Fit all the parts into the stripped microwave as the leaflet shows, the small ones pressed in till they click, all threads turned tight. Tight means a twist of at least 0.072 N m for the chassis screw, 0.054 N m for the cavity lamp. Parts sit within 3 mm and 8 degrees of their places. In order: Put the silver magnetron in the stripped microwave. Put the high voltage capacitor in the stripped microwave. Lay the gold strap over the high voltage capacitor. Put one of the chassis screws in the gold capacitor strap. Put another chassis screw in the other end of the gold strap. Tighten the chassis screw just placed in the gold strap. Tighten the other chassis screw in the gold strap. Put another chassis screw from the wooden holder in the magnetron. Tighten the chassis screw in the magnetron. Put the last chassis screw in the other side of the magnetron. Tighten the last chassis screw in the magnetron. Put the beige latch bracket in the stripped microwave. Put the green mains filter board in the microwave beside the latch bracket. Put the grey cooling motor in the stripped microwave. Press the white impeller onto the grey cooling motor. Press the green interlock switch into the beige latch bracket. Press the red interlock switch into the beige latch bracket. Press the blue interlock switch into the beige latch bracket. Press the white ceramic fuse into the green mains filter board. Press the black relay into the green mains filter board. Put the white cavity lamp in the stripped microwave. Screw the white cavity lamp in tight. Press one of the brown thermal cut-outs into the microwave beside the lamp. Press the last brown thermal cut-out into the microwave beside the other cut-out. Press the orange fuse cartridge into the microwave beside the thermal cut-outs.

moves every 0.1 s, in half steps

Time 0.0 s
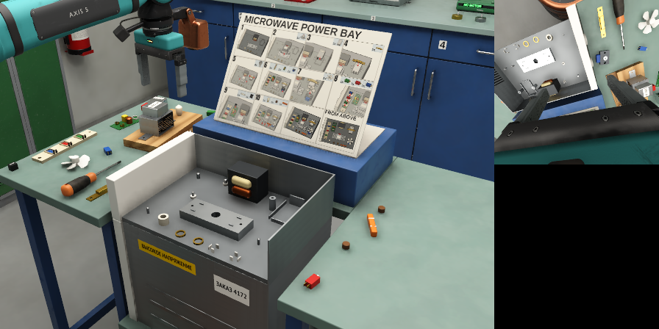C529 R449605526500600500423500563110

R499498498
E496489
E485464
E472432
E462408
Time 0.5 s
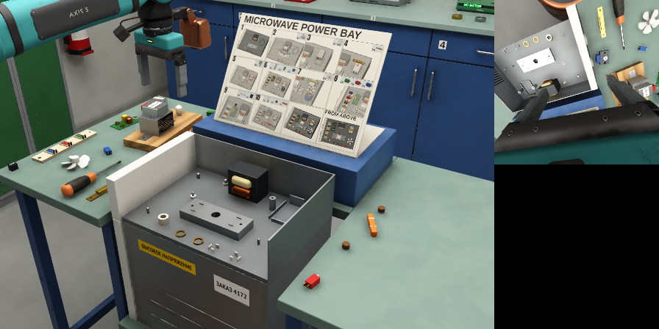C529 R449605526500600500423500563110

E460404
E468422
hold
hold
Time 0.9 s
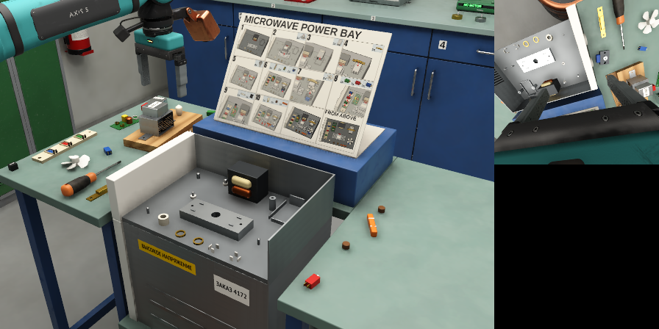C529 R449605526500600500423500563110

hold
hold
hold
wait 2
E501506
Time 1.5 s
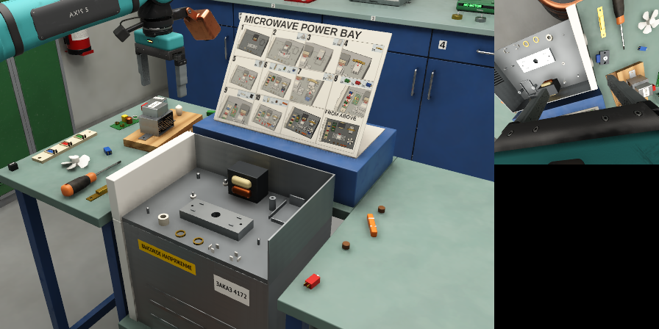C529 R449605526500600500423500563110

E505527
E511558
E518593
E524621
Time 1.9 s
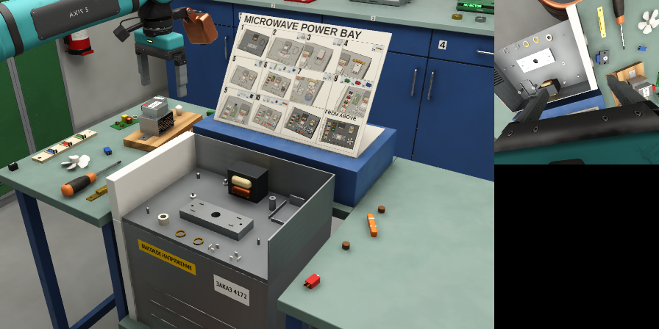C529 R449605526500600500423500563110

E528638
E529641
E527630
E521606
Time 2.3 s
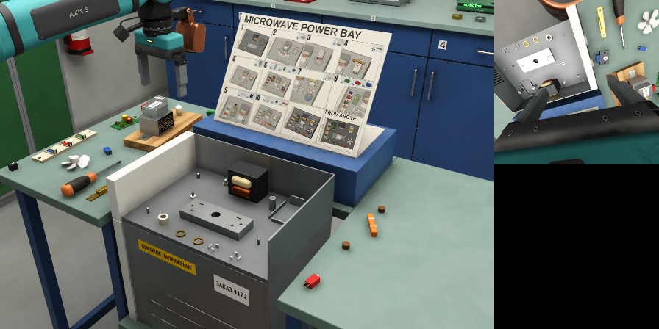C529 R449605526500600500423500563110

E514570
hold
hold
hold
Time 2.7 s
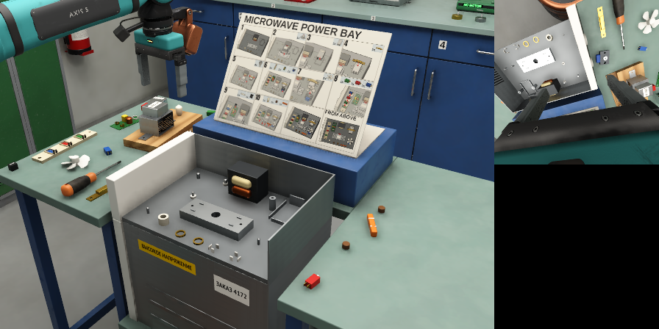C529 R449605526500600500423500563110

hold
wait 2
R493500516500508500500
R486502537500520500500
R476510577500540500500
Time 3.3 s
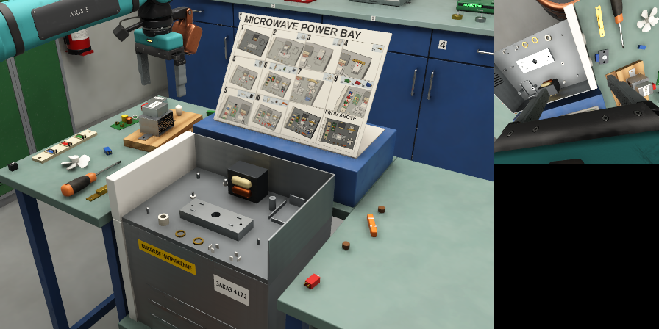C529 R448605528500600500425500566110

R467518611500558500500
R458528641500572500500
R453536656501580498466
R452548663501582498500
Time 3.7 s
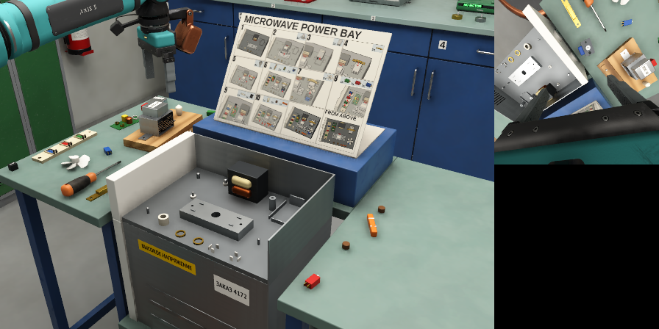C529 R443609547500600499450500587106

R452556661502582501500
R452566660502582501500
R453574657502580501500
R454582654502580500500
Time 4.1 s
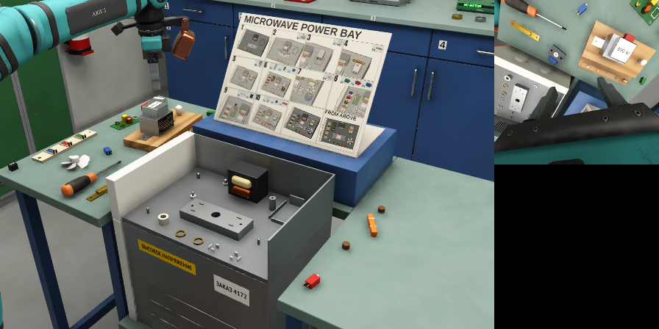C529 R436618572500600500491500600076

R455588649502578500500
R458590639502572500500
R463588623500564500500
R470574597500550500500
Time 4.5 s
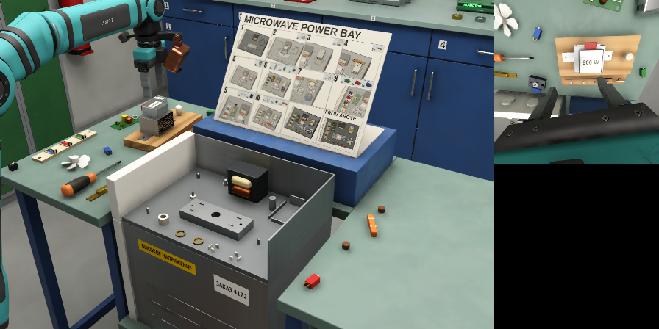C529 R430632594500600500530500595076

R480554565500536500500
R488532535503520501500
hold
hold
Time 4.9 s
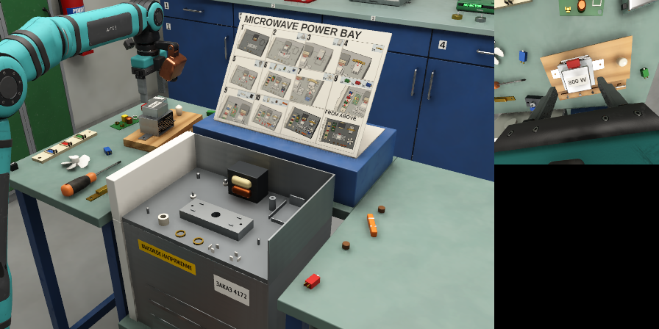C529 R427639602500600500544500590076

R500498500
hold
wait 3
R500496496
R502494495
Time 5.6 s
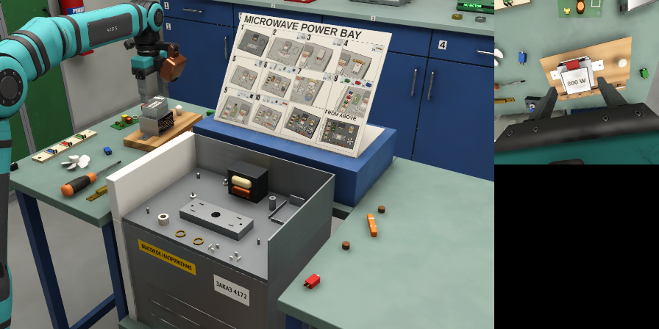C529 R427639603500600500544500590076

hold
hold
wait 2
R498506496
R498516496
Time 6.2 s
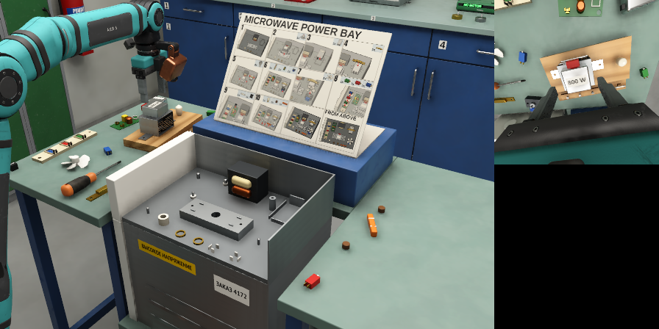C529 R427639602500600500544500590076

R500532496
R501544497
R501548497
R501546497
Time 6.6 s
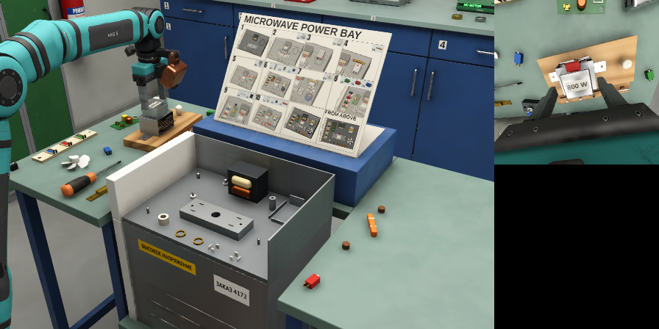C529 R427645602500600500544500590076

R501534497
R501522497
R501512497
hold
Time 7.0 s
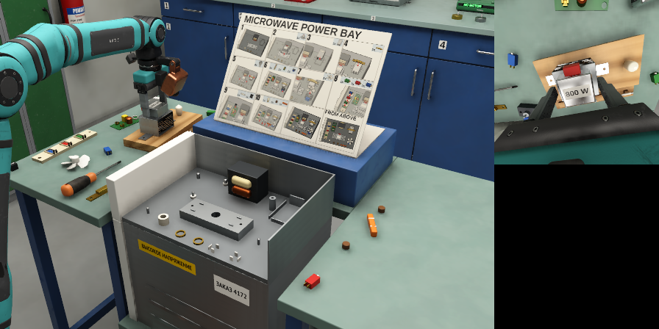C529 R427650602500600500544500590076

hold
hold
hold
R499496498500502500460
R499496498500502500460
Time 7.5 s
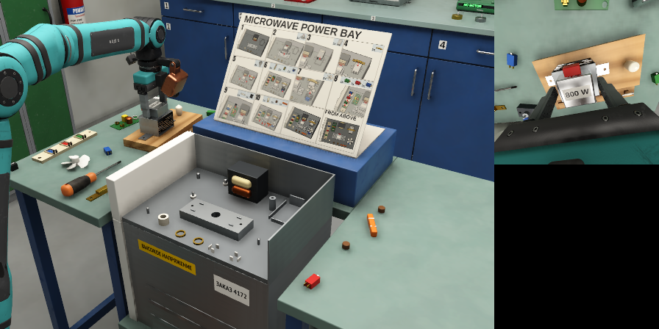C529 R427650602500600500545500590070

R499496498500500500460
R501496497500500500490
R501496497500500500490
R501496497500500500490
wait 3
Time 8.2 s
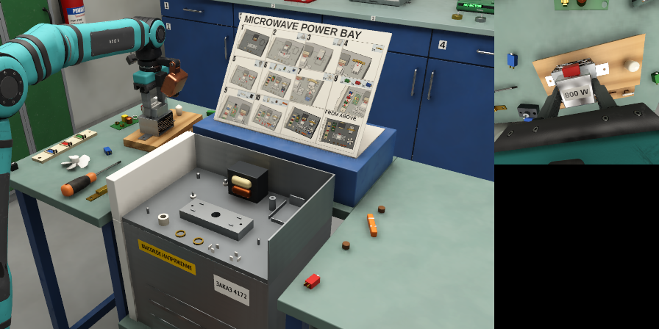C529 R427650602500600500545500589056

hold
R501490497
R501478497
R500454496
R501426493500502500500
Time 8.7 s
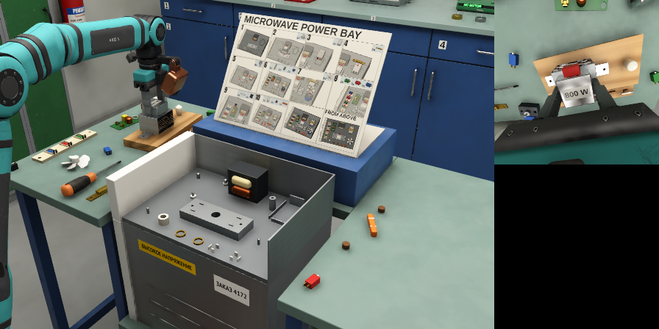C529 R427648602500600500545500589056

R508406476502510499500
R519398453500520500500
R537406415502534499500
R552418382500548500500
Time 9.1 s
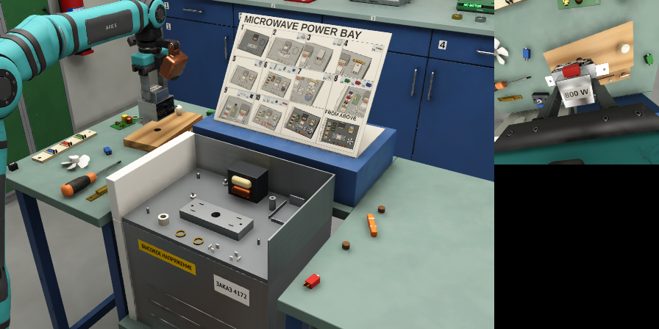C529 R430634595500600500555500584056

R562432359500558500500
R567440345500566500500
R571446340500568500500
R571450338500570500500
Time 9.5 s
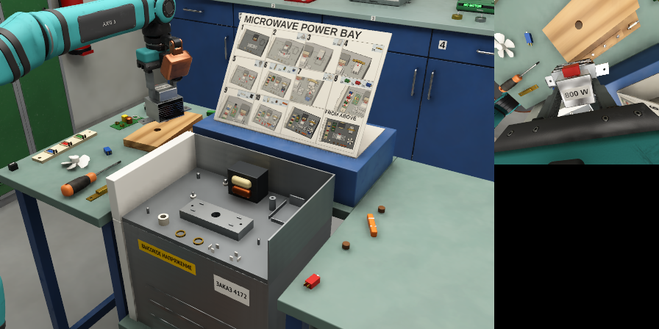C529 R441626572500600500579500561056

R573456336500570500500
R571466335500570500500
R572480334500570500500
R573496333498570499500
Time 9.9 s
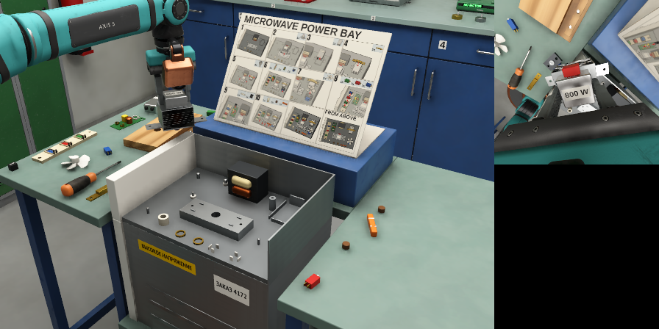C529 R452622548500600501596500528056

R572512335498570499500
R572526334498570500500
R571536337500570500500
R569544338500570500500
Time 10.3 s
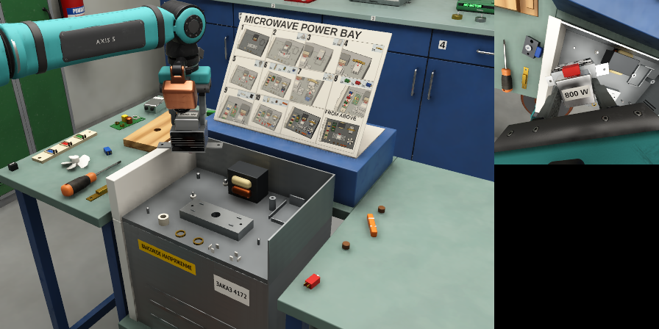C529 R463626523500600501600500492056

R569552342500570500500
R567558344498568500500
R562562355498562500500
R556560373498554501500
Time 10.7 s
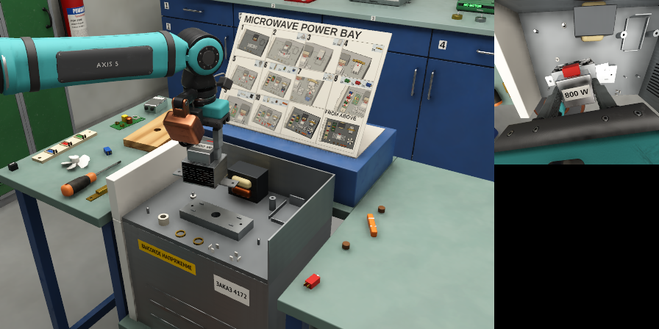C529 R473636500500600501591501458056

R541550405499540498500
R525536438499526498500
R511522466
hold
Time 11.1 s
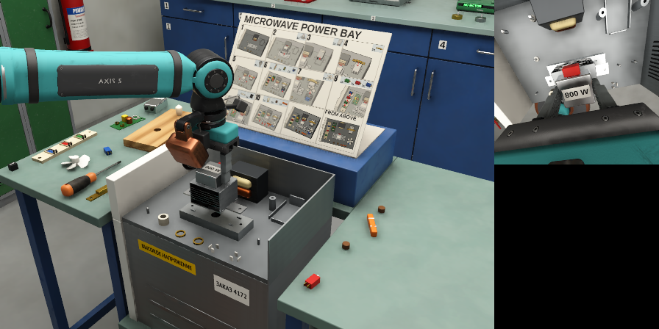C529 R477642490500600500584500446056

hold
R499496498500502500500
hold
hold
R498504501
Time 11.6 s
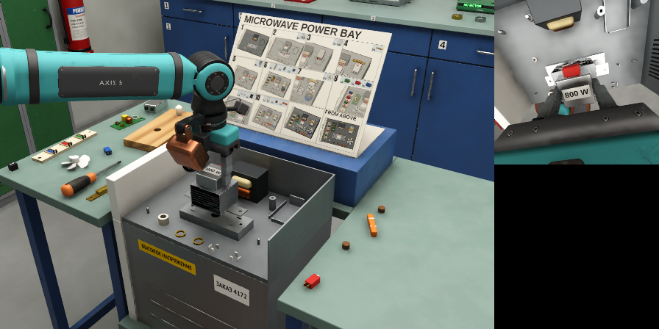C529 R478643490500600500583500445056

R498514501
R498520501
R500520500
R499518498
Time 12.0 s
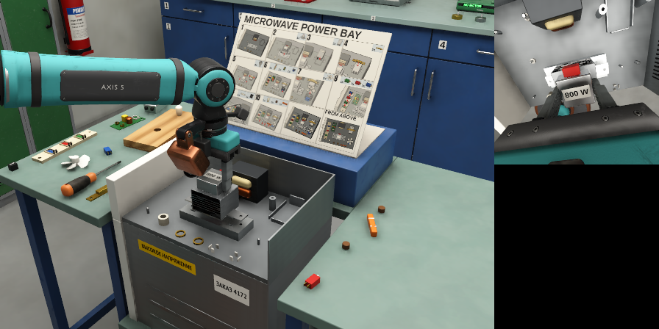C529 R478647490500600500583500445056

R497518499
R497520499
R497522499
hold
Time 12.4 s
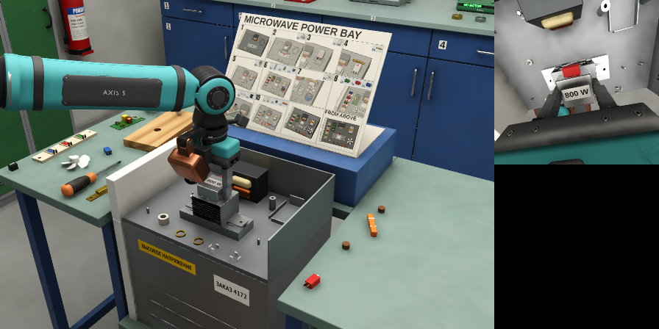C529 R478651490500600500583500445056

R497504499
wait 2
R497496499
R497498499500500500514
hold
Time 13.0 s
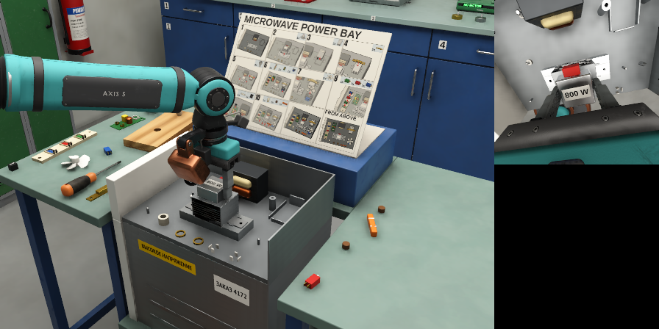C529 R478651490500600500583500445070

hold
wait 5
R497498502
hold
hold
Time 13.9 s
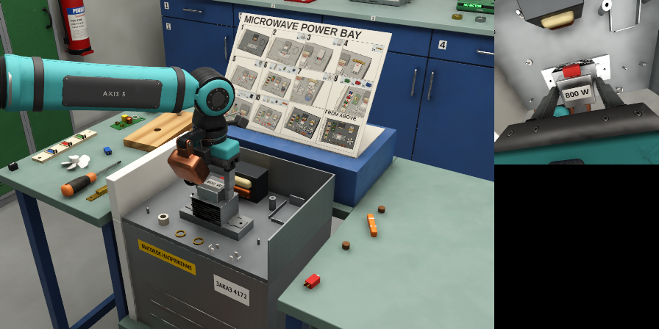C529 R478651490500600500583500445070

hold
hold
R497490499
R497478499
R497454499
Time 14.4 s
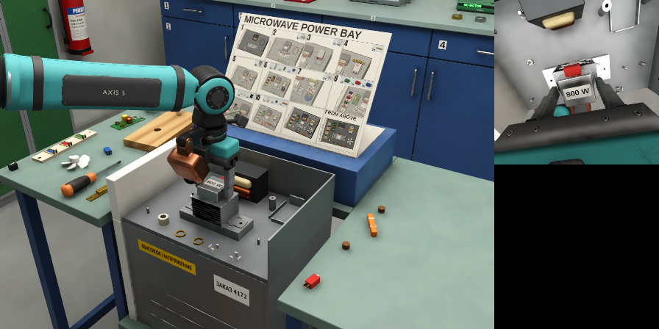C529 R477650490500600500583500445070

R497432502
R493414514500496500500
R484412534500490500500
R472428571500478500500
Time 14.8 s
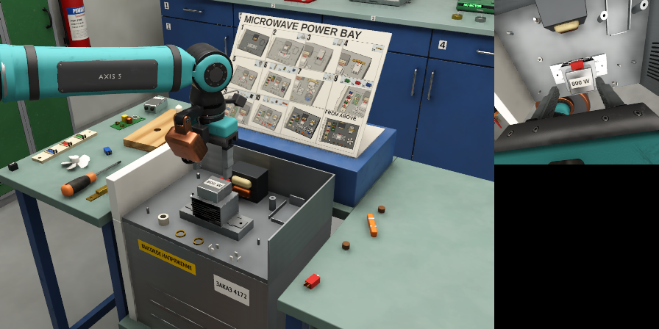C529 R477638493500600500585500447070

R459452607500466500500
R447476637500456500500
R439492656500450500532
R436502665500448500500
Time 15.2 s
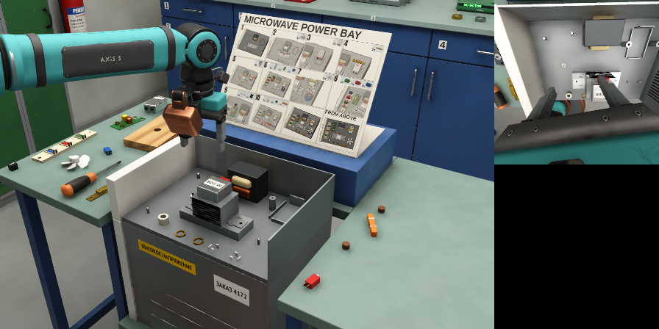C529 R469634513500600499594499467091

R433508670501446502500
R434510670503446501500
R434510672502446501500
R433510671502446500500
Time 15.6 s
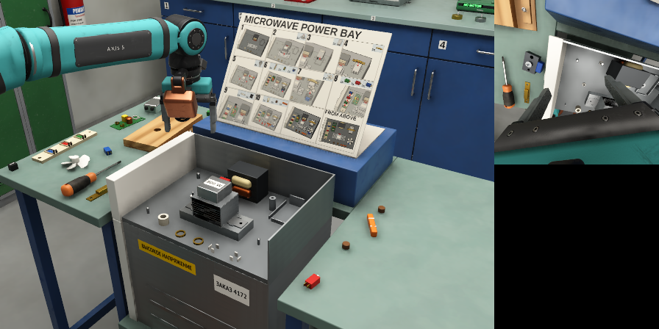C529 R460635539500600499600500494102

R433510673502446500500
R433510671502446500500
R435510671502446502500
R435512671502446502500
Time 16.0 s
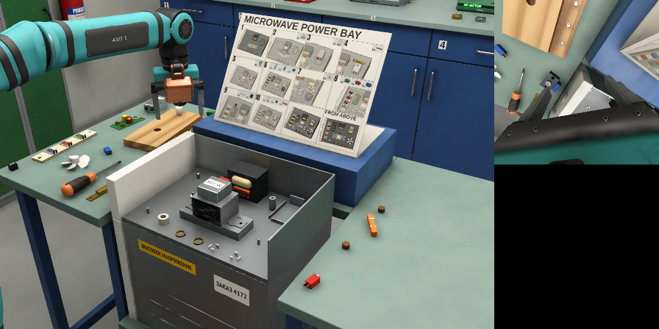C529 R450637565500600499597500523102

R436514671502446500500
R435516671502446501500
R435518670502446501500
R435520670502448501500
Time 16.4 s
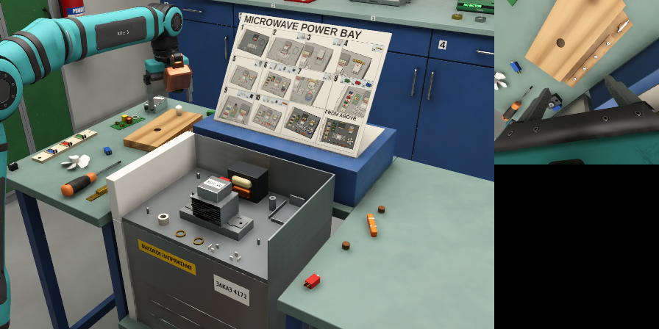C529 R440639591500600499587500549102

R435524669502448501500
R436526670502448501500
R436528668502446501500
R438530668502446501500
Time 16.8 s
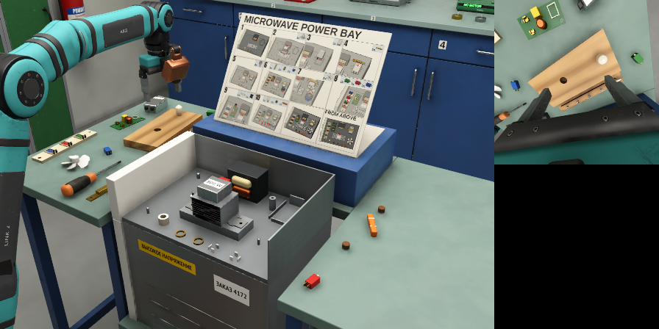C529 R431643617500600499570500571102

R437530666501446501500
R438534666503448500500
R439536661502450499500
R446544644502454499500
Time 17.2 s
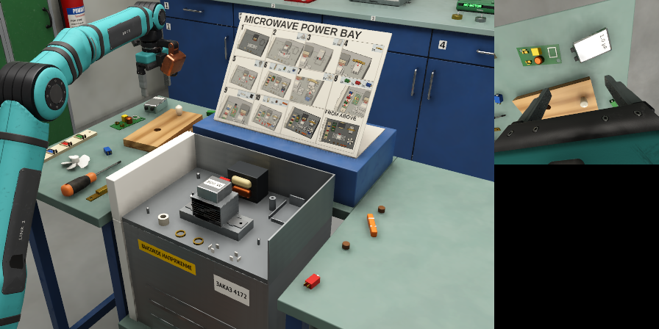C529 R421649643500600500548500588102

R455548620500462500500
R469546581501474502500
R482538548
R493522520503492501500
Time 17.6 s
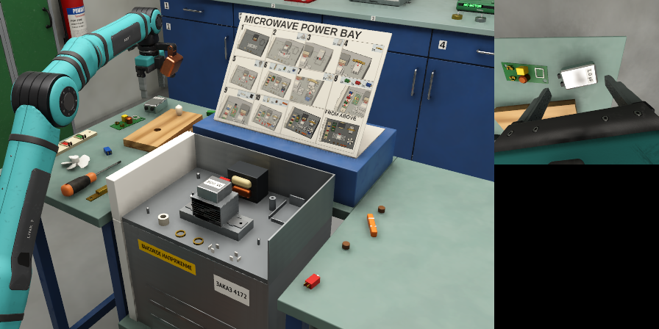C529 R417656656500600499535501594102

R496512506
hold
hold
hold
hold
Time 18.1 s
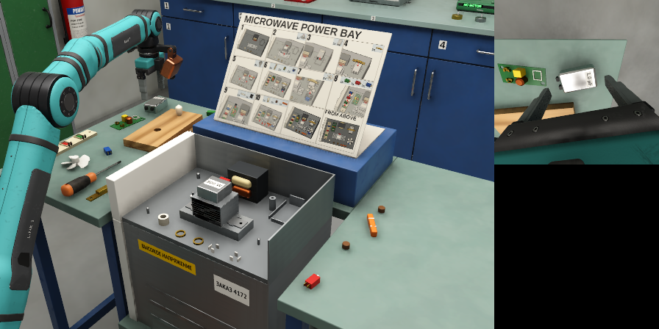C529 R416657656500600500534500594102

hold
hold
R503494497
R502494495
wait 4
R501506497
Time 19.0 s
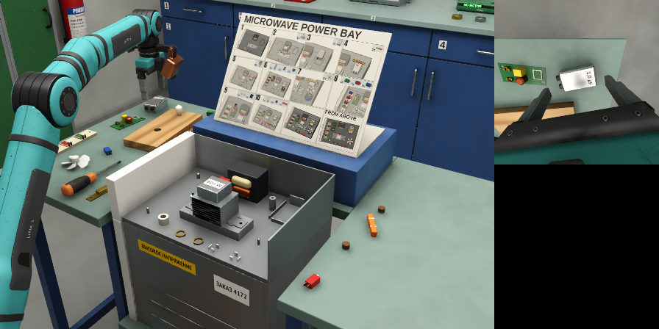C529 R417657656500600500534500594102

R501516497
R501532497500502500500
R501544497
R501548497
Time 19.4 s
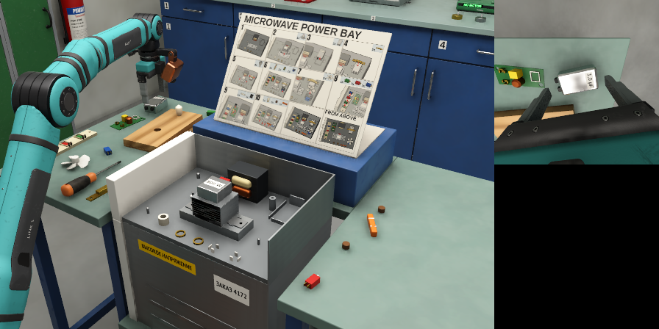C529 R417661656500600500535500594102

R500546496
R501532497
R500522496
hold
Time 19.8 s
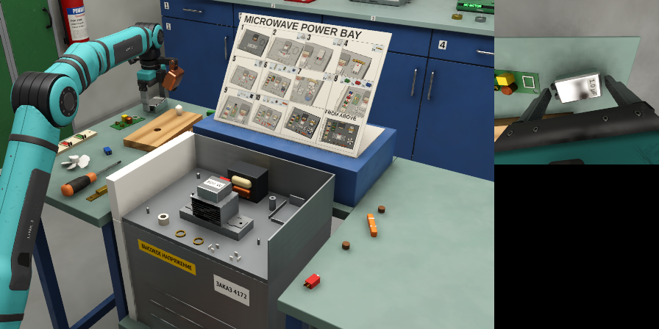C529 R417668656500600500535500594102

hold
hold
hold
R499498498500500500495
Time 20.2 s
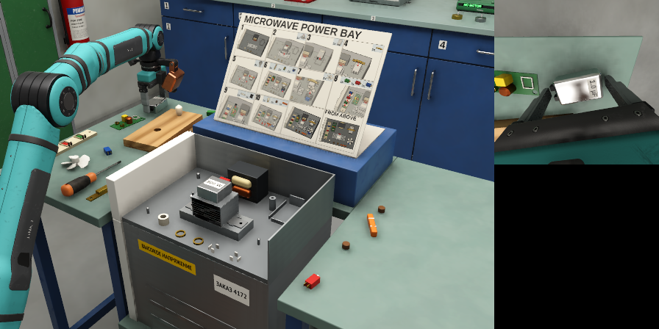C529 R417668656500600500535500594102

hold
R499496498500500500495
hold
R501496497500500500495
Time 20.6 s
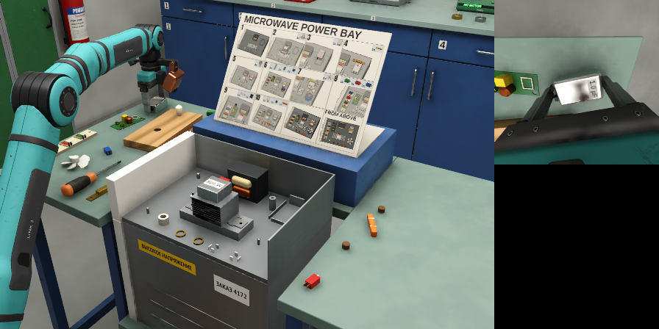C529 R417668656500600500535500594092

hold
R501496497500500500495
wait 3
R499492498500502500500
R499488496500508500500
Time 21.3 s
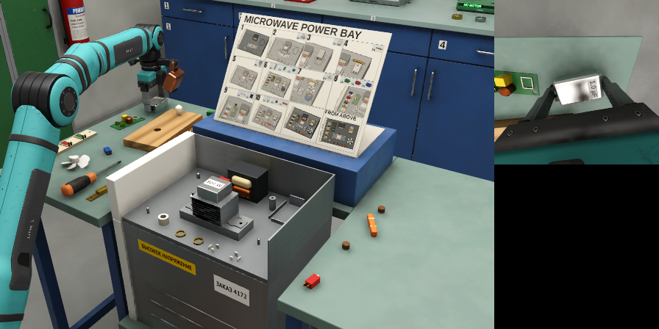C529 R417668656500600500535500594088

R499486498500522500500
R499486498502538499500
R499492498502546499500
R497498499500546500500
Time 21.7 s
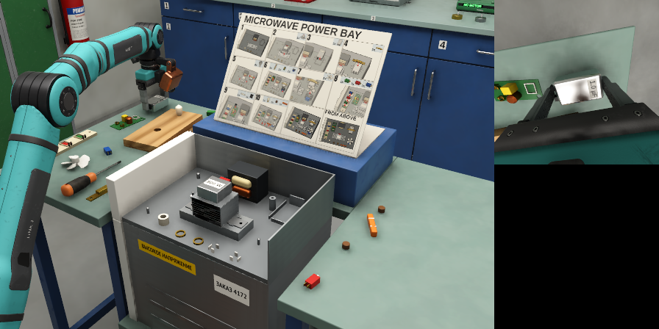C529 R417667656500600500552500586088

R499502498500534500500
R499506498
hold
hold
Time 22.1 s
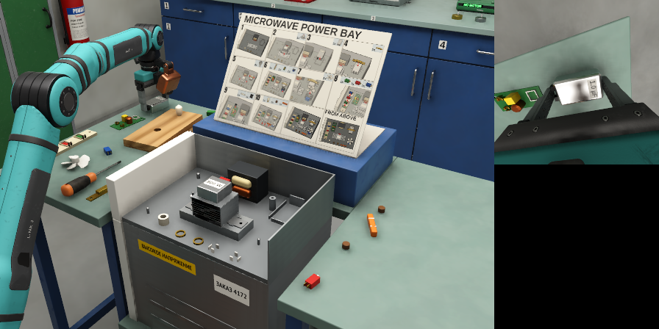C529 R416668656500600500561500579088

hold
hold
R500496497500500500514
hold
hold
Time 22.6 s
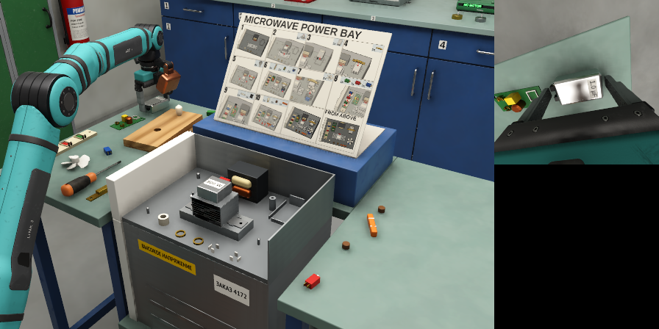C529 R416668656500600500561500579102

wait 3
R500490497
R500478497
R500452497
R500430497500494500500
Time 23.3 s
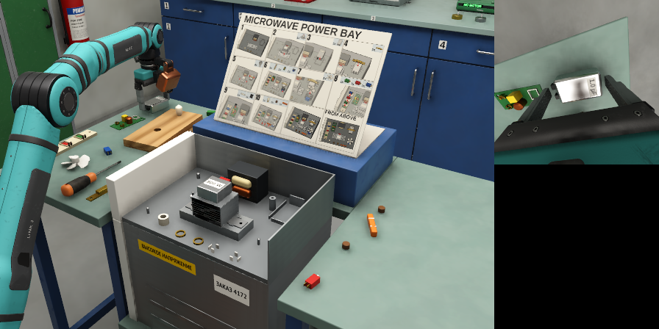C529 R416666656500600500561500579102

R499420496500476500500
R499424496500450500500
R498444494500416500500
R497466495501386502495
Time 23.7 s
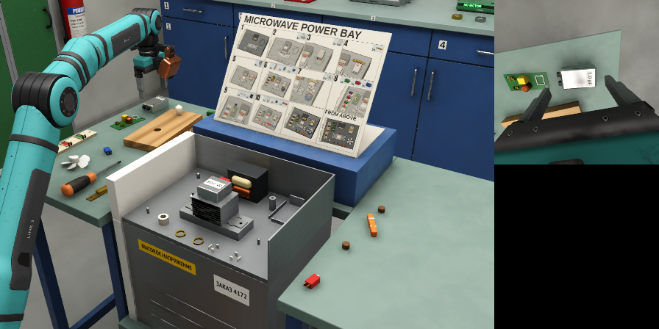C529 R416655656500600500544500590102

R497484495501364502500
R498494494500352500495
R497498494502348500500
R496500494502346500495
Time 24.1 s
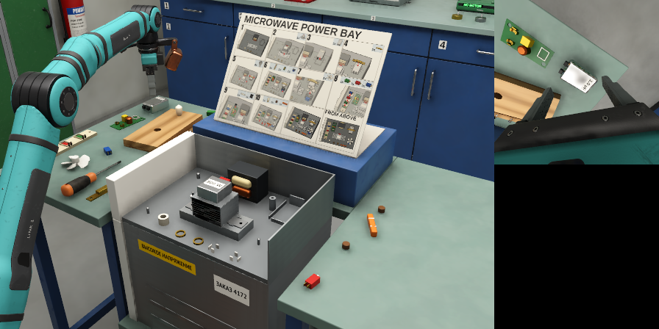C529 R416654655500600500472500596092

R496498493502346501500
R497500492500346500495
R498500493500346500500
R498500494500346500495
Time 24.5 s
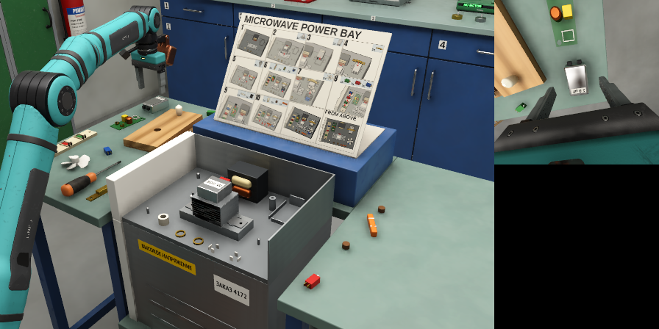C529 R415654655500600500411500546082

R497500495500346500500
R498500494500346500495
R498500494500346500500
R497500494500346500495
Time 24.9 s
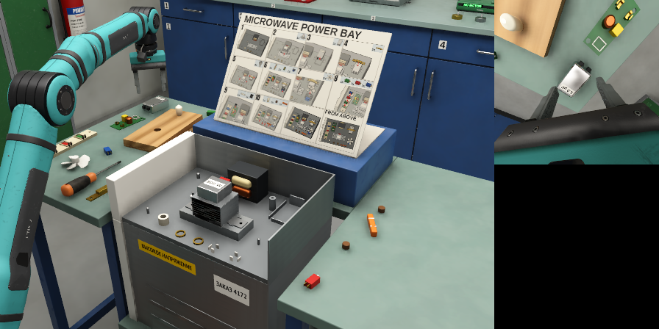C529 R415655654500600500403500477072

R498498493500344500500
R498498492500344500500
R498498493500346500500
R498500494500346500500
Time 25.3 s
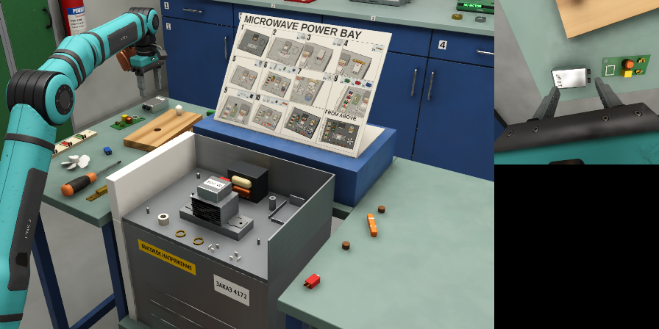C529 R415655654501600500459500409067

R498500495500346500500
R497500495500346500500
R498502494500352500500
R497502493500364500500
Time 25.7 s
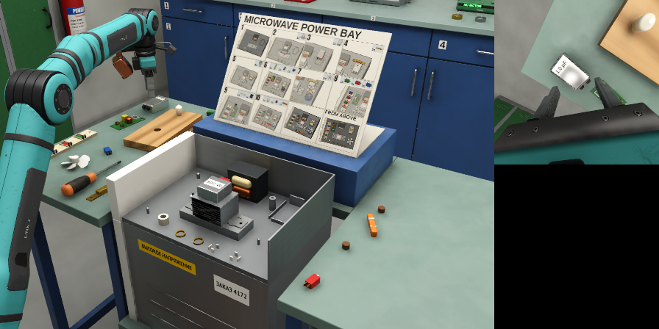C529 R414656653500600500537500407067

R498504495500392500500
R499506494500424500500
R498504496500456500500
hold
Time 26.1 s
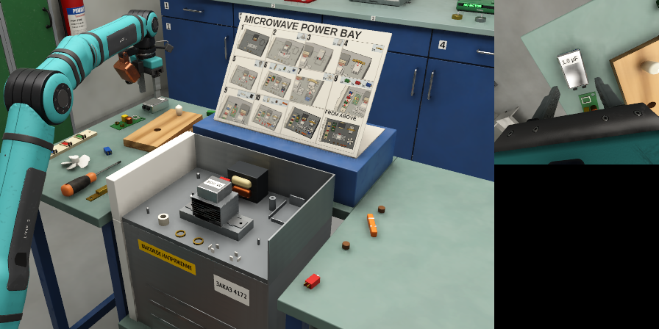C529 R414657653500600501576500436067

hold
hold
hold
hold
R500506497
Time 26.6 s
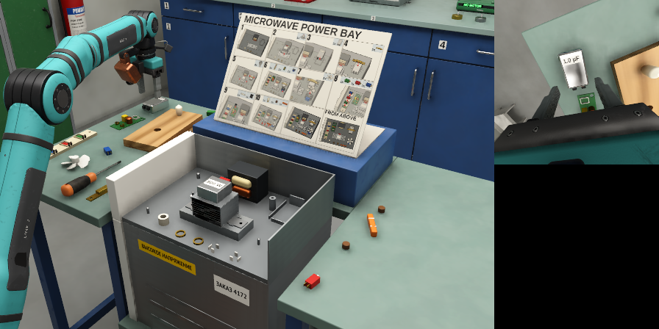C529 R414657653500600500579500438067

R500516497
R500532497
R500544497
R500548497
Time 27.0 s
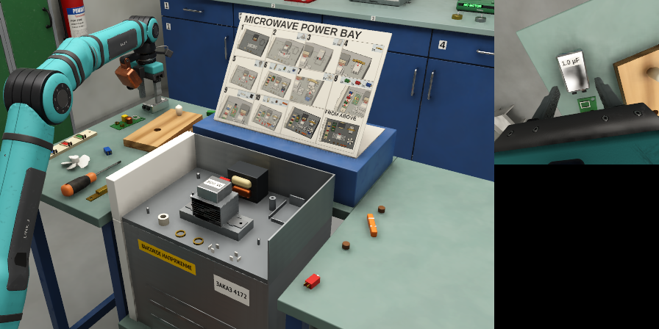C529 R414662653500600500579500438067

R500546497
R500532497500500500500
R500522497
R500510497
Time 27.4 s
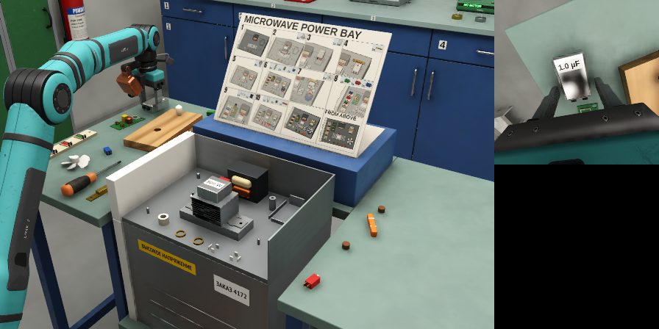C529 R414668653500600500579500438067

hold
hold
hold
R500496497500500500460
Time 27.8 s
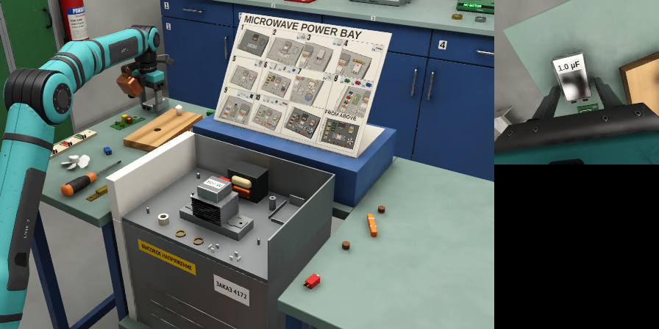C529 R414668653500600500579500438066

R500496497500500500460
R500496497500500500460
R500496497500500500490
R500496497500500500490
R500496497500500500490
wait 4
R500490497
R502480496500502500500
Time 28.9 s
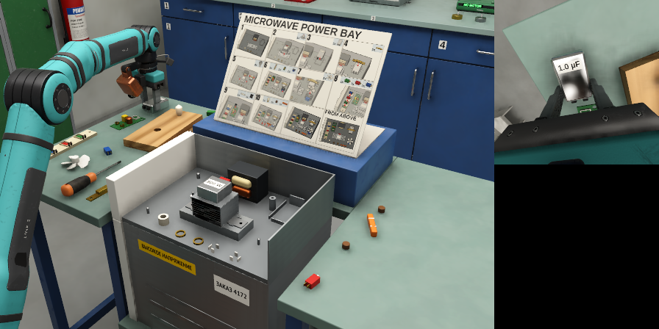C529 R414668653500600500579500438049

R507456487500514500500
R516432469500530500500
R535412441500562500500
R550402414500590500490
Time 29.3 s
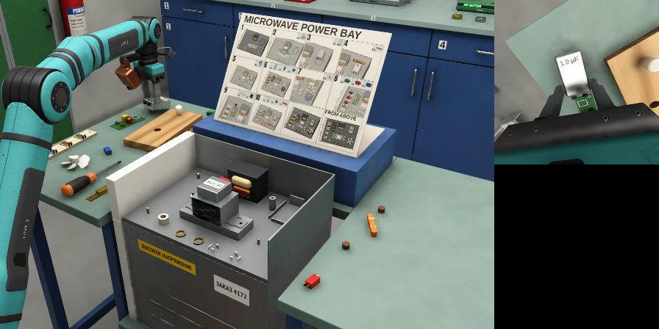C529 R417659648500600500566500425051

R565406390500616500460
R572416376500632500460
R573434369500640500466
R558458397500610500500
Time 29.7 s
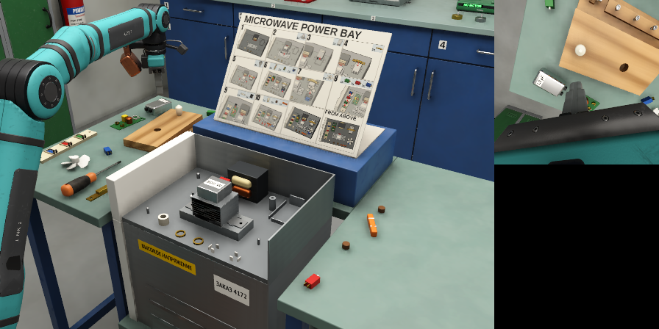C529 R427647630500600500504500400000

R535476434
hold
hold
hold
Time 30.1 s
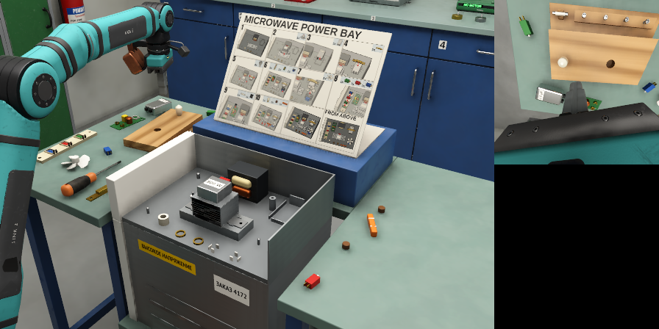C529 R430645625500600500484500401000

hold
R500496498500498500500
R492500511500484500500
R482502527500462500500
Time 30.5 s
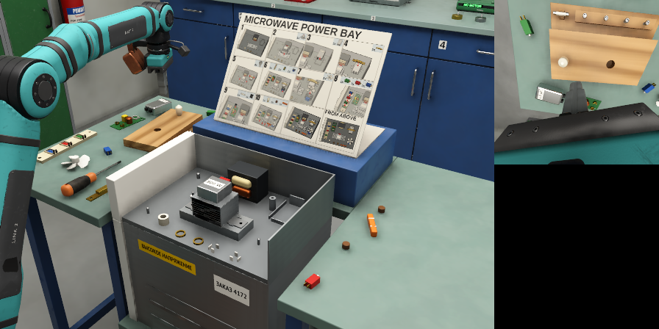C529 R430645625500600500488500401000

R466512557500426500500
R452524583500394500540
R440540600500374500540
R439554602500370500540
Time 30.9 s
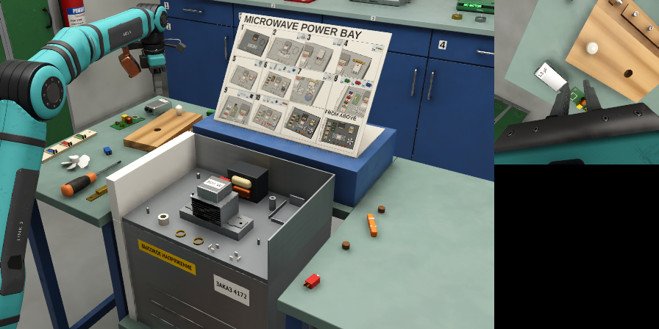C529 R423650638500600499539500408037

R448552582502392501540
R462544559502422501500
R479526532502454501500
R489512515
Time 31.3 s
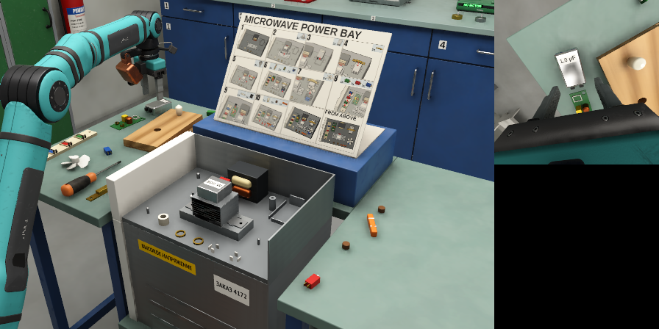C529 R417656647500600500573500432066

hold
hold
hold
hold
R500506497
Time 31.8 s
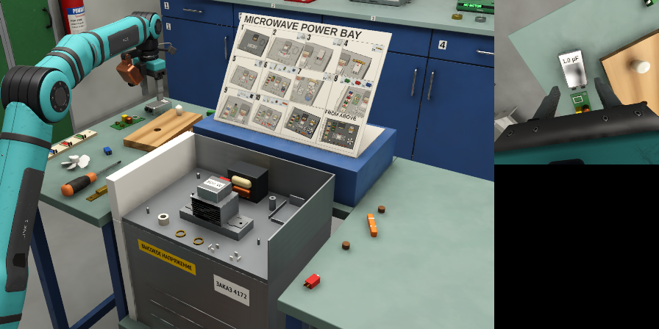C529 R417657648500600500575500434066

R500516497
R499532499
R499544499
R499548499
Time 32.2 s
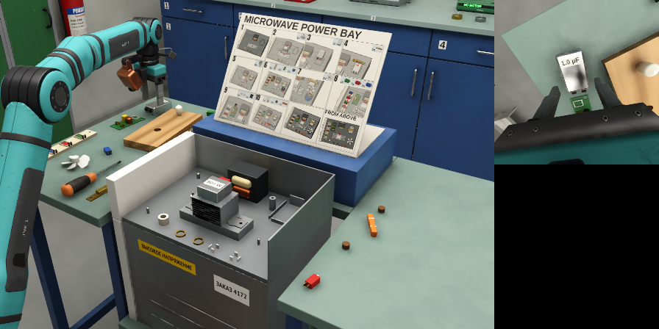C529 R417662648500600500575500433066

R499544499
R499532496
R500520497
R500510497
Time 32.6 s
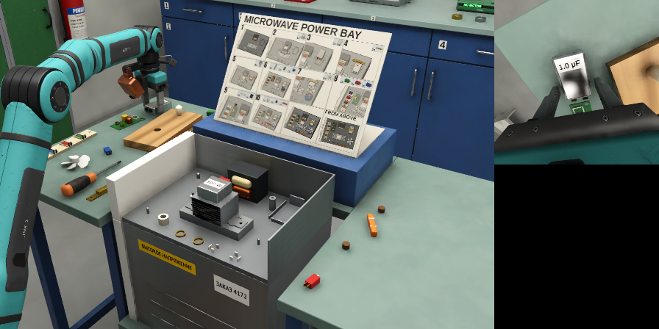C529 R417668648500600500575500433066

hold
hold
hold
hold
R500496497501500499460
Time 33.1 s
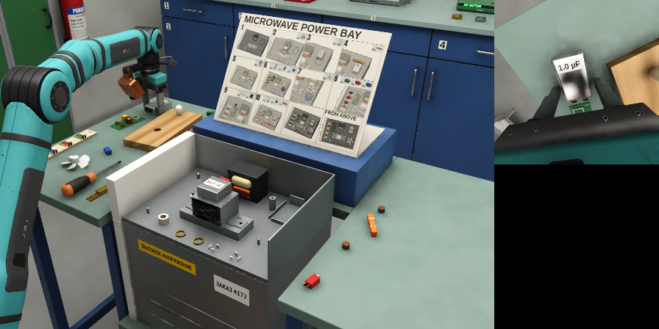C529 R417668648500600500575500433066

R500496497501500499460
R500496497500500500460
R500496497500500500490
R500496497500500500490
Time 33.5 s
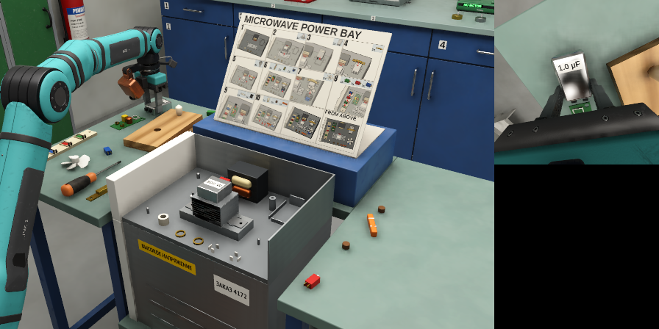C529 R417668648500600500575500433049

R500496497500500500490
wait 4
R500488497
R500478497
R505454490500508500500
R511430479501520499500
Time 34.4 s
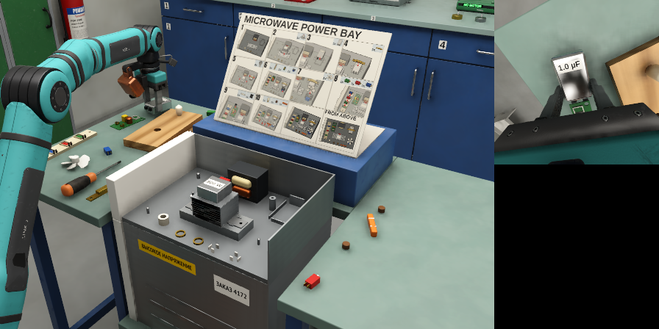C529 R417666648500600500574500433049

R526404455501546499500
R541392430501574499500
R558396403500604500500
R566408384500624500500
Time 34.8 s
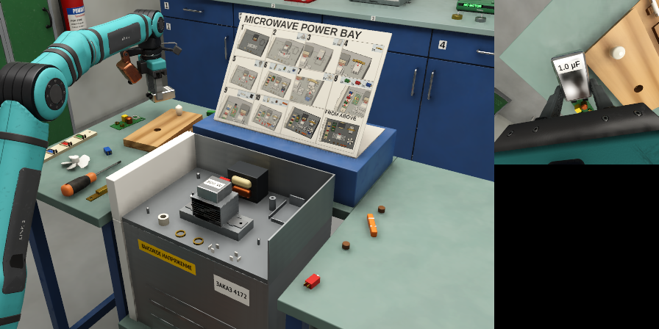C529 R422652640500600500549500413049

R573430371500638500500
R575448365500644500500
R576462363500648500500
R575470362500648500500
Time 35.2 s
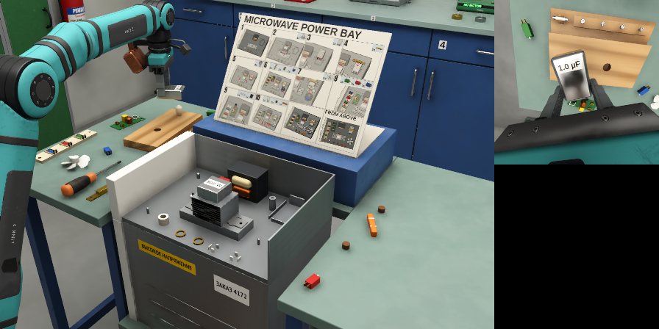C529 R433643620500600500478500402049

R573474361500648500500
R574474360500650500500
R573476361500650500500
R573476360500650500500
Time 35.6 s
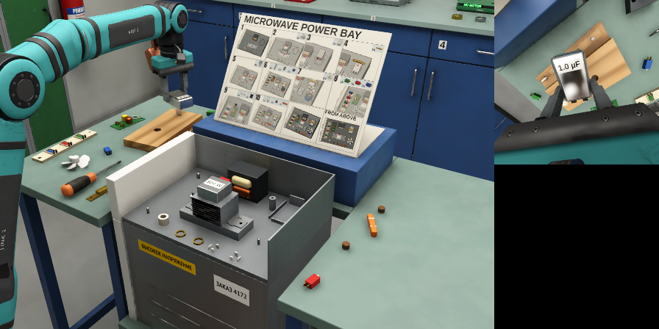C529 R444640600499600500415500447049

R574478360498648499500
R573478359498648499500
R573480360498650498500
R575482360498650498500
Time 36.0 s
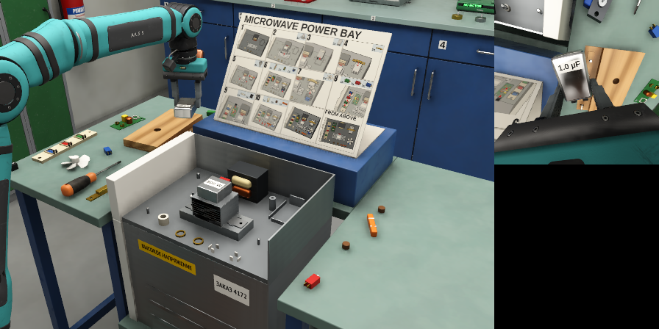C529 R456637579499600500402499522049

R575486362500650498500
R576488363500648500500
R577492364500648500500
R578492365499650499500
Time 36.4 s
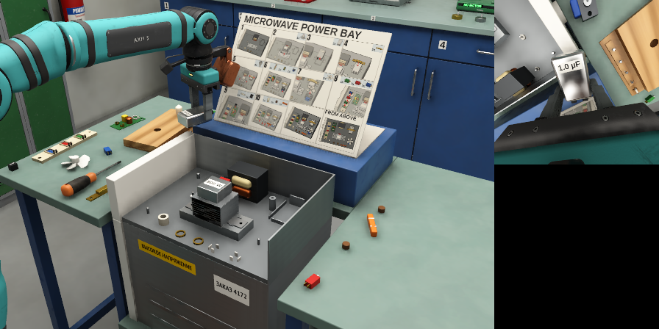C529 R467636558500600501447499585049

R580494366498650499500
R581494366498650499500
R583494368498650500500
R586492369498648500500
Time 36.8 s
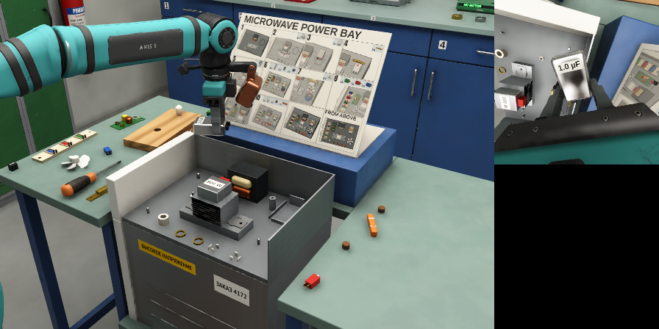C529 R480635538500600501523499597049

R589492370498648500500
R591494373498648501500
R593496376498650501500
R595498378500650500500
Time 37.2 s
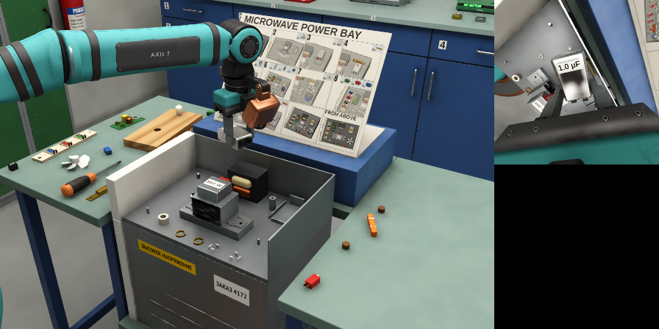C529 R493635518500600501585500553049

R597510381500646500500
R595526388500640500500
R589556401498626500500
R578584416498608500500
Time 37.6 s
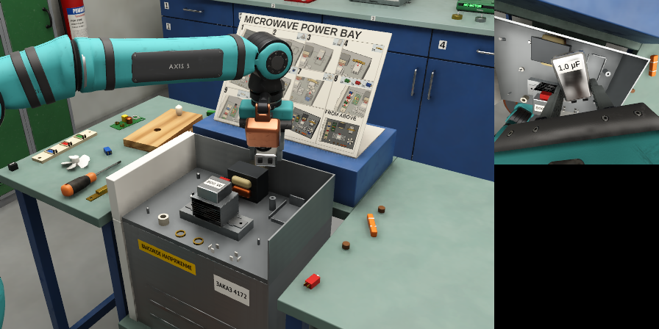C529 R508638501500600501598500481049

R559604437498580500500
R538608457500554500500
R518592478500530500500
R507566489
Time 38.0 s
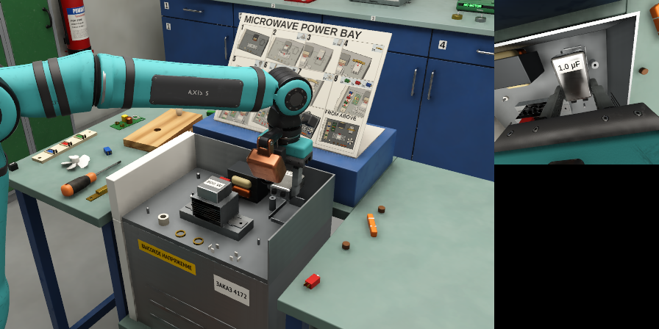C529 R516654493499600500585501447049

R501536497
hold
hold
hold
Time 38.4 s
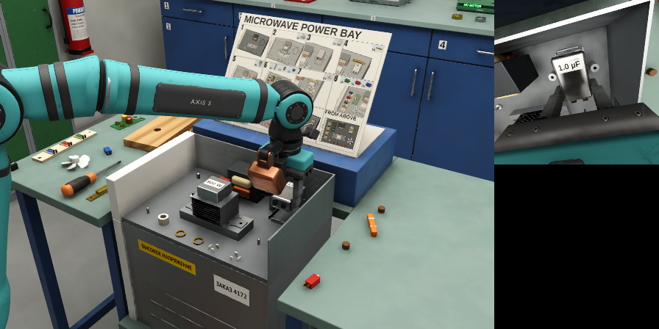C529 R516659493500600500584501445049

R497498499
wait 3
R497496502
R495496503
hold
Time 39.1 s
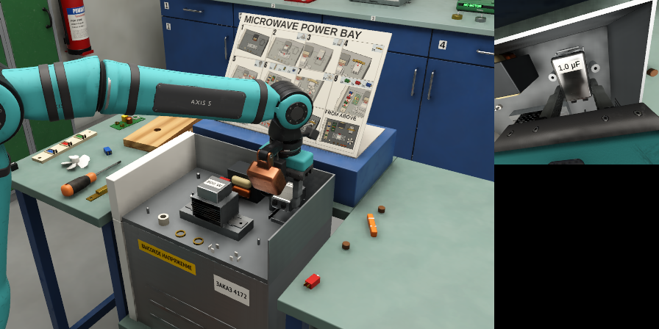C529 R516660493499600500584501445049

hold
hold
R497500499495500496500
R497502499491500494500
R497510499
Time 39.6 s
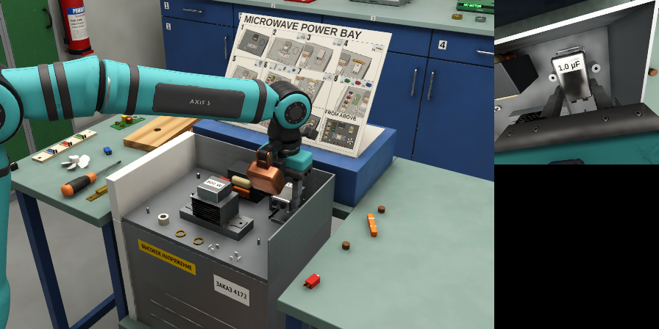C529 R516660493501600499584499445049

R497518499493500497500
R497524499
R497526499
R497524499
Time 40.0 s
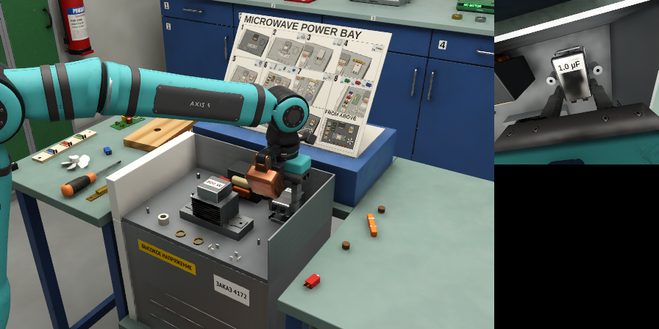C529 R516664493502600496584496445049

R497518499
hold
R497504499
R498500501
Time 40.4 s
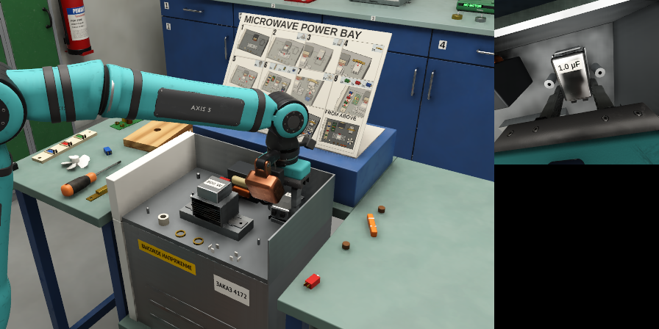C529 R516666493502600496584496445049

R497498502
R496498505
R496498505
R498500504503500501500
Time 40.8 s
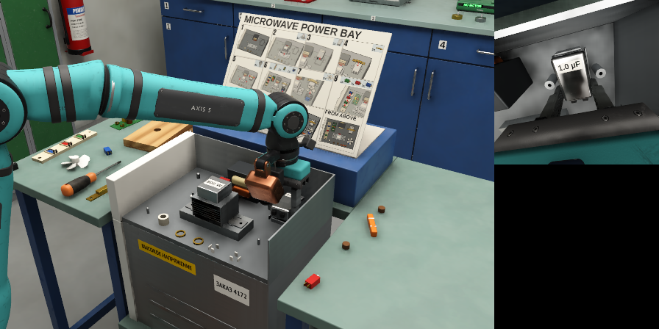C529 R516667493502600495583496445049

R497504502506500501500
R497508499507500503500
R497510499507500503500
R497510499
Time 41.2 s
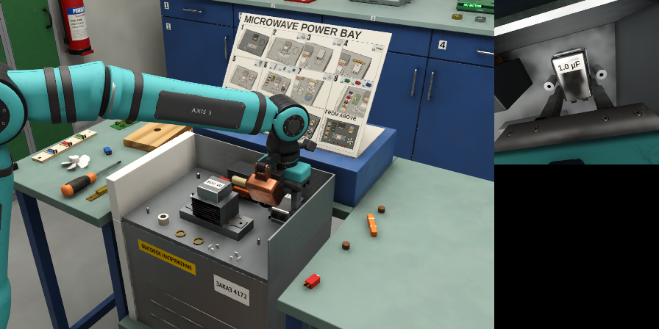C529 R516668493501600498583498445049

R497506499504500502500
R497504499
hold
hold
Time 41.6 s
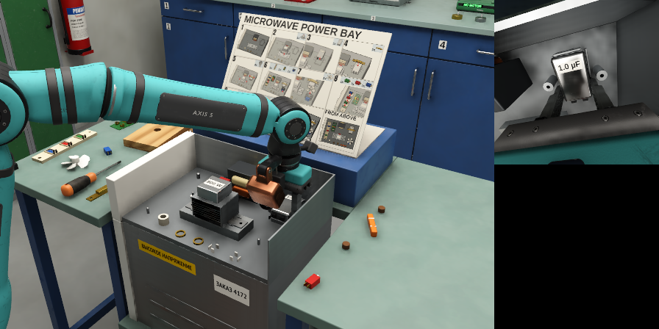C529 R516668493500600500583500445049

R497500499
R497500499500500500510
R497498499500500500507
hold
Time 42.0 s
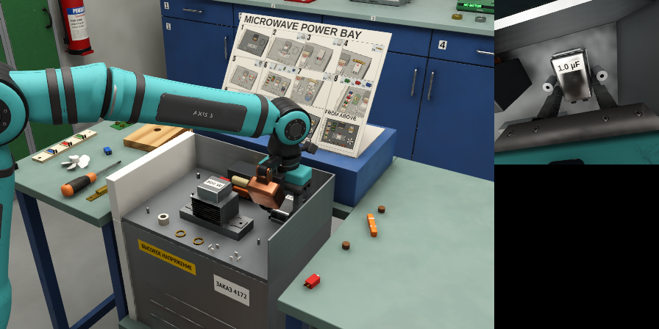C529 R516669493500600500583500445056

hold
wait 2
R497490499
R497480499
R497456499
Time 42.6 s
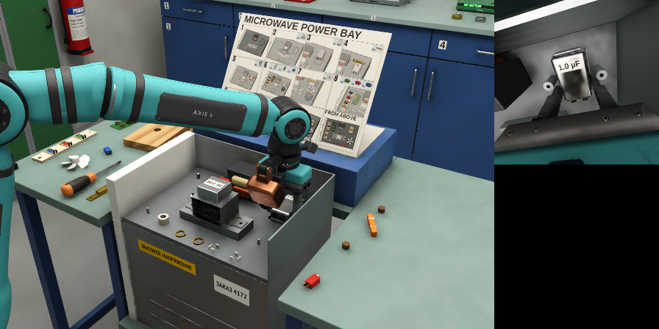C529 R516668493500600500583500445056

R494432502500498500500
R482412512500484500500
R459402525500466500500
R426406545500438500500
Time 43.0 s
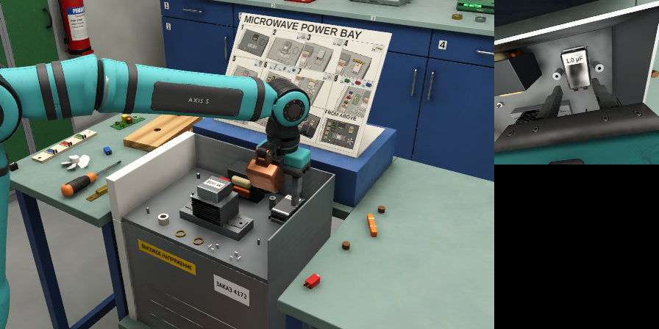C529 R514657495499600500587500450056

R394418561502412499478
R367434570500388500500
R349446570500374500500
R337458564500366500500
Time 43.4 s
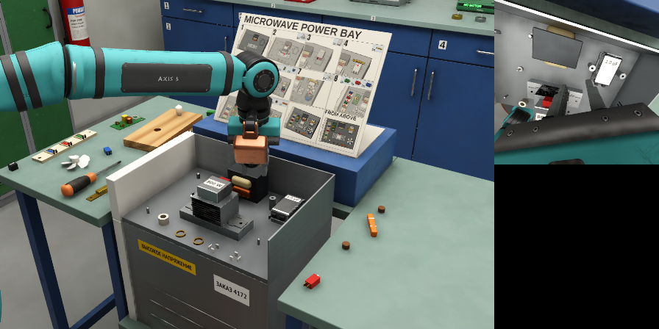C529 R500647503500600500600500491034

R330470557500364500500
R325478549502362500500
R322482544502360501500
R321486536502360501500
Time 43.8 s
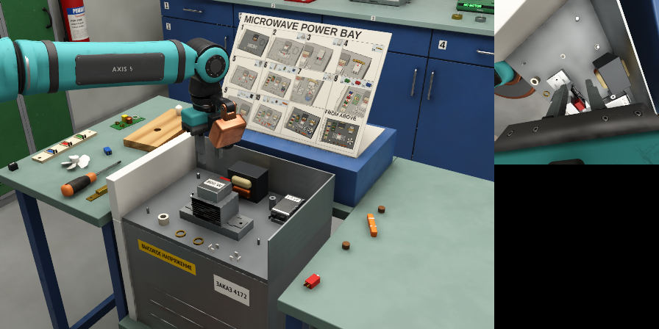C529 R471642513501600500575500566034

R319486531500360500500
R319488528500360500500
R318488528501360502500
R320492528501360502500
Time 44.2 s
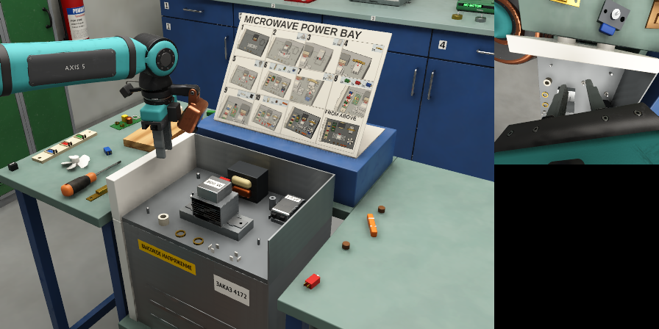C529 R444640518501600500511500599034

R322498529500362502500
R332520528500368502500
R346546528499380502500
R375576524501400503500
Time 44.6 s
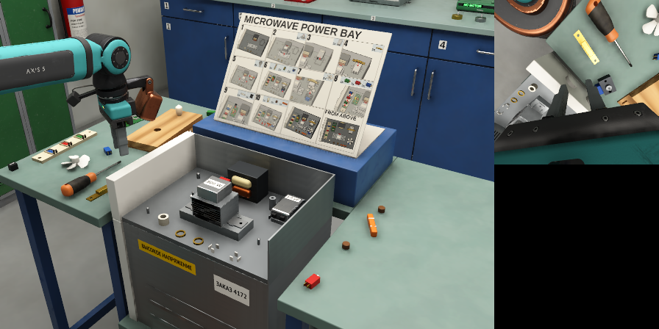C529 R418642522501600499444501583034

R405594520501424503500
R438588512501452501500
R466568507501472501500
R484540502
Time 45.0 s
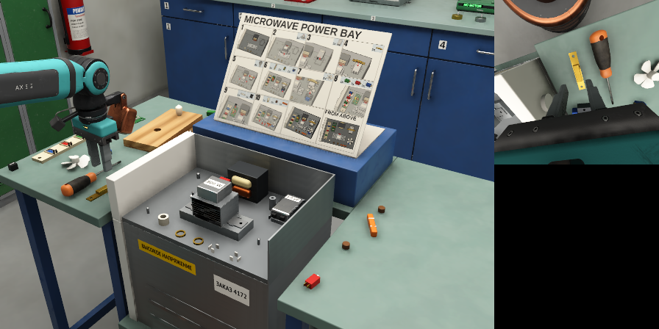C529 R406655525501600500420501560034

hold
hold
hold
hold
hold
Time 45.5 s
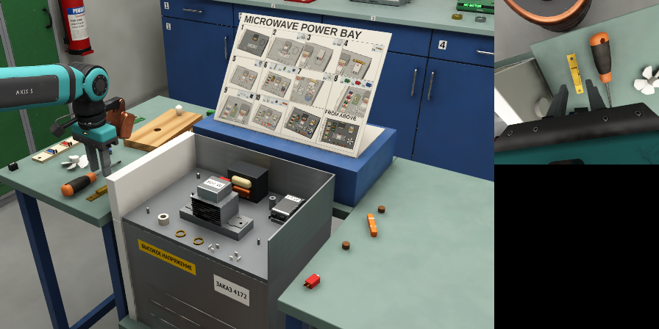C529 R405658525500600500418500558034

hold
hold
R500500497
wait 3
R499508498
R499518498
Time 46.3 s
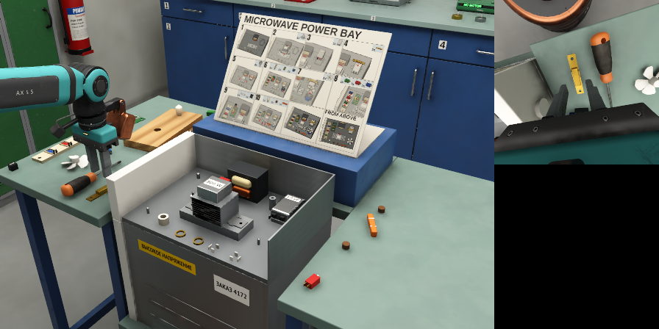C529 R405659525500600500419500558034

R500536497
R500550497
R500554497
R499550498
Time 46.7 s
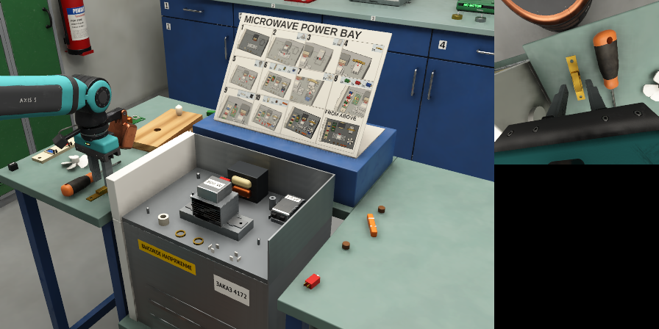C529 R406666525500600500419500558034

R499538498
R499524498
hold
R499504498
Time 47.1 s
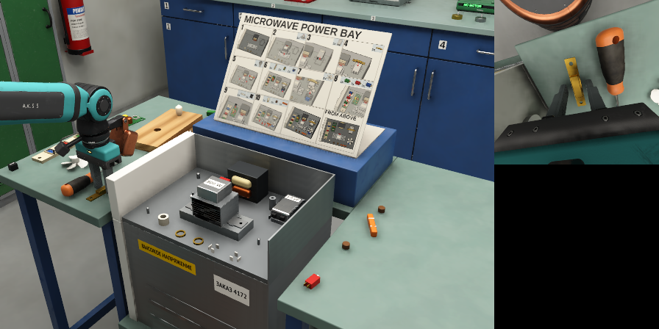C529 R406670525500600500419500558034

hold
hold
hold
R499498498500502500466
hold
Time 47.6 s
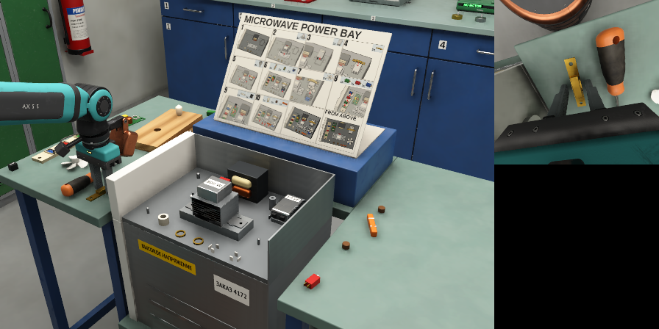C529 R406670525500600500419500558022

hold
R500498497500500500500
hold
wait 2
R499490498
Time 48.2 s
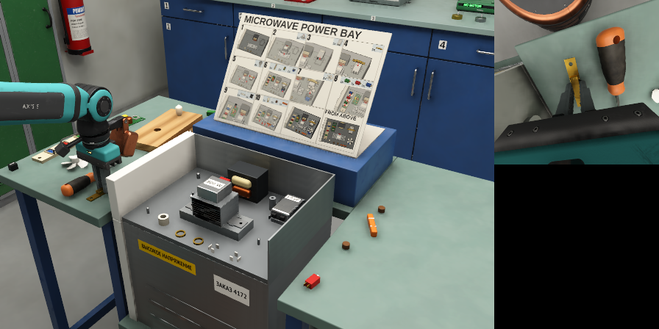C529 R406670525500600500419500558013

R500478500
R508450497500496500500
R520420493500492500500
R539384489500484500500
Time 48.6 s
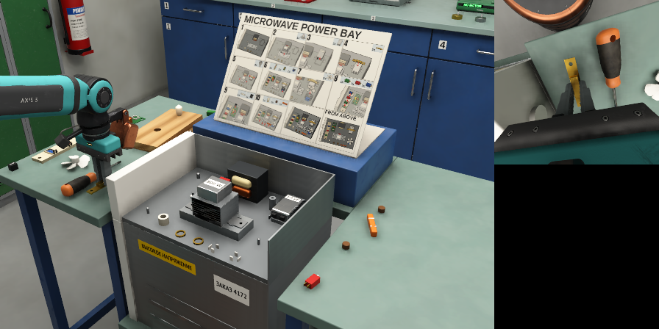C529 R407663524500600500418500557013

R557362484500476500500
R580356480500466500500
R599366474500458500500
R624398467499450498500
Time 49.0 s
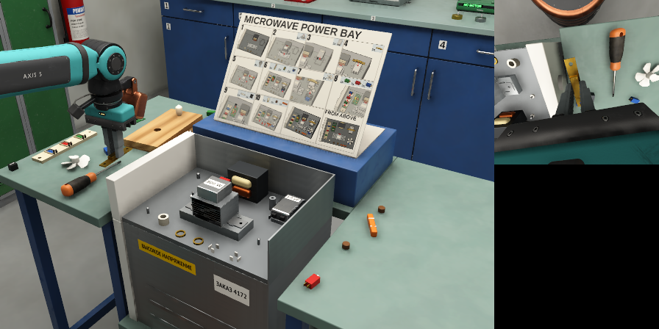C529 R419642522500600501409499541013

R646430462499442498500
R664462458499434498500
R675484455499428498500
R680498454500426498500
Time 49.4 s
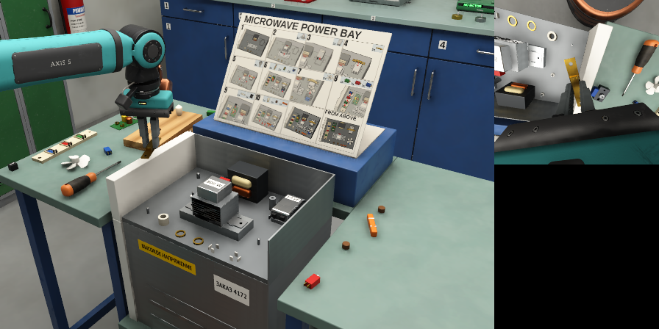C529 R443636516500600501400499509013

R681506453500426498500
R682508451498426498500
R683508451498426498500
R684508452498426498500
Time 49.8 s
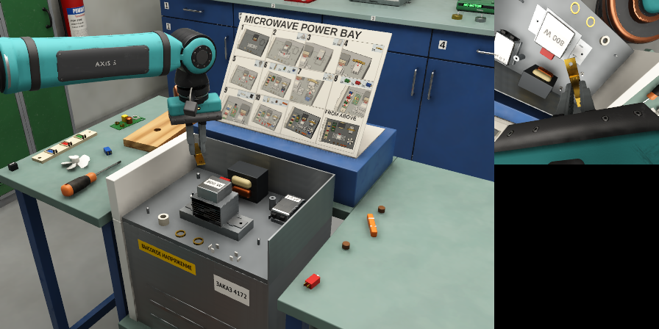C529 R471636509500600500405500470013

R684510453499426498500
R683512454499426497500
R680518453498426499500
R669538457498430499500
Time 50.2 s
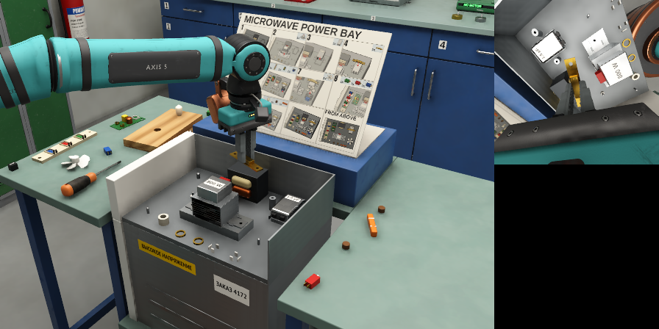C529 R498638502500600500423500436013

R652562461500436500500
R620590469501450499500
R586606478500464497500
R551596487500478497500
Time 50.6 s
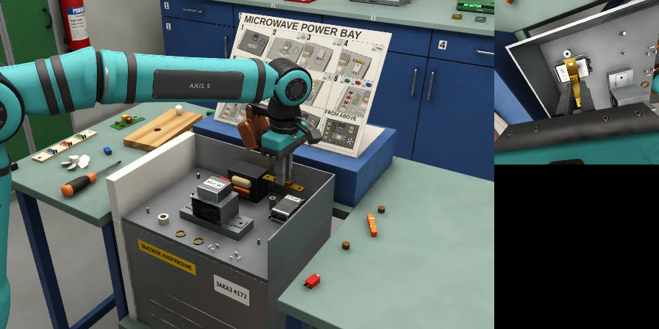C529 R517651498500600500442500419013

R525574494
R508544497
hold
hold
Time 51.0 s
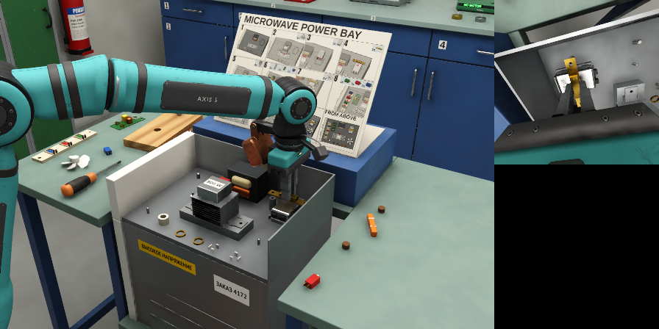C529 R519659497500600500445500417013

hold
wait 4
R497496502
hold
hold
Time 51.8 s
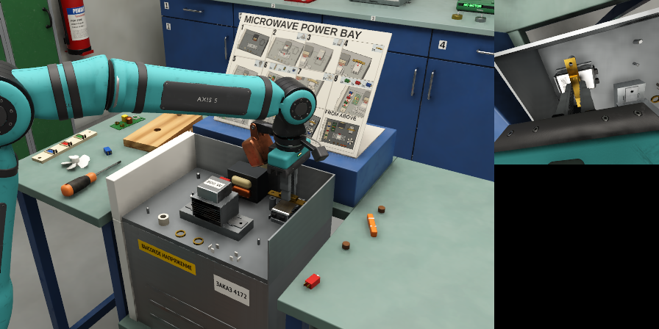C529 R519659497500600500445500417013

R497502502
R497510502
R496516501
R497516499
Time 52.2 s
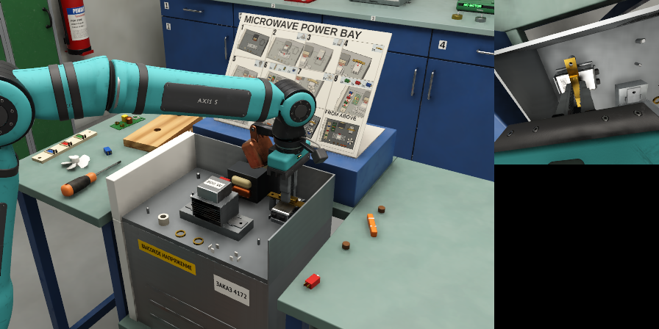C529 R519661498500600500445500417013

R497512499
R497508499
hold
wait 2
R498500501
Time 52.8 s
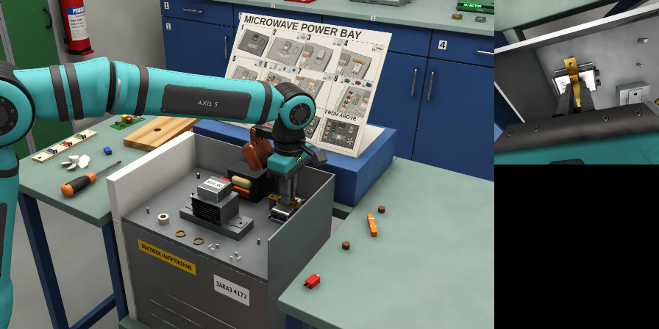C529 R519662498500600500445500417013

R498498501500500500515
hold
R497496499
hold
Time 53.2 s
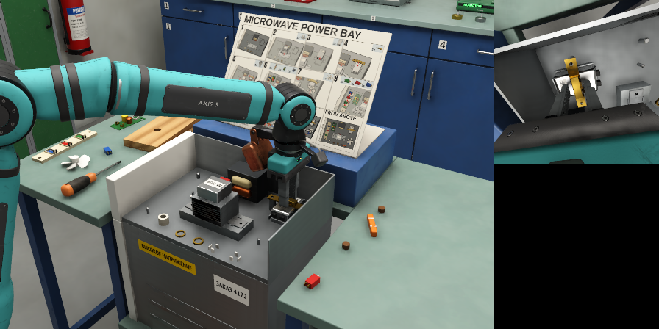C529 R519662498500600500445500417028

hold
hold
hold
R497488499
R497478499
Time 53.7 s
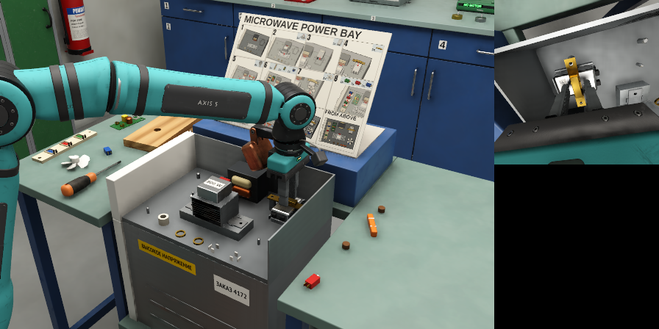C529 R519662498500600500445500417028

R495454503
R489432509
R468420528500498500500
R443420552
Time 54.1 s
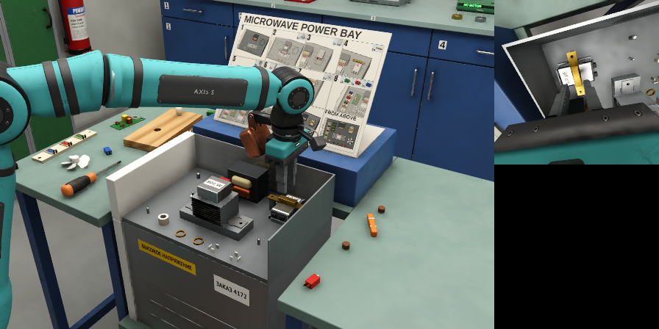C529 R517653500500600500445500416028

R410434581500496500500
R386450603500496500496
R369460614500494500500
R360468618500494500500
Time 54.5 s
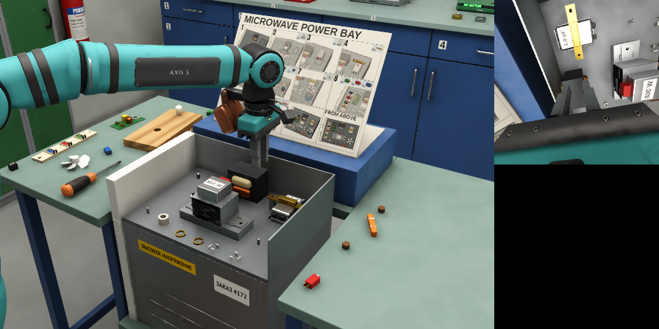C529 R500645515500600500447500415024

R357470618500494500500
R354470618500494500500
R356470621501494502500
R357470623501494502500
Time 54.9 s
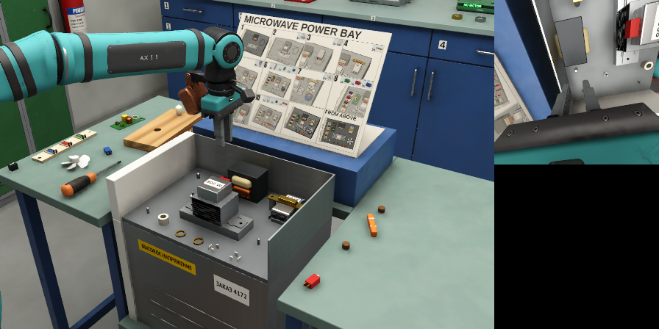C529 R479640533501600500450500414024

R362472628501494502500
R365474631501494502500
R374484634501494502500
R382500637
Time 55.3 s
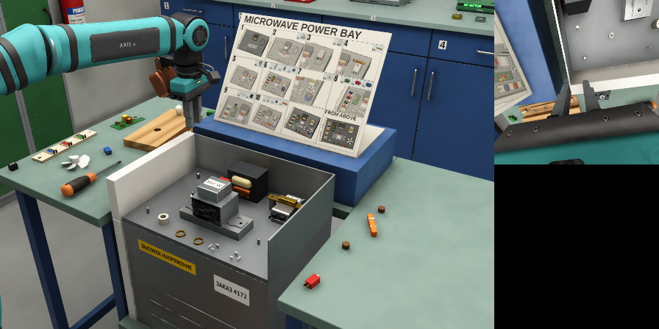C529 R459637553500600499452500412024

R398532634501494502500
R412568627
R430598612
R446614596503496501500
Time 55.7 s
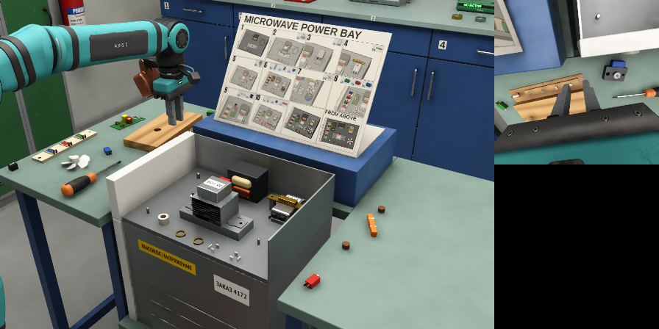C529 R446647572500600499454499411024

R462604571
R477582548
R486548525
R494524510
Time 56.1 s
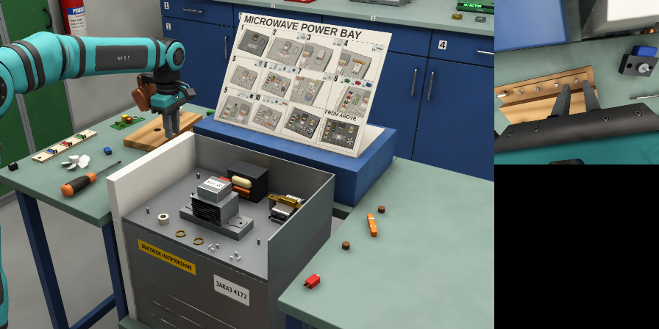C529 R442659579500600500455500411024

hold
R500502500500500500500
hold
hold
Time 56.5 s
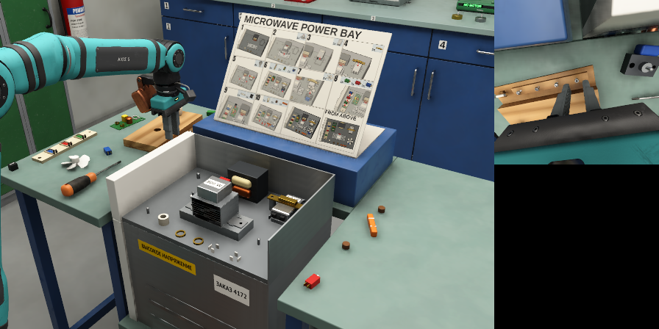C529 R442660580500600500455500411024

hold
hold
R501496497
R502496495
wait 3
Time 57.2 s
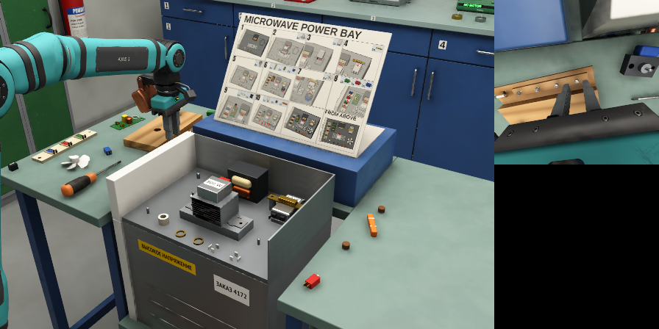C529 R442660579500600500455500411024

hold
R499506498
R499516498
R499526498
R501532497
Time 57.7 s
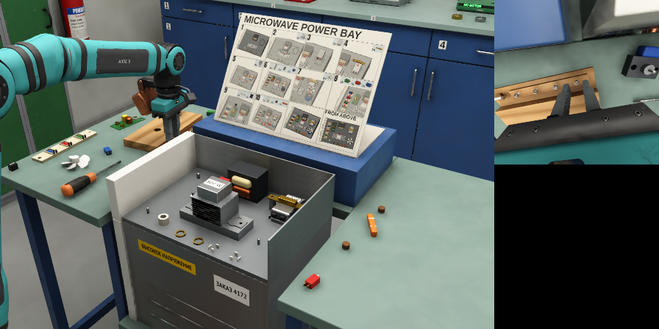C529 R442663579500600500455500411024

R501528497
R501522497
hold
hold
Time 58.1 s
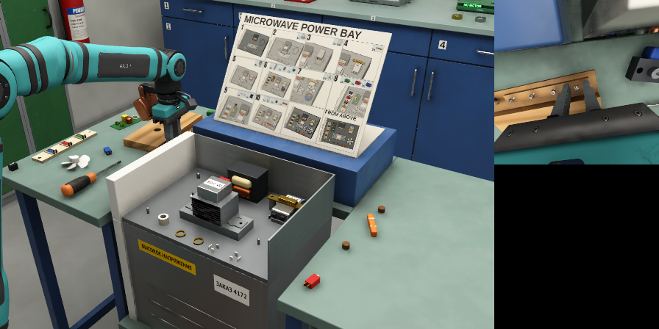C529 R443666579500600500455500411024

hold
hold
R499498498500500500476
hold
hold
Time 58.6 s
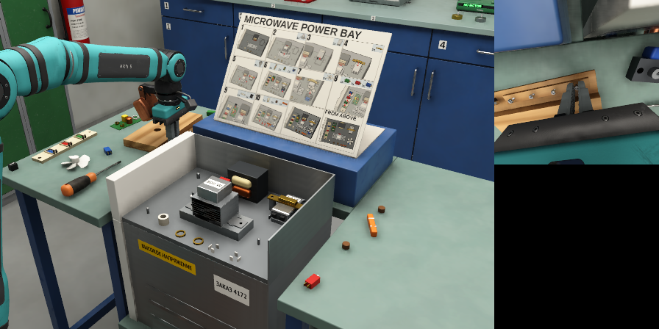C529 R443666579500600500455500411008

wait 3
R499490498
R499478498
R502452495
R506426490500498500500
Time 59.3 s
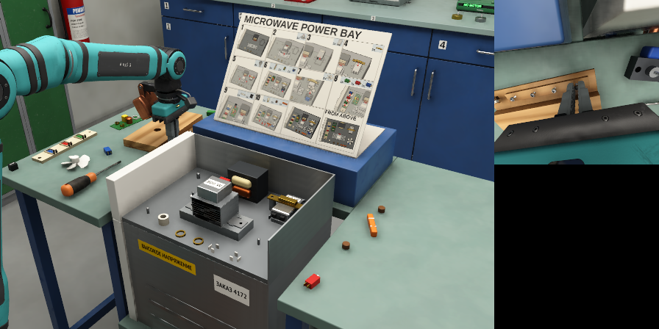C529 R442664579500600500455500411008

R521398474500494500500
R537380457500490500500
R557374434500484500500
R574378414500478500500
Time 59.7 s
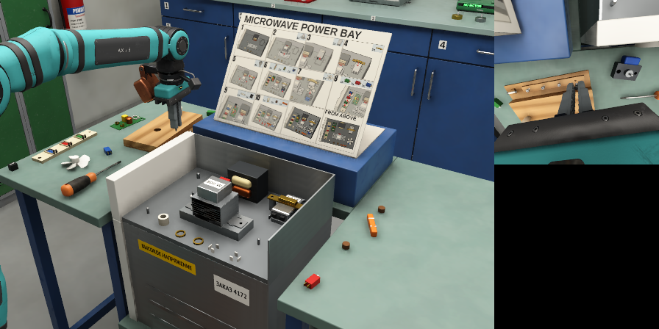C529 R447648575500600500459500409008

R591404394500474500500
R602430380500470500500
R612462369499468498500
R618484365499468498500
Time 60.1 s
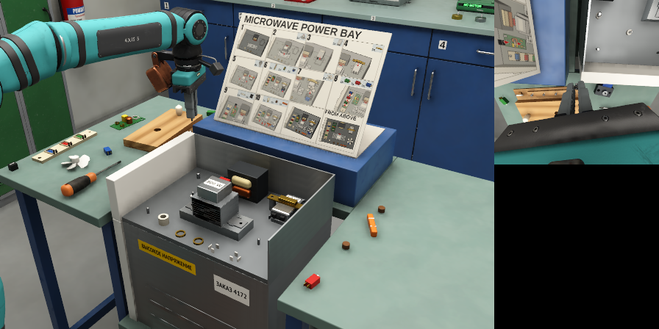C529 R462636558499600501473500404008

R621502360499466498500
R622508361498466499500
R622512359498466498500
R622512358498466498500
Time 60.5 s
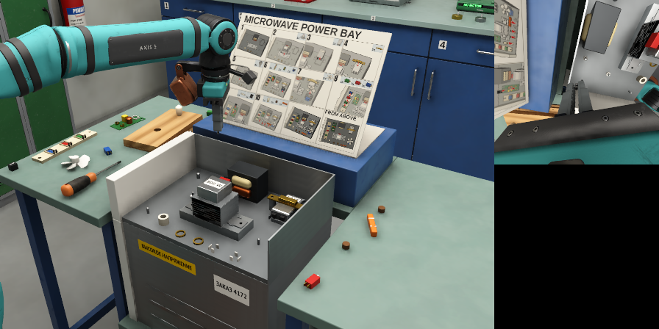C529 R480636537500600501491501400008

R621516358498466498500
R619520360500466498500
R614534368500466498500
R603554380498470498500
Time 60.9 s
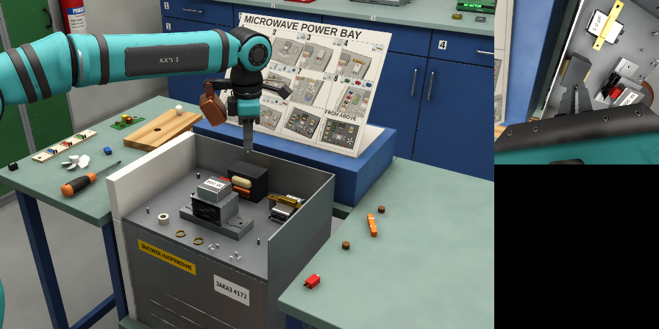C529 R498639516500600501509501400008

R583578405498476500500
R559594431498484500500
R533586459498490500500
R514566478
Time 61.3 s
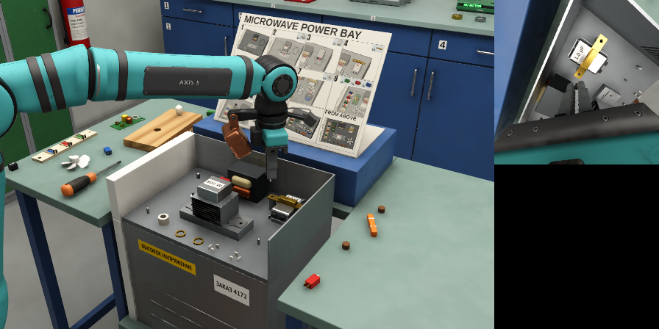C529 R510651504499600500519500402008

R504538491
hold
R498506500
hold
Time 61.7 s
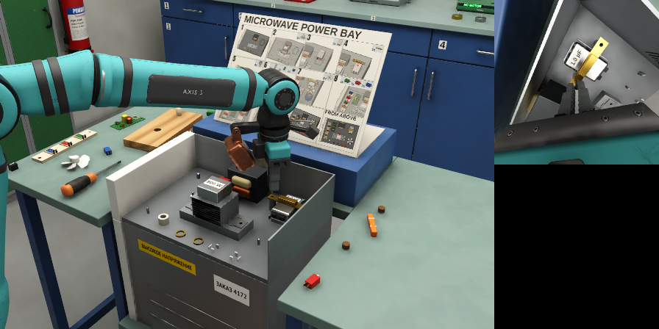C529 R510657503500600500520500402008

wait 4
R496496501
hold
hold
R496504501
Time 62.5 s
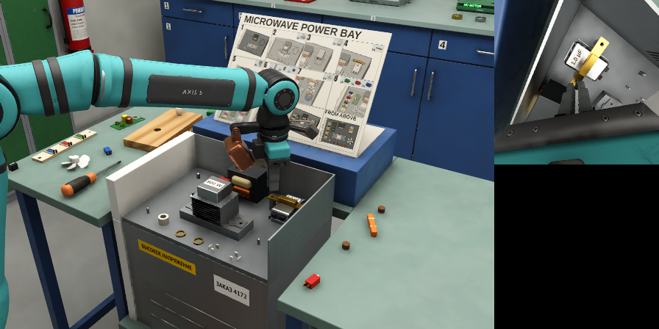C529 R510657503500600500520500402008

R497510504
R497516504
R498516502
R498514500
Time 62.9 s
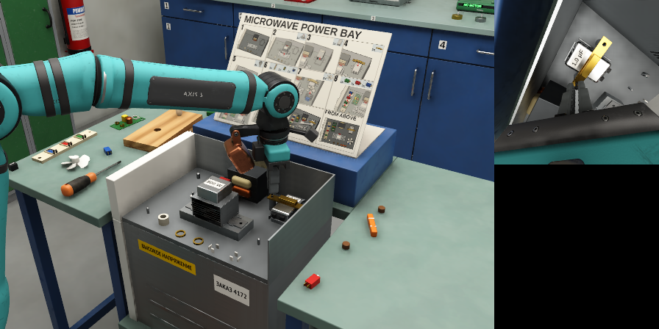C529 R510659504500600500520500402008

R498510498
R498512500
R498516500
R498518500
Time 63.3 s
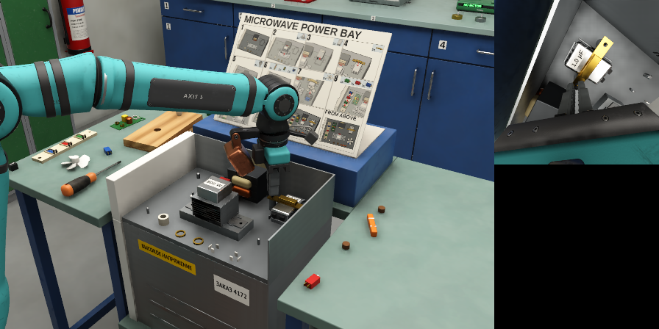C529 R510660503500600500520500402008

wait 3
R498512500
R498506500
R498494500
R498484500
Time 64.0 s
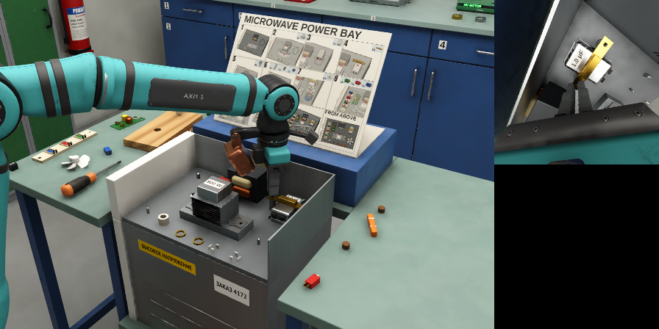C529 R510660503500600500520500402008

R498476500
R496472499
hold
hold
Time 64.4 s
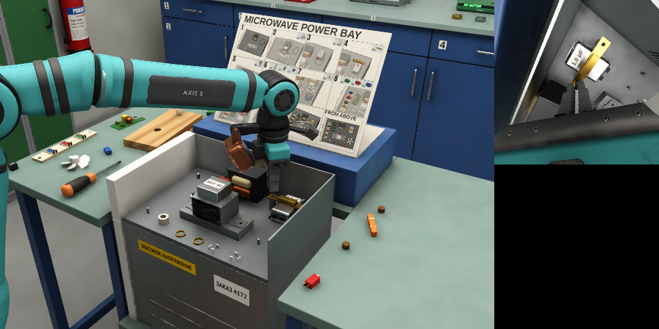C529 R510657503500600500520500402008

hold
hold
R498502500
R498506500498500500500
R498512500
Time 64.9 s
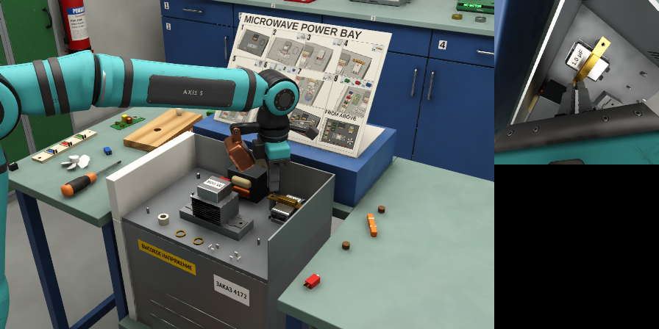C529 R510657503500600500520500402008

R498516500
R498514500
R498512502
hold
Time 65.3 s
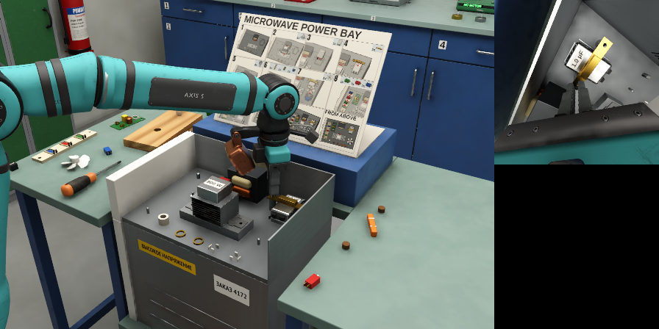C529 R510660504500600499520499402008

R496502501
R494500501
R494500499
hold
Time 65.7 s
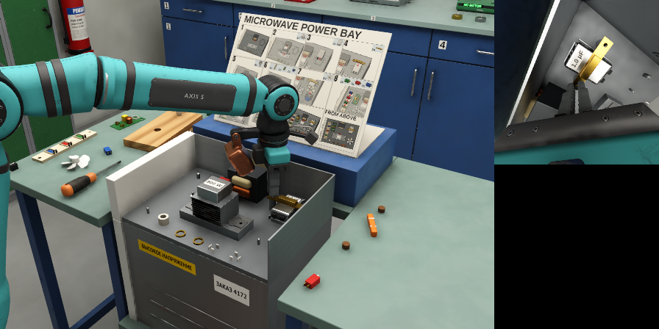C529 R510660503500600499520499402008

R495498497
R496498497
R498498498
R500496498
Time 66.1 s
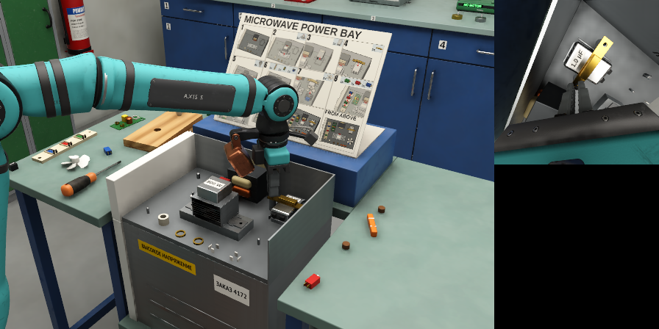C529 R510661503500600499520499402008

R500496500
R500496502
hold
hold
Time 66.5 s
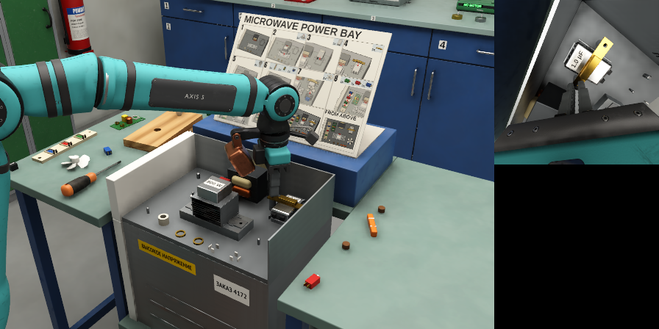C529 R510660504500600499520499402008

R496498499
R496504497
R496510497
R498510500
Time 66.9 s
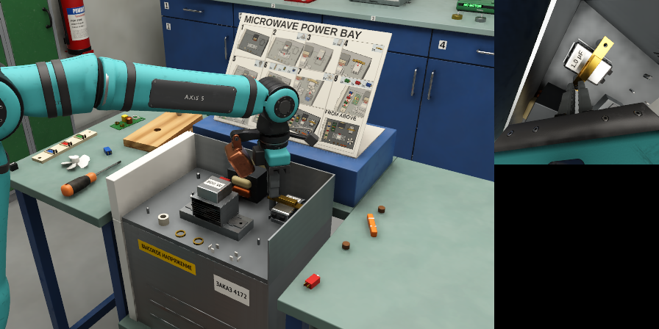C529 R510661503500600499520499402008

R498506500
hold
hold
R498500500502546500500
R498498500502592498500
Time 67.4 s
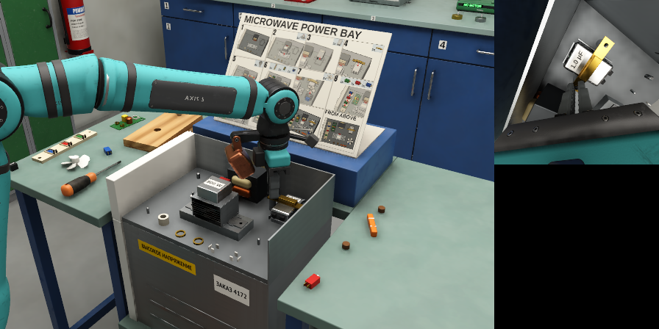C529 R510662503500600499517499401008

R498498500502632498500
R498498500502648498500
R498498500502654498500
R498498501501656497500
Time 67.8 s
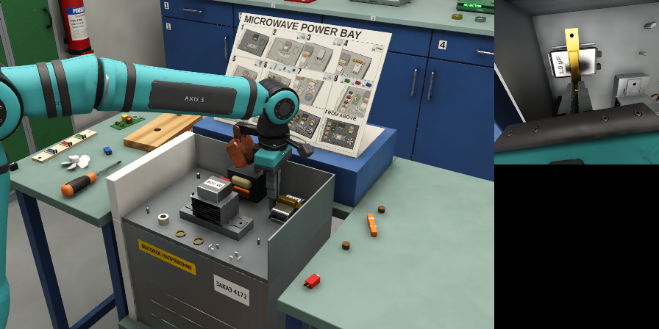C529 R510662503500600500448499414008

R497498499502658499500
R497498500501658499500
R497498500501658498500
R497498501501658498500
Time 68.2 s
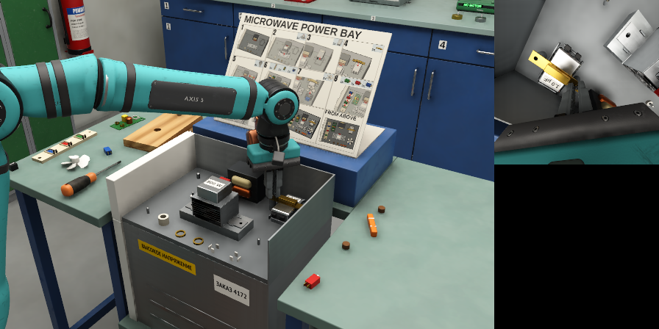C529 R510662503500600500402499480008

R498498502500658498500
R498498502500658498500
R498498500500658498500
R498498501499658498500
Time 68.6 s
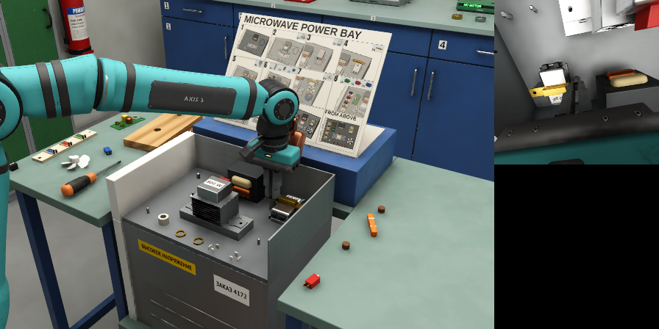C529 R510662503499600500419500559008

R498498501500658497500
R499498501500658497500
R499498502499658497500
R499498502501658498500
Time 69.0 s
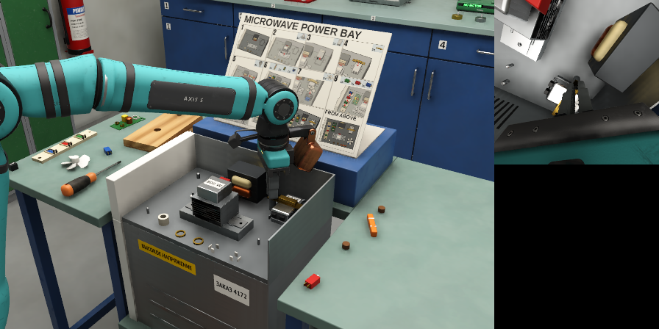C529 R510662503500600500489500599008

R500498502500658498500
R498498502500658500500
R498498501500658500500
R498498501500658500500
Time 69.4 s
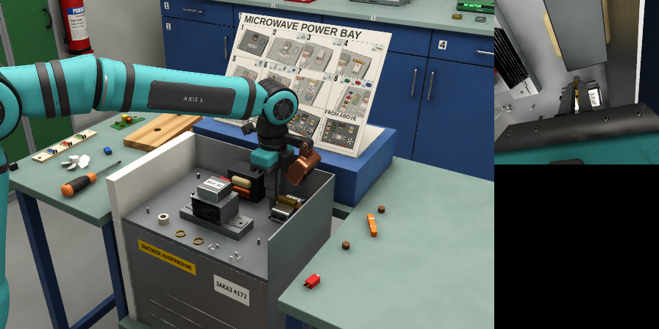C529 R510662503500600500566500575008

R500498500500658500500
R500498500500658500500
R500498500500660500500
R500498500500660500500
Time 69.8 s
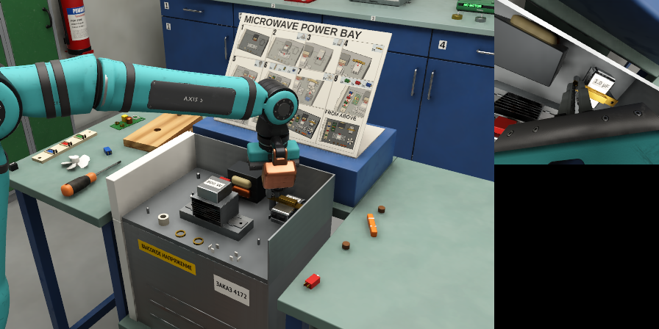C529 R510662503500600500600500502008

R500498500500658500500
R500498500500650500500
R498498501500612500500
hold
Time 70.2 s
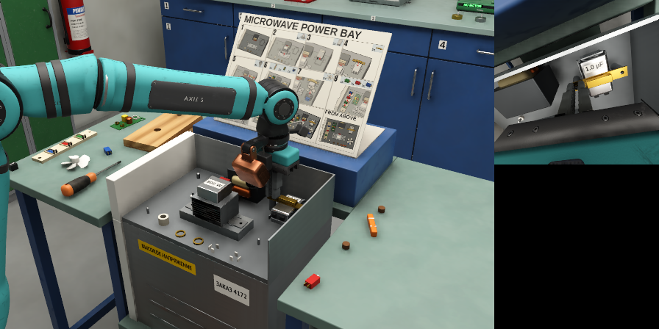C529 R510662503500600500572500430008

R497498500500530500500
hold
hold
hold
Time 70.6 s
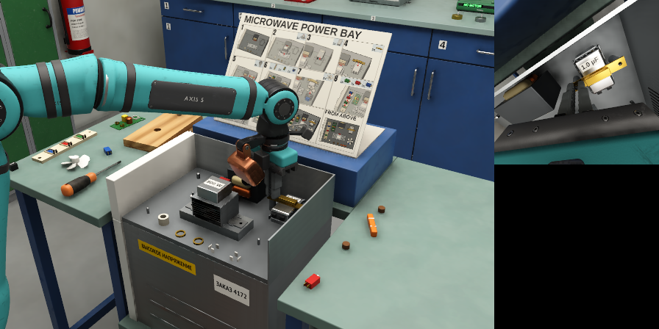C529 R510662503500600500562500422008

hold
R497498500500500500510
R497498500500500500505
hold
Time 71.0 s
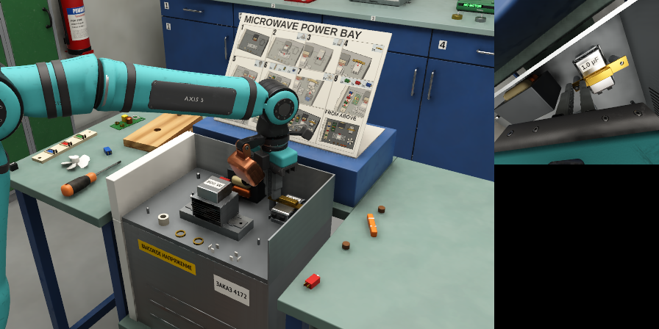C529 R510662503500600500562500422013

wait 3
R498490499
R497478500
R496454502501496498500
R491430508501490498500
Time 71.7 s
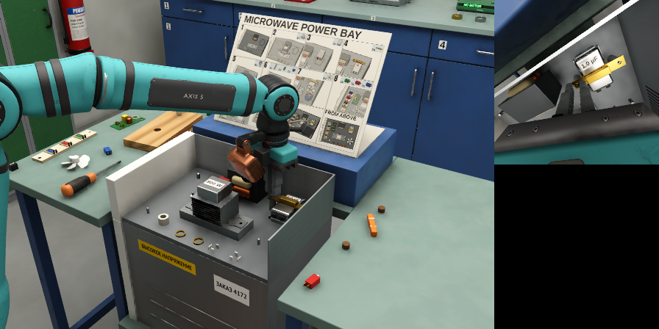C529 R510659504500600500563500422013

R477414523500470500500
R457412543500444500500
R434426567500412500500
R410444586500386500511
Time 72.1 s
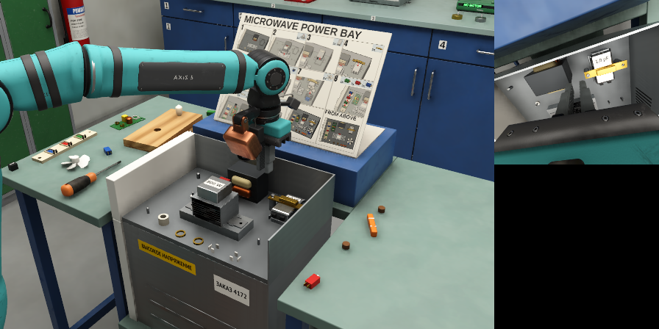C529 R504647510500600500583500444014

R391462595500366500500
R381472599500356500500
R373478597500352500500
R370480597500352500500
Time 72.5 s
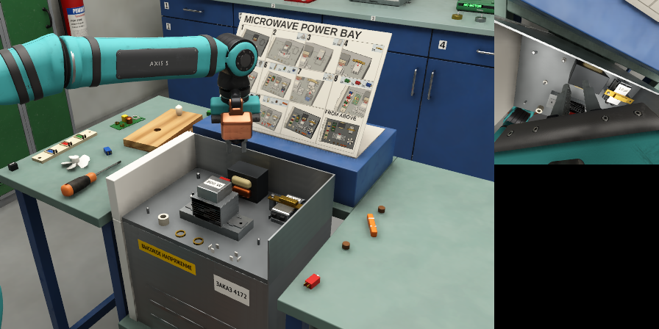C529 R487642525500600500599500515024

R370480597500352500500
R371482599500352500500
R376480601500350500500
R382480604502350501500
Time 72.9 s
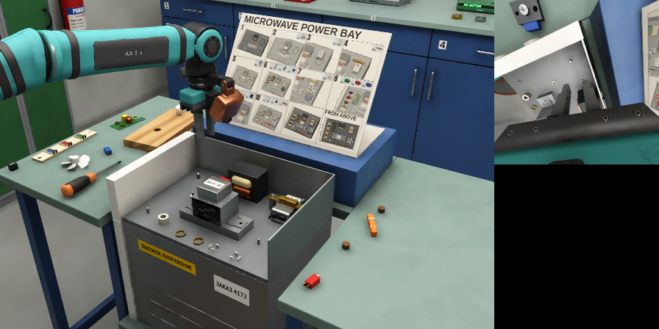C529 R468640540501600499559500581024

R391484612501350501500
R402490618501352502500
R415504627501354502500
R428522633500356502500
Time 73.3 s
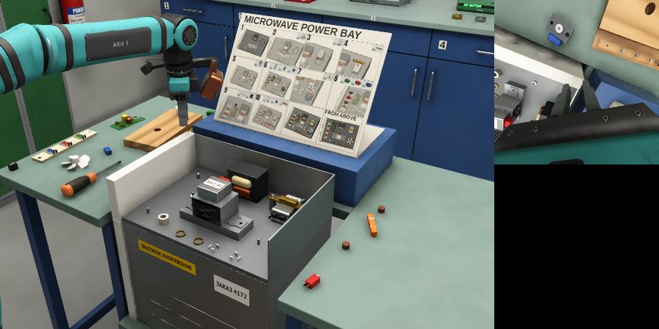C529 R453639558501600500485501599024

R445550635500364502500
R462576637500372500500
R478594631502386501500
R490598619502402501500
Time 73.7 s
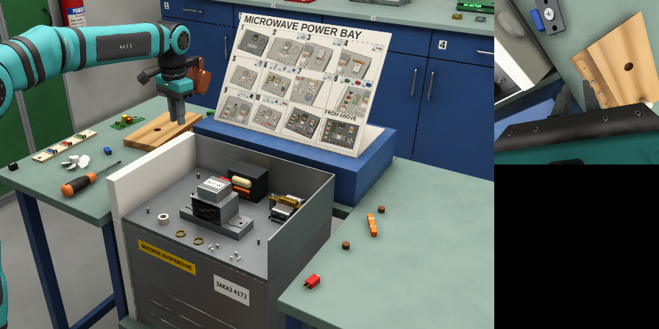C529 R447650579501600499427501568024

R498584591501426501500
R501562564501450502500
R502536535503472501500
hold
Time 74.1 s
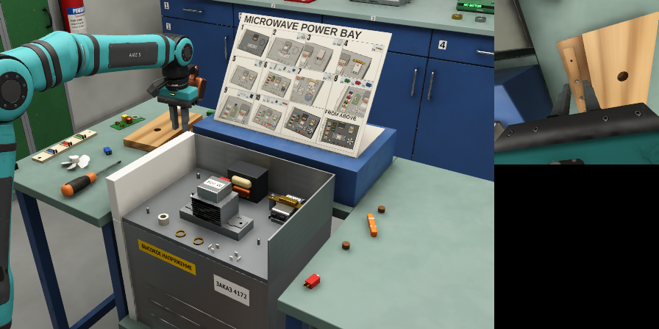C529 R447659589500600500411500546024

hold
hold
R502498499500500500500
hold
hold
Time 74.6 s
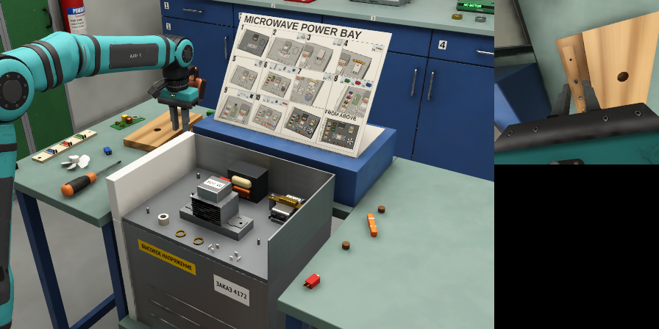C529 R447660590500600500411500545024

R499506498
R501516497
R502526499
R502532499
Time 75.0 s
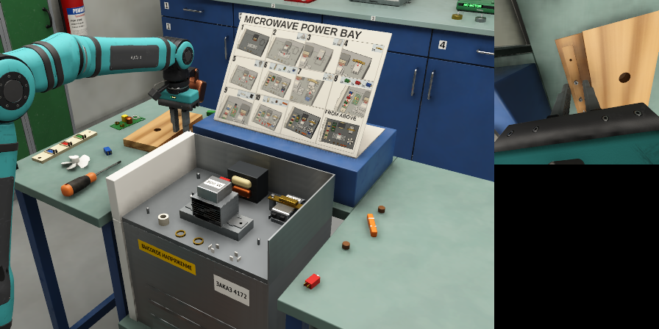C529 R447662590500600500411500545024

R502528499
R499520498
R499510498
hold
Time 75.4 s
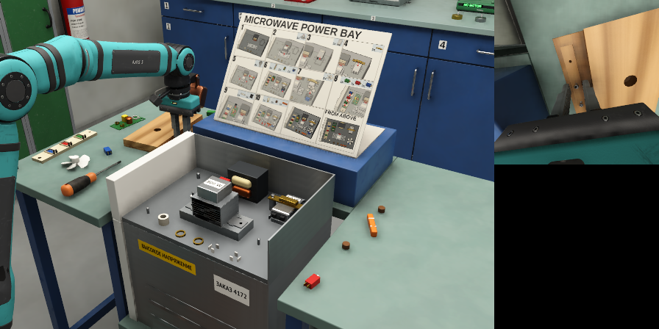C529 R447666590500600500411500545024

hold
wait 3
R501498497
R503498496
hold
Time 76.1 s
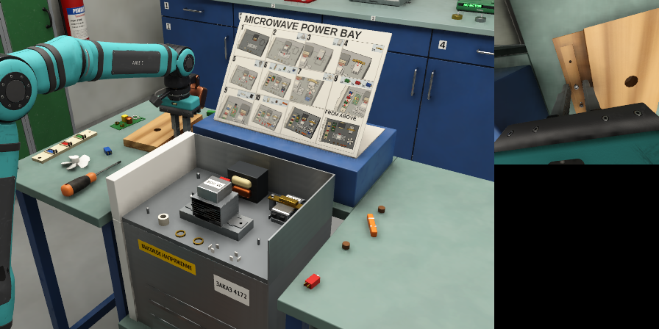C529 R447667590500600500411500545024

hold
hold
hold
R498496496500500500476
hold
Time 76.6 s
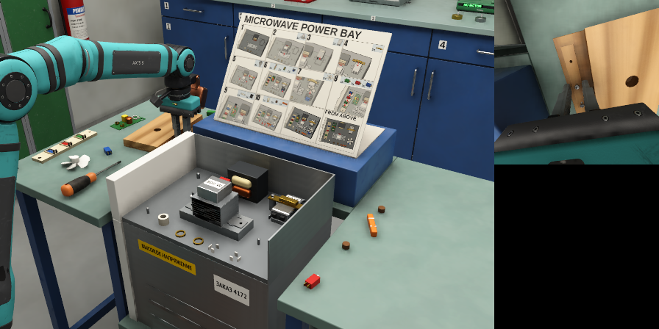C529 R448667590500600500411500545011

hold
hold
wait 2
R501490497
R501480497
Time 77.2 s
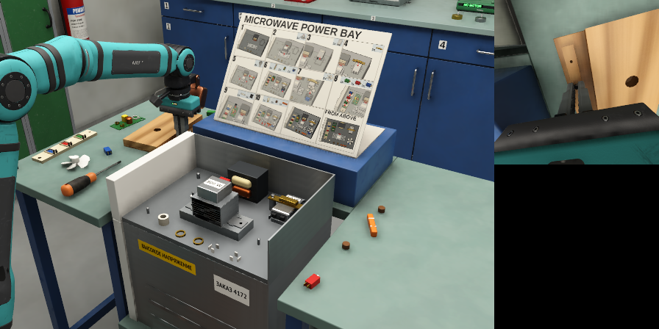C529 R448666589500600500411500545008

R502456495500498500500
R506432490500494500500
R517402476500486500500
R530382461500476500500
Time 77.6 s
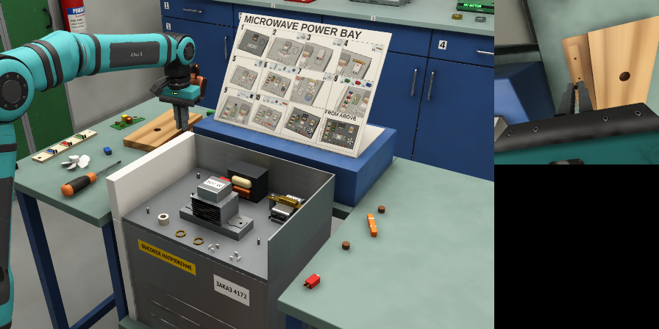C529 R449656588500600500409500541009

R547370440500464500500
R561372424500454500500
R575392404500442500500
R588418390500432500500
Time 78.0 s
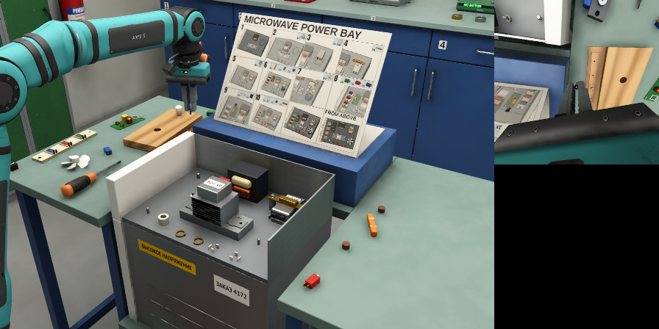C529 R458638576500600500402500518008

R599452377500424500500
R606476369500420500500
R610496363498416498500
R611506360498414498500
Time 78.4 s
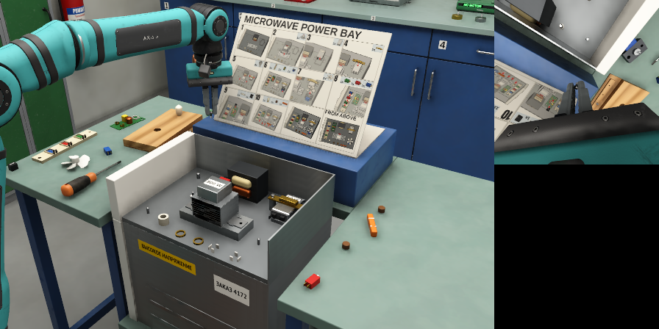C529 R474634557500600501403500476008

R610510360498414498500
R610512361498414499500
R610514360498414499500
R611516361498414499500
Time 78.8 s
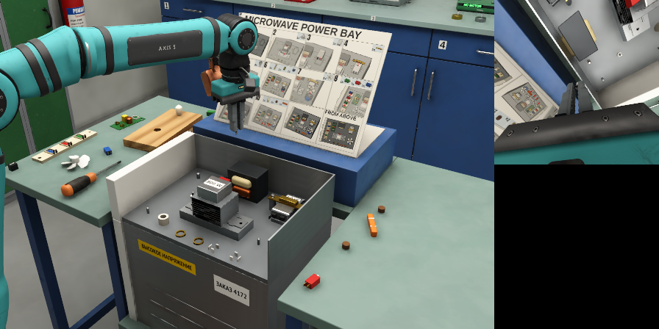C529 R491636536500600500423500436008

R610522363498414499500
R609528364499414499500
R608534364499416498500
R608540366499416498500
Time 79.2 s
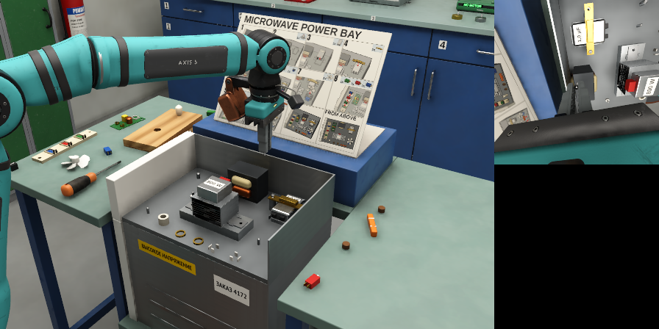C529 R508640516500600500459500409008

R607546366499418498500
R603552372499420498500
R589560390498430499500
R570564412498444498500
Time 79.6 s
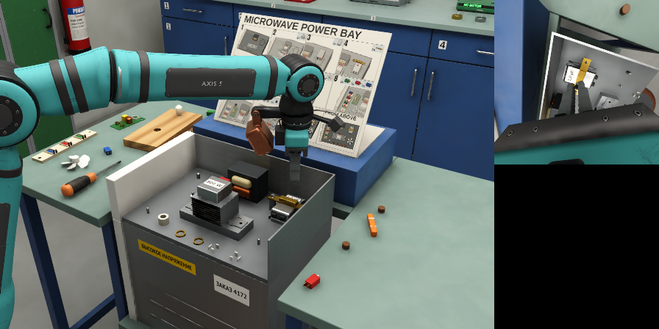C529 R524649497500600501498501400008

R545560443498464500500
R525548468498480500500
R509530485
hold
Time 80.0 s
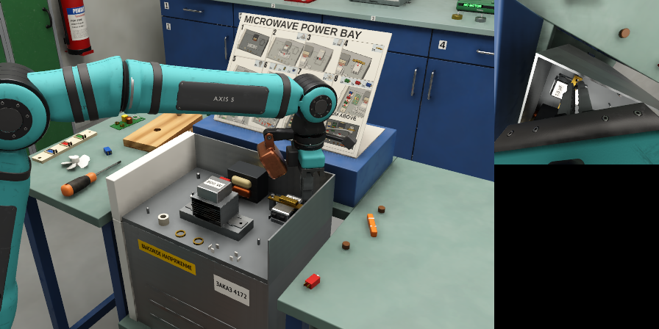C529 R528656491500600500510500401008

hold
hold
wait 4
R496496504
hold
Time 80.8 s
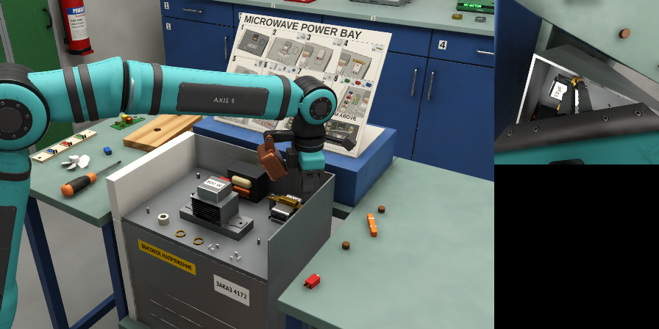C529 R528657491500600500511500401008

hold
hold
hold
R496504500
R496510498500500498500
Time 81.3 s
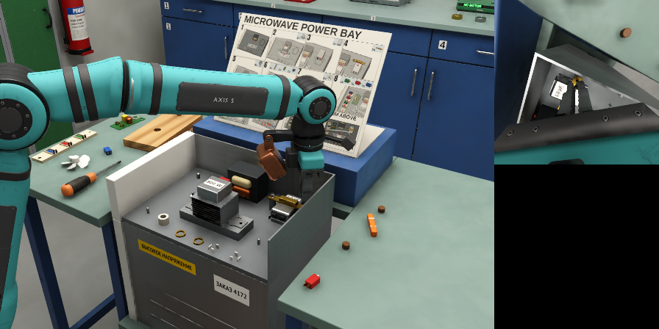C529 R528657492500600500511500401008

R496516498
R496516498
R496514500
R496510502
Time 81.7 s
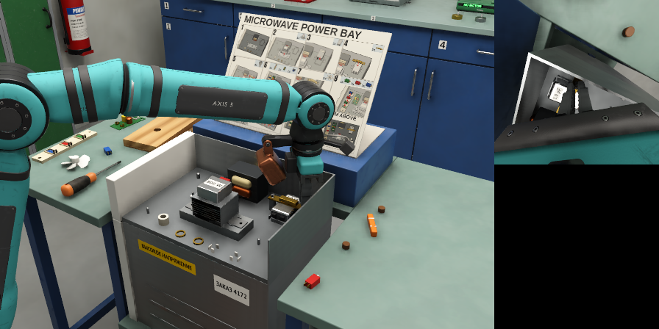C529 R528660491501600500511500401008

R498512502
R498516502
R498516502
hold
hold
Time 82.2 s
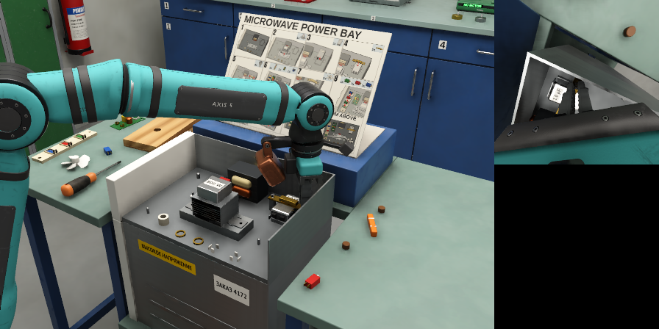C529 R528660492501600500511499401008

hold
R498510500
R498504500
R498492500
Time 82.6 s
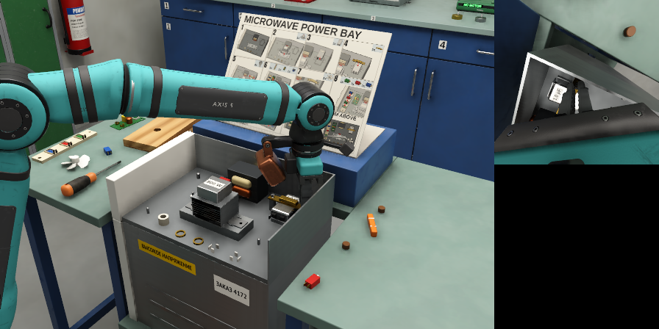C529 R528660492501600499511499401008

R498482500
R498474500
R496472500
R496478500
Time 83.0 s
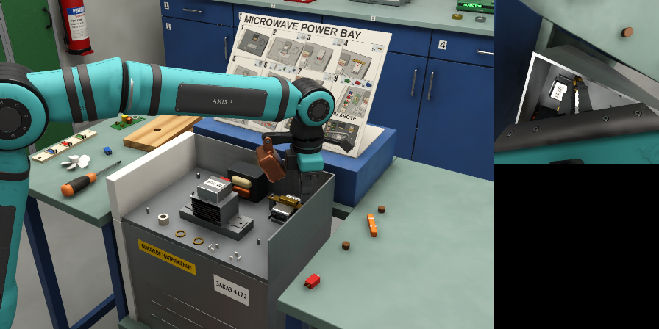C529 R528657492501600500511500401008

hold
hold
hold
hold
R498504498
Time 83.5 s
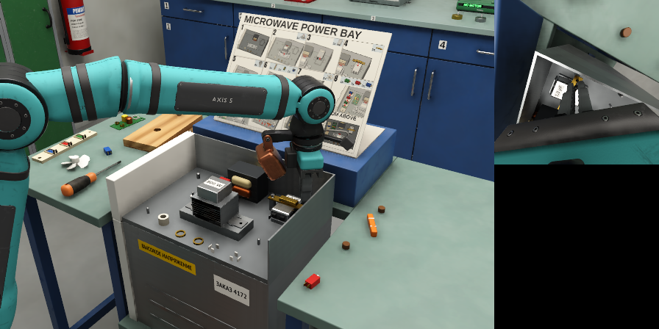C529 R528657492501600500511500401008

R498510498502500500500
R498516498
R498518498
R498516500
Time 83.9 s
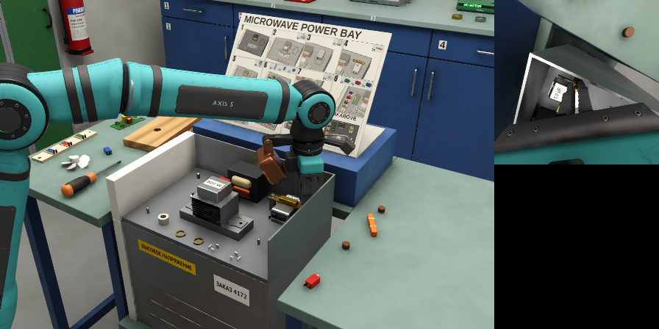C529 R528659491500600501511501401008

R498514502
hold
R496504502
R494504501
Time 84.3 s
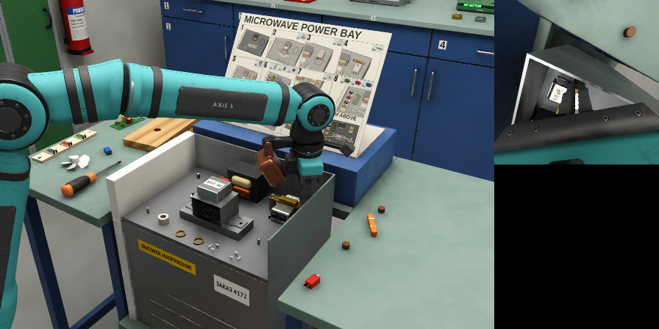C529 R528660491501600500511500401008

R494504499
R494504497
hold
R496504496
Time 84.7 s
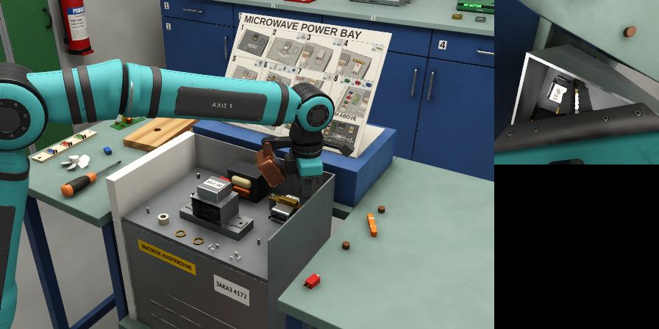C529 R528660491501600501511501401008

R498504498
R500504498
R500504500
hold
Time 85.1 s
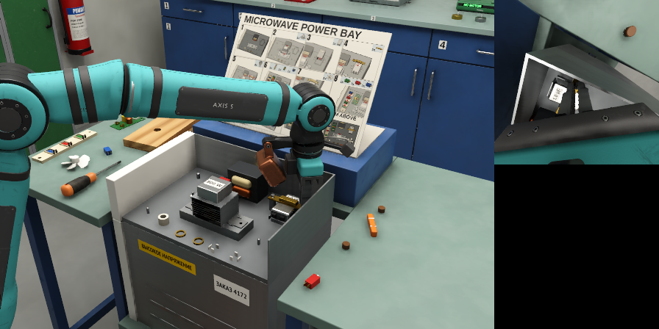C529 R528660491500600501511501401008

R500504502
R498502502
R496502502
R496508502
R496514502
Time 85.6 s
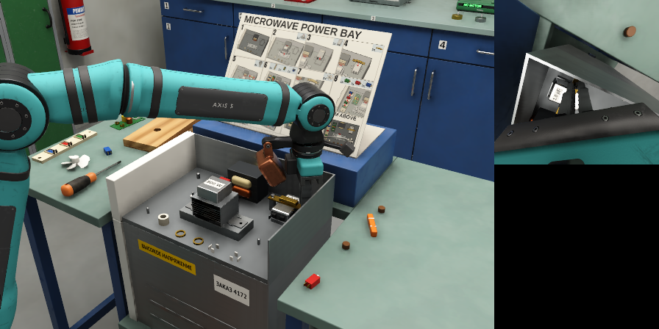C529 R528660491501600500511500401008

R496516502
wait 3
R496512502
R496504502
R496494502
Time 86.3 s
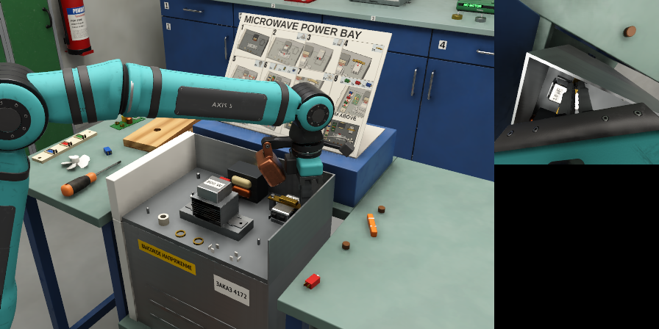C529 R528660491501600500511500401008

R496482502
R496476502
R496472500
R498478498
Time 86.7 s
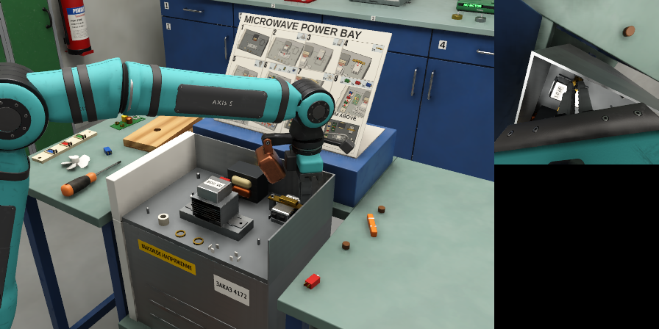C529 R527658492500600501511501401008

hold
hold
hold
hold
R496502500
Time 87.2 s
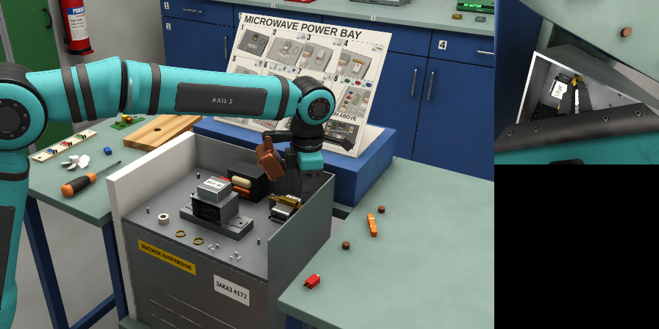C529 R528657492500600501511501401008

R496510498
R498516498
R498518498
R500516500
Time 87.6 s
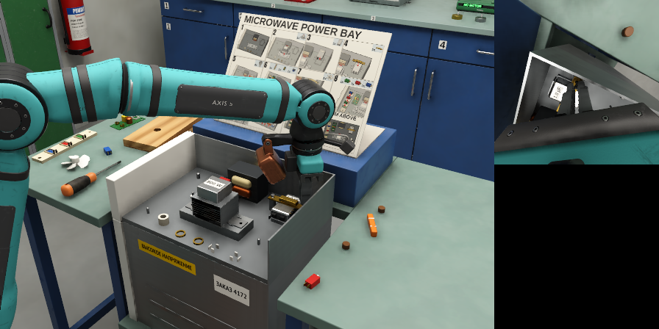C529 R528659491500600501511501401008

R498512502
hold
R496502502
R494502501
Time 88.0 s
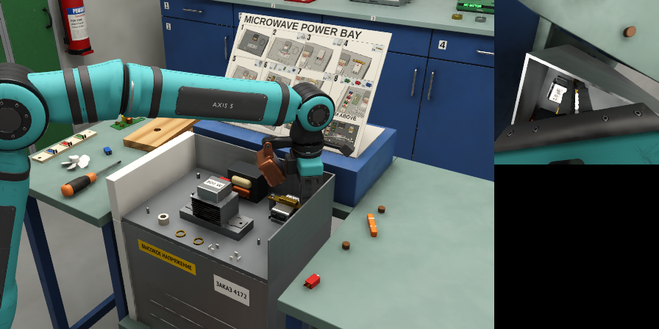C529 R528660491501600500511500401008

R494502499
hold
R496502498
R498502496
hold
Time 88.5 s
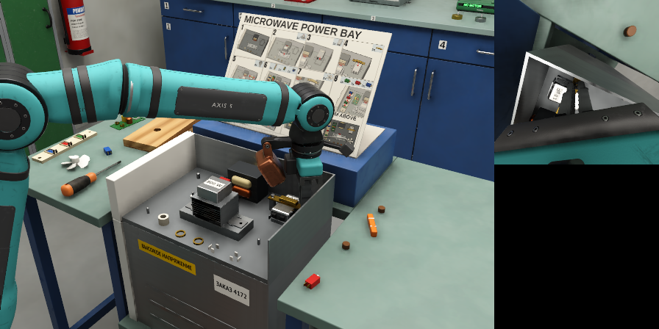C529 R527660491501600501511501401008

R500502498
hold
R500502500
R500502502
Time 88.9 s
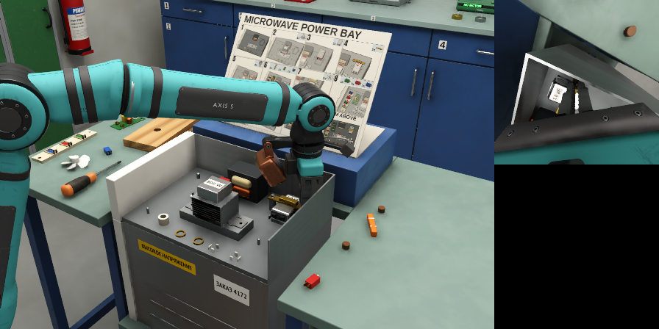C529 R528660491500600501511501401008

R498502502
R496502502
R496508502
R496514502
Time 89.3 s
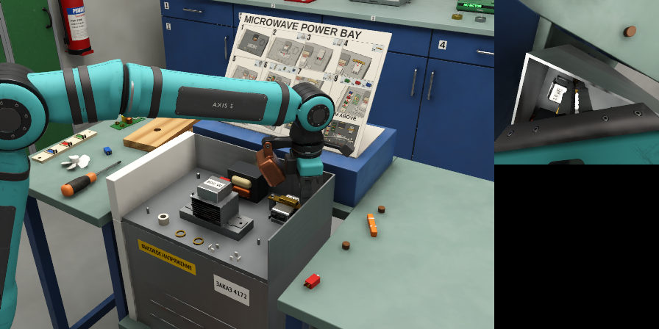C529 R528660491501600501511500401008

R496516502
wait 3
R496512502
R496504502
R496494502
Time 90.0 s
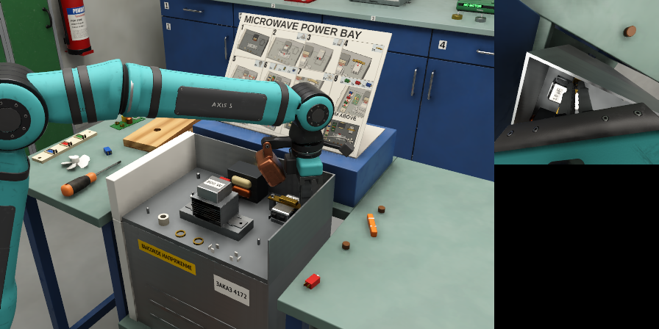C529 R528660491501600500511500401008

R496482502
R496476500
R496472500
R498478498
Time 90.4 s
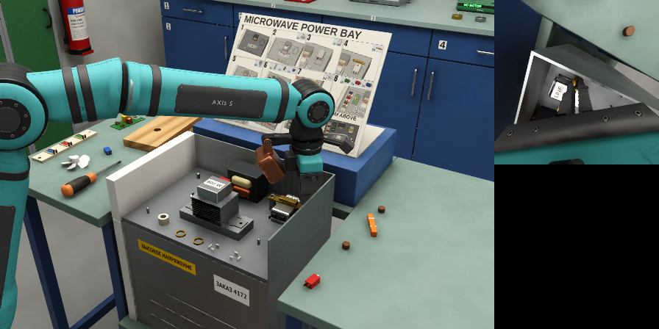C529 R527658492500600501511501401008

hold
R498492500
hold
hold
R498502500
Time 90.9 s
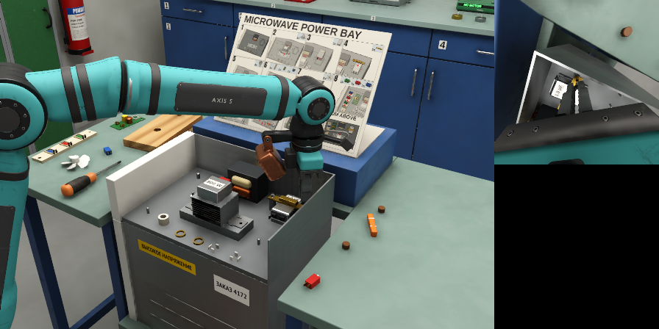C529 R527657492500600501511501401008

R498510498
R498516498
R498518498
R498516500
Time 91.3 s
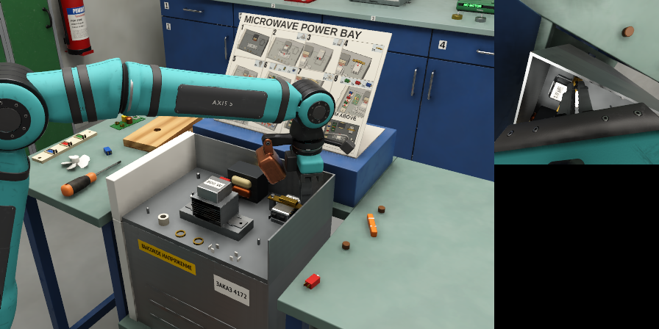C529 R528659491500600501511501401008

R498512502
hold
R496502502
hold
R494502499
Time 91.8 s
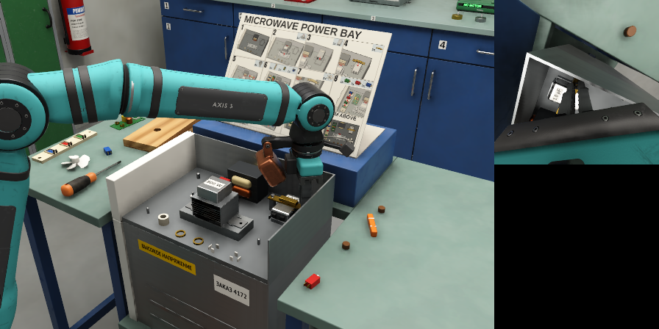C529 R528660491501600500511500401008

R494502497
hold
R496502496500500500500
R498502496
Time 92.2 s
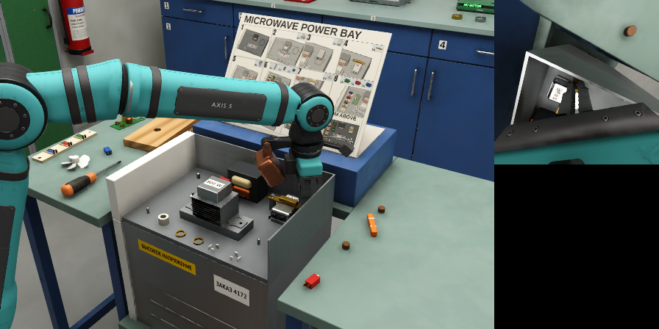C529 R527660491501600501511501401008

R500502498
hold
R500502500
R500502502
R498500502
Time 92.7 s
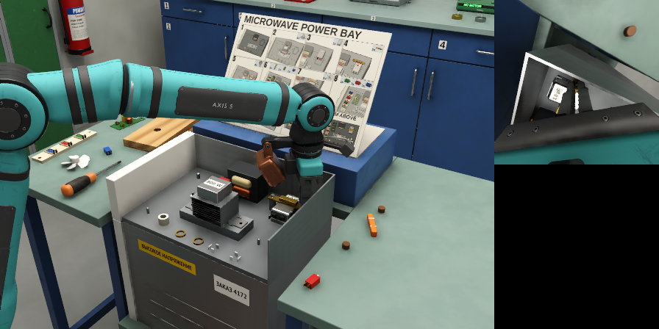C529 R527660491500600501511501401008

hold
R496508502
R496514502
R496516502
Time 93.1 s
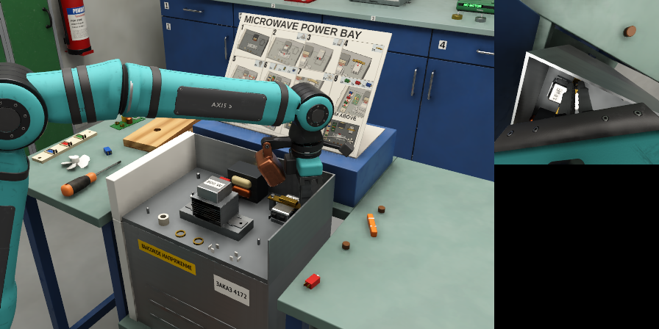C529 R527660491501600500511500401008

hold
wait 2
R498510502
R498504502
R498494502
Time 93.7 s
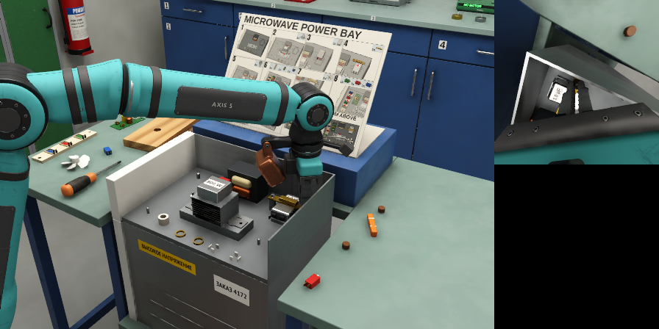C529 R527660491501600500511500401008

R496482502
R496476500
R496470498
hold
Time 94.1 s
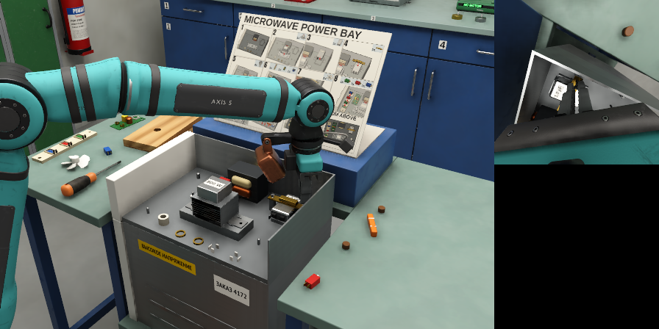C529 R527657492501600501511501401008

hold
hold
hold
R498502500
R498508500
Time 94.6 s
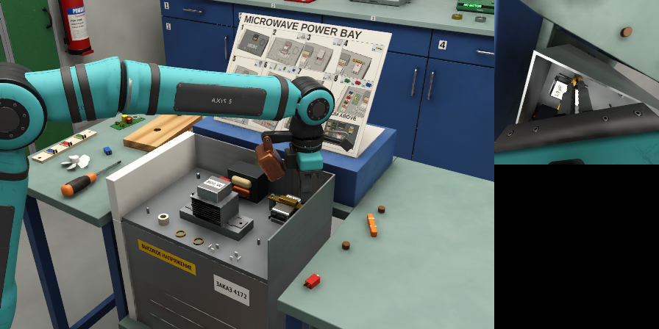C529 R527657492501600501511500401008

R498512502
R498512502
R498508502
hold
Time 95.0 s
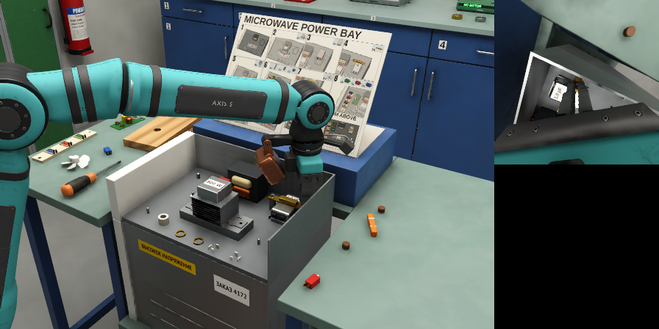C529 R528659492501600501511500401008

R498502500
R498502500
R498504500
R496506500
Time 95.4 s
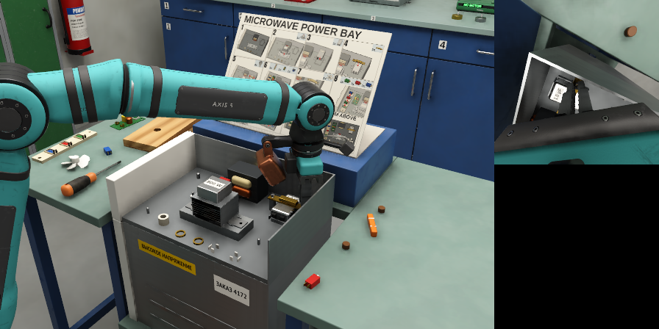C529 R528660492501600501511500401008

hold
hold
R498498500
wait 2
R498500500
R498504500
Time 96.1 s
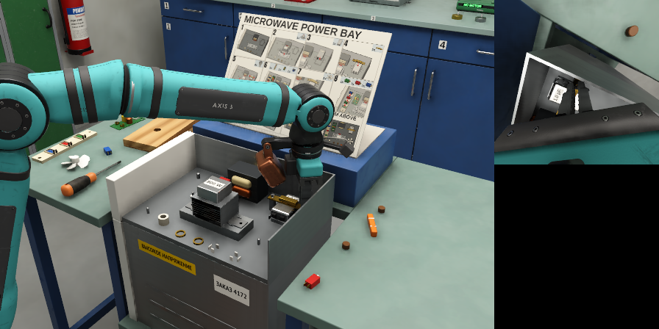C529 R528661492501600501511500401008

R498506498
R498508498
hold
hold
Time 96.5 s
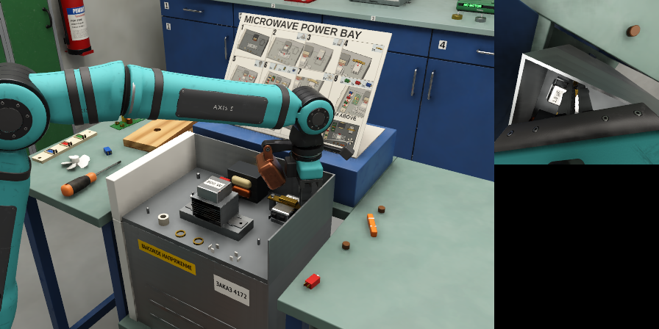C529 R528662492501600501511501401008

hold
E500492
E500471
E500446
E500432
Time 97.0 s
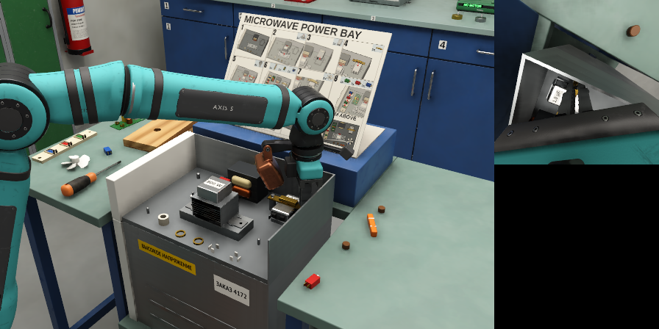C529 R528662492501600501511501401008

E500440
hold
hold
hold
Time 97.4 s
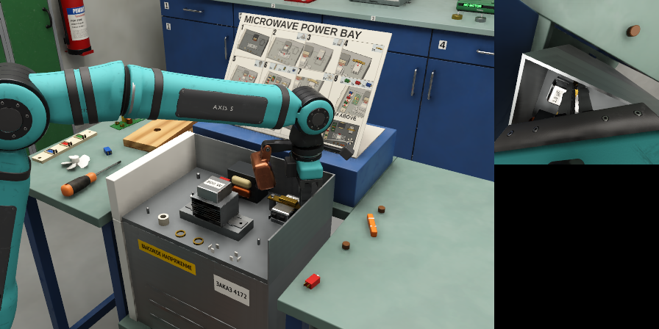C529 R528662492501600501511501401008

hold
hold
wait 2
R496498500500546500500
R496498500500592502500
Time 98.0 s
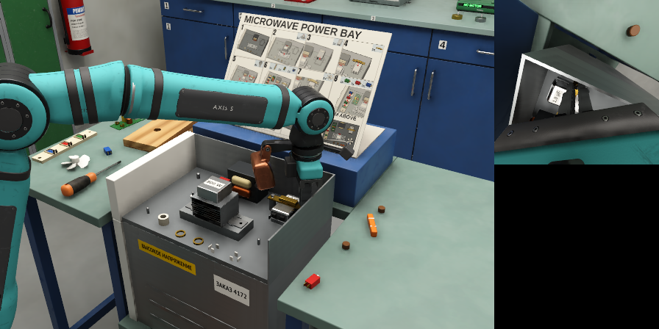C529 R528662492501600501507501400008

R496498500500632502500
R498498500500648502500
R498498500500654500500
R498498501500656500500
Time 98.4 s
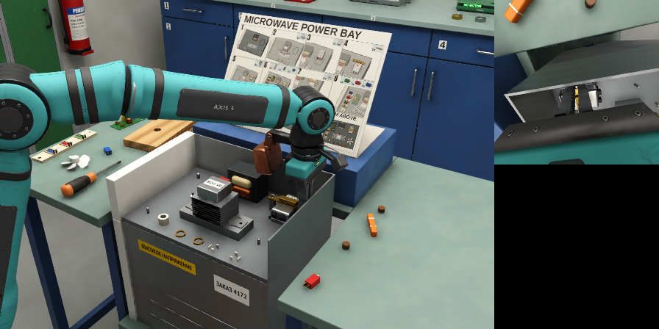C529 R528662492500600500440500420008

R498498501500658500500
R499498502500658500500
R500498500500658500500
R500498500500658500500
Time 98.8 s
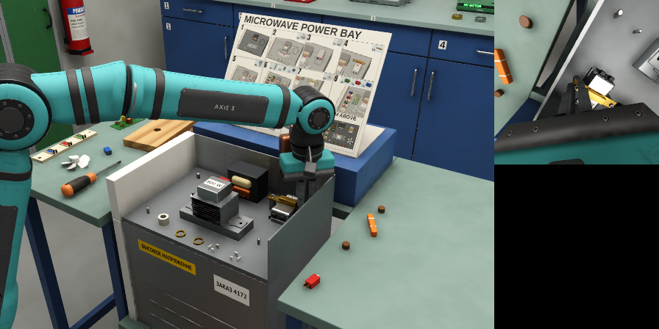C529 R528662492500600500400500490008

R500498500500658498500
R500498498502658498500
R499498498501658497500
R499498498501658497500
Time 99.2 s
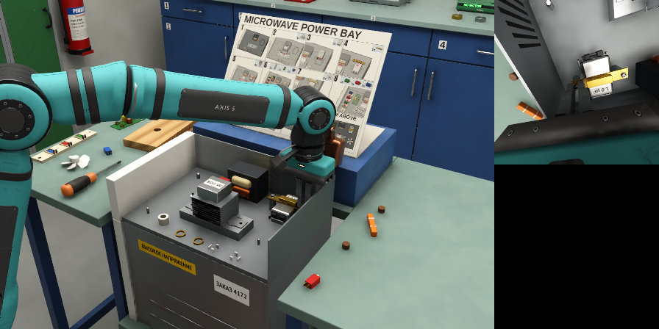C529 R528662492500600500426500567008

R499498499499658499500
R498498499500658500500
R499498497500658500500
R498498498500658500500
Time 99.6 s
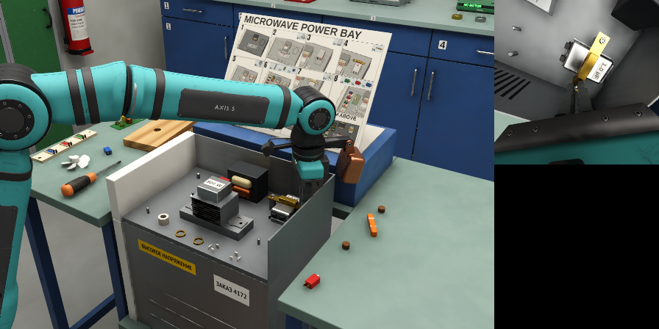C529 R528662492500600500500500600008

R498498498500658500500
R498498498498658498500
R497498497497658499500
R498498497499656498500
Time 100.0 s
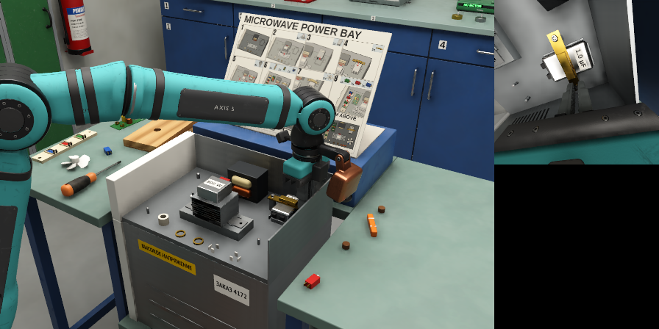C529 R528662492500600500574500568008

R497498497500656500500
R497498498500658500500
R496498499500658500500
R496498500500658500500
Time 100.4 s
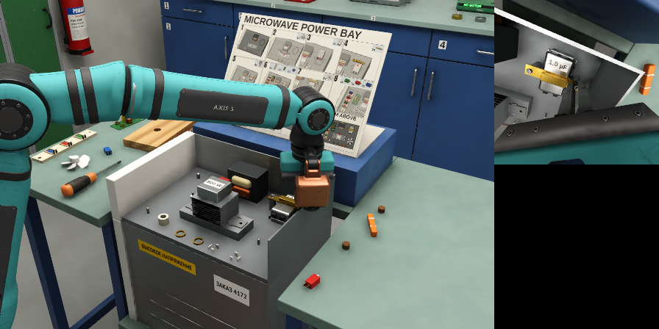C529 R528662492500600500600500491008

R496498498500658500500
R496498499500650500500
R497498499500612500500
hold
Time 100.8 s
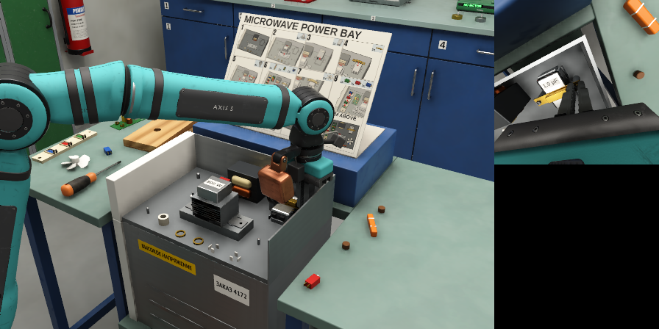C529 R528662492501600500565500424008

R496498499500530500500
hold
R497498498
hold
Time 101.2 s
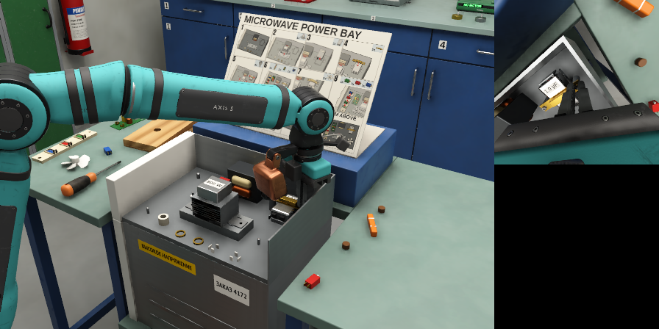C529 R528662492501600500554500416008

hold
R497498498499498502510
R497498498499498502505
R497498501500492500500
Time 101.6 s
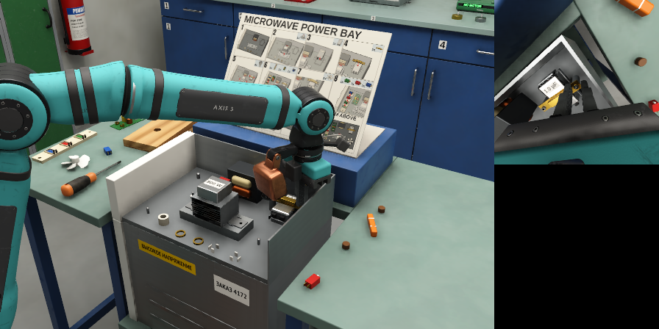C529 R528662491500600500554500416014

R499494502500454500500
R499492502500408500500
R500492500500370500500
R500494500500352500500
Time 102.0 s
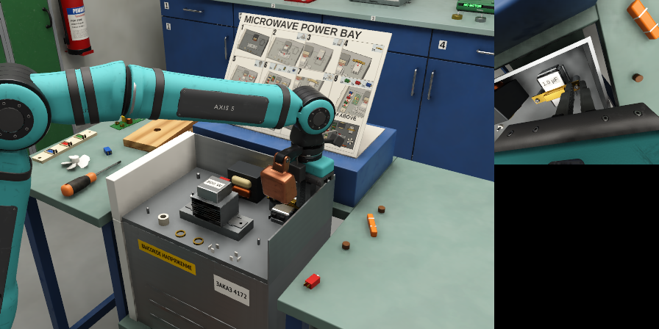C529 R528662492500600500580500440013

R498496501500346500500
R498498501499344498500
R496498501500342498500
R496498500500342498500
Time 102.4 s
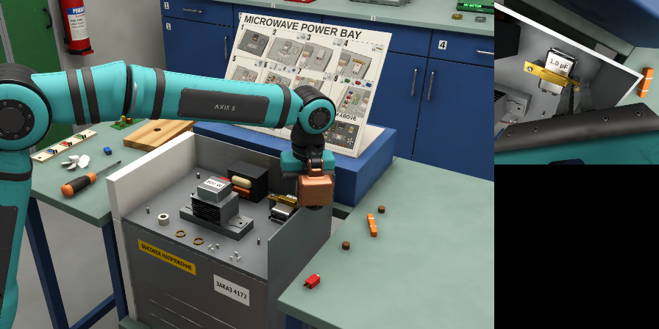C529 R528662492500600500599500517013

R496496499500342500500
R498496499500342500500
R498496499500342500500
R497498500500342500500
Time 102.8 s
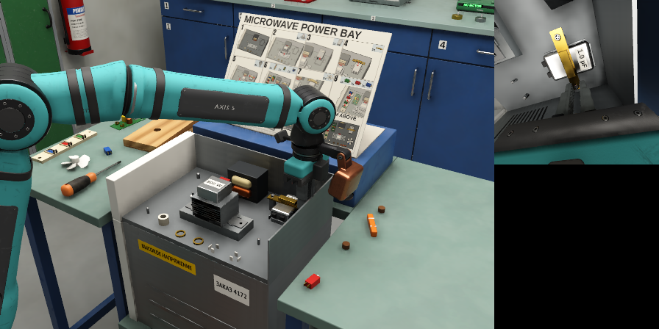C529 R528662492500600500554500584013

R497498499500342500500
R497498499500342500500
R498496498500342498500
R498496500500342498500
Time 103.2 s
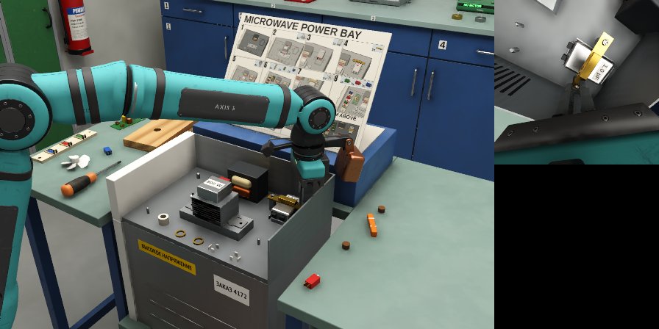C529 R528662492500600500474500597013

R498496499500342500500
R497496501500342500500
R497498500500342500500
R497496500500342500500
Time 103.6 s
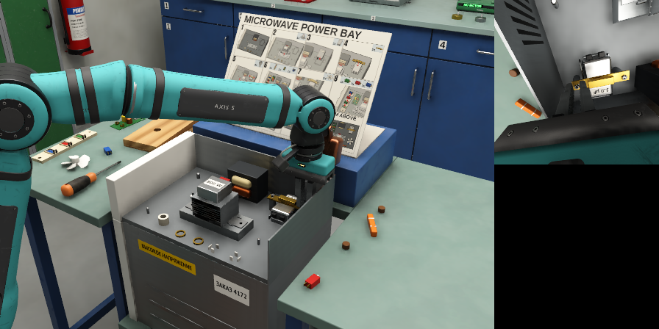C529 R528662492500600500411501546013

R497496499500342500500
R498496499500342500500
R498498500500342500500
R498498500500342500500
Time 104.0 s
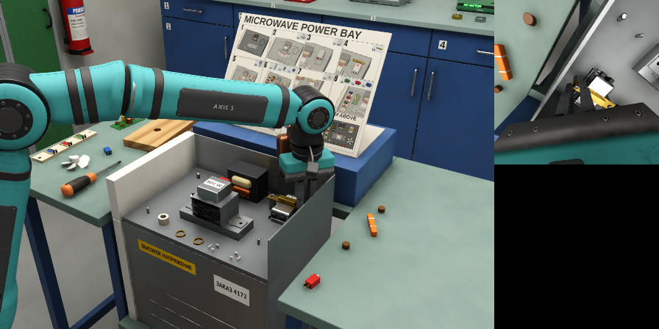C529 R528662492501600500406501465013

R498498499499344502500
R498496499499378502500
R497496500499424501500
hold
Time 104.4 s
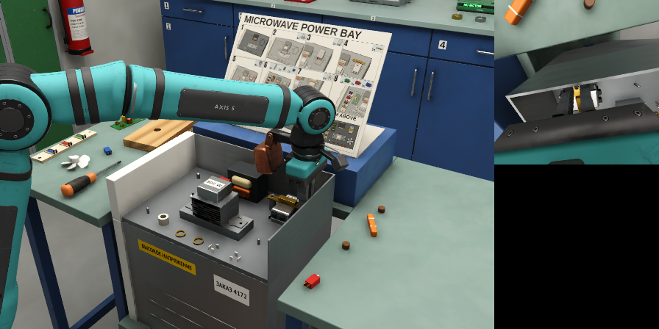C529 R528662492500600500450500413013

hold
hold
hold
R497498499500500500487
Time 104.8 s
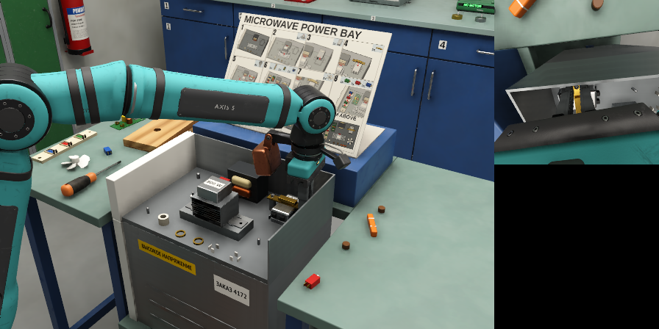C529 R528662492500600500455500411013

hold
hold
hold
R497498499499504498500
R497498499499538498500
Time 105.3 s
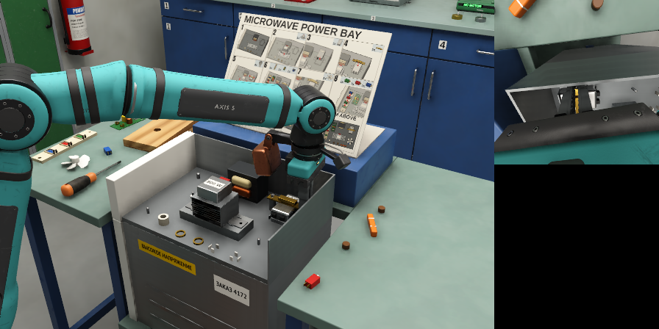C529 R528662492500600500455500411008

R497498499500582500500
R497498499502622499500
R497498500502644499500
R497498500501654499500
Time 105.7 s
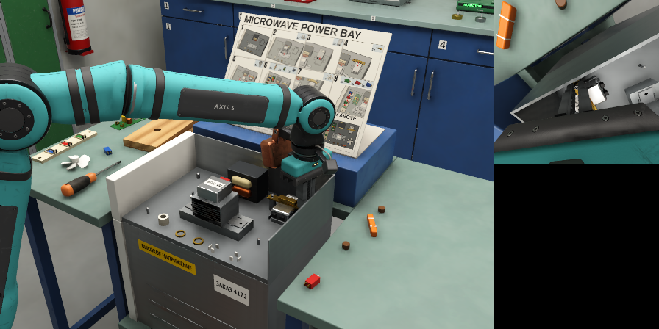C529 R528662492500600500417500444008

R498498499501656498500
R498498499501658498500
R498498500500658498500
R498498500500658500500
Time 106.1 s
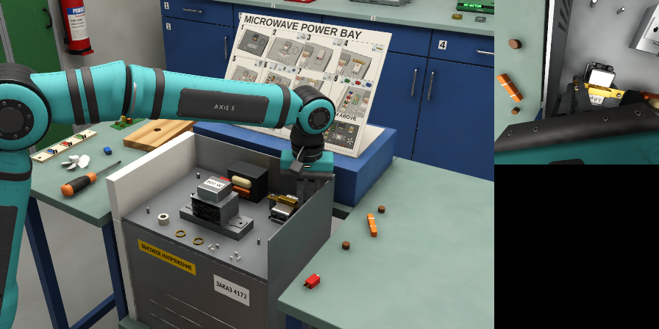C529 R528662492500600500401500513008

R498498500500658500500
R498498501500658500500
R499498498499658498500
R498498499498658499500
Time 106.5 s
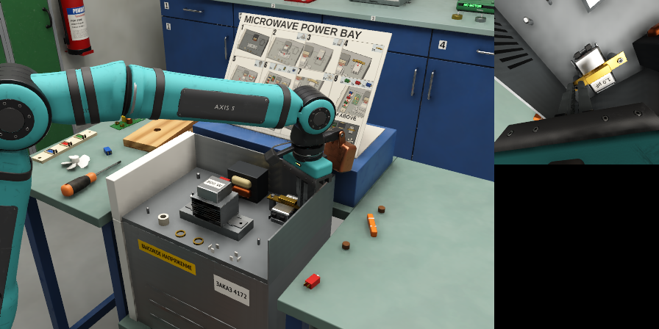C529 R528662492500600500451500587008

R498498499498658499500
R498498499501658498500
R498498500500658498500
R498498500500658500500
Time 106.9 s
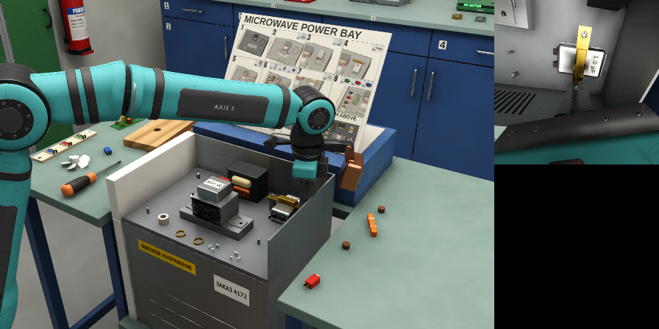C529 R528662492500600500532499595008

R497498499500658500500
R499498498500658500500
R499496499500658500500
R498496499500658500500
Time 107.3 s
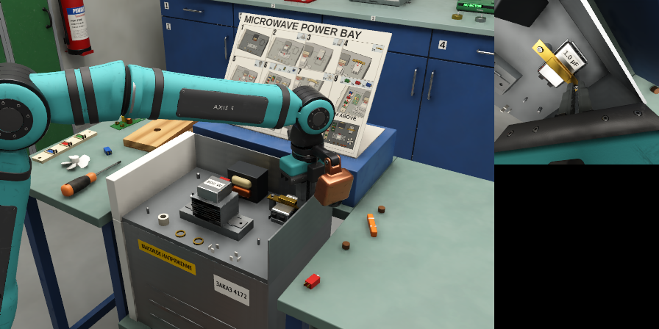C529 R528662492500600500592499540008

R498496499500658500500
R498496500500658500500
R498496500500658500500
R498496498500658500500
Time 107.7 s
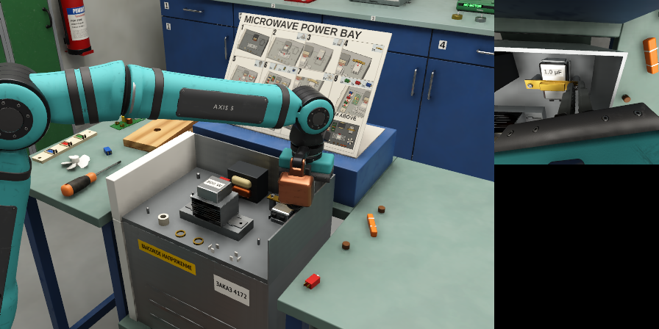C529 R528662492501600500591499459008

R497496499501630502500
R497496500501584502500
R499496499500542500500
R498496499500516500500
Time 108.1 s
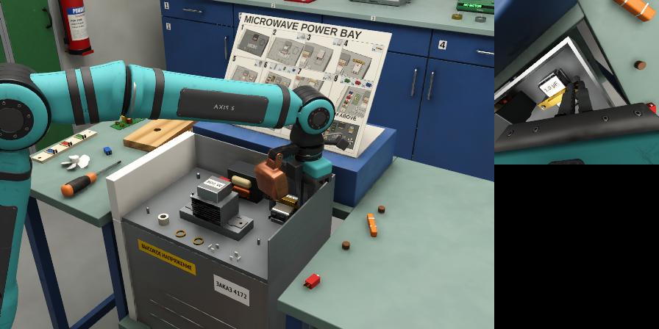C529 R528662492500600500556500417008

hold
hold
hold
R498496499500500500510
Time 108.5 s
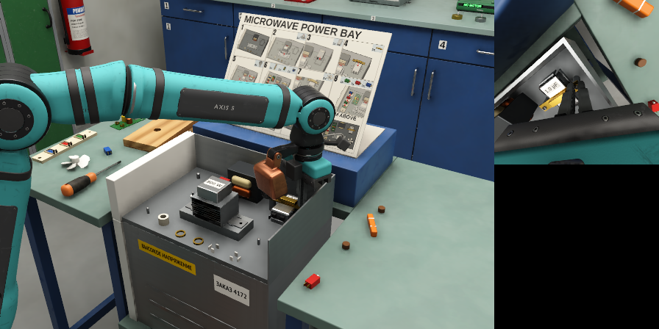C529 R528662492500600500554500416008

R498496499500500500506
hold
R497498501
hold
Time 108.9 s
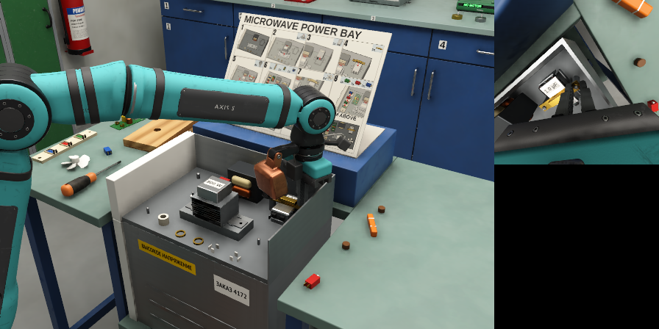C529 R528662492500600500554500416014

R497498501500470500500
R497498501500426500500
R497496501500384500500
R497496500500358500500
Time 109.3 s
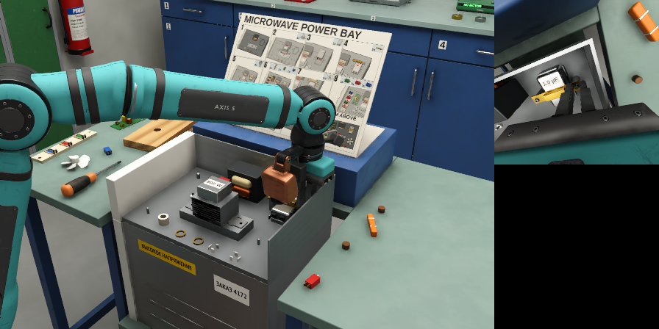C529 R528662492500600500581500441014

R497496500500348500500
R497498499499344498500
R497498499499342498500
R498498498500342498500
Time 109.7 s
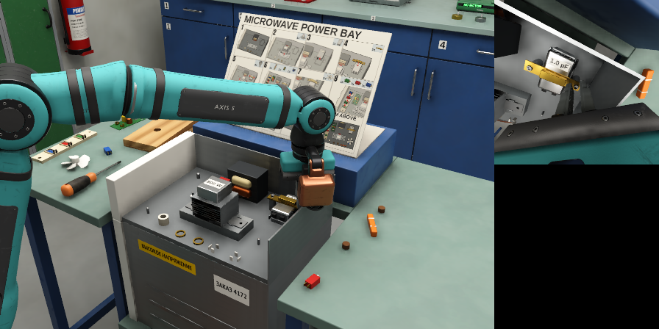C529 R528662492500600500598500519014

R496496500500342500500
R498496499500342500500
R497496501500342500500
R497496500500342500500
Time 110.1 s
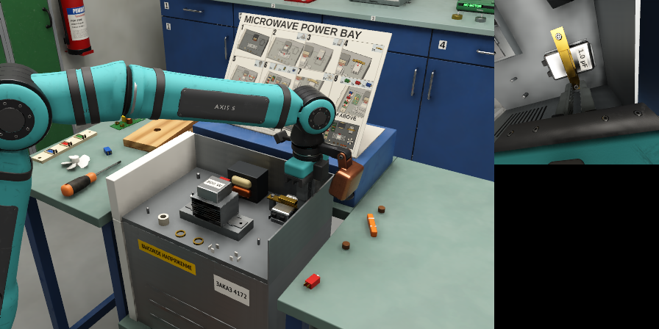C529 R528662492500600500552500585014

R497498500500342500500
R497498499500342500500
R498498499500342500500
R498496500500342500500
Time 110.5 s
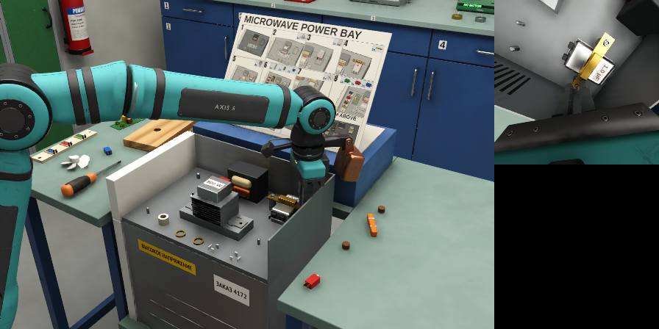C529 R528662492500600500472500596014

R498496500500342500500
R498496499500342500500
R497496501500342500500
R497498500500342500500
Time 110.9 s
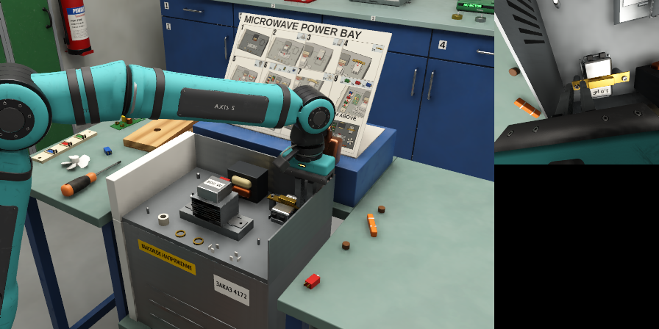C529 R528662492500600499410500544014

R497498499500342500500
R497498499500342500500
R498496498500342500500
R498496500500342502500
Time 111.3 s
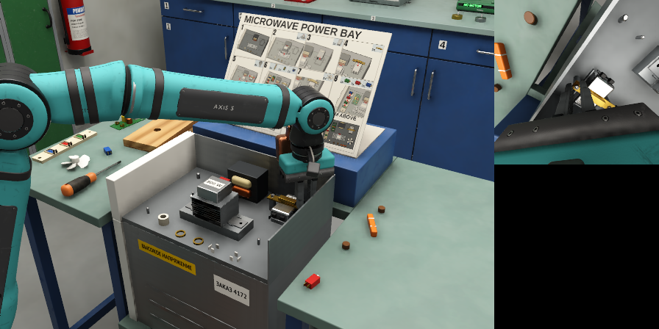C529 R528662492501600500407501463014

R498496499499342502500
R497496501499362502500
R497498500500406500500
hold
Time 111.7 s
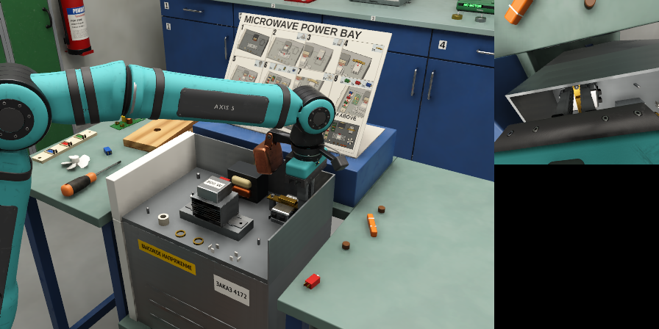C529 R528662492500600500451500413014

R497498499500480500500
hold
hold
hold
hold
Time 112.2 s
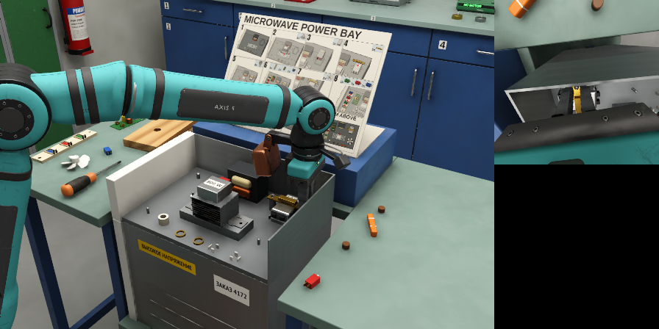C529 R528662492500600500455500411014

R498496501500500500487
hold
hold
hold
R497496499500522500500
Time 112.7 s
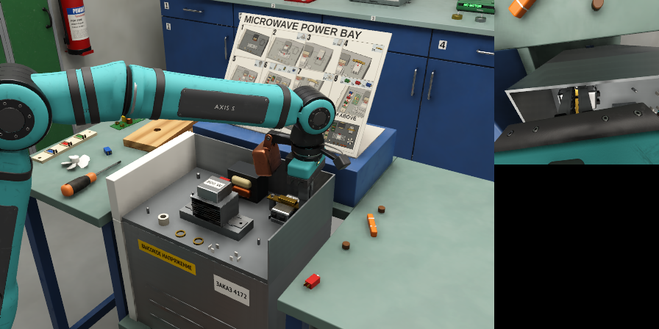C529 R528662492500600500455500411008

R497496499500564500500
R497496499500608500500
R497496499500638500500
R497496500502650499500
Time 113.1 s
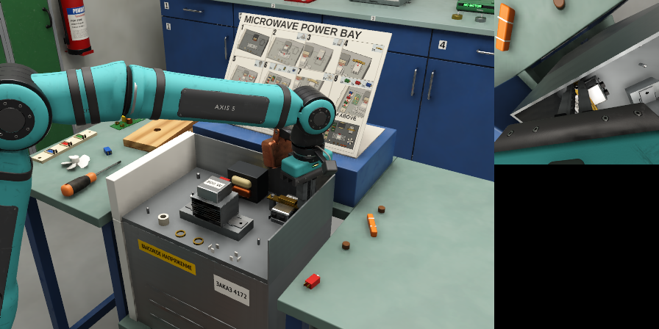C529 R528662492500600500416500446008

R497496500501656498500
R497496501501658498500
R498496499501658498500
R498496500500658498500
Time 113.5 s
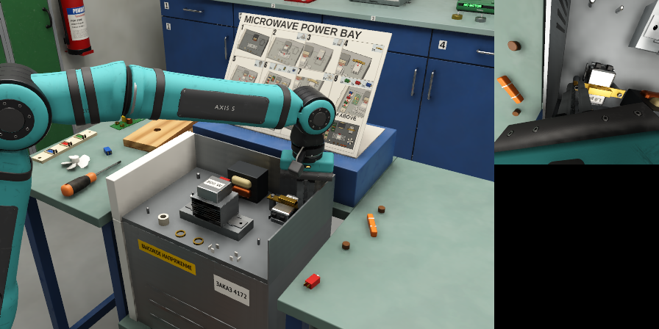C529 R528662492500600500403500525008

R498496500500658498500
R498496501499658498500
R498496501499658498500
R500496500500658500500
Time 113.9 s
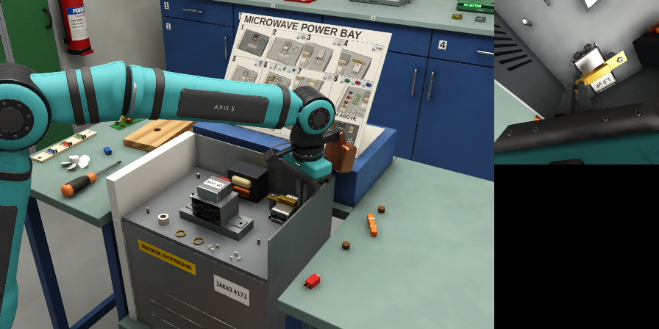C529 R528662492500600500453500588008

R500496500500658500500
R500496500501658498500
R500496500500658498500
R500496500500658498500
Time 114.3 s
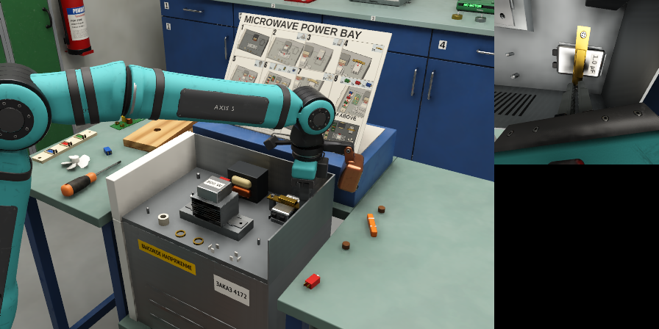C529 R528662492500600501534500594008

R500496500500658498500
R499496498499658498500
R499496498500658500500
R498496499500658500500
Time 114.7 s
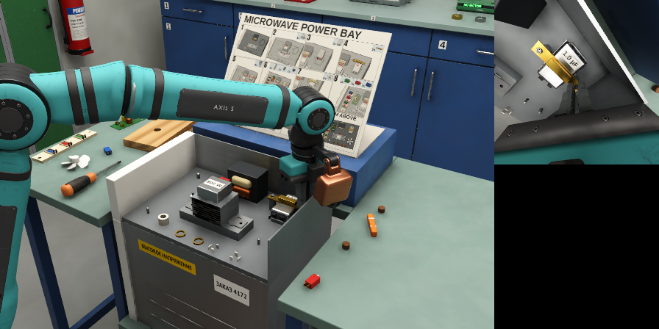C529 R528662492500600501592500538008

R498496499500658500500
R498496499500658500500
R498496498500658500500
R498496498500658500500
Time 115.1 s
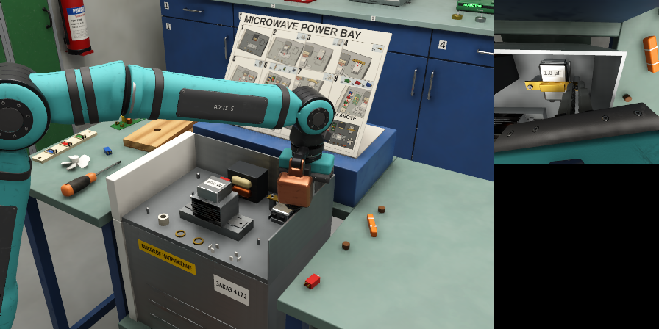C529 R528662492501600500590499457008

R497496499501644502500
R497496499501602502500
R499496499500558500500
hold
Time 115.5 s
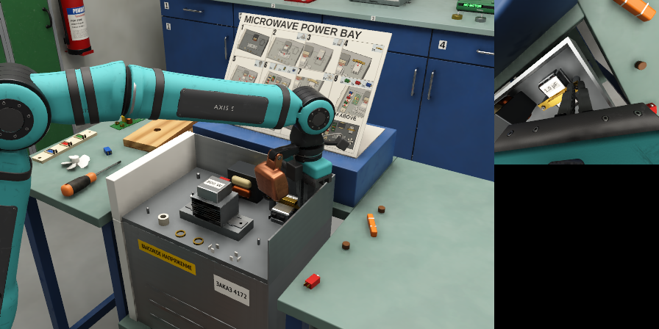C529 R528662492500600500556500417008

hold
hold
hold
R498496499500500500500
R498496499500500500510
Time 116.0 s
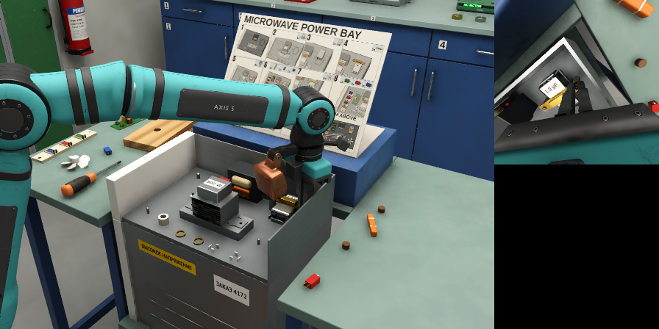C529 R528662492500600500554500416008

R498496499500500500505
R497496501500486500500
R496498500500444500500
R496498499500400500500
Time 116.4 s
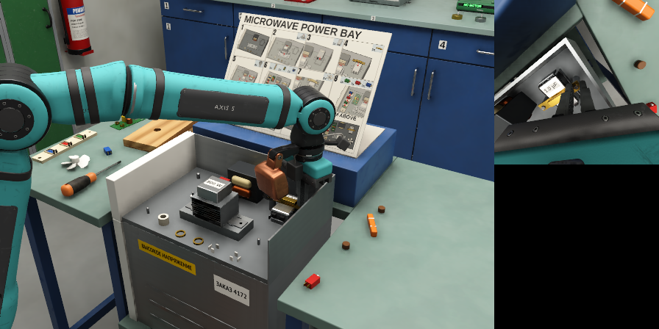C529 R528662492500600500560500420013

R497498500500366500500
R497496500499350499500
R497496499499344498500
R497496499499342498500
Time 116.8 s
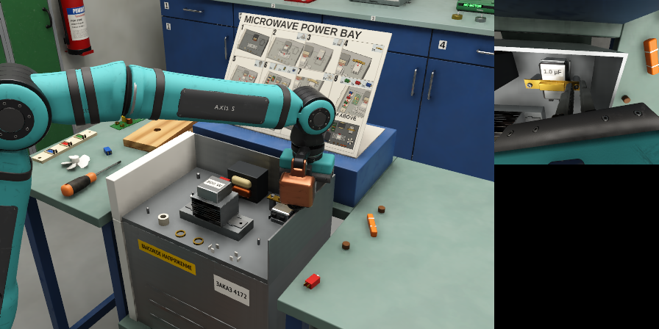C529 R528662492500600500598500480013

R498496500500342500500
R498498500500342500500
R498498500500342500500
R496498498500342500500
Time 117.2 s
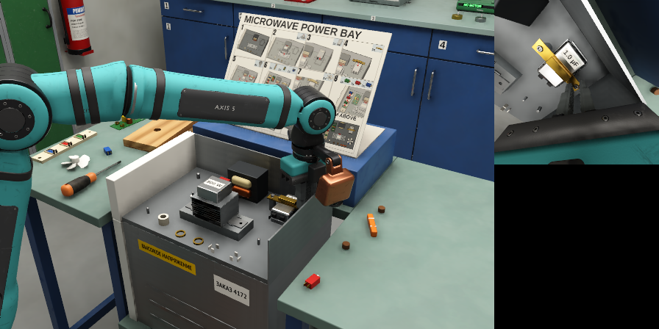C529 R528662492500600500581500559013

R497496500498342499500
R497496500499342499500
R498496501500342500500
R497496499500342500500
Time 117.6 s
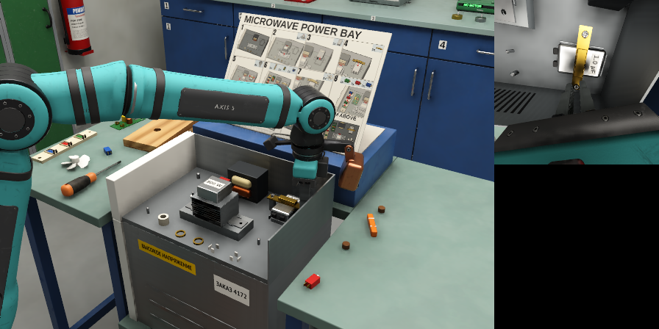C529 R528662492500600499510501599013

R498498498500342500500
R498498500502342500500
R498496499500342500500
R497496501500342500500
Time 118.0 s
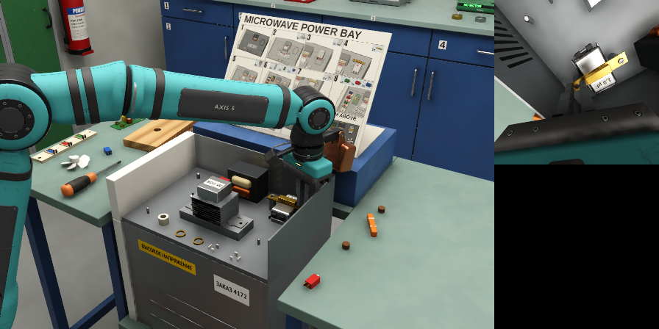C529 R528662492500600500434500575013

R497496500500342500500
R497496500500342500500
R497498499500342500500
R498498498500342500500
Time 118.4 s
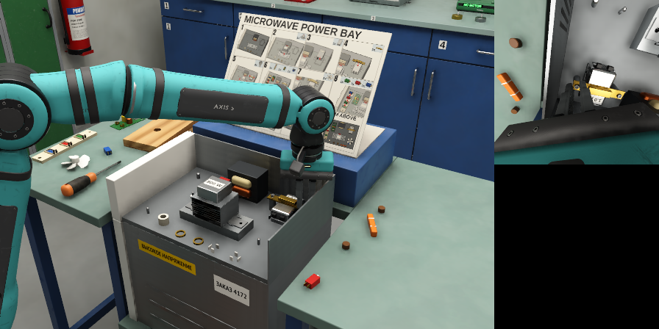C529 R528662492501600500400501501013

R498498500500342500500
R498496500500342500500
R498496499499350502500
R497496500499388502500
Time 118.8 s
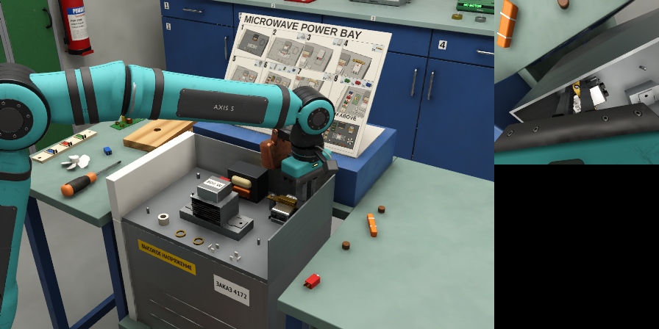C529 R528662492501600500431501427013

hold
hold
R497498499500490500500
hold
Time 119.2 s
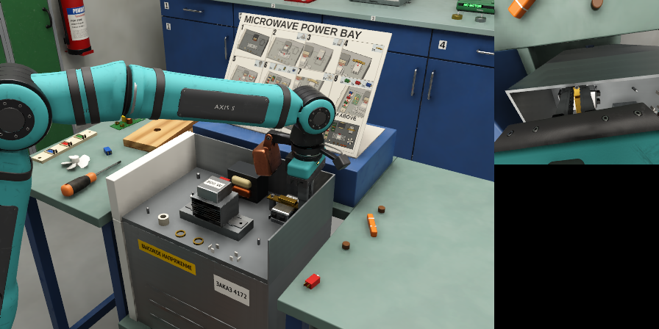C529 R528662492500600500455500411013

hold
hold
R497496499500500500487
hold
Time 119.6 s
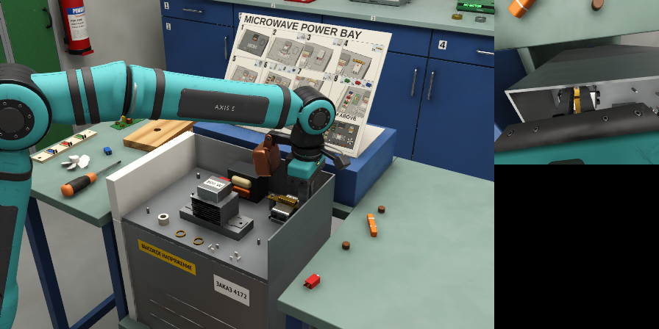C529 R528662492500600500455500411009

hold
hold
R497496499500508500500
R497496499500546500500
R497496499500592500500
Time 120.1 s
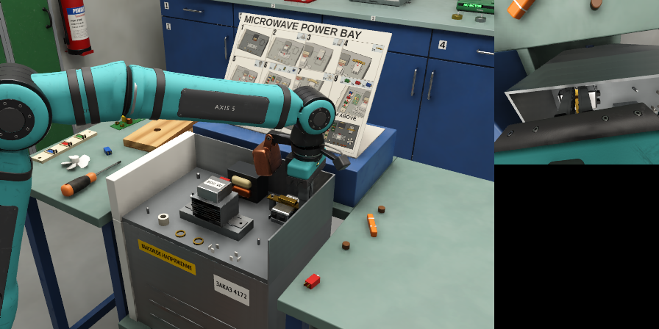C529 R528662492500600500451500413008

R497496499500628500500
R497496500499648498500
R497496500500654497500
R497496501501656498500
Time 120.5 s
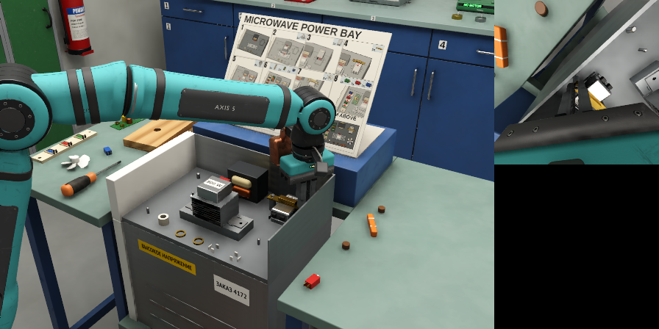C529 R528662492500600500406500466008

R497496501501658498500
R498496500500658498500
R498496500500658498500
R498496501499658498500
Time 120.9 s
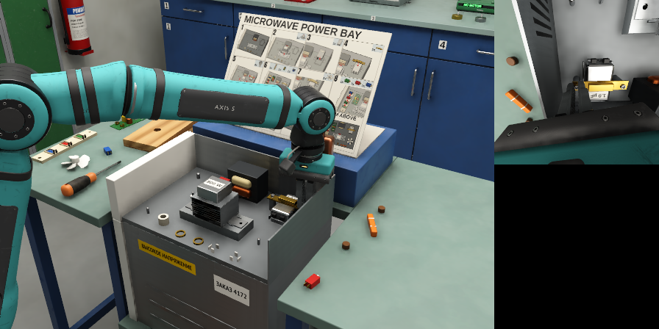C529 R528662492500600500411500546008

R498496501501658497500
R500496500500658497500
R500496500501658498500
R500496500500658500500
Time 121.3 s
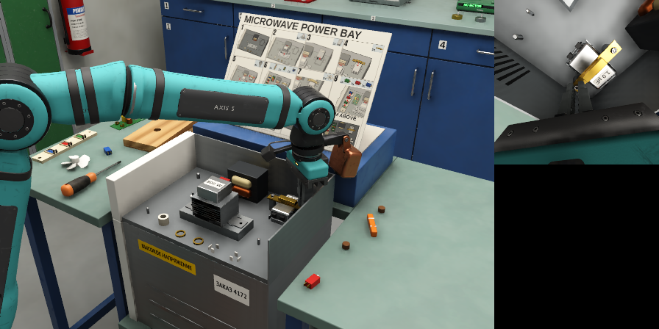C529 R528662492500600500474500597008

R500496500500658500500
R500496500500658500500
R500496500500658498500
R499496498499658498500
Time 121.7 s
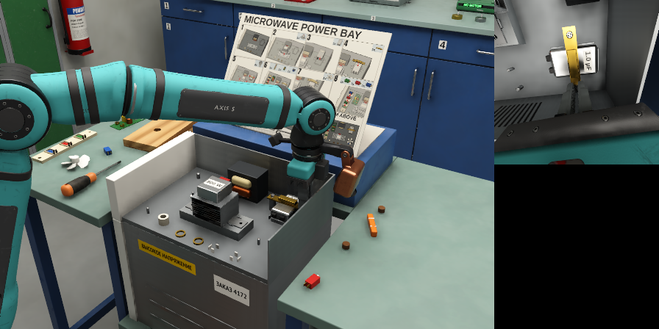C529 R528662492500600501554500584008

R499496498499658498500
R499496499499658499500
R498496499500658500500
R498496499500658500500
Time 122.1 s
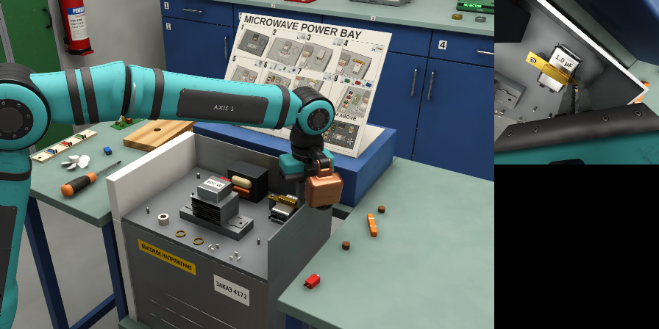C529 R528662492500600500599500517008

R498496498500658500500
R498496498500658500500
R498496499500656500500
R497496499500622500500
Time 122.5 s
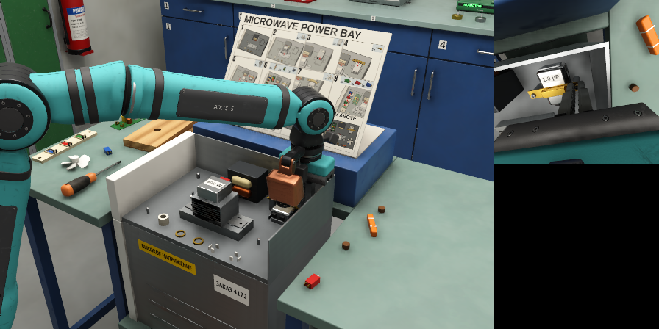C529 R528662492501600500579499438008

hold
hold
hold
R498496499500504500500
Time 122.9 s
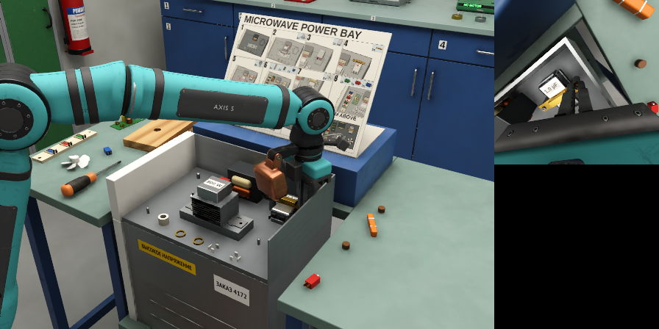C529 R528662492501600500555499417008

hold
hold
R498496499500500500510
R498496499500500500505
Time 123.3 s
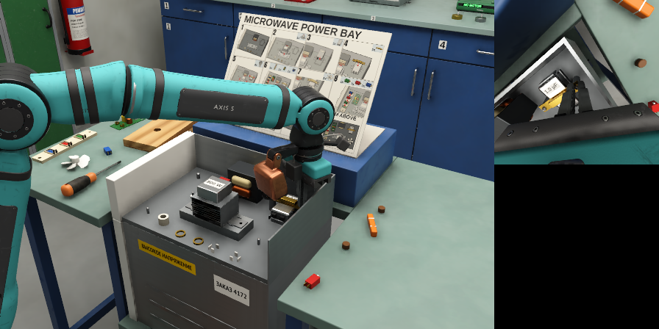C529 R528662492501600500554499416012

hold
hold
R496498499500498500500
R496496499500464500500
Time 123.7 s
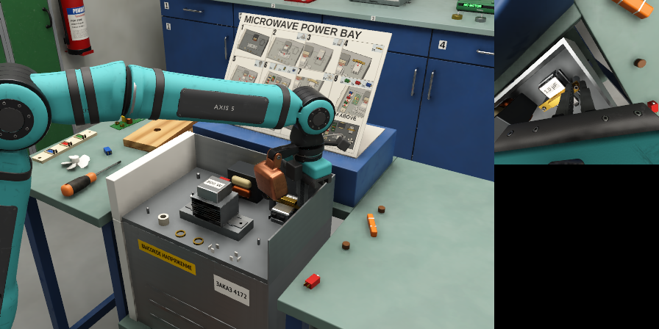C529 R528662492500600500555500417013

R496496499500418500500
R497496501500376500500
R497498500500354500500
R497498500500346500500
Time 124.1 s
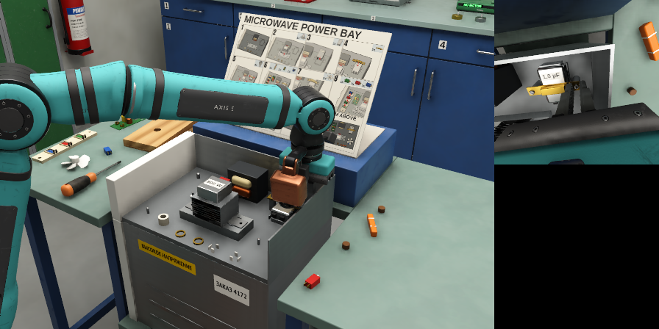C529 R528662492500600500593500463013

R497498499500344500500
R498496501500342500500
R498496500500342500500
R498496500498342498500
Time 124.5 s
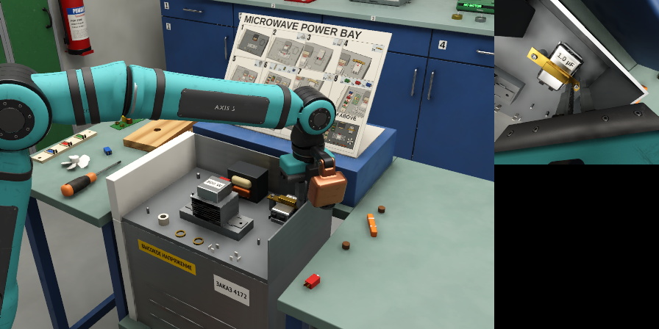C529 R528662492500600500590500543013

R498496499499342497500
R497496501499342497500
R497498500500342500500
R497498499500342500500
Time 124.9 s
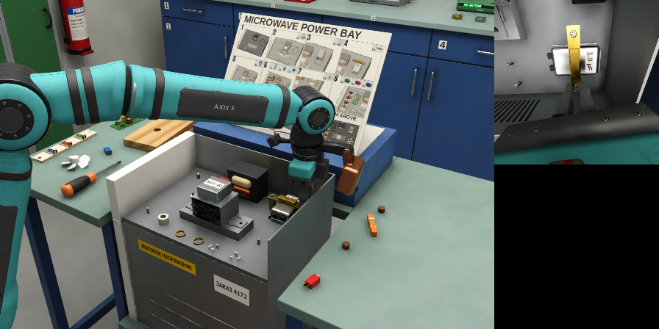C529 R528662492500600500529500596013

R497498499500342500500
R498496498500342500500
R498496500500342500500
R498496500500342500500
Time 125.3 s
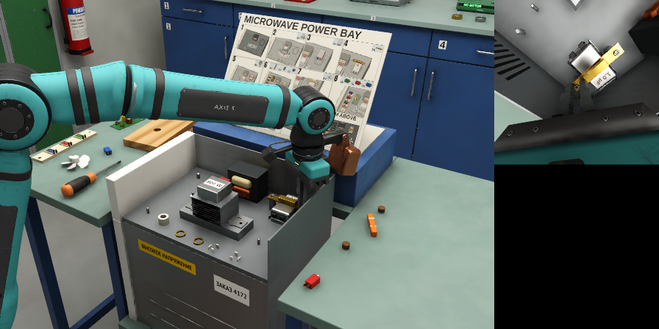C529 R528662492500600500449500586013

R498498499500342500500
R497498500500342500500
R497498500500342500500
R497496499500342500500
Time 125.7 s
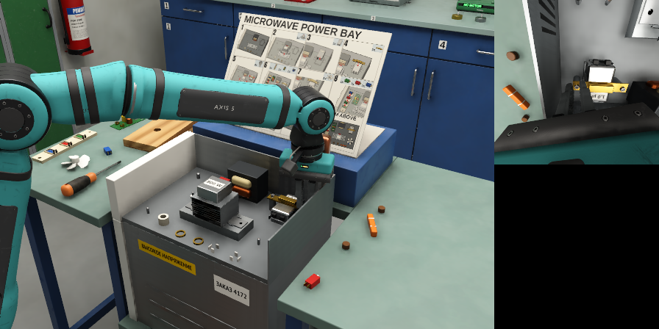C529 R528662492500600500402500520013

R497496499500342500500
R498496498500342500500
R498496500500342500500
R497498501500342500500
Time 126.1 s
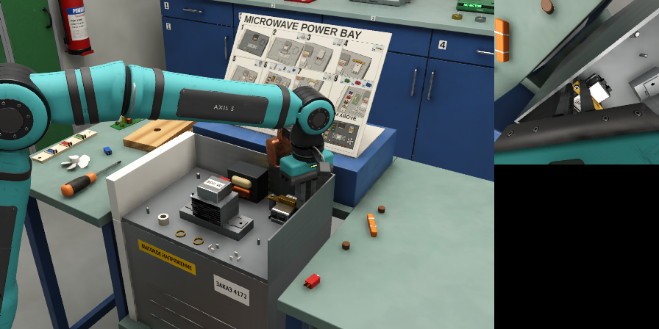C529 R528662492500600500419501441013

R497498501500370500500
R497498500500416500500
hold
hold
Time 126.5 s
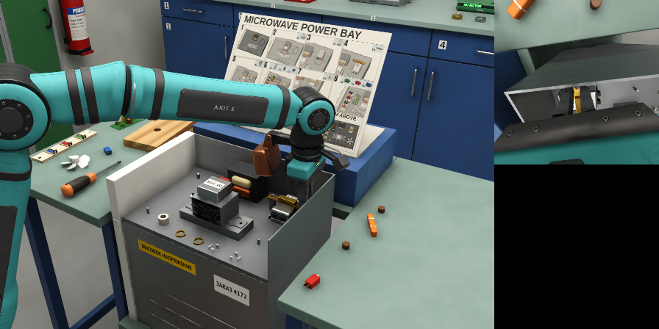C529 R528662492500600501454501411013

hold
hold
R497496499498500501487
hold
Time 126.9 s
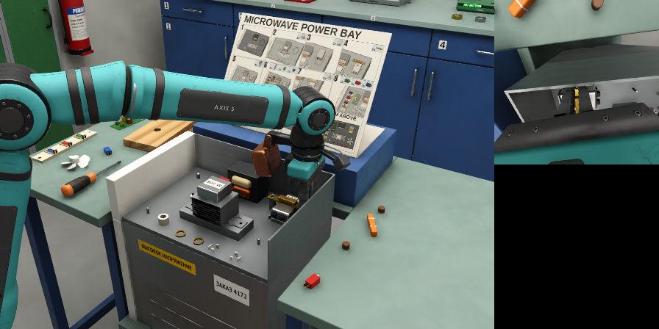C529 R528662492500600500455500411008

hold
hold
hold
R497496499500528500500
R497496499500572500500
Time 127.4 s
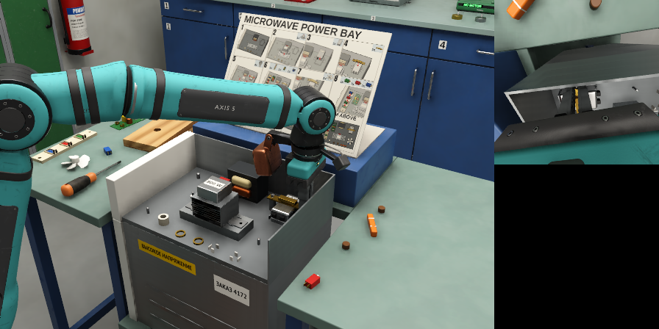C529 R528662492500600500450500413007

R497496499500616500500
R497496499501642497500
R497496500500652497500
R497496500501656498500
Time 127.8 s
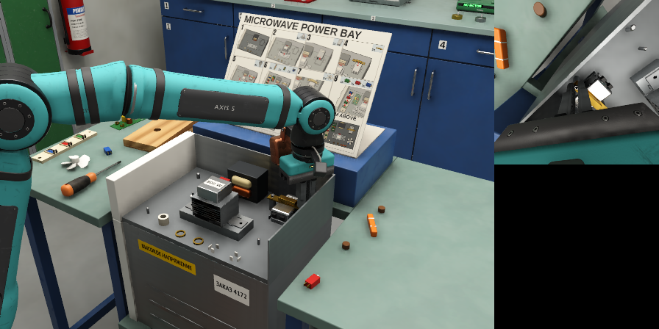C529 R528662492500600500405500468007

R497496501501658498500
R498496500500658498500
R498496500500658500500
R498496500500658500500
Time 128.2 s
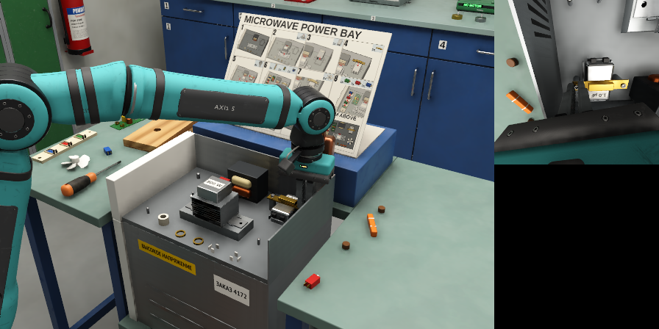C529 R528662492500600500412500548007

R498496501500658500500
R500496500499658498500
R500496500500658497500
R498496499499658497500
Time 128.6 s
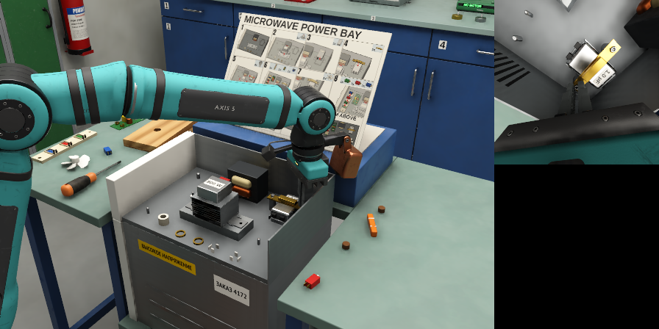C529 R528662492500600500477500597007

R498496499501658498500
R498496500500658498500
R498496500500658500500
R500496500500658500500
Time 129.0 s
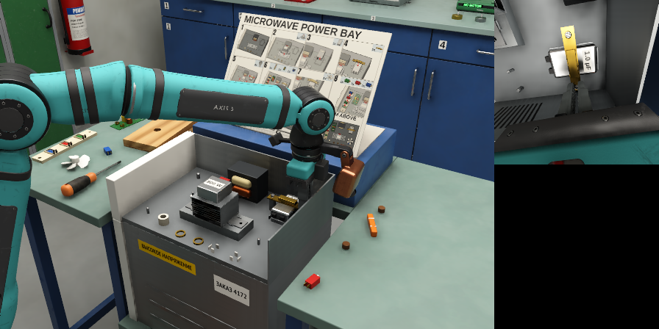C529 R528662492500600500556500583007

R499496498500658500500
R499496498500658500500
R498496499500658500500
R498496499500660500500
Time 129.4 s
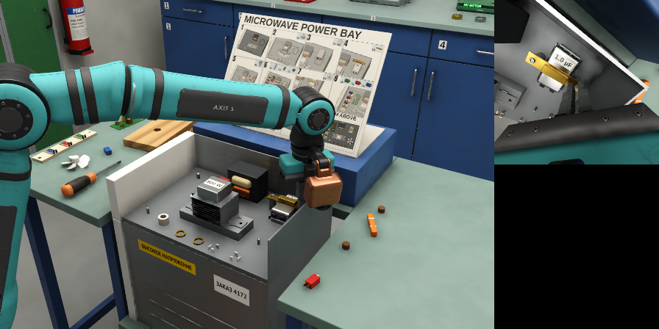C529 R528662492500600500599499515008

R498498499500660500500
R498498502500660500500
R498498500500658500500
R498498501500638500500
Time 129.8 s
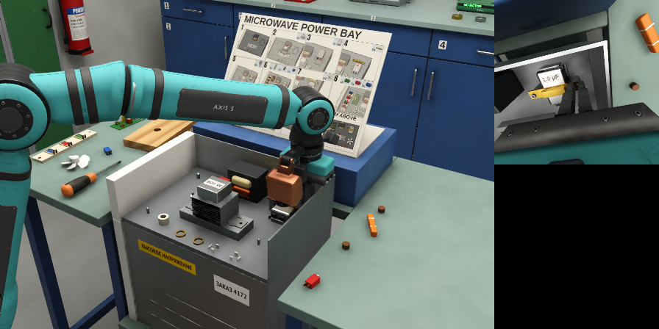C529 R528662492501600500578499437008

R497498499500594500500
R499498499500552500500
hold
hold
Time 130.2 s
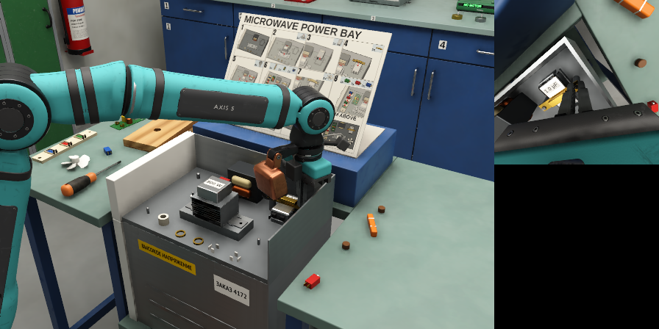C529 R528662492500600500555500416008

hold
hold
hold
R498498499500500500510
R498498499500498500506
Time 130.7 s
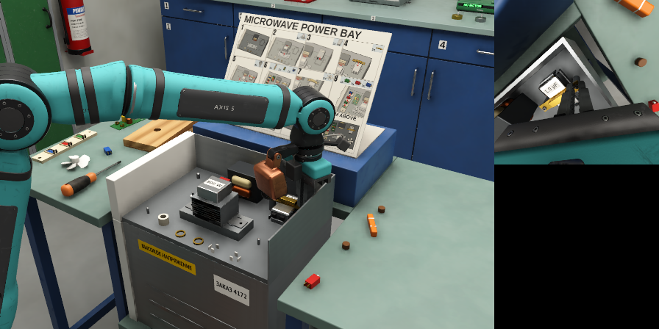C529 R528662492500600500554500416017

hold
R497496501
hold
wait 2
E500495
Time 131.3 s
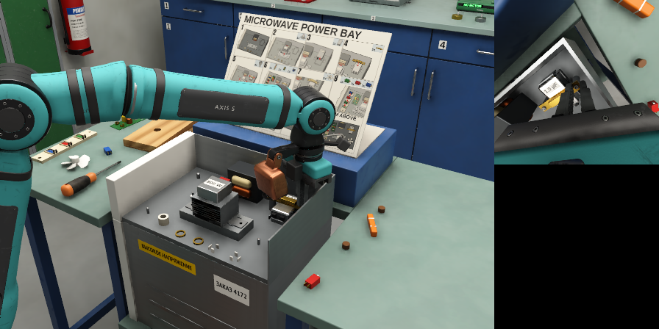C529 R528662492500600500555500416014

E500480
E500466
E500463
hold
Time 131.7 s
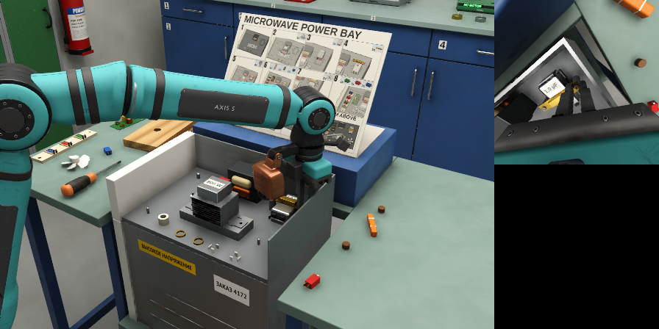C529 R528662492500600500555500416014

hold
hold
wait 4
R497490501
R497480501
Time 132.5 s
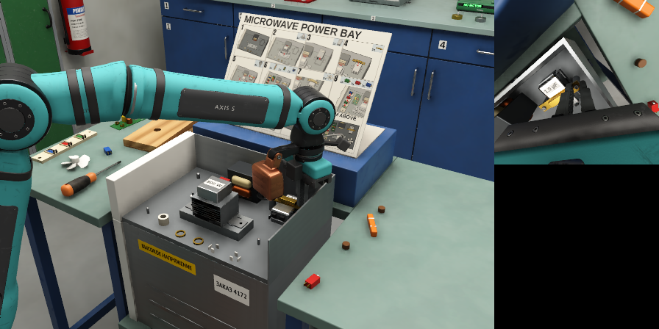C529 R528662492500600500555500416014

R497456501500498500500
R496438499500492500500
R494432501500470500500
R491438503500444500500
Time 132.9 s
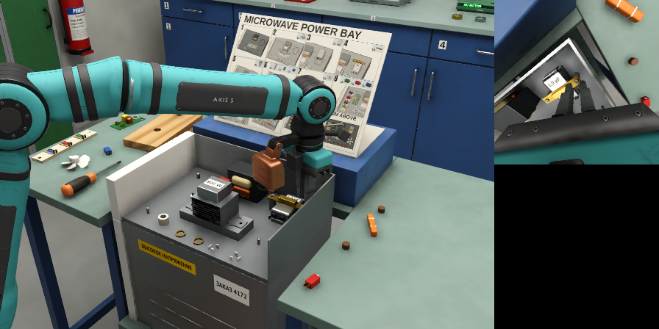C529 R528655492500600500558500419014

R488456506501410498500
R482476509500384500500
R481490509500366500500
R481500511500358500500
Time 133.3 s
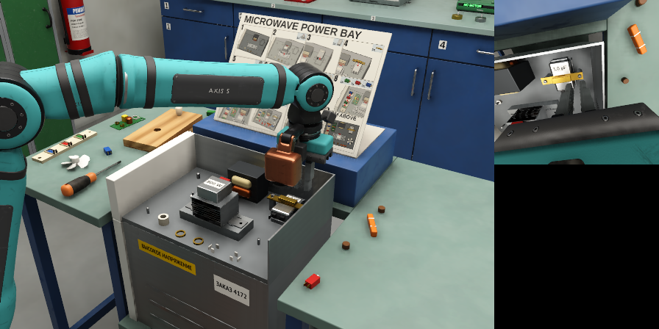C529 R526650493500600500591500459014

R481504511500352500500
R480504511500352498500
R480504511500350498500
R480504511500350498500
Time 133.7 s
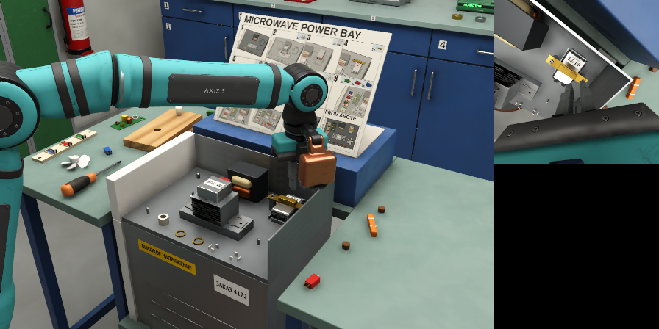C529 R523651495500600500594500535014

R481504512500350500500
R479504511500350500500
R479504511500352500500
R480504510500352500500
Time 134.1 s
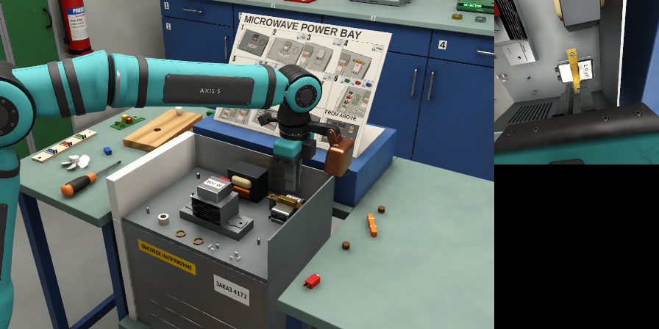C529 R521652496500600500541500591014

R480504509500352500500
R480504511500350500500
R480502511500350500500
R482502511500350500500
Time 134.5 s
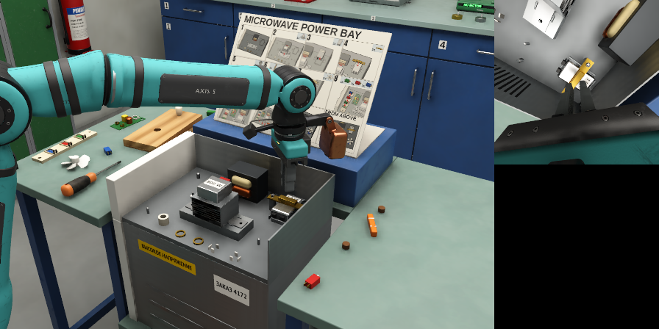C529 R518653498500600500465500594014

R481502510500350500500
R481504512500350500500
R479504511500350500500
R481504511500352500500
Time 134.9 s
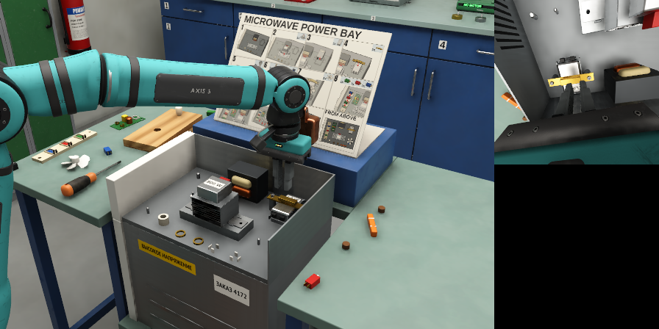C529 R515654500500600499409501541014

R481504511500352500500
R482504510500352502500
R480504511500350502500
R480504511500352502500
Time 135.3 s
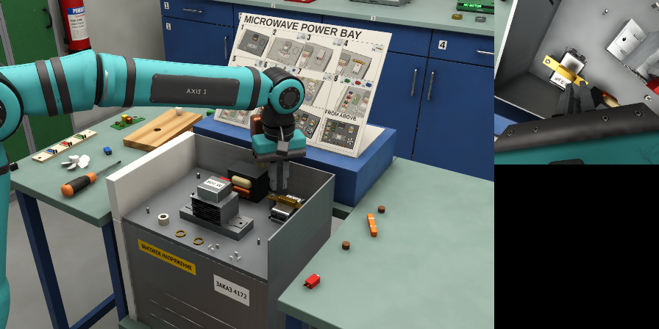C529 R513655501500600500407500464014

R481508510500360500500
R483512508500374500500
R486514506500404500500
R491514505500436500500
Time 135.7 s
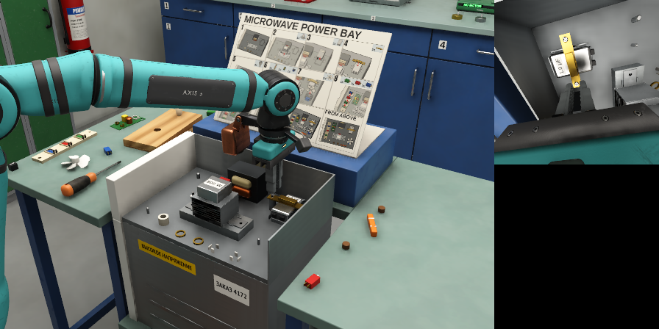C529 R511657503500600500450500413014

R493510504500464500500
hold
hold
R497498499
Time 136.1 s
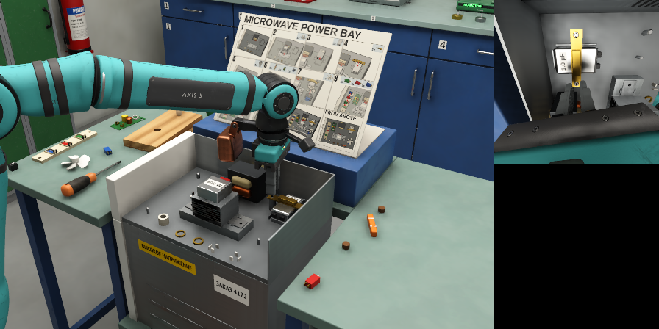C529 R510659503500600500465500406014

hold
hold
R497504499
R497512499
R498516501
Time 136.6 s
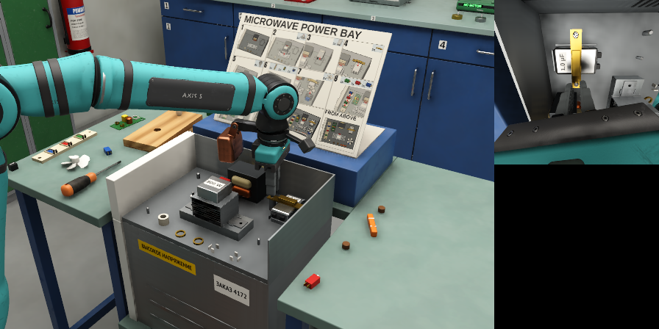C529 R510660503500600500465500406014

R498514501
R498508501
hold
hold
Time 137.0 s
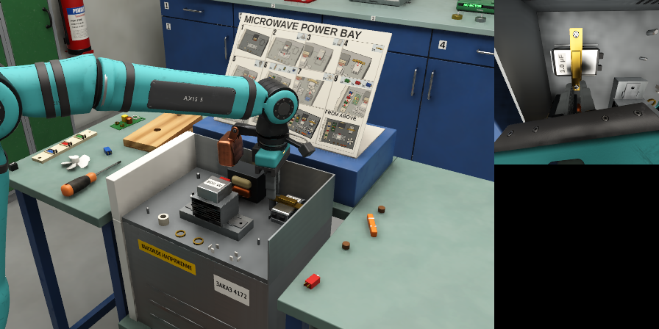C529 R510662503500600500465500406014

hold
R497498499500500500487
hold
hold
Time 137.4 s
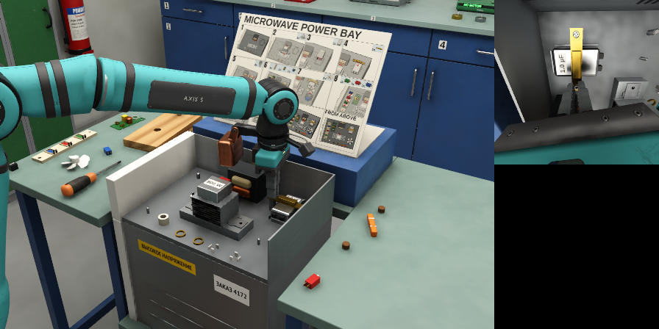C529 R510662503500600500465500406008

R497498499
R497498499500508500500
R497498499500548500500
R497498499500592500500
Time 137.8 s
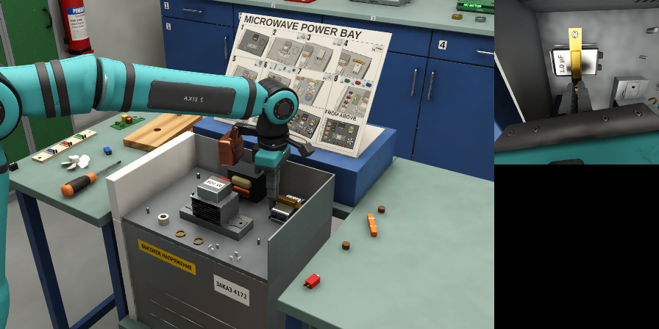C529 R510662503500600500460500408007

R497498499500628500500
R497498499500648500500
R497498500500654500500
R498498499500658500500
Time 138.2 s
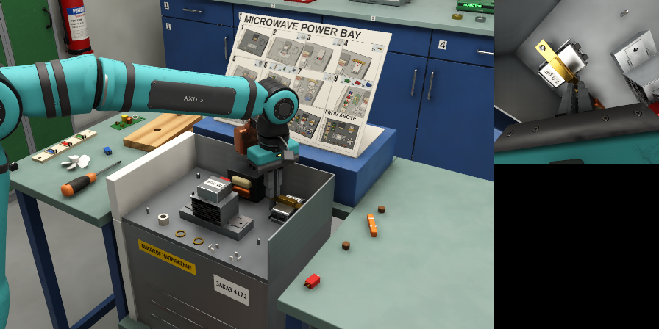C529 R510662503500600500410500457007

R498498499501658498500
R498498500500658498500
R498498500500658498500
R498498498500658498500
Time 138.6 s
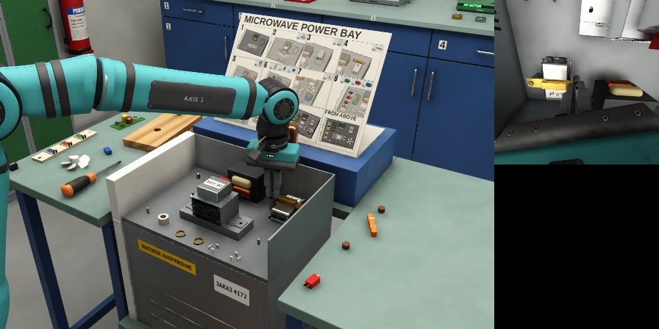C529 R510662503500600500407500537007

R497498499499658498500
R499498498500658500500
R499498499500658500500
R498498499500658500500
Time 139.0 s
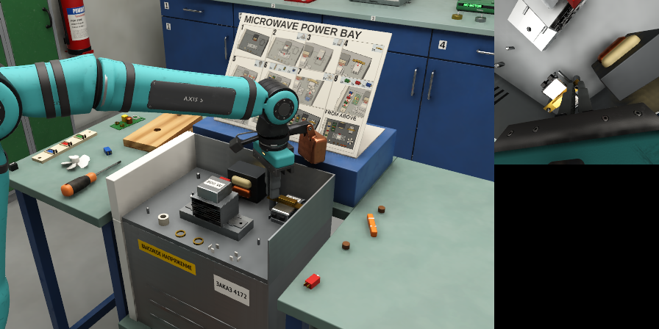C529 R510662503500600501465499594007

R498498499498658499500
R498498500498658500500
R498498498498658500500
R499498498500658500500
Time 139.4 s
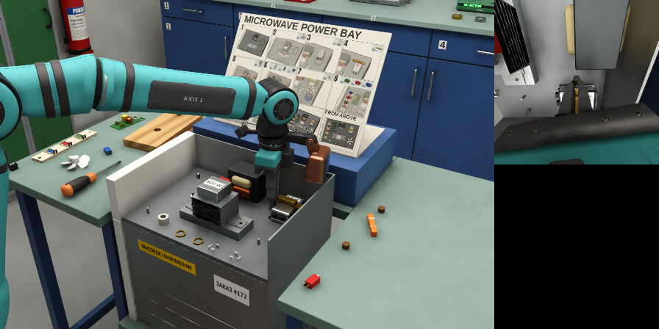C529 R510662503500600500537500593007

R499498498500658500500
R499498498500658500500
R498498499500658500500
R498498499500658500500
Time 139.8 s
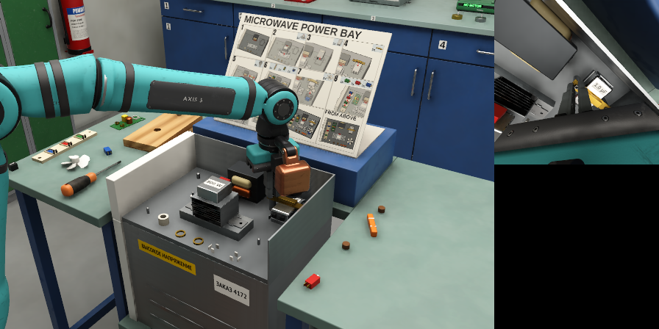C529 R510662503500600501597500526007

R499498498500658500500
R498498498500658502500
R498498498500654502500
R497498499498620501500
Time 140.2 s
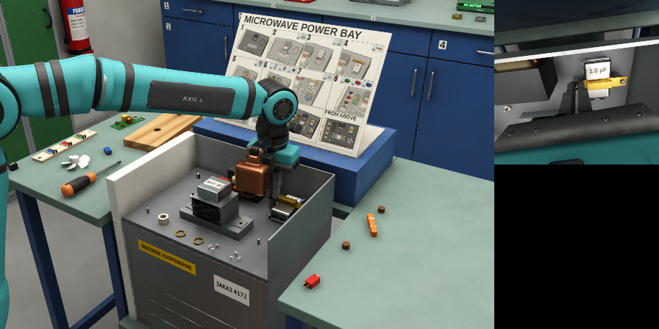C529 R510662503500600501584500446007

R499498498498576501500
hold
hold
hold
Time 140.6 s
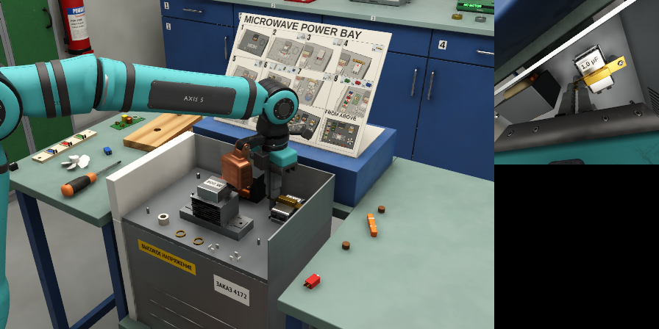C529 R510662503500600500562500422007

hold
R498498499500498500510
R498498499500498500506
hold
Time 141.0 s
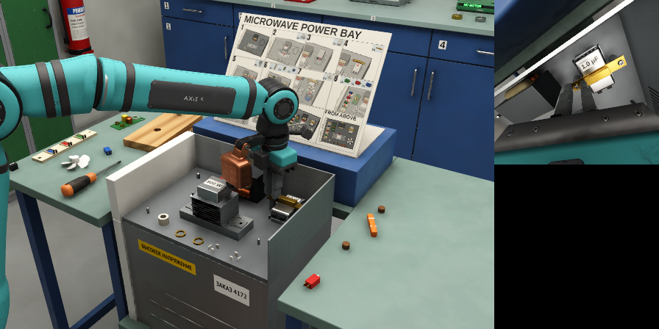C529 R510662503500600500562500421014

hold
R498498499500496500500
R498498499501462498500
R498498499501416498500
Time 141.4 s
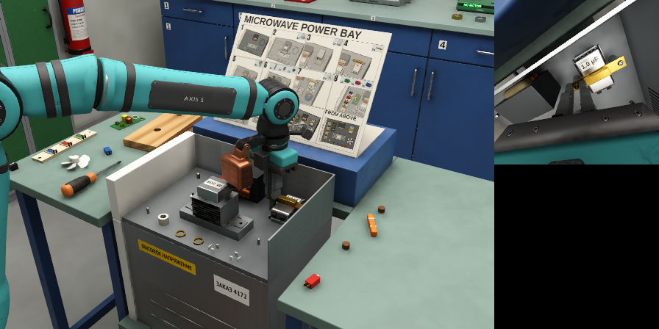C529 R510662503500600500565500424013

R498498499500376497500
R499498501499354499500
R497496499499346498500
R498496501499342498500
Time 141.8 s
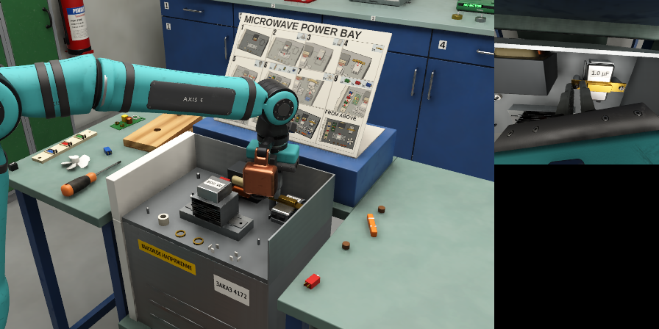C529 R510662503500600500598500481013

R500496500500342500500
R500496500500340498500
R498496500500342500500
R497496501501342498500
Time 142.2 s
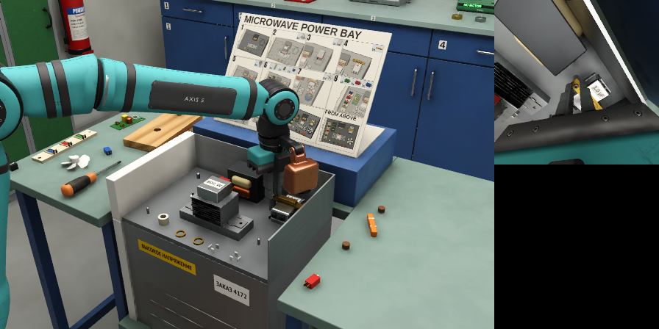C529 R510662503500600500580500560013

R497496500500342500500
R497498500500342500500
R497498499500342500500
R497498499500342500500
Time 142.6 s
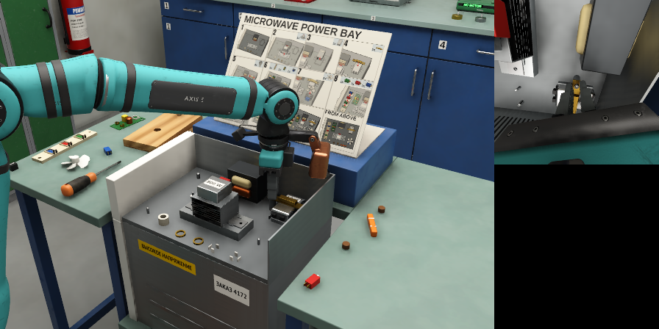C529 R510662503500600500509501600013

R498496500502342500500
R498496500502342500500
R500498500503342499500
R500498500501342498500
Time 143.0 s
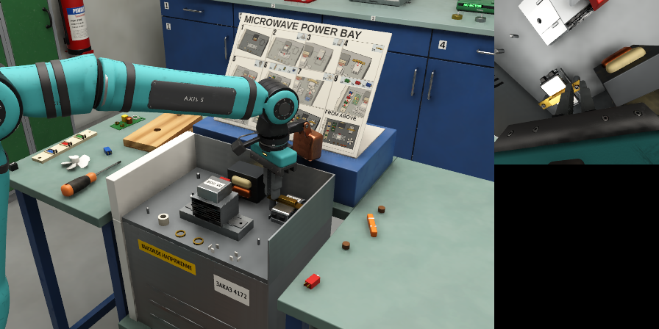C529 R510662503499600500433500574013

R499498499501342499500
R497496500500342500500
R497496499500342500500
R500498500500342500500
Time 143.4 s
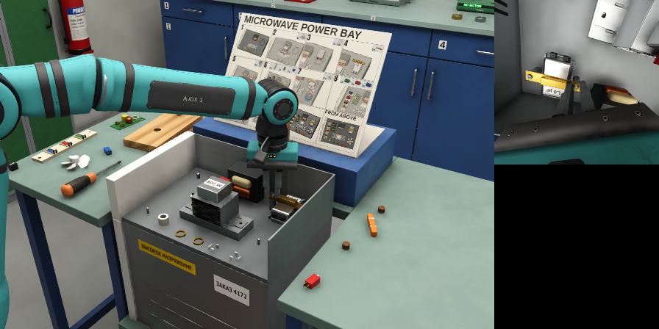C529 R510662503500600500400500500013

R500498500500342500500
R498498500500342500500
R497496501500342500500
R497496500500370500500
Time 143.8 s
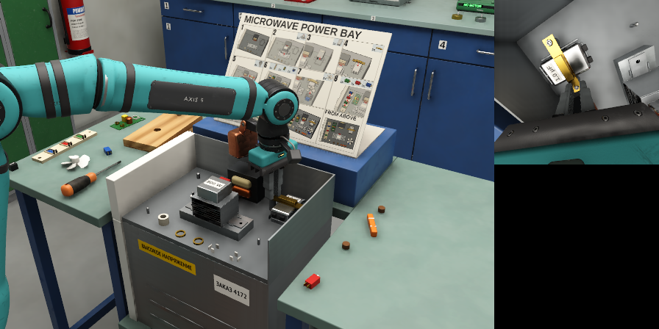C529 R510662503500600500433500426013

R497496500500416500500
R497498499500458500500
hold
hold
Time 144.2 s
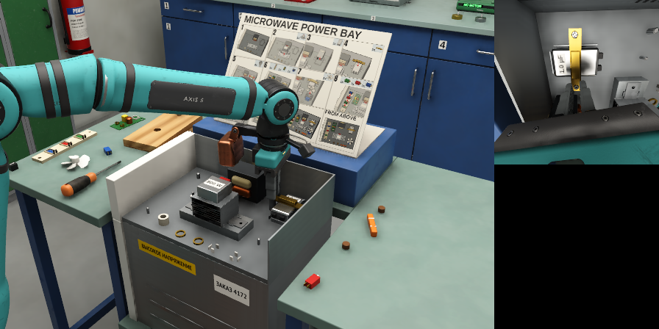C529 R510662503500600500464500407013

hold
hold
R498496501500500500487
hold
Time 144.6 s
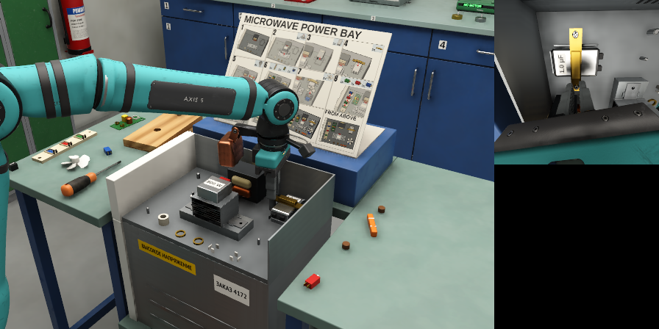C529 R510662503500600500464500407008

hold
R497496499
hold
R497496499500530500500
R497496499500574500500
R497496499500616500500
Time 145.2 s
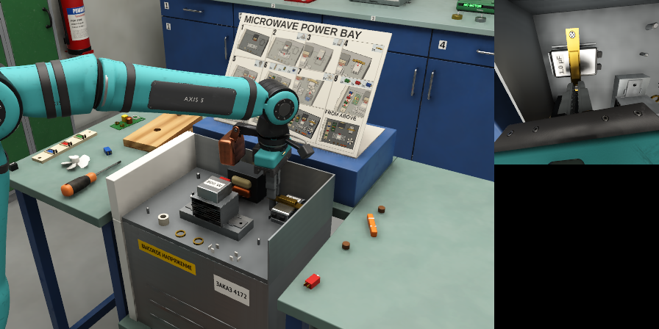C529 R510662503500600500459500409008

R497496499500640500500
R497496500500652500500
R497496500500656500500
R498496499500658500500
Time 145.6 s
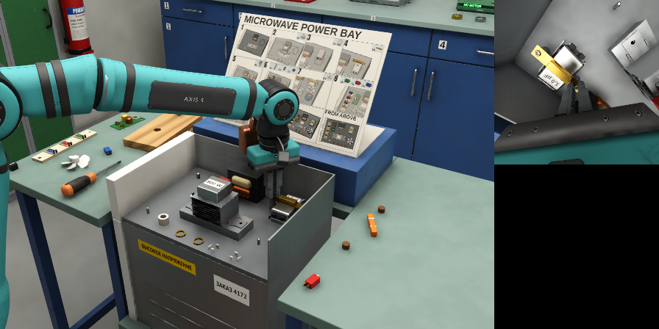C529 R510662503500600500405500468008

R498496499500658500500
R498496500500658498500
R498496500500658498500
R498496501499658498500
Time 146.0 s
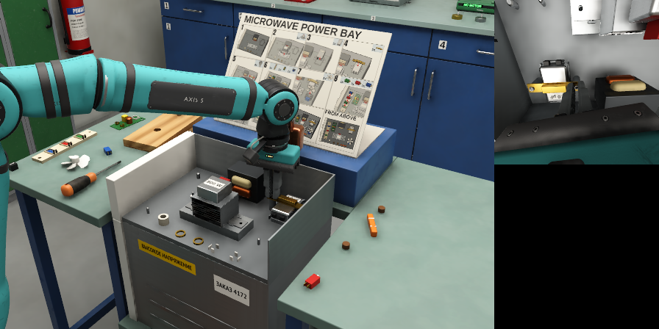C529 R510662503500600500413499549008

R499496498499658498500
R499496498499658498500
R498496499498658499500
R498496499498658499500
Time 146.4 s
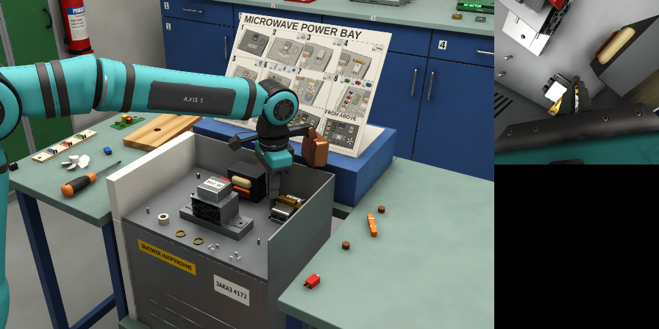C529 R510662503500600501477499597008

R498496500498658500500
R500496498498658500500
R500496498500658500500
R499496498500658500500
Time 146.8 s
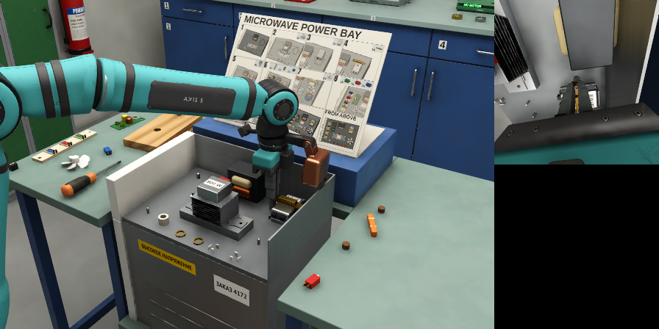C529 R510662503500600501557500582008

R499496498500658500500
R499496499499658499500
R499496497497658501500
R499496497499658502500
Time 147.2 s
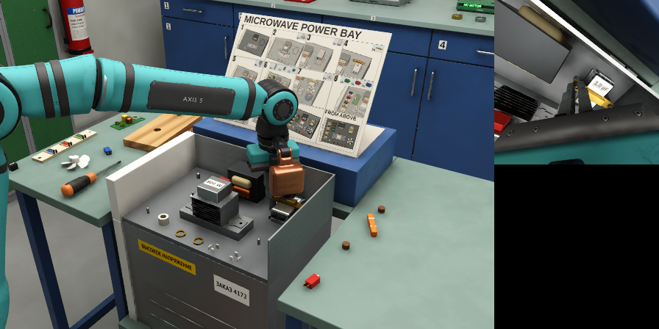C529 R510662503500600501599499513008

R498496498500658500500
R498496498500658500500
R498496499500636500500
R496496497500594500500
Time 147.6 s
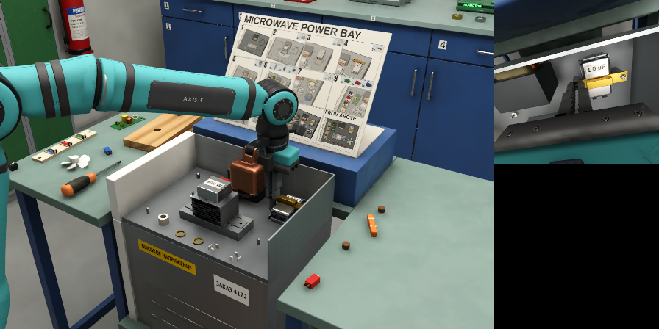C529 R510662503501600500578500437008

R497496497
hold
hold
hold
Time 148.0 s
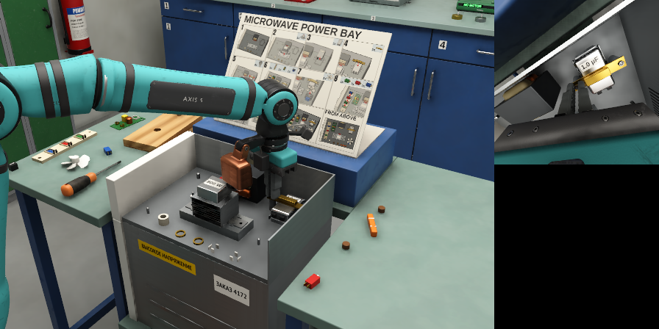C529 R510662503501600500562500422008

hold
R497496498499498502510
R497496498499498502505
hold
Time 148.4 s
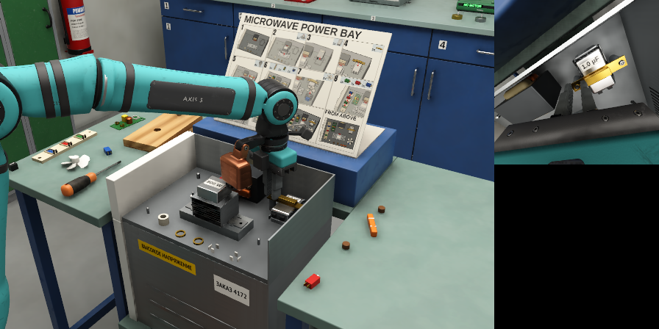C529 R510662503500600500562500422013

hold
R498498499500478500500
R498498499500436500500
R499498502500392500500
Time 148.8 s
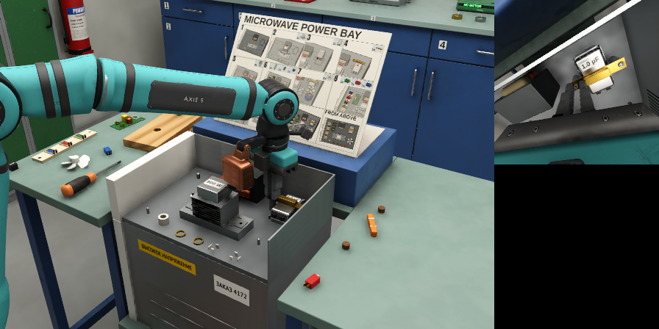C529 R510662503500600500569500428013

R499498501501362499500
R498496501500348497500
R497496499499344498500
R498496501499342498500
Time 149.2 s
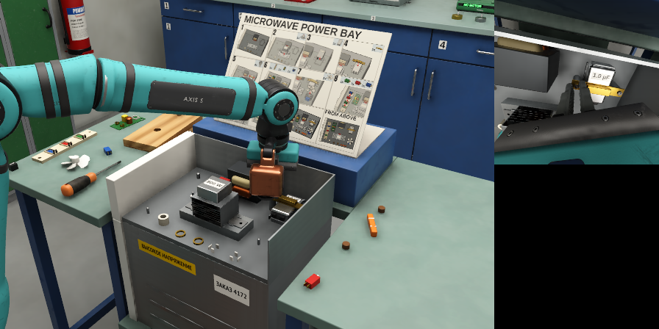C529 R510662503500600500600500494012

R500498500500342498500
R498498500500342500500
R496496499500342500500
R496496500500342500500
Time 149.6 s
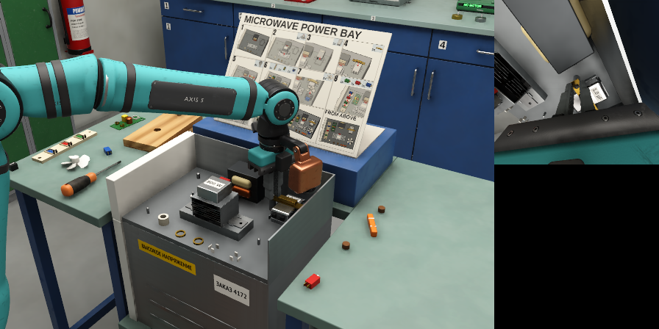C529 R510662503500600500572500570013

R497496500501342499500
R497496499502342499500
R497496499500342500500
R498498500500342500500
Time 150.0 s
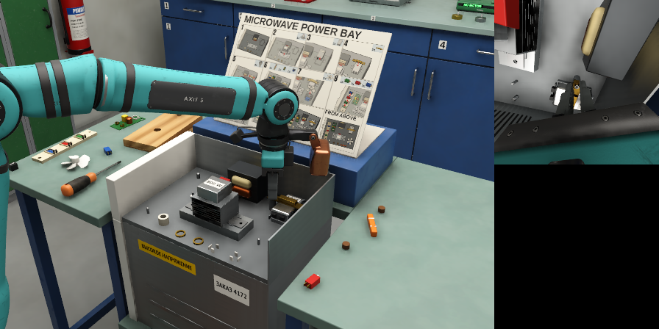C529 R510662503500600500497500600013

R498498500500342500500
R498498500500342500500
R498498499501342498500
R498496499501342498500
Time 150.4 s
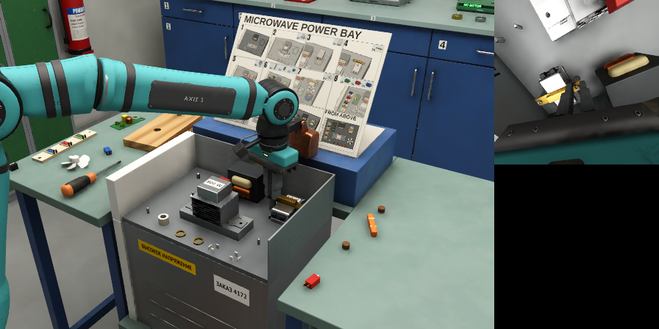C529 R510662503500600499424500565013

R497496500500342500500
R497496499500342500500
R498498501500342500500
R500498500500342500500
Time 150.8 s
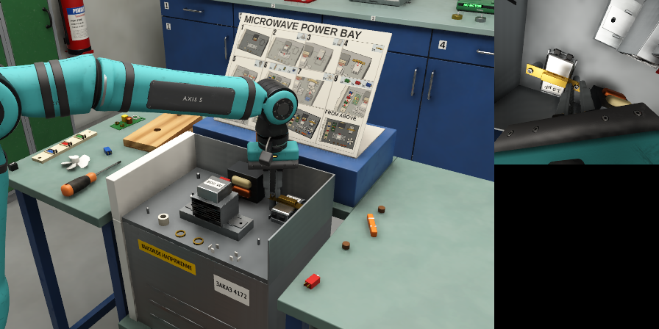C529 R510662503501600500401501487013

R498498500500342500500
R498496499500342500500
R497496501499356502500
R497496500499398501500
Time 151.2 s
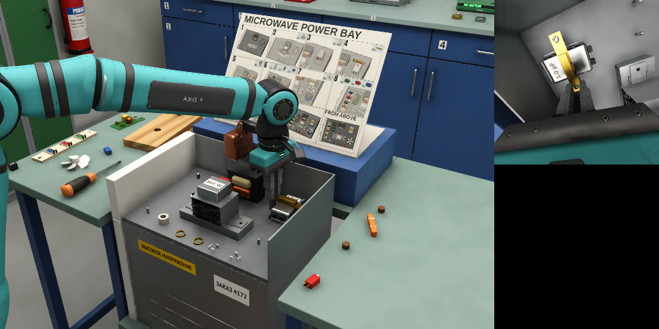C529 R510662503500600500442501419013

R497498500498442501500
hold
hold
hold
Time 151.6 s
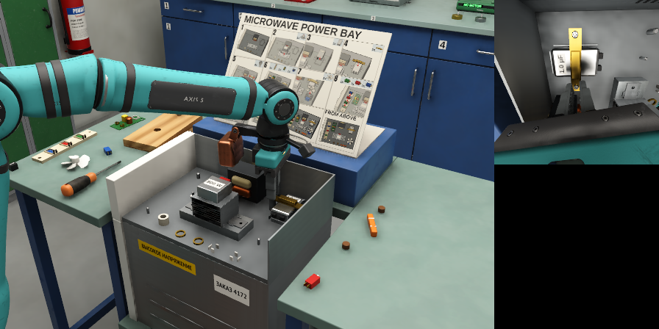C529 R510662503500600500464500407013

hold
R498496501500500500488
hold
hold
hold
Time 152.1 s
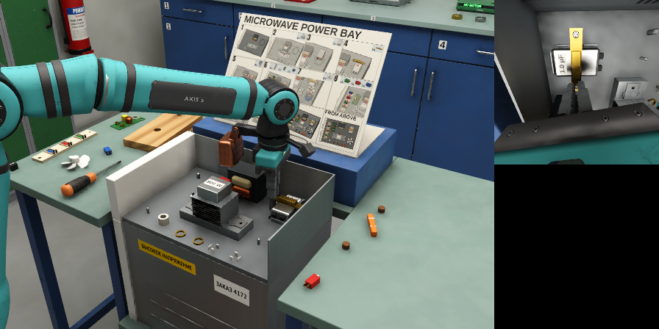C529 R510662503500600500464500407008

R497496499499514498500
R497496499499556498500
R497496499499600498500
R497498499502632499500
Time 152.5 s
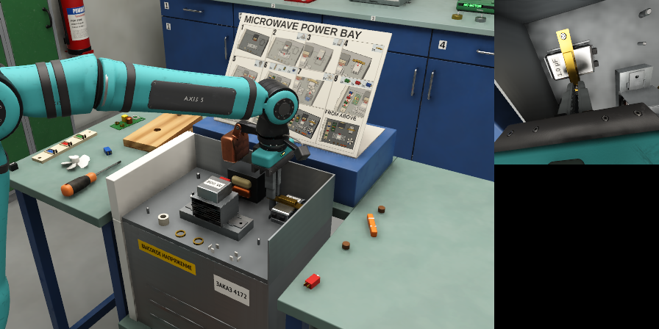C529 R510662503500600499438500422008

R497498499502648499500
R497498500501654499500
R498498499501658498500
R498496499501658498500
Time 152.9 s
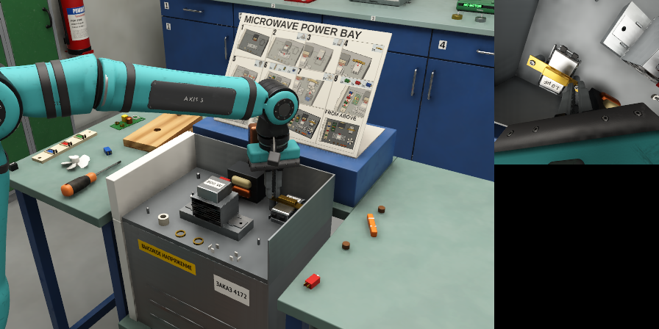C529 R510662503500600500400500490008

R498496500500658498500
R498496500500658498500
R498496500500658498500
R498496501500658500500
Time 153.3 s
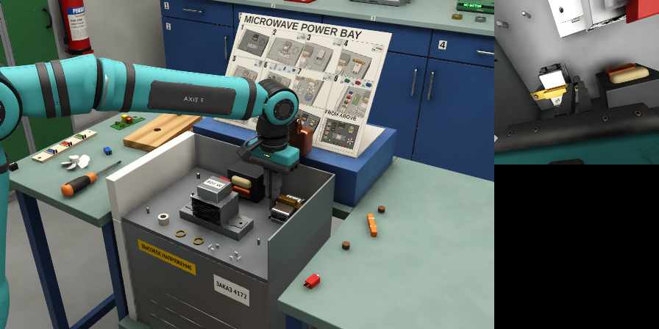C529 R510662503500600500426500567008

R499496498500658500500
R499496499500658500500
R498496499498658499500
R498496499499658497500
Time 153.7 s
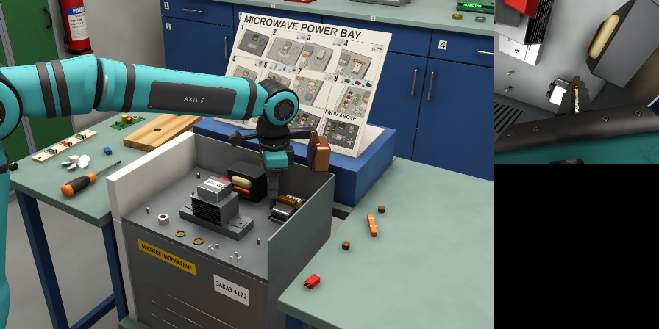C529 R510662503499600500500500600008

R498496500498658498500
R500496498498658498500
R499496498500658500500
R499496498500658500500
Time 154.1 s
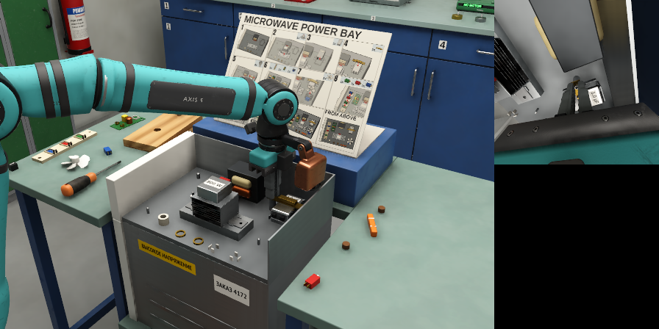C529 R510662503500600500574500567008

R499496499500658500500
R498496499500658500500
R499496497500658500500
R498496498500658500500
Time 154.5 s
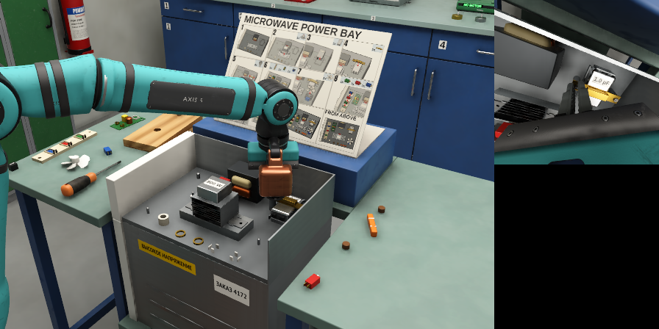C529 R510662503500600501600500491008

R498496498500658500500
R498496498500650500500
R497496499500612500500
hold
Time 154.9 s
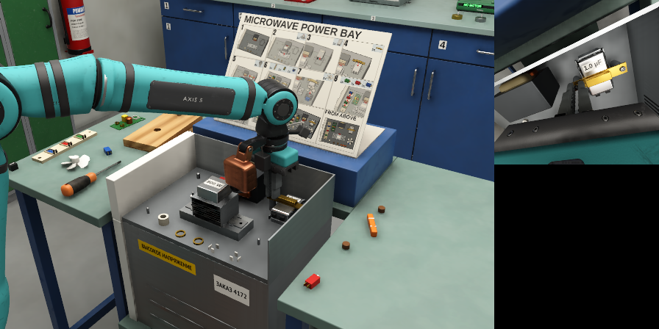C529 R510662503501600500568500427008

R497496497
hold
hold
hold
R497496498499500502510
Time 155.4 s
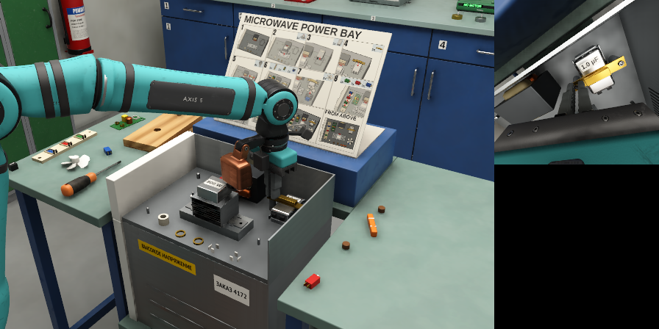C529 R510662503501600500562500422008

R497496498499500502506
hold
hold
hold
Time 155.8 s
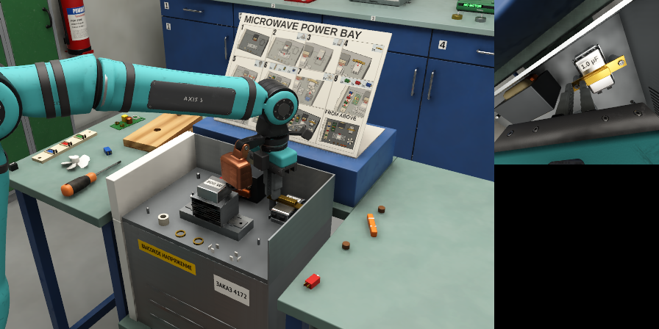C529 R510662503500600500562500421013

R498498499
R498498499500492500500
R498498499500454500500
R498498499500408500500
R500498500498370499500
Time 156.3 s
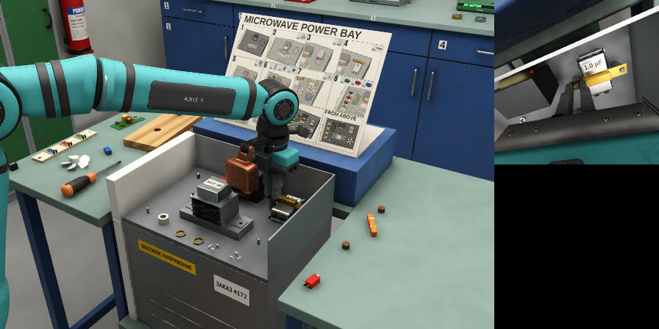C529 R510662503500600500580500440014

R499498501499350499500
R497496499499344498500
R500496500500342500500
R500498500500342500500
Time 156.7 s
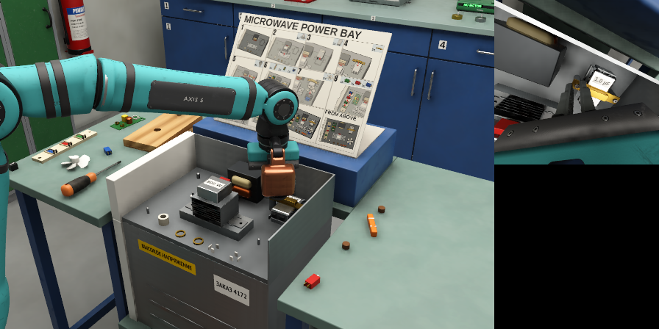C529 R510662503499600500599501516014

R500498500500342498500
R498498501501342498500
R496496500501342498500
R497496500500342500500
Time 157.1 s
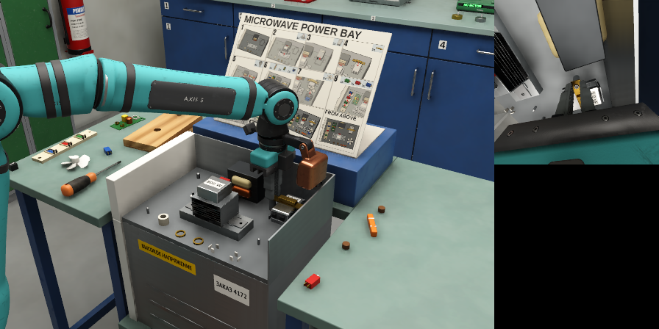C529 R510662503500600500554500584014

R497496500500342500500
R497496499500342500500
R498496499500342500500
R498496498500342500500
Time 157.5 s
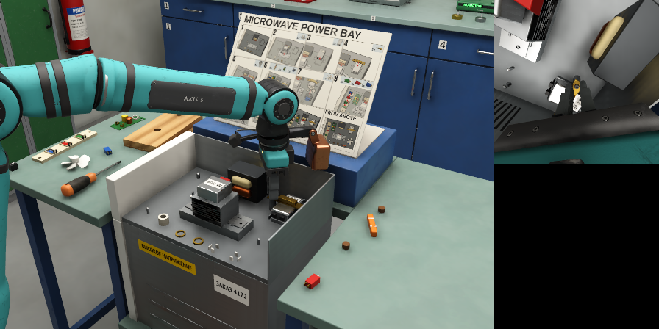C529 R510662503500600499474501597014

R498498500500342500500
R500498500502342501500
R500498500500342500500
R499498499500342500500
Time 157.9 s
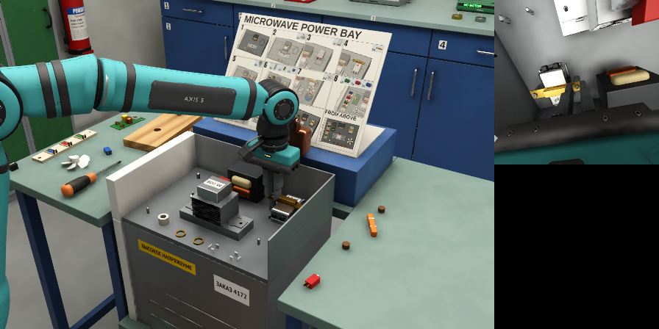C529 R510662503500600500411500546014

R497496499500342500500
R498496501500342500500
R500498500500342500500
R500498500500342500500
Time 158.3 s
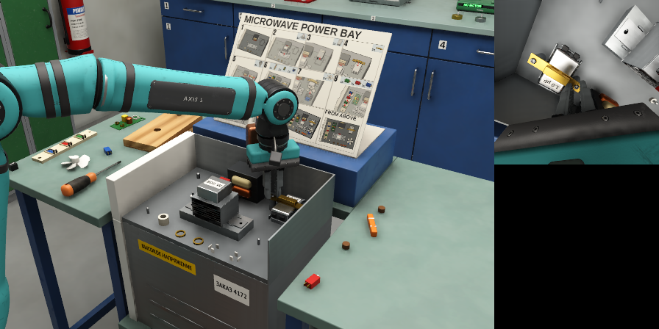C529 R510662503500600500406500466014

R498498500500342500500
R497496501500344500500
R497496500500378500500
R497496500500424500500
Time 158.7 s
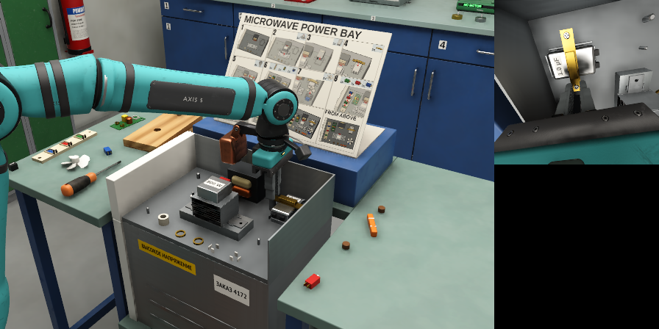C529 R510662503501600500456500410014

hold
hold
hold
hold
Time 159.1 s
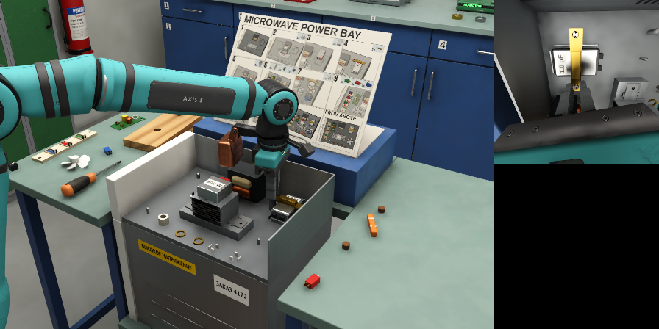C529 R510662503500600500464500407014

R498498501500500500487
hold
R497498499
hold
R497498499500504500500
R497498499500538500500
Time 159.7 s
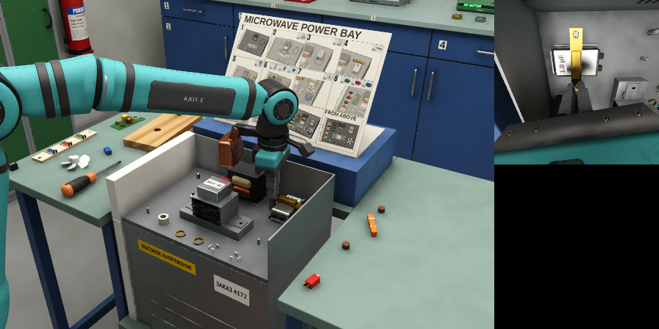C529 R510662503500600500464500407008

R497498499500582500500
R497498499500622500500
R497498499500644500500
R497498500500654500500
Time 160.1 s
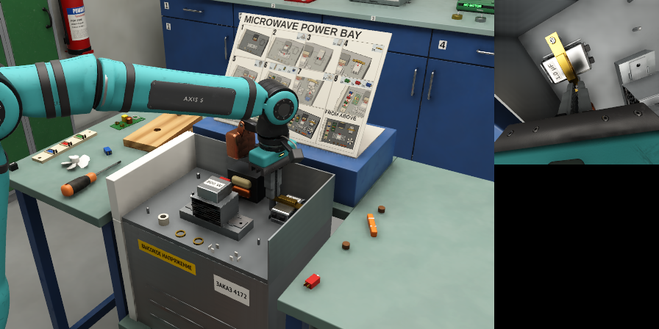C529 R510662503500600500423500436008

R497498500500656500500
R498498499500658500500
R498498499501658498500
R498498500500658498500
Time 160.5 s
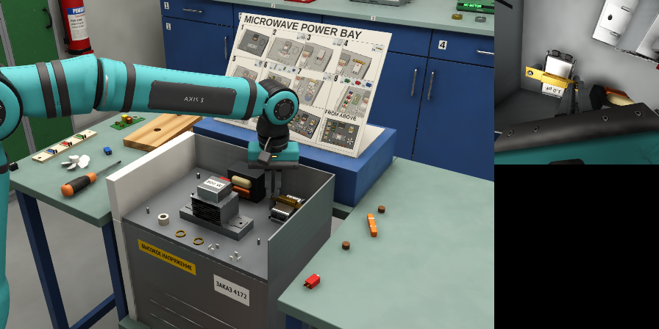C529 R510662503500600500401500513008

R498498500500658498500
R497498499499658498500
R499498498499658498500
R499498499499658499500
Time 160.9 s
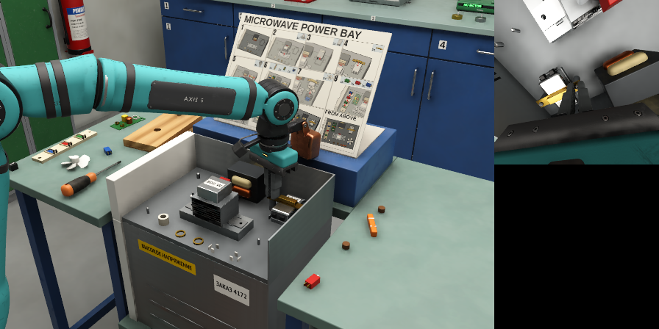C529 R510662503500600500443500582008

R498498499500658500500
R498498499500658500500
R498498500500658498500
R500498498498658498500
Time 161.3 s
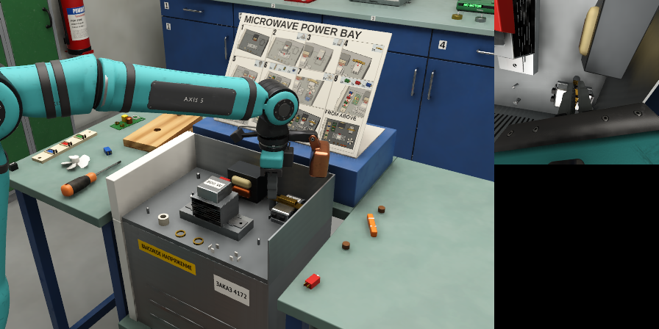C529 R510662503500600501523500597008

R500498498498658499500
R499498498498658501500
R499498498500658500500
R498498499500658500500
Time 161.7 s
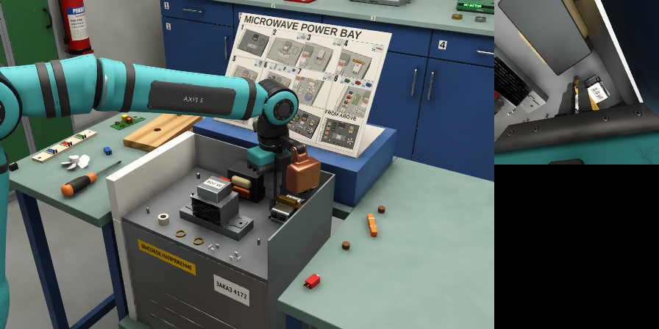C529 R510662503500600500587500549007

R498498499500658500500
R498498499500658500500
R498498500500658500500
R498498500500658500500
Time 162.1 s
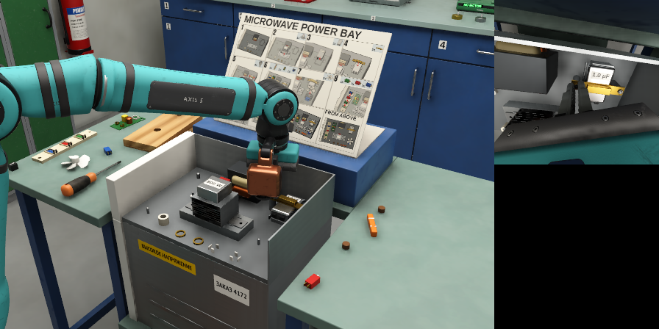C529 R510662503500600500595500469008

R500498500500630500500
R500496500500586500500
hold
R499496499
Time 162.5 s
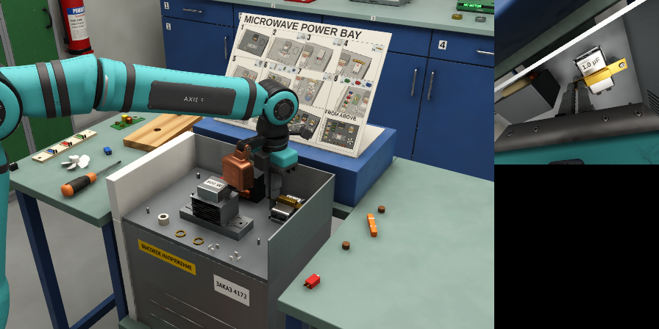C529 R510662503500600500564500423007

hold
hold
R498496499500500500510
R498496499500500500506
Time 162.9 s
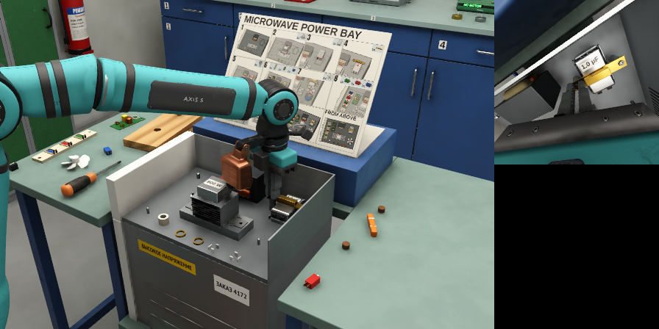C529 R510662503500600500562500422016

hold
hold
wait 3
E500503
E500521
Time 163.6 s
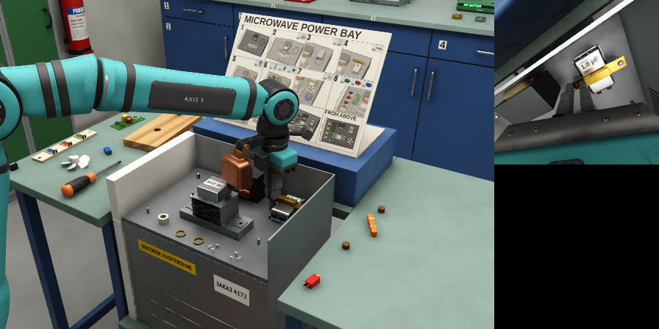C529 R510662503500600500562500422013

E500550
E500579
E500592
E500583
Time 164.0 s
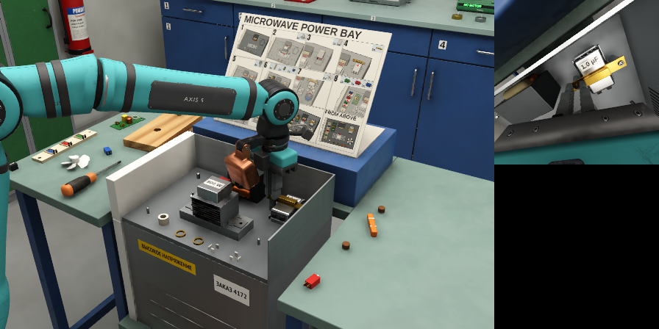C529 R510662503500600500562500422013

E500555
hold
hold
hold
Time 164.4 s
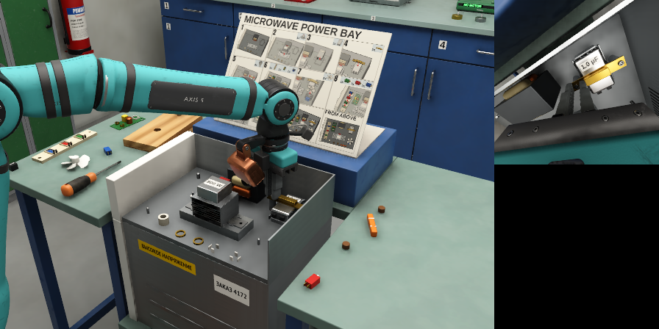C529 R510662503500600500562500422013

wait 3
R498490499
R497478500
R496452502500496500500
R490424510498488499500
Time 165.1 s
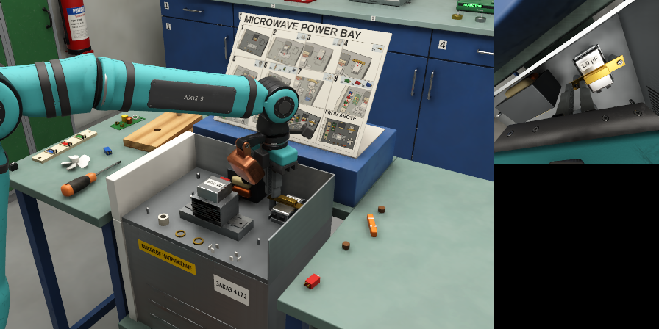C529 R510660503500600500562500422013

R475408531498466499500
R455404554500438500500
R431418583500404500500
R408434604500378500511
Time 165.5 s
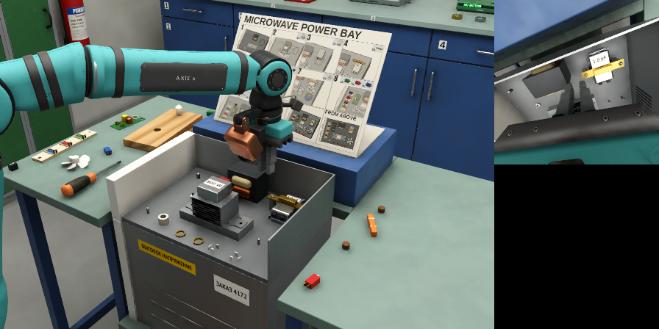C529 R505647510500600500580500441013

R391454615500360500500
R379464620500352500500
R375472620500348500500
R372476620500346500500
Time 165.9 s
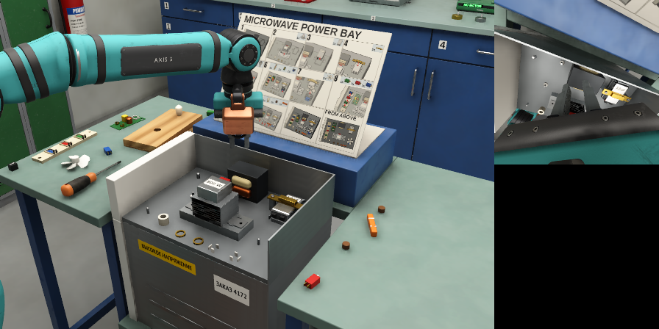C529 R489640528500600499599500511024

R372478620502346500500
R374478621501346503500
R380478625501346503500
R389480629502346501500
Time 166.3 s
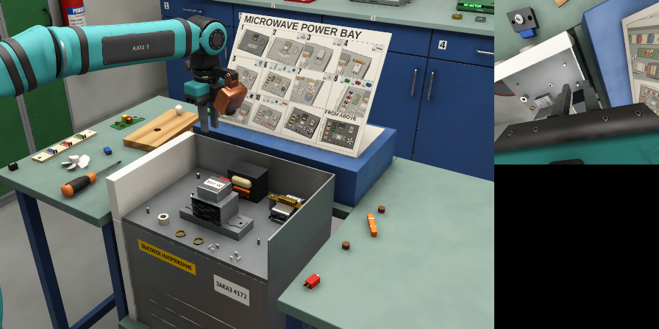C529 R470637546500600499560500580024

R399480636501346502500
R412484641501346502500
R427496647500350502500
R445516652500356500500
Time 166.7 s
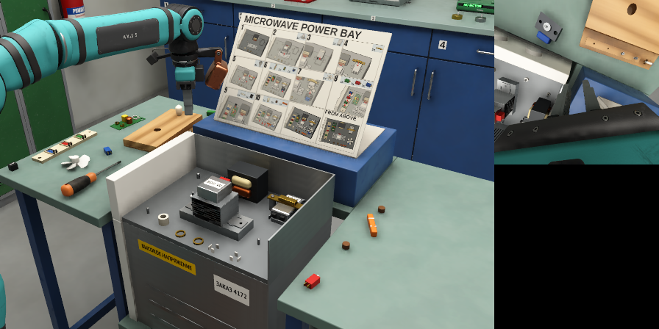C529 R456635567500600499484501599024

R463550648502368500500
R480582640502382501500
R493610621502400501500
R503620603502418501500
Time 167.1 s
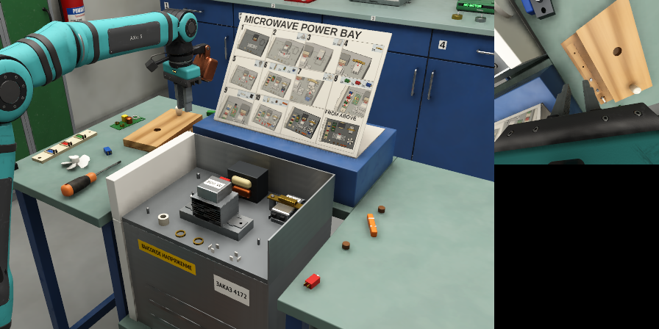C529 R451645589501600499427501568024

R506606577501442501500
R507580550501462502500
R504548526
R501524511502490499500
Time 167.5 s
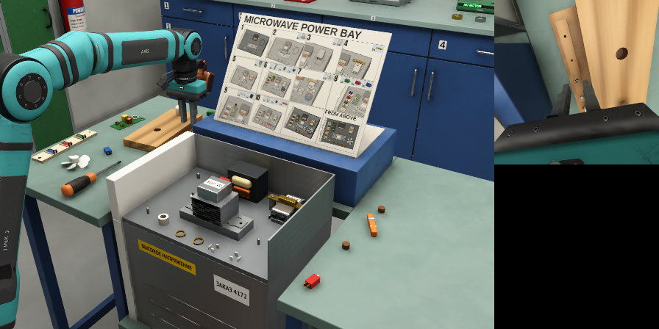C529 R452659599500600499411500546024

hold
hold
hold
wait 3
R503496496
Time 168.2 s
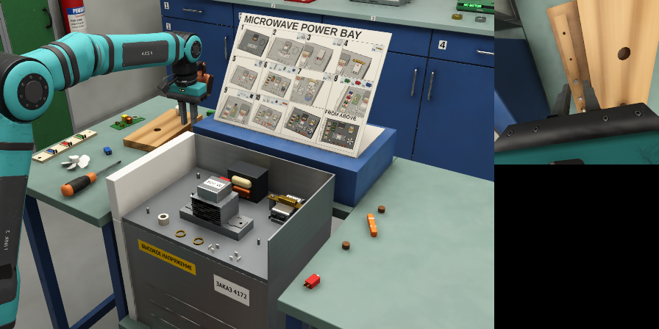C529 R452660600501600500411501545024

hold
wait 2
R501498497
hold
hold
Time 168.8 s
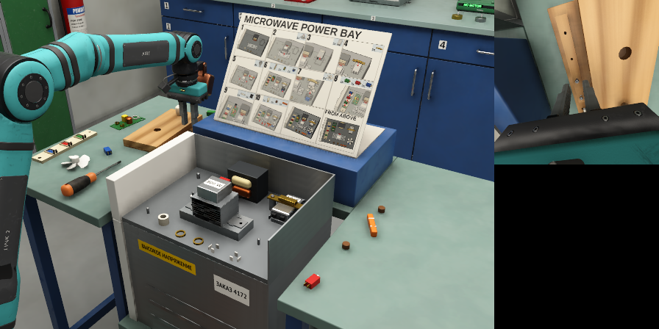C529 R452660599501600500411501545024

R501506497
R498514496
R498526496
R499530498
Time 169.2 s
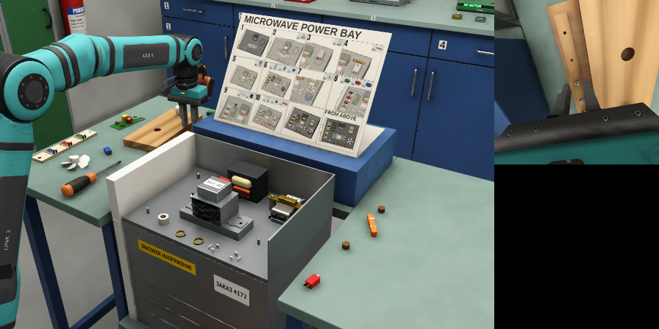C529 R452663599501600500411501545024

R499526498
R499520498
hold
hold
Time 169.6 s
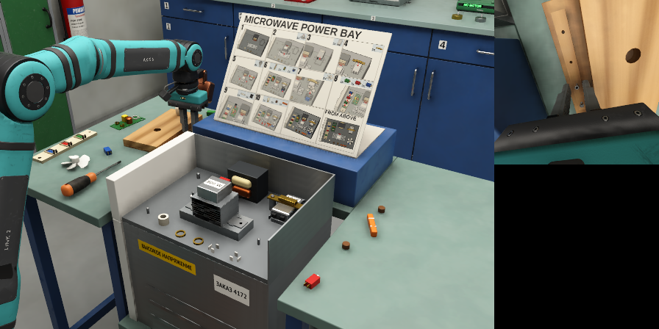C529 R452666599501600500411501545024

hold
hold
R501498497501500502476
hold
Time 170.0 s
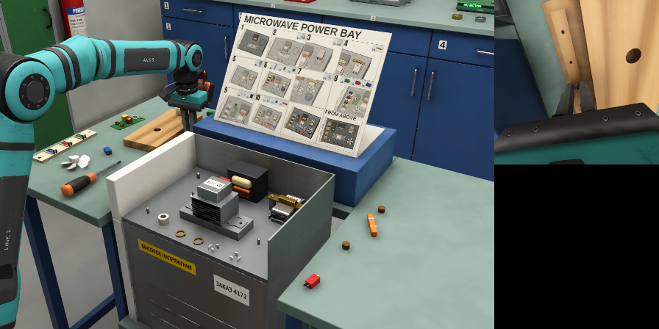C529 R452666599500600500411500545008

hold
R499498498500500500500
hold
hold
hold
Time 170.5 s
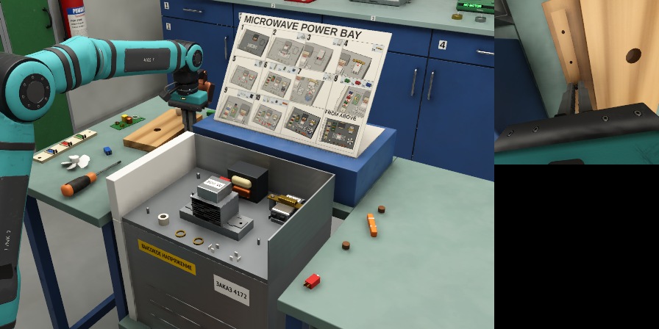C529 R452666599500600500411500545008

hold
R499490498
R501480497
R500456496500498500500
R501432488500494500500
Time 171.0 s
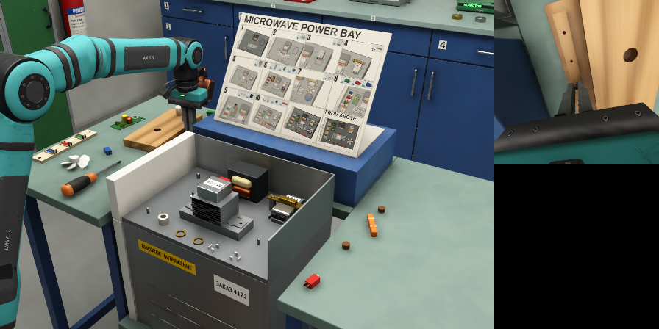C529 R452663599500600500410500544008

R503410470500480500500
R507396441500462500500
R512394406500438500500
R515400376500418500500
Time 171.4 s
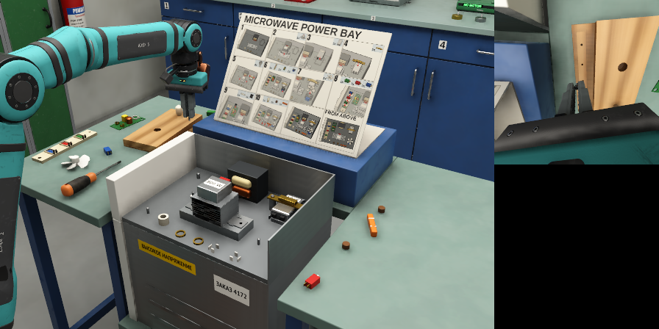C529 R454649590500600500403500525008

R515412355500402500500
R516426340500394500500
R518448333498388500500
R518470327498384500500
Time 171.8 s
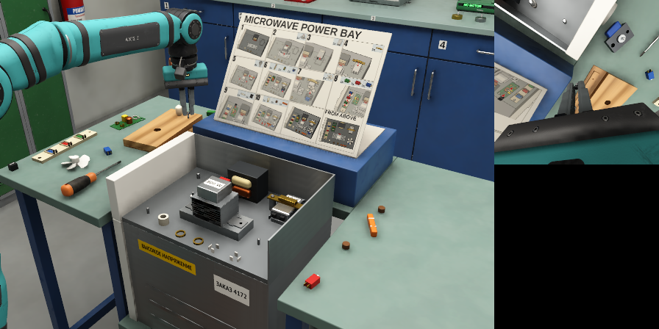C529 R456638567500600501405500470008

R518494324498380500500
R519510322498378499500
R518524322500378500500
R519532322498380499500
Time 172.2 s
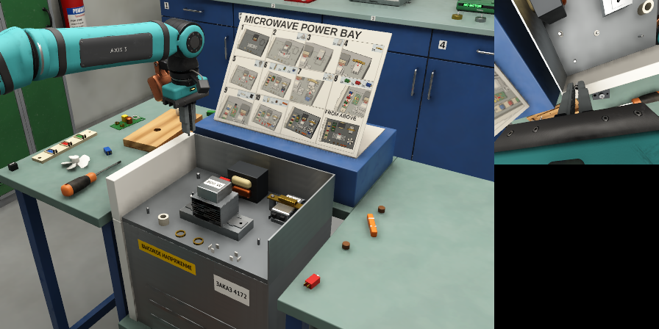C529 R459639540500600501441501419008

R519536323497380500500
R519538324497380499500
R518544330497384499500
R516550342498394500500
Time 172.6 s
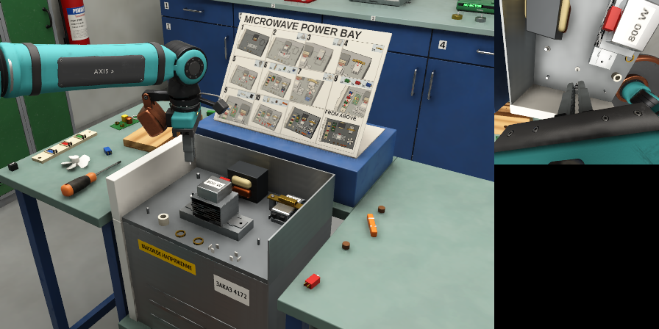C529 R462646514500600501499501400008

R512562373498414500500
R508572408498438500500
R506568446498462500500
R503556474
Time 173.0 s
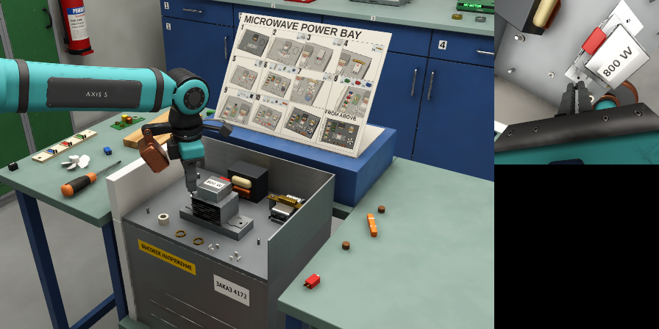C529 R464656500500600500532500405008

R499534489
hold
hold
hold
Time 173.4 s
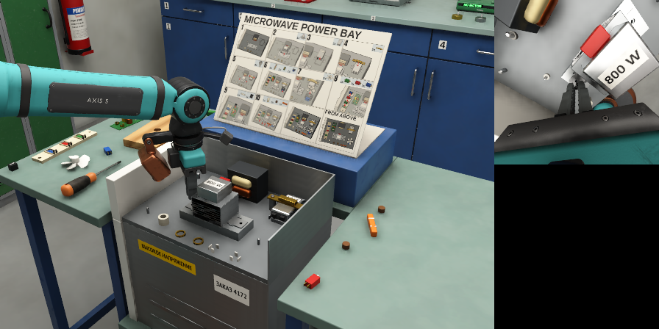C529 R464659499500600500534500406008

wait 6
R497504501
R497510501502500501500
R497516501
R498518499
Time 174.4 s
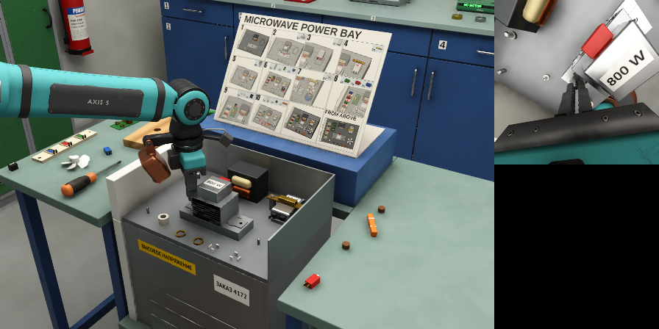C529 R464661500499600500534500406008

R498514499
R498512499
R498514499
R498516499
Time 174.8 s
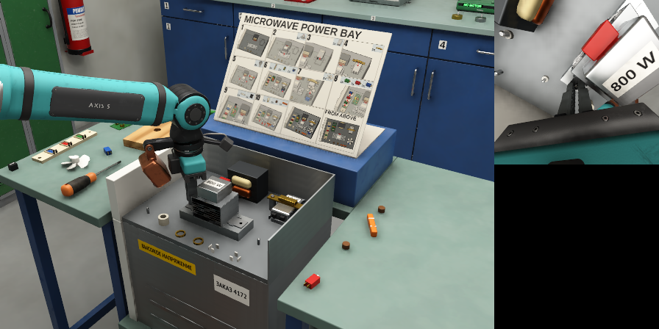C529 R464663500499600501534501406008

R498514499
hold
hold
hold
E500492
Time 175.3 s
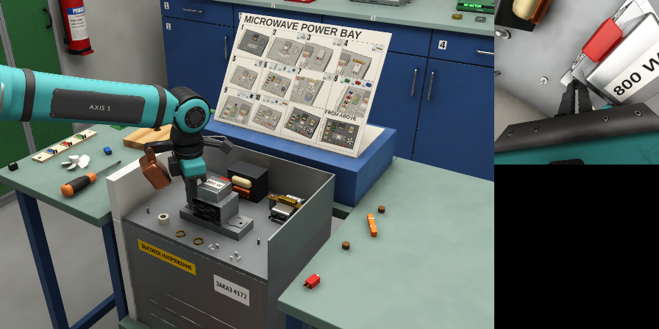C529 R464664500499600501534501406008

E500468
E500435
E500402
E500380
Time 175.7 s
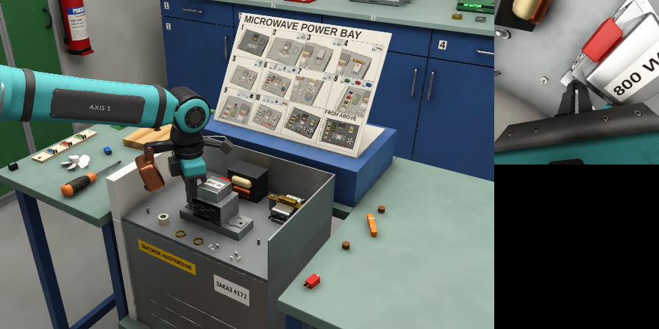C529 R464664500499600501534501406008

E500376
E500390
E500420
hold
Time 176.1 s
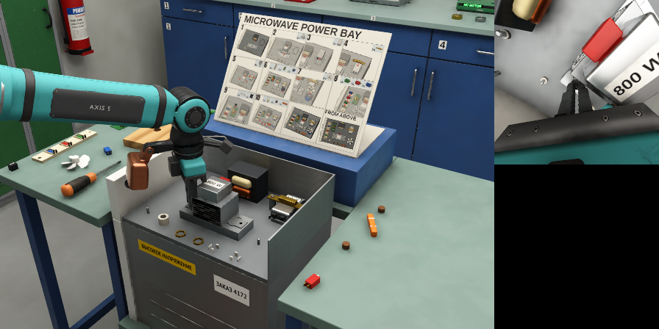C529 R464664500499600501534501406008

hold
hold
hold
hold
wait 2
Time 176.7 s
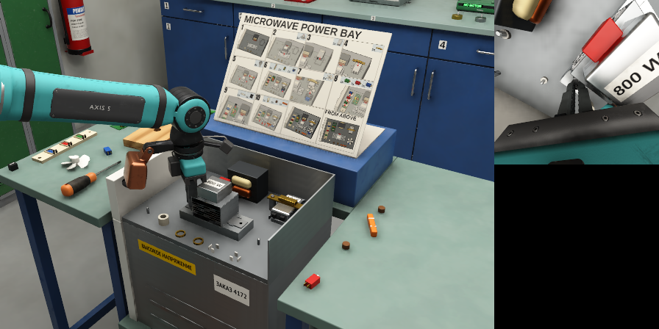C529 R464664500499600501534501406008

R498502499500544500500
R498502499498588499500
R499502497498628499500
R498502498498646500500
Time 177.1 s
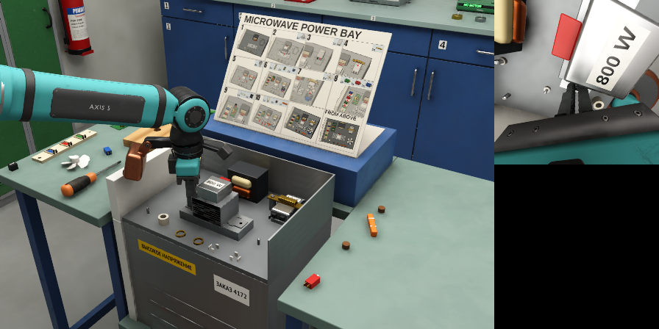C529 R464664500500600500492500400008

R498502498500654498500
R498502498500658498500
R499502498502660499500
R499502498502660499500
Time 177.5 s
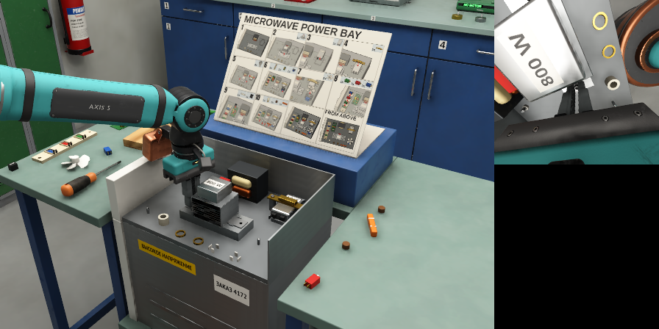C529 R464664499500600500421500438008

R499502499501658499500
R498502499501658498500
R498502499501658498500
R498502500500660498500
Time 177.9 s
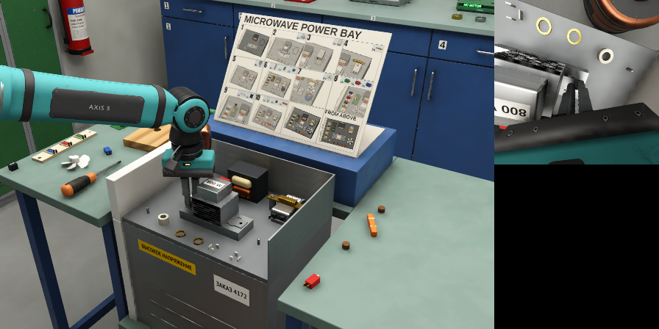C529 R463664499500600500401500516008

R498502500500660498500
R498502499499660498500
R499502498500658500500
R499502498500658500500
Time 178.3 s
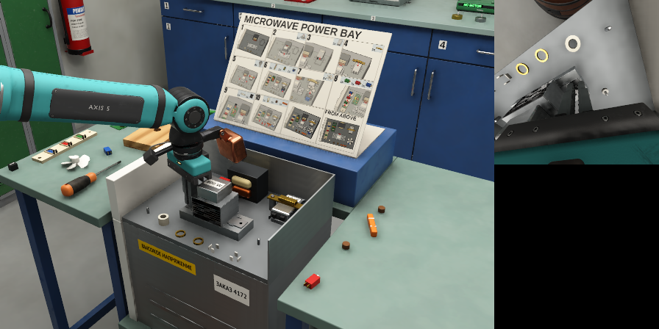C529 R463664499500600500446500584008

R498502499500658500500
R498502499498660499500
R498502499498660499500
R500502500498660500500
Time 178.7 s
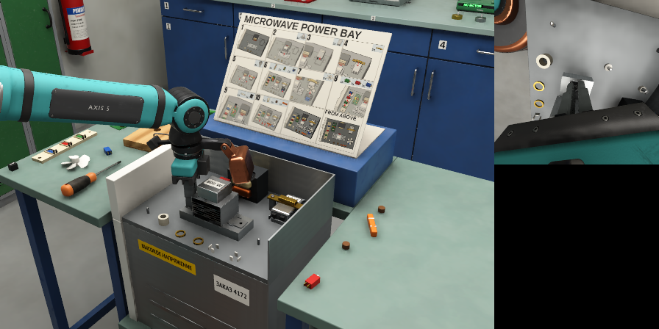C529 R463665500500600500526500597008

R500502500500658500500
R500502500500658500500
R499502498500658500500
R499502499500660500500
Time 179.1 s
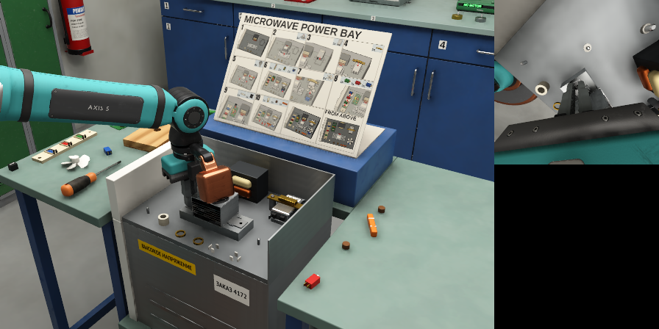C529 R463665500500600501589499547008

R498502499500660500500
R500502500499660502500
R500502498500658502500
R500502498500654502500
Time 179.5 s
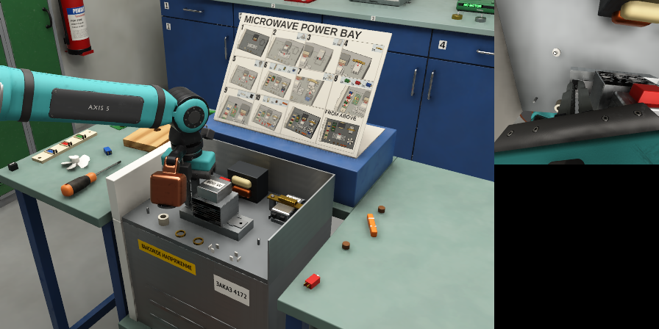C529 R464665500500600500594500466008

R500502498500616500500
R499502498500572500500
hold
hold
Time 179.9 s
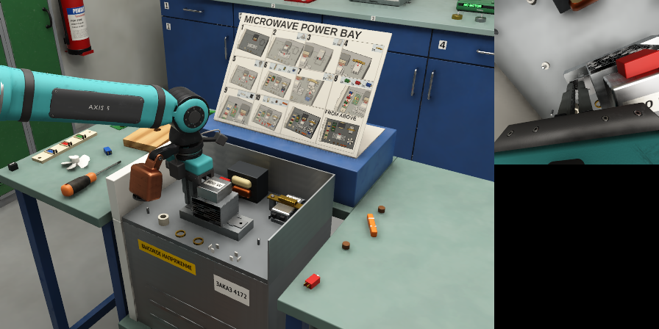C529 R464665500500600500573500432008

hold
hold
R499496499500502500510
R497492497500494500505
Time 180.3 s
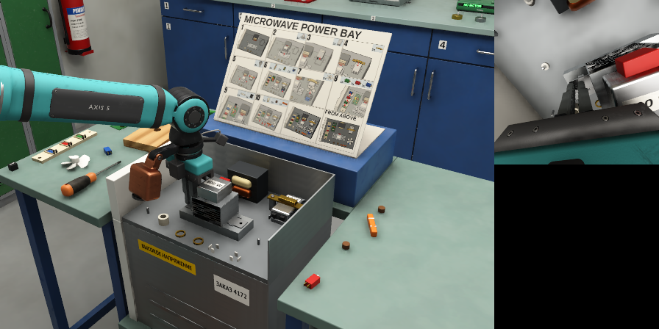C529 R464665500500600500572500431017

R497492497500454500500
R496492498500408500500
R497496500500372500500
R497496499500352500500
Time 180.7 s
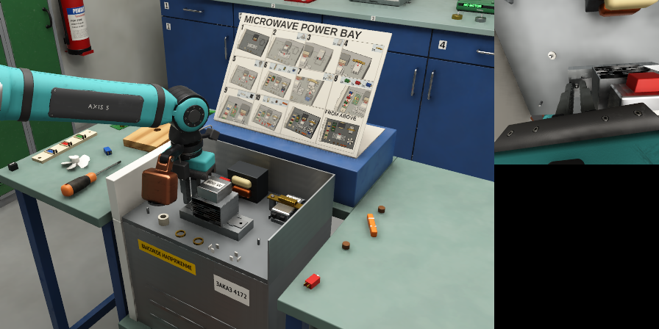C529 R463664500500600500595500469013

R497498499500346500500
R498498498500342500500
R498498498500342500500
R498498500500342498500
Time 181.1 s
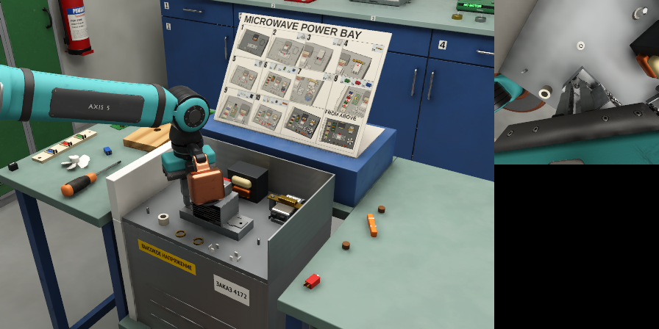C529 R463664499499600500587500549013

R498498499501342498500
R498498499501342498500
R499498499499342499500
R499498498499344498500
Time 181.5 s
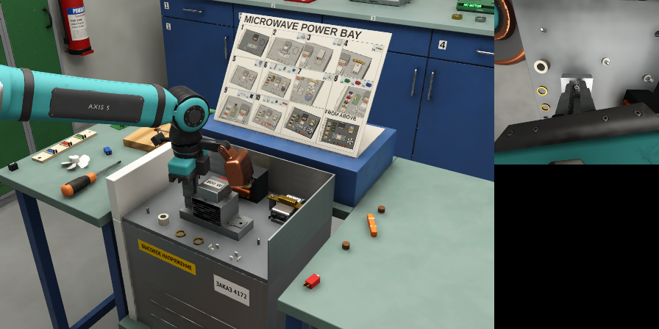C529 R463664499500600500522500597013

R499496498500344500500
R498496498500342500500
R498496500500342500500
R498498499500342500500
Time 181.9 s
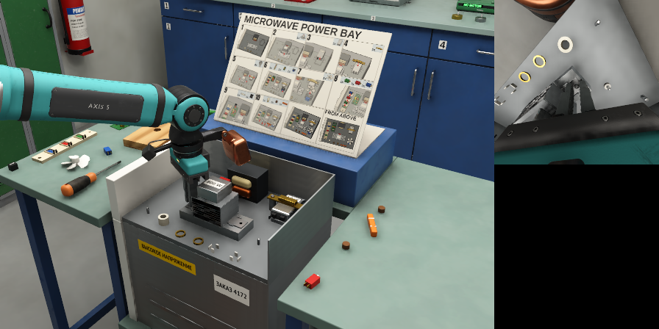C529 R463664500500600499443501582013

R498498499500342500500
R498498499502342501500
R499498498501342502500
R499498498501342502500
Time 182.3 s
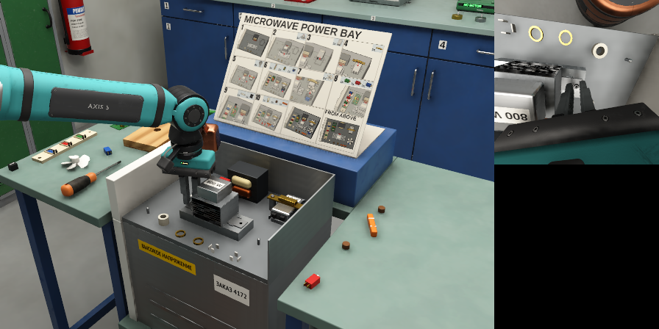C529 R463664499500600500401500513013

R500498500500342500500
R498498500500342500500
R498498500500342500500
R498498499500344500500
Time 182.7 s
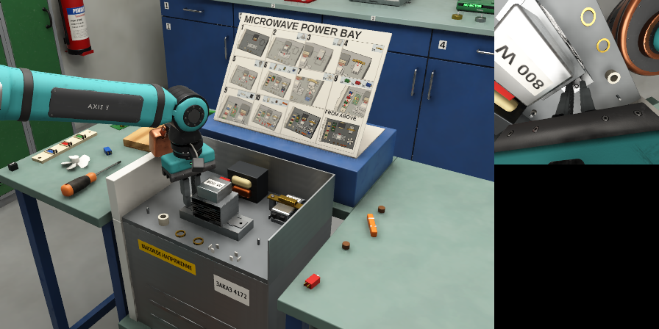C529 R463664500500600500424500435013

R498498499500346500500
R499500499500380500500
R499502498500424500500
hold
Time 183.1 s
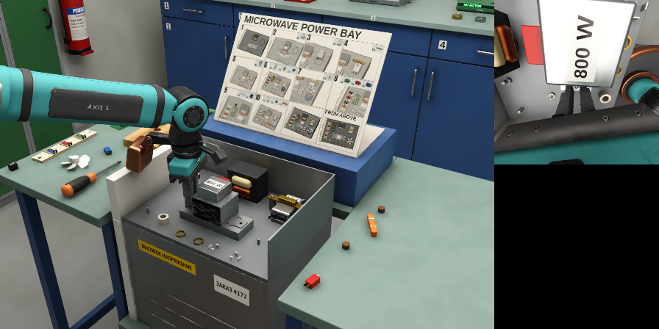C529 R463664499500600500474501403013

R498502501
hold
hold
hold
R500498498500500500487
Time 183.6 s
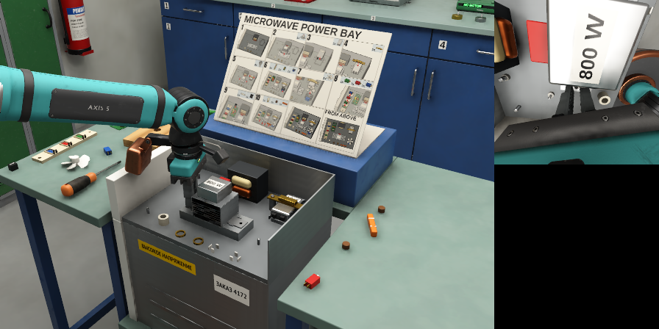C529 R463665500500600500477500403013

hold
hold
hold
R500498498500504500500
R500498498500538500500
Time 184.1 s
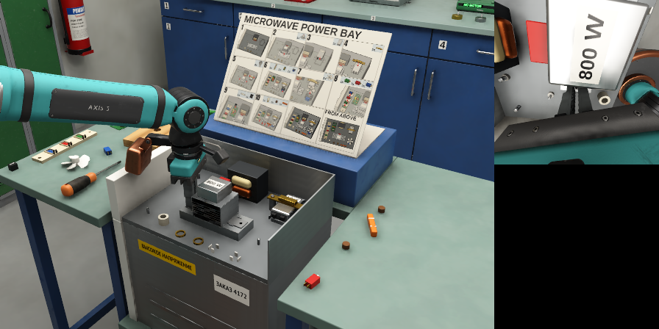C529 R463665500500600500477500403008

R500498498500584500500
R499498498500624500500
R499498498500646500500
R499498498500654500500
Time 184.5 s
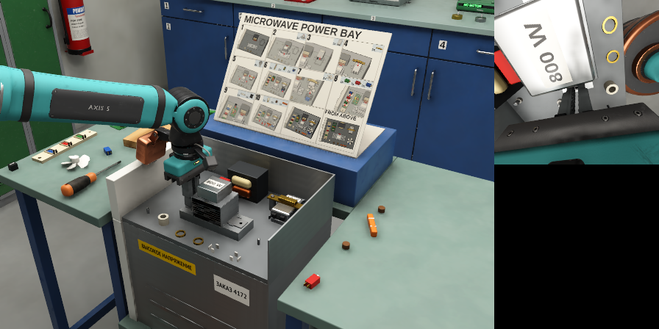C529 R463665500500600500432500426008

R499498499500656500500
R498498499500658500500
R498498499500658500500
R498498498500658500500
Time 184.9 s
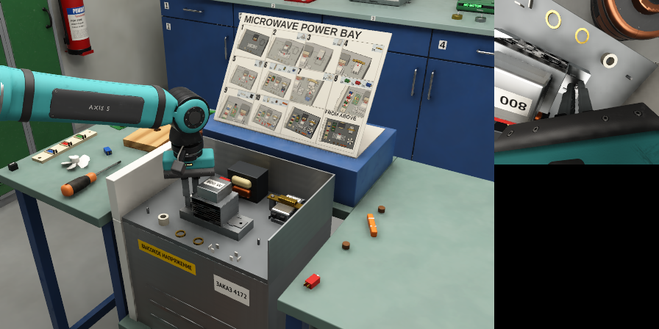C529 R463665500500600500400500500008

R498498498500658500500
R498498498500658500500
R497498499500658500500
R499498498500658500500
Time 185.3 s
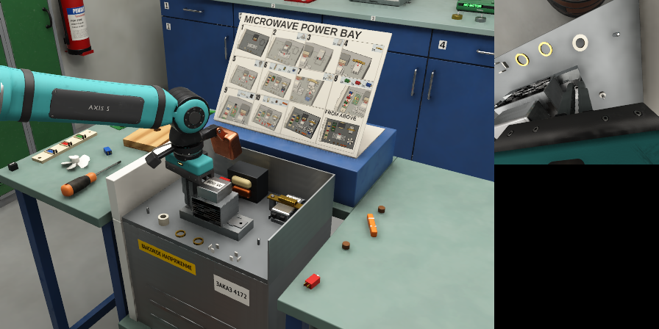C529 R463665500500600500433500574008

R499498499500658500500
R498498499500656500500
R498498499500656500500
R498498500500658500500
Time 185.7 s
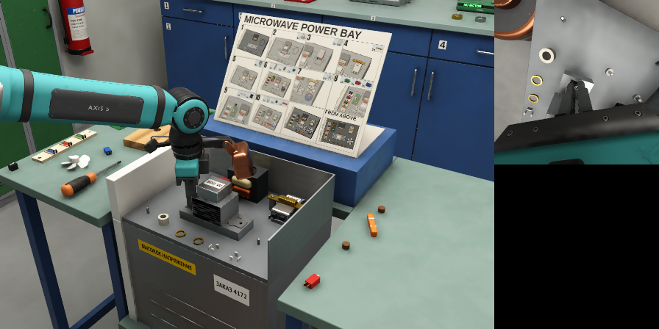C529 R464665500500600501509499600008

R498498498500658500500
R497498499500658500500
R497498499501658502500
R497498500501658502500
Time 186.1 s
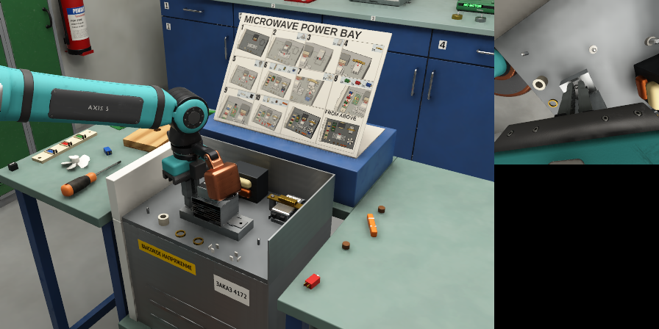C529 R463665499501600500580499560008

R498498499502658501500
R498498499499658502500
R498498500500658502500
R498498500500656502500
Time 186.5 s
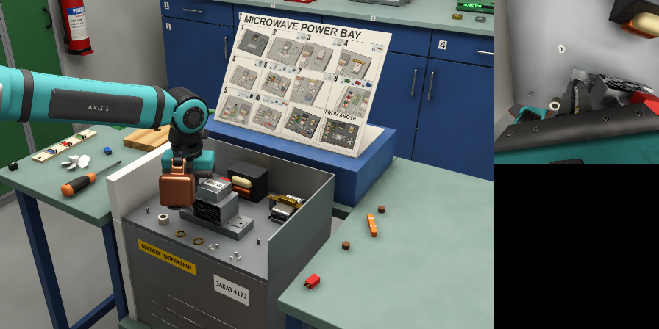C529 R463665499501600500598499481008

R498498500500628502500
R497498499501584502500
hold
hold
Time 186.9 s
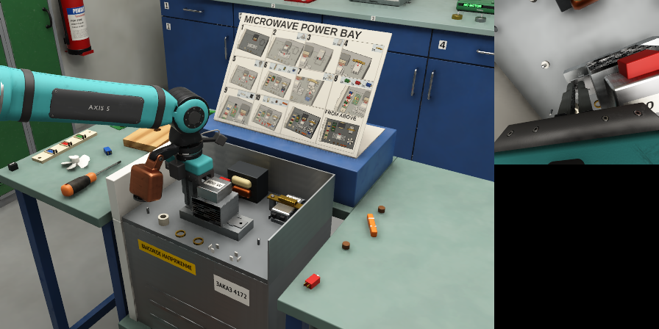C529 R463665499500600500574500432008

hold
hold
R499496499500500500510
R499494499500500500505
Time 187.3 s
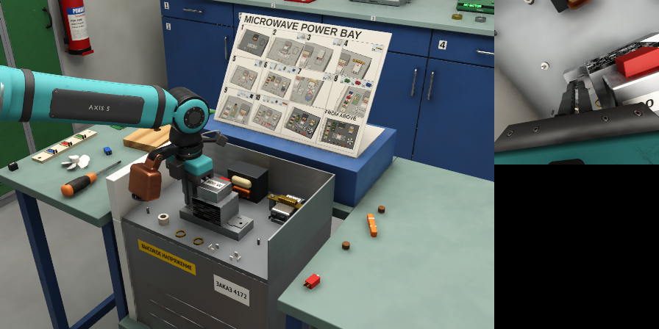C529 R463665499500600500572500431008

R499492499500492500500
R499492499500454500500
R497494500500410500500
R497496500500372500500
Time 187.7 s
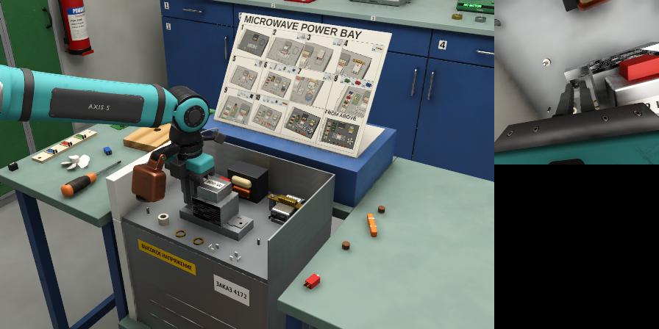C529 R463664499500600500583500444013

R497498499500352500500
R500498500500346500500
R500498500500344500500
R498498500500342498500
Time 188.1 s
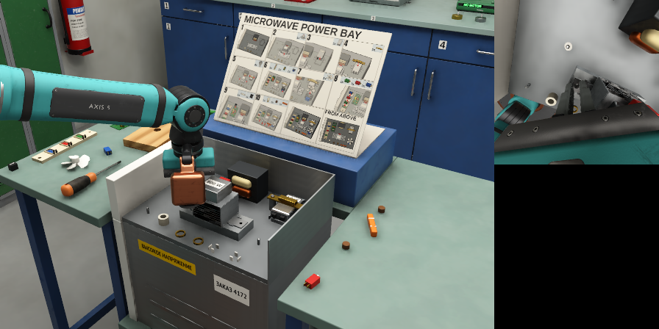C529 R464664500499600500598501519013

R498498500500342498500
R496498498501342498500
R498498499500342500500
R499498499500342500500
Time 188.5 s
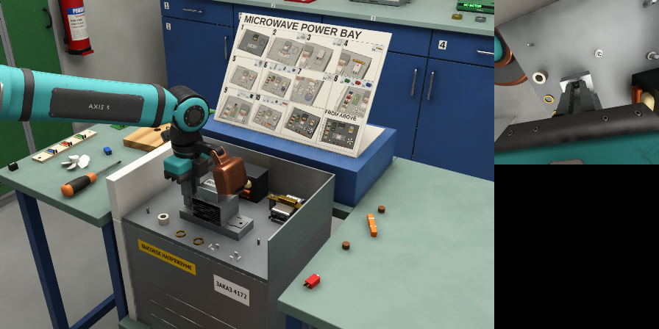C529 R463664500500600500551500586013

R499498498500342500500
R497498499502342499500
R498498498502342500500
R498496498500342500500
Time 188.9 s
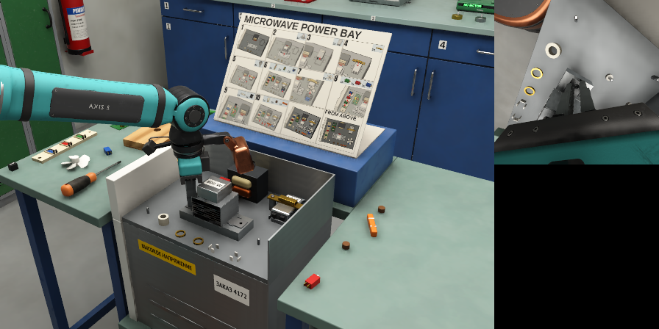C529 R463664500500600500471500596013

R498496499500342500500
R498498499500342500500
R498498499500344500500
R499498498500344500500
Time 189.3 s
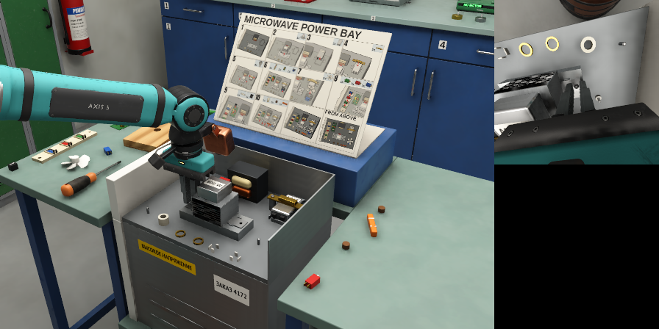C529 R463664500500600500410500543013

R499498498500342500500
R498498500500342500500
R498498500500342500500
R498498500500342502500
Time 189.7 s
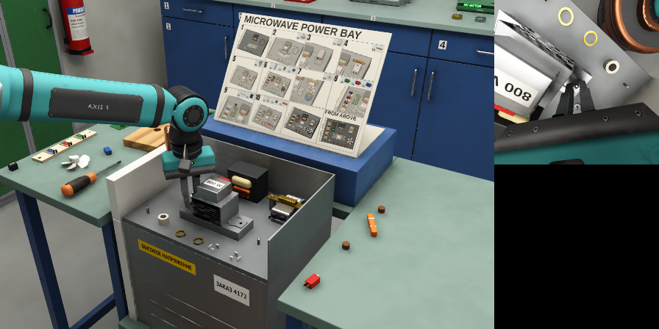C529 R463664500501600500407501462013

R498498499499342502500
R498498499499346502500
R499500499500380500500
R499502498500426500500
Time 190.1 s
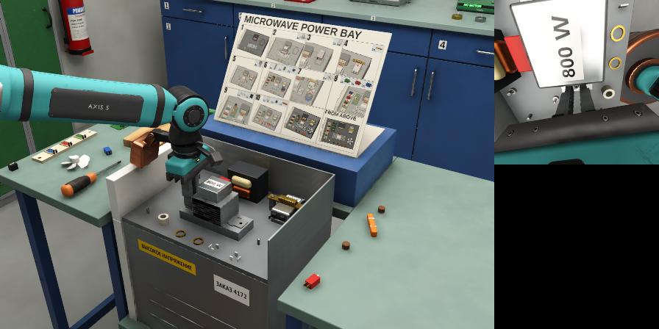C529 R463664500500600500462500407013

hold
hold
R500500500500496500500
hold
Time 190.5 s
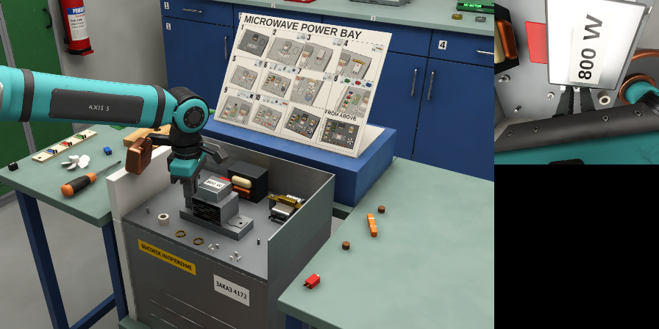C529 R463665499500600500477500403013

hold
R498498499
R498498499500500500487
hold
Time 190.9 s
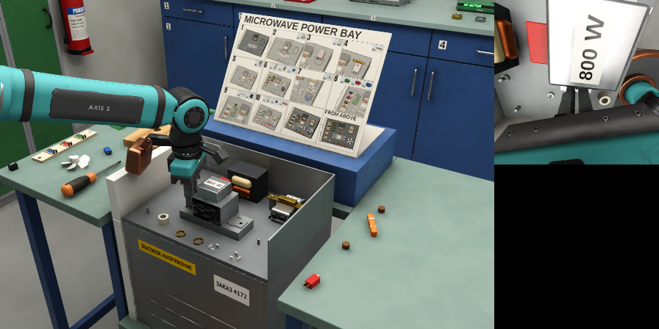C529 R464665500500600500477500403008

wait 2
R498498499500504500500
R498498499500538500500
R498498499500582500500
R498498499500622500500
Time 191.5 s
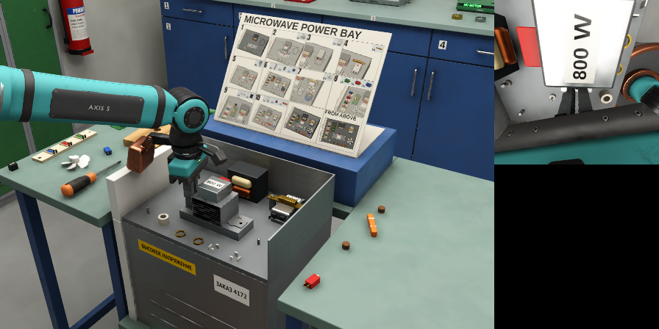C529 R464665500500600500463500407008

R497498499500644500500
R497498499500654500500
R497498500500656500500
R498498499500658500500
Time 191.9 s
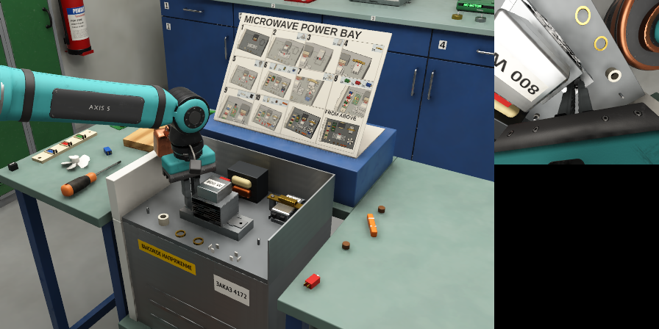C529 R463665499500600500408500460008

R498498499501658498500
R498498500500658498500
R498498500500658498500
R498498500500658498500
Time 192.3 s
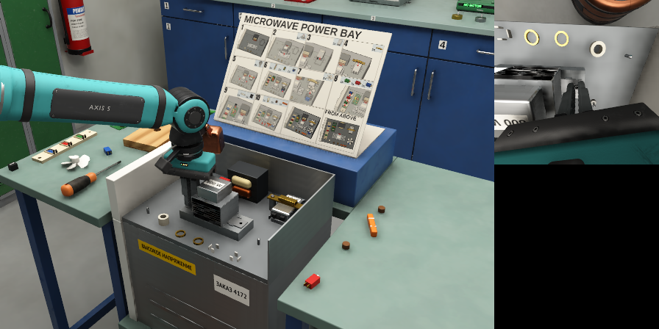C529 R463665499500600500409500541008

R497498499500658500500
R499498498502656499500
R499498499501656499500
R498498499500658500500
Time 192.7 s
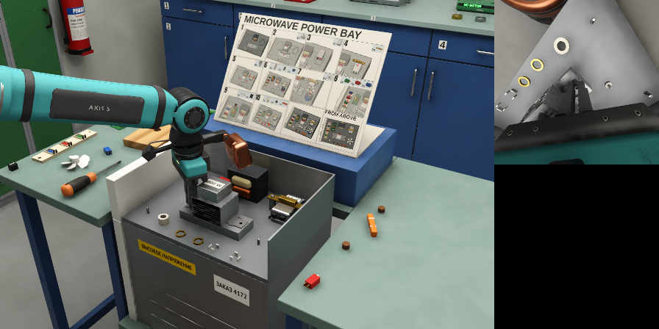C529 R463665500500600500468500595008

R498498499500658500500
R498498500500658500500
R498498498500658500500
R499498498500658500500
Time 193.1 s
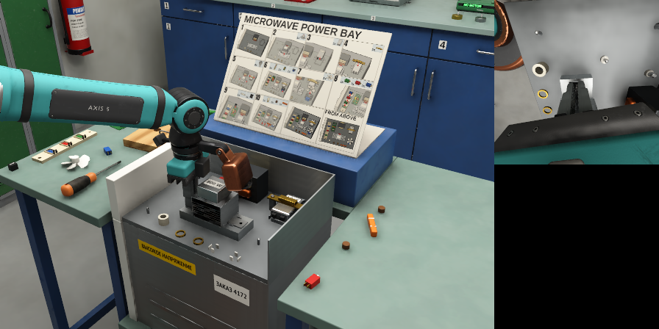C529 R463665500500600501549499587008

R499498498500658500500
R499498498498658501500
R498498499499658502500
R498498499499658502500
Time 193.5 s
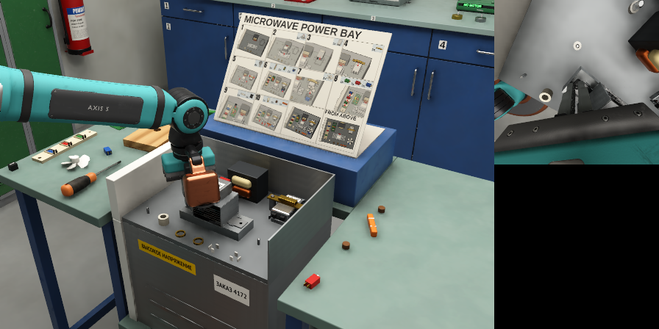C529 R463665500501600500597499522008

R498498500500658502500
R498498498500656502500
R498498498500628502500
R497498499500584500500
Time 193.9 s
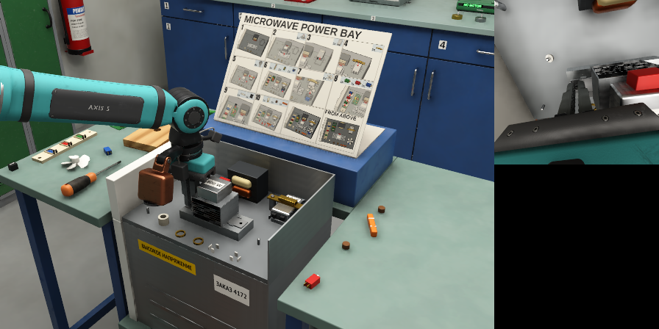C529 R463665500500600500584500445008

hold
hold
hold
hold
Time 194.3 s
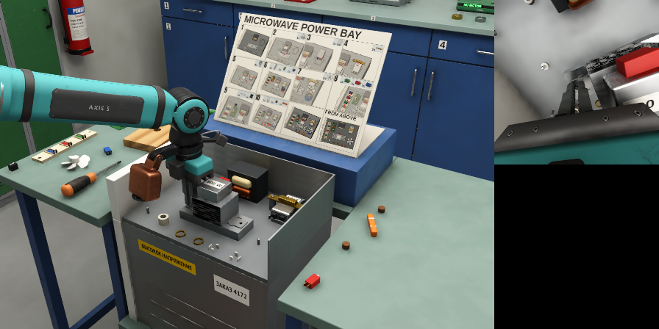C529 R463665500500600500572500431008

R499496499500500500510
R499494499500500500505
R499492499500492500500
R499492499500454500500
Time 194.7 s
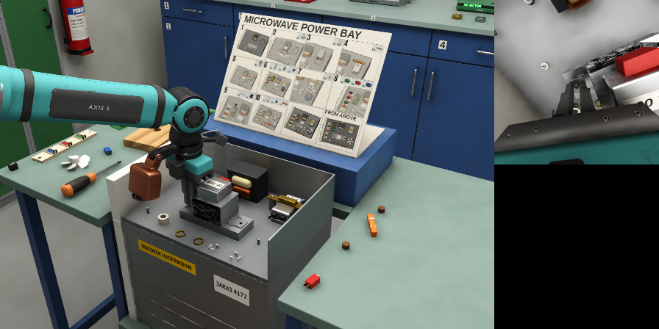C529 R463664500500600500573500431013

R499494499500410500500
R499496498500372500500
R497498499500352500500
R497498499500346500500
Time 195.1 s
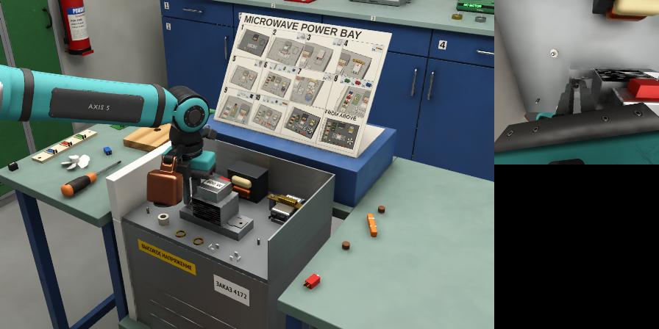C529 R464664499500600500598500479013

R498498500500344500500
R498498500500342500500
R498498500500342498500
R498498499501342498500
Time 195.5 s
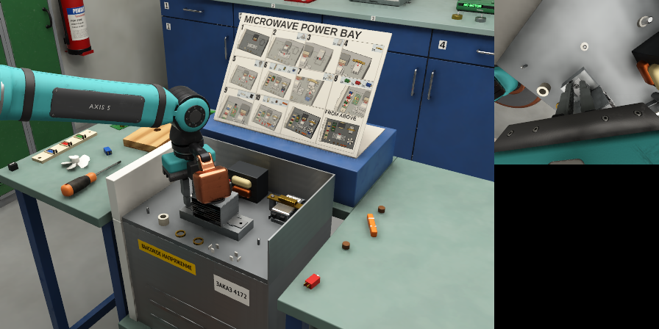C529 R463664500499600500582500558013

R498498499501342498500
R499498499500342500500
R499498498500342500500
R497498499500342500500
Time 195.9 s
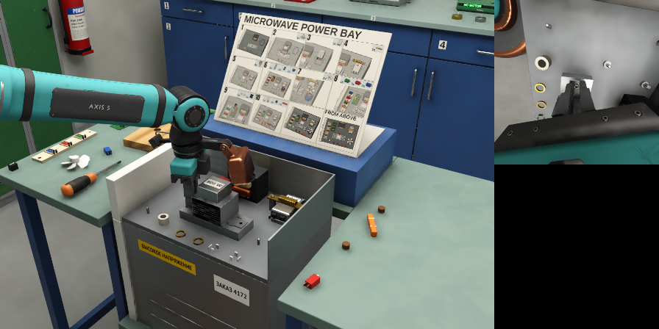C529 R463664500500600500512500599013

R498498498500342500500
R498498498500342500500
R498498499500342500500
R498496499503342499500
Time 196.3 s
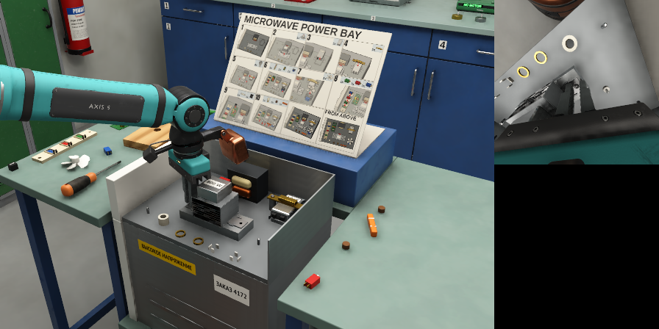C529 R463664499500600499435501576013

R498496499503342500500
R499496498500344500500
R499498498500344500500
R498498500500342500500
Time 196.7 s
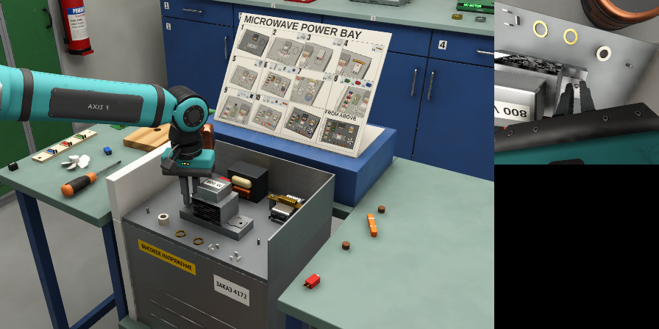C529 R463664499500600500400500503013

R498498500500342500500
R498498500500342500500
R498498499500342500500
R498498499499346502500
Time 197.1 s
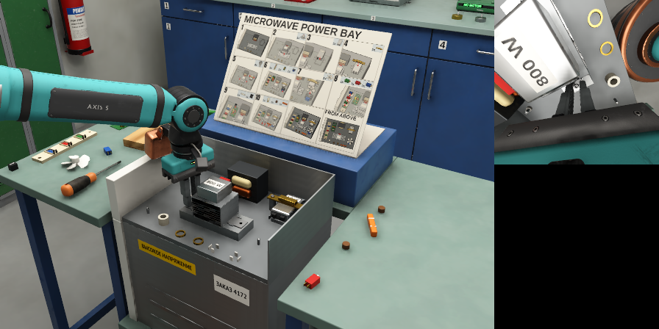C529 R463664500501600500431501428013

R499500499499380501500
R499504498498426501500
hold
R498502499500488500500
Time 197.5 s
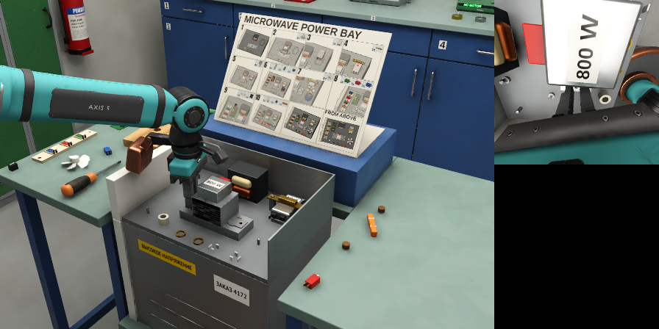C529 R463665499500600500475500403013

hold
hold
hold
R500498500500500500487
hold
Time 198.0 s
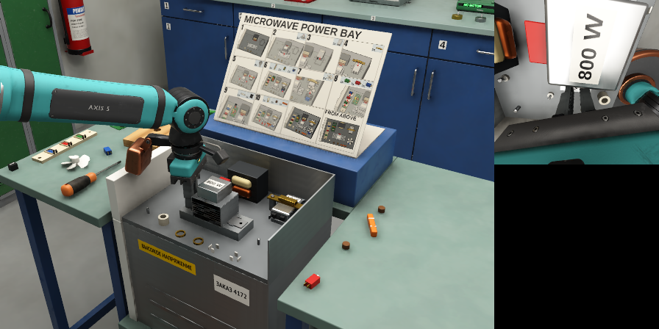C529 R463665499500600500477500403013

hold
hold
R500498498500502500500
R500498498500538500500
R500498498500582500500
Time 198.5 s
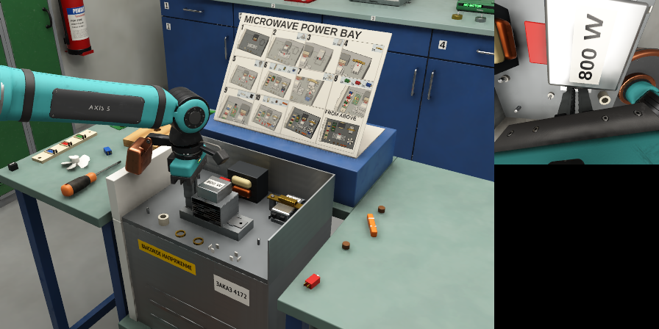C529 R463665500500600500474500403008

R499498498499624498500
R499498498499644498500
R499498498499654498500
R499498499501656499500
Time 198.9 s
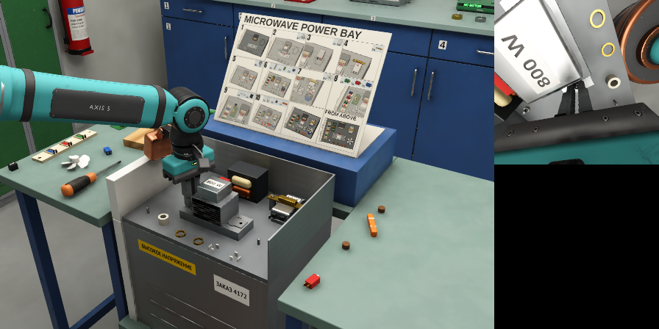C529 R463665500500600500419500441008

R498498499501658498500
R498498499501658498500
R498498498500658498500
R498498498500658500500
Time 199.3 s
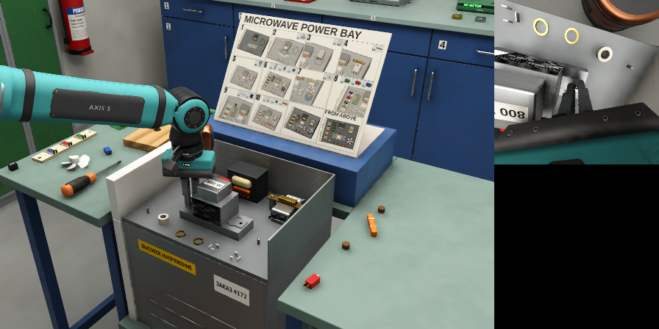C529 R463665500500600500402500521008

R498498498500658500500
R497498499500658500500
R499498498500658500500
R499498499500658500500
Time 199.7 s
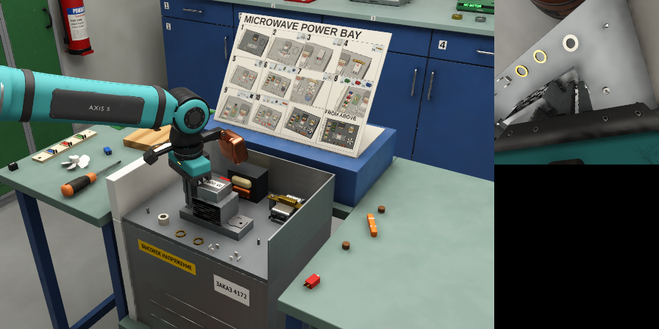C529 R463665500500600500450499586008

R498498499500658500500
R498498499498658499500
R498498500498658500500
R498498498498658500500
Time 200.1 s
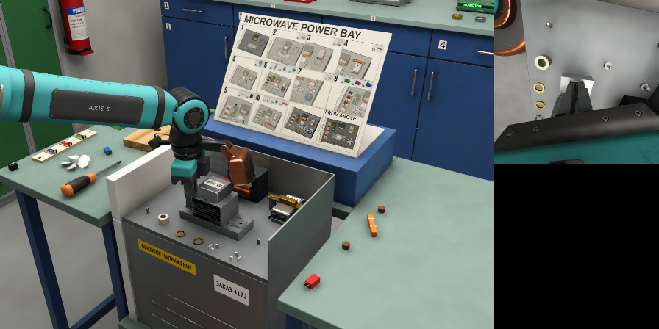C529 R463665500500600500530499595008

R497498499500658500500
R497498499500656500500
R499498498500656500500
R498498499500658500500
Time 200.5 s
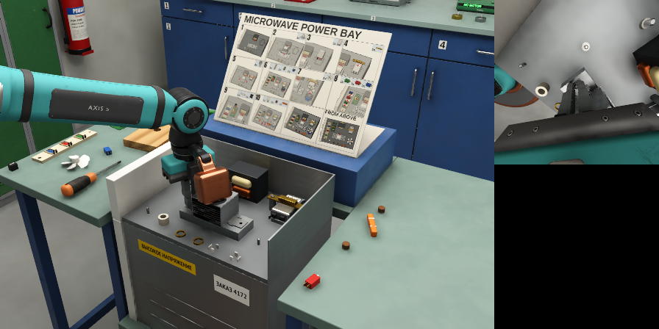C529 R463665499501600500591499542008

R498498499500658500500
R498498500502658500500
R498498500502658500500
R498498500502628502500
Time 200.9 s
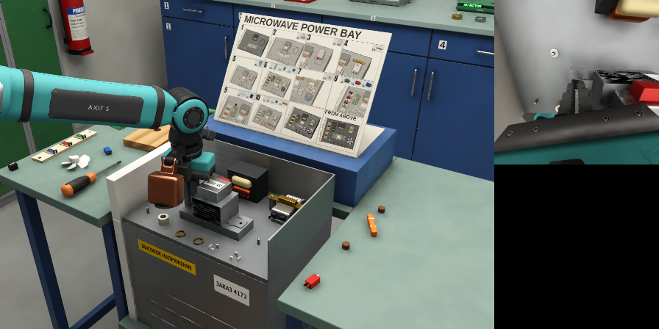C529 R463665499501600500592499461008

R497498499501584502500
hold
hold
hold
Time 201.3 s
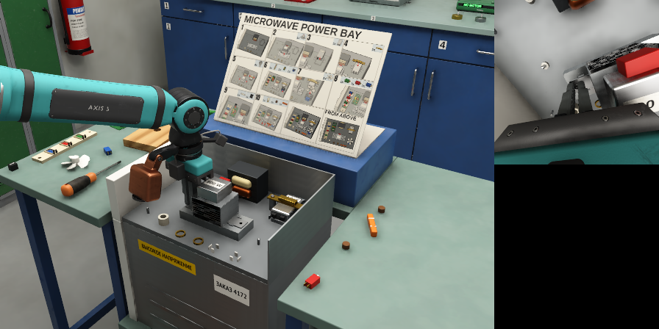C529 R463665500500600500573500431008

hold
R499498499500500500510
R499494499500500500505
R499492499500492500500
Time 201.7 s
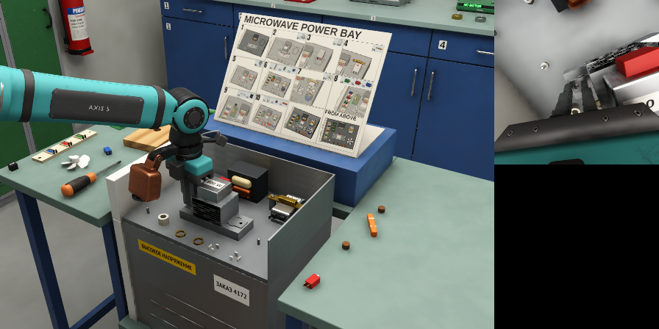C529 R463665499500600500572500431014

R499492499500454500500
R497494500500410500500
R497496500500372500500
R497498499500354500500
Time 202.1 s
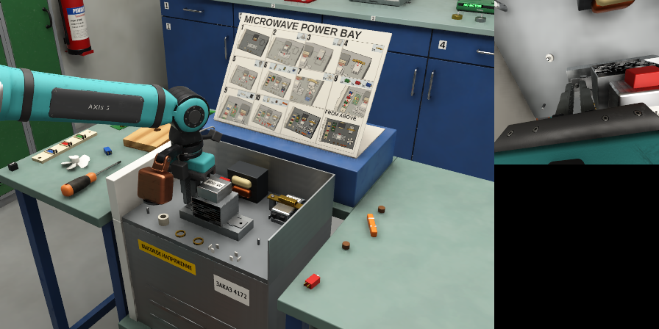C529 R463664499500600500592500460013

R499498498500346500500
R500498500500344500500
R498498500500342498500
R498498500500342498500
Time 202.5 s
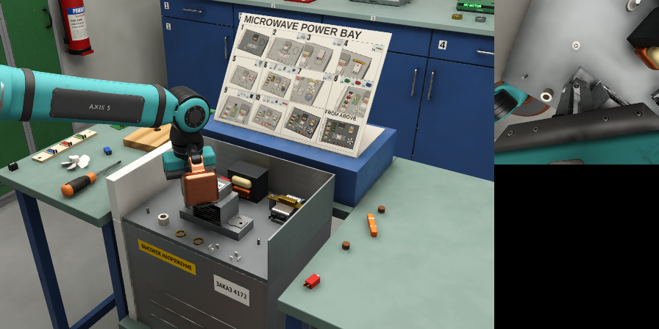C529 R464664500500600500592500539013

R498498499501342498500
R498498499500342500500
R499498499500342500500
R497498499500342500500
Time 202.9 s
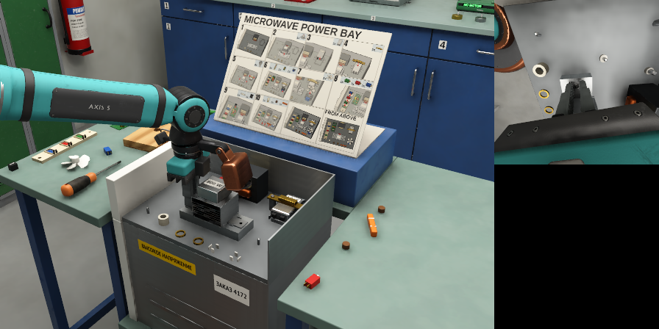C529 R463664500500600500533500595013

R497498499500342500500
R498498498500342500500
R498498498502342500500
R498498499502342501500
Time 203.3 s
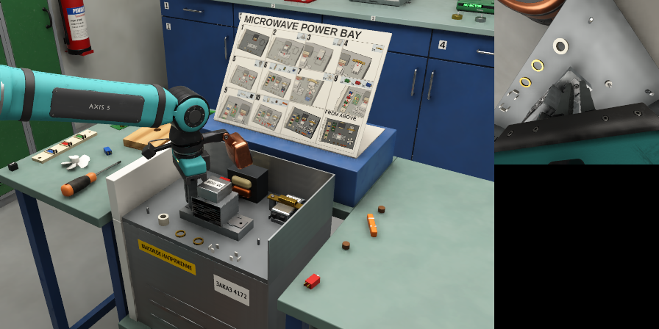C529 R463664500500600499452500588013

R498496499502342501500
R498496499501342498500
R499498498500342500500
R499498498500342500500
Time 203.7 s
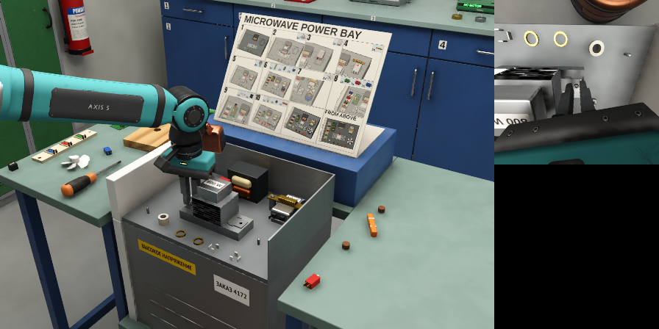C529 R463664499500600500403500523013

R500498500500344500500
R500498500500344500500
R498498500500342500500
R498498499500342500500
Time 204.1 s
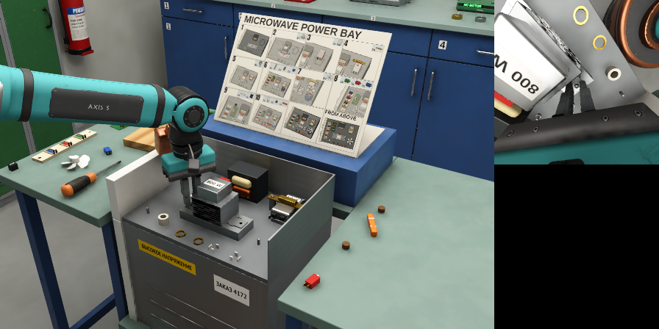C529 R463664500500600500417500444013

R498498499500344500500
R499500499500380500500
R499502498498426501500
R497502499498466501500
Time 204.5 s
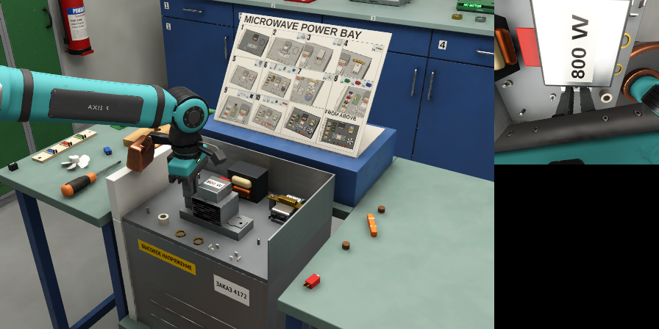C529 R463664499500600500472501404013

hold
R498500500500496500500
hold
hold
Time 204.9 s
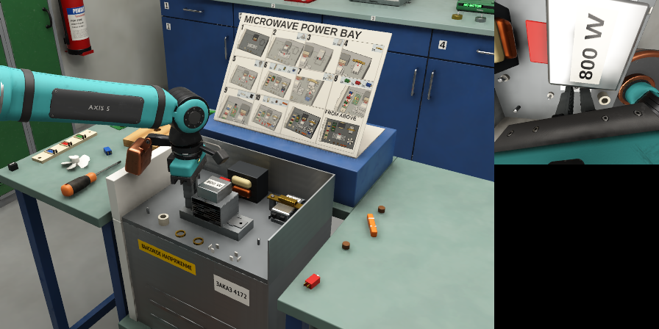C529 R463665500500600500477500403013

hold
R500500498500500500487
hold
hold
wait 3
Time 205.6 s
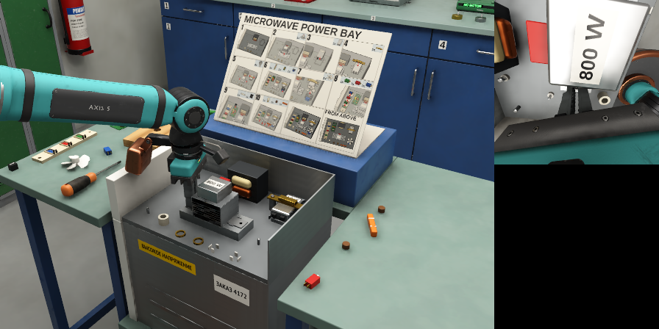C529 R463665500500600500477500403008

R498500499500518500500
R498500499500560500500
R498500499500604500500
R497500499500636500500
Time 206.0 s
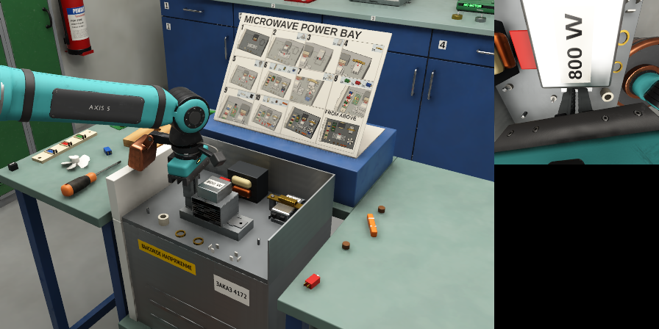C529 R463665500500600500456500410007

R499500498500652500500
R499500498502656499500
R499500499501658499500
R498500499501658498500
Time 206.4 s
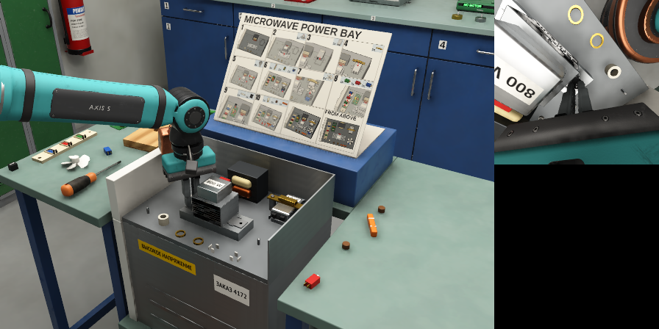C529 R463665500500600500405500469007

R498500499500660500500
R498500498500660500500
R498500498500660500500
R497500499499658498500
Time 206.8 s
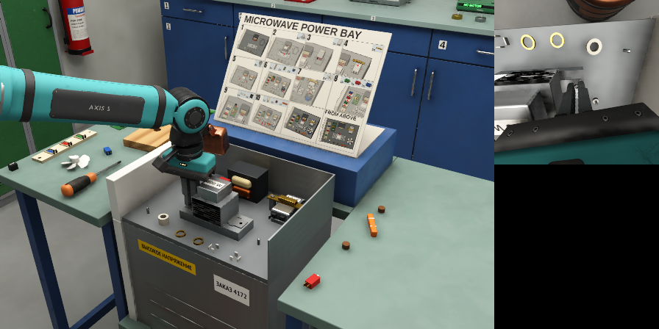C529 R463665500500600500413499549007

R499500498499658498500
R499500499499658499500
R498500499500658500500
R498500499500658500500
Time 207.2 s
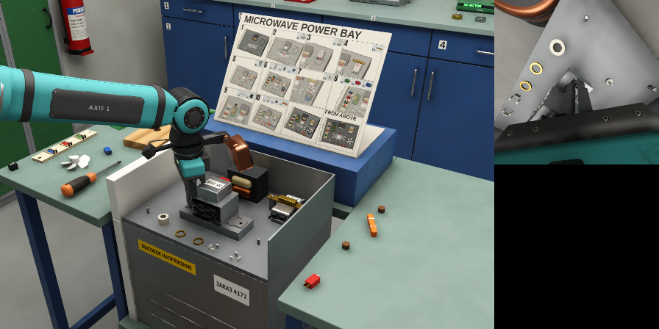C529 R463665500500600500478500598007

R498500500500660500500
R498500498500660500500
R498500498500660500500
R497500499500658500500
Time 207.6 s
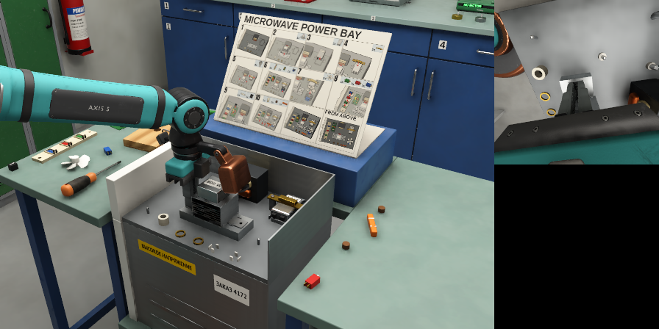C529 R463665500500600500558500582007

R497498500500658500500
R499500499500658500500
R498500499499658502500
R498500499499658502500
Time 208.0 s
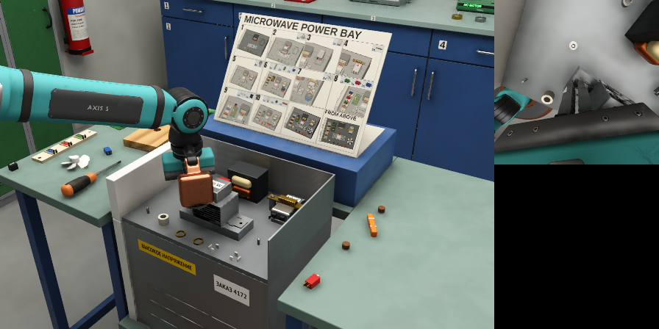C529 R463665499501600500599499513008

R498500500500660502500
R498500500502648500500
R498500499502608499500
hold
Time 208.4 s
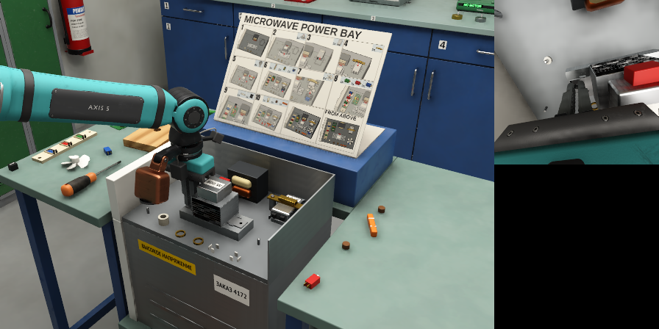C529 R463665499501600500580499440008

R499500498501528502500
hold
hold
hold
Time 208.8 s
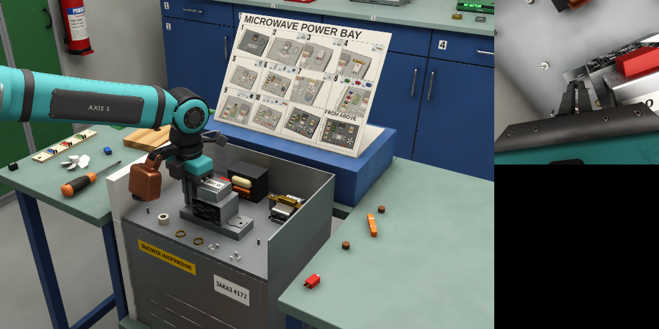C529 R463665499500600500572500431007

hold
R500500500500500500510
R500500500500500500506
hold
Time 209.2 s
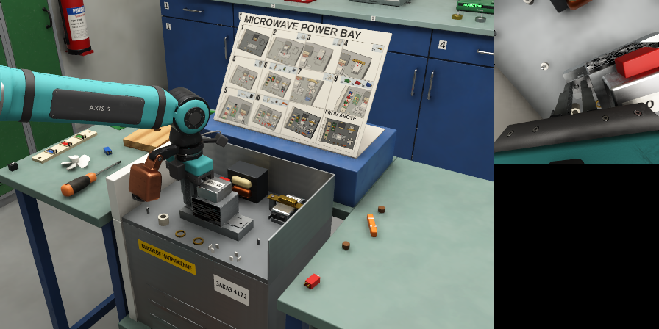C529 R463665499500600500572500431017

hold
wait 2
E500503
E500521
E500551
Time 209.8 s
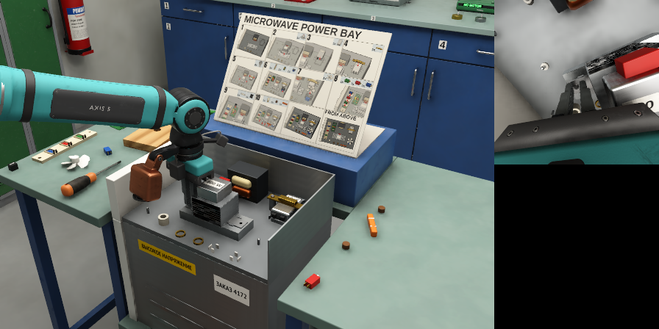C529 R464665500500600500572500431013

E500586
E500613
E500625
E500618
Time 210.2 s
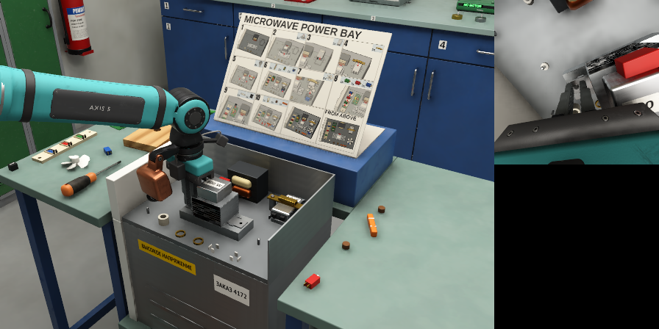C529 R464665500500600500572500431013

E500594
E500558
hold
hold
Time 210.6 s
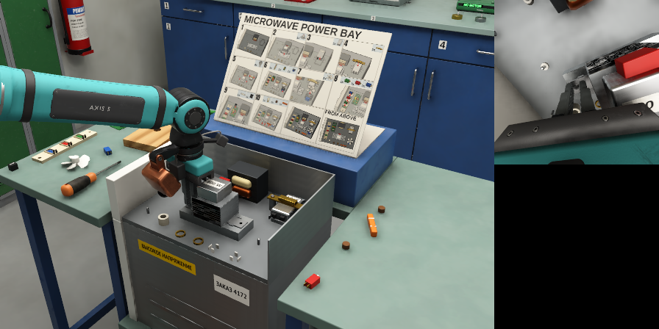C529 R464665500500600500572500431013

hold
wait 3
R497490500
R497480500
R497458500
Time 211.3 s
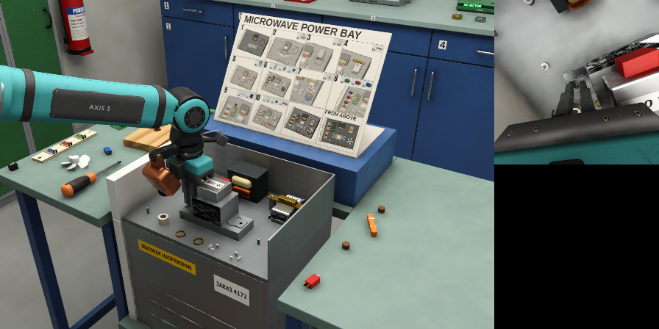C529 R464664500500600500572500431013

R496436501500498500500
R488416511500488500500
R478408529500472500500
R461414561500442500500
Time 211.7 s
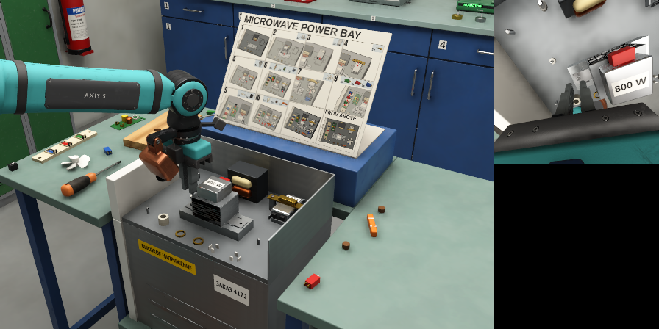C529 R462654501500600500575500434013

R445426593500414500500
R433442621500388500500
R430454638500372500511
R432466648500364500500
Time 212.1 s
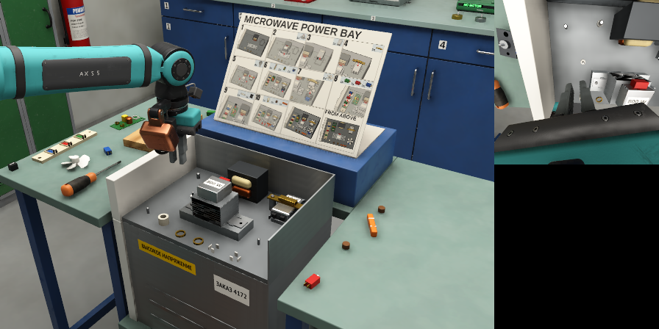C529 R454644517500600499598500479020

R439474654502358500500
R449486658502356500500
R459496660502356500500
R472508660502356501500
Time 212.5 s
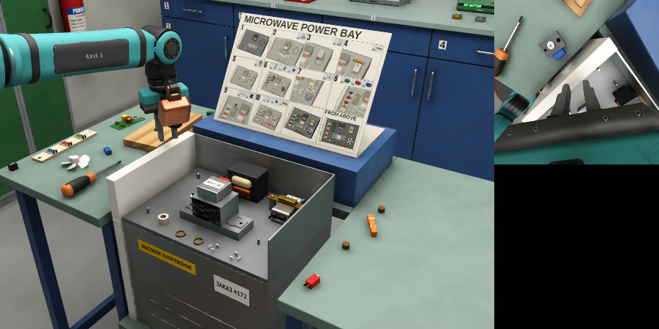C529 R446641540500600499586500551024

R481520661502354501500
R494532660501354501500
R504540663501354502500
R515546662500356500500
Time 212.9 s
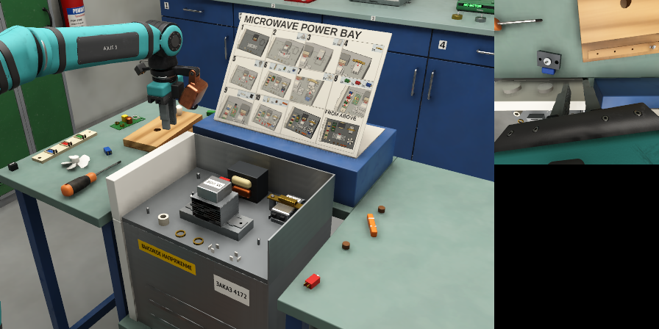C529 R444645565500600499526501596024

R528548662502356499500
R538550662502356500500
R547550658502360500500
R552552648502368501500
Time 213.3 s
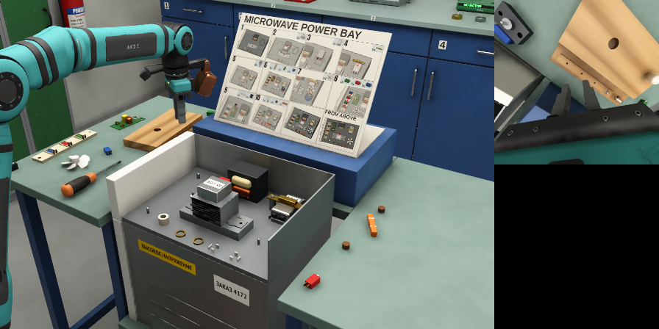C529 R449652590500600499453501588024

R554550633502382501500
R548542601502410501500
R534532569501438501500
R521518536502464499500
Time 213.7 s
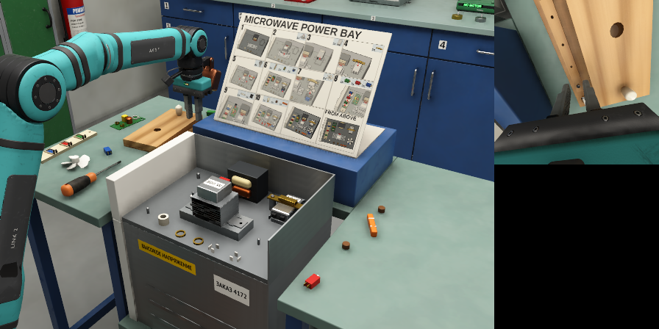C529 R456659607500600499414500552024

hold
hold
R503500501
hold
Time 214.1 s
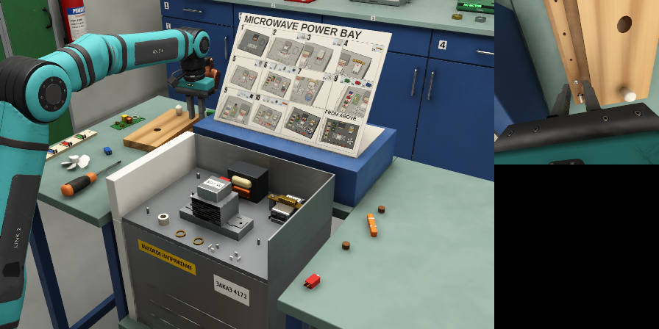C529 R457660610501600500410501545024

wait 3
R501496497
hold
hold
R501504497
R501514497
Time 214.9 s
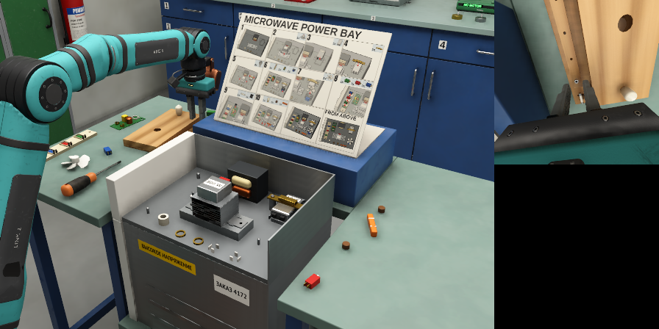C529 R457660610501600500411501545024

R501524497
R501530497
R500526496
R500520496
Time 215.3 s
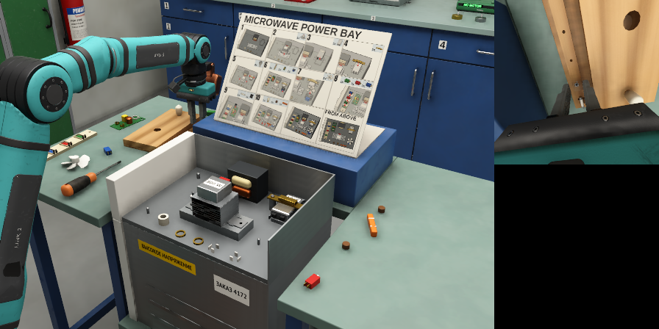C529 R457665610501600500411501545024

R501510497501500502500
hold
hold
R499498498
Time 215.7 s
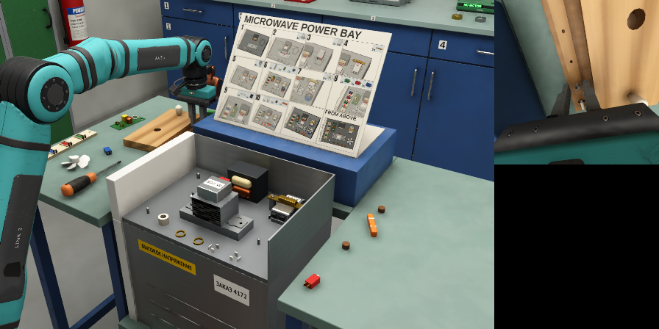C529 R457666610500600500411500545024

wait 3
R499496498500500500476
hold
hold
R501498497
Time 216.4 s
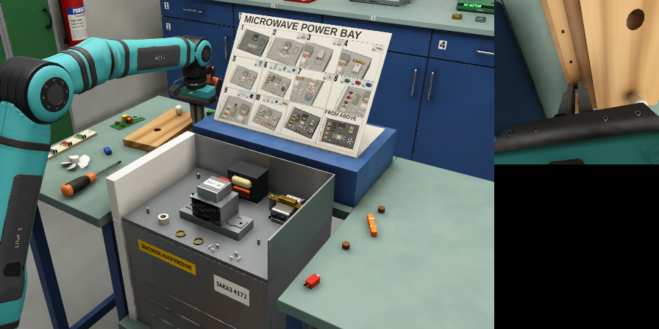C529 R457666610500600500411500545008

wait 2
R499490498
R501480497
R499458494
R500434487
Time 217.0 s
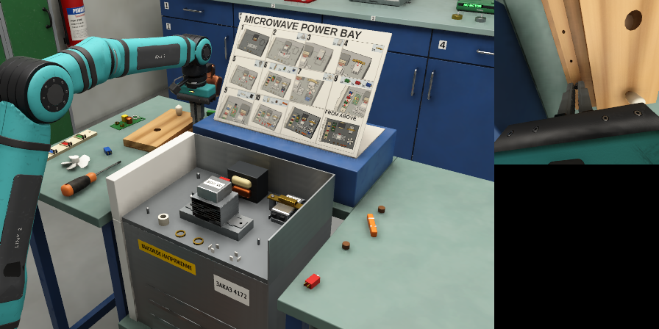C529 R458664609500600500411500545008

R499414462500498500500
R499402436500496500500
R501398403500492500500
R504398376500490500500
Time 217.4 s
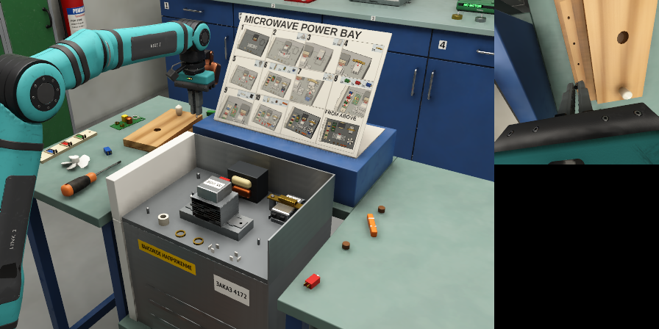C529 R457651602500600500410500543008

R510404358500488500500
R516412347500488500500
R524422341500486500500
R529434338498486501500
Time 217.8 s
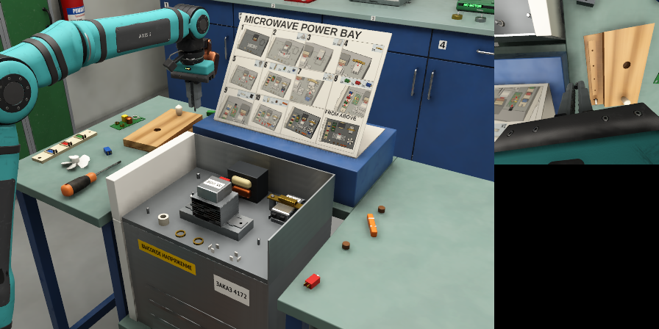C529 R460637580500600501407499537008

R537450334497486499500
R543464332497486499500
R548476330499486498500
R553482330500484500500
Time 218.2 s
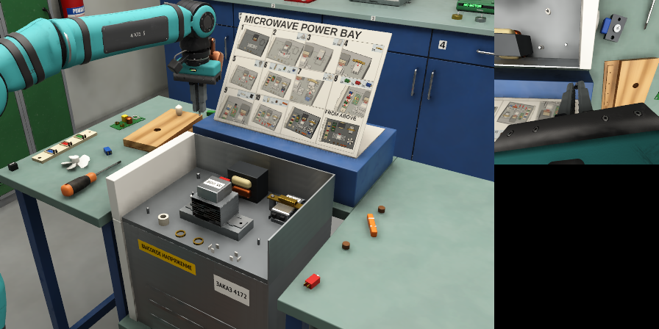C529 R466631555500600500405500530008

R556486331500484500500
R559488332498484501500
R561488332498484499500
R562488332498486499500
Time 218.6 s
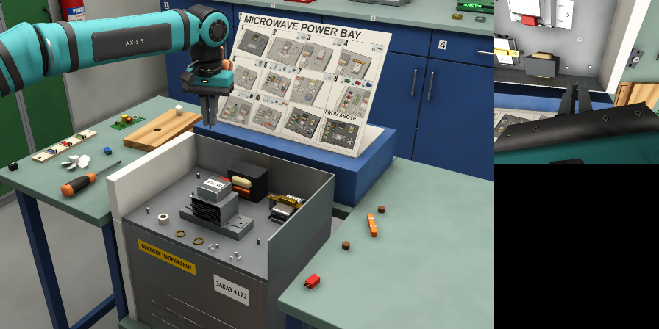C529 R475629530499600501402499522008

R563488332500486498500
R562488332500486498500
R558494332498484498500
R554504337498484498500
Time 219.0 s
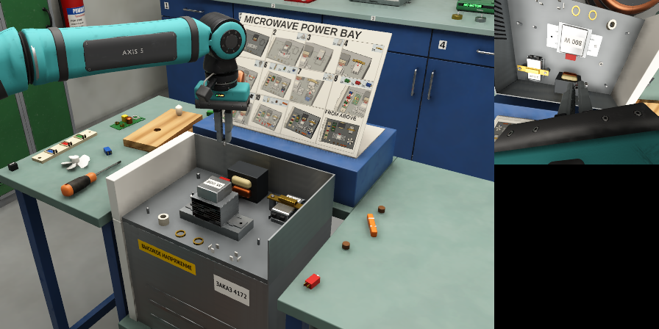C529 R484628505500600501401500514008

R547534354498486500500
R539566374498490500500
R529598409498492500500
R517620440
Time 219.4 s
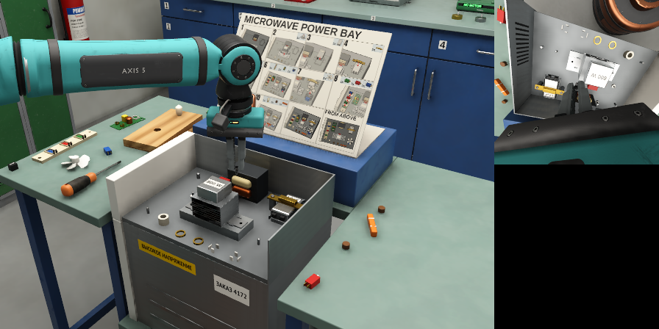C529 R491636484499600501400499508008

R508626469
R501618486
R498594494
R498566498
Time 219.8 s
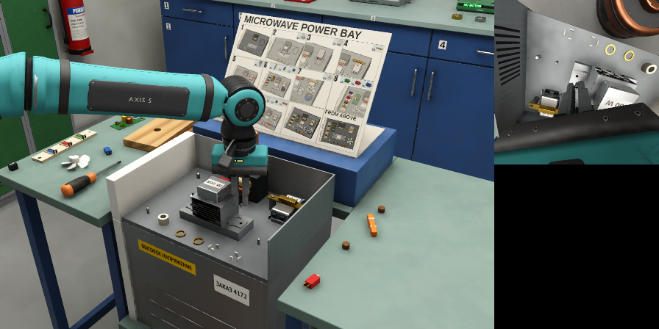C529 R492654481499600500400499507008

R498538500
hold
hold
hold
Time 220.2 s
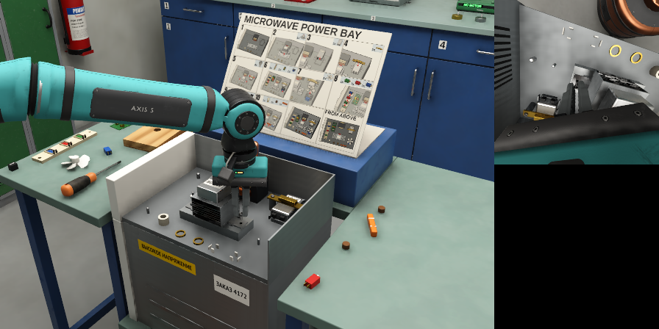C529 R492659481500600500400500507008

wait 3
R496498500
R494498500
hold
hold
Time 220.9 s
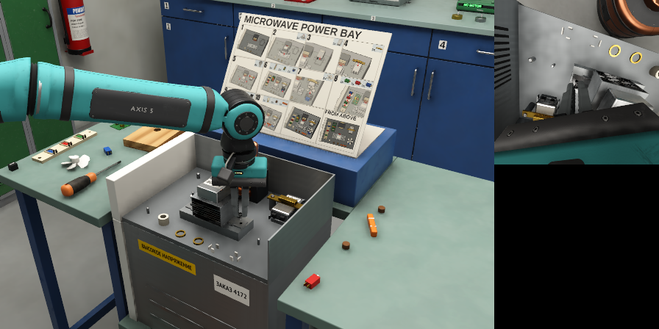C529 R492659481500600500400500507008

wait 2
R498502500
R498508498502500498500
R498514498
R498516498
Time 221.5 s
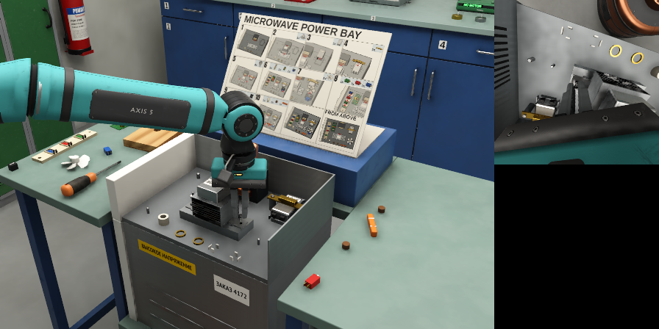C529 R492660481500600500400500507008

R498514500
R498512500
R498514500
R496516500
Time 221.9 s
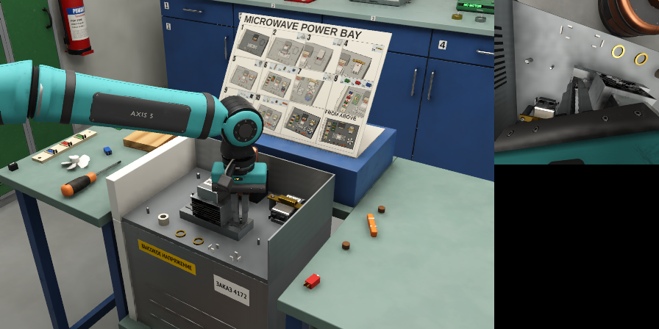C529 R492663481500600501400500507008

R496514500
hold
hold
hold
E500492
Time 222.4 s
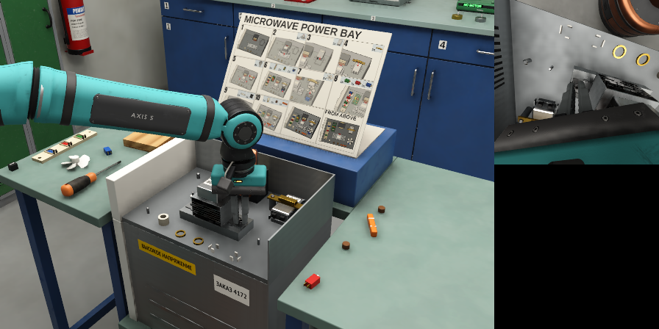C529 R492664481501600501400501507008

E500469
E500435
E500402
E500380
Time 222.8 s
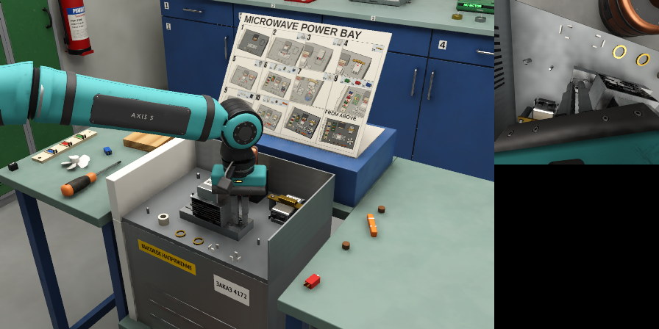C529 R492664481501600501400501507008

E500375
E500389
E500420
hold
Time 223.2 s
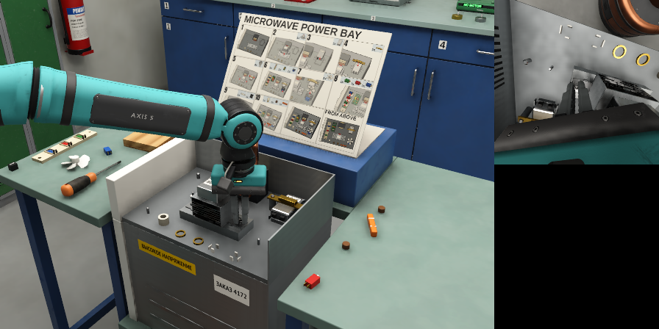C529 R492664481501600501400501507008

hold
hold
hold
hold
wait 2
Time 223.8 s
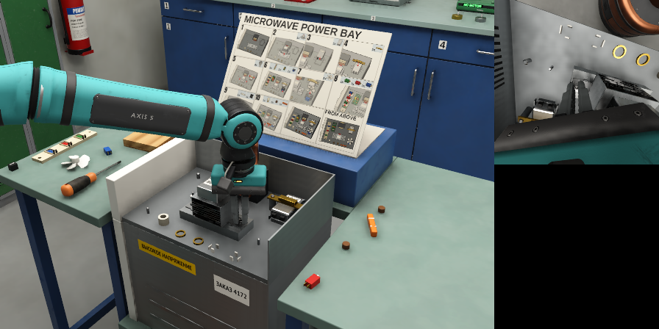C529 R492664481501600501400501507008

R498502500500544502500
R496500500500590502500
R496500500500628502500
R496500501500646500500
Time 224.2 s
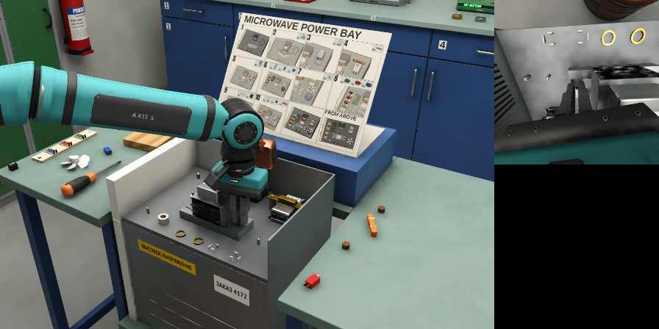C529 R492664481500600501412500548008

R496500500500652500500
R497500499500654500500
R497500500500654500500
R497500501499654502500
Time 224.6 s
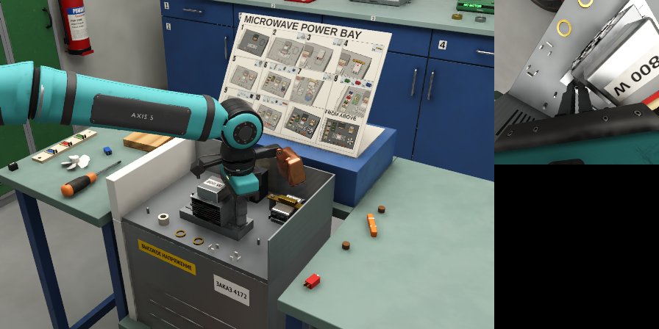C529 R492664481500600501474499596008

R498500499500656500500
R498500500500656500500
R498500500500656500500
R498500499498654500500
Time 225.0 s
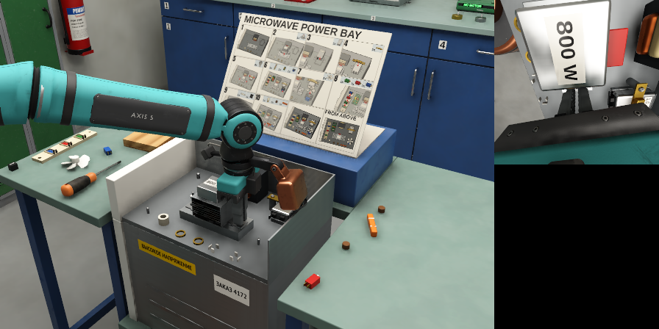C529 R492664481500600501552499585008

R497500499498654501500
R499500498498654501500
R498500499499656502500
R498500499499656502500
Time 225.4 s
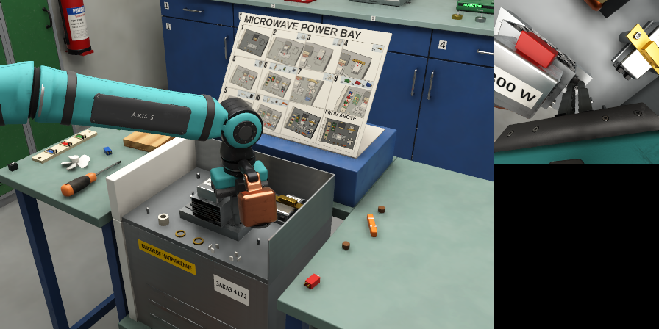C529 R492664481501600500598499521008

R499500497499656502500
R498500498500656502500
R498500498500654502500
R497500497501648502500
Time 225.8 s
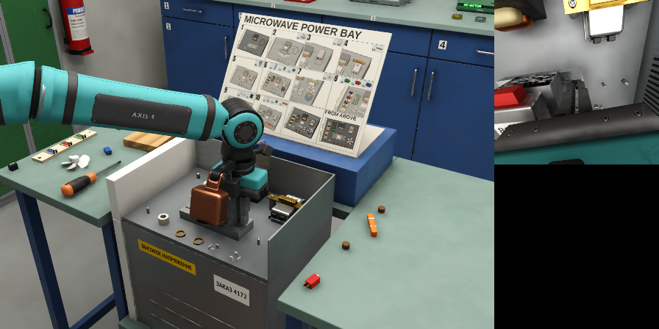C529 R492664481500600500583500444008

R496500497501610502500
hold
R496500499500530500500
hold
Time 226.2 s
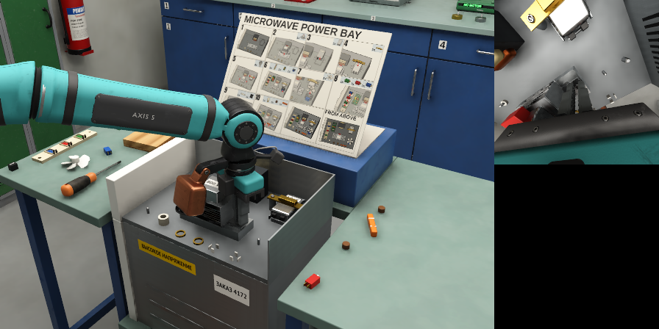C529 R492664481500600500556500417008

hold
hold
hold
R497498498499500502510
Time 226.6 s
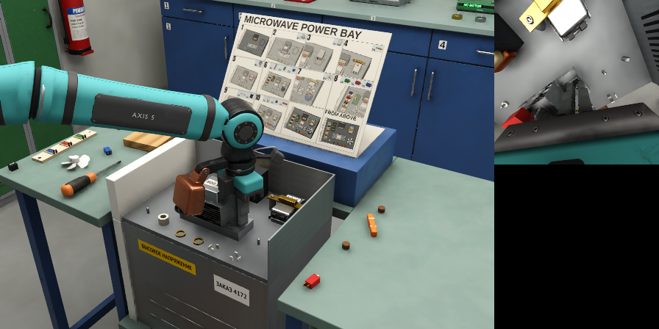C529 R492664481501600500555500417012

R496496499499492502505
R496494499500454500500
R497492501500408500500
R497494500500372500500
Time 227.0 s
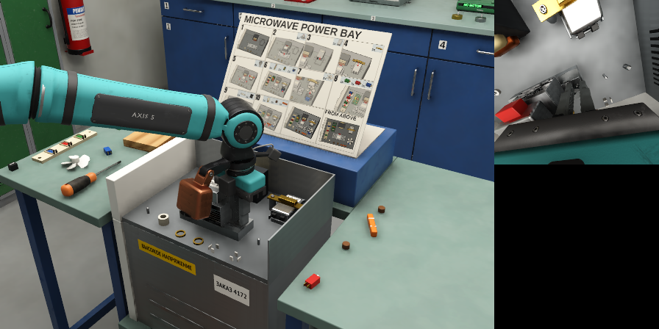C529 R492664481500600500575500434013

R499496499500352500500
R497498500500346500500
R497498499500344500500
R496498499500342498500
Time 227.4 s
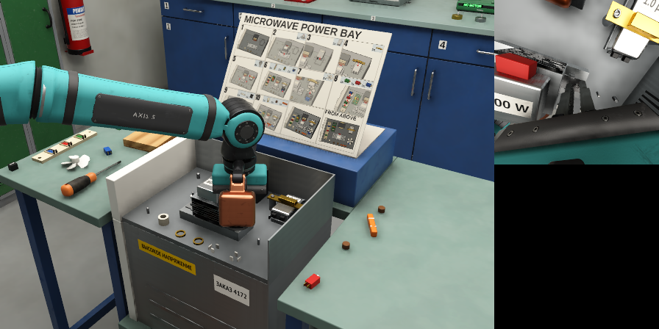C529 R492664481499600500600501508013

R498498500500342498500
R498496500500342498500
R498496499501342498500
R497496501500342500500
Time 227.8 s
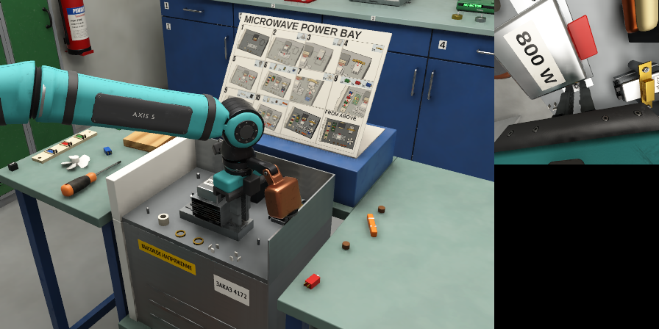C529 R492664481500600500561500579013

R497498500500342500500
R497498499500342500500
R497498499502342499500
R498496498502342500500
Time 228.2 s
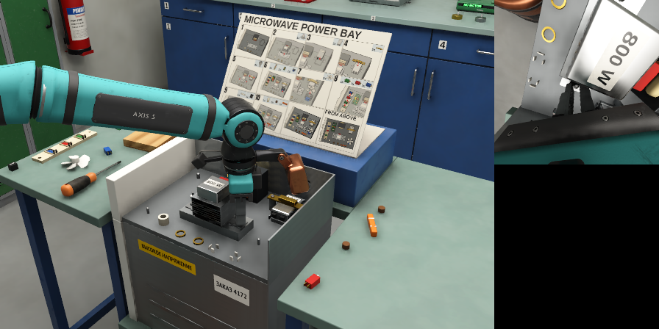C529 R492664481500600500482500598013

R498496500502342500500
R498498499501342498500
R497498501501342498500
R497498500500342500500
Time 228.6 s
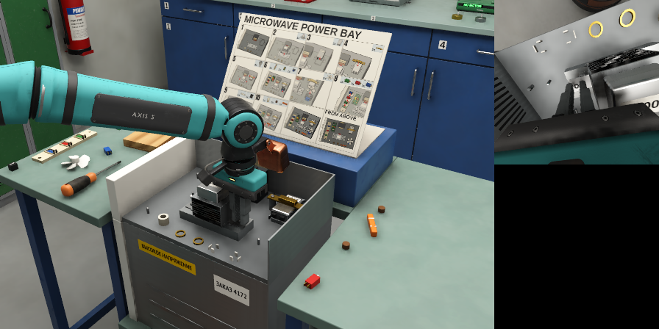C529 R492664481500600500415500553013

R497496500500342500500
R497498499500344500500
R498498499500344500500
R498498500500342500500
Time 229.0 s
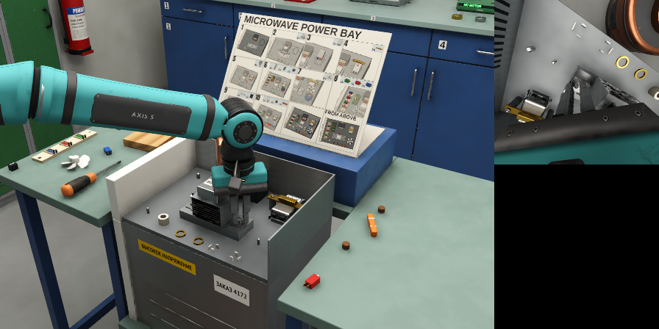C529 R492664481500600500404500473013

R498496500500342500500
R498496499500342500500
R498496499500342500500
R497498500500344500500
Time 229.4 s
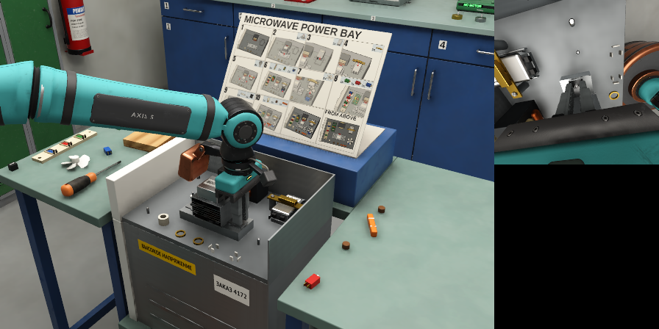C529 R492664481500600501455501411013

R497500499498376501500
R498504501498420501500
hold
hold
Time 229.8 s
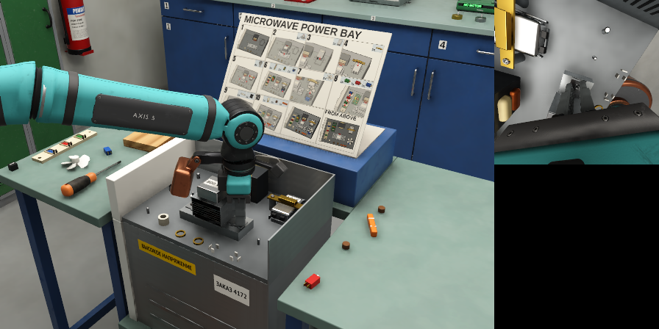C529 R492664481500600500498500400013

hold
hold
hold
R496498500500500500487
hold
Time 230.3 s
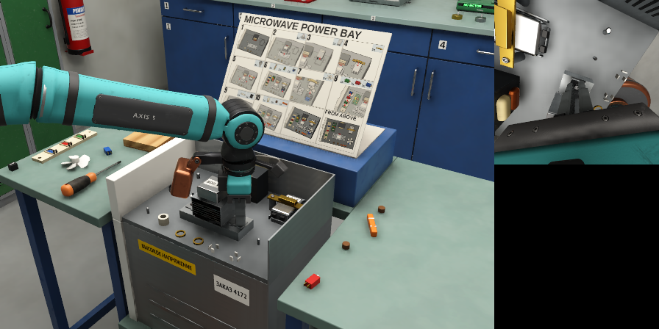C529 R492664481500600500499500400008

hold
hold
R498498500500502500500
R498498500500534500500
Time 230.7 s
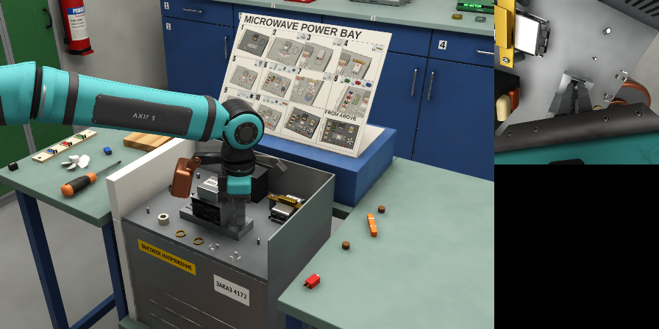C529 R492664481500600500498500400008

R498498500500578500500
R498498500500620500500
R498498500500644500500
R497498499502652499500
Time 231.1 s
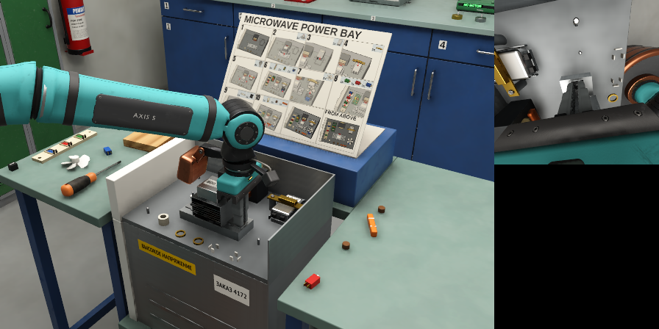C529 R492665481500600500443499418008

R497498499502656499500
R497498500502656499500
R497498500500658500500
R497498501500658500500
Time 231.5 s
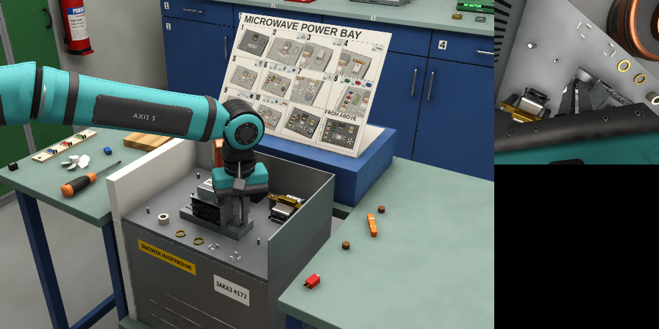C529 R492665481499600500401499486008

R498498500500658500500
R496498500500658498500
R498498500500658498500
R497498499499658498500
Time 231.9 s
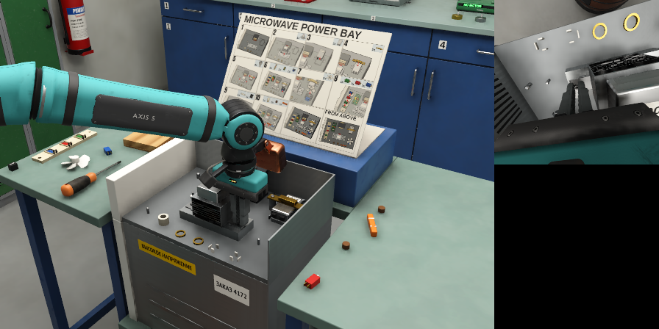C529 R492665481500600500423500564008

R497498499500658500500
R497498500500658500500
R497498501500658500500
R498498499500658500500
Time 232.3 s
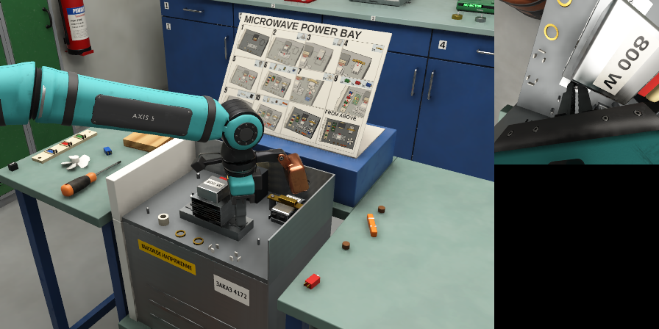C529 R492665481500600501496499600008

R496498499500658500500
R496498500500658500500
R498496501500658500500
R497496499498658501500
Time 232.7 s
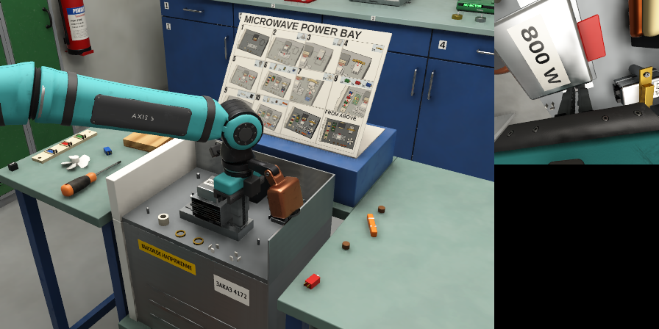C529 R492665481501600500571499570008

R497496500498656501500
R497496500500656500500
R497496501500658500500
R498496499502658501500
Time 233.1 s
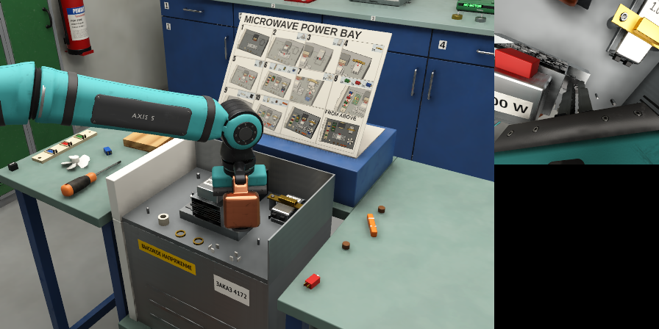C529 R492665481501600500600499495008

R496496500502658502500
R498496500502658502500
R497496499501636502500
R497496499501594502500
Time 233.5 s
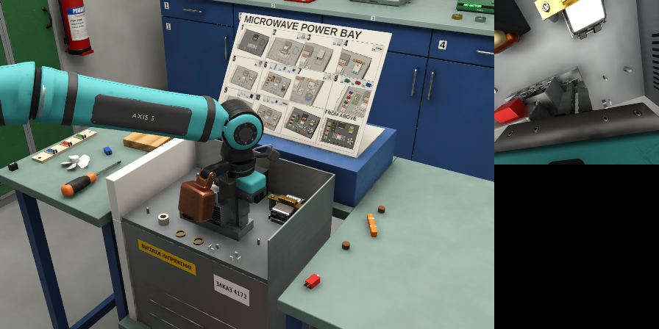C529 R492665481500600500567500425008

hold
R497496500500520500500
hold
hold
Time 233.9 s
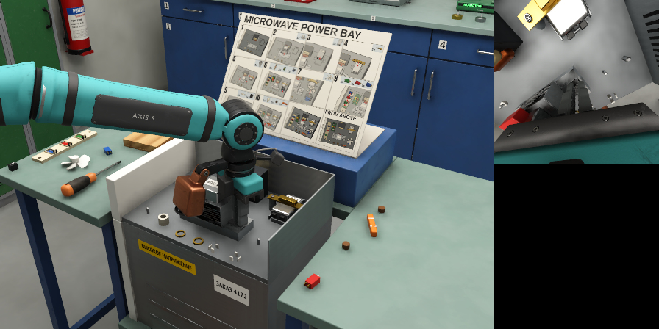C529 R492665481500600500555500417008

hold
hold
R497494501500500500510
R497492501500492500505
R497490501500454500500
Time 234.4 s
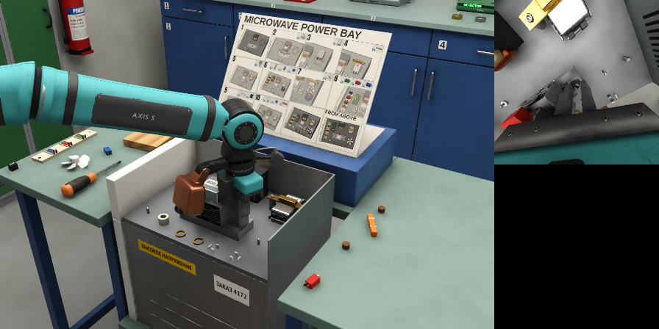C529 R492664481500600500557500418013

R498494499500408500500
R498496499500372500500
R497498500500354500500
R497498500499346498500
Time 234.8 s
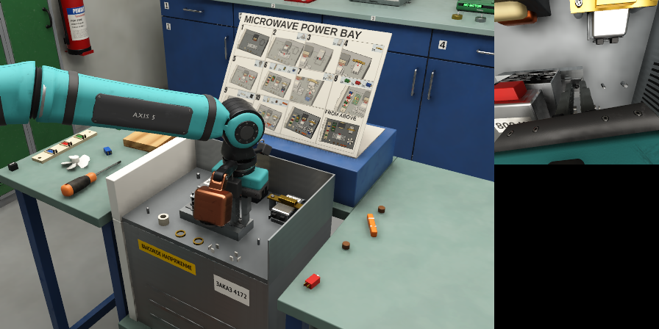C529 R492664481499600500594501467013

R496498500499344498500
R496498499500342498500
R496496500500342500500
R498496500500342500500
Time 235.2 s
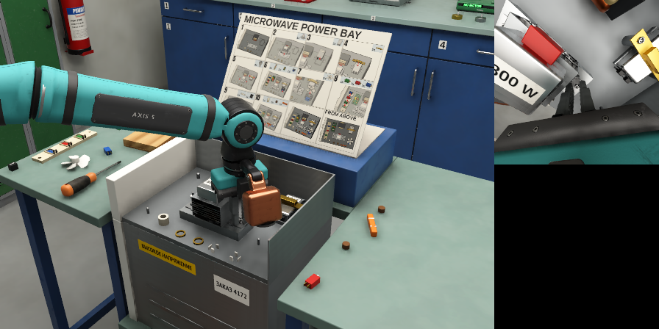C529 R492664481500600500588500548013

R498496499500342500500
R498498499501342498500
R497498500501342499500
R497498499502342499500
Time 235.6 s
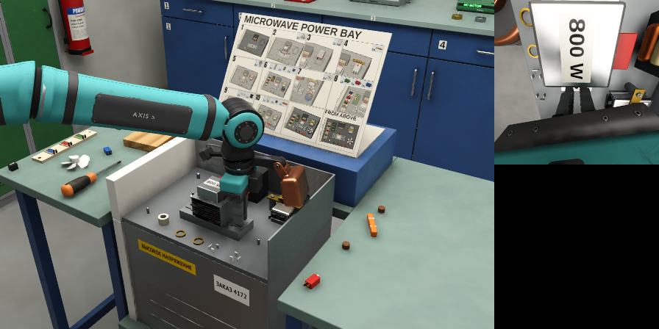C529 R492664481500600500524500597013

R497498499500342500500
R498498498500342500500
R498496500500342500500
R498496499502342501500
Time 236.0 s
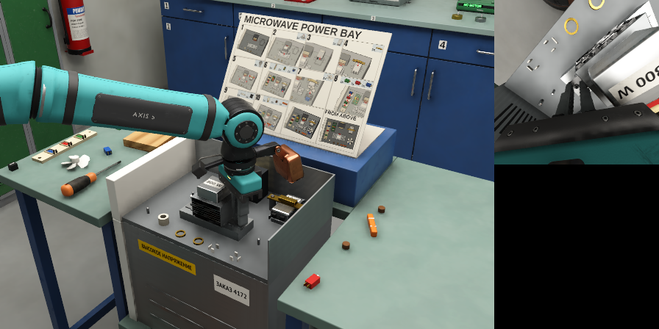C529 R492664481500600500444500583013

R497496501503342499500
R497498500501342498500
R497498500502342499500
R497498499500342500500
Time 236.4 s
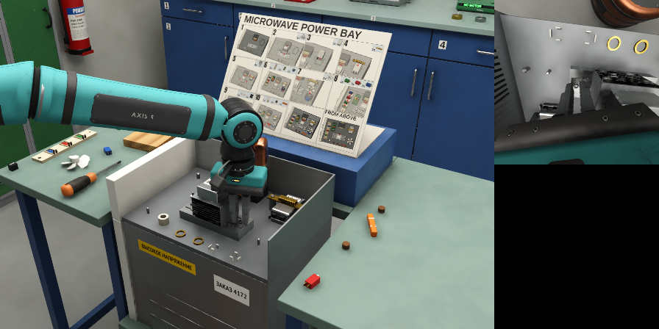C529 R492664481500600500401500514013

R498498499500342500500
R498498500500342500500
R498496500500344500500
R498496499500344500500
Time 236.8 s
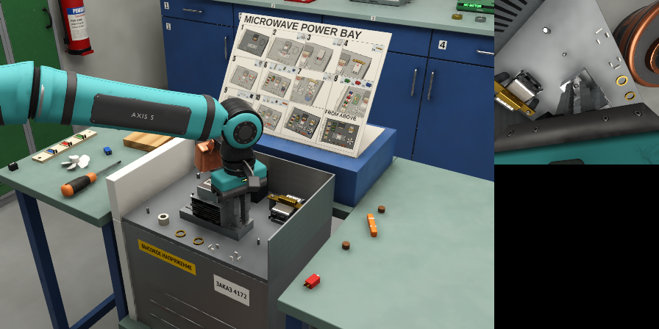C529 R492664481500600501423501436013

R498496499500342500500
R497498500500344500500
R497500499499374498500
R498502501497420499500
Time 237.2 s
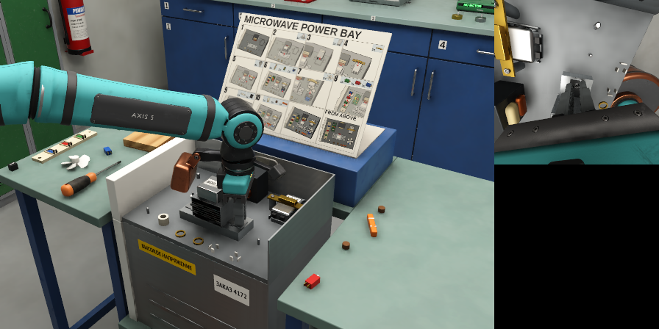C529 R492664481500600501488501401013

R498504500
R498502500
hold
hold
hold
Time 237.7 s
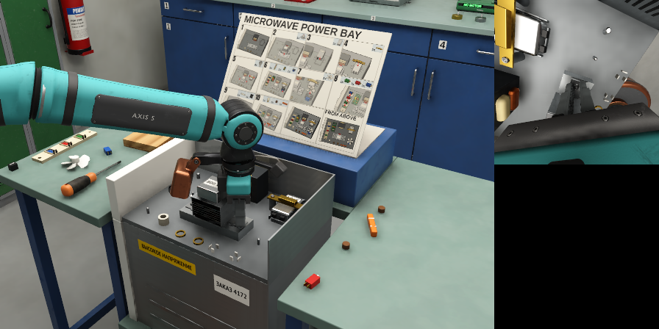C529 R492665481500600500499500400013

R498496500500500500487
hold
hold
hold
R498496500502502500500
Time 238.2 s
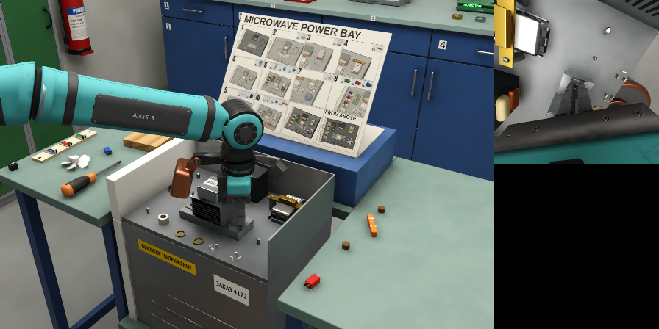C529 R492665481500600500499500400008

R498496500502534500500
R498496500502578500500
R498496500500620500500
R498496500500642500500
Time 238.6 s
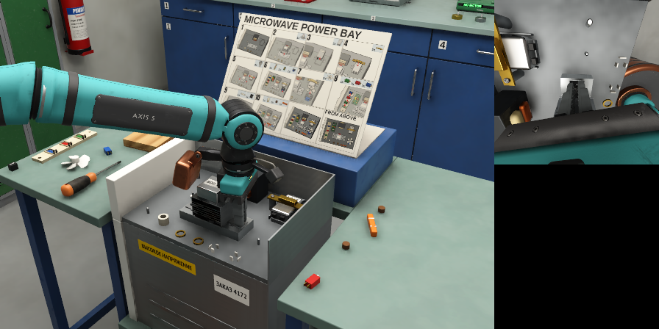C529 R492665481500600500460500408008

R498496501500652500500
R497496499500656500500
R497496500502658499500
R498496499501658498500
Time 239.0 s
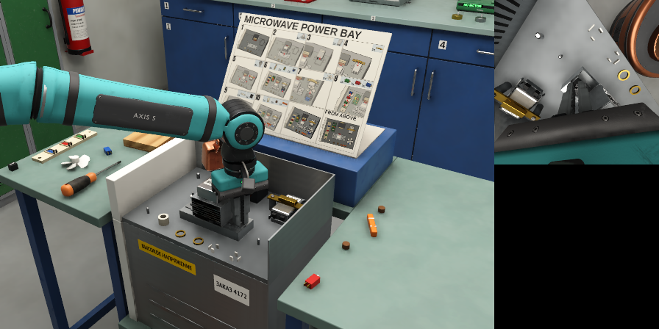C529 R492665481500600500406500466008

R498496499501658498500
R498496500500658498500
R498496500500658500500
R498496498500658500500
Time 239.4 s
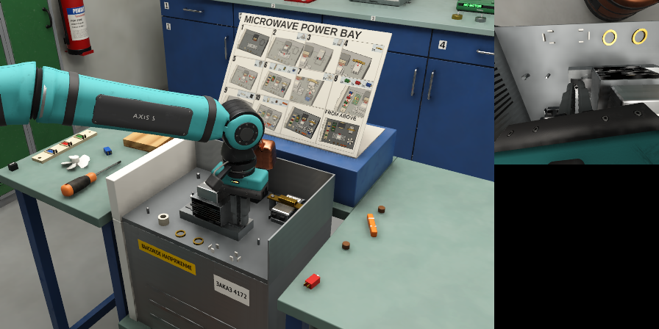C529 R492665481500600500412500547008

R497496499500658500500
R497496499500658500500
R496496499499658499500
R496496500498658499500
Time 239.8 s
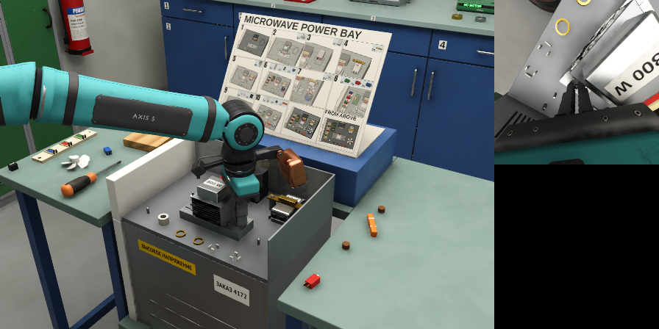C529 R492665481500600501476499597008

R496496499500658500500
R496496499500658500500
R496496500500656500500
R496496499501656502500
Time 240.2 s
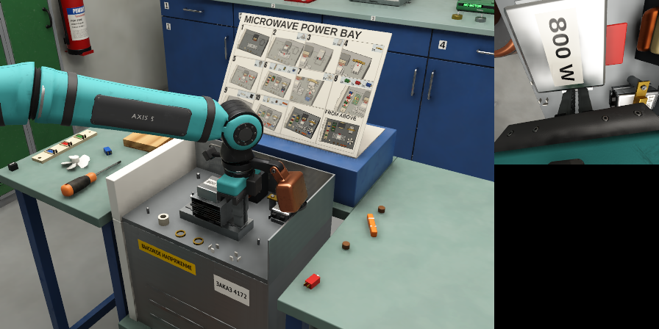C529 R492665481501600500555499583008

R496496500501658502500
R497496500500658503500
R497496500500658503500
R497496501499658502500
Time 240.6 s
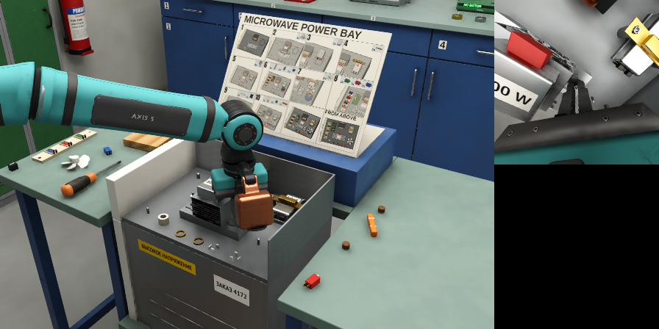C529 R492665481501600500599499515008

R498496501499658502500
R496496500500658502500
R496496501500658502500
R498496501501636502500
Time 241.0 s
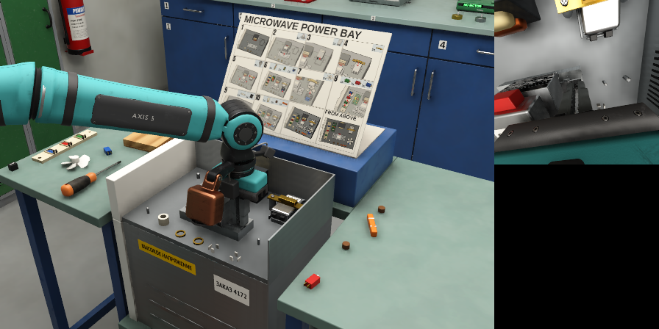C529 R492665481500600500578500437008

R497496499501594502500
R497496500
hold
hold
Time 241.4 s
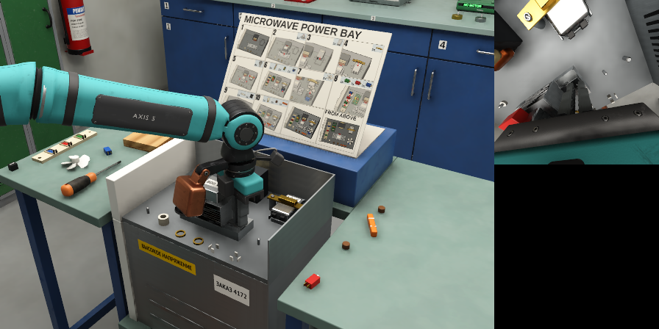C529 R492665481500600500556500417008

hold
hold
R497494501501500498510
R497490501501492498505
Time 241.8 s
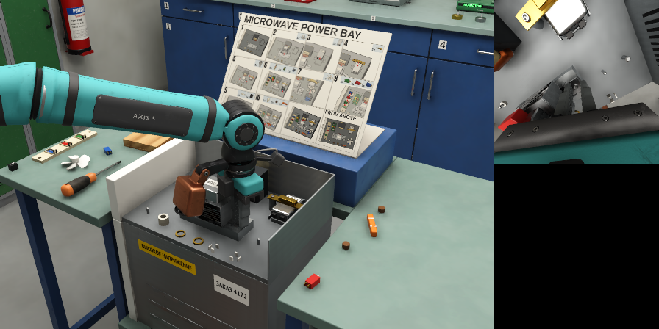C529 R492665480500600500555500417018

R496490502501454498500
R497492501500408500500
R498496499500372500500
R499498499500352500500
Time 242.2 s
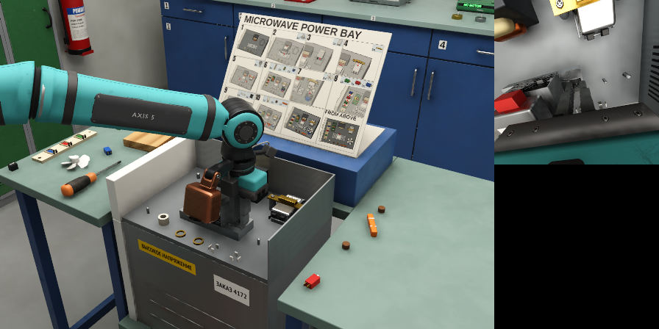C529 R492664481500600500586500449013

R497498500499346498500
R497498499499342498500
R498498500500342498500
R498498500500342500500
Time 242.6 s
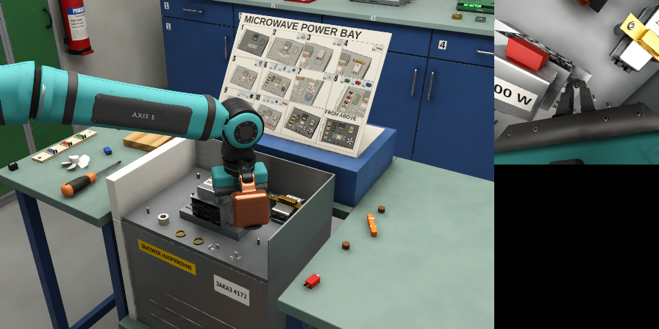C529 R492664481500600500596500529013

R498498500500342500500
R497498501501342498500
R497496501501342498500
R497496500501342499500
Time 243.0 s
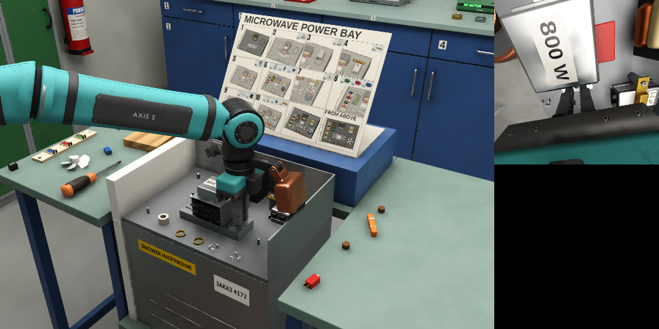C529 R492664481500600500543500590013

R497496499500342500500
R497498499500342500500
R498498498500342500500
R496498500502344498500
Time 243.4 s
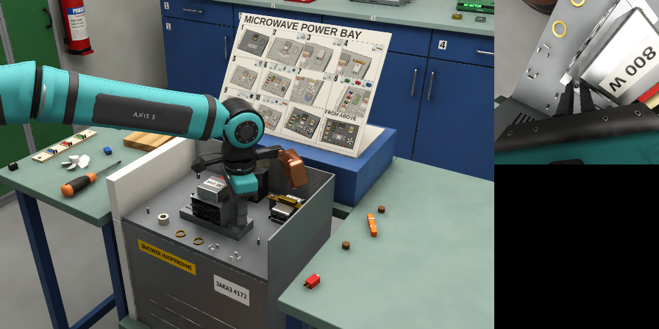C529 R492664481500600500462500592013

R496498499502344499500
R497496501501342498500
R498496499500342500500
R498498501500342500500
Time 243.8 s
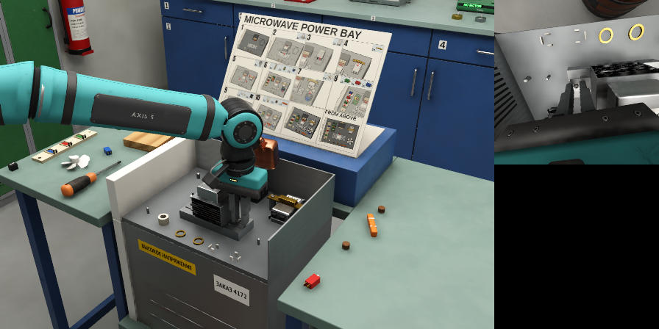C529 R492664481500600500406500534013

R497498499500342500500
R498498500500342500500
R498496500500342500500
R498498500500342500500
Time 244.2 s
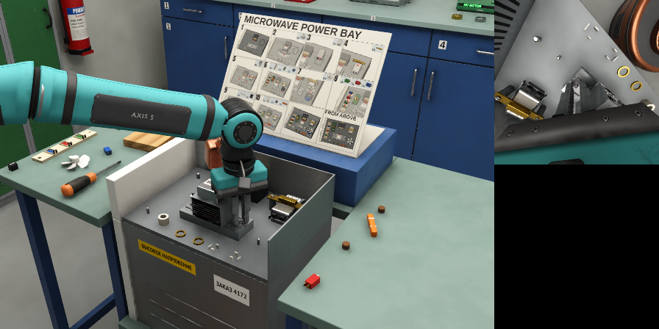C529 R492664481500600500411500454013

R498498499500342500500
R498498499500342500500
R497496500500344500500
R497498499500376500500
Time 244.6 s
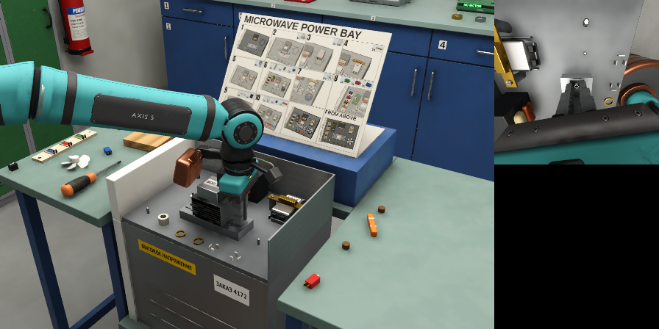C529 R492664481500600501474501403013

R497502499498420501500
hold
R498502500
hold
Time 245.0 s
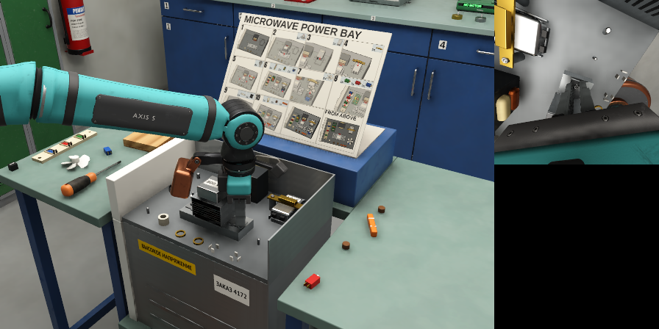C529 R492665481500600500499500400013

hold
hold
R498498500500502498487
hold
hold
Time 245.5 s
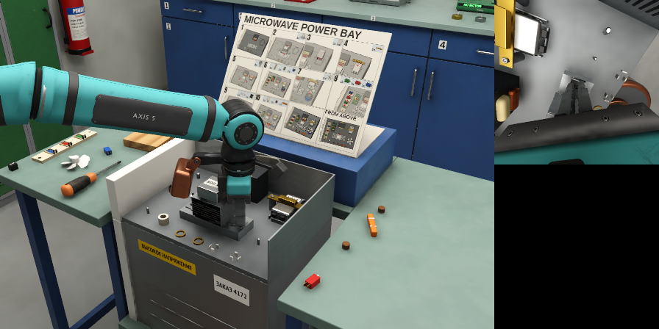C529 R492665481500600500499500400008

R498498500500500500500
R498498500500512500500
R498498500500554500500
R498498500500600500500
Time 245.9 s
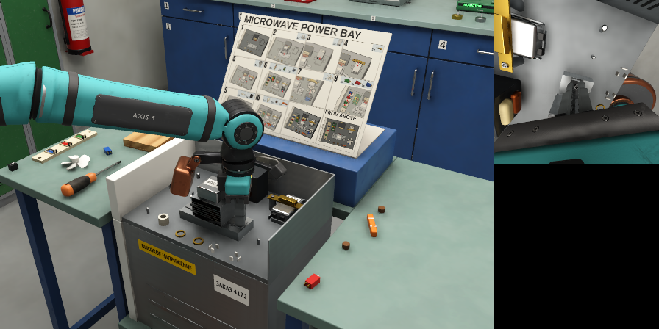C529 R492665481500600500486500401008

R498498500500634500500
R498498500502648500500
R497498499502654499500
R497498499502656499500
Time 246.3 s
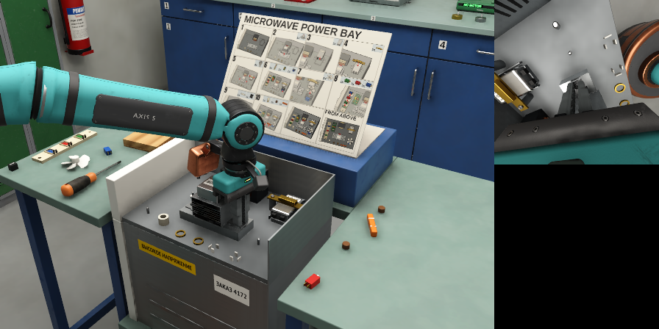C529 R492665481500600500421500439008

R497498500501658499500
R497498501501658498500
R498498499501658498500
R498498500500658500500
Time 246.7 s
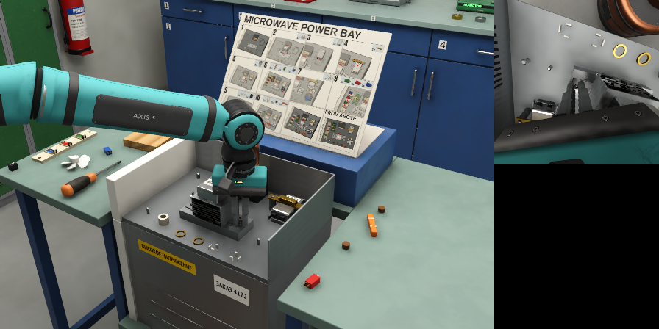C529 R492665481500600500402500517008

R498498500500658500500
R498498499500658500500
R497498499500658500500
R497498500499658498500
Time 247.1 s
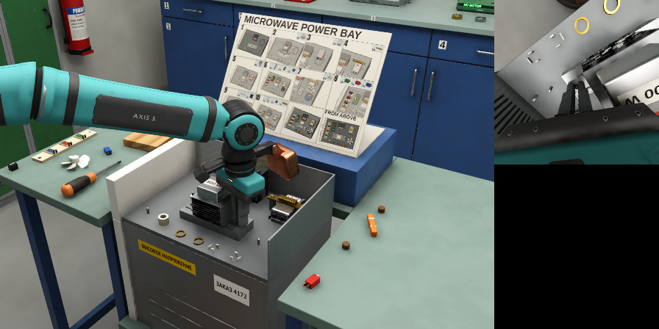C529 R492665481500600501447499585008

R497498500498658499500
R496498500498658499500
R496498499500658500500
R496498500500658500500
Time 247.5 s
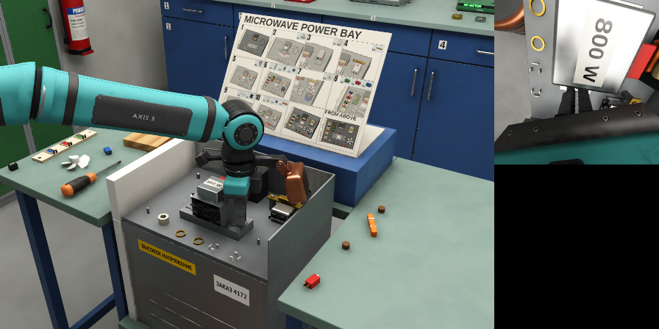C529 R492665481500600500527500596008

R496498501500658500500
R496498500500658500500
R497498499500658500500
R497498500499656501500
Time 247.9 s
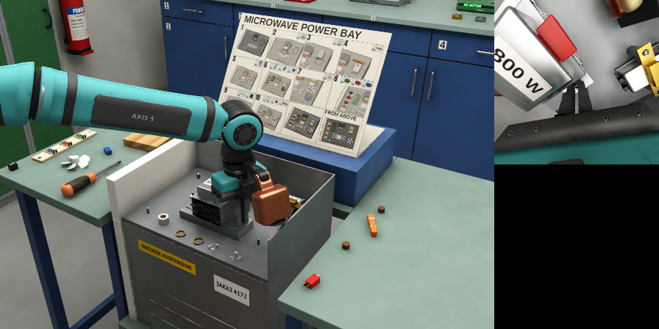C529 R492665481501600500589499545008

R497498501501656503500
R497498501501658503500
R498498500502658502500
R496498500500658502500
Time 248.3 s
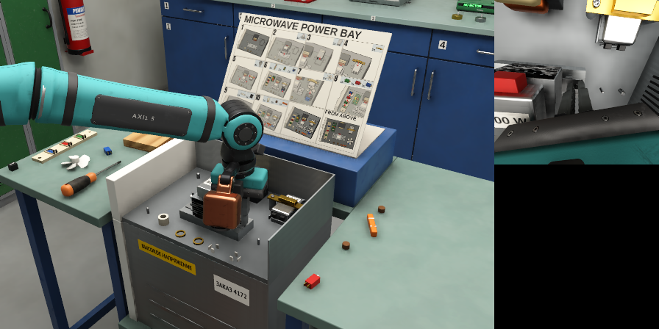C529 R492665481500600500593500464008

R498498501500652500500
R498498501500616500500
R497496500500572500500
hold
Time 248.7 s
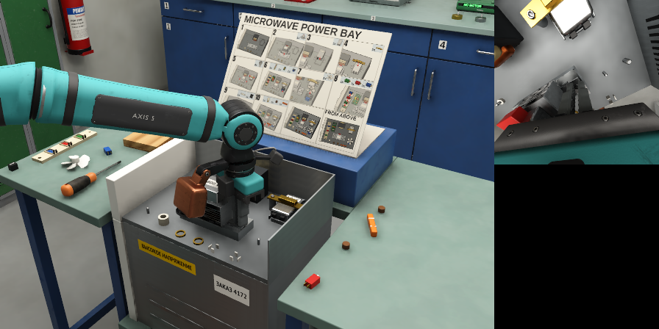C529 R492665481500600500558500418008

hold
hold
hold
R497494501500500500510
R497492501500492500505
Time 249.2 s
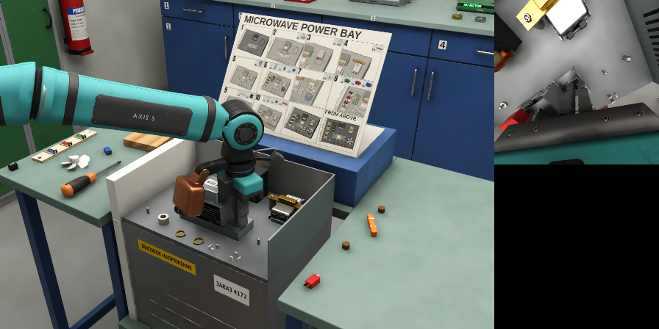C529 R492665481500600500555500416008

R497492501500452500500
R497490501500408500500
R497490500500372500500
R497492500500354500500
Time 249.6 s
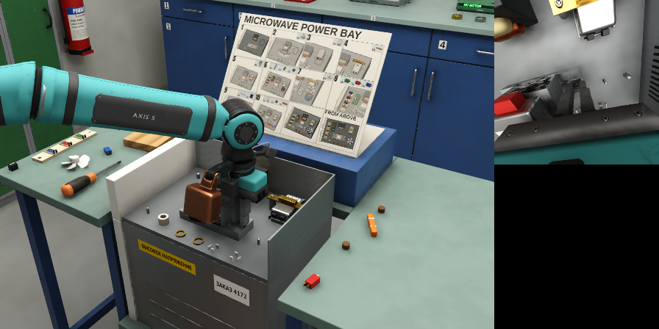C529 R492664481500600500586500449013

R497494500500346500500
R497500499500342500500
R498498500500342500500
R498498500500342498500
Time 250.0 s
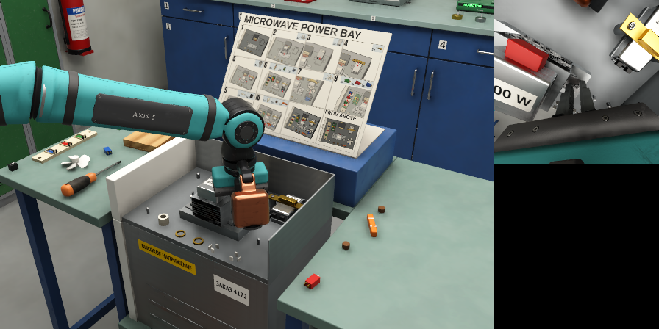C529 R492664481499600500596501529013

R498498500500342498500
R496498498501342498500
R496498499500342500500
R497496500500342500500
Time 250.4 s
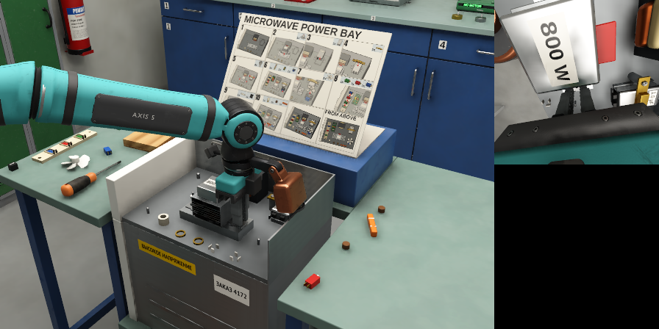C529 R492664481500600500543500590013

R497496499500342500500
R497496499502342499500
R498498498502342500500
R498498500502342500500
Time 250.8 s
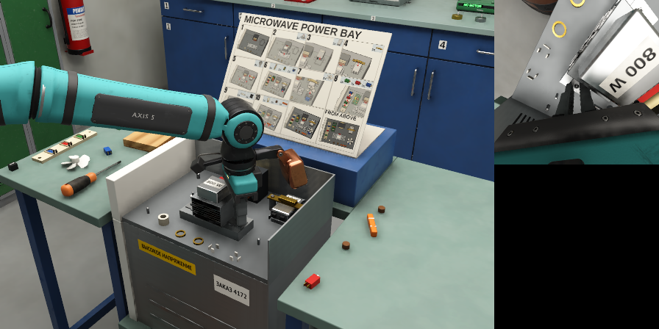C529 R492664481500600500462500593013

R498498499500342500500
R497498501500342500500
R497496500500342500500
R497496500500342500500
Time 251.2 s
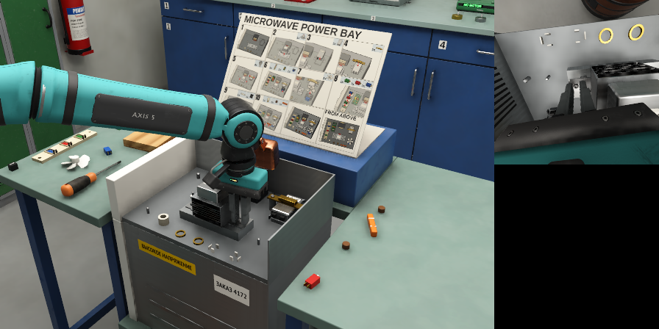C529 R492664481500600500406500534013

R497496499500342500500
R498498499500344500500
R498498500500344500500
R498498500500342500500
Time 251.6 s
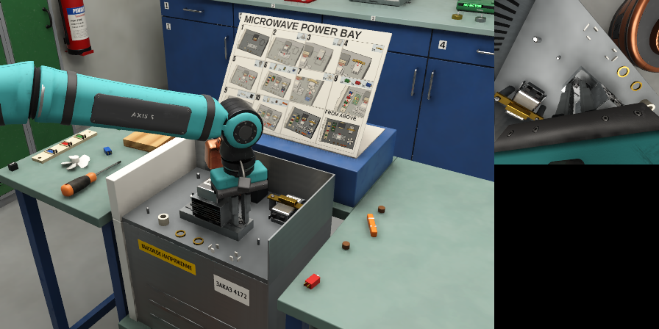C529 R492664481500600500411500454013

R498498499500342500500
R498498499500342500500
R497498500500344500500
R498500501500376500500
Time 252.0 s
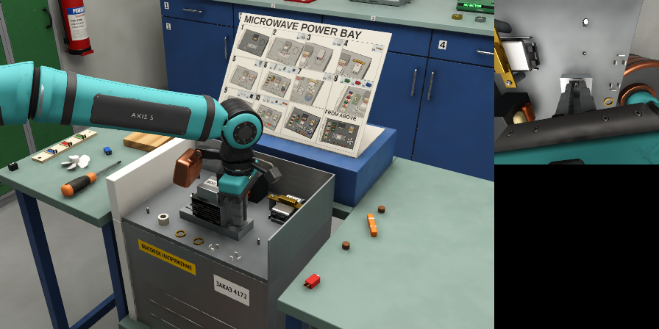C529 R492664481500600500474501403013

R498502501500420500500
hold
hold
hold
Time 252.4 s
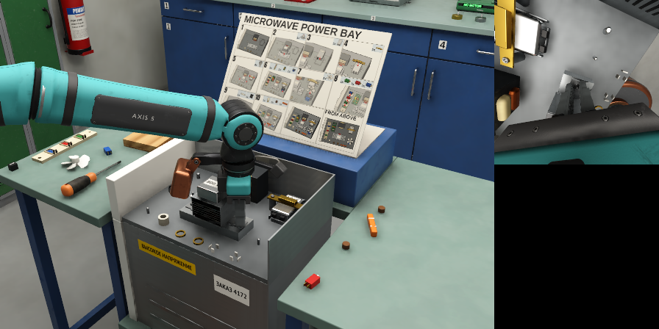C529 R492665481500600501499501400013

hold
hold
R498498500500500500487
hold
hold
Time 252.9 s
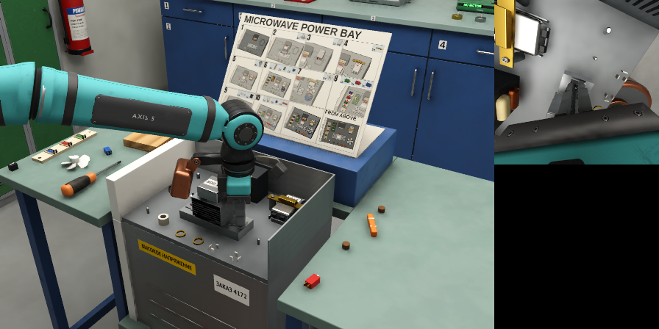C529 R492665481500600500499500400007

hold
R498498500500502500500
R498498500500534500500
R498498500500578500500
R498498500500620500500
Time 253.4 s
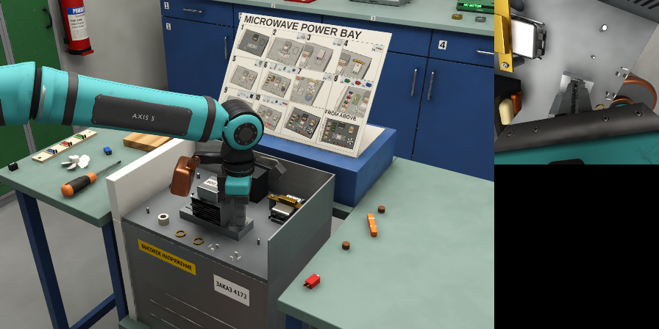C529 R492665481500600500485500401007

R498498500500642500500
R497498499500652500500
R497498499500656500500
R497498500500658500500
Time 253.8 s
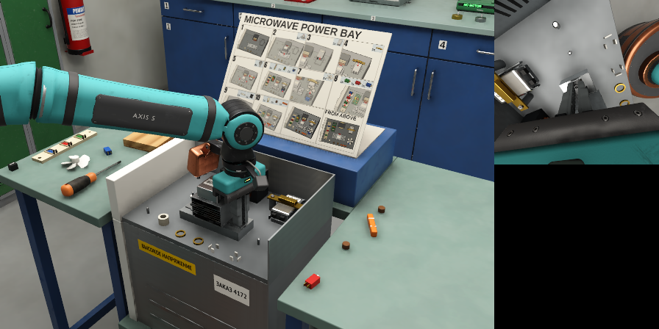C529 R492665481500600500421500439007

R497498500500658500500
R498498499500658500500
R498498500500658500500
R498498500500658498500
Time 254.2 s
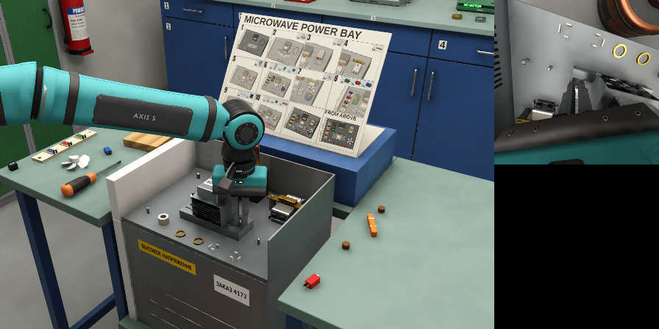C529 R492665481499600500402499518007

R498498498500658498500
R497498499499658498500
R497498499500658500500
R496498499500658500500
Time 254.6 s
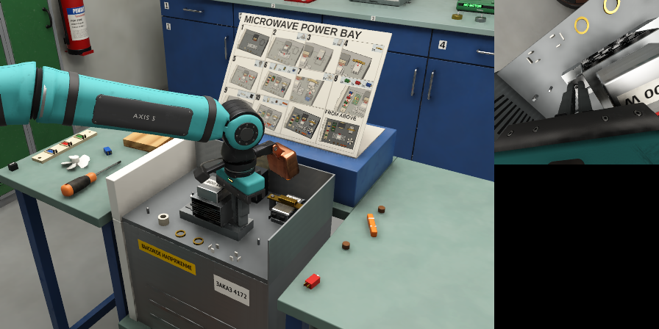C529 R492665481500600500447500585007

R496498500500658500500
R496498499500658500500
R496498499500656500500
R496498500500656500500
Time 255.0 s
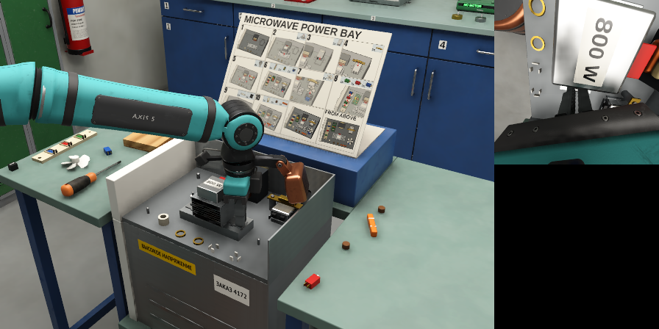C529 R492665481500600501527499596007

R496498501498658501500
R496498500498658501500
R497498500500658503500
R497498500502658501500
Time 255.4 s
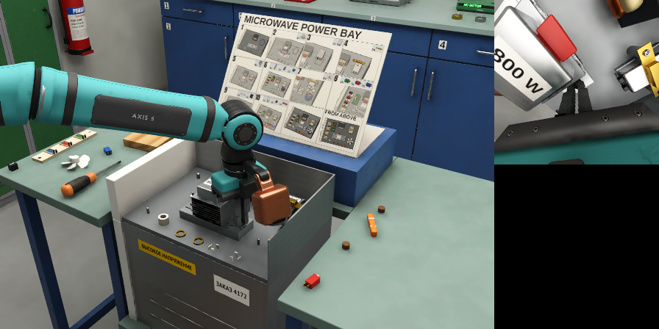C529 R492665481501600500589499545007

R497498501502658501500
R498498501500658500500
R496498500500658502500
R496498501500658502500
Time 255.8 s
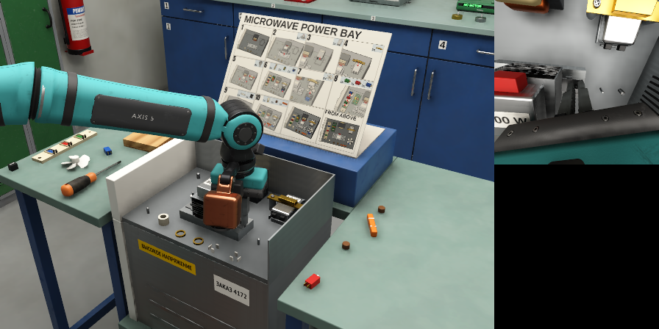C529 R492665481501600500594499465008

R498498501501638502500
R497498499500594500500
hold
R497498500500520500500
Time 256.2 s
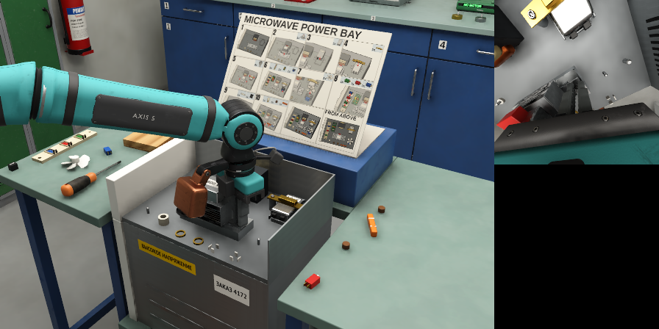C529 R492665481500600500558500419007

hold
hold
hold
hold
R497498501500502500510
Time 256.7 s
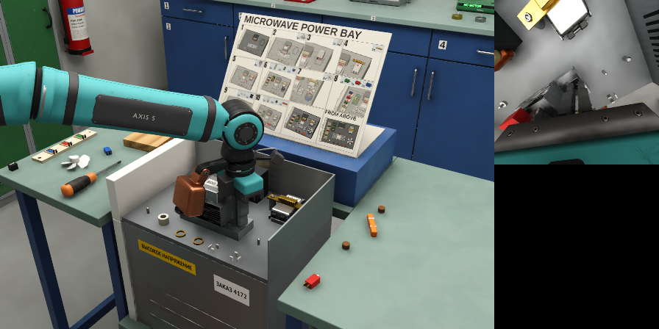C529 R492665481500600500556500417007

R497498501500502500506
hold
hold
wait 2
E500507
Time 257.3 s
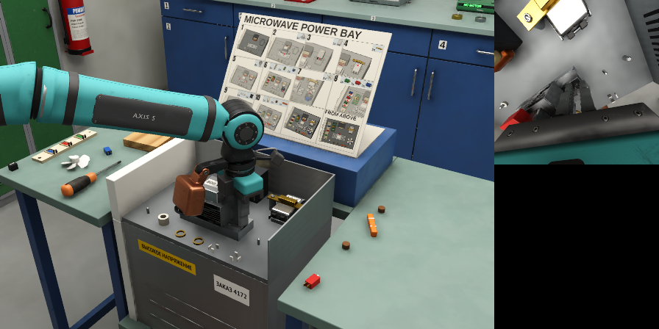C529 R492665481500600500555500417013

E500529
E500561
E500595
E500618
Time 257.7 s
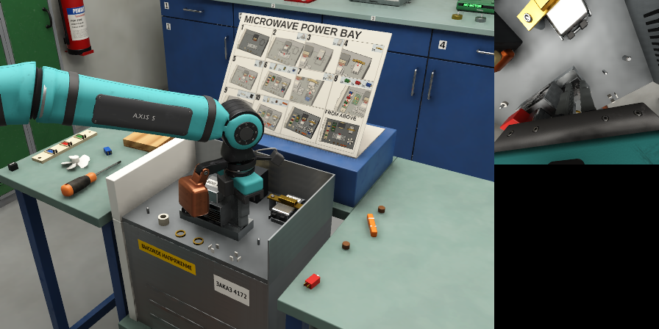C529 R492665481500600500555500417013

E500625
E500613
E500584
hold
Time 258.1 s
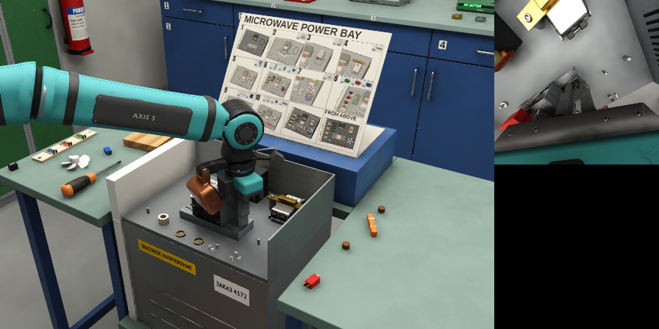C529 R492665481500600500555500417013

hold
hold
hold
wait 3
R498490499
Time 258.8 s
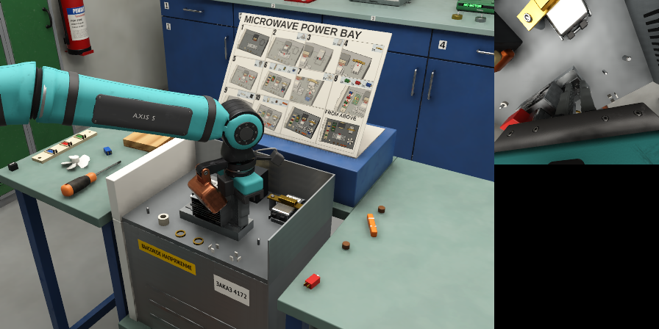C529 R492665481500600500555500417013

R498480499
R498456499
R496432499
R497406501
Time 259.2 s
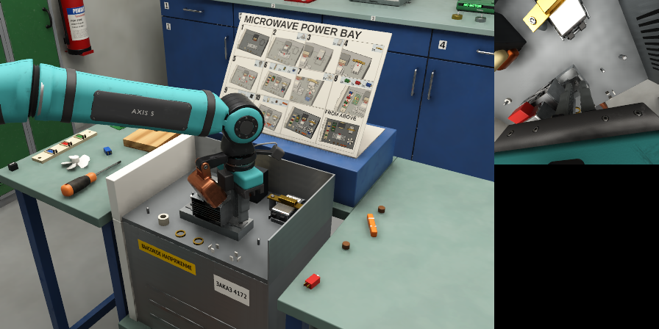C529 R492660481500600500555500416013

R494388501501498498500
R488386507501488498500
R475394517500474500500
R449418540500444500500
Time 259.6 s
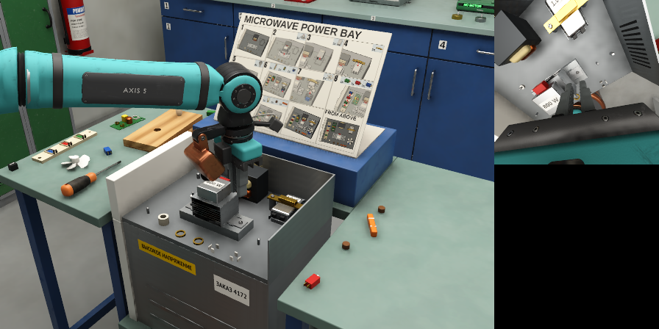C529 R491644482500600500559500419013

R421444564500412500500
R395470585500384500500
R378488596500366500523
R370500601500358500500
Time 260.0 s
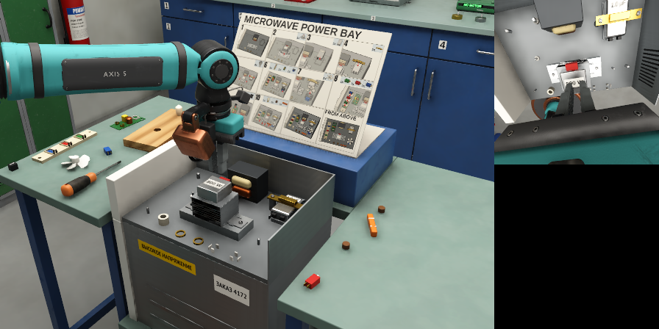C529 R478637493500600500591500459022

R369506603501354502500
R369508605500352502500
R368508605500350502500
R366508605502350500500
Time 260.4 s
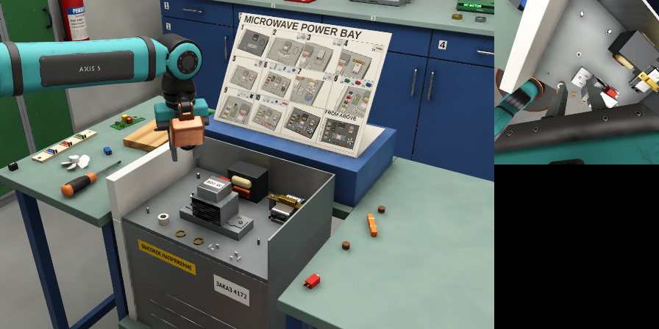C529 R458639509500600499594500535036

R365510606502350501500
R367510606502352501500
R367514605501352501500
R369516605501352502500
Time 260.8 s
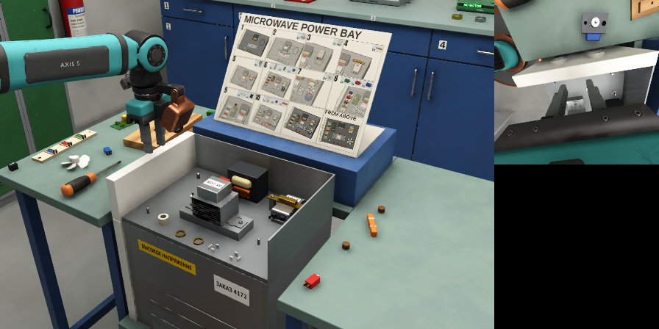C529 R438640525500600499542501591036

R368520605501350502500
R367524606502350501500
R368528607502350502500
R367530606502352502500
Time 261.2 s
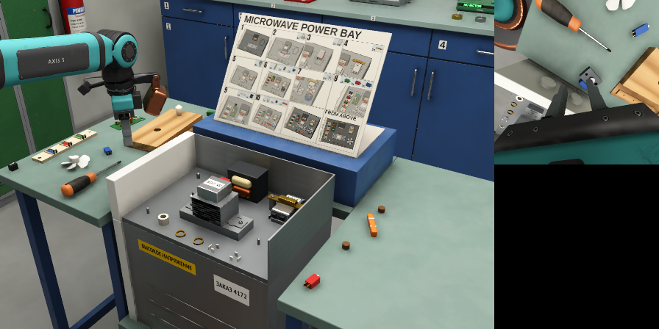C529 R418644541501600499465501594036

R368532607502352501500
R368534607502352501500
R367532605501350501500
R367534606501350502500
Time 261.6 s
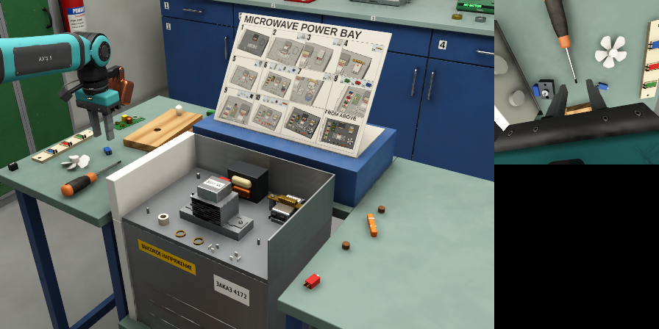C529 R399649557501600500409501542036

R368534606501350502500
R369534607500352502500
R369534604500354502500
R376534601500360502500
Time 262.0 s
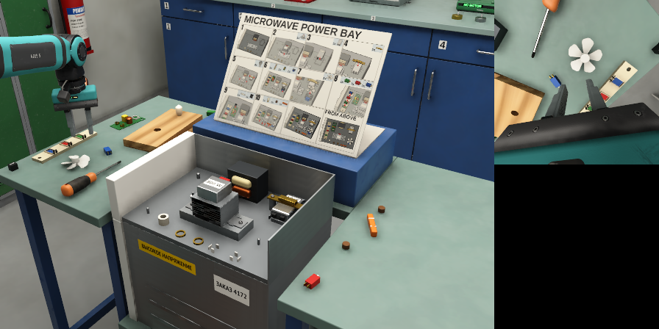C529 R379654573501600500406501465036

R387534592501370503500
R412528573501398503500
R438522550502428501500
R464514528501460502500
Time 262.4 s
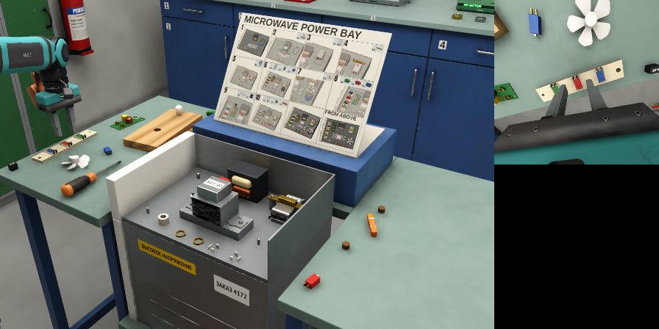C529 R364659586501600500442500418036

hold
hold
hold
hold
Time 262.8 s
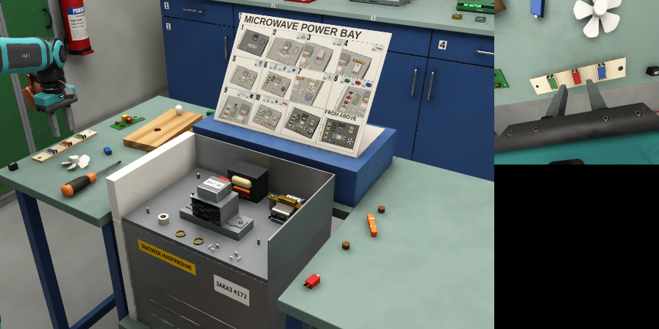C529 R361660588500600500449500414036

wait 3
R502498496
R504498495
hold
hold
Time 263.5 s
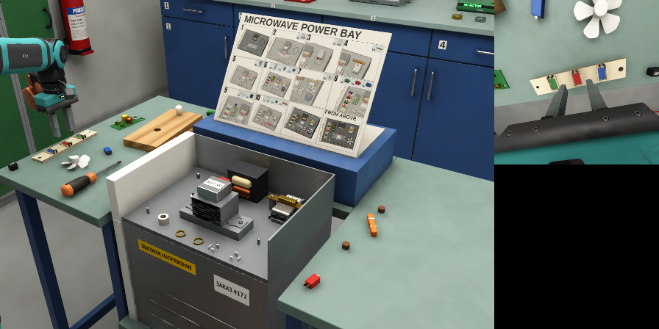C529 R362660587500600500449500414036

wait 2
R500508496
R500522496
R500536496
R500544496
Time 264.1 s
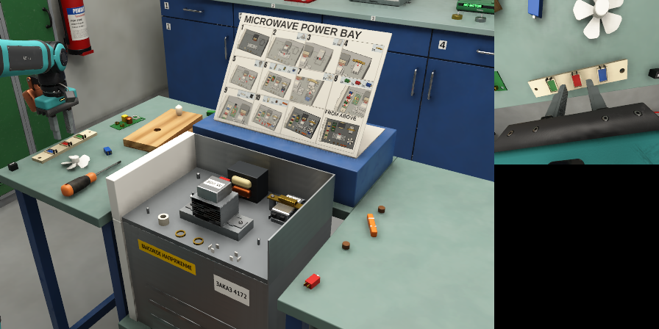C529 R362663587500600500449500414036

R501540497
R501528497
R499514498
hold
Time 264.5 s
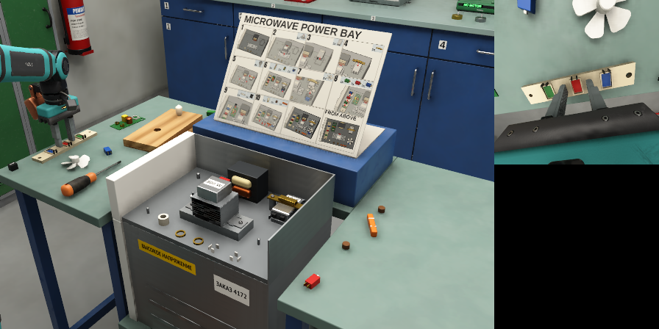C529 R362668587500600500449500414036

hold
hold
R501498497
hold
R501498497500498500492
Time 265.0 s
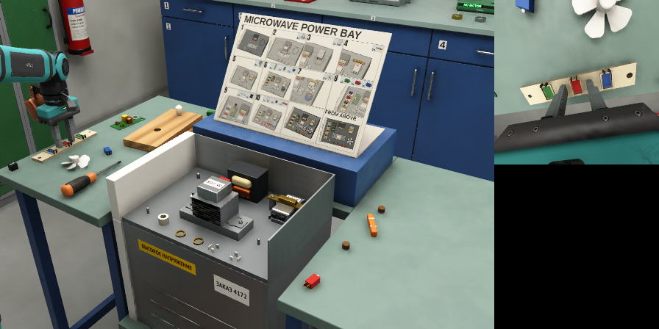C529 R362669587500600500449500414035

hold
R501498497500500500492
hold
R501498497500500500492
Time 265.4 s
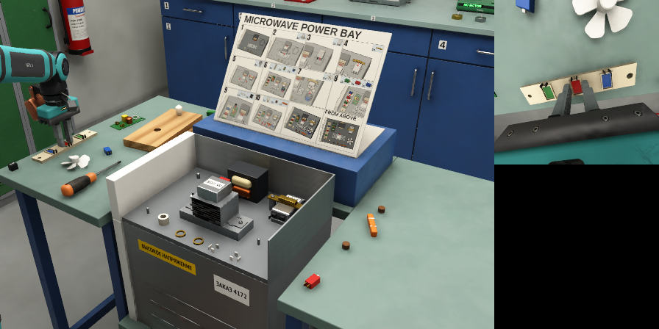C529 R362669587500600500449500414021

hold
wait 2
R501490497
R502482496500502500500
R512462488500514500500
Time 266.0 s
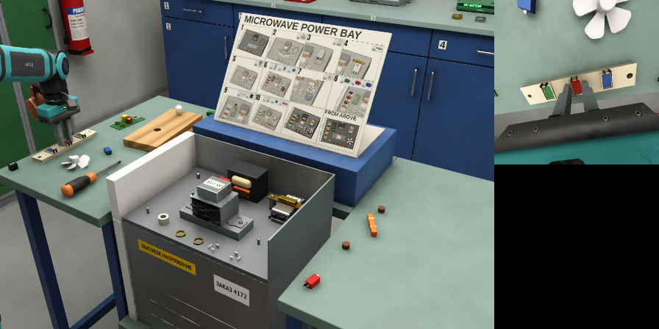C529 R362668587500600500449500414020

R528446477500530500500
R556432454500560500500
R584426435500586500500
R608424417502610499500
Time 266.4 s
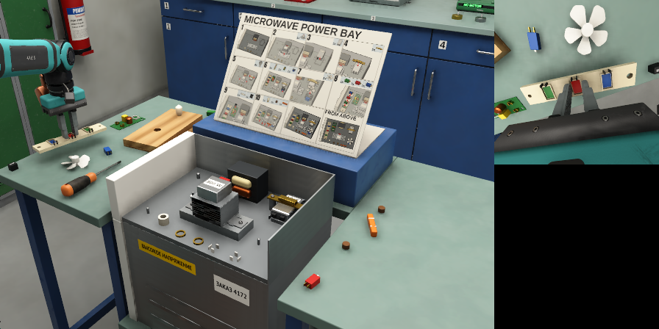C529 R371658580500600500425500434020

R621426407501624499500
R626428400501630498500
R628430398500634500500
R629430399498636499500
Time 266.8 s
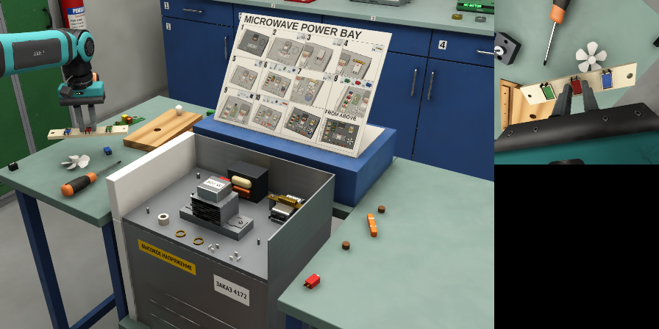C529 R389648566499600501400499496020

R631430399498636500500
R632430398498636498500
R632430398500636498500
R631430398499636498500
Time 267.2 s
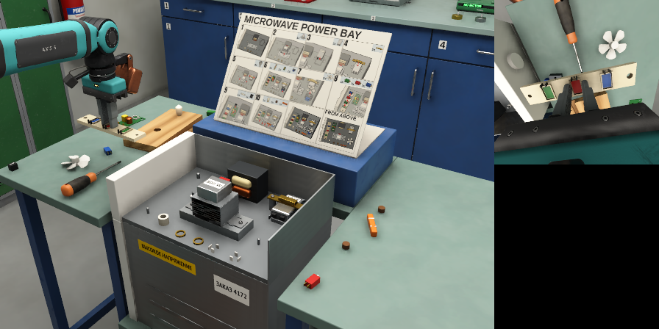C529 R409638551499600501422499562020

R632430398499636498500
R631430400499636499500
R631432397498636499500
R631438399498636499500
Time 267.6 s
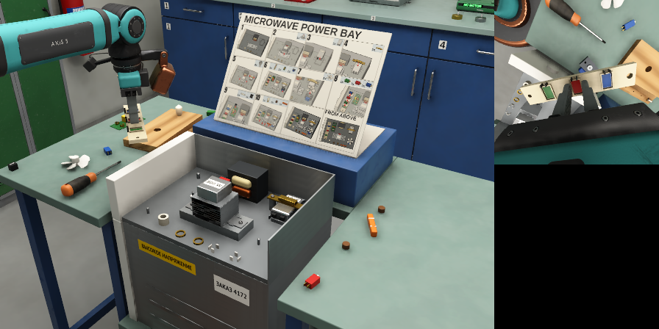C529 R429627536499600501482499598020

R627450400498632499500
R614484412498618500500
R596524425498600498500
R567576448498570499500
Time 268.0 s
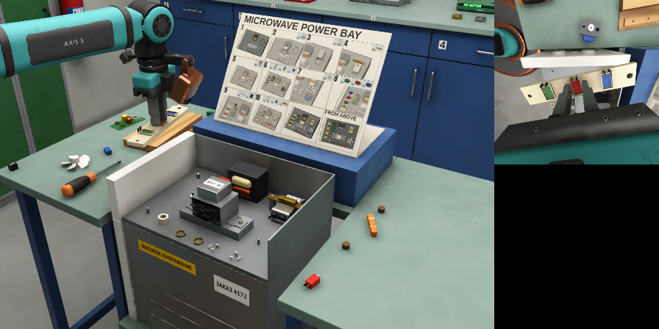C529 R446626523499600501542499591020

R542616466497544499500
R522640482
R510646489499512498500
R504636495
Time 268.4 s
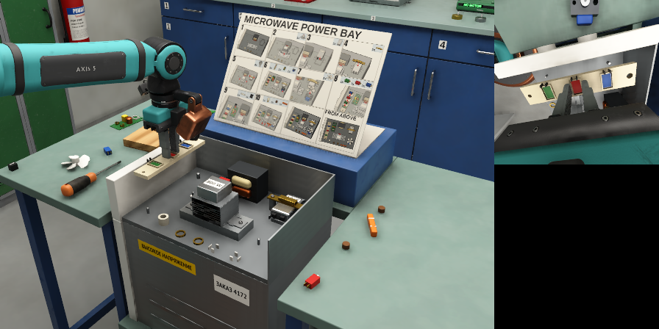C529 R450646520500600500554500584020

R500622496
R499594498
R499566498
R499536498
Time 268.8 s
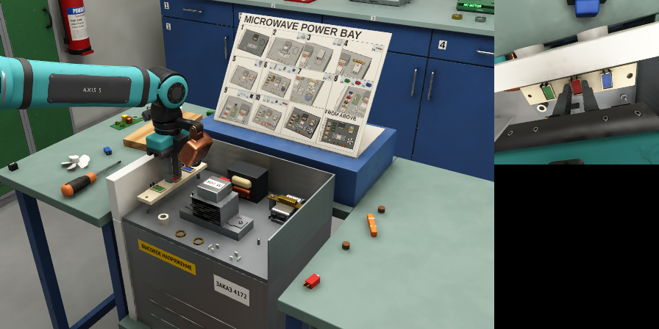C529 R450661520500600500555500583020

hold
hold
R497500499
hold
hold
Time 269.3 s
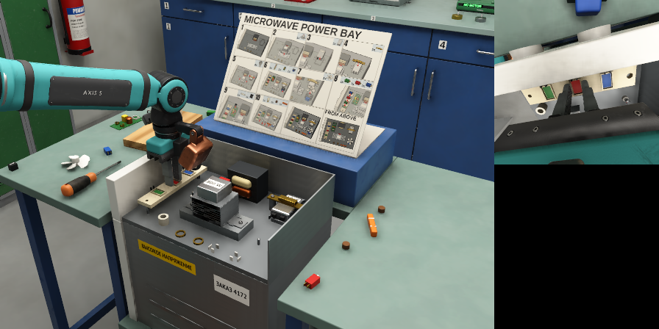C529 R450662520500600500555500583020

hold
hold
R497498499
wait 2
R497504499
R497510499
R497516499
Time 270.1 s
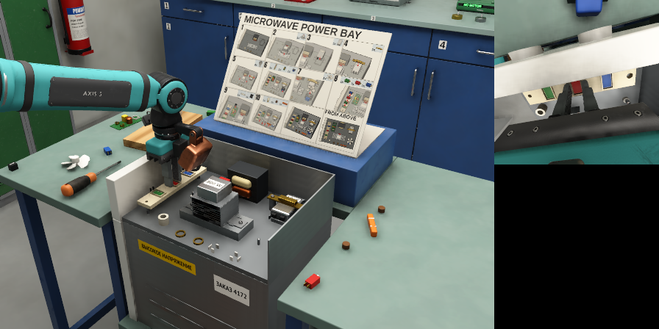C529 R450663520500600500555500583020

R497518499
R499520498500498500500
R499520498
R500522500
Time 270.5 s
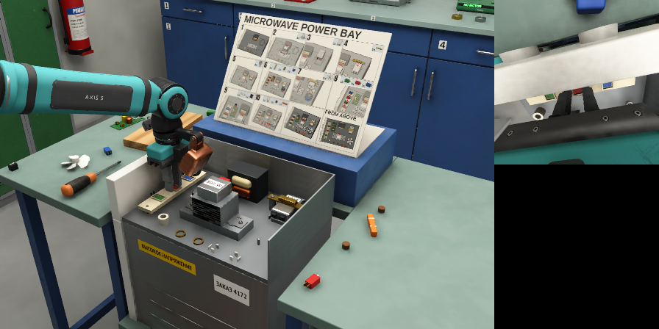C529 R450667520500600500555500584020

R497522499
R497516499
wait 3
R499500498
R499500498500500500514
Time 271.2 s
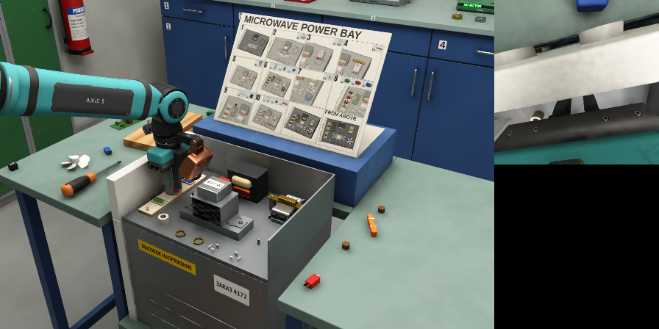C529 R450669520500600500555500584020

R499498498
hold
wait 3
R498490501
R498478501
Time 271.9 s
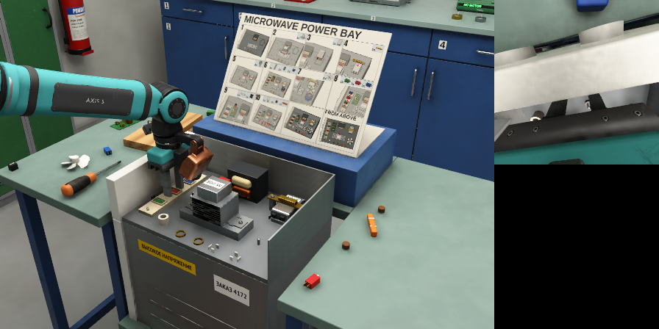C529 R450669520500600500555500584034

R497450502
R496418505
R492382513
R486356526
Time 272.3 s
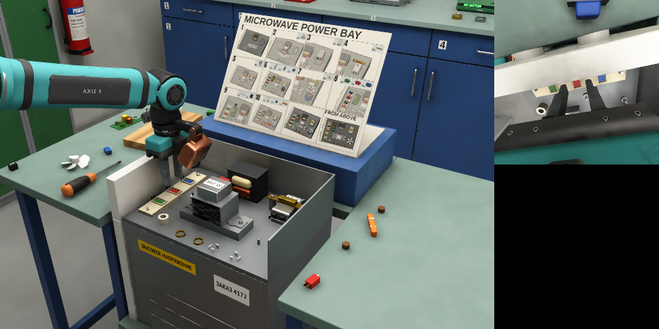C529 R450659521500600500555500584034

R474356548501502502500
R462372570
R449414601501504502500
R435454627
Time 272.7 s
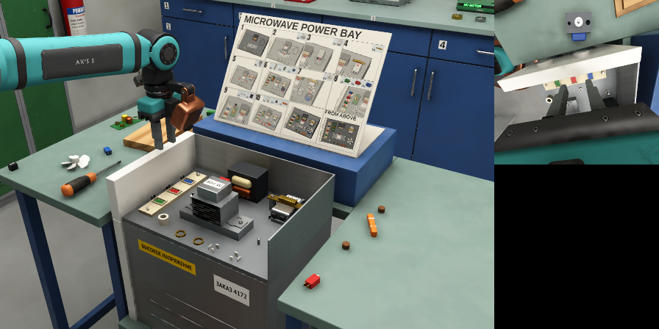C529 R445639530500600500556500583034

R426492648500504500500
R421514658500504500500
R417526663500504500500
R417532664501504502500
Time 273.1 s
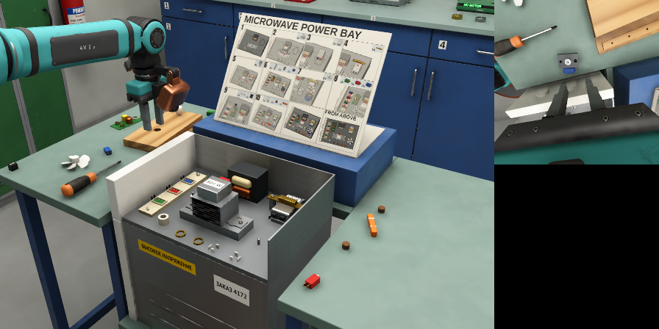C529 R434639553500600500557500582034

R415534664501504502500
R417536664501506502500
R418536664
R416536664503506500500
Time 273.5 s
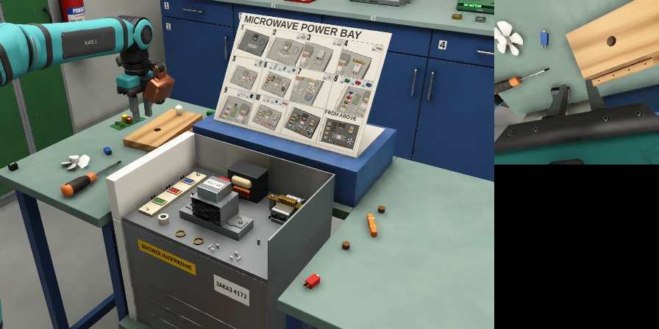C529 R422644578500600499559501580034

R418536665
R418536664503504500500
R419536664501504502500
R418536663501504502500
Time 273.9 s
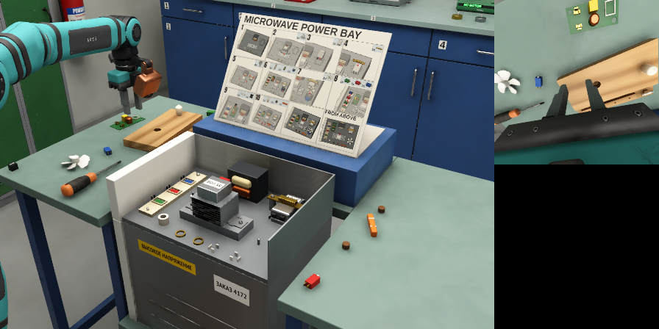C529 R410649603500600500561500579034

R421538657501504502500
R428536642501504502500
R443532611
R460524578
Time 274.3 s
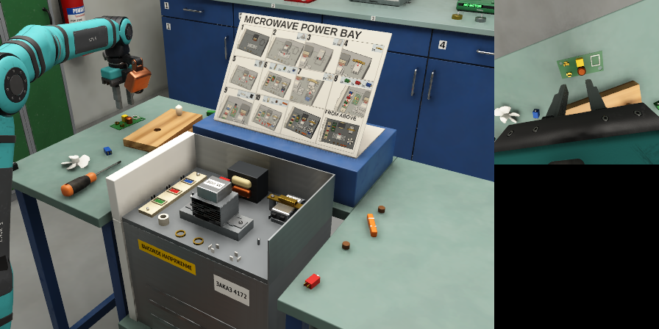C529 R399655626500600499563501578034

R477514542503502500500
R489506519
hold
R498498501500500500500
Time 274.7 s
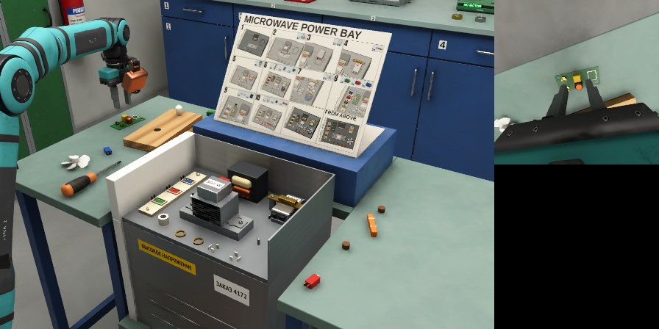C529 R396657631500600500563500577034

hold
hold
R500506497
R500516497
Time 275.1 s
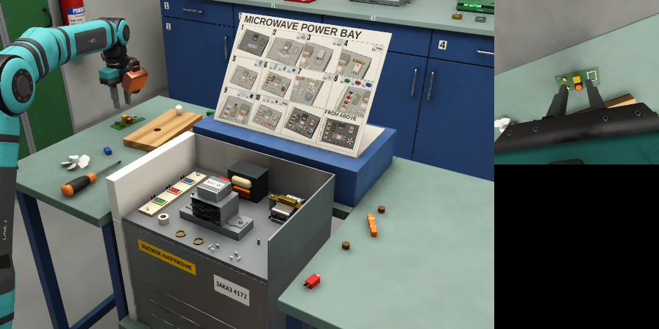C529 R396657631500600500563500578034

R500534497
R502546496
R502548496
R502544496
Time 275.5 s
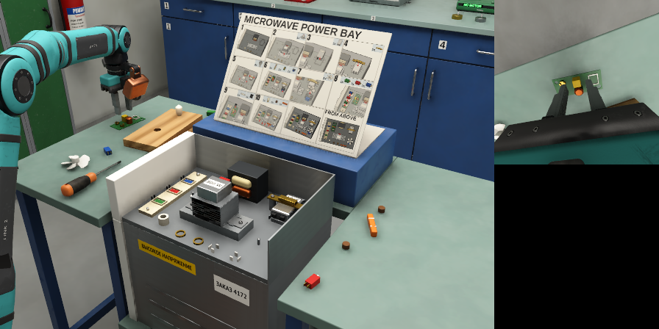C529 R396664631500600500563500578034

R500532497
R500520497
R500510497
hold
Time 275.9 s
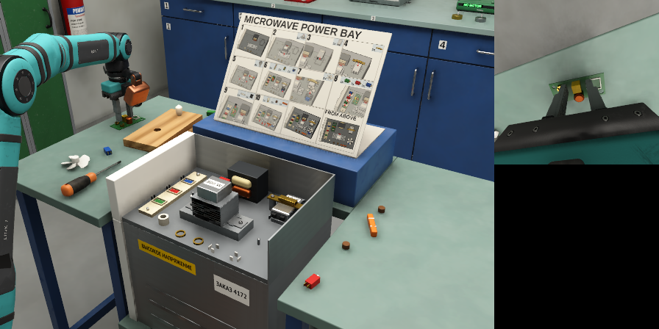C529 R396668631500600500563500578034

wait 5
R500496497
hold
hold
R500496497500500500493
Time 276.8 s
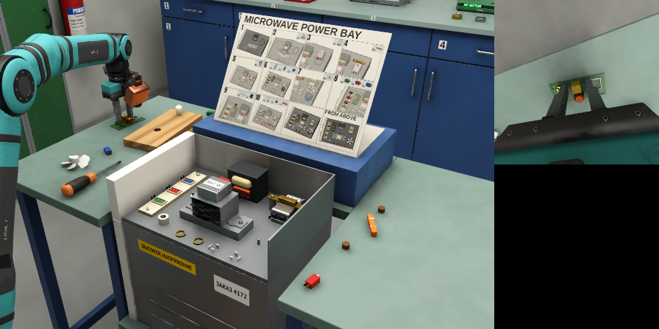C529 R396669631500600500563500578033

hold
R500496497500500500493
hold
R500496497500500500493
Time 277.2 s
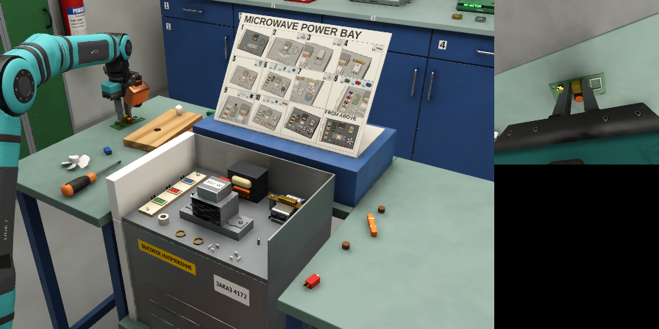C529 R396668631500600500563500578016

hold
R500496497500500500494
hold
R500498497500500500494
R500498497500500500504
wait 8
R500490497
R502478493
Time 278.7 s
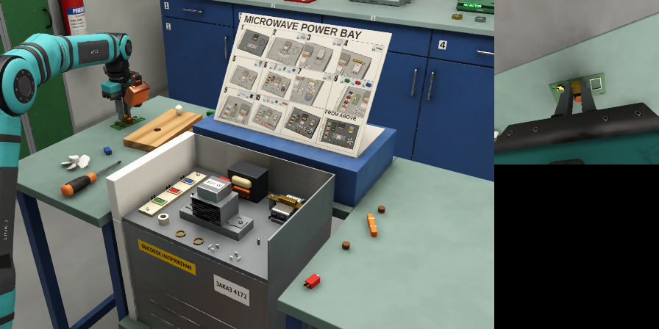C529 R396668631500600500563500578015

R512458480
R524440460
R546432427
R565432393500498500500
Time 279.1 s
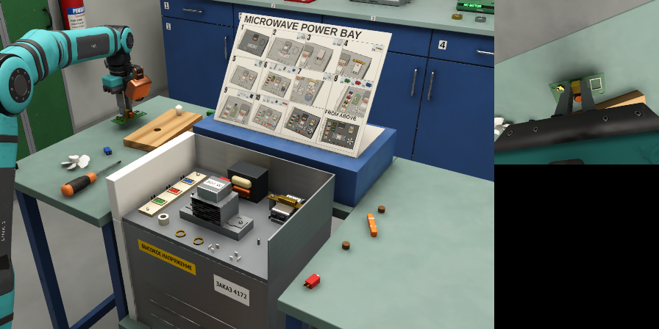C529 R400661625500600500563500578015

R579436366500496500500
R585440351
R587446343500496500500
R588448341500496500500
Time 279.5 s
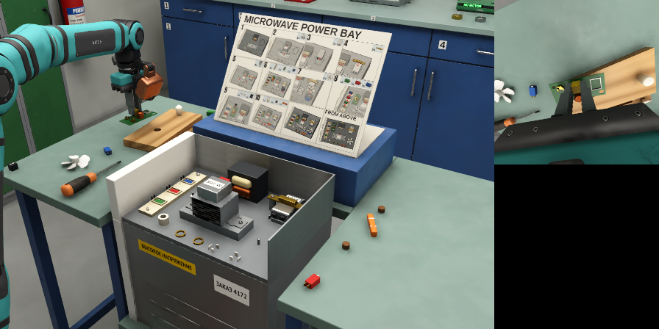C529 R413652603499600500562500579015

R586448338500496500500
R587448339499496498500
R587446340499496498500
R589446339499496498500
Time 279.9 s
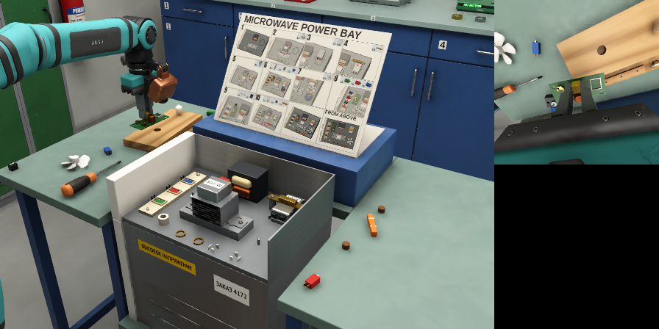C529 R426644579499600500560500580015

R591448342499494498500
R596448344
R601454347499496498500
R607462351499496498500
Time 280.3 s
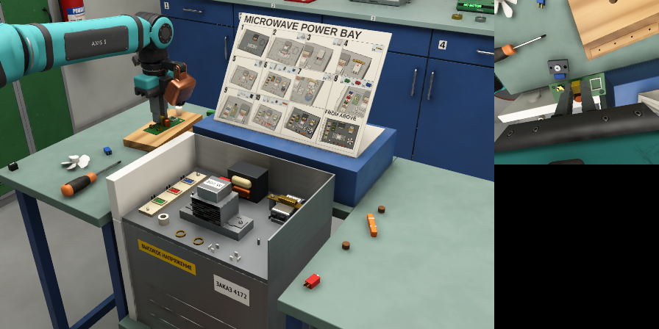C529 R441637556500600500558500582015

R610484358499496498500
R612510367499496498500
R606550382499496498500
R599588400
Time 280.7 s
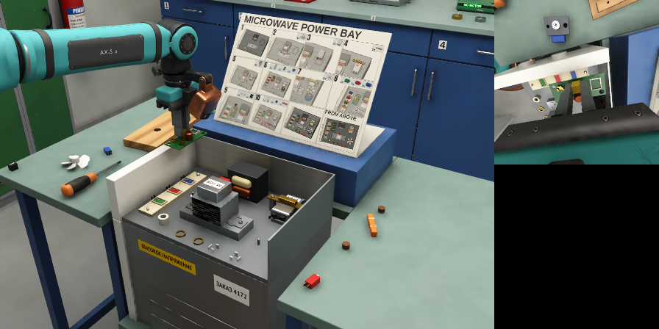C529 R455638538500600501556500583015

R586616420
R571624438499498498500
R550606457
R532578472
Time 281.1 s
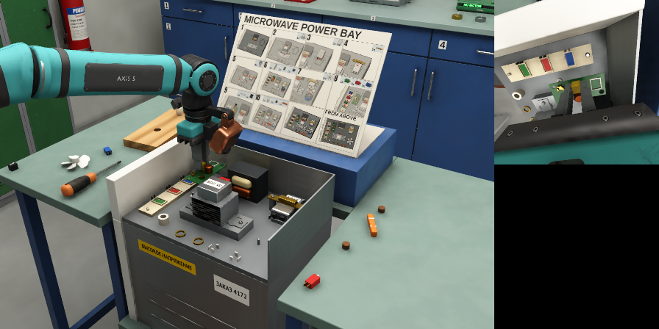C529 R468657527500600500555500583015

R516544484
hold
hold
hold
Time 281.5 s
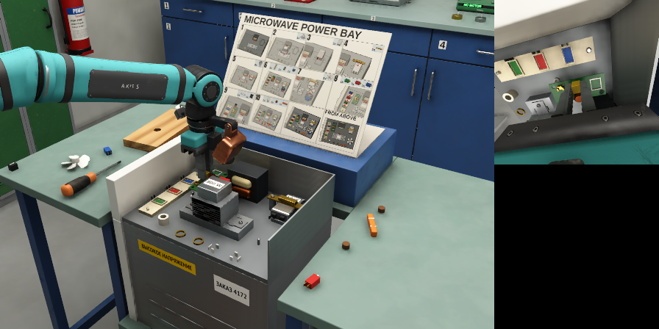C529 R469661525500600500555500583015

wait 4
R498498501
hold
hold
R496506501
R494512502
R496518501
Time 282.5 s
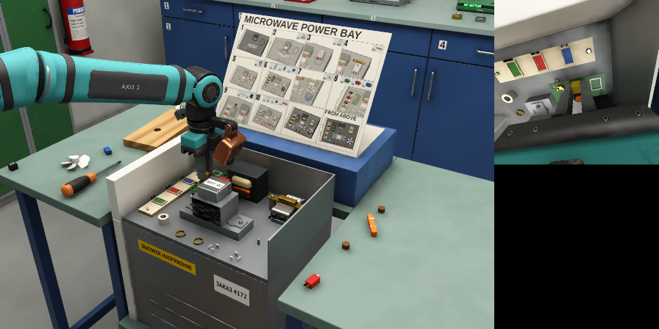C529 R469662526500600500555500583015

R496518501
R497518499
R497516499
R497518499
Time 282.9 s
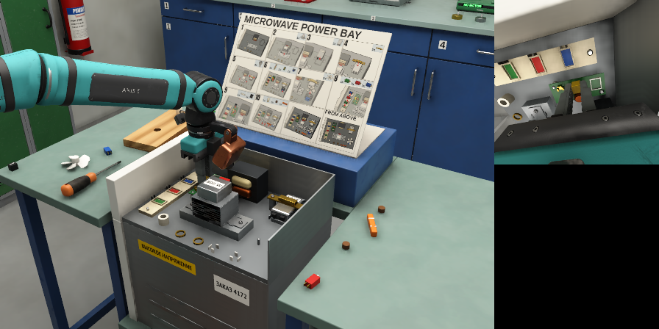C529 R469665526500600500555500583015

R497516499
hold
R497506499
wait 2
R497502499
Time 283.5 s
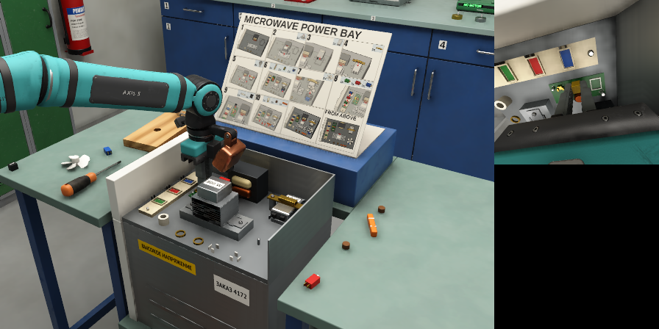C529 R469667526500600500555500583015

R497500499501500502514
hold
hold
R499496498
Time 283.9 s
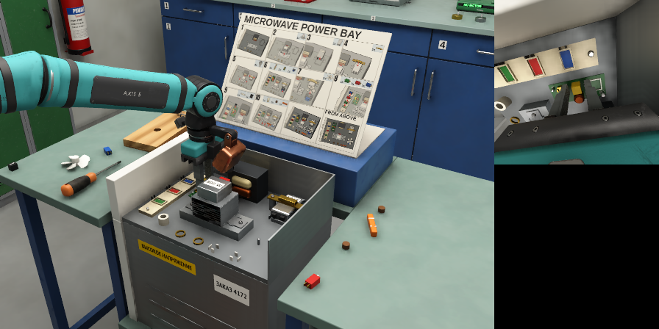C529 R469667526500600500555500584029

hold
hold
hold
R499492498
R499482498
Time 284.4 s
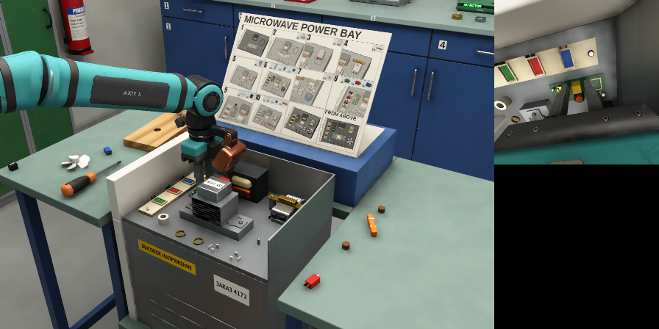C529 R469667526500600500555500584029

R497460499
R496436501500496500500
R489412505500482500500
R480396510500462500500
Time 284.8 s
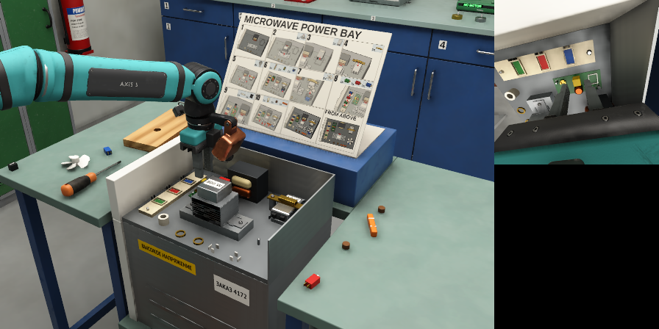C529 R468658526500600500551500586029

R465392520500432500500
R451396527500404500500
R439412534500380500500
R433432535500368500540
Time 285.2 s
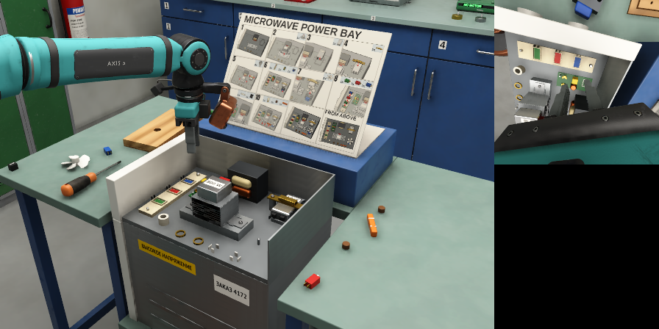C529 R462643530500600500505500600029

R430456538500362500540
R428472537502358500537
R428482539502358500500
R428488541502356501500
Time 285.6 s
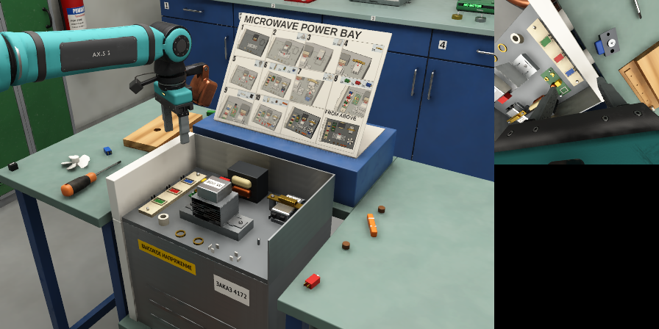C529 R451638536500600500436500577075

R428490541500358500500
R429492539500358500500
R429494538500358500500
R430500539501358502500
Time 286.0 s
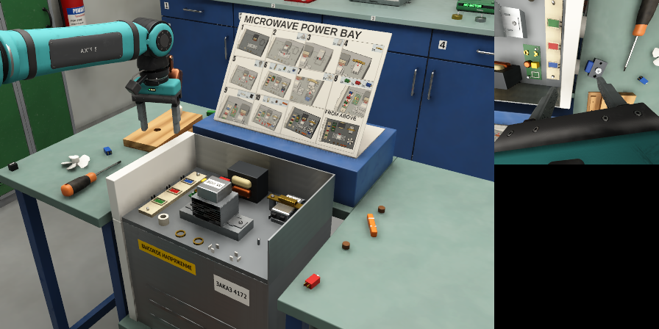C529 R440638543501600500401501512075

R433522538500364502500
R435548536500372502500
R445582530500388502500
R454600525502406501500
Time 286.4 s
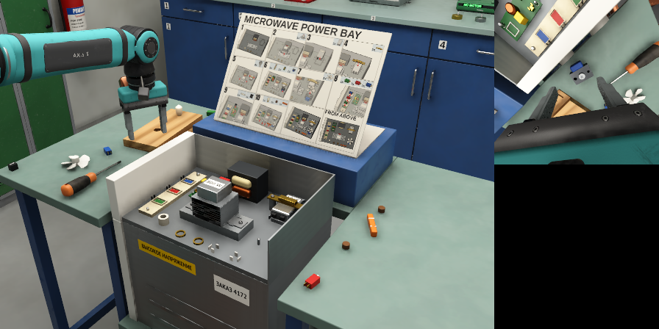C529 R431645548500600499414500449075

R467596517502434501500
R477574509502456501500
R486544504
hold
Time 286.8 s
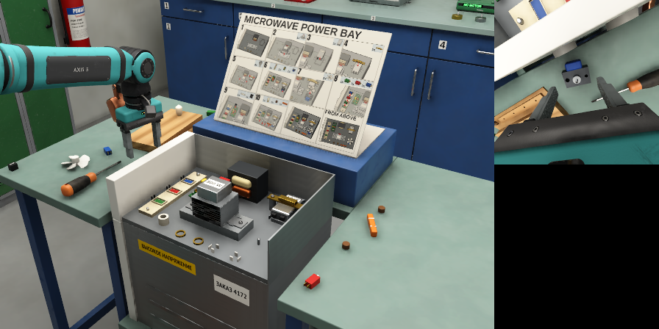C529 R427657550500600500429500429075

R497506500500496500500
hold
hold
hold
R499508499
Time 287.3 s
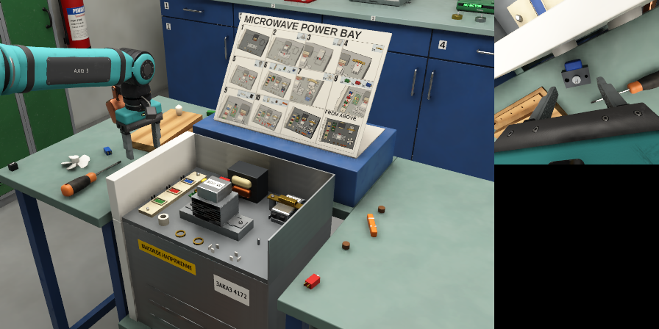C529 R427657550500600500430500429075

R500520497
R500538497
R500550497
R500554497
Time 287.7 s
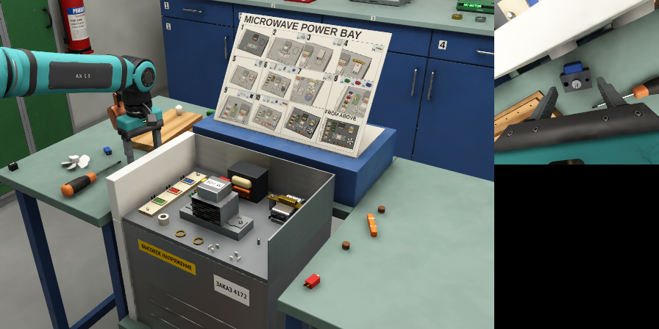C529 R427663550500600500430500429075

R500550497
R500538497
R499524499
hold
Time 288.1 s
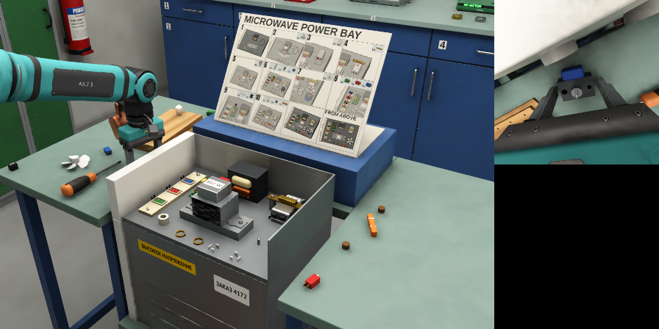C529 R427669550500600500430500429075

R499504499
hold
hold
R499498499500500500495
hold
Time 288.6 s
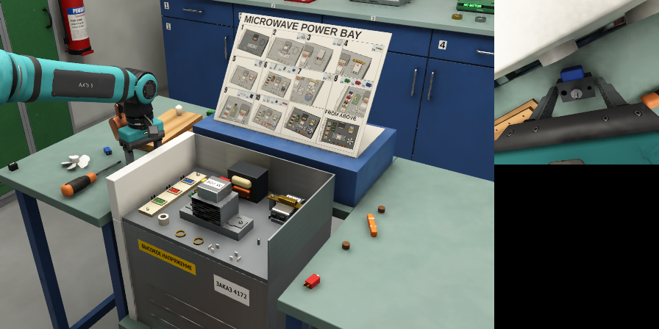C529 R427670550500600500430500429070

R499498499500500500495
hold
R501498499500500500495
hold
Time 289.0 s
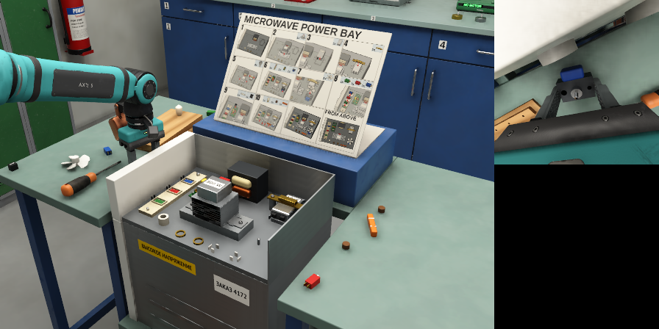C529 R427670550500600500430500429060

R500498497500500500495
R499498499
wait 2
R497494500
R494490506
R483486520
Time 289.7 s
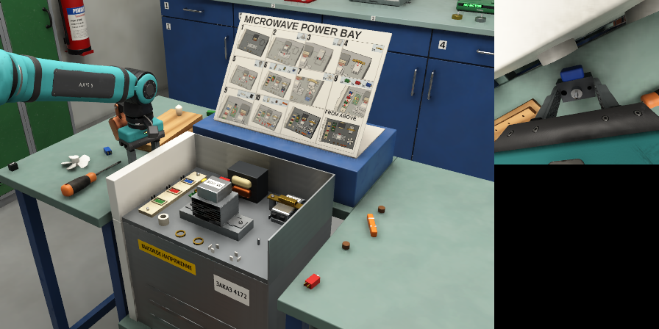C529 R427670550500600500430500429060

R473486535
R466492542
R467498541
R476502529
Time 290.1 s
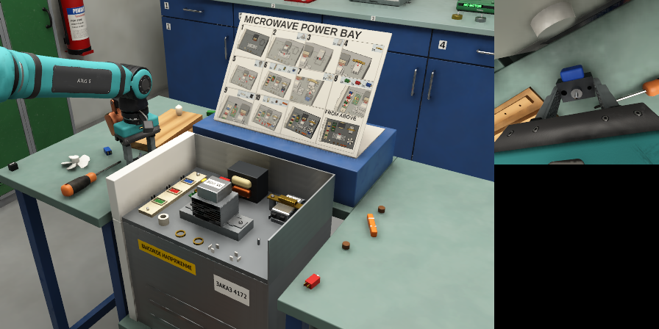C529 R423669556500600499430500429060

R486504517
hold
hold
hold
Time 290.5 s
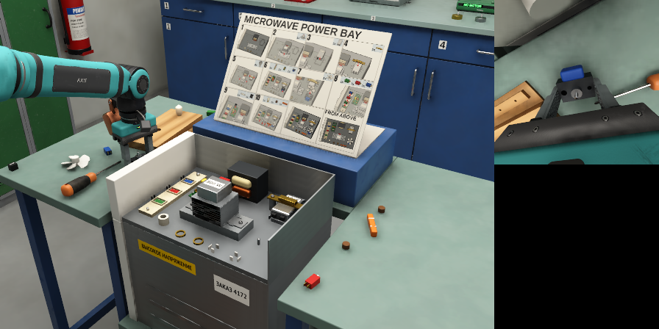C529 R421670558500600500430500429060

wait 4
R500496497
hold
hold
R500498497501500499514
hold
hold
hold
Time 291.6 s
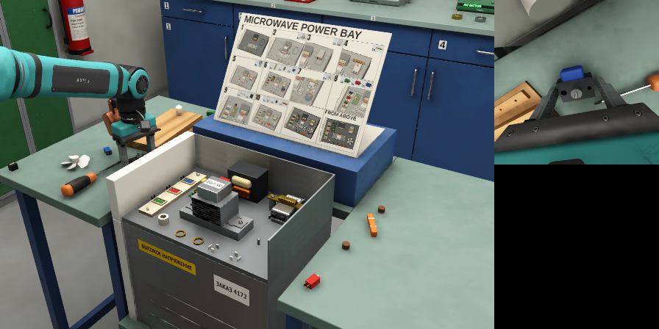C529 R421670558500600500430500429074

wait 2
R501490499
R501482499
R501460499
R499440499500498500500
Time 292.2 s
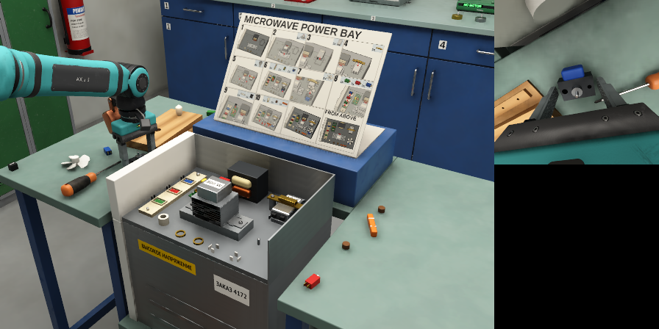C529 R421668558500600500430500429074

R500424497500486500500
R500422497500468500500
R502438496500438500500
R503460495500410500500
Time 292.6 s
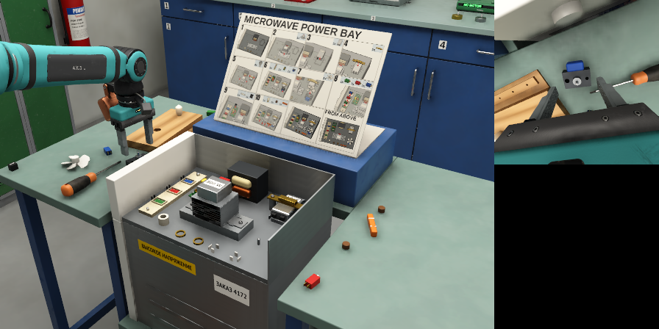C529 R422657558500600500440501420074

R502480493500386500500
R503494494500372500500
R503500492498364501500
R505502493498362500500
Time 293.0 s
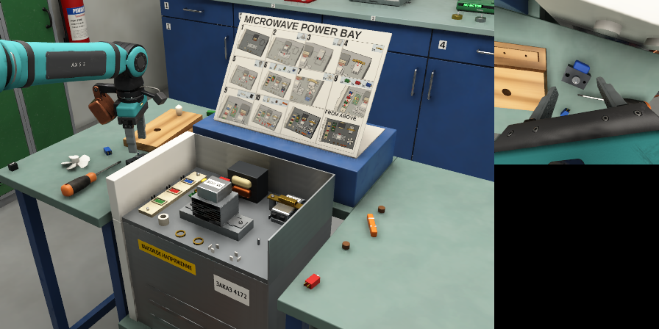C529 R422655557500600501498501400074

R504506492500368500500
R503508492500380500500
R502508494500408500500
R502508496500436500500
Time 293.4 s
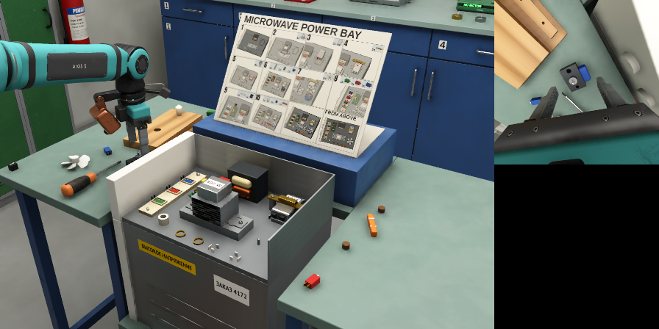C529 R423657556500600500559500419074

R501504498500464500500
R500502497
hold
hold
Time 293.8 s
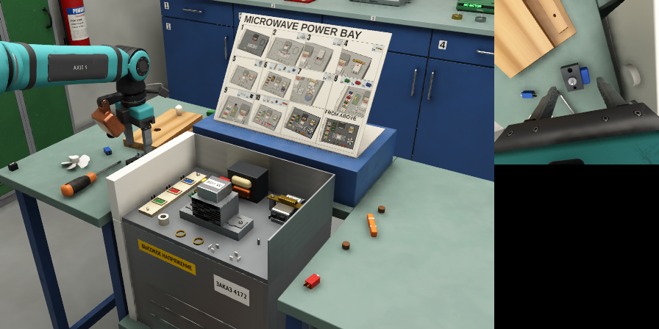C529 R423657556500600500571500430074

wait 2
R500508500
R500518500
R499538499
R500550497501498499500
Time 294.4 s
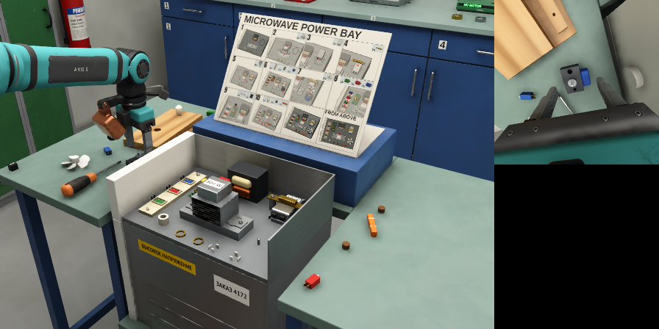C529 R423660557500600500571500430074

R500554497
R500550497
R499538499
R499526499
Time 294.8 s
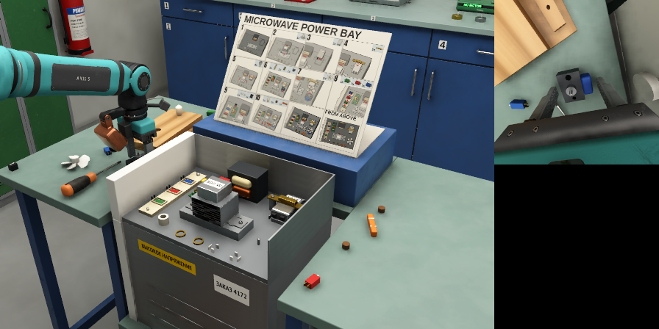C529 R423668556500600501572500430074

hold
hold
hold
hold
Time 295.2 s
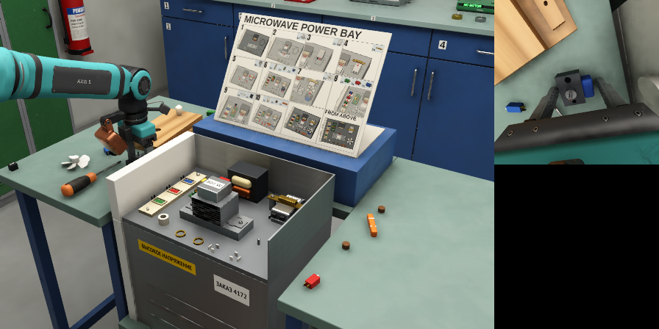C529 R423670556500600501572500430074

R500498497500500500460
R500498497500500500460
R500498497500500500460
R499498499500500500490
R499498499500500500490
R499498499500500500490
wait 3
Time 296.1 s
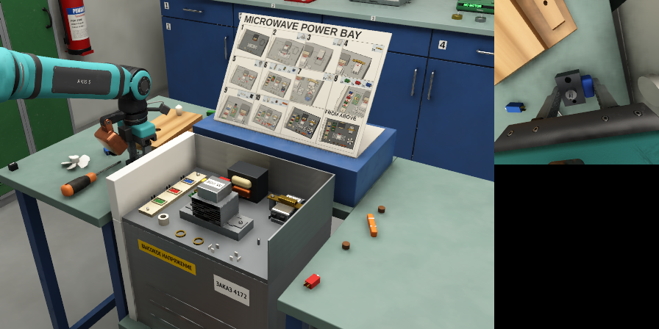C529 R423670556500600500572500430058

hold
R501490499
R501480499
R504452493500502500500
R509420486500506500500
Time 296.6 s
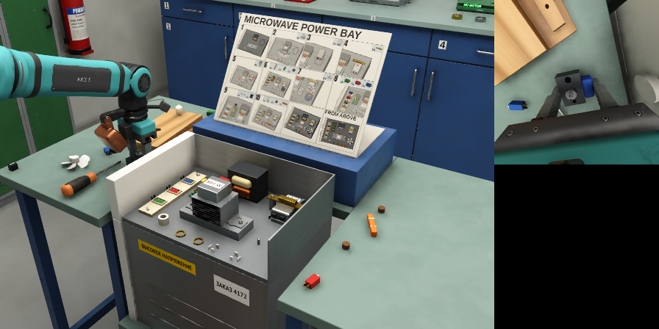C529 R423667556500600500571500430058

R522384473500512500500
R533360459500516500500
R549352444500524500500
R560358430500530500500
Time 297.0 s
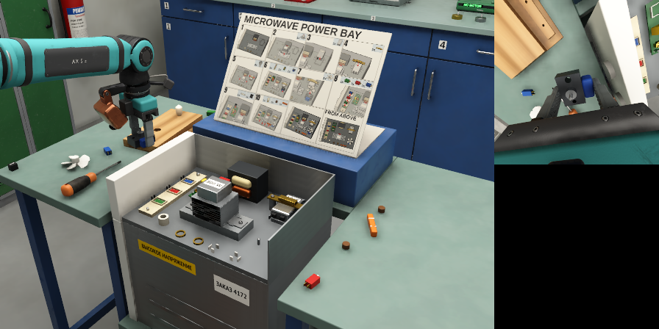C529 R428647550500600500565500424058

R577388410500538500500
R592420394500544500500
R605452378500550500500
R613476371498556499500
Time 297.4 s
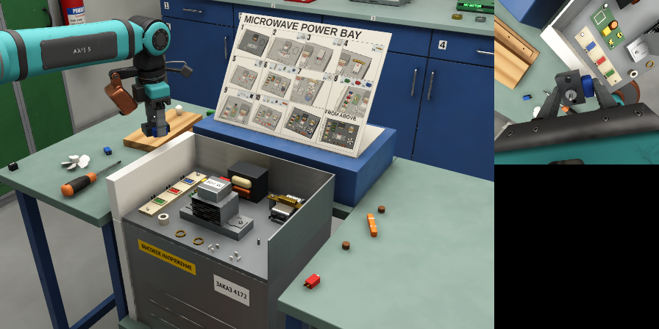C529 R442635535499600501546501411058

R620488365498558499500
R619496364498560499500
R621496362498558499500
R620498362499560498500
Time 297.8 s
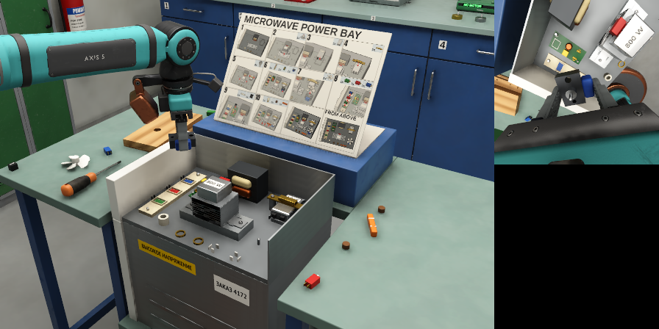C529 R460634515499600501517501401058

R621498362498560498500
R621498361498560498500
R621500362500558500500
R618504363500558500500
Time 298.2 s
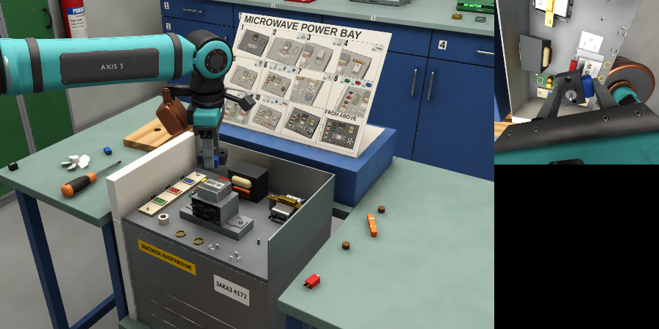C529 R479634494500600501486501401058

R613522368500556500500
R606544377498554498500
R595576389498548499500
R584606404497542499500
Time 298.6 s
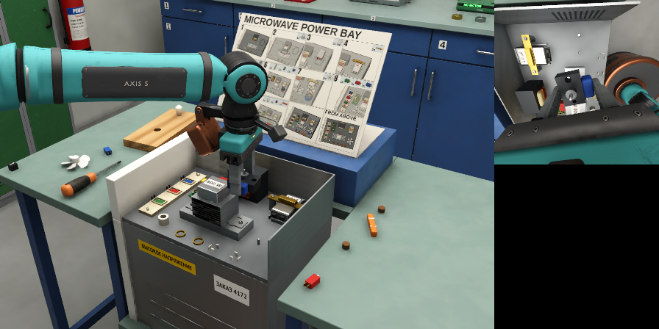C529 R495641476500600501460500409058

R571622419497534499500
R557624433499528498500
R538602453499520498500
R523574468
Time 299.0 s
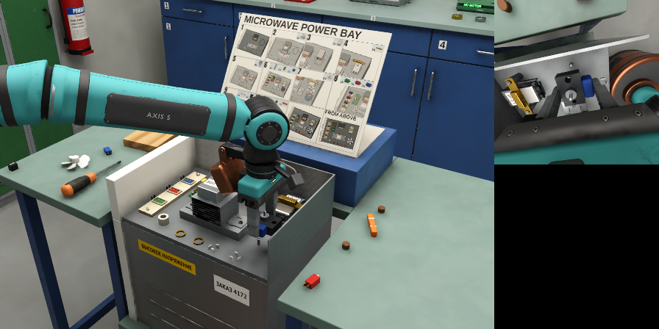C529 R504659466500600500447500415058

R509542485500506500500
hold
R501506497500502500500
hold
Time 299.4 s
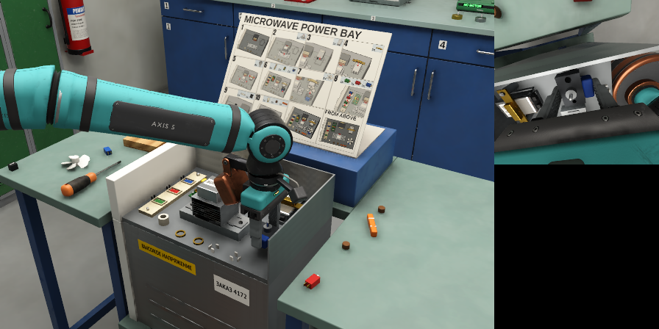C529 R505663465500600500445500416058

hold
R497496499
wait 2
R496494501
R495494503
hold
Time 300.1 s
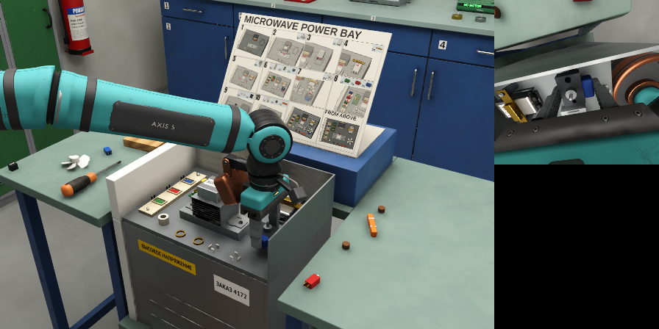C529 R505663465500600500445500416058

hold
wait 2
R497502499
R499508498
R499514498
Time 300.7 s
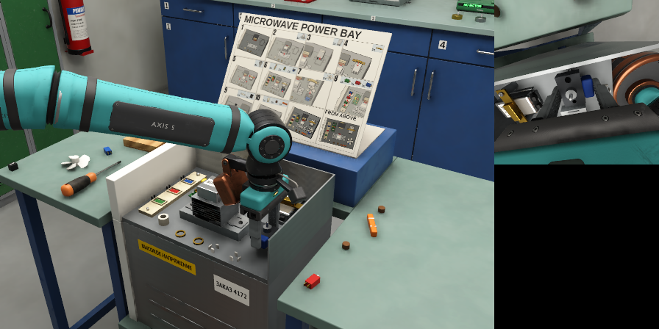C529 R505664465500600500445500416058

R497516499
R497518499
R497520499
R497522499
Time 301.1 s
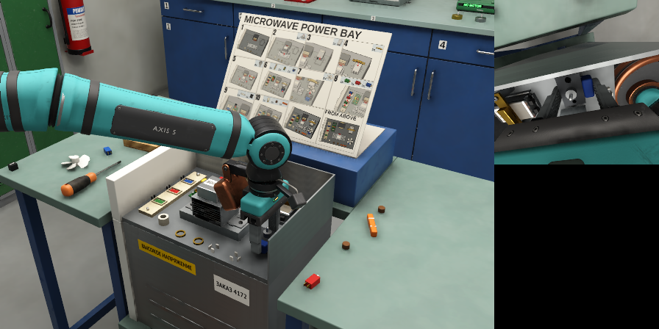C529 R505667465500600500445500416058

R497520499
R497514499
hold
hold
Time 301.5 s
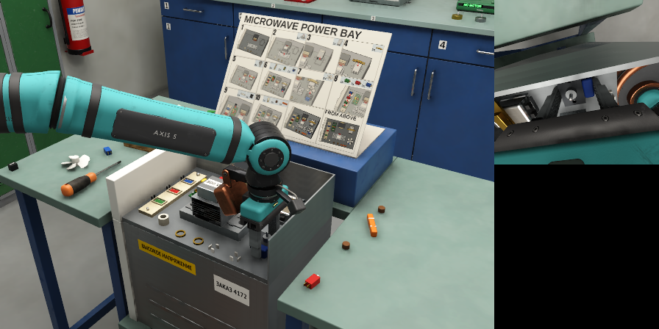C529 R505670465500600500445500416058

hold
R497500499
R497498499500500500513
hold
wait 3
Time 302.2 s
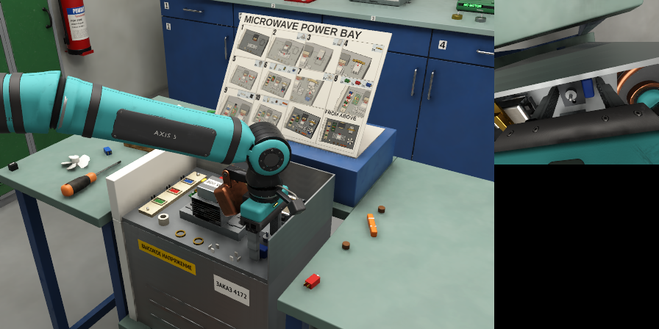C529 R505670465500600500445500416071

hold
R498490501
R498480501
R498458501
R494434502
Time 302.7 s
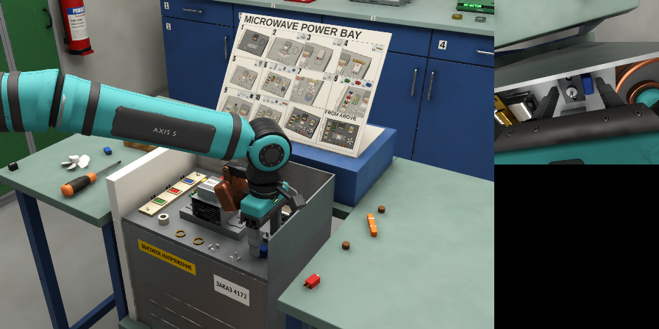C529 R505667465500600500445500416071

R481410510
R463394524
R438386543
R414388562500500500466
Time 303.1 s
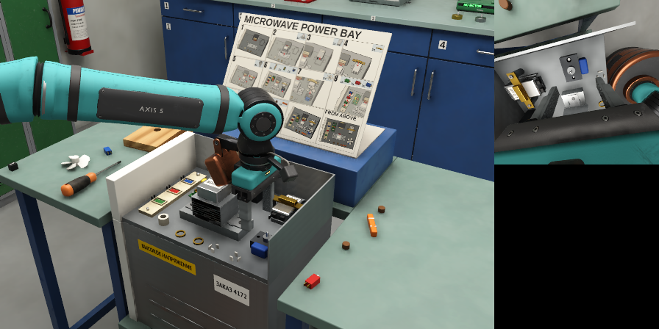C529 R499652469500600500445500417071

R395400576
R381416585
R371442592
R366464598
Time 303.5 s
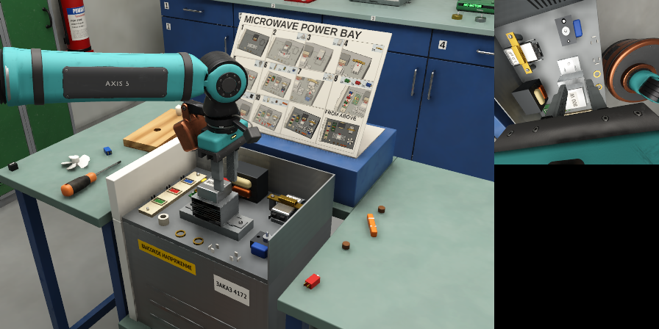C529 R482639482500600500445500417037

R361482601
R357494604
R356502605
R353506604
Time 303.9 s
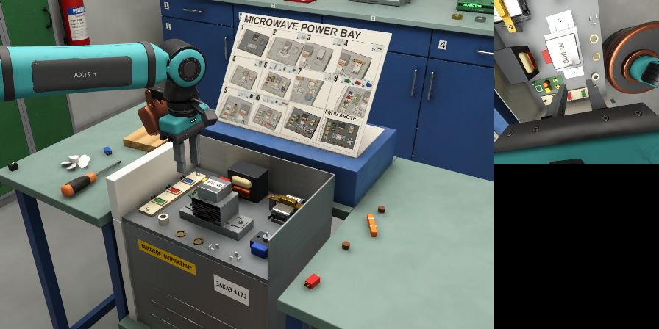C529 R461638498501600499445500417037

R355508603
R356508605
R356510605
R356512605
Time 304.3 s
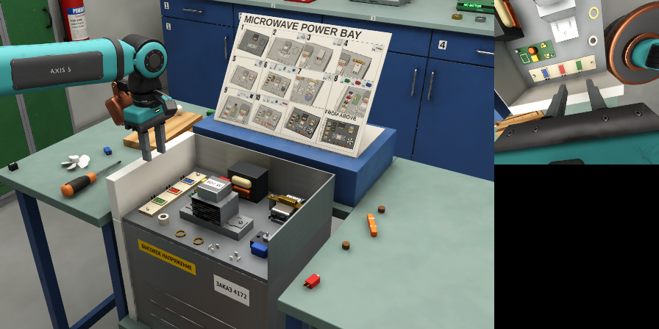C529 R440640514501600499445500417037

R356516605501498502500
R356524605
R357532603
R359538602
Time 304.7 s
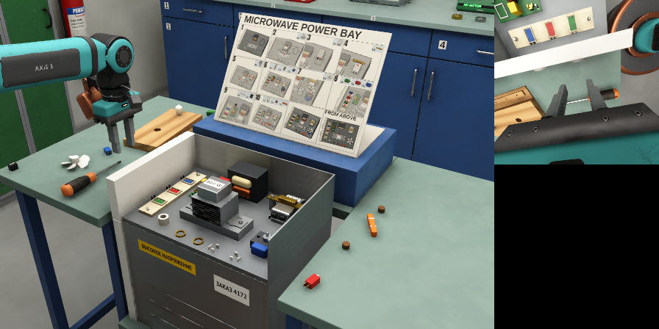C529 R418643530501600499446500416037

R360542600
R361546602
R361548602
R361550602
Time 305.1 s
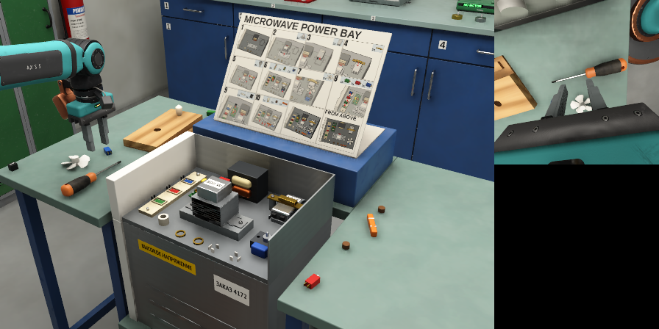C529 R398650545501600499446500416037

R367548596
R380548587
R405540566
R435532547
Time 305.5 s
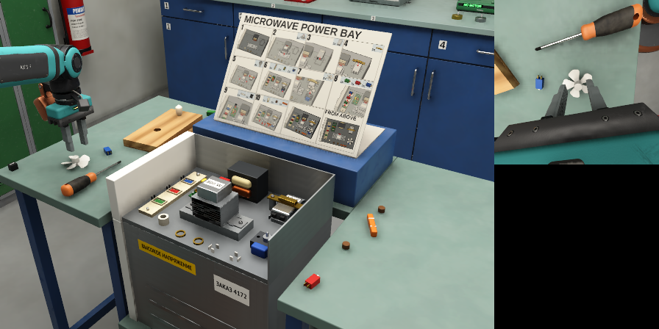C529 R380657558501600499446500416037

R461518525
R482510512
hold
hold
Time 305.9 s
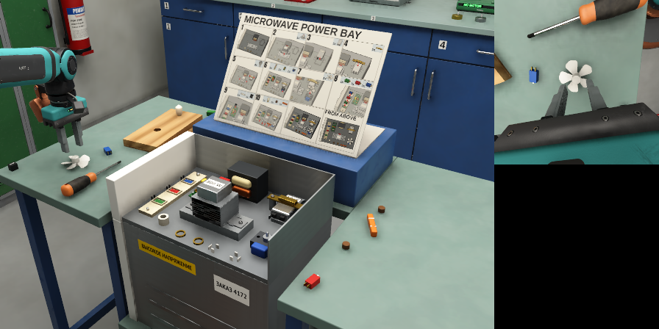C529 R377659561500600500446500416037

hold
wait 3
R504498495
hold
hold
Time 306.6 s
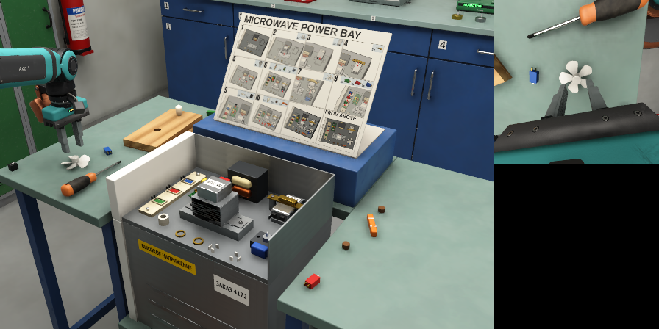C529 R377659560500600500446500416037

hold
hold
R501510497
R501522497
R499536498
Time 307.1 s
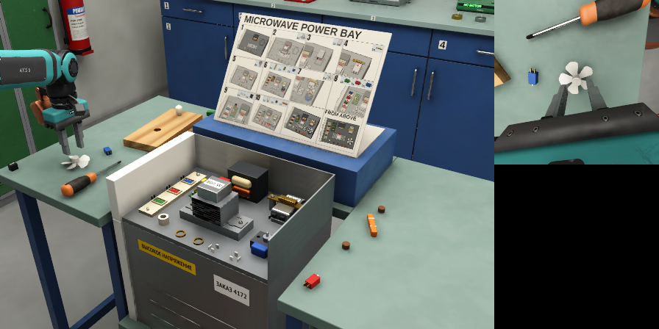C529 R377661560500600500446500416037

R499544498
R499538498
R501528497
R501516497
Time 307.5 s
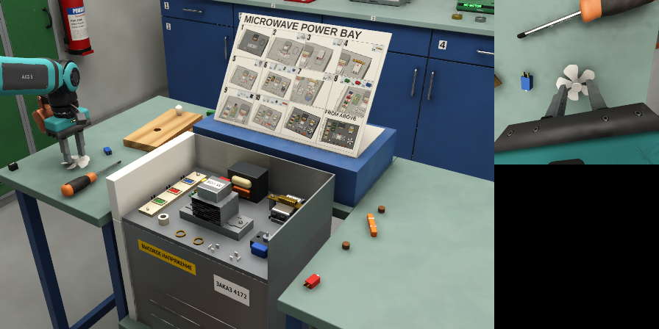C529 R377667560500600500446500416037

hold
hold
hold
hold
R499498498502500499464
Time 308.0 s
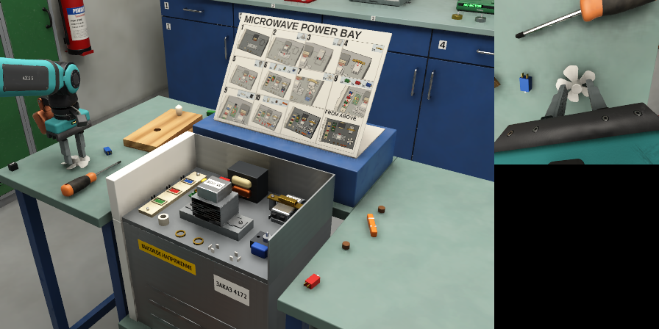C529 R377668560500600500446500416037

hold
hold
hold
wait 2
R501490497
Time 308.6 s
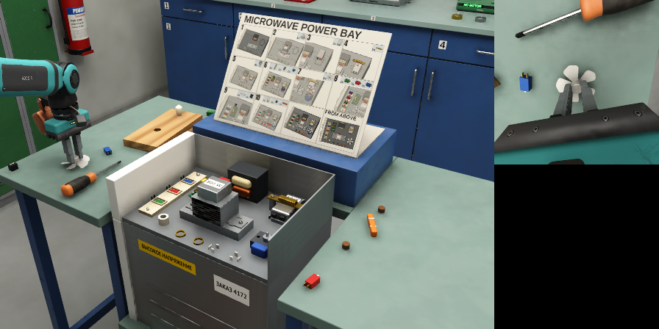C529 R377668560501600500446501416018

R504480495
R515460486
R533442474
R564428451500502500500
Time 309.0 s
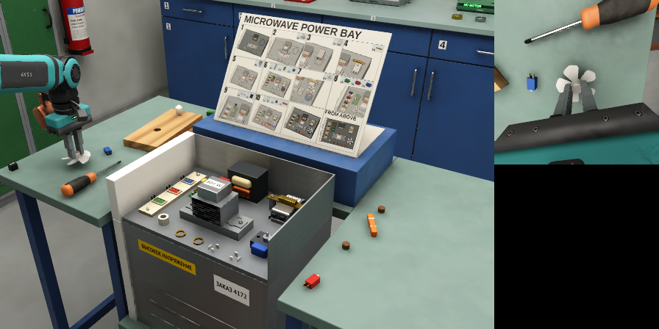C529 R380662559500600500446501416018

R593422430
R615422413500504500500
R627422405
R633424400499504498500
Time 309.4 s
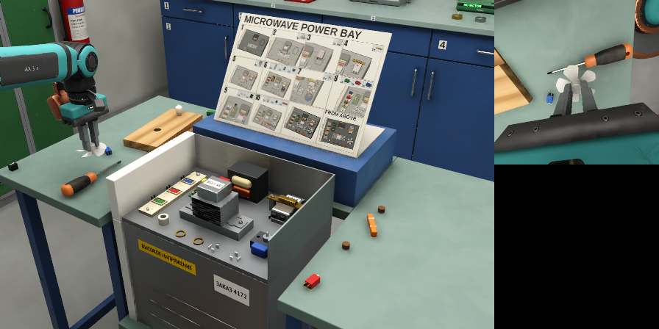C529 R397651546500600501444500417018

R637426399499504498500
R637430396
R639434395499504498500
R642444393499504498500
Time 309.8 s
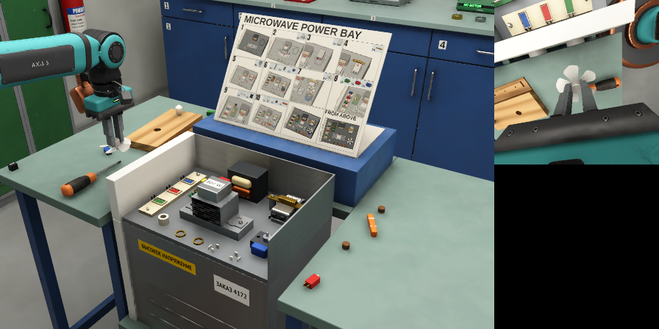C529 R417640531500600501443500418018

R645458393
R648472391499504498500
R649482389499504498500
R649490389499504498500
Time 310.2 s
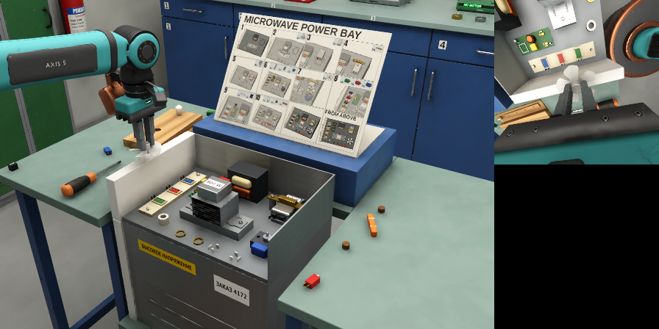C529 R440636515499600501441500419018

R648492388499504498500
R649494389498504497500
R651494388498504497500
R651494388498504497500
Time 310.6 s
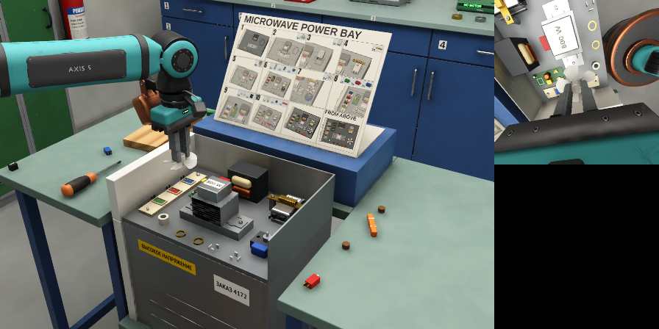C529 R462635499500600501440501420018

R651496388499504498500
R649504389499504498500
R647516392499504498500
R640538396497504500500
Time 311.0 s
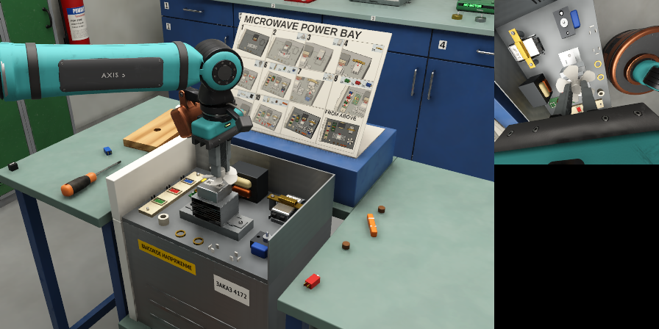C529 R485636483500600501438501422018

R631562402
R615584414499504498500
R596596428
R567586449
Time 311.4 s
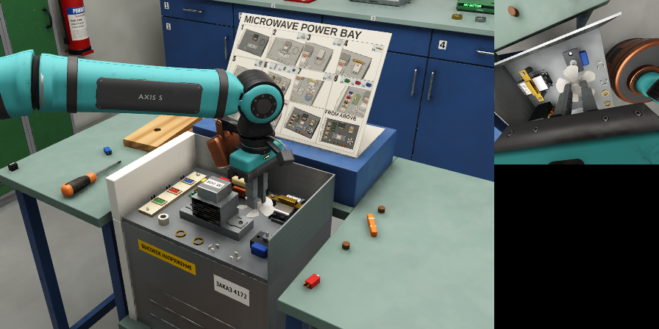C529 R502648470500600501437500423018

R543566467
hold
R508518494
hold
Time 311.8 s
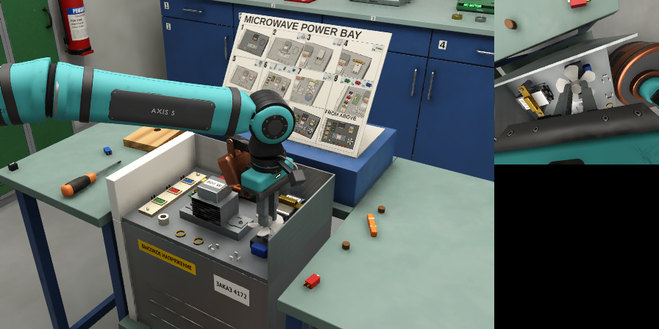C529 R506655467500600501436501423018

hold
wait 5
R496496501
hold
hold
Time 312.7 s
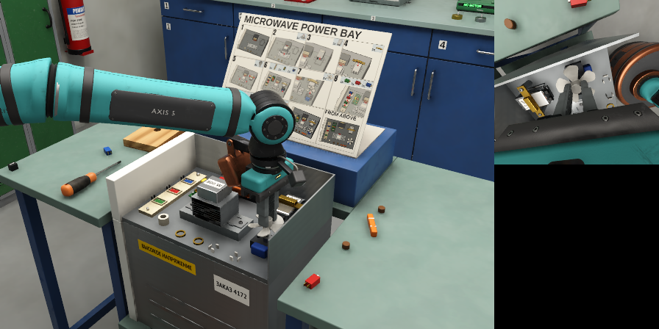C529 R506655467500600501436501423018

R496504501
R497510500
R497516500
R497516500
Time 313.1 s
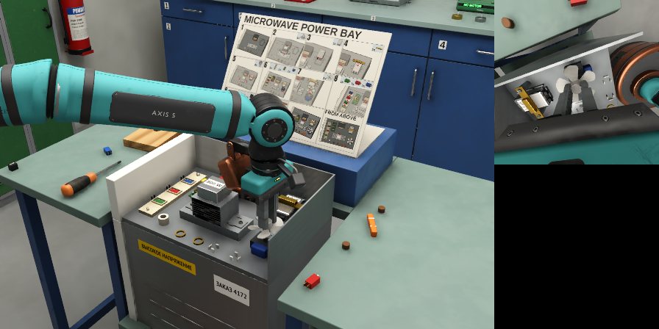C529 R506657467500600501436501423018

R497516500
R498516501
R498516501
R498514501
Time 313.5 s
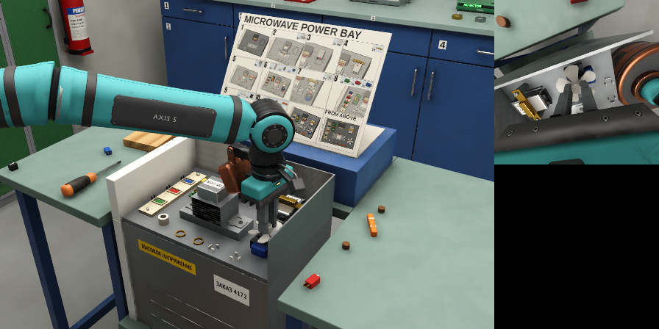C529 R506659467500600501436501423018

R497510500
R497504500
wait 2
R497510500
R497518500
R497526500
R497534500
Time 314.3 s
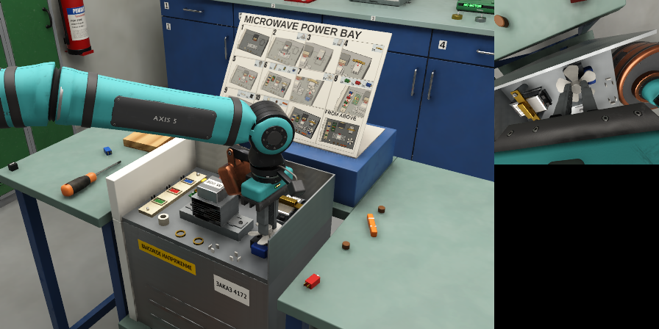C529 R506660467501600501436501423018

R497534500498500501500
hold
R497522500
R497510500
R497500500
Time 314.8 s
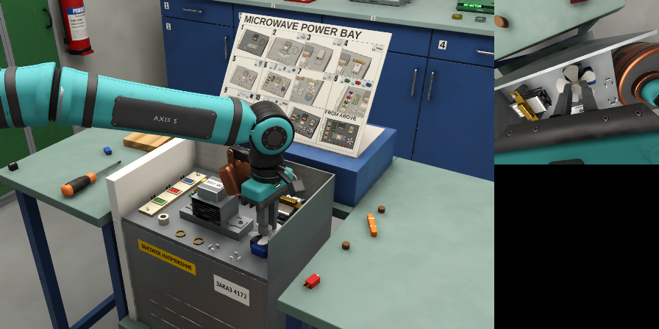C529 R506660467500600500436500423018

R497492500
hold
hold
R496492501
hold
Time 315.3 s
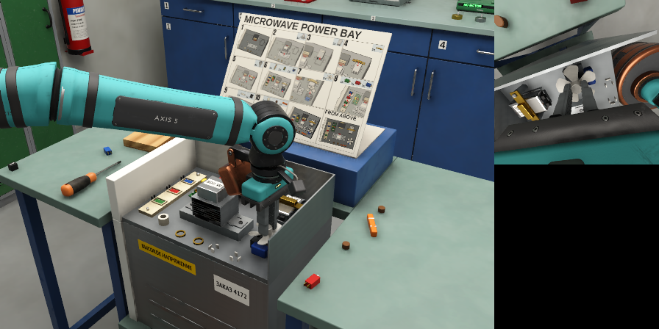C529 R506660467500600500436500423018

R496492501
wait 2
R497498500
R497502500500500500514
hold
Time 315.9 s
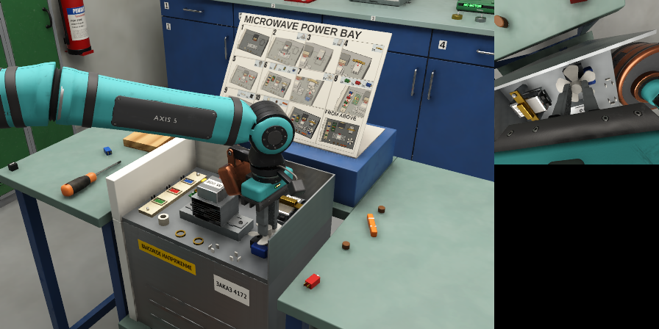C529 R506660467500600500436500423031

hold
R498500501
hold
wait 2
R497490500
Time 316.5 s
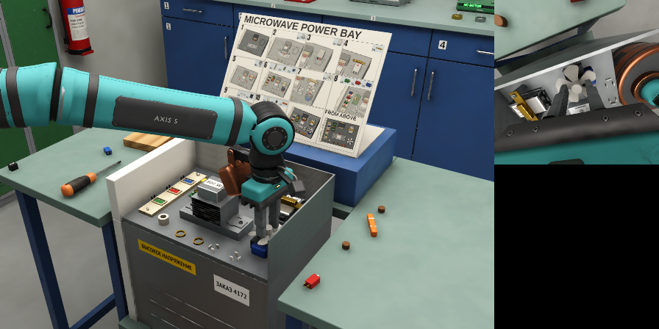C529 R506661467500600500436500423032

R497478500
R497454503
R493434511
R486422537
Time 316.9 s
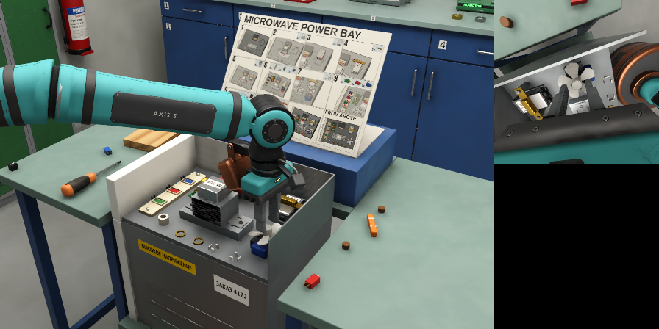C529 R506656468500600500436500423032

R478420570500502500500
R464432610500506500500
R452446640502510499503
R442460658502516499500
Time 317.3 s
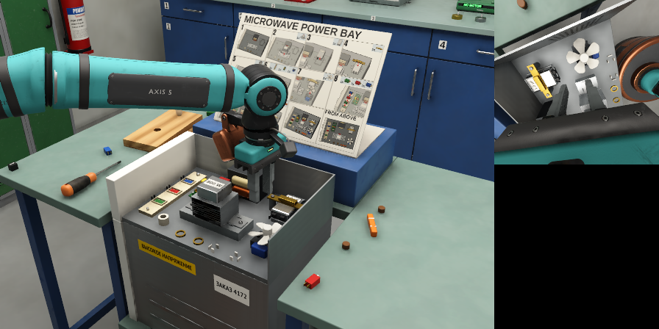C529 R502645481500600499435500424035

R437466666502520499500
R431468669501526501500
R428470671501532501500
R425470670501538501500
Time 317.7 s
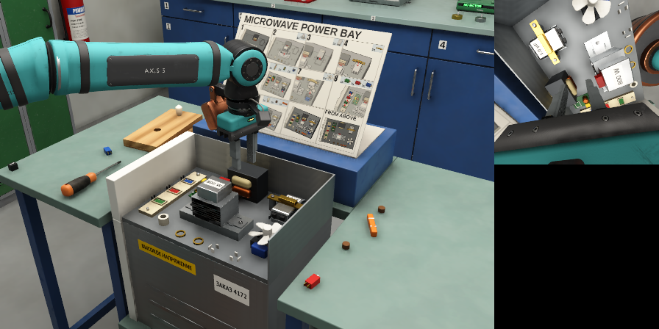C529 R493640506500600499426500433035

R423472671503542500500
R423470670503548500500
R423472669503554500500
R425470668502562501500
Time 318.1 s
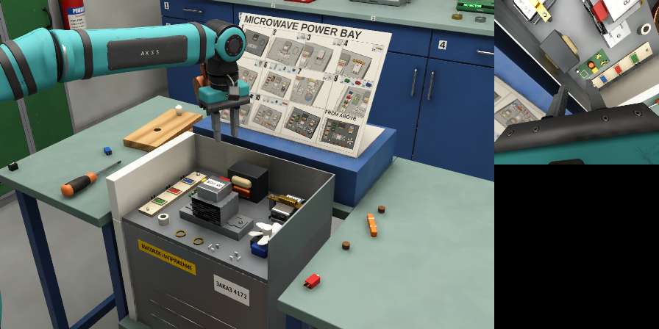C529 R482636532500600500412500452035

R428472670502568501500
R431472671502574501500
R432472673502578501500
R438474674502584500500
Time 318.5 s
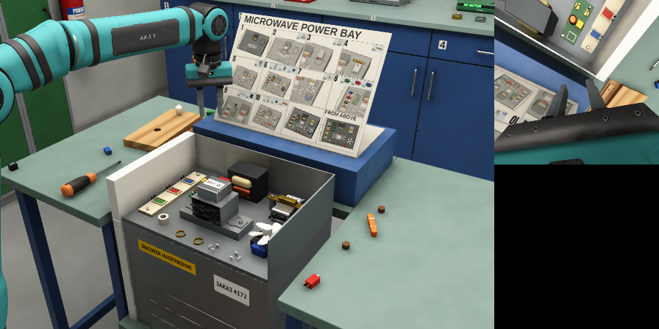C529 R471632558500600499401500487035

R443478676502590500500
R450490675502596500500
R459504675502600500500
R467530672502604500500
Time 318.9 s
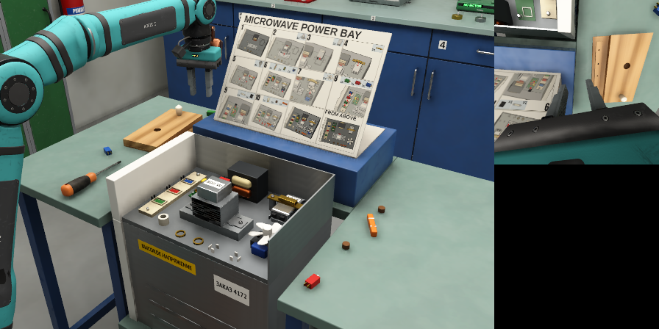C529 R463630585500600500406500535035

R477554667500604500500
R485574662500606500500
R493586659501606502500
R502592657503608500500
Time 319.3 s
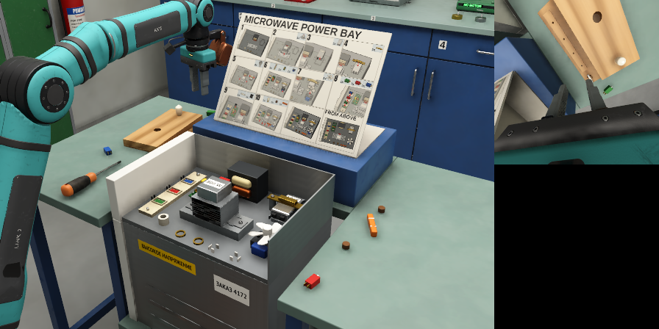C529 R461639610500600499439501579035

R511594653503608500500
R516592645501606498500
R521588633500598500500
R520572604500580500500
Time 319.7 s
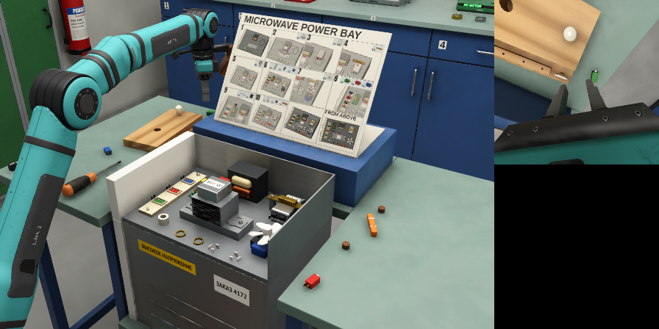C529 R463654633500600499490501599035

R515552572502556500500
R508530538502532500500
hold
hold
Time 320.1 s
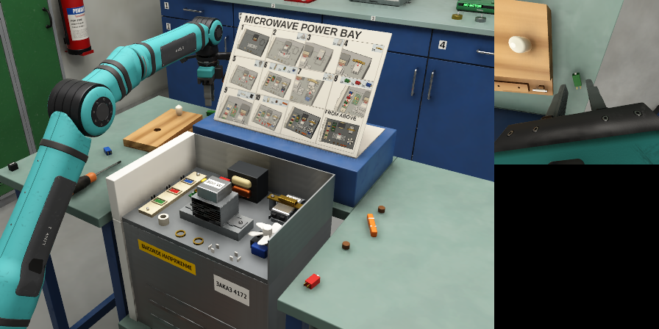C529 R464661642500600500514500599035

hold
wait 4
R501496496
R503496495
hold
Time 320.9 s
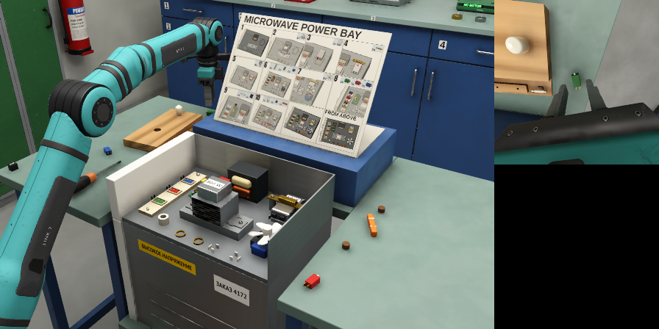C529 R465661643500600500515500599035

hold
hold
hold
R499508496500502500500
R499522496
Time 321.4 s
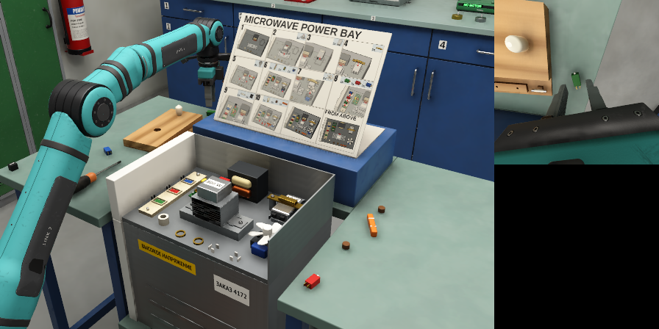C529 R465662642500600500515500599035

R499536496
R502544498
R502538498
R501528496
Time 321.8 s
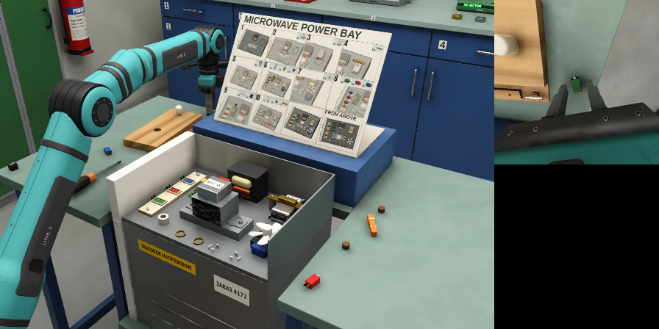C529 R465668642500600500515500599035

hold
R499504496
hold
hold
R500498498
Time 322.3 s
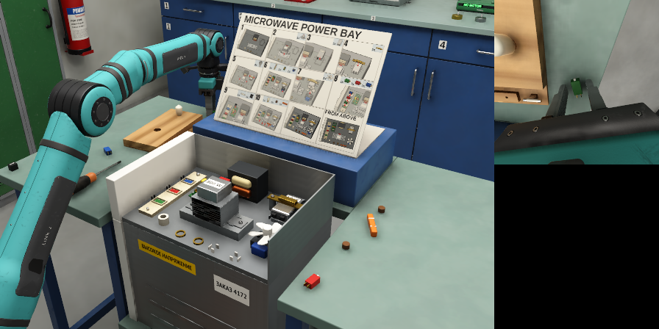C529 R465670642500600500515500599035

hold
R500498498500500500465
hold
hold
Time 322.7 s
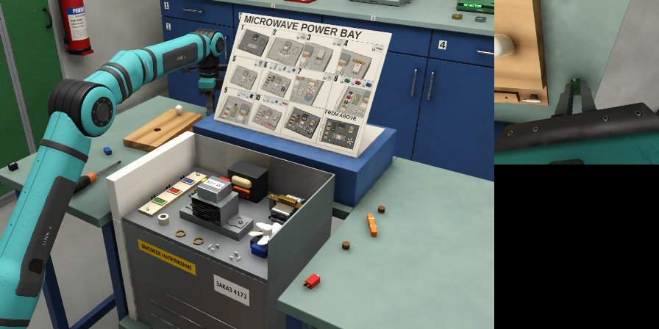C529 R465670642500600500515500599015

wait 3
R502490498
R499480496
R496460486500502500500
R487440470
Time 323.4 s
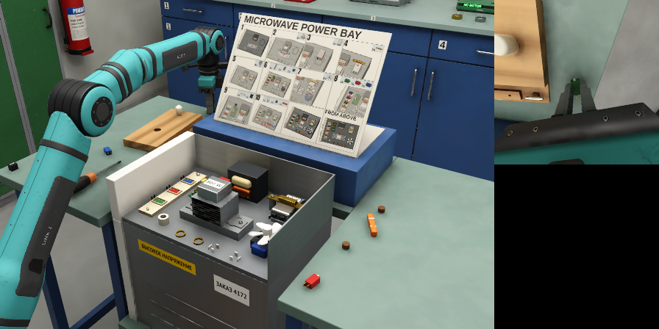C529 R465667642500600500516500599015

R474426439502506500500
R461420407502508500500
R451420378500512500500
R448420359500514500500
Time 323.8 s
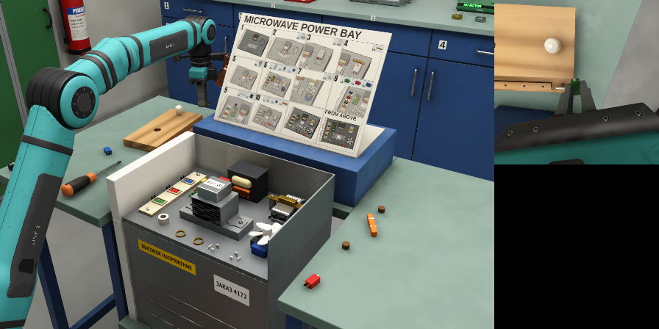C529 R459656628500600500520500598015

R449424347500514500500
R455428340500514500500
R461432335500514500500
R466438333498516500500
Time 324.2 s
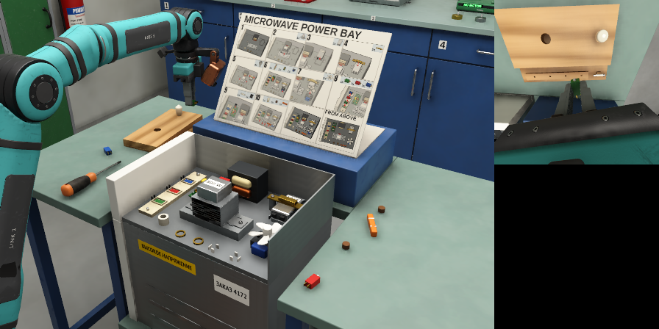C529 R452645605500600501528499596015

R471450327498516501500
R475460326498516501500
R478468322498516501500
R482472320500516500500
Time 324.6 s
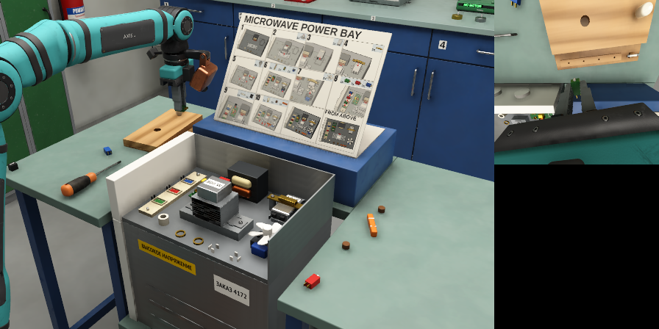C529 R449639579500600500536500593015

R483474321500516500500
R485476321500516500500
R488476321498516501500
R488476321497516499500
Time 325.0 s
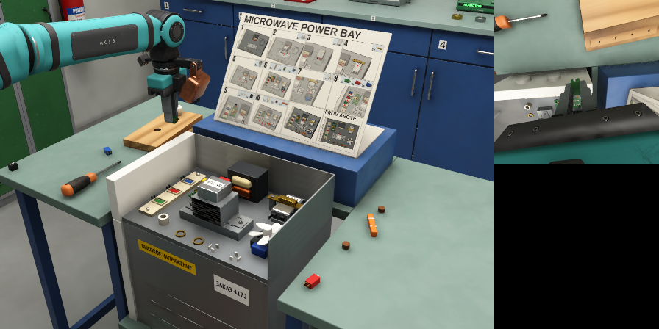C529 R446636551500600501544499590015

R486478321497516499500
R486486324499514498500
R483508335500514500500
R484538351500512500500
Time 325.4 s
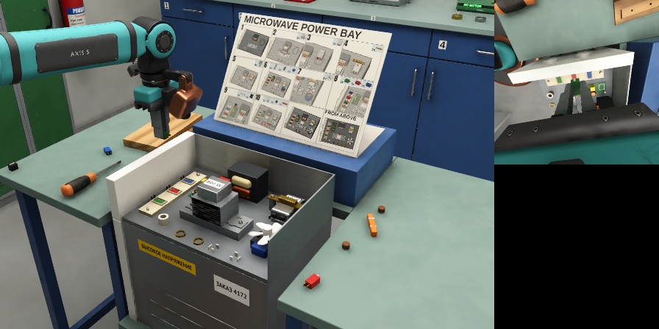C529 R444635525500600501551499586015

R484582380498510501500
R488616407497508499500
R491634435497506499500
R493632455
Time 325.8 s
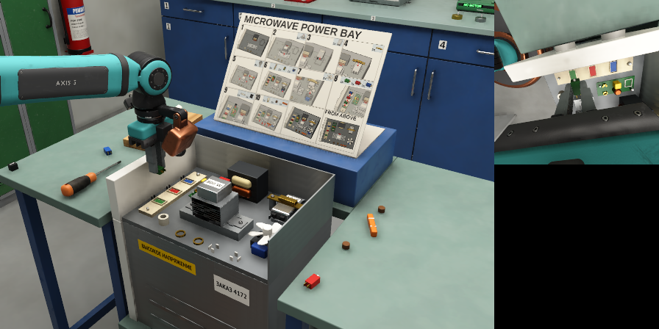C529 R443651511500600500554500584015

R494606473
R495574484
R496542493
hold
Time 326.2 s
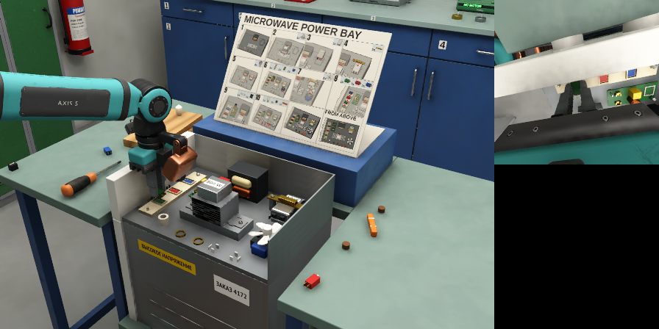C529 R442663509500600500555500584015

R499506498
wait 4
R498498501
hold
hold
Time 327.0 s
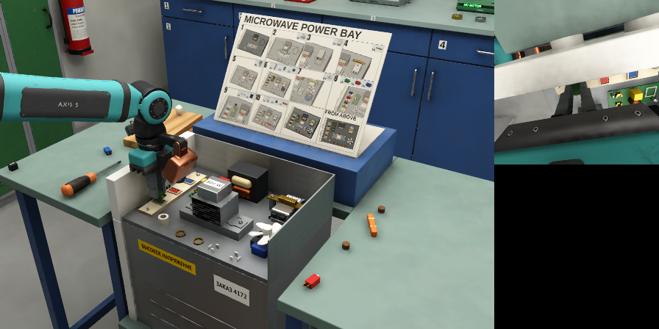C529 R442664509500600500555500584015

R498502501509502499500
R498504501516502499500
R497506499523502499500
R500508500525500498500
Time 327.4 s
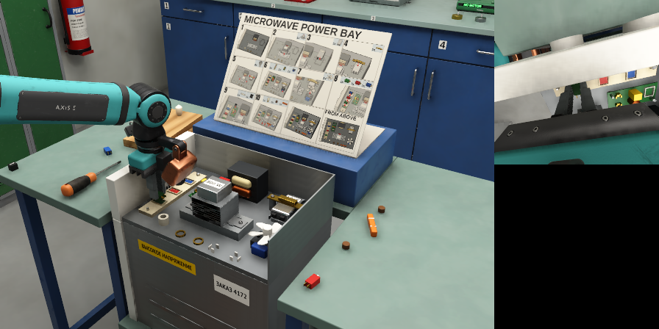C529 R442665509500600506555495583015

R500510500519500497500
R500512500
hold
R499504498
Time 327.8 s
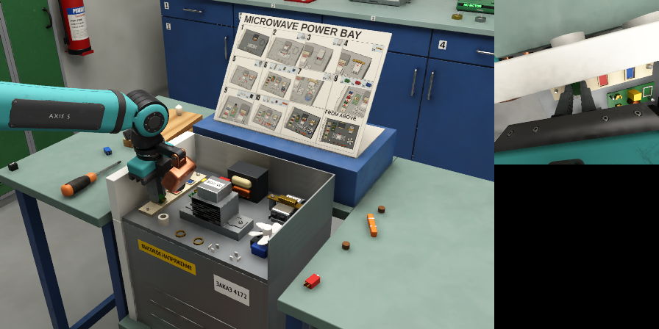C529 R442666509501599514555488583015

R498502497
R499502496
R500502493
R500502493498500501500
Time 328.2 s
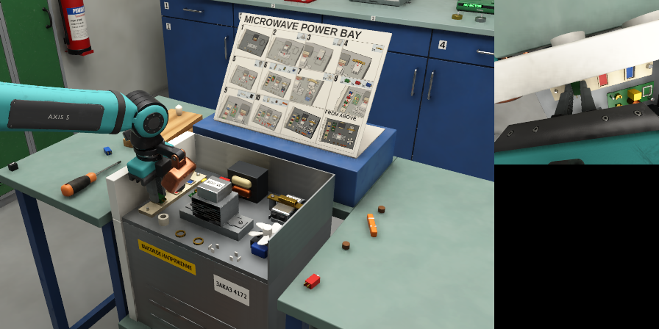C529 R442666509501599515555487582015

R500504493494500502500
R499504496486500500500
R499506498478500500500
R500508500474500501500
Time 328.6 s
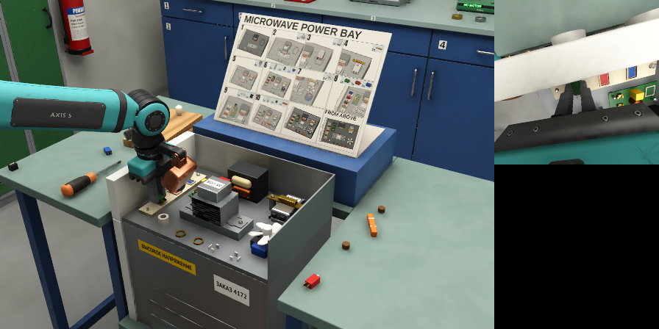C529 R442666509501600510555492583015

R500508500478500500500
hold
hold
hold
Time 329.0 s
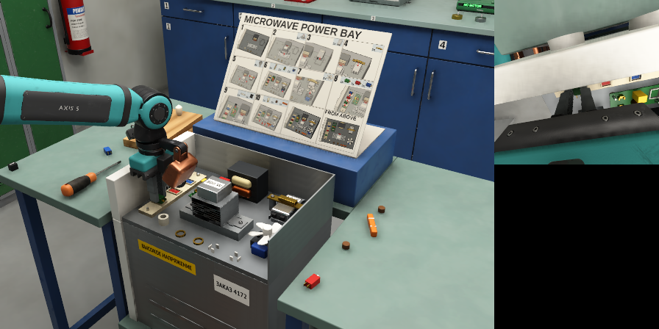C529 R442667509500600500555500583015

hold
R500502500
R498494501
R498486501
R498480501500500500500
R497480499
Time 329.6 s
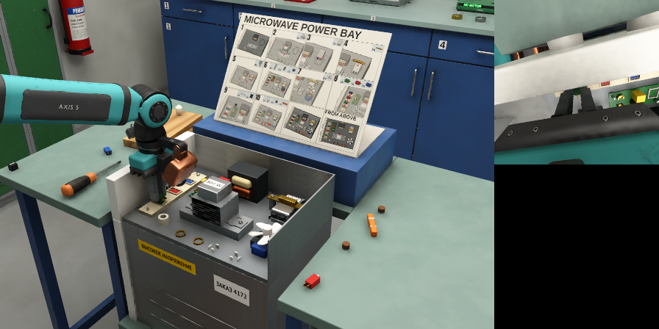C529 R442666509501600500555500583015

hold
hold
hold
hold
R499500498497500507500
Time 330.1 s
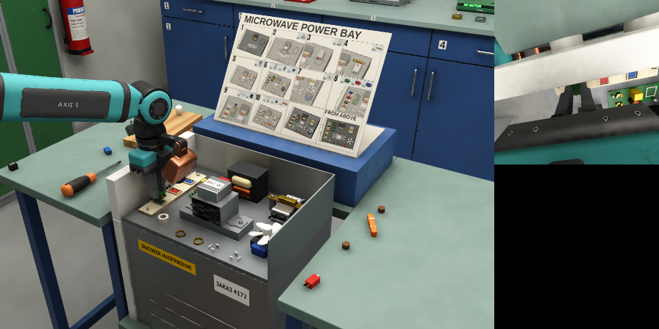C529 R442664509500600500555500583015

R497504499493500514500
R497506499489498519500
R498508497488498522500
R498508497
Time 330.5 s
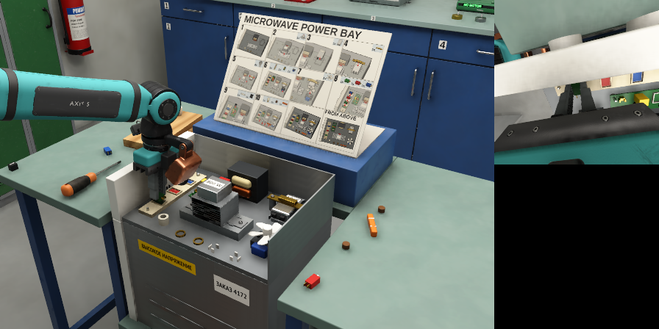C529 R442665509491599495554509584015

R498510497495500510500
hold
hold
R502502499
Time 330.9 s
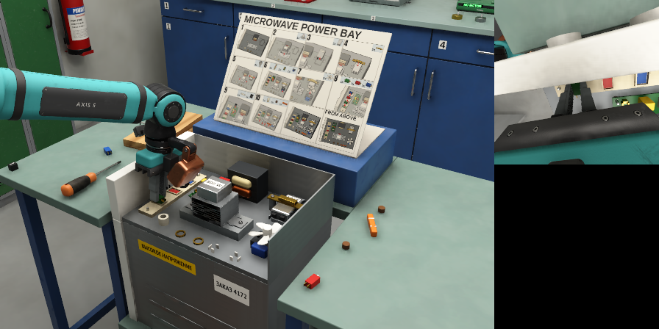C529 R442666509487599493554513583015

R504500500
R506500501
R506502501
R504502500503500493500
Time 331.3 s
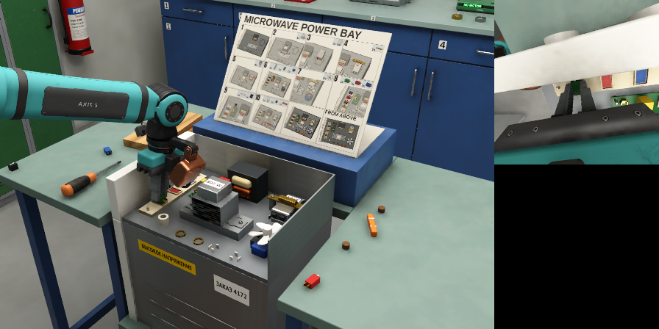C529 R443667509487599493554513583015

R502504499506500487500
R499506498510500479500
R499506498511500476500
R499504498510500482500
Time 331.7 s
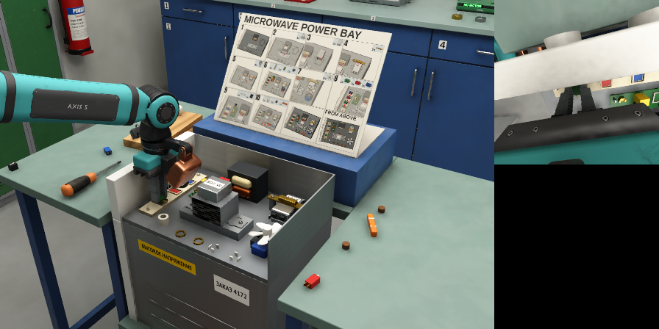C529 R443667509497600498555504584015

hold
hold
R499502498501500497500
hold
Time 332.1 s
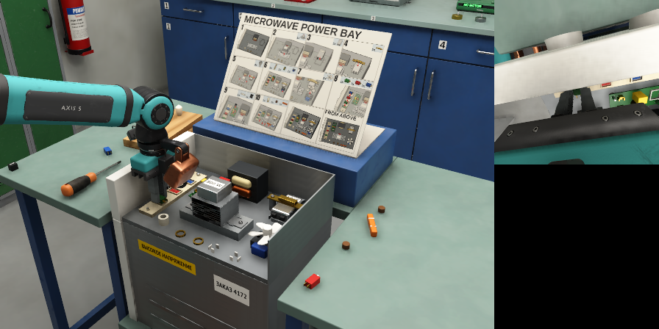C529 R443667509500600500555500584015

hold
R497510499
R496518498
R496526498
R496534498
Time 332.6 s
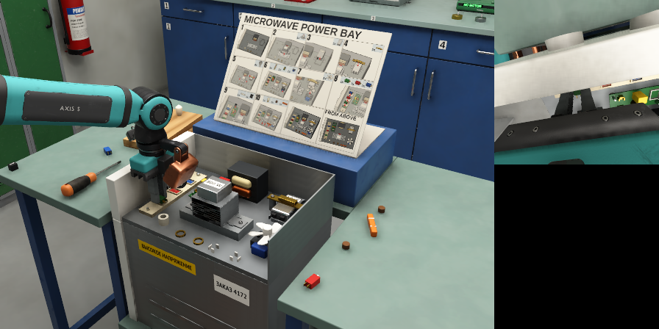C529 R443667509501600500555500584015

R496534498
R496532498
R496522498
R496510498
R496500498
R496494498
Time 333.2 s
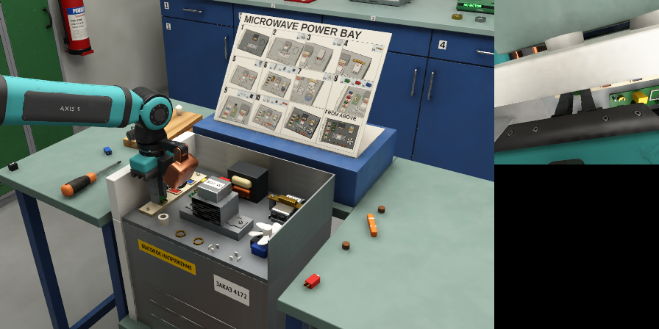C529 R443667509500600500555500584015

R496492498
hold
hold
hold
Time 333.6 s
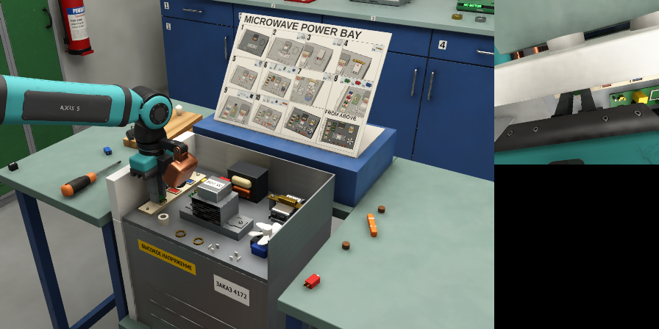C529 R442667509500600500555500584015

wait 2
R499500498
R499504498
hold
R499504498500500500514
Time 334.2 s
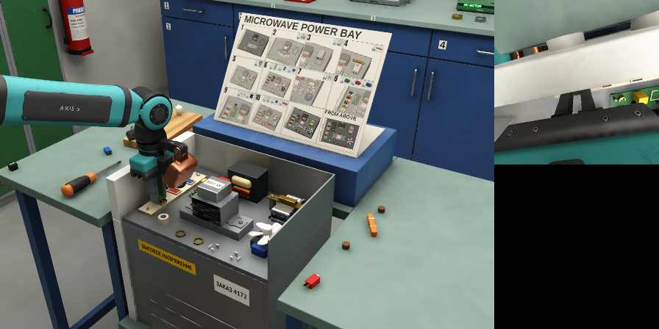C529 R442667509500600500555500584015

hold
hold
hold
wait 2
R497490499
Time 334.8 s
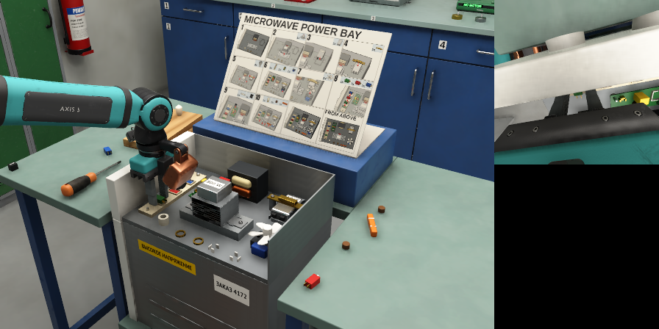C529 R442668509500600500555500584029

R499480498
R501456497500502500500
R507434493500506500500
R523412480500516500500
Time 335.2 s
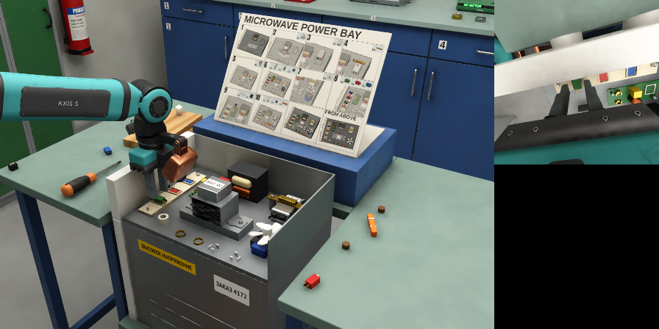C529 R443662508500600500556500583029

R542400462500528500500
R568396441500542500500
R590398423500554500505
R606410408500564500500
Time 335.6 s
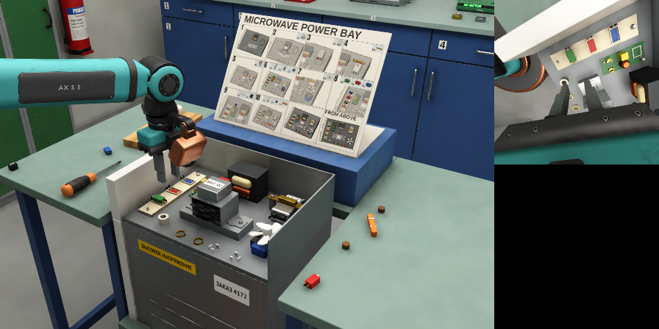C529 R453646500500600500572500569034

R617422400500570500500
R624442394500576500500
R629460389500578500500
R633476385498580499500
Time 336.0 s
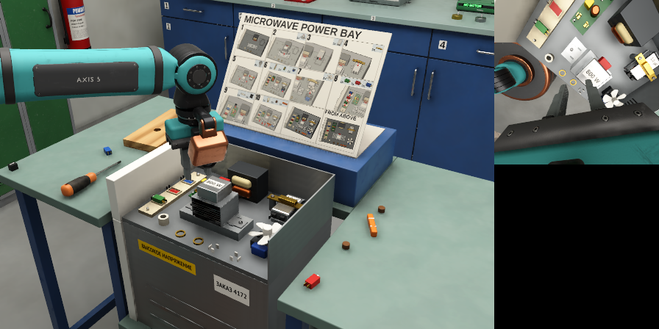C529 R472638484499600501593500536034

R634484382498582499500
R635488382498584499500
R636490382498584500500
R636492383498584500500
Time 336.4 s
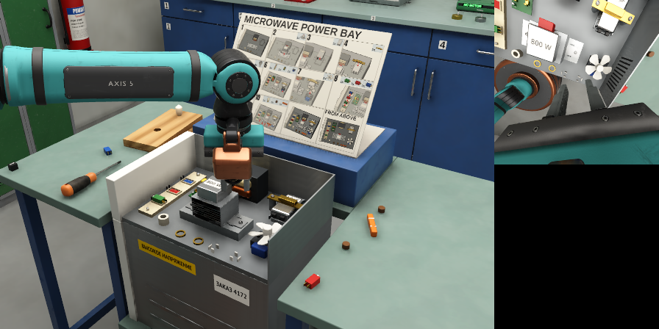C529 R493636467499600501600501493034

R637494382498582498500
R635500385498582498500
R630512387498580499500
R617542398499572498500
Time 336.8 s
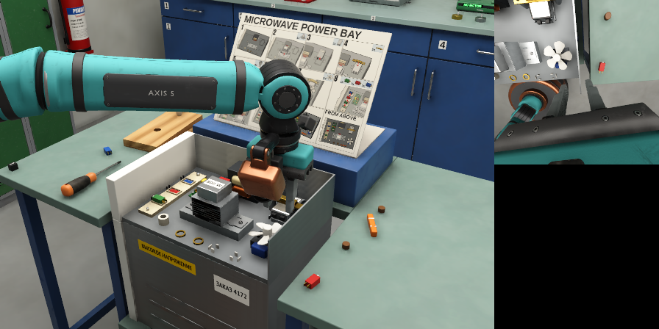C529 R513636450500600500588500453034

R602572412499562498500
R576598433499548498500
R554610452499534498500
R531596472500520500500
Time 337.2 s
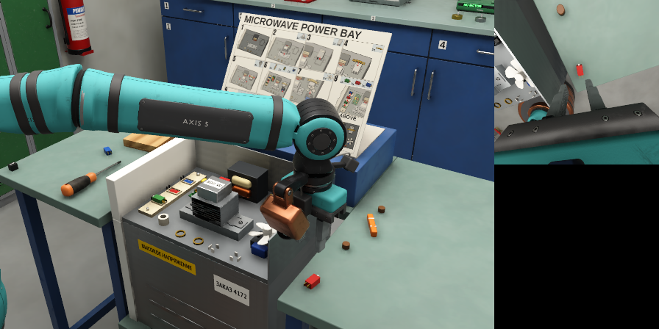C529 R525650439500600500573500432034

R514570485
R504540493
R500518497499502499500
hold
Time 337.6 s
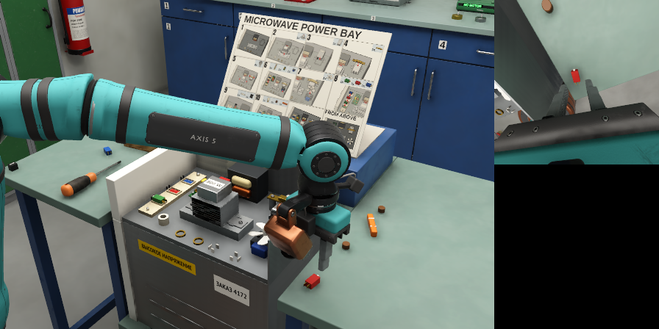C529 R527658438500600500571500430034

hold
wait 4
R496496501
hold
hold
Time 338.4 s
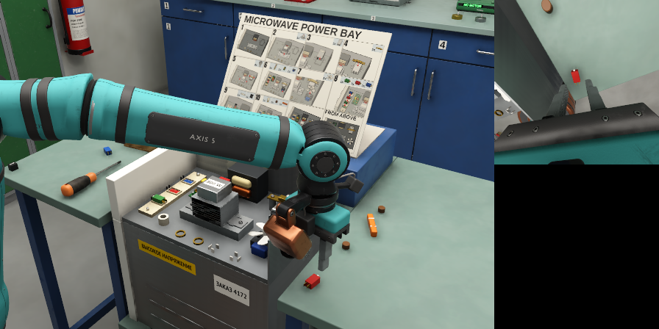C529 R527658438500600500571500430034

R497506500
R497518500
R497536503
R497550503
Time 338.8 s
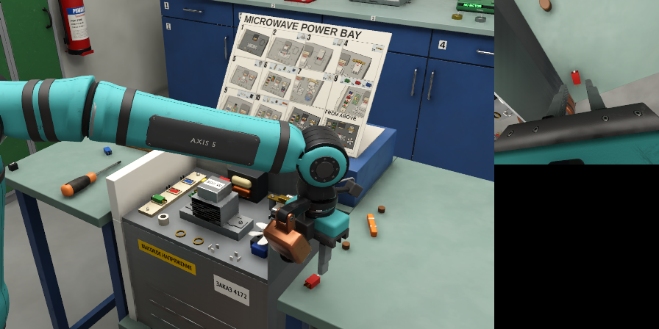C529 R527661439500600500571500430034

R499552504
R499548501500498500500
R497536503
R497524500
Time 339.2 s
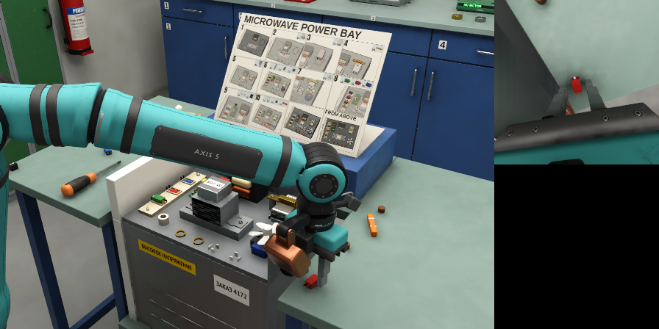C529 R527668439500600500572500430034

hold
R497504500
hold
hold
hold
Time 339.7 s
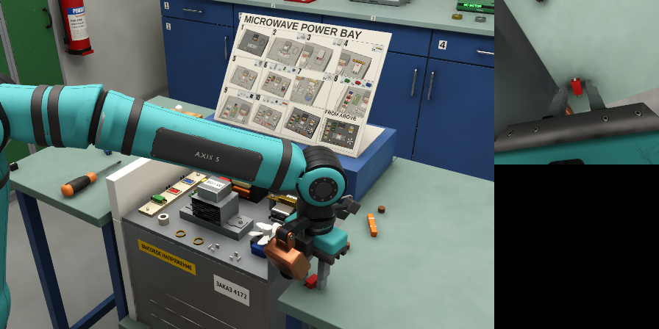C529 R527670439500600500572500430034

R497498500500500500466
hold
hold
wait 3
R499490499
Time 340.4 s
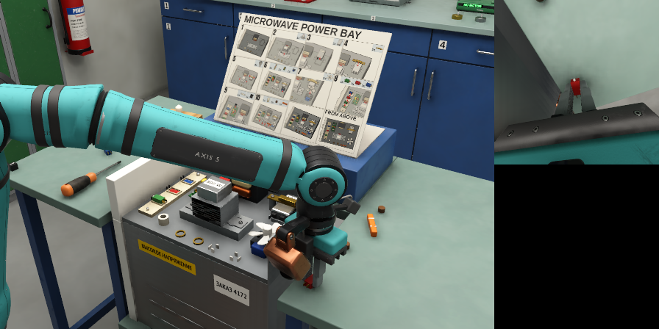C529 R527670439500600500572500430015

R497478500
R493450504500498500500
R487420510500494500500
R477384522500486500500
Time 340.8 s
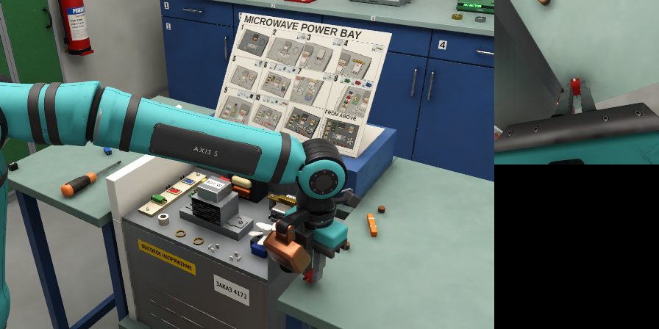C529 R526665439500600500572500431015

R467360535501480499500
R451352550501470499500
R436360564500460500500
R417388582500448500500
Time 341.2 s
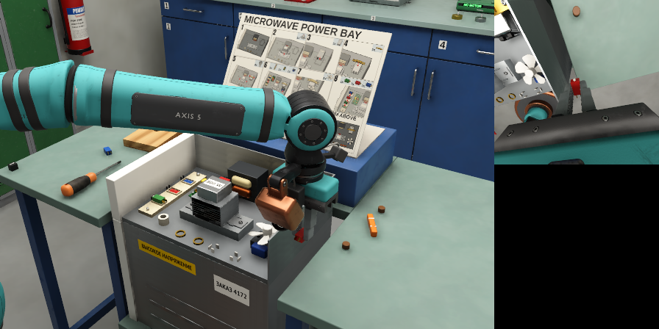C529 R520644446500600500581500441015

R402422601500438500500
R390456614500428500500
R381480622500424500500
R375496628501420502500
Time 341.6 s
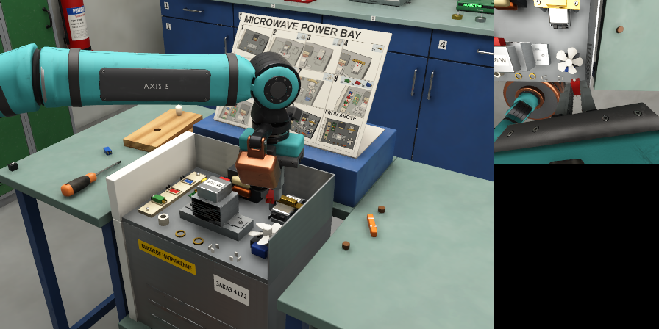C529 R505635462501600499596499472015

R373502630502418501500
R371504630502418502500
R372504631502418500500
R372508631502418500500
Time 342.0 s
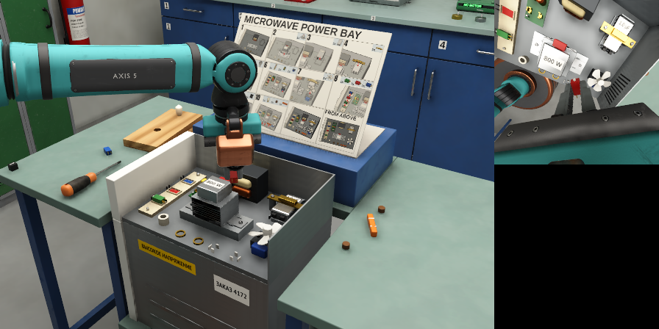C529 R486635482500600500599500515015

R375516629502420500500
R380538623502422501500
R387558617502426501500
R393584609502432501500
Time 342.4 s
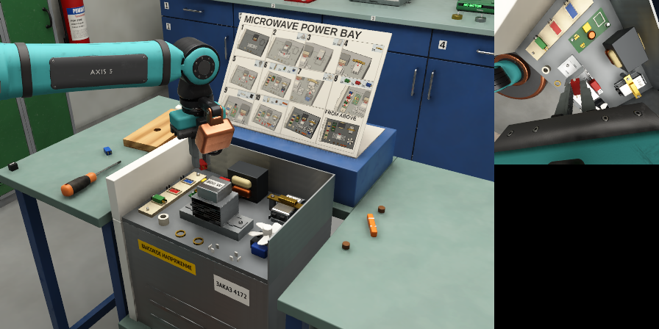C529 R468639501501600500584500554015

R401602603502436501500
R412610591502444501500
R425608578501452501500
R444590557500464500500
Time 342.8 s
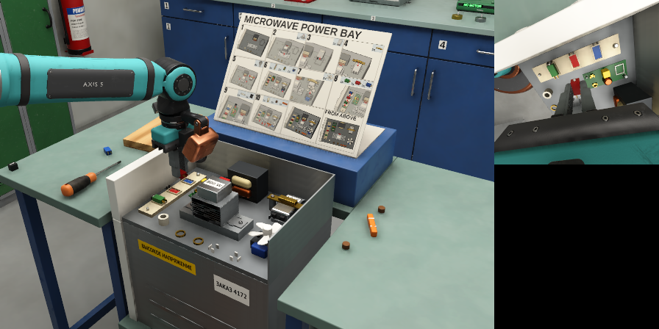C529 R454655516500600500563500577015

R462566536500478500500
R480540517500488500500
R490518507
hold
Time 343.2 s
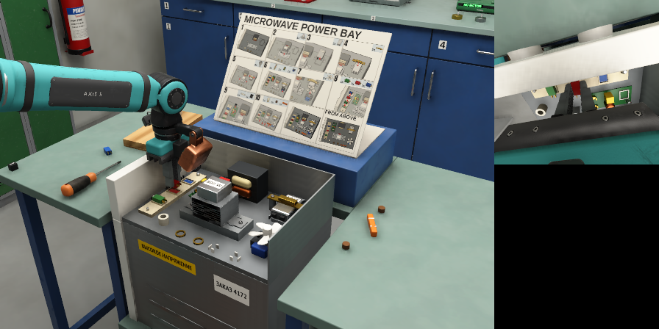C529 R450664520500600500555500583015

hold
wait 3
R501498497
hold
hold
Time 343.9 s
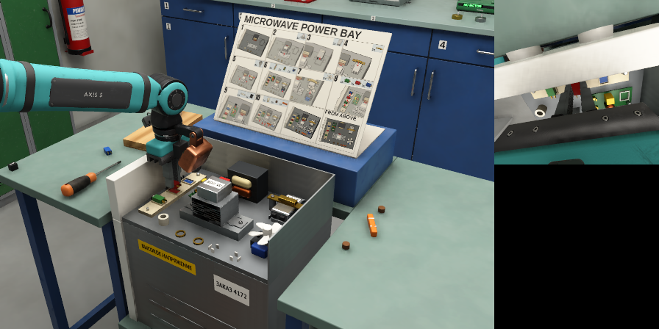C529 R450664520500600500555500583015

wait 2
R499502498497500507500
R499504498493500514500
R497508499490500521500
R497508499488498522500
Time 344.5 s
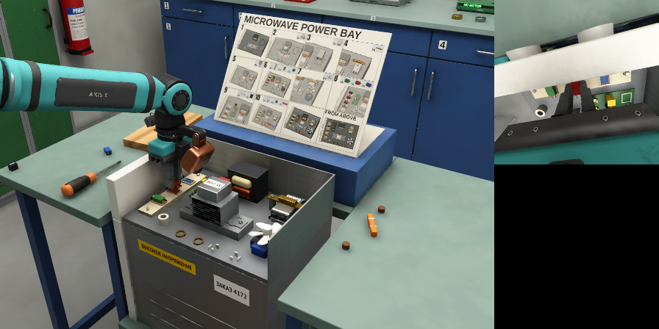C529 R450665520495600497555505583015

R497510499492498517500
R499510498
R499508498
hold
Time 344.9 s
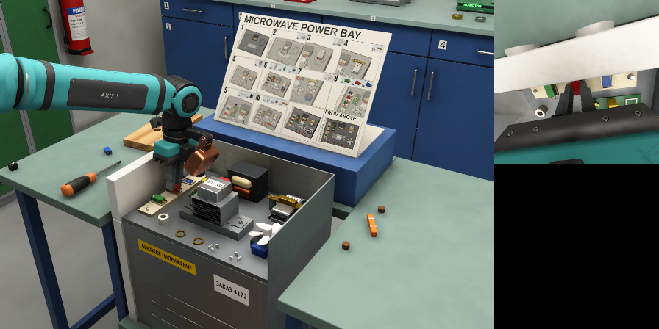C529 R450666520487599494554512583015

hold
R502502499
R504502500
hold
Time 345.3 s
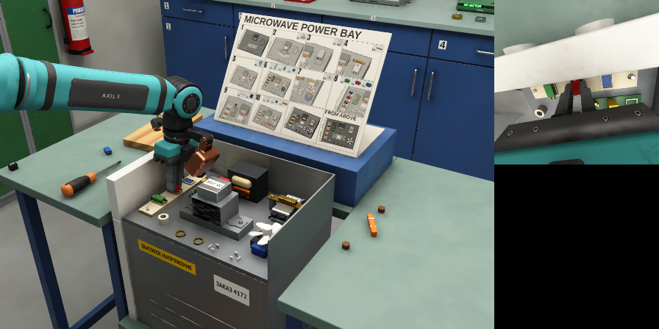C529 R450667520487599493554513583015

R503502501503500493500
R500502500506502487500
R499504498509502480500
R499506498511502476500
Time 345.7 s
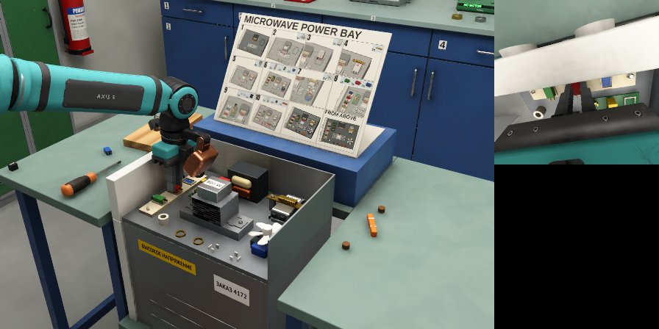C529 R450667520493600496555507583015

R499506498510500482500
hold
hold
R499502498501500497500
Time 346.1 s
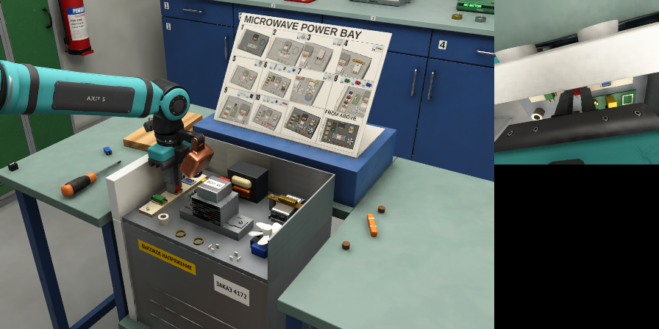C529 R450667520499600500555500584015

hold
hold
R499510498
R496518498
R496528498
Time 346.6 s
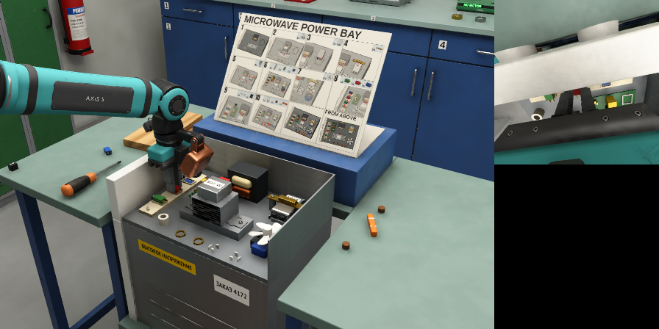C529 R450667520500600500555500584015

R496534498
R496536498
hold
R499522498
R499510498
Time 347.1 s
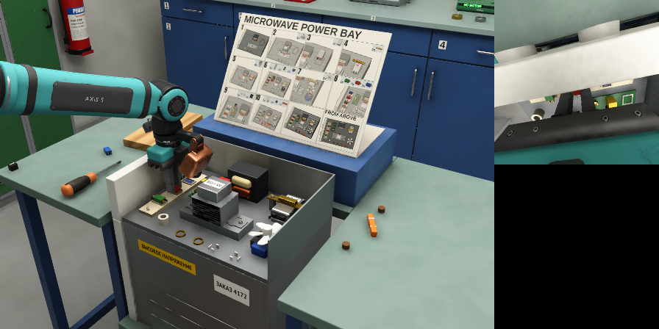C529 R450667520501600500555499584015

R499502498
R496494498
R496492498
hold
R498492497
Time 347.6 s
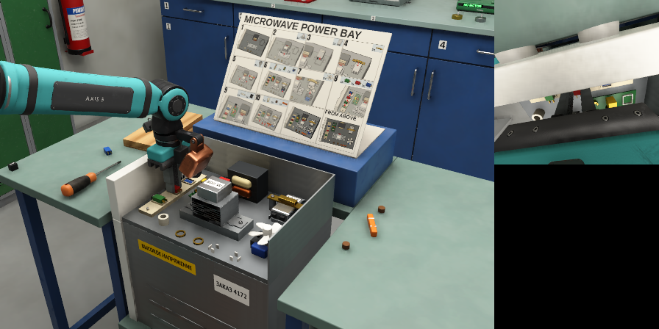C529 R450667520500600500555500584015

R499494498
hold
hold
R499502498
R499504498
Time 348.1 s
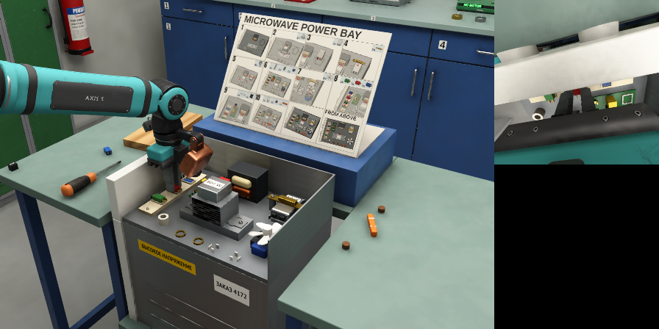C529 R450667520500600500555500584015

R499506498
R499502498500500500514
hold
hold
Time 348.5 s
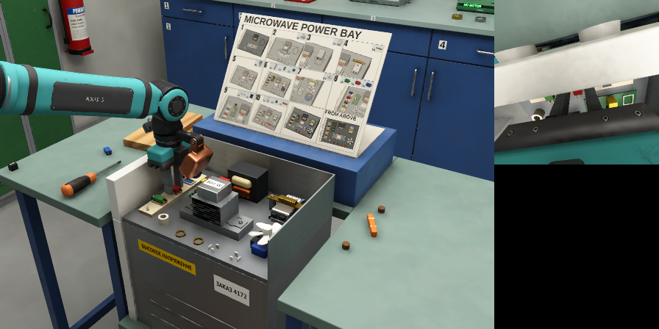C529 R450668520500600500555500584029

hold
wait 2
R497492499
R497482499
R497458499
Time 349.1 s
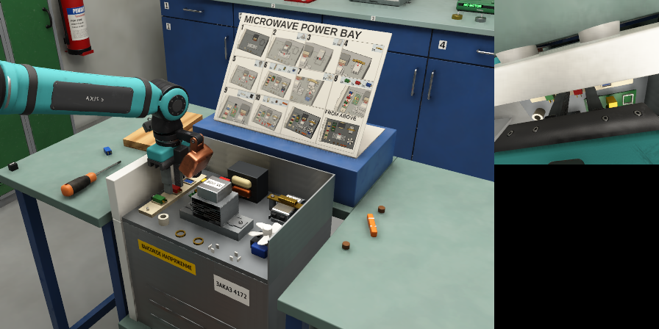C529 R450667520500600500555500584029

R497430502
R493396507500502500500
R486372512
R477362523500506500500
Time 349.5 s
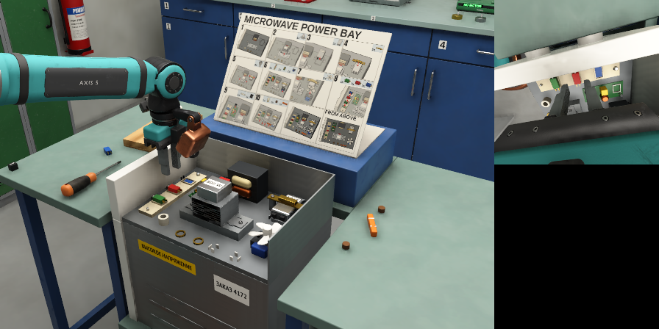C529 R449652521500600500556500583029

R463366534500508500505
R442400556500514500500
R423440575500518500500
R406488595501522502500
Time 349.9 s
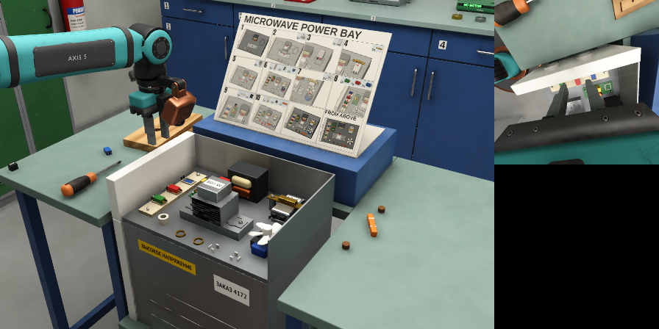C529 R441637530501600500561500579034

R394522605501524502500
R390544612501526502500
R386556613501526502500
R386560615501526501500
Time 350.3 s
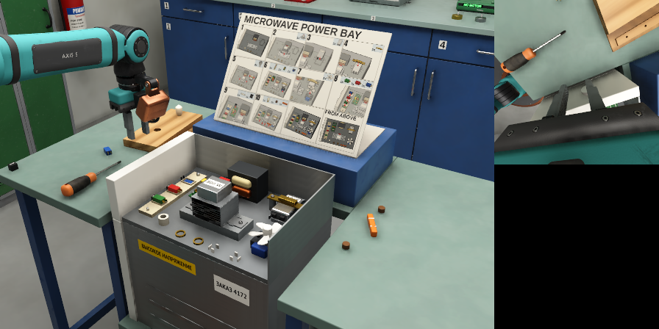C529 R425643547500600500571500570034

R385562614501526501500
R384562613501526501500
R386564613501526501500
R392562608502526501500
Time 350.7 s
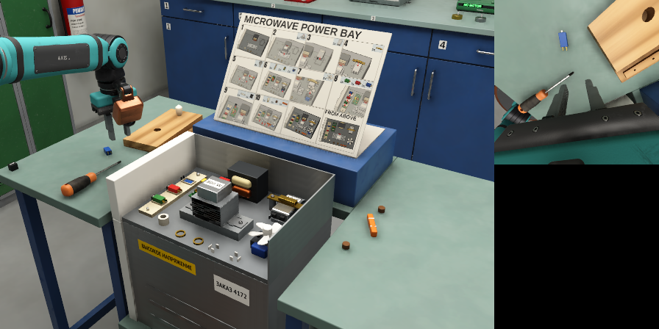C529 R408653564500600500580500560034

R403558597502522501500
R424548576502518501500
R447536551502512501500
R470522528
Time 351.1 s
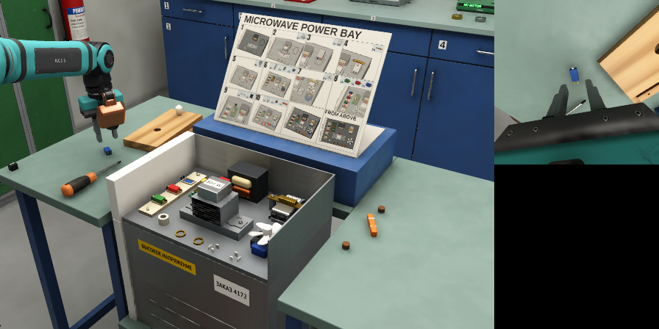C529 R396660576500600500585500552034

hold
hold
hold
hold
hold
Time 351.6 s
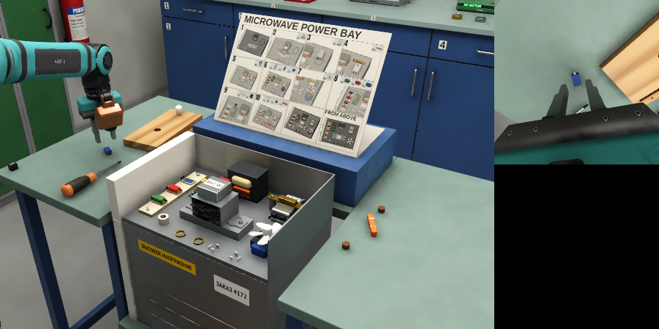C529 R395661577500600500586500551034

R499510497
R499522497
R499538497
R499546497500502500500
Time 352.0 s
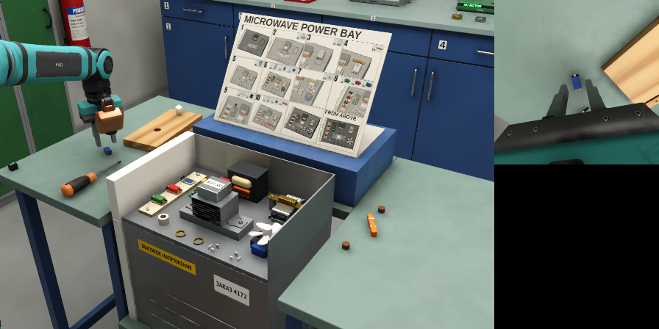C529 R395665577500600500586500551034

R499540497
R499530497
hold
hold
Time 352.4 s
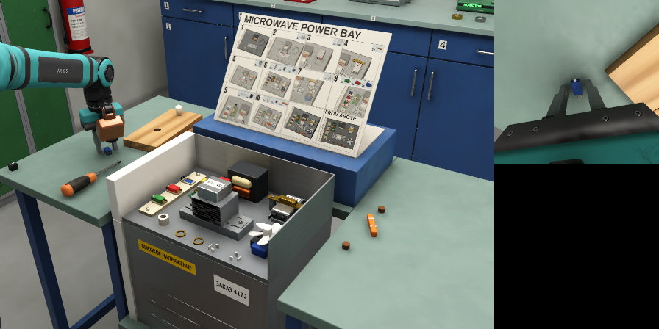C529 R395670577500600500586500550034

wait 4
R502498497
hold
hold
R500496496500500500466
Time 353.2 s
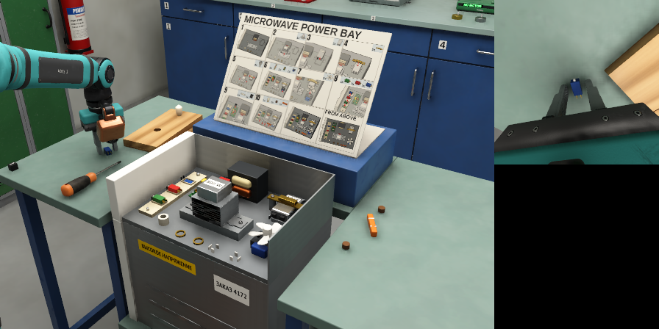C529 R395670577500600500586500550034

hold
hold
hold
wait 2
R501490498
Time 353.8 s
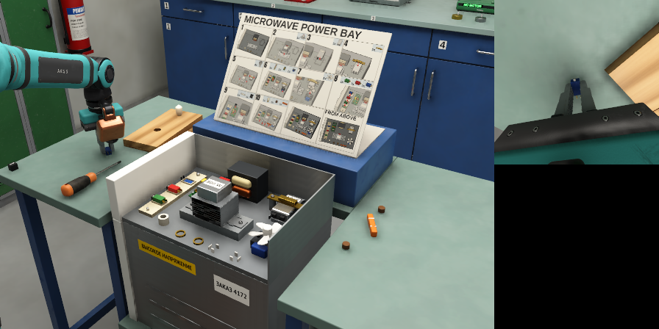C529 R395670577500600500586500550015

R504480498
R514460487500496500500
R531440474500492500500
R562424453500486500500
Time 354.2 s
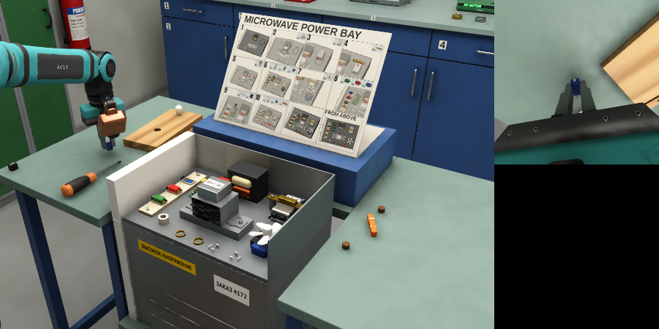C529 R398664575500600500585500553015

R590416433500482500500
R612412417500478500500
R624412407501476498500
R630414403501474498500
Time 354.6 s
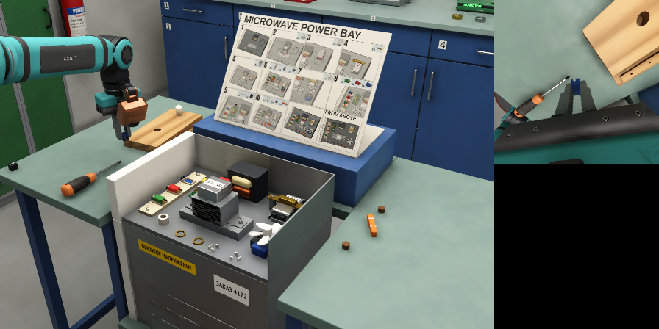C529 R414651563499600500579500562015

R632414402500472497500
R632414401498472499500
R632414401498472499500
R632420402499472499500
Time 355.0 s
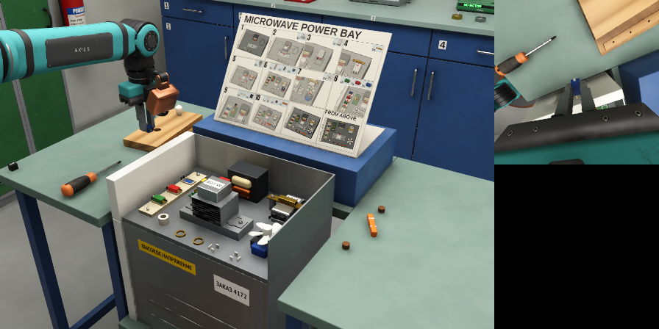C529 R434639549499600500569500573015

R631434402499472499500
R620472409499474499500
R604518422499478498500
R578576441499484498500
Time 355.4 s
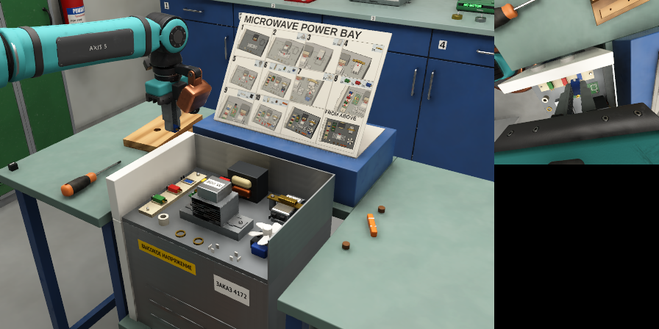C529 R452635536499600500558500581015

R555620460499490498500
R532644475
R519644485502496499500
R508616490
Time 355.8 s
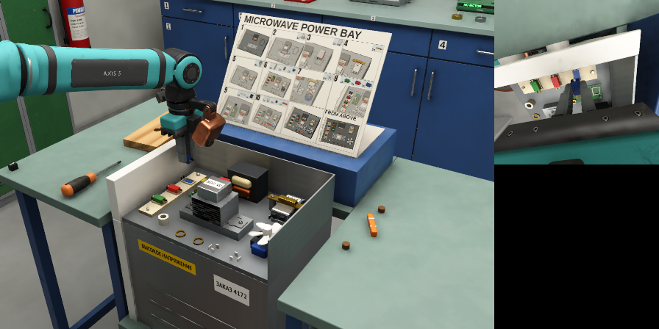C529 R458656532500600500556500583015

R503582493
R501546497
R499522498499500498500
hold
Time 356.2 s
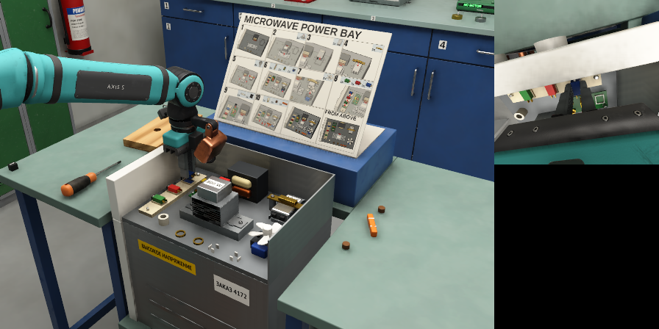C529 R458664531500600500555500583015

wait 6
R498498501
hold
hold
R497500499507500500500
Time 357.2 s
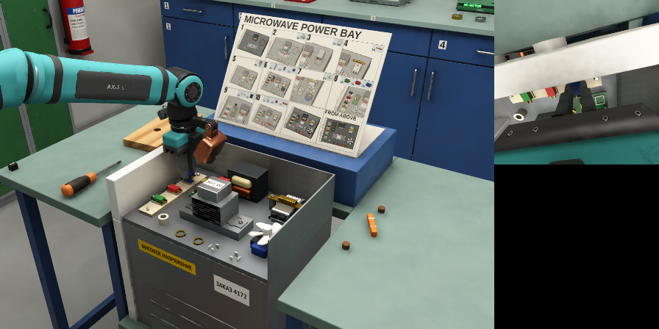C529 R458664532500600500555500583015

R497504499516500499500
R497506499523500499500
R500508500525500498500
R500510500521500498500
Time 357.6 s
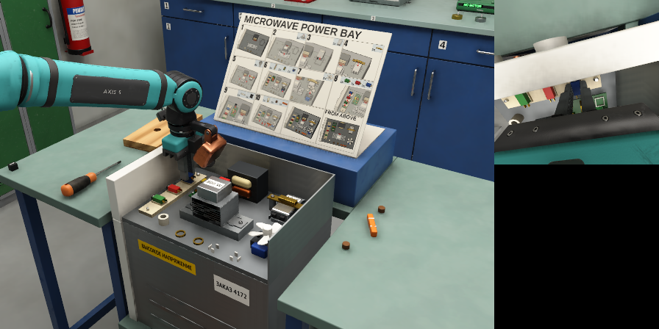C529 R458665532500600509555492583015

R500510500
hold
hold
R499500498
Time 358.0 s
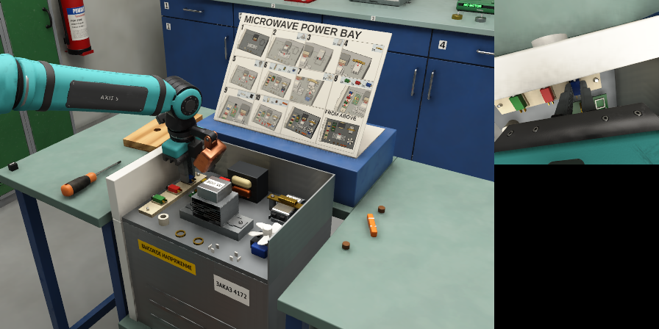C529 R458667532501599515555487582015

R499500496
R500500493
R500500493498500501500
R499502496493500500500
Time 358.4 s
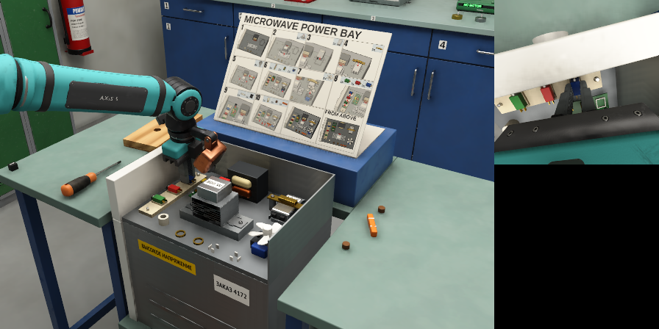C529 R458667531501599514555488583015

R501502497486500500500
R499504498478500500500
R499504498474500501500
R499504498479500502500
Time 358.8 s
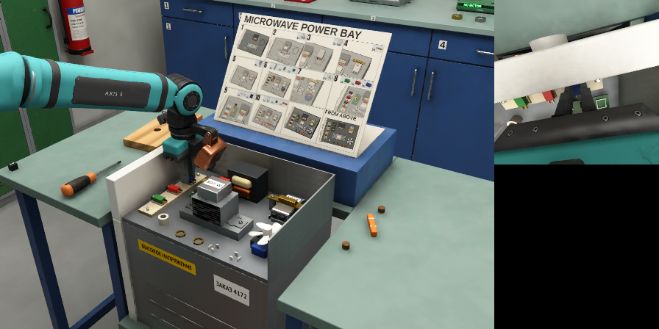C529 R458667531500600504555496583015

hold
hold
R499502498497500499500
hold
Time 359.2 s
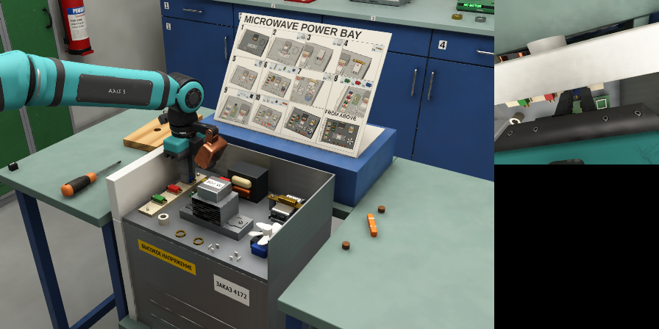C529 R458667531500600500555500584015

hold
R499510498
R500518500
R498526501
R498534501
hold
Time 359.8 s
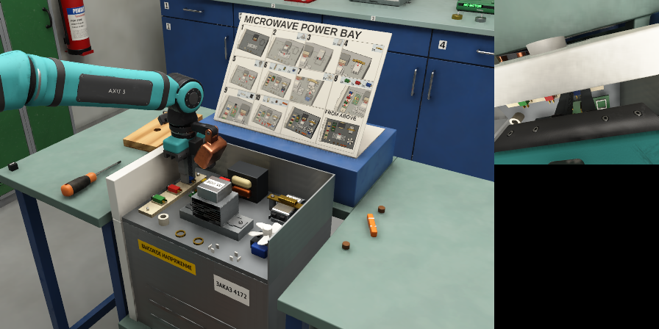C529 R458668532500600500555500584015

hold
R500520500
R500510500
R500500500
R500492500
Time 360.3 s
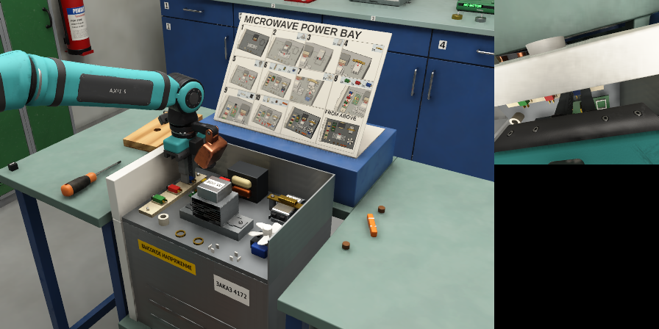C529 R458668532500600500555500584015

R499490498
hold
hold
hold
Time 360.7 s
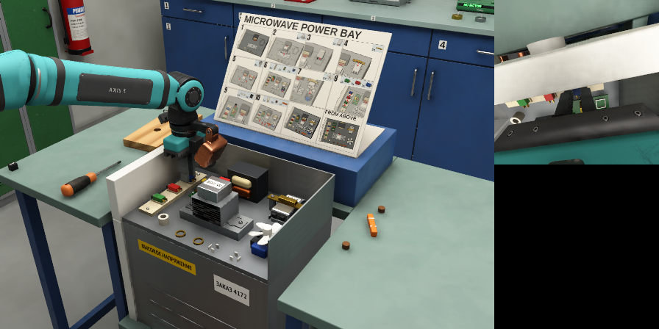C529 R458667532500600500555500584015

hold
hold
R499502498
R499506498
hold
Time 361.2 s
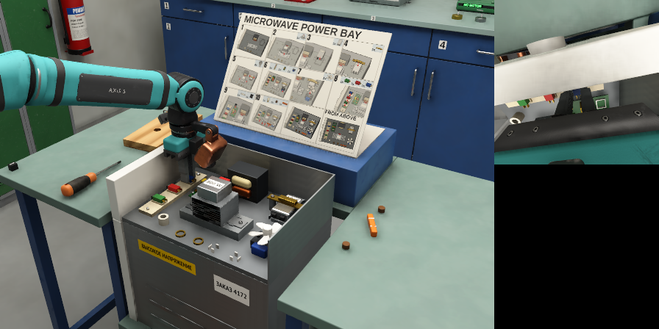C529 R458667532500600500555500583015

R499504498500500500514
hold
hold
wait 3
R497488499
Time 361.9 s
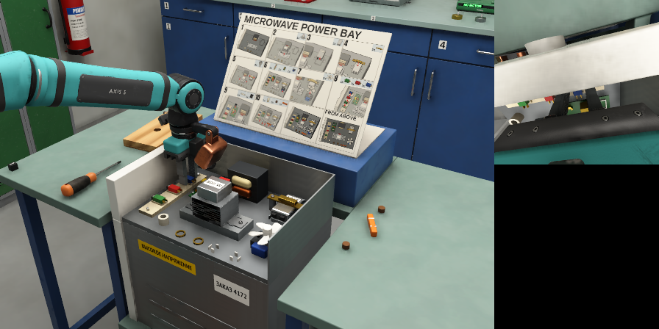C529 R458668532500600500555500583029

R498478501
R499450503500498500500
R500422507500496500500
R499386520500488500500
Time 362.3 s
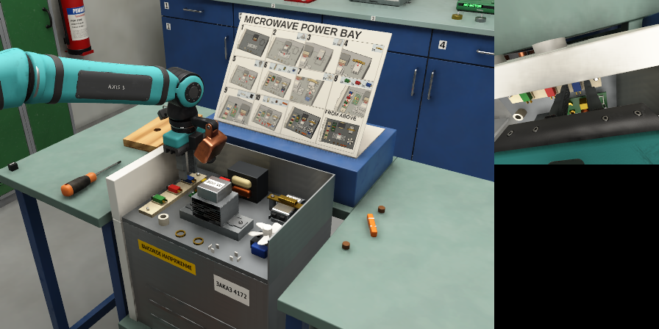C529 R458663532500600500554500584029

R497364535500480500500
R493366564500464500500
R487384592500450500493
R475426622500434500500
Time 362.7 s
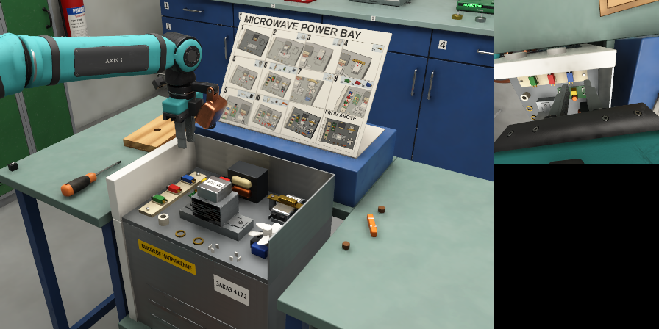C529 R457643540500600500541500591025

R465464645500422500500
R456502662500414500500
R451524670500408502500
R453540673502408502500
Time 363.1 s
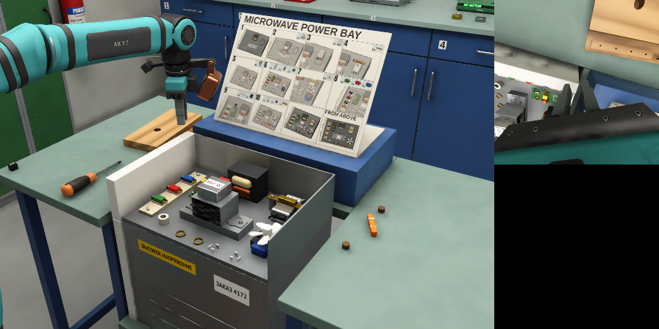C529 R452640563500600499500501600022

R459550674502406502500
R475556674502406500500
R492560673502406500500
R519560668502408501500
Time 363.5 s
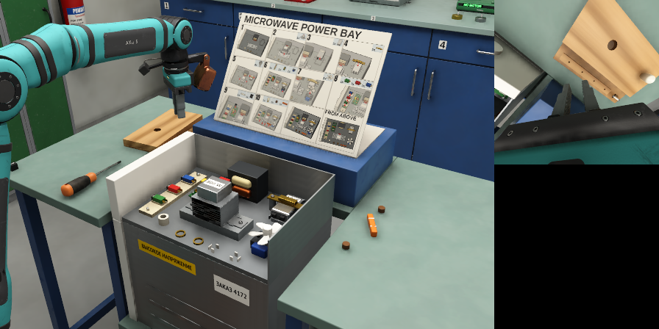C529 R448648589500600499453501588022

R543560661502410501500
R566558646502418501500
R581554629503428500500
R574544595503446500500
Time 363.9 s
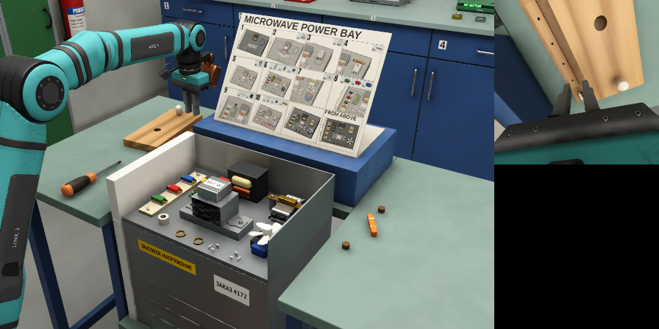C529 R455657613500600499420500559022

R556532563502462499500
R533518534
hold
R507500505
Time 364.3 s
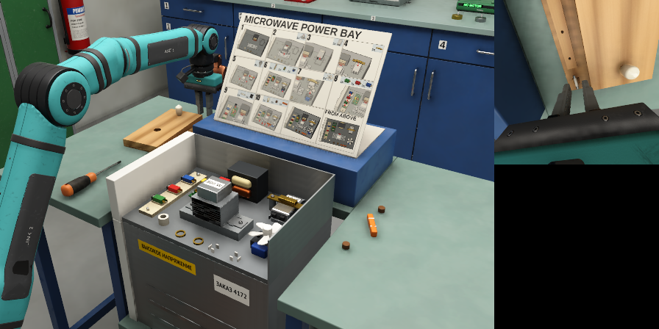C529 R462661621500600500411500546022

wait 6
R500496496
hold
hold
R501506497
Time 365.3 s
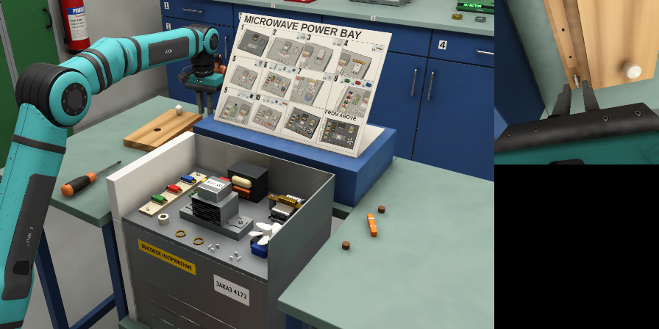C529 R463661621500600500411500545022

R501516497
R501526497
R500530496501498502500
R500526496
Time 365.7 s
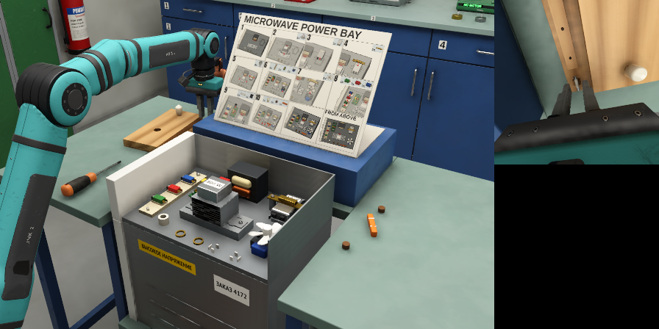C529 R463664621500600500411500545022

R501520497
R501510497500500500500
R499504498
hold
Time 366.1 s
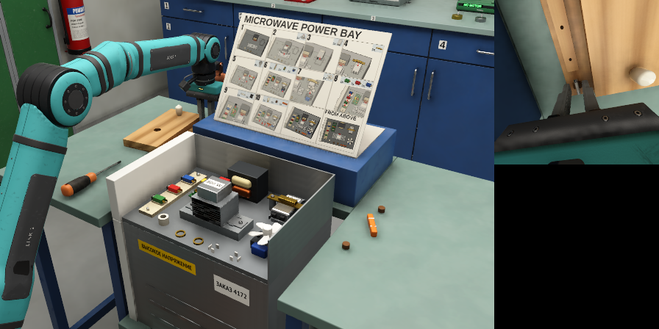C529 R463667621500600500411500545022

hold
hold
R501496497500500500497
hold
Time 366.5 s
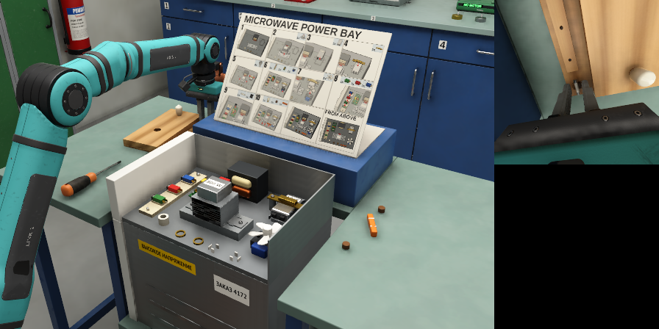C529 R463667621500600500411500545019

R501496497500500500497
hold
R499498498500500500497
hold
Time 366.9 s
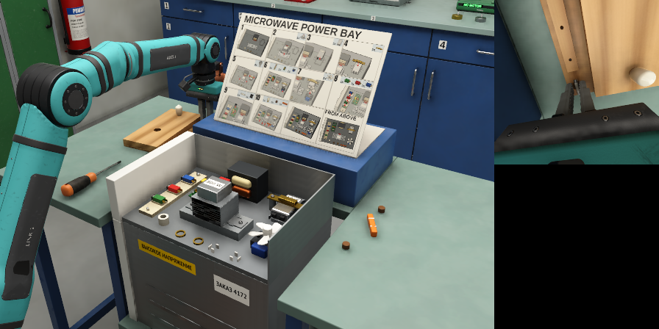C529 R463667621500600500411500545013

R499498498500500500497
hold
R501496497500500500497
hold
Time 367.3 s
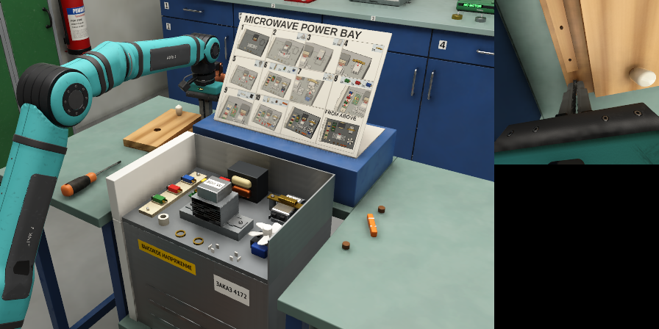C529 R463667621500600500411500545006

hold
hold
R499490498
R498480496
R494460483502494499500
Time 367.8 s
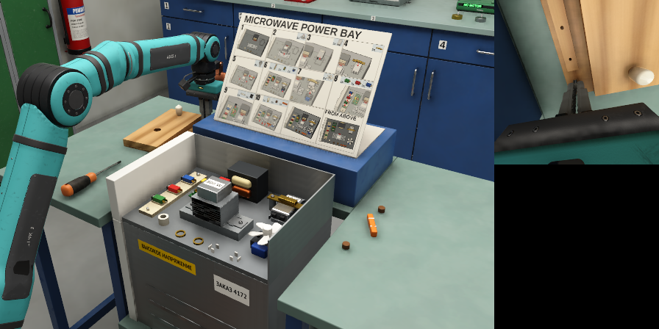C529 R463666621500600500411500545006

R488440463502486499500
R481422429500472500500
R476414397500460500500
R476410369500450500500
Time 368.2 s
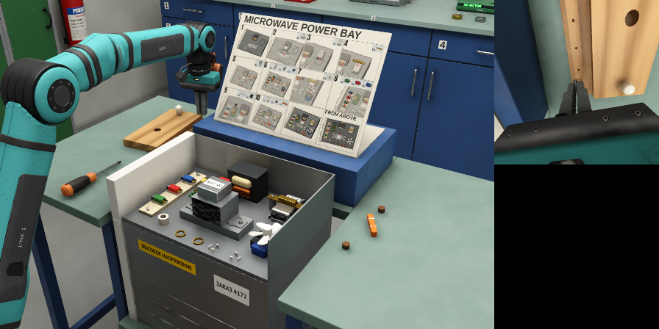C529 R460655610500600500405500531006

R479412350500442500500
R487416341500438500500
R494422336500436500500
R503438330498434500500
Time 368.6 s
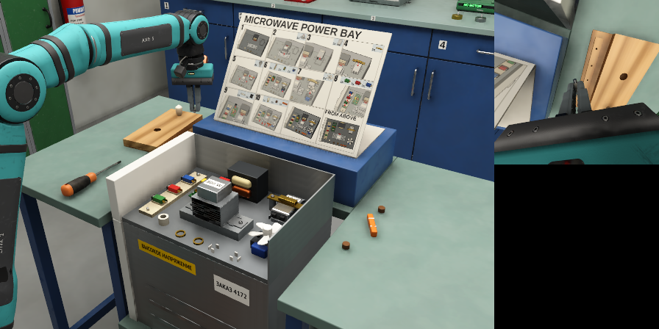C529 R458643587500600501400500499006

R512454325498432500500
R521472323498430500500
R525486322500428500500
R528500322500428500500
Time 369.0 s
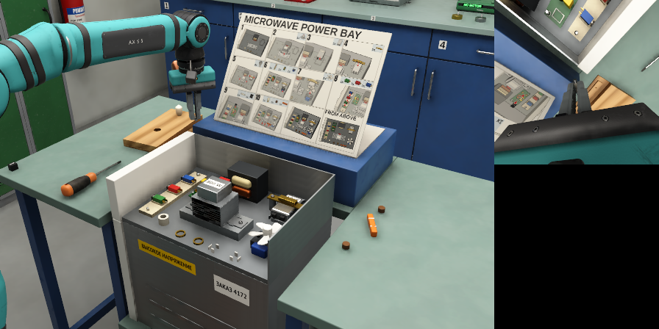C529 R461639560500600501407500463006

R529514322500428500500
R527530324498430499500
R527546329498432499500
R520562343498436499500
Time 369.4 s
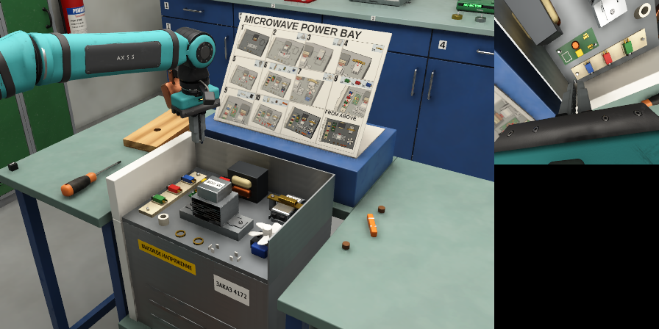C529 R466644534500600501427501432006

R516578361498444499500
R510592397497458500500
R506600432497474500500
R502586463497486500500
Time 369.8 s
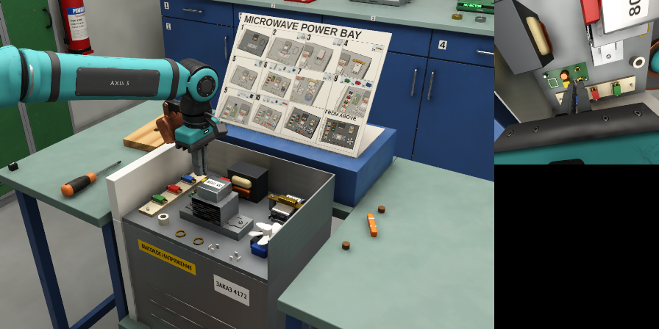C529 R467657518500600500443500418006

R500566483
hold
R498518497
hold
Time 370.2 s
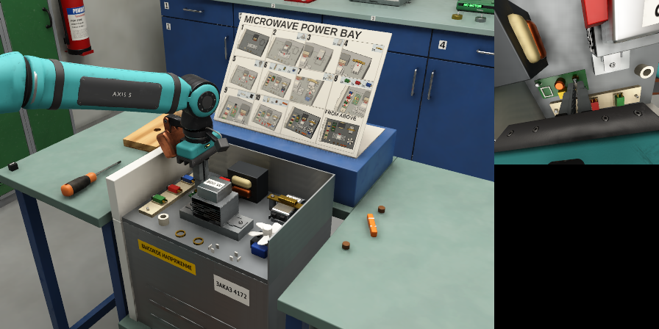C529 R468664517500600500445500417006

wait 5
R498498501
hold
hold
R497500499506500506500
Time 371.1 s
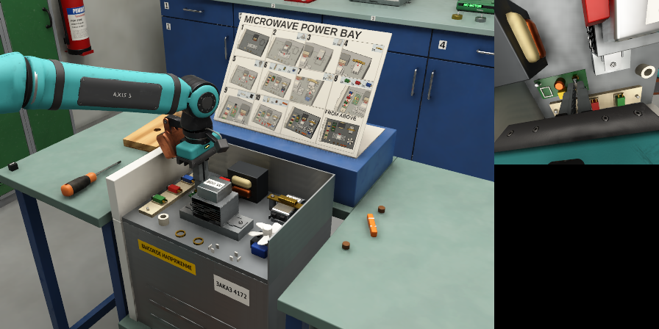C529 R468664517500600500445500417006

R496504501511500512500
R496506501513500520500
R497508502513500520500
R497508502510500515500
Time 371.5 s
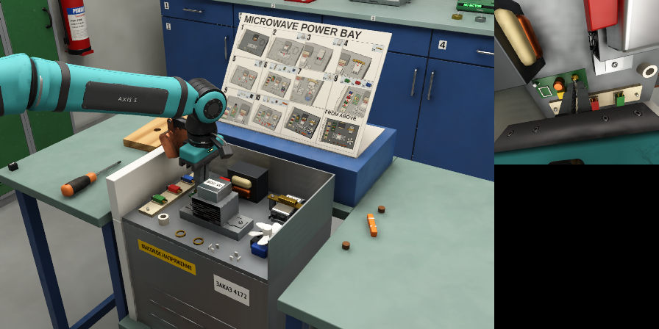C529 R467665518491599506445500417006

R497508499
R497506499
hold
R499500498
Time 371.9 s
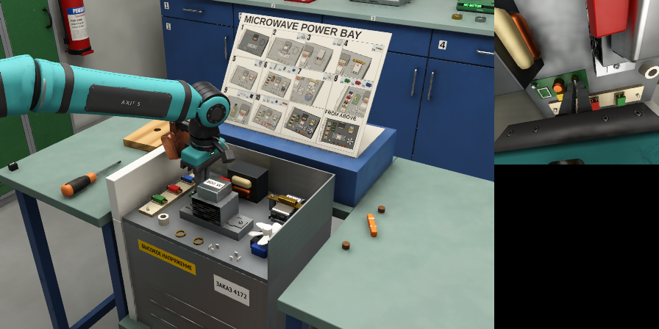C529 R467667518488599508445500417006

R501500497
R502498496
R502498496
R502500496497500495500
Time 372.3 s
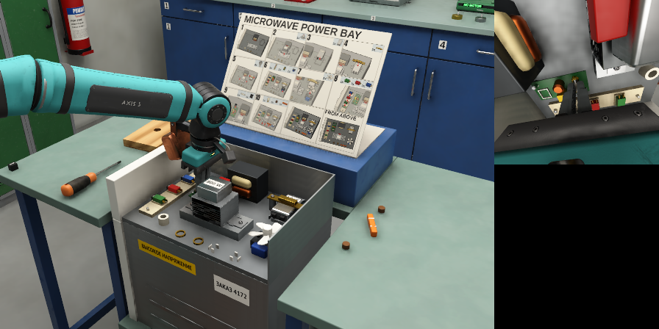C529 R468667517488599508445500417006

R499502498493500490500
R497504499489500483500
R497504502487500480500
R498502501489500483500
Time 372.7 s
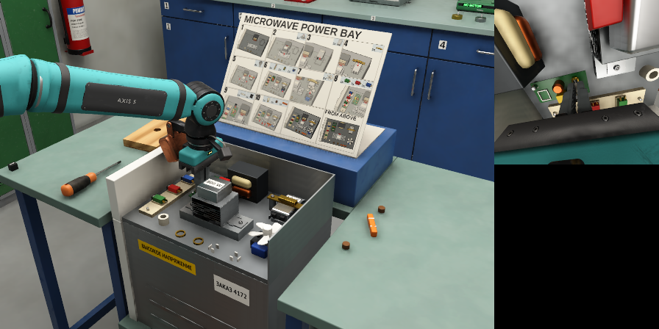C529 R467667517496600502445500417006

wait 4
R499500498
R499498498
hold
R499498498500500500510
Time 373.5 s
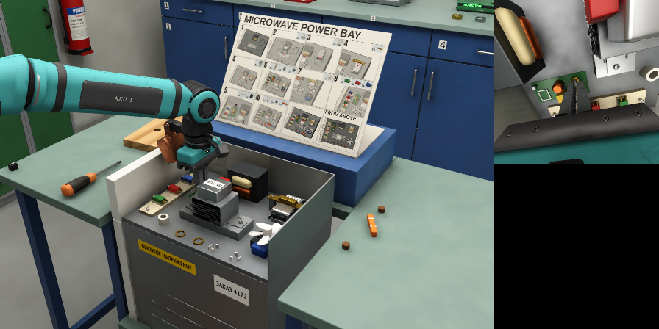C529 R468667517499600500445500417006

hold
hold
hold
R497496499
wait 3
R497492502
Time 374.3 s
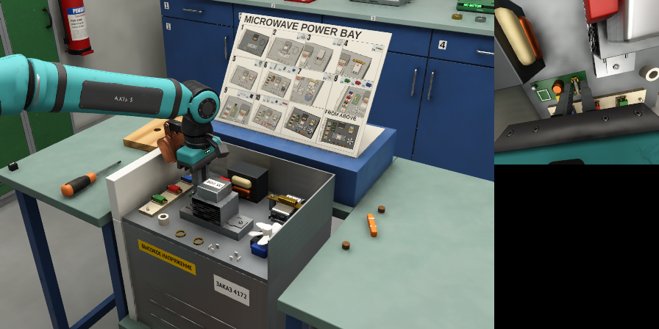C529 R467667517499600500445500417016

R493488504
R493486504
R494486502
hold
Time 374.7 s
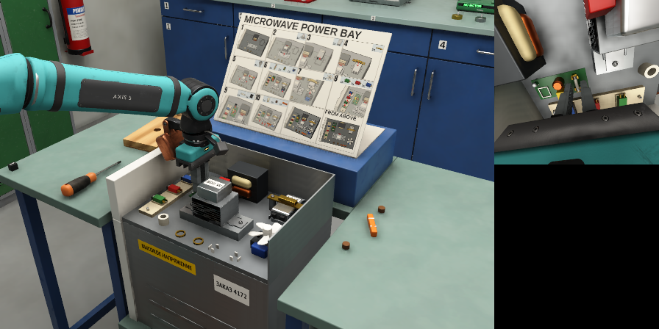C529 R467666518499600500445500417016

hold
R499496498
hold
hold
R499498498499500498484
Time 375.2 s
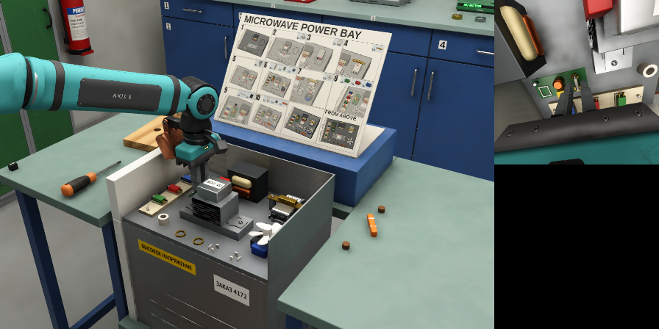C529 R467665518499600500445500417016

hold
hold
hold
R497500499
R497504499
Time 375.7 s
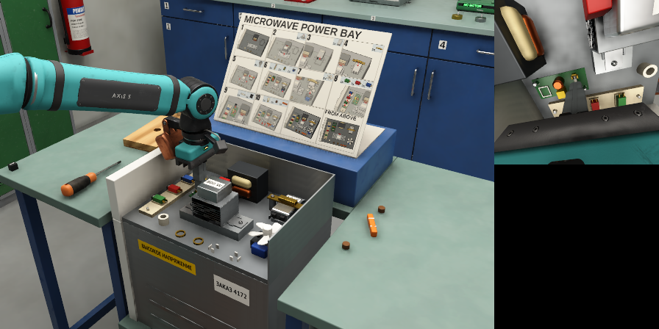C529 R467665518500600500445500417000

R497510499
R499518498
R500524500
R500530500
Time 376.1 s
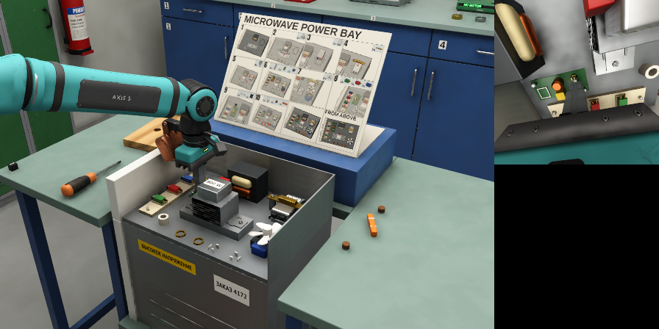C529 R467667518500600500445500417000

R500534500
hold
R500526500
R500512500
R499504498
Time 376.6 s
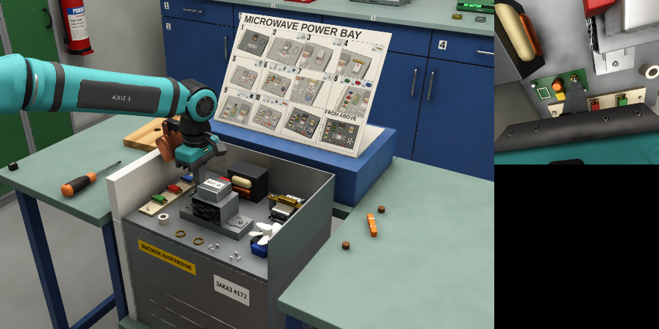C529 R467667518500600500445500417000

hold
hold
R499504498502500499500
hold
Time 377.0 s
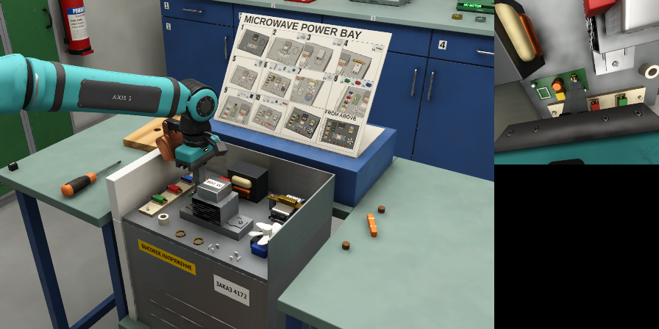C529 R467667518500600500445500417000

hold
R500498500
R497488499
R489464502
R476434507
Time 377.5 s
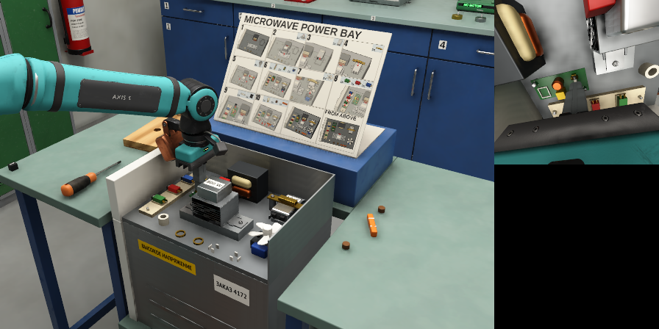C529 R467666518500600500445500417000

R453404512
R428388519
R406382524
R387388529500502500538
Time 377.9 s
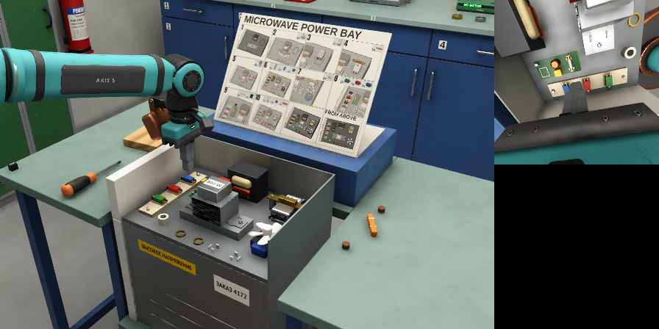C529 R458651520500600500445500417000

R370410536
R356436540
R345468541501502502500
R336494543
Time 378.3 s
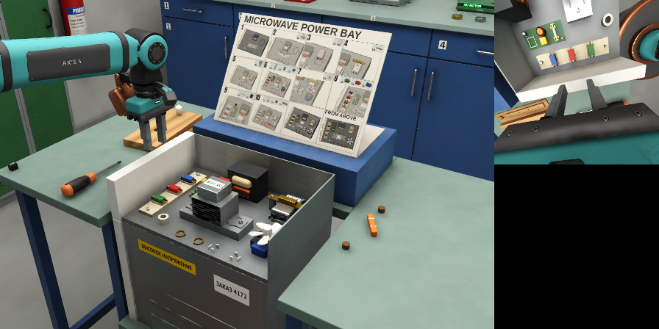C529 R438639526501600500444500417038

R334514544501502502500
R333526546501502502500
R333532546
R332534545501502502500
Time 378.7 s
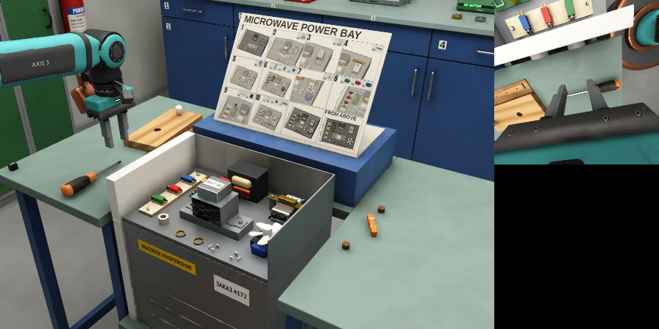C529 R413642533501600500443501418038

R331536544501502502500
R331538544501504502500
R331538545
R333538545
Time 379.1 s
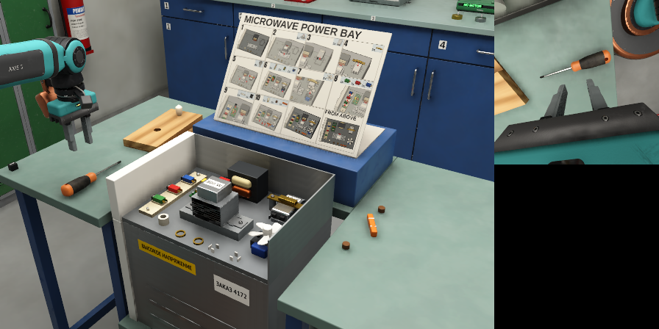C529 R388647540501600500442501419038

R333538546500502503500
R332538544
R332538545
R333538545501502502500
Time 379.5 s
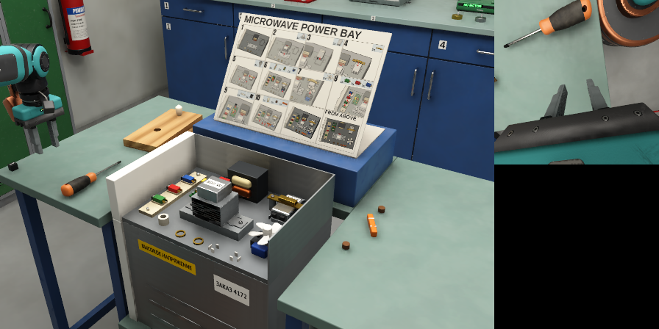C529 R363653547501600500441500419038

R341538544
R355536539501502502500
R388532530
R420524520
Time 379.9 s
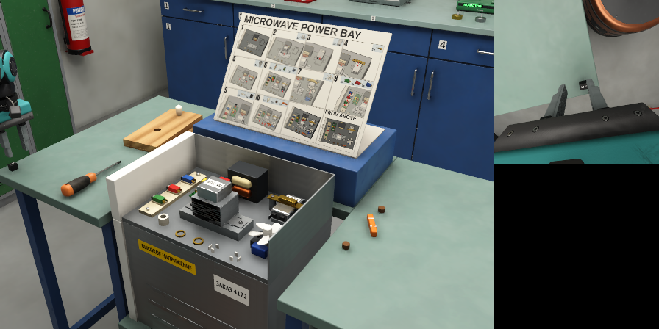C529 R340658554501600500440500420038

R456516511
R478508504
hold
hold
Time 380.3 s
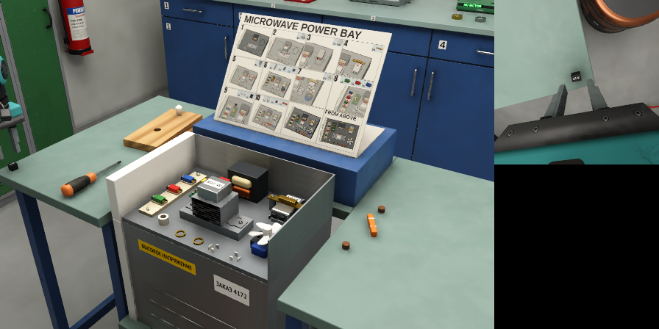C529 R335661555501600500440500420038

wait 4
R502498496
hold
hold
hold
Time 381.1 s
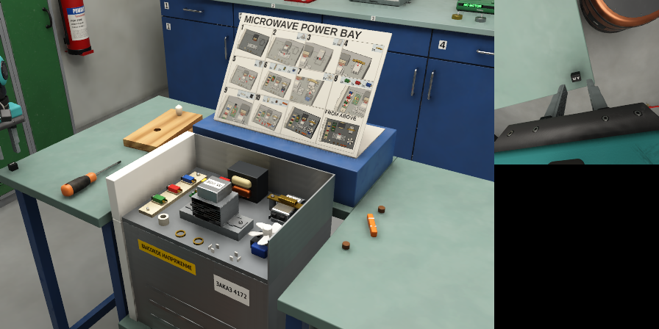C529 R335661555500600500440500420038

hold
R500508497
R502522496
R502536496
R502544496
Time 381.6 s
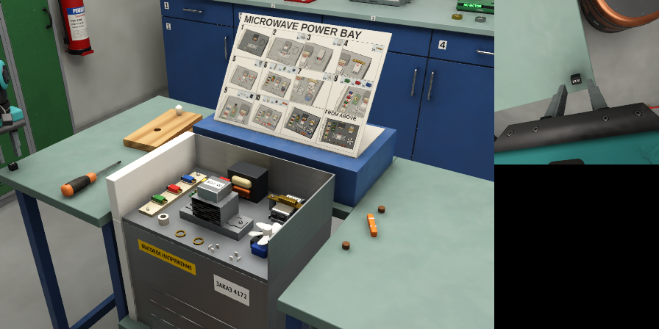C529 R335664555500600500440500420038

R500540497
R500530497
hold
R500506497
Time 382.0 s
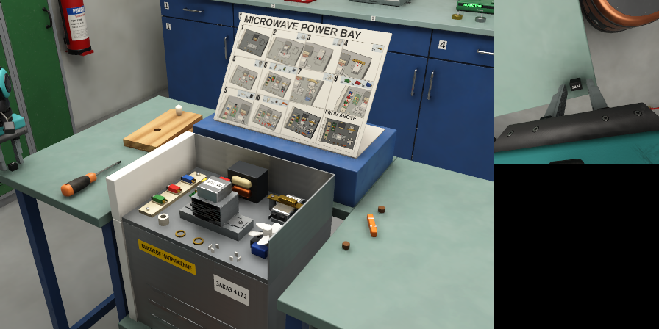C529 R335669555500600500440500420038

hold
hold
hold
R500498497501500502462
hold
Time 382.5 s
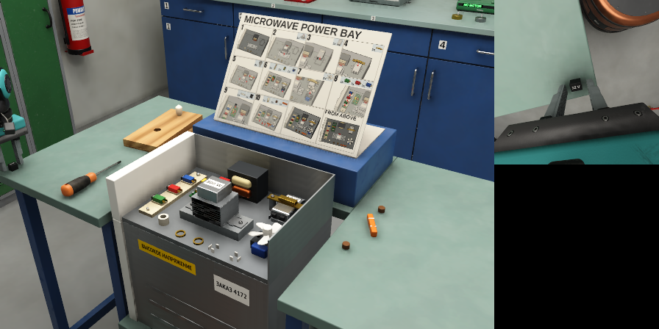C529 R335670555500600500440500420032

hold
R499498498500500500500
hold
hold
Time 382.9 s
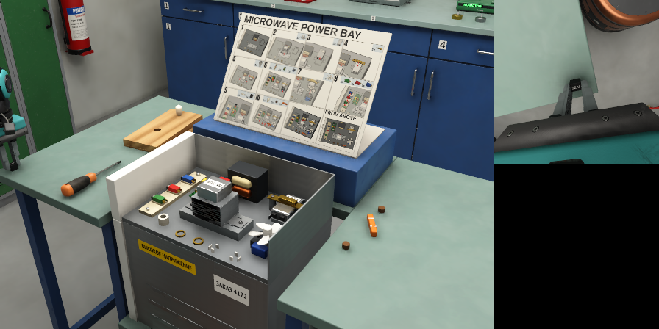C529 R335670555500600500440500420019

R500498497
R500496497
R500490497
R503482498500502500500
R515466494500514500500
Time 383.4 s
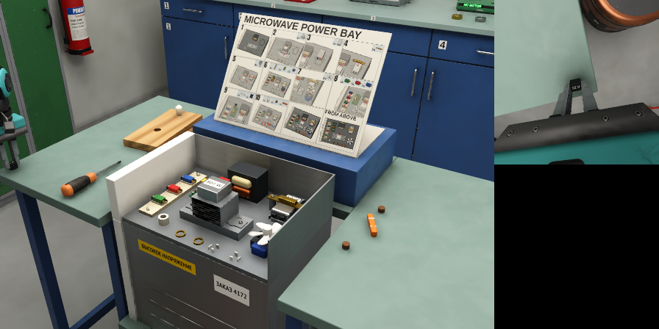C529 R335668555500600500440500420019

R534454492500532500500
R567446486500562500500
R597446482500592500500
R623450474500616500500
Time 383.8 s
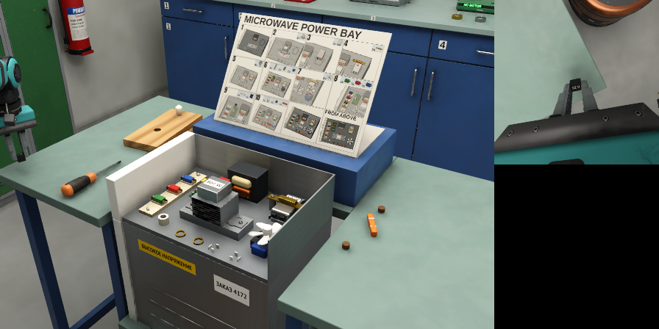C529 R345661553499600500417499444019

R639454473501632498500
R648456471499640497500
R651458471499644497500
R652458471498644498500
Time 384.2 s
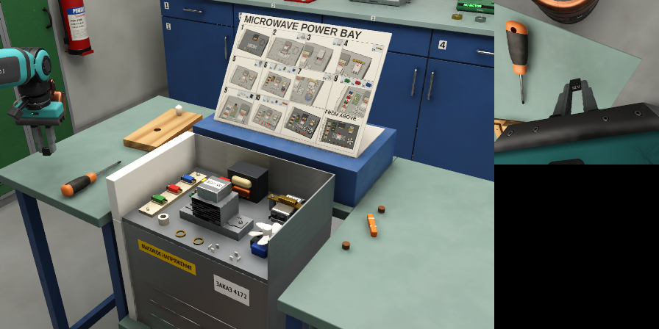C529 R367655550499600500401499513019

R653458471500646498500
R651458472500646498500
R653458470499646498500
R652460470499646498500
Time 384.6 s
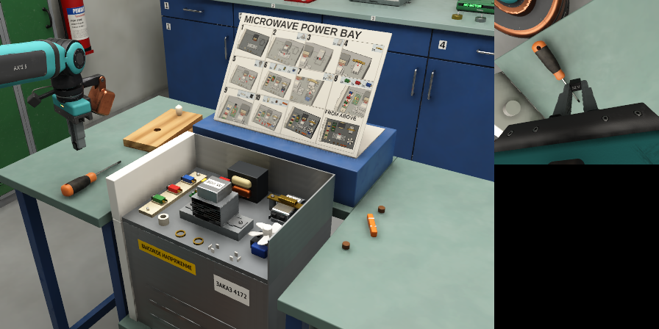C529 R390649546499600500437499578019

R652458472499646499500
R653460471498646499500
R652458471499644497500
R653460471498644498500
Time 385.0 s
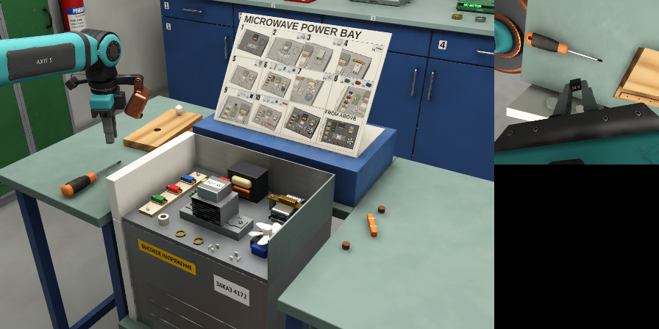C529 R413643542499600501509499600019

R652460471498646498500
R653464472498646498500
R654470472497646499500
R654484473497646499500
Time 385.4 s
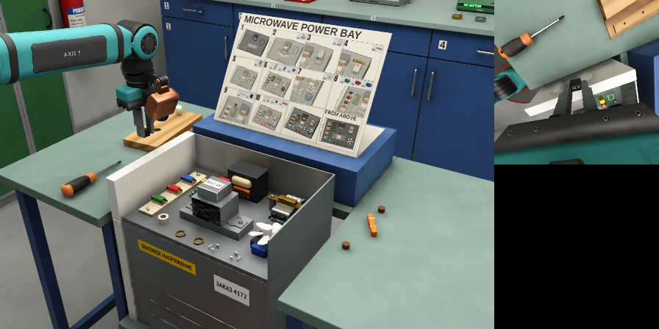C529 R436637538499600500575500566019

R652498472499646499500
R650524472498644499500
R647548473500640500500
R636576473500630500500
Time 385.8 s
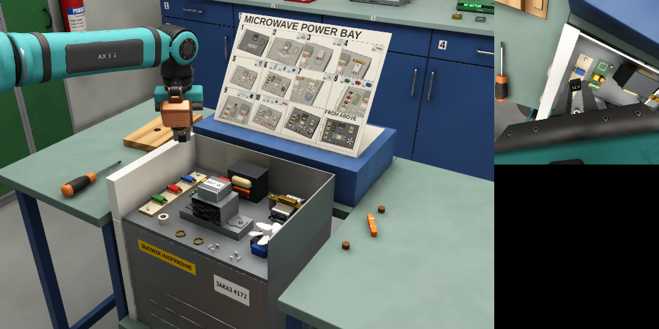C529 R458641534499600500600501496019

R621598476500616500500
R594608481500592498500
R567608487499566498500
R537588491499540498500
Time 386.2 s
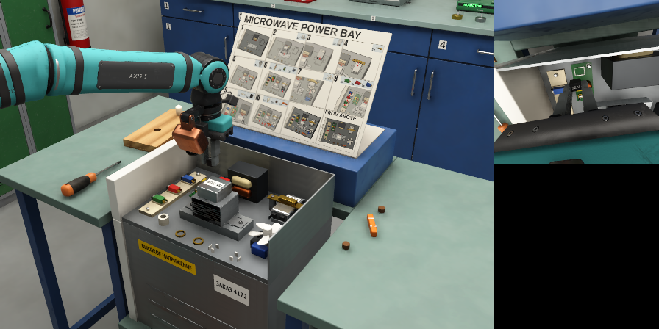C529 R473657531499600500587501450019

R518564495
R505536497
hold
hold
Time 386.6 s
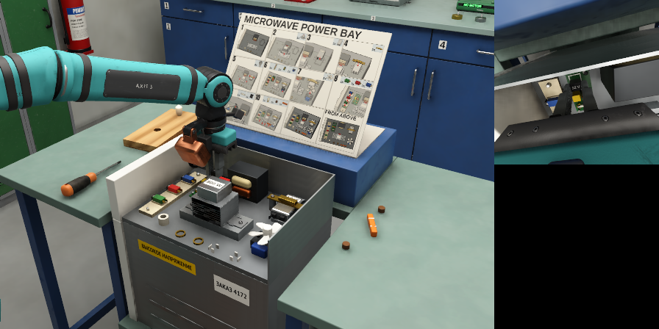C529 R475664531500600500584500445019

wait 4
R498498501
R497498502
hold
hold
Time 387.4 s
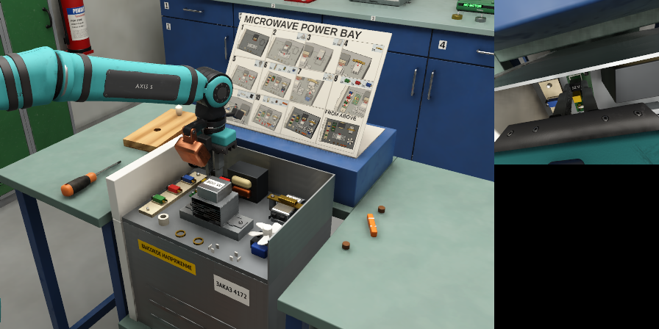C529 R474664531500600500584500446019

R497496499
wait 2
R499500498510500501500
R500504500517500501500
R500508500525498503500
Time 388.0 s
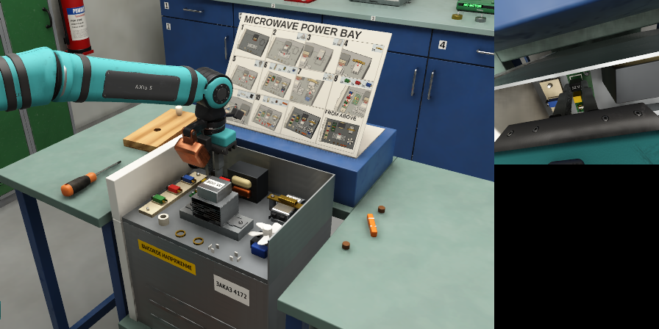C529 R474664531499600503584502446019

R500508500527498501500
R498510501521498503500
R498510501513500501500
R498510501
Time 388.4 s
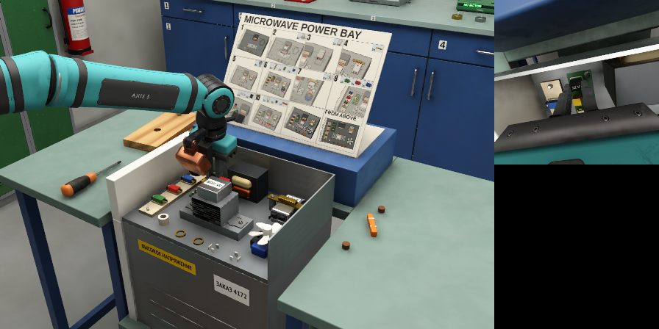C529 R475666531498599515584510447019

hold
R498500497
R500498496
R500498493
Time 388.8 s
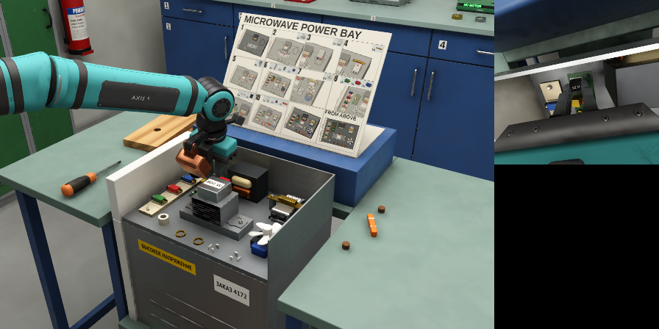C529 R475667531498599516584510447019

R500500493
R500500496493500500500
R498500497485500498500
R499502498475500497500
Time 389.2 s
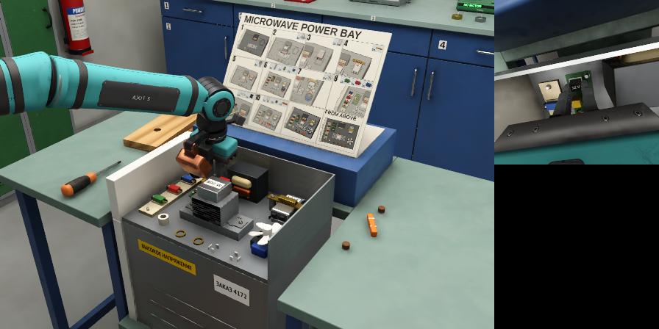C529 R475667531498599514584509447019

R497504499472502497500
R499504498476502496500
R499502498
hold
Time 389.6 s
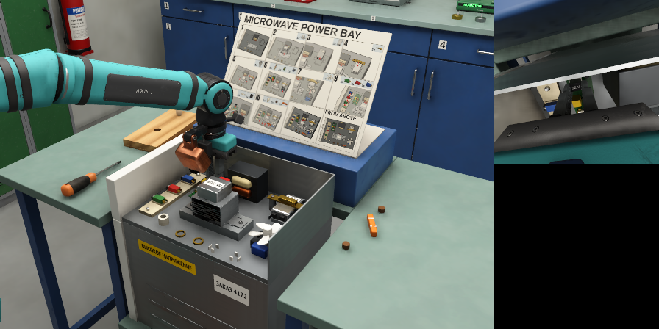C529 R475667531500600501584501446019

hold
hold
hold
R497502499493500497500
R498504501488500493500
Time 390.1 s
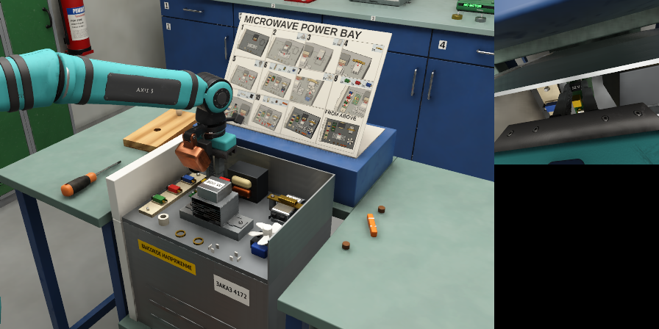C529 R475667531501600500584500445019

R497504502483500489500
R497504502484500487500
R498508501483500485500
R499512498484500486500
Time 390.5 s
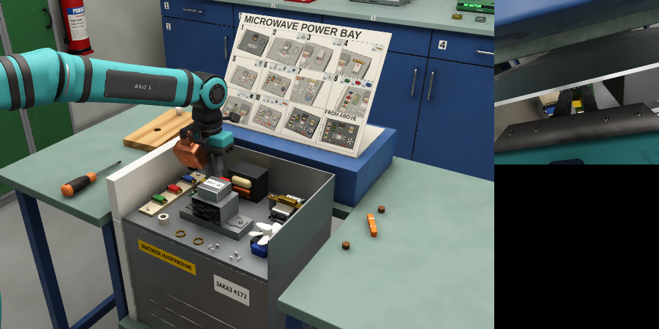C529 R475668531507599492583490446019

R501522497486500490500
R501532494
R501534494
R501532494
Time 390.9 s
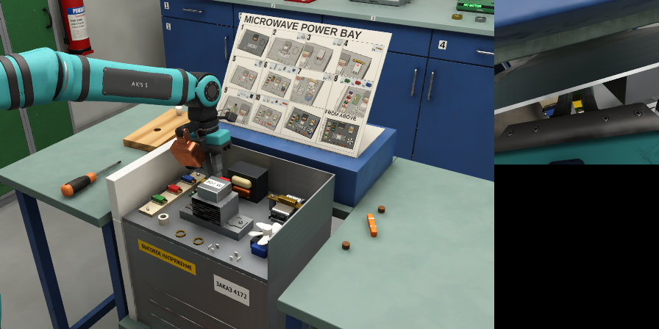C529 R474668532512598487583483447019

R501522497
R499510498499500503500
R499502498505500508500
R499498498513500513500
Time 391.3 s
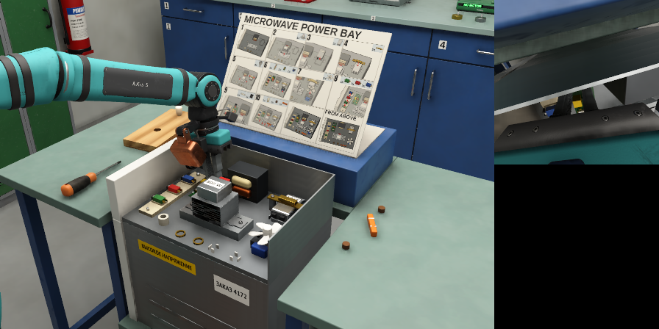C529 R474668532511599487583484447019

R501496497521500518500
R501494497525500520500
R500492496521500515500
hold
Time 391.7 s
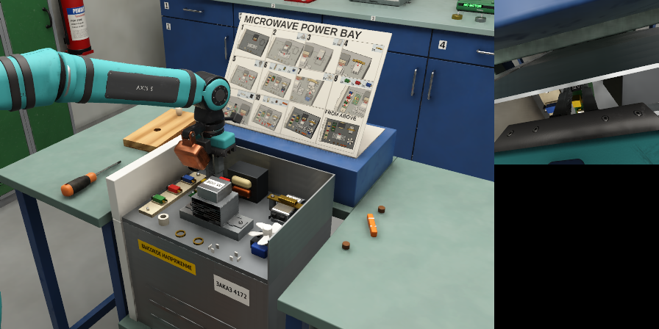C529 R475667531502600497584497446019

R499492498
hold
hold
hold
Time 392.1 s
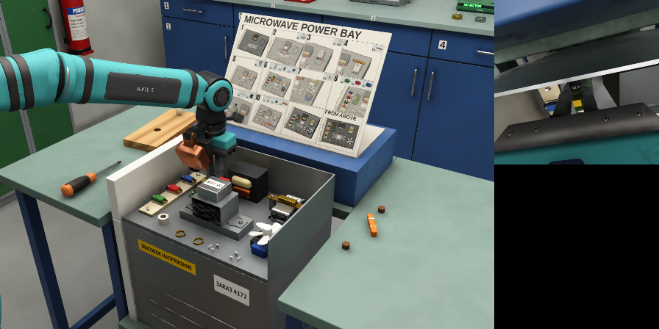C529 R475667531500600500584500446019

hold
R497494499
R497492499
hold
hold
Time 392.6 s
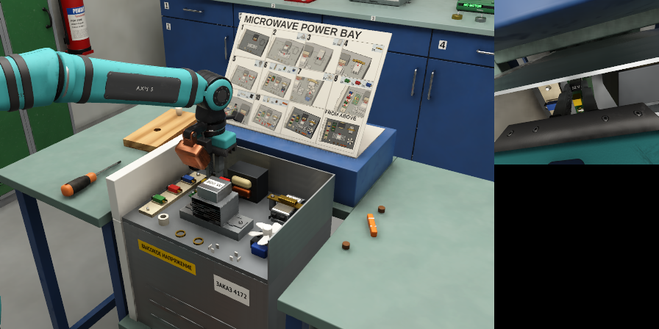C529 R475666531500600500584500445019

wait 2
R499494498
R499490498
R499486498
R499484498
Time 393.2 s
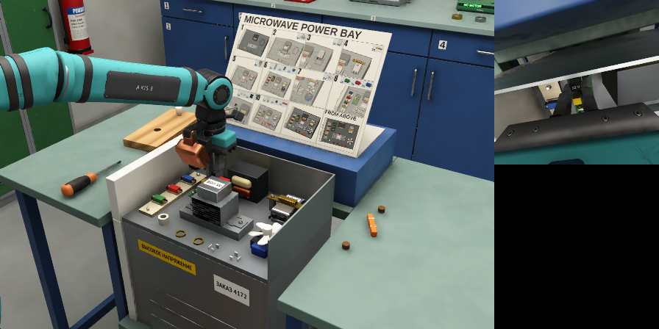C529 R475665531500600500584500445019

hold
hold
hold
hold
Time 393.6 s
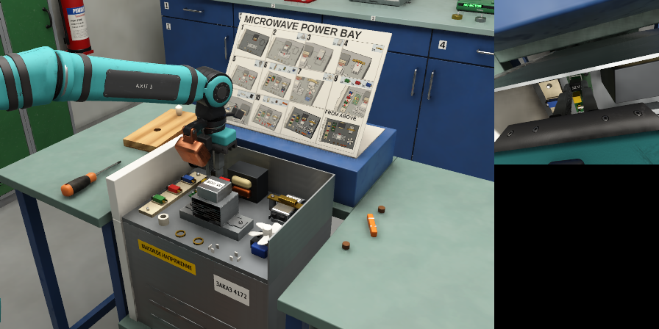C529 R475664531500600500584500445019

R497500499510500501500
R496502498518500502500
R496504498527500501500
R498506497529502500500
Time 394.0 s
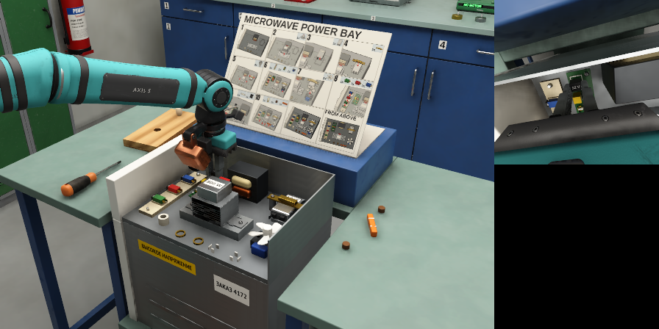C529 R474665531499600509584506446019

R497510499522502500500
R499512498
R497508499506500501500
R499504498
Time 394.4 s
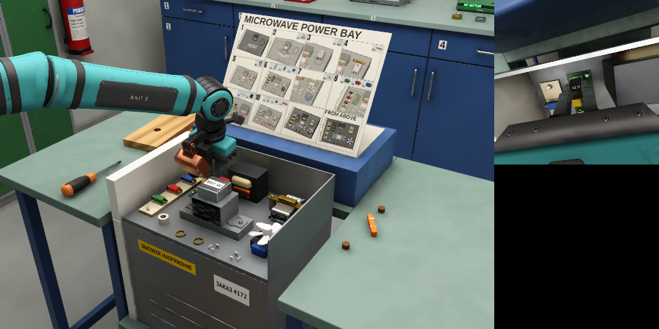C529 R475666531499599516583510446019

R498500497
R500498496
R498498494
R498498494
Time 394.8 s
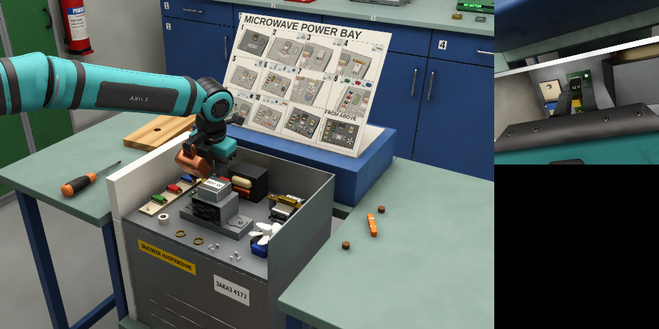C529 R475667531499599517584510446019

R498500494493500500500
R497500495484500498500
R498502497475502497500
R498502497470502498500
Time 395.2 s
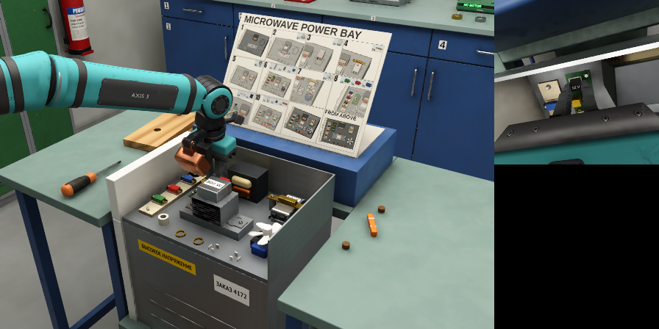C529 R475667531500600510584505445019

R498502497476502499500
hold
hold
hold
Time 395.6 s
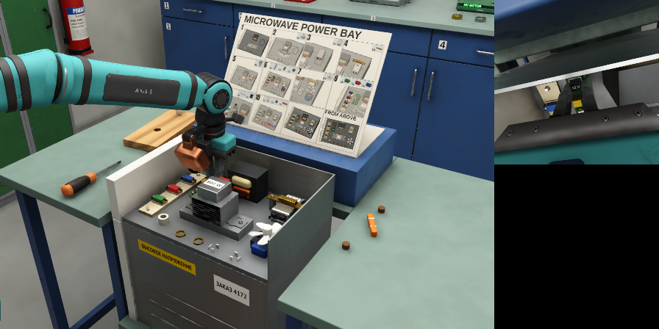C529 R475667531501600502583501445019

hold
R498500497492500496500
R497502499487500492500
R497502499482500488500
R497502499481500486500
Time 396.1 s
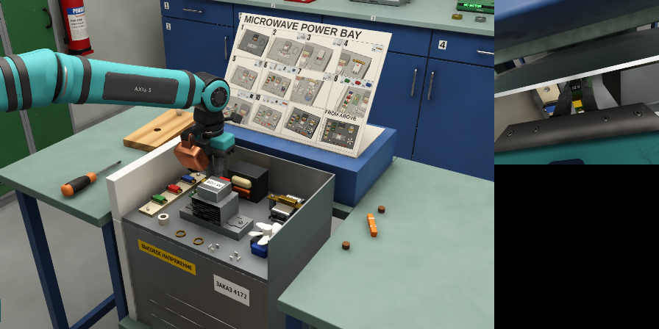C529 R475667531504600498583496445019

R497504499481500486500
R498510497482500488500
R499524496486500490500
R500536493
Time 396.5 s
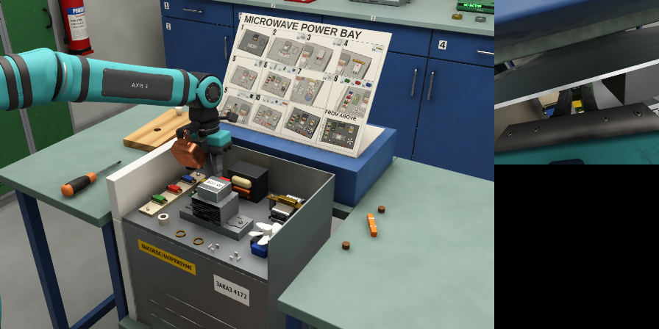C529 R474668531511599489583485446019

R502538492
R502534492497500502500
R498520494
R498504497498500504500
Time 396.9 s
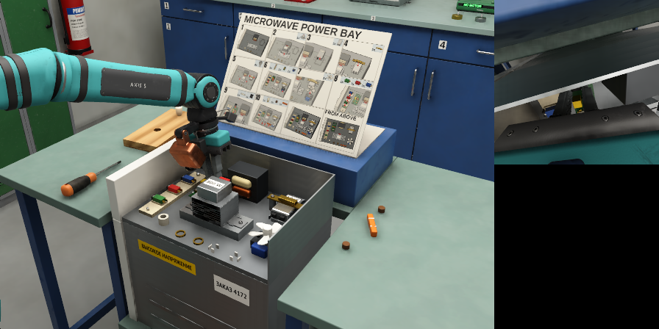C529 R474668531513598488582483446019

R498498497505500508500
R498494497513500513500
R499490496521500517500
R499490496524500518500
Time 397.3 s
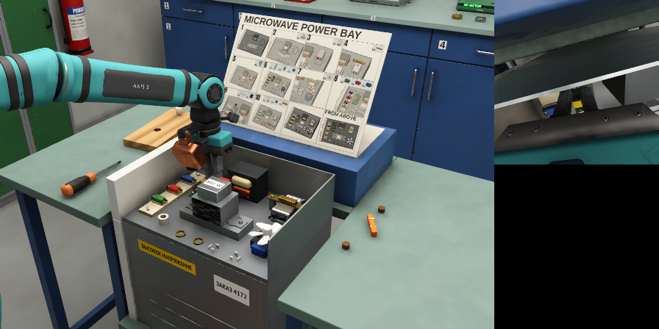C529 R475668531507599493583490445019

R499488496520500516500
R498488497
R498490497
hold
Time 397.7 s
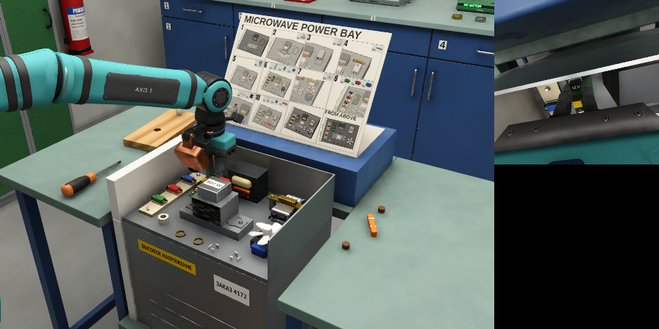C529 R475667531501600501583500445019

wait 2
R498500497
R498504497
hold
R498504497498500501510
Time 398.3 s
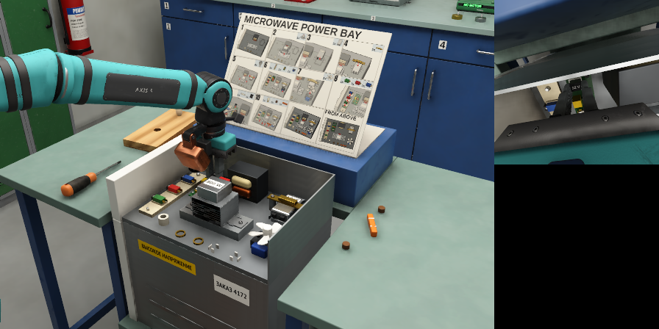C529 R475667531501600502583500445019

hold
hold
hold
hold
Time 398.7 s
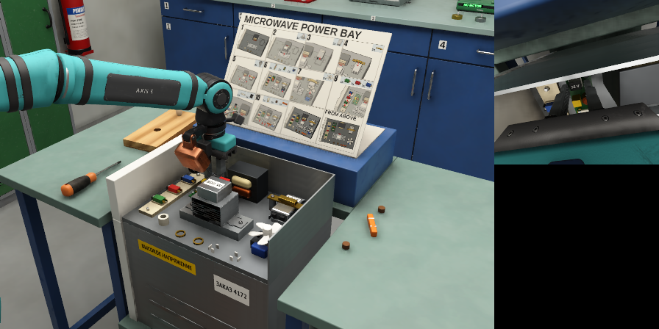C529 R475667531500600501583501445029

hold
R497490499
R497480499
R497454499
R497430502500498500500
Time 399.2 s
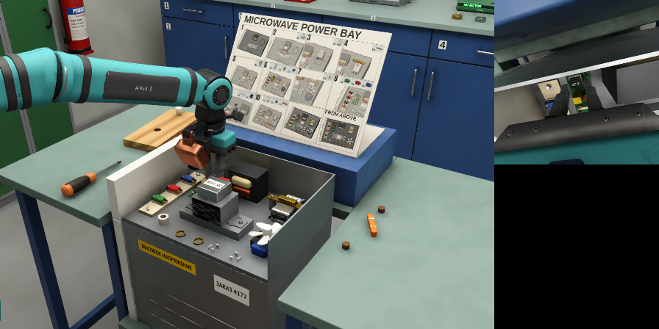C529 R474664531500600501583500445029

R493398512500494500500
R490376525500488500500
R483366547500476500500
R474370571500466500509
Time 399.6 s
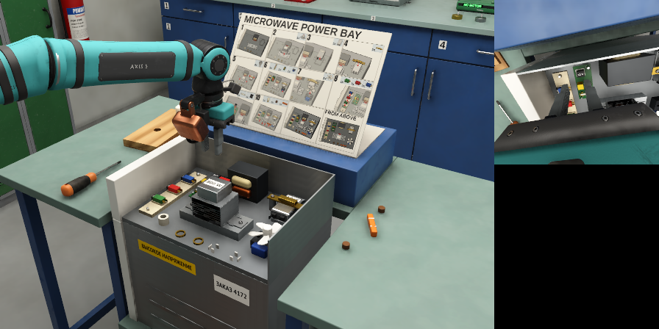C529 R473646535500600501587500451029

R463398599500450500500
R455432624500438500500
R447472645500428500500
R442500659500422500500
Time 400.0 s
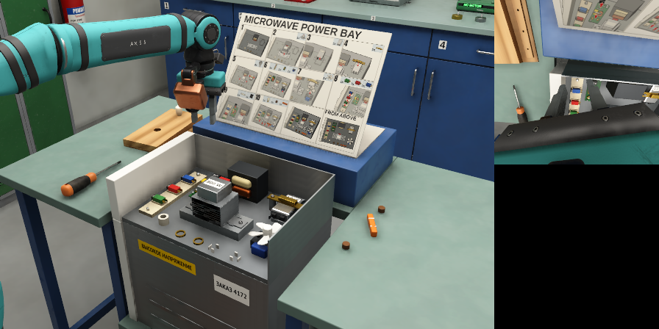C529 R467636554500600500598500481038

R440518664500420500500
R439526666502418500500
R438528666502418500500
R438530666502416500500
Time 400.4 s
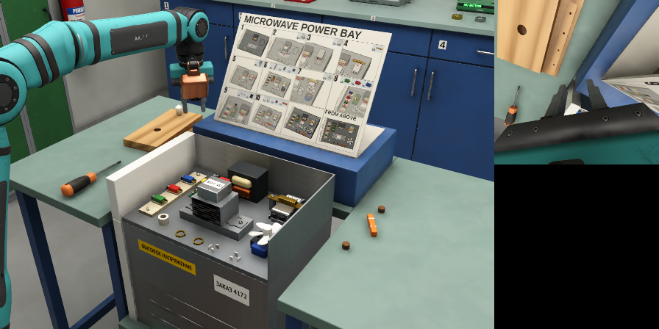C529 R458640579500600500597500523038

R440532666500416500500
R440532668500416500500
R440534668500418500500
R439534665502418501500
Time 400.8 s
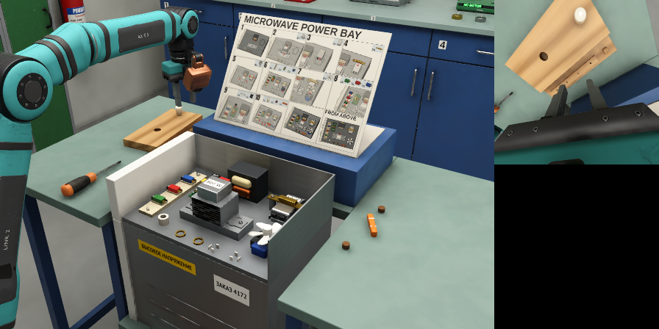C529 R449645604500600499578500563038

R442534656502422501500
R448534642501430501500
R462528610503446500500
R472522576503462500500
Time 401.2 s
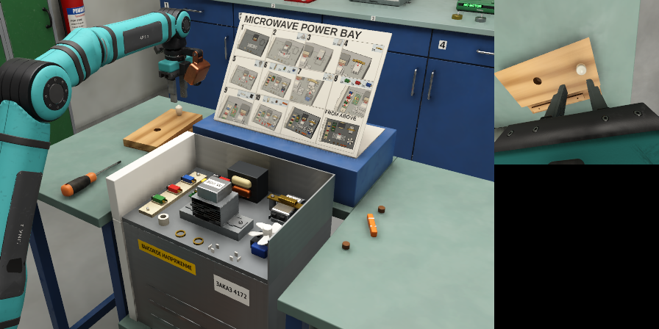C529 R442650626500600499551501586038

R485512540503478501500
R492504518
R498500505500496500500
R500498500
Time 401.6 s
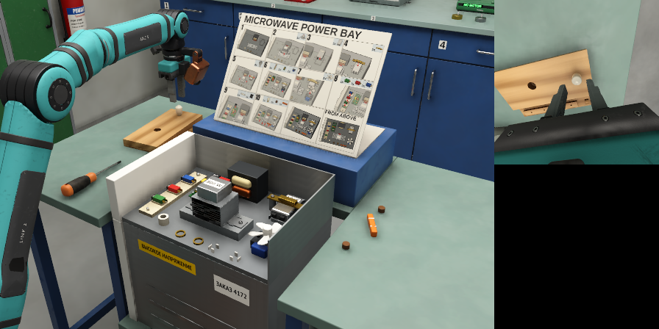C529 R440652629500600500545500589038

hold
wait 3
R502496495
hold
hold
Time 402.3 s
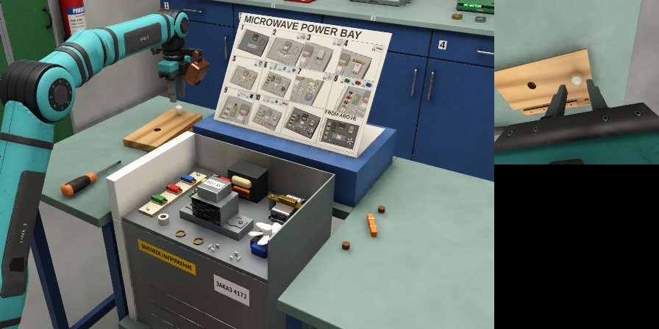C529 R440652629500600500545500589038

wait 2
R501508497
R501520497
R501534497
R501540497
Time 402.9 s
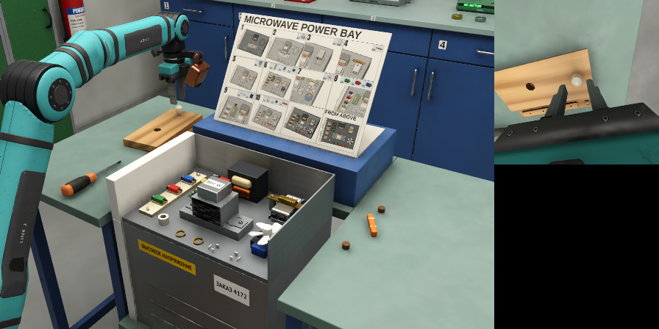C529 R441654629500600500545500589038

R501536497
R501526497
hold
hold
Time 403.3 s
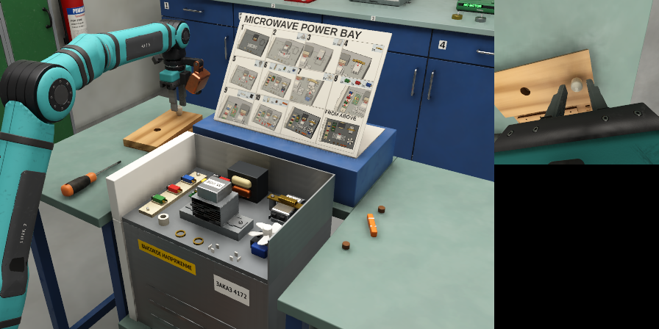C529 R441659629500600500545500589038

hold
hold
R501498497502500499497
hold
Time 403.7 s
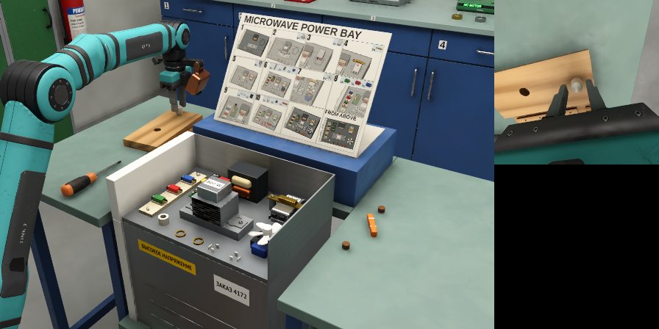C529 R441660629500600500545500589035

R500496496500500500497
R498496496
R499496498500500500497
hold
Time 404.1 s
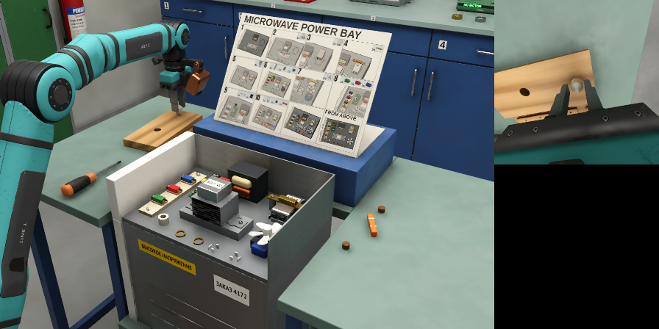C529 R441660629500600500545500589029

R501496497500500500497
hold
R501496497500500500497
hold
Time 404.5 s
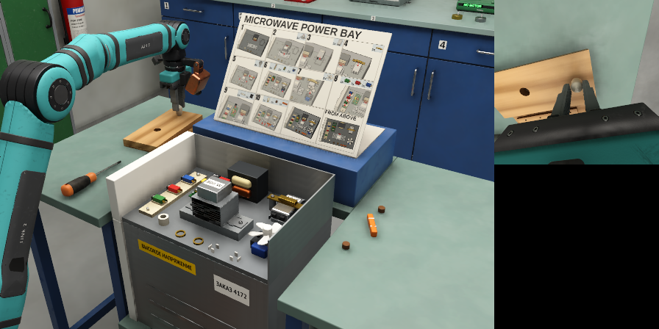C529 R441660629500600500545500589023

R499498498500500500497
hold
R501498497500500500497
hold
R501498497
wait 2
R501490497
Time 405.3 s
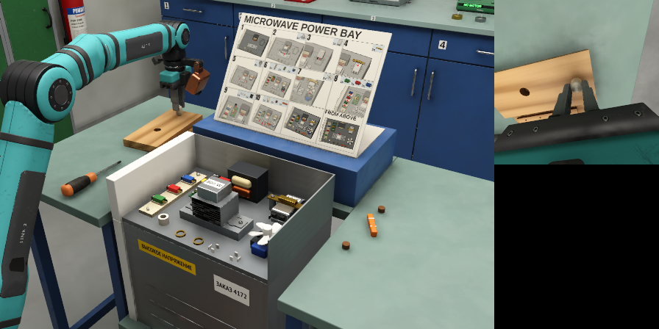C529 R441660629500600500545500589020

R501478497
R500452496
R500428491502496499500
R500412473500480500500
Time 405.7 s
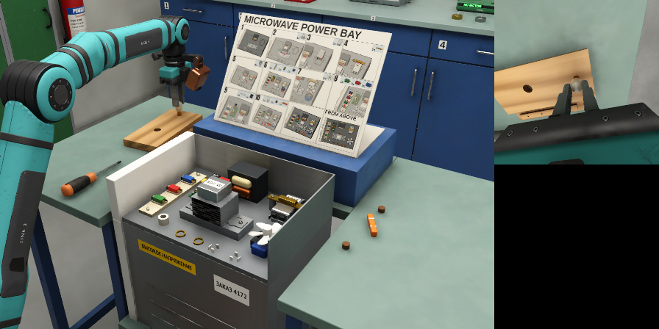C529 R441655629500600500545500589020

R502408445501458502500
R505420403501424502500
R508436367500394500500
R508450339500372500500
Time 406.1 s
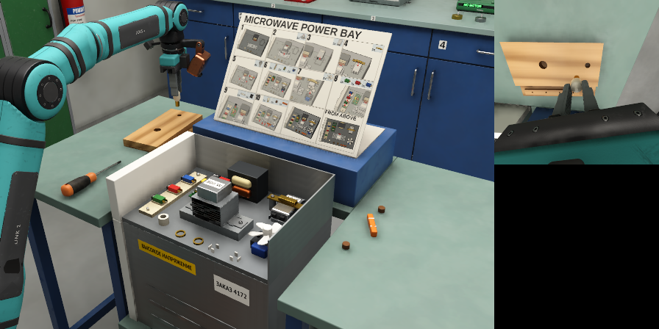C529 R441643618500600500515500599020

R509460327500362500500
R508466326500360500500
R507470328500360500500
R508470328500360500500
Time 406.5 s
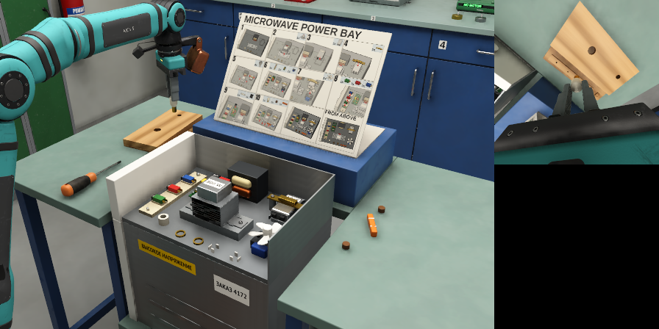C529 R443637592500600500446500584020

R508472329500360500500
R510470330500360500500
R508472331500362500500
R508472330500362500500
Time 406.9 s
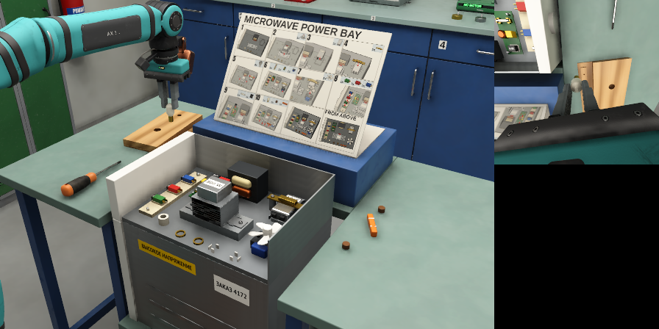C529 R444633567500600500403500526020

R507476333500364500500
R506482335500366498500
R508492338500366498500
R508502338498368499500
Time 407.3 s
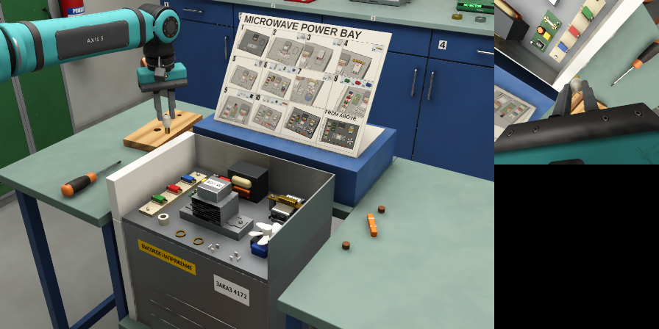C529 R445630542500600501410500457020

R508518340498368499500
R507538340498370499500
R507560342499370499500
R506576343499372498500
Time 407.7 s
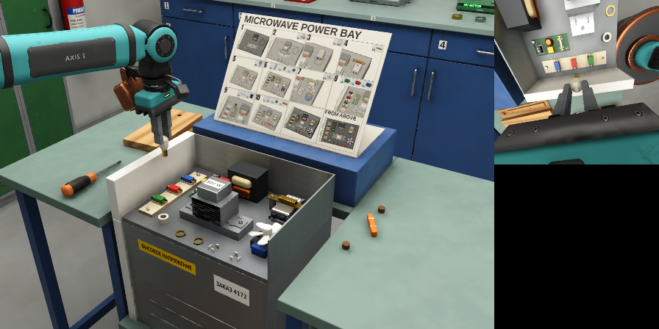C529 R447635517500600501458501409020

R506586352497378499500
R504590362498388501500
R505582387498408500500
R502566420498434500500
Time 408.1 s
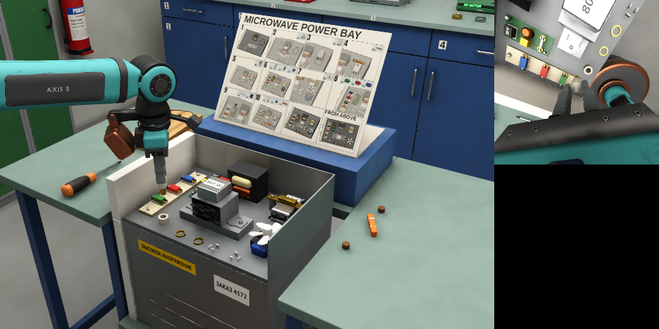C529 R448648496500600501517501402020

R502544452498460500500
R500524475
R499510489
hold
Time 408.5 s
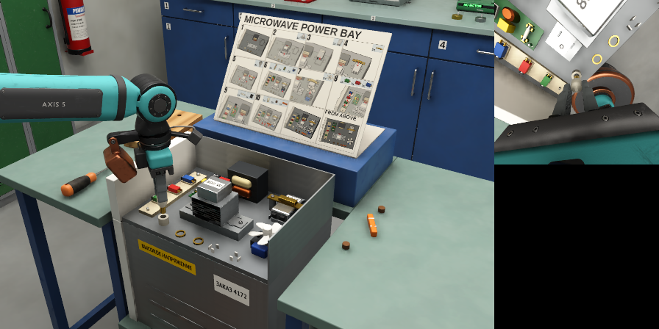C529 R448654490500600500534500406020

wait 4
R498498499
R497498501
hold
hold
hold
R498504499
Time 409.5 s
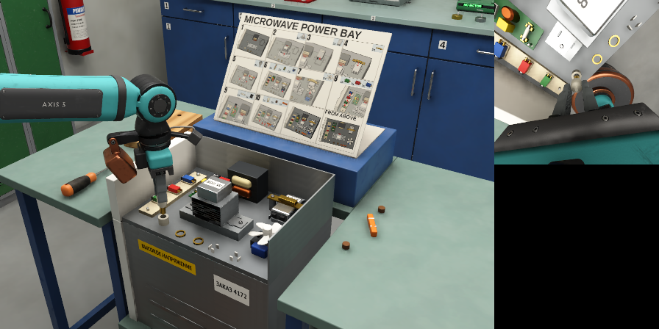C529 R448654490500600500534500406020

R496510499502500501500
R496516499
R498518499
R498516499
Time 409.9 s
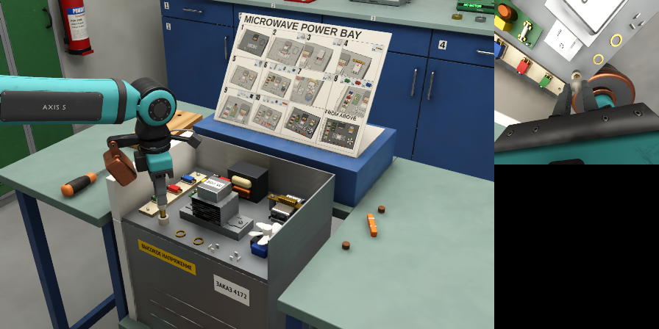C529 R448656490499600501534501406020

R498516499
R498514499
R498512499
R498508499
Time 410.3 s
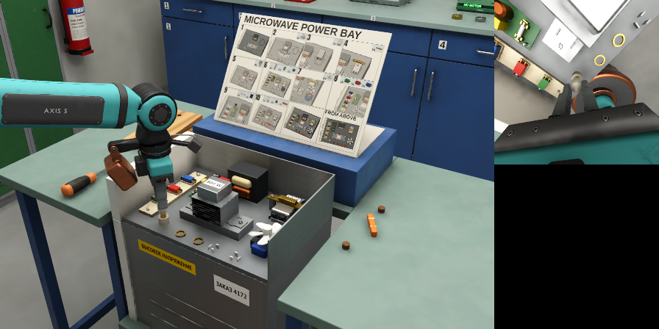C529 R448659490499600501534501406021

R498504499
hold
hold
R498502499500544500500
R500502500498588499500
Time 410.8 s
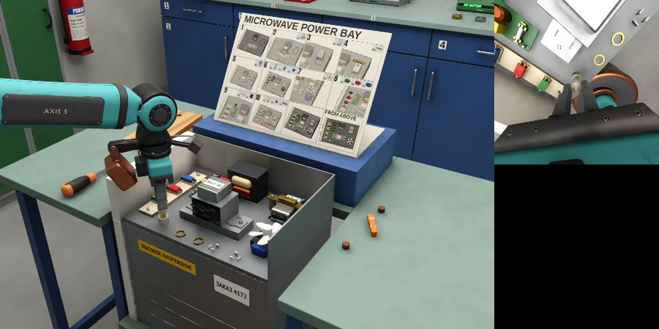C529 R448659490499600501526501403020

R500502500498628499500
R500502500498646500500
R500502500500654500500
R500502500500658500500
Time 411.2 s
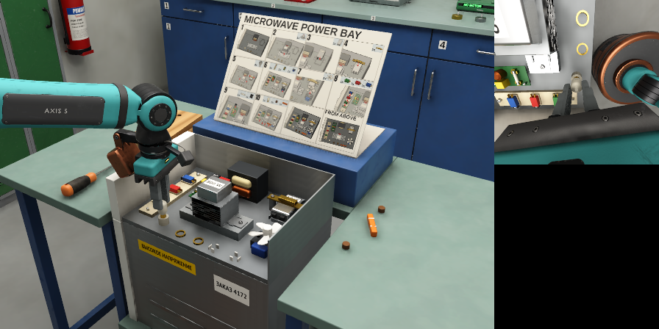C529 R448659490500600500454500411021

R500502500500658500500
R500502500500660500500
R500502500500660500500
R500502500500660500500
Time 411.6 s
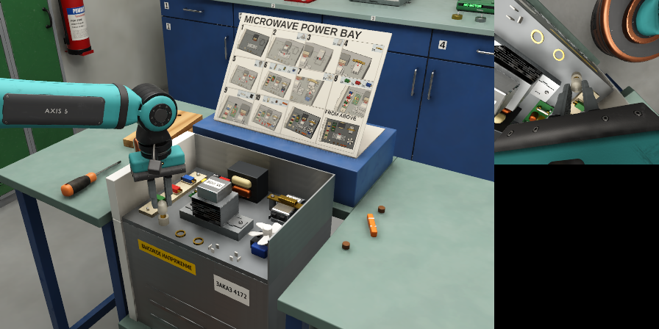C529 R448659490499600500403499474021

R500502500500660500500
R502502498500660498500
R502502498500660498500
R501502498499660498500
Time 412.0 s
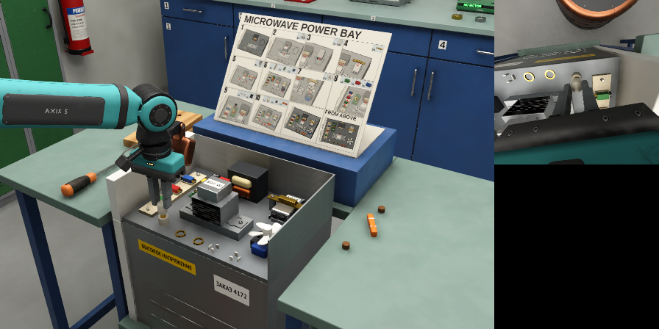C529 R448659490500600500416500554021

R501502497500658500500
R500502497500658500500
R501502498500658500500
R501502498498660499500
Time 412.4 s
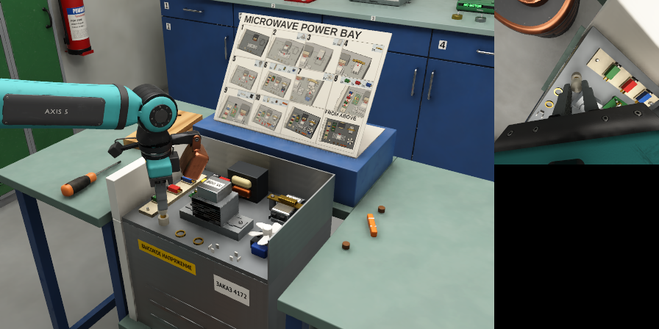C529 R448659490499600501483499598020

R501502498498660499500
R500502498498660500500
R500502498500660500500
R499502498499660498500
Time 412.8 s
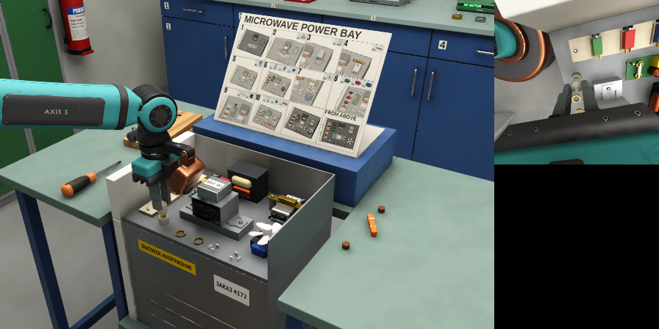C529 R448659490500600501561500579021

R499502498499660498500
R499502499499660501500
R498502499499660502500
R498500499500660500500
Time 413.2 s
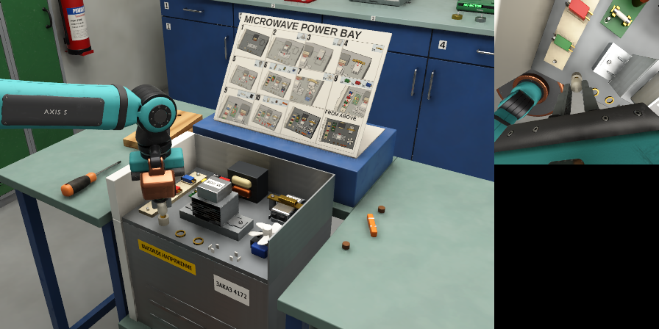C529 R448660490500600500600500507021

R498500498500658500500
R498500498500654500500
R498500499500618500500
hold
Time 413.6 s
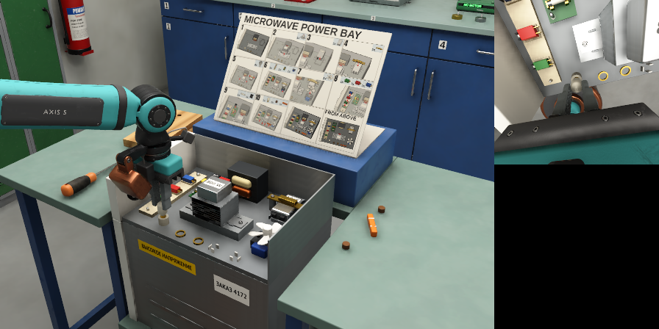C529 R448660490500600500579500438021

R499500498500534500500
hold
hold
hold
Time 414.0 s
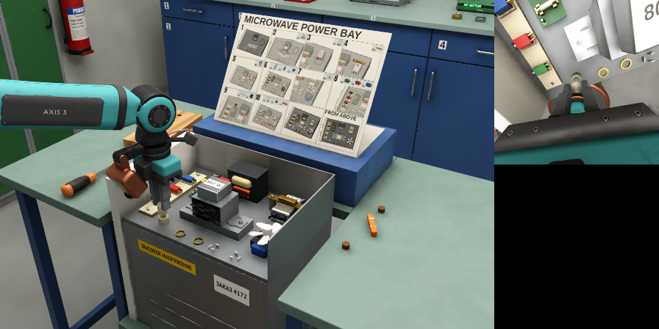C529 R448660490500600500573500431021

hold
R499500499500500500511
hold
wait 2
R499498499500494500500
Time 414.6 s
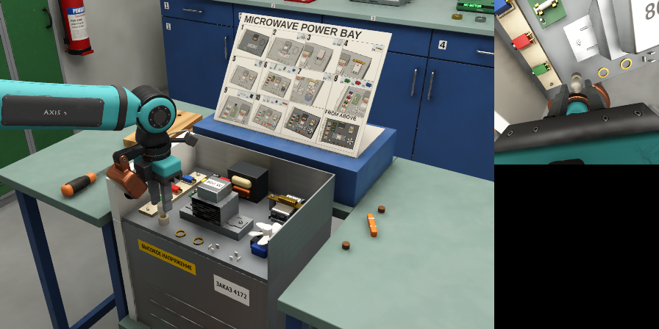C529 R448660490500600500573500431032

R500498500500458500500
R499498501500412500500
R498498501500374500500
R498498501500354500500
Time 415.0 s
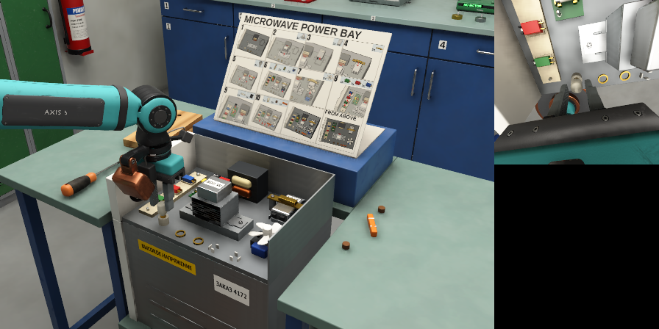C529 R448660490500600500591500459032

R499498498500346500500
R500498498500342500500
R498496498500340498500
R498496500500340498500
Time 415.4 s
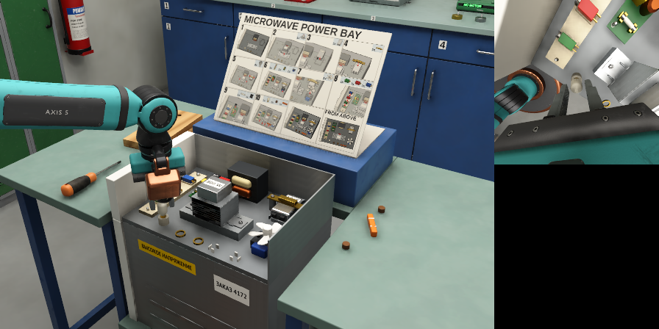C529 R448660490500600500592500539032

R498498499501340498500
R498498499500342500500
R499498499500342500500
R499498498500342500500
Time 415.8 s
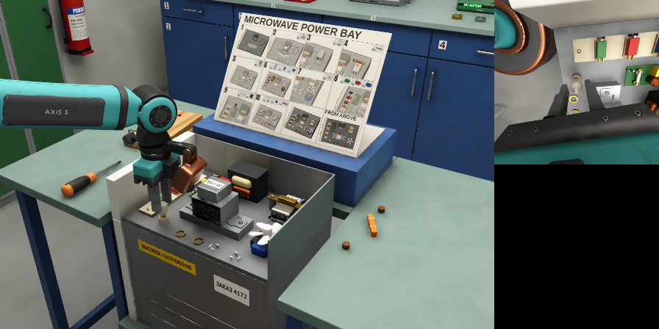C529 R448660490500600500533500594032

R497498499502340499500
R498498500502340500500
R498498500500340500500
R498498499500342500500
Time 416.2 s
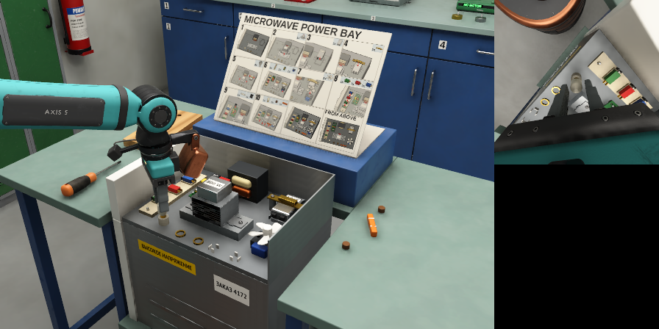C529 R448660491500600500452500588032

R499498497500342500500
R498498499501342498500
R499498498502340499500
R499498498500340500500
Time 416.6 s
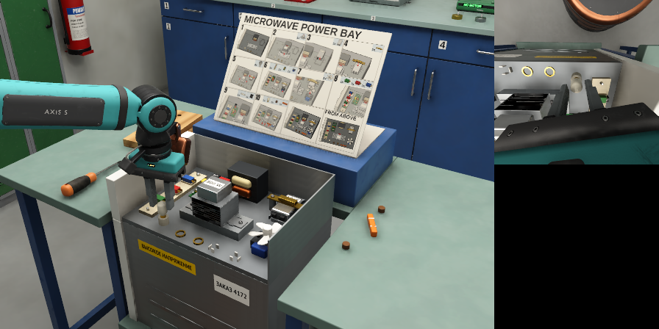C529 R448660490500600500403500523032

R500498498500340500500
R500498498500340500500
R498498500500342500500
R498498499500342500500
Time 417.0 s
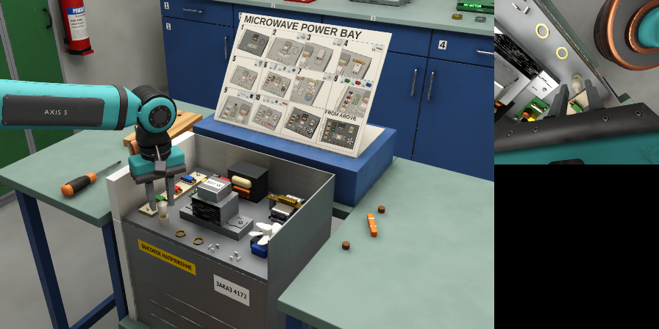C529 R448660490500600500418500443032

R498498499500342500500
R499498499500346500500
R499498498500382500500
R499498498500428500500
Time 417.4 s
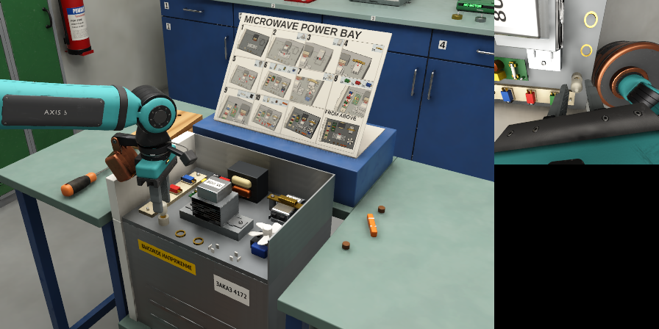C529 R448660490500600501483501401032

hold
R498498500
hold
hold
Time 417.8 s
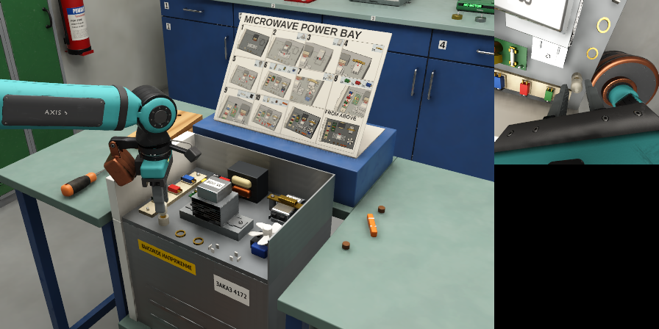C529 R448660490500600500497500400032

R498498498500500500497
hold
R500498498500500500497
hold
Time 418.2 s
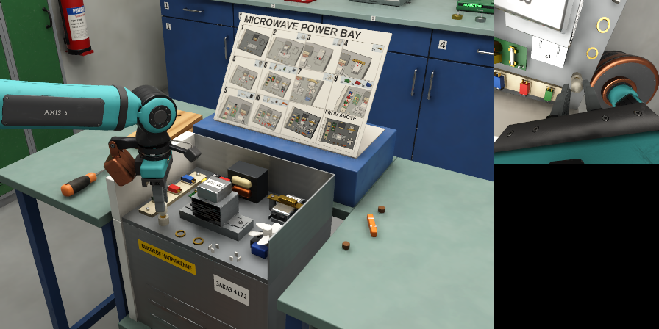C529 R448660490500600500497500400026

R500498500500500500497
hold
R498498500500500500497
hold
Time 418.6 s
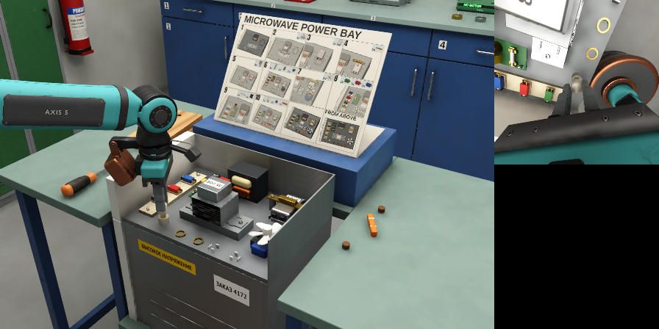C529 R448660490500600500497500400021

R498498500500504500497
R498498500500542500500
R498498500500588500500
R498498500500626500500
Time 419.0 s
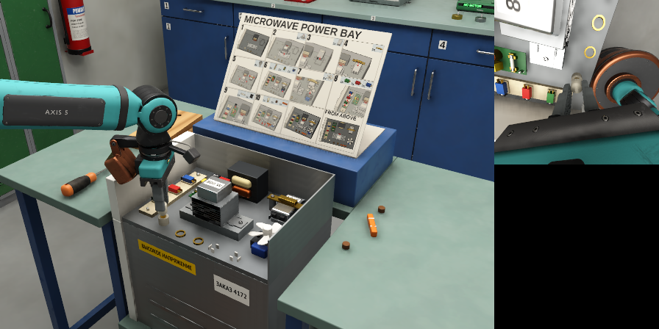C529 R448660490500600500481500402021

R498498500500648500500
R498498501500656500500
R497498499500660500500
R497498500500660500500
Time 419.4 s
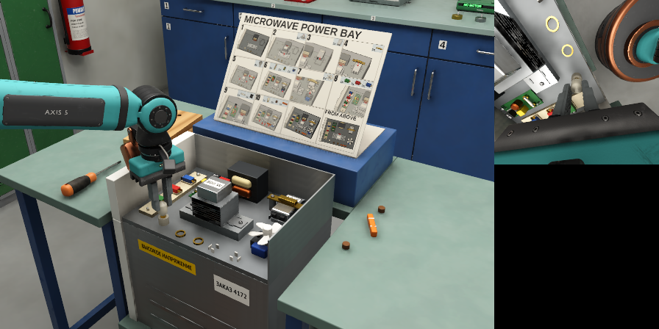C529 R448660490500600500417500444021

R497498501500660500500
R498498499500660500500
R498498500500660500500
R498498500502660500500
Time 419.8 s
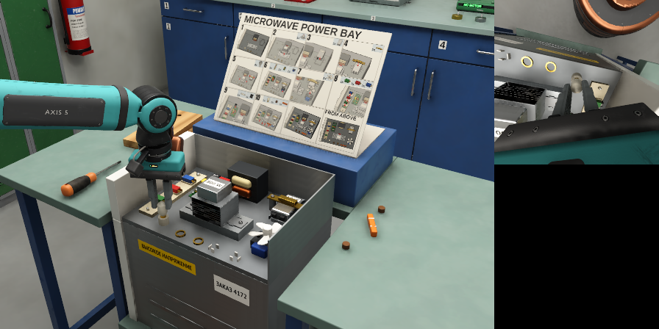C529 R448660490500600500403500524021

R498498500502660500500
R498498501502660499500
R498498501500658500500
R500498500500658500500
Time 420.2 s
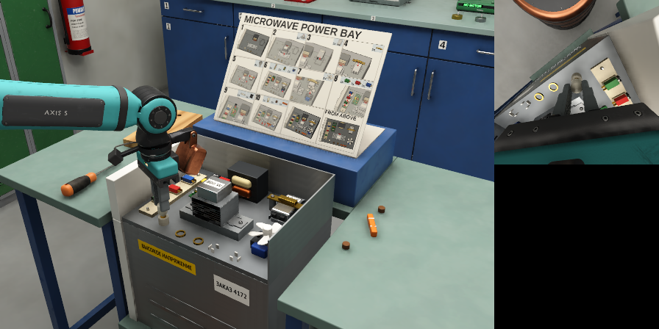C529 R448660490500600500453500588021

R500498500500658500500
R500498500500660500500
R500498500500660500500
R500498500500660500500
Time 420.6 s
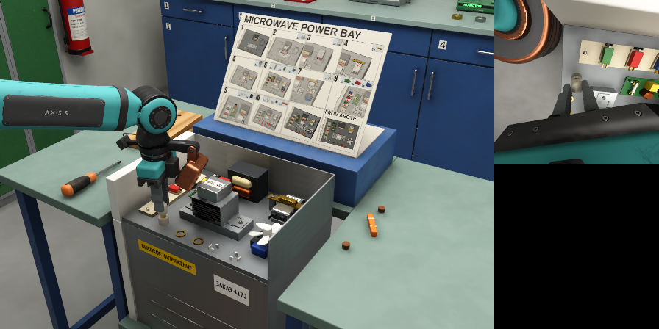C529 R448660490500600500534500594021

R500498500500660500500
R500498500500660500500
R499498499500658500500
R498498499500658500500
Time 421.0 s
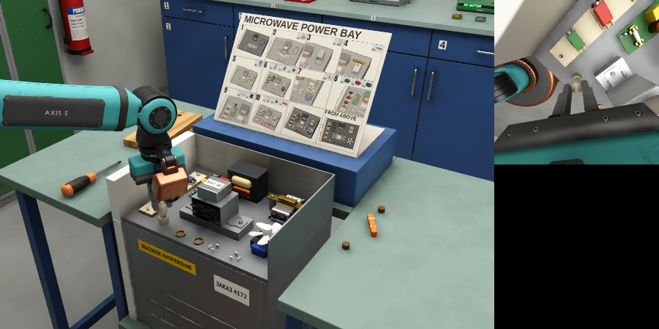C529 R448660490500600500593500538021

R498498499500658500500
R498498500500660500500
R498498500500654500500
R498498499500618502500
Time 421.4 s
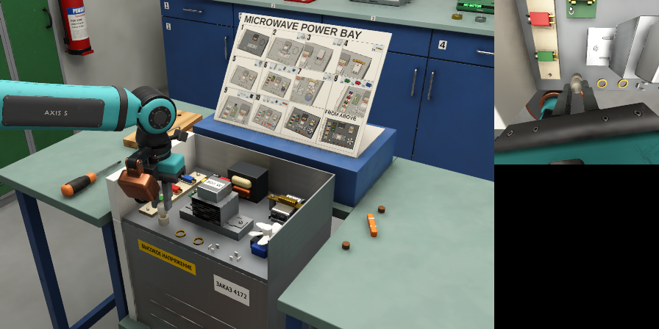C529 R448661490500600500590500457021

R499498498501572502500
hold
hold
hold
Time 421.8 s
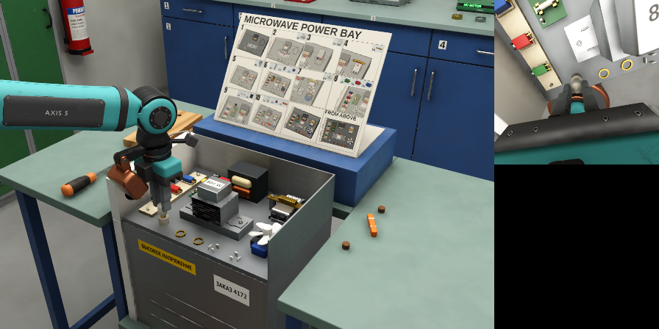C529 R448661490500600500573500432021

hold
R497498500500500500511
hold
R497498500500494500500
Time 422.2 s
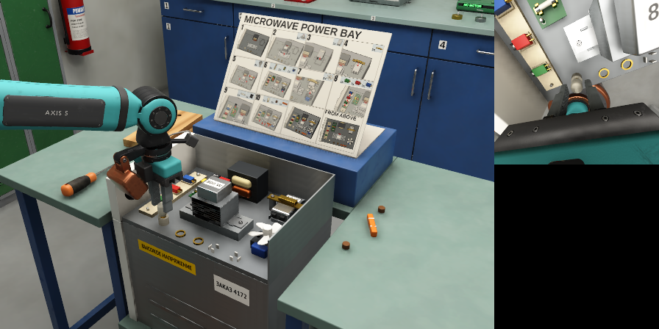C529 R448661490500600500573500431032

R499498499500458500500
R499498499500412500500
R499498498500374500500
R499498498500354500500
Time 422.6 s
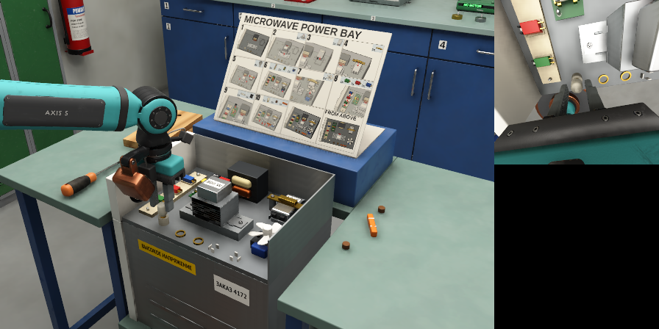C529 R448661490500600500591500459032

R499498498500346500500
R500498500500342500500
R498498500500340498500
R498498500500340498500
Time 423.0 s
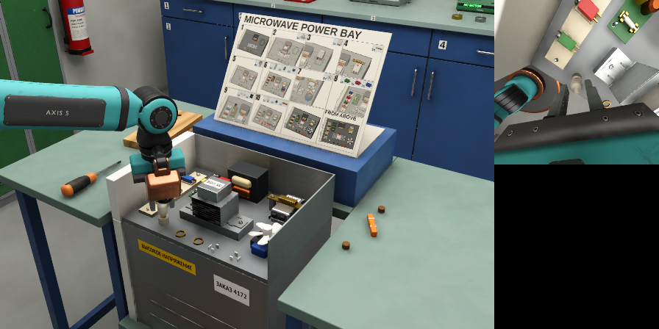C529 R448661491500600500592500539032

R498496499501340498500
R498496499500342500500
R499498499500342500500
R499498498500342500500
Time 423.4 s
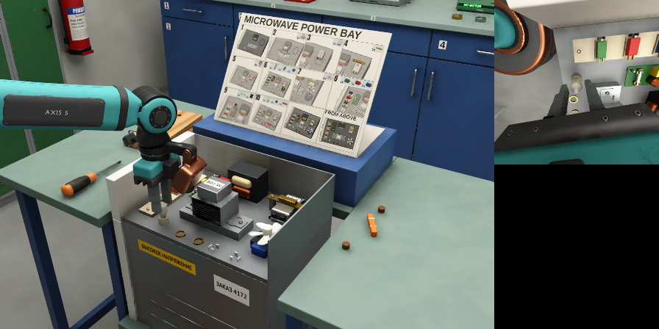C529 R448660491500600500533500594032

R499498498500340500500
R498498498502340500500
R498498498502340500500
R498498499500340500500
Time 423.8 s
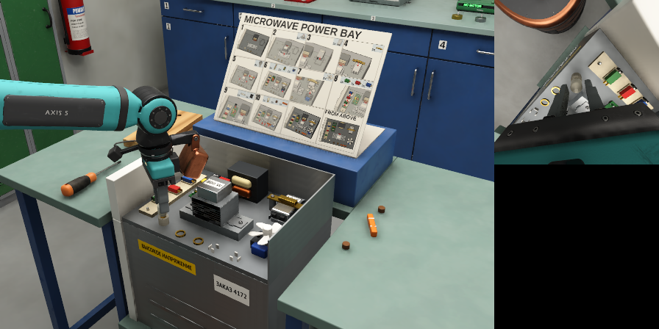C529 R448661490500600500452500588032

R498498499500342500500
R498498499500342500500
R499498498500342500500
R499498498500340500500
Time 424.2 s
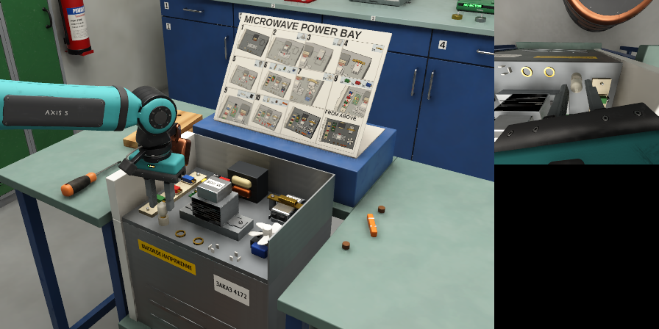C529 R448661490500600500403500523032

R500498498500340500500
R498498500500340500500
R498498500500342500500
R498498499500342500500
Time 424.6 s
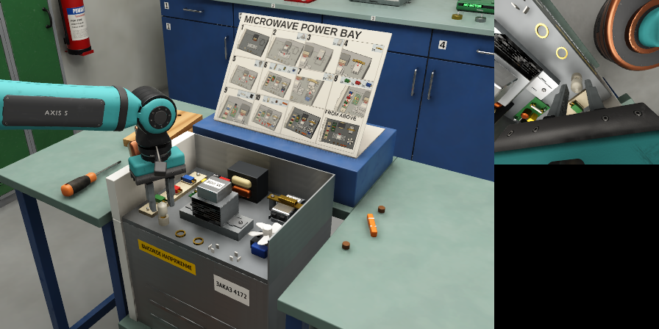C529 R448661490500600500418500443032

R498498499500342500500
R499498499500346500500
R499498498500382500500
R499498498500428500500
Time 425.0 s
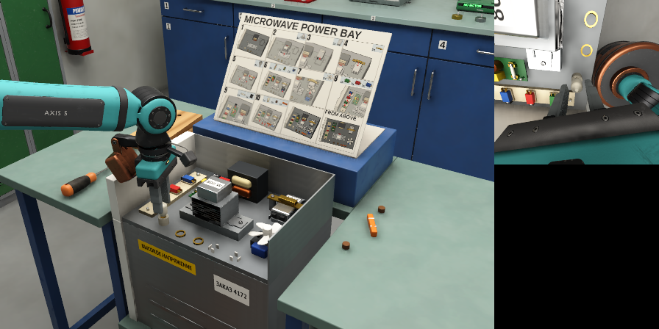C529 R448660490500600500483500401032

hold
hold
hold
hold
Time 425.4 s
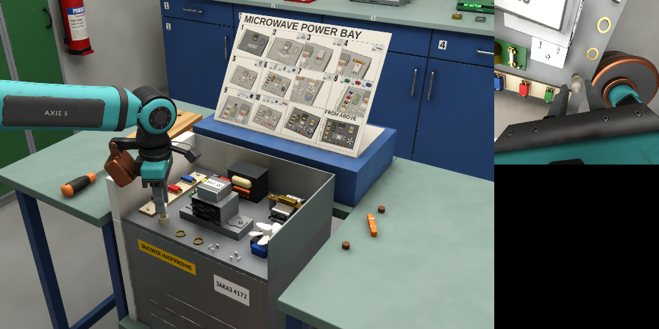C529 R448661490500600500497500400032

R498498500500500500497
hold
R498498500500500500497
hold
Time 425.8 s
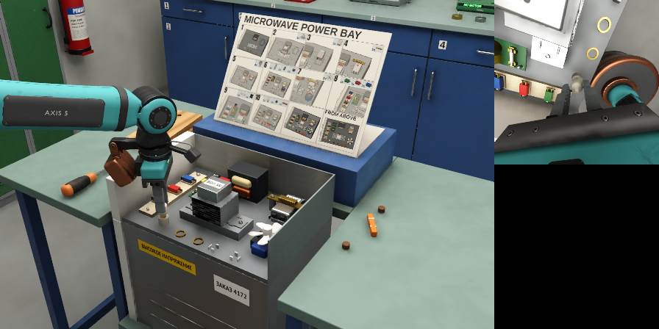C529 R448661491500600500497500400026

R498498498500500500497
hold
R498498498500500500497
hold
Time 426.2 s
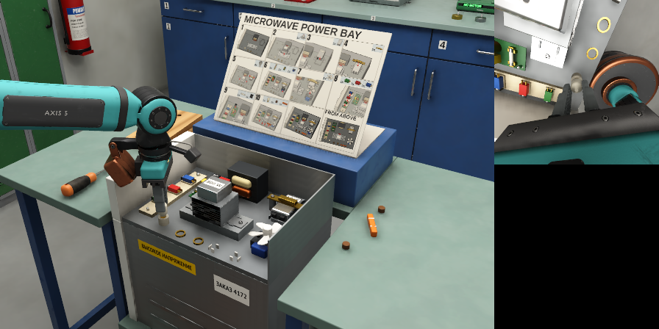C529 R448661490500600500497500400021

R500498500500500500497
hold
R500498500500504500500
R498498500500542500500
R498498500500588500500
R498498500500626500500
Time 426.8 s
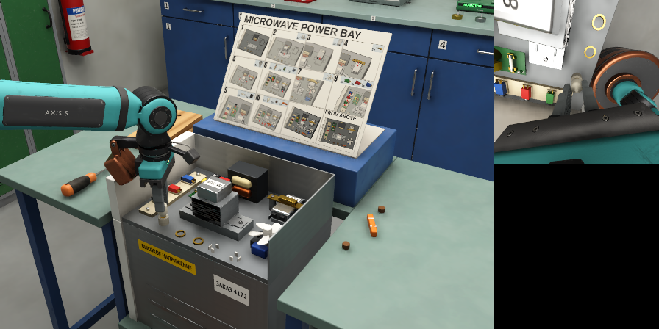C529 R448661490500600500481500402021

R500498500500648500500
R500498500500654500500
R499498498500658500500
R499498499500658500500
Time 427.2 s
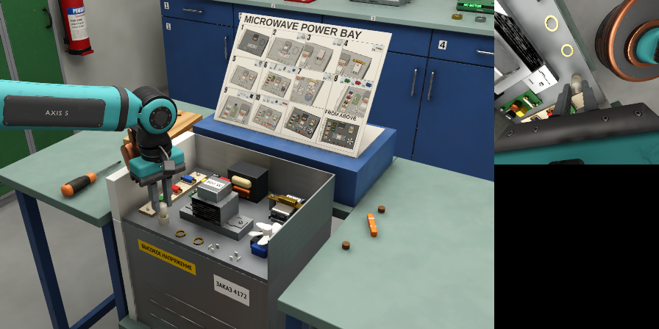C529 R448661490500600500417500444021

R498498499500660500500
R498498499500660500500
R498498500500660500500
R498498500500660500500
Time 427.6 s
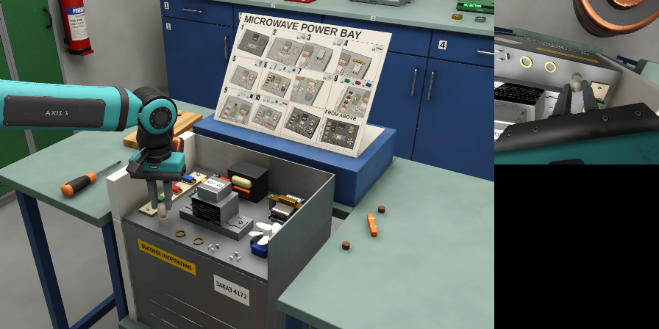C529 R448661490500600500401500514021

R498498500500658500500
R497498499500658500500
R499498498500658500500
R498498499500660500500
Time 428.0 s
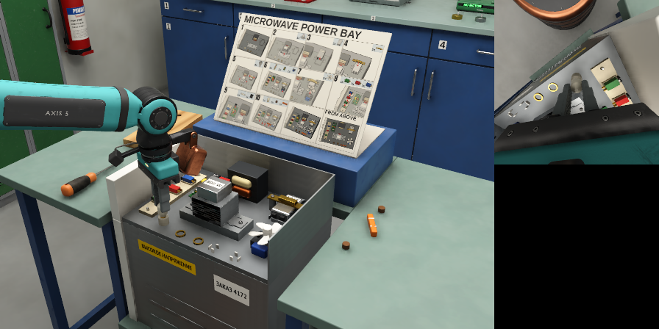C529 R448661490500600500452500588021

R498498499500660500500
R498498499500660500500
R498498500500660500500
R498498500500658500500
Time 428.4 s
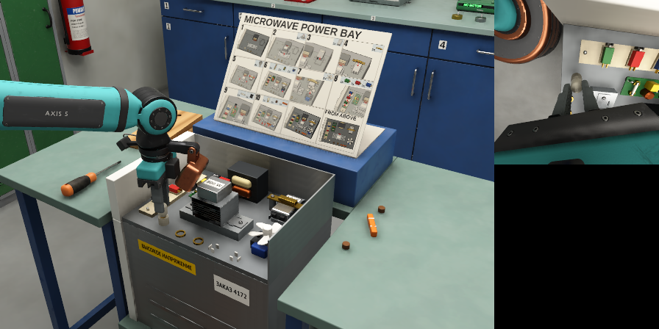C529 R448661490500600500534500594021

R498498501500658500500
R498498501500658500500
R497498500500660500500
R498498499500660500500
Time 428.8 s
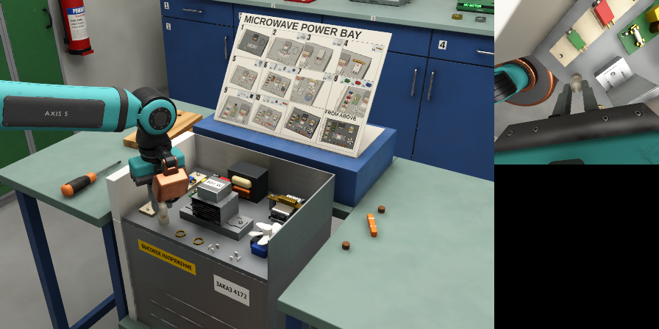C529 R448661490500600500592500538021

R498498499500660500500
R498498500500660500500
R498498500500654500500
R498498500500618502500
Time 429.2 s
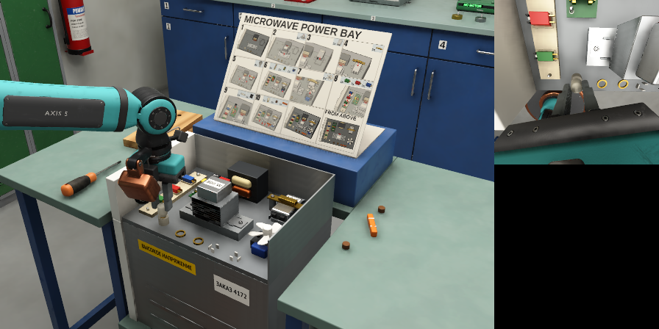C529 R448661490500600500591499458021

R497498499501574502500
hold
hold
hold
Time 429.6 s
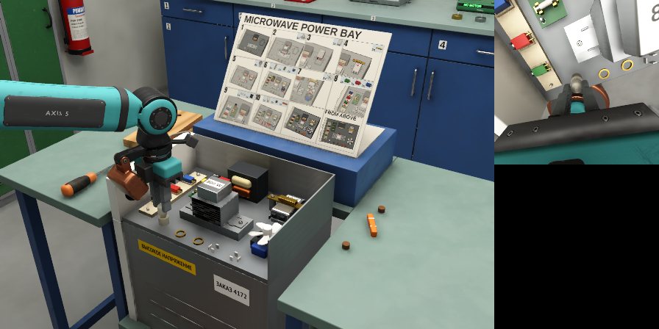C529 R448661490500600500573500432021

hold
R499498499500500500511
hold
hold
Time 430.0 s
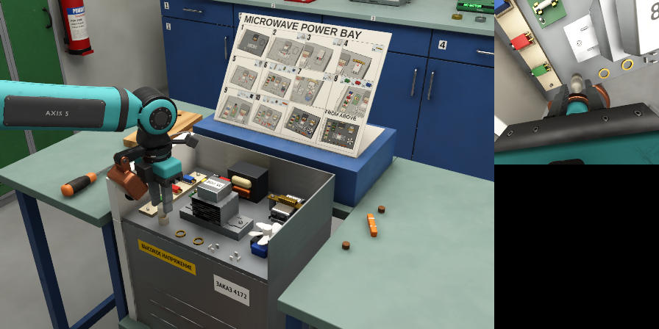C529 R448661490500600500573500431032

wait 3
R499490499
R499480499
R501456499
R510434496
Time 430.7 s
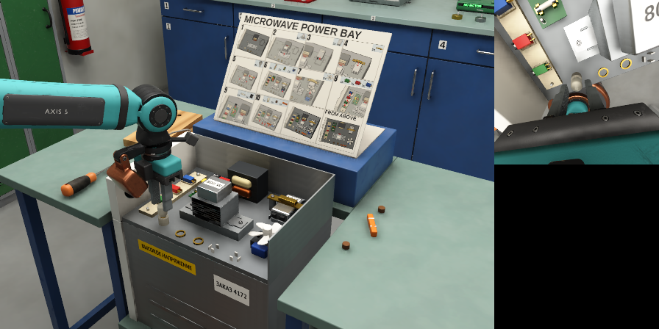C529 R448659490500600500573500431032

R533412491
R561402483
R597408475500498500500
R627424468500496500503
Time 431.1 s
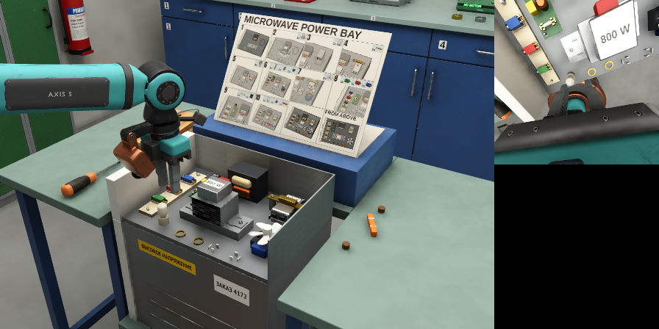C529 R455645489500600500573500432032

R650448461
R664466457
R672480454499496499500
R674486453
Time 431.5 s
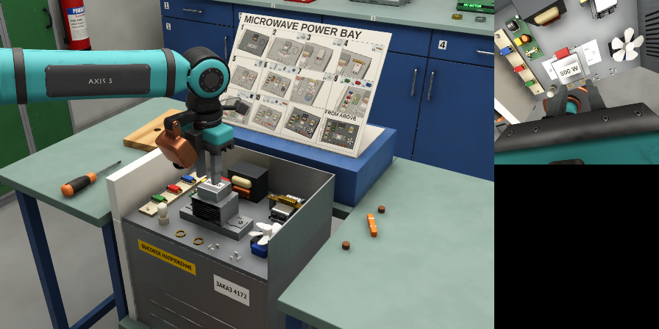C529 R479638483499600500574501433035

R675488452500496497500
R676490453
R676490454501496499500
R673492455
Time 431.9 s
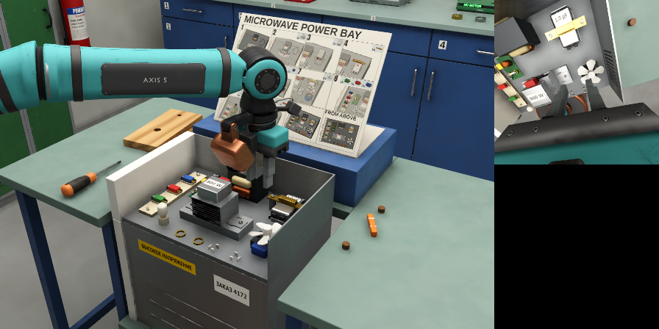C529 R505637476500600501575501434035

R670500455499496498500
R664512457
R648542461499498498500
R628574468499498498500
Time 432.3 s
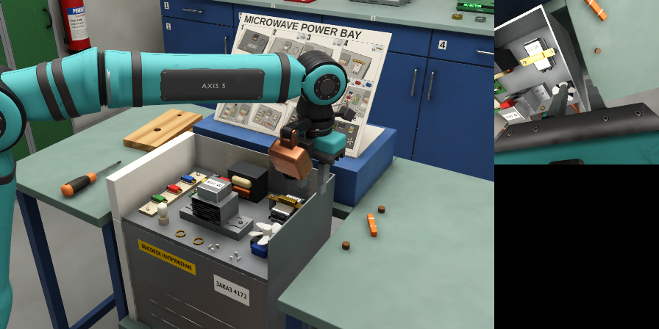C529 R531638470499600500577501436035

R600606473
R576620481
R551606486
R532580492
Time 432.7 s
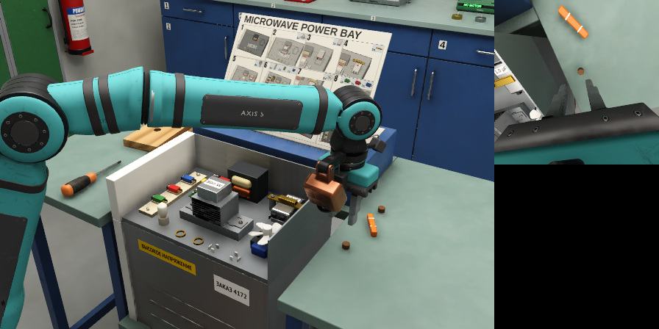C529 R545655466499600500577501436035

R516546494
hold
hold
hold
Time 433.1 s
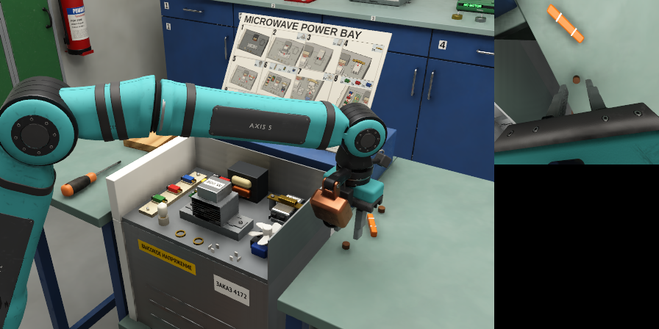C529 R547661466500600500577500436035

R497498500
hold
hold
hold
R496496501500498500500
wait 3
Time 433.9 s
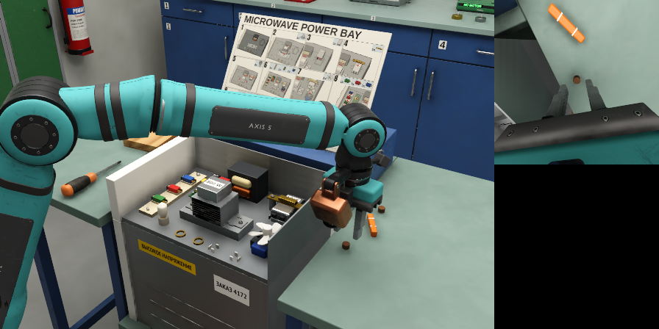C529 R547661466500600500578500437035

R497496500
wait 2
R497508500
R497520500
R497536500
R497544500
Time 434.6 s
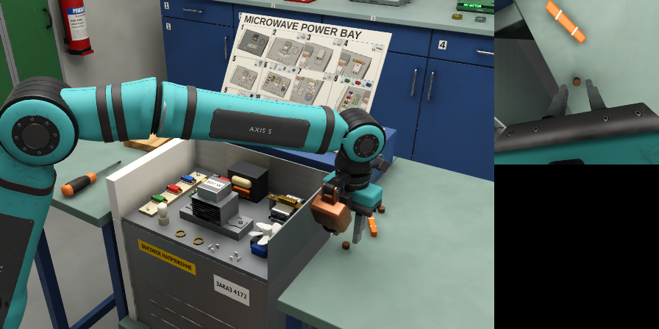C529 R547665466500600500578500437035

R497538500
R497528500
hold
hold
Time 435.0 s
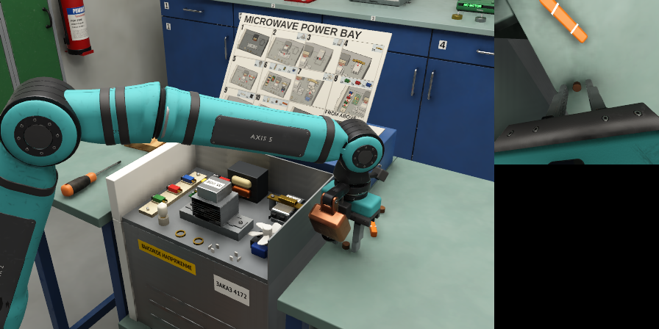C529 R547669466500600500578500437035

hold
hold
hold
R499498498502500499466
hold
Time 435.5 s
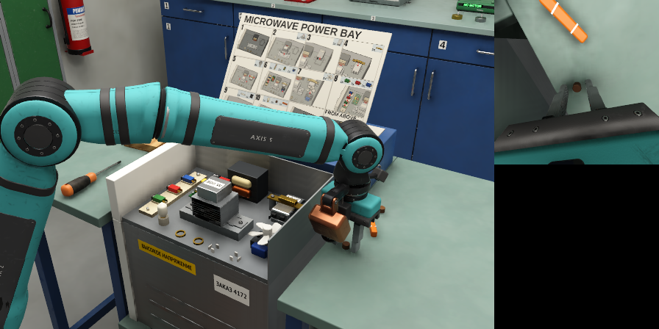C529 R547670466500600500578500437024

hold
R497496500
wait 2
R497490500
R496478501
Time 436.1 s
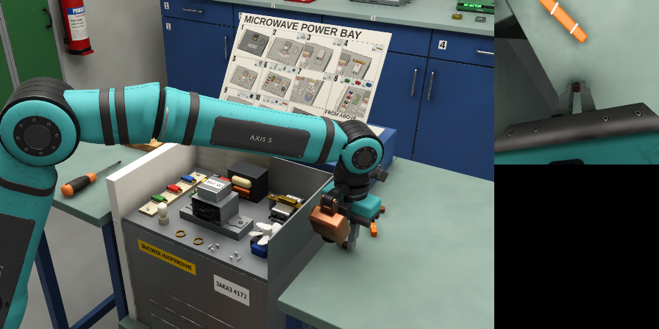C529 R547669466500600501578500437015

R487452497
R475424497
R454392494
R431370492500498500500
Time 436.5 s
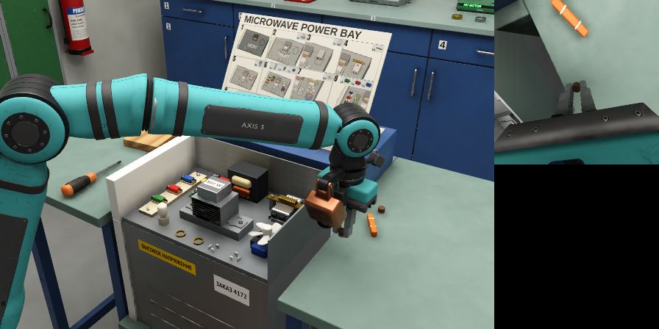C529 R543658465500600501578500437015

R412362490
R394366490500496500500
R374394494
R357428497498496501500
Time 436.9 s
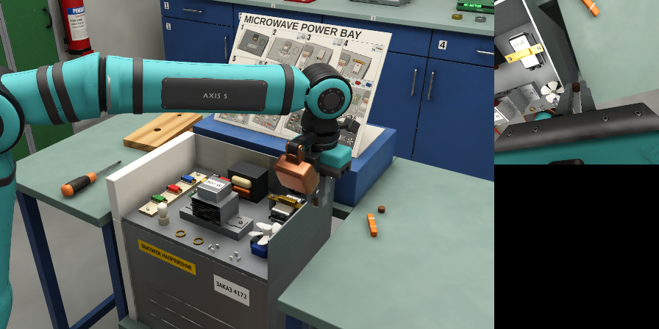C529 R528640464501600501579500438015

R342474503498494501500
R337514509
R334544517500494500500
R334560523501494502500
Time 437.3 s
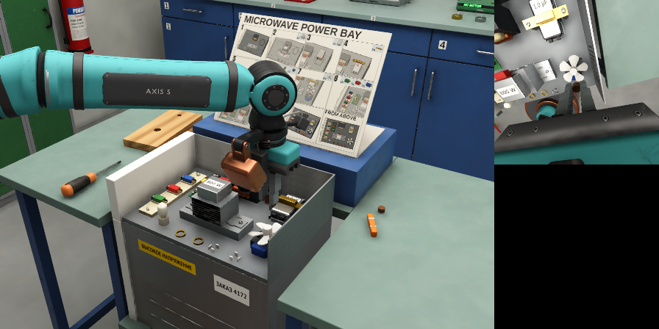C529 R503641465501600500580500440015

R336568531501494502500
R336572537501494502500
R340574544500494500500
R344576550
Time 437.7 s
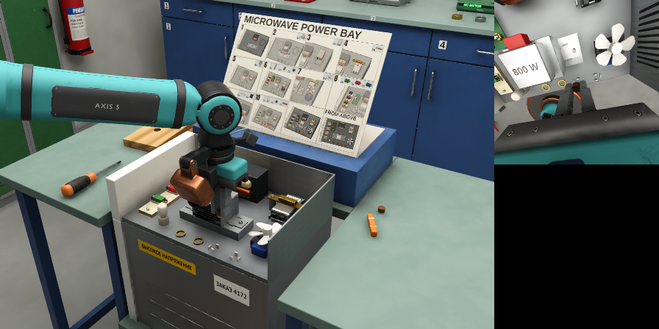C529 R479653471500600500582500443015

R358576551500496500500
R376572549501496502500
R408560539501496502500
R440546526
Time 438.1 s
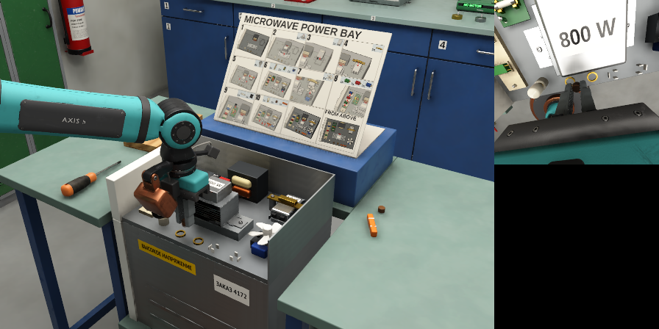C529 R461663478500600500583500445015

R468526514
R484512506
hold
hold
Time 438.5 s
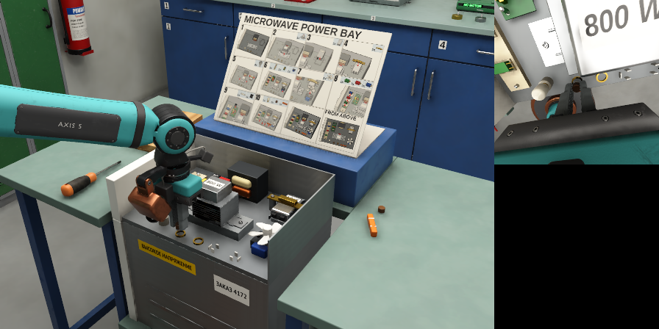C529 R458666480500600500583500445015

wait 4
R502500499
hold
hold
R499498498
hold
hold
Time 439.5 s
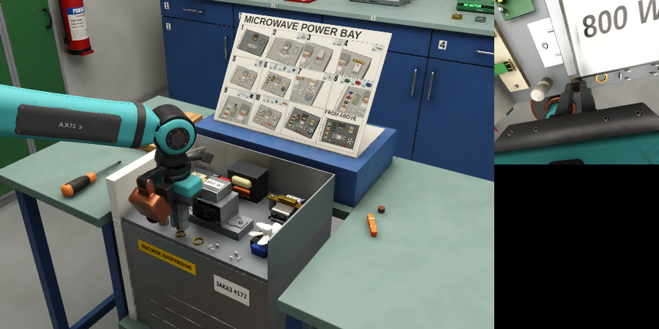C529 R459666480500600500583500445015

R499502498507500496500
R499504498513500491500
R499506498518500488500
R499508498519500485500
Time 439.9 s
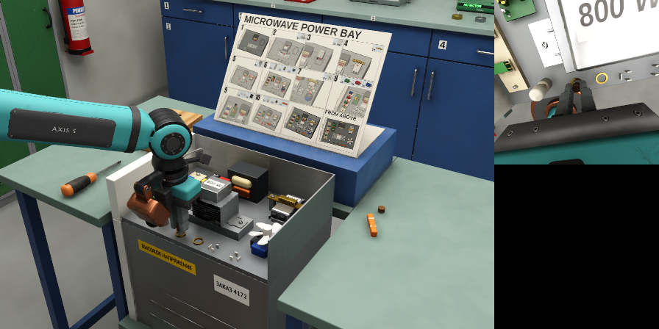C529 R459667479504600507583500445015

R500510500
R500512500508500494500
R500508500
R499506498502500499500
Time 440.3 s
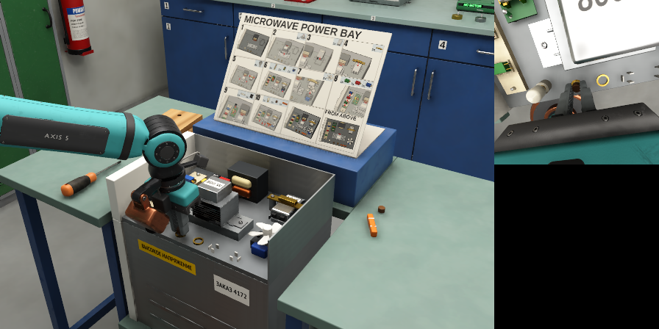C529 R459669479507599511584500445015

R496502498
hold
R498500497
R497500495
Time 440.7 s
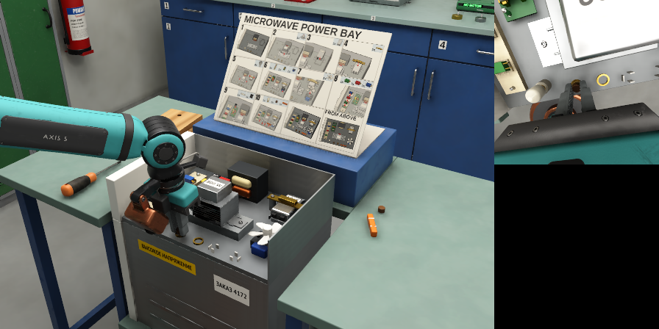C529 R459669479508599511583500445015

R498500497495500503500
R498502497490500507500
R499502498482500512500
R500504500478500514500
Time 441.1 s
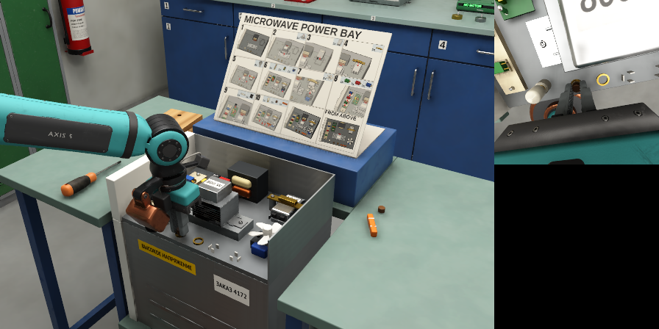C529 R459669479504600506583500445015

hold
hold
R499502498495500503500
hold
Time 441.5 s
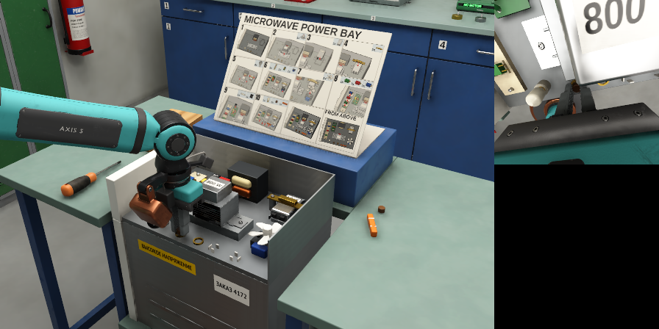C529 R459669479500600500583500445015

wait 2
R497510499
R497518499
R497528499
R497534499
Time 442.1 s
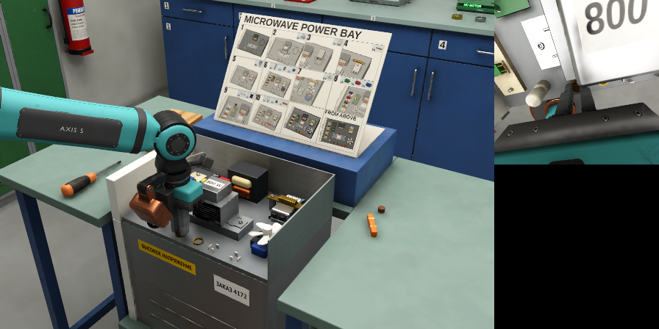C529 R459670479501600500583500445015

R499534498
R499532498
R499522498
R499508498
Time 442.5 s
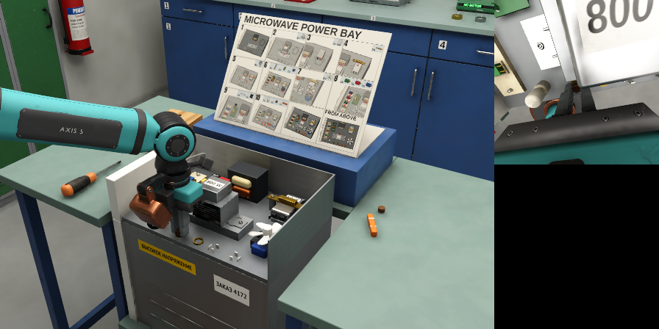C529 R459670479501600500583500445015

R499498498
R499492498
R499490498
hold
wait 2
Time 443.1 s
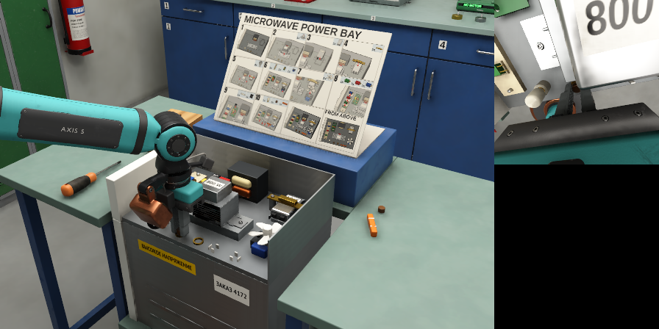C529 R459670479500600500583500445015

R499490498500500500515
hold
hold
hold
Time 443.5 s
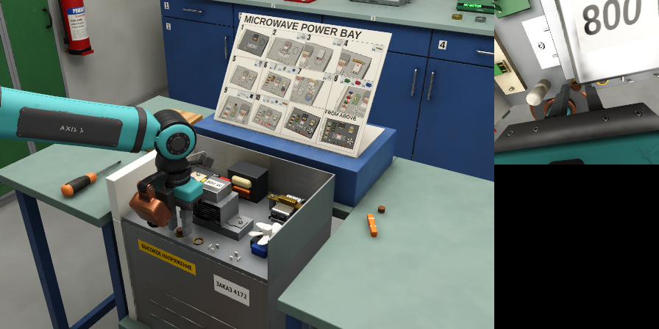C529 R459669479500600500583500445030

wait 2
R497492499
R497480499
R501458497
R507434496500496500500
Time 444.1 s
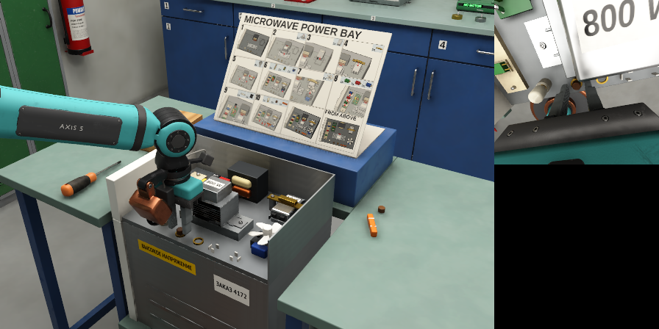C529 R459667479500600500583500445030

R527410490500488500500
R550398482500476500500
R585400474500460500500
R615412467500446500505
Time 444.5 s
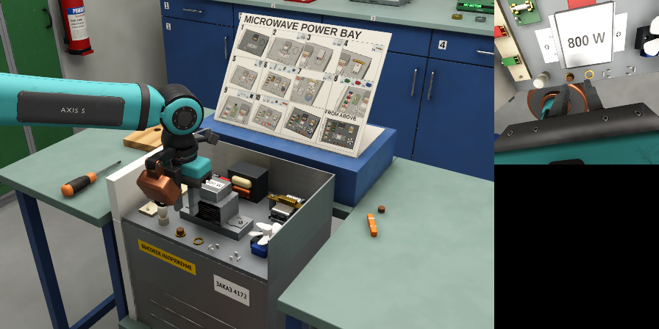C529 R465653477500600500589500454030

R642432464500434500500
R659450465500426500500
R668464473499420498500
R674470481500416498500
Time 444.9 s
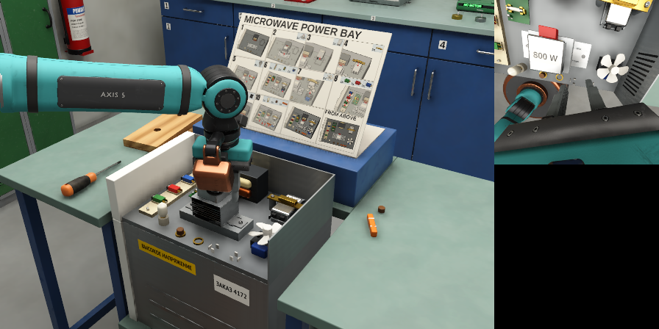C529 R487644473499600500599501488035

R674474493500414498500
R674476502500414498500
R673480516500414498500
R672486526500414498500
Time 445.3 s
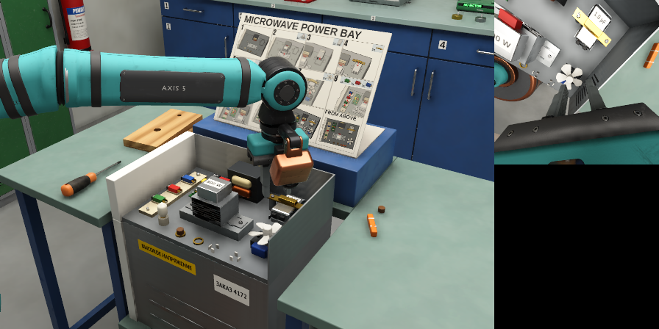C529 R514640472499600500595500533035

R669498537501414498500
R665514548501414498500
R657534558501418498500
R650552566500420497500
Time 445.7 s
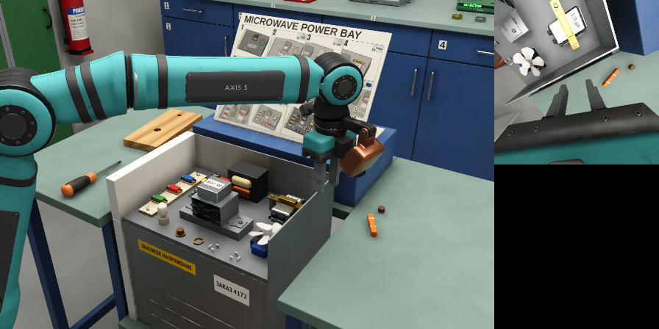C529 R540641478499600500571500571035

R642568573500424497500
R636576578500426497500
R625576581502432499500
R611572578500440500500
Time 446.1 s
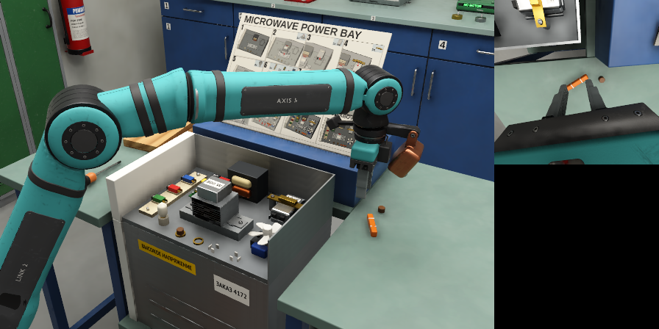C529 R561652490500600500538500592035

R584560563500454500500
R556544545499468498500
R531524525501482498500
hold
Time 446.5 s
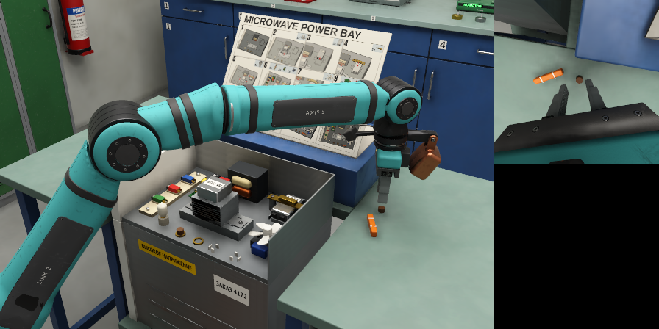C529 R573660498500600500518500598035

hold
hold
R498498500
R498498500500500500500
hold
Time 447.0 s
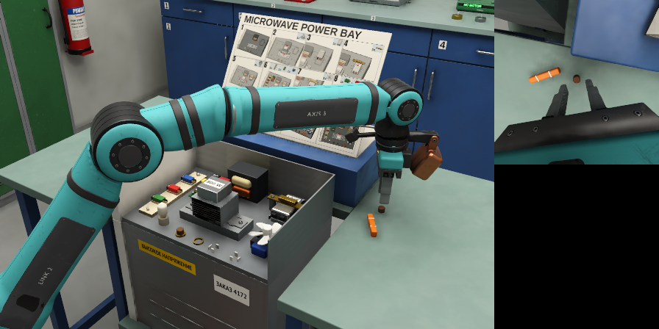C529 R573661499500600500516500599035

R496508501
R496520501
R496536501
R498544500
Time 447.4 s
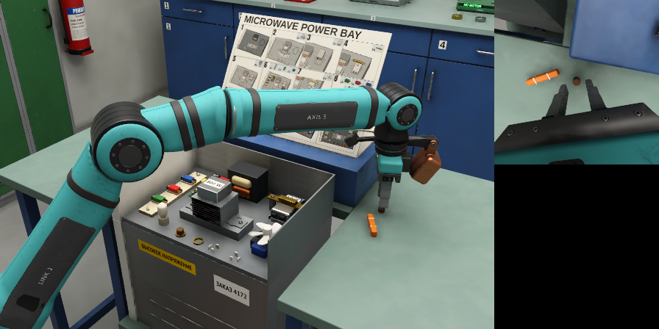C529 R573665499500600500516500599035

R498540500
R498528500
hold
hold
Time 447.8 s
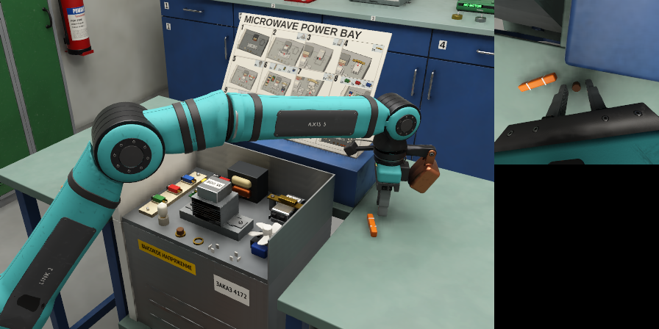C529 R573669499500600500516500599035

hold
R498498500
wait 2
R498496498500500500466
hold
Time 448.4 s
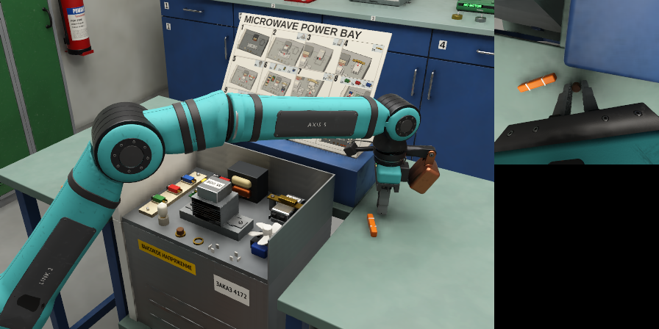C529 R573670499500600500516500599015

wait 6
R496496501
hold
hold
R496488501
R496480501
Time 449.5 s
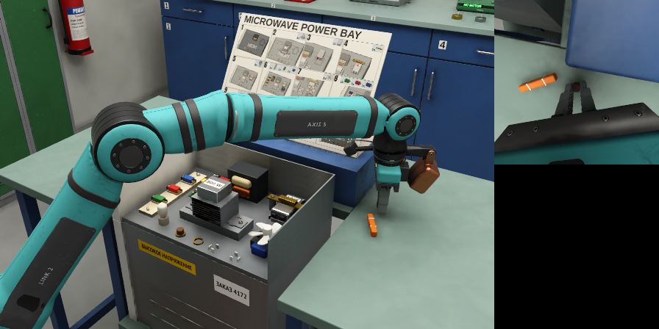C529 R573669499500600500516500599015

R485458496500506500500
R470436493500514500500
R444410483500528500500
R420394476500542500500
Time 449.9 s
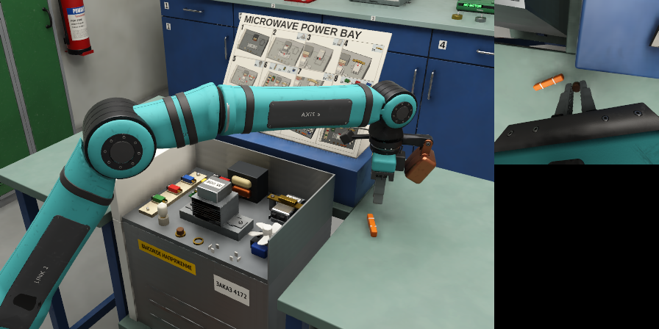C529 R569660498500600500525500597015

R398384468500554500500
R385384460500564500500
R372396453500570500500
R364412449498576501500
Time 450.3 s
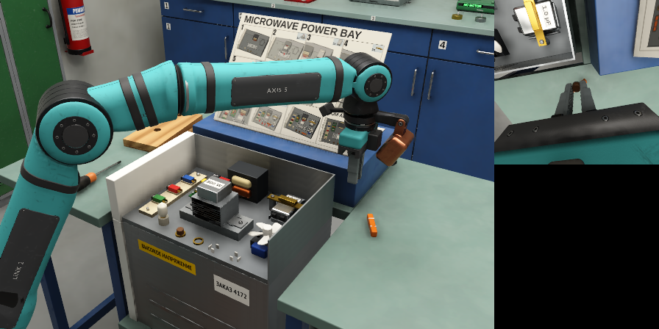C529 R552644492500600501555499584015

R354436445498580501500
R346458442498586501500
R339478439500588500500
R336490439500590500500
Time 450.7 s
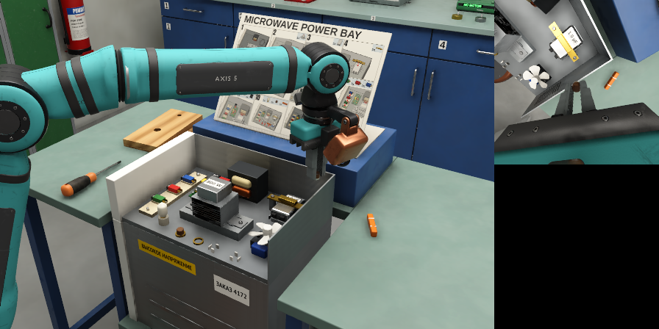C529 R529637483500600500586500551015

R334496442500592500500
R332500446499592502500
R330502453499592502500
R330508461500590502500
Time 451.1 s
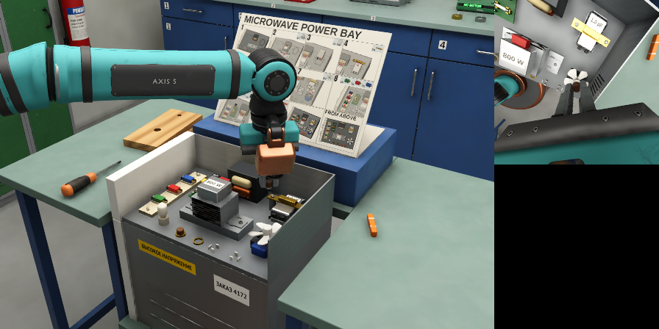C529 R504638475500600500600500505015

R334522471500588500500
R342542481500582500500
R360574491500572502500
R378600498500562502500
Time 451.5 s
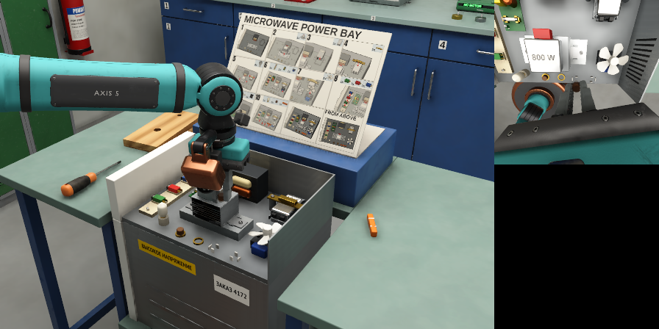C529 R480645472501600500593499464015

R405618501501548502500
R429618503500536500500
R452598502500522500500
R470570501500514500500
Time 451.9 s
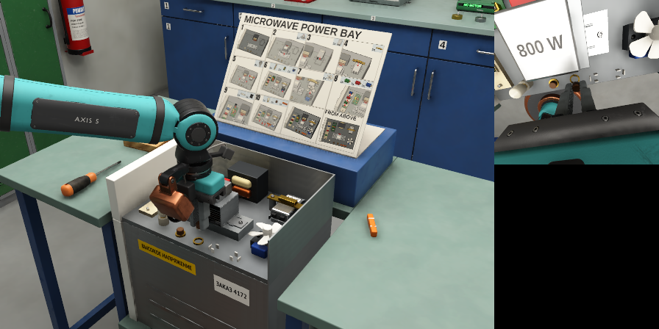C529 R470662472500600500585500447015

R484540501
hold
hold
hold
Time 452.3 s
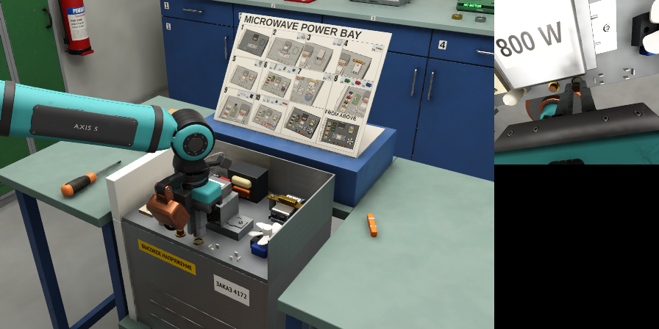C529 R469666473500600500583500445015

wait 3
R499498498
R499500498
hold
hold
R499498498
hold
hold
R500500500507500496500
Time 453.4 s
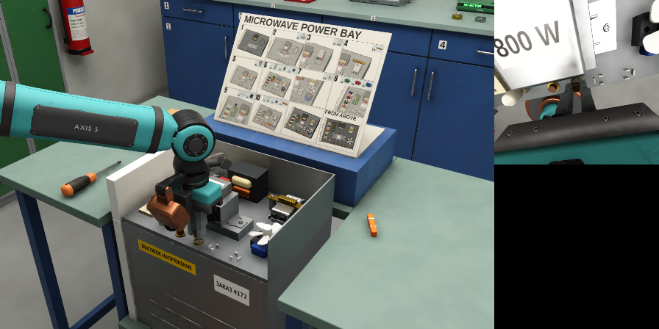C529 R469666472500600500583500445015

R500504500513500491500
R500508500518500488500
R499510498520500487500
R499510498
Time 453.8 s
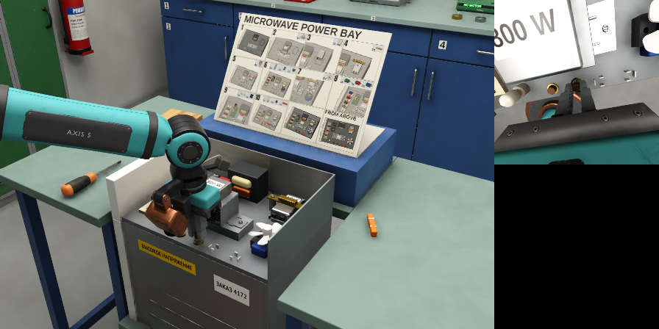C529 R469668472505600508583500445015

R497512499
hold
R499504498502500499500
R499500498
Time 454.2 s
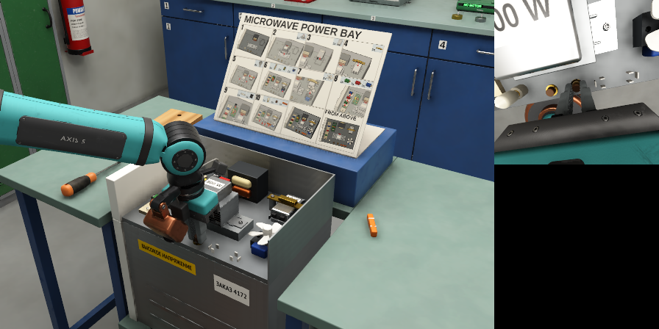C529 R469669472507599511583500445015

R498500497
hold
R497500495
R497500495495500503500
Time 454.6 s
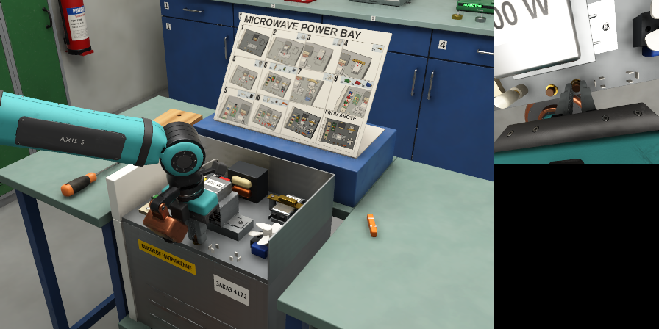C529 R469669472507599512583500445015

R498500497488500508500
R499502498482500512500
R500502500478500514500
hold
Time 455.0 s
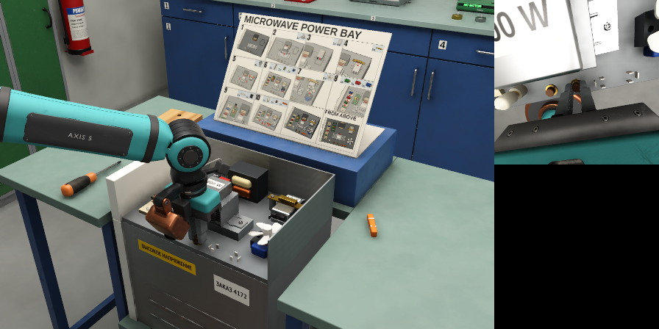C529 R469669472503600505583501445015

hold
R497502499494500502500
hold
hold
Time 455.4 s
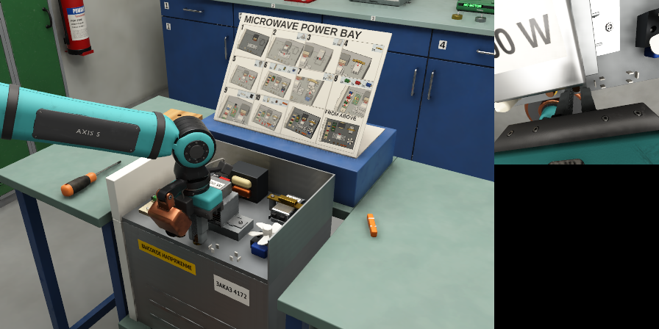C529 R469669472500600500583500445015

hold
R499510498
R499518498
R499526498
R497534499
R497536499
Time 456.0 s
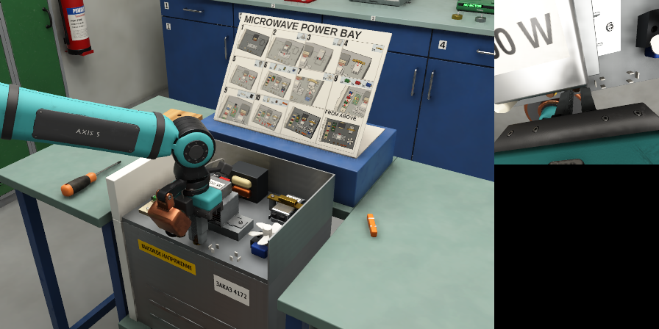C529 R469670472501600500583499445015

R499532498
R499520498
R499506498499500503500
R499496498
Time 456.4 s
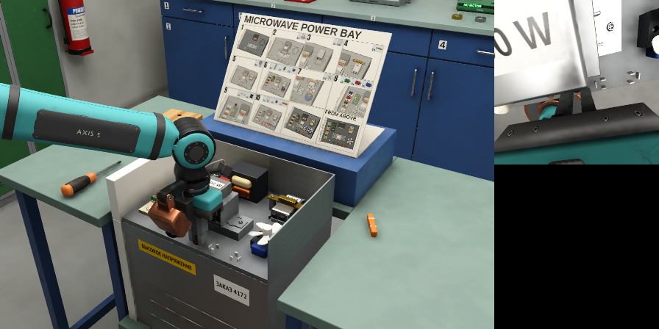C529 R469670472500600500583500445015

R499490498
hold
R499488498
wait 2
R499488498500500500515
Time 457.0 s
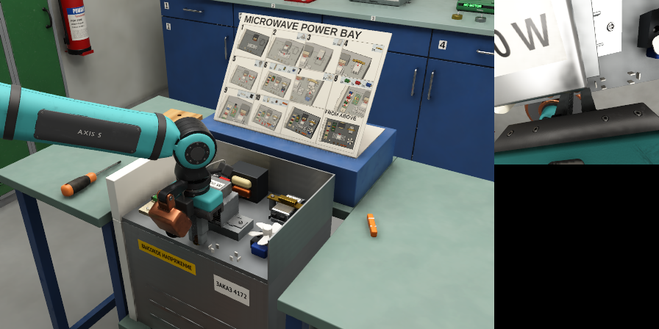C529 R469670472500600500583500445015

hold
hold
hold
R497500499
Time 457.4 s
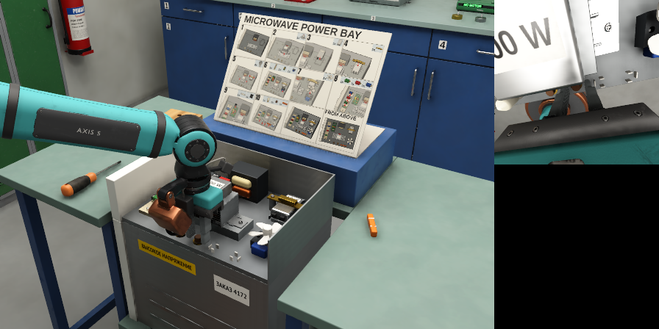C529 R469669472500600500583500445030

hold
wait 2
R497490499
R499478498
R502452499
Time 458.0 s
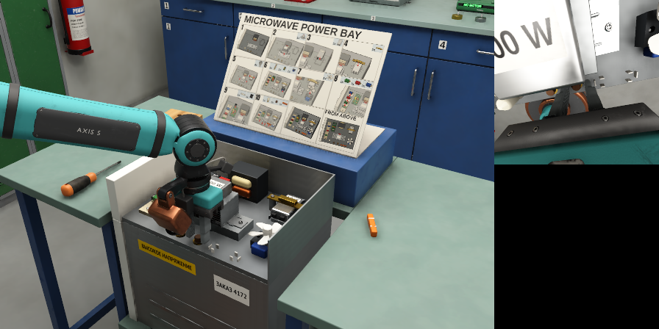C529 R469668472500600500583501445030

R509430496500498500500
R533412492500494500500
R564404484500490500500
R605408482500484500500
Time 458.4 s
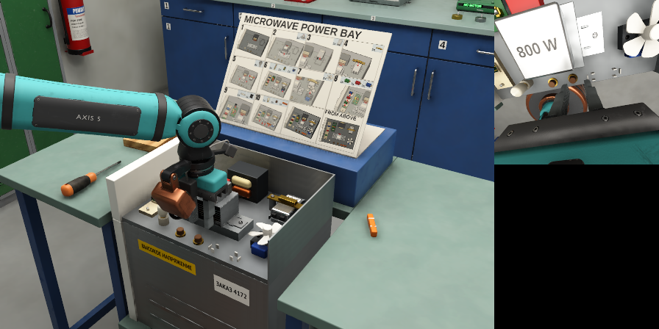C529 R473657471499600500585501447030

R636416483499480498503
R660428490499476498500
R670438501499474498500
R676448512500472500500
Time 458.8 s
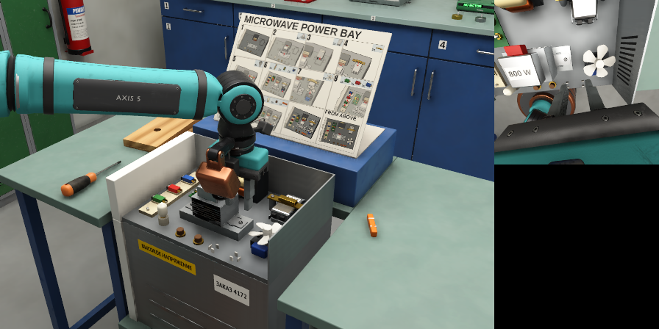C529 R495645470500600500590500457033

R679456523500470500500
R680464533500470500500
R680472539501470497500
R676488543501472497500
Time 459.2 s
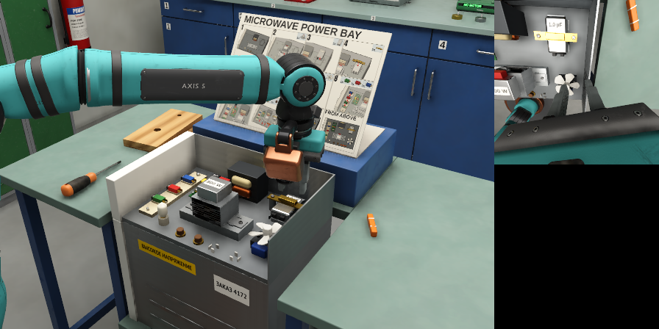C529 R522639474499600500596501471033

R670510545501472498500
R660544543499474498500
R648578539500476498500
R630604531500478498500
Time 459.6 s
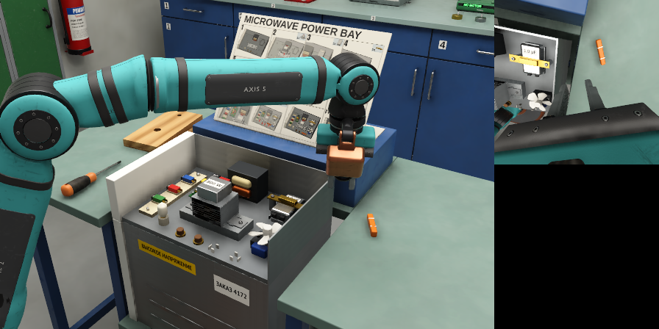C529 R547643480499600500599501485033

R613612525502482498500
R585598518502486498500
R559572510
R531542506
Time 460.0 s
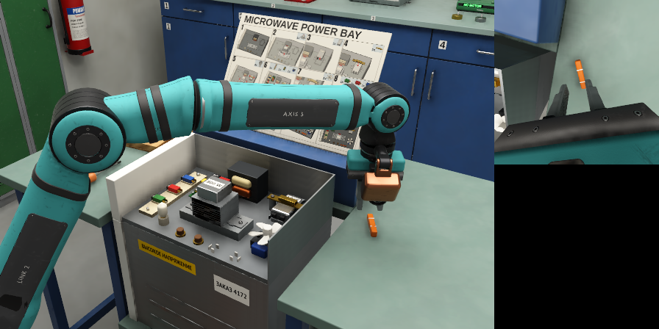C529 R563659483500600500600500493033

R514518503500498500500
R504506502
hold
hold
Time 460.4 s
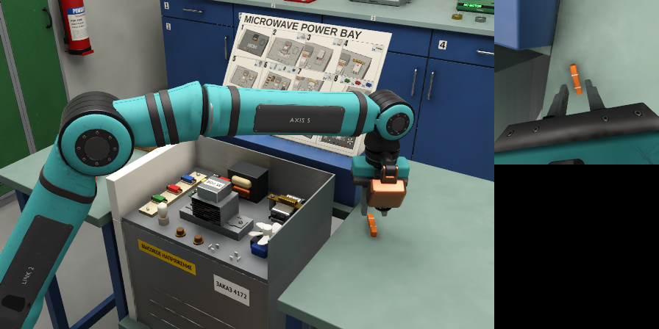C529 R565662484499600500600501494033

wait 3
R496496500
hold
hold
R496508500
R496520500
R496536498
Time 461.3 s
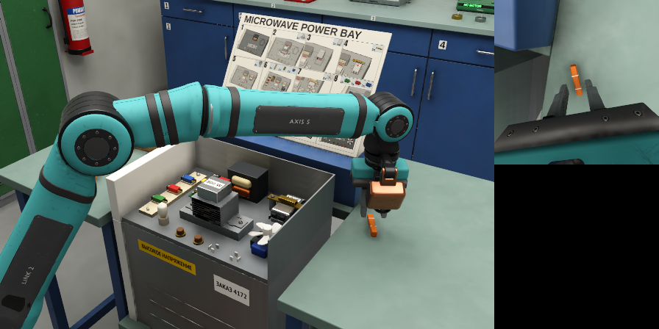C529 R565663484500600500600500494033

R496542498
R496538498
R498528500500500498500
hold
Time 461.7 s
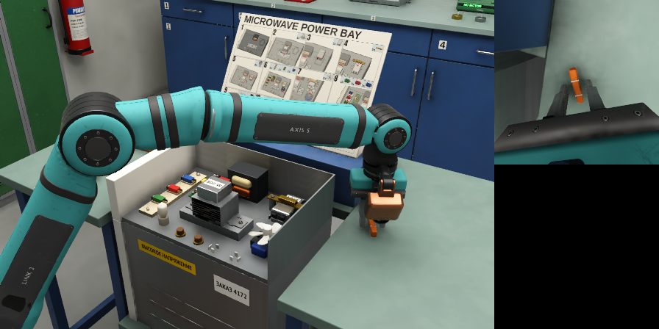C529 R564670484500600500600500494033

hold
hold
hold
R498498500500500500468
hold
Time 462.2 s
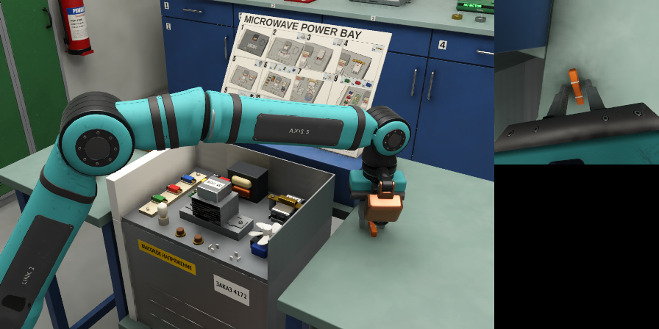C529 R564670484500600500600500494031

hold
hold
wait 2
R498490498
R496478498500498500500
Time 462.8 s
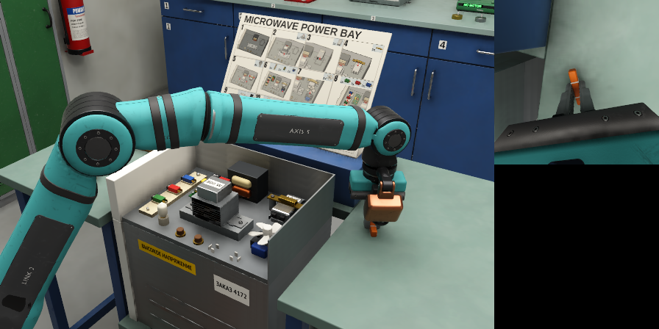C529 R564670484500600500600500494012

R486454497500496500500
R472430494500490500500
R447404487500482500500
R425384481500474500500
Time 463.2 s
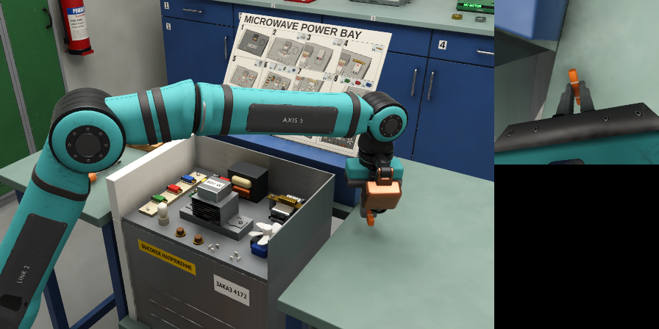C529 R560660483500600500600500500012

R404372474500466500500
R391372470500460500500
R376388466500456500500
R363412464500452500500
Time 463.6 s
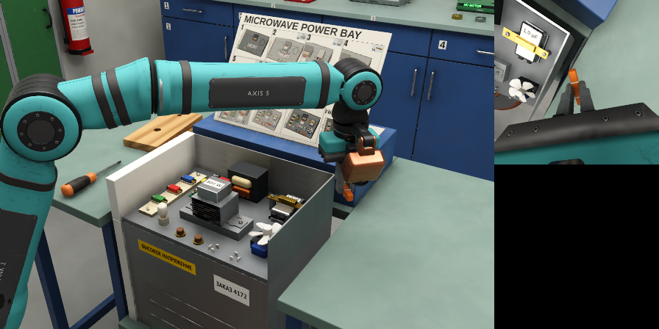C529 R544642478500600500598500521012

R349444461500446500500
R340470457500442500500
R334496455500440500500
R333514455500438500500
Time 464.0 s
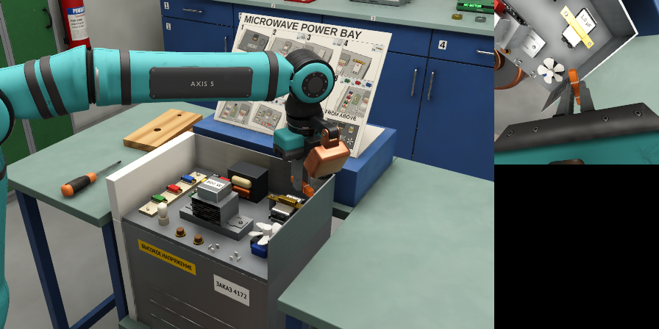C529 R520638472500600501587499549012

R334534456500440500500
R339550457500442500500
R349572459499446502500
R362590464499450502500
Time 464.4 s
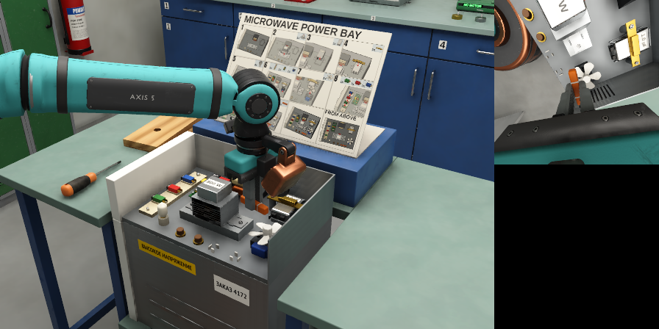C529 R497646465500600501569499573012

R391604471499460501500
R416608478500470500500
R446592486500482500500
R469570491
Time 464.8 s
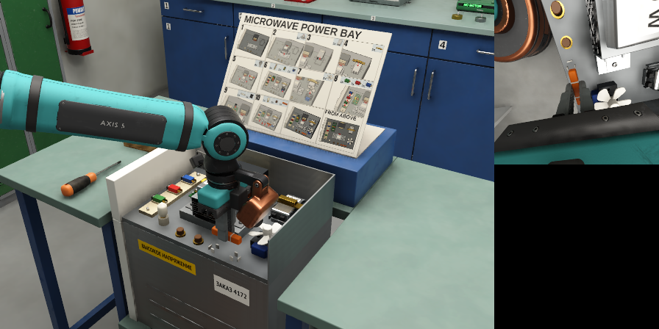C529 R484662462500600500556500583012

R483540497
R492518498499498498500
hold
hold
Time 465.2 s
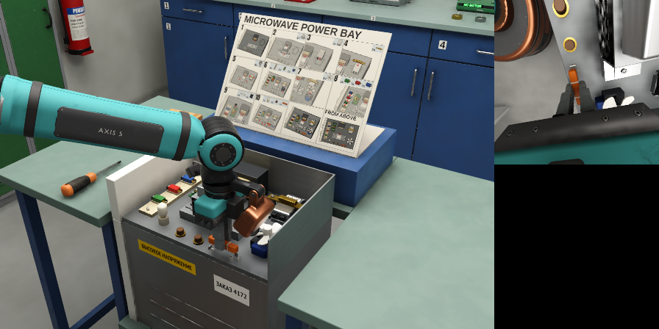C529 R483665462500600500555500584012

hold
R500502500507500493500
R500506500514500488500
R502508499520500482500
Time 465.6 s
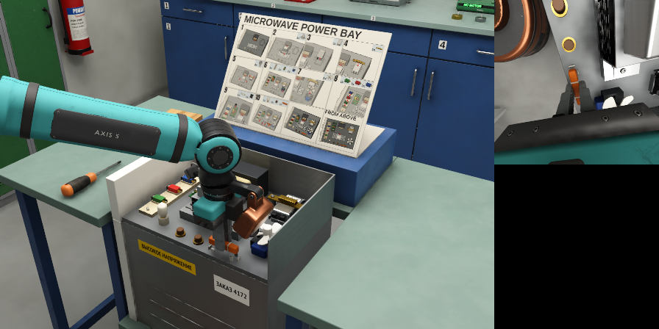C529 R483666462503600504555495584012

R502508499521498481500
R502510499516500485500
R500510500
hold
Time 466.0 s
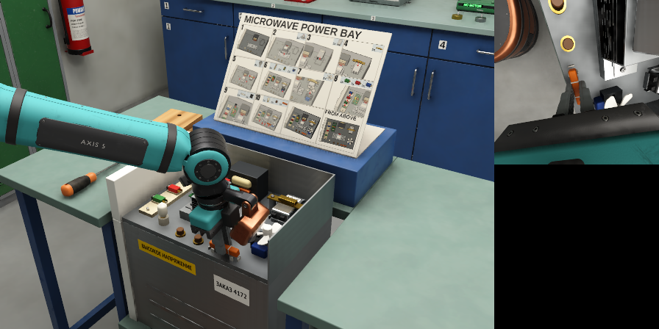C529 R484668462511599512554484583012

R498504501
R497504499500500500500
R496504500
R493504500
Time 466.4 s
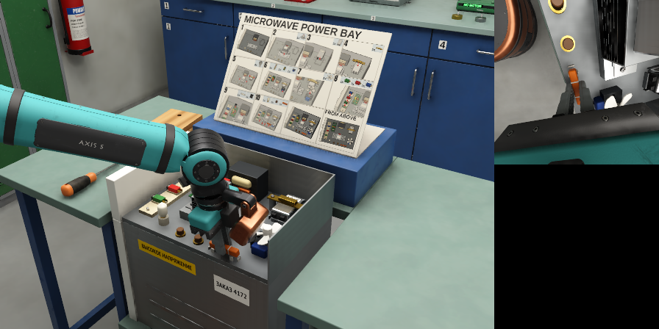C529 R484668462512599512554484583012

R492504498
R493508500494500506500
R496508498489500512500
R497510499484500515500
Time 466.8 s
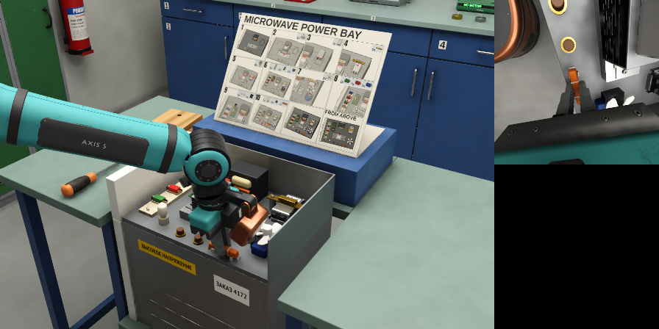C529 R483669462509599509554488583012

R499510498482500516500
R499508498485500514500
R498508501488500510500
R498506501493500507500
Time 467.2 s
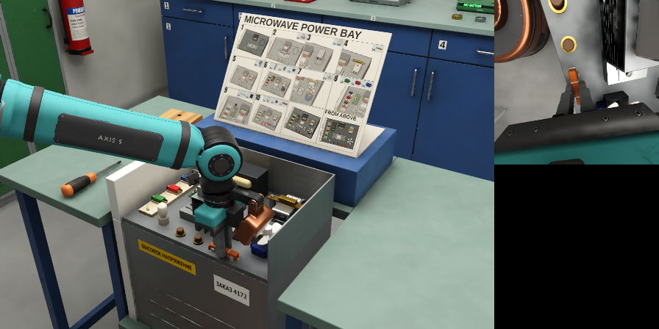C529 R483670462501600501555498584012

hold
hold
hold
R497512499
R497520499
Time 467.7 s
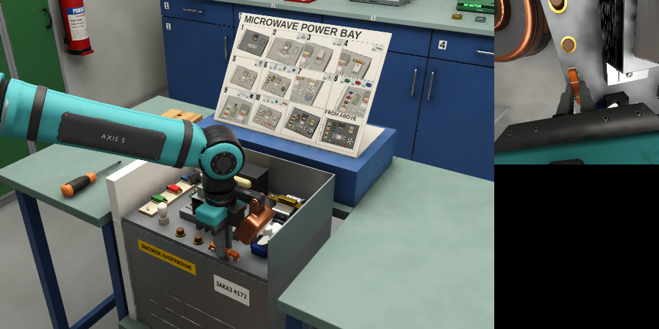C529 R483670462500600500555500584012

R497530499
R497536499
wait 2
R497524499
R497512499
R497504499
R497498499
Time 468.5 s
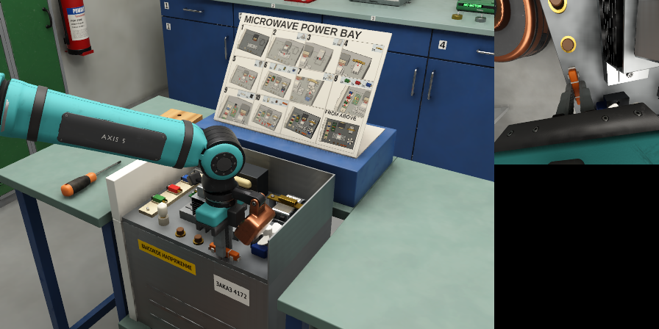C529 R483670462500600500555500584012

R497496499
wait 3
R497488499
R497480499
R497470499
R497464499
R497468499
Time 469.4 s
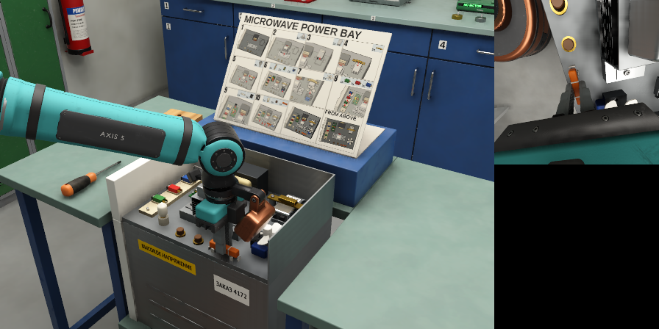C529 R483667462501600500555499584012

hold
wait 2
R497496499
hold
hold
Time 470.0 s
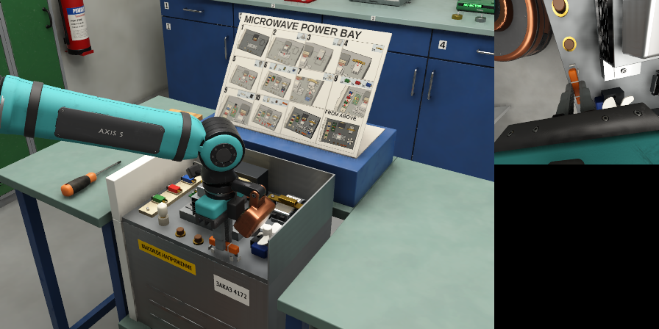C529 R483666462500600500555500584012

R498500501506500494500
R500502500514500488500
R500504500518500484500
R499504498520500480500
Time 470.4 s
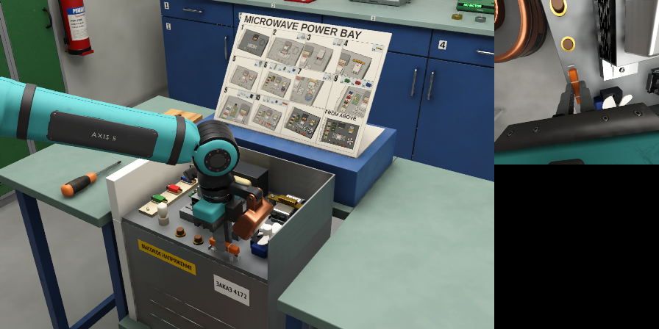C529 R484666462505600506554492583012

R499506498
R497508499
hold
R498504501502500499500
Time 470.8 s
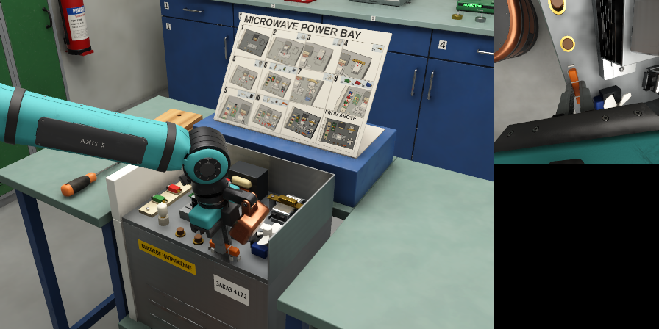C529 R484667462511599512554484583012

R497504499
R494504499
R493504500
R492504498
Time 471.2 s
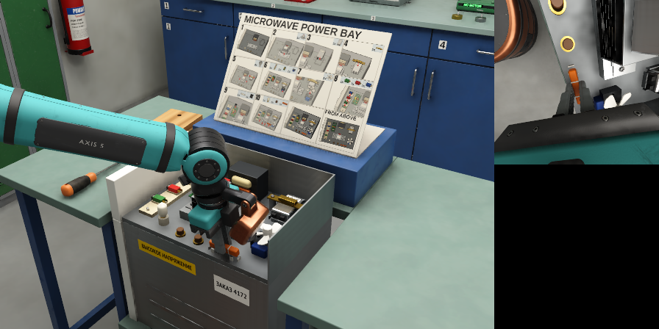C529 R483667462511599512554484583012

R492508498493500504500
R497508499489500509500
R497508499485500514500
R498510501482500516500
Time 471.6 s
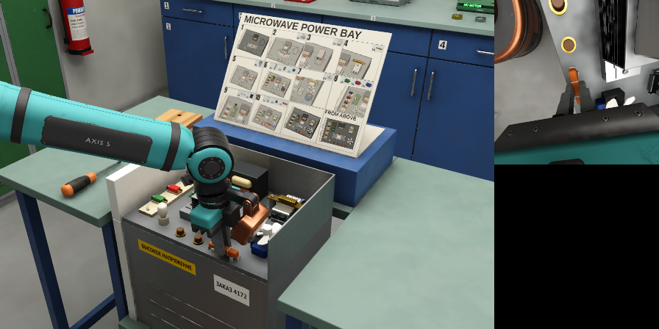C529 R483669462507600507555491583012

R498508501485500514500
R500506500489500512500
hold
R498504501496500505500
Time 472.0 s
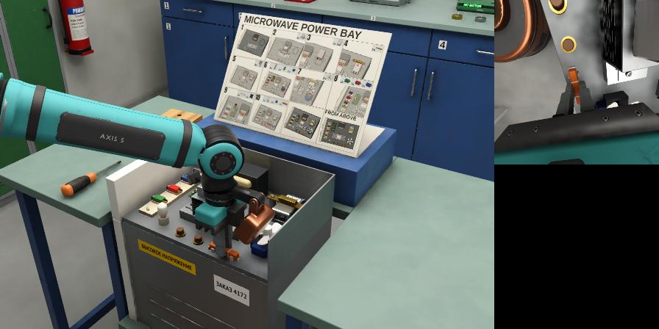C529 R483669462500600501555499584012

hold
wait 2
R497510499
R497518499
R497530499
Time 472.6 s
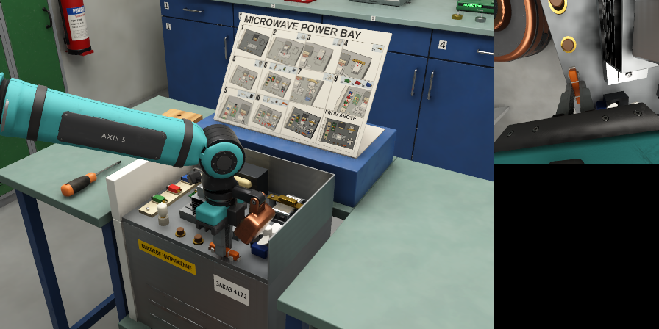C529 R483670462500600500555500584012

R497538499
R497540499
R497538499
R497524499
R497510499
R497502499
R497496499
R497494499
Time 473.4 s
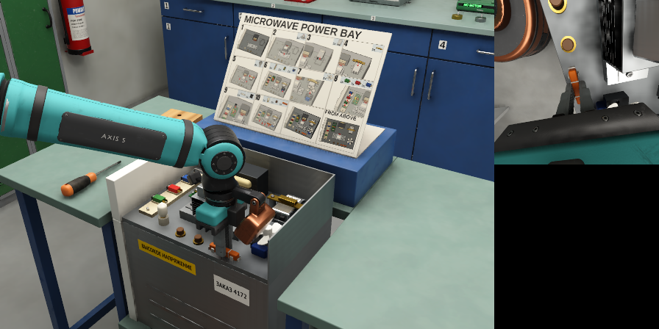C529 R483670462500600500555500584012

hold
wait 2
R497494499500500500514
hold
hold
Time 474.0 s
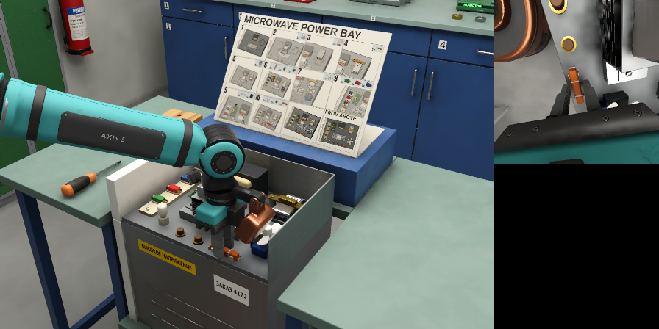C529 R483669462500600500555500584026

hold
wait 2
R498492501
R498482501
R498458501
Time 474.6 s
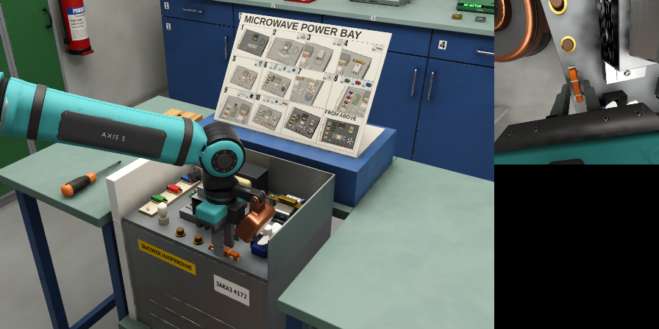C529 R483668462500600500555500584026

R499430503
R507398510
R514372517
R523354528
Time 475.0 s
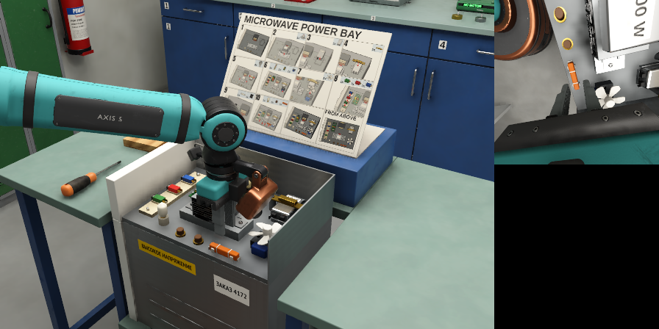C529 R485653464500600500555500584026

R529344533500500500540
R532342538500500500540
R531350537500500500538
R525376531
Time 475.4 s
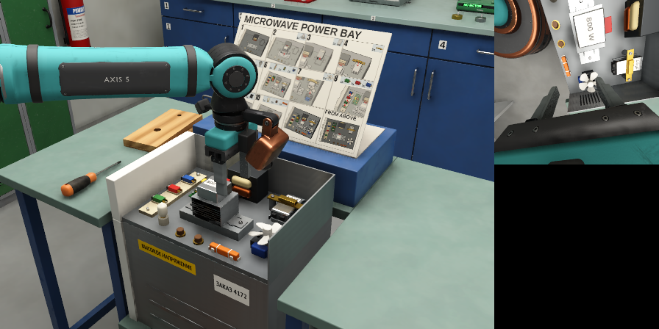C529 R490630469500600500555500584070

R520408523
R512444514
R504470507
hold
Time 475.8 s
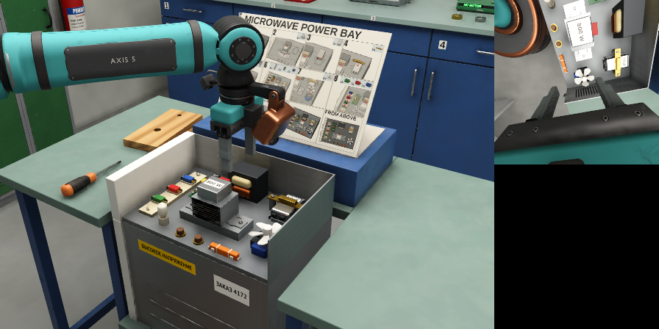C529 R492621471500600500555500584070

hold
hold
hold
hold
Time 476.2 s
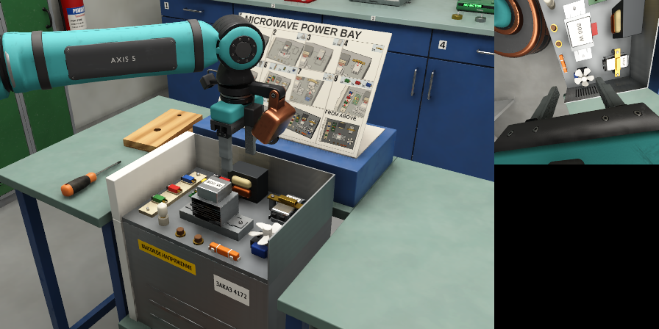C529 R492621472500600500555500584070

hold
hold
hold
hold
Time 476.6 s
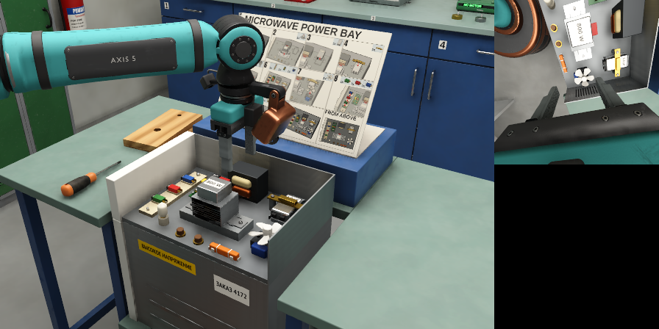C529 R492621472500600500555500584070

done
